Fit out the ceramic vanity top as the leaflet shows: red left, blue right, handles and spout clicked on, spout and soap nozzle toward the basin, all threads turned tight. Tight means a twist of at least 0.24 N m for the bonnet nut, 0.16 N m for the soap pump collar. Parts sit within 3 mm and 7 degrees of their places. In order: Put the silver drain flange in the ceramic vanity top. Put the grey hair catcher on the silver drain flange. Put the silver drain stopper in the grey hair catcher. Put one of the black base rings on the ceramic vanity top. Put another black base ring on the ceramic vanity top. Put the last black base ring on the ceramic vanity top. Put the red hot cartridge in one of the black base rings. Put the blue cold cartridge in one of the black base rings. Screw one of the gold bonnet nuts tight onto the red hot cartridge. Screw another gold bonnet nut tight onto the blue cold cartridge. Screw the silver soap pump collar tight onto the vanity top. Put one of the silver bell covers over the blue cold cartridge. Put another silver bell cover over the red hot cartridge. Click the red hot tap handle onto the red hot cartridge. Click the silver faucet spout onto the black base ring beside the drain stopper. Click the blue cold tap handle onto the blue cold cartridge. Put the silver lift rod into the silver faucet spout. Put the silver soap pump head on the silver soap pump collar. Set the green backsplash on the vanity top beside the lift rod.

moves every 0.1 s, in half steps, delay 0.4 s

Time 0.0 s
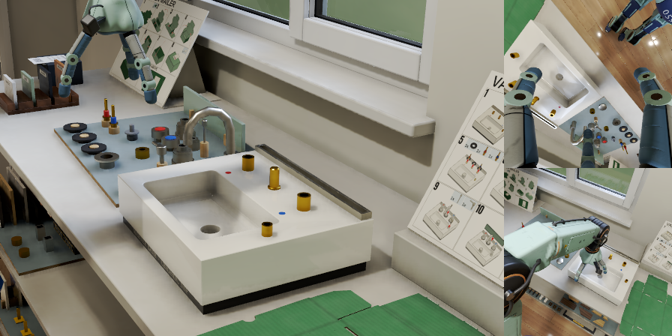C522 R444588548500600500425500566142t500418647i571541647m429541647e368494520

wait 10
R500494500
R502480502e500480500
R502472502e502468500
R502480502e504468500
R500502500
hold
hold
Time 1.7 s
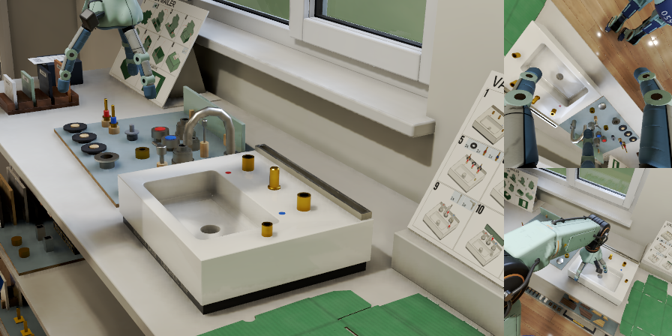C522 R444583548500600500425500566142t500418647i571541647m429541647e368490520

hold
hold
B500500501
B502500505
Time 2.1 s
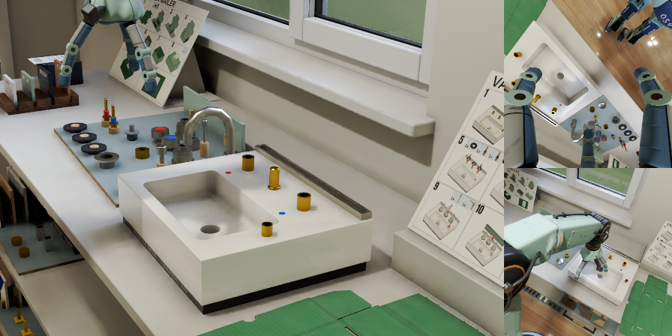C522 R444584548500600500425500566142t500418647i571541647m429541647e368489520

R498500498 B504501513
B506501522
B508501530
B510502537
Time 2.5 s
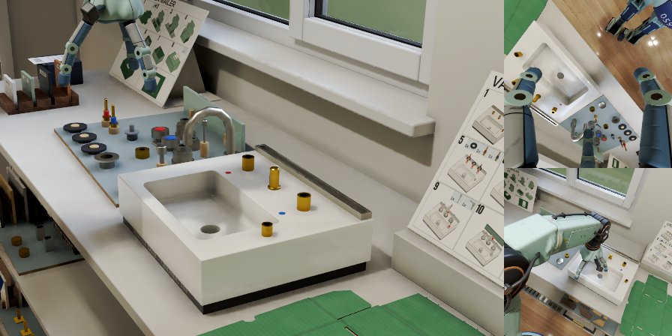C522 R444583549500600500425500566142t500418647i571541647m429541647e369489520

B513503544
B515503551
B516503557
B517503564
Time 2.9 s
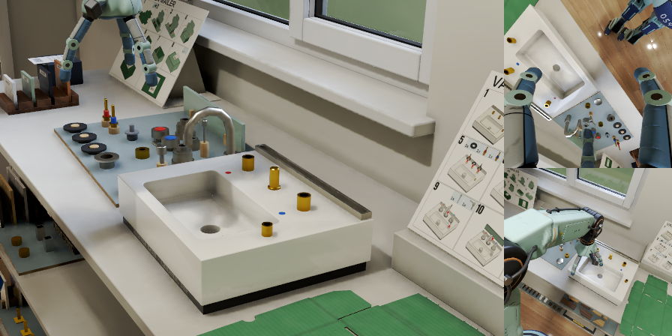C522 R442583560500600500419500559142t500418647i571541647m429541647e369489525

B518504568
B520504573
B521505575
B522505579
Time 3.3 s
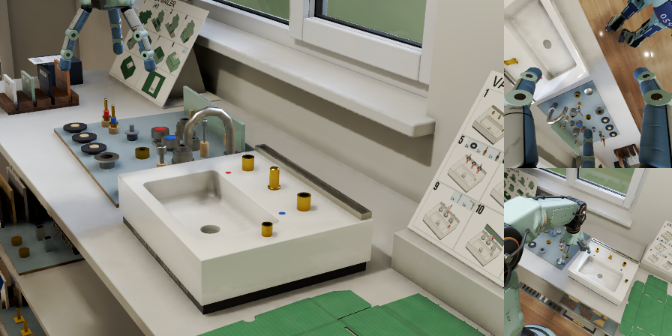C522 R435584582500600500410500545142t500418647i571541647m429541647e369489535

B523505581
B522505580
B522505582
B522505581
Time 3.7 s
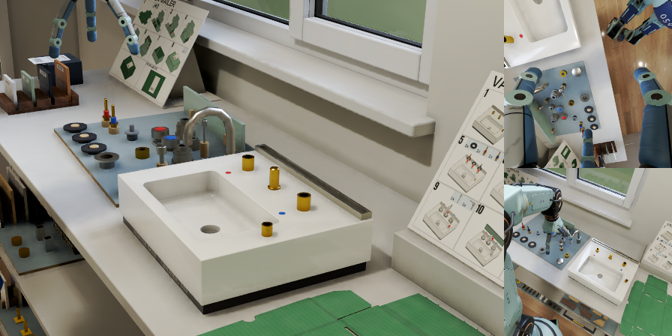C522 R420583609500600500403500523142t500418647i571541647m429541647e367489548

B522505579
B522505577
B521504575
B519504571
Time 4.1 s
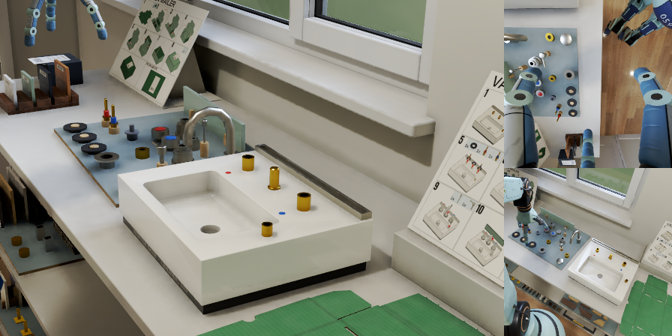C522 R398583633500600500400500498142t500418647i571541647m429541647e361489561

B518504566
B517504562
B515503554
B513502547
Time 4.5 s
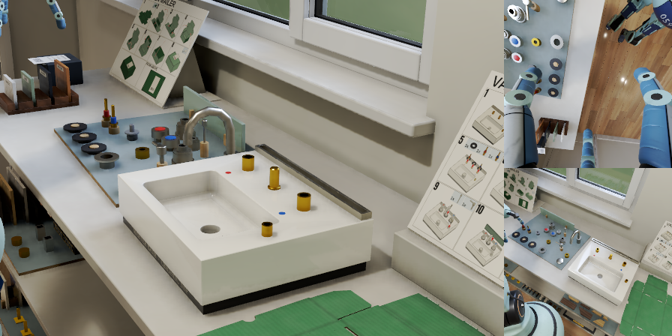C522 R372584650500600499403500475142t500418647i571541647m429541647e353489571

B511502541
B510502534
B507501526
B505501518
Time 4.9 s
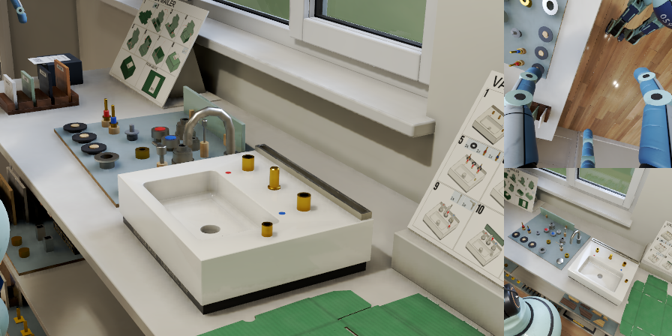C522 R351584658500600500409500459142t500418647i571541647m429541647e346489577

B503500510
hold
hold
hold
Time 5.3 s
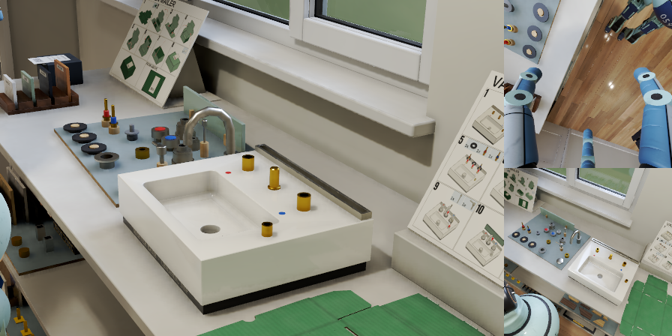C522 R340584661500600500413500451142t500418647i571541647m429541647e342489580

hold
hold
R520514498500508500500t500504500i496498500m504498500
R542530496500516500500t500512500i490494500m510494500
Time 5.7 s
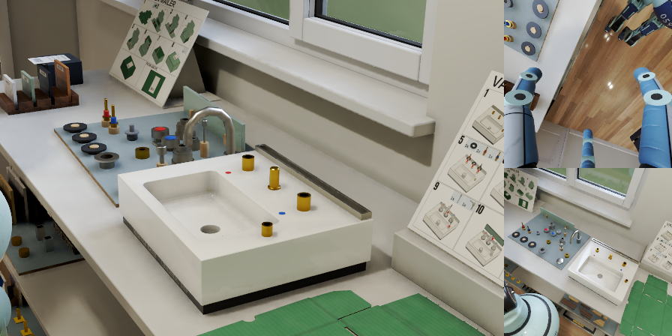C522 R340583661500600500413500451142t500418647i571541647m429541647e342489580

R564546494500524500500i490494500m510494500
R577556491500530500500t500509499i491495499m509495499
R585560490500534500500t500506500i491495500m509495500
R587562490500534498500t500506500i490495500m510495500
R587562490502534498500t500506500i490494500m510494500
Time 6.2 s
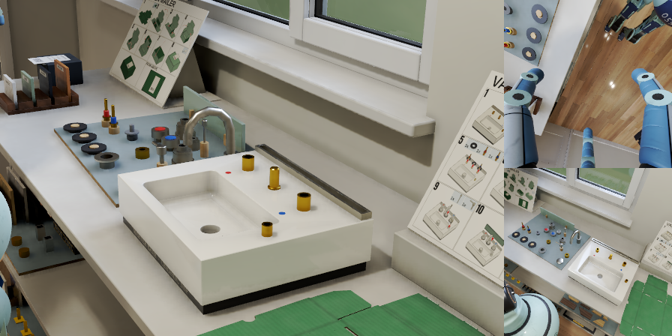C522 R346588660500600500409500458131t500427647i563537647m437537647e343489582

R587562490502534498500t500507500i490494500m510494500
R585560490500534498500t500507500i492495500m508495500
R587562490500534498500t500508500i496498500m504498500
R587562490500534498500t500508500i497498500m503498500
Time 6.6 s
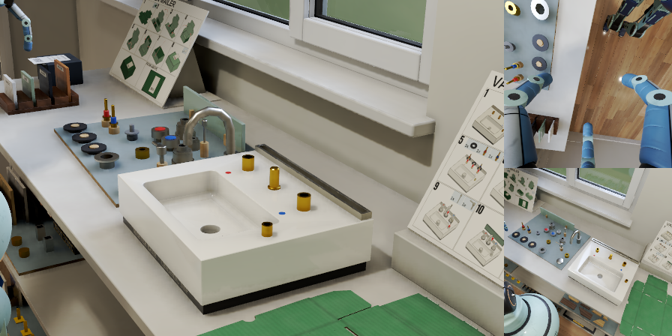C522 R365602658499600499402499482107t500435647i552530647m448530647e349492588

R587564488500534498500t500501500i499499500m501499500
R587564490502534498500t500505500i487492498m513492498
R587562490502534498500t500503500i499500500m501500500
R585560490500534498500t500505500
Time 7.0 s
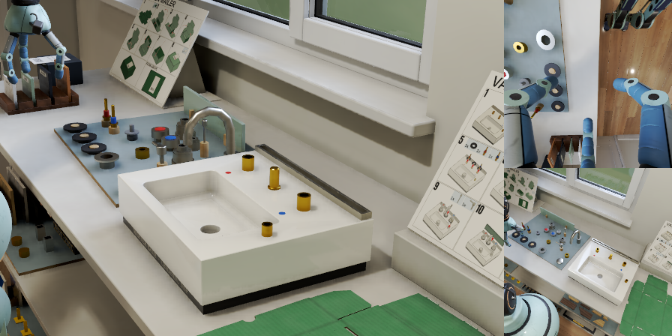C522 R384615656499600499400499508088t500445647i544525647m456525647e358496597

R580558493500532498500t500502500
R562548494502524498500
R542536496502516498500
R520520496
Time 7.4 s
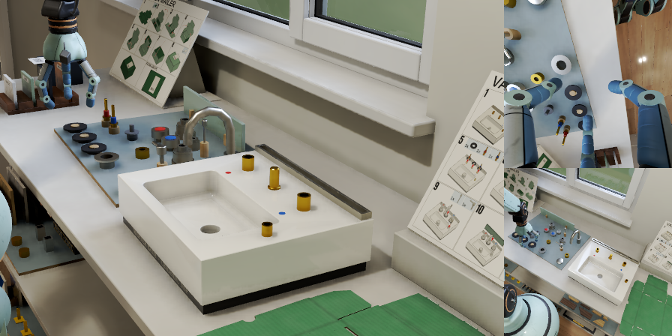C522 R403629653499600500406500534076t500450647i538522646m462522646e371504605

R506506499500502500500
hold
hold
R506526503500500498500t500505500i496497500m504497500
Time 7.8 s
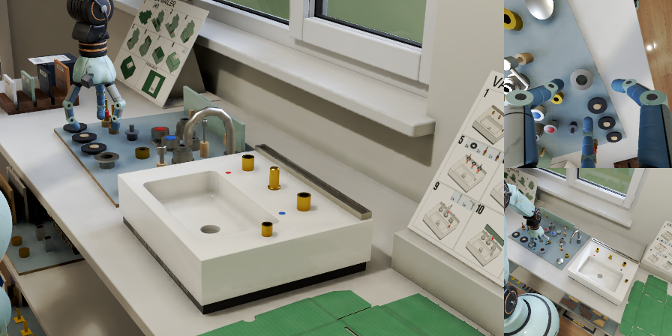C522 R415639652500600500413500549081t500451647i542524647m458524647e379510609

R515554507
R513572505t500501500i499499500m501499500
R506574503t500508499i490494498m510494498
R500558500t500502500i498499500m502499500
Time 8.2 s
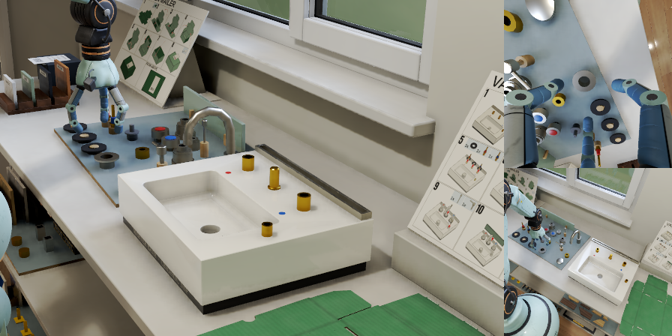C522 R416640652500600500413500549081t500451647i542524647m458524647e380512610

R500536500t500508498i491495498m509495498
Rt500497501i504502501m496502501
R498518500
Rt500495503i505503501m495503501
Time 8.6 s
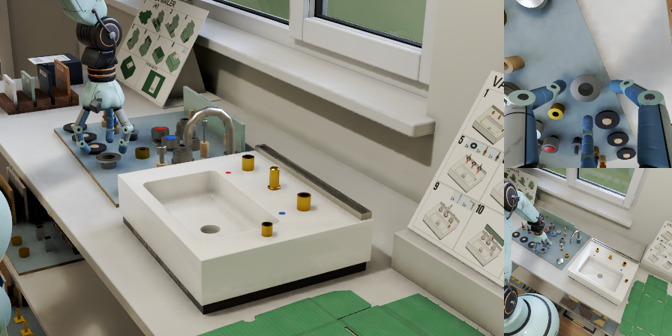C522 R418655653500600499413500549065t500458646i535520646m465520646e385521617

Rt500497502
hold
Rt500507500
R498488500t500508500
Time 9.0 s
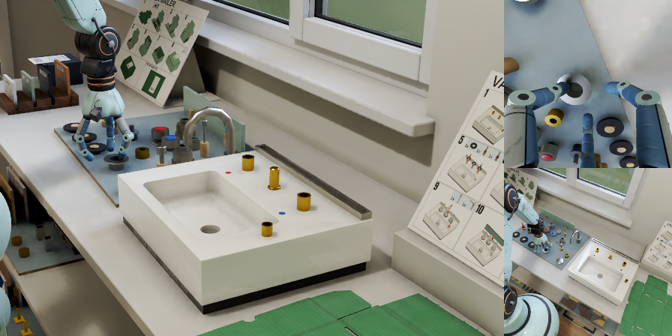C522 R418657653503600499413503549070t500454646i536521647m464521647e385522617

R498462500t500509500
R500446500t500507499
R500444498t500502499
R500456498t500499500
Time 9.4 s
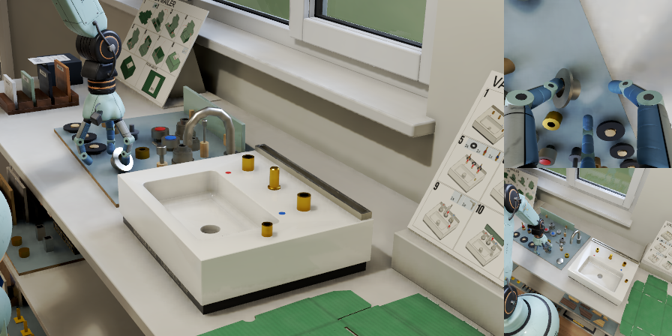C522 R418658653501600499413501549074t500451647i537521647m463521647e385522617

R500480500t500497500
Rt500498500
hold
hold
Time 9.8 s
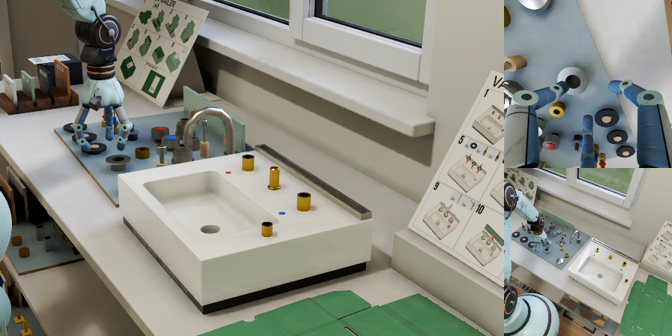C522 R418647653501600500413500549069t500459647i537521647m463521647e382515612

R519504490500486500500
R536510481500472500500
R534528481500476500500
R523544488500484500500
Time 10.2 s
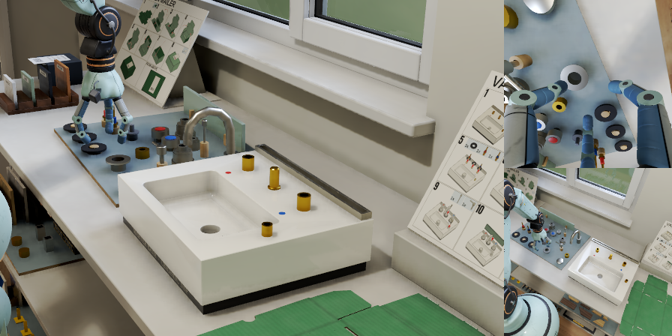C522 R418646653500600500413500549070t500457647i537521647m463521647e382515612

R512550495500492500500
R504546500
R500528500
R498512500
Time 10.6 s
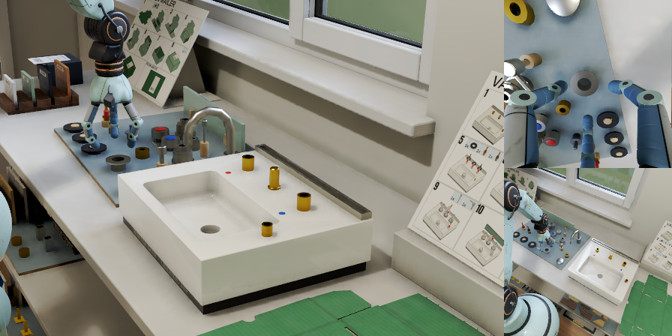C522 R424650649500600500406500535070t500457647i537521647m463521647e388519613

hold
R500500500
Rt500505500i495497500m505498500
hold
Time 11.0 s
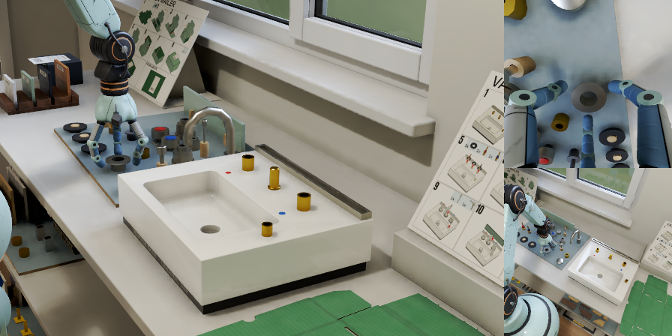C522 R425658649500600500406500533070t500457647i537521647m463521647e390523615

Rt500505500m505497500
Rt500505500i495497500m505497500
Rt500505500i495497500m505497500
Rt500505500i495497500m505497500
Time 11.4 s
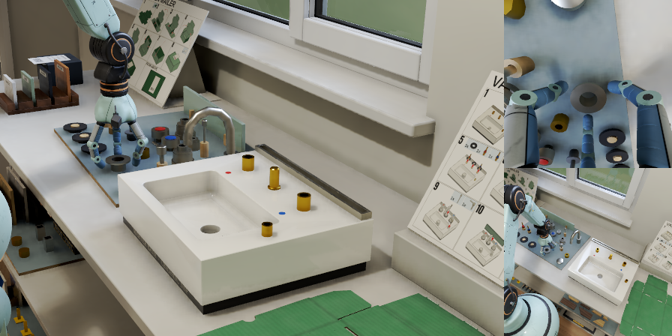C522 R425658649500600500406500533066t500459647i535520647m465521647e390523615

Rt500505500i495497500m505497500
Rt500500499i499500500m505497500
Rt500504498i495497498m505497498
Rt500510497i488493496m511494496
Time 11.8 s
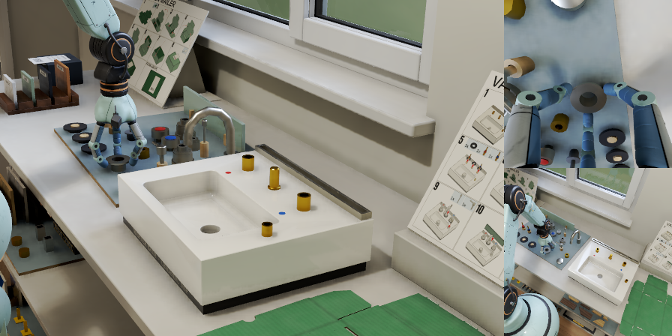C522 R425658649500600500406500533052t500466647i529517647m471517647e390523615

Rt500515496i482490493m516491493
Ri482490493m516491493
R500496500
R500482500i482489493m516491493
R502464498
R508450483
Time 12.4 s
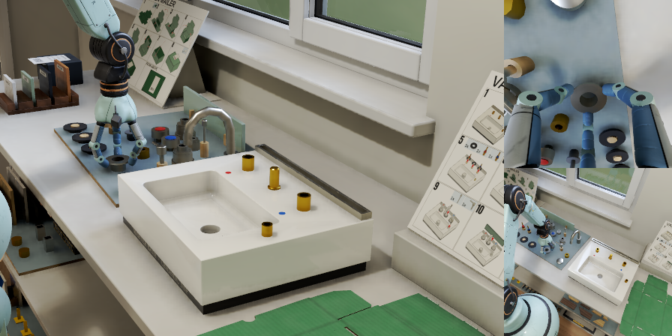C522 R425658649500600500406500533048t500468646i528516647m473516647e390523615

R521442464
R537446442
R547454423
R552458415
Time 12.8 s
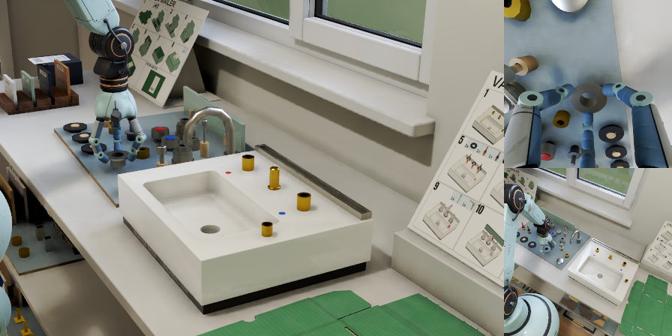C522 R425653649500600500406500533048t500468646i528516647m473515646e388518612

R554460413
R554464413
R552464415
R552464415m516493494
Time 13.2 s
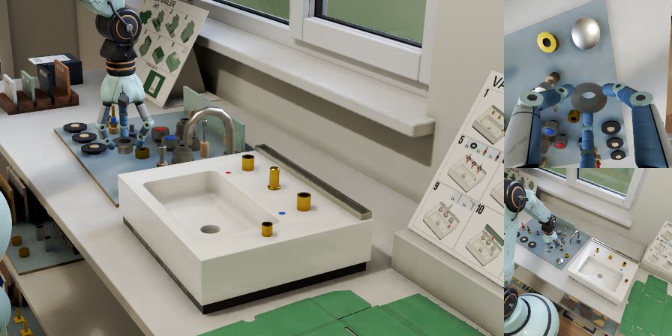C522 R433642635500600501406500533048t500468646i528516647m473515646e390510600

R554466415
R556470410
R556476408
R556488410
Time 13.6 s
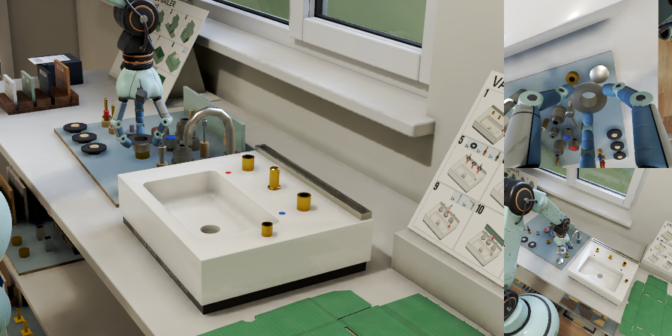C522 R445634616500600501406499533048t500468646i528516647m473515646e394505588

R558496408
R558504408
R556512410
R554520411
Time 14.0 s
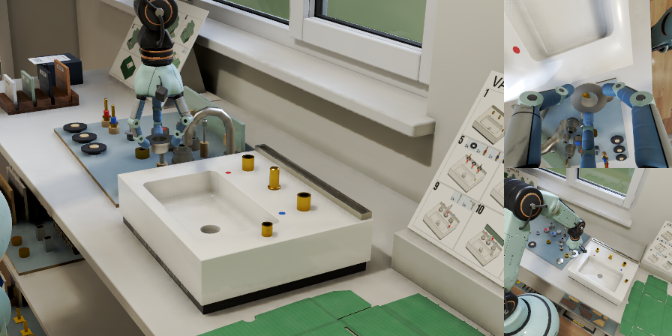C522 R457628596500600501406499533048t500468646i529516647m474516646e399504578

R554528415
R552536417
R549540423
R532546451
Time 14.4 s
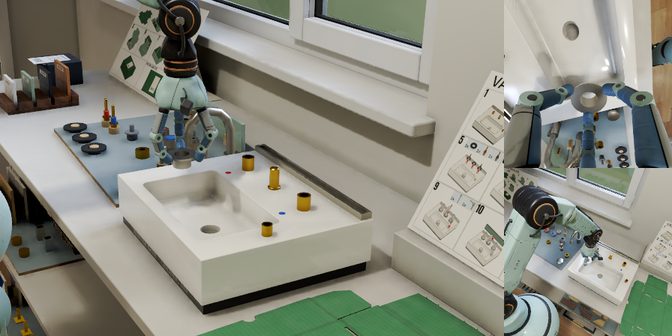C522 R470629576499600501406499533048t500468646i529516647m474516646e408509568

R510546481
R500528498
R498510502
hold
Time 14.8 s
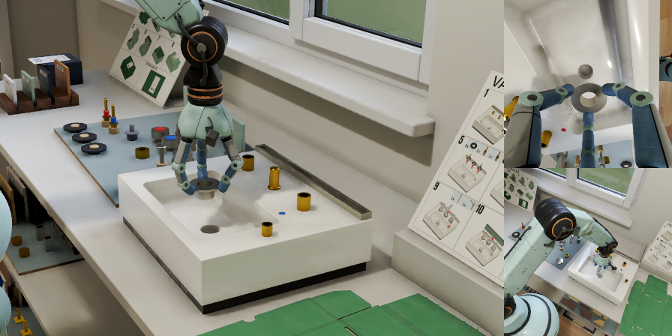C522 R481638558499600501406499533048t500468646i529516647m474516646e418517560

R500500500
hold
hold
R498504502498498500500
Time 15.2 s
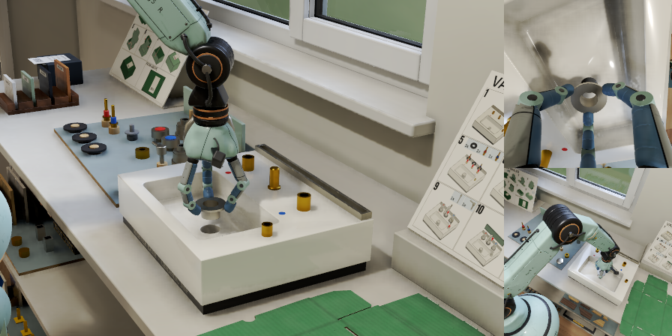C522 R481643557500600500406500533048t500468646i529516647m474516646e419519560

R498508502
R498510500498500500500
R500508500
R500508500
R500508500
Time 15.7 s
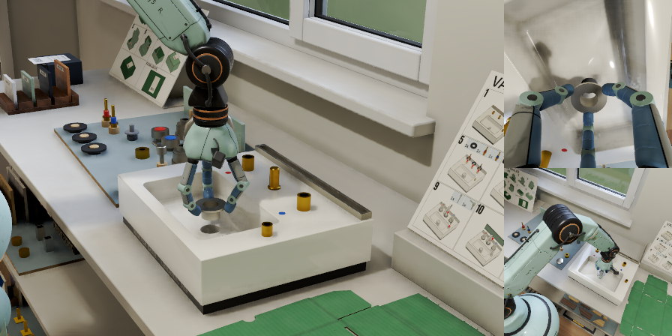C522 R481644557500600499405500532048t500468646i529516647m474516646e420520560

R500510500
R500510500
R500510502
R500510502
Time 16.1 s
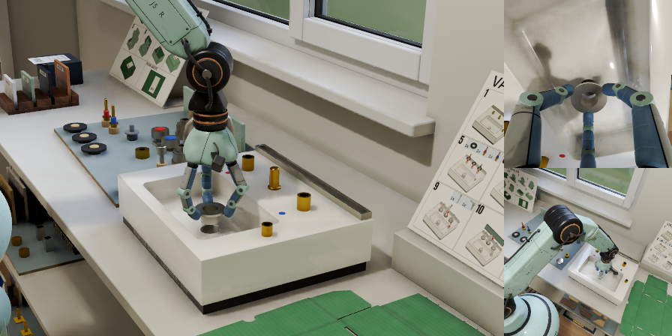C522 R481646557500600499405500533048t500468646i529516647m474516646e421521561

R500508500
R500506498
hold
R500500500
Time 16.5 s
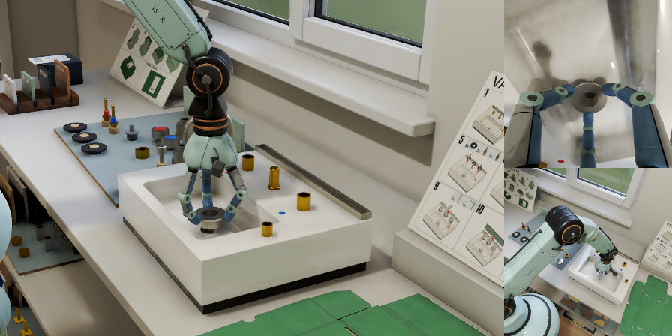C522 R481648558500600499405500533048t500468646i529516647m474516646e422522561

R500502502
hold
R500502500
R500504498
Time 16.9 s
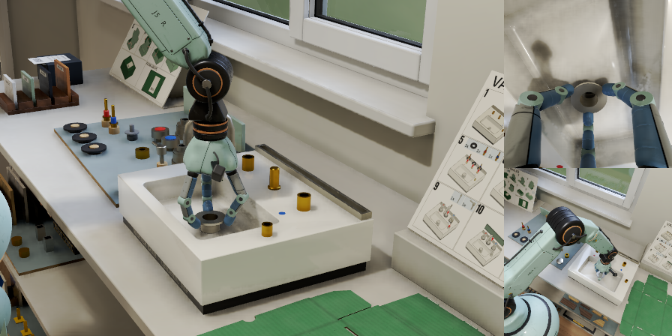C522 R481649557500600499405500533048t500468646i529516647m474516646e422523561

R500508500
R500510500
R500508500
R500504500
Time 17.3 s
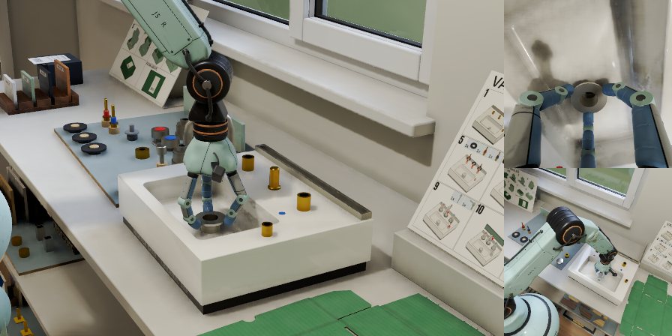C522 R481650558500600499405500533048t500468646i529516647m474516646e422523561

hold
R500500500
Rt501513496i481490492
Rt500510497i485492494m512494496
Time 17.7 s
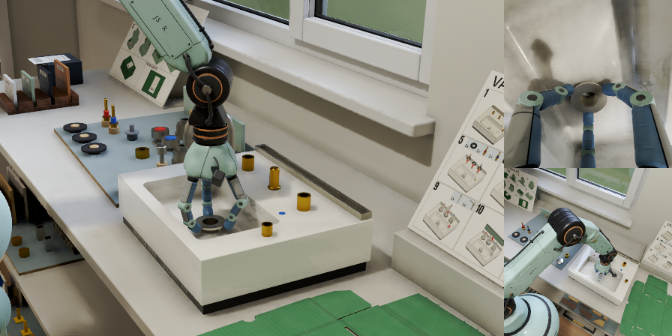C522 R481652557500600499406500533048t500468646i529516647m474516646e423525561

R500500500t500503499i495497499m504498499
Rt500499500i501500500m499500500
Rt500497500i503501500m498501500
Rt500495500i504502500m496502500
Rt500490500i509506500m490506500
Rt500492500i507505500m491505500
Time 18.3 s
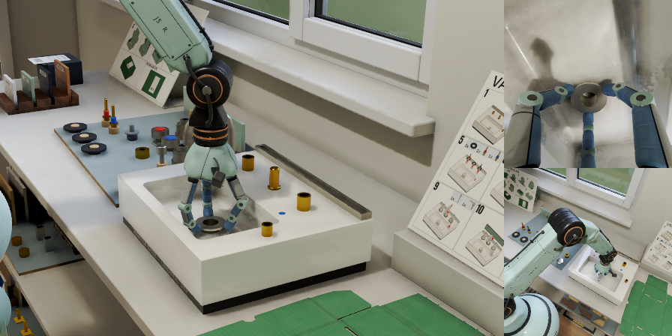C522 R481652558500600499405500533049t500467646i529516647m473516646e423525561

Ri504503500m494503500
Rt500499500
hold
R500498500
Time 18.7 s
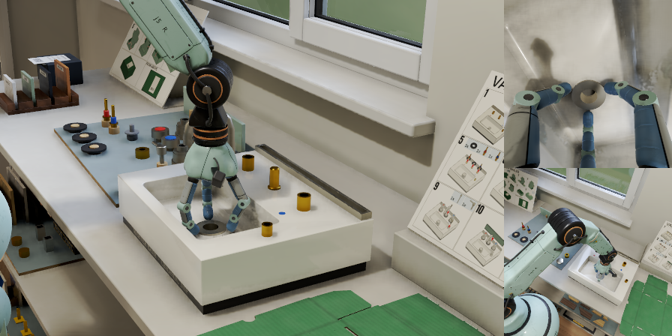C522 R481652558500600499405500533064t500459646i535520647m466520647e423525561

R500484500
R498474500
R498480500
hold
hold
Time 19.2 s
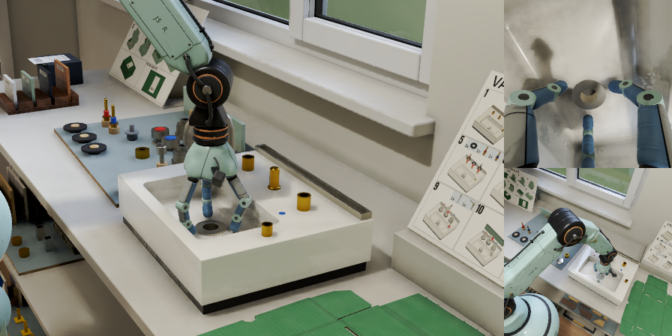C522 R481651558500600499405500533070t500457646i537522647m463522647e423524561

hold
R492476521t500512500i489494500m510494500
R482452544
R476440561t500512500i489494500m510494500
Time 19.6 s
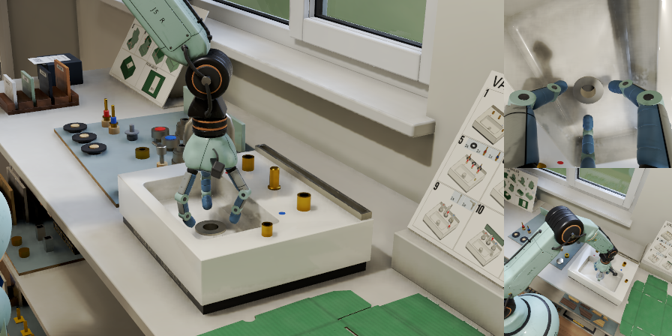C522 R481648558500600499405500533070t500457646i537522647m463522647e421522561

R470440571t500512500i489493500m511494500
R467444579t500506500i495497499m505497500
R466452586t500509497i487493495m512493496
R464466590t500504500i496498500m504498500
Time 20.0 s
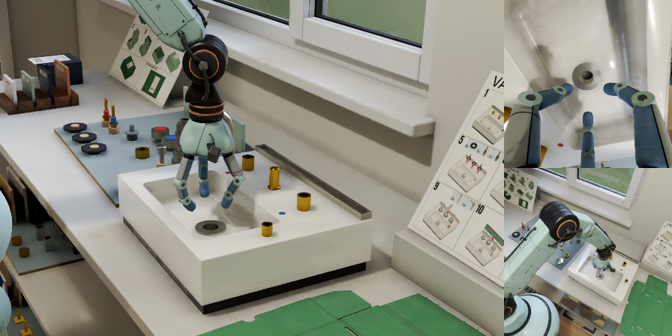C522 R478640566500600499405501533048t500468647i528516647m472516647e416516565

R462478592t500509497i489493495m511493495
R463482594502500500500t500519491i478487486m523487486
R463484594t500503500i496498499m504498499
R461482596t500492504i510506506m491505506
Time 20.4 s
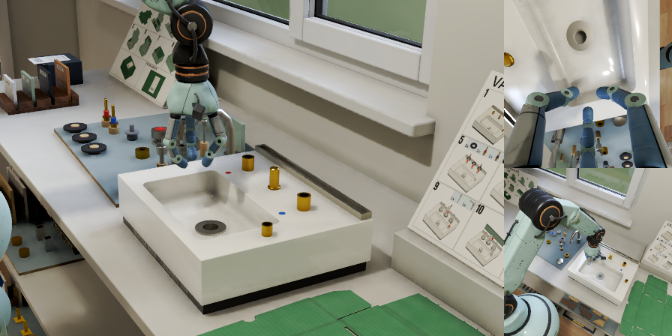C522 R470629584500600498406501533025t500479645i517510645m482510645e406509574

R463484594502500502500
R463484594
R463484594m497502501
R463486594
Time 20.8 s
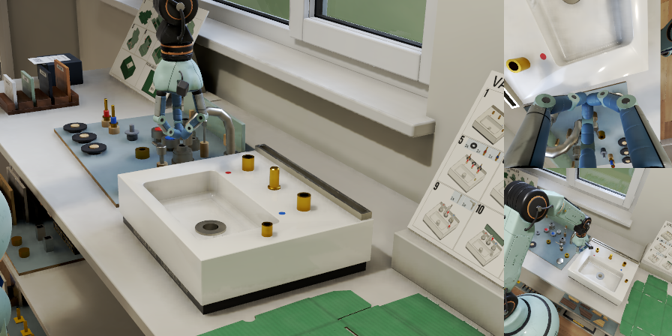C522 R462625605501600499406501533010t500485644i510506643m489506643e399507584

R461492596
R461504594
R465514594
R464522592
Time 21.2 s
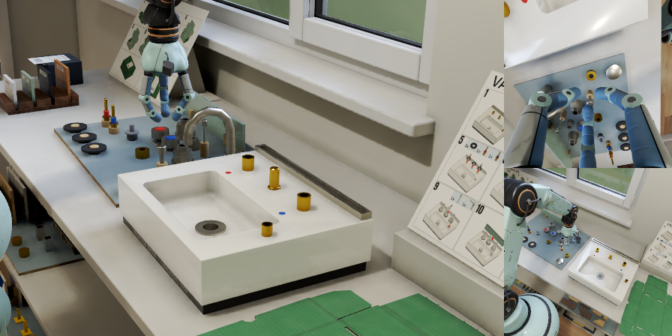C522 R453622626500600499406501533026t500479646i518510647m482510647e393507592

R462528592
R462530592
R464530592
R464530590
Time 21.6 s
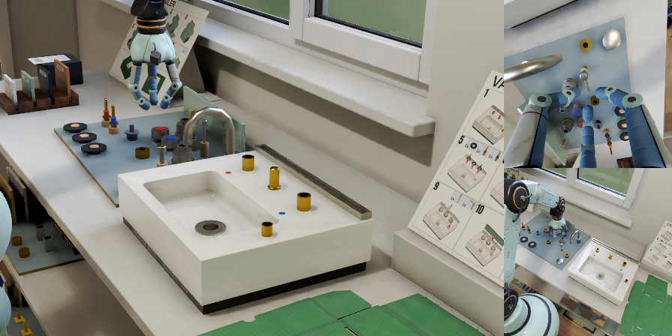C522 R445625647500600499406501533026t500479646i518511647m482510647e390511602

R462530590
R462528592504500500500
R462528592
R464530590
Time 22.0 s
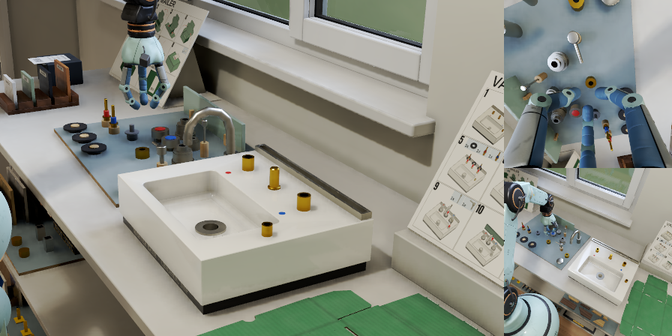C522 R437631667500600499406501533026t500479646i518511647m482511647e388520614

R468528583
R474526567
R482522542
R492514521
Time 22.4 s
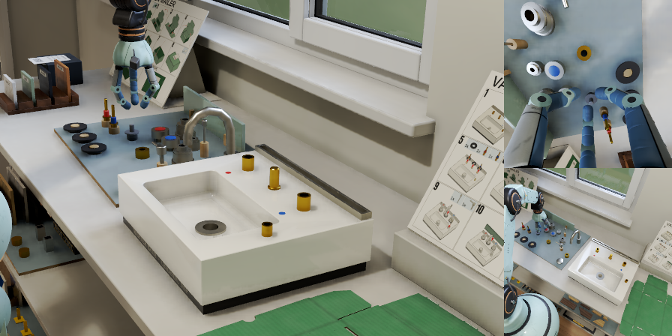C522 R428638687500600500406500533026t500479646i518511647m482511647e386532625

hold
hold
hold
hold
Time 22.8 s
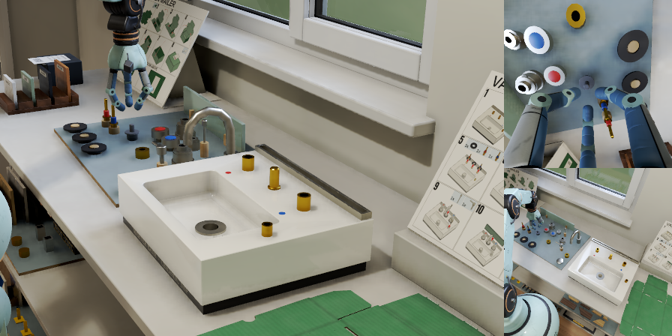C522 R424642698500600500406500533026t500479646i518511647m482511647e385541630

R502520502500500502500
R504540504
R504550502
R502546502
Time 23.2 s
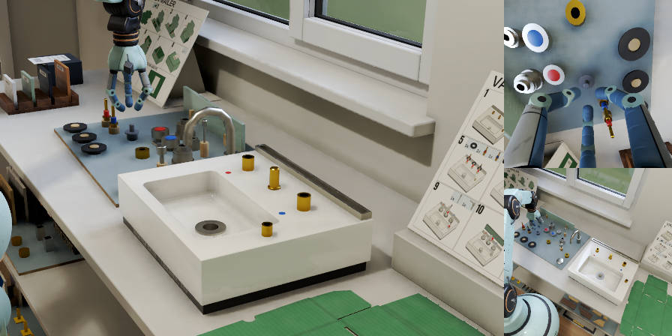C522 R424642698500600500406500533026t500479646i518511647m482511647e385541630

R500536500
R500524500
R500512500
R500504500
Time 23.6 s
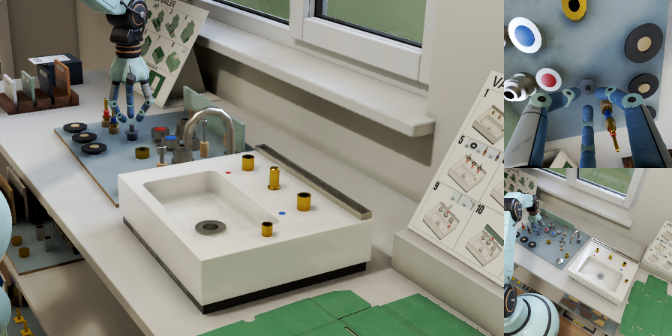C522 R425652698499600500406499533026t500479646i518511647m482511647e387548632

hold
hold
Rt500504500i496498500m505497500
hold
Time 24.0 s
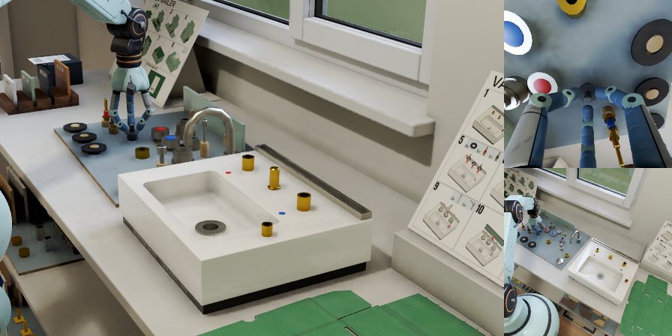C522 R425655698499600500406499533026t500479646i518511647m482511647e387550633

Rt500504500i496497500m505497500
Rt500504500i496497500m505497500
Rt500504500i496497500m505497500
Rt500504500i495498500m505497500
Rt500504501i495498500m505497500
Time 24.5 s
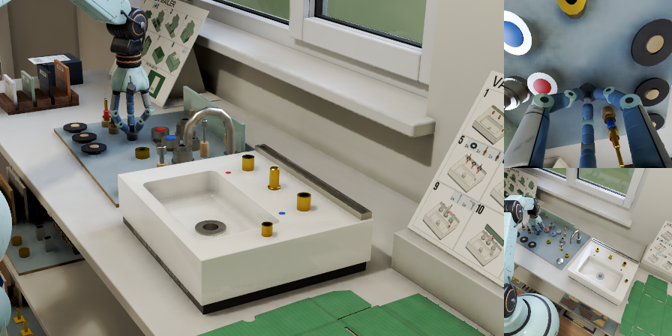C522 R425655698499600500406499533018t500483646i515509647m486508647e387549633

Rt500501500i498499499m503499499
Rt500503498i494497496m507496496
Rt500507496i490494494m510494493
R500498500t500508496i489494494m511494493
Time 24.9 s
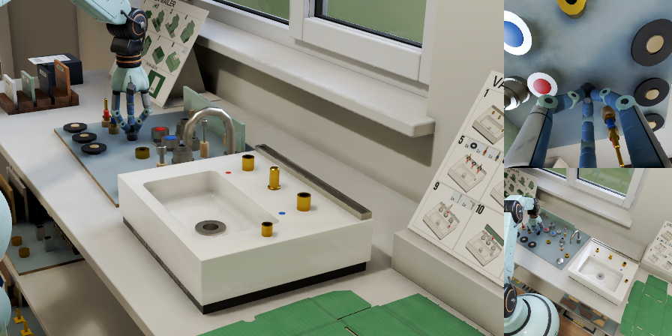C522 R425655698500600500406499533009t500487647i511506648m490506648e387549633

R500482500
R502466498m510495494
R506454481
R515448462
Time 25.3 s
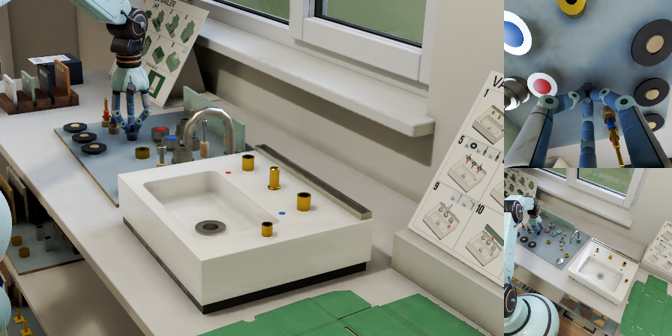C522 R425655698499600500406499533007t500487647i511506647m491505647e387549633

R526452437
R534458416
R537462406
R537464406
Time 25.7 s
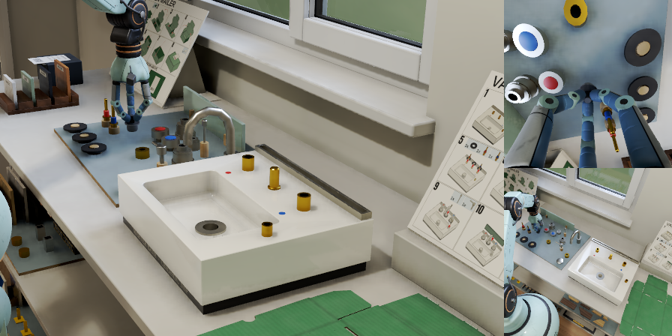C522 R426646694500600501406499533007t500487646i511506647m491505647e387541629

R536466408
R537466406
R537468406
R537472406
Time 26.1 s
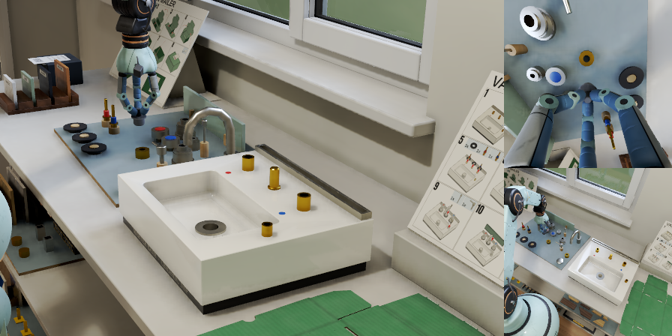C522 R434637675500600501406499533007t500487646i511506647m491505647e389526618

R539476404
R539480402
R537484404
R539486404
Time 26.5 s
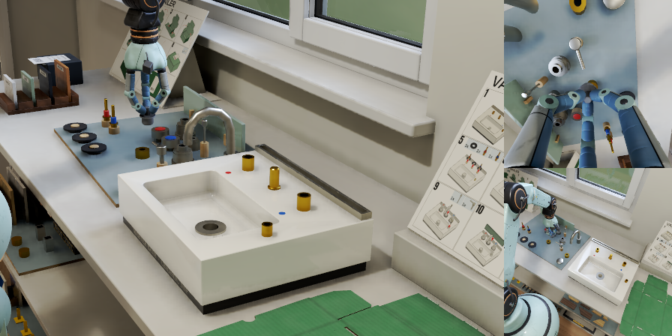C522 R443630654499600501406499533007t500487646i511506647m491505647e391515607

R541490402
R539492404
R539494402t500508496i490494495m509495495
R539494402
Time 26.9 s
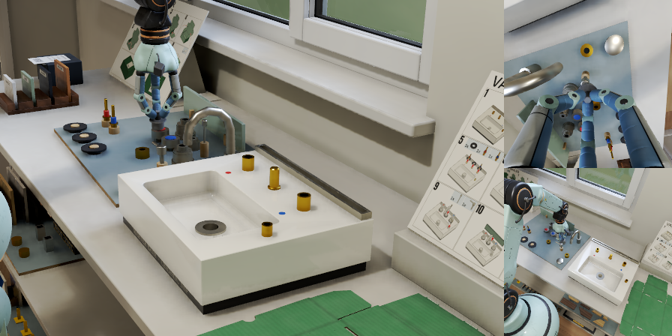C522 R451626633499600501406499533007t500487646i511506647m491505647e394509596

R537496404
R539496402
R539500404
R539506402
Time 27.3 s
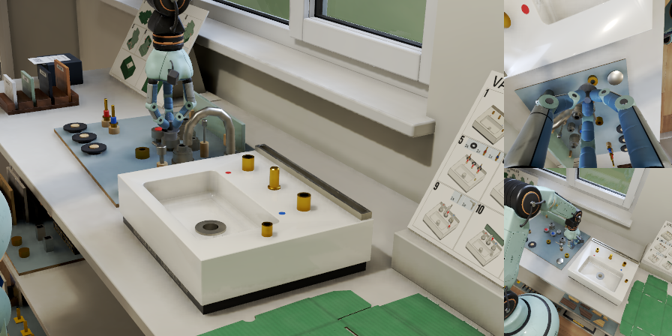C522 R460625611499600501406499533007t500487646i511506647m491505647e398507585

R539516404
R538526408
R536536408
R536540410498502498500
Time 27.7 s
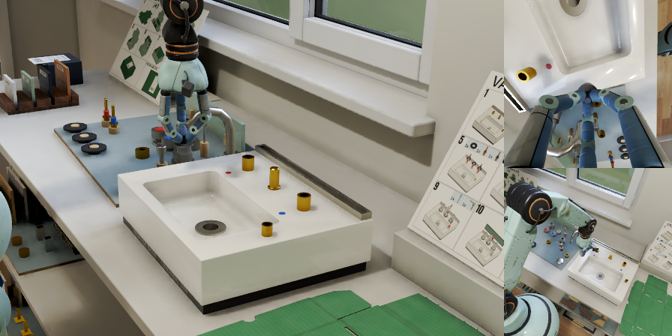C522 R469625589499600501406499533007t500487646i511506647m491505647e403507575

R534542414
R531546423
R520548452
R508548481i490493494
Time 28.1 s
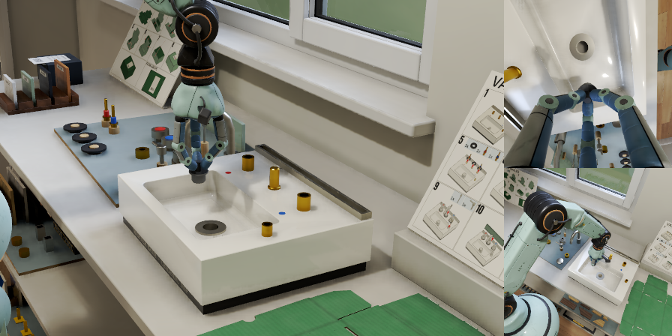C522 R477632569499600501406499533007t500487646i511506647m491505647e412512566

R500530498
hold
hold
hold
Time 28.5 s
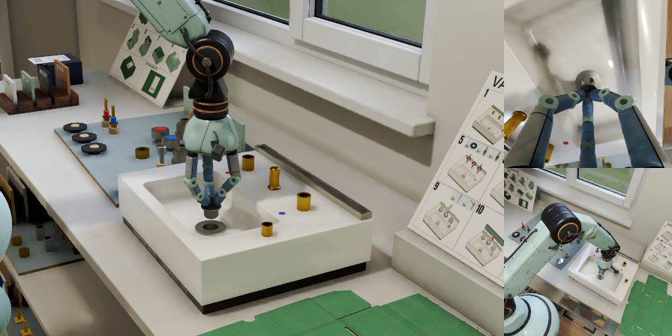C522 R481641557499600501406499534007t500487646i511506647m491505647e418518560

R498502500
R496504502
R496506502498498500500
R498508500
R500508500500500500500
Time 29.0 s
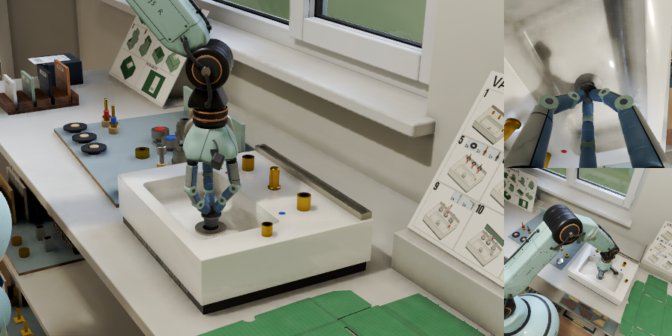C522 R481644557500600500406500534007t500487646i511505647m491505647e420520560

R500510500
R502510500
R500508500
R500508500
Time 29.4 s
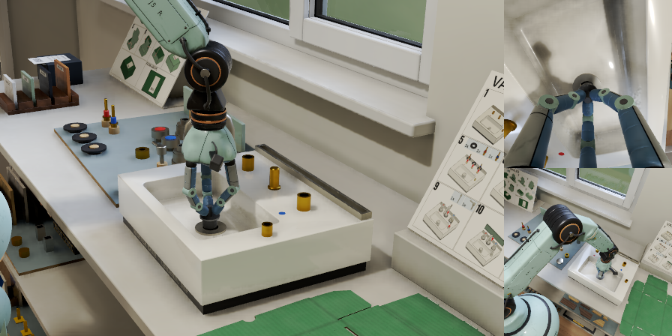C522 R481645558499600499406500533007t500487646i511505647m491505647e420520561

R500510500
R500510500
R500510500m508494495
R500508500
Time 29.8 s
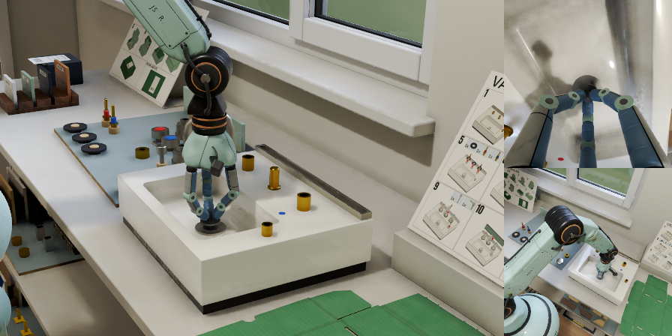C522 R481647558499600500406500533007t500487646i511505647m491505647e421522561

hold
hold
Rt500506497i493495496m506496497
Rt500502499i497498499m502499499
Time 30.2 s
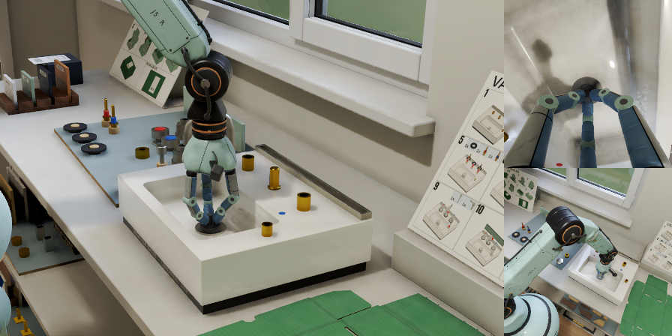C522 R481650558499600500406499533007t500487646i511505647m491505647e422523561

Rt500499500i501501500m499501500
Rt500497500i503502500m497502500
Rt500495500i504502500m496502500
Rt500483499i515509499m484509499
Rt500476500i521513500m477514500
Rt500482500i518511500m481512500
Rm489507500
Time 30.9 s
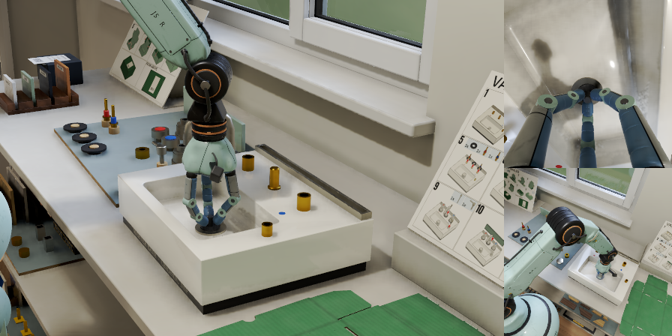C522 R481650558499600500406500533012t500485646i513507647m489506647e422523561

hold
R498496500t500499500
R496478502
R493458511
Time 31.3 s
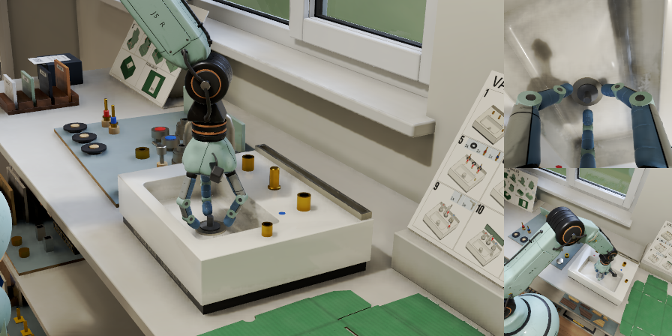C522 R481650558499600500406500533055t500463646i530517647m470517647e422523561

R477444530
R461440552
R450444565
R447450573
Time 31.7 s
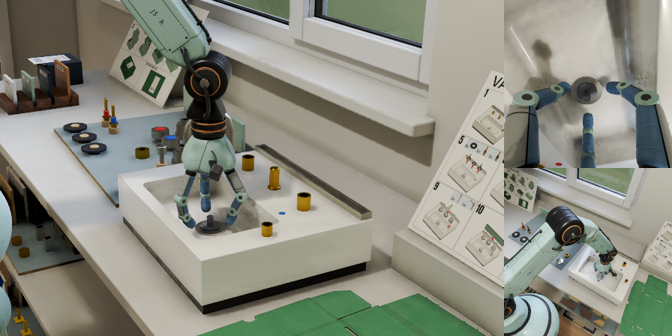C522 R480648558500600500406500533062t500461646i534520647m466520647e421521561

R443466576
R439482580
R439492580
R439498582
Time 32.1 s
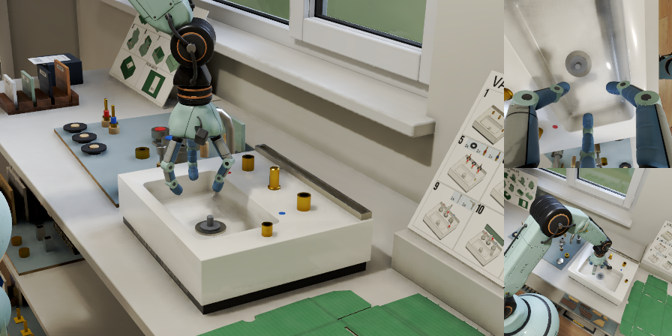C522 R471634570500600499406500533063t500461646i534520647m466520647e408509568

R439502582
R437508582
R441524578
R446540571
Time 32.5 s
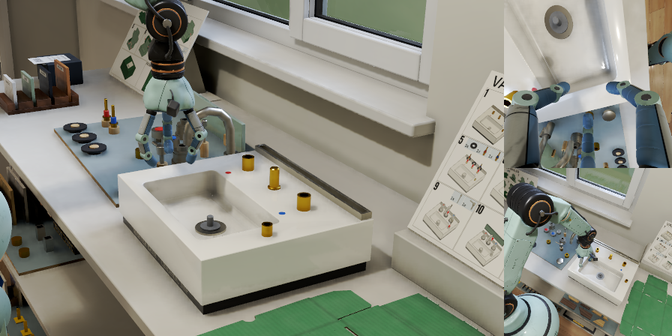C522 R458630587500600499406500533063t500461646i534520647m466520647e398504577

R450554567
R457558558502500500500
R468550541
R478538526
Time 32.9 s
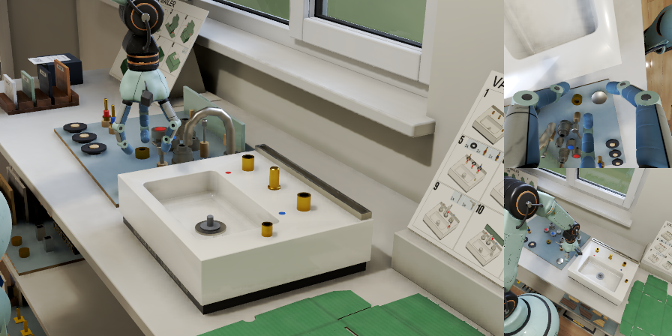C522 R445634605500600499406500533063t500461646i534520647m466520647e393504587

R491522513
hold
hold
hold
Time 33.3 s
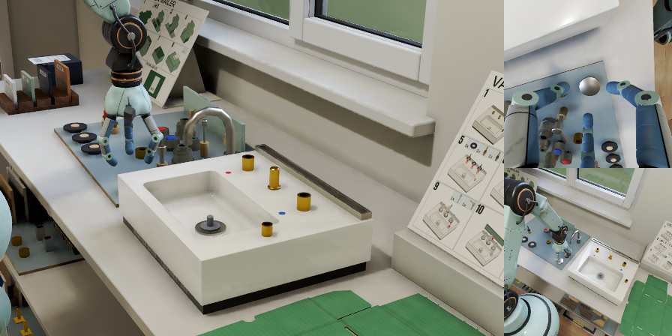C522 R436645616500600499406500533063t500461646i534520647m466520647e394510596

R500520500502500500500
R502540500
R502546500
R502544502
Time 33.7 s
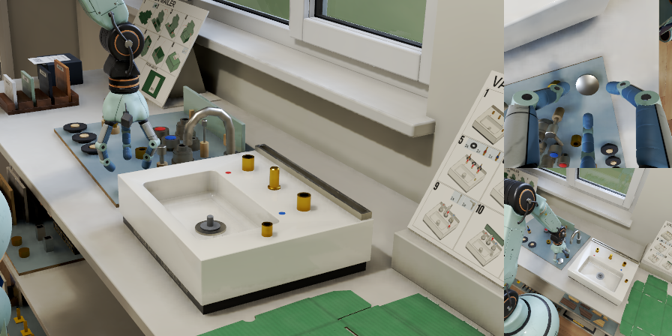C522 R435647617500600500406500533063t500461646i534520647m466520647e395510596

R500534500
R500522500
R500512500
hold
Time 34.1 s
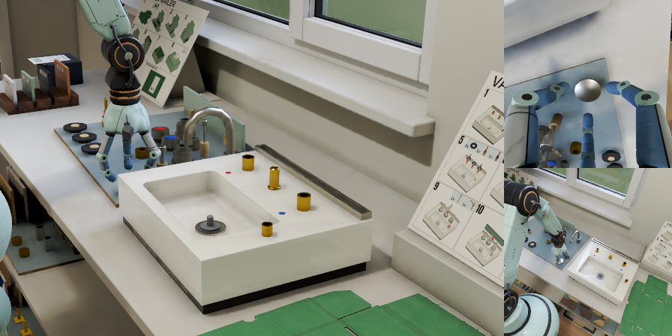C522 R436655617500600500406500533063t500461646i534520647m466520647e400516599

hold
hold
Rt500505500i495497500m504497500
hold
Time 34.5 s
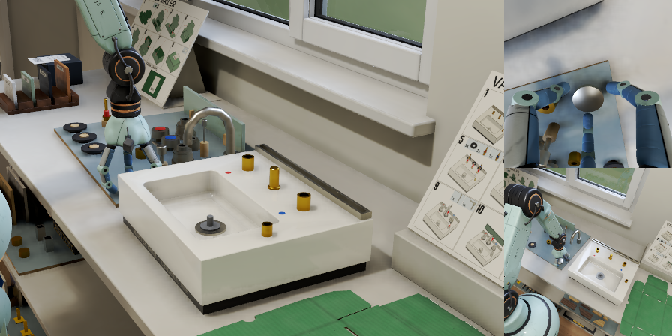C522 R436660617500600500406500533063t500461646i534520647m466520647e401519600

Rt500505500m505497500
Rt500505500i495497500m505498500
Rt500505500i495497500m505498500
Rt500505500i495497500m505498500
Rt500505500i495497500m504497500
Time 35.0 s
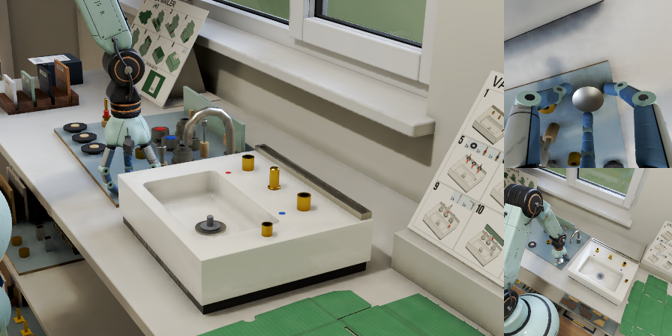C522 R436660617500600500406500533053t500466646i530517647m470517647e401519600

Rt500502499i496498499m503498499
Rt500507497i490494496m509494496
Rt500512495i484491493m516491493
R500492500t500514495i483490492m517490492
R500474500m516491493
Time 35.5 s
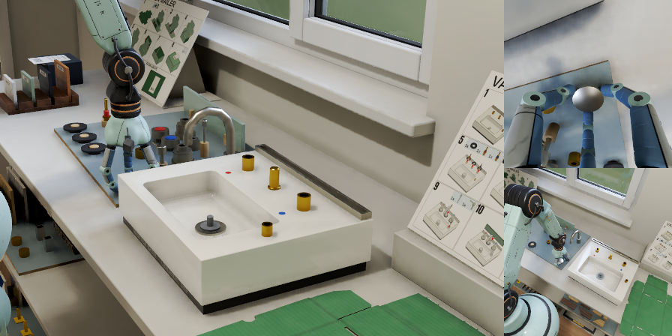C522 R436659617500600500406500533044t500470647i526515647m474515647e401518600

R504456496t500513496
R509440487i484491493
R519430472
R532426457
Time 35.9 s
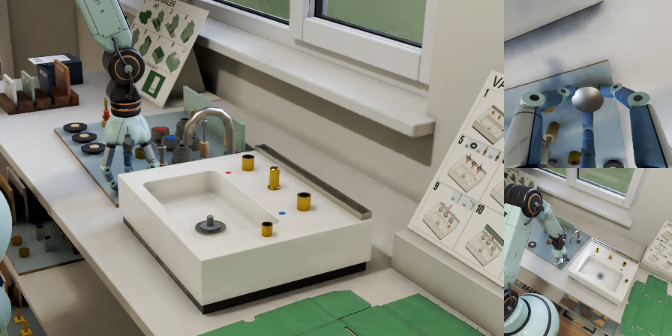C522 R436657617500600501406500533042t500471646i525514646m475515646e400517599

R541428446
R547432439
R552444431
R557460424
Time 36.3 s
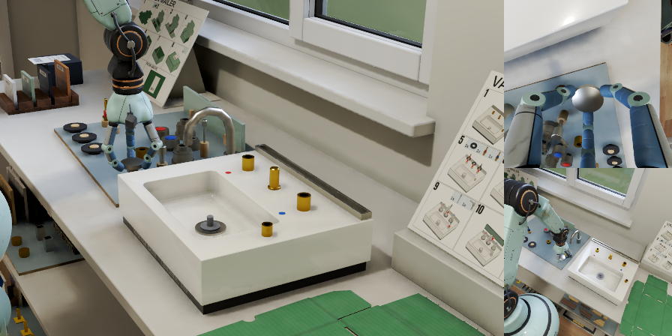C522 R440642612500600501406500533042t500471646i525514646m475515646e395508591

R559478422
R561492420
R563504418
R563512418
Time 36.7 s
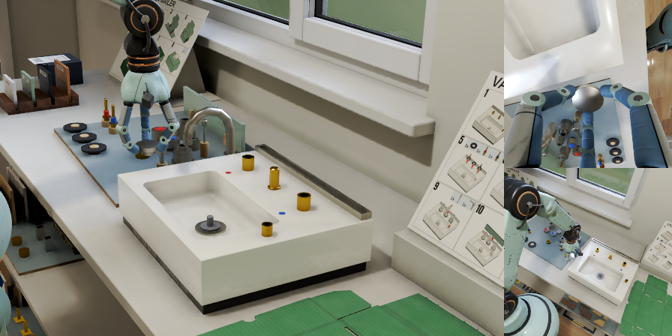C522 R450631599500600501406500533042t500471646i525514646m475515646e394503582

R563520418
R561524420
R559528424
R557532424
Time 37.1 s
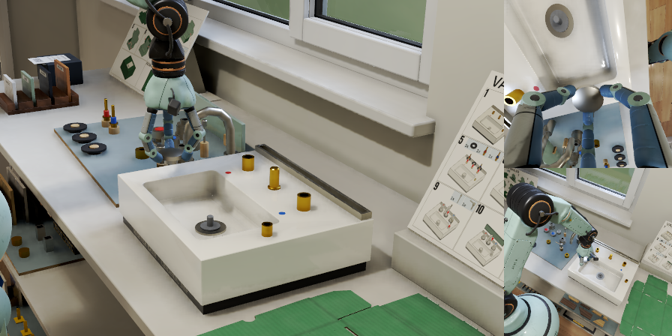C522 R465630578500600501406499533042t500471646i525514646m475515646e404506571

R541536444
R520544474
R506538495m515490493
hold
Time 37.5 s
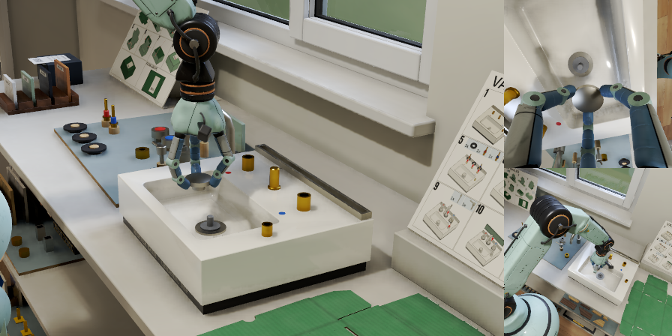C522 R478636561499600501406499533042t500471646i525514646m475515646e415514562

hold
R498500500
hold
R500502500
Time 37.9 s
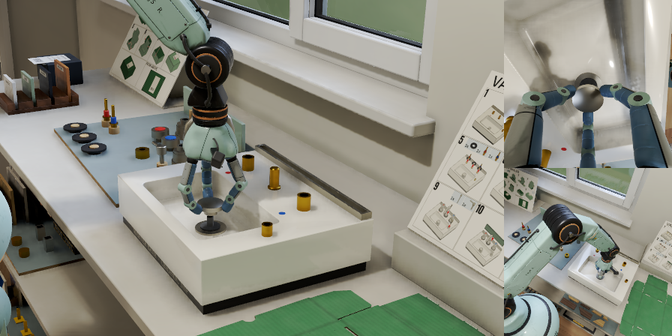C522 R481643558500600501406499533042t500471646i525514646m475514646e419519560

R498502498498500498500
R498504496498500496500
R500508498
R500510500
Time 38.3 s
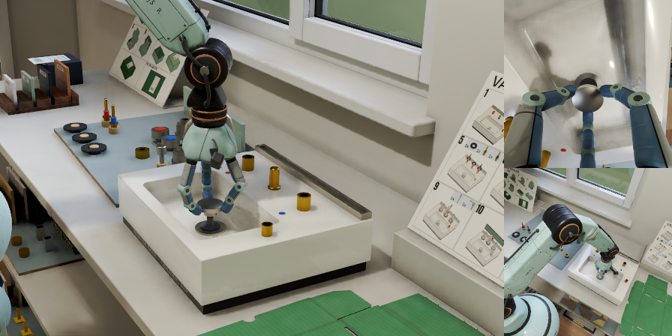C522 R481644558500600501406500533042t500471646i525514646m475514646e419519560

R500510500
R500510500
R500510500
R500506500
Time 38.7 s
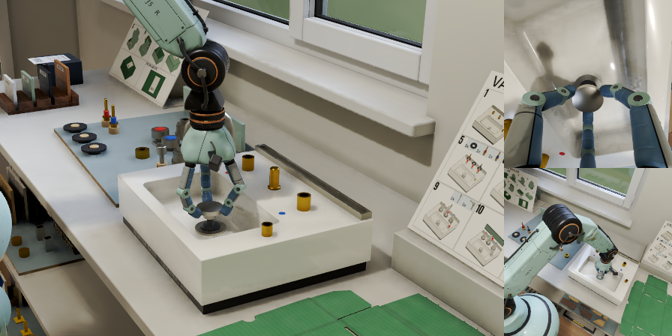C522 R481645557502600500406502533042t500471646i525514646m475514646e420520560

hold
hold
Rt500507498i492495497m508495497
Rt500501500i499500500m501500500
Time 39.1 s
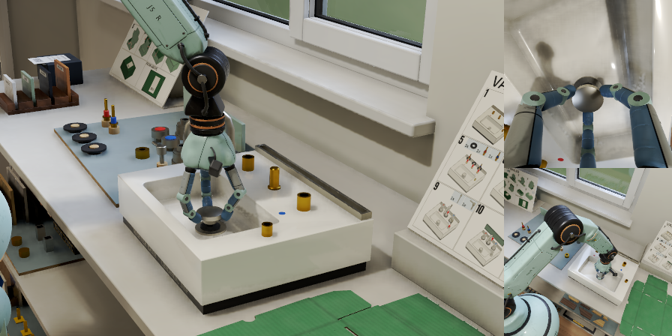C522 R481647557502600500406502533042t500471646i525514646m475514646e420521560

Rt500498500i502501500m498501500
R500502500t500496500i503502500m497502500
Rt500490500i509505500m491505500
Rt500485500i513508500m487507500
Rt500489500m490506500
Rt500495500i506504500
Ri502501500m498501500
hold
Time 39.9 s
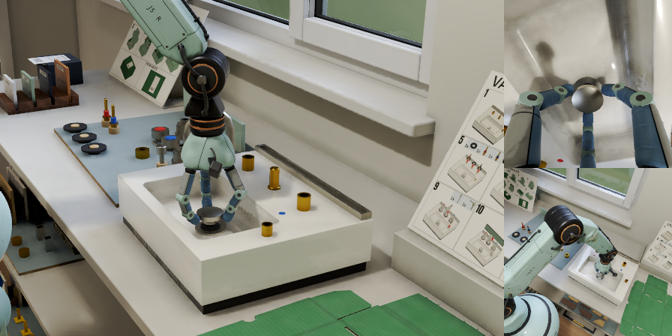C522 R481648557502600500406502533052t500465647i529517647m471517646e421521560

R498486502
R496464504
R486448521
R470442549
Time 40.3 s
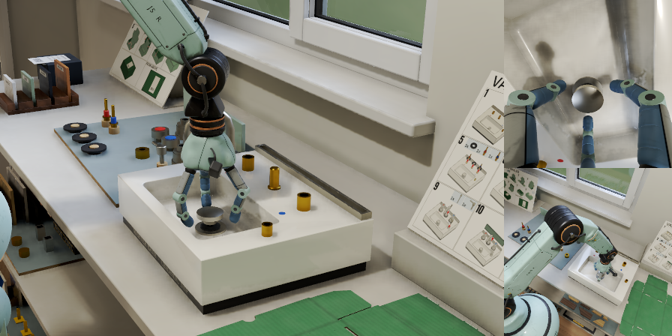C522 R481648557502600500406502533074t500455647i539523647m461523646e421521560

R459448572
R450460585
R444476592
R444488592502500502500
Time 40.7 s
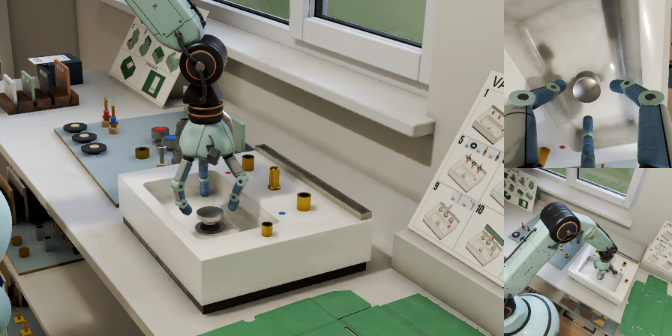C522 R479639561502600500406502533074t500455647i539523647m461522646e414514563

R444494592
R444498594
R442502594
R444502592
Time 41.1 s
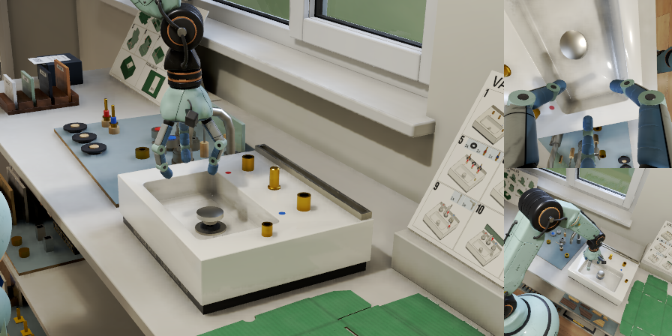C522 R467631579502600499406502533074t500455647i539522647m461522646e404507573

R446504591
R446508591
R444512594
R444514592
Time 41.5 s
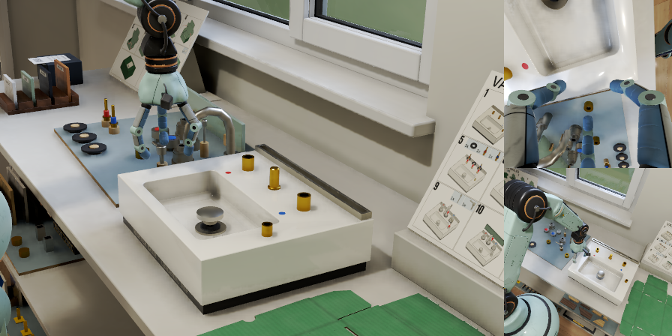C522 R455631600502600499406502533074t500455647i539522647m461522646e396505583

R444514590502500502500
R444514592
R444512594
R444514594
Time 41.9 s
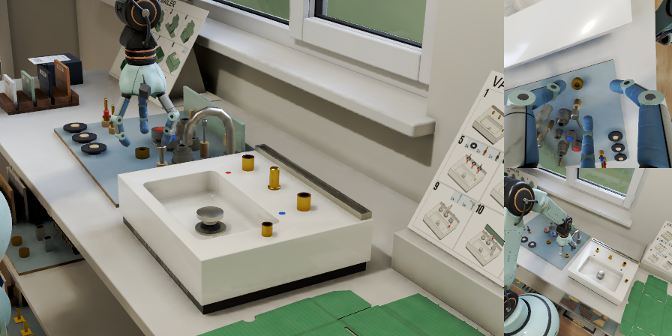C522 R442633620502600499406502533074t500455647i539522647m461522646e390506594

R444514594
R444514592
R446514589
R444514592502500502500
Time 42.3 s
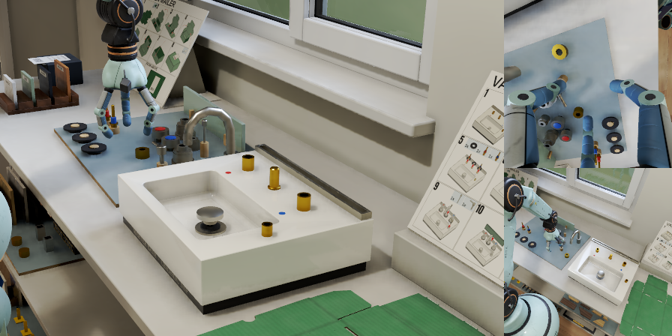C522 R430636641501600500406501533074t500455647i539522647m461522646e384509604

R442514592
R444514594
R444512594
R444514594
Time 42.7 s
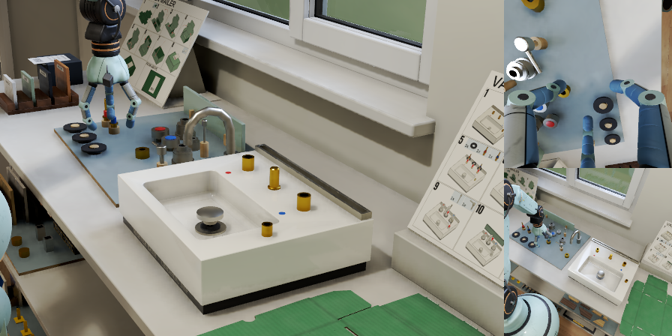C522 R418639661501600500406501533074t500455647i539522647m461522646e379515614

R444514592502500502500
R444514592
R446514589
R446514587
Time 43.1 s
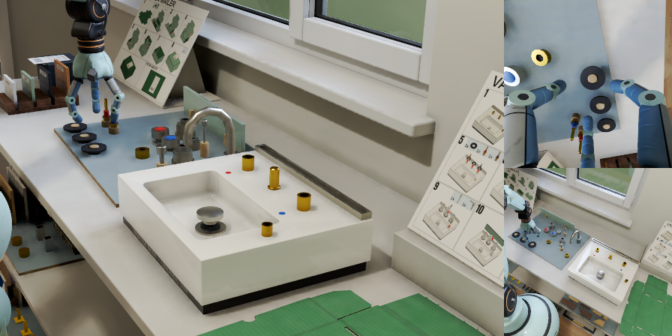C522 R405642682501600500406501533074t500455647i539522647m461522646e373524625

R455514575
R467516555
R481512534
R493506513
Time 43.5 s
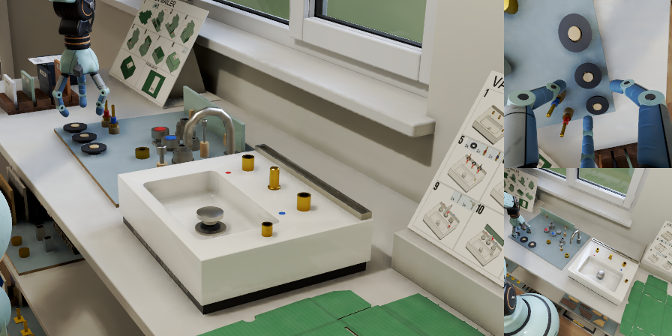C522 R393645702500600500406501533074t500455647i539522647m461522646e368536634

hold
hold
hold
R502520504
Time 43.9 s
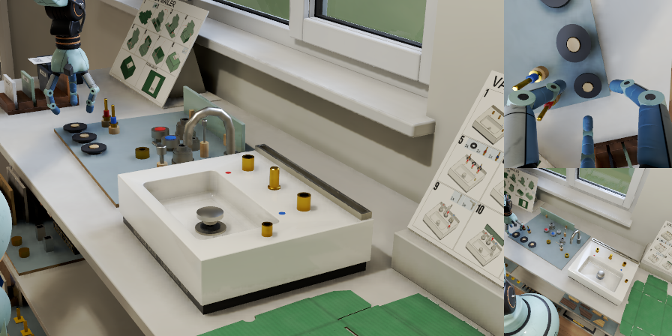C522 R386648712500600500406500533074t500455647i539522647m461522646e366544638

R505540506500500502500
R502550504
R500546502500500500500
R500536500
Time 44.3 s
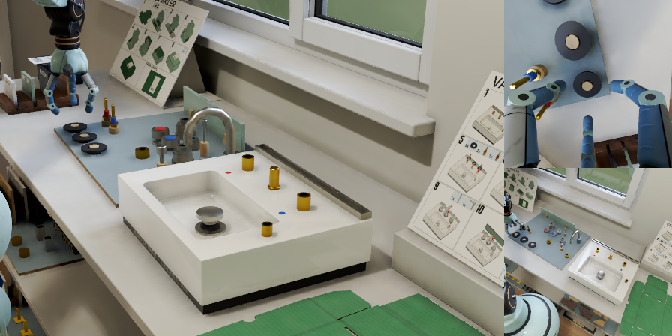C522 R386648712500600501406500533074t500455647i539522647m461522646e366545639

R500524498
R500512500
R500504500
hold
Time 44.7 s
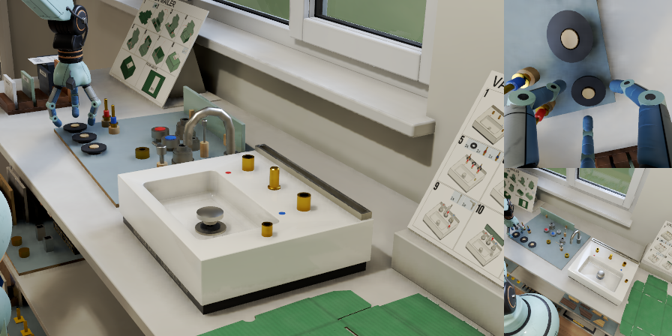C522 R387659713500600500406500533074t500455647i539522647m461522646e367552641

hold
Rt500505500i496498500m504498500
hold
Rt500505500i496498500m504498500
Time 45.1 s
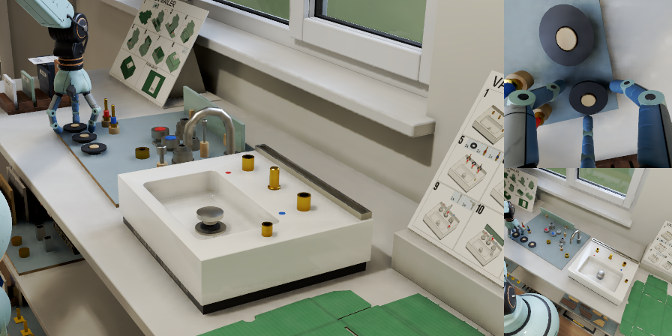C522 R387661713500600500406500533074t500455647i539522647m461522646e367553641

Rt500505500i496497500m504498500
Rt500505500i496497500m504498500
Rt500506500i496497500m504498500
Rt500506500i495498500m504497500
Rt500506500i495498500m504497500
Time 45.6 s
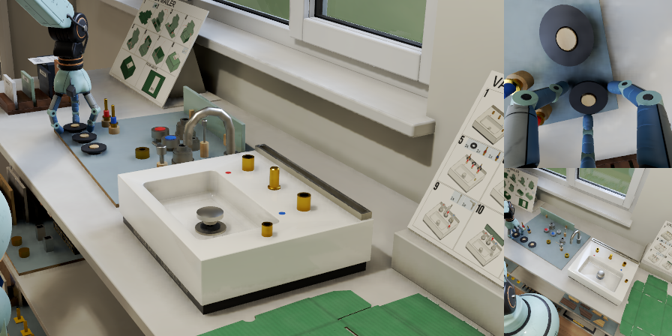C522 R387661713500600500406500533066t500459647i536521647m464521646e367553641

Rt500500499i499500500m504497500
Rt500503499i497498499m503499499
Rt500507498i492495498m507497498
Rt500511497i489493496m510495497
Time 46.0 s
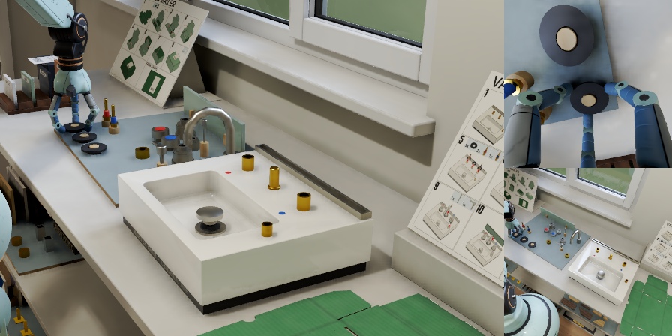C522 R387661713500600500406500533055t500466647i531518647m469518647e367553641

R500498500t500510497
R500486500
R500470500m509494497
R507458491
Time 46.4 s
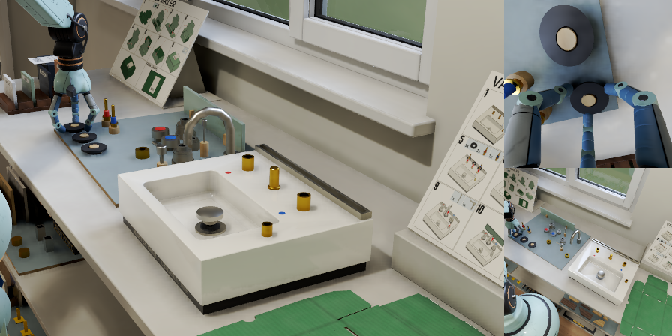C522 R387661713500600500406500533053t500467647i531518647m470517646e367553641

R518450480
R540452458
R561456438
R568460427
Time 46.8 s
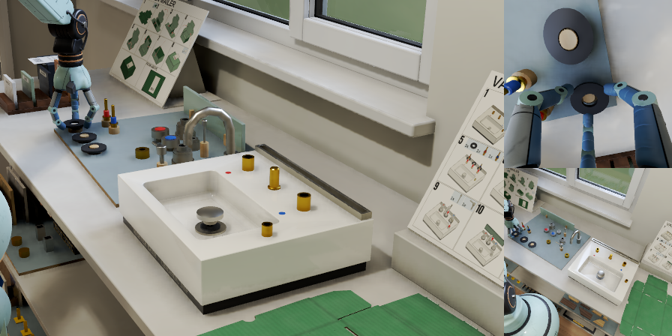C522 R387657713500600500406500533052t500467646i530517646m470517646e367548640

R570462427
R570462427
R571462425
R569462425
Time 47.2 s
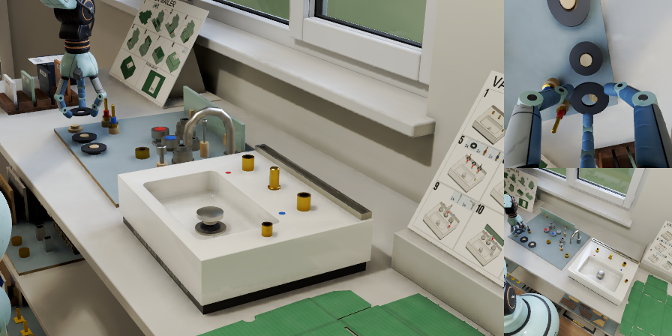C522 R397647702500600501406499533052t500467646i530517646m470517646e372535632

R568464427
R568464427
R572462427
R570462427
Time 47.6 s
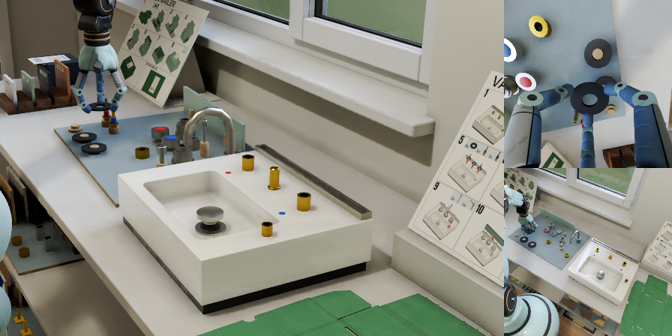C522 R413638686499600501406499533052t500467646i530517646m470517646e378524622

R570462427
R568464427
R570462427
R570462427
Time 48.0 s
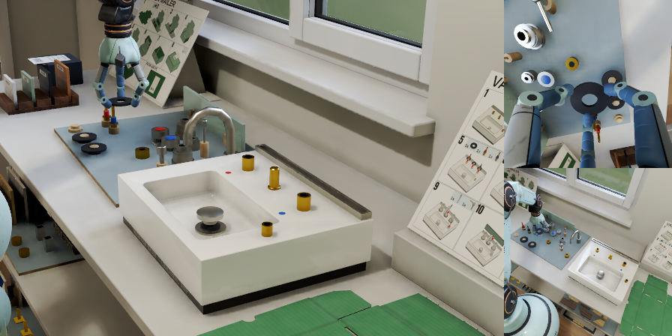C522 R428630670499600501406499533052t500467646i530517646m470517646e384516612

R571464425
R571468425
R571474425
R571484425
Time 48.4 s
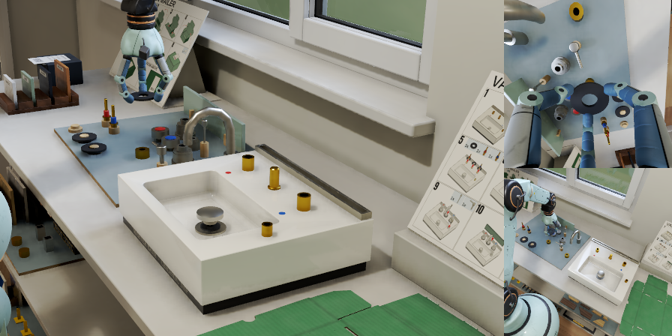C522 R443622654499600501406499533052t500467646i530517646m470517646e390511603

R573492423
R573502423
R573508423
R573516423
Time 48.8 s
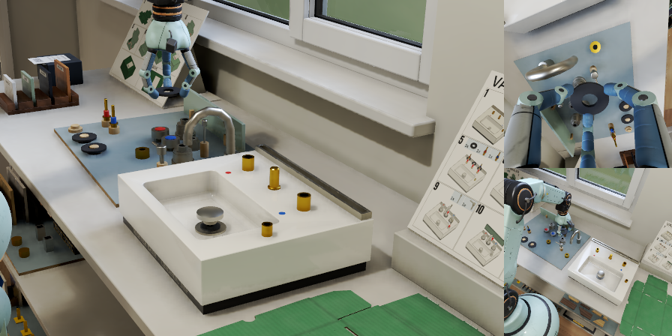C522 R457615639499600501406499533052t500467646i530517646m470517646e394510596

R573524423t500508498i490494497m510495497
R572530427
R570534427
R568538429
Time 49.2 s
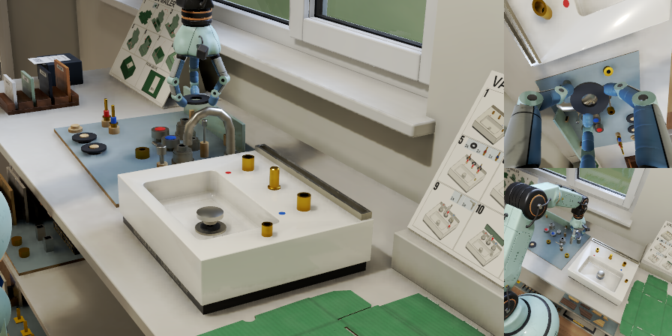C522 R475616620499600501406499533052t500467646i530517646m470517646e406514587

R562540434
R538546458
R515546485
R502530498
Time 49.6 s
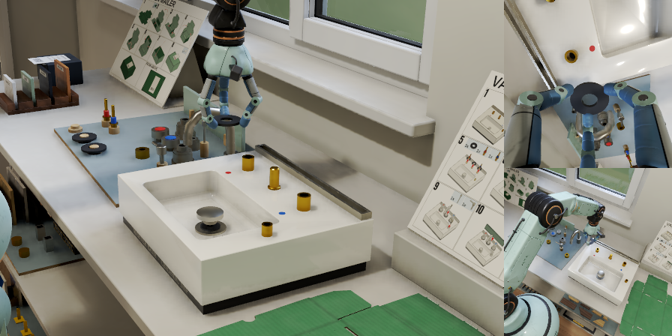C522 R491623603499600501406499533052t500467646i530517646m470517646e418523580

hold
hold
hold
hold
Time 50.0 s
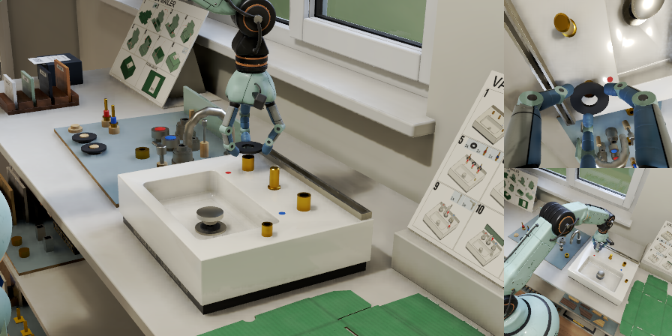C522 R498631596499600501406499533052t500467647i530517646m470517646e423530578

R500502498
R502504496502500498500
R502508496
R500508498
R500510500
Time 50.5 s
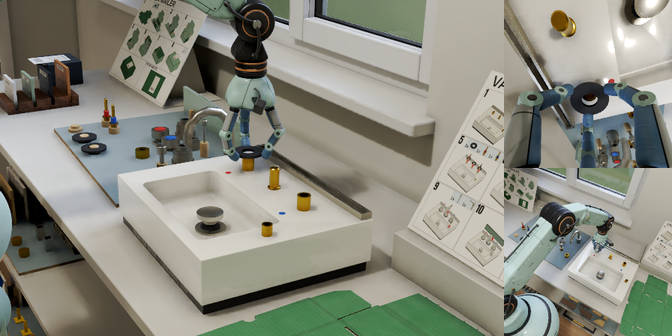C522 R498633596499600500406499533052t500467646i530517646m470517646e423530578

R500510502
R500510500
R500508500
R500508500
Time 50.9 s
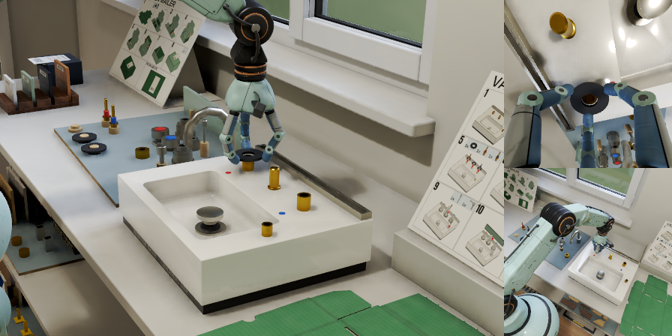C522 R498634595500600501406500533052t500467647i530517646m470517646e423530578

R500510500
R500510500
R500508500
R500504500
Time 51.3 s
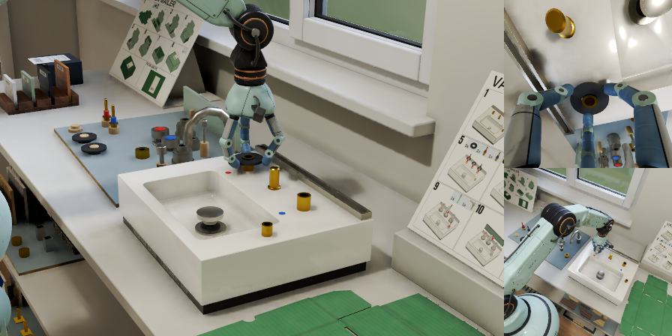C522 R498636595500600501406500533052t500467647i530517646m470517646e424531578

hold
hold
Rt500504499i495497499m505497498
Rt500499500i499500500m501500500
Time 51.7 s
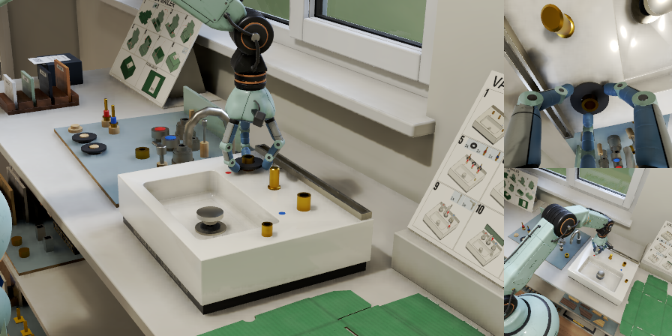C522 R498638595500600501406500533052t500467646i530517646m470517646e424532578

Rt500498500i502501500m498501500
Rt500496500i503502500m496502500
Rt500489500i509505500m491505500
hold
Ri505503500m495503500
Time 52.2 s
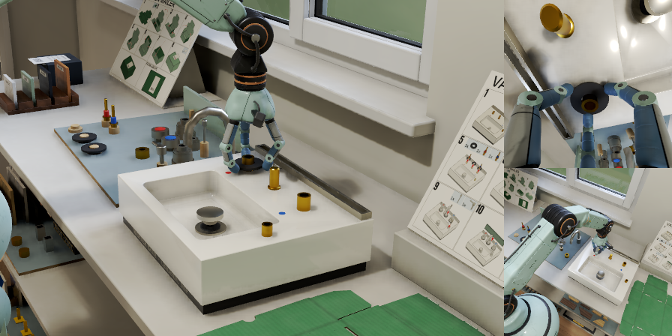C522 R498638595500600501406500533055t500465647i532518647m469518647e424532578

hold
R498488502
R495464507
R480446520
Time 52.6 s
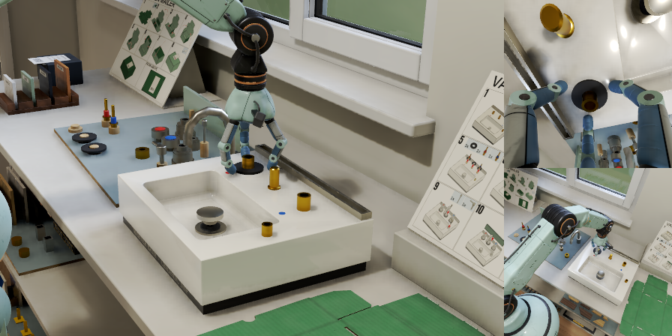C522 R498638595500600501406500533074t500455647i539523647m461522647e424532578

R458438540
R439442556
R428452567
R424460571
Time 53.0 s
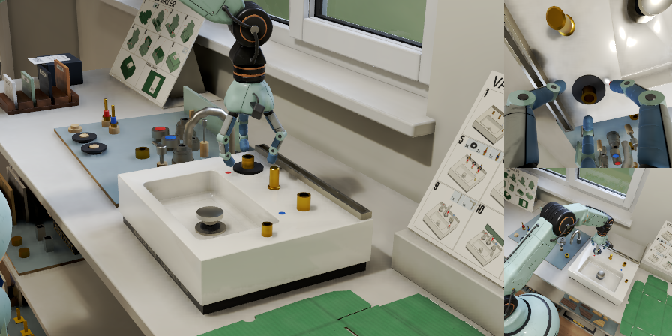C522 R496631597500600501406500533074t500455647i539523647m461523646e421527579

R426466573
R425472575
R423480576
R422488574
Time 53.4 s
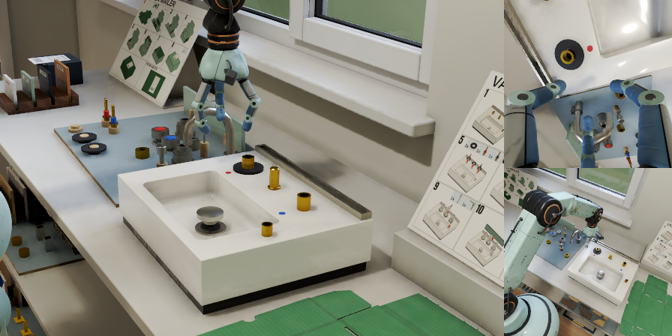C522 R481620611501600501406501533074t500455647i539523647m461523646e409516585

R421498576
R423512576500500502500
R426522573
R424532573
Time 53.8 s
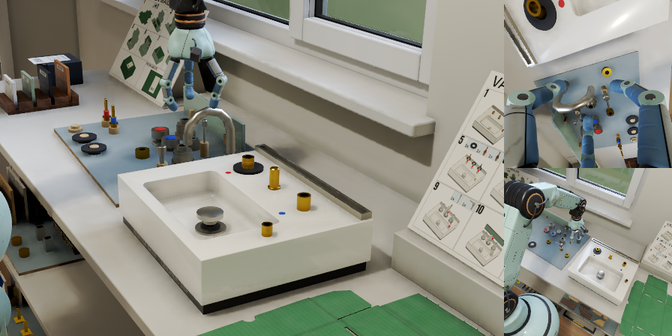C522 R464616628501600501406501533074t500455647i539523647m461523646e397509591

R426536571
R426540571
R428540571
R426540571
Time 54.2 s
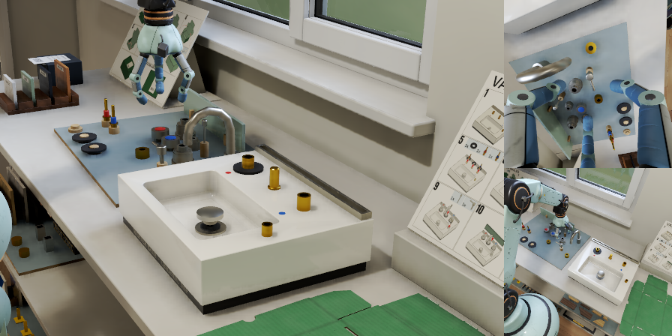C522 R447620644501600500406500533074t500455647i539523647m461523646e390509599

R426538571
R426540571
R426540571
R426540571
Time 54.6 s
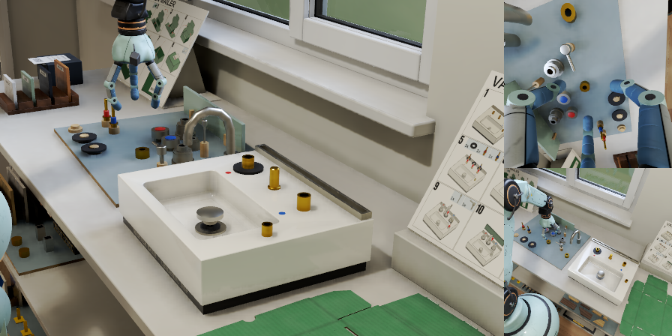C522 R431629660500600500406500533074t500455647i539523647m461523646e384513609

R426540571
R428538571500500500500
R430536569
R437536560
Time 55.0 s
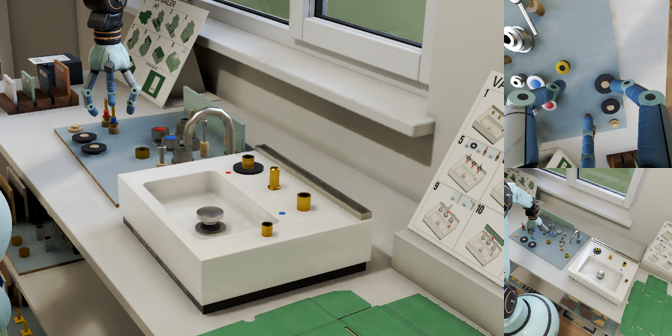C522 R414638675500600500406500533074t500455647i539523647m461523646e378519619

R454532542
R474522525
hold
hold
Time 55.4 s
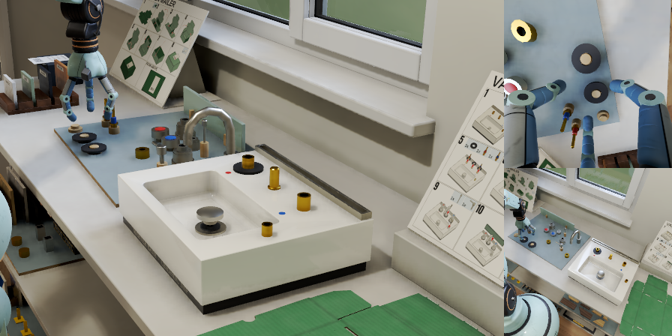C522 R399646690501600499406501533074t500455647i539523647m461523646e371528629

R500500500
hold
R500510502
R504528502500500502500
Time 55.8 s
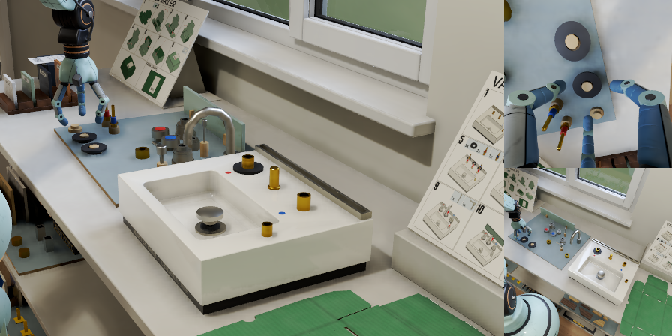C522 R396649693501600500406501533074t500455647i539523647m461523646e370531631

R504542502
R502546502
R500540502
R500530500
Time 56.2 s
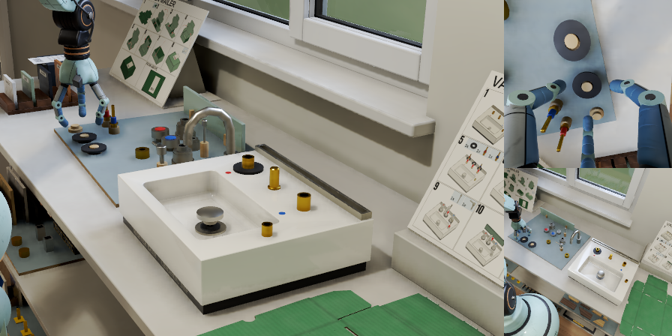C522 R396652694500600500406500533074t500455647i539523647m461523646e371533632

R500516500
R500506500
hold
hold
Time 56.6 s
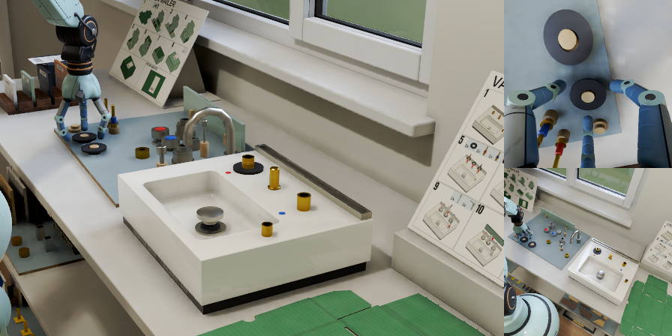C522 R396660694500600500406500533074t500455647i539523647m461523646e372539634

Rt500505500i496497500m504497500
hold
Rt500505500i496498500m504497500
Rt500505500i495498500m504498500
Rt500505500i495498500m504498500
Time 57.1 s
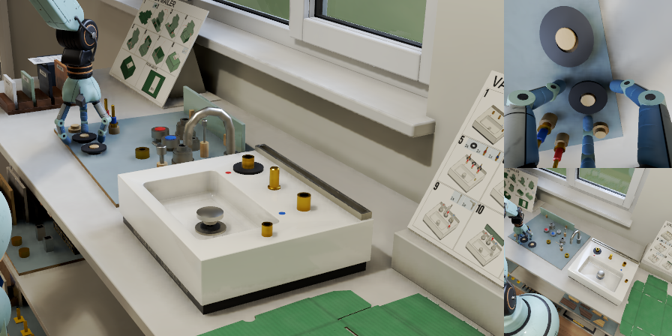C522 R396661694500600500406500533074t500455647i539523647m461523646e372539635

Rt500505500i495497500m504498500
Rt500505500i495497500m504498500
Rt500505500i495497500m504498500
Rt500500499i500499500m504498500
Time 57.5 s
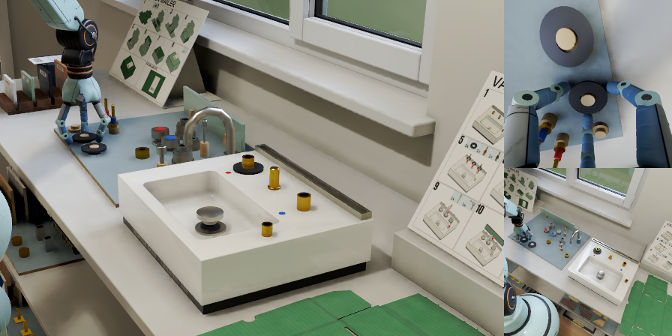C522 R396661694500600500406500533060t500462647i533519647m467519647e372539635

Rt500503499i496498499m503498499
Rt500507498i492495497m507496498
Rt500510498i488493496m510495497
R500492500
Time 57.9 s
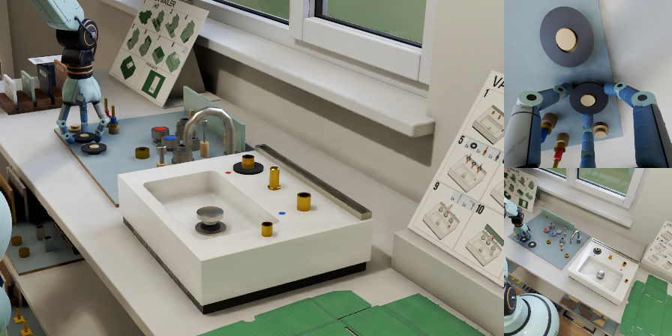C522 R396661694500600500406500533054t500465647i531518647m469518647e372539635

R500478500
R504464496m510494497
R511454487
R529450469
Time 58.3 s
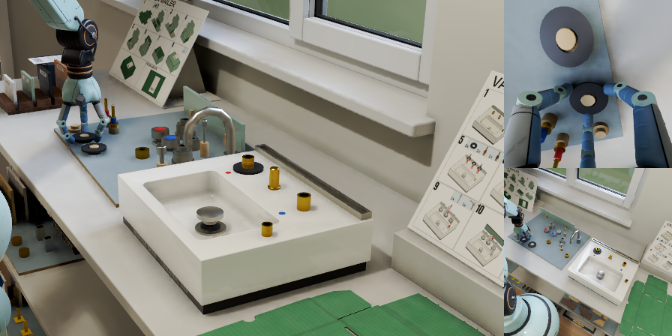C522 R396660694500600500406500533052t500466647i530517647m470517647e372539634

R553454445
R566458432
R569458425
R571460425
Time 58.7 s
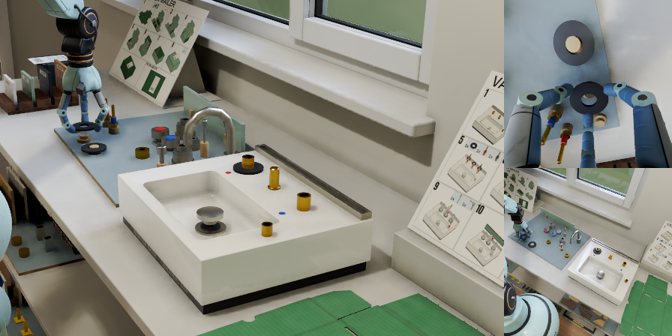C522 R399651691500600500406500533052t500466647i530517647m470517647e373531630

R571462425
R570462427
R570460427
R570460427
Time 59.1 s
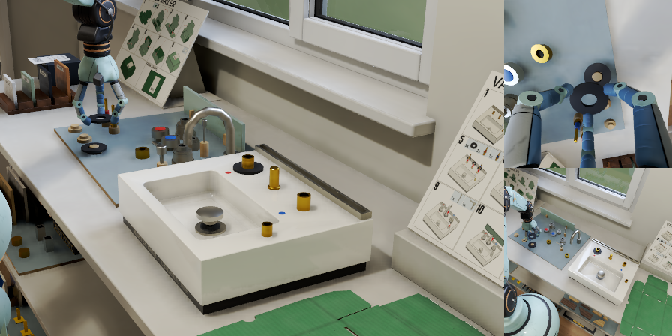C522 R415642675499600501406499533052t500466647i530517647m470517647e379521620

R569462425
R570464427
R570462429i489495497
R569460425
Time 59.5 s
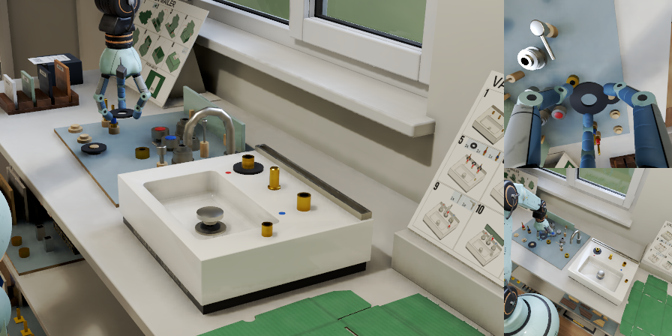C522 R430633659499600501406499533052t500466647i530517647m470517647e385514609

R569462425
R571468425
R573476423
R573484423
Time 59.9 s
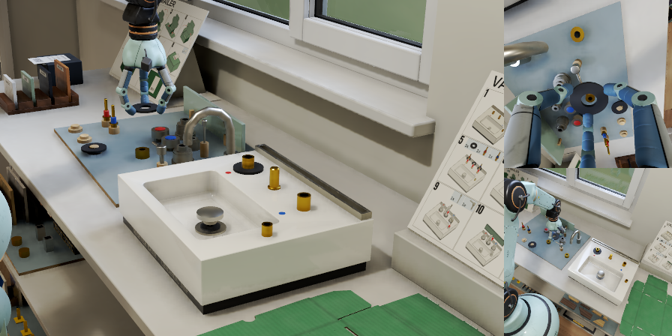C522 R445625642499600501406499533052t500466647i529518647m470517647e390510599

R573492423
R575498423
R575502421
R575504421
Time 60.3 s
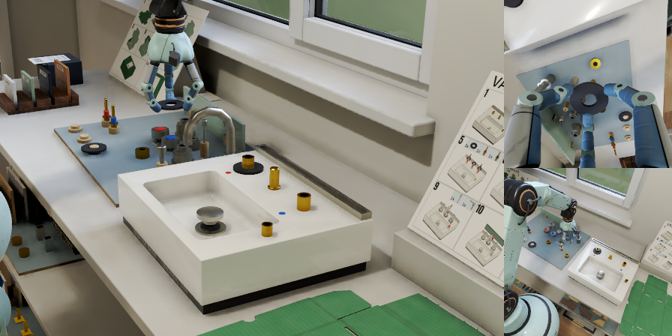C522 R462619625499600501406499533052t500467647i529518647m470517647e397509591

R573506421
R573504423
R573504423
R573504423
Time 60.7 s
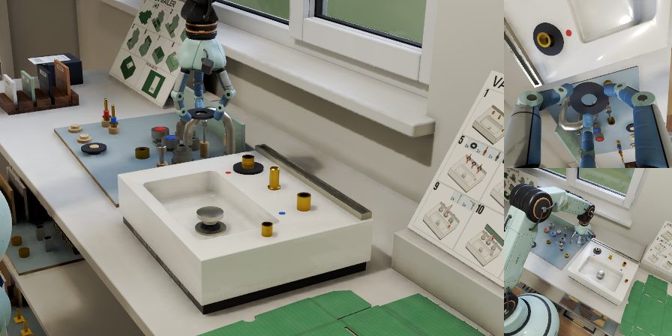C522 R478619607499600501406499533052t500467647i529518647m470517647e407513583

R575506423
R575510421
R571518425
R555530441
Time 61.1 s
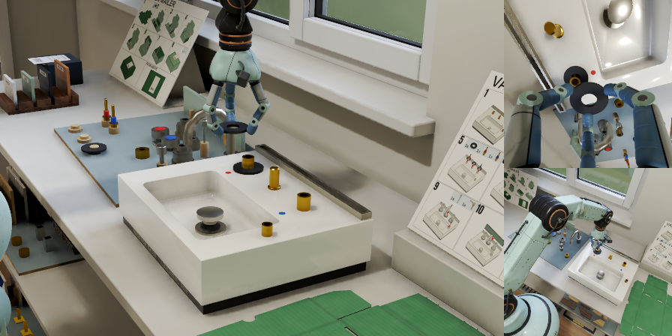C522 R494620590499600501406499533052t500467647i529518647m470517647e417521575

R527544471
R507540493
R500520500
hold
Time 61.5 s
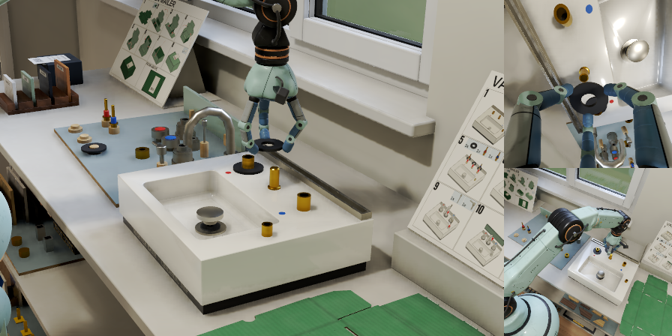C522 R509624575499600501406498533052t500467647i529518647m470517647e428533566

Ri490493497
hold
R500500500
R500500498500498498500
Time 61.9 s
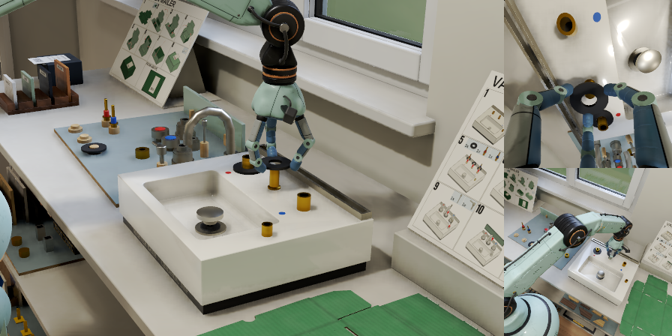C522 R510629574499600500406499533052t500467647i529518647m470517647e430536566

R500502496
R499504494
R500506496502500500500
R500508498
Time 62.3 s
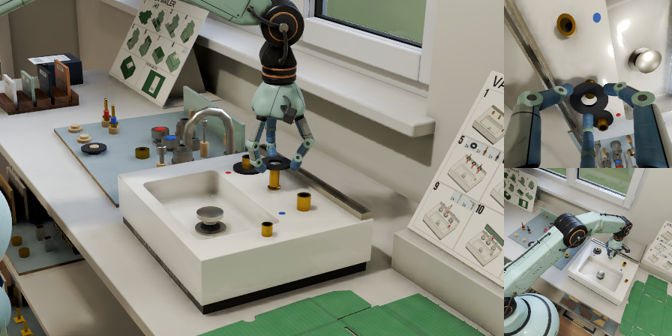C522 R510629573500600500406500533052t500466647i530517647m470517647e429536566

R500508500
R500510500
R500510500
R500510500
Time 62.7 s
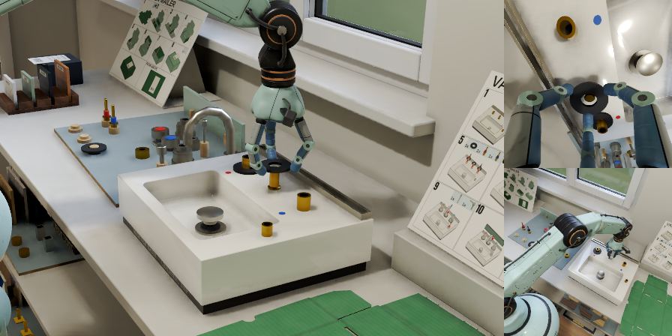C522 R510631572500600501405500533052t500466647i530517647m470517647e429536565

R500512500
R500512502
R500510502
R500510500
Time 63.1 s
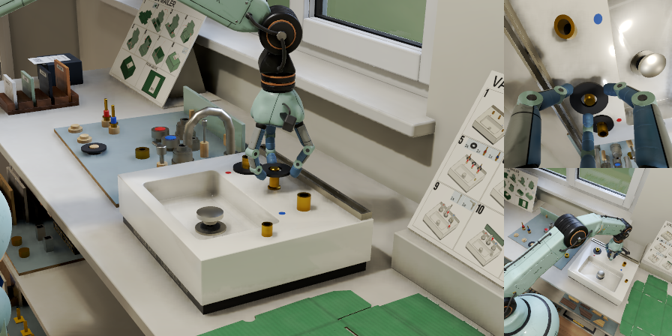C522 R510633572500600501405500533052t500466647i530517647m470517647e430536565

R500510498
R500510500
R500510500
R500512500i489495497m510494496
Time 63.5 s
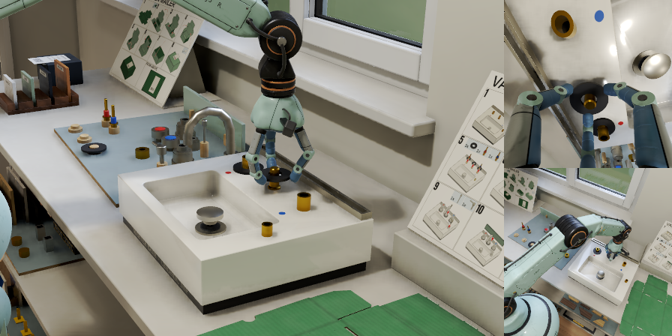C522 R510635573500600501405500533052t500466647i530517647m470517647e430538566

R500508500
hold
hold
Rt500506498i492496498m508496498
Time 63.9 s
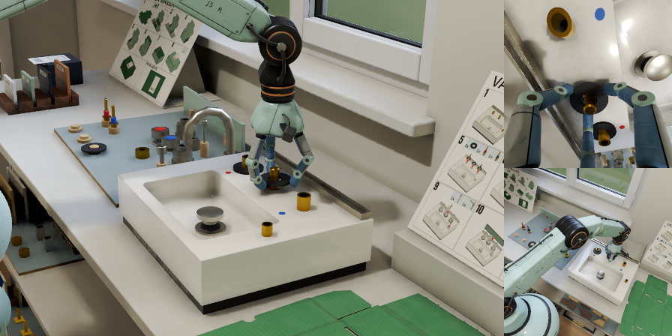C522 R510637573500600501405500533052t500466647i530517647m470517647e431539566

Rt500502500i497498500m503499500
Rt500499500i501500500m499501500
Rt500497500i503501500m497501500
Rt500495500i504503500m496502500
Rt500489500i509505500m491505500
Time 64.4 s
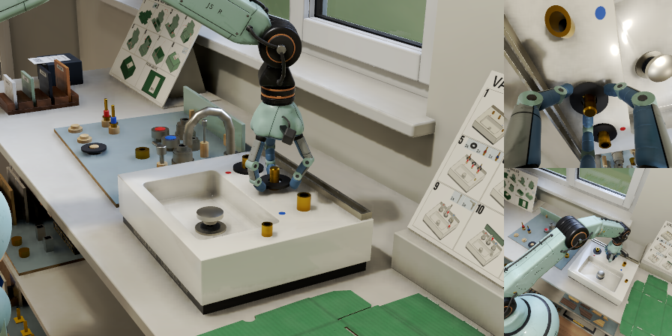C522 R510638573500600501405500533053t500466647i530518647m470517646e431539566

Rt500491500i507504500m493504500
hold
Rt500499500m499501500
Ri501500500
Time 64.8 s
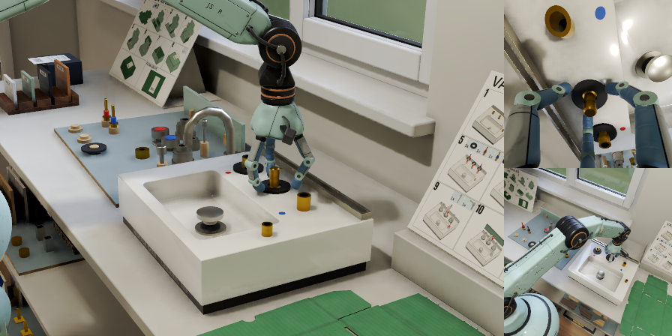C522 R510638573500600501405500533061t500462647i533520647m467519646e431539566

R498498500
R496478502
R493454507
R476440524500502500500
R458434542
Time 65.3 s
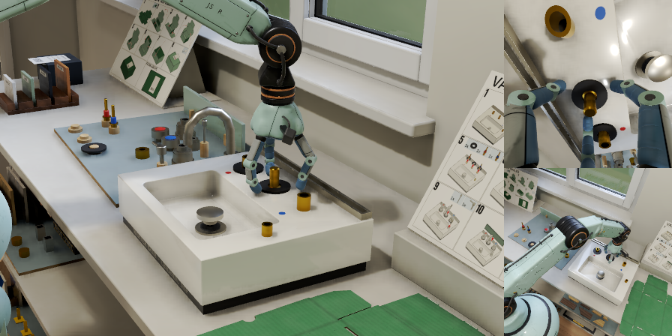C522 R510638573500600501405500533074t500455647i539523647m461523646e431539566

R441446556500504500500
R432466567
R426480571498504502500
R426490571
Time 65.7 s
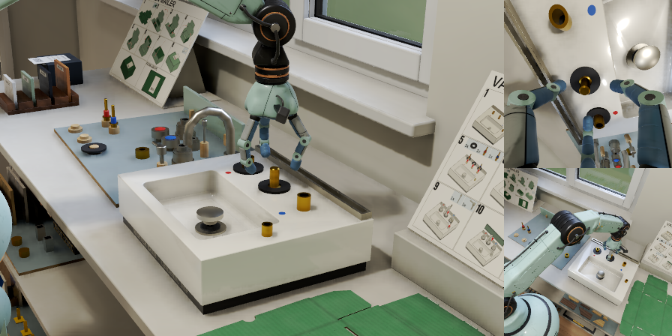C522 R505626578501600501406500533074t500455647i539523647m461523646e425529568

R425494575500504502500
R424496573
R424496573500504502500
R426496573
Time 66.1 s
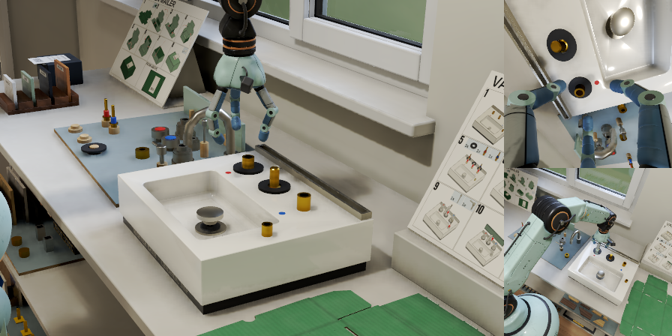C522 R489620593501600500407501536074t500455647i539523647m461523646e413517576

R424500573500504502500
R424504573
R426510573502502500500
R426516573502504500500
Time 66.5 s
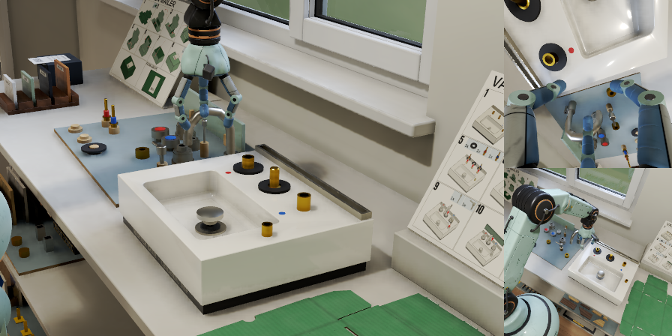C522 R475620607501600500408501539074t500455647i539523647m461523646e406511582

R426524571500504502500
R426528571500504502500
R430532569
R430534569500502502500
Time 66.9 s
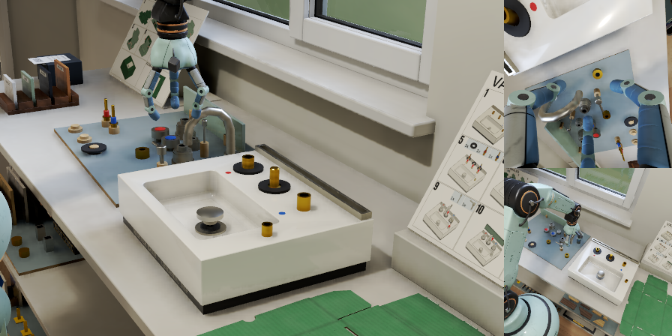C522 R456622625501600500409501541074t500455647i539523647m461523646e394507591

R430536567500504500500
R430536569502504500500
R432536569
R432538567502502502500
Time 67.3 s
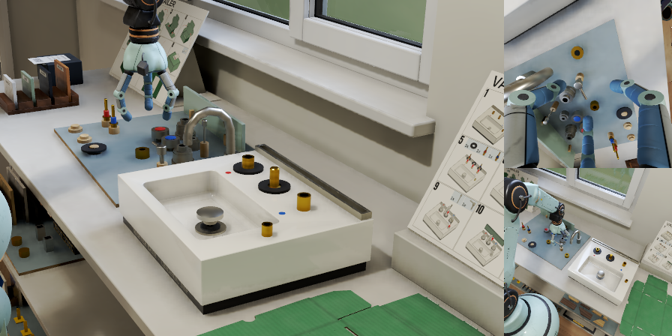C522 R440629641500600500410500543074t500455647i539523647m461523646e388509600

R430538567500504502500
R432538567500504500500
R432536569502504500500
R436534564
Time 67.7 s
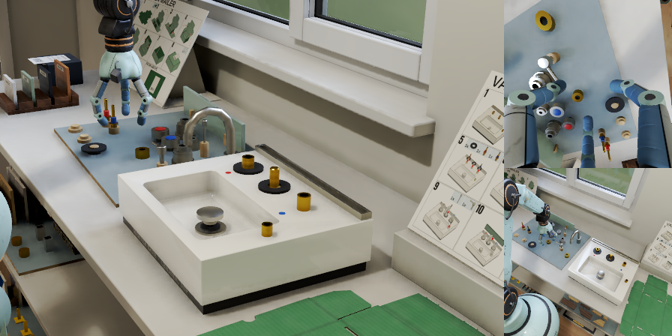C522 R424637656500600500411500545074t500455647i539523647m461523646e383513610

R450532547500502502500
R469524529
R483514516
hold
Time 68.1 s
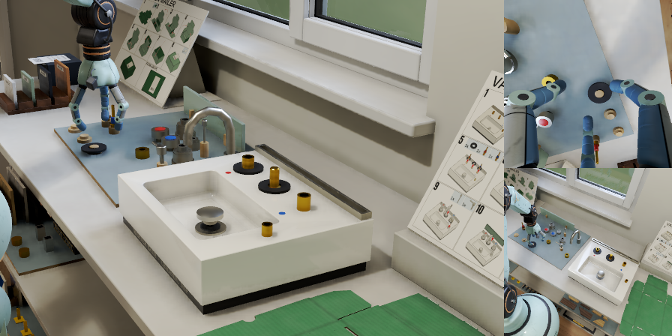C522 R409645671501600500412501548074t500455647i539523647m461523646e377519620

hold
hold
hold
R504520504502502500500
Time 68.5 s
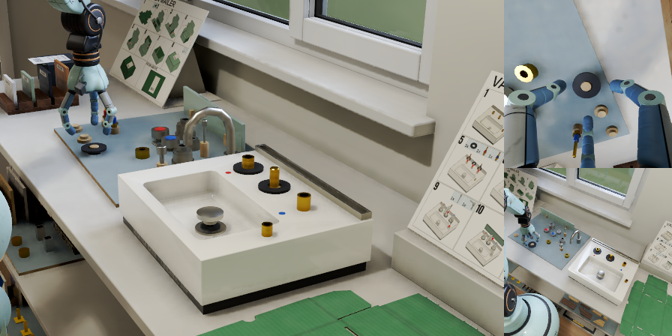C522 R405649675500600500413500548074t500455647i539523647m461523646e375523623

R507540505
R507548505
R502546502
R500536500
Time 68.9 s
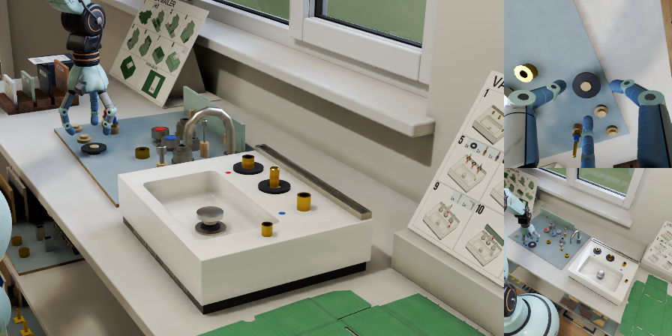C522 R405650675500600500413500549074t500455647i539523647m461523646e376523623

R500524500
R500512500
hold
hold
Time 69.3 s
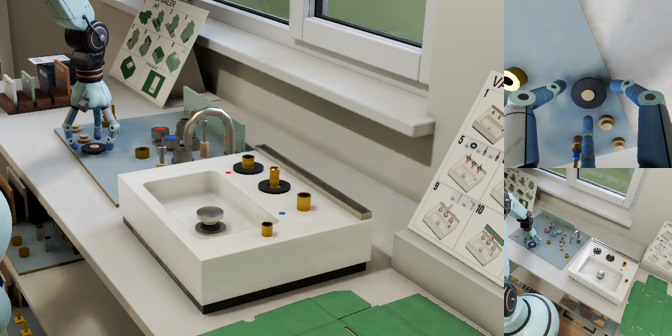C522 R406660675500600500413500549074t500455647i539523647m461523646e378530627

Rt500505500i495497500m504498500
hold
Rt500505500m504497500
Rt500506500i495497500m504497500
Rt500506500i495497500m504498500
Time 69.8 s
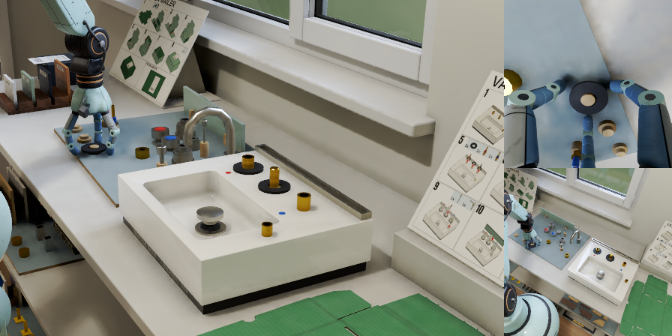C522 R406661675500600501413500549073t500456647i539522647m462522646e378531628

Rt500506500i495497500m504498500
Rt500506500i495497500m504498500
Rt500501499i499500499m504498500
Rt500500499m504498500
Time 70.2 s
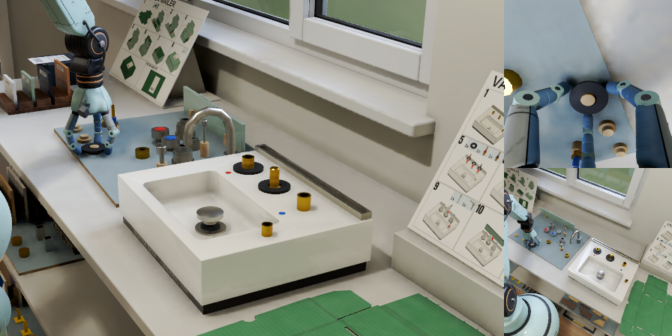C522 R406661675500600501413500549059t500463647i533519647m467519646e378531628

Rt500504499i496498499m502499500
Rt500508498i491495498m505497498
Rt500511498i487492497m509495497
R500498500i488493497m509494497
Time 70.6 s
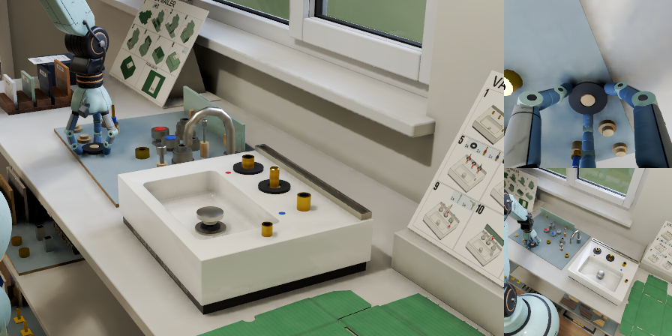C522 R406661675500600501413500549055t500465647i532519647m470518647e378531628

R500486500i489493497
R500472500
R505460493
R514452483
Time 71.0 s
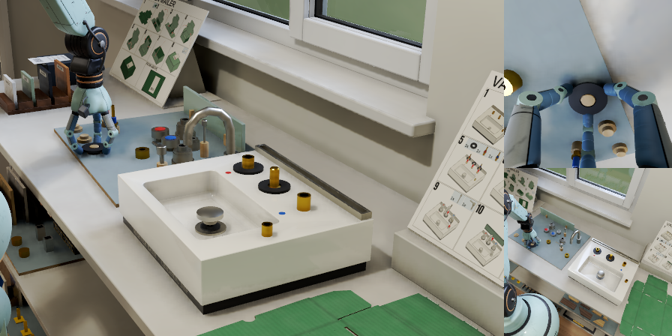C522 R406661675500600501413500549052t500467647i530517647m470517646e378531628

R536454460
R557460440
R568460429
R568462427
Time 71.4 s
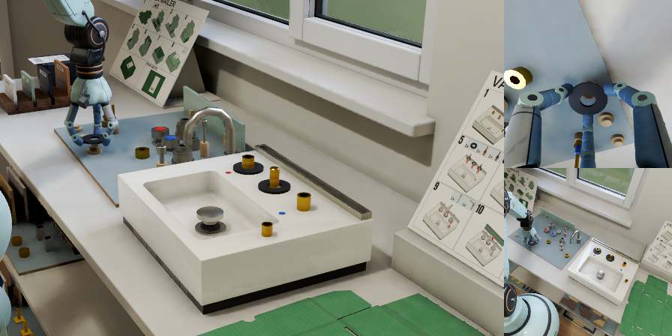C522 R408653674500600501413500549052t500467647i530517647m470517646e377525624

R567464425
R566464428
R566464430
R566464428
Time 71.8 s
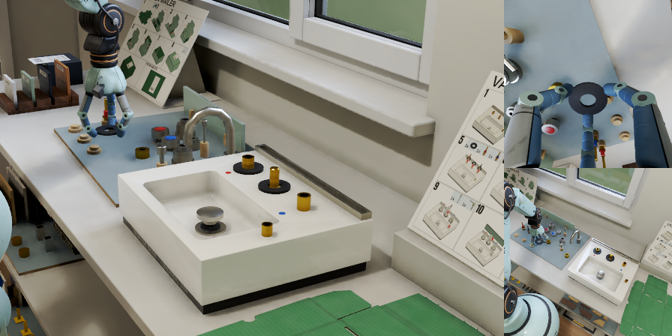C522 R419645661500600501413499549052t500467647i530517647m470517646e382519616

R567462425
R568464427
R568464429
R568466429
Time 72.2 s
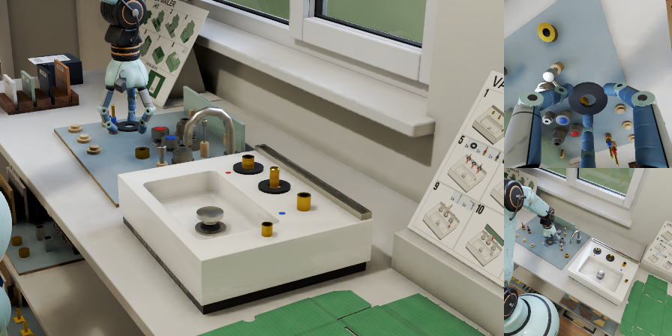C522 R436636643500600501413499549052t500467647i530517647m470517646e389511603

R568470427
R569474425
R567482425
R569488425498500498500
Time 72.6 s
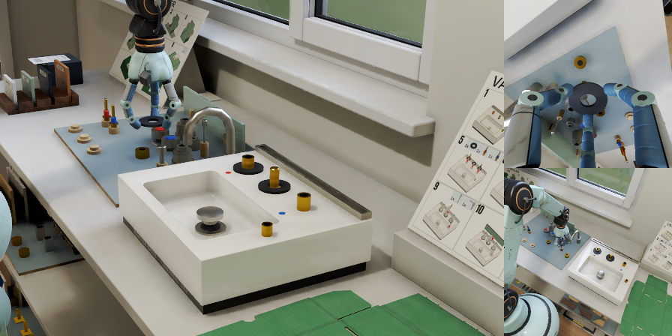C522 R451628627500600501413499549052t500467647i530517647m470517646e394508593

R571490425
R569492425
R571494423
R571494425
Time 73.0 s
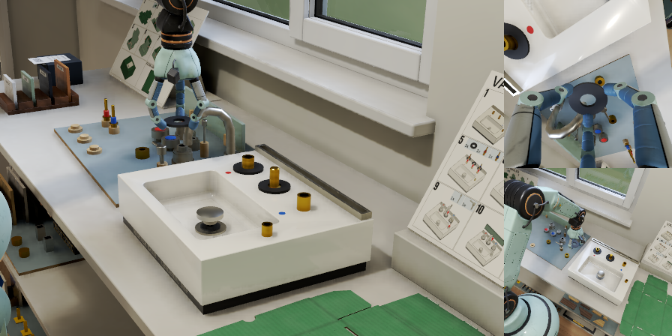C522 R466623610500600501413499549052t500467647i530517647m470517646e401509585

R573492423
R571492423
R569494425
R571496423
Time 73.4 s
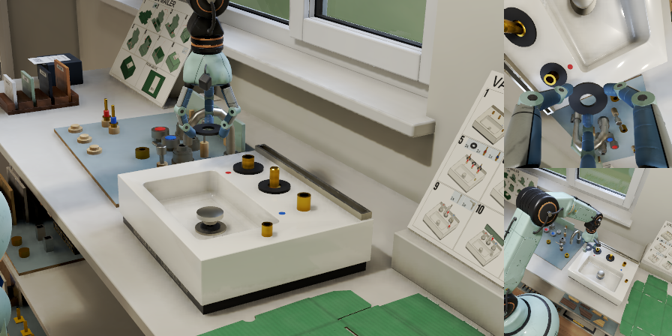C522 R482622594500600501413500549052t500467647i530517647m470517646e410513577

R571498423
R571502423
R571508423
R571514423
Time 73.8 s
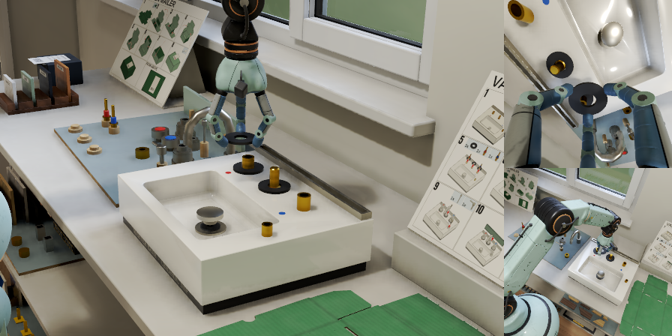C522 R498620576500600501413499549052t500467647i530517647m470517646e419521568

R568528427
R560540436
R537548462
R513546487i490493497m510494497
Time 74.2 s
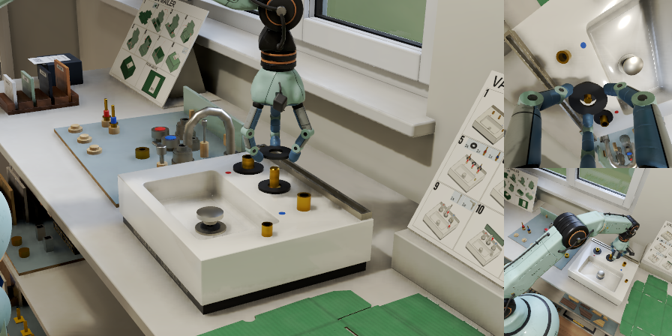C522 R514622560500600501413499549052t500467647i530517647m470517646e430535559

R502528500
R500508502
hold
hold
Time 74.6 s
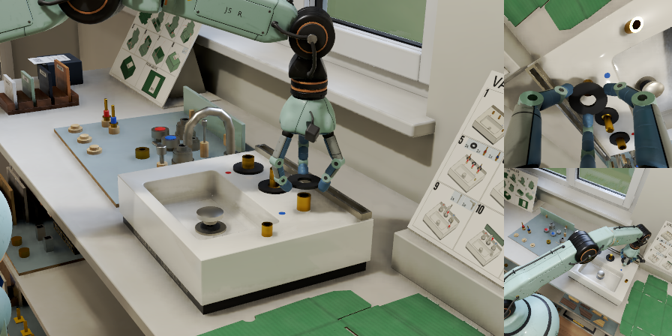C522 R522631550500600501413499549052t500467647i530517647m470517646e437552553

R500502500
R498504498502500498500
R498506498
R500506498
R500510500
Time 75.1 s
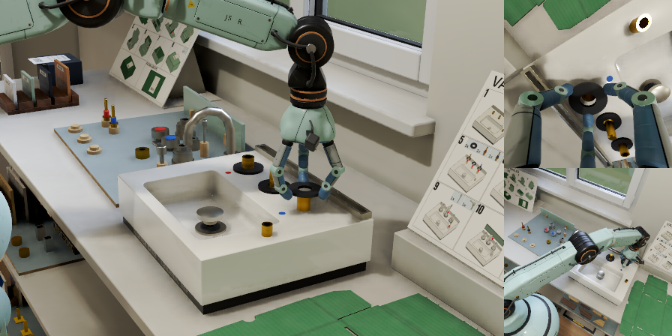C522 R522633550500600500413500549052t500467647i530517647m470517646e437552553

R500510500
R500510500
R500510500
R500508500
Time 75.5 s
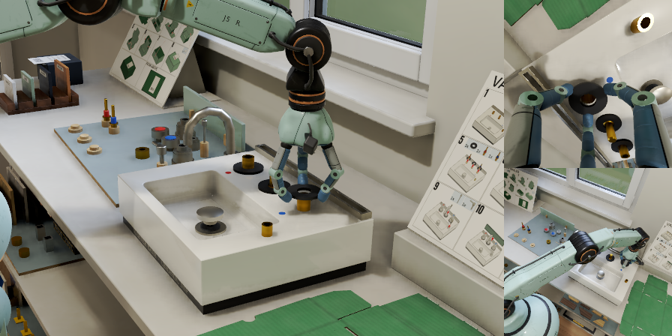C522 R522634550501600501413500549052t500467647i530517647m470517646e437551553

R500508500
R500510500
R500510500
R500508500
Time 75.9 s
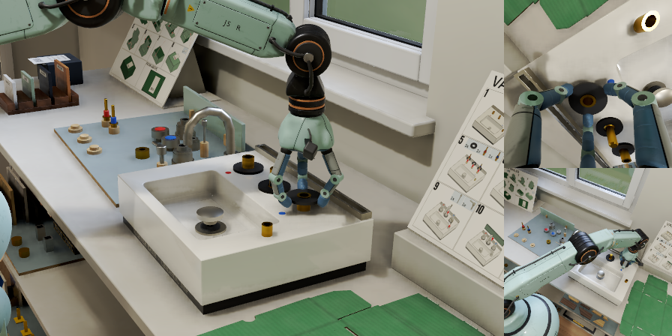C522 R522636550501600501413500549052t500467647i530517647m470517646e437552553

hold
hold
hold
Rt500505499i495497499m505497499
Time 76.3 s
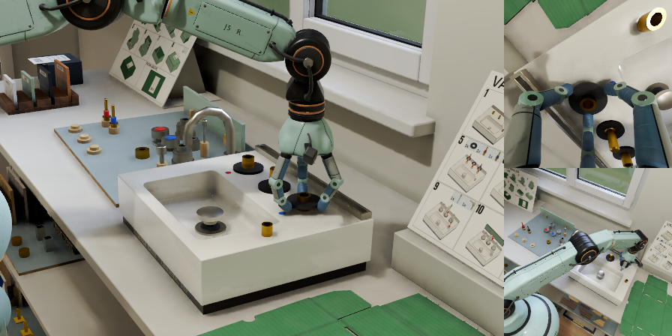C522 R522638550501600501413500549052t500467647i530517647m470517646e437553553

Rt500499500i499500500m501500500
Rt500498500i502501500m498501500
Rt500496500i503502500m496502500
Rt500489500i509505500m491505500
hold
Ri505503500
Rm498501500
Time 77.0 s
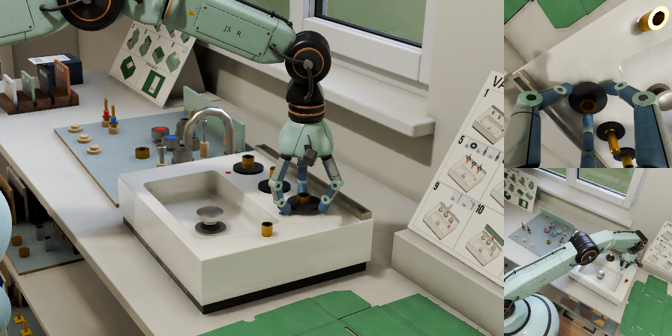C522 R522638550501600501413500549057t500464647i532519647m468518647e437553553

hold
hold
R498488502
R495464507t500501500
R484444524
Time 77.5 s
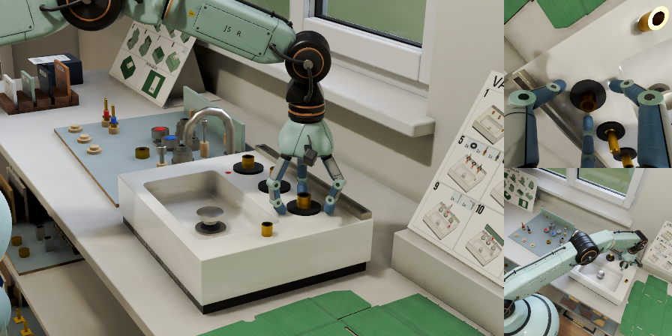C522 R522638550501600501413500549075t500454647i539523647m461523647e437553553

R468434547
R452438565500500502500
R443448578
R441466582
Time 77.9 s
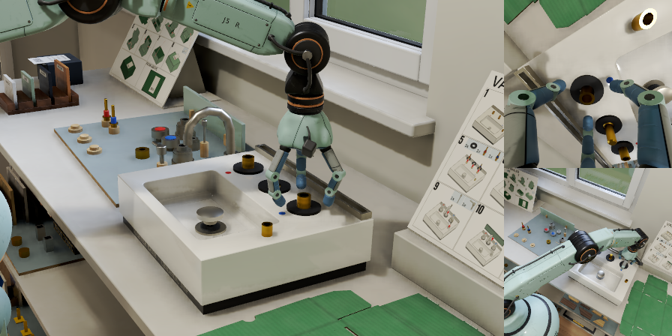C522 R520632553501600501413500549074t500455647i539523647m461523647e435547554

R440478586
R438486590
R436488590
R438488588
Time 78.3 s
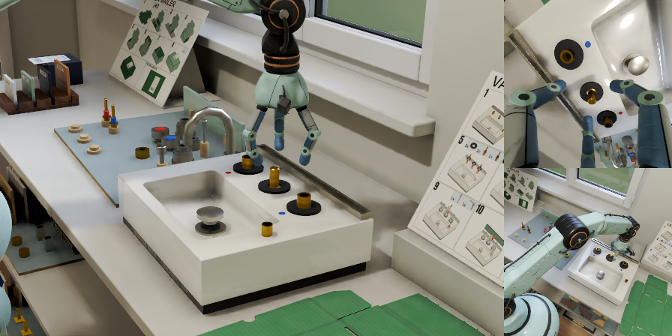C522 R510621566501600501413500549074t500455647i539523647m461523647e428532561

R438488588
R436488588
R436488588
R436488590
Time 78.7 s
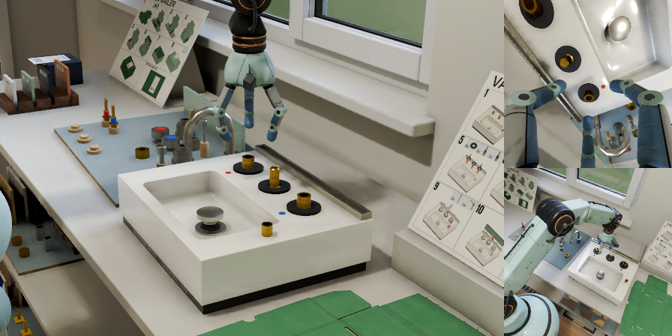C522 R495617588501600501413500549074t500455647i539523647m461523647e416518574

R436488590
R438492588
R438496588
R438500590
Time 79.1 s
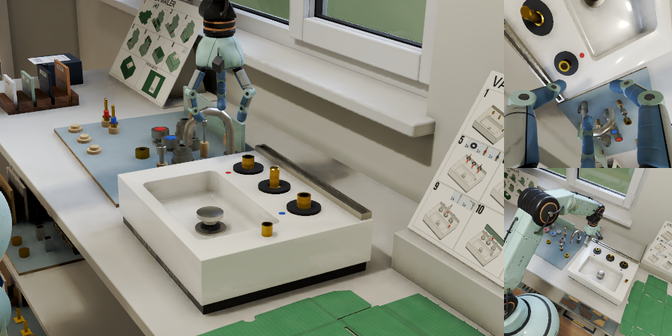C522 R480615608501600501413501549074t500455647i539523647m461523647e406512583

R438504590500500502500
R438508588
R436512590
R436516588
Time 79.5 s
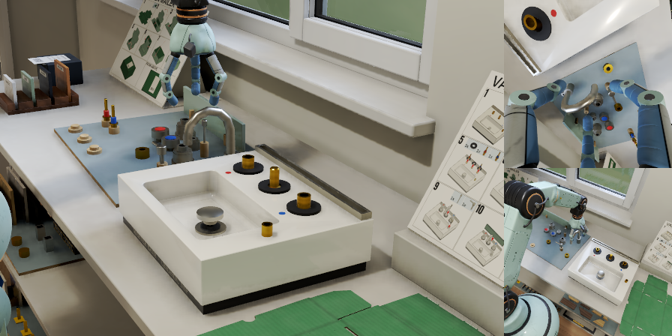C522 R466614628501600501413500549074t500455647i539523647m461523647e398510591

R438520588
R438524588
R438524588
R440522586
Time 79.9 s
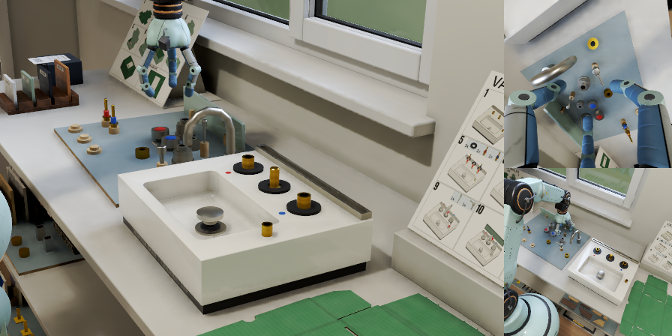C522 R452616648501600500413500549074t500455647i539523647m461523647e392511600

R438522586
R438522586
R438522586
R438524588
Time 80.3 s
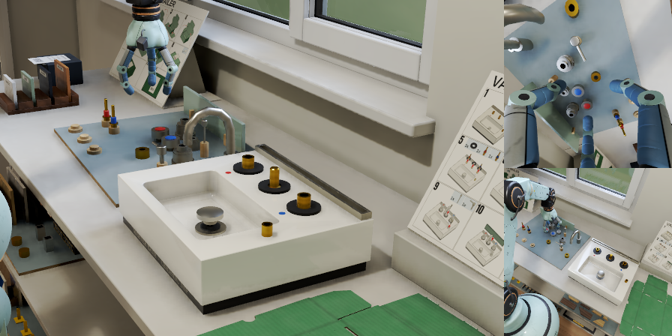C522 R438621667500600500413500549074t500455647i539523647m461523647e387516611

R440524588500500502500
R438524588
R438524588
R438522586
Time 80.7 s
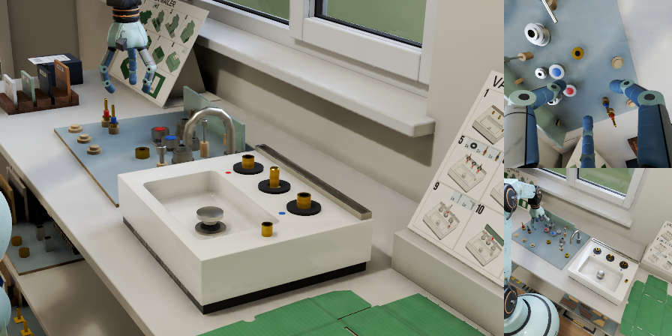C522 R425626686501600500413500549074t500455647i539523647m461523647e382524621

R438524588
R454518567
R477510530
hold
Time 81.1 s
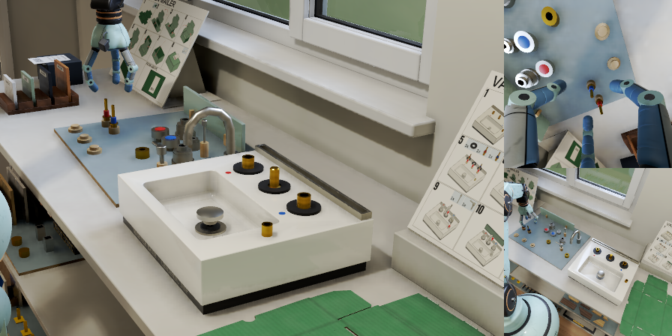C522 R411632706500600500413500549074t500455647i539523647m461523647e377538632

hold
R502500500
hold
R493506511t500513500i490494500m510494500
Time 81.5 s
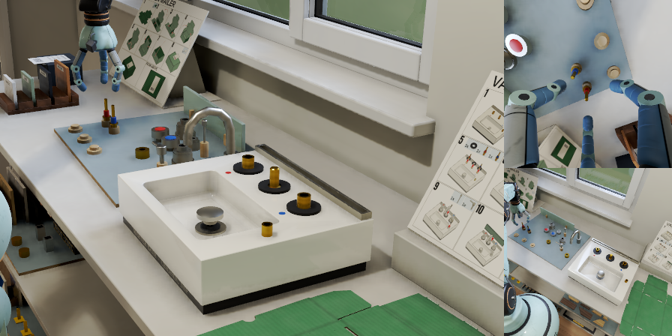C522 R404634715500600500413500549074t500455647i539523647m461523647e375546637

R479514530
R477516534t500513499i489494499m511494499
Rt500514499i489493499m511494499
R498502502t500513500i489493500m510494500
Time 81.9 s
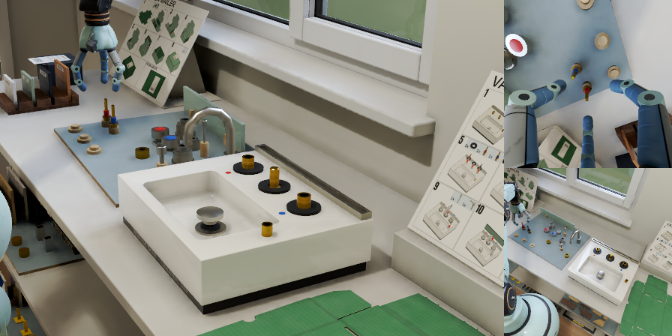C522 R404634715500600500413500549069t500458647i537522647m463522647e375547637

Rt500505500i490494500m510494500
Rt500504500i495498500m504498500
Ri496498500m504498500 B500499501
Rt500506498i495497498m504497498 B501494504
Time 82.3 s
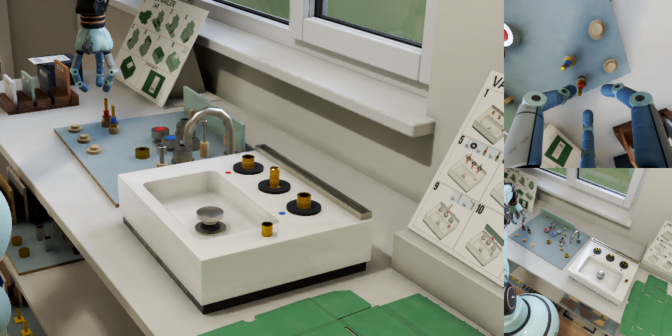C522 R401637720500600500413500549036t500477647i523513647m476514646e374554640

Rt500501500i499499500m502499500 B503488507
B503486508
Rm500500501 B502491505
hold
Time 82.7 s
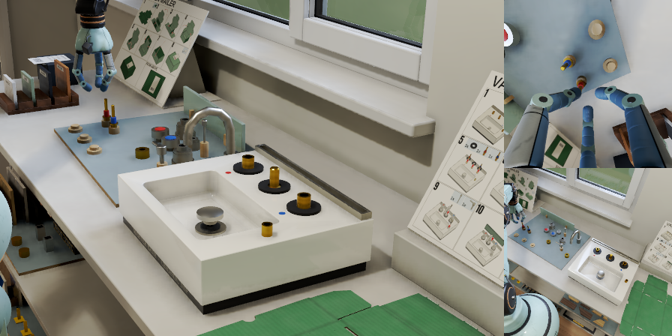C522 R400636720500600500413500549023t500481646i517510646m482510646e374554640

hold
hold
hold
hold
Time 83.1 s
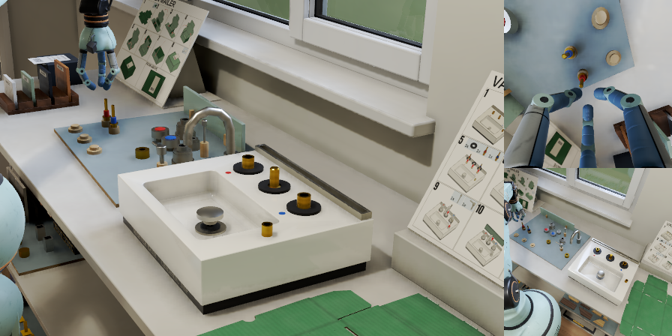C522 R402637725500600500412500548022t500481647i517510647m483510646e376554644

hold
hold
R514516497500502500500
R526534496
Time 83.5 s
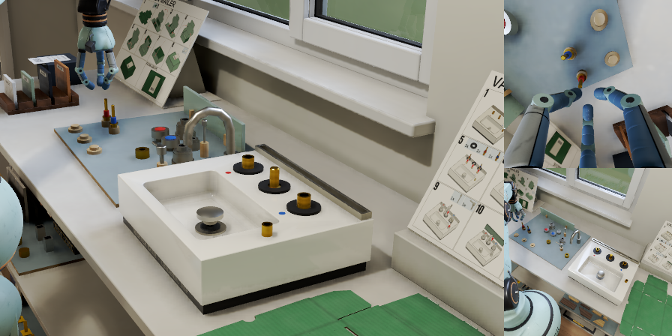C522 R401637724500600500412500548022t500481647i517510647m483510646e376554643

R520546498500502500500
R508550499
R500542500
R500528500
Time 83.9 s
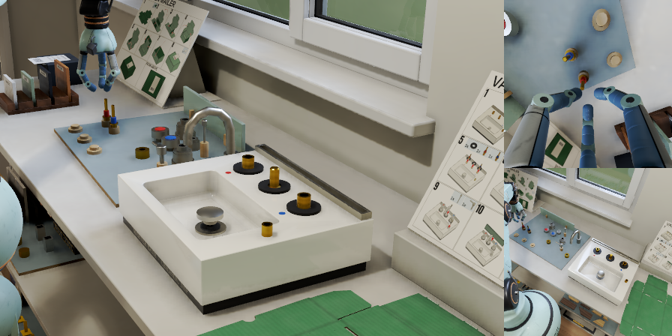C522 R404640724500600500412500548022t500481647i517510647m483510646e377556643

hold
R500502500
hold
hold
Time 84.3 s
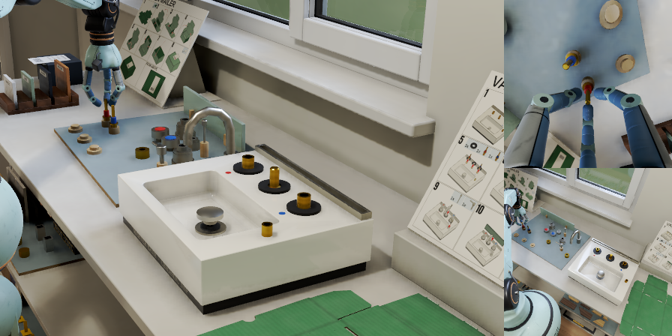C522 R405649723500600500413500549022t500481647i517510647m483510646e378561644

Rt500505500i496497500m504498500
hold
Rt500505500i495497500m504498500
Rt500505500i495498500m504497500
Rt500505500i495498500m504497500
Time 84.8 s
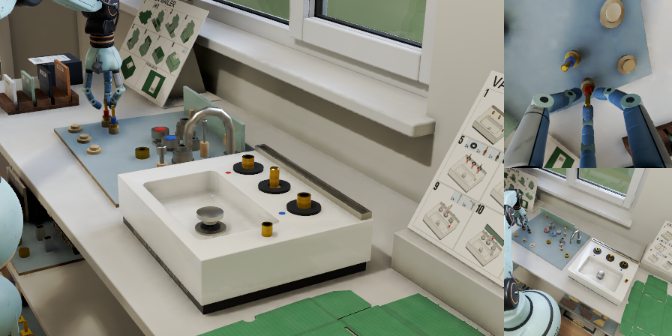C522 R405649723500600500413500549022t500481647i517510647m484509647e378561644

Rt500505500i495497500m505497500
Rt500505500i495497500m505498500
Rt500502498i497498498m503499498
Rt500505496i493496495m507496495
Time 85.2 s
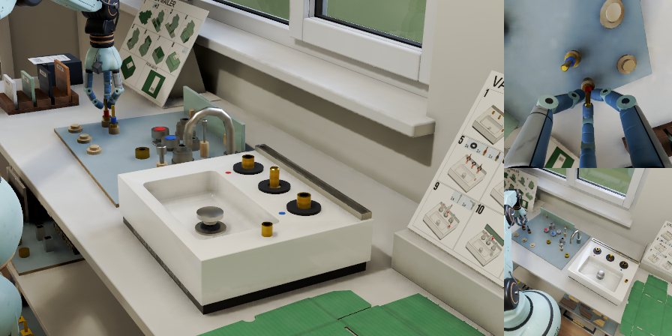C522 R405649723500600500413500549009t500488647i511506647m488507647e378561644

Rt500508495i489494492m510494493
R500494502m510494494
R500480500
R500468500i490495494
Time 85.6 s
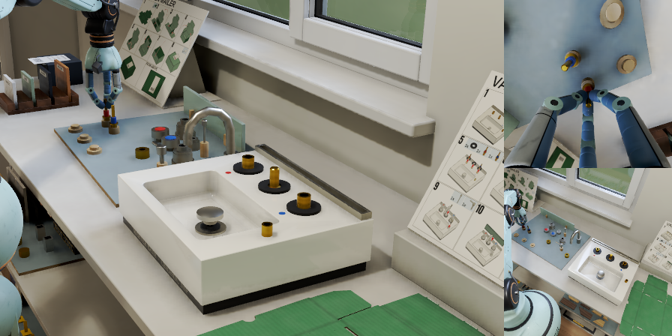C522 R405649723500600500413500549005t500490647i509505647m490506647e378561644

R500464500
R505456493
R512442483
R521430468
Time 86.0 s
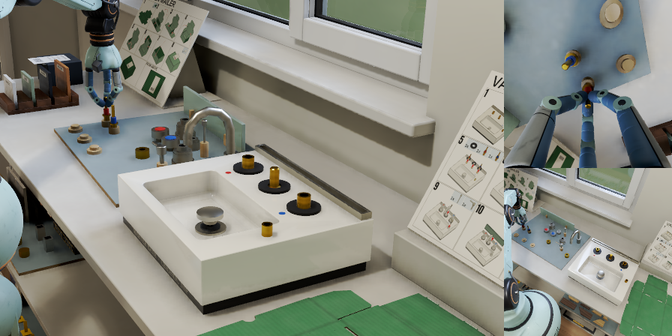C522 R405648724500600500413500549003t500491646i508505646m491505646e378560644

R534424453
R543428440
R550442431
R555454425
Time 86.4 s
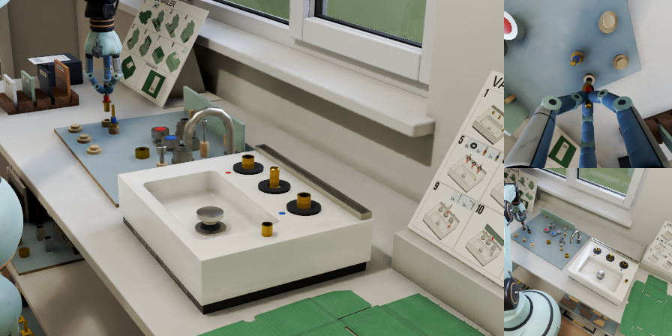C522 R407635721500600501413500549003t500491646i508505646m491505646e378548641

R559466418
R559474418
R560476416
R560476416
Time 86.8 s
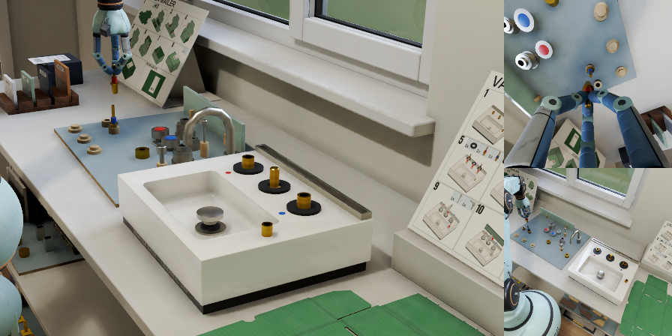C522 R417621707500600501413499549003t500491646i508505646m491505646e382530630

R560474416
R559476418
R560476416
R561476418
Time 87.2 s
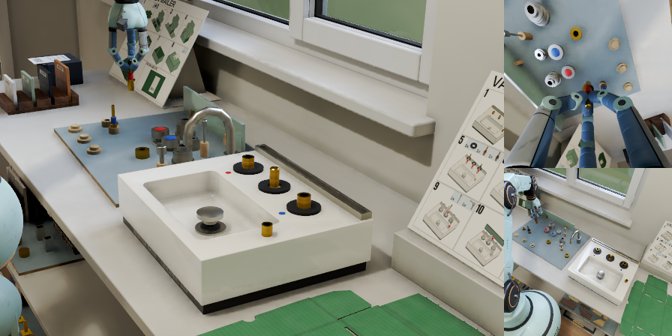C522 R430615689500600501413499549003t500491646i508505646m491505646e386519620

R561476418
R560476416
R560476416
R558474416
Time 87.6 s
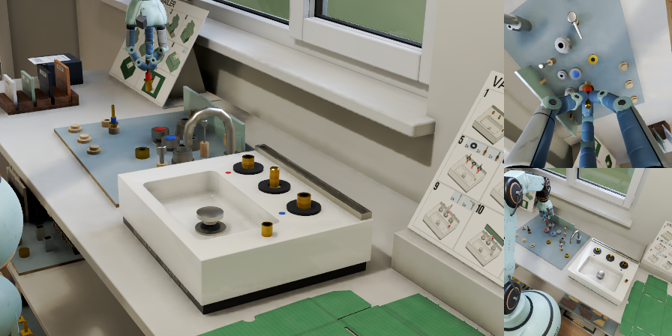C522 R443610671500600501413499549003t500491646i508505646m491505646e390512610

R560476416
R560482416
R561492418
R561504418
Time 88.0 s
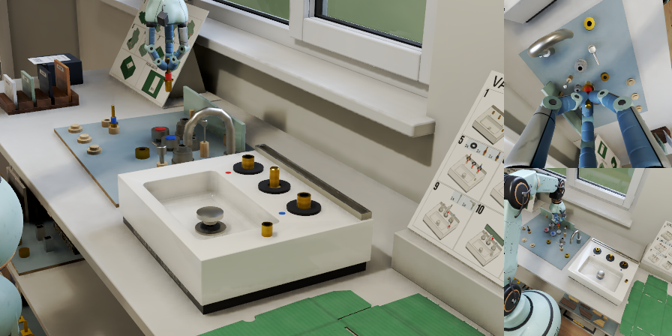C522 R457605652500600501413499549003t500491646i508505646m491505646e394508601

R562514414498502498500
R560522416
R560524416
R559524418
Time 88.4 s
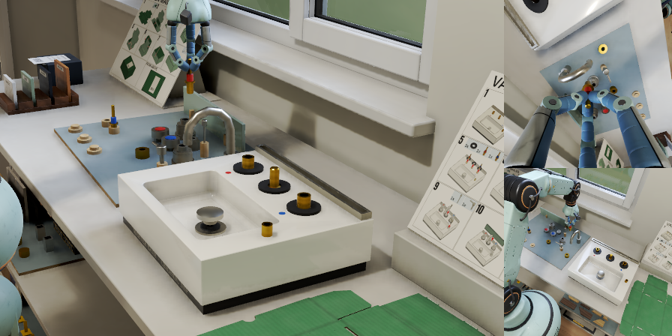C522 R470602634499600501413499549003t500491646i508505646m491505646e400508593

R559524418
R561526418
R557530420
R545536440i491495495m510494494
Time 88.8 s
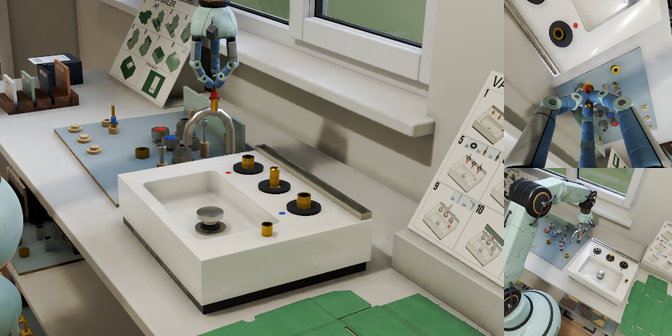C522 R483606615500600500413499550003t500491646i508505646m491505646e409511586

R521544472
R505538493
hold
hold
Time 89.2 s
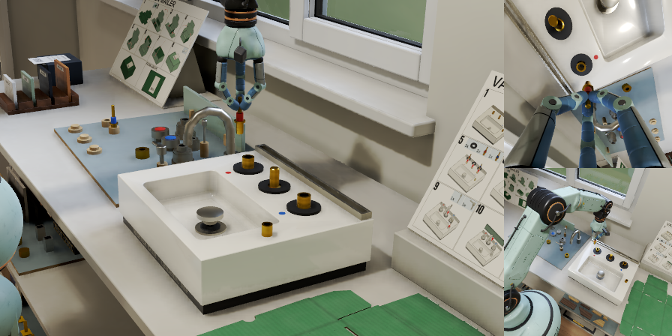C522 R495612599500600500413499550003t500491646i508505646m491505646e416516580

hold
R500500500
R500502498502500500500
R499504494504500502500
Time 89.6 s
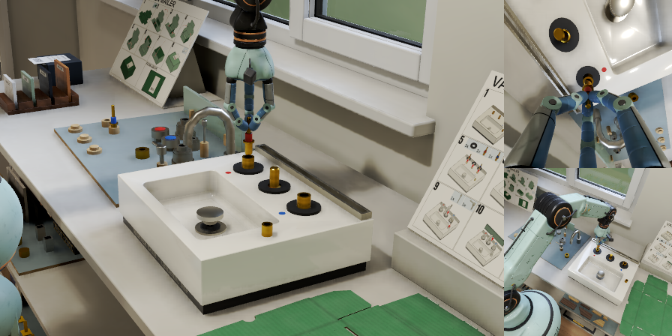C522 R498619596500600500413500550003t500491646i508505646m491505646e420520579

R499506494504498504500
R500508498
R500510500500500500500
R500510500
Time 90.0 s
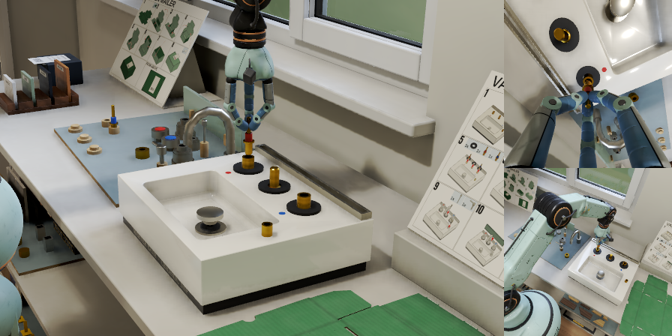C522 R498619595500600501413499549003t500491646i508505646m491505646e420520578

R500510498
R500510498
R500510500
R500510500
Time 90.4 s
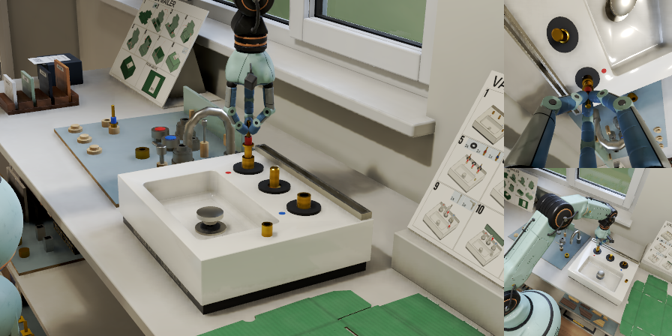C522 R497621595499600502413498549003t500491646i508505646m491505646e421521578

R500510500
R500510500
R500510500
R500510500
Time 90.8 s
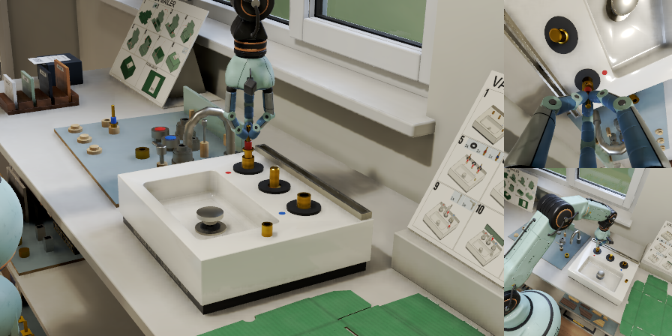C522 R497623595499600502413498549003t500491646i508505646m491505646e422521578

R500508500
hold
hold
Rt500505497i493496496m508495495
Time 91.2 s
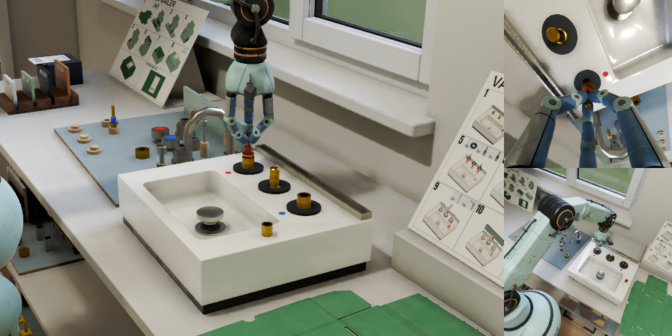C522 R497625595499600502413498549003t500491646i508505646m491505646e422522578

Rt500502499i498499499m503498499
Rt500499500i501501500m499501500
Rt500497500i503502500m497502500
Rt500495500i504502500m496502500
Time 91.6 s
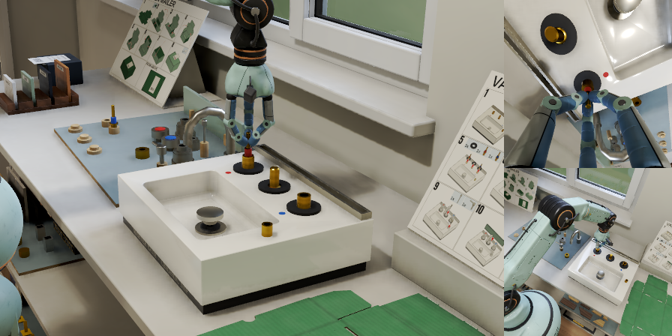C522 R497626595499600502413498549003t500491646i508505646m491505646e423523579

Rt500491500i508504500m493504500
Rt500493500i506503500m495503500
Rm497502500
R500496502
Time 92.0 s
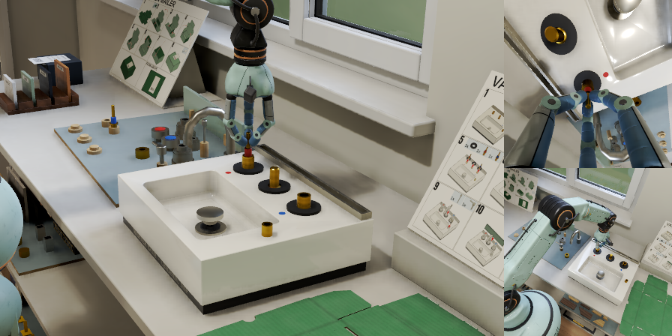C522 R497626595499600502413498549007t500489646i510506646m489506647e423523579

R498476502
R493454509
R475446532
R455450558
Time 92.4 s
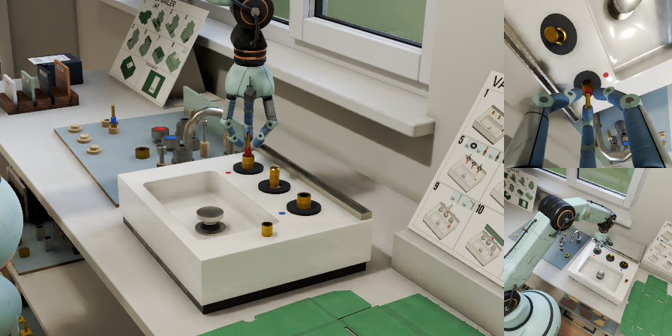C522 R497626595499600502413498549022t500481646i516509646m483509646e423523579

R443466578
R438484584
R436496586
R436500586
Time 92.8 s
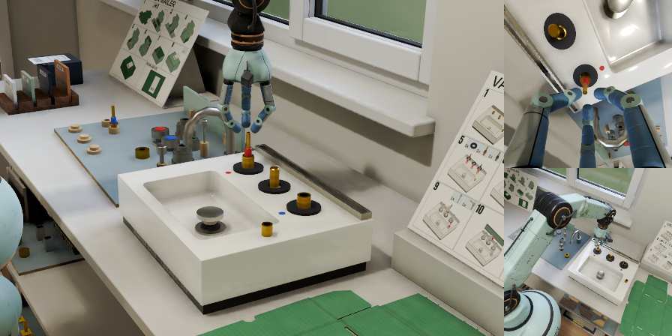C522 R494617600499600502413498549022t500481646i516509646m483509646e416516581

R436500584
R436502586500500500500
R436506588
R438512584
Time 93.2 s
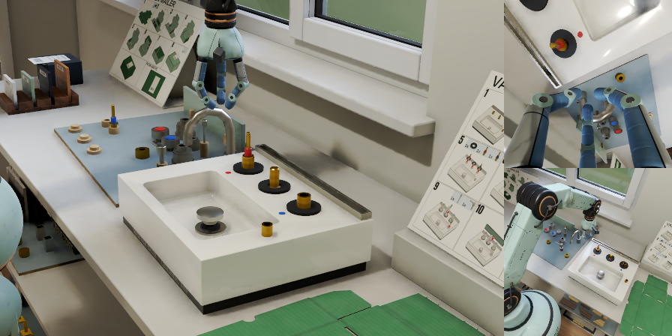C522 R482614616499600502413498549022t500481646i516509646m483509646e409512588

R438518584
R438524584
R438526584
R436526586500500500500
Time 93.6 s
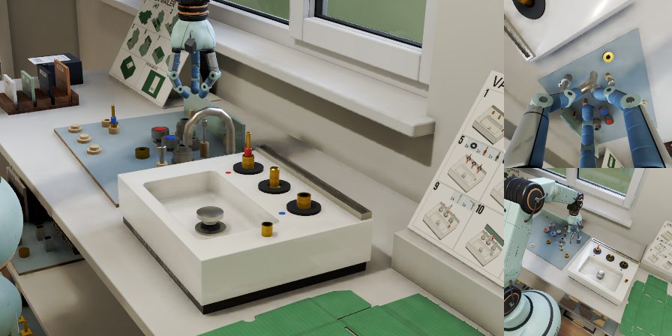C522 R465615637500600501413499549022t500481646i516509646m483509646e399510598

R436524586
R438524584
R438526584
R438526584
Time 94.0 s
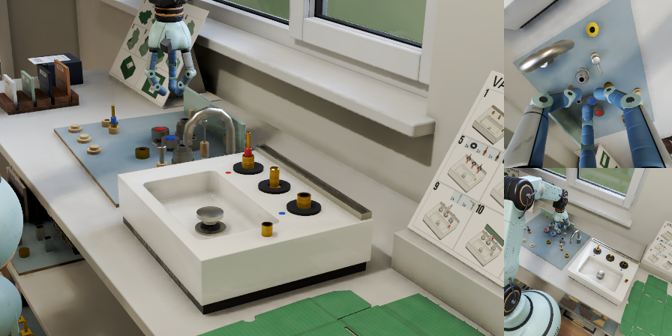C522 R452620656500600501413499549022t500481646i516509646m483509646e394513608

R438524584500500500500
R438524584
R438526584
R439524582
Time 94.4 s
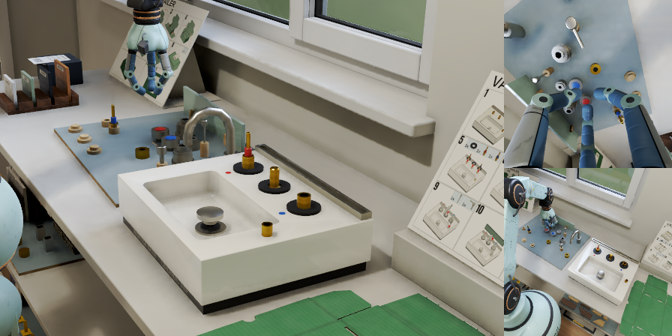C522 R439625672500600501413500549022t500481646i516509646m483509646e390517615

R439524582
R441524578
R455522558
R470520541
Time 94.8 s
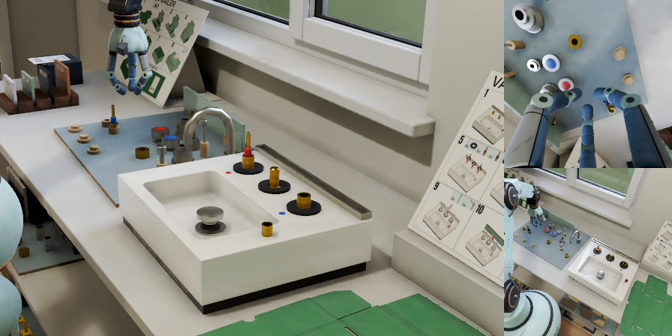C522 R424631693500600500413500549022t500481646i516509646m483509646e384528628

R486512519
R498504504500500500500
hold
R500500500
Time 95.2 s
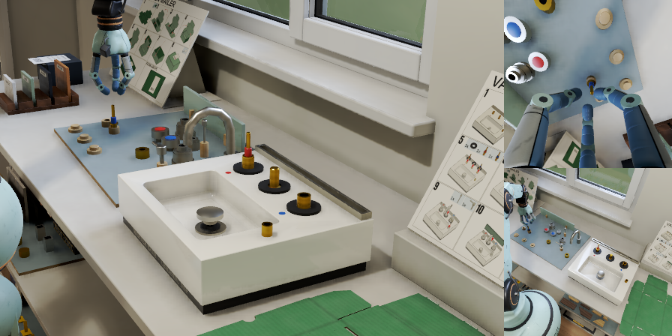C522 R412636708500600500413500549022t500481646i516509646m483509646e380538636

R500504500
R502520502500500502500
R504536504
R504544502
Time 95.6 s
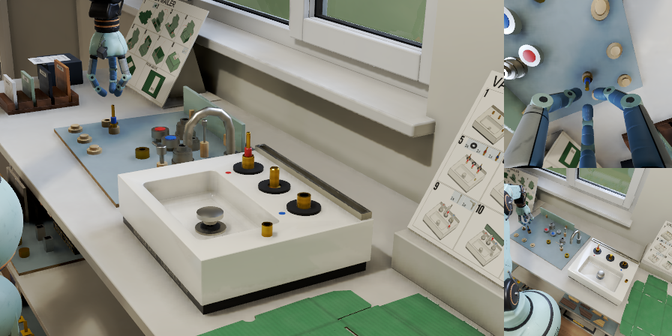C522 R411637710500600500413500549022t500481646i516509646m483509646e379539637

R500542500
R500534500
R500522500
R500512500
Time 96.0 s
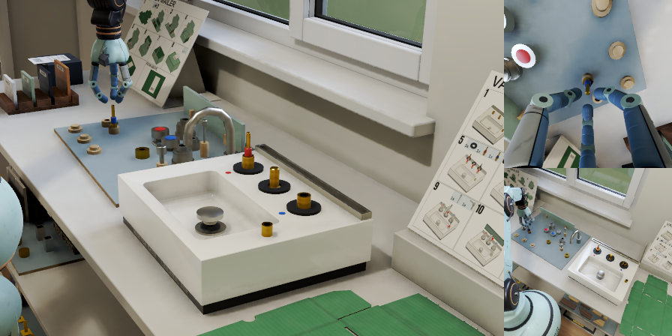C522 R412644710499600500413500549022t500481646i516509646m483509646e381544638

hold
hold
hold
Rt500504500i496498500m504498500
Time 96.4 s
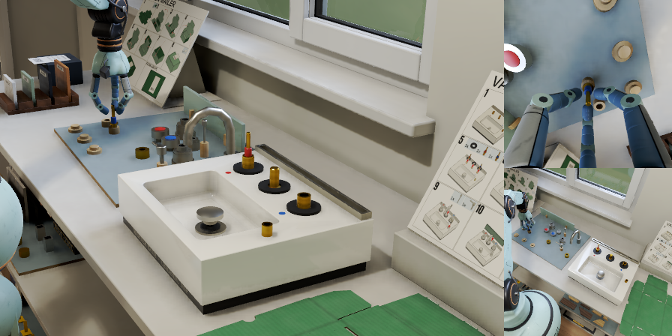C522 R412649710499600500413500549022t500481646i516509646m483509646e381547639

hold
Rt500504500i496498500m504498500
Rt500504500i496498500m505498500
Rt500504500i496498500m504498500
Rt500504500i496498500m505498500
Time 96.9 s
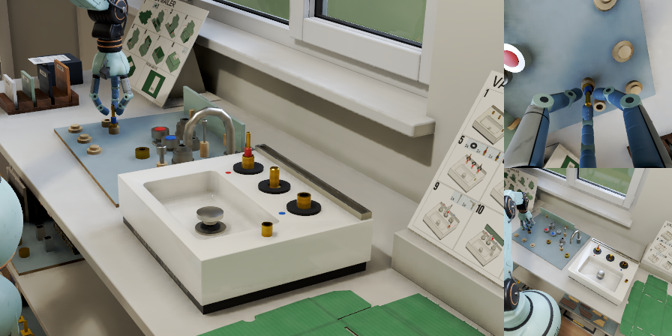C522 R412649710499600500413500549017t500484646i514508647m486508647e381547639

Rt500504500i496497500m505497500
Rt500504500i496497500m505497500
Rt500501499i497498498m503498498
Rt500504497i493496495m507496495
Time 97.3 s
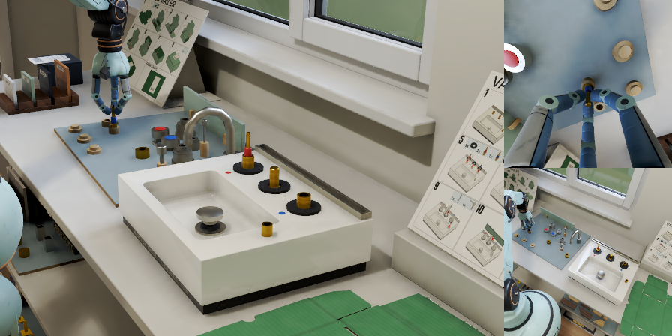C522 R412649710500600500413500549007t500488646i510506647m490506647e381547639

Rt500508495i489494492m511494492
Ri490495494m510494494
R500492500m509495494
R500478500
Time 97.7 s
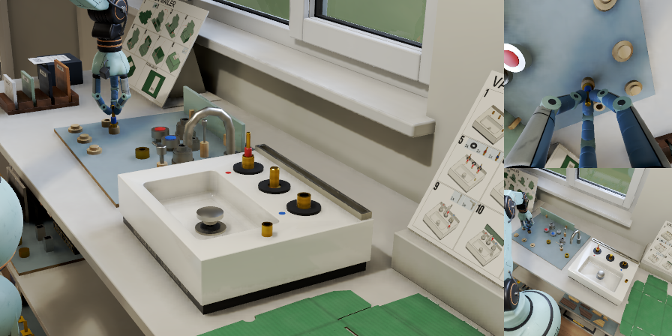C522 R412649710499600500413500549004t500489646i509505647m492505647e381547639

R500466500
R500462498
R509458487
R521452468
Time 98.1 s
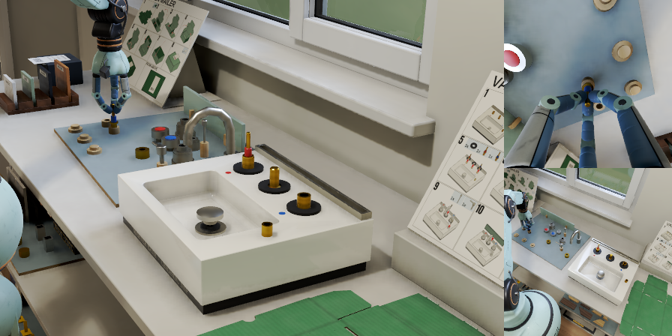C522 R412648710500600500413500549003t500490646i508505646m492504646e381546639

R537450446
R551454427
R556458416
R558460414
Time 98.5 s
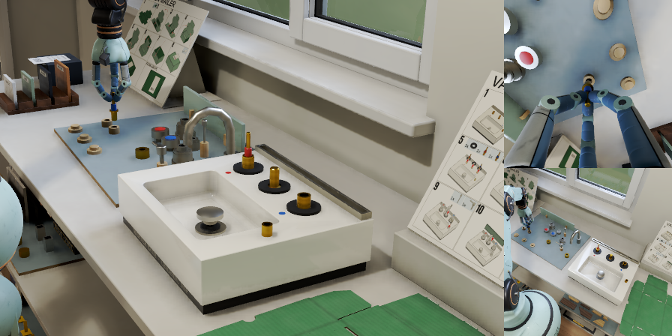C522 R413639708500600500413500549003t500490646i508505646m492504646e381541637

R558462416
R560460414
R556462416
R556462416
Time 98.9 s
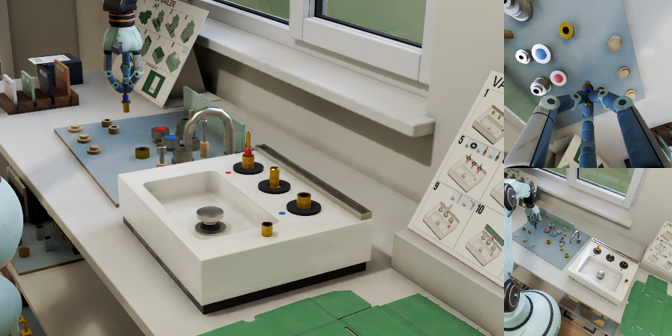C522 R426628690499600501413499549003t500490646i508505646m492504646e385524625

R558460416
R559460418
R558462416
R558462414
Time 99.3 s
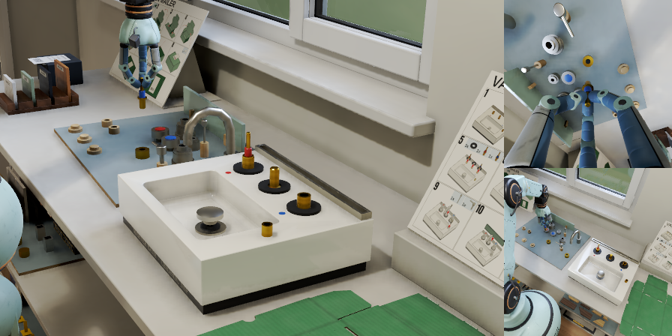C522 R439620671499600501413499549003t500490646i508505646m492504646e389514613

R556462416
R558462416
R558464414
R560470414
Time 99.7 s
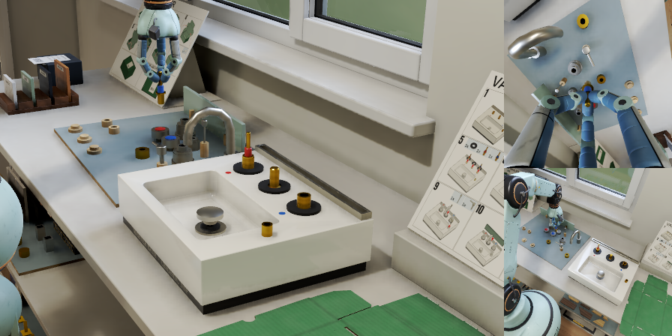C522 R452611652499600501413499549003t500490646i508505646m492504646e392508603

R560478414
R560486414
R562492410
R562496410
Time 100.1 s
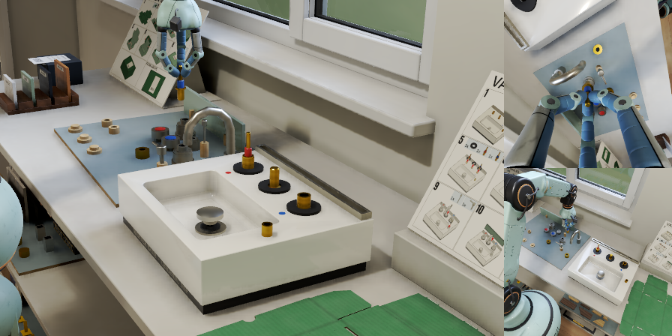C522 R465603633499600501413499549003t500490646i508505646m492504646e396505593

R562498412
R562496412
R562498410
R562502408
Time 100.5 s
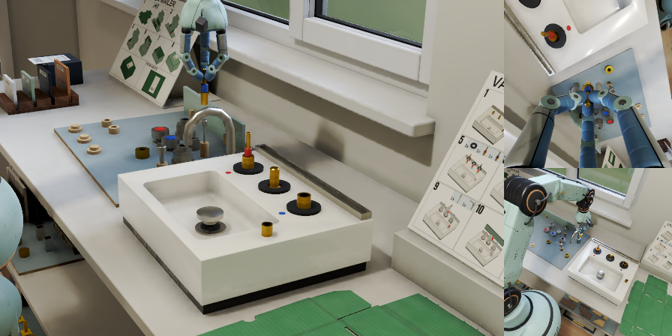C522 R477601616499600501413499549003t500490646i508505646m492504646e401506587

R562508410
R560516414
R560524414
R560528412
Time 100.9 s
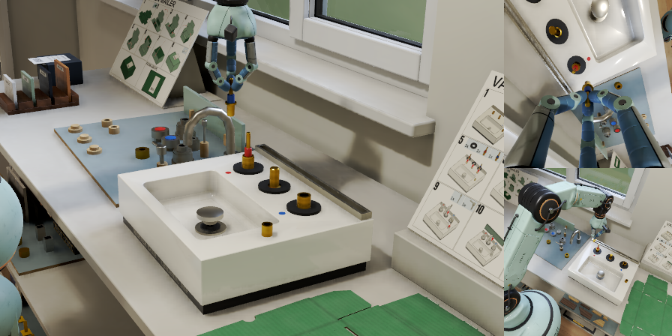C522 R492601593499600501413499549003t500490646i508505646m492504646e412511577

R562528412
R560526412
R558528416
R558532414
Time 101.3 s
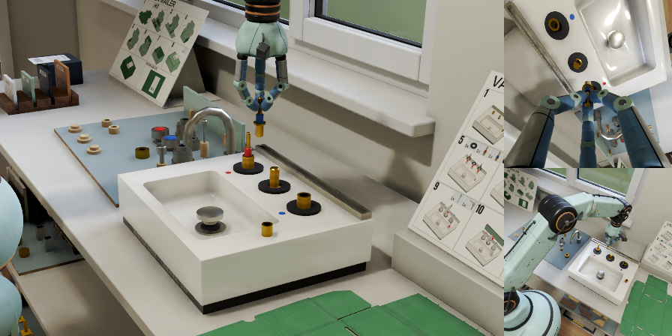C522 R504605577499600501413498549003t500490646i508505646m492504646e420517570

R544538436
R523546468
R507538493i491494495m509495495
R500518500
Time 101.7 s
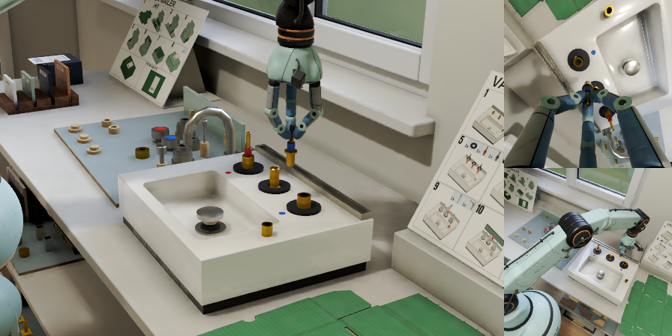C522 R517611557498600501413498549003t500490646i508505646m492504646e431531560

R500504500
hold
hold
R498500500500500498500
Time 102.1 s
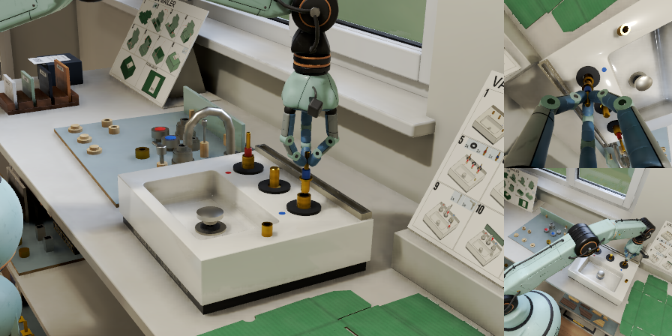C522 R522619551499600500413499549003t500490646i509504646m492505646e437542555

R498502500
R498506498
R498510498
R500510500
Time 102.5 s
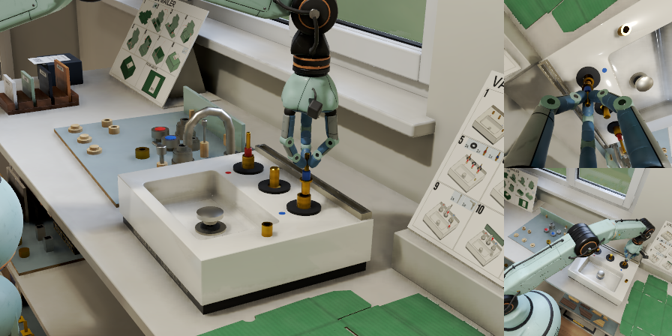C522 R522619551500600500413500549003t500490646i509504646m492505646e437541555

R500510502
R500510500
R500512500
R500512500
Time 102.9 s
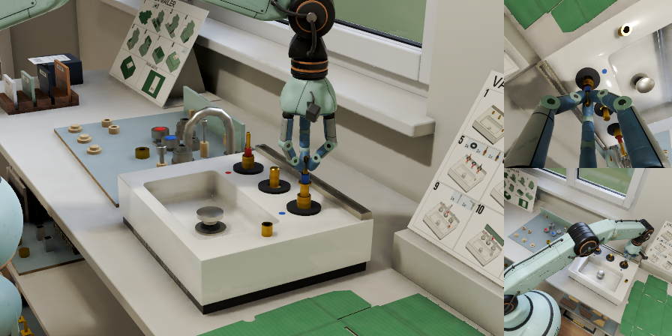C522 R522621550500600500413500549003t500490646i509504646m492505646e437541555

R500510500
R500510500
R500510500
R500508500
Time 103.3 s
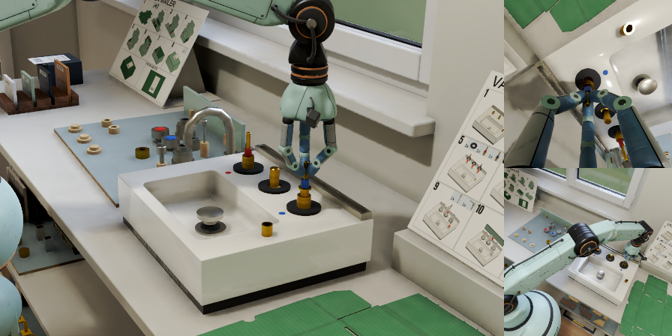C522 R522624550500600500413500549003t500490646i509504646m492505646e437542555

hold
hold
hold
Rt500504498i495497497m504497498
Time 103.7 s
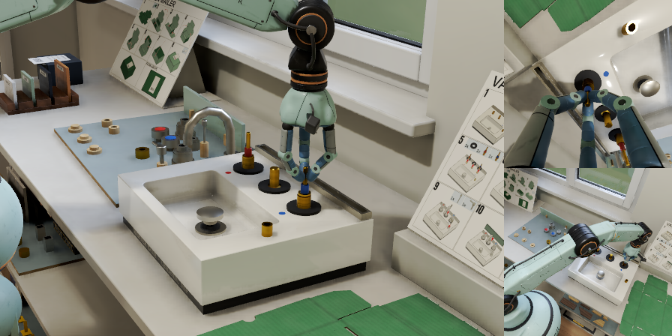C522 R522626550500600500413500549003t500490646i509504646m492505646e437543555

Rt500499500i499500500m501500500
Rt500498500i502501500m498501500
Rt500496500i504502500m497502500
Rt500490500i510506500m490506500
Rt500481501i518511500m482511500
Ri515509500m484509500
Rm490506500
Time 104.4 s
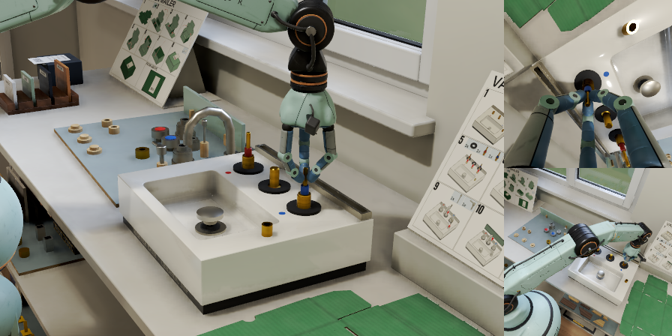C522 R522626550500600500413500549006t500488646i510505647m491505647e437543555

Rm496502500
hold
R500486500
R500462500
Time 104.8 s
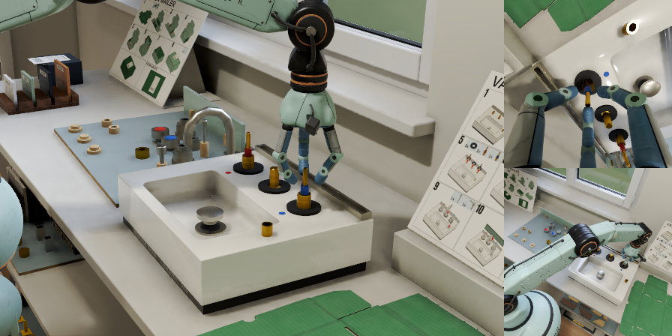C522 R522626550500600500413500549043t500470647i525515646m475515647e437543555

R487446515
R468442541
R452452565500496500500
R441474580
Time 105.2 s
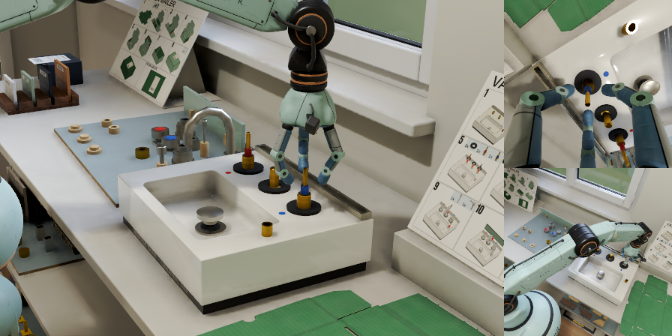C522 R522624550500600500413500549047t500468647i528516646m473516647e437541555

R438490586500496502500
R438498586500496502500
R436500588500496502500
R434500589
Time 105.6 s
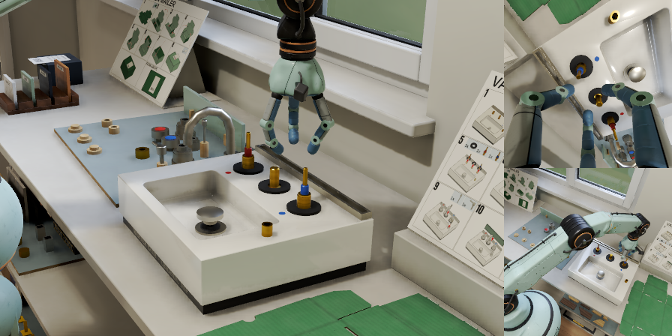C522 R514613561501600500412500548047t500468647i528516646m473516647e428526562

R436500586500496500500
R436500588500496500500
R436500588500496502500
R438502586500496502500
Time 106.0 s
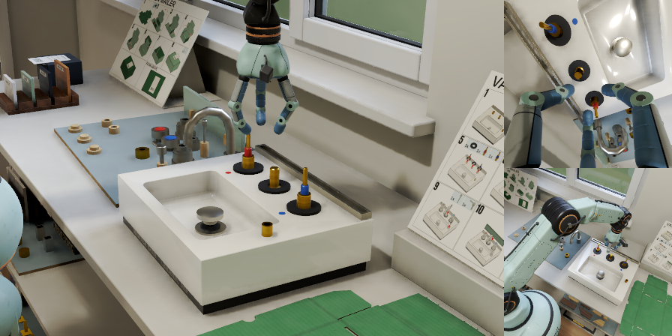C522 R502612578500600500411500546047t500468647i528516646m473516647e421518570

R436504588502496500500
R436504588502496500500
R436504586500496502500
R438504586
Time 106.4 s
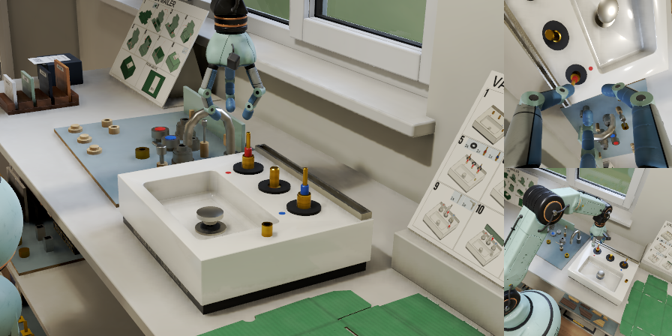C522 R486612599500600499410500543047t500468647i528516646m473516647e409510582

R438506586500496502500
R436508586502496500500
R438518584502496500500
R441534580
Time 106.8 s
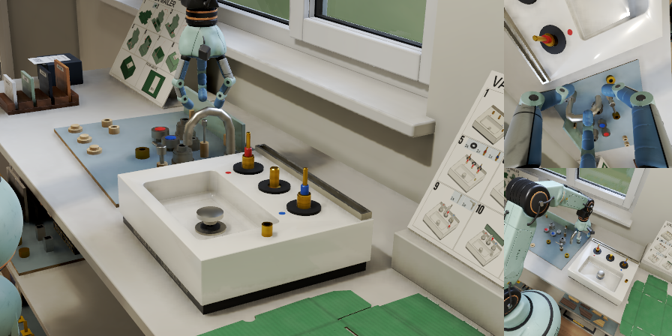C522 R473613617500600500408501540047t500468647i528516646m473516647e403507588

R445550575500496502500
R450562571
R452570569502498500500
R450572567502498500500
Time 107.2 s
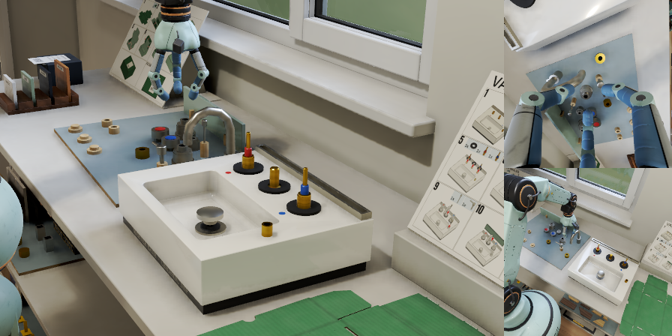C522 R457617638501600500407501538047t500468647i528516646m473516647e395508599

R450570567502496500500
R454568565
R463560554502498500500
R471550539
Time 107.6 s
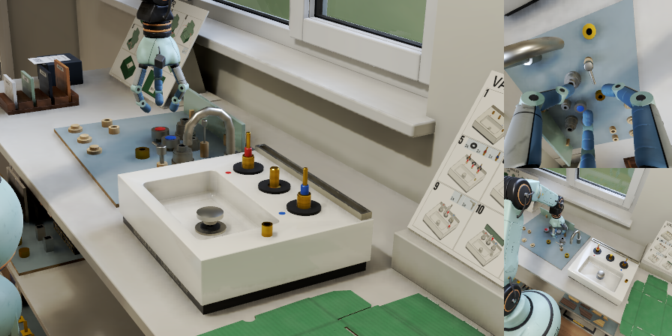C522 R446631654500600499407501536047t500468647i528516646m473516647e394515610

R482532524
R493514509
hold
hold
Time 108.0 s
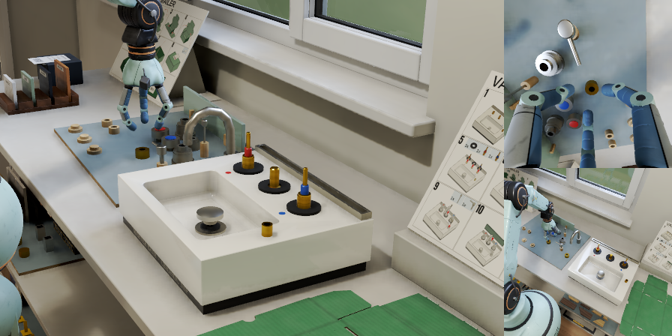C522 R437645666500600500406501534047t500468647i528516646m473516647e393524620

R500500500
R500510500
R500530502500498502500
R502544502
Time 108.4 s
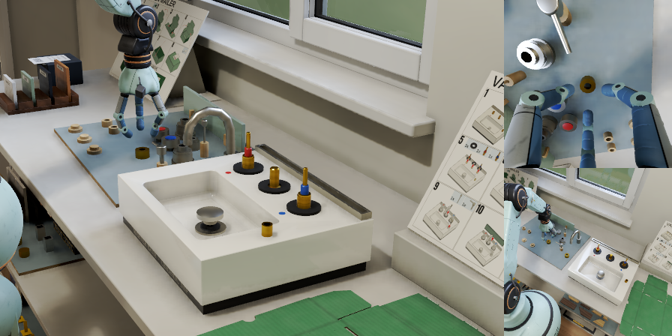C522 R435648668500600500406500534047t500468647i528516646m473516647e393525621

R502548502
R500542502
R500530500
R500516500
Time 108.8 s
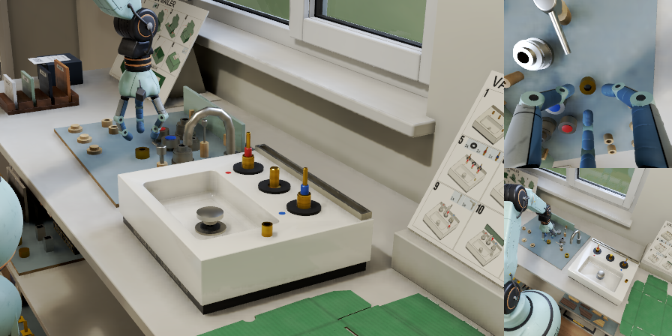C522 R435652668500600500406500533047t500468647i528516646m473516647e395529623

R500508500
hold
hold
hold
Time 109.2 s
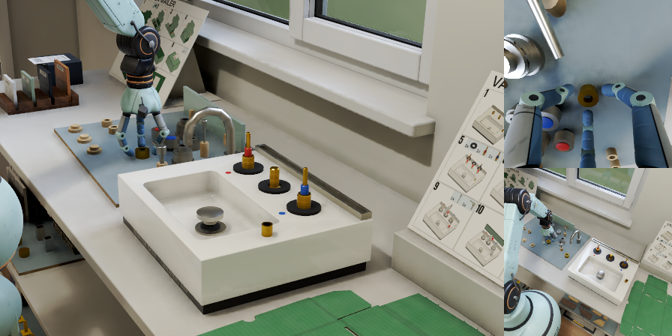C522 R435660669499600500406499533047t500468647i528516646m473516647e397533625

Rt500506500i496498500m504498500
hold
Rt500506500i496498500m504497500
Rt500506500i496498500m504497500
Rt500506500i496498500m504497500
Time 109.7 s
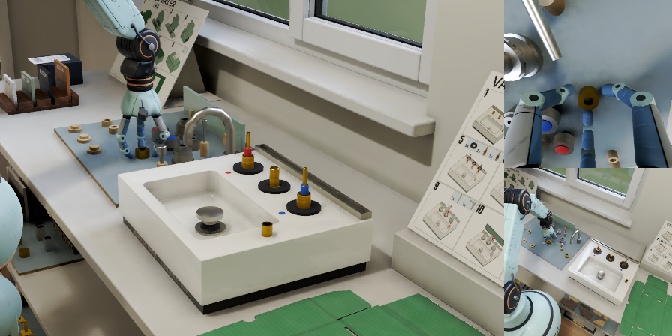C522 R435661669500600500406499533046t500470647i527516646m473515647e397534625

Rt500506500i496498500m505498500
Rt500506499i496498500m505498500
Rt500502499i499499499m502499499
Rt500505497i494496497m505496497
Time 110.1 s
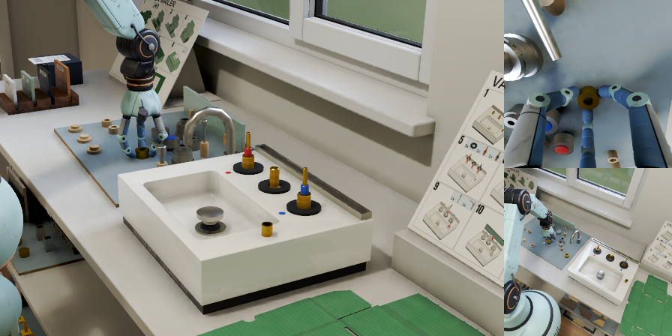C522 R435661669500600500406499533034t500477647i523513646m478512647e397534625

Rt500508496i490494495m509494495
R500490500t500509496i489493495m511494495
R500472500
R504454496i490494496
R509436487
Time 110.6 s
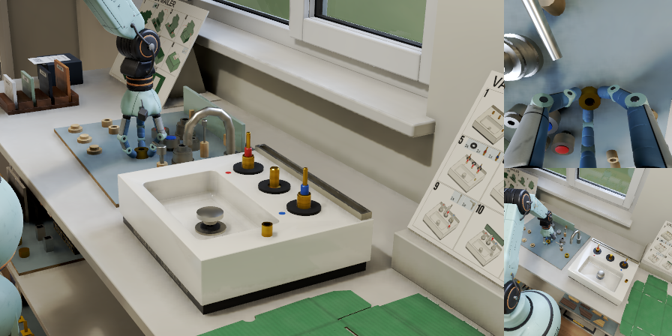C522 R435661669500600500406499533029t500480647i521513646m480511646e397534625

R520422474500498500500
R533416461
R544420450498496500500
R551424441498496500500
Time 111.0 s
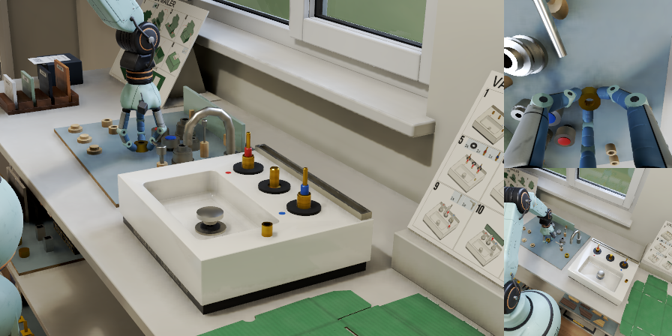C522 R436653668500600500406500533028t500480646i520512646m481511646e395527621

R552430437500496500500
R554432435500496500500
R556434435498494500500
R558438432498494500500
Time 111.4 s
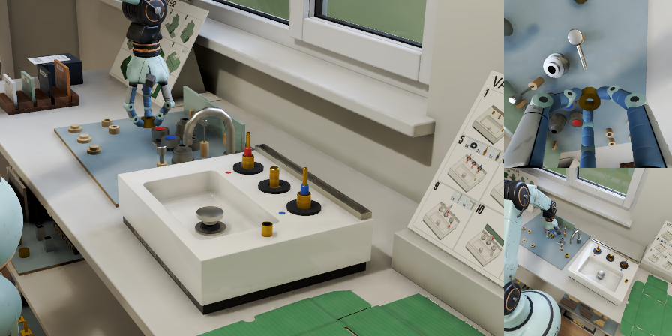C522 R444636659500600500405500531028t500480646i520512646m481511646e395516611

R562450430498496500500
R565462424498496500500
R567474423500494500500
R569482419500494500500
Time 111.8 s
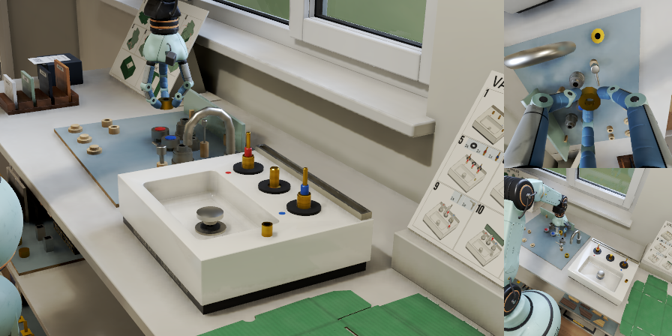C522 R456621644500600501404500527028t500480646i520512646m481511646e397510600

R569490419498496500500
R569492419498496498500
R569492419500494498500
R571492419500494498500
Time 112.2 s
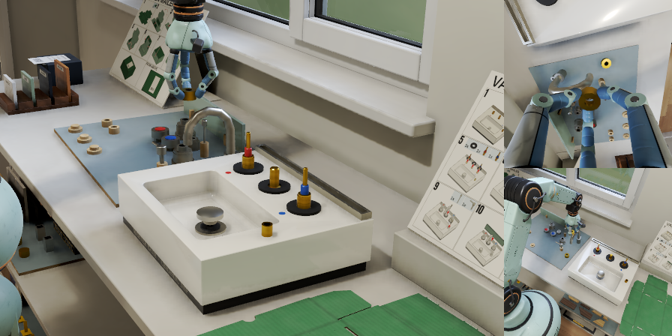C522 R471613627499600501403499523028t500480646i520512646m481511646e403509592

R567498421500494500500
R563510426500496500500
R547524445498496498500
R522540474498498498500
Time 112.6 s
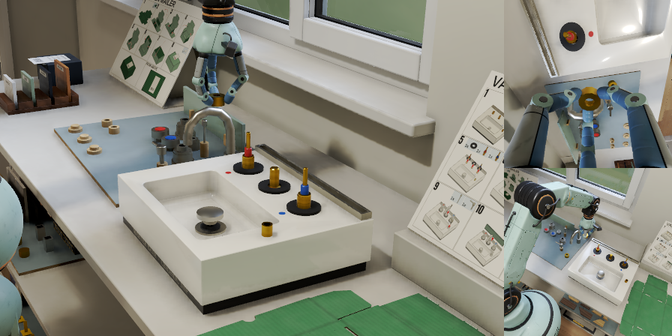C522 R484611612499600501402499520028t500480646i520512646m481511646e410512586

R504550496
R498550502
R500548502
R500548500
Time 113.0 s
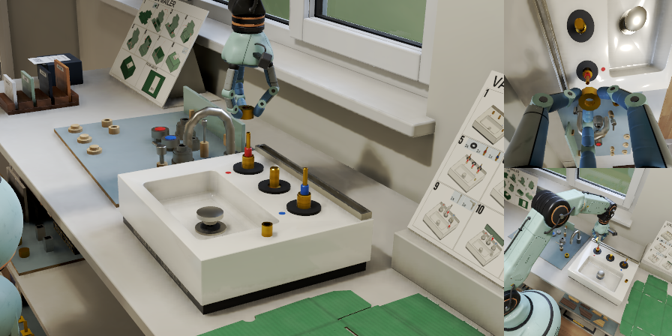C522 R498614595499600500401499516028t500480646i520512646m481511646e420519579

R500536500
R500518500
hold
hold
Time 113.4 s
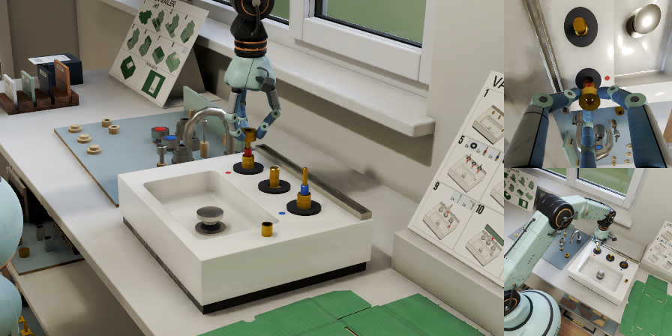C522 R498624595499600500401499516028t500480646i520512646m481511646e422522580

hold
R500502500504500500500
R500504498506500499500
R500506498506500499500
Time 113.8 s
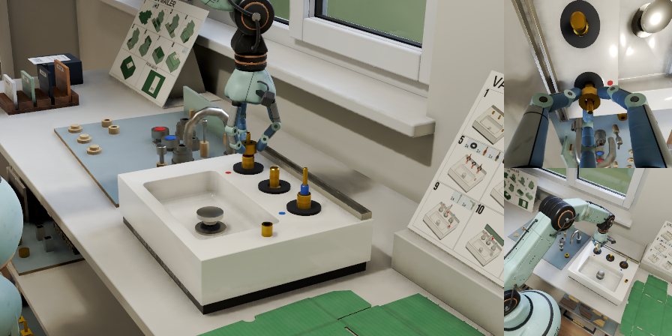C522 R498629595500600500401500516028t500480646i520512646m481511646e423524580

R500510500
R500512500
R500510500
R500510500
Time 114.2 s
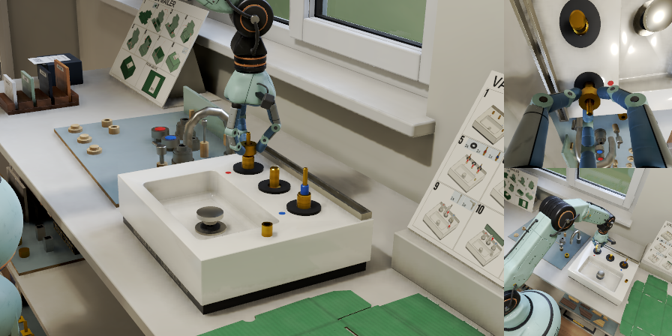C522 R498630595500600503401499516028t500480646i520512646m481511646e424524579

R500512500i491493496m510493495
R500498500
R500494500
hold
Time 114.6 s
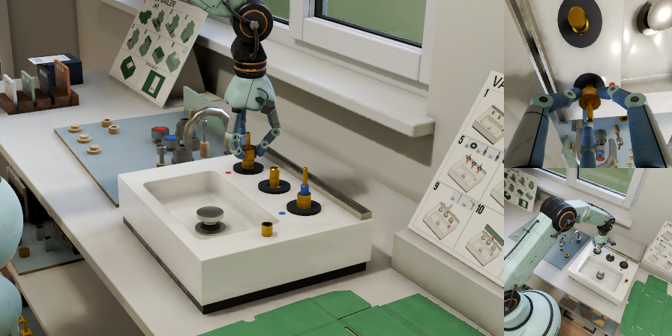C522 R498632595500600504401499516027t500481646i520513646m481511646e424525579

hold
hold
hold
hold
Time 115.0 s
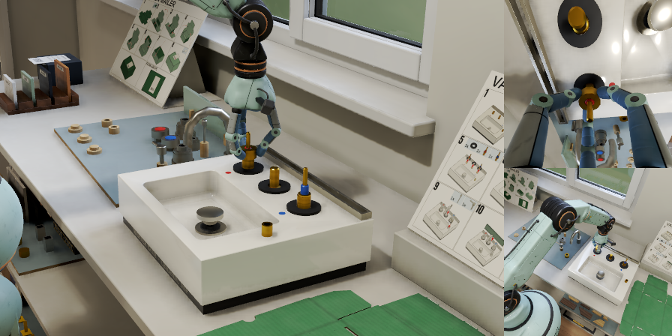C522 R498632595500600504401499516028t500481646i521512646m481511646e424525579

R500498500498500500500
R502500498
R502504500
R500506500
R500508500
R500508500
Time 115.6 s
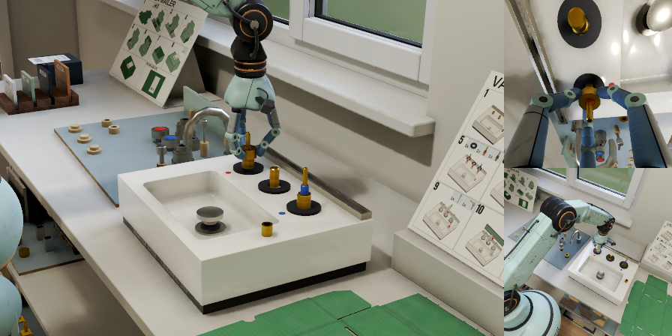C522 R498632595500600503401499516028t500481646i521512646m481511646e424525579

R500510500
R500508500
R500500500
hold
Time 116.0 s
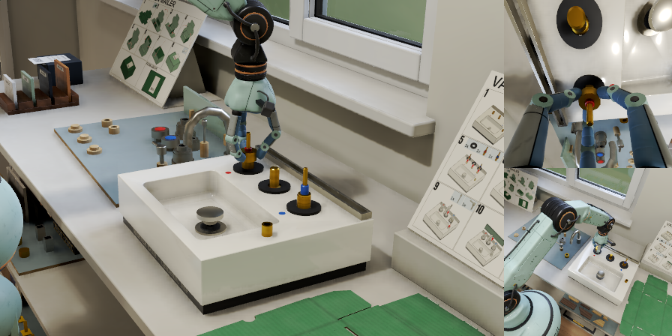C522 R498633595500600503401499516028t500481646i520512646m481511646e425526579

hold
hold
hold
hold
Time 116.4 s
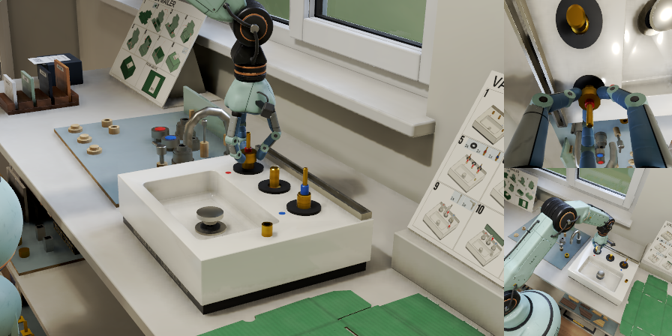C522 R498634595500600503401499516027t500481646i520512646m481511646e425526579

R500500500500502500500i489494496m511493495
R500502498500514500500t500512495i485491493m515491492
R500502498500528500500i484491493m516490492
R500502498500536500500
R500502498500538500500
R500504498500540500500t500512495
R500504498500538500500
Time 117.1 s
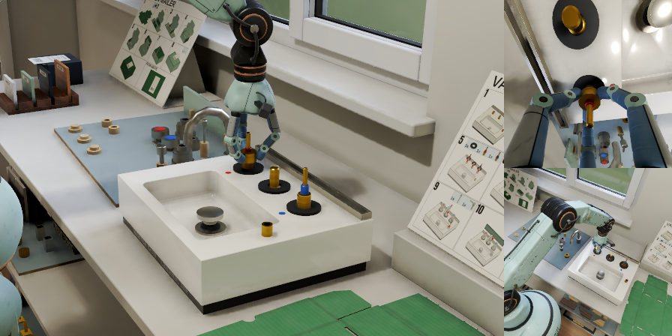C522 R498634595500600503403500523027t500481646i520512646m481511646e425526579

R500502500498524502500
R500502500496512502500
R500502500496534502500
R500504498498568502500
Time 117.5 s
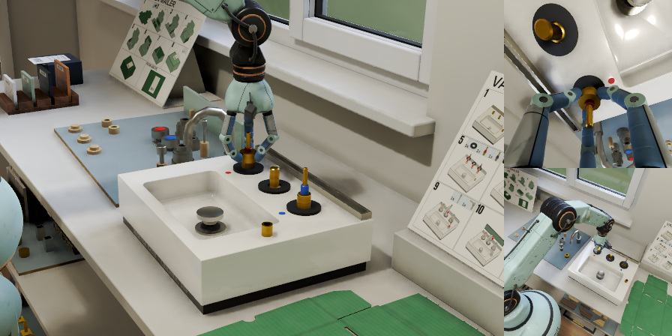C522 R498634595501600503416500554027t500481646i520512646m480511646e424525579

R500504498500586502500
R498502498500590500500
R498502498500592500500
R498504500500594502500
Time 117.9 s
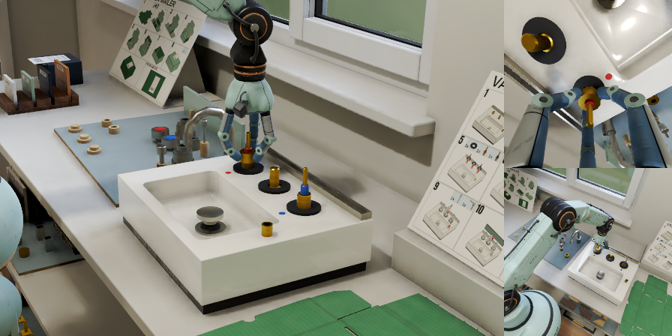C522 R498634595500600500435500576027t500481646i520512646m481511646e425526580

R498502500500594502500
R498502500500592500500
R498504500500592500500
R498504502502592502500
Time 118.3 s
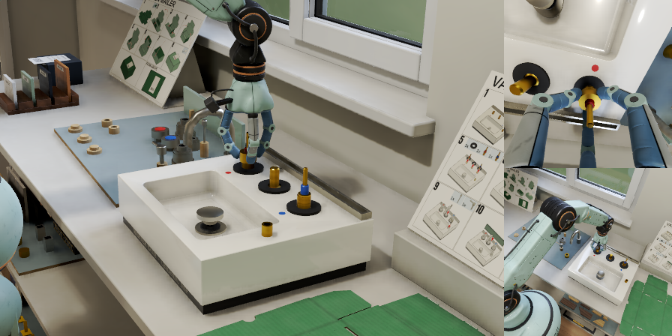C522 R498634595500600500500500600027t500481646i520512646m481511646e425526580

R498502502502592502500
R498502502500592500500
R498504502500592500500
R500504502500594502500
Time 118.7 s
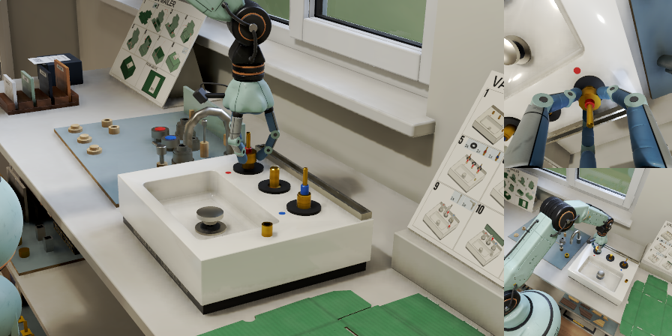C522 R497634595500600500564500576027t500481646i520512646m481511646e424526580

R500502504502592502500
R500502504502592500500
R500504504500592500500
R500502504500592500500
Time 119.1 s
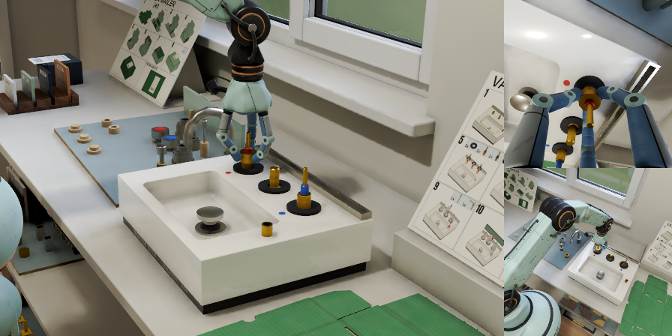C522 R497634595500600500599500517027t500481646i520512646m481511646e424526580

R502502502500592500500
R502504502502592500500
R502502502502592500500
R502502502500590500500
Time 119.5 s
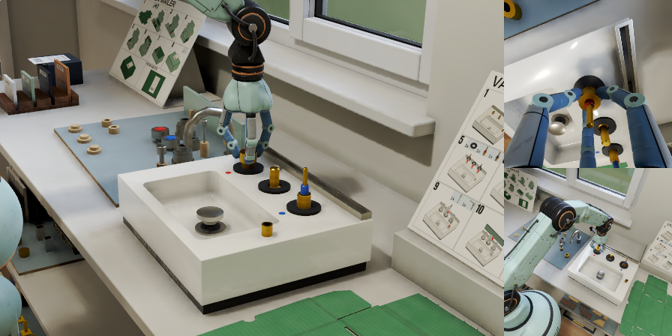C522 R497634595500600500590500456027t500481646i520512646m481511646e424526580

R504504502500594500500
R504502502500594500500
R504502500500592500500
R504504500500592500500
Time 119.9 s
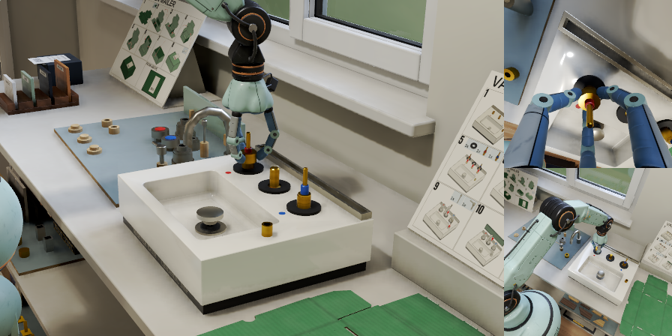C522 R497634596500600500533500406027t500481646i520512646m481511646e424526580

R504502500500594500500
R504502500500592500500
R504502498500592500500
R504502498500590500500i484490492m516491492
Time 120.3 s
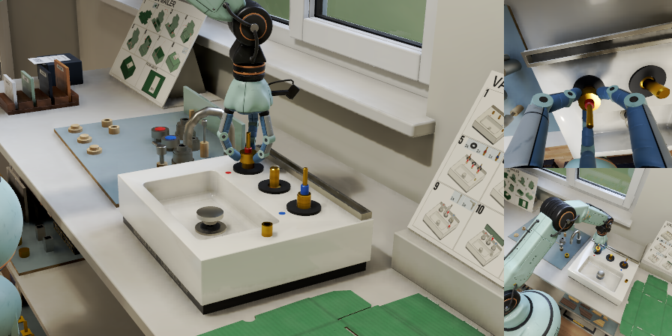C522 R497634596500600500463500407027t500481646i520512646m481510646e425526580

R502502498500560500500
R502502500500524498500
hold
hold
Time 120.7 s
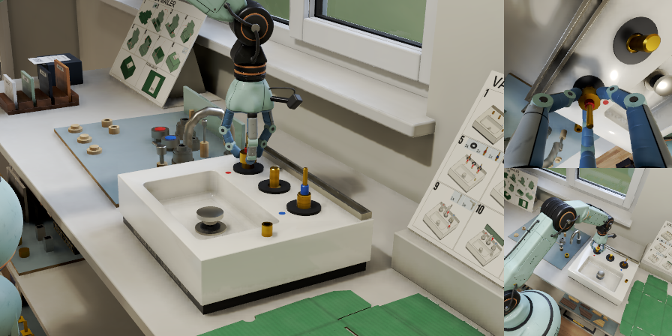C522 R498634596499600500412500453027t500481646i520512646m481511646e425527580

R500500500500500500500
hold
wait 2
R502502500500498500500t500509497i488493495m511493495
R502502498500496500500t500503499i496498499m503498499
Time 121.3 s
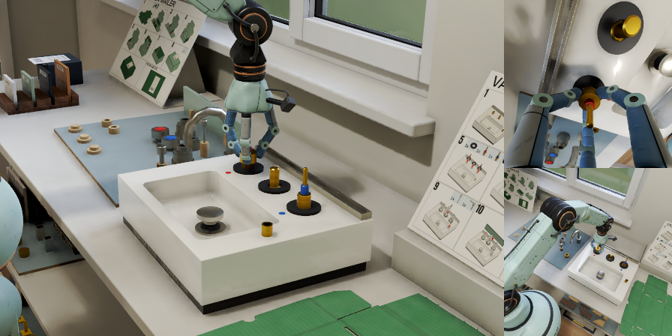C522 R498634596500600500407500463027t500481646i520512646m481511646e425526580

R500498498500492500500t500499500i501500500m499501500
R498494496500484500500t500497500i503501500m498502500
R498494496500452500500t500494500i505502500m496503500
R500496498500416500500t500492499i505503500m495504500
R500500500500402500500i502501500m496502500
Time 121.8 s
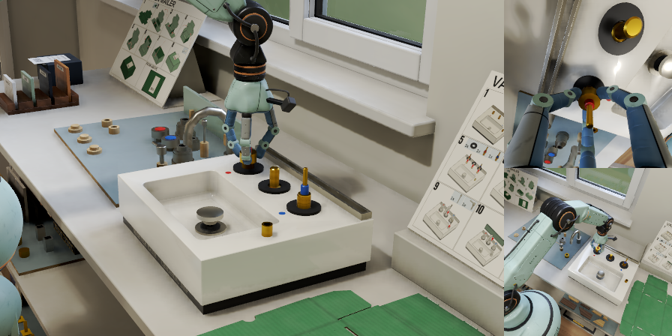C522 R498634595500600500408500460029t500479647i520512647m479511646e425526580

R500500500500398500500t500497500m499501500
R500500500500398498500
R500500500500398498500t500501500
R500500500500398500500
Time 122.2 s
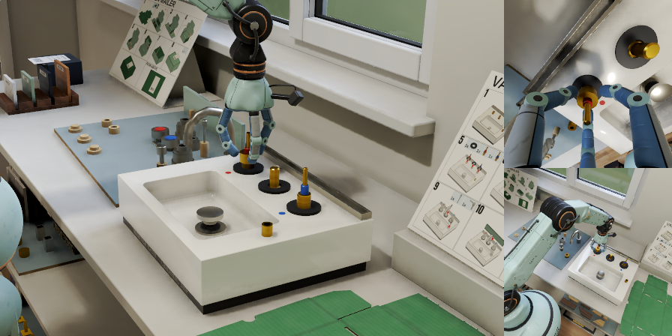C522 R498633595500600501442500419042t500471646i525514646m475515646e424526580

R500500500500398500500
R500500500500400500500
R500500500500400498500
R500500500500398498500
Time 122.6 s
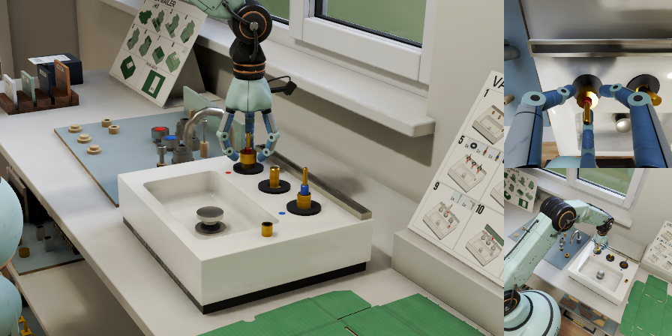C522 R498633595500600500507500400042t500471647i525514646m475515646e424525580

R500500500500398500500
R500500500498398500500
R500500500498400500500
R500500502500400500500
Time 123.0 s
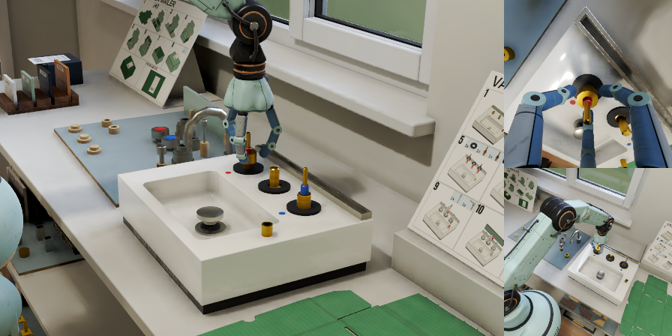C522 R498633595500600501581500441042t500471646i525514646m475515646e424525580

R500500500500398500500
R500500500500398500500
R500500500500400500500
R500500500500400500500
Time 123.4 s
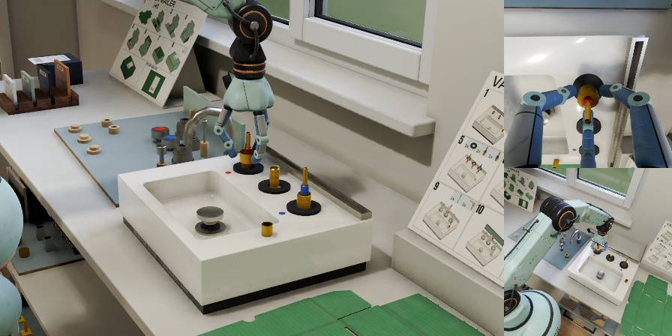C522 R498633595500600500599500515042t500471646i525514646m475515646e424526580

R500500500500400498500
R500500500500396498500
R500500500500398500500
R500500500498400500500
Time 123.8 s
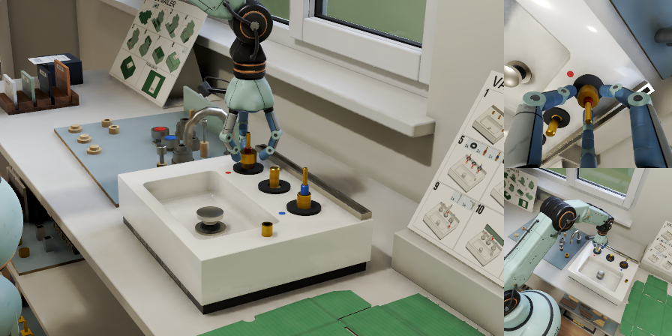C522 R498633595500600500561500579042t500471646i525514646m475515646e424526580

R500500500500398498500
R500500500500398500500
R500500500500396500500
R500502500500398498500
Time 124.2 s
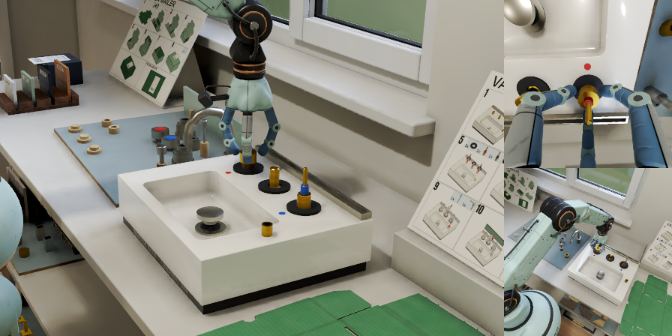C522 R498633595500600500487500599042t500471646i525514646m475515646e424526580

R500500500500400498500
R500500500498400500500
R500500500498406500500
R500500500500442500500
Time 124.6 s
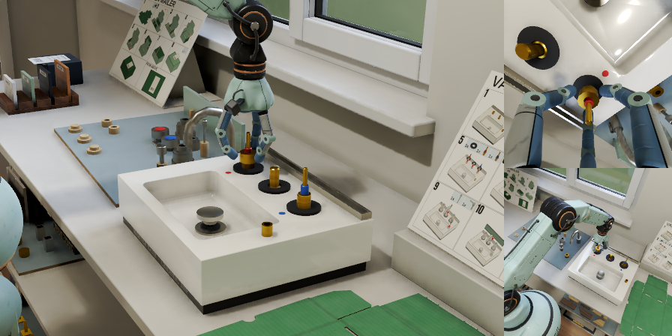C522 R498633595500600501427499568041t500471646i525514646m475515646e424526580

hold
R500500500500496500500
hold
hold
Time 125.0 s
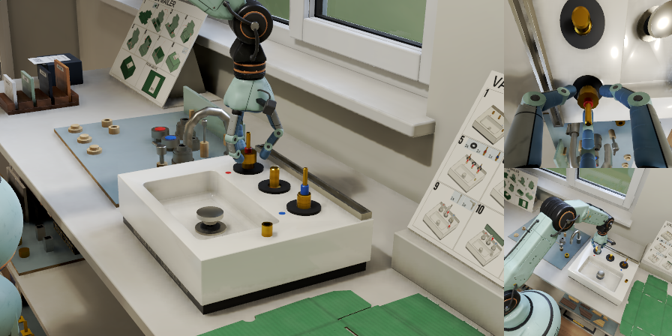C522 R498633595500600500400500502041t500471646i525514646m475515646e424526580

Rt500504500i496498500m504497500
R498500502500502500500m508495500
Rt500504500i496498500m504498500
R500500502500502500500t500504500i496498500m504498500
R500502500500506500500t500504500i496498500m503498500
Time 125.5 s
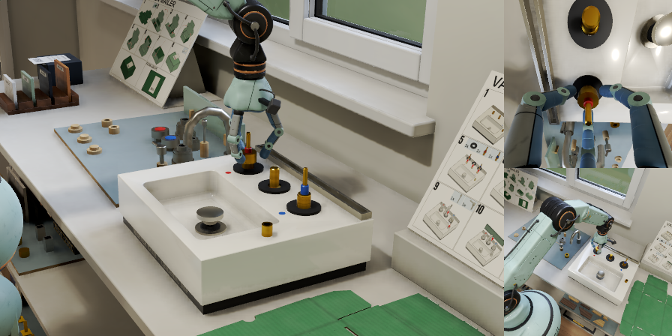C522 R498633595500600500400500500041t500471646i525514646m475515646e424526580

R500502500500516500500t500501500i499499500m501499500
R500500500500550500500t500512495i484491492m515491492
R500500500500584500500t500523488i471484481m528484481
R500500500500600500500t500526485i468483477m531482477
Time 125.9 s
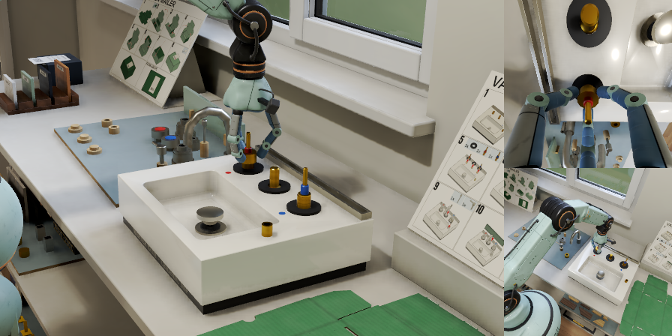C522 R497633595500600500400500502031t500476647i521512647m480511647e424526580

R500500500500600500500t500524486i470484479m529483479
R500498500500602500500t500523487i470484480m528483480
R500496500500602500500t500525486i469484479m530483479
R500498500500604500500t500526485i468483477m531482477
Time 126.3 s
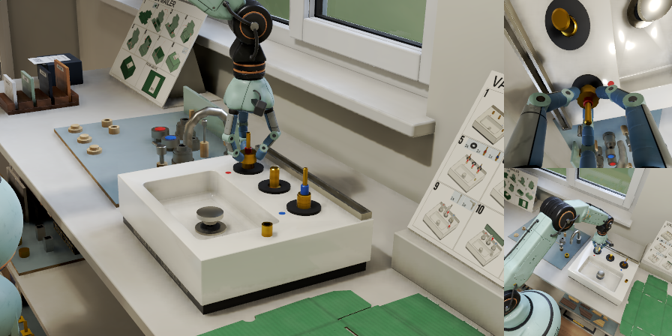C522 R497634595500600500411500546026t500478646i519510646m483510646e424526580

R500498500500604500500
R498496500500602500500
R498496500500600500500
R498498500500602500500
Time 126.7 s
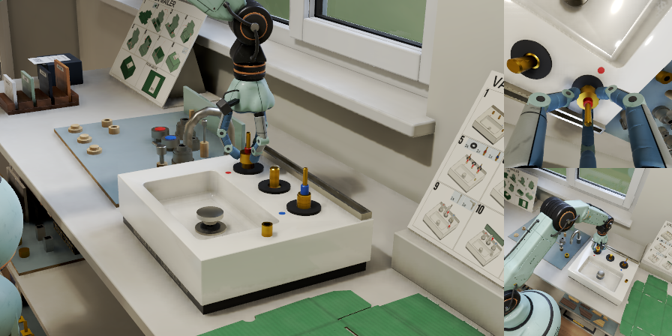C522 R498634595500600500460500592026t500478646i519510645m483510645e425526580

R498496500500602500500
R498496500500604500500
R498498502500602502500
R498496502500602502500
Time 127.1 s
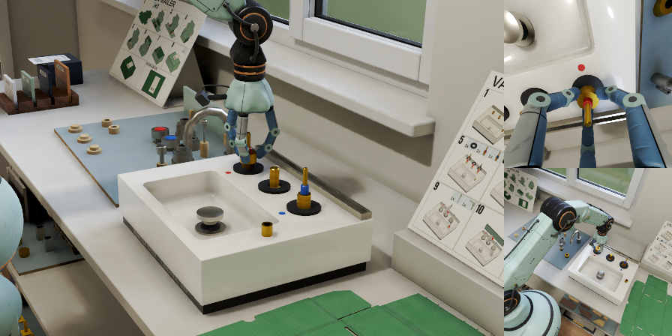C522 R498634595500600501545500589026t500479646i518510645m482510645e424526580

R498496502500600502500
R498496502500602500500
R500496502500602500500
R500496502500602502500
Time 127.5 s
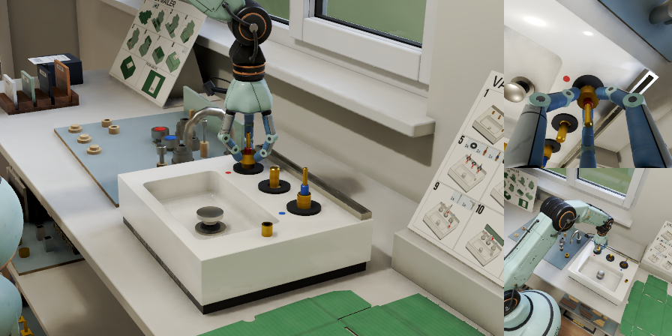C522 R498634595500600500595500531026t500479646i518510645m482510645e424526580

R500496502502604502500
R500498502502602500500
R500496502500600500500
R500496502500602500500
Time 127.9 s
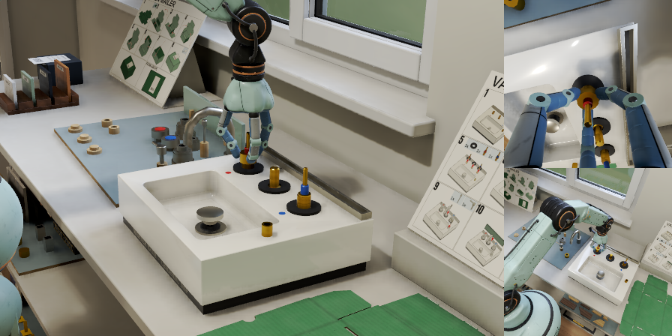C522 R497634595500600500590500456026t500479646i518510645m482510645e424526580

R500498502502604500500
R500496502502602500500
R502496502502602500500
R502498502500602500500t500526485i468481477m532483477
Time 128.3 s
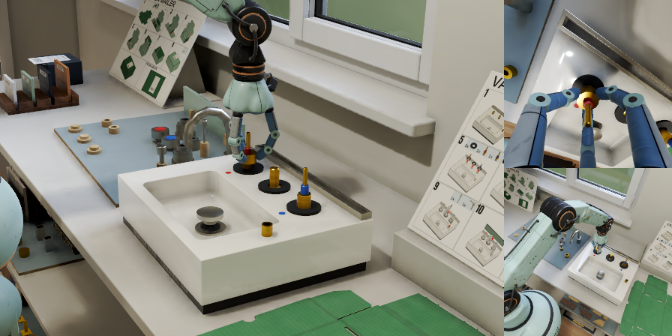C522 R497634595500600500542500409026t500479646i518511645m482510645e424526580

R500496502500602500500
R502496500502600500500
R502498500502594500500
R502496500500560500500
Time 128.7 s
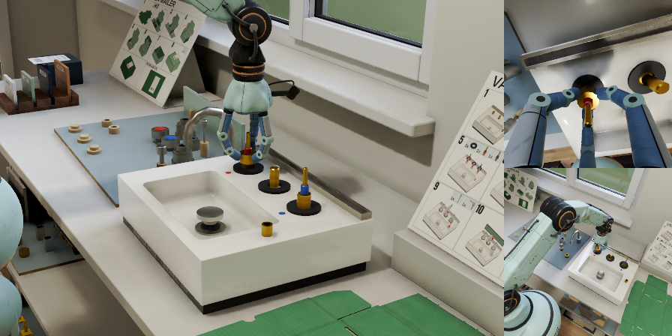C522 R497634595500600500456500410026t500479645i518511645m482509645e424526580

hold
hold
R500496500502500498500
hold
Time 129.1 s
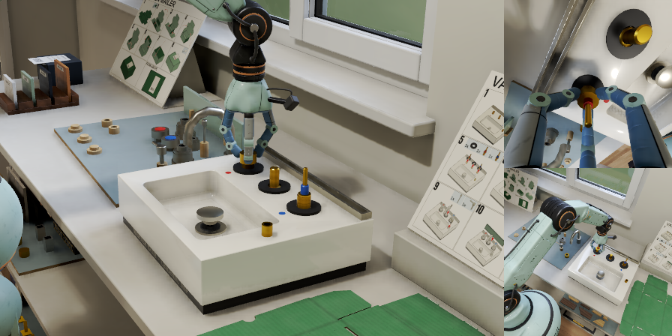C522 R497634595500600500408500461026t500479645i519511645m483510645e425526580

hold
Rt500520490i475485485m525487485
R502498500500498500500t500507497i491495496m509495496
R500498500500494500500t500499500i501500500m499500500
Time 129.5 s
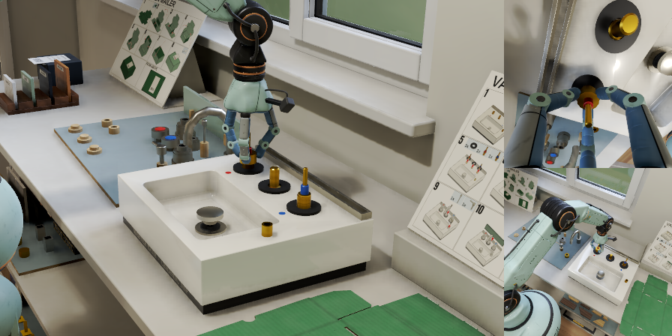C522 R497634595500600500407500464026t500479646i519511645m483510645e424526580

R500498500500484498500t500497500i502501500m498501500
R500498500500450498500t500496500i503501500m497502500
R500500500500416500500
R500502500500400500500t500499500
R500502500500398500500i501501500m499501500
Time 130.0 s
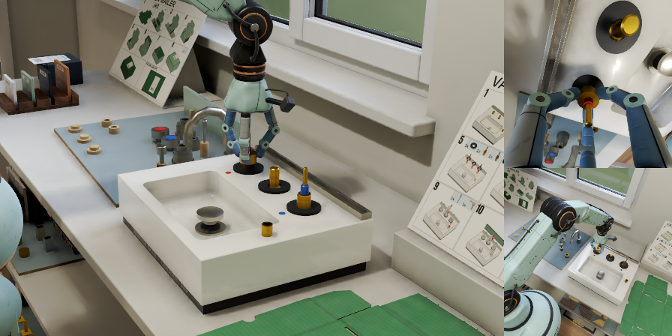C522 R497634595500600500408500461030t500477646i520512646m480510646e424526580

R500500500500400500500t500499500i502501500m498501500
R500500500500398500500t500498500m498502500
R500500500500396500500
R500500500500398500500t500498501m499501501
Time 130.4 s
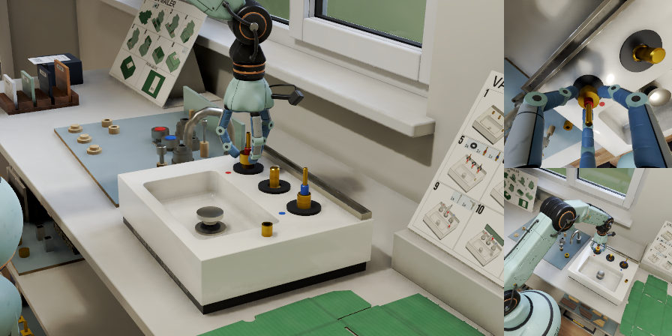C522 R498634595500600500449500414035t500474646i522513646m478512646e424526580

R500500500500400498500
R500500500500400498500m499500500
R500500500500398500500
R500500500500398500500
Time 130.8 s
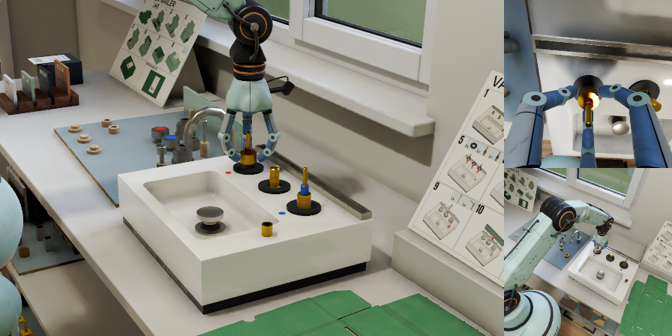C522 R497634595500600500515500401039t500473646i524514646m476514646e424526580

R500500500500398500500
R498500500498398500500
R500500500498398500500
R500500500500398500500
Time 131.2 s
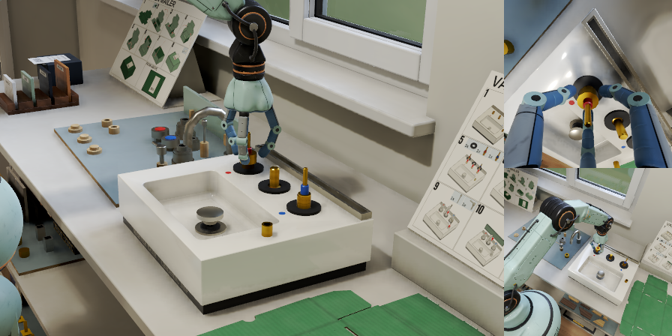C522 R498634595500600500585500448040t500471647i524514646m476514646e424526580

R500500498500400500500
R500500500500398500500
R500500500500398500500
R500500500500400498500
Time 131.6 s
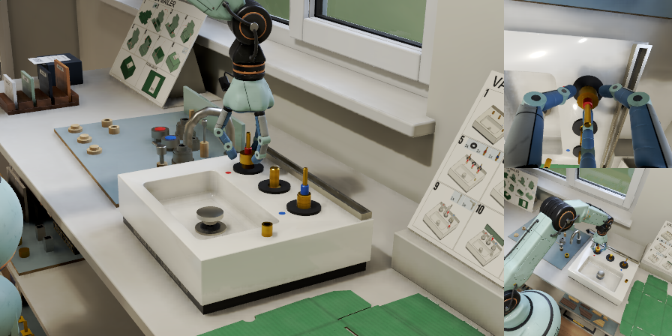C522 R497634595500600500597500524041t500471647i524514646m475514646e424526580

R500500500500396498500
R500500500500396500500
R500500500500398500500
R500500500500398500500
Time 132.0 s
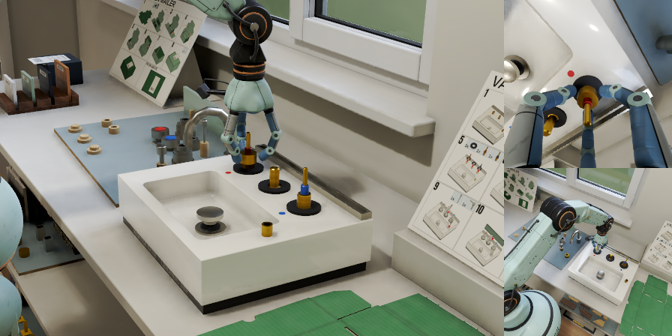C522 R497634595500600500554500584041t500471647i524514646m475514646e424526580

R500500500498400498500
R500500500498400498500
R500500500500396500500
R500500500500398500500
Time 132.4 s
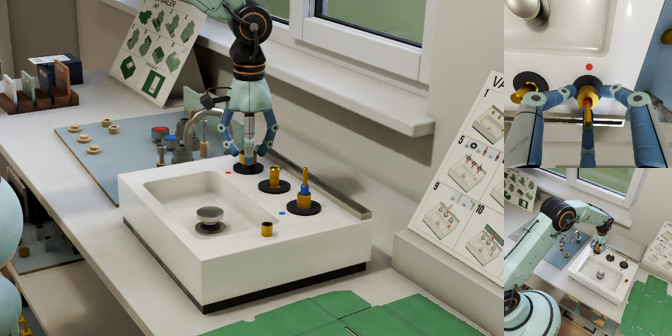C522 R497634595500600501477499597041t500471647i524514646m475514646e424526580

R500500500500398500500
R500500500500404500500
R500500500500442498500
R500500500500482498500
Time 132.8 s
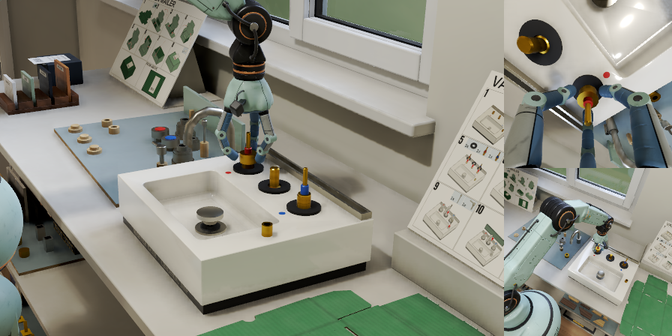C522 R497634595500600500416500554041t500471647i524514646m475514646e424526580

hold
hold
Rt500506500i496498501m504498501
hold
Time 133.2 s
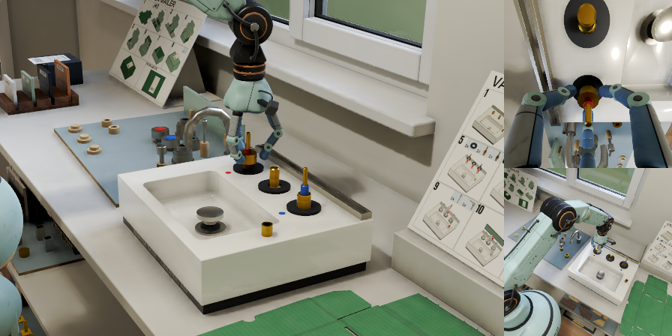C522 R498634595500600500400500501041t500471647i524514646m475514646e424526580

R498500500500502500500t500506500i496498500m504498500
Rt500505500i495497500m505497500
R500502500500506500500t500511496i486492494m513492494
R500502500500516502500t500517491i479488488m520488488
R500500500500550502500t500516492m519489489
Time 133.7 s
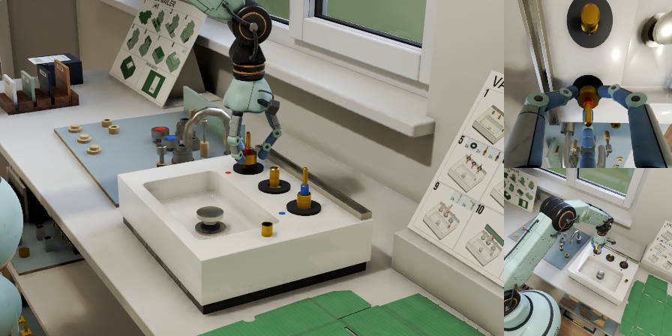C522 R497634595500600500400500501034t500476647i522513647m478513647e424526580

R500500500500584500500t500514493i482490490m516490491
R500498500500598500500t500515493m517489490
R500498500500602500500t500517491i478488487m519488488
R500500500500604500500t500520490i476487485m522486486
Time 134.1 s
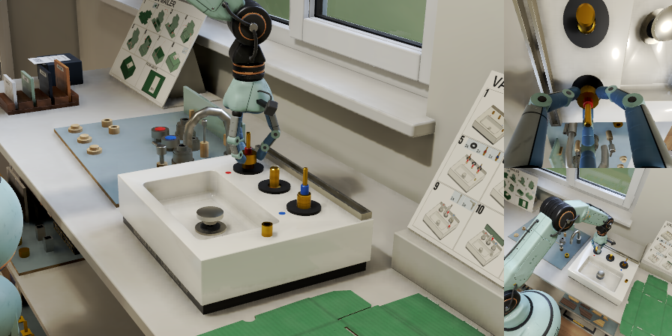C522 R497634595500600500401500513027t500478646i519510646m482511646e425526580

R500498500502604500500t500520490i474486484m523485485
R500498500502602500500t500521489i473485482m524484483
R500498500500602502500t500522489m525484483
R500498502500600502500
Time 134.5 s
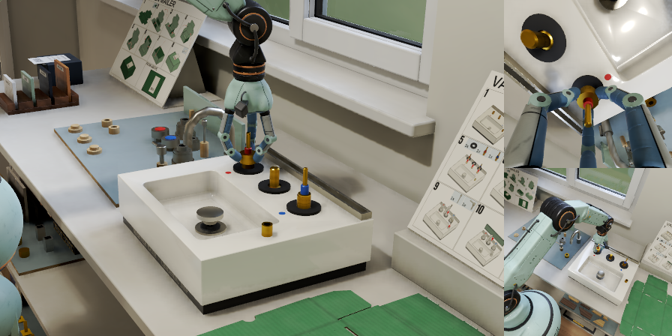C522 R497634595500600500436500577027t500479646i519510646m482511646e424526580

R500498502500602500500
R498498500500600500500
R498498500502602500500
R500498500502602500500
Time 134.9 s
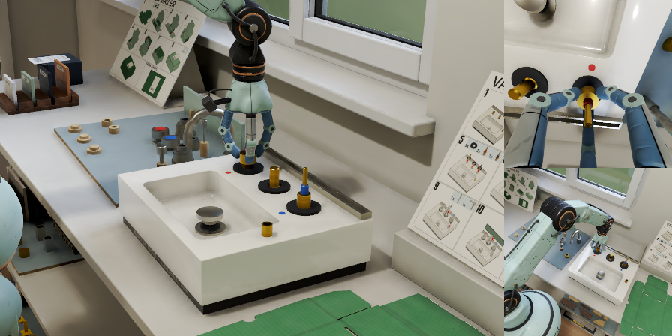C522 R497634595500600500498500600026t500479646i519510646m482511646e425526580

R500498502500602500500
R500498502500604500500
R498498502500602500500
R498498500500602500500
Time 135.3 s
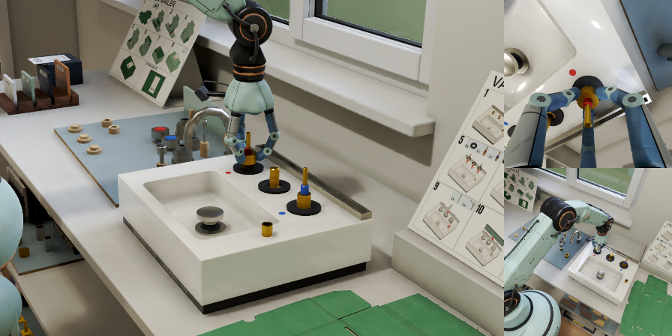C522 R497634595500600500569500572026t500479646i519510646m482511646e424526580

R500498500502602500500
R500498502502602500500
R500498502500602500500
R500498502500604500500m524483483
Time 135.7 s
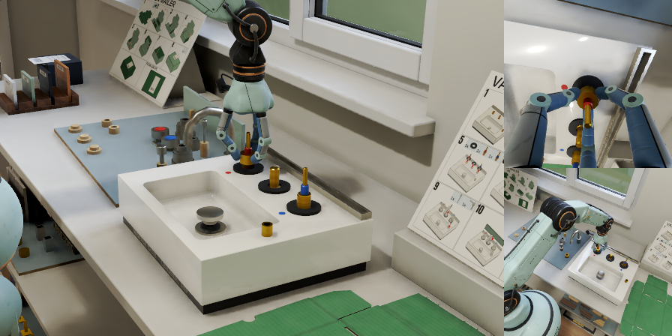C522 R497634595500600500600500493026t500479646i518510646m482511646e424526580

R500498502500600500500
R500498502500600500500
R500498502500604500500
R500498502502604500500
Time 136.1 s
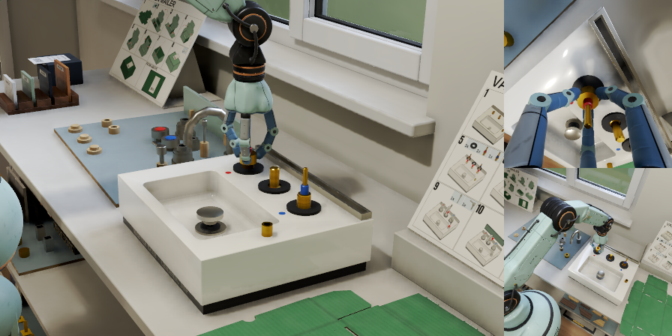C522 R497634595500600500566500425026t500479646i518510646m482511646e425526580

R500498500502602500500
R500498500500604500500
R500498502500600500500
R500498502500602500500
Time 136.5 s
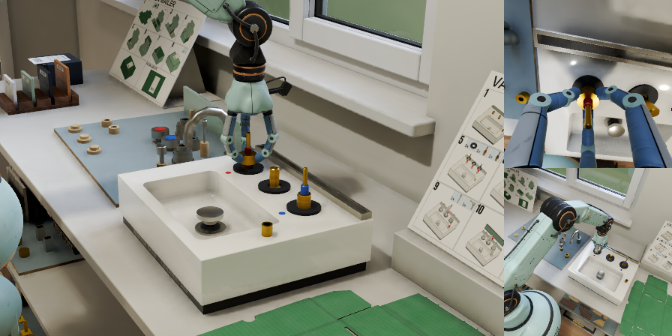C522 R497634595500600500494500400026t500479646i518511646m482511646e425526580

R500498502500596502500
R500498502500558502500
R500498500500520500500
hold
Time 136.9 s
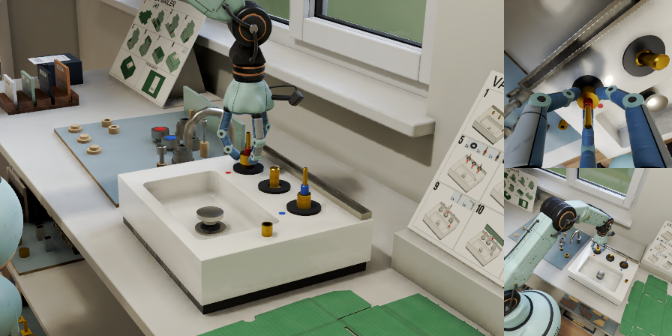C522 R497634595500600500426501433026t500479646i518511646m482511646e424526580

R500498502500500500500t500519491i476487485m521484486
Rt500514493i481489489m516487490
Rt500511495i485492492m512490493
Rt500504499i495497498m505497498
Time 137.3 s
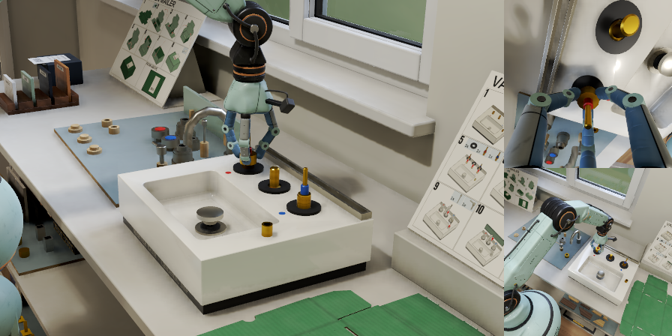C522 R497634595500600500407500464026t500479646i518511646m482511646e425526580

R500498500500498500500t500499500i501500500m499500500
R500498500500494500500t500497500i502501500m498501500
R500500500500484500500t500496500i503502500m496502500
R500500500500450500500
R500500500500416500500t500498500
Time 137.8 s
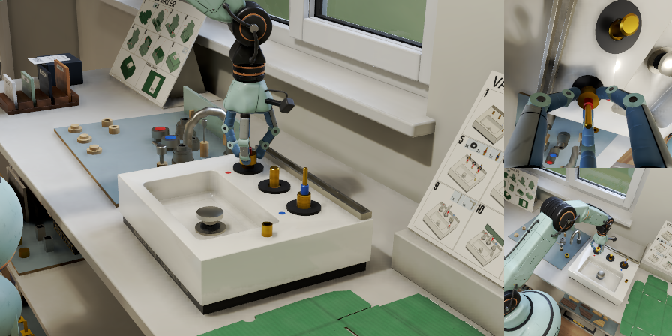C522 R497634595500600500407500463029t500477646i520511646m481512646e425526580

R500500500500400500500t500499500i502501500m498501500
R500502500500398500500t500498500
R500502500500398498500
R500500500500400498500
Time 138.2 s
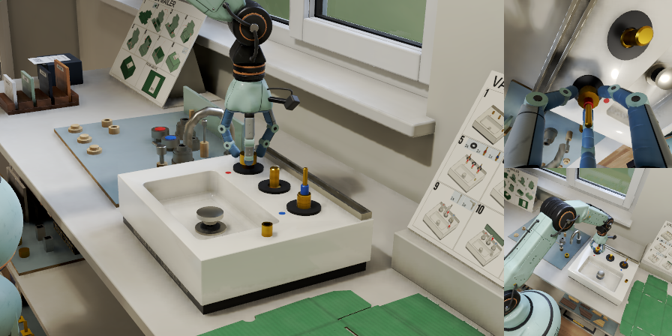C522 R497634595500600500420500439036t500474646i523513647m478513646e425526580

R498498500500400500500m499500500
R498500500500400500500
R500500500500398500500
R500500500500398500500
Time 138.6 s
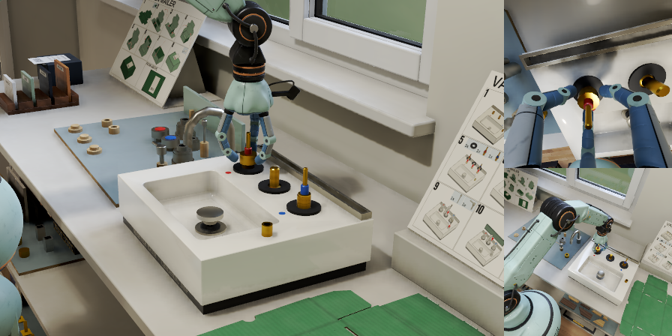C522 R498634595500600500486500401040t500472646i524514647m476514646e425526580

R500500500500398500500
R500500500500400500500
R500500500500400500500
R500500500500396500500
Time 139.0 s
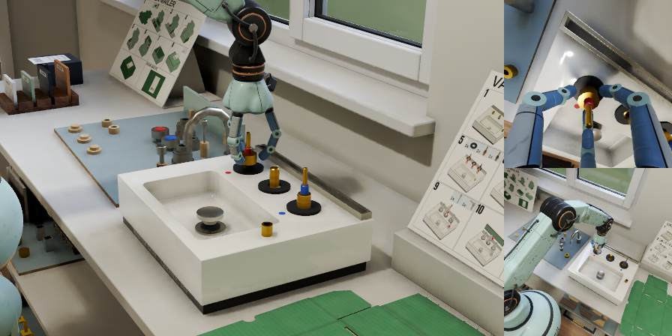C522 R497634595500600500567500426040t500472646i524514647m475514646e424526580

R500500500500398498500
R500500500500398498500
R500500500498398500500
R500500500498400500500
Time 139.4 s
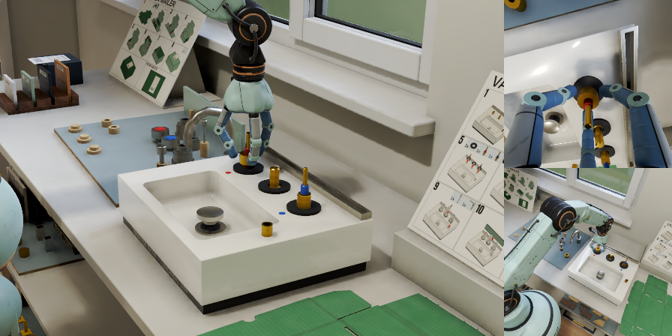C522 R497634595500600501600500494040t500472646i524514647m475514646e425526580

R500502500500398500500
R500500500500398500500
R500500500500400498500
R500500500500400498500
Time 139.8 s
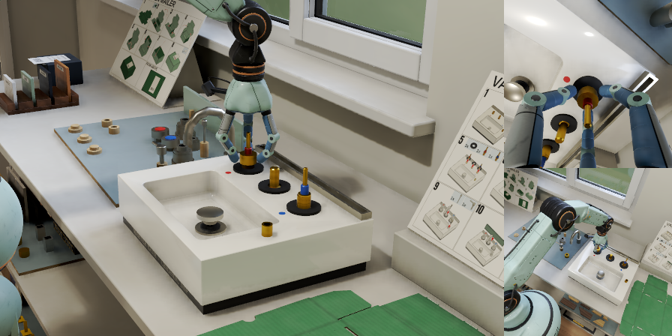C522 R497634595500600500575500566040t500472646i524514647m475514646e424526580

R500500500500398500500
R500500500498396500500
R500500500498400500500
R500500500500398500500
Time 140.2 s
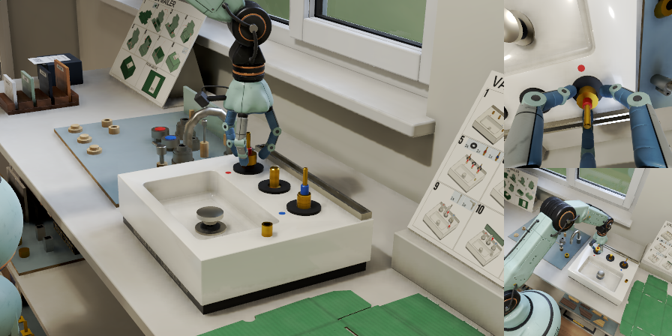C522 R497634595500600501508499600040t500472646i524514647m475514646e424526580

R500500500500398500500
R500500500500398498500
R500500500500398498500
R500500500500406500500
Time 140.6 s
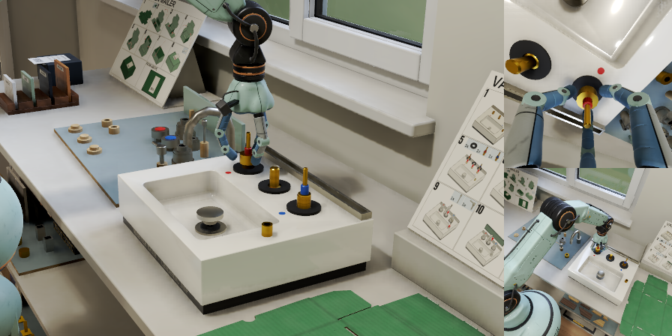C522 R497634595500600500435500576040t500472646i524514647m475514646e425526580

R500500500500442500500
hold
hold
R500500500500500500500
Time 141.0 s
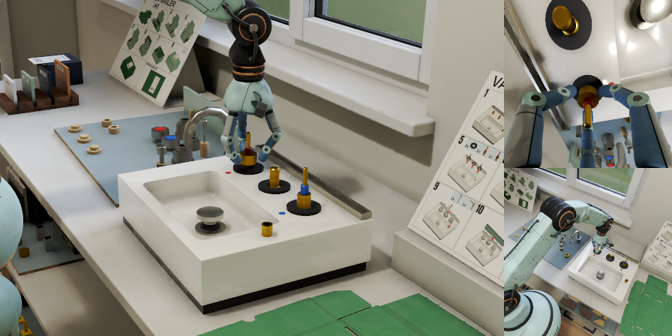C522 R497634595500600500401500510040t500472646i524514647m475514646e425526580

hold
Rt500505500i496498500m504498500
hold
R500498500500502500500t500505500i496498500
Rt500505500i496497500m504498500
R500500500500502500500t500499500i499500500m504498500
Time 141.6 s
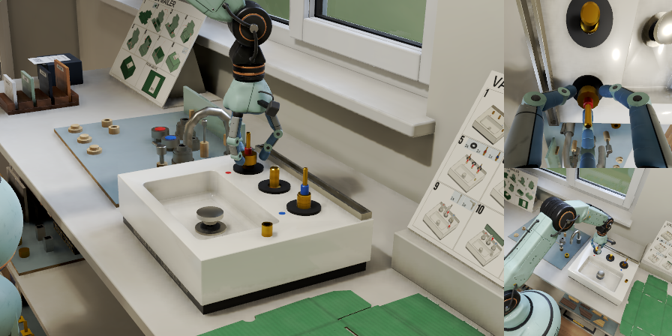C522 R497634595500600500400500501039t500473646i524514647m476514646e425526580

R500500500500506500500t500501499i498499499m501500500
R500500500500514500500t500513494i484490492m514492493
R500500500500540500500t500523489i473485484m524486485
R500500500500566500500i474485484
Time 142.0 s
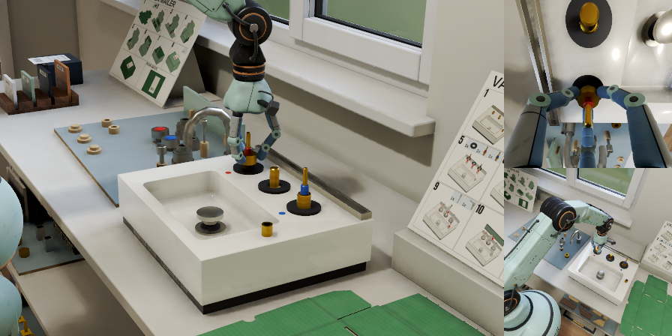C522 R497634595500600500400500502031t500476647i521512647m480512647e424526580

R500498500500578500500t500520491m522486486
R500498500500580500500t500520490i474486484m523485485
R500498500500580500500t500522488i472485481m525483483
R500498500502578502500t500524487i469483479m527482481
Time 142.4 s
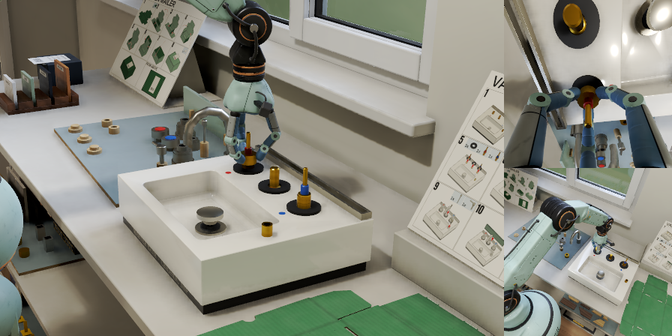C522 R498634595500600500405500531027t500479646i519510646m482511645e424526580

R500498500502572502500t500525487i468483478m528481480
R500498500500564500500
R498498502500560500500t500522488i471485481m525483482
R498498502500560500500t500517492i477488487m519486488
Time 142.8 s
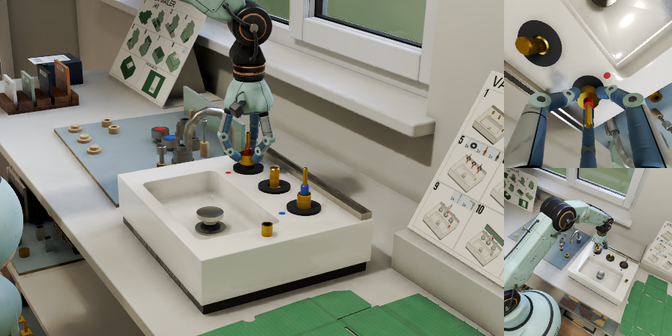C522 R498634595500600500440500580026t500479646i519510646m482511645e425526580

R500498500500562500500t500518491i476488486m520486487
R500498500500562500500t500521489i473486483m524484484
R500500500500562500500t500520490i474487484m522485485
R500500502502560500500t500517492i477488487m519486488
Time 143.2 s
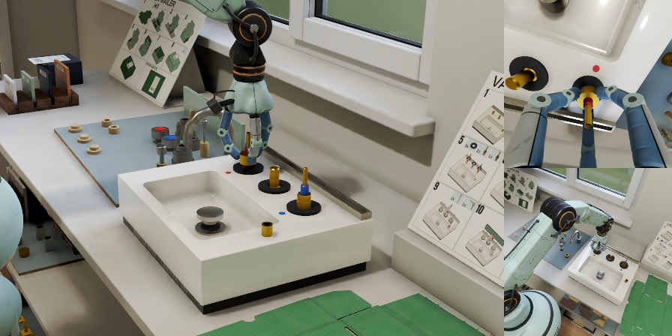C522 R497634595500600500483500599026t500479646i519510646m482511645e425526580

R500498502502560500500
R500498500500562502500t500519491i475488486m521485487
R500500502500562502500t500522489i472487483m524483484
R500500502500558500500t500524487i469486479m526481481
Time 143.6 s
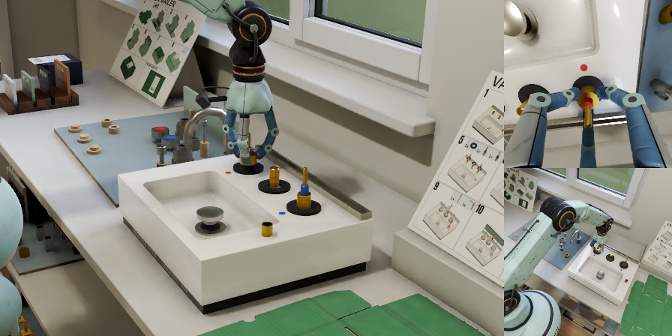C522 R497634595500600500525500597026t500479646i519510646m482511645e425526580

R500500500500500500500t500525487i467487479m526479480
Rm525478480
hold
Ri468487479
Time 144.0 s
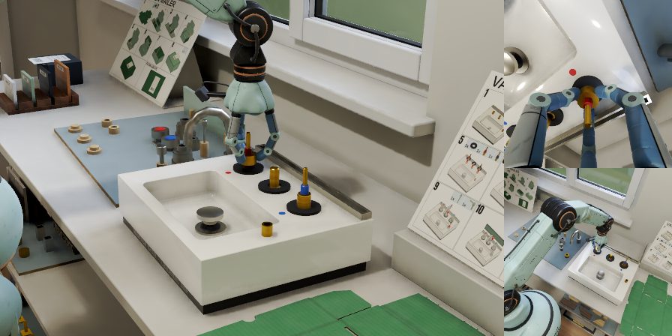C522 R498634595500600500569500572026t500479646i520508646m484513645e425526580

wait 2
R500500500500504500500
R500500500500512500500t500524487i468488480m525479481
R500500500500518500500
R500500500500518500500
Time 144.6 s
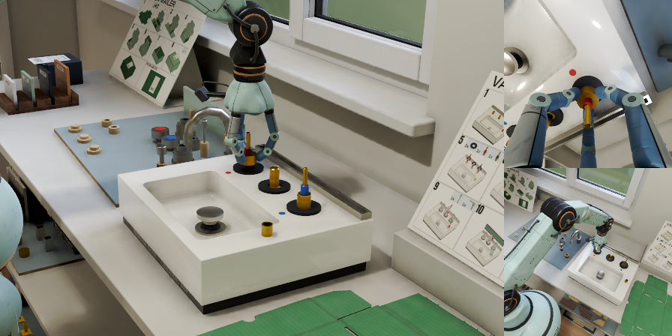C522 R497634595500600500561500579026t500479646i519509646m482511645e425526580

R500500500500518500500
R500500500502518500500
R500498500502518500500i467491480m523477481
R500498500500520500500
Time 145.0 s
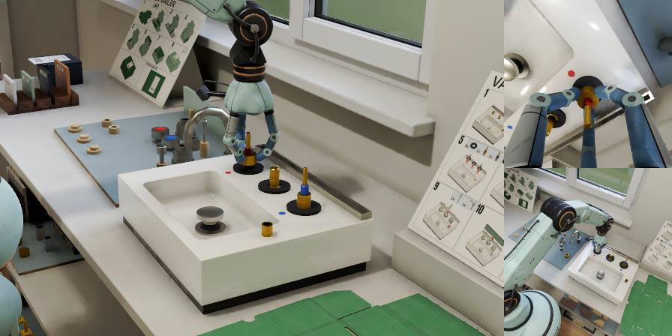C522 R497634595500600500569501572026t500479646i519508646m483512645e425526580

R500500500500516500500
Ri466492480m523475481
hold
hold
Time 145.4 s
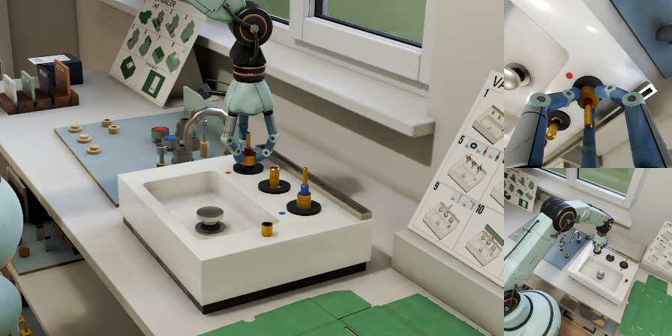C522 R497634595500600500578500562026t500479646i520508646m483512645e425526580

Rt500517492i474493486m518481487
Rt500505498i492498497m505494497
Rt500499500i501501500m499501500
Rt500497500i502502500m497501500
Rt500495500i504504500m495502500
Rt500491500i506507500m491503500
Rm492502501
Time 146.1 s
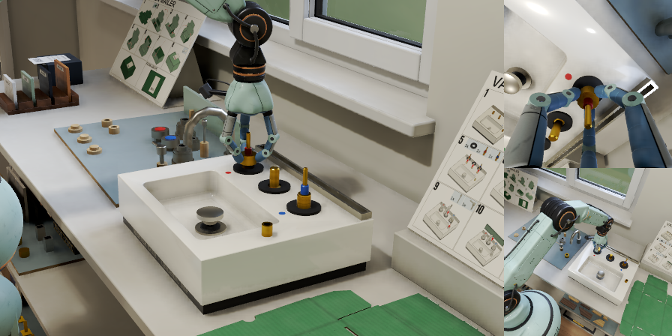C522 R497634595500600500579500561028t500478646i521508646m483513646e425526580

Rt500496501m495501501
R500494500i501502501
R500474500i500501500
R498450502500498500500
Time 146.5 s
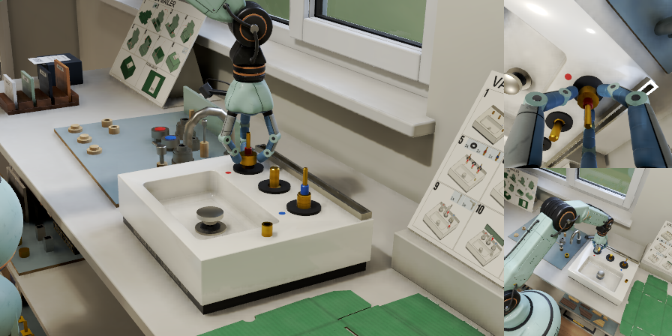C522 R497634595500600500580500560042t500471646i526513646m476516646e425526580

R487428507500488500500
R475416514500476500500
R456434526500456500500
R443460537498440500500
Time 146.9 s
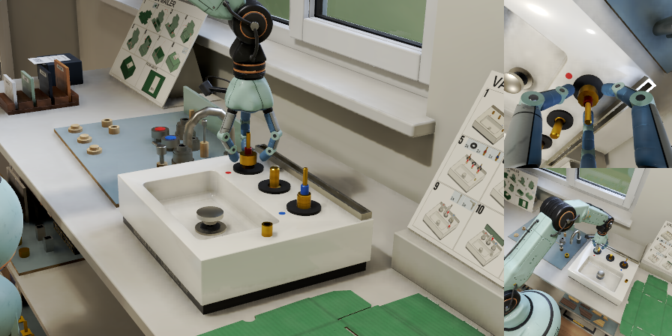C522 R498631595500600500580500560047t500468647i528516647m473516647e423524580

R434486542498432502500
R434506542500430502500
R434516544500428500500
R436518542500432500500
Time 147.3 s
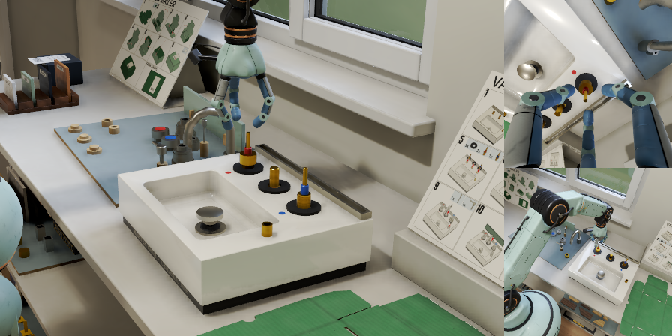C522 R490615600501600500562499578047t500468647i528516646m473516647e413513581

R434518542500432500500
R434516542500432500500
R434522542500430502500
R437532540500434502500
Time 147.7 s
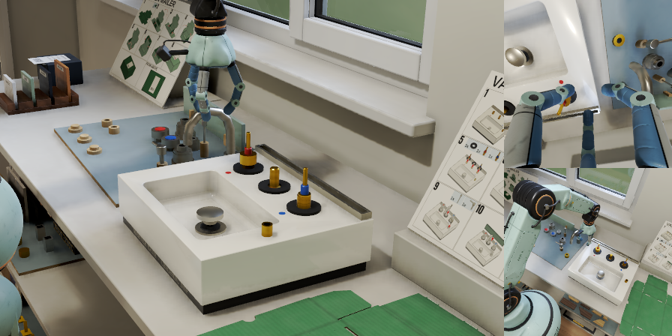C522 R476617609501600500513500599047t500468647i528516646m473516647e404507586

R445556535500442500500
R456576528500454500500
R473588517500472500500
R491590507500488500500
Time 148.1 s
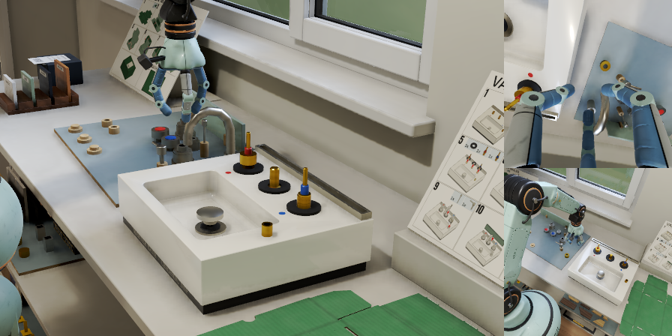C522 R463620617500600500467500594047t500468647i528516646m473516647e399505589

R496576502
R500552500502500500500
R500528500
hold
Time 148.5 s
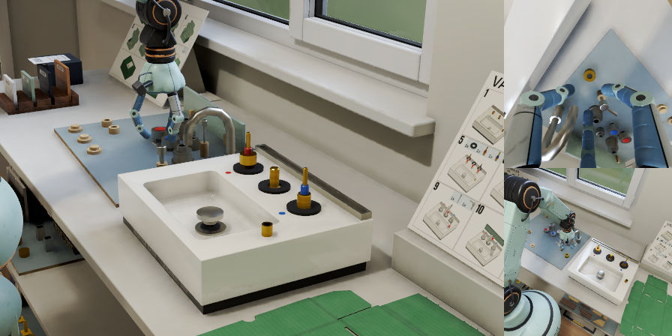C522 R453639624500600500436501577047t500468647i528516646m473516647e402512598

hold
R500502498
R500518498
R500536500
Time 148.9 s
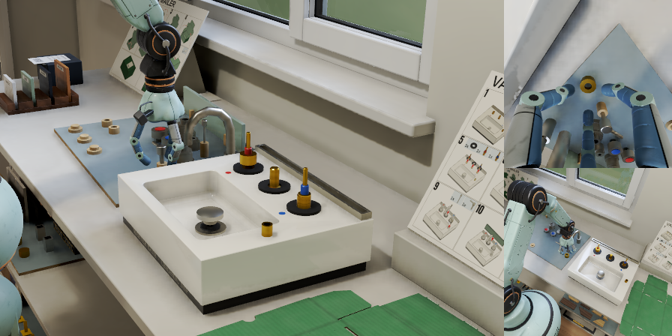C522 R453648624500600500435500576047t500468647i528516646m473516647e405516600

R500546500
R500544500
R500534500
R500522500
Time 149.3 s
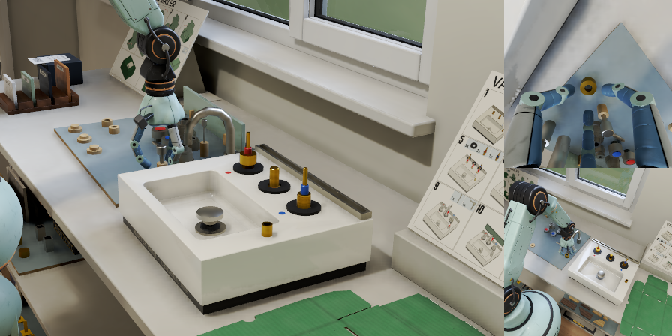C522 R453652624500600500435500576047t500468647i528516646m473516647e407519601

R500512500
hold
hold
hold
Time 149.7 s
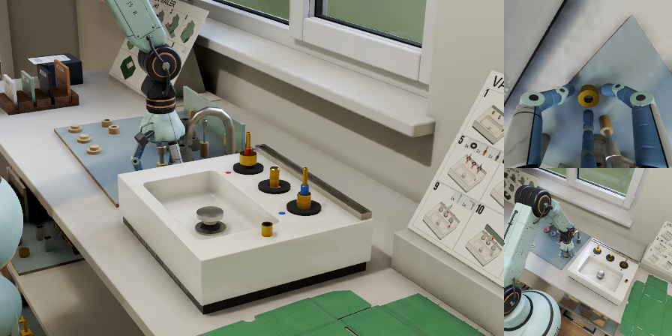C522 R453660624500600500435500576047t500468647i528516646m473516647e411524603

Rt500506500i496498500m504497500
hold
Rt500506500i496498500m504497500
Rt500506500i496498500m504497500
Rt500506500i496498500m504498500
Rt500506500i496498500m504498500
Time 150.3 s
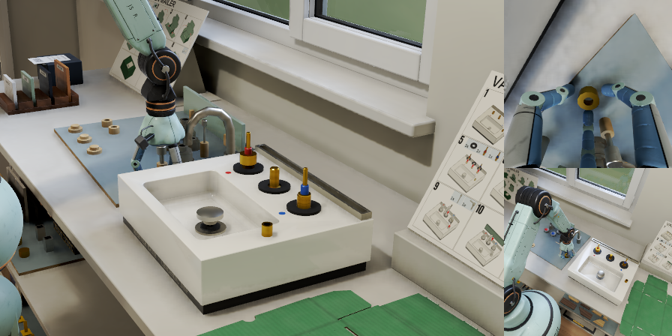C522 R453661624500600500435500576043t500472647i526515646m475515647e411524603

Rt500506499i496498500m504498500
Rt500503499i498499499m502499499
Rt500505497i494496497m506496497
Rt500508496i490494495m511493495
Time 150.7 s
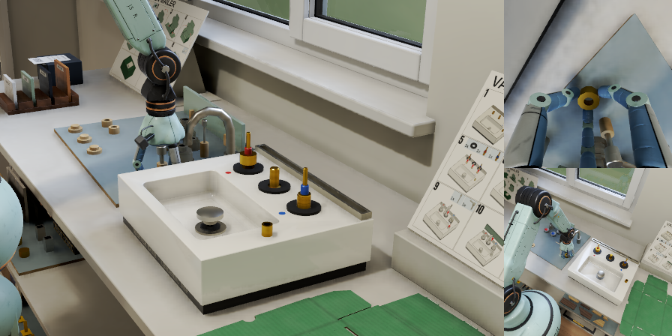C522 R453661624500600500435500576031t500479647i522512646m479512647e411524603

R500490500
R500474500i490494496
R498452500
R498432500
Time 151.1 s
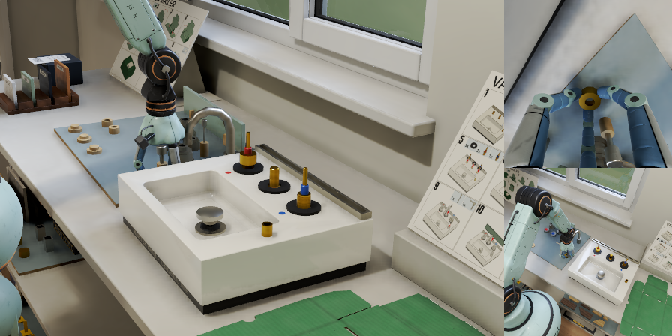C522 R453661624500600500435500576028t500480647i521512646m480512647e411524603

R502416496500498500500m510494495
R507404491
R520402480498496500500
R535412465498492502500
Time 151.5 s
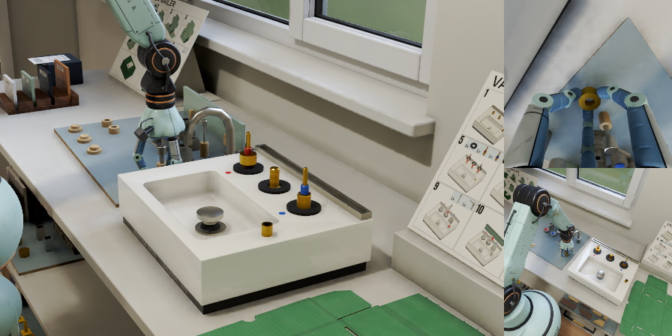C522 R452653624500600500435500576028t500481646i520512646m481511646e406517601

R549428449500490502500
R562450434500486500500
R570468427498484500500
R573476425498484500500
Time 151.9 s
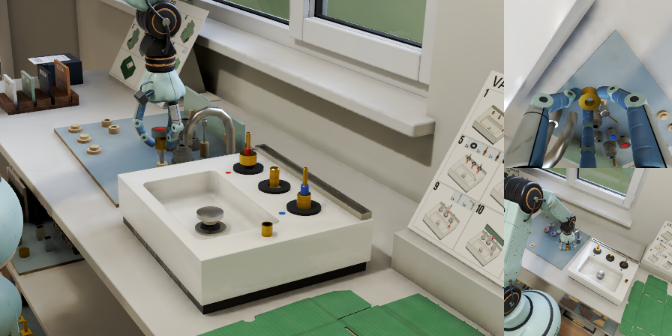C522 R455632620501600500433500574028t500481646i520512646m481511646e399507592

R573480425500484500500
R571480425500486500500
R573478423500486498500
R573480423498484498500
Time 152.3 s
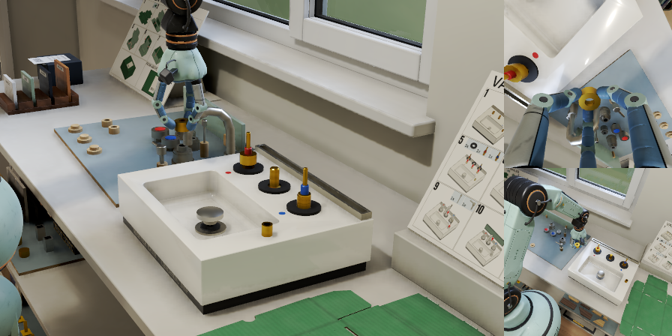C522 R470622606500600500426500567028t500481646i520512646m481511646e404507584

R571480425498484500500
R571482425500484500500
R573482423500484498500
R573482423500484498500
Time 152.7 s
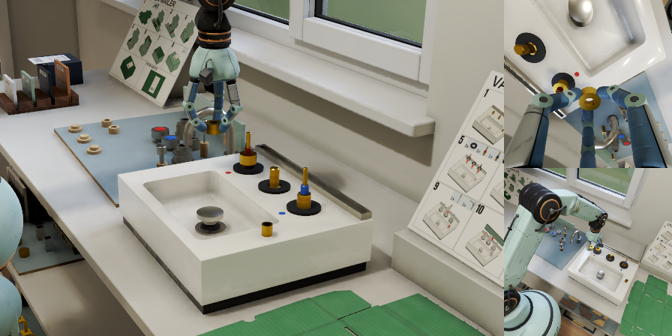C522 R486617589500600501418499558028t500481646i520512646m481511646e413511575

R573484423498484498500
R573486423498484498500
R571492425500484498500
R566506432500486500500
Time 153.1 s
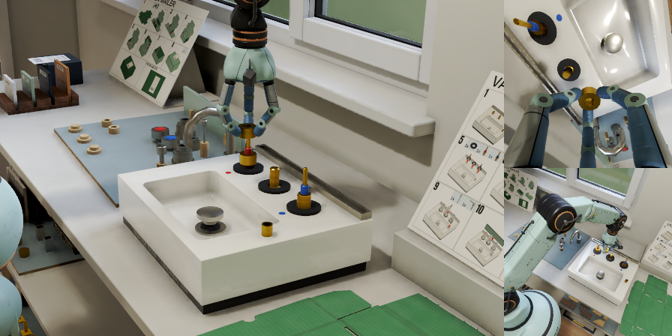C522 R502613572500600501412499547028t500481646i520512646m481511646e423519566

R548524451500490500500
R522542478500496498500
R506548497
R500548502
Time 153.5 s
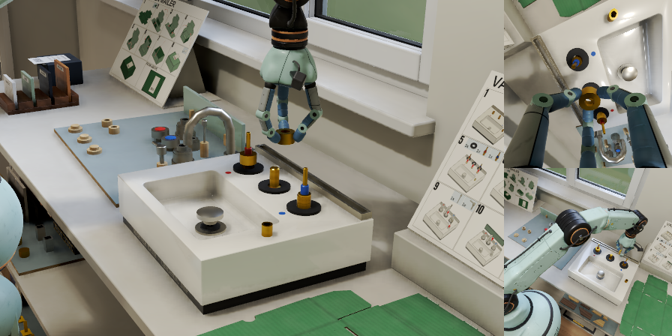C522 R517611555500600500407500536028t500481646i520512646m481511646e434535557

R500550502
R500548500
R500534500
R500516502
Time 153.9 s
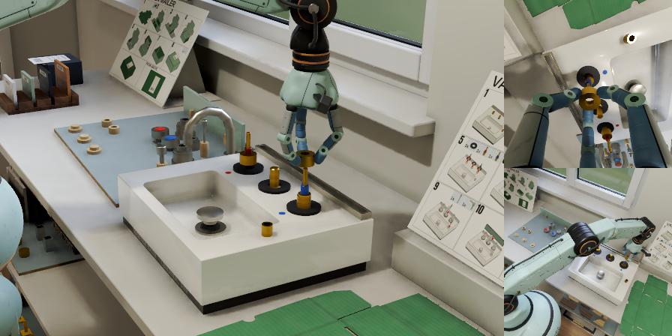C522 R522619551500600500406500533028t500481646i520512646m481511646e437541555

hold
hold
hold
R500500498500500502500
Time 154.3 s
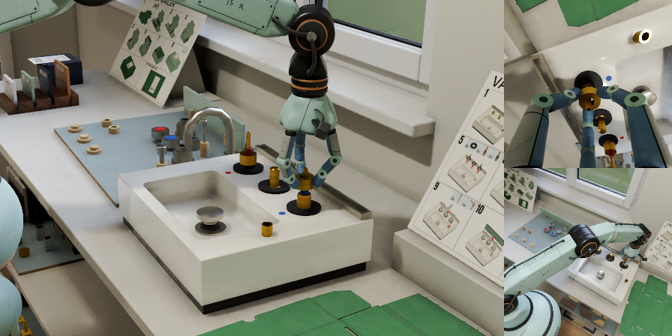C522 R522629551500600500406500533028t500481646i520512646m481511646e438544555

R502502496502500504500
R504506496503500506500
R502508498
R500512498
R500510500
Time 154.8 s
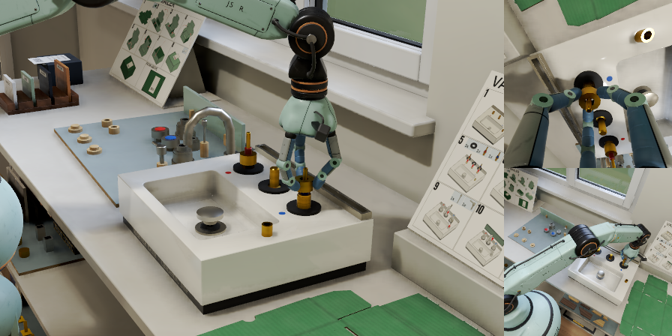C522 R522629551499600500406499533028t500481646i520512646m481511646e439546555

R500510500
R500512500
R500512500
R500512500
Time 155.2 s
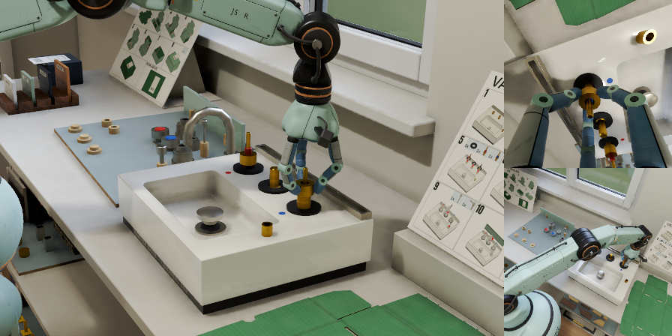C522 R522631550497600501406497533028t500481646i520512646m481511646e440549554

R500508500
R500498500
hold
hold
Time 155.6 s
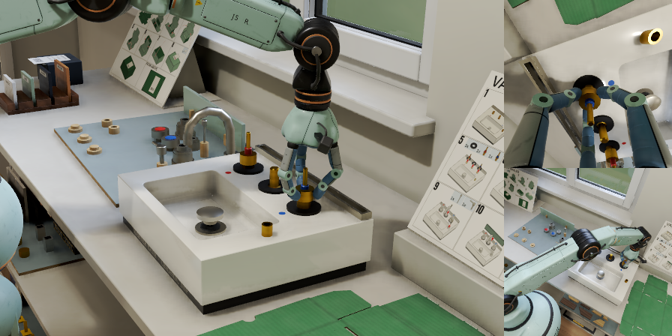C522 R522634550497600501406497533027t500481646i520512646m481511646e440550554

hold
hold
hold
R500500500500506500500t500510496i487492494m513493494
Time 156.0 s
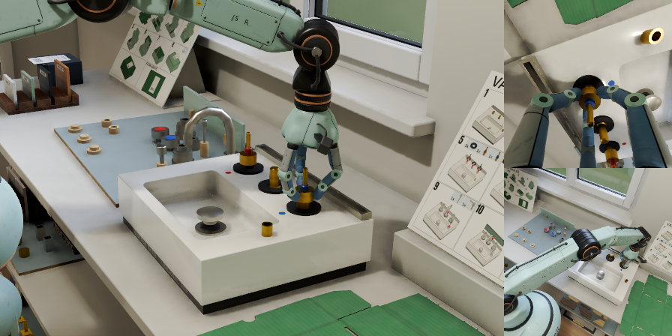C522 R522634550497600501406497533028t500481646i520512646m481511646e440550554

R500502498500520500500t500512495i484490492m516492492
R500504498500532500500m516491492
R500504498500536500500
R500504498500538500500
R500504498500538500500
R498504498500534500500i483492492m515490492
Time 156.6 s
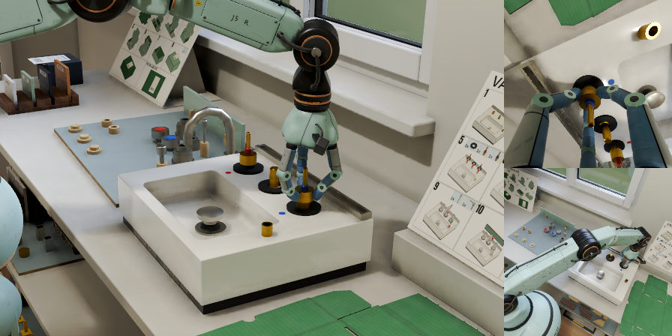C522 R522634550497600502411497545027t500481646i521511646m481512646e440550554

R498504500498520498500
R498504500496518496500
R498504500496552498500
R498504498498584500500
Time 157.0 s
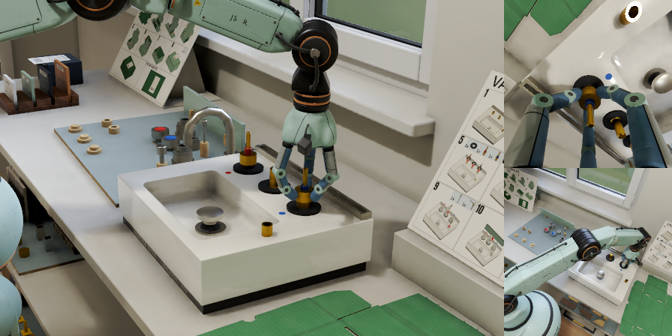C522 R522634550498600502427497568027t500481646i520511646m481512646e440549554

R498504498500598500500
R498504498500600500500
R498504500500600500500
R498504500500602500500
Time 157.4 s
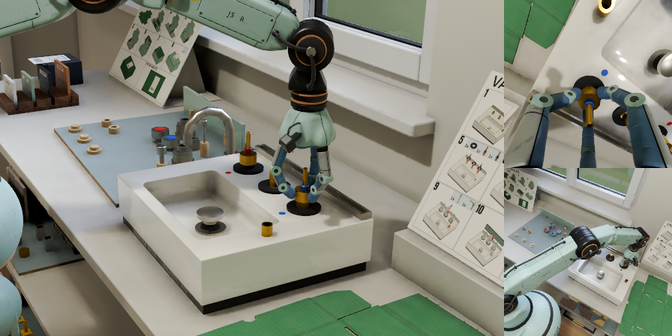C522 R522634550500600500449500586027t500481646i520511646m481511646e439547555

R498504500502600500500
R498504502502600500500
R498502502500602502500
R498504502500602502500
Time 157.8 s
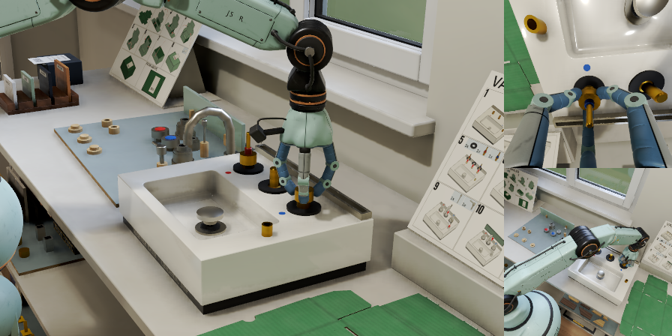C522 R522634550500600500522500598027t500481646i520511646m481511646e439546555

R498504502500598500500
R498504504500600500500
R500504504502600500500
R500502504502602500500
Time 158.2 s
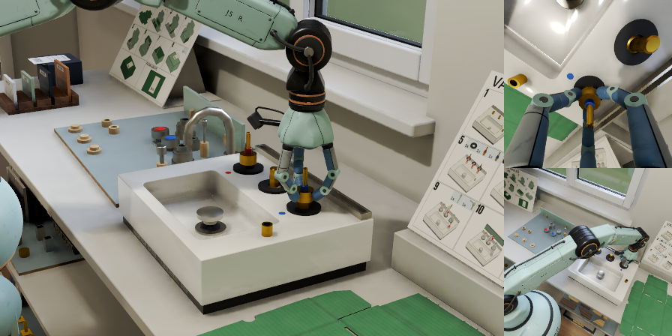C522 R521634550500600500588500547027t500481646i520511646m481511646e438545555

R500502504500600500500
R502504504500600502500
R502504504502600500500
R502502502500598500500
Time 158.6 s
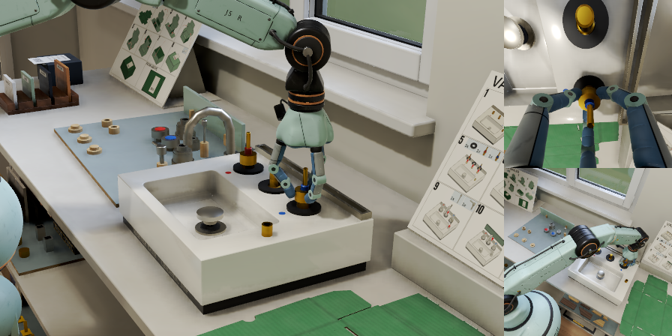C522 R521634550500600500596500473027t500481646i520511646m481511646e438545555

R502502502500598500500
R504502502500600500500
R504502502502600500500
R504502502502598500500
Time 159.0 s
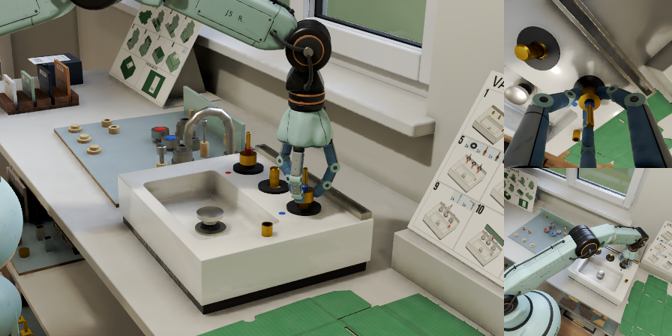C522 R521634551500600500551500414027t500481646i520511646m481511646e438546555

R504502500500600500500
R504504500500598500500
R504504500500600500500
R502502498500602500500
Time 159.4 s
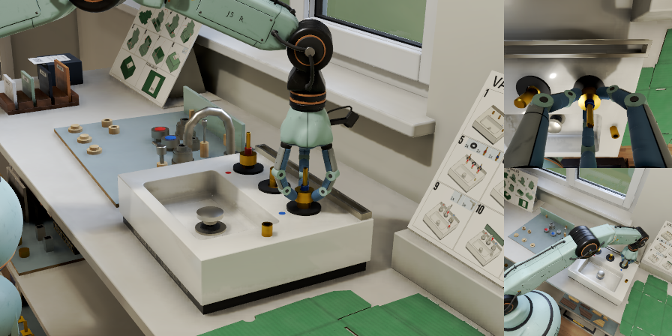C522 R522634551500600500477500403027t500481646i520512646m481511646e439546555

R502502498500600500500
R502504498500588500500
R502502498500550500500
Rm515490493
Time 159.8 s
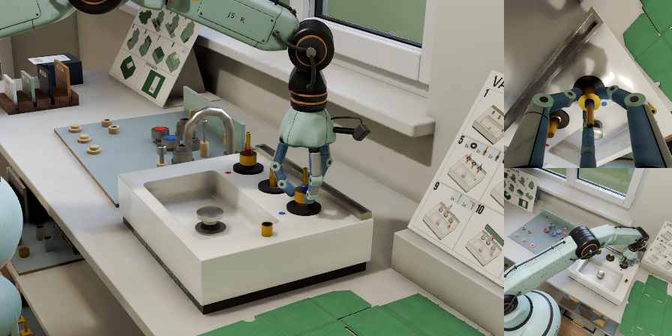C522 R522634551500600500417500445027t500481646i520512646m481511646e439547555

hold
hold
R500500500500500500500
hold
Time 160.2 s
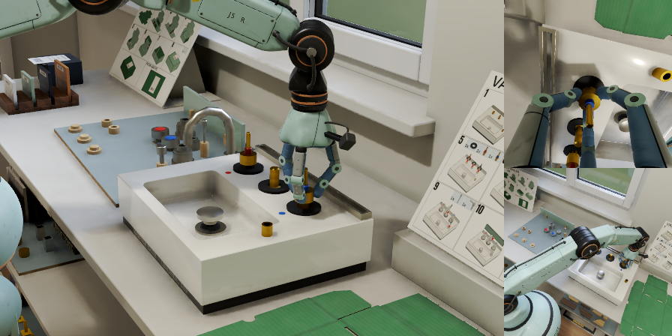C522 R522634551500600500401500484027t500481646i520512646m481511646e439547555

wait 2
R502502500t500509496i488494495m512493495
R500502500500496500500t500503499i496498499m504497499
R498500498500492500500t500499500i501500500m499500500
R498496498500484500500t500497500i503501500m497502500
R498496498500448498500t500496500i504502500m496503500
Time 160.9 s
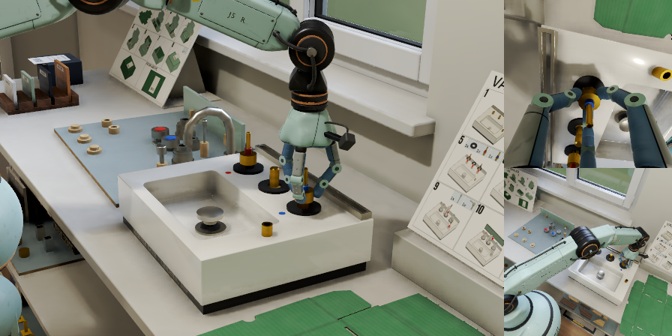C522 R522634551500600500401500484027t500481646i520512646m481511646e439547555

R498498500500412498500t500492499i506503500m495504500
R500498500500396500500t500492499i502501500m497502500
R500498500500390500500t500496499m499501500
R500500500500392500500t500500501
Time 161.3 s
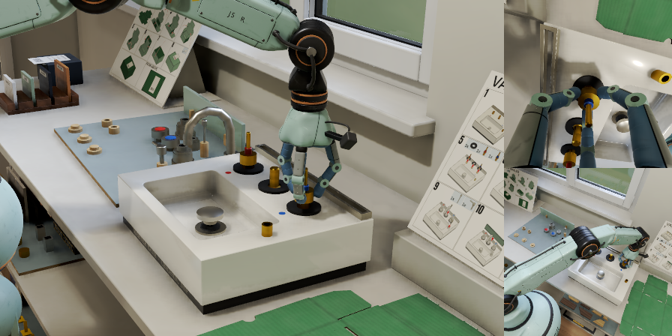C522 R522634550500600500404500472032t500477647i522513646m478512646e439546555

R500500500500392500500
R500500500500390500500t500501500
R500500500500390498500i500500501
R500500500500392498500
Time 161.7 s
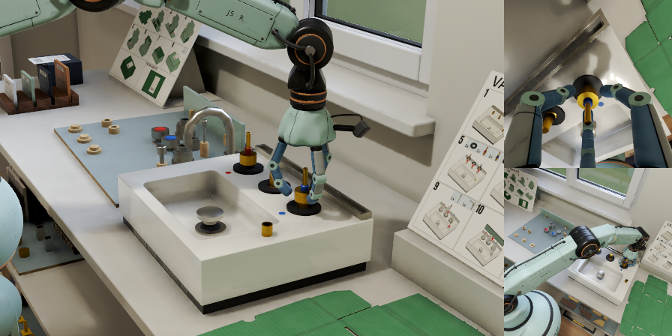C522 R522633550500600500453500412042t500470646i525514646m475515646e438546555

R500500500500394500500
R500500500498392500500
R500500500498390500500
R500500500500392500500
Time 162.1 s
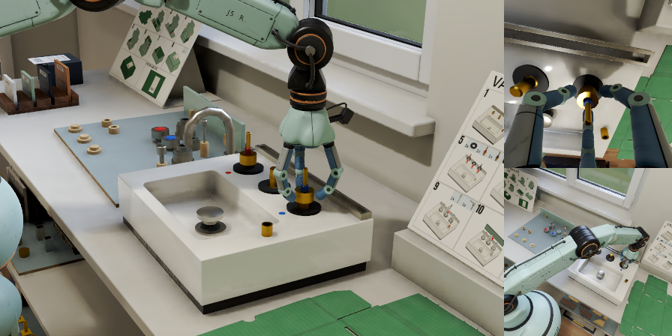C522 R522633550500600500533500406041t500471646i525514646m475515646e438545555

R500500500500392500500
R500500500500394500500
R500500500500390500500
R500500500500390500500
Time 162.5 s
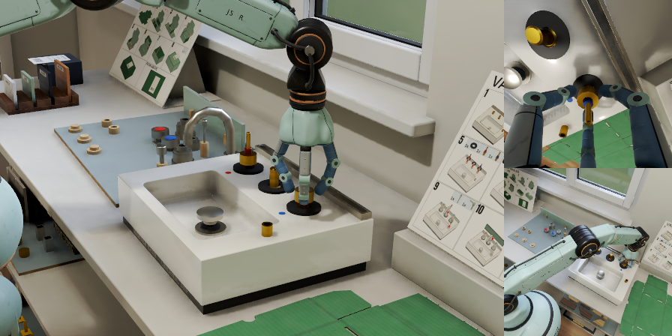C522 R522633550500600500592500461041t500471646i525514647m475515646e438546555

R500500500498392500500
R500500500498392500500
R500500500500392500500
R500500500500390500500
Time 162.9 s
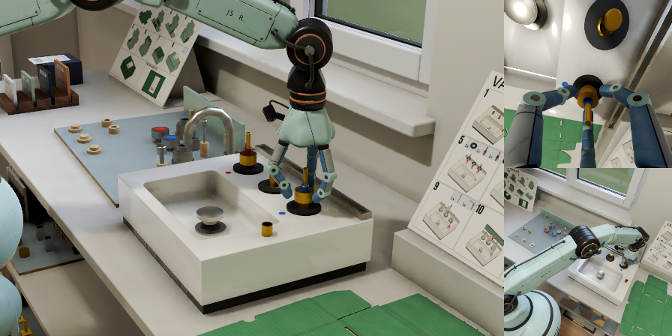C522 R522633550500600500591500541041t500471646i525514647m475515646e438546555

R500500500500392500500
R500500500500392500500
R500500500500392500500
R500500500500392498500
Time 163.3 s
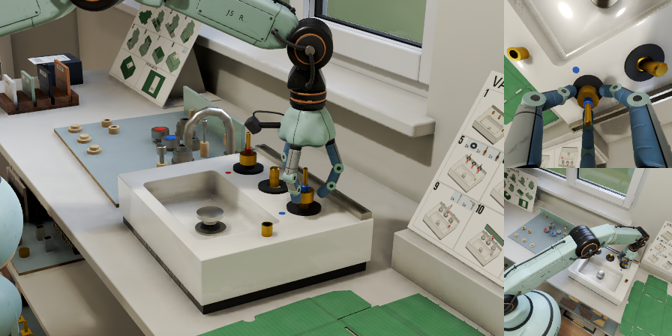C522 R522633550500600500531500595041t500471646i525514647m475515646e438546555

R500500500500392498500
R500500500498392500500
R500500500498398500500
R500500500500436500500
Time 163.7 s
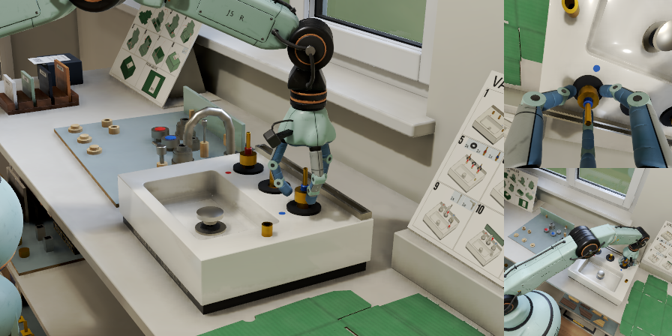C522 R522633550500600500451500587041t500471646i525514647m475515646e438546555

hold
R500500500
R500500500500500500500
hold
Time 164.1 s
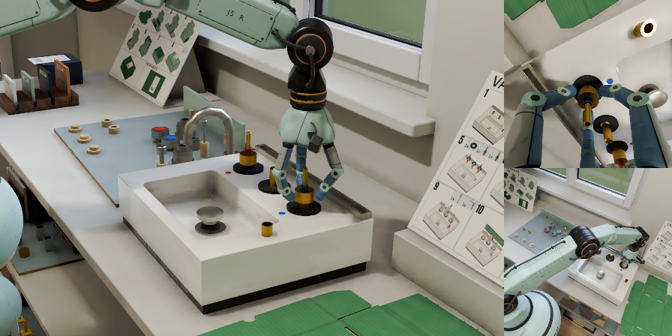C522 R522633550500600500404500530041t500471646i525514647m475515646e438546555

hold
R500500502t500504500i495497500m504498500
R500500502500502500500
Rt500504500i495497499m504498500
R500502500500502500500t500504500i496498499m504498500
R500500500500506500500t500504500i499500499m504498500
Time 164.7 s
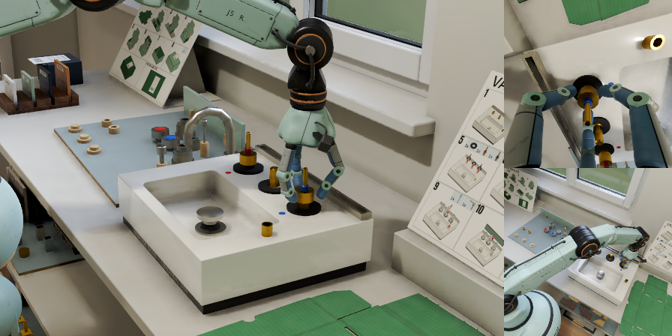C522 R522633550500600500403500526041t500471646i525514647m475515646e438546555

R500500502500516500500t500499500i499499500m500499500
R500500502500548500500t500510496i486492494m513492494
R500500500500584500500t500518491i475486486m522487487
R500500500500600500500
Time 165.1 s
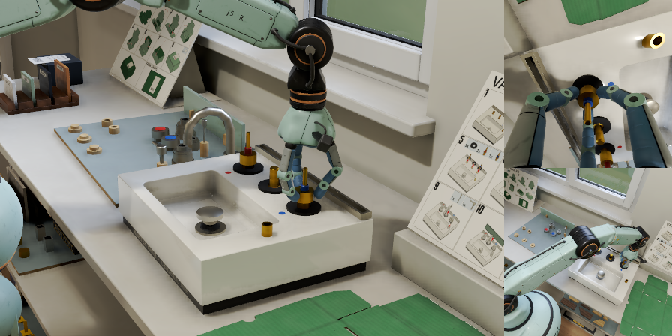C522 R522633550500600500404500527031t500477646i520512647m480512647e439546555

R500500500500602500500t500519491i473487484m523487486
R500498500500602500500t500520490i471486482m525486484
R500498500502600500500t500523488i469484479m528485481
R500498500502600500500t500525486i467483476m530484478
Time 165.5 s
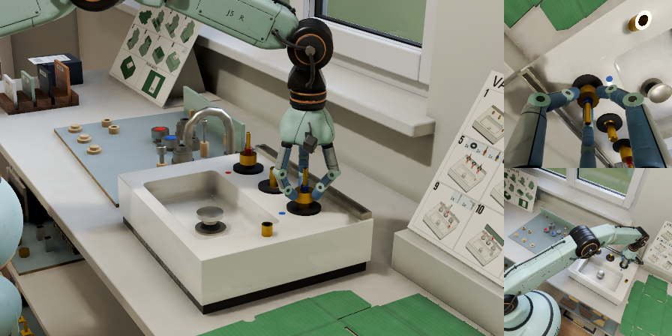C522 R522634551500600500426500567027t500479646i520510646m482510646e439546555

R500498502500602500500t500524487i467483477m530484479
R500498502500602500500
R500498502500602500500
R500498502500602500500
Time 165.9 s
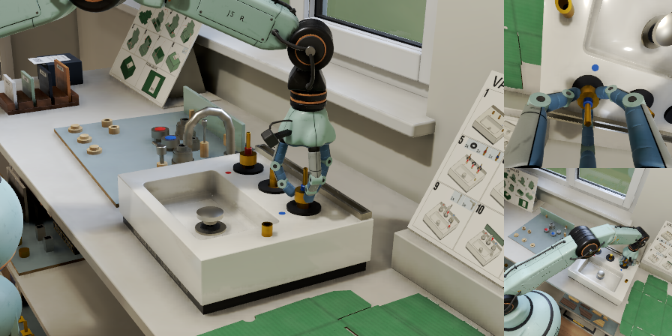C522 R522634550500600500494500600026t500479645i519510646m482510646e439546555

R500498502500604500500
R500498502502602500500
R500498502502602500500
R500498502500604500500
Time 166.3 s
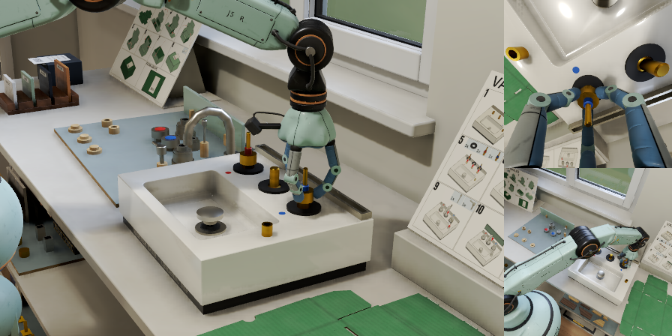C522 R522634550500600500558500581026t500479645i519510646m482510645e439546555

R500498502500600500500
R500498502500600500500i468483478m530485480
R500498502500602500500
R500498502500602500500
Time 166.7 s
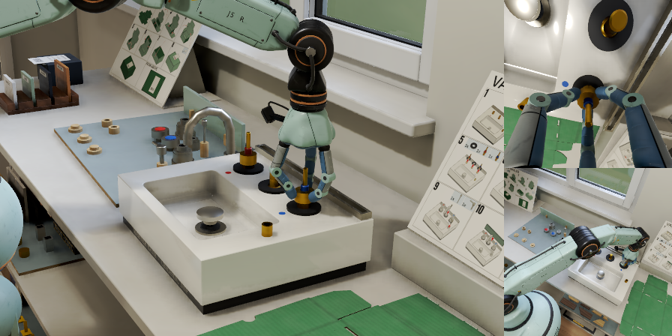C522 R522634550499600500600500506026t500479645i519510646m482510645e439546555

R502498502500604500500
R502498502500602500500
R502498502500600500500
R502498502500602500500
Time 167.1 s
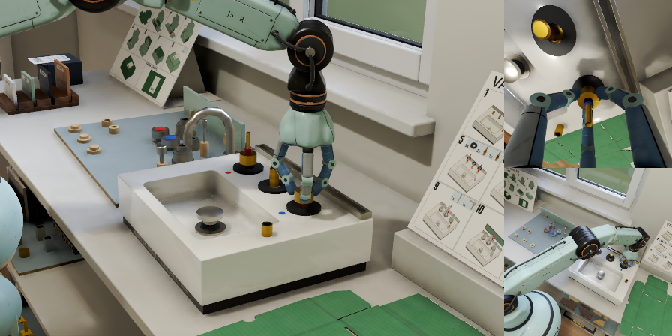C522 R522634550500600500576501435026t500479645i519510646m482510646e439546555

R502498502500604500500t500522488i469483478m530486480
R500498500500604500500
R500498500500602500500
R502498500500600500500
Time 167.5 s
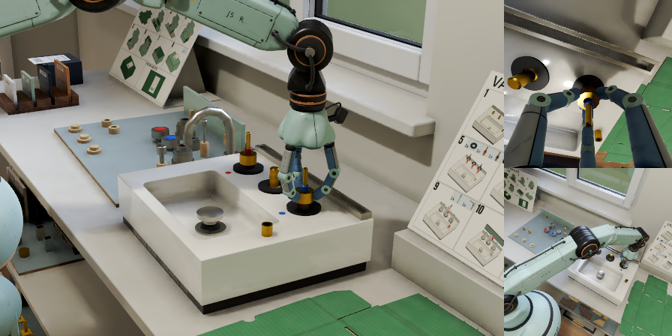C522 R522634550500600500508501400026t500480645i519511646m482510646e439546555

R500498500500602500500
R500498500500602500500
R500498500500596500500
R500498500500560500500
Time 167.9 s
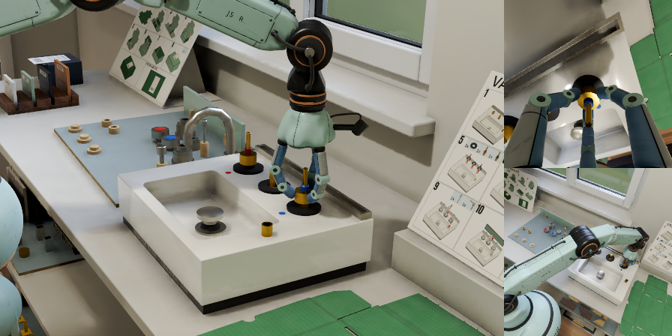C522 R522634551500600500436500424026t500480645i519510646m482511646e439546555

R500498500500520500500
Rt500520490i470486481m527487483
Rt500515493i476489486m522491488
hold
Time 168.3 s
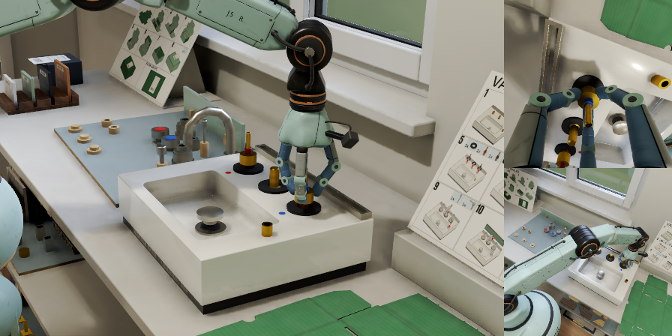C522 R522634551500600500401500485026t500480645i519510646m482511646e438546555

hold
Ri475488486
R500496500
hold
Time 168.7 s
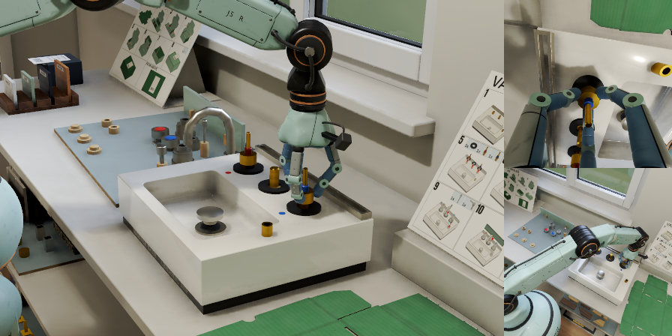C522 R522634551500600500401500489026t500479645i519511646m482511646e438546555

hold
Rt500508497i486494494m512495495
R498498500500496500500t500499500i499500500m501500500
R498498500500492500500t500498500i502501500m498501500
R500498500500484500500t500496500i503502500m497502500
R500500500500452500500i503502500m497502500
R500500500500416500500
R500500500500400500500t500498500i502501500m498501500
R500500500500398500500t500498500m498501500
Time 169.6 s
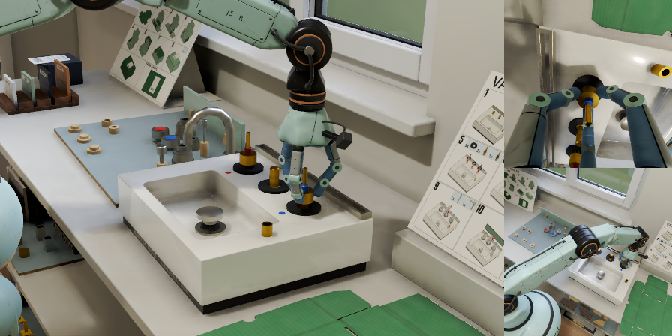C522 R522634551500600500401500484031t500477646i521512647m480512646e438545555

R500500500500398500500
R500500500500398500500t500498501
R500500500500398500500
R500500500500398500500
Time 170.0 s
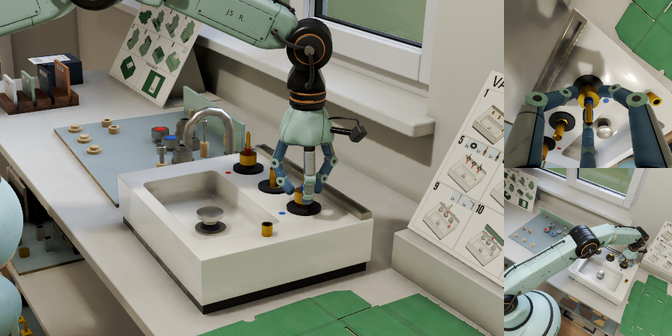C522 R522634551500600500429500429037t500474646i524514647m477513646e438545555

R500500500500398500500
R500500500500398500500m499500500
R500502500500400500500
R500502500498398500500
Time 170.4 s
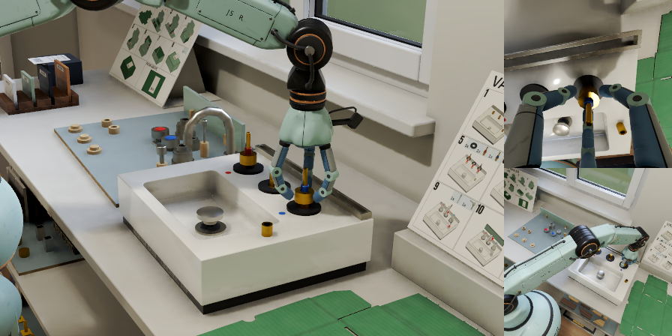C522 R522633551500600500500500400040t500471647i524514647m476514647e438546555

R500500500498398500500
R500500500500398500500
R500500500500396500500
R500500500500400500500
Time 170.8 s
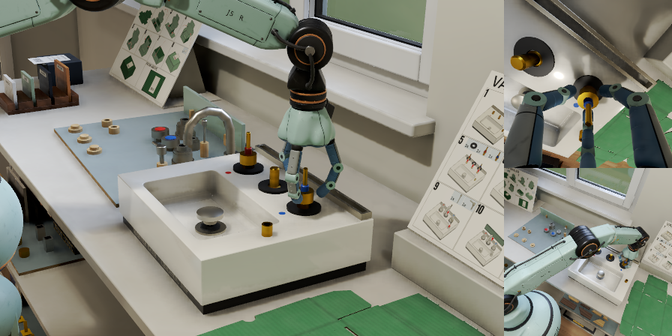C522 R522634551500600500570500429041t500471647i524514647m475514647e439546555

R500500500500396500500
R500500500500398500500
R500500500500398500500
R500500500500398500500
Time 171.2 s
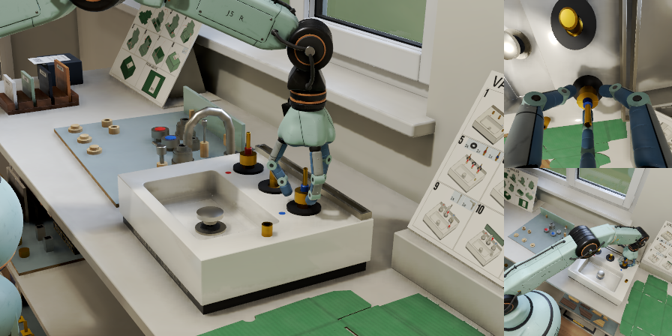C522 R522634551500600500600500499041t500471647i524514647m475514647e438546555

R500500500500398500500
R500500500498396500500
R500500500498398500500
R500500500500396500500
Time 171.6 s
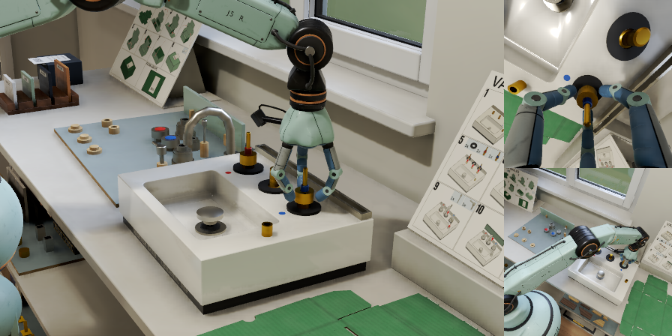C522 R522634551500600500572500569041t500471647i524514647m475514647e439546555

R500500500500398500500
R500500500500400498500
R500500500500400498500
R498500500500398500500
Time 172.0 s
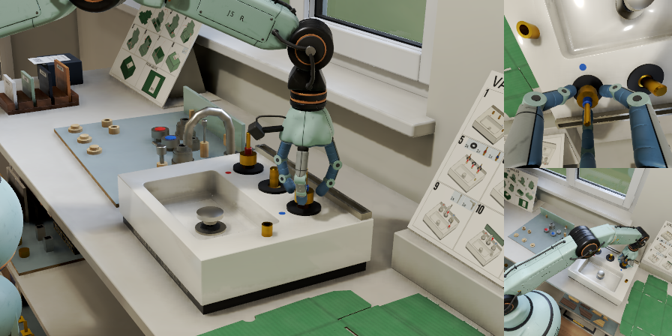C522 R522634551500600500502500600041t500471647i524514647m475514647e439546555

R500500500500396500500
R500500500500402500500
R500500500500440500500
hold
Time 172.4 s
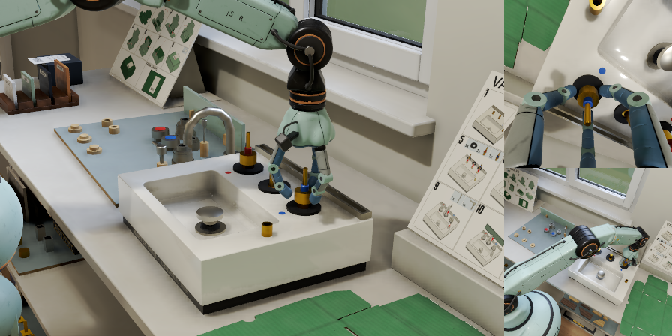C522 R522634551500600500432500573041t500471647i524514647m475514647e438546555

R500500500500498500500
hold
hold
hold
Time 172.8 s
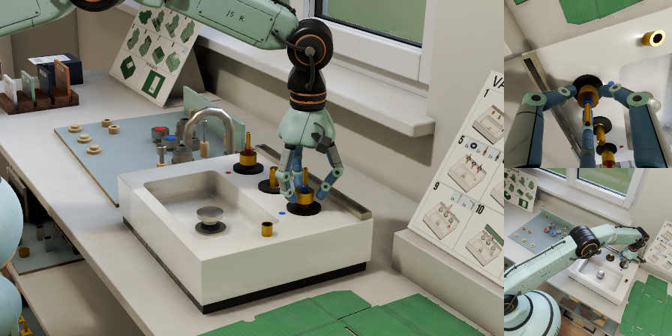C522 R522634551500600500403500526041t500471647i524514647m475514647e439546555

hold
hold
R500502500
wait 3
Rt500506500i495498500m504498500
R502498500
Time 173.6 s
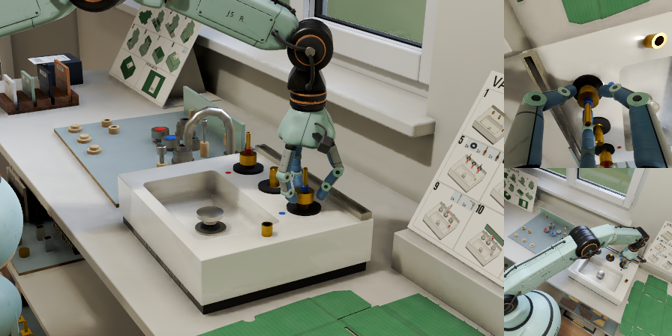C522 R522634551500600500403500526041t500471647i524514647m475514647e439546555

Rt500506500i495497500m504498500
R500500500500502500500t500504500i499499500m505498500
R500500500500506500500t500501499i498499499m501500499
R500500500500516500500t500509496i488493494m510494495
R500500500500550500500t500516493i479488489m517490491
R500500500500584500500t500518492i477487487m520488489
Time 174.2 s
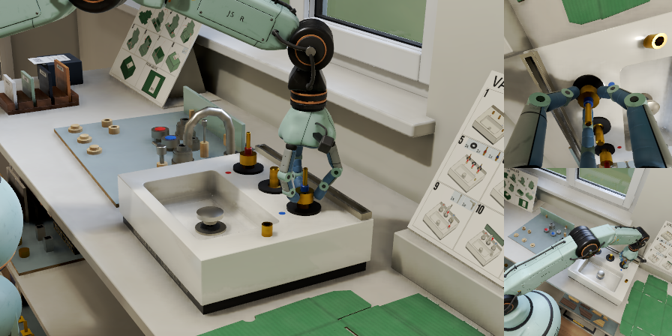C522 R522634550500600500403500526031t500477647i521512647m479512647e439546555

R500498500500598500500t500518491i475487486m521487488
R498498502500602500500t500520490i473486484m523486486
R498498502500602500500t500521489i471485482m525485484
R500498502500600502500
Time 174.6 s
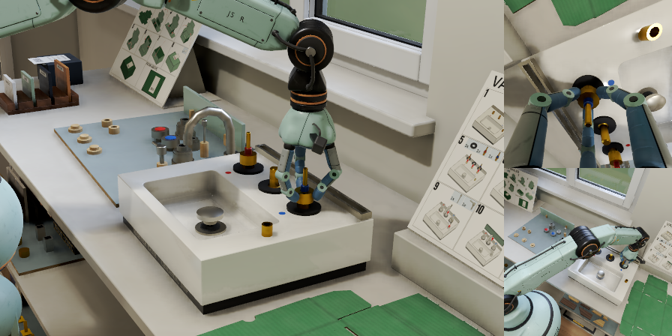C522 R522634550500600500414500552027t500479646i520511646m482511645e439546555

R500498502500602502500
R500498502500604500500i472486483m524486485
R500498502502602500500
R500498502502602500500
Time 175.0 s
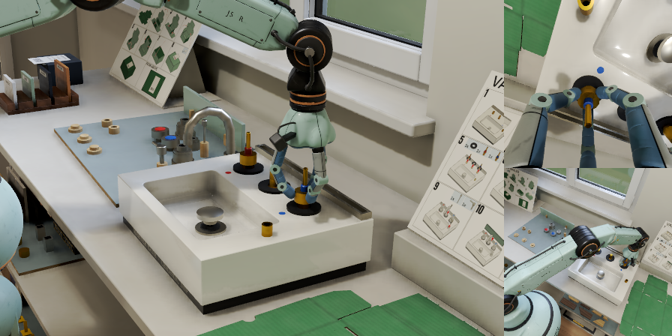C522 R522634550500600500474500597026t500480646i519510646m482511645e439546555

R500498502500602500500
R502498504500602500500
R502498502502604500500
R502498502502600500500t500520490i473487484m523486486
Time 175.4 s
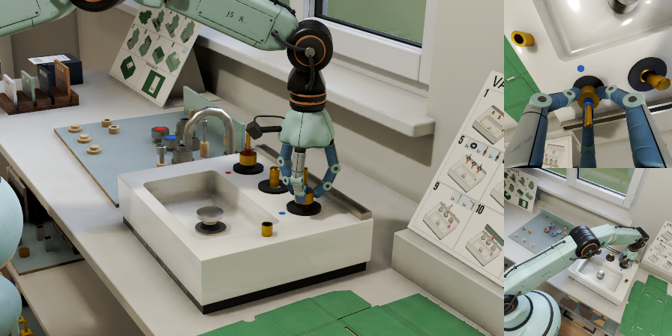C522 R522634550500600500550500586026t500480646i519510646m482511645e438546555

R502498502502602500500
R502498502500602500500
R502498502500602500500
R502498502500602498500
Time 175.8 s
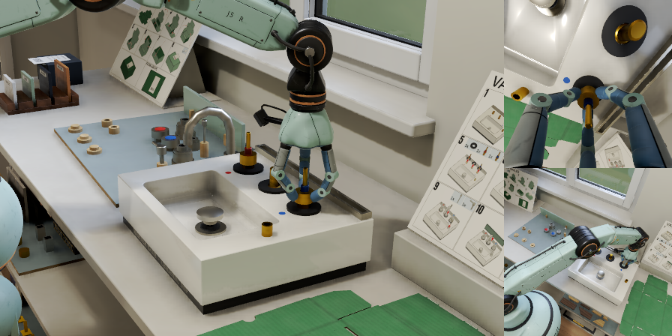C522 R522634550500600500593500536026t500480646i519510646m481510645e439546555

R502498500502604498500
R502498500502602500500i475487485m524488487
R502498500500600500500
R502498500500602500500
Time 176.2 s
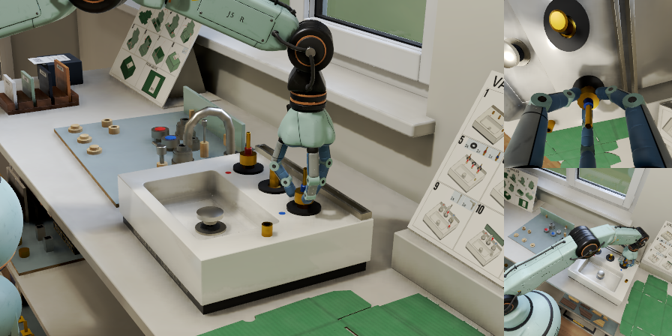C522 R522634550499600500587500451026t500480646i518511646m481510645e439546555

R500498500500602498500
R500498500500602498500
R500498500500602500500
R500498500500602500500t500518490i475487485m523488486
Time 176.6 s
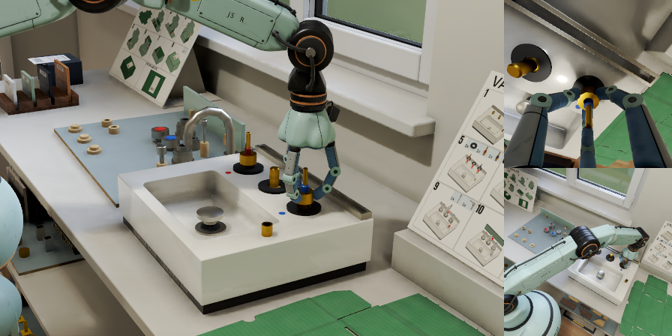C522 R522634551499600500527500404026t500480646i518511646m481510646e439547555

R500498500500602500500t500518491i476487485m523488487
R500498500500604500500m522488487
R500498500500602500500i475487485m523487487
R500498500500596500500i474487484m523487486
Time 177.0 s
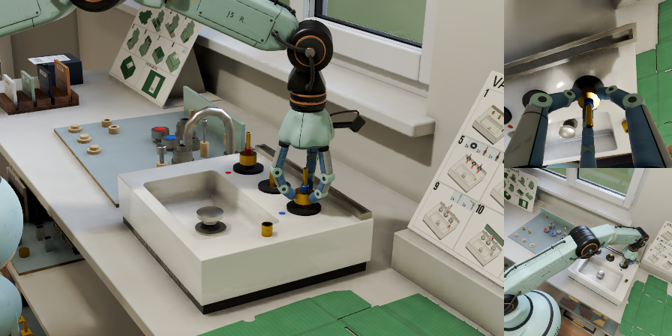C522 R522634551500600500452500412026t500480646i519511646m481511646e439546555

R498498500500560500500
hold
hold
hold
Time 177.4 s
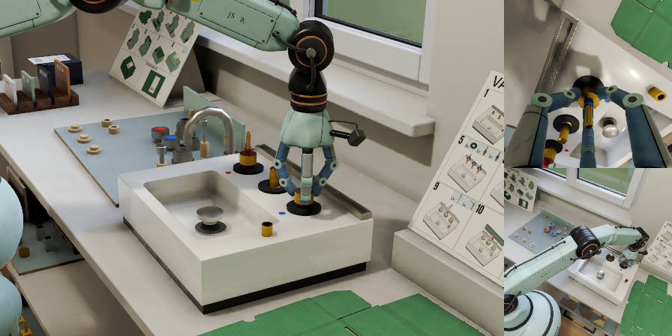C522 R522634550500600500404500470026t500480646i519511646m481511646e439547555

Rt500510495i486493493m512493494
R498498500500498500500t500501500i499500500m501500500
R500498500500494500500t500498500i502501500m498501500
R500500500500484500500t500496500i503502500m497502500
R500500500498450500500t500494500i504502500m495503500
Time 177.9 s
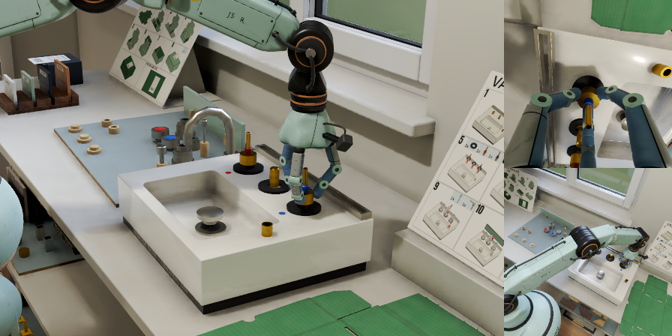C522 R522634550500600500401500488026t500480646i519511646m481511646e439546555

R500500500498416500500t500494500i504502500
R500500500500402500500t500497500m498502501
R500500500500398500500t500499500i501501500
R500500500500398500500
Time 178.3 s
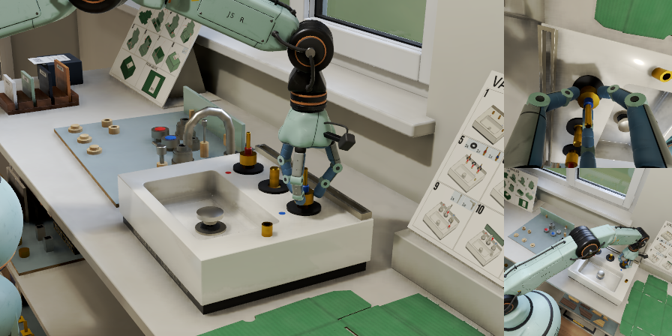C522 R522634550500600500405500469035t500475646i522513647m478513646e439546555

R500500500500398500500
R500500500500400500500
R500500500500398500500
R500500500500398500500
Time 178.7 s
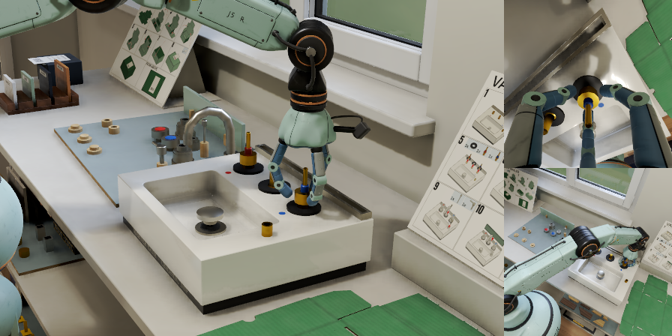C522 R522634550500600500453500412041t500472646i525515647m476515647e439546555

R500500500500398500500
R500500500500400500500
R500500500500398500500
R500500500500398500500
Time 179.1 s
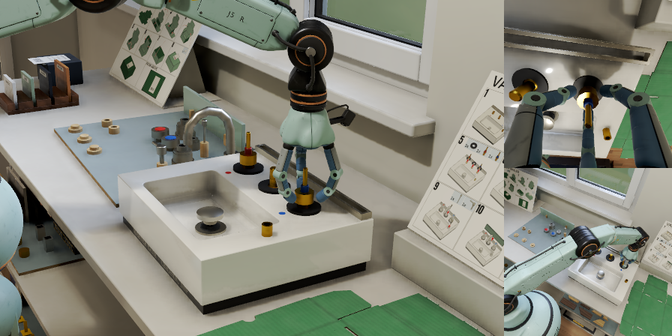C522 R522634550500600500529500404041t500472646i525515647m476515647e439546555

R500500500500400500500
R500500500500400500500
R500500500500400500500
R500500500500400500500
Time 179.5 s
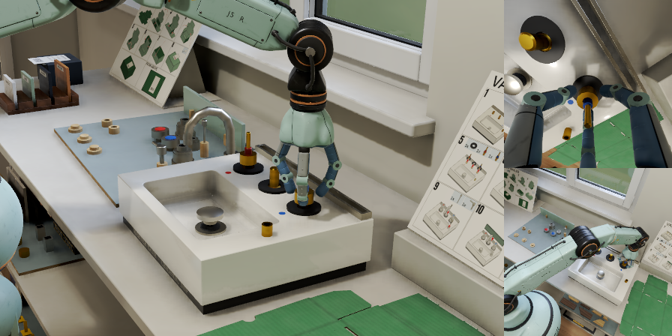C522 R522634550500600500583500444041t500472646i525515647m476515647e439546555

R500500500500398500500
R500500500500396500500
R500500500498398500500
R500500500498398500500
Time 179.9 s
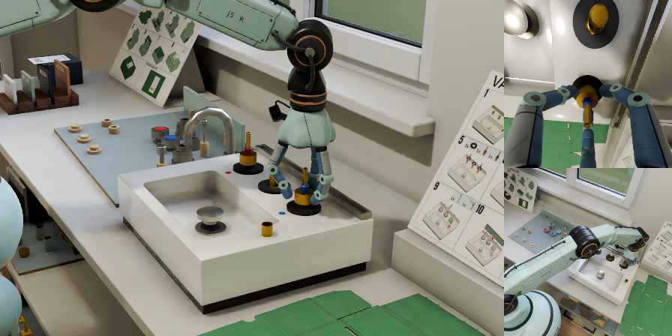C522 R522634550500600500596500527041t500472646i525515647m476515647e439546555

R500500500500396500500
R500500500500398500500
R500500500500400500500
R500500502500400500500
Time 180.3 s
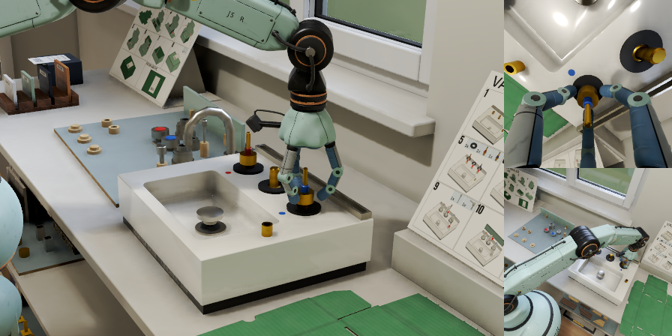C522 R522634550500600500549500587041t500472646i525515647m476515647e439546555

R500500500500398498500
R500500500500398498500
R498500500500400500500
R500500500498398500500
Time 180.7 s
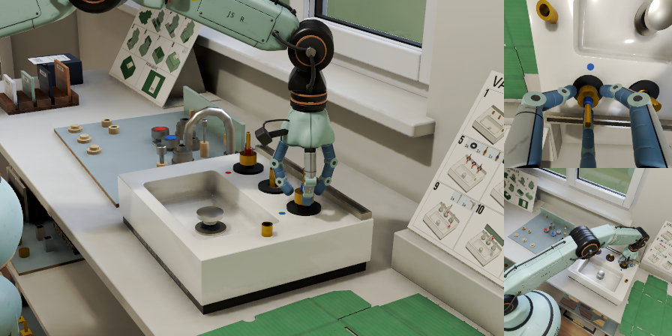C522 R522634551500600500474500597041t500472646i525515647m476515647e439547555

R500500500498404500500
R500500500500440500500
hold
hold
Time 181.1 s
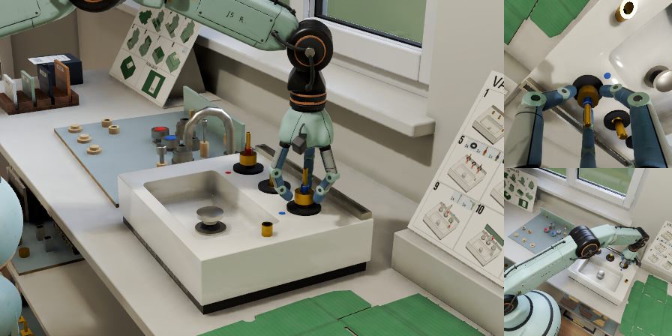C522 R522634550500600500414500551041t500472646i525515647m476515647e439546555

hold
Rt500504500i495497500m505497500
R500502500
Rt500504500i495497500m505497500
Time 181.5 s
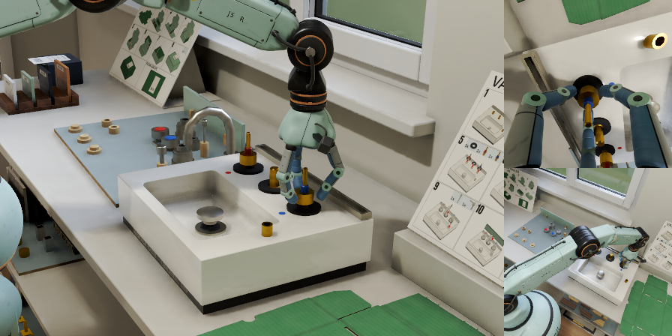C522 R522634550500600500404500526041t500472646i525515647m476515647e439546555

R498500500500502500500t500504501i495497500m504497500
R500500500500506500500t500504500i499499499m501499499
R500500500500514500500t500506498i491495496m509495496
R500502500500540500500t500516492i478488487m522487487
R500500500500566500500t500523487i470483480m530482480
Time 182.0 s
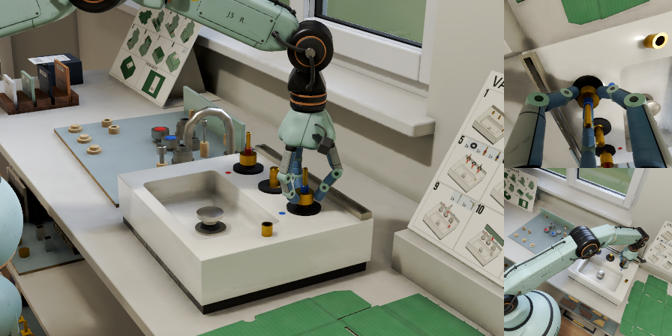C522 R522634550500600500404500527031t500476647i520512647m480512647e439546555

R500500500500576500500t500520489i472485482m527484482
R500498500500578500500i472486483m526484483
R500498500500578500500m525484483
R500498500500578500500t500520489i471486482m526483482
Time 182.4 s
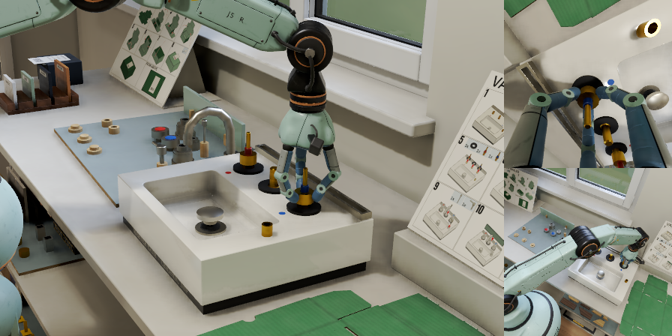C522 R522634551500600500416500554026t500479646i519510646m482511646e439546555

R498498500500570500500
R498498500500564500500t500521488i470485481m527483481
R500498500500560500500
R500498500500560500500t500523488i470485480m529483480
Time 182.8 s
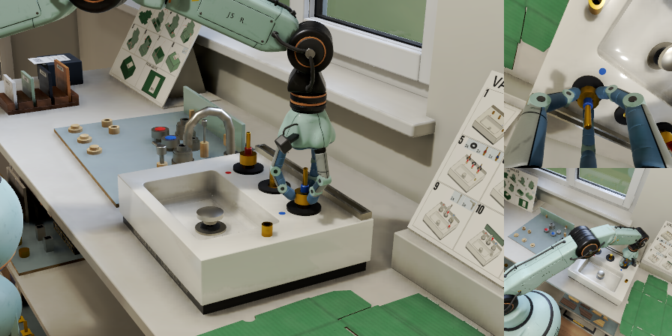C522 R522635550500600500460500592026t500479646i519510646m483511646e439546555

R500498500500562500500i469484479m530483479
R500498500500562500500t500524487
R498498500500560500500m530482479
R498498500500562500500t500523487
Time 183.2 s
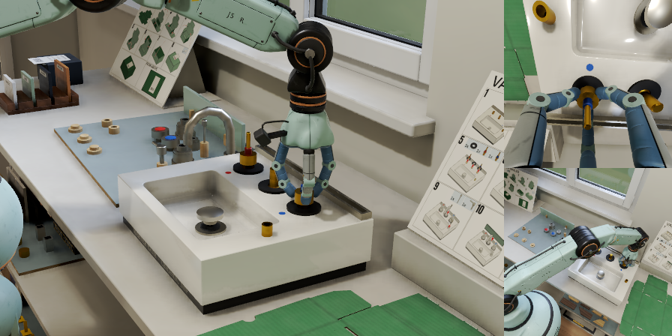C522 R522635550500600500508500600026t500479645i519510646m482510646e439546555

R500498502500562500500
R500498502500562500500
R498498502500560500500
R498498502500558500500
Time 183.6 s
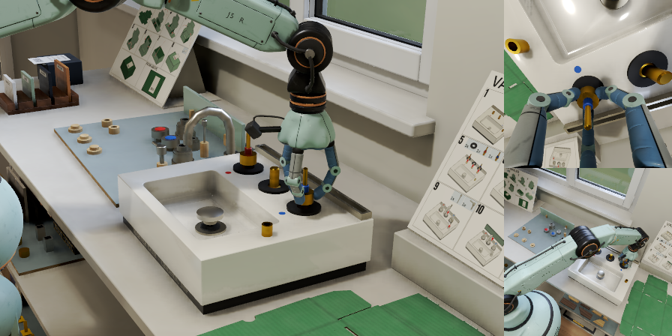C522 R522635550500600500552500585026t500479645i519510646m483511646e439546555

R500500500500500500500i467487479m528481479
Ri466489479m526479480
hold
hold
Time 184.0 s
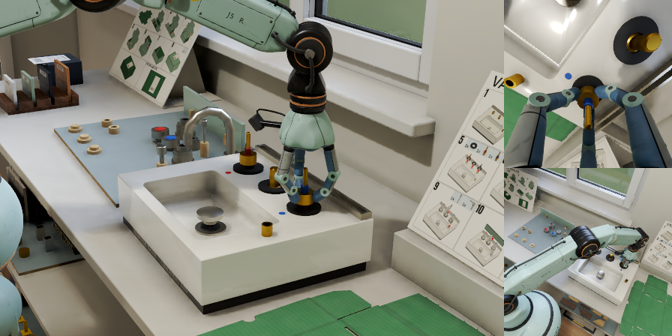C522 R522635550500600500582500558026t500479645i520508646m484512646e439546555

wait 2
R500500502500506500500
R500500500500514500500
R500498500500516500500
R500498500498516500500
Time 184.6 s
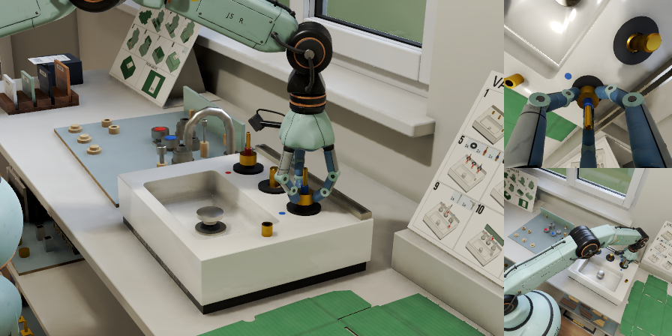C522 R522635550501600500578499562026t500479645i519509646m483511646e439546555

R500498502498516500500t500524487i466489479m526479480
R500498502500516500500
R500498500500518502500i465491479m525477480
R500498500500516502500
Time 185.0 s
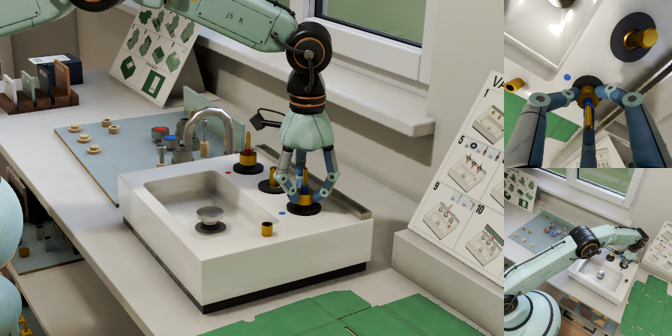C522 R522635550501600500583499555026t500479645i520508646m484512646e438546555

R500498502500510500500
hold
Ri465492479m524476480
hold
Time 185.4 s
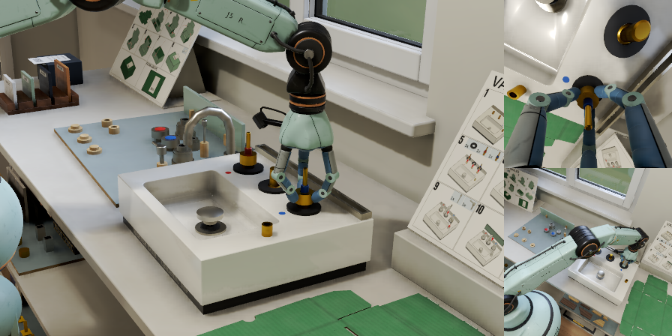C522 R522635550500600500589500545026t500478645i520508646m484512646e439546555

Rt500518491i473491485m521484486
Rt500506497i490498496m507493496
Rt500499500i501501500m499500500
Rt500497500i502502500m497501500
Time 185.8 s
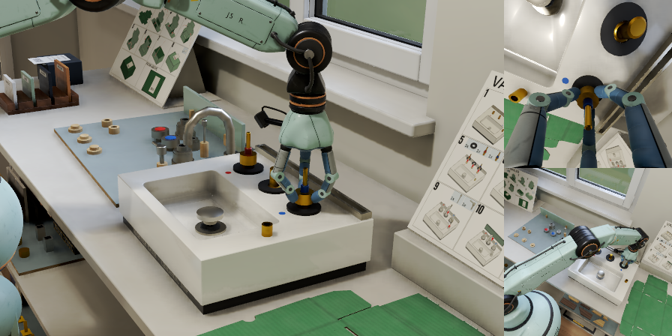C522 R522635550501600500590499543026t500478645i520508646m484512646e439546555

R498500500t500496500i504503500m496502500
Rt500492500i507507500m490504500
Rm490503500
Rt500496501i503505501m493502501
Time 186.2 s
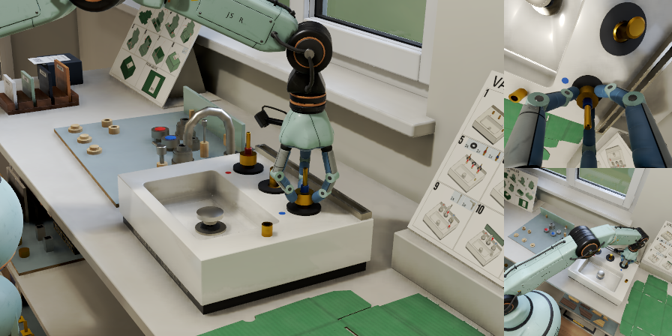C522 R522635550501600500590499543031t500475646i522508646m482513646e439546555

R500496500
R500476500
R500452502m500499500
R493430515500498500500
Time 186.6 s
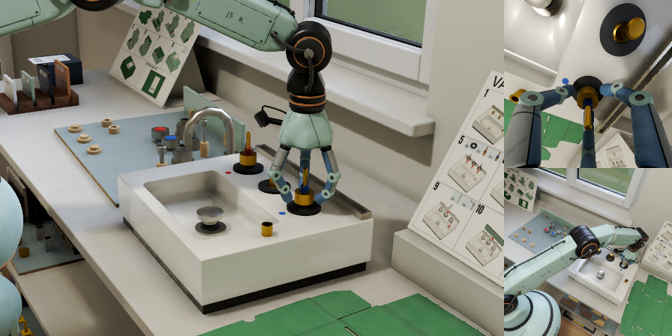C522 R522635550501600500591500542047t500468646i528515646m473516646e438546555

R485420532500496500500
R475430559500492500500
R465452580500490502500
R460474590500488502500
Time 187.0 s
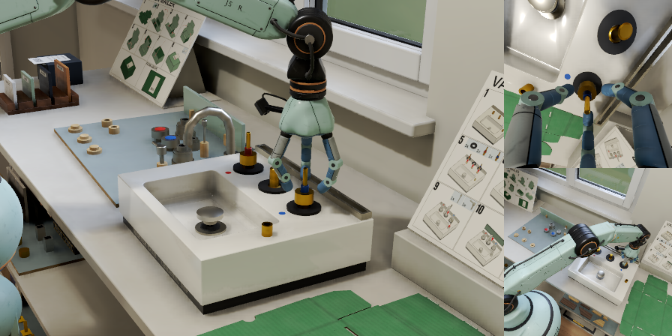C522 R521625552501600500590499543048t500468647i528516647m472516647e437541556

R461488594500488502500
R459494596500488500500
R459496594500486500500
R457494598500486502500
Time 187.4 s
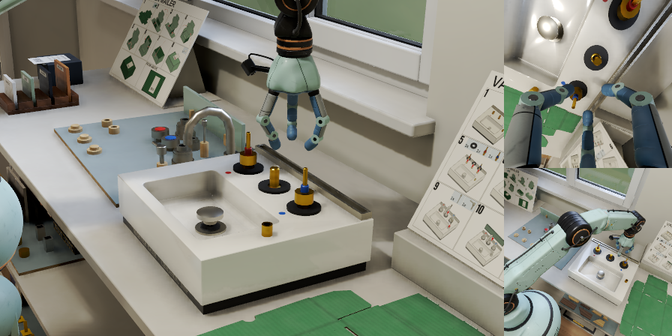C522 R514614568501600500587499549048t500468647i528516647m472516647e430529565

R459496596500488502500
R459498596500488500500
R459498596502488500500
R457500596502486502500
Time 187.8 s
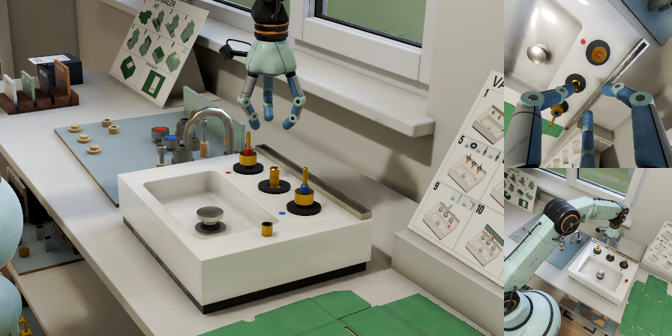C522 R505612589501600499582500558048t500468647i528516647m472516647e423522575

R459500594500486502500
R459500598500486500500
R457500598500488500500
R457502596502488502500
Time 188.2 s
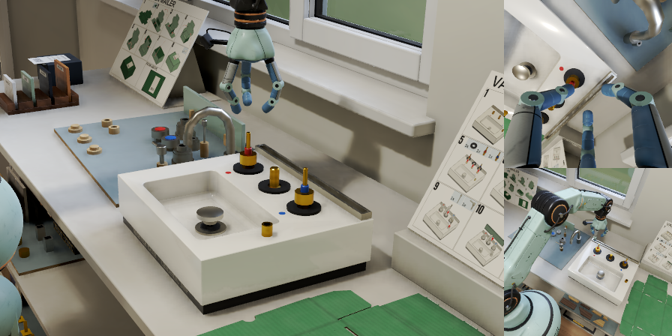C522 R496612610500600500576500565048t500468647i528516647m472516647e418520586

R459504594502488502500
R461512594500486500500
R461522594500486500500
R460534590502488500500
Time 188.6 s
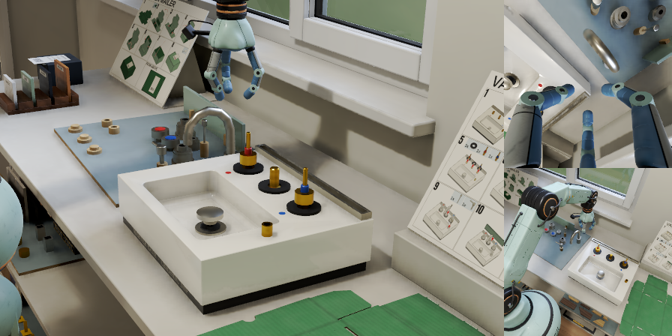C522 R486612632500600499569500573048t500468647i528516647m472516647e413520596

R460546588502488500500
R464548586500490500500
R464552584500490500500
R465556580502488500500
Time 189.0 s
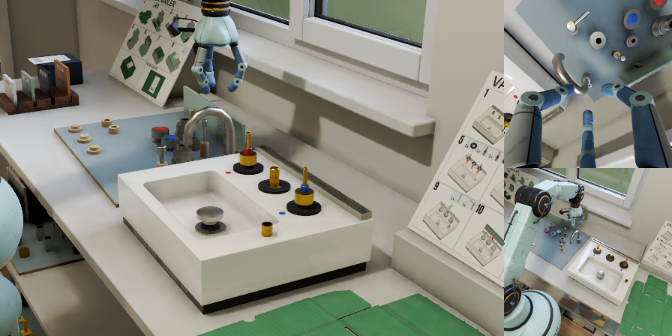C522 R477617653500600499561500579048t500468647i528516647m472516647e410525606

R467564577502488502500
R472570567502492500500
R477576554502494500500
R485568534502496500500
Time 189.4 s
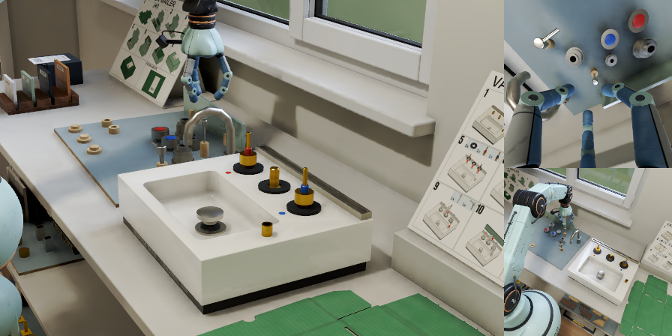C522 R470627669500600499555501583048t500468647i528516647m472516647e409533614

R495552514
R498528502
hold
R500500500500498500500
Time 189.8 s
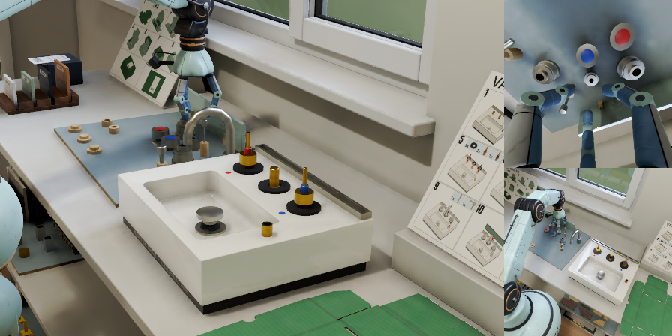C522 R464644683500600499550501587048t500468647i528516647m472516647e408550625

hold
hold
R500518498
R500538498502500500500
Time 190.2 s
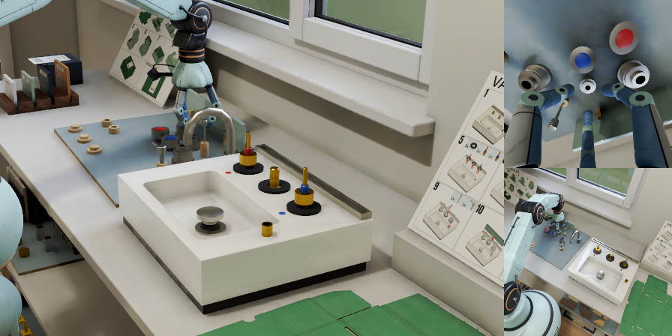C522 R464648683500600500549500587048t500468647i528516647m472516647e409552625

R500546500
R500542500
R500532500
R500524500
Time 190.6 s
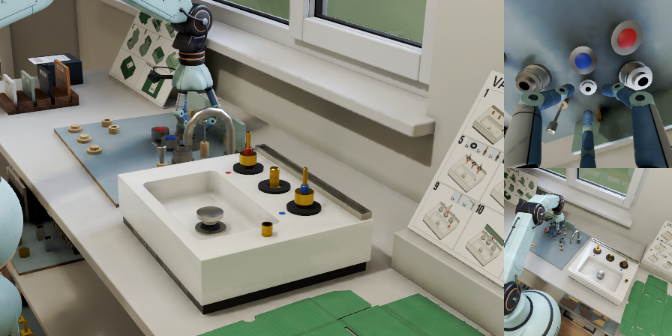C522 R464651683500600500549500587048t500468647i528516647m472516647e409553625

hold
hold
R500500500
hold
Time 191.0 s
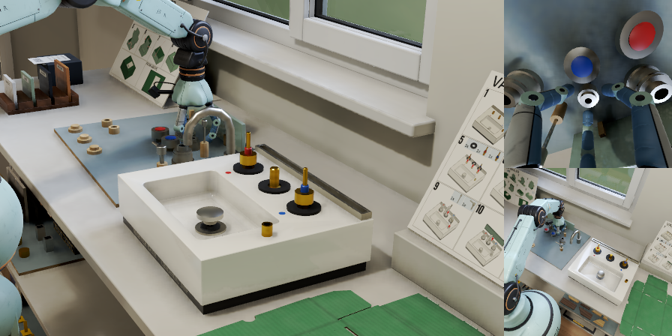C522 R464660683500600500549500587048t500468647i528516647m472516647e410559626

Rt500506500i495497500m505497500
hold
Rt500506500i495497500m505497500
Rt500506500i495497500m505497500
Rt500506500i495497500m505497500
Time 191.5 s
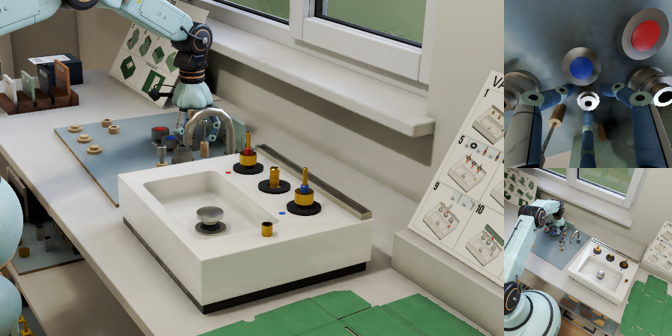C522 R464660683500600500549500587046t500469647i527515647m473515647e410559626

Rt500506500i495497500m505497500
Rt500501500i500500499m505497500
Rt500503498i496498498m503499498
Rt500507497i492495496m507496496
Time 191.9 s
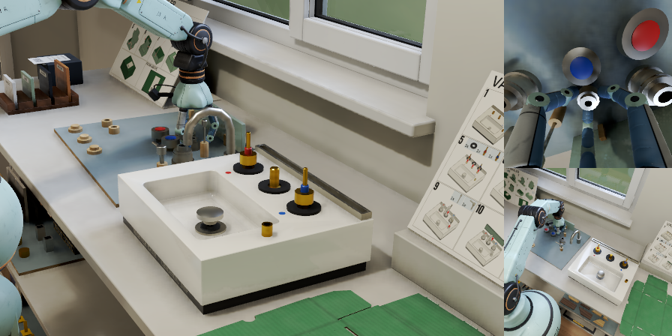C522 R464660683500600500549500587033t500477647i521512647m478512647e410559626

Rt500508497i490494496m508496496
R500496500
R500482500
R500462500m507495497
R501442494
R503426486500496500500
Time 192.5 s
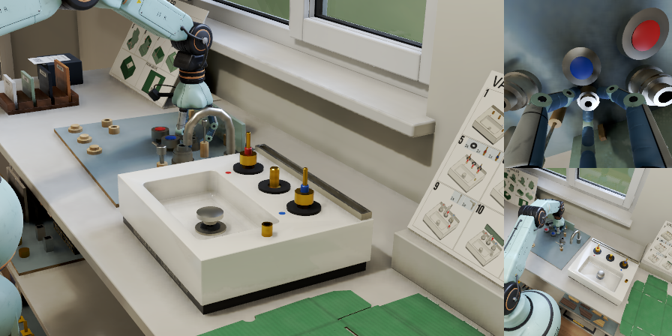C522 R464660683500600500549500587028t500479647i520512647m481511647e410559626

R506412475500492500500t500508497i490494496m509495496
R509404467498492500500t500509496i489493495m510494495
R514406453498488500500m511494495
R514416438500482500500
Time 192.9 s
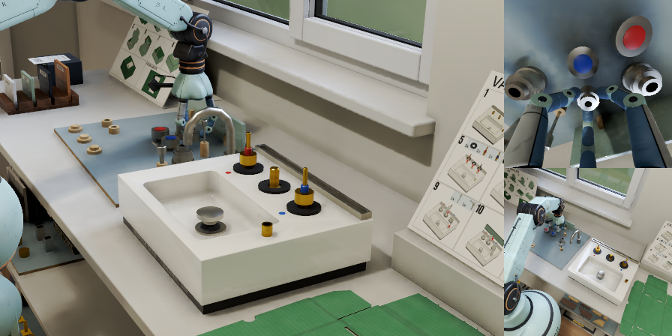C522 R464650682500600501549499587028t500479647i520512647m481511647e409550624

R519428424500478500500
R522440416498476500500
R524446411498476500500
R524450409498474500500
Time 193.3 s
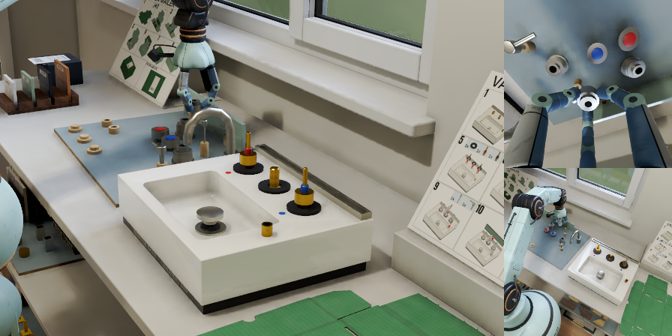C522 R467630673500600501541499591028t500479647i520512647m481511646e407533616

R525458405498472500500
R527470401498472500500
R527484399498472500500
R527496397498470500500
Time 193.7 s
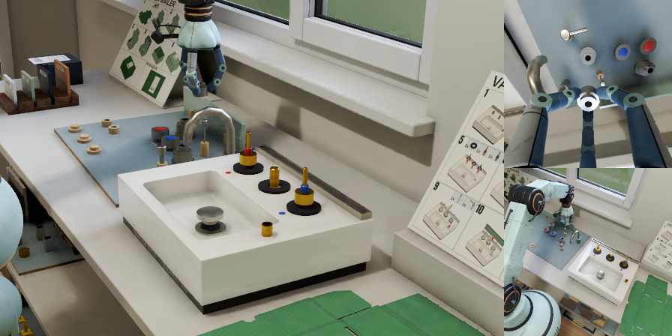C522 R471617655501600501523499597028t500479646i520512647m481511646e406520605

R528502395498470500500
R528504395498470500500
R527502397498470500500
R527502397498470500500
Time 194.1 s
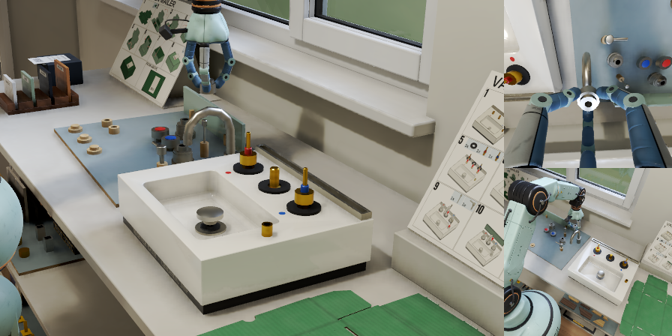C522 R476611636501600501505499600028t500479646i520512647m481511646e406514597

R528504395498470500500
R528506393498470500500
R529508397498472500500
R527508399500472500500
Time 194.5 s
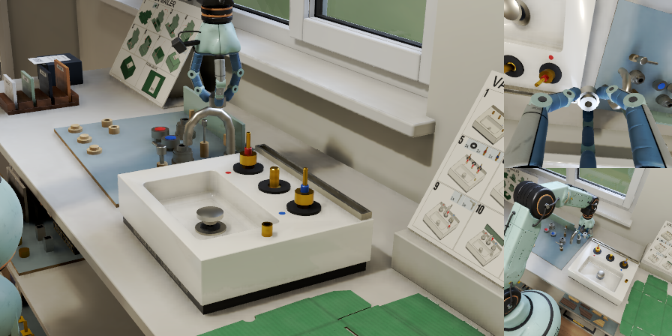C522 R483612610500600501479499598028t500479646i520512647m481511646e409511584

R527512397500470498500
R527516397498470498500
R529518397498470500500
R529518399498472500500
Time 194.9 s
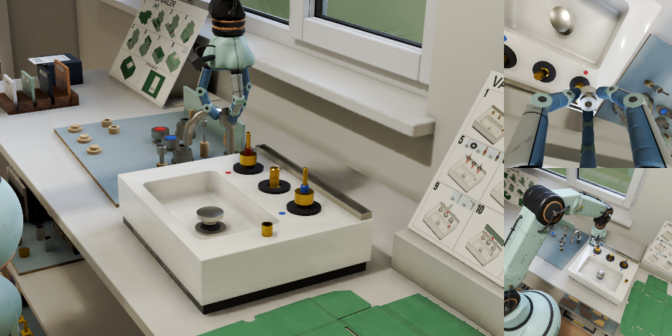C522 R490613587500600500457500590028t500479646i520512647m481511646e414511573

R527518397498472498500
R527518397500470498500
R527518397500470500500
R527520397498470500500
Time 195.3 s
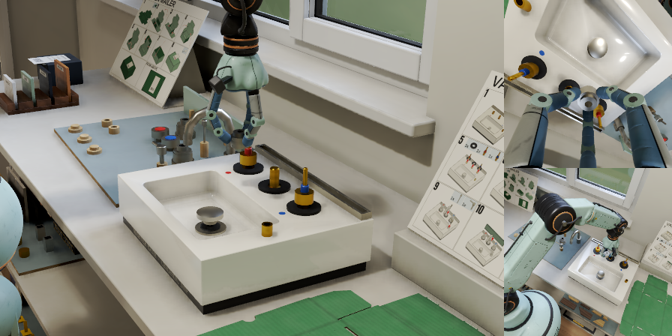C522 R495616567500600500440499580028t500479646i520512647m481511646e418514565

R527522401498472498500
R524528413498476498500
R515538444500484498500i489492495m510493495
R506544479
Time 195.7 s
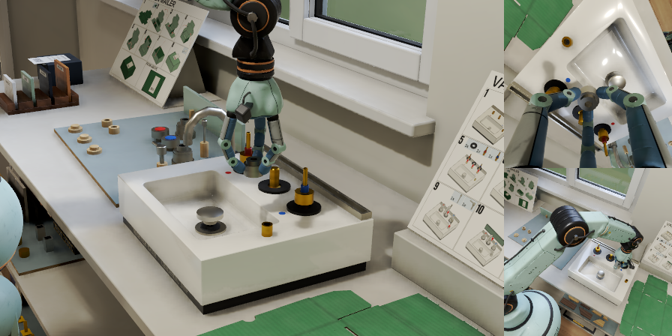C522 R502621541499600500422499562028t500479646i520512647m481511646e425522551

R500528498
R500508502498500500500
R500500500
hold
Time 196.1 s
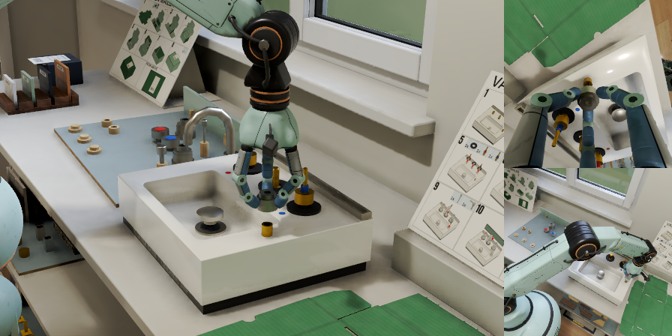C522 R506629525500600501413500549028t500479647i520511647m481511646e429529543

hold
R498502500498500500500
R498504498496500500500
R498506498
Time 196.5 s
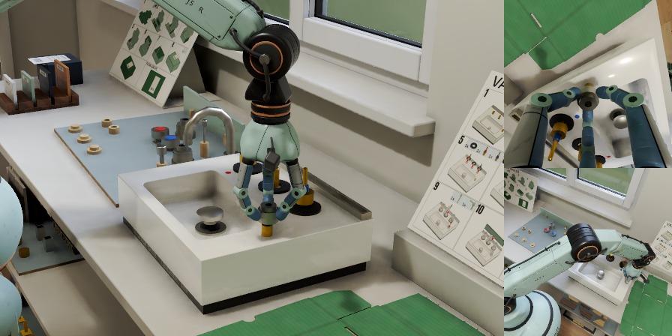C522 R506631525500600500413500549028t500479647i520511647m481511646e430530543

R500508500
R500510500
R500510500
R500500500
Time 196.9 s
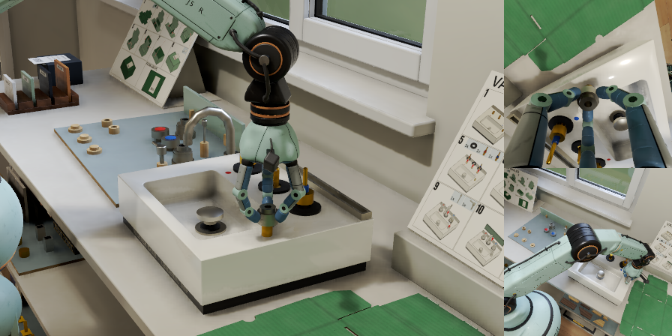C522 R506632525500600498413501549028t500479647i520511647m481511646e430530544

Rm509495496
hold
hold
hold
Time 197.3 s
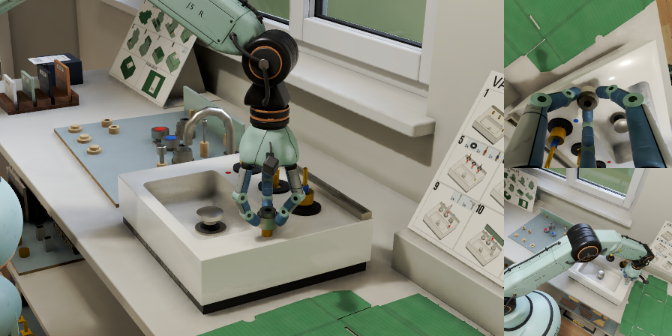C522 R506633525500600498413501549027t500478647i520511647m481510646e430531544

hold
hold
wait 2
R502502502498500502500
R502506502
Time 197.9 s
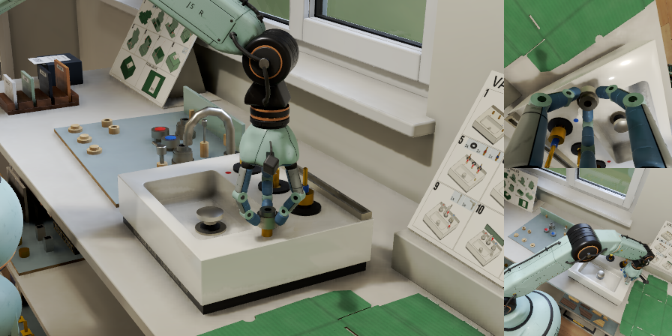C522 R506633525500600498413501549028t500478647i520511647m481510646e430531544

R500510500500500500500
R500514500m508494497
R502498500
R502488500
hold
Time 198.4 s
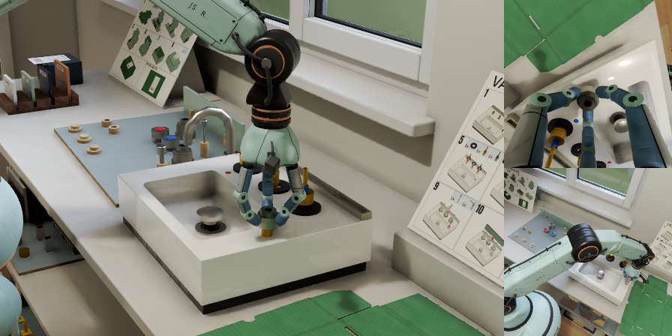C522 R506633525499600498413500549027t500478647i520510647m482510645e431531544

hold
R500500500
hold
hold
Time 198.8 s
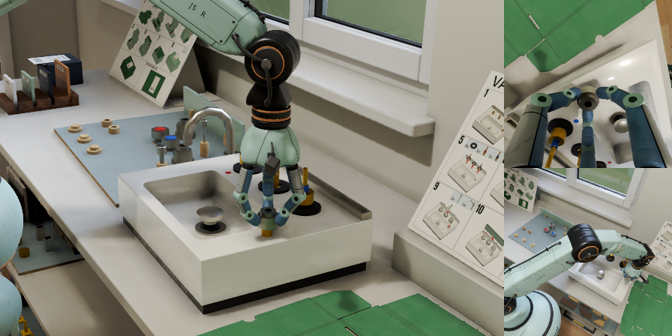C522 R506633525499600498413500549028t500479646i519511647m481511646e431531544

R500496500
R500492500
hold
hold
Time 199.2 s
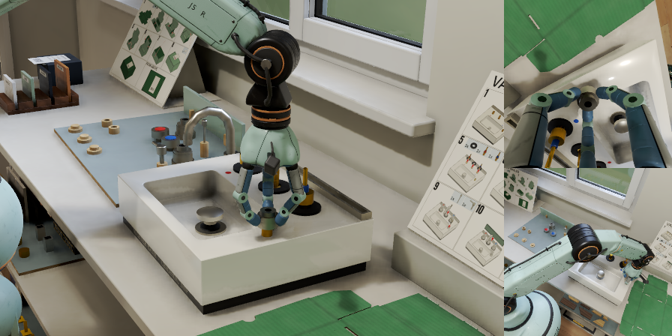C522 R506633525499600498413500549028t500479646i519511647m481511646e431531544

hold
R498500500502500500500
R498502500
R500504498502502500500
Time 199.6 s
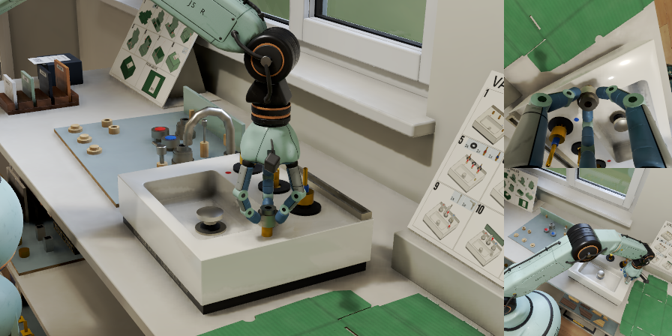C522 R506632525499600498413500549028t500479646i519511647m481511646e430531544

R500508500
R500508500
R500510500
R500510500
R500510500
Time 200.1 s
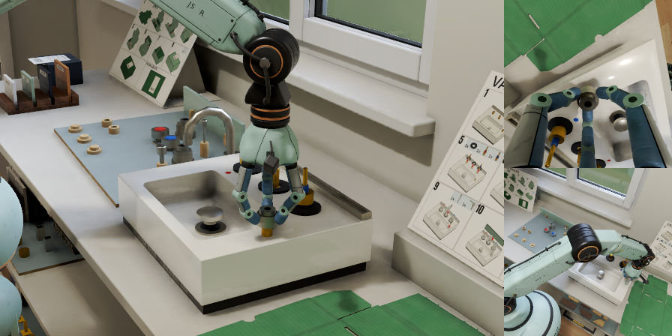C522 R506633525499600499413500550028t500479646i519511647m481511646e430531543

R500510500
R500510500i490491495m511494495
R500508500
R500500500
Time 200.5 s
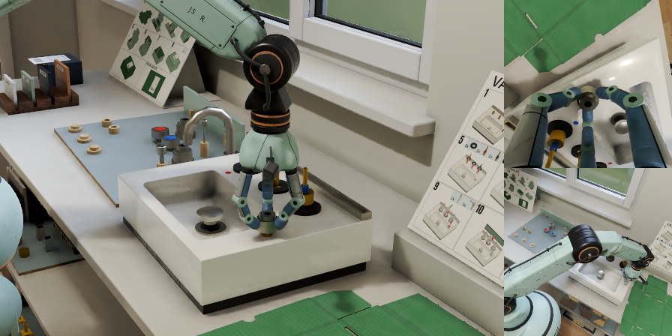C522 R506635525499600499413500550028t500479646i519511647m481511646e431532543

hold
hold
hold
hold
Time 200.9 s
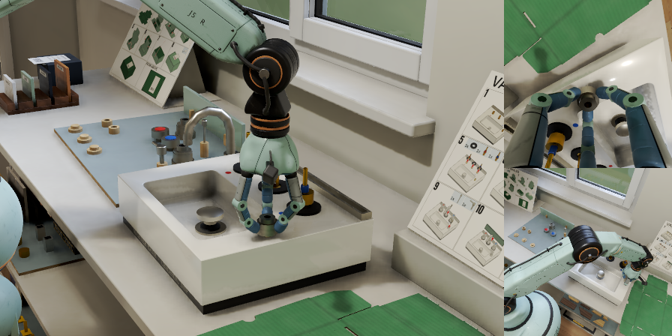C522 R506636525499600499413500550027t500479646i519511646m481511646e431532543

hold
R500500498500504500500t500512495i487490493m514492493
R500500498500520500500t500514494i484488492m516491492
R500502500500534500500
R500504500500538500500m516490492
R500504498502536500500
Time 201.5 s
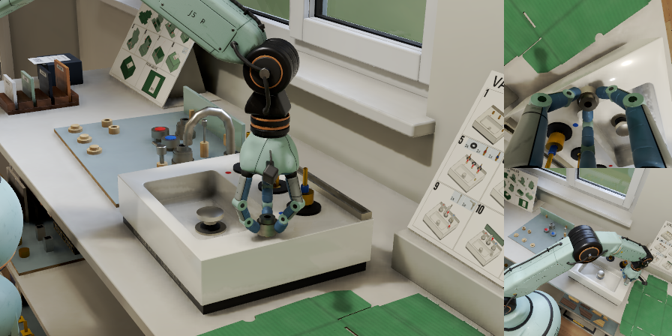C522 R506636525499600499414500551027t500479646i519511646m481511646e431532543

R498504498502538500500i483489491
R498504498500532500500i483490491
R498504500500516500500
R498502500502522498500
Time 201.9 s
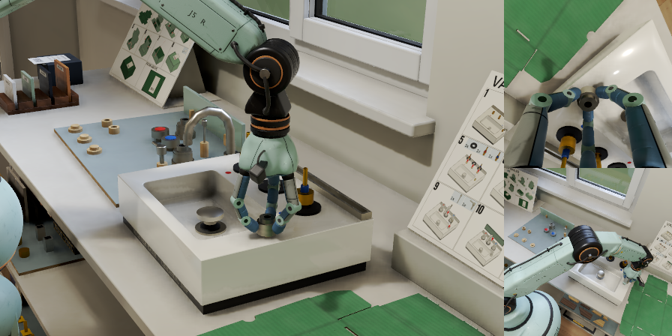C522 R506636525499600500431500572027t500479646i520510646m482511646e431533543

R498504500502560498500
R498504500502594500500
R498504500502604502500
R498504500500608502500
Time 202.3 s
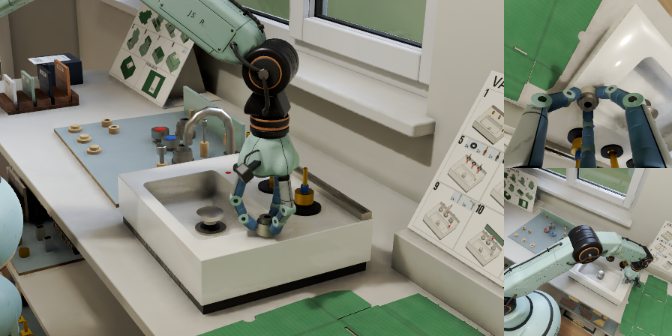C522 R505636525500600500446500584027t500479646i519510646m481511646e431532543

R498502500500608502500
R498502502502608500500
R498504502502608500500i484490492m516489492
R500504502500606502500
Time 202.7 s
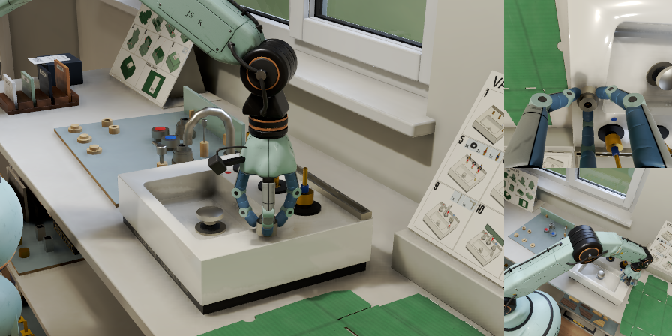C522 R505636525500600500519500598027t500479646i519510646m481511646e431532543

R500502502500606502500
R500502502502606500500
R500504502502606500500
R500504502500606500500
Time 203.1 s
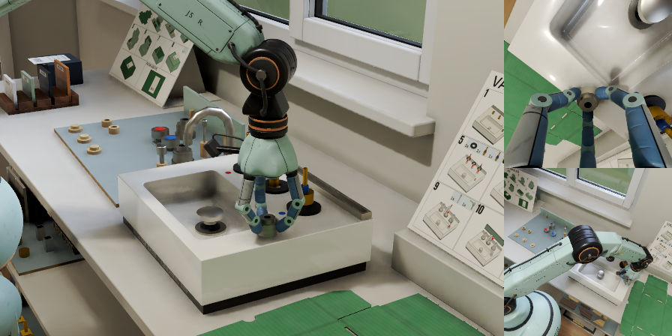C522 R505637525500600500585500553027t500479646i519511646m481511646e431532543

R500504502500608500500
R500502502502608500500
R502502502502606500500
R502502502500608502500
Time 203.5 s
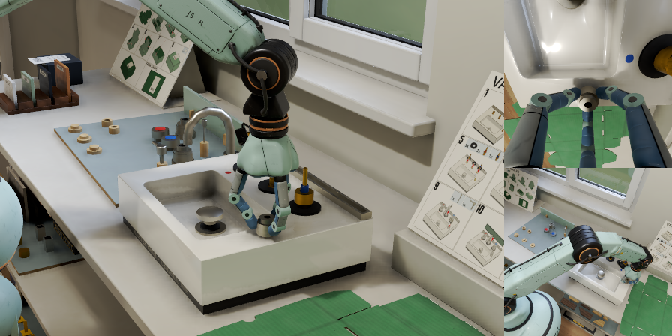C522 R505637525500600500597500475027t500479646i519511646m481510646e431532543

R502502500500606500500
R502502500500608500500
R502502500502606500500
R502504500502608500500
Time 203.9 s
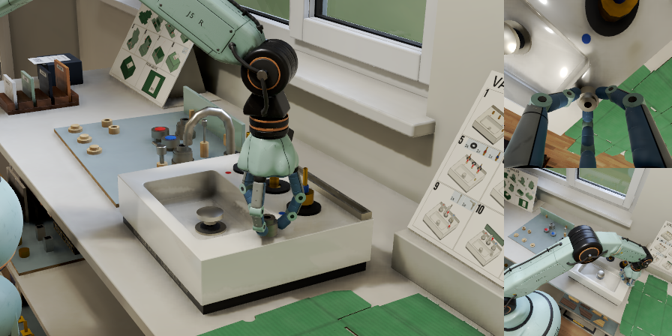C522 R506637525500600500548500412027t500479646i519511646m481511646e431532543

R500502500500606500500
R500502500500608500500
R502502500500606500500
R500502500500608500500
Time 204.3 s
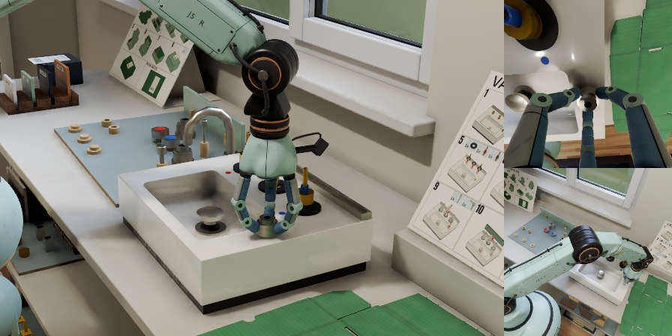C522 R506637525500600501469501405027t500479646i519511646m481510646e431533543

R500502500500608500500
R500504498502592500500
R500502498502548500500
R500502500500512500500
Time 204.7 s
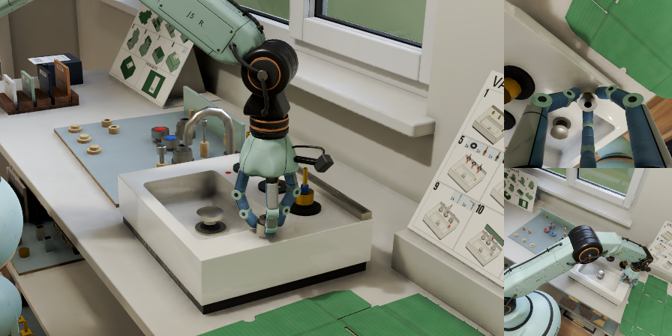C522 R506637525500600500409500458027t500479646i519511646m481511646e431532543

hold
hold
R500500500500500500500
hold
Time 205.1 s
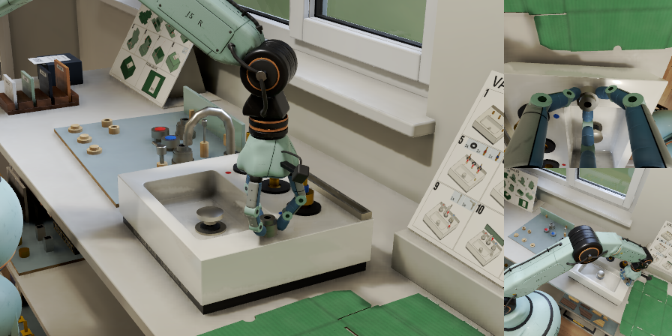C522 R506637525501600501400501499027t500479646i519510646m481510646e431532543

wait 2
R500502500t500510496i488494495m511492494
R502504500500498500500t500503499i497498499m503498499
R500502500500492502500t500499500i501500500m499501500
R500500500500482500500t500496500i503501500m497501500
R500502500500448500500t500495500i504502500m496503500
R500500500500412500500t500493500i506503500m495504500
R500500500500394500500t500496500i503502500m496503500
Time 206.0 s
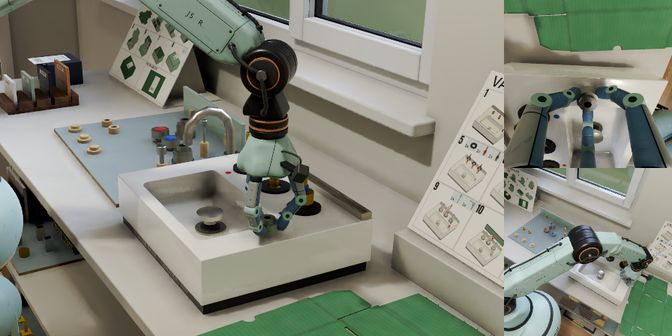C522 R506637525500600500400500498028t500479647i520511647m480511647e431532543

R500500500500392500500m498501500
R500500500500394498500
R500498500500394498500
R500498500500392500500
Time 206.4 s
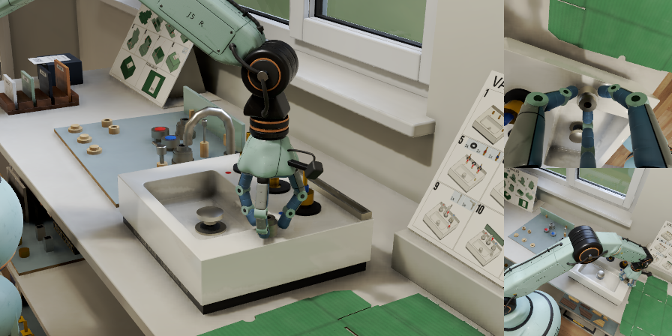C522 R506637525500600500413500451040t500472647i525514647m476514647e431532543

R500500500500392500500
R500502500500394500500
R500500500500394498500
R500500500500392498500
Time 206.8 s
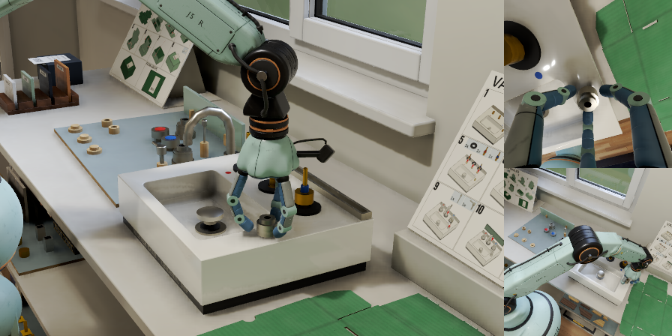C522 R506637525500600500466501406042t500471647i525514647m475514647e431532543

R500500500498390500500
R500500500498390500500
R500500500500392500500
R500500500500394500500
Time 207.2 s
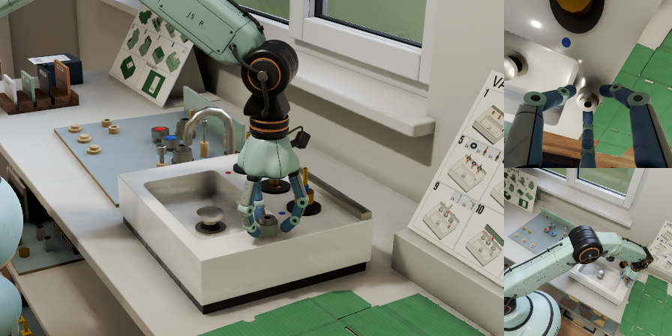C522 R506637525500600501555500416042t500471647i525514647m475514647e431532543

R500500500500392500500
R500500500500392500500
R500500500500392500500
R500500500500392498500
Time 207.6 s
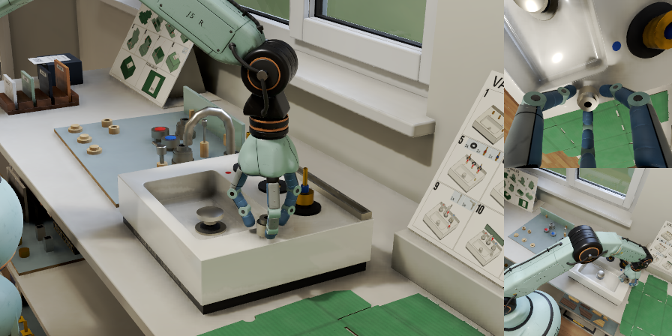C522 R506637525500600500599500484042t500471647i525514647m475514647e431532543

R500500500498394498500
R500500500498394500500
R500500500500394500500
R500500500500392500500
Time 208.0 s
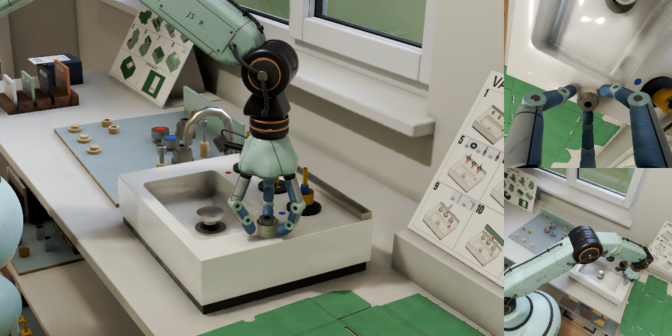C522 R506637525500600501578500562042t500471647i525514647m475514647e431532543

R500500500500392498500
R500500500500392498500
R500500500498392500500
R500500500498394500500
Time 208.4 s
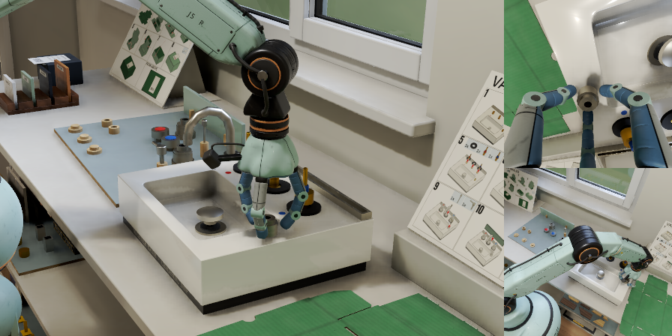C522 R506637525500600501509499600042t500471647i525514647m475514647e431532543

R500500500500400500500
R500500500500436500500
hold
hold
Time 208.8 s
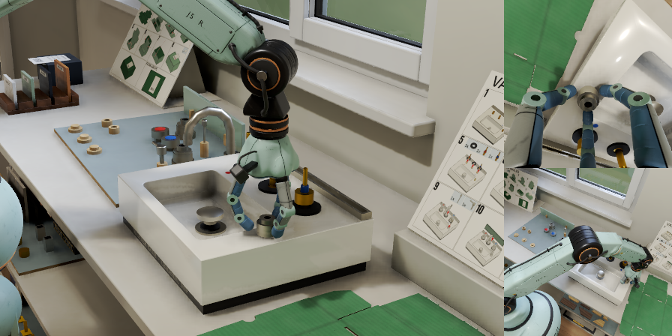C522 R506637525500600500433500574042t500471647i525514647m475514647e431532543

hold
Rt500505500i496498500m505498500
R502500502
Rt500505500i496498500m505498500
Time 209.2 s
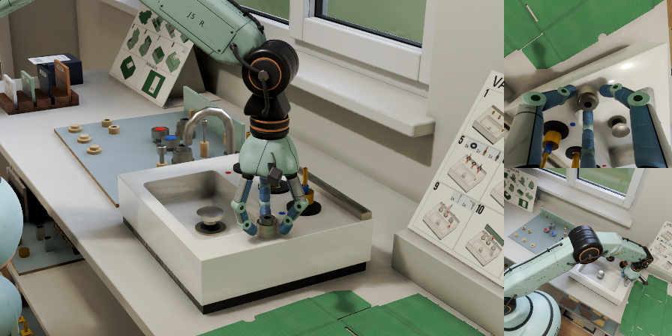C522 R506637525500600500410500543042t500471647i525514647m475514647e431533543

R500500500500502500500t500505500i496498500m504497500
R500500500500506500500t500503499i496498499m504497499
R500500500500516500500t500512495i485491493m514491493
R500500500500550500500t500517492i479488488m520488488
R500500500500584500500t500517491i478488487m520488488
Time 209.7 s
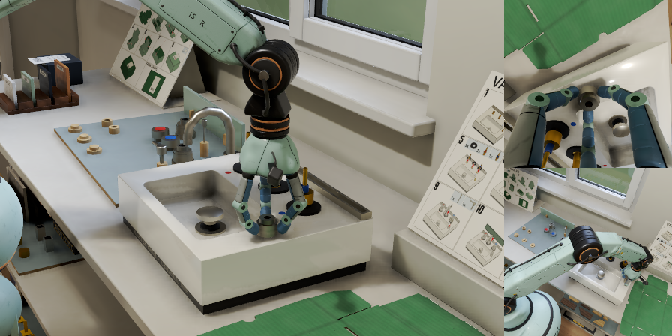C522 R506637525500600500410500544032t500476647i521512647m479512647e431533543

R500500500500600500500
R498498500500602500500t500518491i476487486m521488487
R498498500502602500500t500521489i473485483m525487484
R500498502502602500500t500523488i472484481m527486482
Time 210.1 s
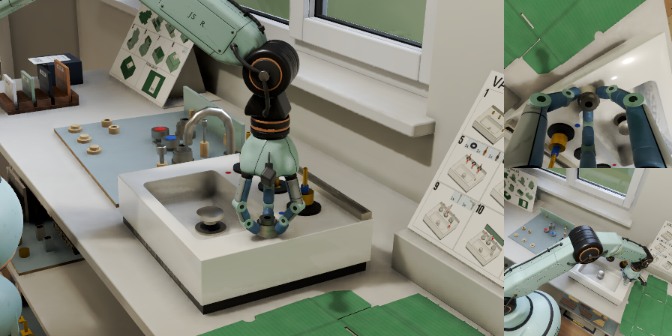C522 R506637525500600500425500566026t500479646i520511646m482510646e431533543

R500498502500602500500i472483481
R500498502500600500500
R500498502500600500500
R500498502502602502500
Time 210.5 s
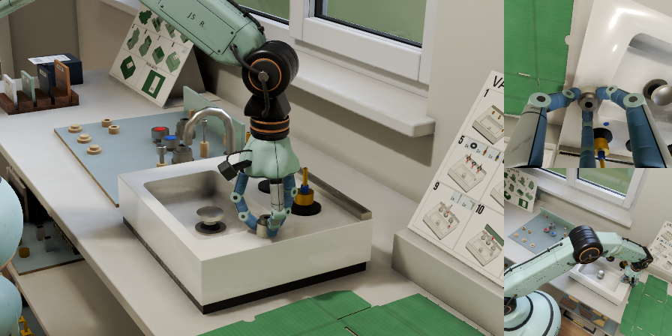C522 R506637525500600501494499600026t500479646i519511646m482509645e431533543

R500498502502602500500
R500498502500602500500t500522488m526488483
R500498504500602500500
R502498504502600500500
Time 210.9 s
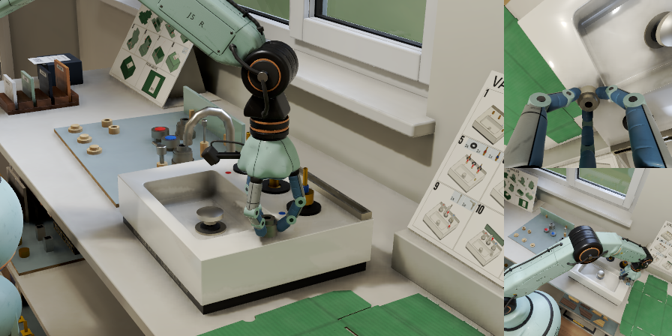C522 R506637525500600500558500582025t500479646i519510646m483509645e431532543

R502498504502602500500
R502498504500602500500
R502498504500602500500
R502498502500602500500t500523488m528488483
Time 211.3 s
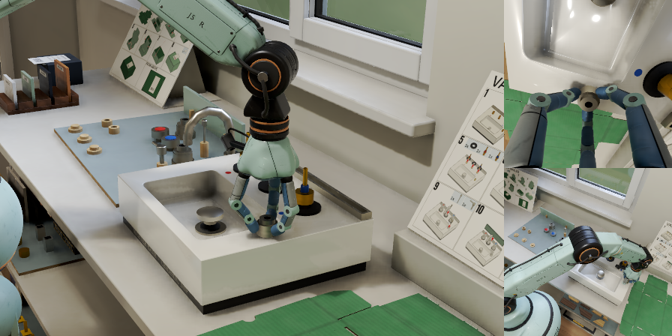C522 R505637525500600500600500508025t500479645i519511646m482509645e431533543

R504498502500600500500
R504498502500602500500
R504498502500600498500
R504498502500600498500
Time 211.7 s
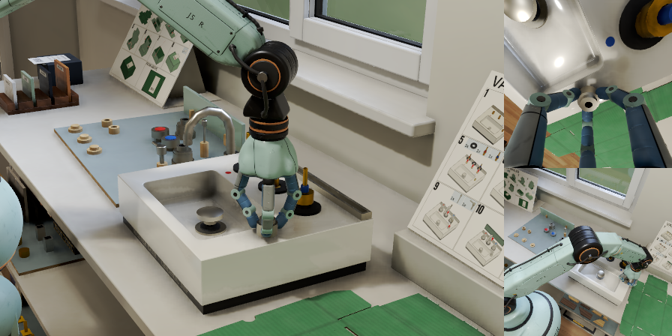C522 R505637525500600500576500435025t500479645i519511646m482509645e431533543

R504498500502602500500
R504498500502600500500
R504498500500602500500t500521489i473482481m527488483
R504498500500602500500
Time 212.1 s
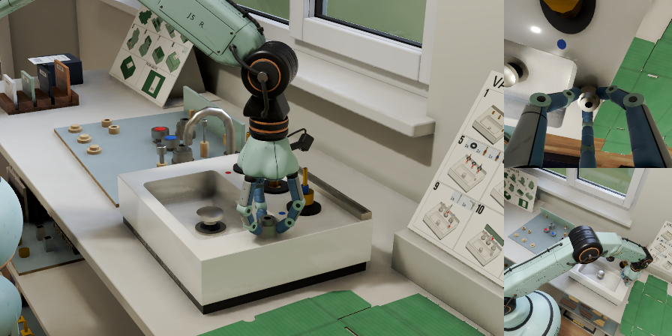C522 R505637525500600500509500400025t500480645i519511646m483509645e431532543

R504498498500604500500
R502498498500602500500
R502498498500602500500
R502498498500594500500
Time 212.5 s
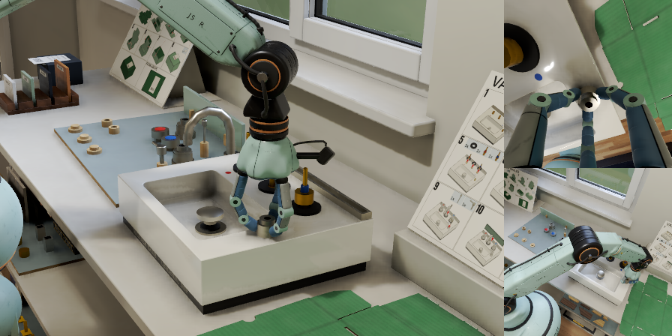C522 R505637526500600500437500422025t500480645i519511646m483510645e431533543

R502498498500558500500
R500498498500522500500
hold
hold
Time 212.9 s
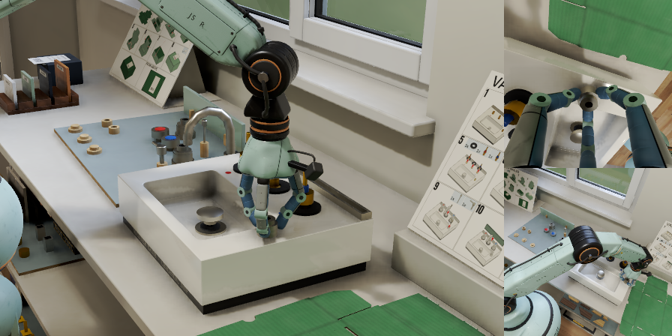C522 R506637526500600501402500480025t500480645i519511646m483510645e431533543

Rt500516492i479486487m521491489
R500498498500496500500t500506498i492495497m508497497
R500498498500492500500t500499500i501500500m499500500
R500498498500482498500t500497500i502501500m498501500
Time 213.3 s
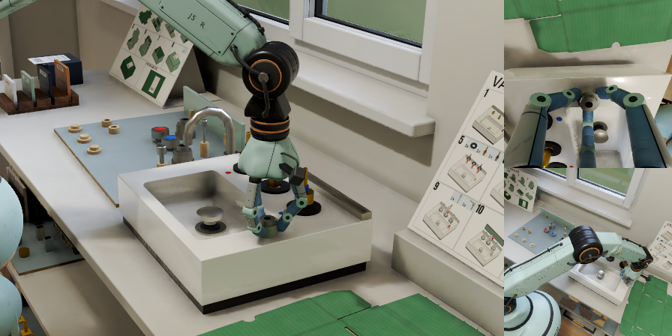C522 R506637525500600501400500507025t500480645i519511646m483510645e431533543

R500500498500450498500t500495500i504502500m497503500
R500500500500416500500
R500500500500400500500t500498500i502501500
R500500500500396500500
R500500500498398500500t500499500i501500500m498501500
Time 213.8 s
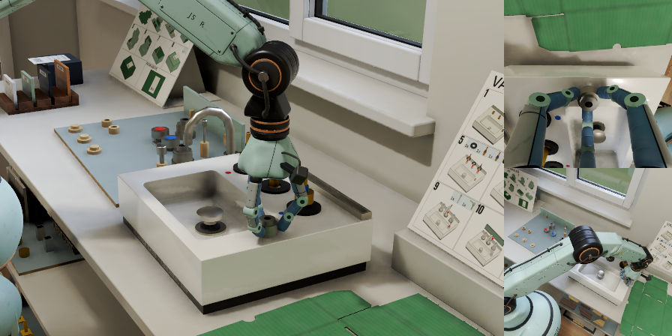C522 R506637525500600500400500500030t500477646i521512646m480510646e431533543

R500500500500398498500t500498500i501501500m497501500
R500500500500398498500
R500500500500398500500
R500500500500398500500
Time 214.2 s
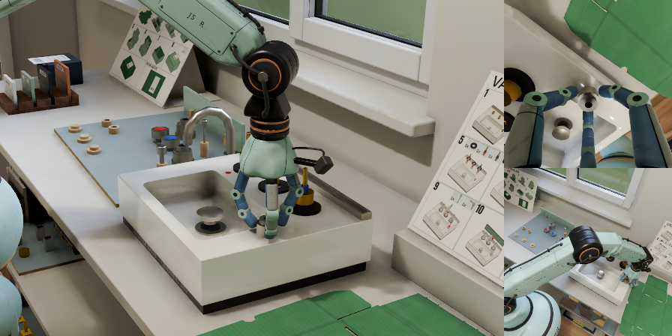C522 R506637525500600500431500428036t500474646i524513646m478513646e431533543

R500502500500398500500t500499501m499501501
R500500500500400500500
R500500500500398500500
R500500500500398498500
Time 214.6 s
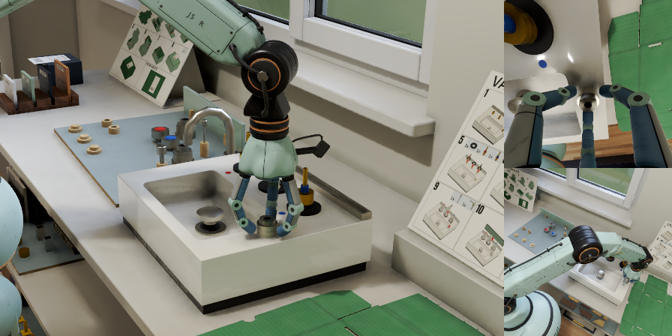C522 R506637525500600500502500400040t500472646i525514646m476514646e431533543

R500500500500396498500
R500500500498398500500
R500500500498400500500
R500500500500398500500
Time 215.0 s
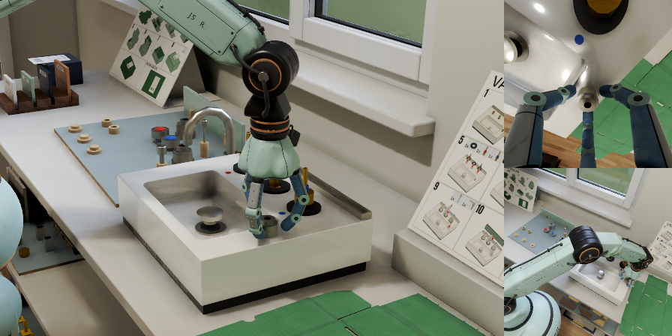C522 R506637525500600501571500430042t500471647i525514646m475515647e431533543

R500500500500398500500
R500500500500398500500
R500500500500396500500
R500500500500398500500
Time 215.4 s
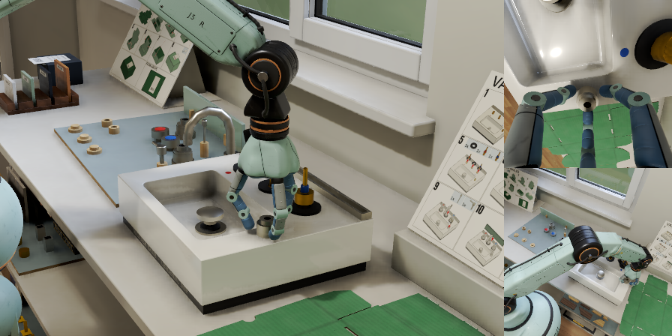C522 R506637525500600500600500500042t500471647i525514646m475515647e431533543

R500500500500398498500
R500500500500400498500
R500500500498400500500
R500500500498398500500
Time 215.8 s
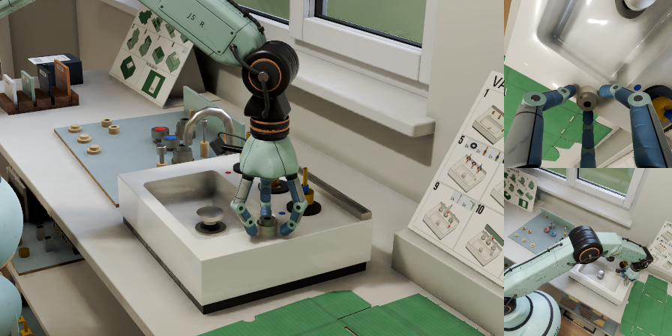C522 R506637525500600501571500571042t500471647i525514646m475515647e431533543

R500500500500400498500
R500500500500398498500
R500500500498398500500
R500500500498398500500
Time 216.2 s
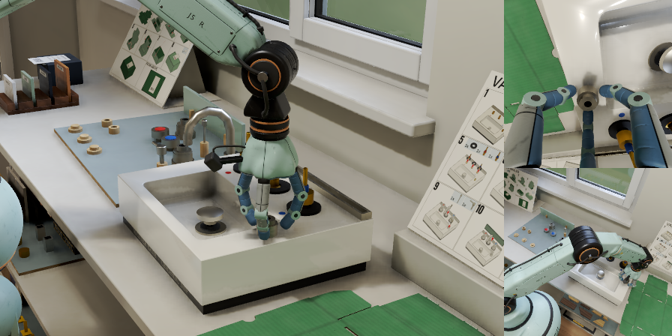C522 R506637525500600500501500600042t500471647i525514646m475515647e431533543

R500500500500404500500
R500500500500442500500
hold
hold
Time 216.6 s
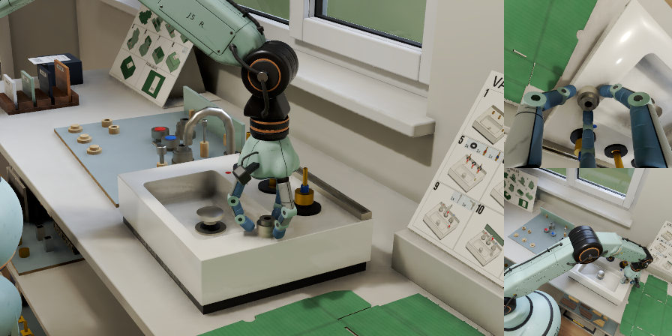C522 R506637525500600500438500579042t500471647i525514646m475515647e431533543

hold
Rt500506500i496498501m505497500
hold
R500500500500502500500t500506500i496498500m505497500
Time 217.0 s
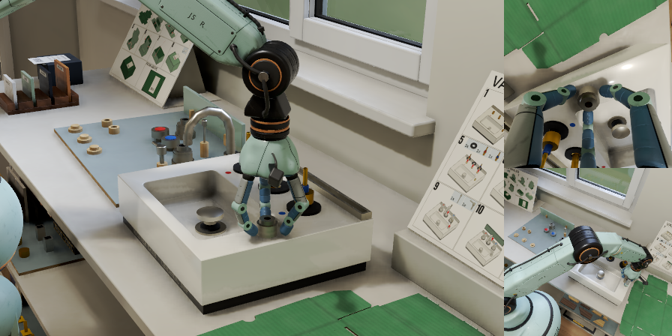C522 R506637525500600500409500542042t500471647i525514646m475515647e431533543

Ri497498499
R500500500500506500500t500507497i490494496m509495496
R500500500500516500500t500513494i482490491m517490491
R500500500500550500500t500513493i482489490m517490490
R500498500502584500500t500512494i483490491m515490491
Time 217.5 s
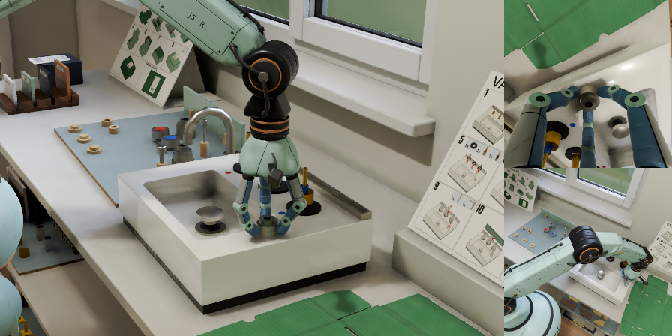C522 R506637525500600500410500543032t500477647i522513647m479512647e431533543

R500498500502598500500t500513494i482490490m516489491
R500498500500600500500t500518491i476487486m521486487
R500498500500602500500t500521489i472485482m525484483
R500498500500604500500t500523488i471484481m527483481
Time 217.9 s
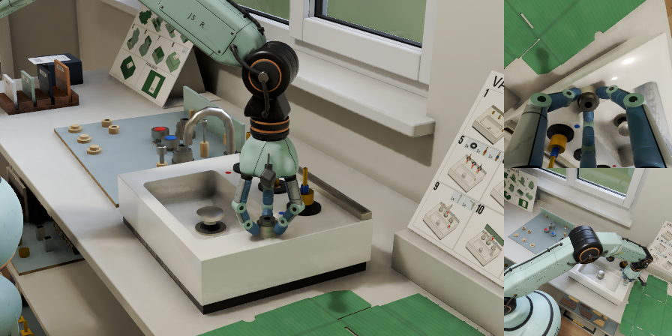C522 R506637525500600500425500566027t500479646i520511646m482511646e431533543

R500498500500602502500m526483482
R500498502502604502500t500522488
R500498502502604500500
R500498502500602500500t500522489i473485483m525484483
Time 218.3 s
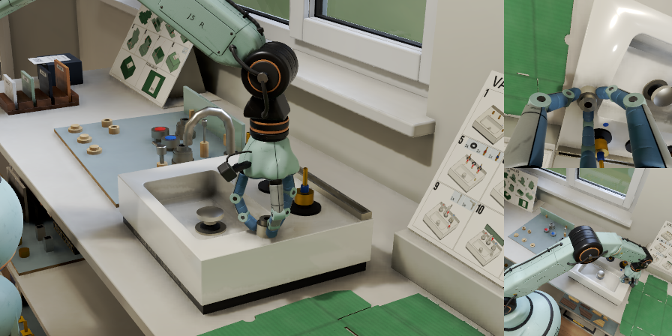C522 R506638525500600500492500600026t500479646i519511646m483511646e431533543

R500498502500600500500
R500498502500602500500
R500498502502602500500
R500498502502604500500
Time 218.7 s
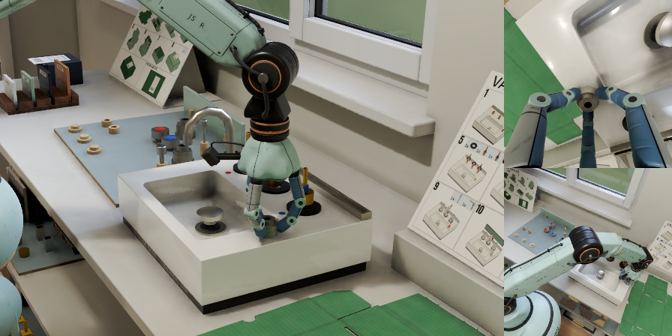C522 R506638525500600501558499581026t500479646i519511646m482510646e431533543

R500498502500604500500
R500498502500602500500
R500498502502600500500
R500498502502602500500t500521489i475485484m524484484
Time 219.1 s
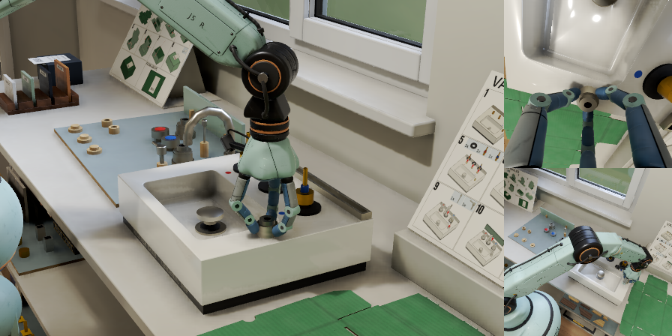C522 R506638525500600500600500509026t500479646i518511646m482510646e431533543

R502498502500604500500
R502498502500602500500
R500498502500604500500
R502498502500602500500
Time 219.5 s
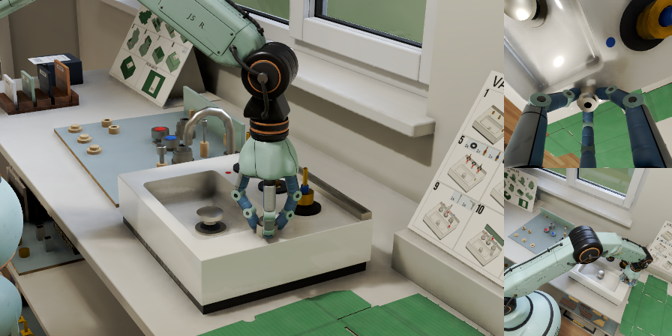C522 R506638525500600500583500445026t500479646i518511646m482510646e431533543

R502498502500602500500
R502498502502602500500
R502498502502600500500i475484483m525483483
R502498502500602500500
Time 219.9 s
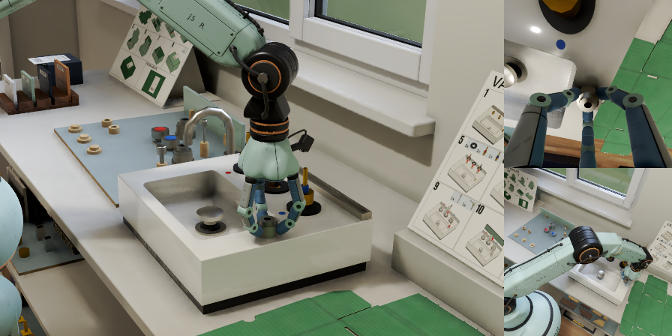C522 R505638525500600500509500400026t500479646i518511646m482510646e432533543

R502498502500604500500
R502498502500602500500
R502498502500602500500
R502498502500596500500
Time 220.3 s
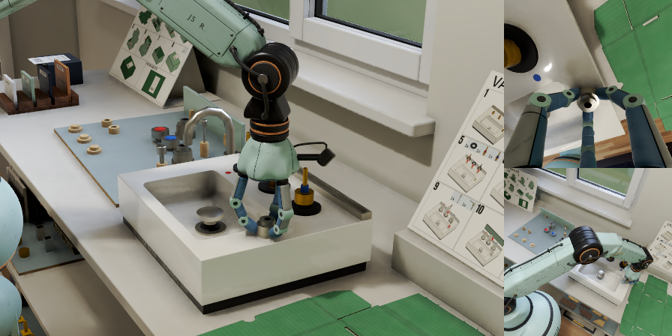C522 R505638525500600501437501422026t500479646i518511646m482510646e431533543

R502498500500560500500
R502498500500520500500
hold
hold
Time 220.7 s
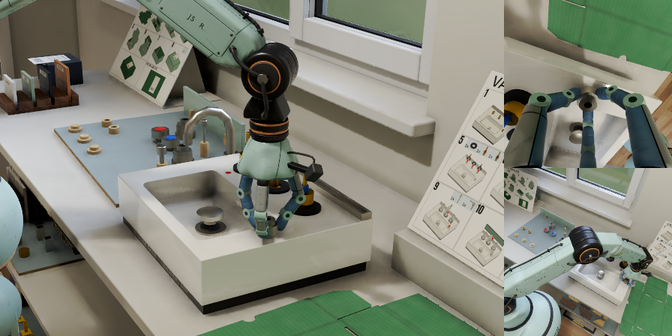C522 R505638525500600501402500479026t500479646i519511646m482510646e431533543

Rt500517492i480487488m519486488
R502498500500496500500t500506498i493495497m507495497
R502498500500492500500t500499500i501500500m499500500
R502498500500482500500t500497500i502501500m498501500
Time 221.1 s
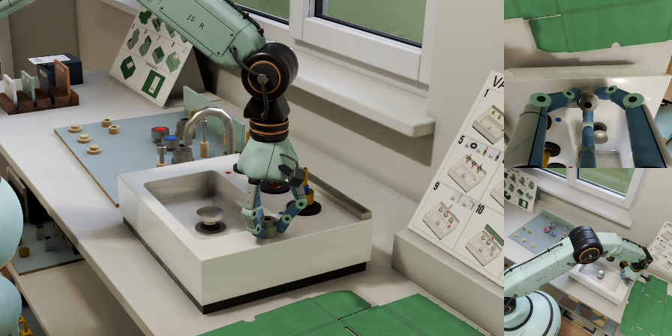C522 R505638525500600501400500506026t500479646i519511646m482510646e431533543

R500498500500448498500t500495500i504502500m496502500
R500500500500412498500
R500500500500394500500
R500502500498392500500t500498500i502501500m498501500
R500502500498392500500m498501500
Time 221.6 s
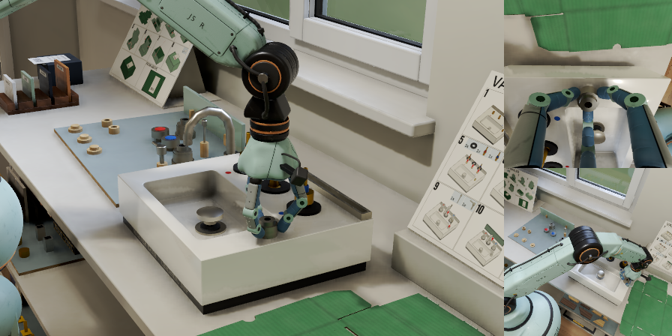C522 R506638525500600501400500495032t500477646i521513646m480512646e431533543

R500500500500392500500t500498500m498501500
R500500500500394500500
R500500500500392498500
R500500500500392500500
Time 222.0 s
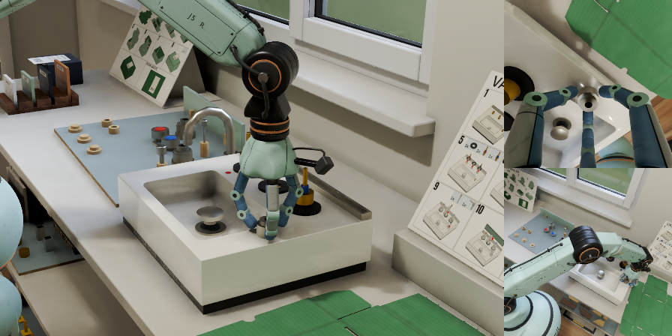C522 R506638525500600500426500433038t500473646i524514646m477513646e431533543

R500500500500392500500
R500500500500392500500
R500500500500392500500
R500500500500394500500
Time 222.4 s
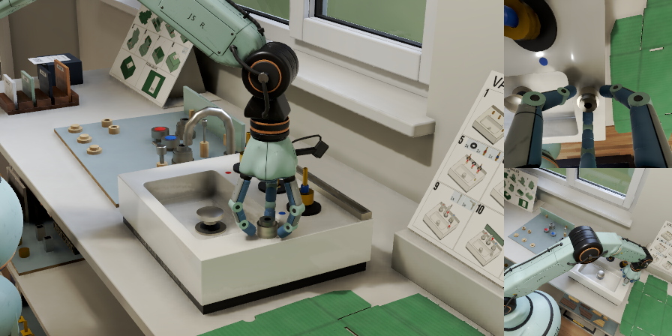C522 R506638525500600500509500400041t500471646i525515646m475514646e431533543

R500500500500394500500
R500500500500394500500
R500500500500398498500
R500500500500440498500
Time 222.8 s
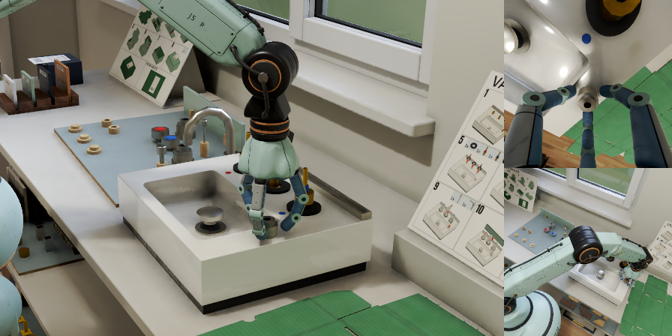C522 R506638525500600500579500439041t500471646i525515646m475514646e431533543

R500500500500480500500
hold
R500500500
Rt500504500i496498500m504498500
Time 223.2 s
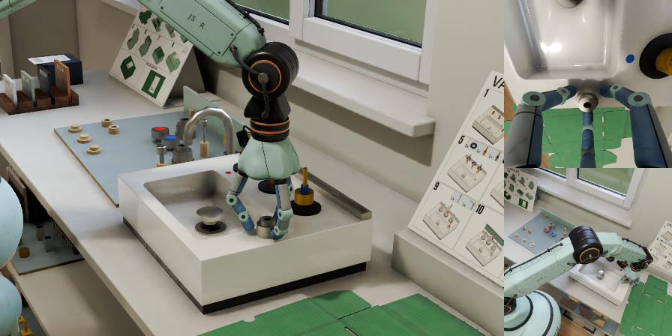C522 R506638525501600501600499509041t500471646i525515646m475514646e431533543

hold
Ri496498500
Rt500504500i496497500m504498500
R500500500500502500500i496497500m504498500
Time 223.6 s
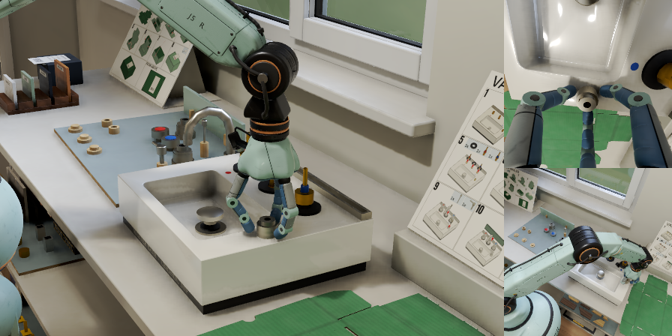C522 R506638525500600501599500512040t500472646i524514646m476514646e431533543

R500500500500506500500t500501500
R500500500500514500500t500509496i488493494m512493494
R500500500500542500500t500519491i476486485m523486486
R500500500500570500500t500524487i470483478m529483479
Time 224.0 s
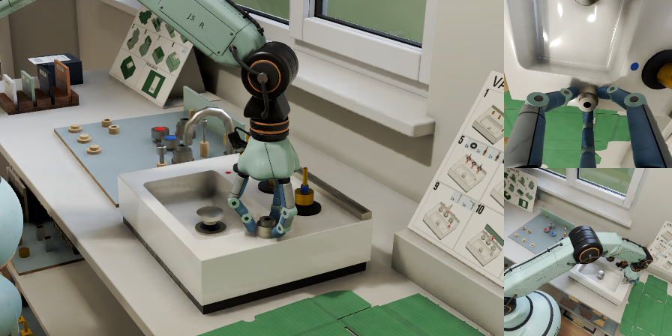C522 R506638525500600501599500512031t500476646i520512647m480512646e431533543

R500500500500582500500t500520490i474486483m524485484
R500498500500586500500t500518491i476487485m522485485
R500498500500586500500t500521489i472485481m526483482
R500498500502582500500t500524487i468483477m529481478
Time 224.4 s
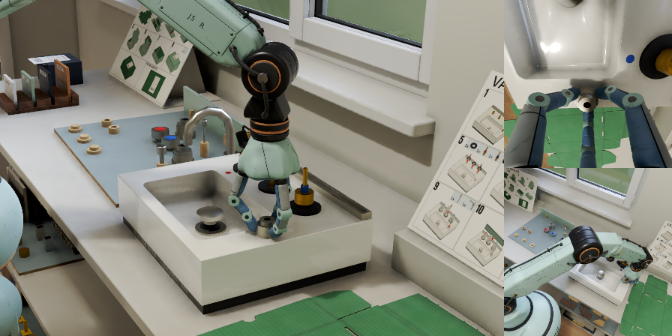C522 R506638525500600500598500481026t500478645i518510646m483511646e431533543

R500498500502572500500t500526485i467483475m531480476
R500498500500566500500
R500498500500562500500t500521490i472486482m524482483
R500498502500558500500t500520490
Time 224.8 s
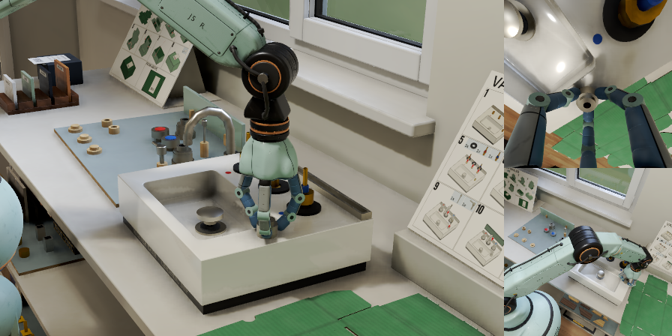C522 R506638525500600500567500426026t500479645i518510646m483511645e431533543

R500500500500490500500t500522488i470486480m524479481
Ri469487480
hold
hold
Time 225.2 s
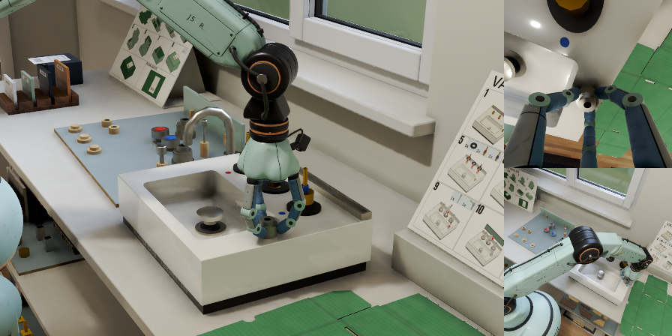C522 R506638525500600500526500403025t500479645i519509646m485513645e431533543

Ri472484480
Rt500519491i475486484m523483485
R498500500500506500500t500518491i476486485m521483485
R498500500500512500500t500521489i473485482m525482482
R500500500500516500500t500524487i470483478m528480479
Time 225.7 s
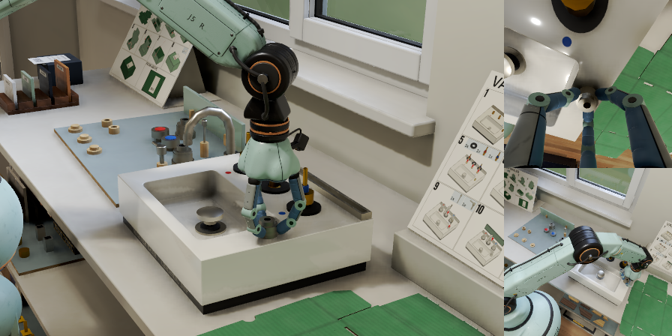C522 R506638525500600500540500408025t500479645i517511645m482511645e431533543

R500500500500516500500t500527484i467482474m530478475
R500500502500516500500t500527485
R500500502500516500500i466483475m528477476
R500500502500516500500i465483474m528475476
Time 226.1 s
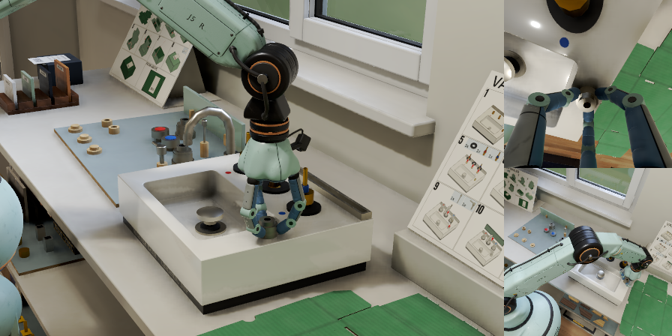C522 R506638525500600500533500406025t500478645i518510645m483511645e431533543

R500500502500516500500
hold
R500500502500504500500i465485475m526474477
hold
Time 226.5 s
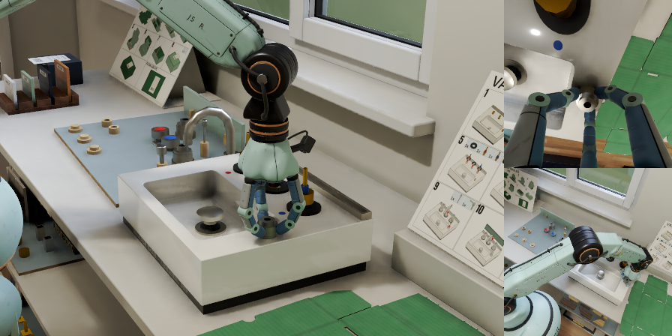C522 R506638525500600500522500403025t500479645i519509645m485512645e431533543

hold
Rt500514494i480492490m515487491
Rt500499500i499500500m501500500
Rt500498500i502501500m498501500
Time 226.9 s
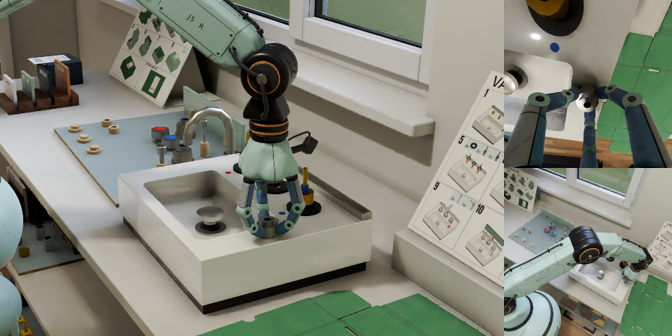C522 R506638525500600500519500402025t500479645i519509645m485512645e431533543

R502500502t500496500i503502500m496501500
Rt500489500i509506500m489504500
Rt500486501i513509500m483506500
Rt500490501i510507501m486505501
Rm493502501
Ri501501500
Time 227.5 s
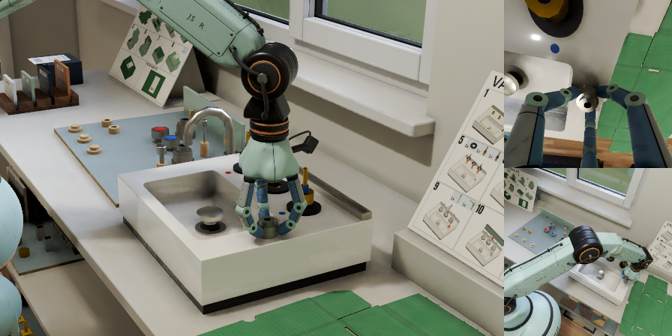C522 R506638525500600500518500402036t500473645i523512646m480515645e431533543

hold
R498488502t500499500m500499500
R497466506i500501500
R490450527500496500500
R479444558500490500500
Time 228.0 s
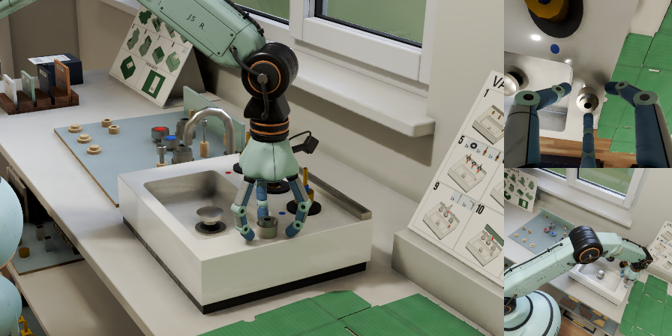C522 R506638525500600500518500402059t500463646i533518647m467520647e431533543

R471452581500488500500
R469462593500486502500
R467472599500484502500
R465478600500484500500
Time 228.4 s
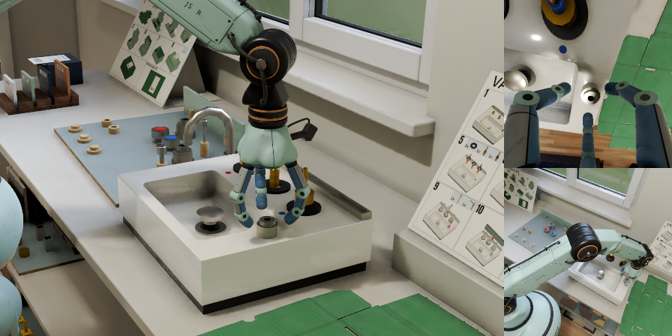C522 R504630529501600500520500402059t500462646i532519646m467519647e427525547

R463480602500486500500
R465480600500486502500
R467480601500484502500
R465480602502484502500
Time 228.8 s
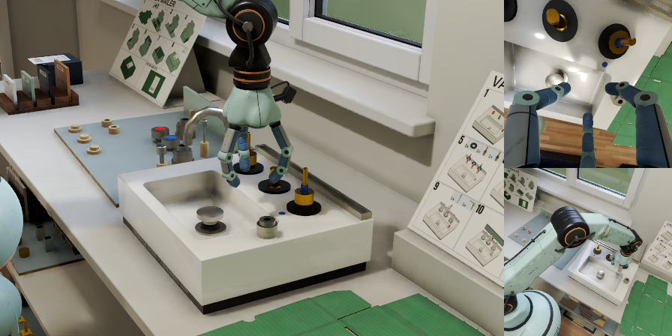C522 R497622550501600500531500405060t500462646i532519646m467519647e420515559

R465480600502486502500
R465482598500486500500
R465486600500484500500
R465488602502484502500
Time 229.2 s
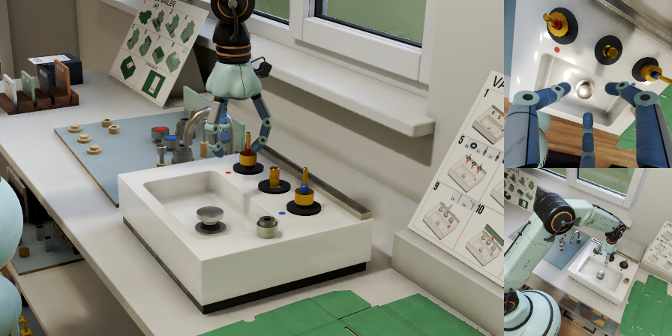C522 R489618573501600499542499409060t500462646i532519646m467519647e413510570

R465492604502484502500
R465494602500484500500
R465494602500486500500
R465494600502486502500
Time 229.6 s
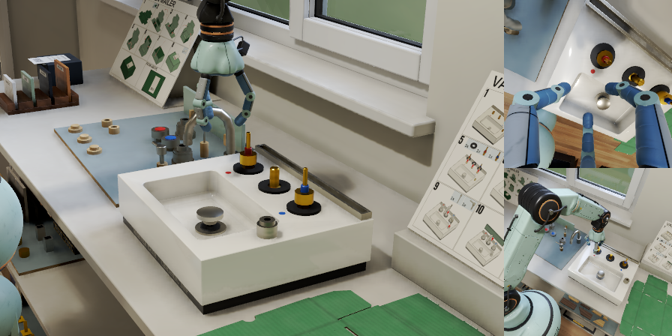C522 R481614595501600499552499415060t500462646i532519646m467519647e407507580

R465498600502484502500
R465504602502484502500
R465518600502484500500
R469540593500486500500
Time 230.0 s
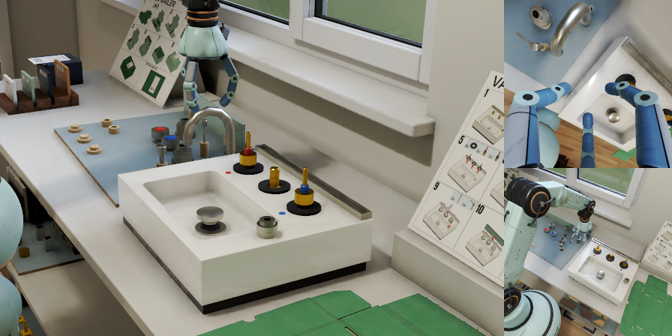C522 R474612617500600499562499421060t500462646i532519646m467519647e403508590

R473560579500488500500
R478578566502490500500
R483588552502492500500
R484594544502494500500
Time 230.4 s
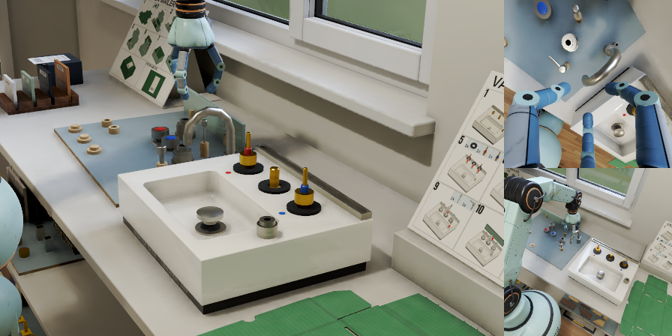C522 R467614637500600500570500428060t500462646i532519646m467519647e401511597

R487586533502496500500
R492568523502496500500
R497542512
R498516504
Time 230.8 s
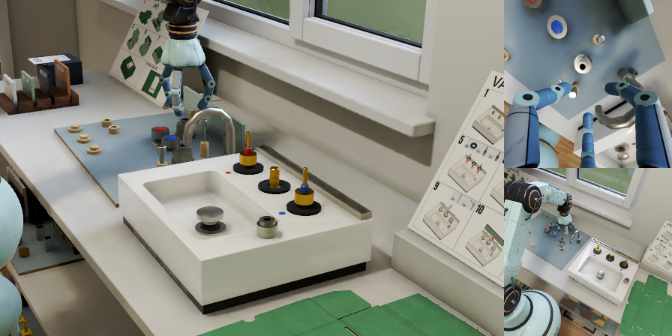C522 R461633653500600499576500435060t500462646i532519646m467519647e404524610

hold
R500500498
hold
hold
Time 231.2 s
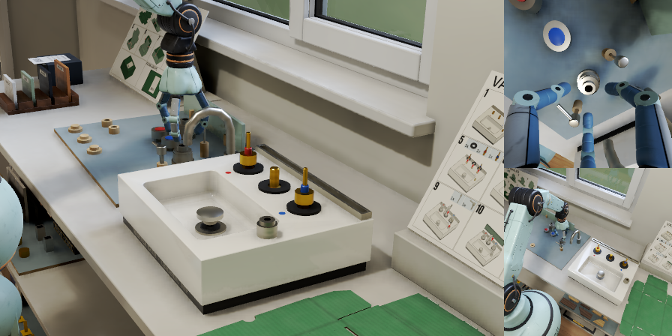C522 R460645658500600500577500436060t500462646i532519646m467519647e406530614

R500518500
R502538500
R502548500
R500546500
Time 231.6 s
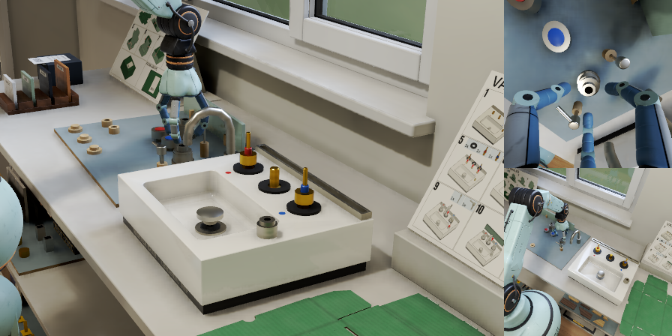C522 R460645658500600500577500436060t500462646i532519646m467519647e406529614

R500536500
R500524500
R500510500
hold
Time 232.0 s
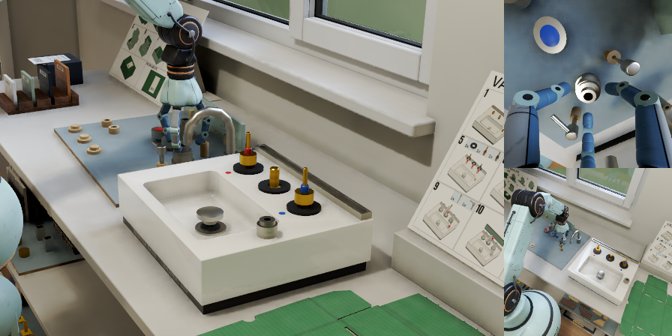C522 R460654657500600500577500436060t500462646i532519646m467519647e408535616

hold
Rt500504500i496497500m504498500
hold
Rt500504500m504498500
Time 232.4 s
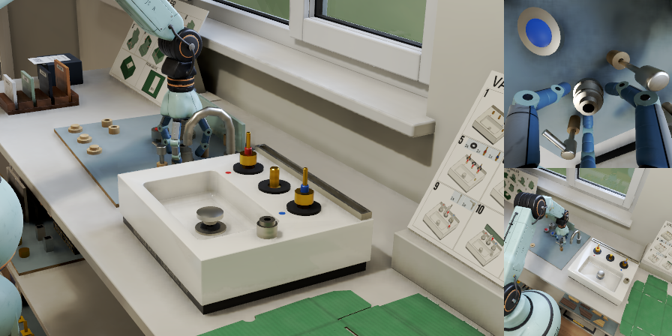C522 R460658657500600500577500436060t500462646i532519646m467519647e409537617

Rt500504500i496498500m504498500
Rt500504500i496498500m504498500
Rt500504500i496498500m504498500
Rt500504500i496498500m504498500
Rt500504500i501500500m504497500
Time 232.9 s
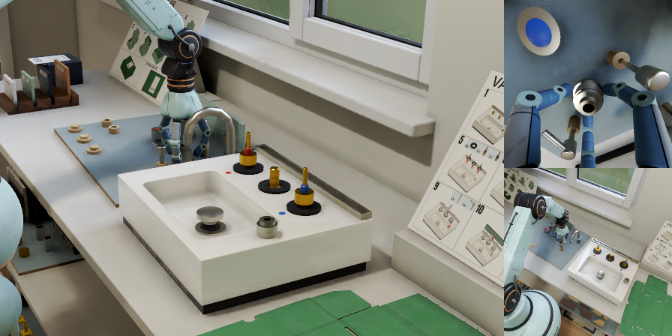C522 R460658657500600500577500436051t500466646i529516646m471517647e409537617

Rt500499500m504497500
Rt500502499i496498499m503498499
Rt500508497i489494496m509495496
Rt500513495i483491493m514492493
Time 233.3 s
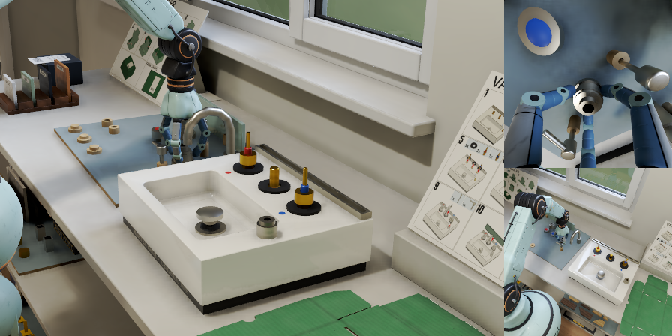C522 R460658657500600500577500436042t500471647i526515647m476514647e409537617

R500498500t500514495i483490493m515491493
R500482500
R500464500
R504442496i485490493
R505426489
R510410481
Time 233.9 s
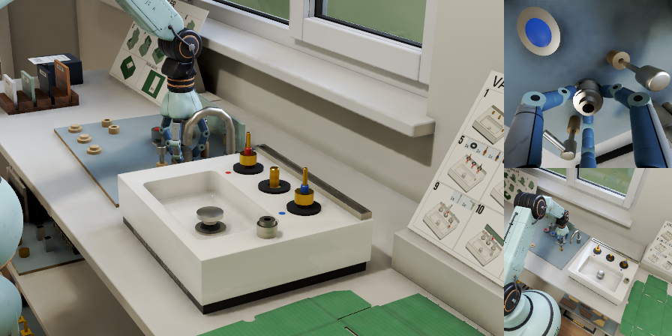C522 R460657657500600500577500436038t500472646i524514646m477513646e409536616

R514402475
R516400472
R517402470
R523406464
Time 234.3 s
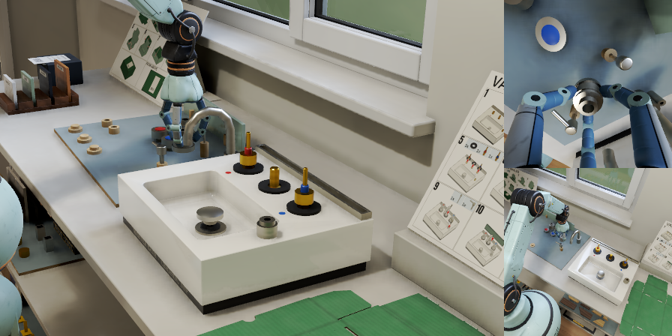C522 R460646657500600500577500436038t500472646i524514646m477513646e407530614

R528410455
R536432438
R545456421
R552476413
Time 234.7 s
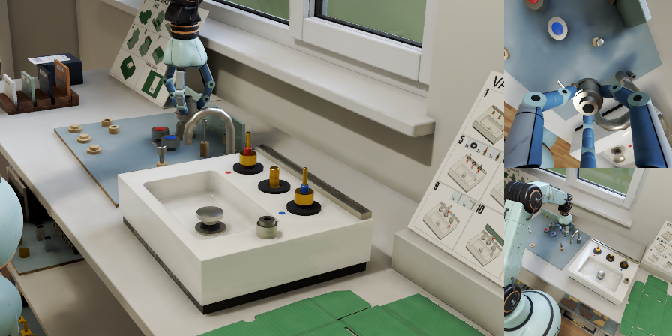C522 R464622650500600500577500436038t500472646i524514646m477513646e402516604

R554488409
R554494409m514490493
R552496411
R552496411
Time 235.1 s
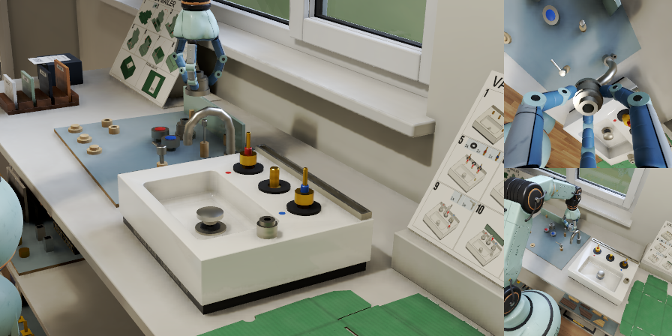C522 R473609635500600501577500436038t500472646i524514646m478513646e404511595

R552496411
R554496409
R554496411
R554498409
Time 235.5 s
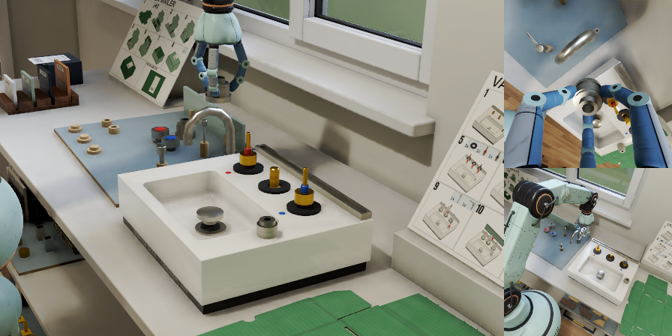C522 R485608615499600501577501436038t500472646i524514646m477513646e410512586

R554502409
R554502409
R554504409
R552504411
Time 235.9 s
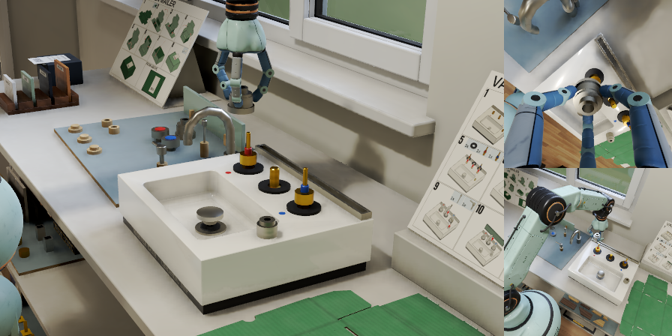C522 R497607595499600501577501436038t500472646i524514646m477513646e417516576

R554506411
R552512413
R550522415
R540544432
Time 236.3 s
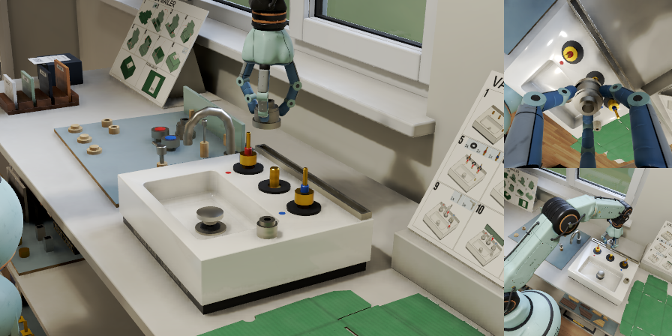C522 R509608574499600501577501436038t500472646i524514646m477513646e426524566

R528566453498498498500
R514568477i485489493m513490493
R503554494
R500530500
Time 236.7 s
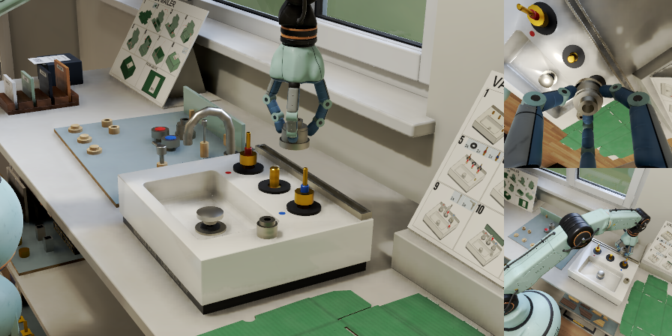C522 R520612555499600501577501436038t500472646i524514646m477513646e435538557

hold
hold
hold
hold
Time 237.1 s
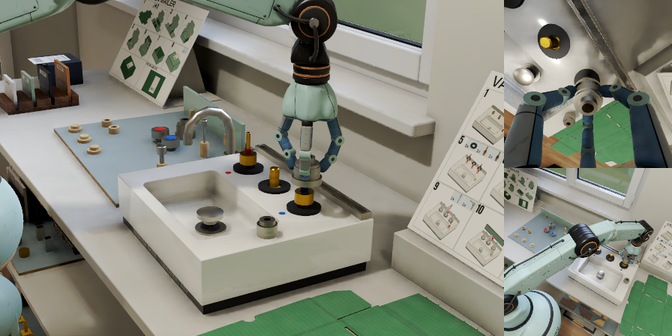C522 R523625551500600500578500437038t500472646i524513646m477513646e438544555

R498500498502500500500
R496502496504502500500
R496502496504502500500
R496504498504500500500
R498506498
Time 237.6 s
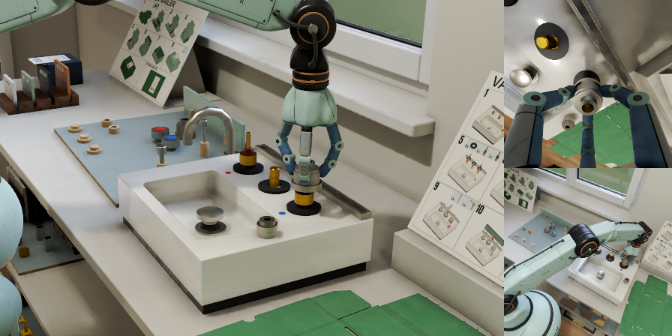C522 R522625551500600500578500437038t500472646i524513646m478513646e438543555

R500508498
R500510500
R500510500
R500510500
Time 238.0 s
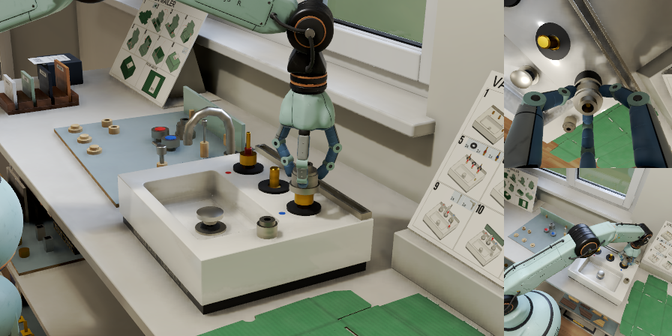C522 R522626550500600503577502437038t500472646i524513646m478513646e437542554

R500510500
R500510500
R500510500i485489493m512489494
R500510500
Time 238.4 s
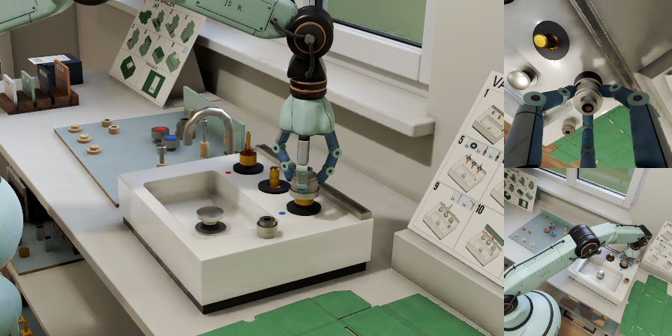C522 R522629550500600503577502437038t500472646i524513646m478513646e438544554

R500510500
R500510500
R500510500
R500510500
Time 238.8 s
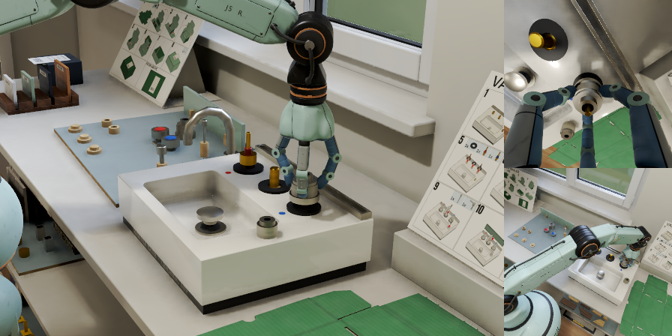C522 R522631550500600503577502437038t500472646i524513646m477512646e438544554

R500506500
R500502500
hold
hold
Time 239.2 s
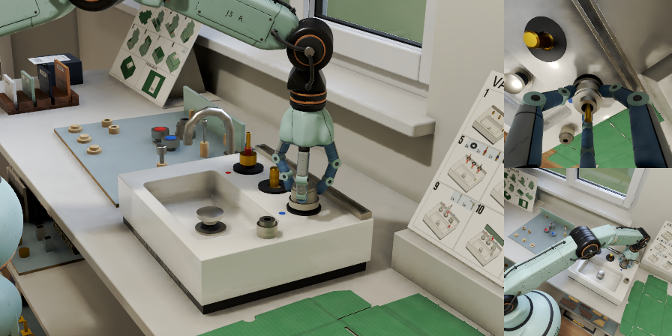C522 R522634550500600503577502437038t500472646i524513646m477512646e438546554

Rt500507498i493494497m507495497
Rt500499500i499500500m501500500
Rt500498500i502501500m498501500
Rt500496500i503502500m496502500
Rt500492500i507504500m491505500
Ri507505500m492505500
Rt500496500
Ri502502500
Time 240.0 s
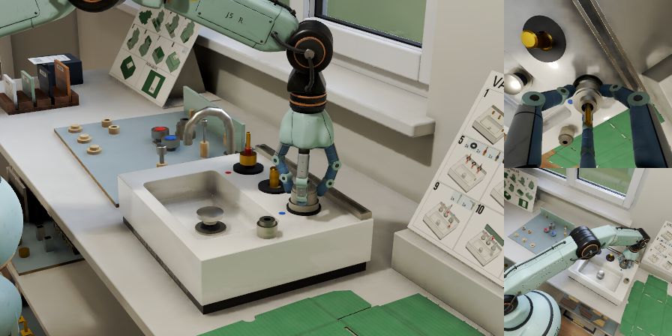C522 R522634550500600503577502437042t500469646i526514646m476513646e439546554

R498488502
R498464502
R495436513500498500500
R487418531500496500500
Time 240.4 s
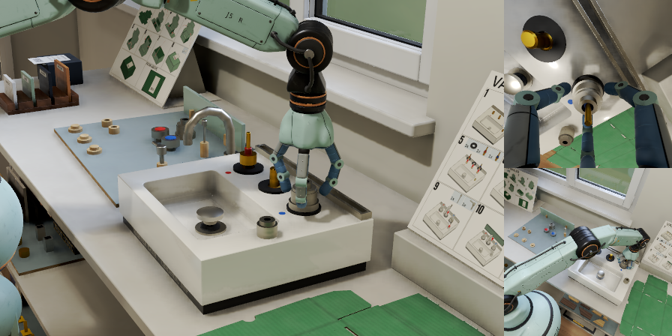C522 R522634550500600503577502437059t500462647i533519646m468518646e439546554

R479420554498494500500
R471438575498492502500
R466460590500490502500
R463480598500488500500
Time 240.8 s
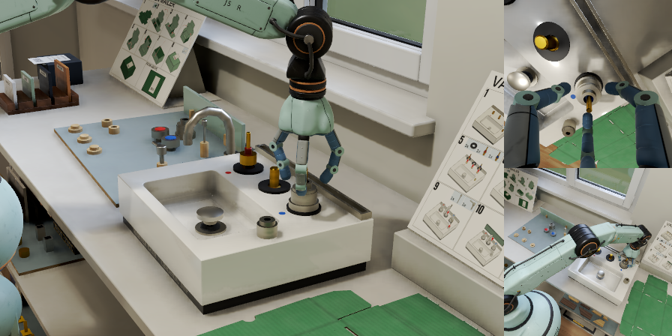C522 R521624552500600503578501437059t500462647i533519646m467518646e435538556

R461492602500488500500
R461494604500488502500
R461496602500488502500
R461498602500488500500
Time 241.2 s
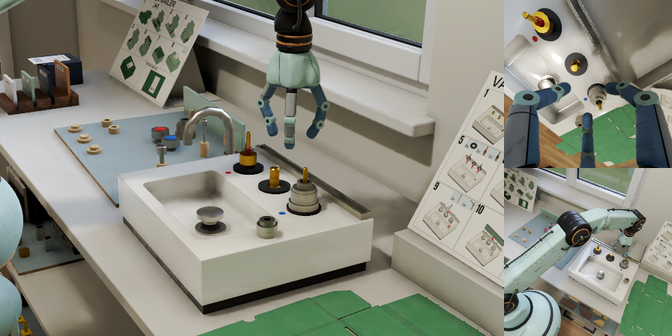C522 R515612567500600502581501442059t500462647i533519646m467518646e430530563

R461500604500488500500
R461504604500488500500
R461504604500488500500
R460504604500488502500
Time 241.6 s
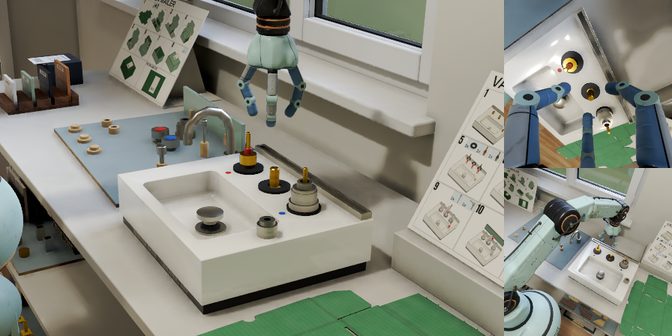C522 R506611592500600501587501450059t500462647i533519646m467518646e423523578

R461504600500488502500
R461506600502488500500
R461508604502488500500
R461508602500490500500
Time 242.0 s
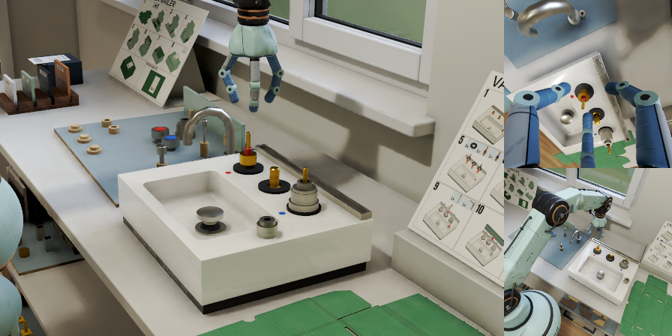C522 R497611615500600501591500459059t500462647i533519646m467518646e418522589

R461516602500488500500
R463524598500488500500
R465532596500490500500
R466542592502490500500
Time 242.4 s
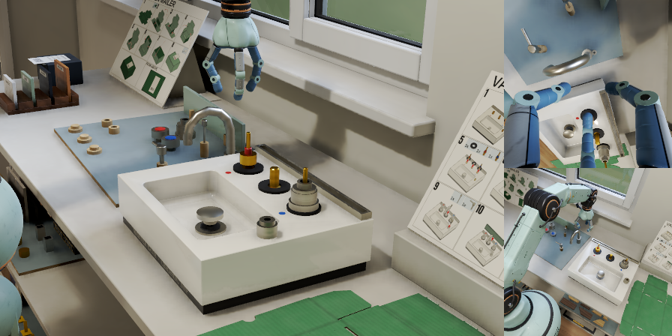C522 R488613638500600500594500467059t500462647i533519646m467518646e414525600

R466550592502488500500
R466552588500490500500
R471552575500492500500
R477548558502494500500
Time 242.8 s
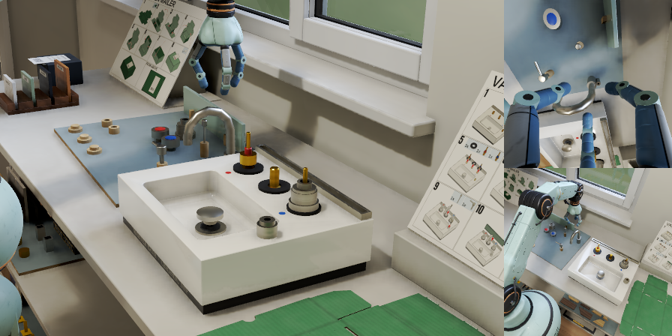C522 R481618657500600500597500474059t500462647i533519646m467518646e413532608

R487534537502496500500
R495514514
hold
hold
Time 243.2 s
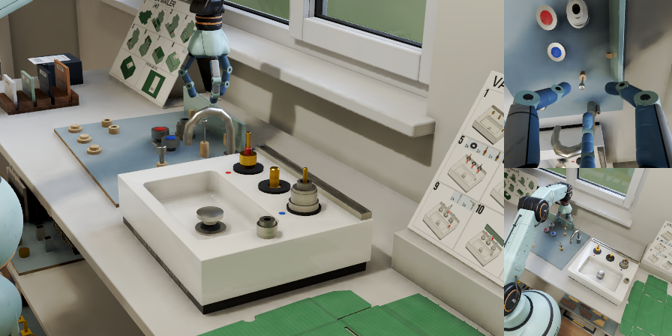C522 R473630677500600499598500482059t500462647i533519646m467518646e412548621

hold
B504500500
B516500500
B532501499
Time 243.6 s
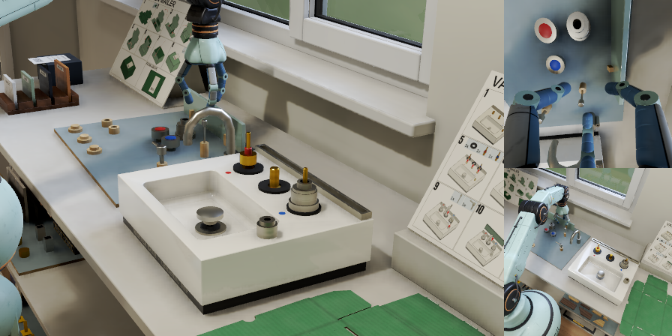C522 R472633681500600500599500483059t500462647i533519646m467518646e412550622

B545502499
B551502499
B548501499
B537500499
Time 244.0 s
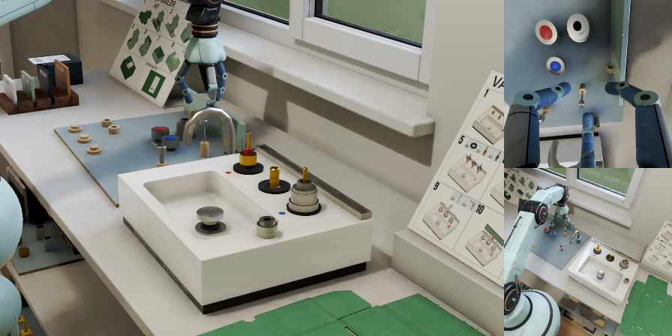C522 R470633683499600500599501483059t500462647i533519646m467518646e408550627

B520500499
hold
hold
hold
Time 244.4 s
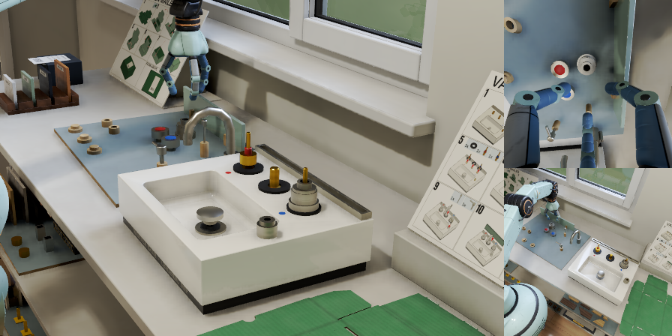C522 R458633702500600500599500483059t500462647i533519646m467518646e398550644

hold
hold
hold
hold
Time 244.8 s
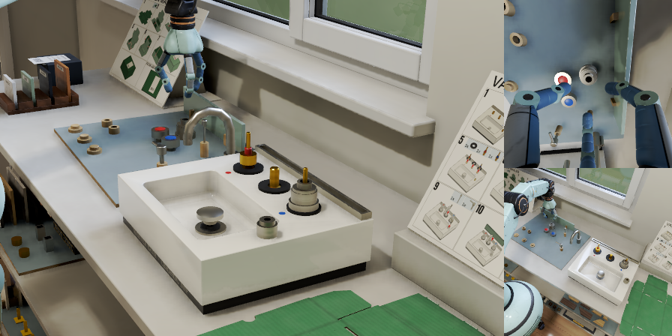C522 R458633703500600500598500483059t500462647i533519646m467518646e397550645

R500524500
R498548504500498500500
R498568504
R500576502
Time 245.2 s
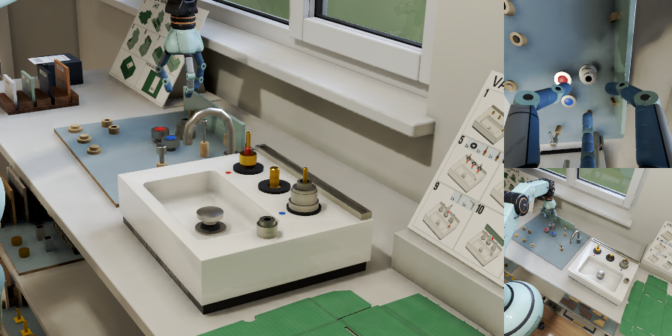C522 R458633704500600500598500483059t500462647i533519646m467518646e397550645

R500574500
R502562500
R502544502
R500528500
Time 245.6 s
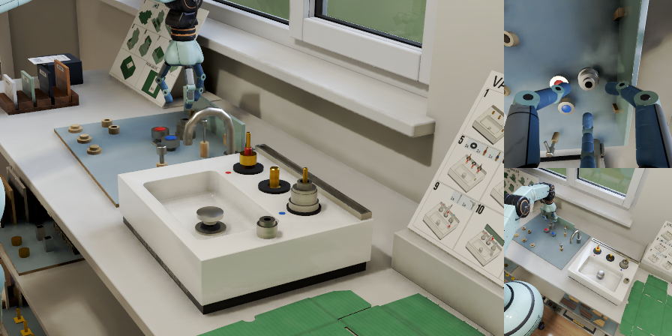C522 R457645704499600500599500484059t500462647i533519646m467518646e398557647

R500514500
R500504500
hold
hold
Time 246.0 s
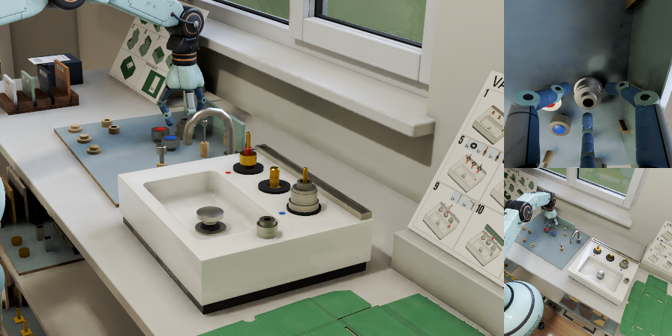C522 R458656704500600500599500484059t500462647i533519646m467518646e399563648

Rt500505500i496498500m504499500
hold
Rt500505500i496498500
Rt500505500i496498500m503498500
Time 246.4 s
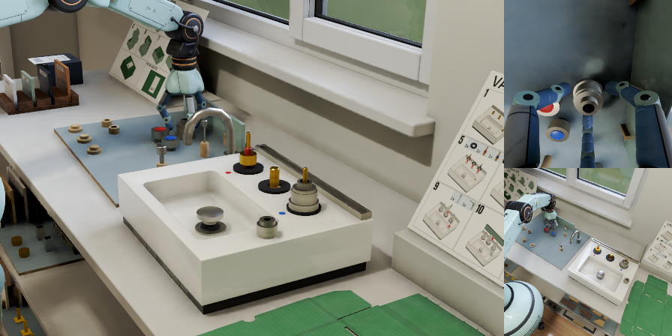C522 R457658704500600500599500484059t500462647i533519646m467518646e399564648

Rt500505500i496498500m503498500
Rt500505500i496498500
Rt500505500i496498500m503498501
Rt500499500i501500500m503498501
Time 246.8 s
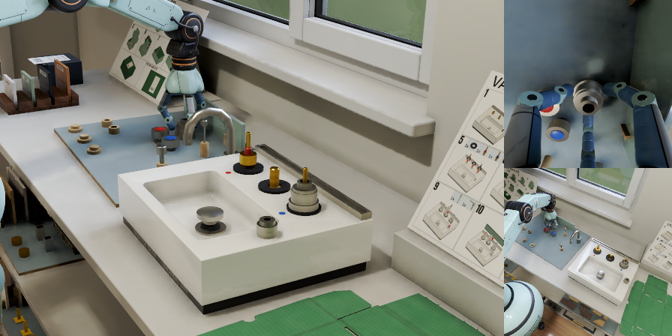C522 R457658704500600500599500484049t500469647i528516646m471517646e399564648

Rt500499500i501500500m503498500
Rm505497500
hold
Rt500504499i496498499m504498499
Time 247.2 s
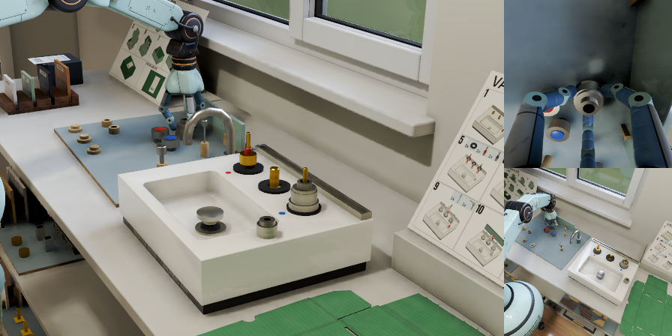C522 R457658704500600500599500484042t500472647i526515647m474515647e399564648

Rt500509497i489494496m509495495
Rt500513495i483490493m515491492
R500496500t500509497i488493496m511494495
R500482500t500509497i488493496
R502464498t500511496i487492494m513493494
R505448486t500512496i485491494m514492494
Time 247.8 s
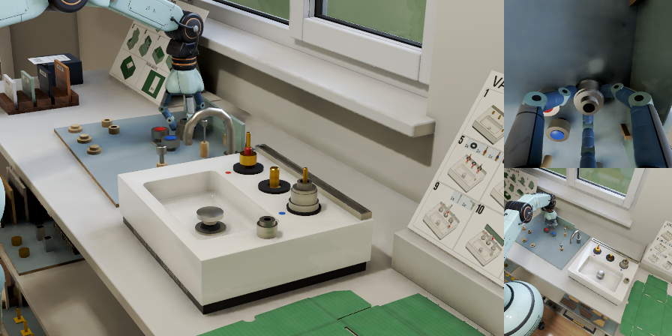C522 R457658704500600500599500484038t500473646i525515646m478513646e399564648

R509436469t500513495i484491493m515491493
R517430448
R526428431
R529430423500500500500
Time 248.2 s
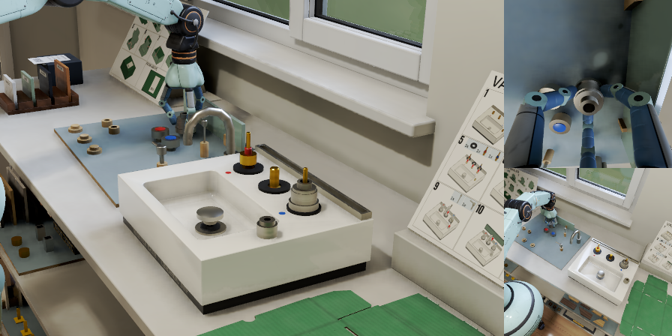C522 R458651703500600500599500484038t500473646i525514646m478513646e399558646

R529430421
R529434419
R530440415
R530446415
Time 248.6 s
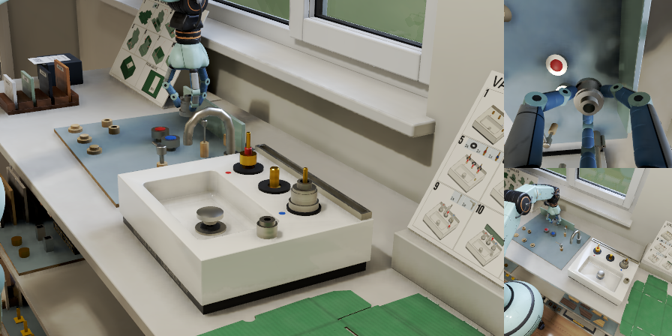C522 R463636690500600501599500484038t500473646i525515646m478513646e399542639

R532448413
R532450411
R532454411
R534458408
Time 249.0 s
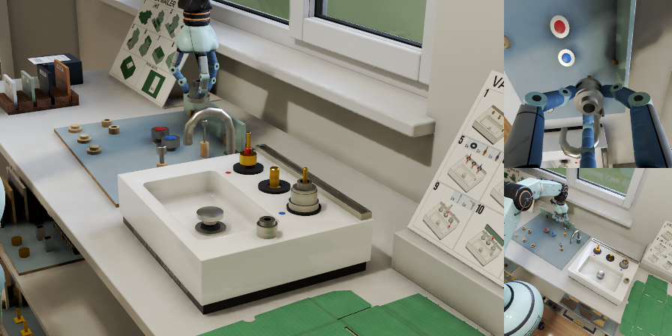C522 R470622671500600501599500484038t500473646i525515646m478513646e400529628

R533464406
R537474402
R537484400
R537492398
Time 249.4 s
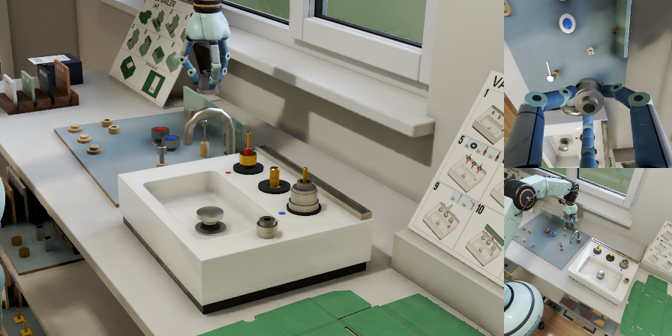C522 R477612651500600501599500484038t500473646i525515646m478513646e401522617

R537494400
R537494402
R537498400
R537508400
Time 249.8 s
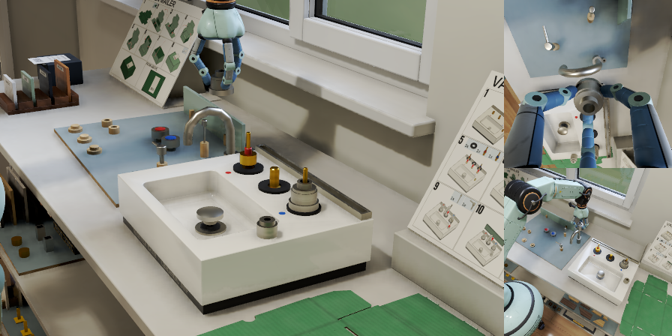C522 R484608632500600501599500484038t500473646i525515646m478513646e404521609

R535522406
R527550425
R519572448
R510570475
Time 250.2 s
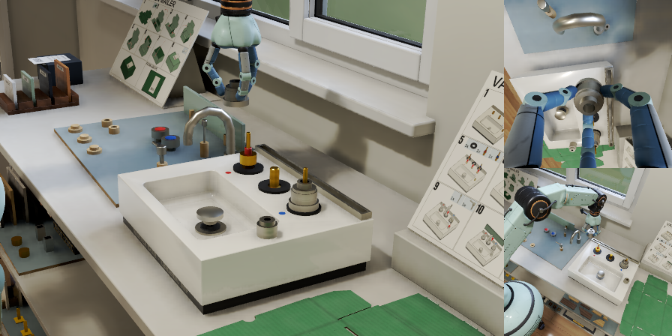C522 R493608607500600501599501484038t500473646i525515646m478513646e410523596

R503556494
R500528502
R498508500
R498500500
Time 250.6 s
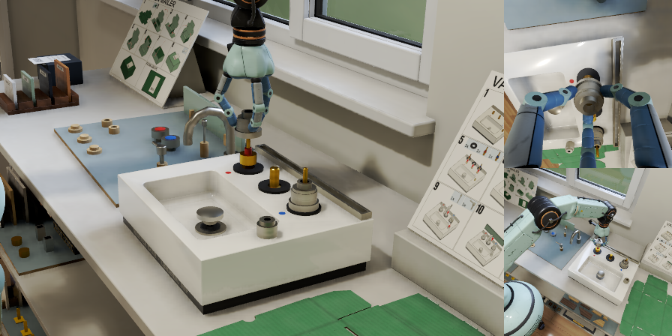C522 R498622595499600501599501484038t500473646i525515646m478513646e416531590

hold
hold
R500502498
R498504496502500500500i483491493m515492494
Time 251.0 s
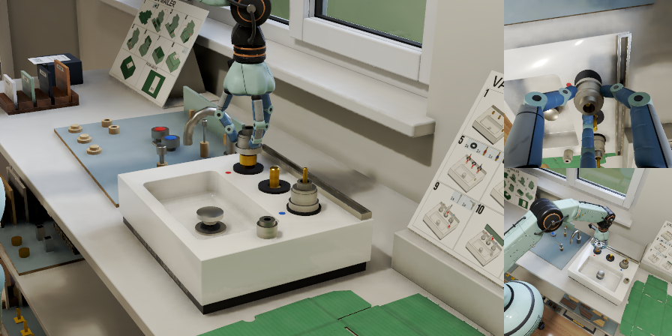C522 R498626595500600500599500484038t500473646i525515646m478513646e416532591

R498506498
R500508500
R500510500
R500510500
R500510500
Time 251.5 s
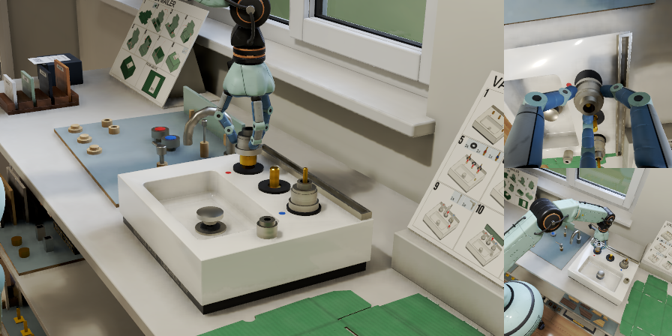C522 R497626595500600501599500484038t500473646i525515646m478513646e416532590

R500508500
R500508500
R500508500
R500510500
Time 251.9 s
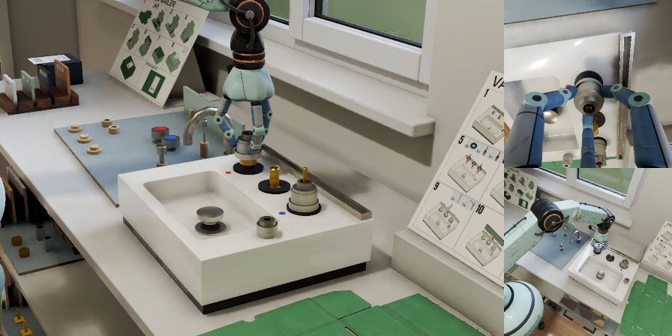C522 R497629595500600501599500484038t500474646i524515646m477513646e417533590

R500510500
R498510500
R498510500
R500508500
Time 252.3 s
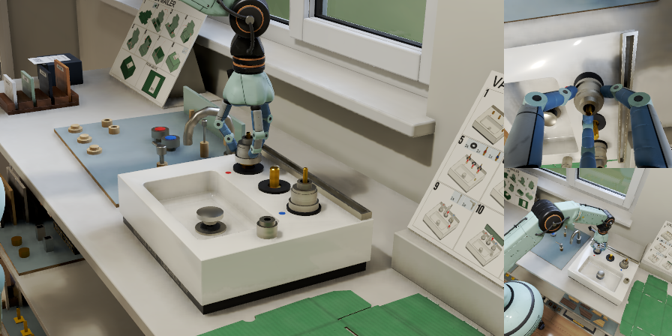C522 R497631595500600501599500484038t500474646i524515646m477513646e418534590

R502508500
hold
hold
hold
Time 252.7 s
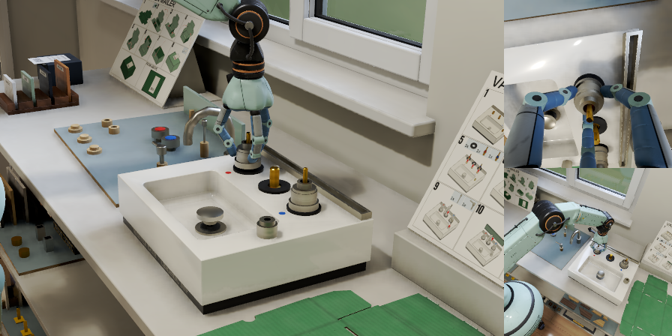C522 R497633595500600501599500484038t500474646i524515646m477513646e418535590

Rt500509497i488492495m512494496
Rt500503499i496497499m504498499
Rt500499500i501501500m499500500
Rt500497500i503502500m497502500
R500502500t500495500i504502500m496502500
Rt500490500i508504500m490506500
Rt500492500i505502500m492505500
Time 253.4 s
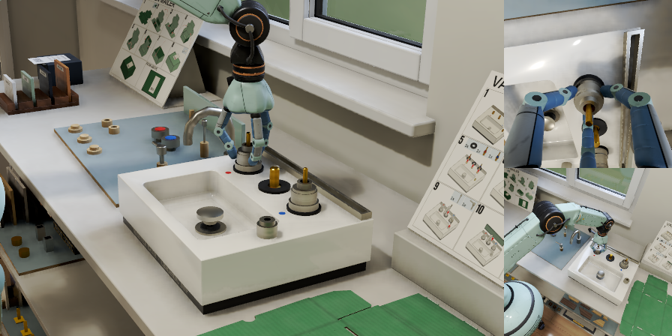C522 R497634595500600501599500484039t500473646i525515646m477513646e418535590

Rm495503500
Rt500499500
hold
R500496500
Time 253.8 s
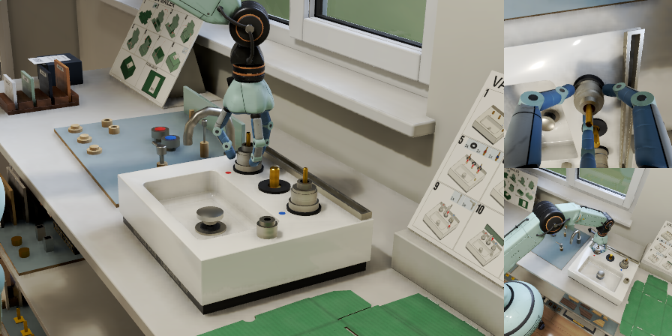C522 R497634595500600501599500484054t500465646i531518647m470517647e418535590

R498476500
R496452502
R491430515500502500500
R483416532500504500500
R471426553500508500500
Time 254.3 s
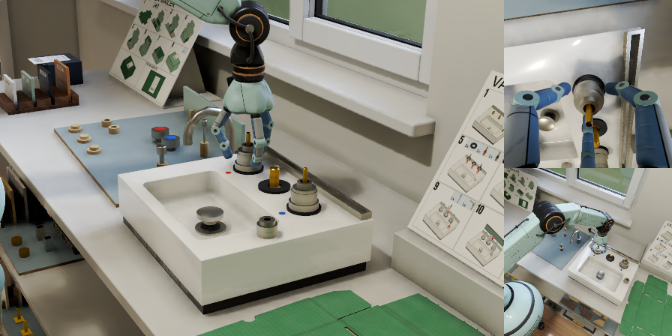C522 R497633595500600501599500484059t500462646i532519646m467519647e418534590

R462446570500512502500
R456470584500512502500
R452492591500512500500
R450502591500514500500
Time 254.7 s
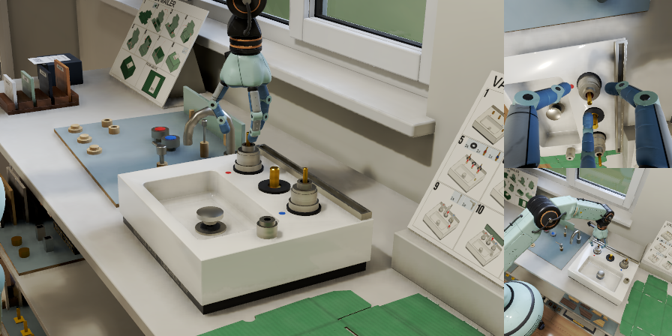C522 R495618600501600501598500481059t500462646i532519646m467519647e411525593

R450504591500514502500
R452506591500514502500
R451506595500514500500
R450512593500512500500
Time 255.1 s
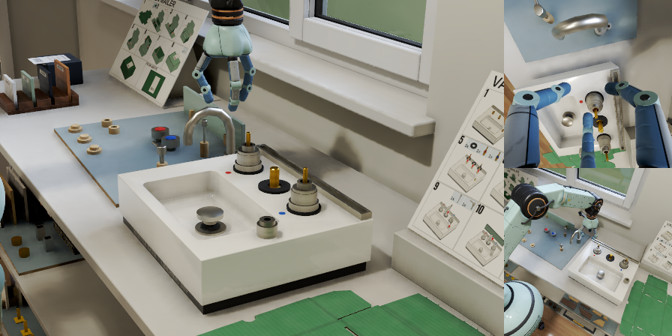C522 R484612619501600501596500472059t500462646i532519646m467519647e403518603

R450516591500512500500
R452526587500514500500
R456536584502512500500
R457546582502512502500
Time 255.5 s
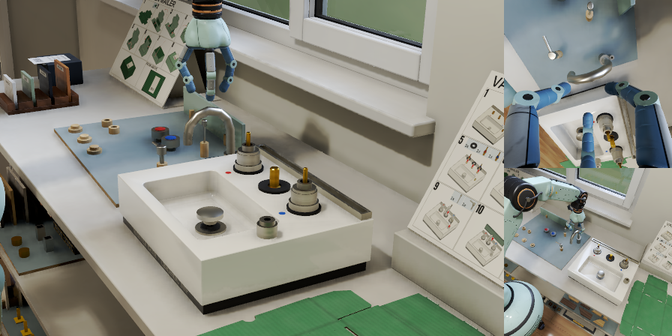C522 R473614639501600500592500462059t500462646i532519646m467519647e397516613

R455550582500512502500
R455550582500512500500
R457550580502512500500
R457550578502512500500
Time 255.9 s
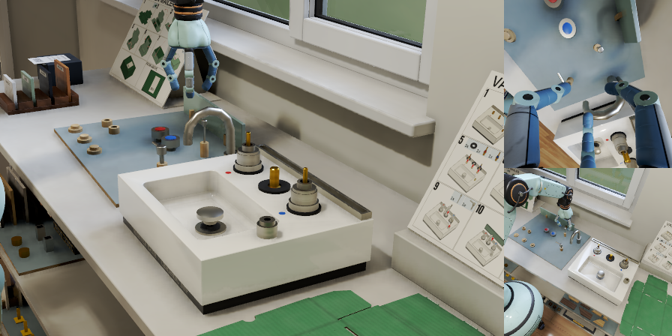C522 R463620658501600500588499453059t500462646i532519646m467519647e394519623

R455552582502512500500
R459548580502510500500
R461546574500510500500
R469540557500508500500
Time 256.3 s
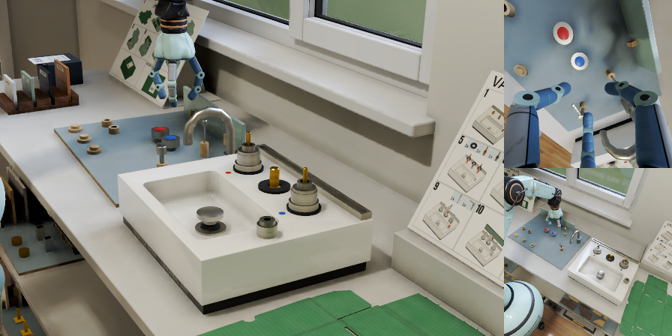C522 R455630674500600500584500446059t500462646i532519646m467519647e393524631

R479532538502506500500
R490516517
R496504504
R500500500
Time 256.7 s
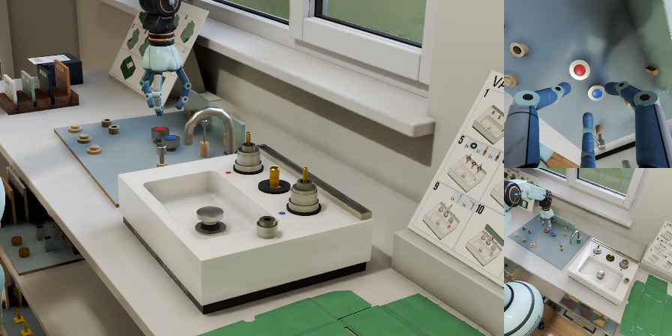C522 R444642693500600499578499438059t500462646i532519646m467519647e390535643

hold
hold
hold
R502518500
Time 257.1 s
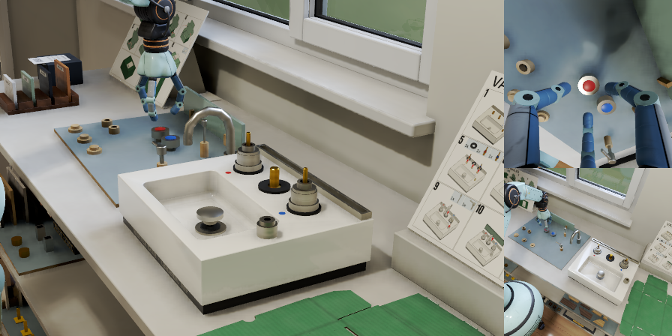C522 R442645697500600500577500437059t500462646i532519646m467519647e389537645

R502538500
R502546500
R502544500
R500534500
R500522502
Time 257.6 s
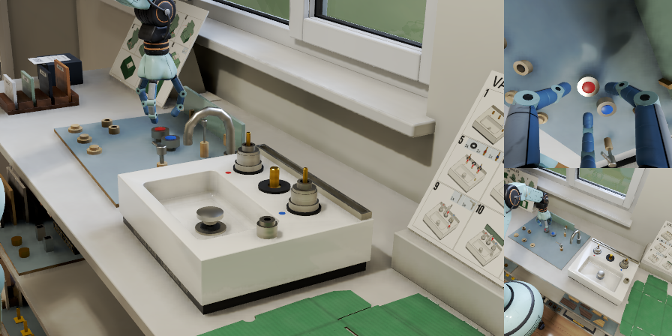C522 R443650696500600500577500437059t500462646i532519646m467519647e390539645

R500512500
hold
hold
hold
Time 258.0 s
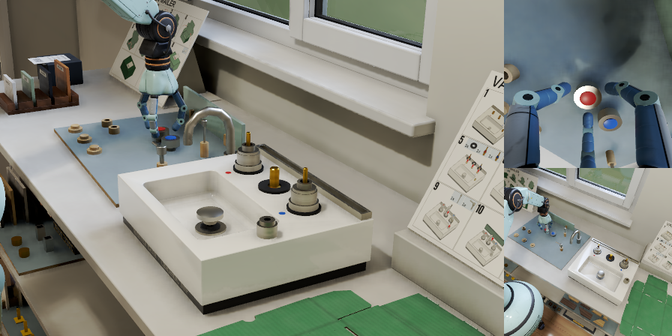C522 R443657697500600500577500437059t500462646i532519646m467519647e392543647

Rt500505500i496498500m504497500
hold
Rt500504500i496498500m505498500
Rt500504500i496498500m505498500
Rt500504500i496498500m505498500
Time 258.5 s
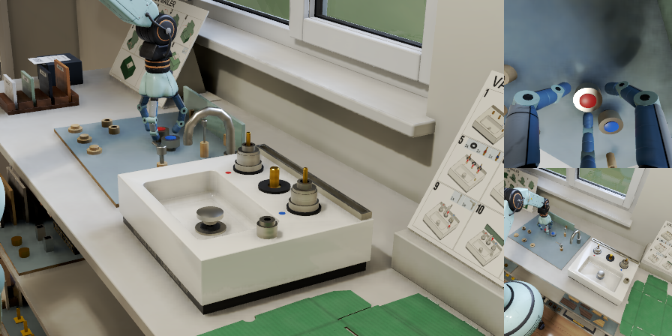C522 R443658696500600500577500437057t500463646i532518646m468518647e392544647

Rt500504500i496498500m504497500
Rt500504500i496497500m504497500
Rt500499500i496497500m504497500
Rt500503499i496497498m505497498
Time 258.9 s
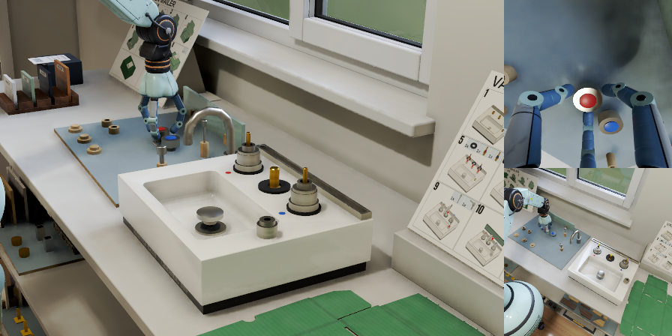C522 R443658696500600500577500437045t500469646i527516646m474515647e392544647

Rt500512496i486492494m514492494
Rt500521492i477487488m523487487
Rt500522490i474485486m526485485
R500490500
R500472500
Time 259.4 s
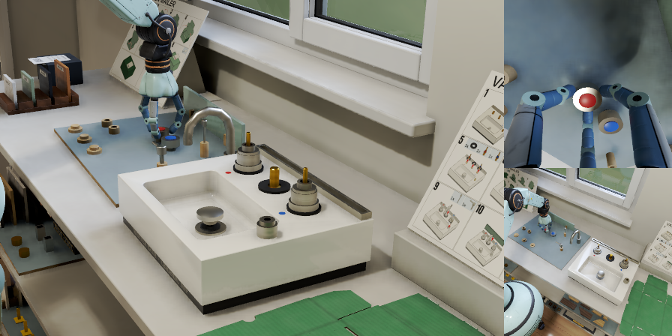C522 R443658696500600500577500437039t500471646i524514646m477513646e392544647

R503452494t500520491
R510436481
R521428462
R532428439
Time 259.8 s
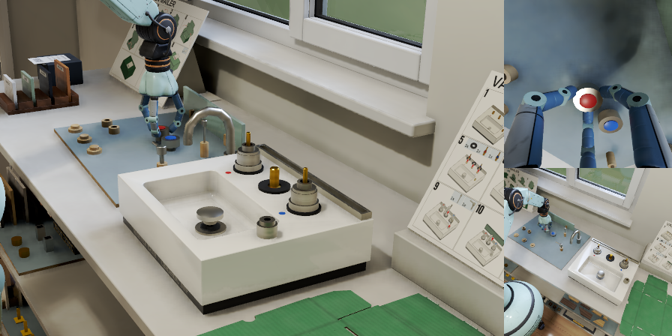C522 R443655697500600500577500437037t500473646i523514646m478513646e391542646

R539434426
R543438422
R543442420
R545442418
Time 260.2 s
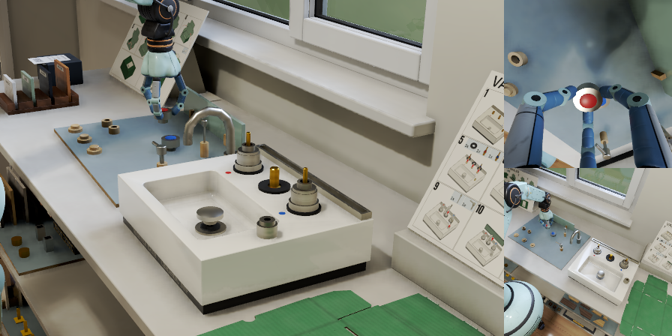C522 R447640688501600500577500437037t500473646i523514646m478513646e391531640

R545444418i475483486m525486486
R544444416
R545446418
R545444418
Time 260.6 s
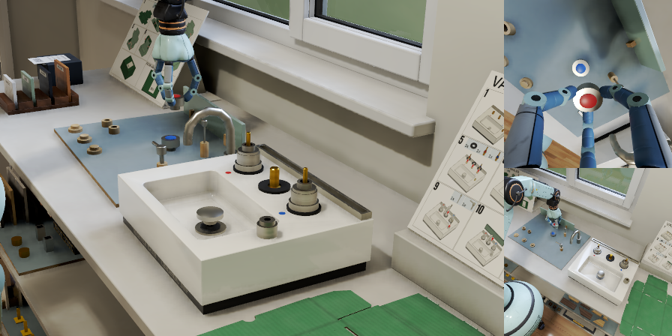C522 R457627671500600501577500437037t500473646i523514646m478513646e393522628

R546450415
R548460411
R548474409
R552484407
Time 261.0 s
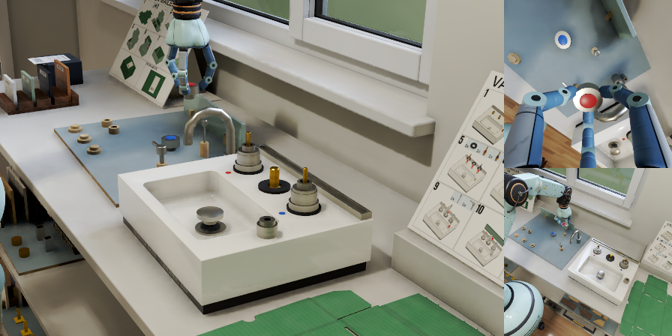C522 R467615652500600501577500437037t500473646i523514646m478513646e395516618

R551494405
R553498403
R553498403
R551498403
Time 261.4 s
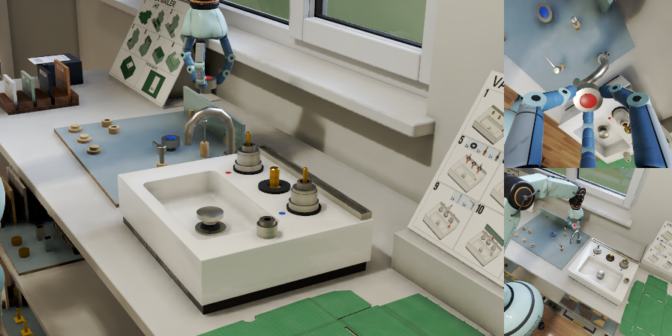C522 R477608632500600501577500437037t500473646i523514646m478513646e399515608

R549500405
R550502407
R539514428
R523534462
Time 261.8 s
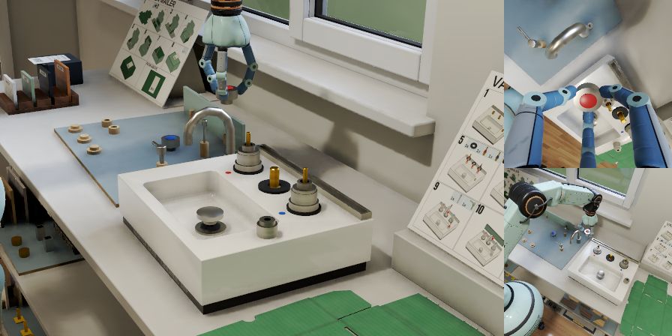C522 R489608610500600501577501437037t500473646i523514646m478513646e407520598

R507536489
R500518500
hold
hold
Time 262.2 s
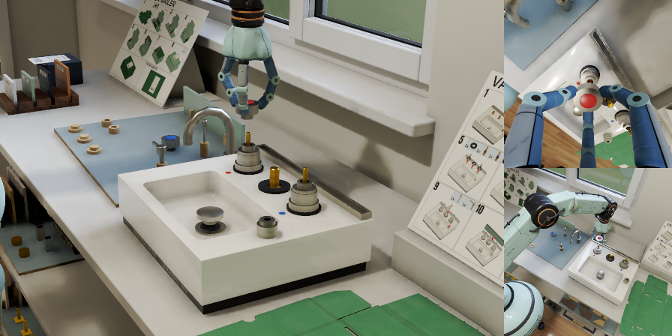C522 R498612595500600501577501437037t500473646i523514646m478513646e413527590

hold
R500502500
R498504498500500498500
R498506498
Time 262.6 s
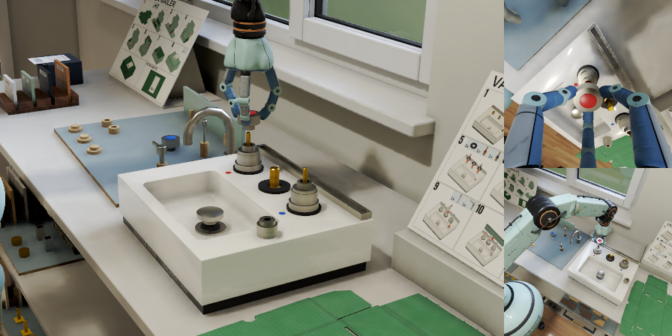C522 R498614595500600500577500437037t500473646i523514646m478513646e414528590

R498506498
R500510500
R500510500
R500508500
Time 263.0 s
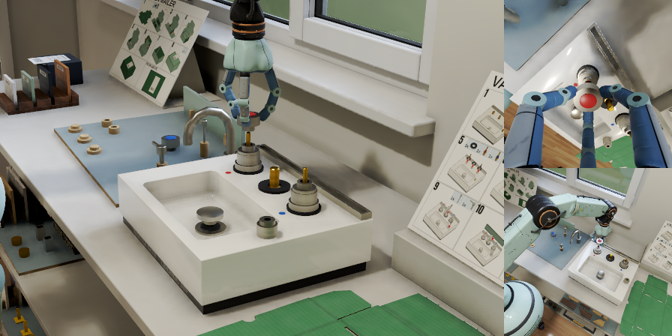C522 R497615595501600500577499437037t500473646i523514646m478513646e414527590

R500508500
R500510500i475483485m524485486
R500510500
R500508500
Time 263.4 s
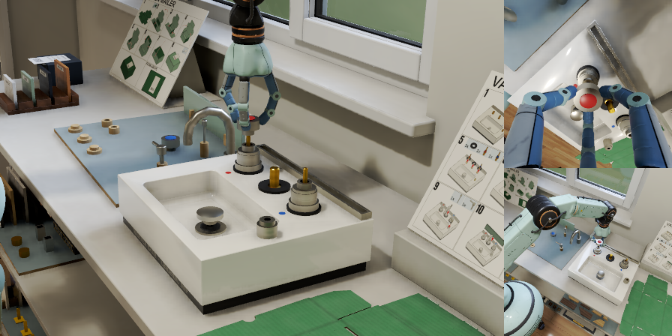C522 R497617595501600500577499437037t500473646i523514646m478513646e414528590

R498508500
R498510500
R500510500
R500508500
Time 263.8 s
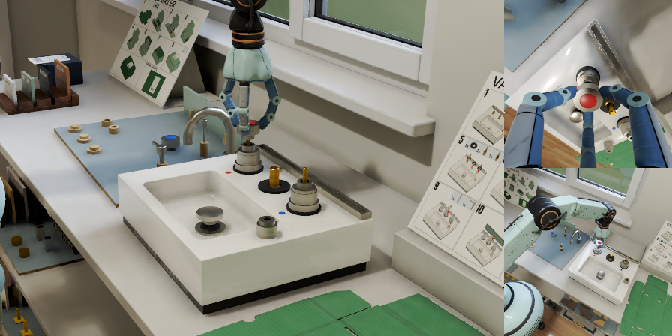C522 R497619595501600500577499437037t500473646i523514646m478513646e414529590

hold
hold
R500508500t500528485i466477475m534480476
R500514500t500531483i464476472m536478473
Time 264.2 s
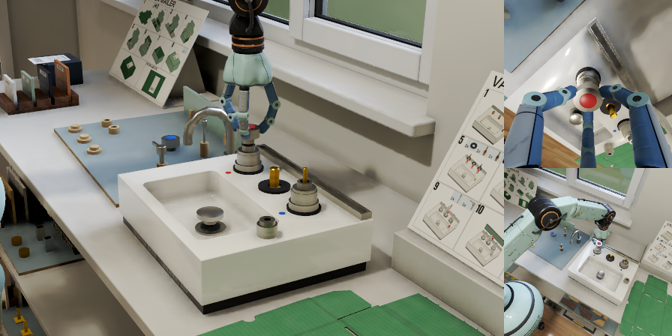C522 R497621595501600500577499437037t500473646i523514646m478513646e415529590

R500516500i463476472
R500520500
R500522500
R500524500i463478473m537479473
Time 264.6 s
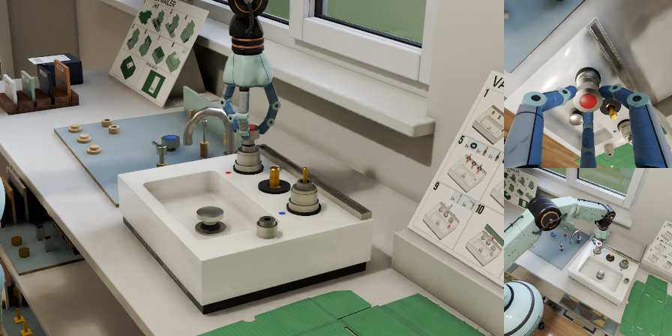C522 R497622595501600500577499437036t500473645i523514646m479513645e415529590

hold
hold
hold
R500514498
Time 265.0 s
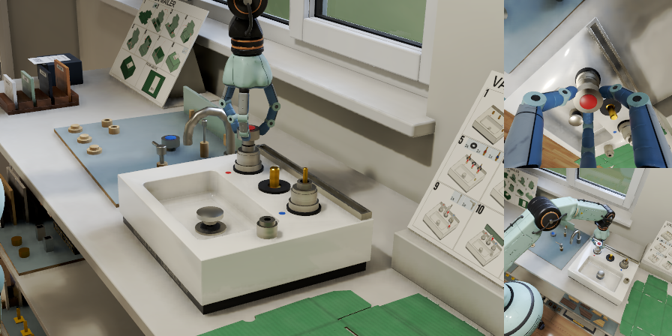C522 R497622595502600500577499437036t500474645i523514645m479513645e415530590

R500504498
R500498500
R500494500
R500492500
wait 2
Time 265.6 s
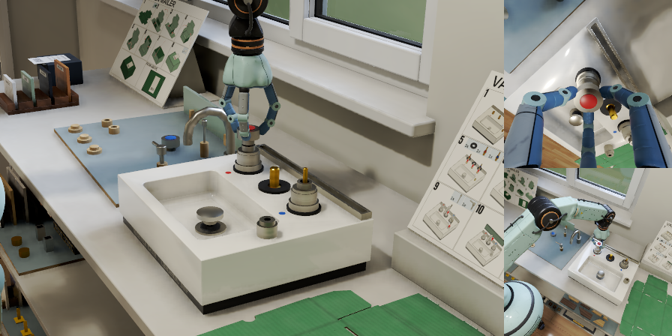C522 R497622595501600500577499437036t500474645i523514646m479513645e415529590

hold
hold
R498498500
hold
hold
R500498500
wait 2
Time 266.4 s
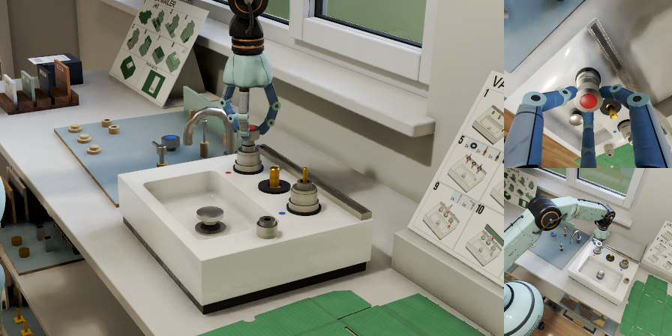C522 R497622595501600500577499437036t500474645i523514646m479513646e415529590

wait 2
R500500500t500522490i472483484m528483483
Rt500507498i491494497m509495497
Rt500499500i501500500m499501500
Rt500497500i502502500m498502500
Rt500495500i504503500m495503500
Rt500491500i508504500m491505500
Ri507503500
Rt500496500i504501500m495502500
R498494500t500499501
R498472502
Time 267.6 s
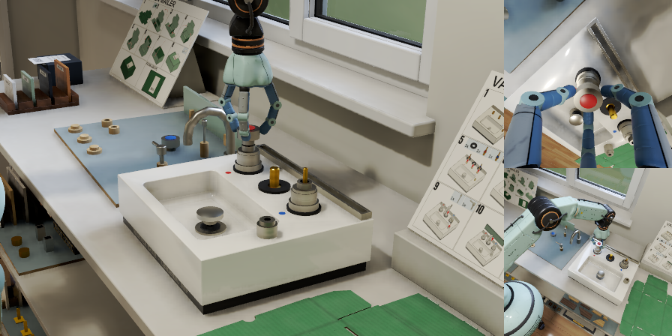C522 R497622595501600500577499437044t500470646i526516646m476515646e415529590

R495450513502500500500
R484446542502498498500
R472458571
R466476592500496498500
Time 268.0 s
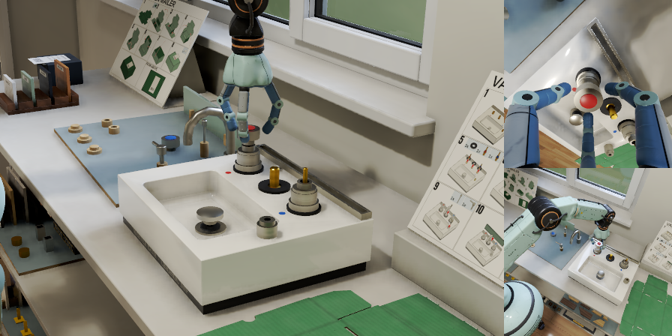C522 R497621595501600500577499437058t500463646i532519646m468519646e414528591

R465494596502496496500
R463500598502496496500
R463504596502496498500
R463506598502496498500
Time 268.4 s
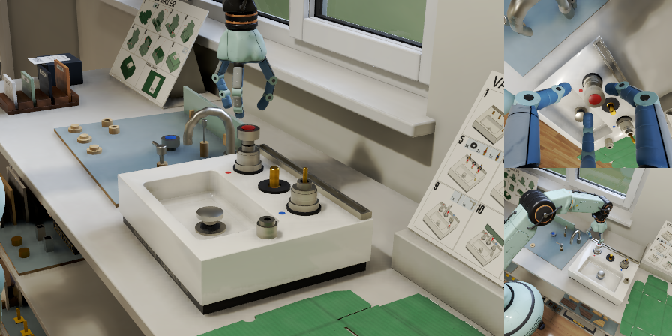C522 R493610606502600501578499438058t500463647i532519646m468519646e408521597

R461506600502496498500
R461504600504494496500
R463506596
R463510598502496498500
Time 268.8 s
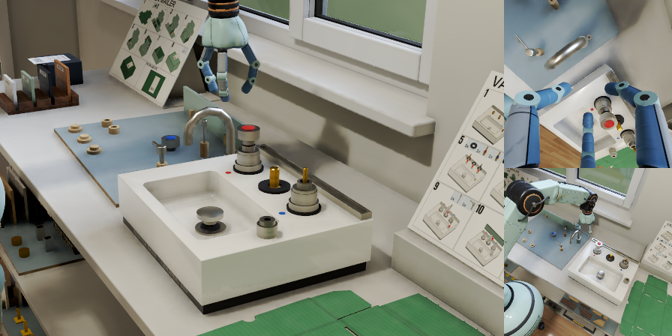C522 R485611628505600502580497440058t500463647i532519646m468519646e402518607

R465514598502496496500
R463516596504496496500
R464514590504496498500
R471510575502496498500
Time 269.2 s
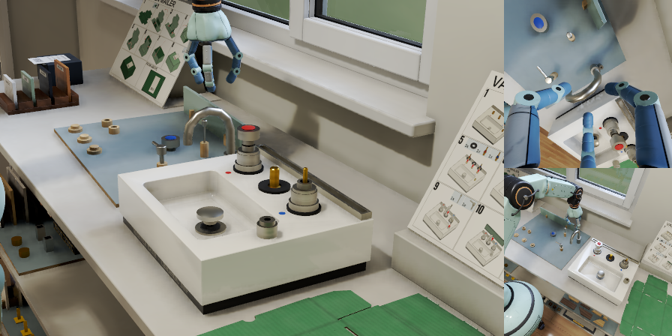C522 R476612650508600503582495443058t500463647i532519646m468519646e397518617

R479508556502496498500
R489504529
R497502508
hold
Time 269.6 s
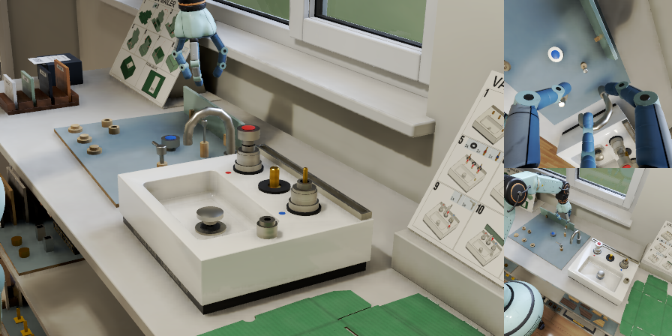C522 R469615670510599505583494445058t500463647i532519646m468519646e393520626

hold
B499500500
B490500500
B476500500
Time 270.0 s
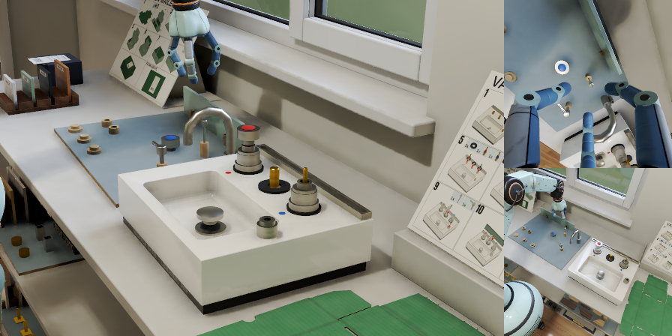C522 R467616676511599505584494446058t500463647i532519646m468519646e393521628

B461500500
B450500500
B445500500
B446500500
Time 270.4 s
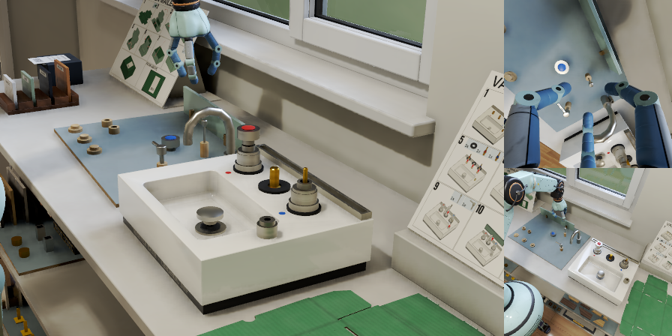C522 R468616674511599505584493446058t500463647i532519646m468519646e395521624

B452500500
B464500500
B480500500
hold
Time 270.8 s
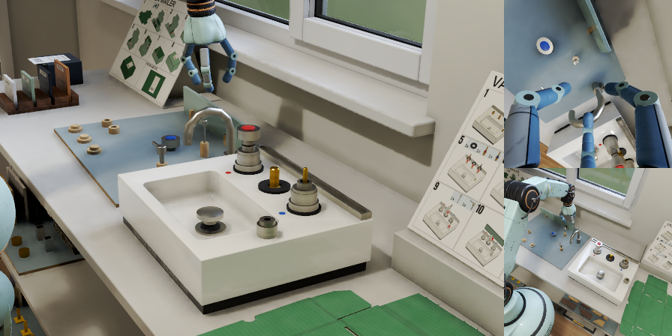C522 R478616657511599505584494446058t500463647i532519646m468519646e403521609

hold
hold
hold
hold
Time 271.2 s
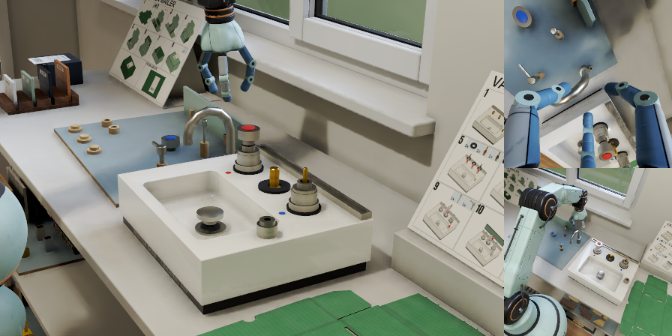C522 R487616642511599506584494446058t500463647i532519646m468519646e412521594

hold
hold
R500526502t500504500i498498500m502498500
R502554502500502500500t500505500i496498500m504498500
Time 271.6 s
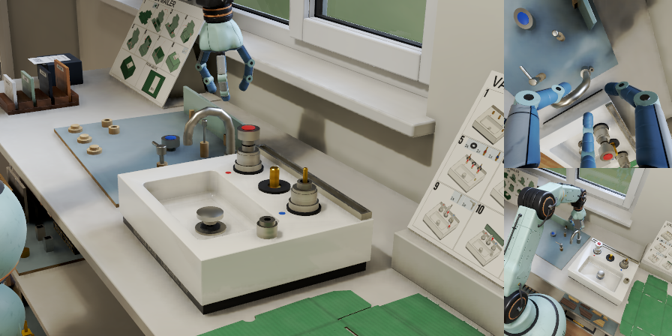C522 R486616643511599505584494446058t500463647i532519646m468519646e412521595

R502570502t500505500i496498500
R500568502t500501500i499499500m501500500
R500552500t500507498i492495498m508495498
R500534498t500501500i499499500m502499500
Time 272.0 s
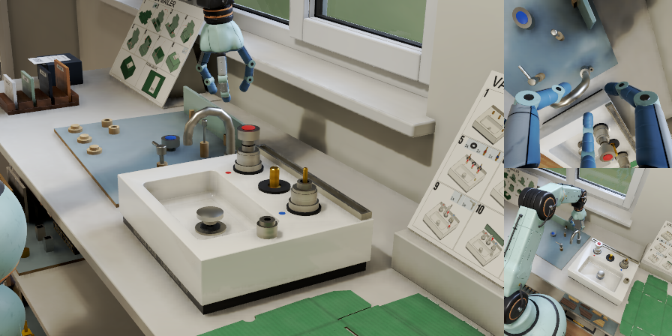C522 R486620643511599505584494446055t500465647i531518646m469518646e413523596

R500516498t500506498i493496498m506496498
Rt500498501i502501501m498501501
hold
hold
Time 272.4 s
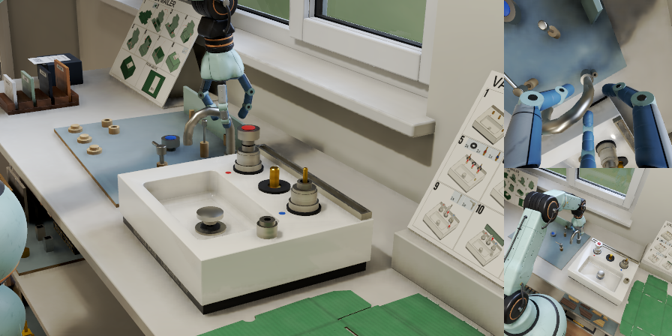C522 R486633643511599505584494445043t500471646i526515646m474515645e416528598

Rt500504501i497498501m503498501
Rt500505500
Rt500506500i496498500m504498500
Rt500506500i495497500m505497500
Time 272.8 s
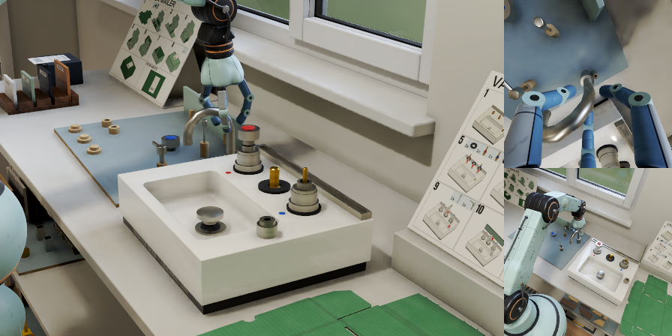C522 R486634643511599505584494445044t500470646i526515646m474515646e416529598

Rt500505500i495497500m505497500
Rt500506500i495497500
Rt500506500i495497500m505497500
Rt500506500i495497500m505497500
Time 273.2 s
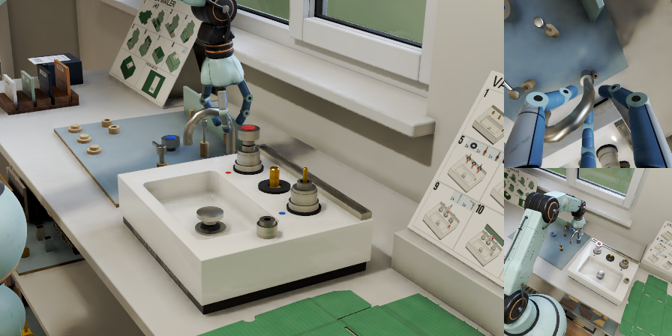C522 R486634643511599505584494445035t500475647i523513647m477513647e416529598

Rt500506500i495497500m505497500
Rt500501500i497498500m505497500
Rt500502499i497498499m502499499
Rt500514492i482490489m516491490
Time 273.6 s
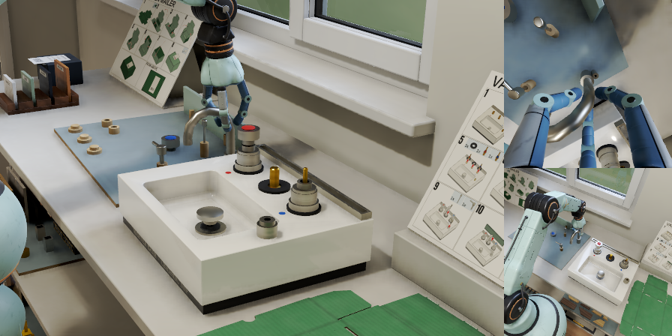C522 R486634643511599505584494445021t500483647i517509647m483510647e416529598

Rt500527484i469482476m529483477
Rt500529481i466480471m533481472
R500496500500500502500t500524486i471483478m528484479
R500494500498500504500i472483479
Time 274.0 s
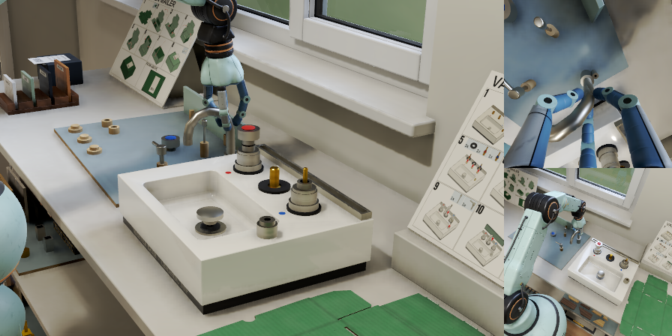C522 R486634643511599505584494445016t500485647i514508647m486508647e416529598

R500488500495500509500t500525485i470482477m529483478
R500480502493500511500t500528482i467480472m532481473
R500470500495500509500t500530479i464479468m535480468
R500468498t500530480i466479470m535481470
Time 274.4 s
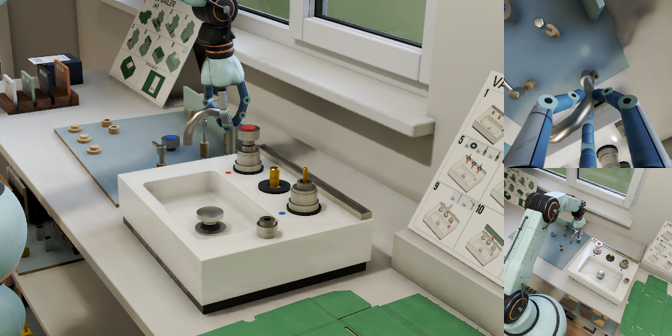C522 R486634643509599505584495445014t500486646i513508646m487507646e416529598

R500464500i465479470m536481469
R498462500500500502500t500531478i464478468m537480467
R498458498
R500454498
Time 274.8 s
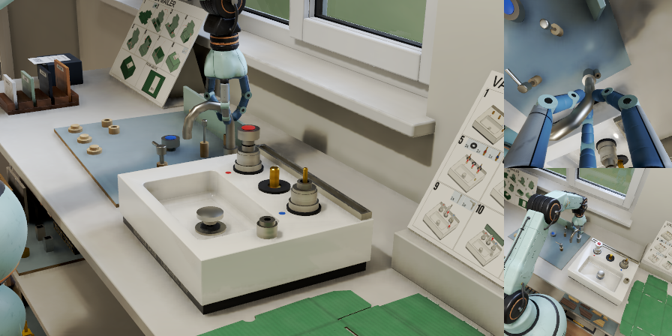C522 R486629643504600502584497446013t500486646i513508646m487507646e417531598

R506444481
R514434457498500502500
R520428438
R522426432
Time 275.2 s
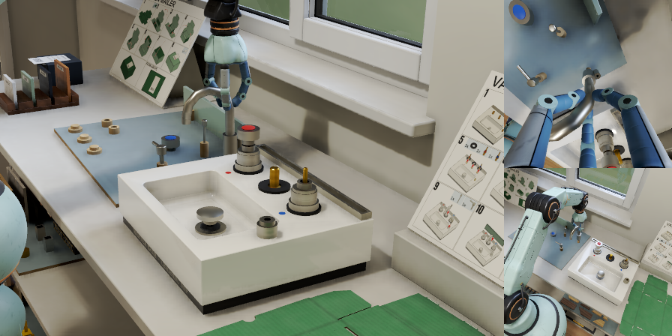C522 R486622643504600502584498446013t500486646i513508646m487507646e416528597

R521426428498498502500
R521428426
R523428428
R523426428
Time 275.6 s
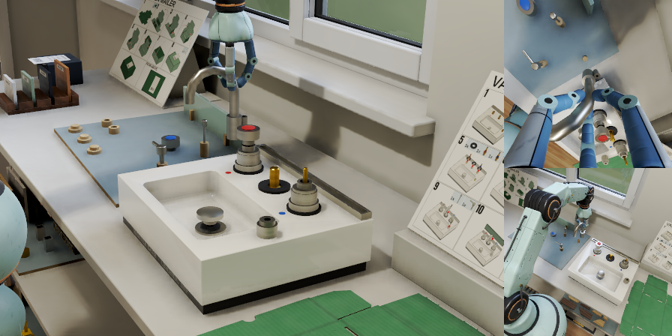C522 R490606631503600502584498446013t500487646i513508646m487507646e415520589

R525436423498500502500
R526446415i465477468m537480466
R528464411498498502500
R531482405
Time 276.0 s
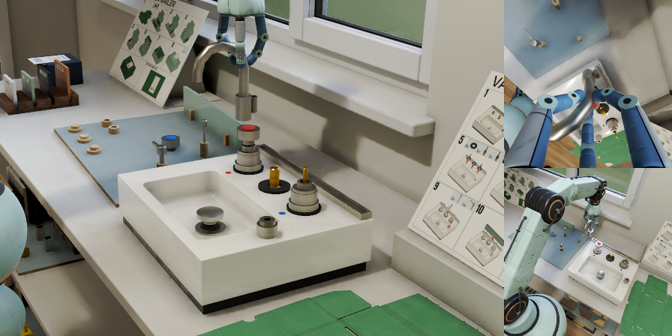C522 R495590615502600501584499446013t500487646i513508646m487507646e414514580

R533506403
R529526407498500502500
R528542413
R525552421498498502500
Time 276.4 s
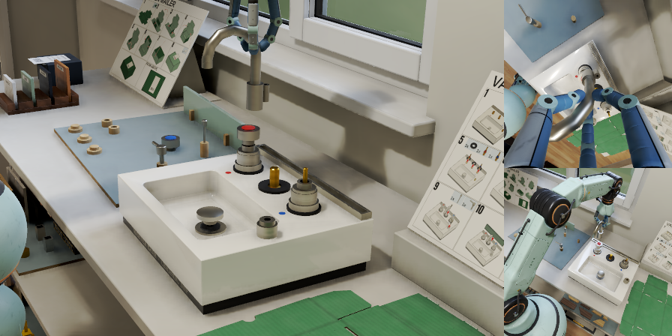C522 R501582595501600501585499447013t500486646i513508646m487507646e417512571

R519554442
R509552471498500500500
R501538494
R498514502
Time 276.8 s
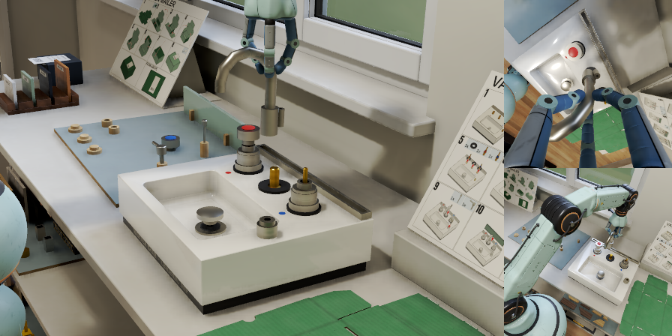C522 R508591576500600501585500448013t500486646i513508646m487507646e422515563

hold
hold
hold
R498498500500500498500
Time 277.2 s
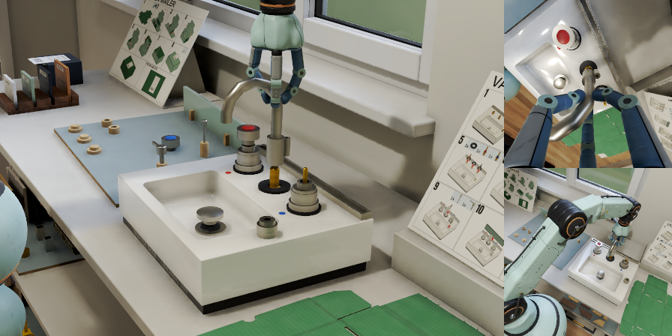C522 R509600572500600500585500448013t500486646i513508646m487507646e424518562

R494500501499498494500
R494502499
R496504498500500498500
R500508500
R500508500
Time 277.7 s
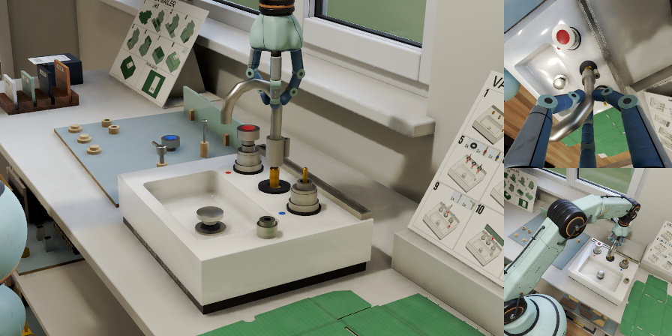C522 R509600572502600500585499448013t500486646i513508646m487507646e423516562

R500508500
R500506500
R500506500
R498508500i466477469m538480465
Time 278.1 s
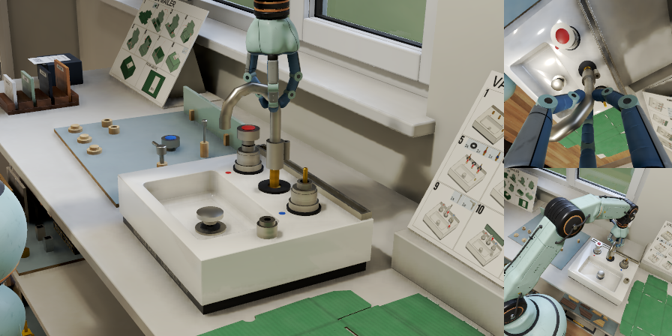C522 R508602572504600500586497448013t500486646i513508646m487507646e423516562

R498508500
R500508500
R500506500
R500506500
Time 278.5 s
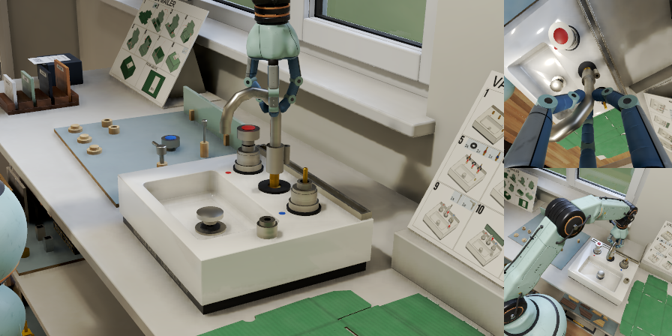C522 R509604572504600500586497448013t500486646i513508646m487507646e423516562

R498506500
R498506500
R500508500
R500508500
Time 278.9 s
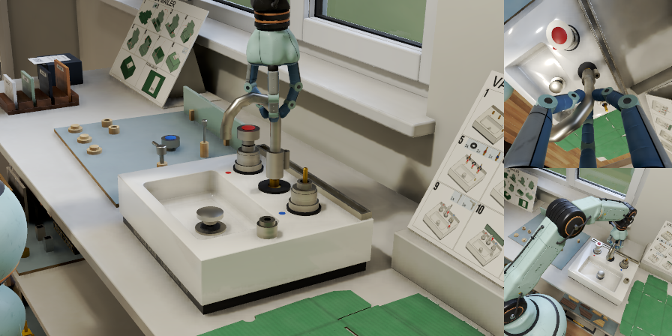C522 R509606572504600500586497448013t500486646i513508646m487507646e424517563

R500508500
R500506500
R498504500
hold
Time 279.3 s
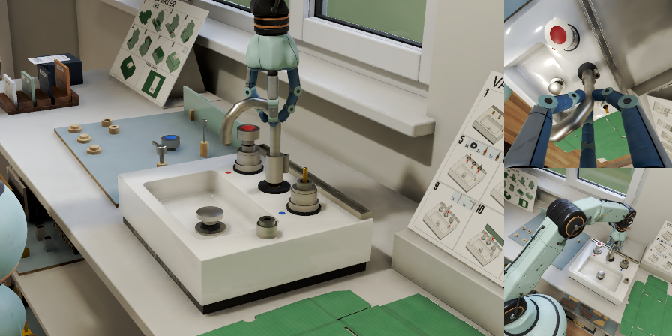C522 R509609572504600500586497448013t500486646i513508646m487507646e424517563

hold
hold
hold
R500504500
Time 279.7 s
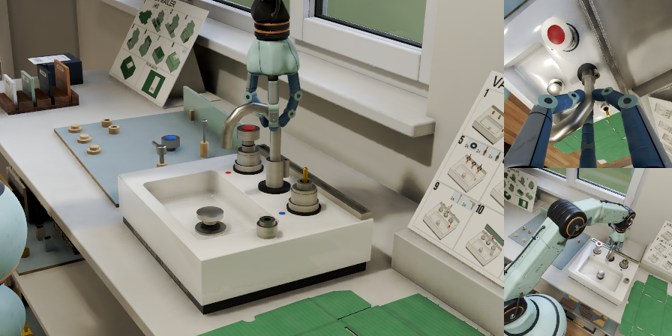C522 R509610572504600500586497448013t500486646i513508646m487507646e425518563

R500510500
R500512498
R500516498
R500518500
R498520500
hold
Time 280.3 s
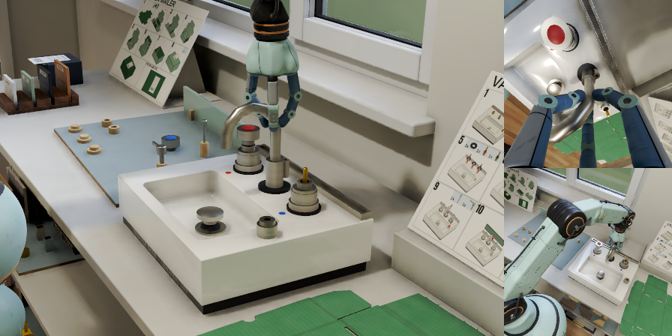C522 R508610572504600500586496448013t500487646i513508646m487507646e425518563

Ri463479467m536479467
hold
hold
R500510498
R500502498
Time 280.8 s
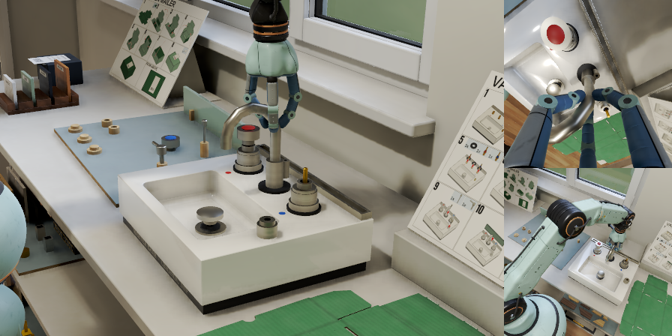C522 R508611572505600500586496448013t500487646i513508645m487507646e425518563

R500496498
R500490498
hold
hold
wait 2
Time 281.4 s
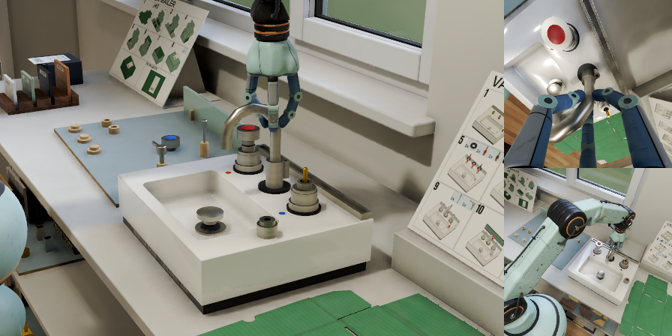C522 R509610572504600500586497449013t500487646i513508646m487507646e425518563

hold
R498496500
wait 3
R500498498t500520488i476485483m525486482
Rt500504498i495497498m505497498
Rt500498500i501501500m499501500
Rt500497500i502502500m497502500
Rt500493500i506504500m494504500
Rt500478499i518511499m482511499
Rt500480500i518510500m484509500
Rt500487500i511506500
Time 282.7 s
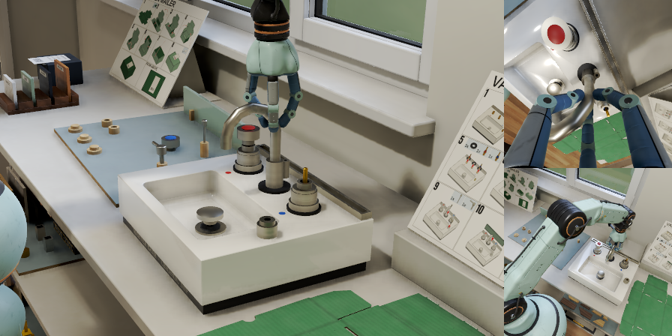C522 R509610572504600500586497448017t500484646i515509646m486508647e425518563

hold
hold
R500492500
R498466500
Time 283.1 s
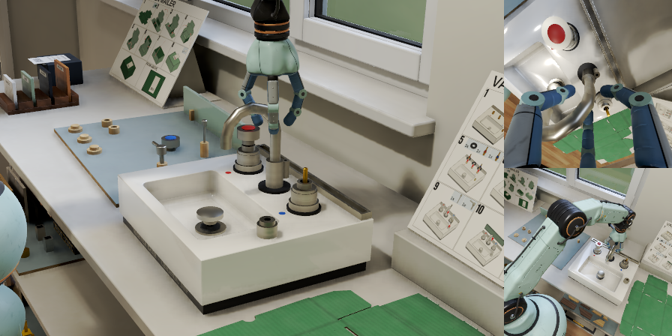C522 R508610572504600500586497448055t500464646i531518646m470517646e425518563

R497440506
R490422519
R479428538
R468456563
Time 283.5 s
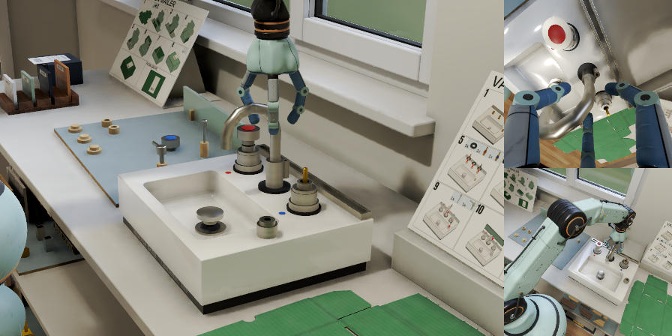C522 R508607572503600500586497448059t500462646i532519646m468518646e424517563

R457488582500498502500
R454518587
R454534587
R456540584
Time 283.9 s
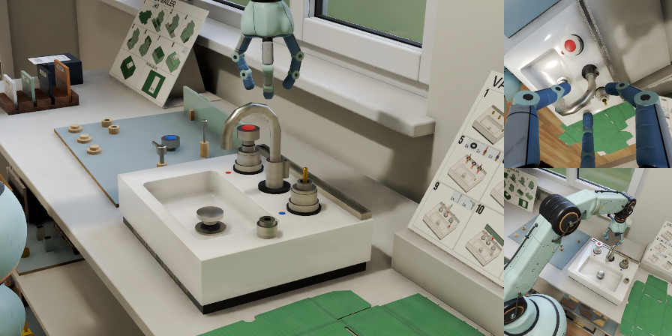C522 R504593581504600500586497448059t500462646i532519646m468518646e418511566

R456540584
R454540585
R454542587502500502500
R454542587
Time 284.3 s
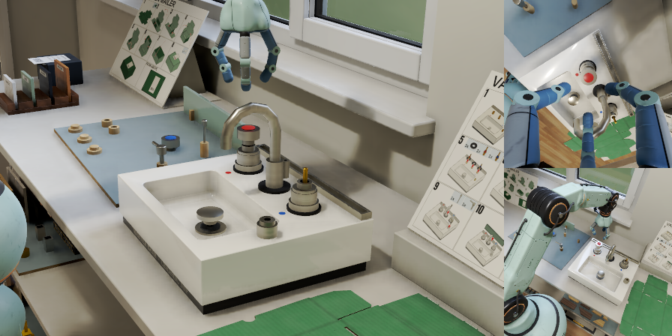C522 R495598597503600500586497449059t500462646i532519646m468518646e414510572

R454542587500498502500
R456540584
R456540584
R454542587
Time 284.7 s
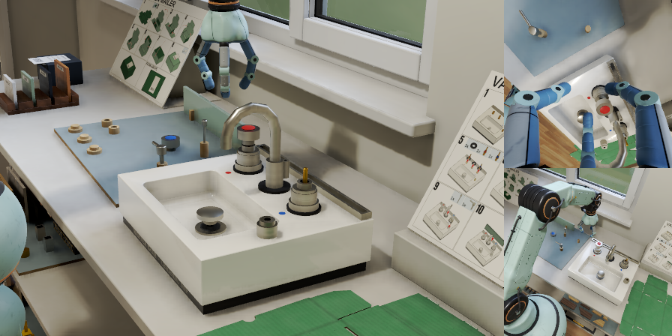C522 R484608619502600500586498449059t500462646i532519646m468518646e410512584

R456542584502500502500
R455540582
R454542585
R456540584500498500500
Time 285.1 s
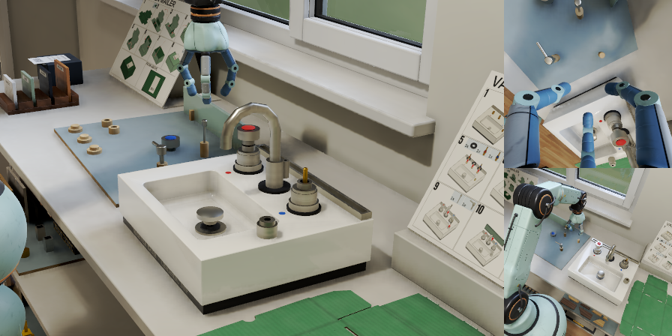C522 R473617638502600499586498450059t500462646i532519646m468518646e407516594

R456544586
R457546582502500502500
R459550578502500502500
R461556572
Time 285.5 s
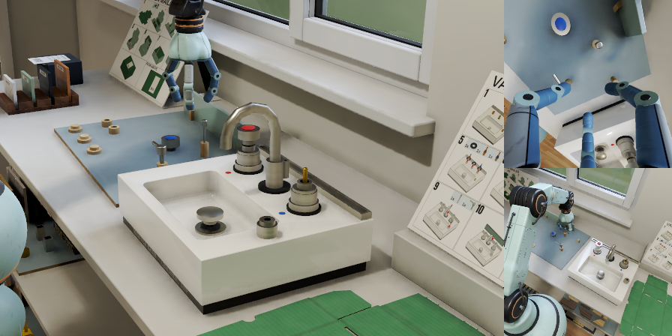C522 R463626656501600499587499450059t500462646i532519646m468518646e405524605

R466556561
R476546546
R487532529
R493516513
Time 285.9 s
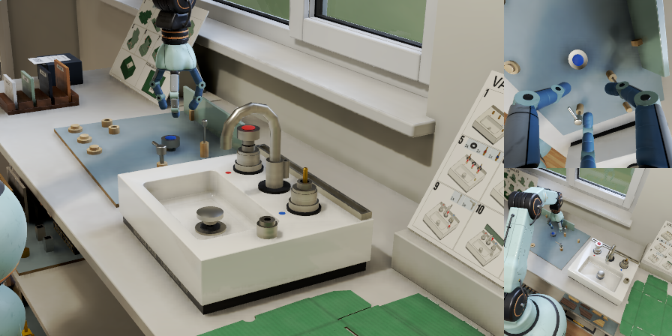C522 R454638674500600499587499450059t500462646i532519646m468518646e403535615

hold
hold
hold
R502518500500498502500
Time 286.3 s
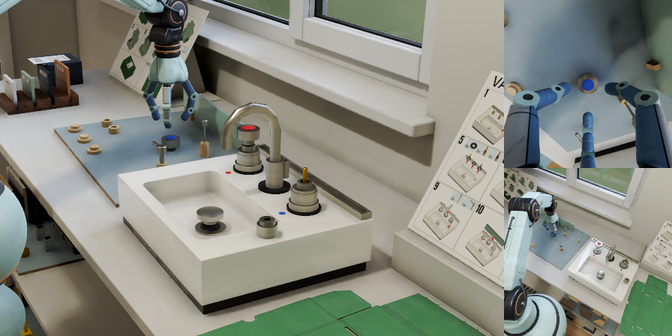C522 R450645681500600499587499450059t500462646i532519646m468518646e403542620

R504538500
R504548500
R502546500
R498536500
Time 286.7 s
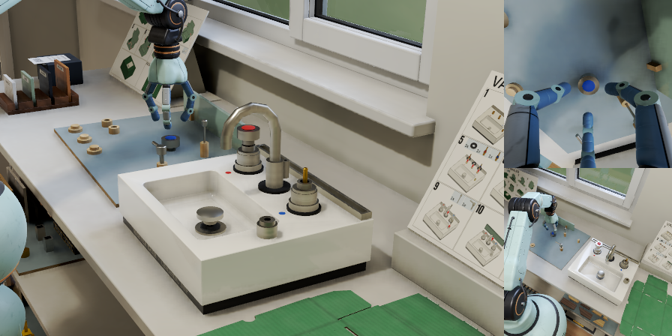C522 R450647681500600500587500451059t500462646i532519646m468518646e403544620

R498522500
R500512500
hold
hold
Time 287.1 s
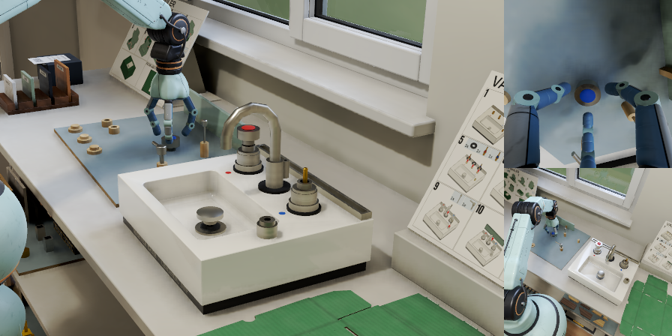C522 R451656681499600500587500451059t500462646i532519646m468518646e405550622

hold
Rt500505500i497498500m504498500
hold
Rt500505500m504498500
Rt500505500i497498500m504498500
Rt500504500i497498500m504498500
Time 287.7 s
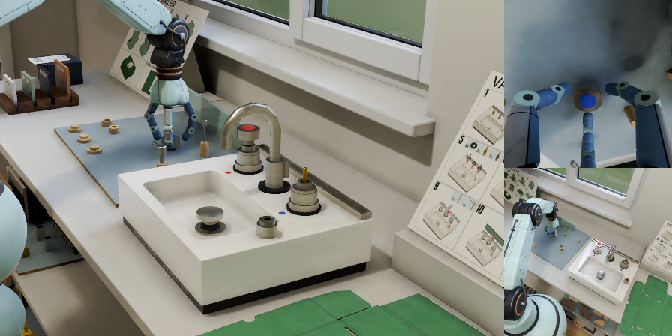C522 R451658681500600500587500451058t500462646i532519646m468518646e405551622

Rt500504500m504498500
Rt500504500i497498500m504498500
Rt500499500i497498500m504498500
Rt500499500i497498501m499500500
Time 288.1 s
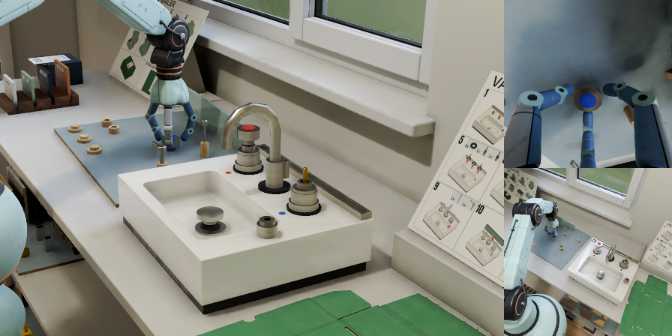C522 R451658681500600500587500451047t500470646i528517646m473516646e405551622

Rt500502499i500500501m501499499
Rt500511497i490494496m511493495
Rt500518493i480489490m521488490
Rt500522490i474485485m527484485
Rt500521491m526485486
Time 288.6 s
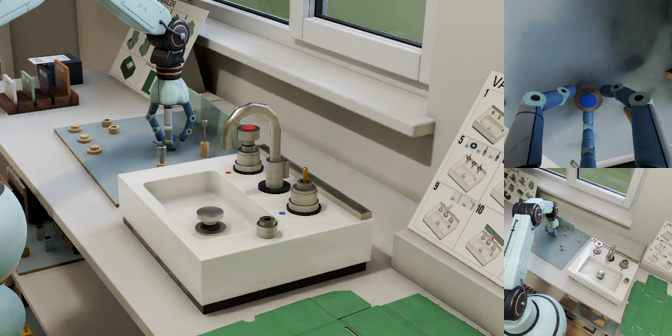C522 R451658681500600500587500451042t500471647i526515646m476514647e405550622

R500488500
R500472500
R503454492
R508436481
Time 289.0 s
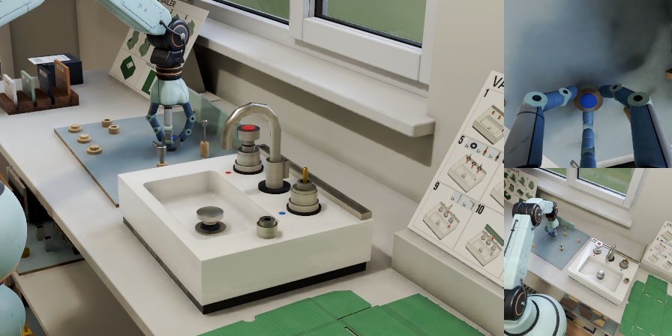C522 R451658681500600500587500451037t500474646i524514646m477513646e405551622

R519424466
R527420449
R536424434
R541432426
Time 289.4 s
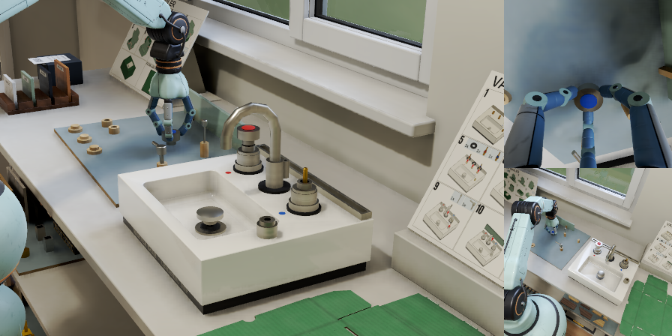C522 R451650680500600500587500451037t500474646i524513646m477513646e404543619

R545442419
R546450415i475487487
R546454413
R548454411
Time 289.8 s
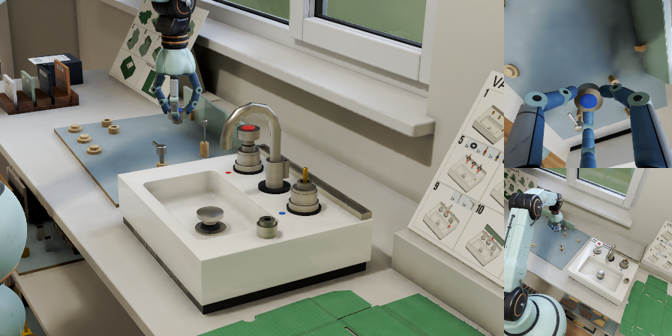C522 R458634668500600500587500451037t500474646i524513646m478513646e405530610

R548456413
R546458413
R546458413
R548456413
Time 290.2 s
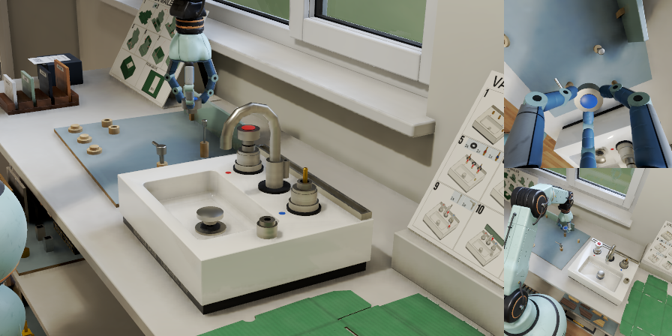C522 R467624651500600501587501451037t500474646i524514646m477513646e407522601

R548456413
R546456415
R546458413
R546458413m526486486
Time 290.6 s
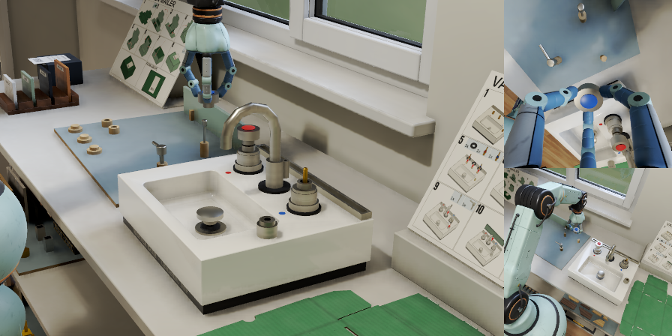C522 R479613629499600500587501451037t500474646i524514646m477513646e410515588

R550456413
R548456413
R548456411
R548456411
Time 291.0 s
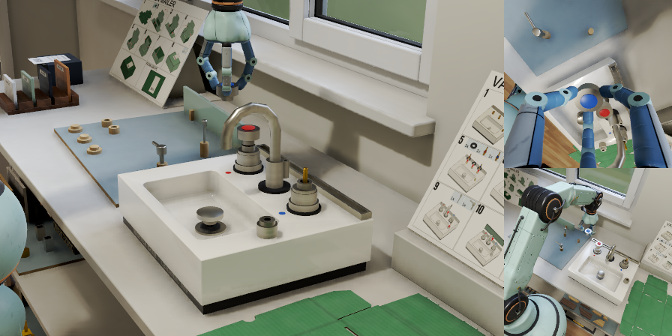C522 R489604610499600501587501451037t500474646i524514646m477513646e413512578

R550460409
R548466411
R550482411
R548508413
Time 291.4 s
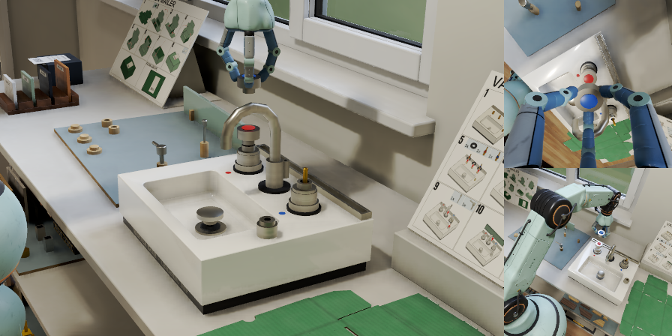C522 R500594591499600501587501451037t500475646i524514646m478514646e418513569

R546536415
R545558421i474488487
R540570432
R533578441
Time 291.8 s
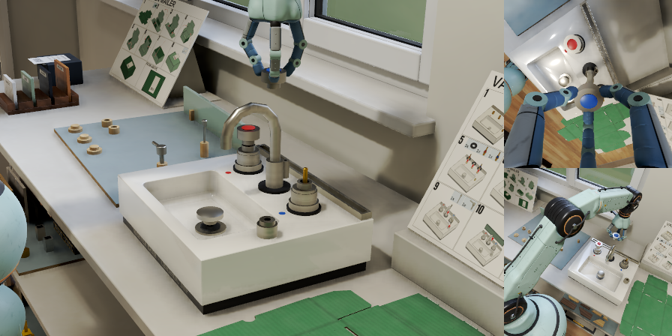C522 R511589571499600500587501451037t500475646i524514646m478514646e426519560

R524576458
R512566479i475487487m527486485
R503544494
hold
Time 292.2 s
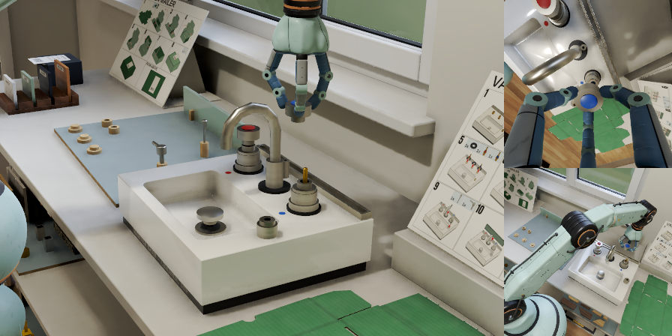C522 R520602555499600500587501451037t500475646i524515646m477514646e435530552

R498502502
hold
hold
R498500500
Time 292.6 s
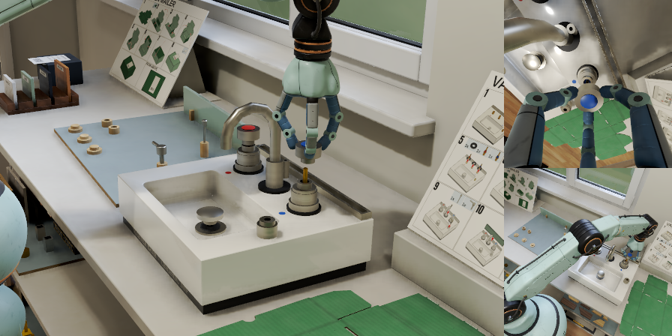C522 R522614550499600500587501451037t500475646i524514646m477514646e437534551

R494502501498500498500
R494504501
R496506500
R500508498
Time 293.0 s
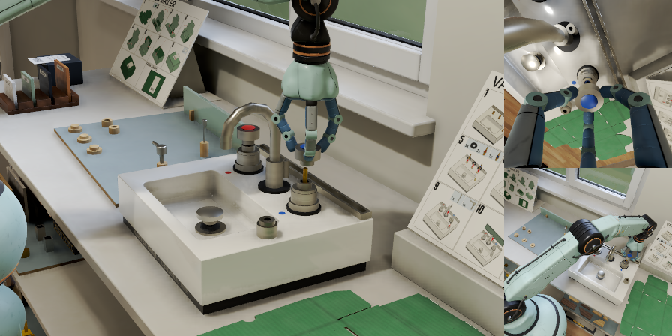C522 R522614550499600500587501451037t500475646i524514646m477514646e437534551

R500510500
R500510500
R500508500
R500508500
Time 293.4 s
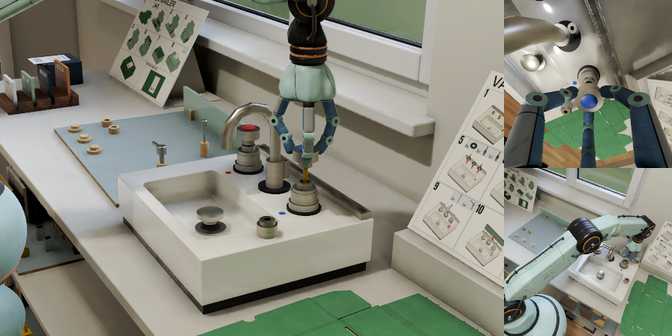C522 R521616550500600499587500451037t500475646i524514646m477514646e437533552

R498510500
R500510500
R500508500
R500510500
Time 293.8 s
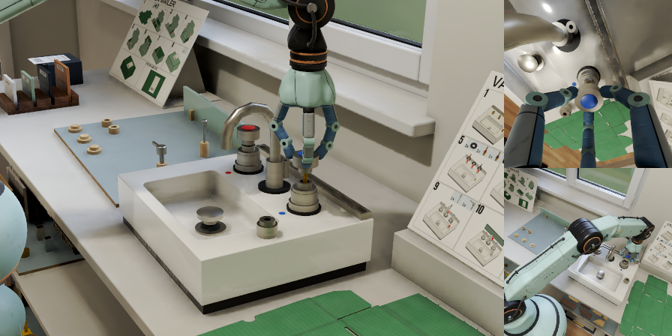C522 R521618550500600499587500451037t500475646i524514646m477514646e437533552

R500510500
R500506500
R498502500m528487485
hold
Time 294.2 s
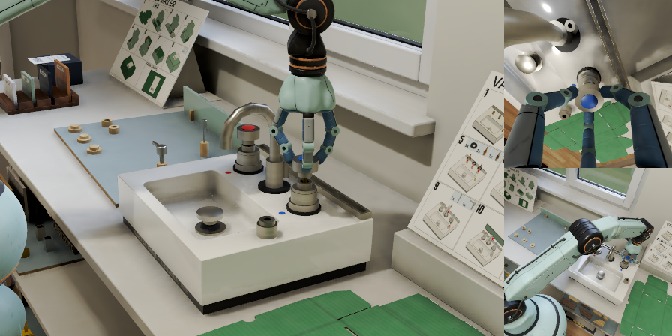C522 R521620550500600499587499451037t500475646i524515646m478514646e437534552

hold
hold
R500506500t500527485i464482477m536479475
R500512500t500529483i461480474m538478471
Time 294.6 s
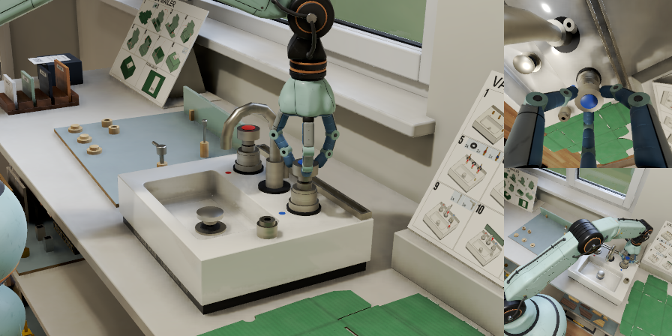C522 R521621550500600499587500451037t500475646i524515646m478515646e437534552

R500516500i461480473
R502520500m539478471
R502522500
R500524500t500528484i463477473m537476472
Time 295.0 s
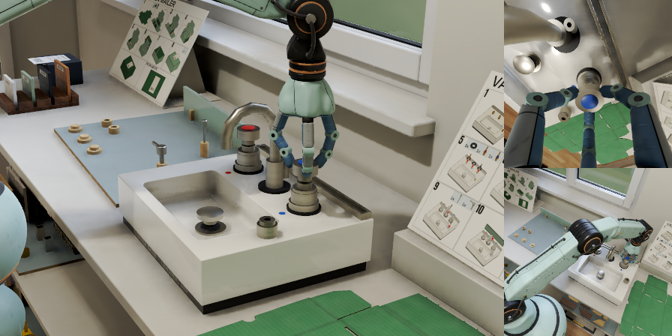C522 R521622550500600499587499451036t500476645i524515646m478515645e437534552

hold
hold
hold
R500512500
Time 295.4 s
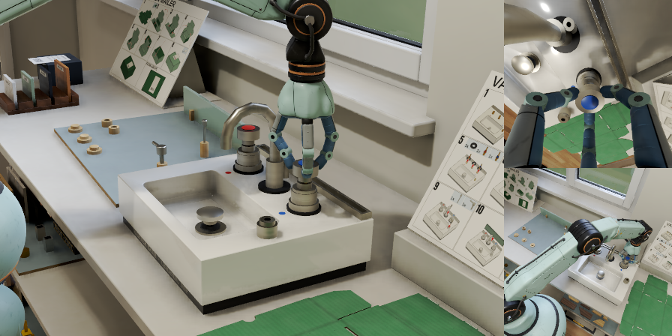C522 R521622550501600499587499451036t500477644i524515645m478515645e437535552

R500504500
R500498500
R500492500
R500492500
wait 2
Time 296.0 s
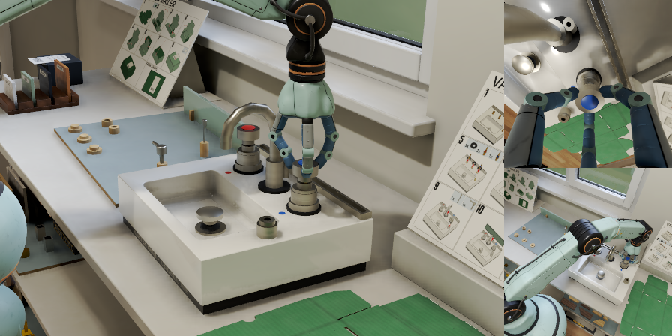C522 R521622550500600499587499451036t500476645i524514645m478515645e437534552

hold
hold
R498498500
hold
hold
hold
R500498500
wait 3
R498500500t500522489i472484484m528483483
Rt500507498i491495497m509494497
Rt500499500i501500500m499500500
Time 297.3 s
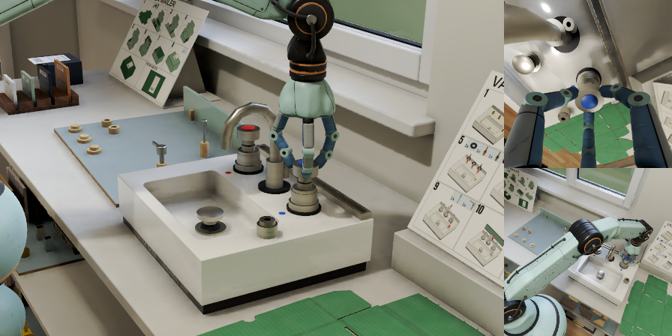C522 R521622550500600499587499451036t500476645i524514645m478514645e438535552

R500500500t500497500i502501500m497501500
Rt500494500i504502500m495502500
Rt500490500i507504500m492504500
Rt500491501m493503501
Ri503502501
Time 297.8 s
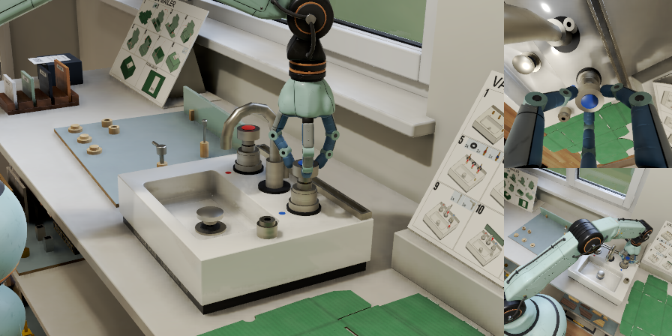C522 R521621550500600499587499451040t500474645i526515646m477516646e437534552

R500496500
R500482500m499500500
R500468500
R498466502
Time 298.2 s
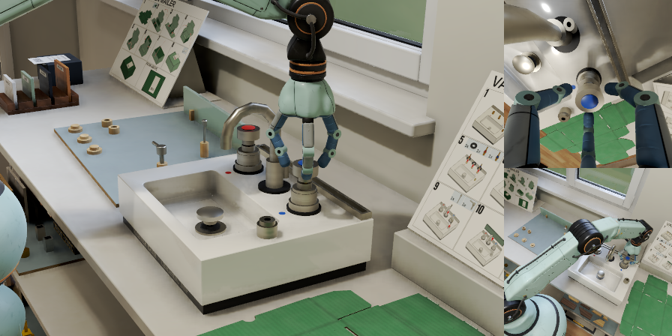C522 R521622550500600499587500451058t500464646i533519646m469519647e437535552

R497470506
R498482504
hold
hold
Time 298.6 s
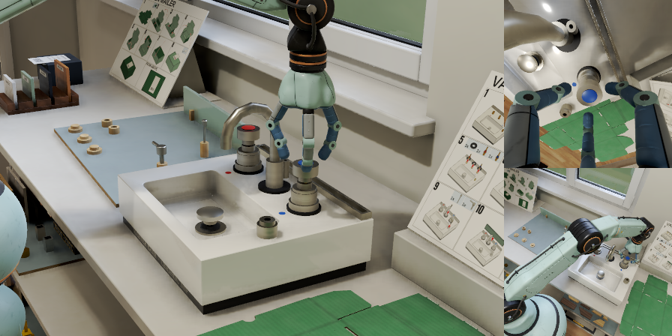C522 R521617550500600499587499451058t500463646i533519647m468519647e437533552

hold
R495470511t500506500i493496500m506496500
R490440523t500511500i489494500m510494500
R483422536t500511500i489494500m510494500
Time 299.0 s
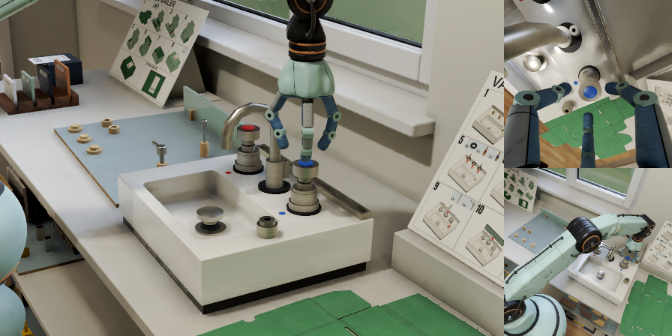C522 R521614551500600499587500451058t500463646i533519647m468519647e436532552

R480416546t500505500i498499499m504497499
R474430561t500508497i488493495m512493495
R469448577t500504500i496498500m504498500
R464476588t500508497i489493495m510494496
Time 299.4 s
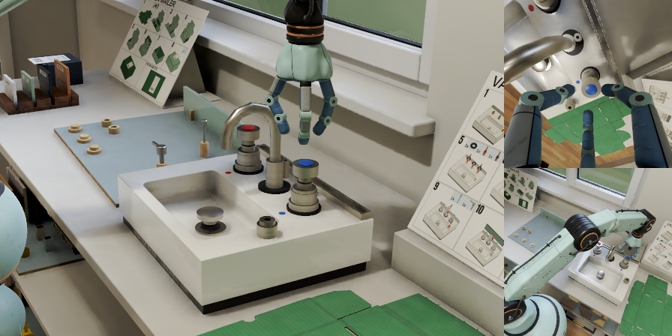C522 R519603556500600499587499451039t500473646i524514647m476514647e433527554

R461494594t500518492i478487487m522487487
R461510594t500502500i496497499m504498499
R462522590t500506498i491495496m509495496
R462530590t500489505i512508507m488508507
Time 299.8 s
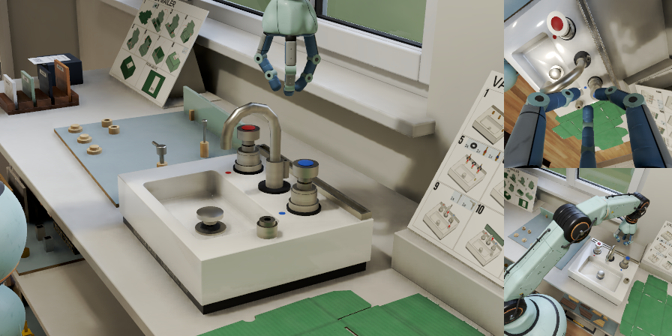C522 R513591569501600499587499451025t500479645i517510645m483510645e428521559

R464534590502500500500t500492504
R464538590
R464538588i505503502
R462538588
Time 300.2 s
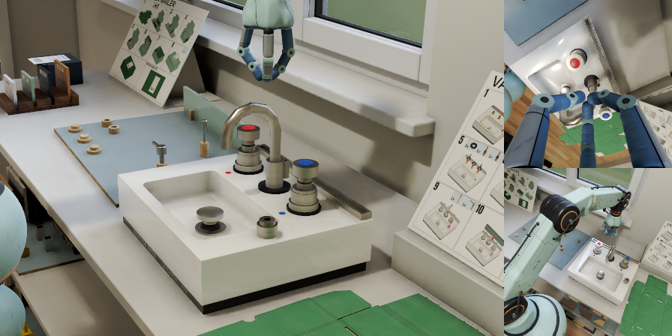C522 R504595592500600499587499451004t500487643i508504641m492504641e421516571

R464538588t500499500
R464538586
R464538588
R464538588
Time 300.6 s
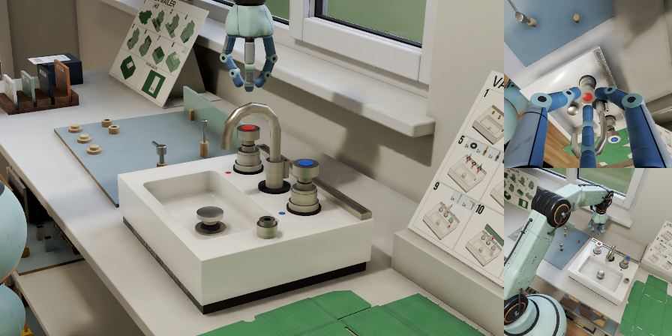C522 R495604612501600499587499451026t500479647i518510646m482510646e417517581

R462538590
R464538588
R464538588502500500500
R464538588
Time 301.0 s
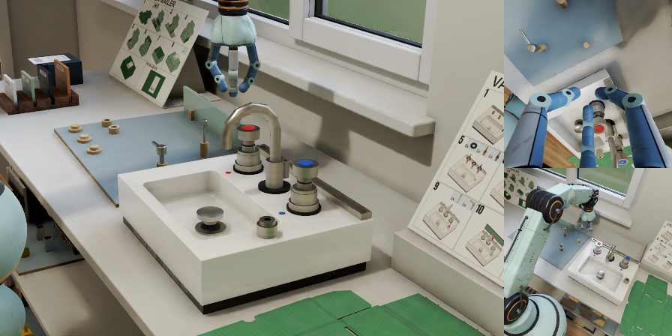C522 R487612631500600499587499451027t500478646i518510646m482511646e415522591

R462538588
R464536586
R467536579
R476532561
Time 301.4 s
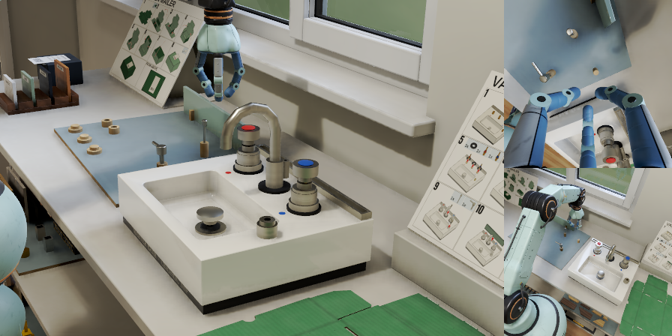C522 R479621651500600499587499451027t500478646i518510646m482511646e414529601

R486524540
R492514519
hold
R500500500
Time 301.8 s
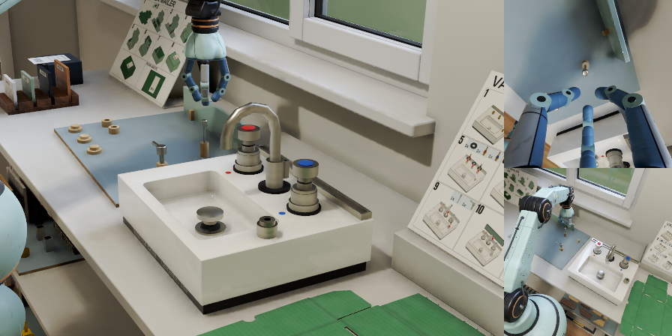C522 R472629667500600499587499451027t500478646i518510646m482511646e412539610

hold
R500502502
R502518504
R504534504502500502500
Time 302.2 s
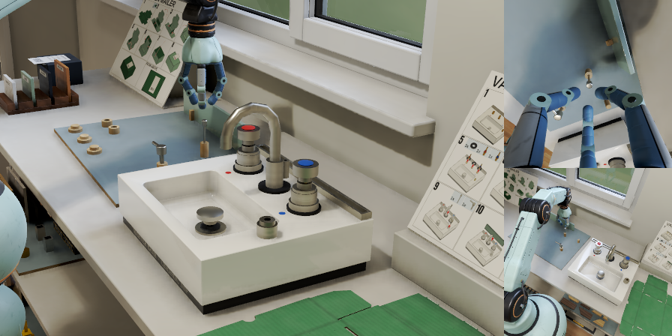C522 R471631670501600500587499451027t500478646i518510646m482511646e412541612

R504542504
R502544500500500500500
R500534500
R500522500
R500510500
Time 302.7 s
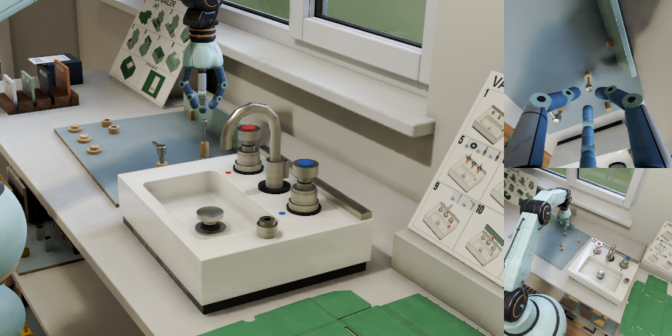C522 R472636671500600501587501451027t500478646i518510646m482511646e413545613

R500504500
hold
hold
Rt500505500i496498500m504498500
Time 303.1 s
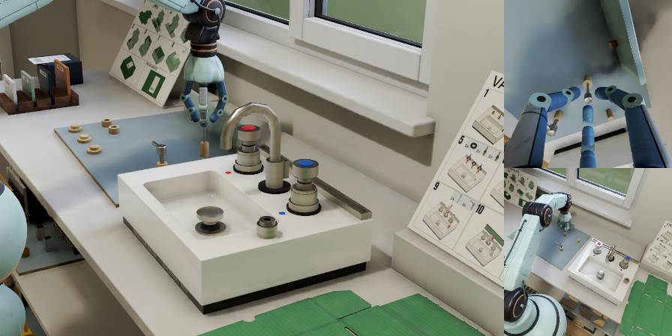C522 R472642671500600500587500451027t500478646i518510646m482511646e414548614

hold
Rt500505500i496498500m504498500
Rt500505500i496498500m504498500
Rt500505500i496498500m504498500
Rt500505500i496497500m504498500
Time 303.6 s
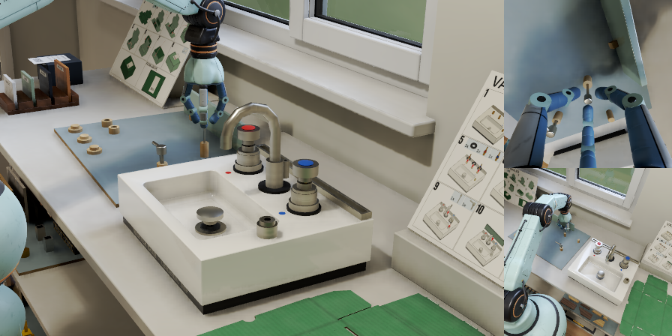C522 R472642671500600500587500451023t500481647i517510647m483510646e414548614

Rt500505500i496497500m504497500
Rt500501500i499499500m500499500
Rt500503498i495497497m505497497
Rt500506496i491495494m509495494
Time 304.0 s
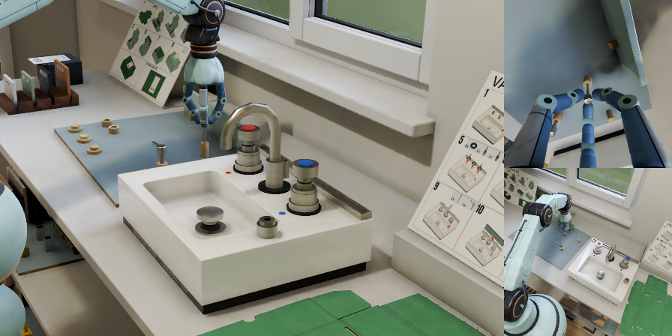C522 R472642671500600500587500451012t500487647i512507647m488507647e414548614

R500498500t500508496i490494494m511494494
R500486500
R500474500i491495495m509495495
R500468500
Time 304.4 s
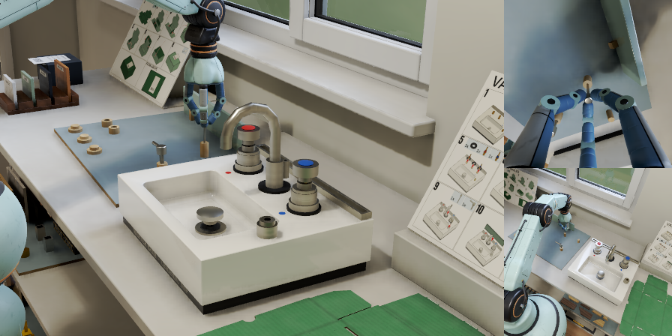C522 R472642671500600500587500451009t500488647i511506647m489506647e414548614

R500466500t500507496
R500468500
R500464498
R503458492
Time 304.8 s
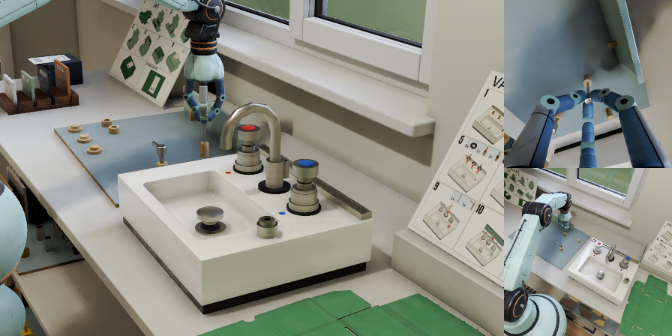C522 R472638671500600500587500451008t500489646i510506646m489506646e413545613

R510450479
R522448452
R531452427
R536454416
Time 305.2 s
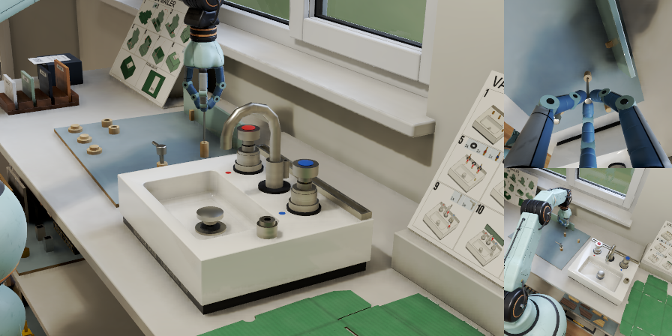C522 R472632671500600500587500451008t500489646i510506646m489506646e413543612

R538456414498502500500
R540454412
R540454412
R538456414
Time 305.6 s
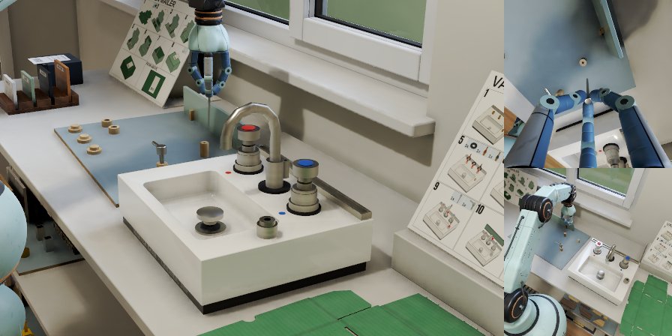C522 R477620658500600501587500451008t500489646i510506646m489506646e413531603

R540454412
R538456414498502498500
R538454414
R538454410
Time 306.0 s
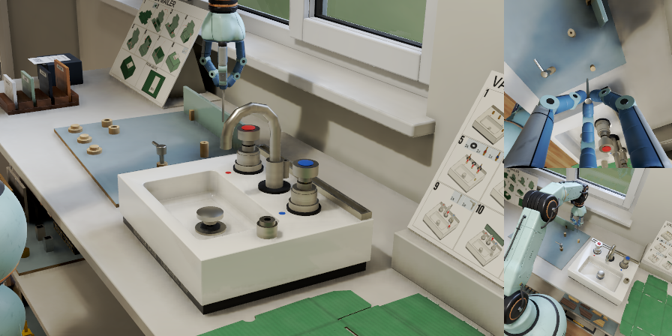C522 R486610639500600500587500450008t500489646i510506646m489506646e415523592

R538456414
R540460414
R542464410
R541472406498502500500
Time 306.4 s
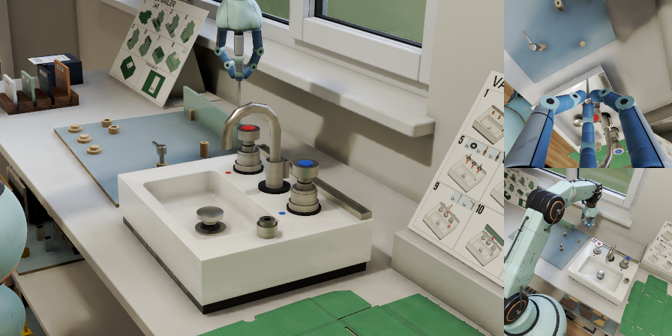C522 R494599619501600500586499450008t500489646i510506646m489506646e417518582

R541482404
R543494406
R542506408
R532538431
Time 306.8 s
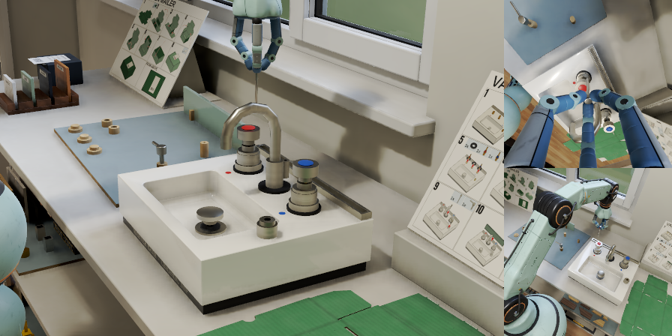C522 R503591600501600500586499449008t500489646i510506646m489506646e421517573

R522566454498500498500
R510570479
R502554496
R500530500
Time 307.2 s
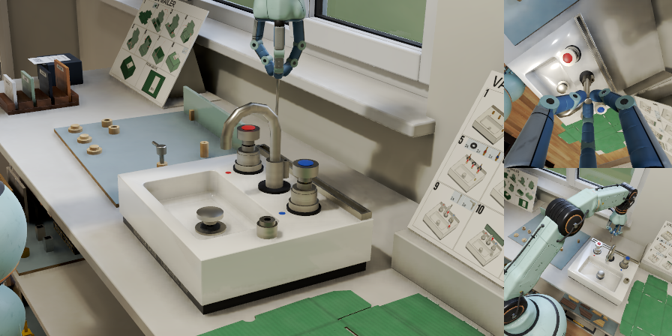C522 R512591579501600500586499449008t500489646i510506646m489506646e427521565

hold
hold
hold
R498502502502500498500
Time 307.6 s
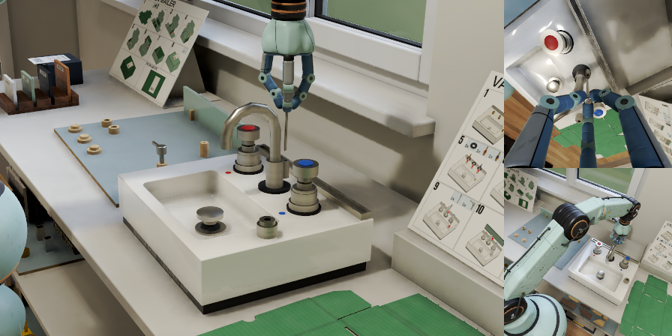C522 R514604575501600499586499449008t500489646i510506646m489506646e429524564

R498504500506496495500
R498504498508496495500
R498508500504498498500
R500510502
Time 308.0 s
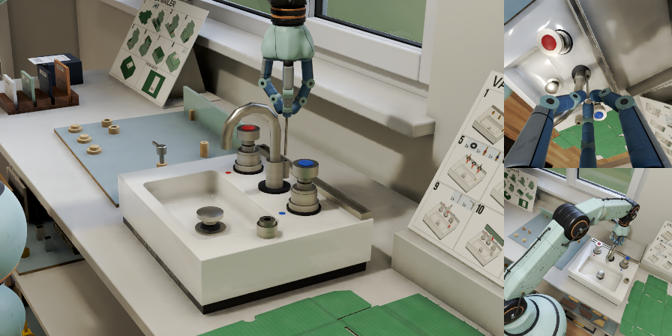C522 R514605575502600499586498449008t500489646i510506646m489506646e429523564

R500512502t500507497i490496495m509494495
R500512500
R500510500
R500500500
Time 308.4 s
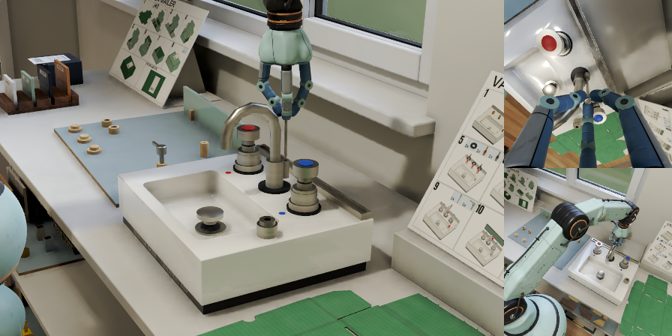C522 R514607575504600502587498451008t500489646i510506646m489506646e428522563

hold
hold
hold
hold
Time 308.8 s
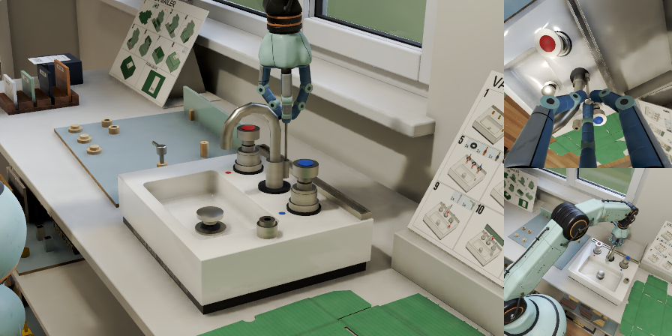C522 R514607575504600502587497451007t500489646i510506646m489506646e428522563

hold
R500500500
R500500498
R500502498
R500506500
R500510500
R500514500
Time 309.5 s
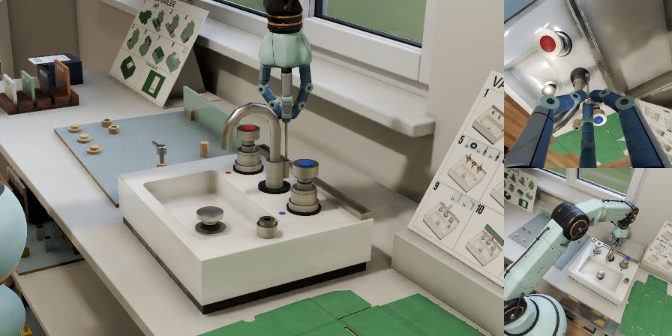C522 R514607575504600502587498451008t500489646i510506646m489506646e428522563

R502500500
hold
hold
hold
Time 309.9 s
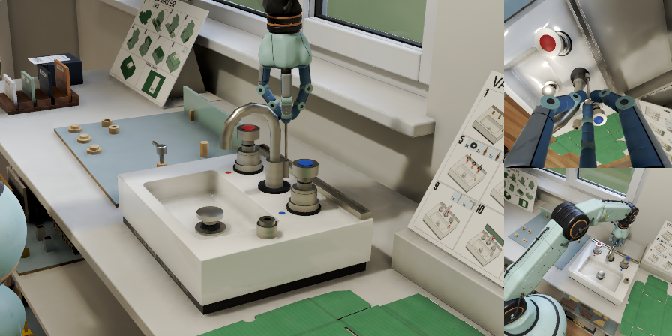C522 R514607575504600502587497451007t500489646i510506646m489506646e428522563

hold
hold
R500498500
R498494502i492495495m510495494
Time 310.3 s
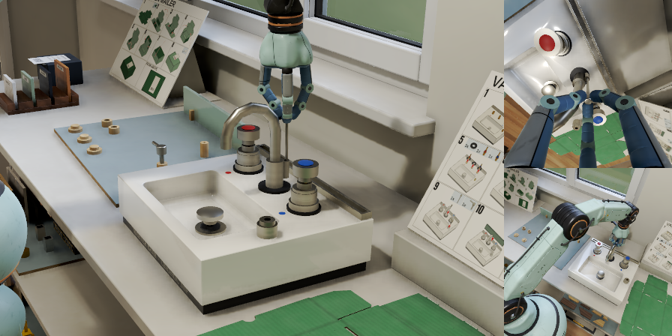C522 R514607575504600502587498451008t500489646i510506646m489506646e428522563

hold
R500496500
hold
hold
hold
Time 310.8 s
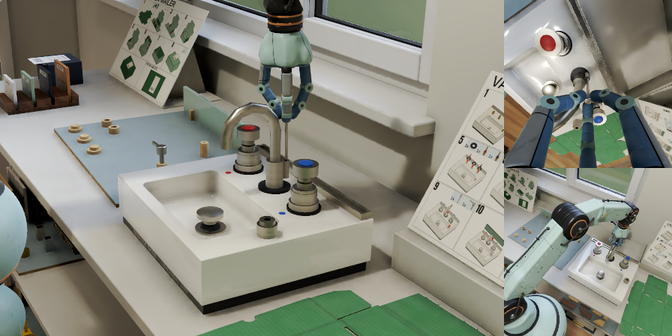C522 R514607575504600502587498451008t500489646i510506646m489506646e428522563

R502502500498500504500
R502506500495500507500
R502510500
R502510502
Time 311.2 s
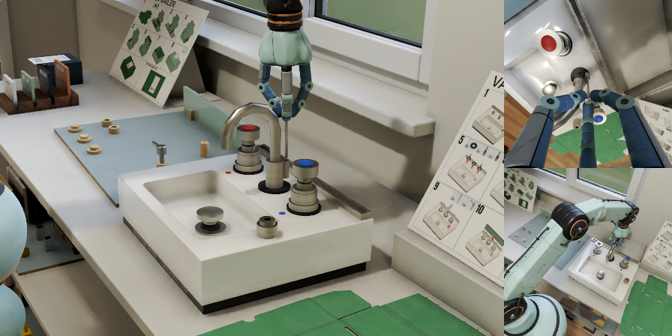C522 R514606575504600502587498451008t500489646i510506646m489506646e428522563

R500510500
R500510500
R500510500
R500510500
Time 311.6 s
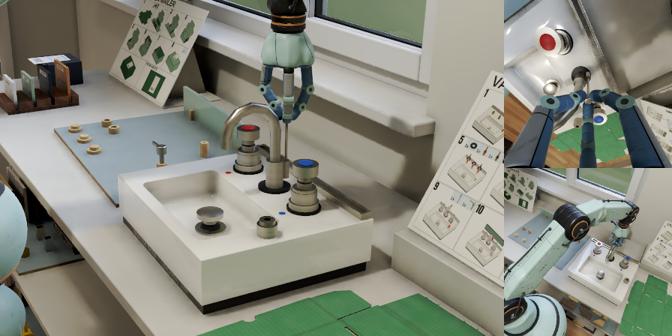C522 R514608575501600500587499451008t500489646i510506646m489506646e430525564

R500510500
R500510500
R500510500
R500510500
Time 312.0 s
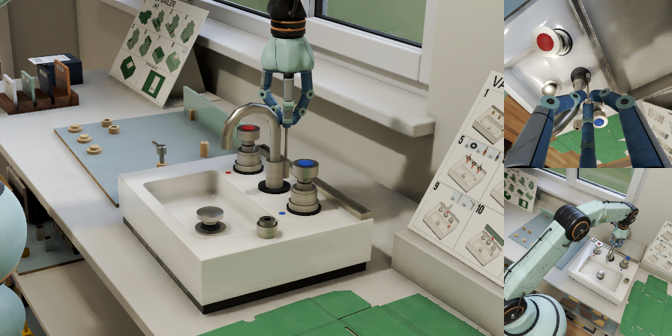C522 R514610575501600500587499451008t500489646i510506646m489506646e430525564

R500510500
R500510500
R500510500
R500510500
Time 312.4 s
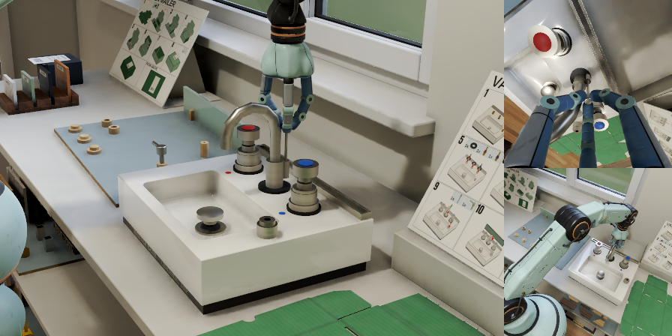C522 R514613575501600500587499451008t500489646i510506646m489506646e431526564

R500510500
R500510500
R500510500
R500510500
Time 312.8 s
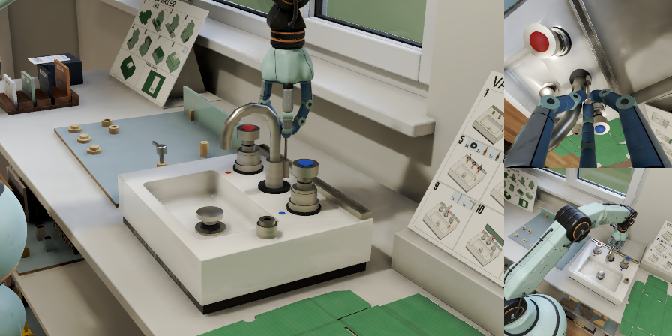C522 R514615575501600500587499451008t500489646i510506646m489506646e431527564

R500510500
R500510500
hold
R500502500
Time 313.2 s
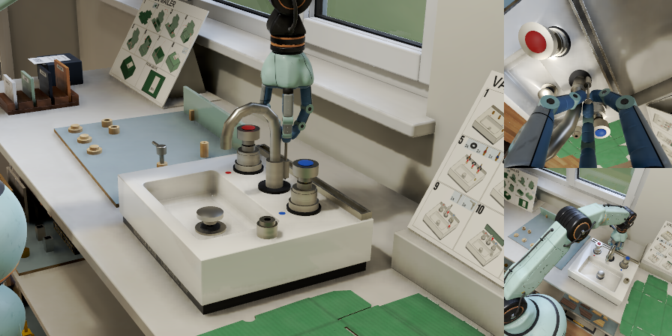C522 R514617575501600500587499451008t500489646i510506646m489506646e432527564

hold
hold
Rt500504498i495498498m505497498
Rt500499500i499500500m501500500
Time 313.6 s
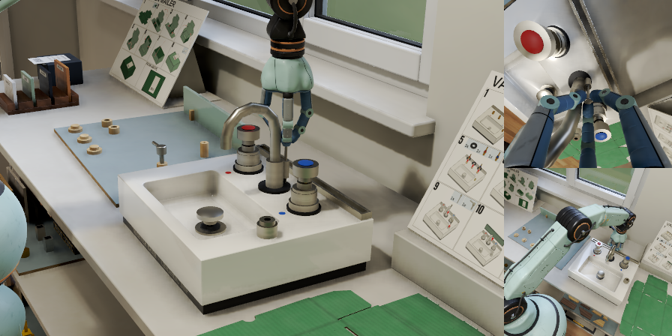C522 R514618575501600500587499451009t500488646i511506646m489507646e432528564

Rt500498500i502501500m498501500
Rt500496500i504502500m497502500
Rt500489500i509505500m491505500
Rt500487500i511506500m489506500
Rt500491500i508505500m492505500
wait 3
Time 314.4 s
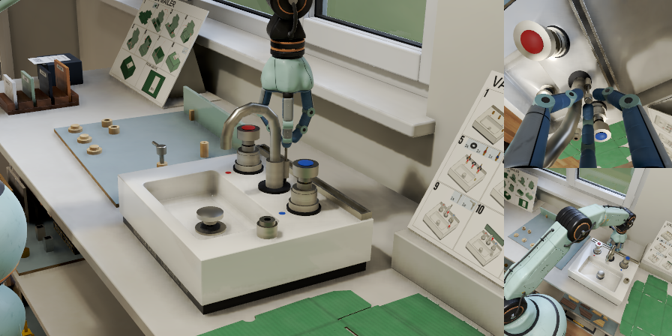C522 R514618575501600500587499451022t500480646i516509646m483510646e432528564

R500488500
R500464500
R496438502500496500500
R491416509500490502500
R476418524500474502500
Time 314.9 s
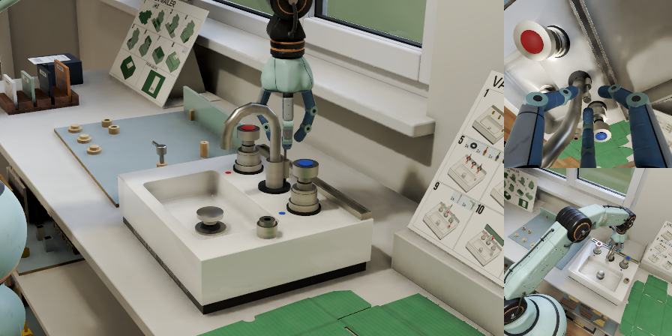C522 R514618575501600500587499451036t500474646i523513646m478513646e432528564

R458434544500454500500
R445464555500440500500
R441498562500432500500
R440524564498428500500
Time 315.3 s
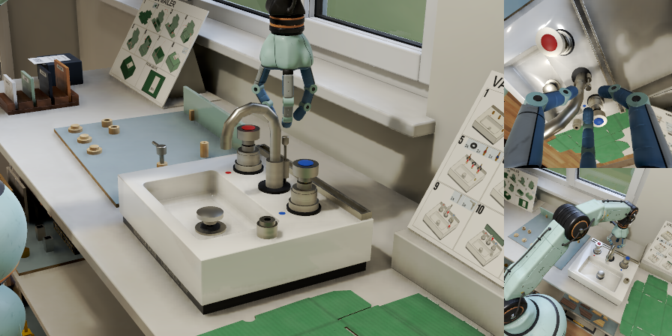C522 R513603577501600500590499456036t500474646i523513646m477513646e427521565

R440538564498430502500
R440544564500430502500
R439544562500430500500
R439544562500430500500
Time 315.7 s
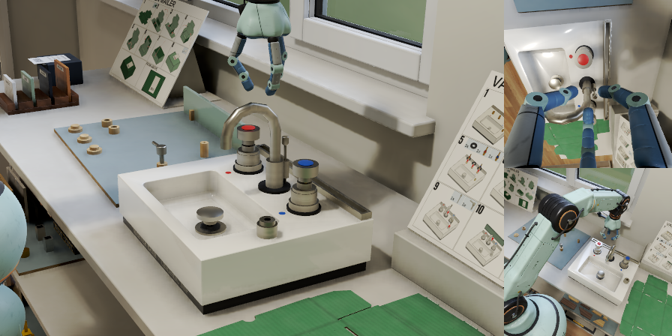C522 R502598588501600501600499496036t500474646i523513646m477513646e419514569

R440544564500430502500
R441544562500432500500
R439544562500430500500
R438544564500430500500
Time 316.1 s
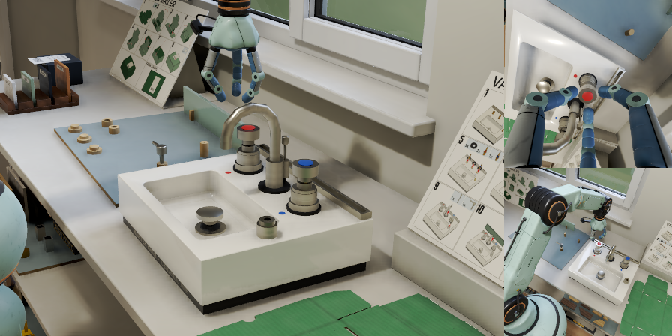C522 R487608603501600500584499554036t500474646i523513646m477513646e411510578

R440544564500430500500
R438546564500428502500
R438546564500430502500
R439544562500432500500
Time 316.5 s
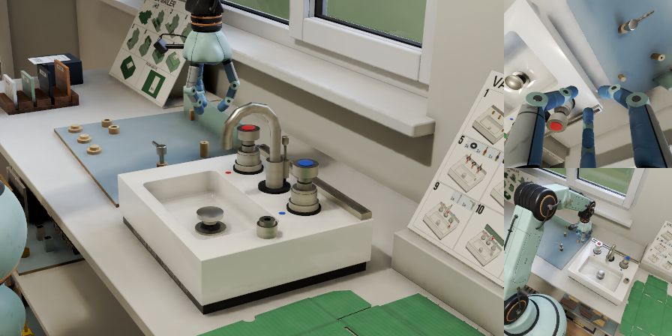C522 R474618617501600500545500589036t500474646i523513646m477513646e406510585

R441542562502432500500
R451538553502442500500
R463534538500456500500
R478524522500474500500
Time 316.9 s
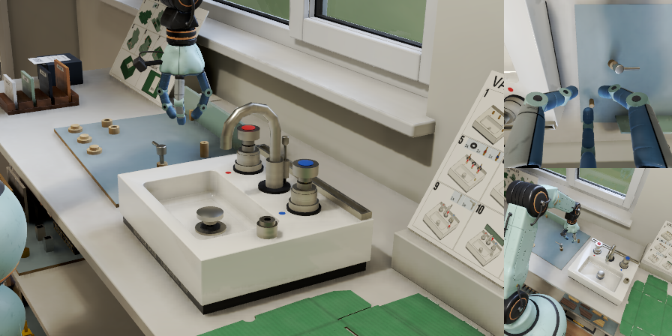C522 R460628631500600500492500600036t500474646i523513646m477513646e402512594

hold
hold
hold
R500500500
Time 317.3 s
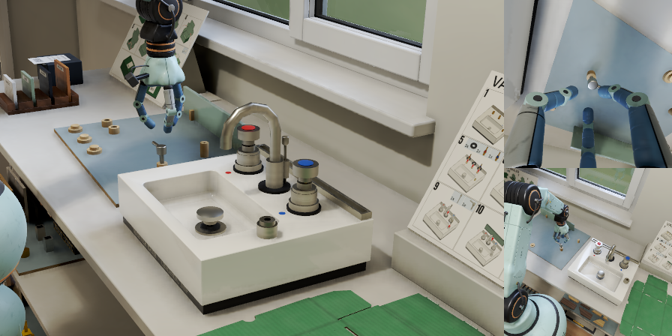C522 R450636642500600500454501589036t500474646i523513646m477513646e400515600

R500504500
R500520500
R502536498
R502546498
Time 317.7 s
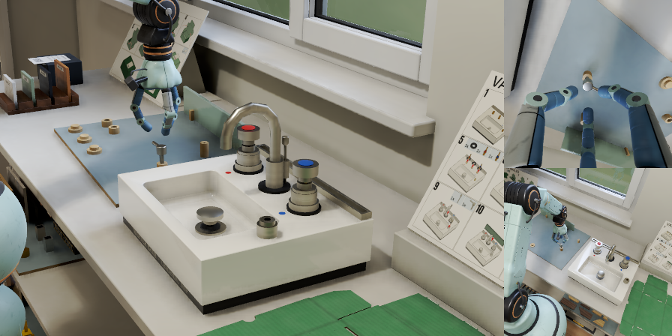C522 R450637642500600500453500588036t500474646i523513646m477513646e400516600

R502544500
R500536500
R498524500
R498512500
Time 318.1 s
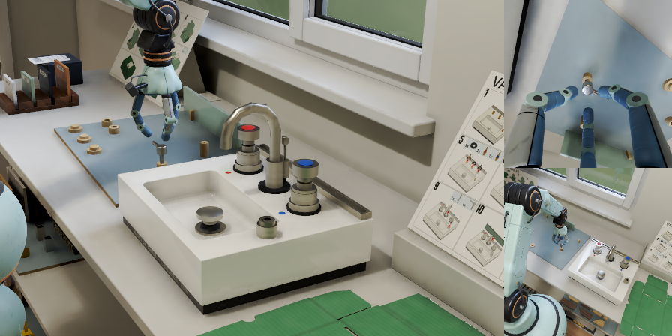C522 R450642642500600500453500588036t500474646i523513646m477513646e402519602

R500504500
hold
hold
Rt500504500i496498500m503498500
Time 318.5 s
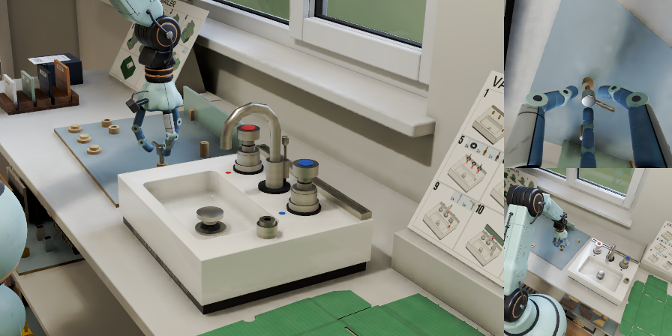C522 R450649642500600500453500588036t500474646i523513646m477513646e404522604

hold
Rt500504500m503498500
Rt500504500i496498500m504498500
Rt500504500i497498500m504498500
Rt500504500i496498500m504498500
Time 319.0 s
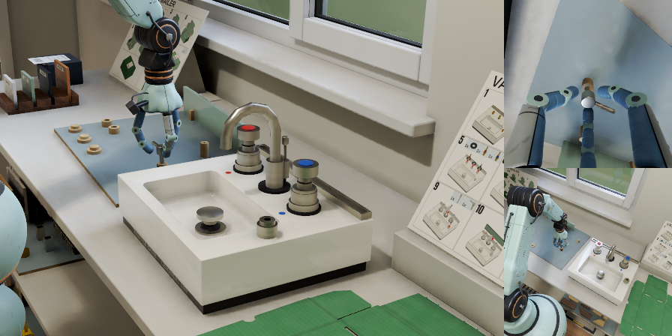C522 R450649642500600500453500588033t500476646i521512646m479513646e404522604

Rt500504500i496498500m504497500
Rt500504500i496498500m504497500
Rt500499500i501500500m504497500
Rt500502498i497497498m503498498
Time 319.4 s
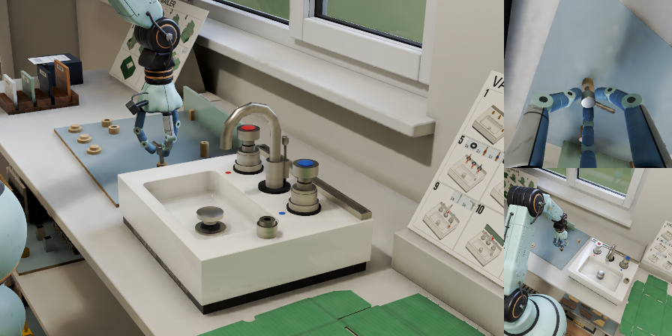C522 R450649642500600500453500588022t500482646i516510646m483510646e404522604

Rt500506497i492495496m506496496
hold
R500492500m505497497
R500478500m506497497
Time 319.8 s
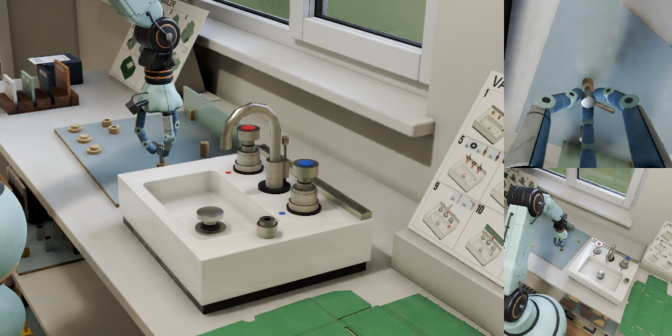C522 R450649642500600500453500588019t500482647i516509647m486508647e404522604

R500468500
R500464500t500506498
R500462500500498502500m507497497
R500460500i492495496
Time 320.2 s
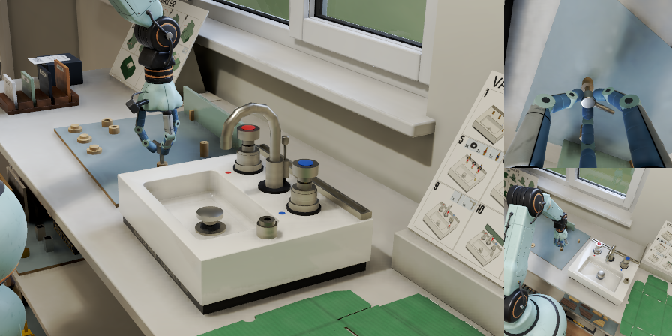C522 R450647642500600500453500588017t500483646i515509646m486508646e403521604

R507454485
R518444460t500506497
R530438437i492494495
R537440424i491494495m508496496
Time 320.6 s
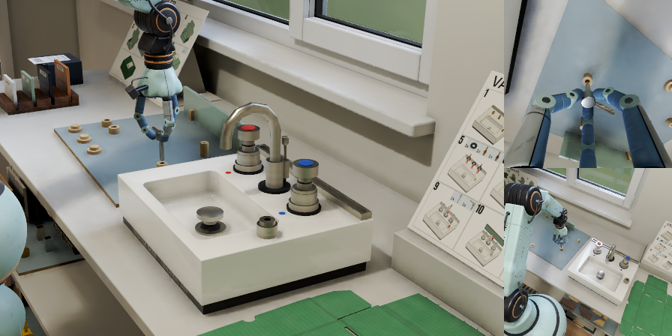C522 R450640642500600500452500588017t500484646i515509646m486508646e402518602

R541440418500500500500t500507497
R540440414i490493495m509495496
R540440414500500500500
R540442416
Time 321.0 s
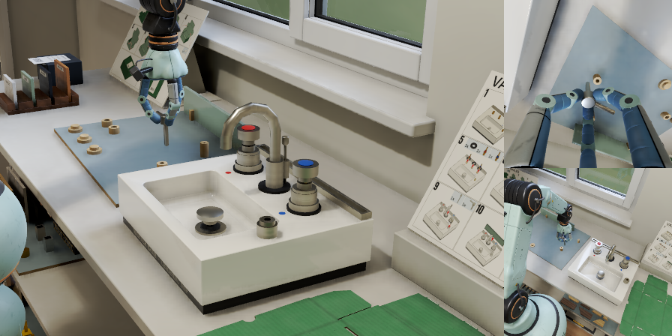C522 R456626630500600501452499588017t500484646i515509646m486508646e400509591

R542442416500500500500
R541444418
R540442416
R540442416
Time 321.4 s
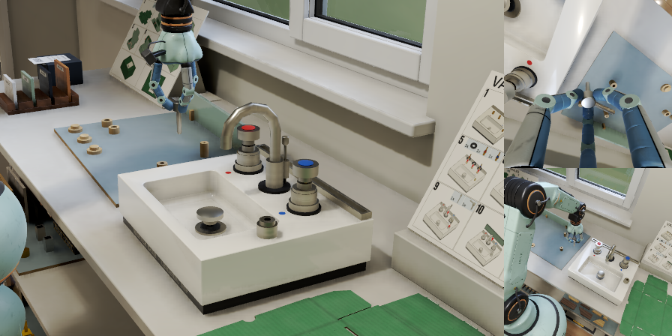C522 R465613611500600502452498588017t500484646i515509646m486508646e399502579

R542440416500500500500
R540442416
R540444416
R540444416500500500500
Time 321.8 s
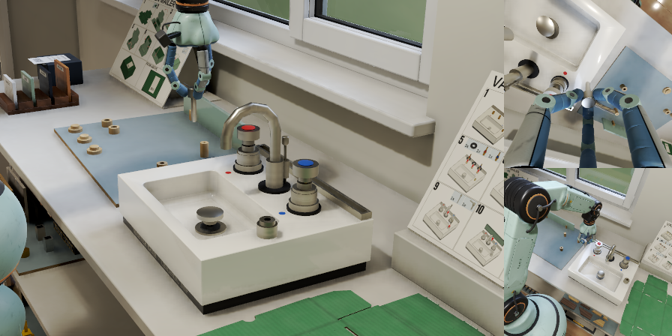C522 R474600592500600502452498588017t500484646i515509646m486508646e399499570

R540452416
R544464410
R544494408500500500500
R542532414
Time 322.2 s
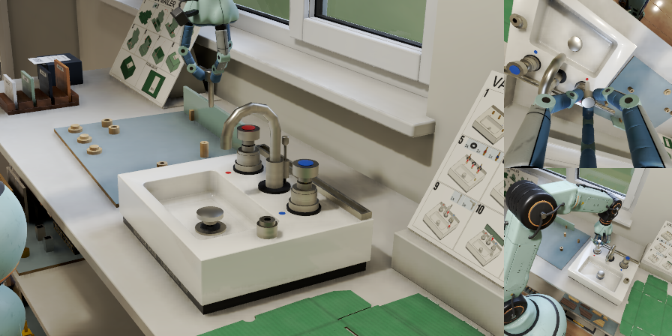C522 R483587574499600503452497588017t500484646i515509646m486508646e401498561

R541558418
R537568424500500500500
R537570426
R535572426
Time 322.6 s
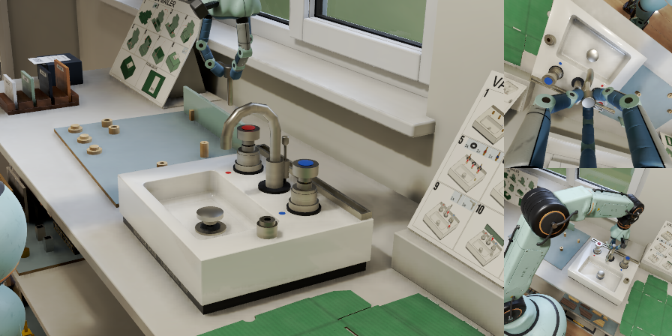C522 R492586554499600504452496588017t500484646i515509646m486508646e408502553

R536572428
R534574429
R525570445
R514562473
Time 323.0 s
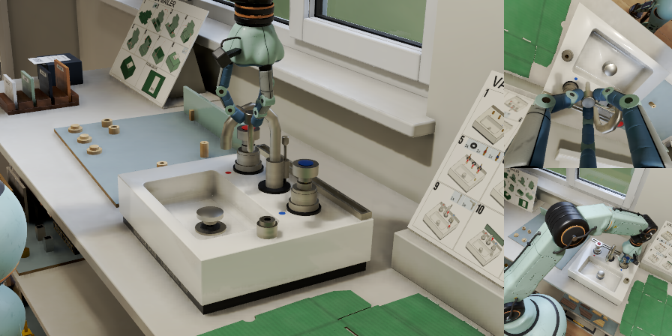C522 R501601537499600505452495588017t500484646i515509646m486508646e420511545

R503542494
R498518500
R500502502
hold
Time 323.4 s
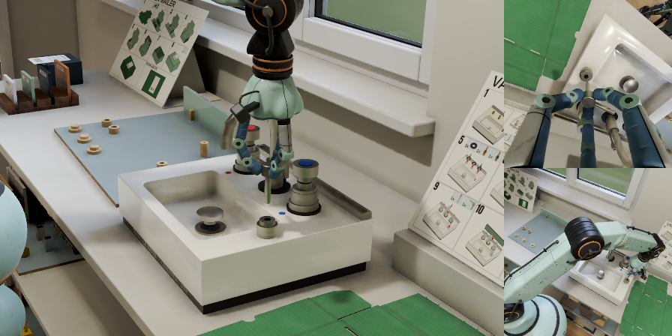C522 R506616525499600505452495588017t500484646i515509646m486508646e428521539

R500500500502500500500
hold
hold
R498500500498500498500
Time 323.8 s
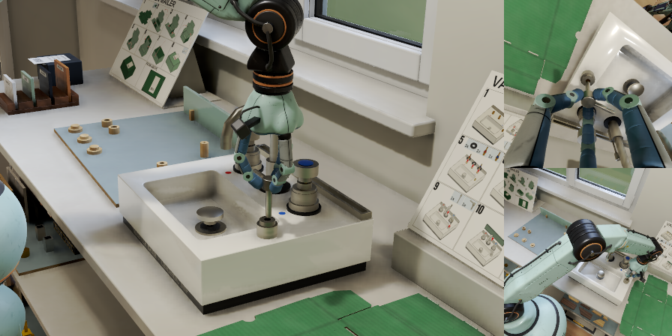C522 R506619525499600504452496588017t500484646i515509646m486508646e429521539

R496502498496500498500
R496506498496500498500
R498510500
R500510500
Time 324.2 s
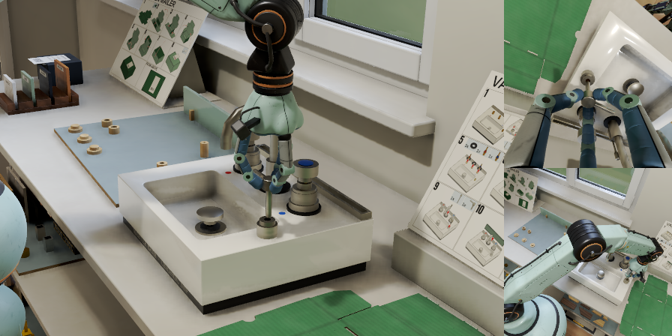C522 R506619525500600504452496588017t500484646i515509646m486508646e428521538

R500510500
R500510500
R500510502
R500512502
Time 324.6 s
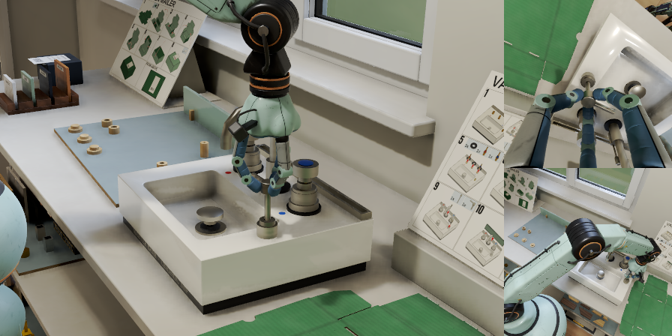C522 R506621525500600503452498588017t500484646i515509646m486508646e428521539

R500512500
R500510500
R500510500
R500510500
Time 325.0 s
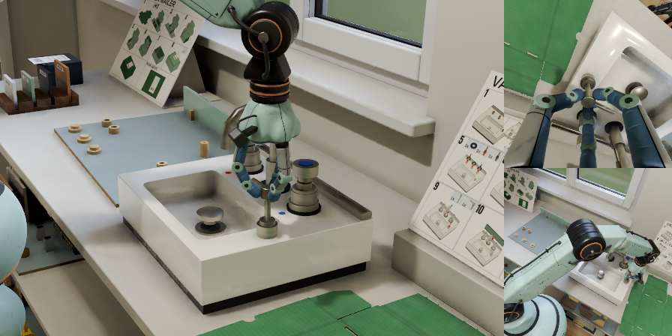C522 R506623525500600503452498588017t500484646i515509646m486508646e429521539

R500510500
R500508500
hold
hold
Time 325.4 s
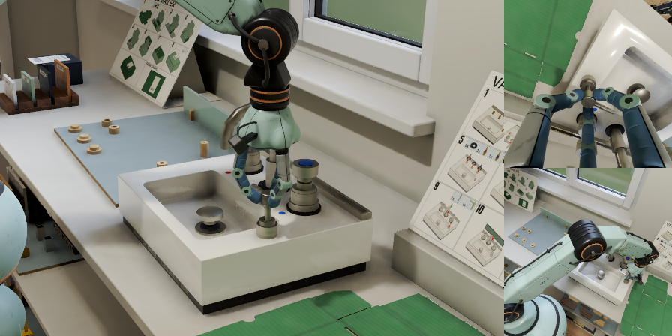C522 R506626525500600503452498588017t500484646i515509646m486508646e430523539

Rt500506498i493495497m506497497
Rt500502499i497498499m502499499
Rt500499500i501500500m499501500
Rt500497500i503501500m497502500
Rt500495500i504502500m496502500
Rt500484500i513508500m487507500
Rt500487500i511507500
Ri508505500
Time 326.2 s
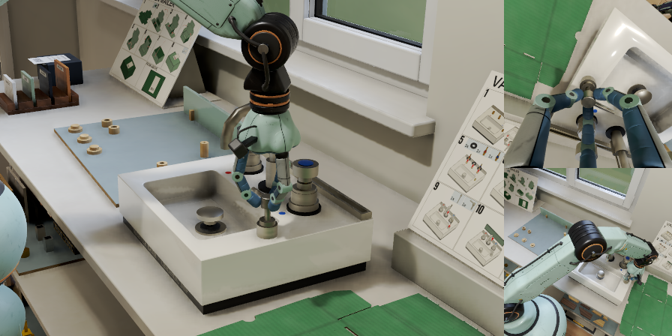C522 R506626525500600503452498588019t500482646i516509647m485509646e430523539

hold
hold
R500496500
R500476502
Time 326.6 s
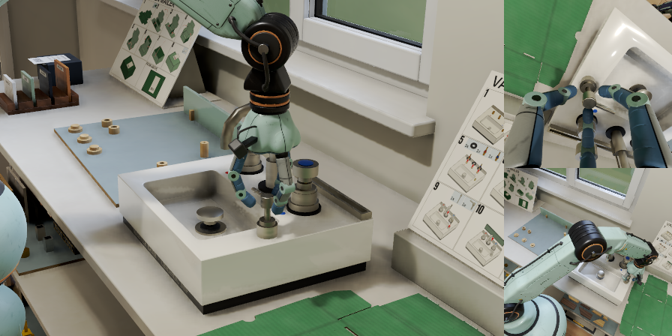C522 R506627525500600503452498588042t500470647i525515647m476514646e430523539

R499454508500504500500
R499436530498518500500
R499424554496530502500
R499422570496538504500
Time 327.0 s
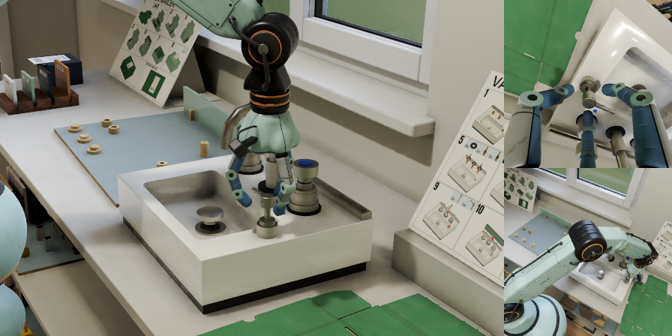C522 R506626525500600503452498588049t500468646i528516647m472516646e429522539

R497426579496542504500
R497430579498542504500
R499430580498544504500
R500438584497546506500
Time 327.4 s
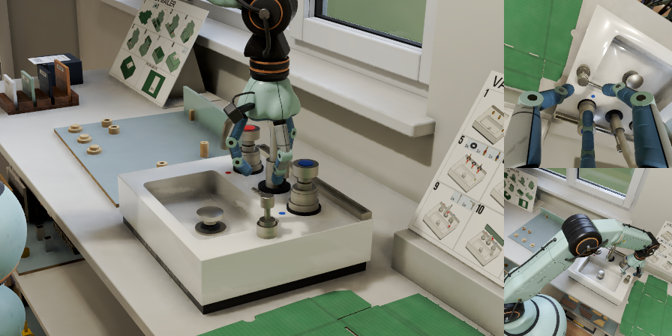C522 R505611534500600501467499594049t500468646i528517647m472516646e424516545

R498450591497548506500
R499470597499554506500
R499490600501556506500
R498512603501556508500
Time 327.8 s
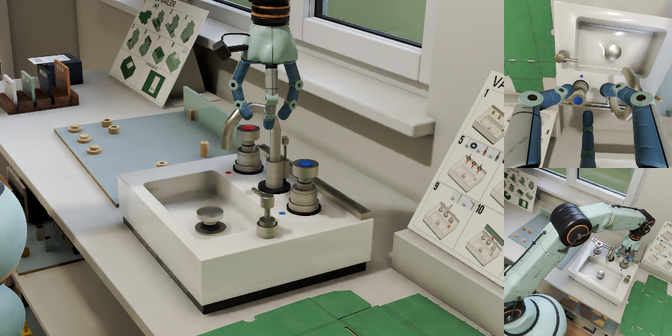C522 R505595551497600498500502600049t500468646i528517647m472516646e422513554

R498528603501556508500
R499540597501554506500
R499548597501554506500
R499548593503552506500
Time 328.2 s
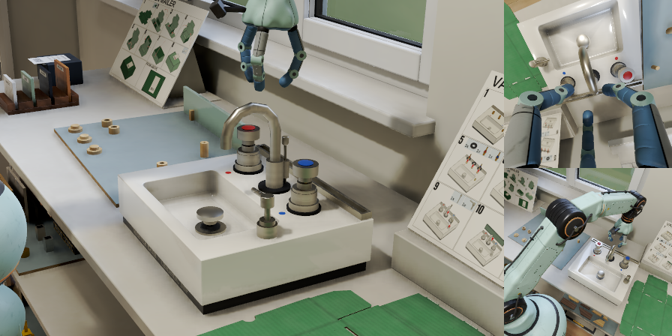C522 R504590573492600499540504591049t500468646i528517647m472516646e424518564

R499550593505552506500
R499550593505552506500
R499550593505552506500
R499550593505552506500
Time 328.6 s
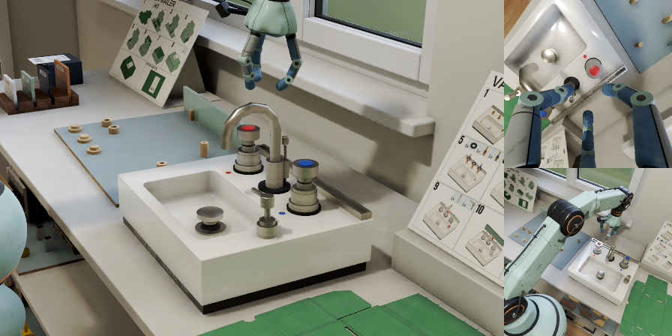C522 R504599595487599502573508568049t500468646i528517647m472516646e429527573

R497550593506552503500
R497550595506552503500
R499548593506552503500
R499552595506554503500
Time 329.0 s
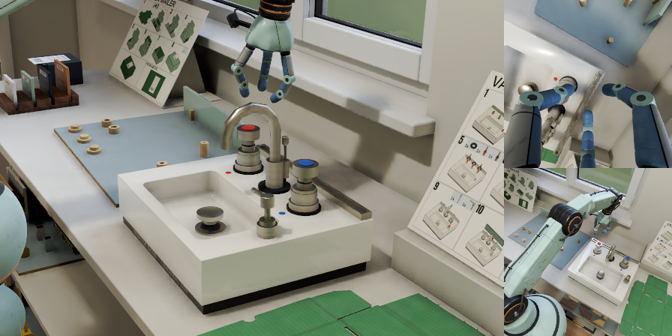C522 R503610616485598510593511534049t500468646i528517647m472516646e432537581

R499550593508552501500
R499548593508552501500
R498546591508550501500
R499540576506542499500
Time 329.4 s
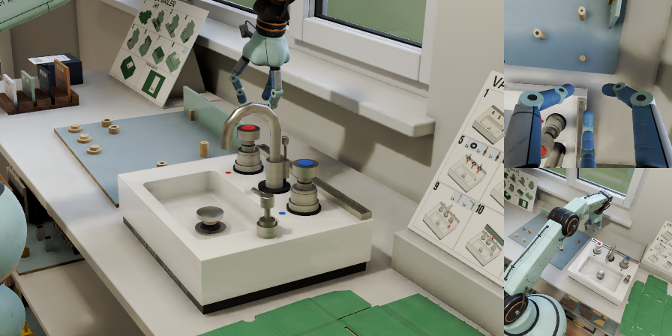C522 R502620634487598518599513500049t500468646i528517647m472516646e432544587

R499530556506532497500
R501516530504518498500
R501504510502506500500
hold
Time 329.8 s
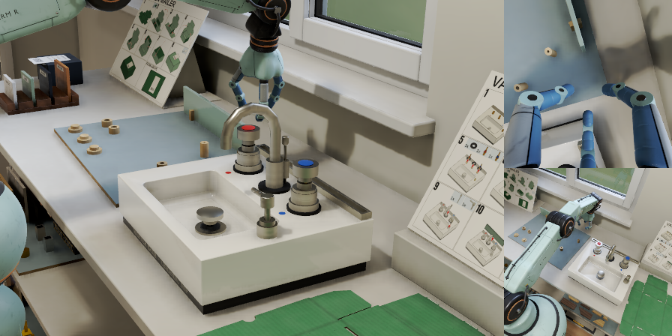C522 R502631657495596526590516459049t500468646i528517647m472516646e431557597

hold
B501500500
B507500500
B519500500
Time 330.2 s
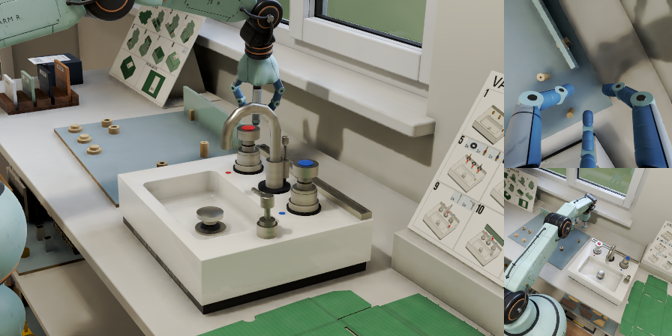C522 R502634663498596528585517449049t500468646i528517647m472516646e431559599

B532500501
R497502506 B544500501
B552500501
B559501500
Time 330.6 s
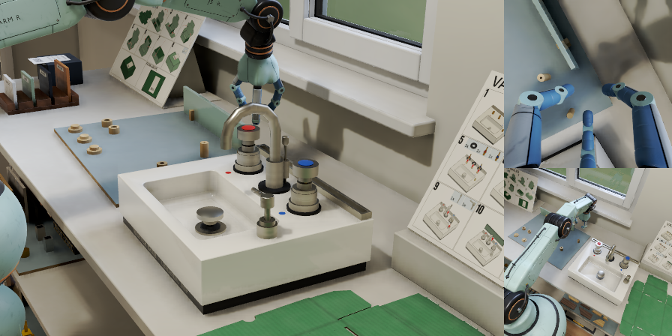C522 R501634664498596529585517450049t500468646i528517647m472516646e429558602

B561501501
B561500501
B556500501
B550500501
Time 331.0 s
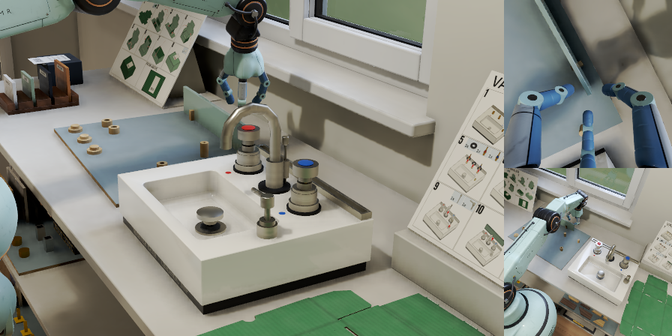C522 R490634682498596529585517450049t500468646i528517647m472516646e417558621

B541500500
B529500500
B517500500
hold
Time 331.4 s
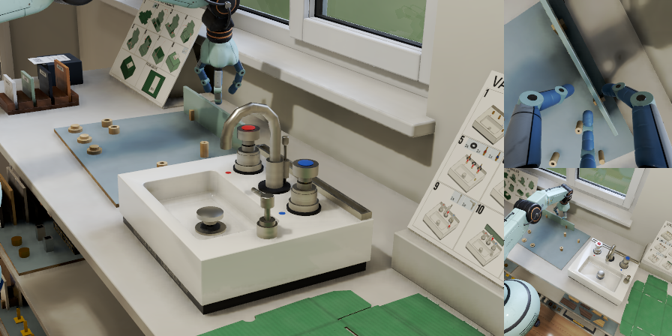C522 R476635706498596528585516450049t500468646i528517647m472516646e404558644

hold
hold
hold
hold
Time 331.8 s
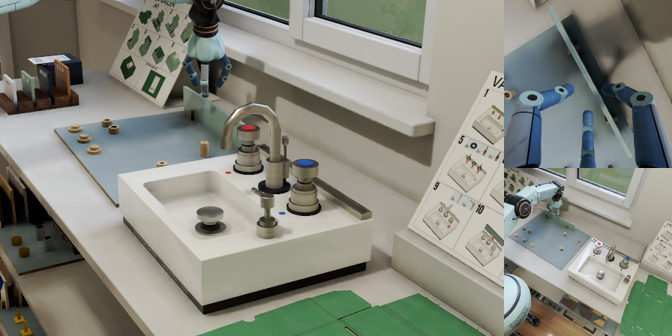C522 R470635716498596528585516450049t500468646i528517647m472516646e400558651

hold
hold
R506520495
R510540495
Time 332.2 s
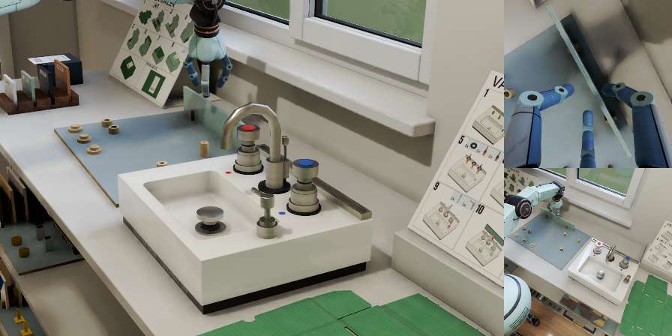C522 R471634715498596529585517450049t500468646i528517647m472516646e400558651

R508550497
R504548500500502498500
R500540500
R500524500
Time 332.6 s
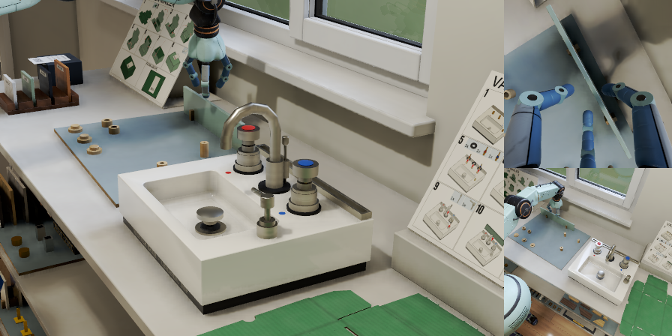C522 R471637714498596529585517450049t500468646i528517647m472516646e401562651

R500514500
hold
hold
hold
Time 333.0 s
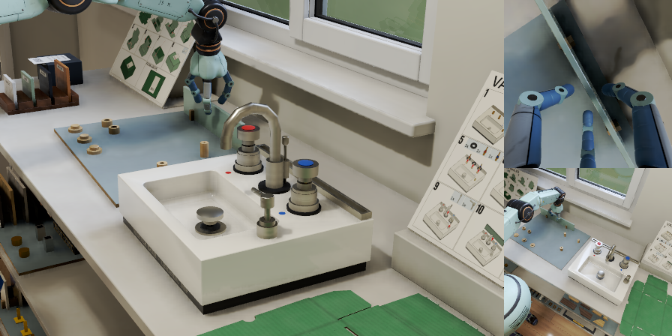C522 R472647714499596528585516449049t500468646i528517647m472516646e401567651

Rt500505500i496497500m504498500
hold
Rt500505500i496497500
Rt500505500i495498500m504498500
Rt500505500i495498500m504498500
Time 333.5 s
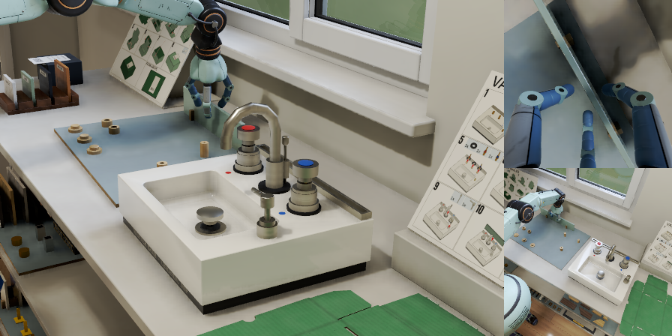C522 R472648714499596528585516449049t500468646i528517647m472516646e401567651

Rt500505500i495498500m504498500
Rt500505500i495497500m504498500
Rt500505500i496497500m504498500
Rt500505500i495497500m504498500
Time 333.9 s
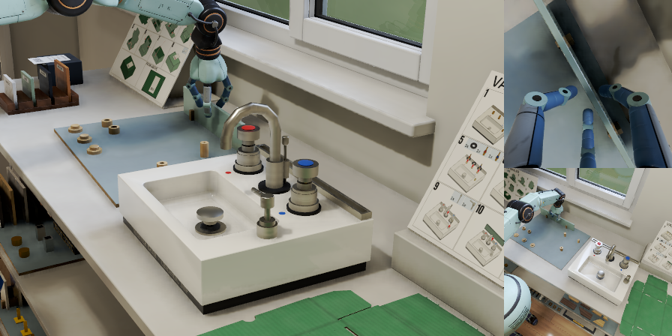C522 R472648714499596528585516449036t500475646i523513647m477514646e401567651

Rt500505500i495497500m504498500
Rt500505500i500500499m504498500
Rt500505500i501500499m504497500
Rt500505500m504497500
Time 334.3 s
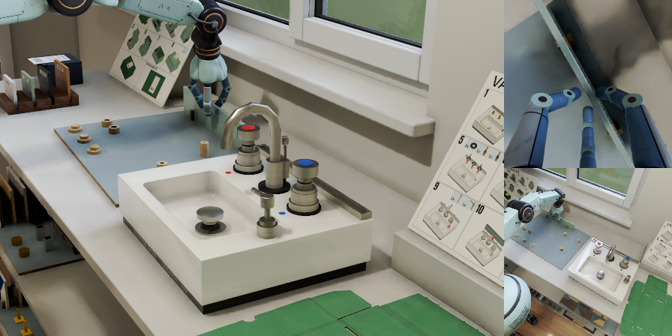C522 R472648714499596528585516449025t500481646i518510647m481511646e401567651

Rt500505500m504497500
Rt500505500m504498500
Rt500505500m504498500
Rt500505500m504498500
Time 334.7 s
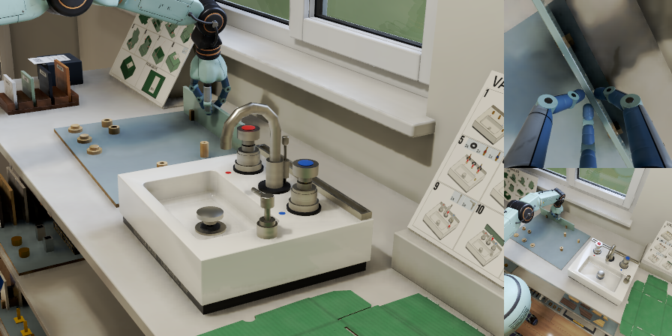C522 R472648714499596528585516449017t500487646i517510647m486508646e401567651

Rt500500499m504497500
Rt500499500m505497500
Rm505497500
Rt500510495i489494494m511494492
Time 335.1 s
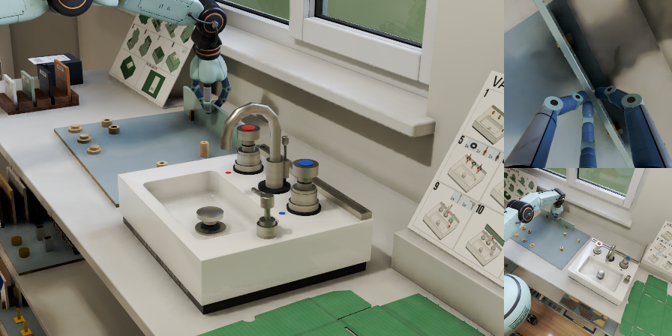C522 R472648714499596528585516449010t500493647i518510647m490506647e401567651

Rt500520489i478487487m521488483
Rt500520488i478487486m521488482
Rm521488483
R502490498i478487487
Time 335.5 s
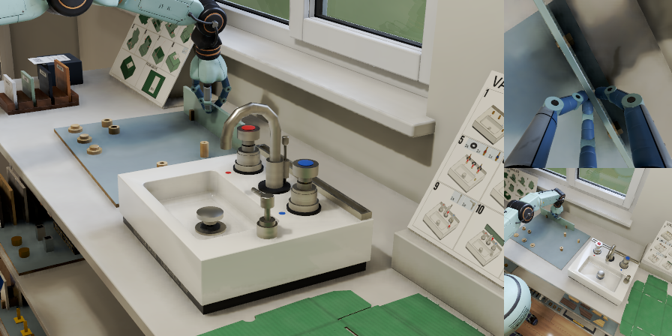C522 R472648714499596528585516449005t500494647i516509646m494503647e401567651

R502478498t500519488i478487486m522487482
R500466500t500520487i477485484m524486480
R500462500t500522485i474484481m526485477
R500456500t500524483i472483479m528483474
R500458500
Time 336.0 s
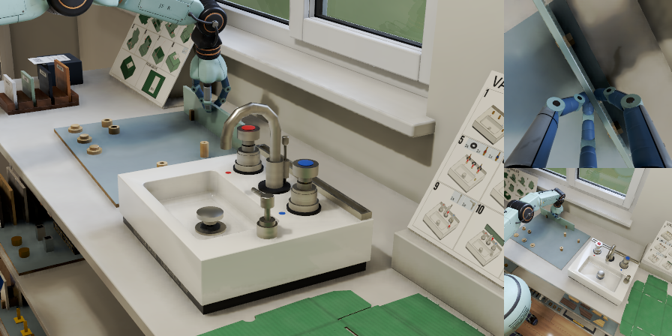C522 R472646714499596528585516449004t500495646i515510646m494504646e401566651

R503454488
R507450463502498500500i473482480
R512448439504498498500m528484475
R516452418
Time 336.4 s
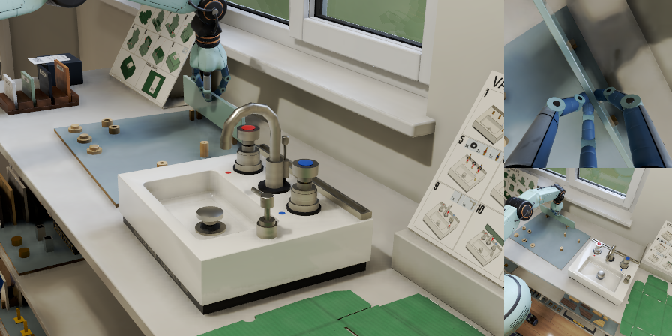C522 R472639714499596528585516449003t500495646i515510645m494504646e401562651

R518458408504500498500
R519458402504500498500
R517458406504498496500
R517458406
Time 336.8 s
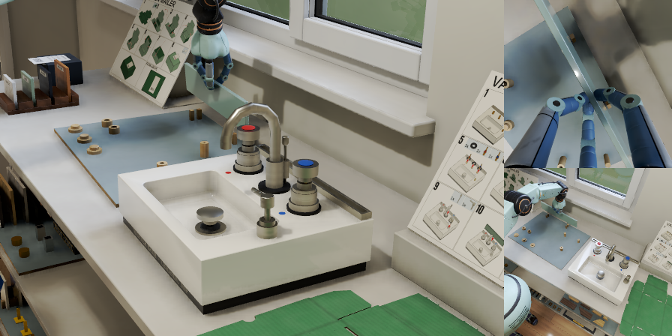C522 R475629702500595530585516450003t500495646i515509645m494504646e400547644

R519460404502500498500
R519462406504500498500
R519462406504498498500
R517466404504498498500
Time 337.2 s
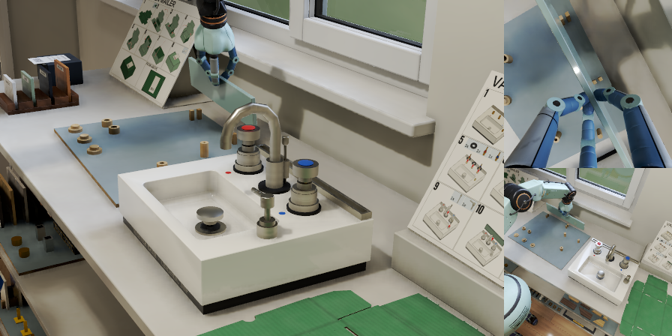C522 R479620681502594533586515452003t500495646i515509645m494504646e400534632

R516476412504500496500
R513490428
R510496453
R504498482
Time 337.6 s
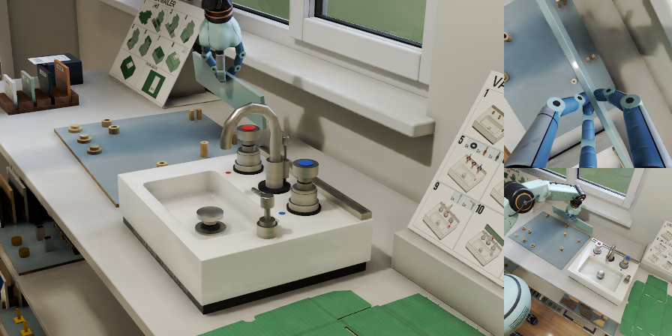C522 R483613660503593536587515453003t500495646i515510645m494504646e400527621

hold
hold
hold
B497500500
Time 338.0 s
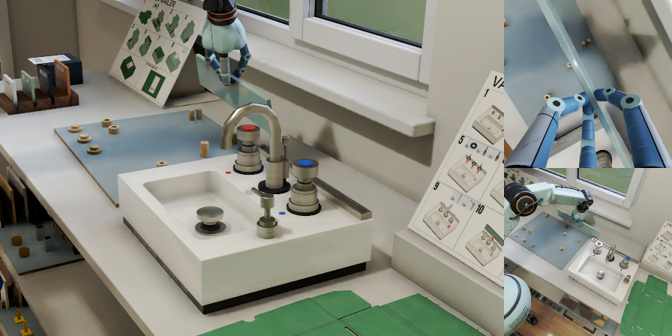C522 R486612650505593537587515452003t500495646i515510645m494504646e401526615

B488500500
B476500499
R503496492502498500500 B463500499
B453500499
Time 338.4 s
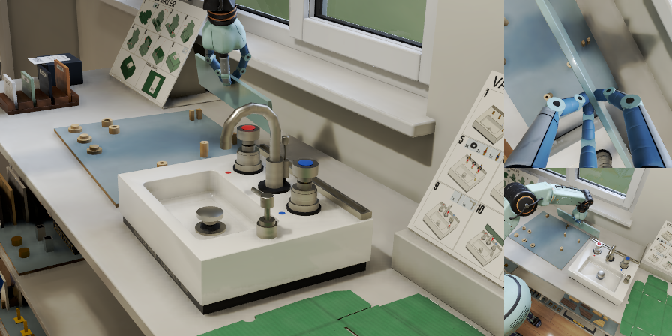C522 R486612650505593537587514452003t500495646i515510645m494504646e401526615

R501496494502500500500 B445499499
B440499499
B438500498
B438500498
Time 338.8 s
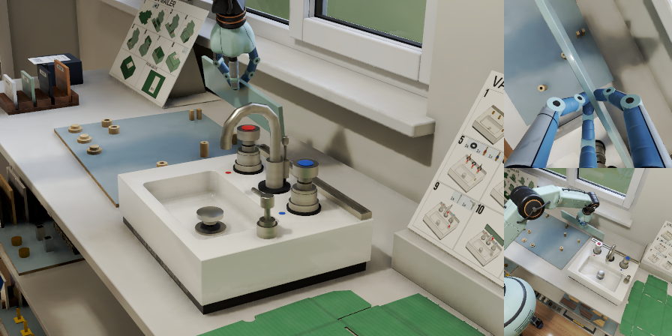C522 R493612636504593537587514453003t500495646i515510645m494504646e408527602

B442500499
B448500499
B455500499
R498496502 B466499499
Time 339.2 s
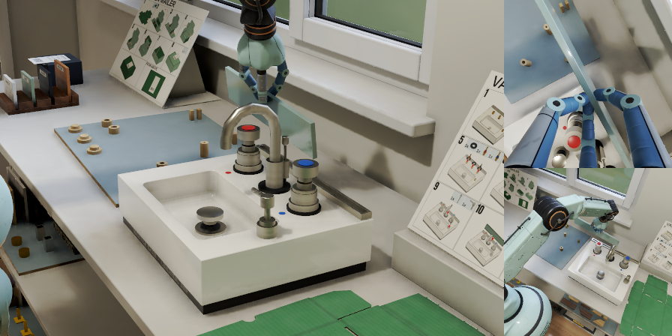C522 R508612612505593537587515452003t500495646i515510645m494504646e423526578

B476499499
B489500500
R496496504
hold
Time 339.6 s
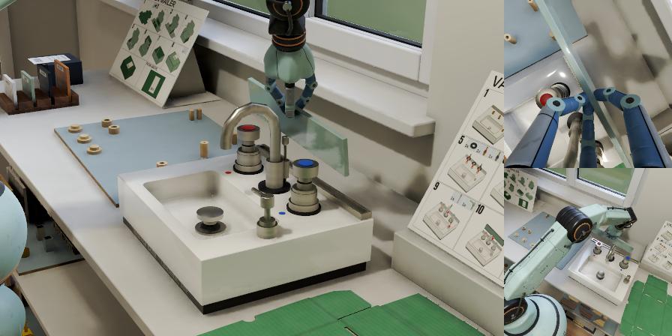C522 R518612593505593537587515452003t500495646i515510645m494504646e433526560

hold
hold
hold
hold
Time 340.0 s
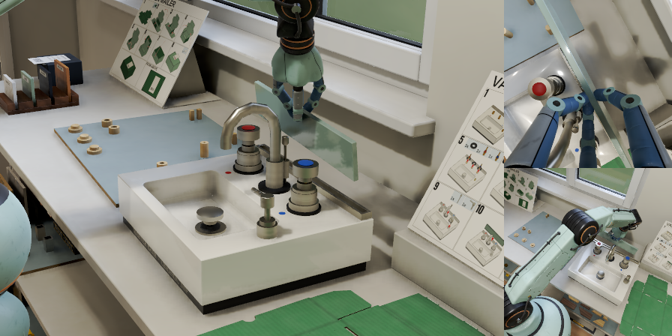C522 R519612592505593537587515452003t500495646i515510645m494504646e434526558

hold
R502478484
R505468463502500498500
R508492439504498496500
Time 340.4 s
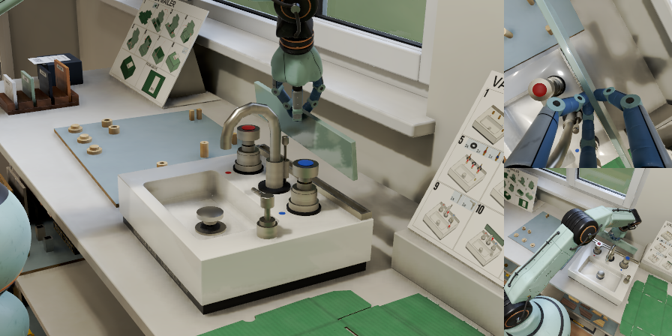C522 R520612591505593537587515452003t500495646i515510645m494504646e434527558

R511526429
R509544451
R504544482502500498500
R500526496
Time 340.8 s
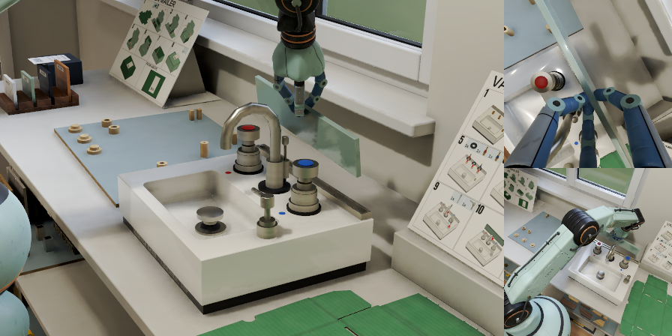C522 R521609584506592538587514453003t500495646i515510645m494504646e434525554

R498506498
R498496498500500500500
hold
hold
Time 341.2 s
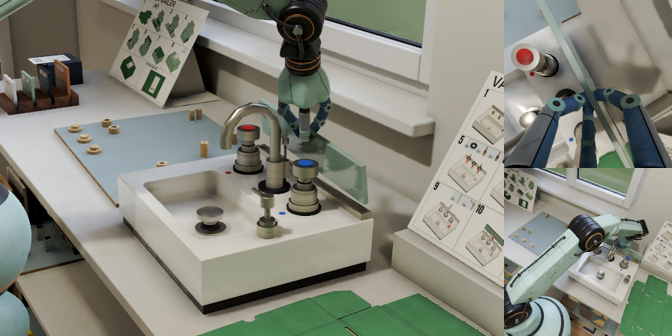C522 R522618578506592539587514453003t500495646i515510645m494504646e437528551

hold
hold
R498496500
hold
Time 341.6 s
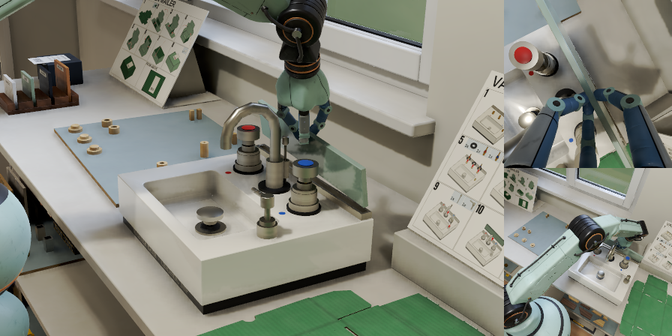C522 R522618577506592539587514453003t500495646i515510645m494504646e437529551

hold
hold
R500496502
R500498504500498504500
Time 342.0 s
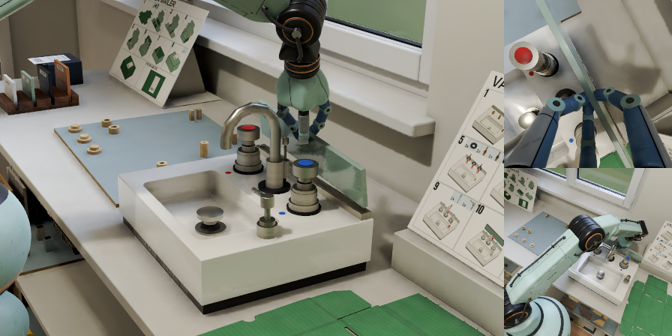C522 R522618578506592539587514453003t500495646i515510645m494504646e437529551

R500500504499496506500
R502500504499496506500
R502500504500496504500
R502504502500498502500
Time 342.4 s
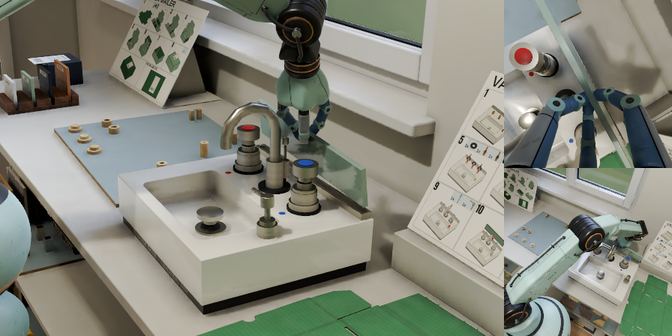C522 R522618578506592539587514454003t500495646i515510645m494504646e437529551

R500504500
R494502497
R491500495
R491500495
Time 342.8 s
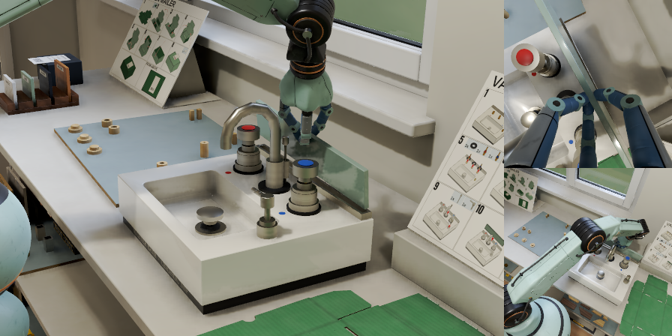C522 R522619579500592538588518456003t500495646i515510645m494504646e440534551

R496502496
R500504500
R504506502
R504506502
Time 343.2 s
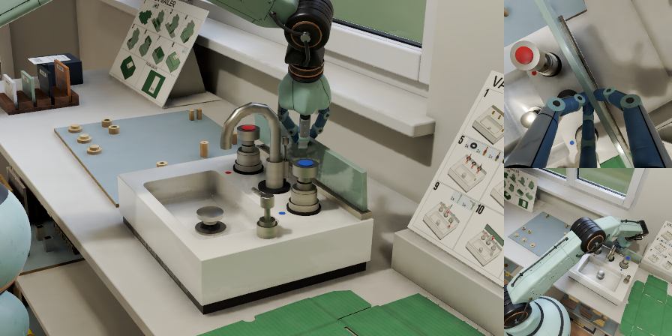C522 R521621578500592538588518456003t500495646i515509645m494504646e439532551

R504504500
R504502496
R503502494498500502500
R506502499494502505500
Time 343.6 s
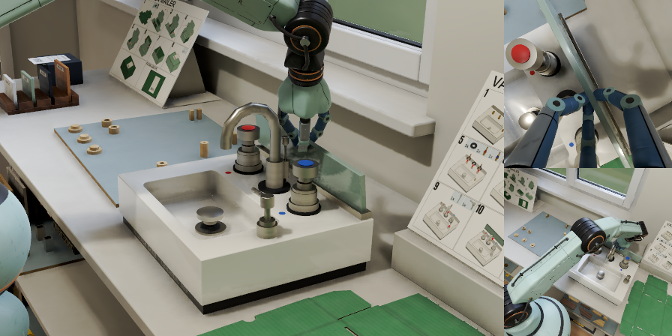C522 R522622579500592538588518456003t500495646i515510645m494504646e440533551

R506502503490502505500
R504502504491500507500i472483480
R505504506491500507500
R505504508491500507500
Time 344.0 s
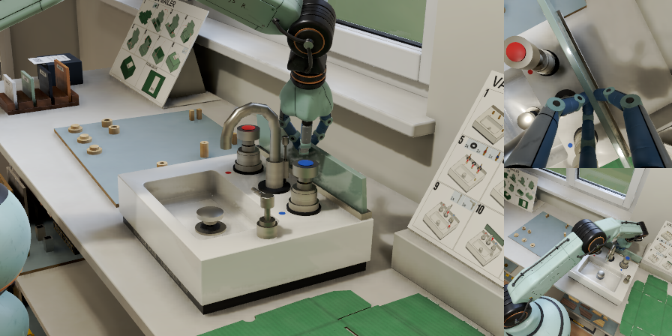C522 R522624579499593536587519455003t500495646i515509645m494503646e441536552

R503502506492500505500
R500500502496500502500
hold
hold
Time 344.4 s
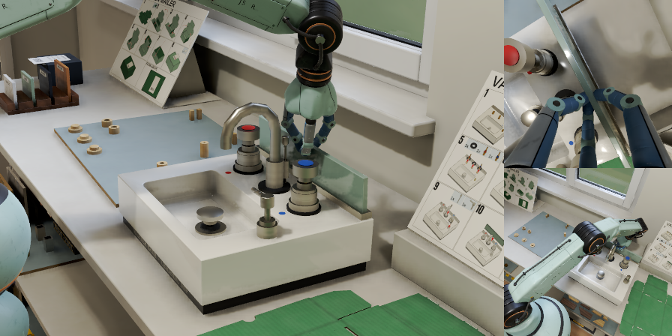C522 R523625580494595530586520454003t500495646i515509645m494504646e443541554

R500496500
hold
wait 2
R500500500t500520487i476485484m524486480
Rt500509495i489493495m511493493
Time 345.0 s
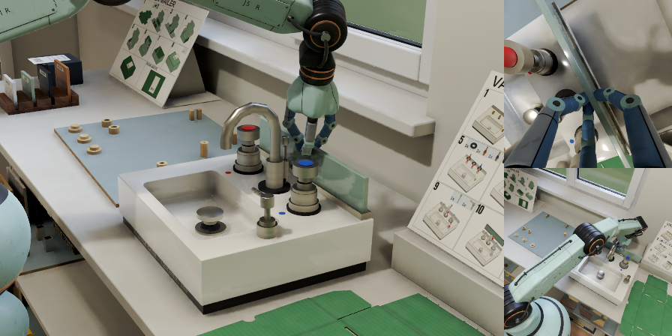C522 R523625580492596528586520453003t500495646i515510645m494504646e444544555

Rt500499500i501500500m499501500
Rt500496500i502501500m497502500
Rt500495500i503502500m496503500
Rt500483500i512506500m486508500
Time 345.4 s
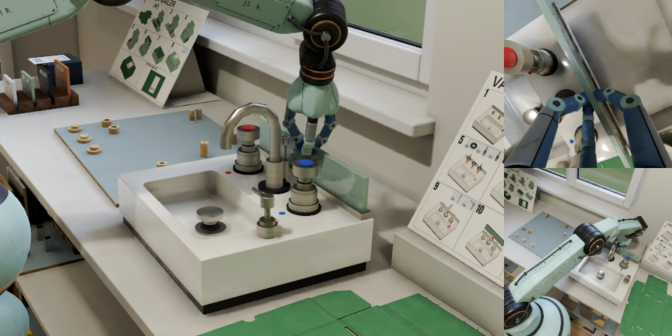C522 R524625580493596528586520453004t500495646i515510646m494504646e444544555

Rt500476500i522512499m480512500
Ri516508500
Ri505502500m490505500
Rt500497500i496497500
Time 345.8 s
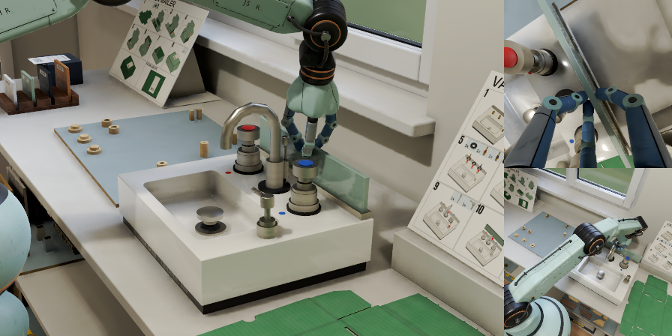C522 R524625580493596528586520453017t500487646i520513646m488507646e444544555

Ri493496501
hold
hold
R498482500
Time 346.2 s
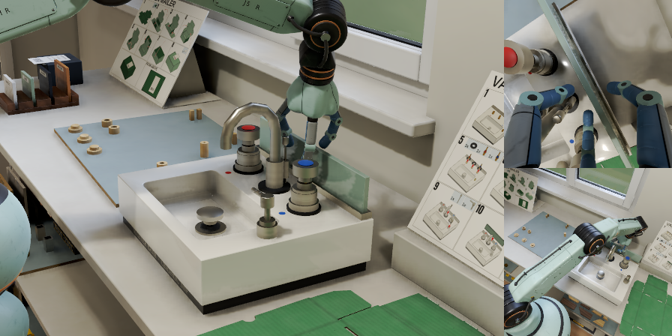C522 R523625580493596528586520453052t500468646i533519646m472516646e444544555

R496456500
R485430493498500500500
R475410486496500500500
R464402479494500499500
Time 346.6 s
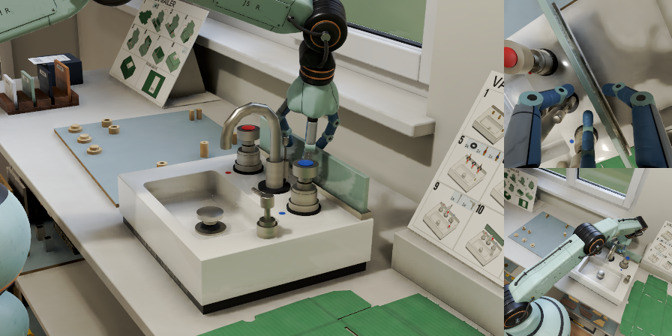C522 R523625580493596528586520453049t500468646i528516647m472516646e444544555

R455406474494500499500
R443416467492500499500
R432432460490500499500
R419452453488500499500
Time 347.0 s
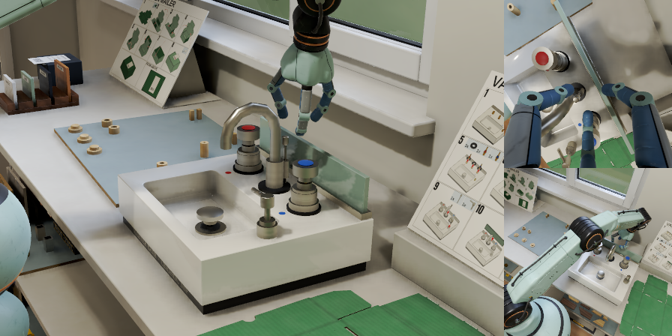C522 R518605577494597525586518453049t500468646i528516647m472516646e437529554

R409470448488500499500
R409490448488500499500
R411504450488500499500
R428516459488498499500
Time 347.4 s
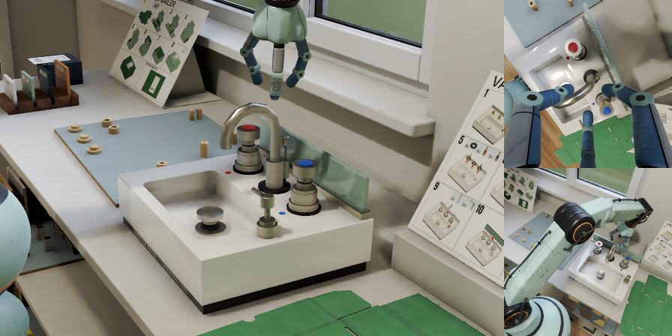C522 R506591570496598520586514451049t500468646i528516647m472516646e426515553

R453526472492498499500
R479522486496500500500
R494510497
hold
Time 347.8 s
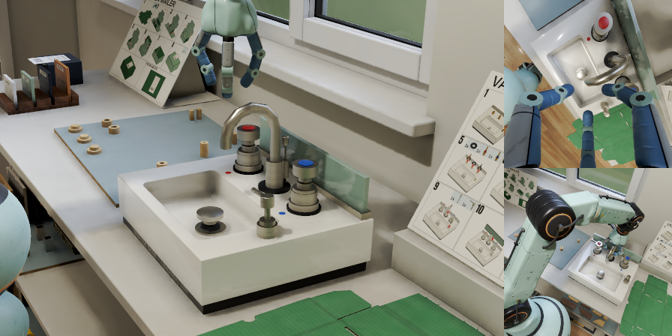C522 R485590558498599510587507451049t500468646i528516647m472516646e405498551

R500500500
hold
hold
hold
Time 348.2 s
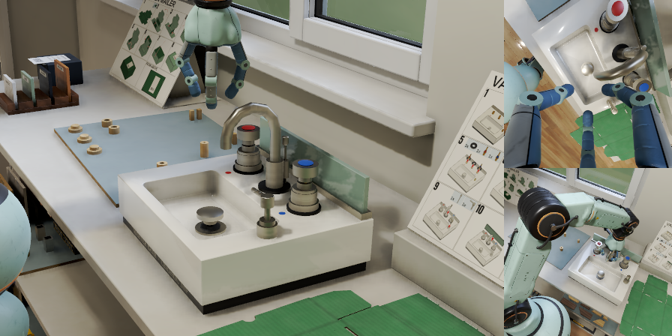C522 R482593556498600509587506451049t500468646i528516647m472516646e403497551

R502502498
hold
hold
hold
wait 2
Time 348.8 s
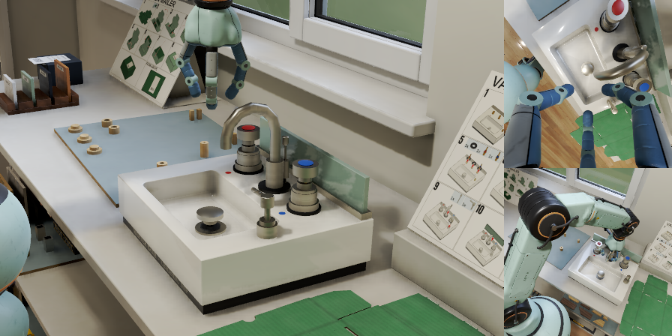C522 R483593556498600509587506451049t500468646i528516647m472516646e404497550

hold
hold
hold
hold
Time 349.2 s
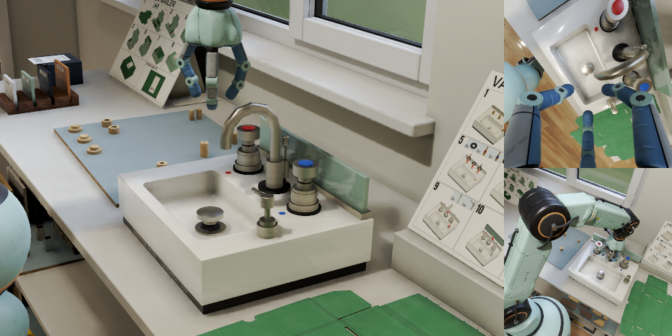C522 R483593556498600509587506451049t500468646i528516647m472516646e404497550

hold
hold
hold
hold
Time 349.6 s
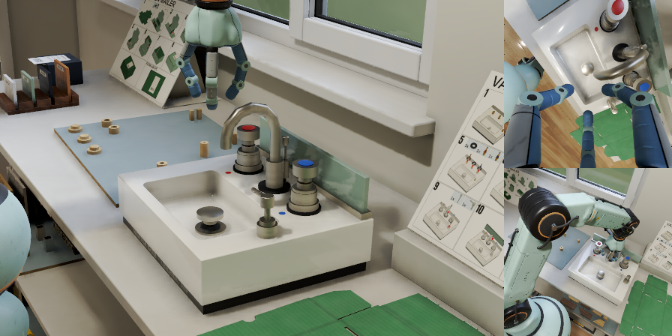C522 R483593556498600509587506451049t500468646i528516647m472516646e404497550

done
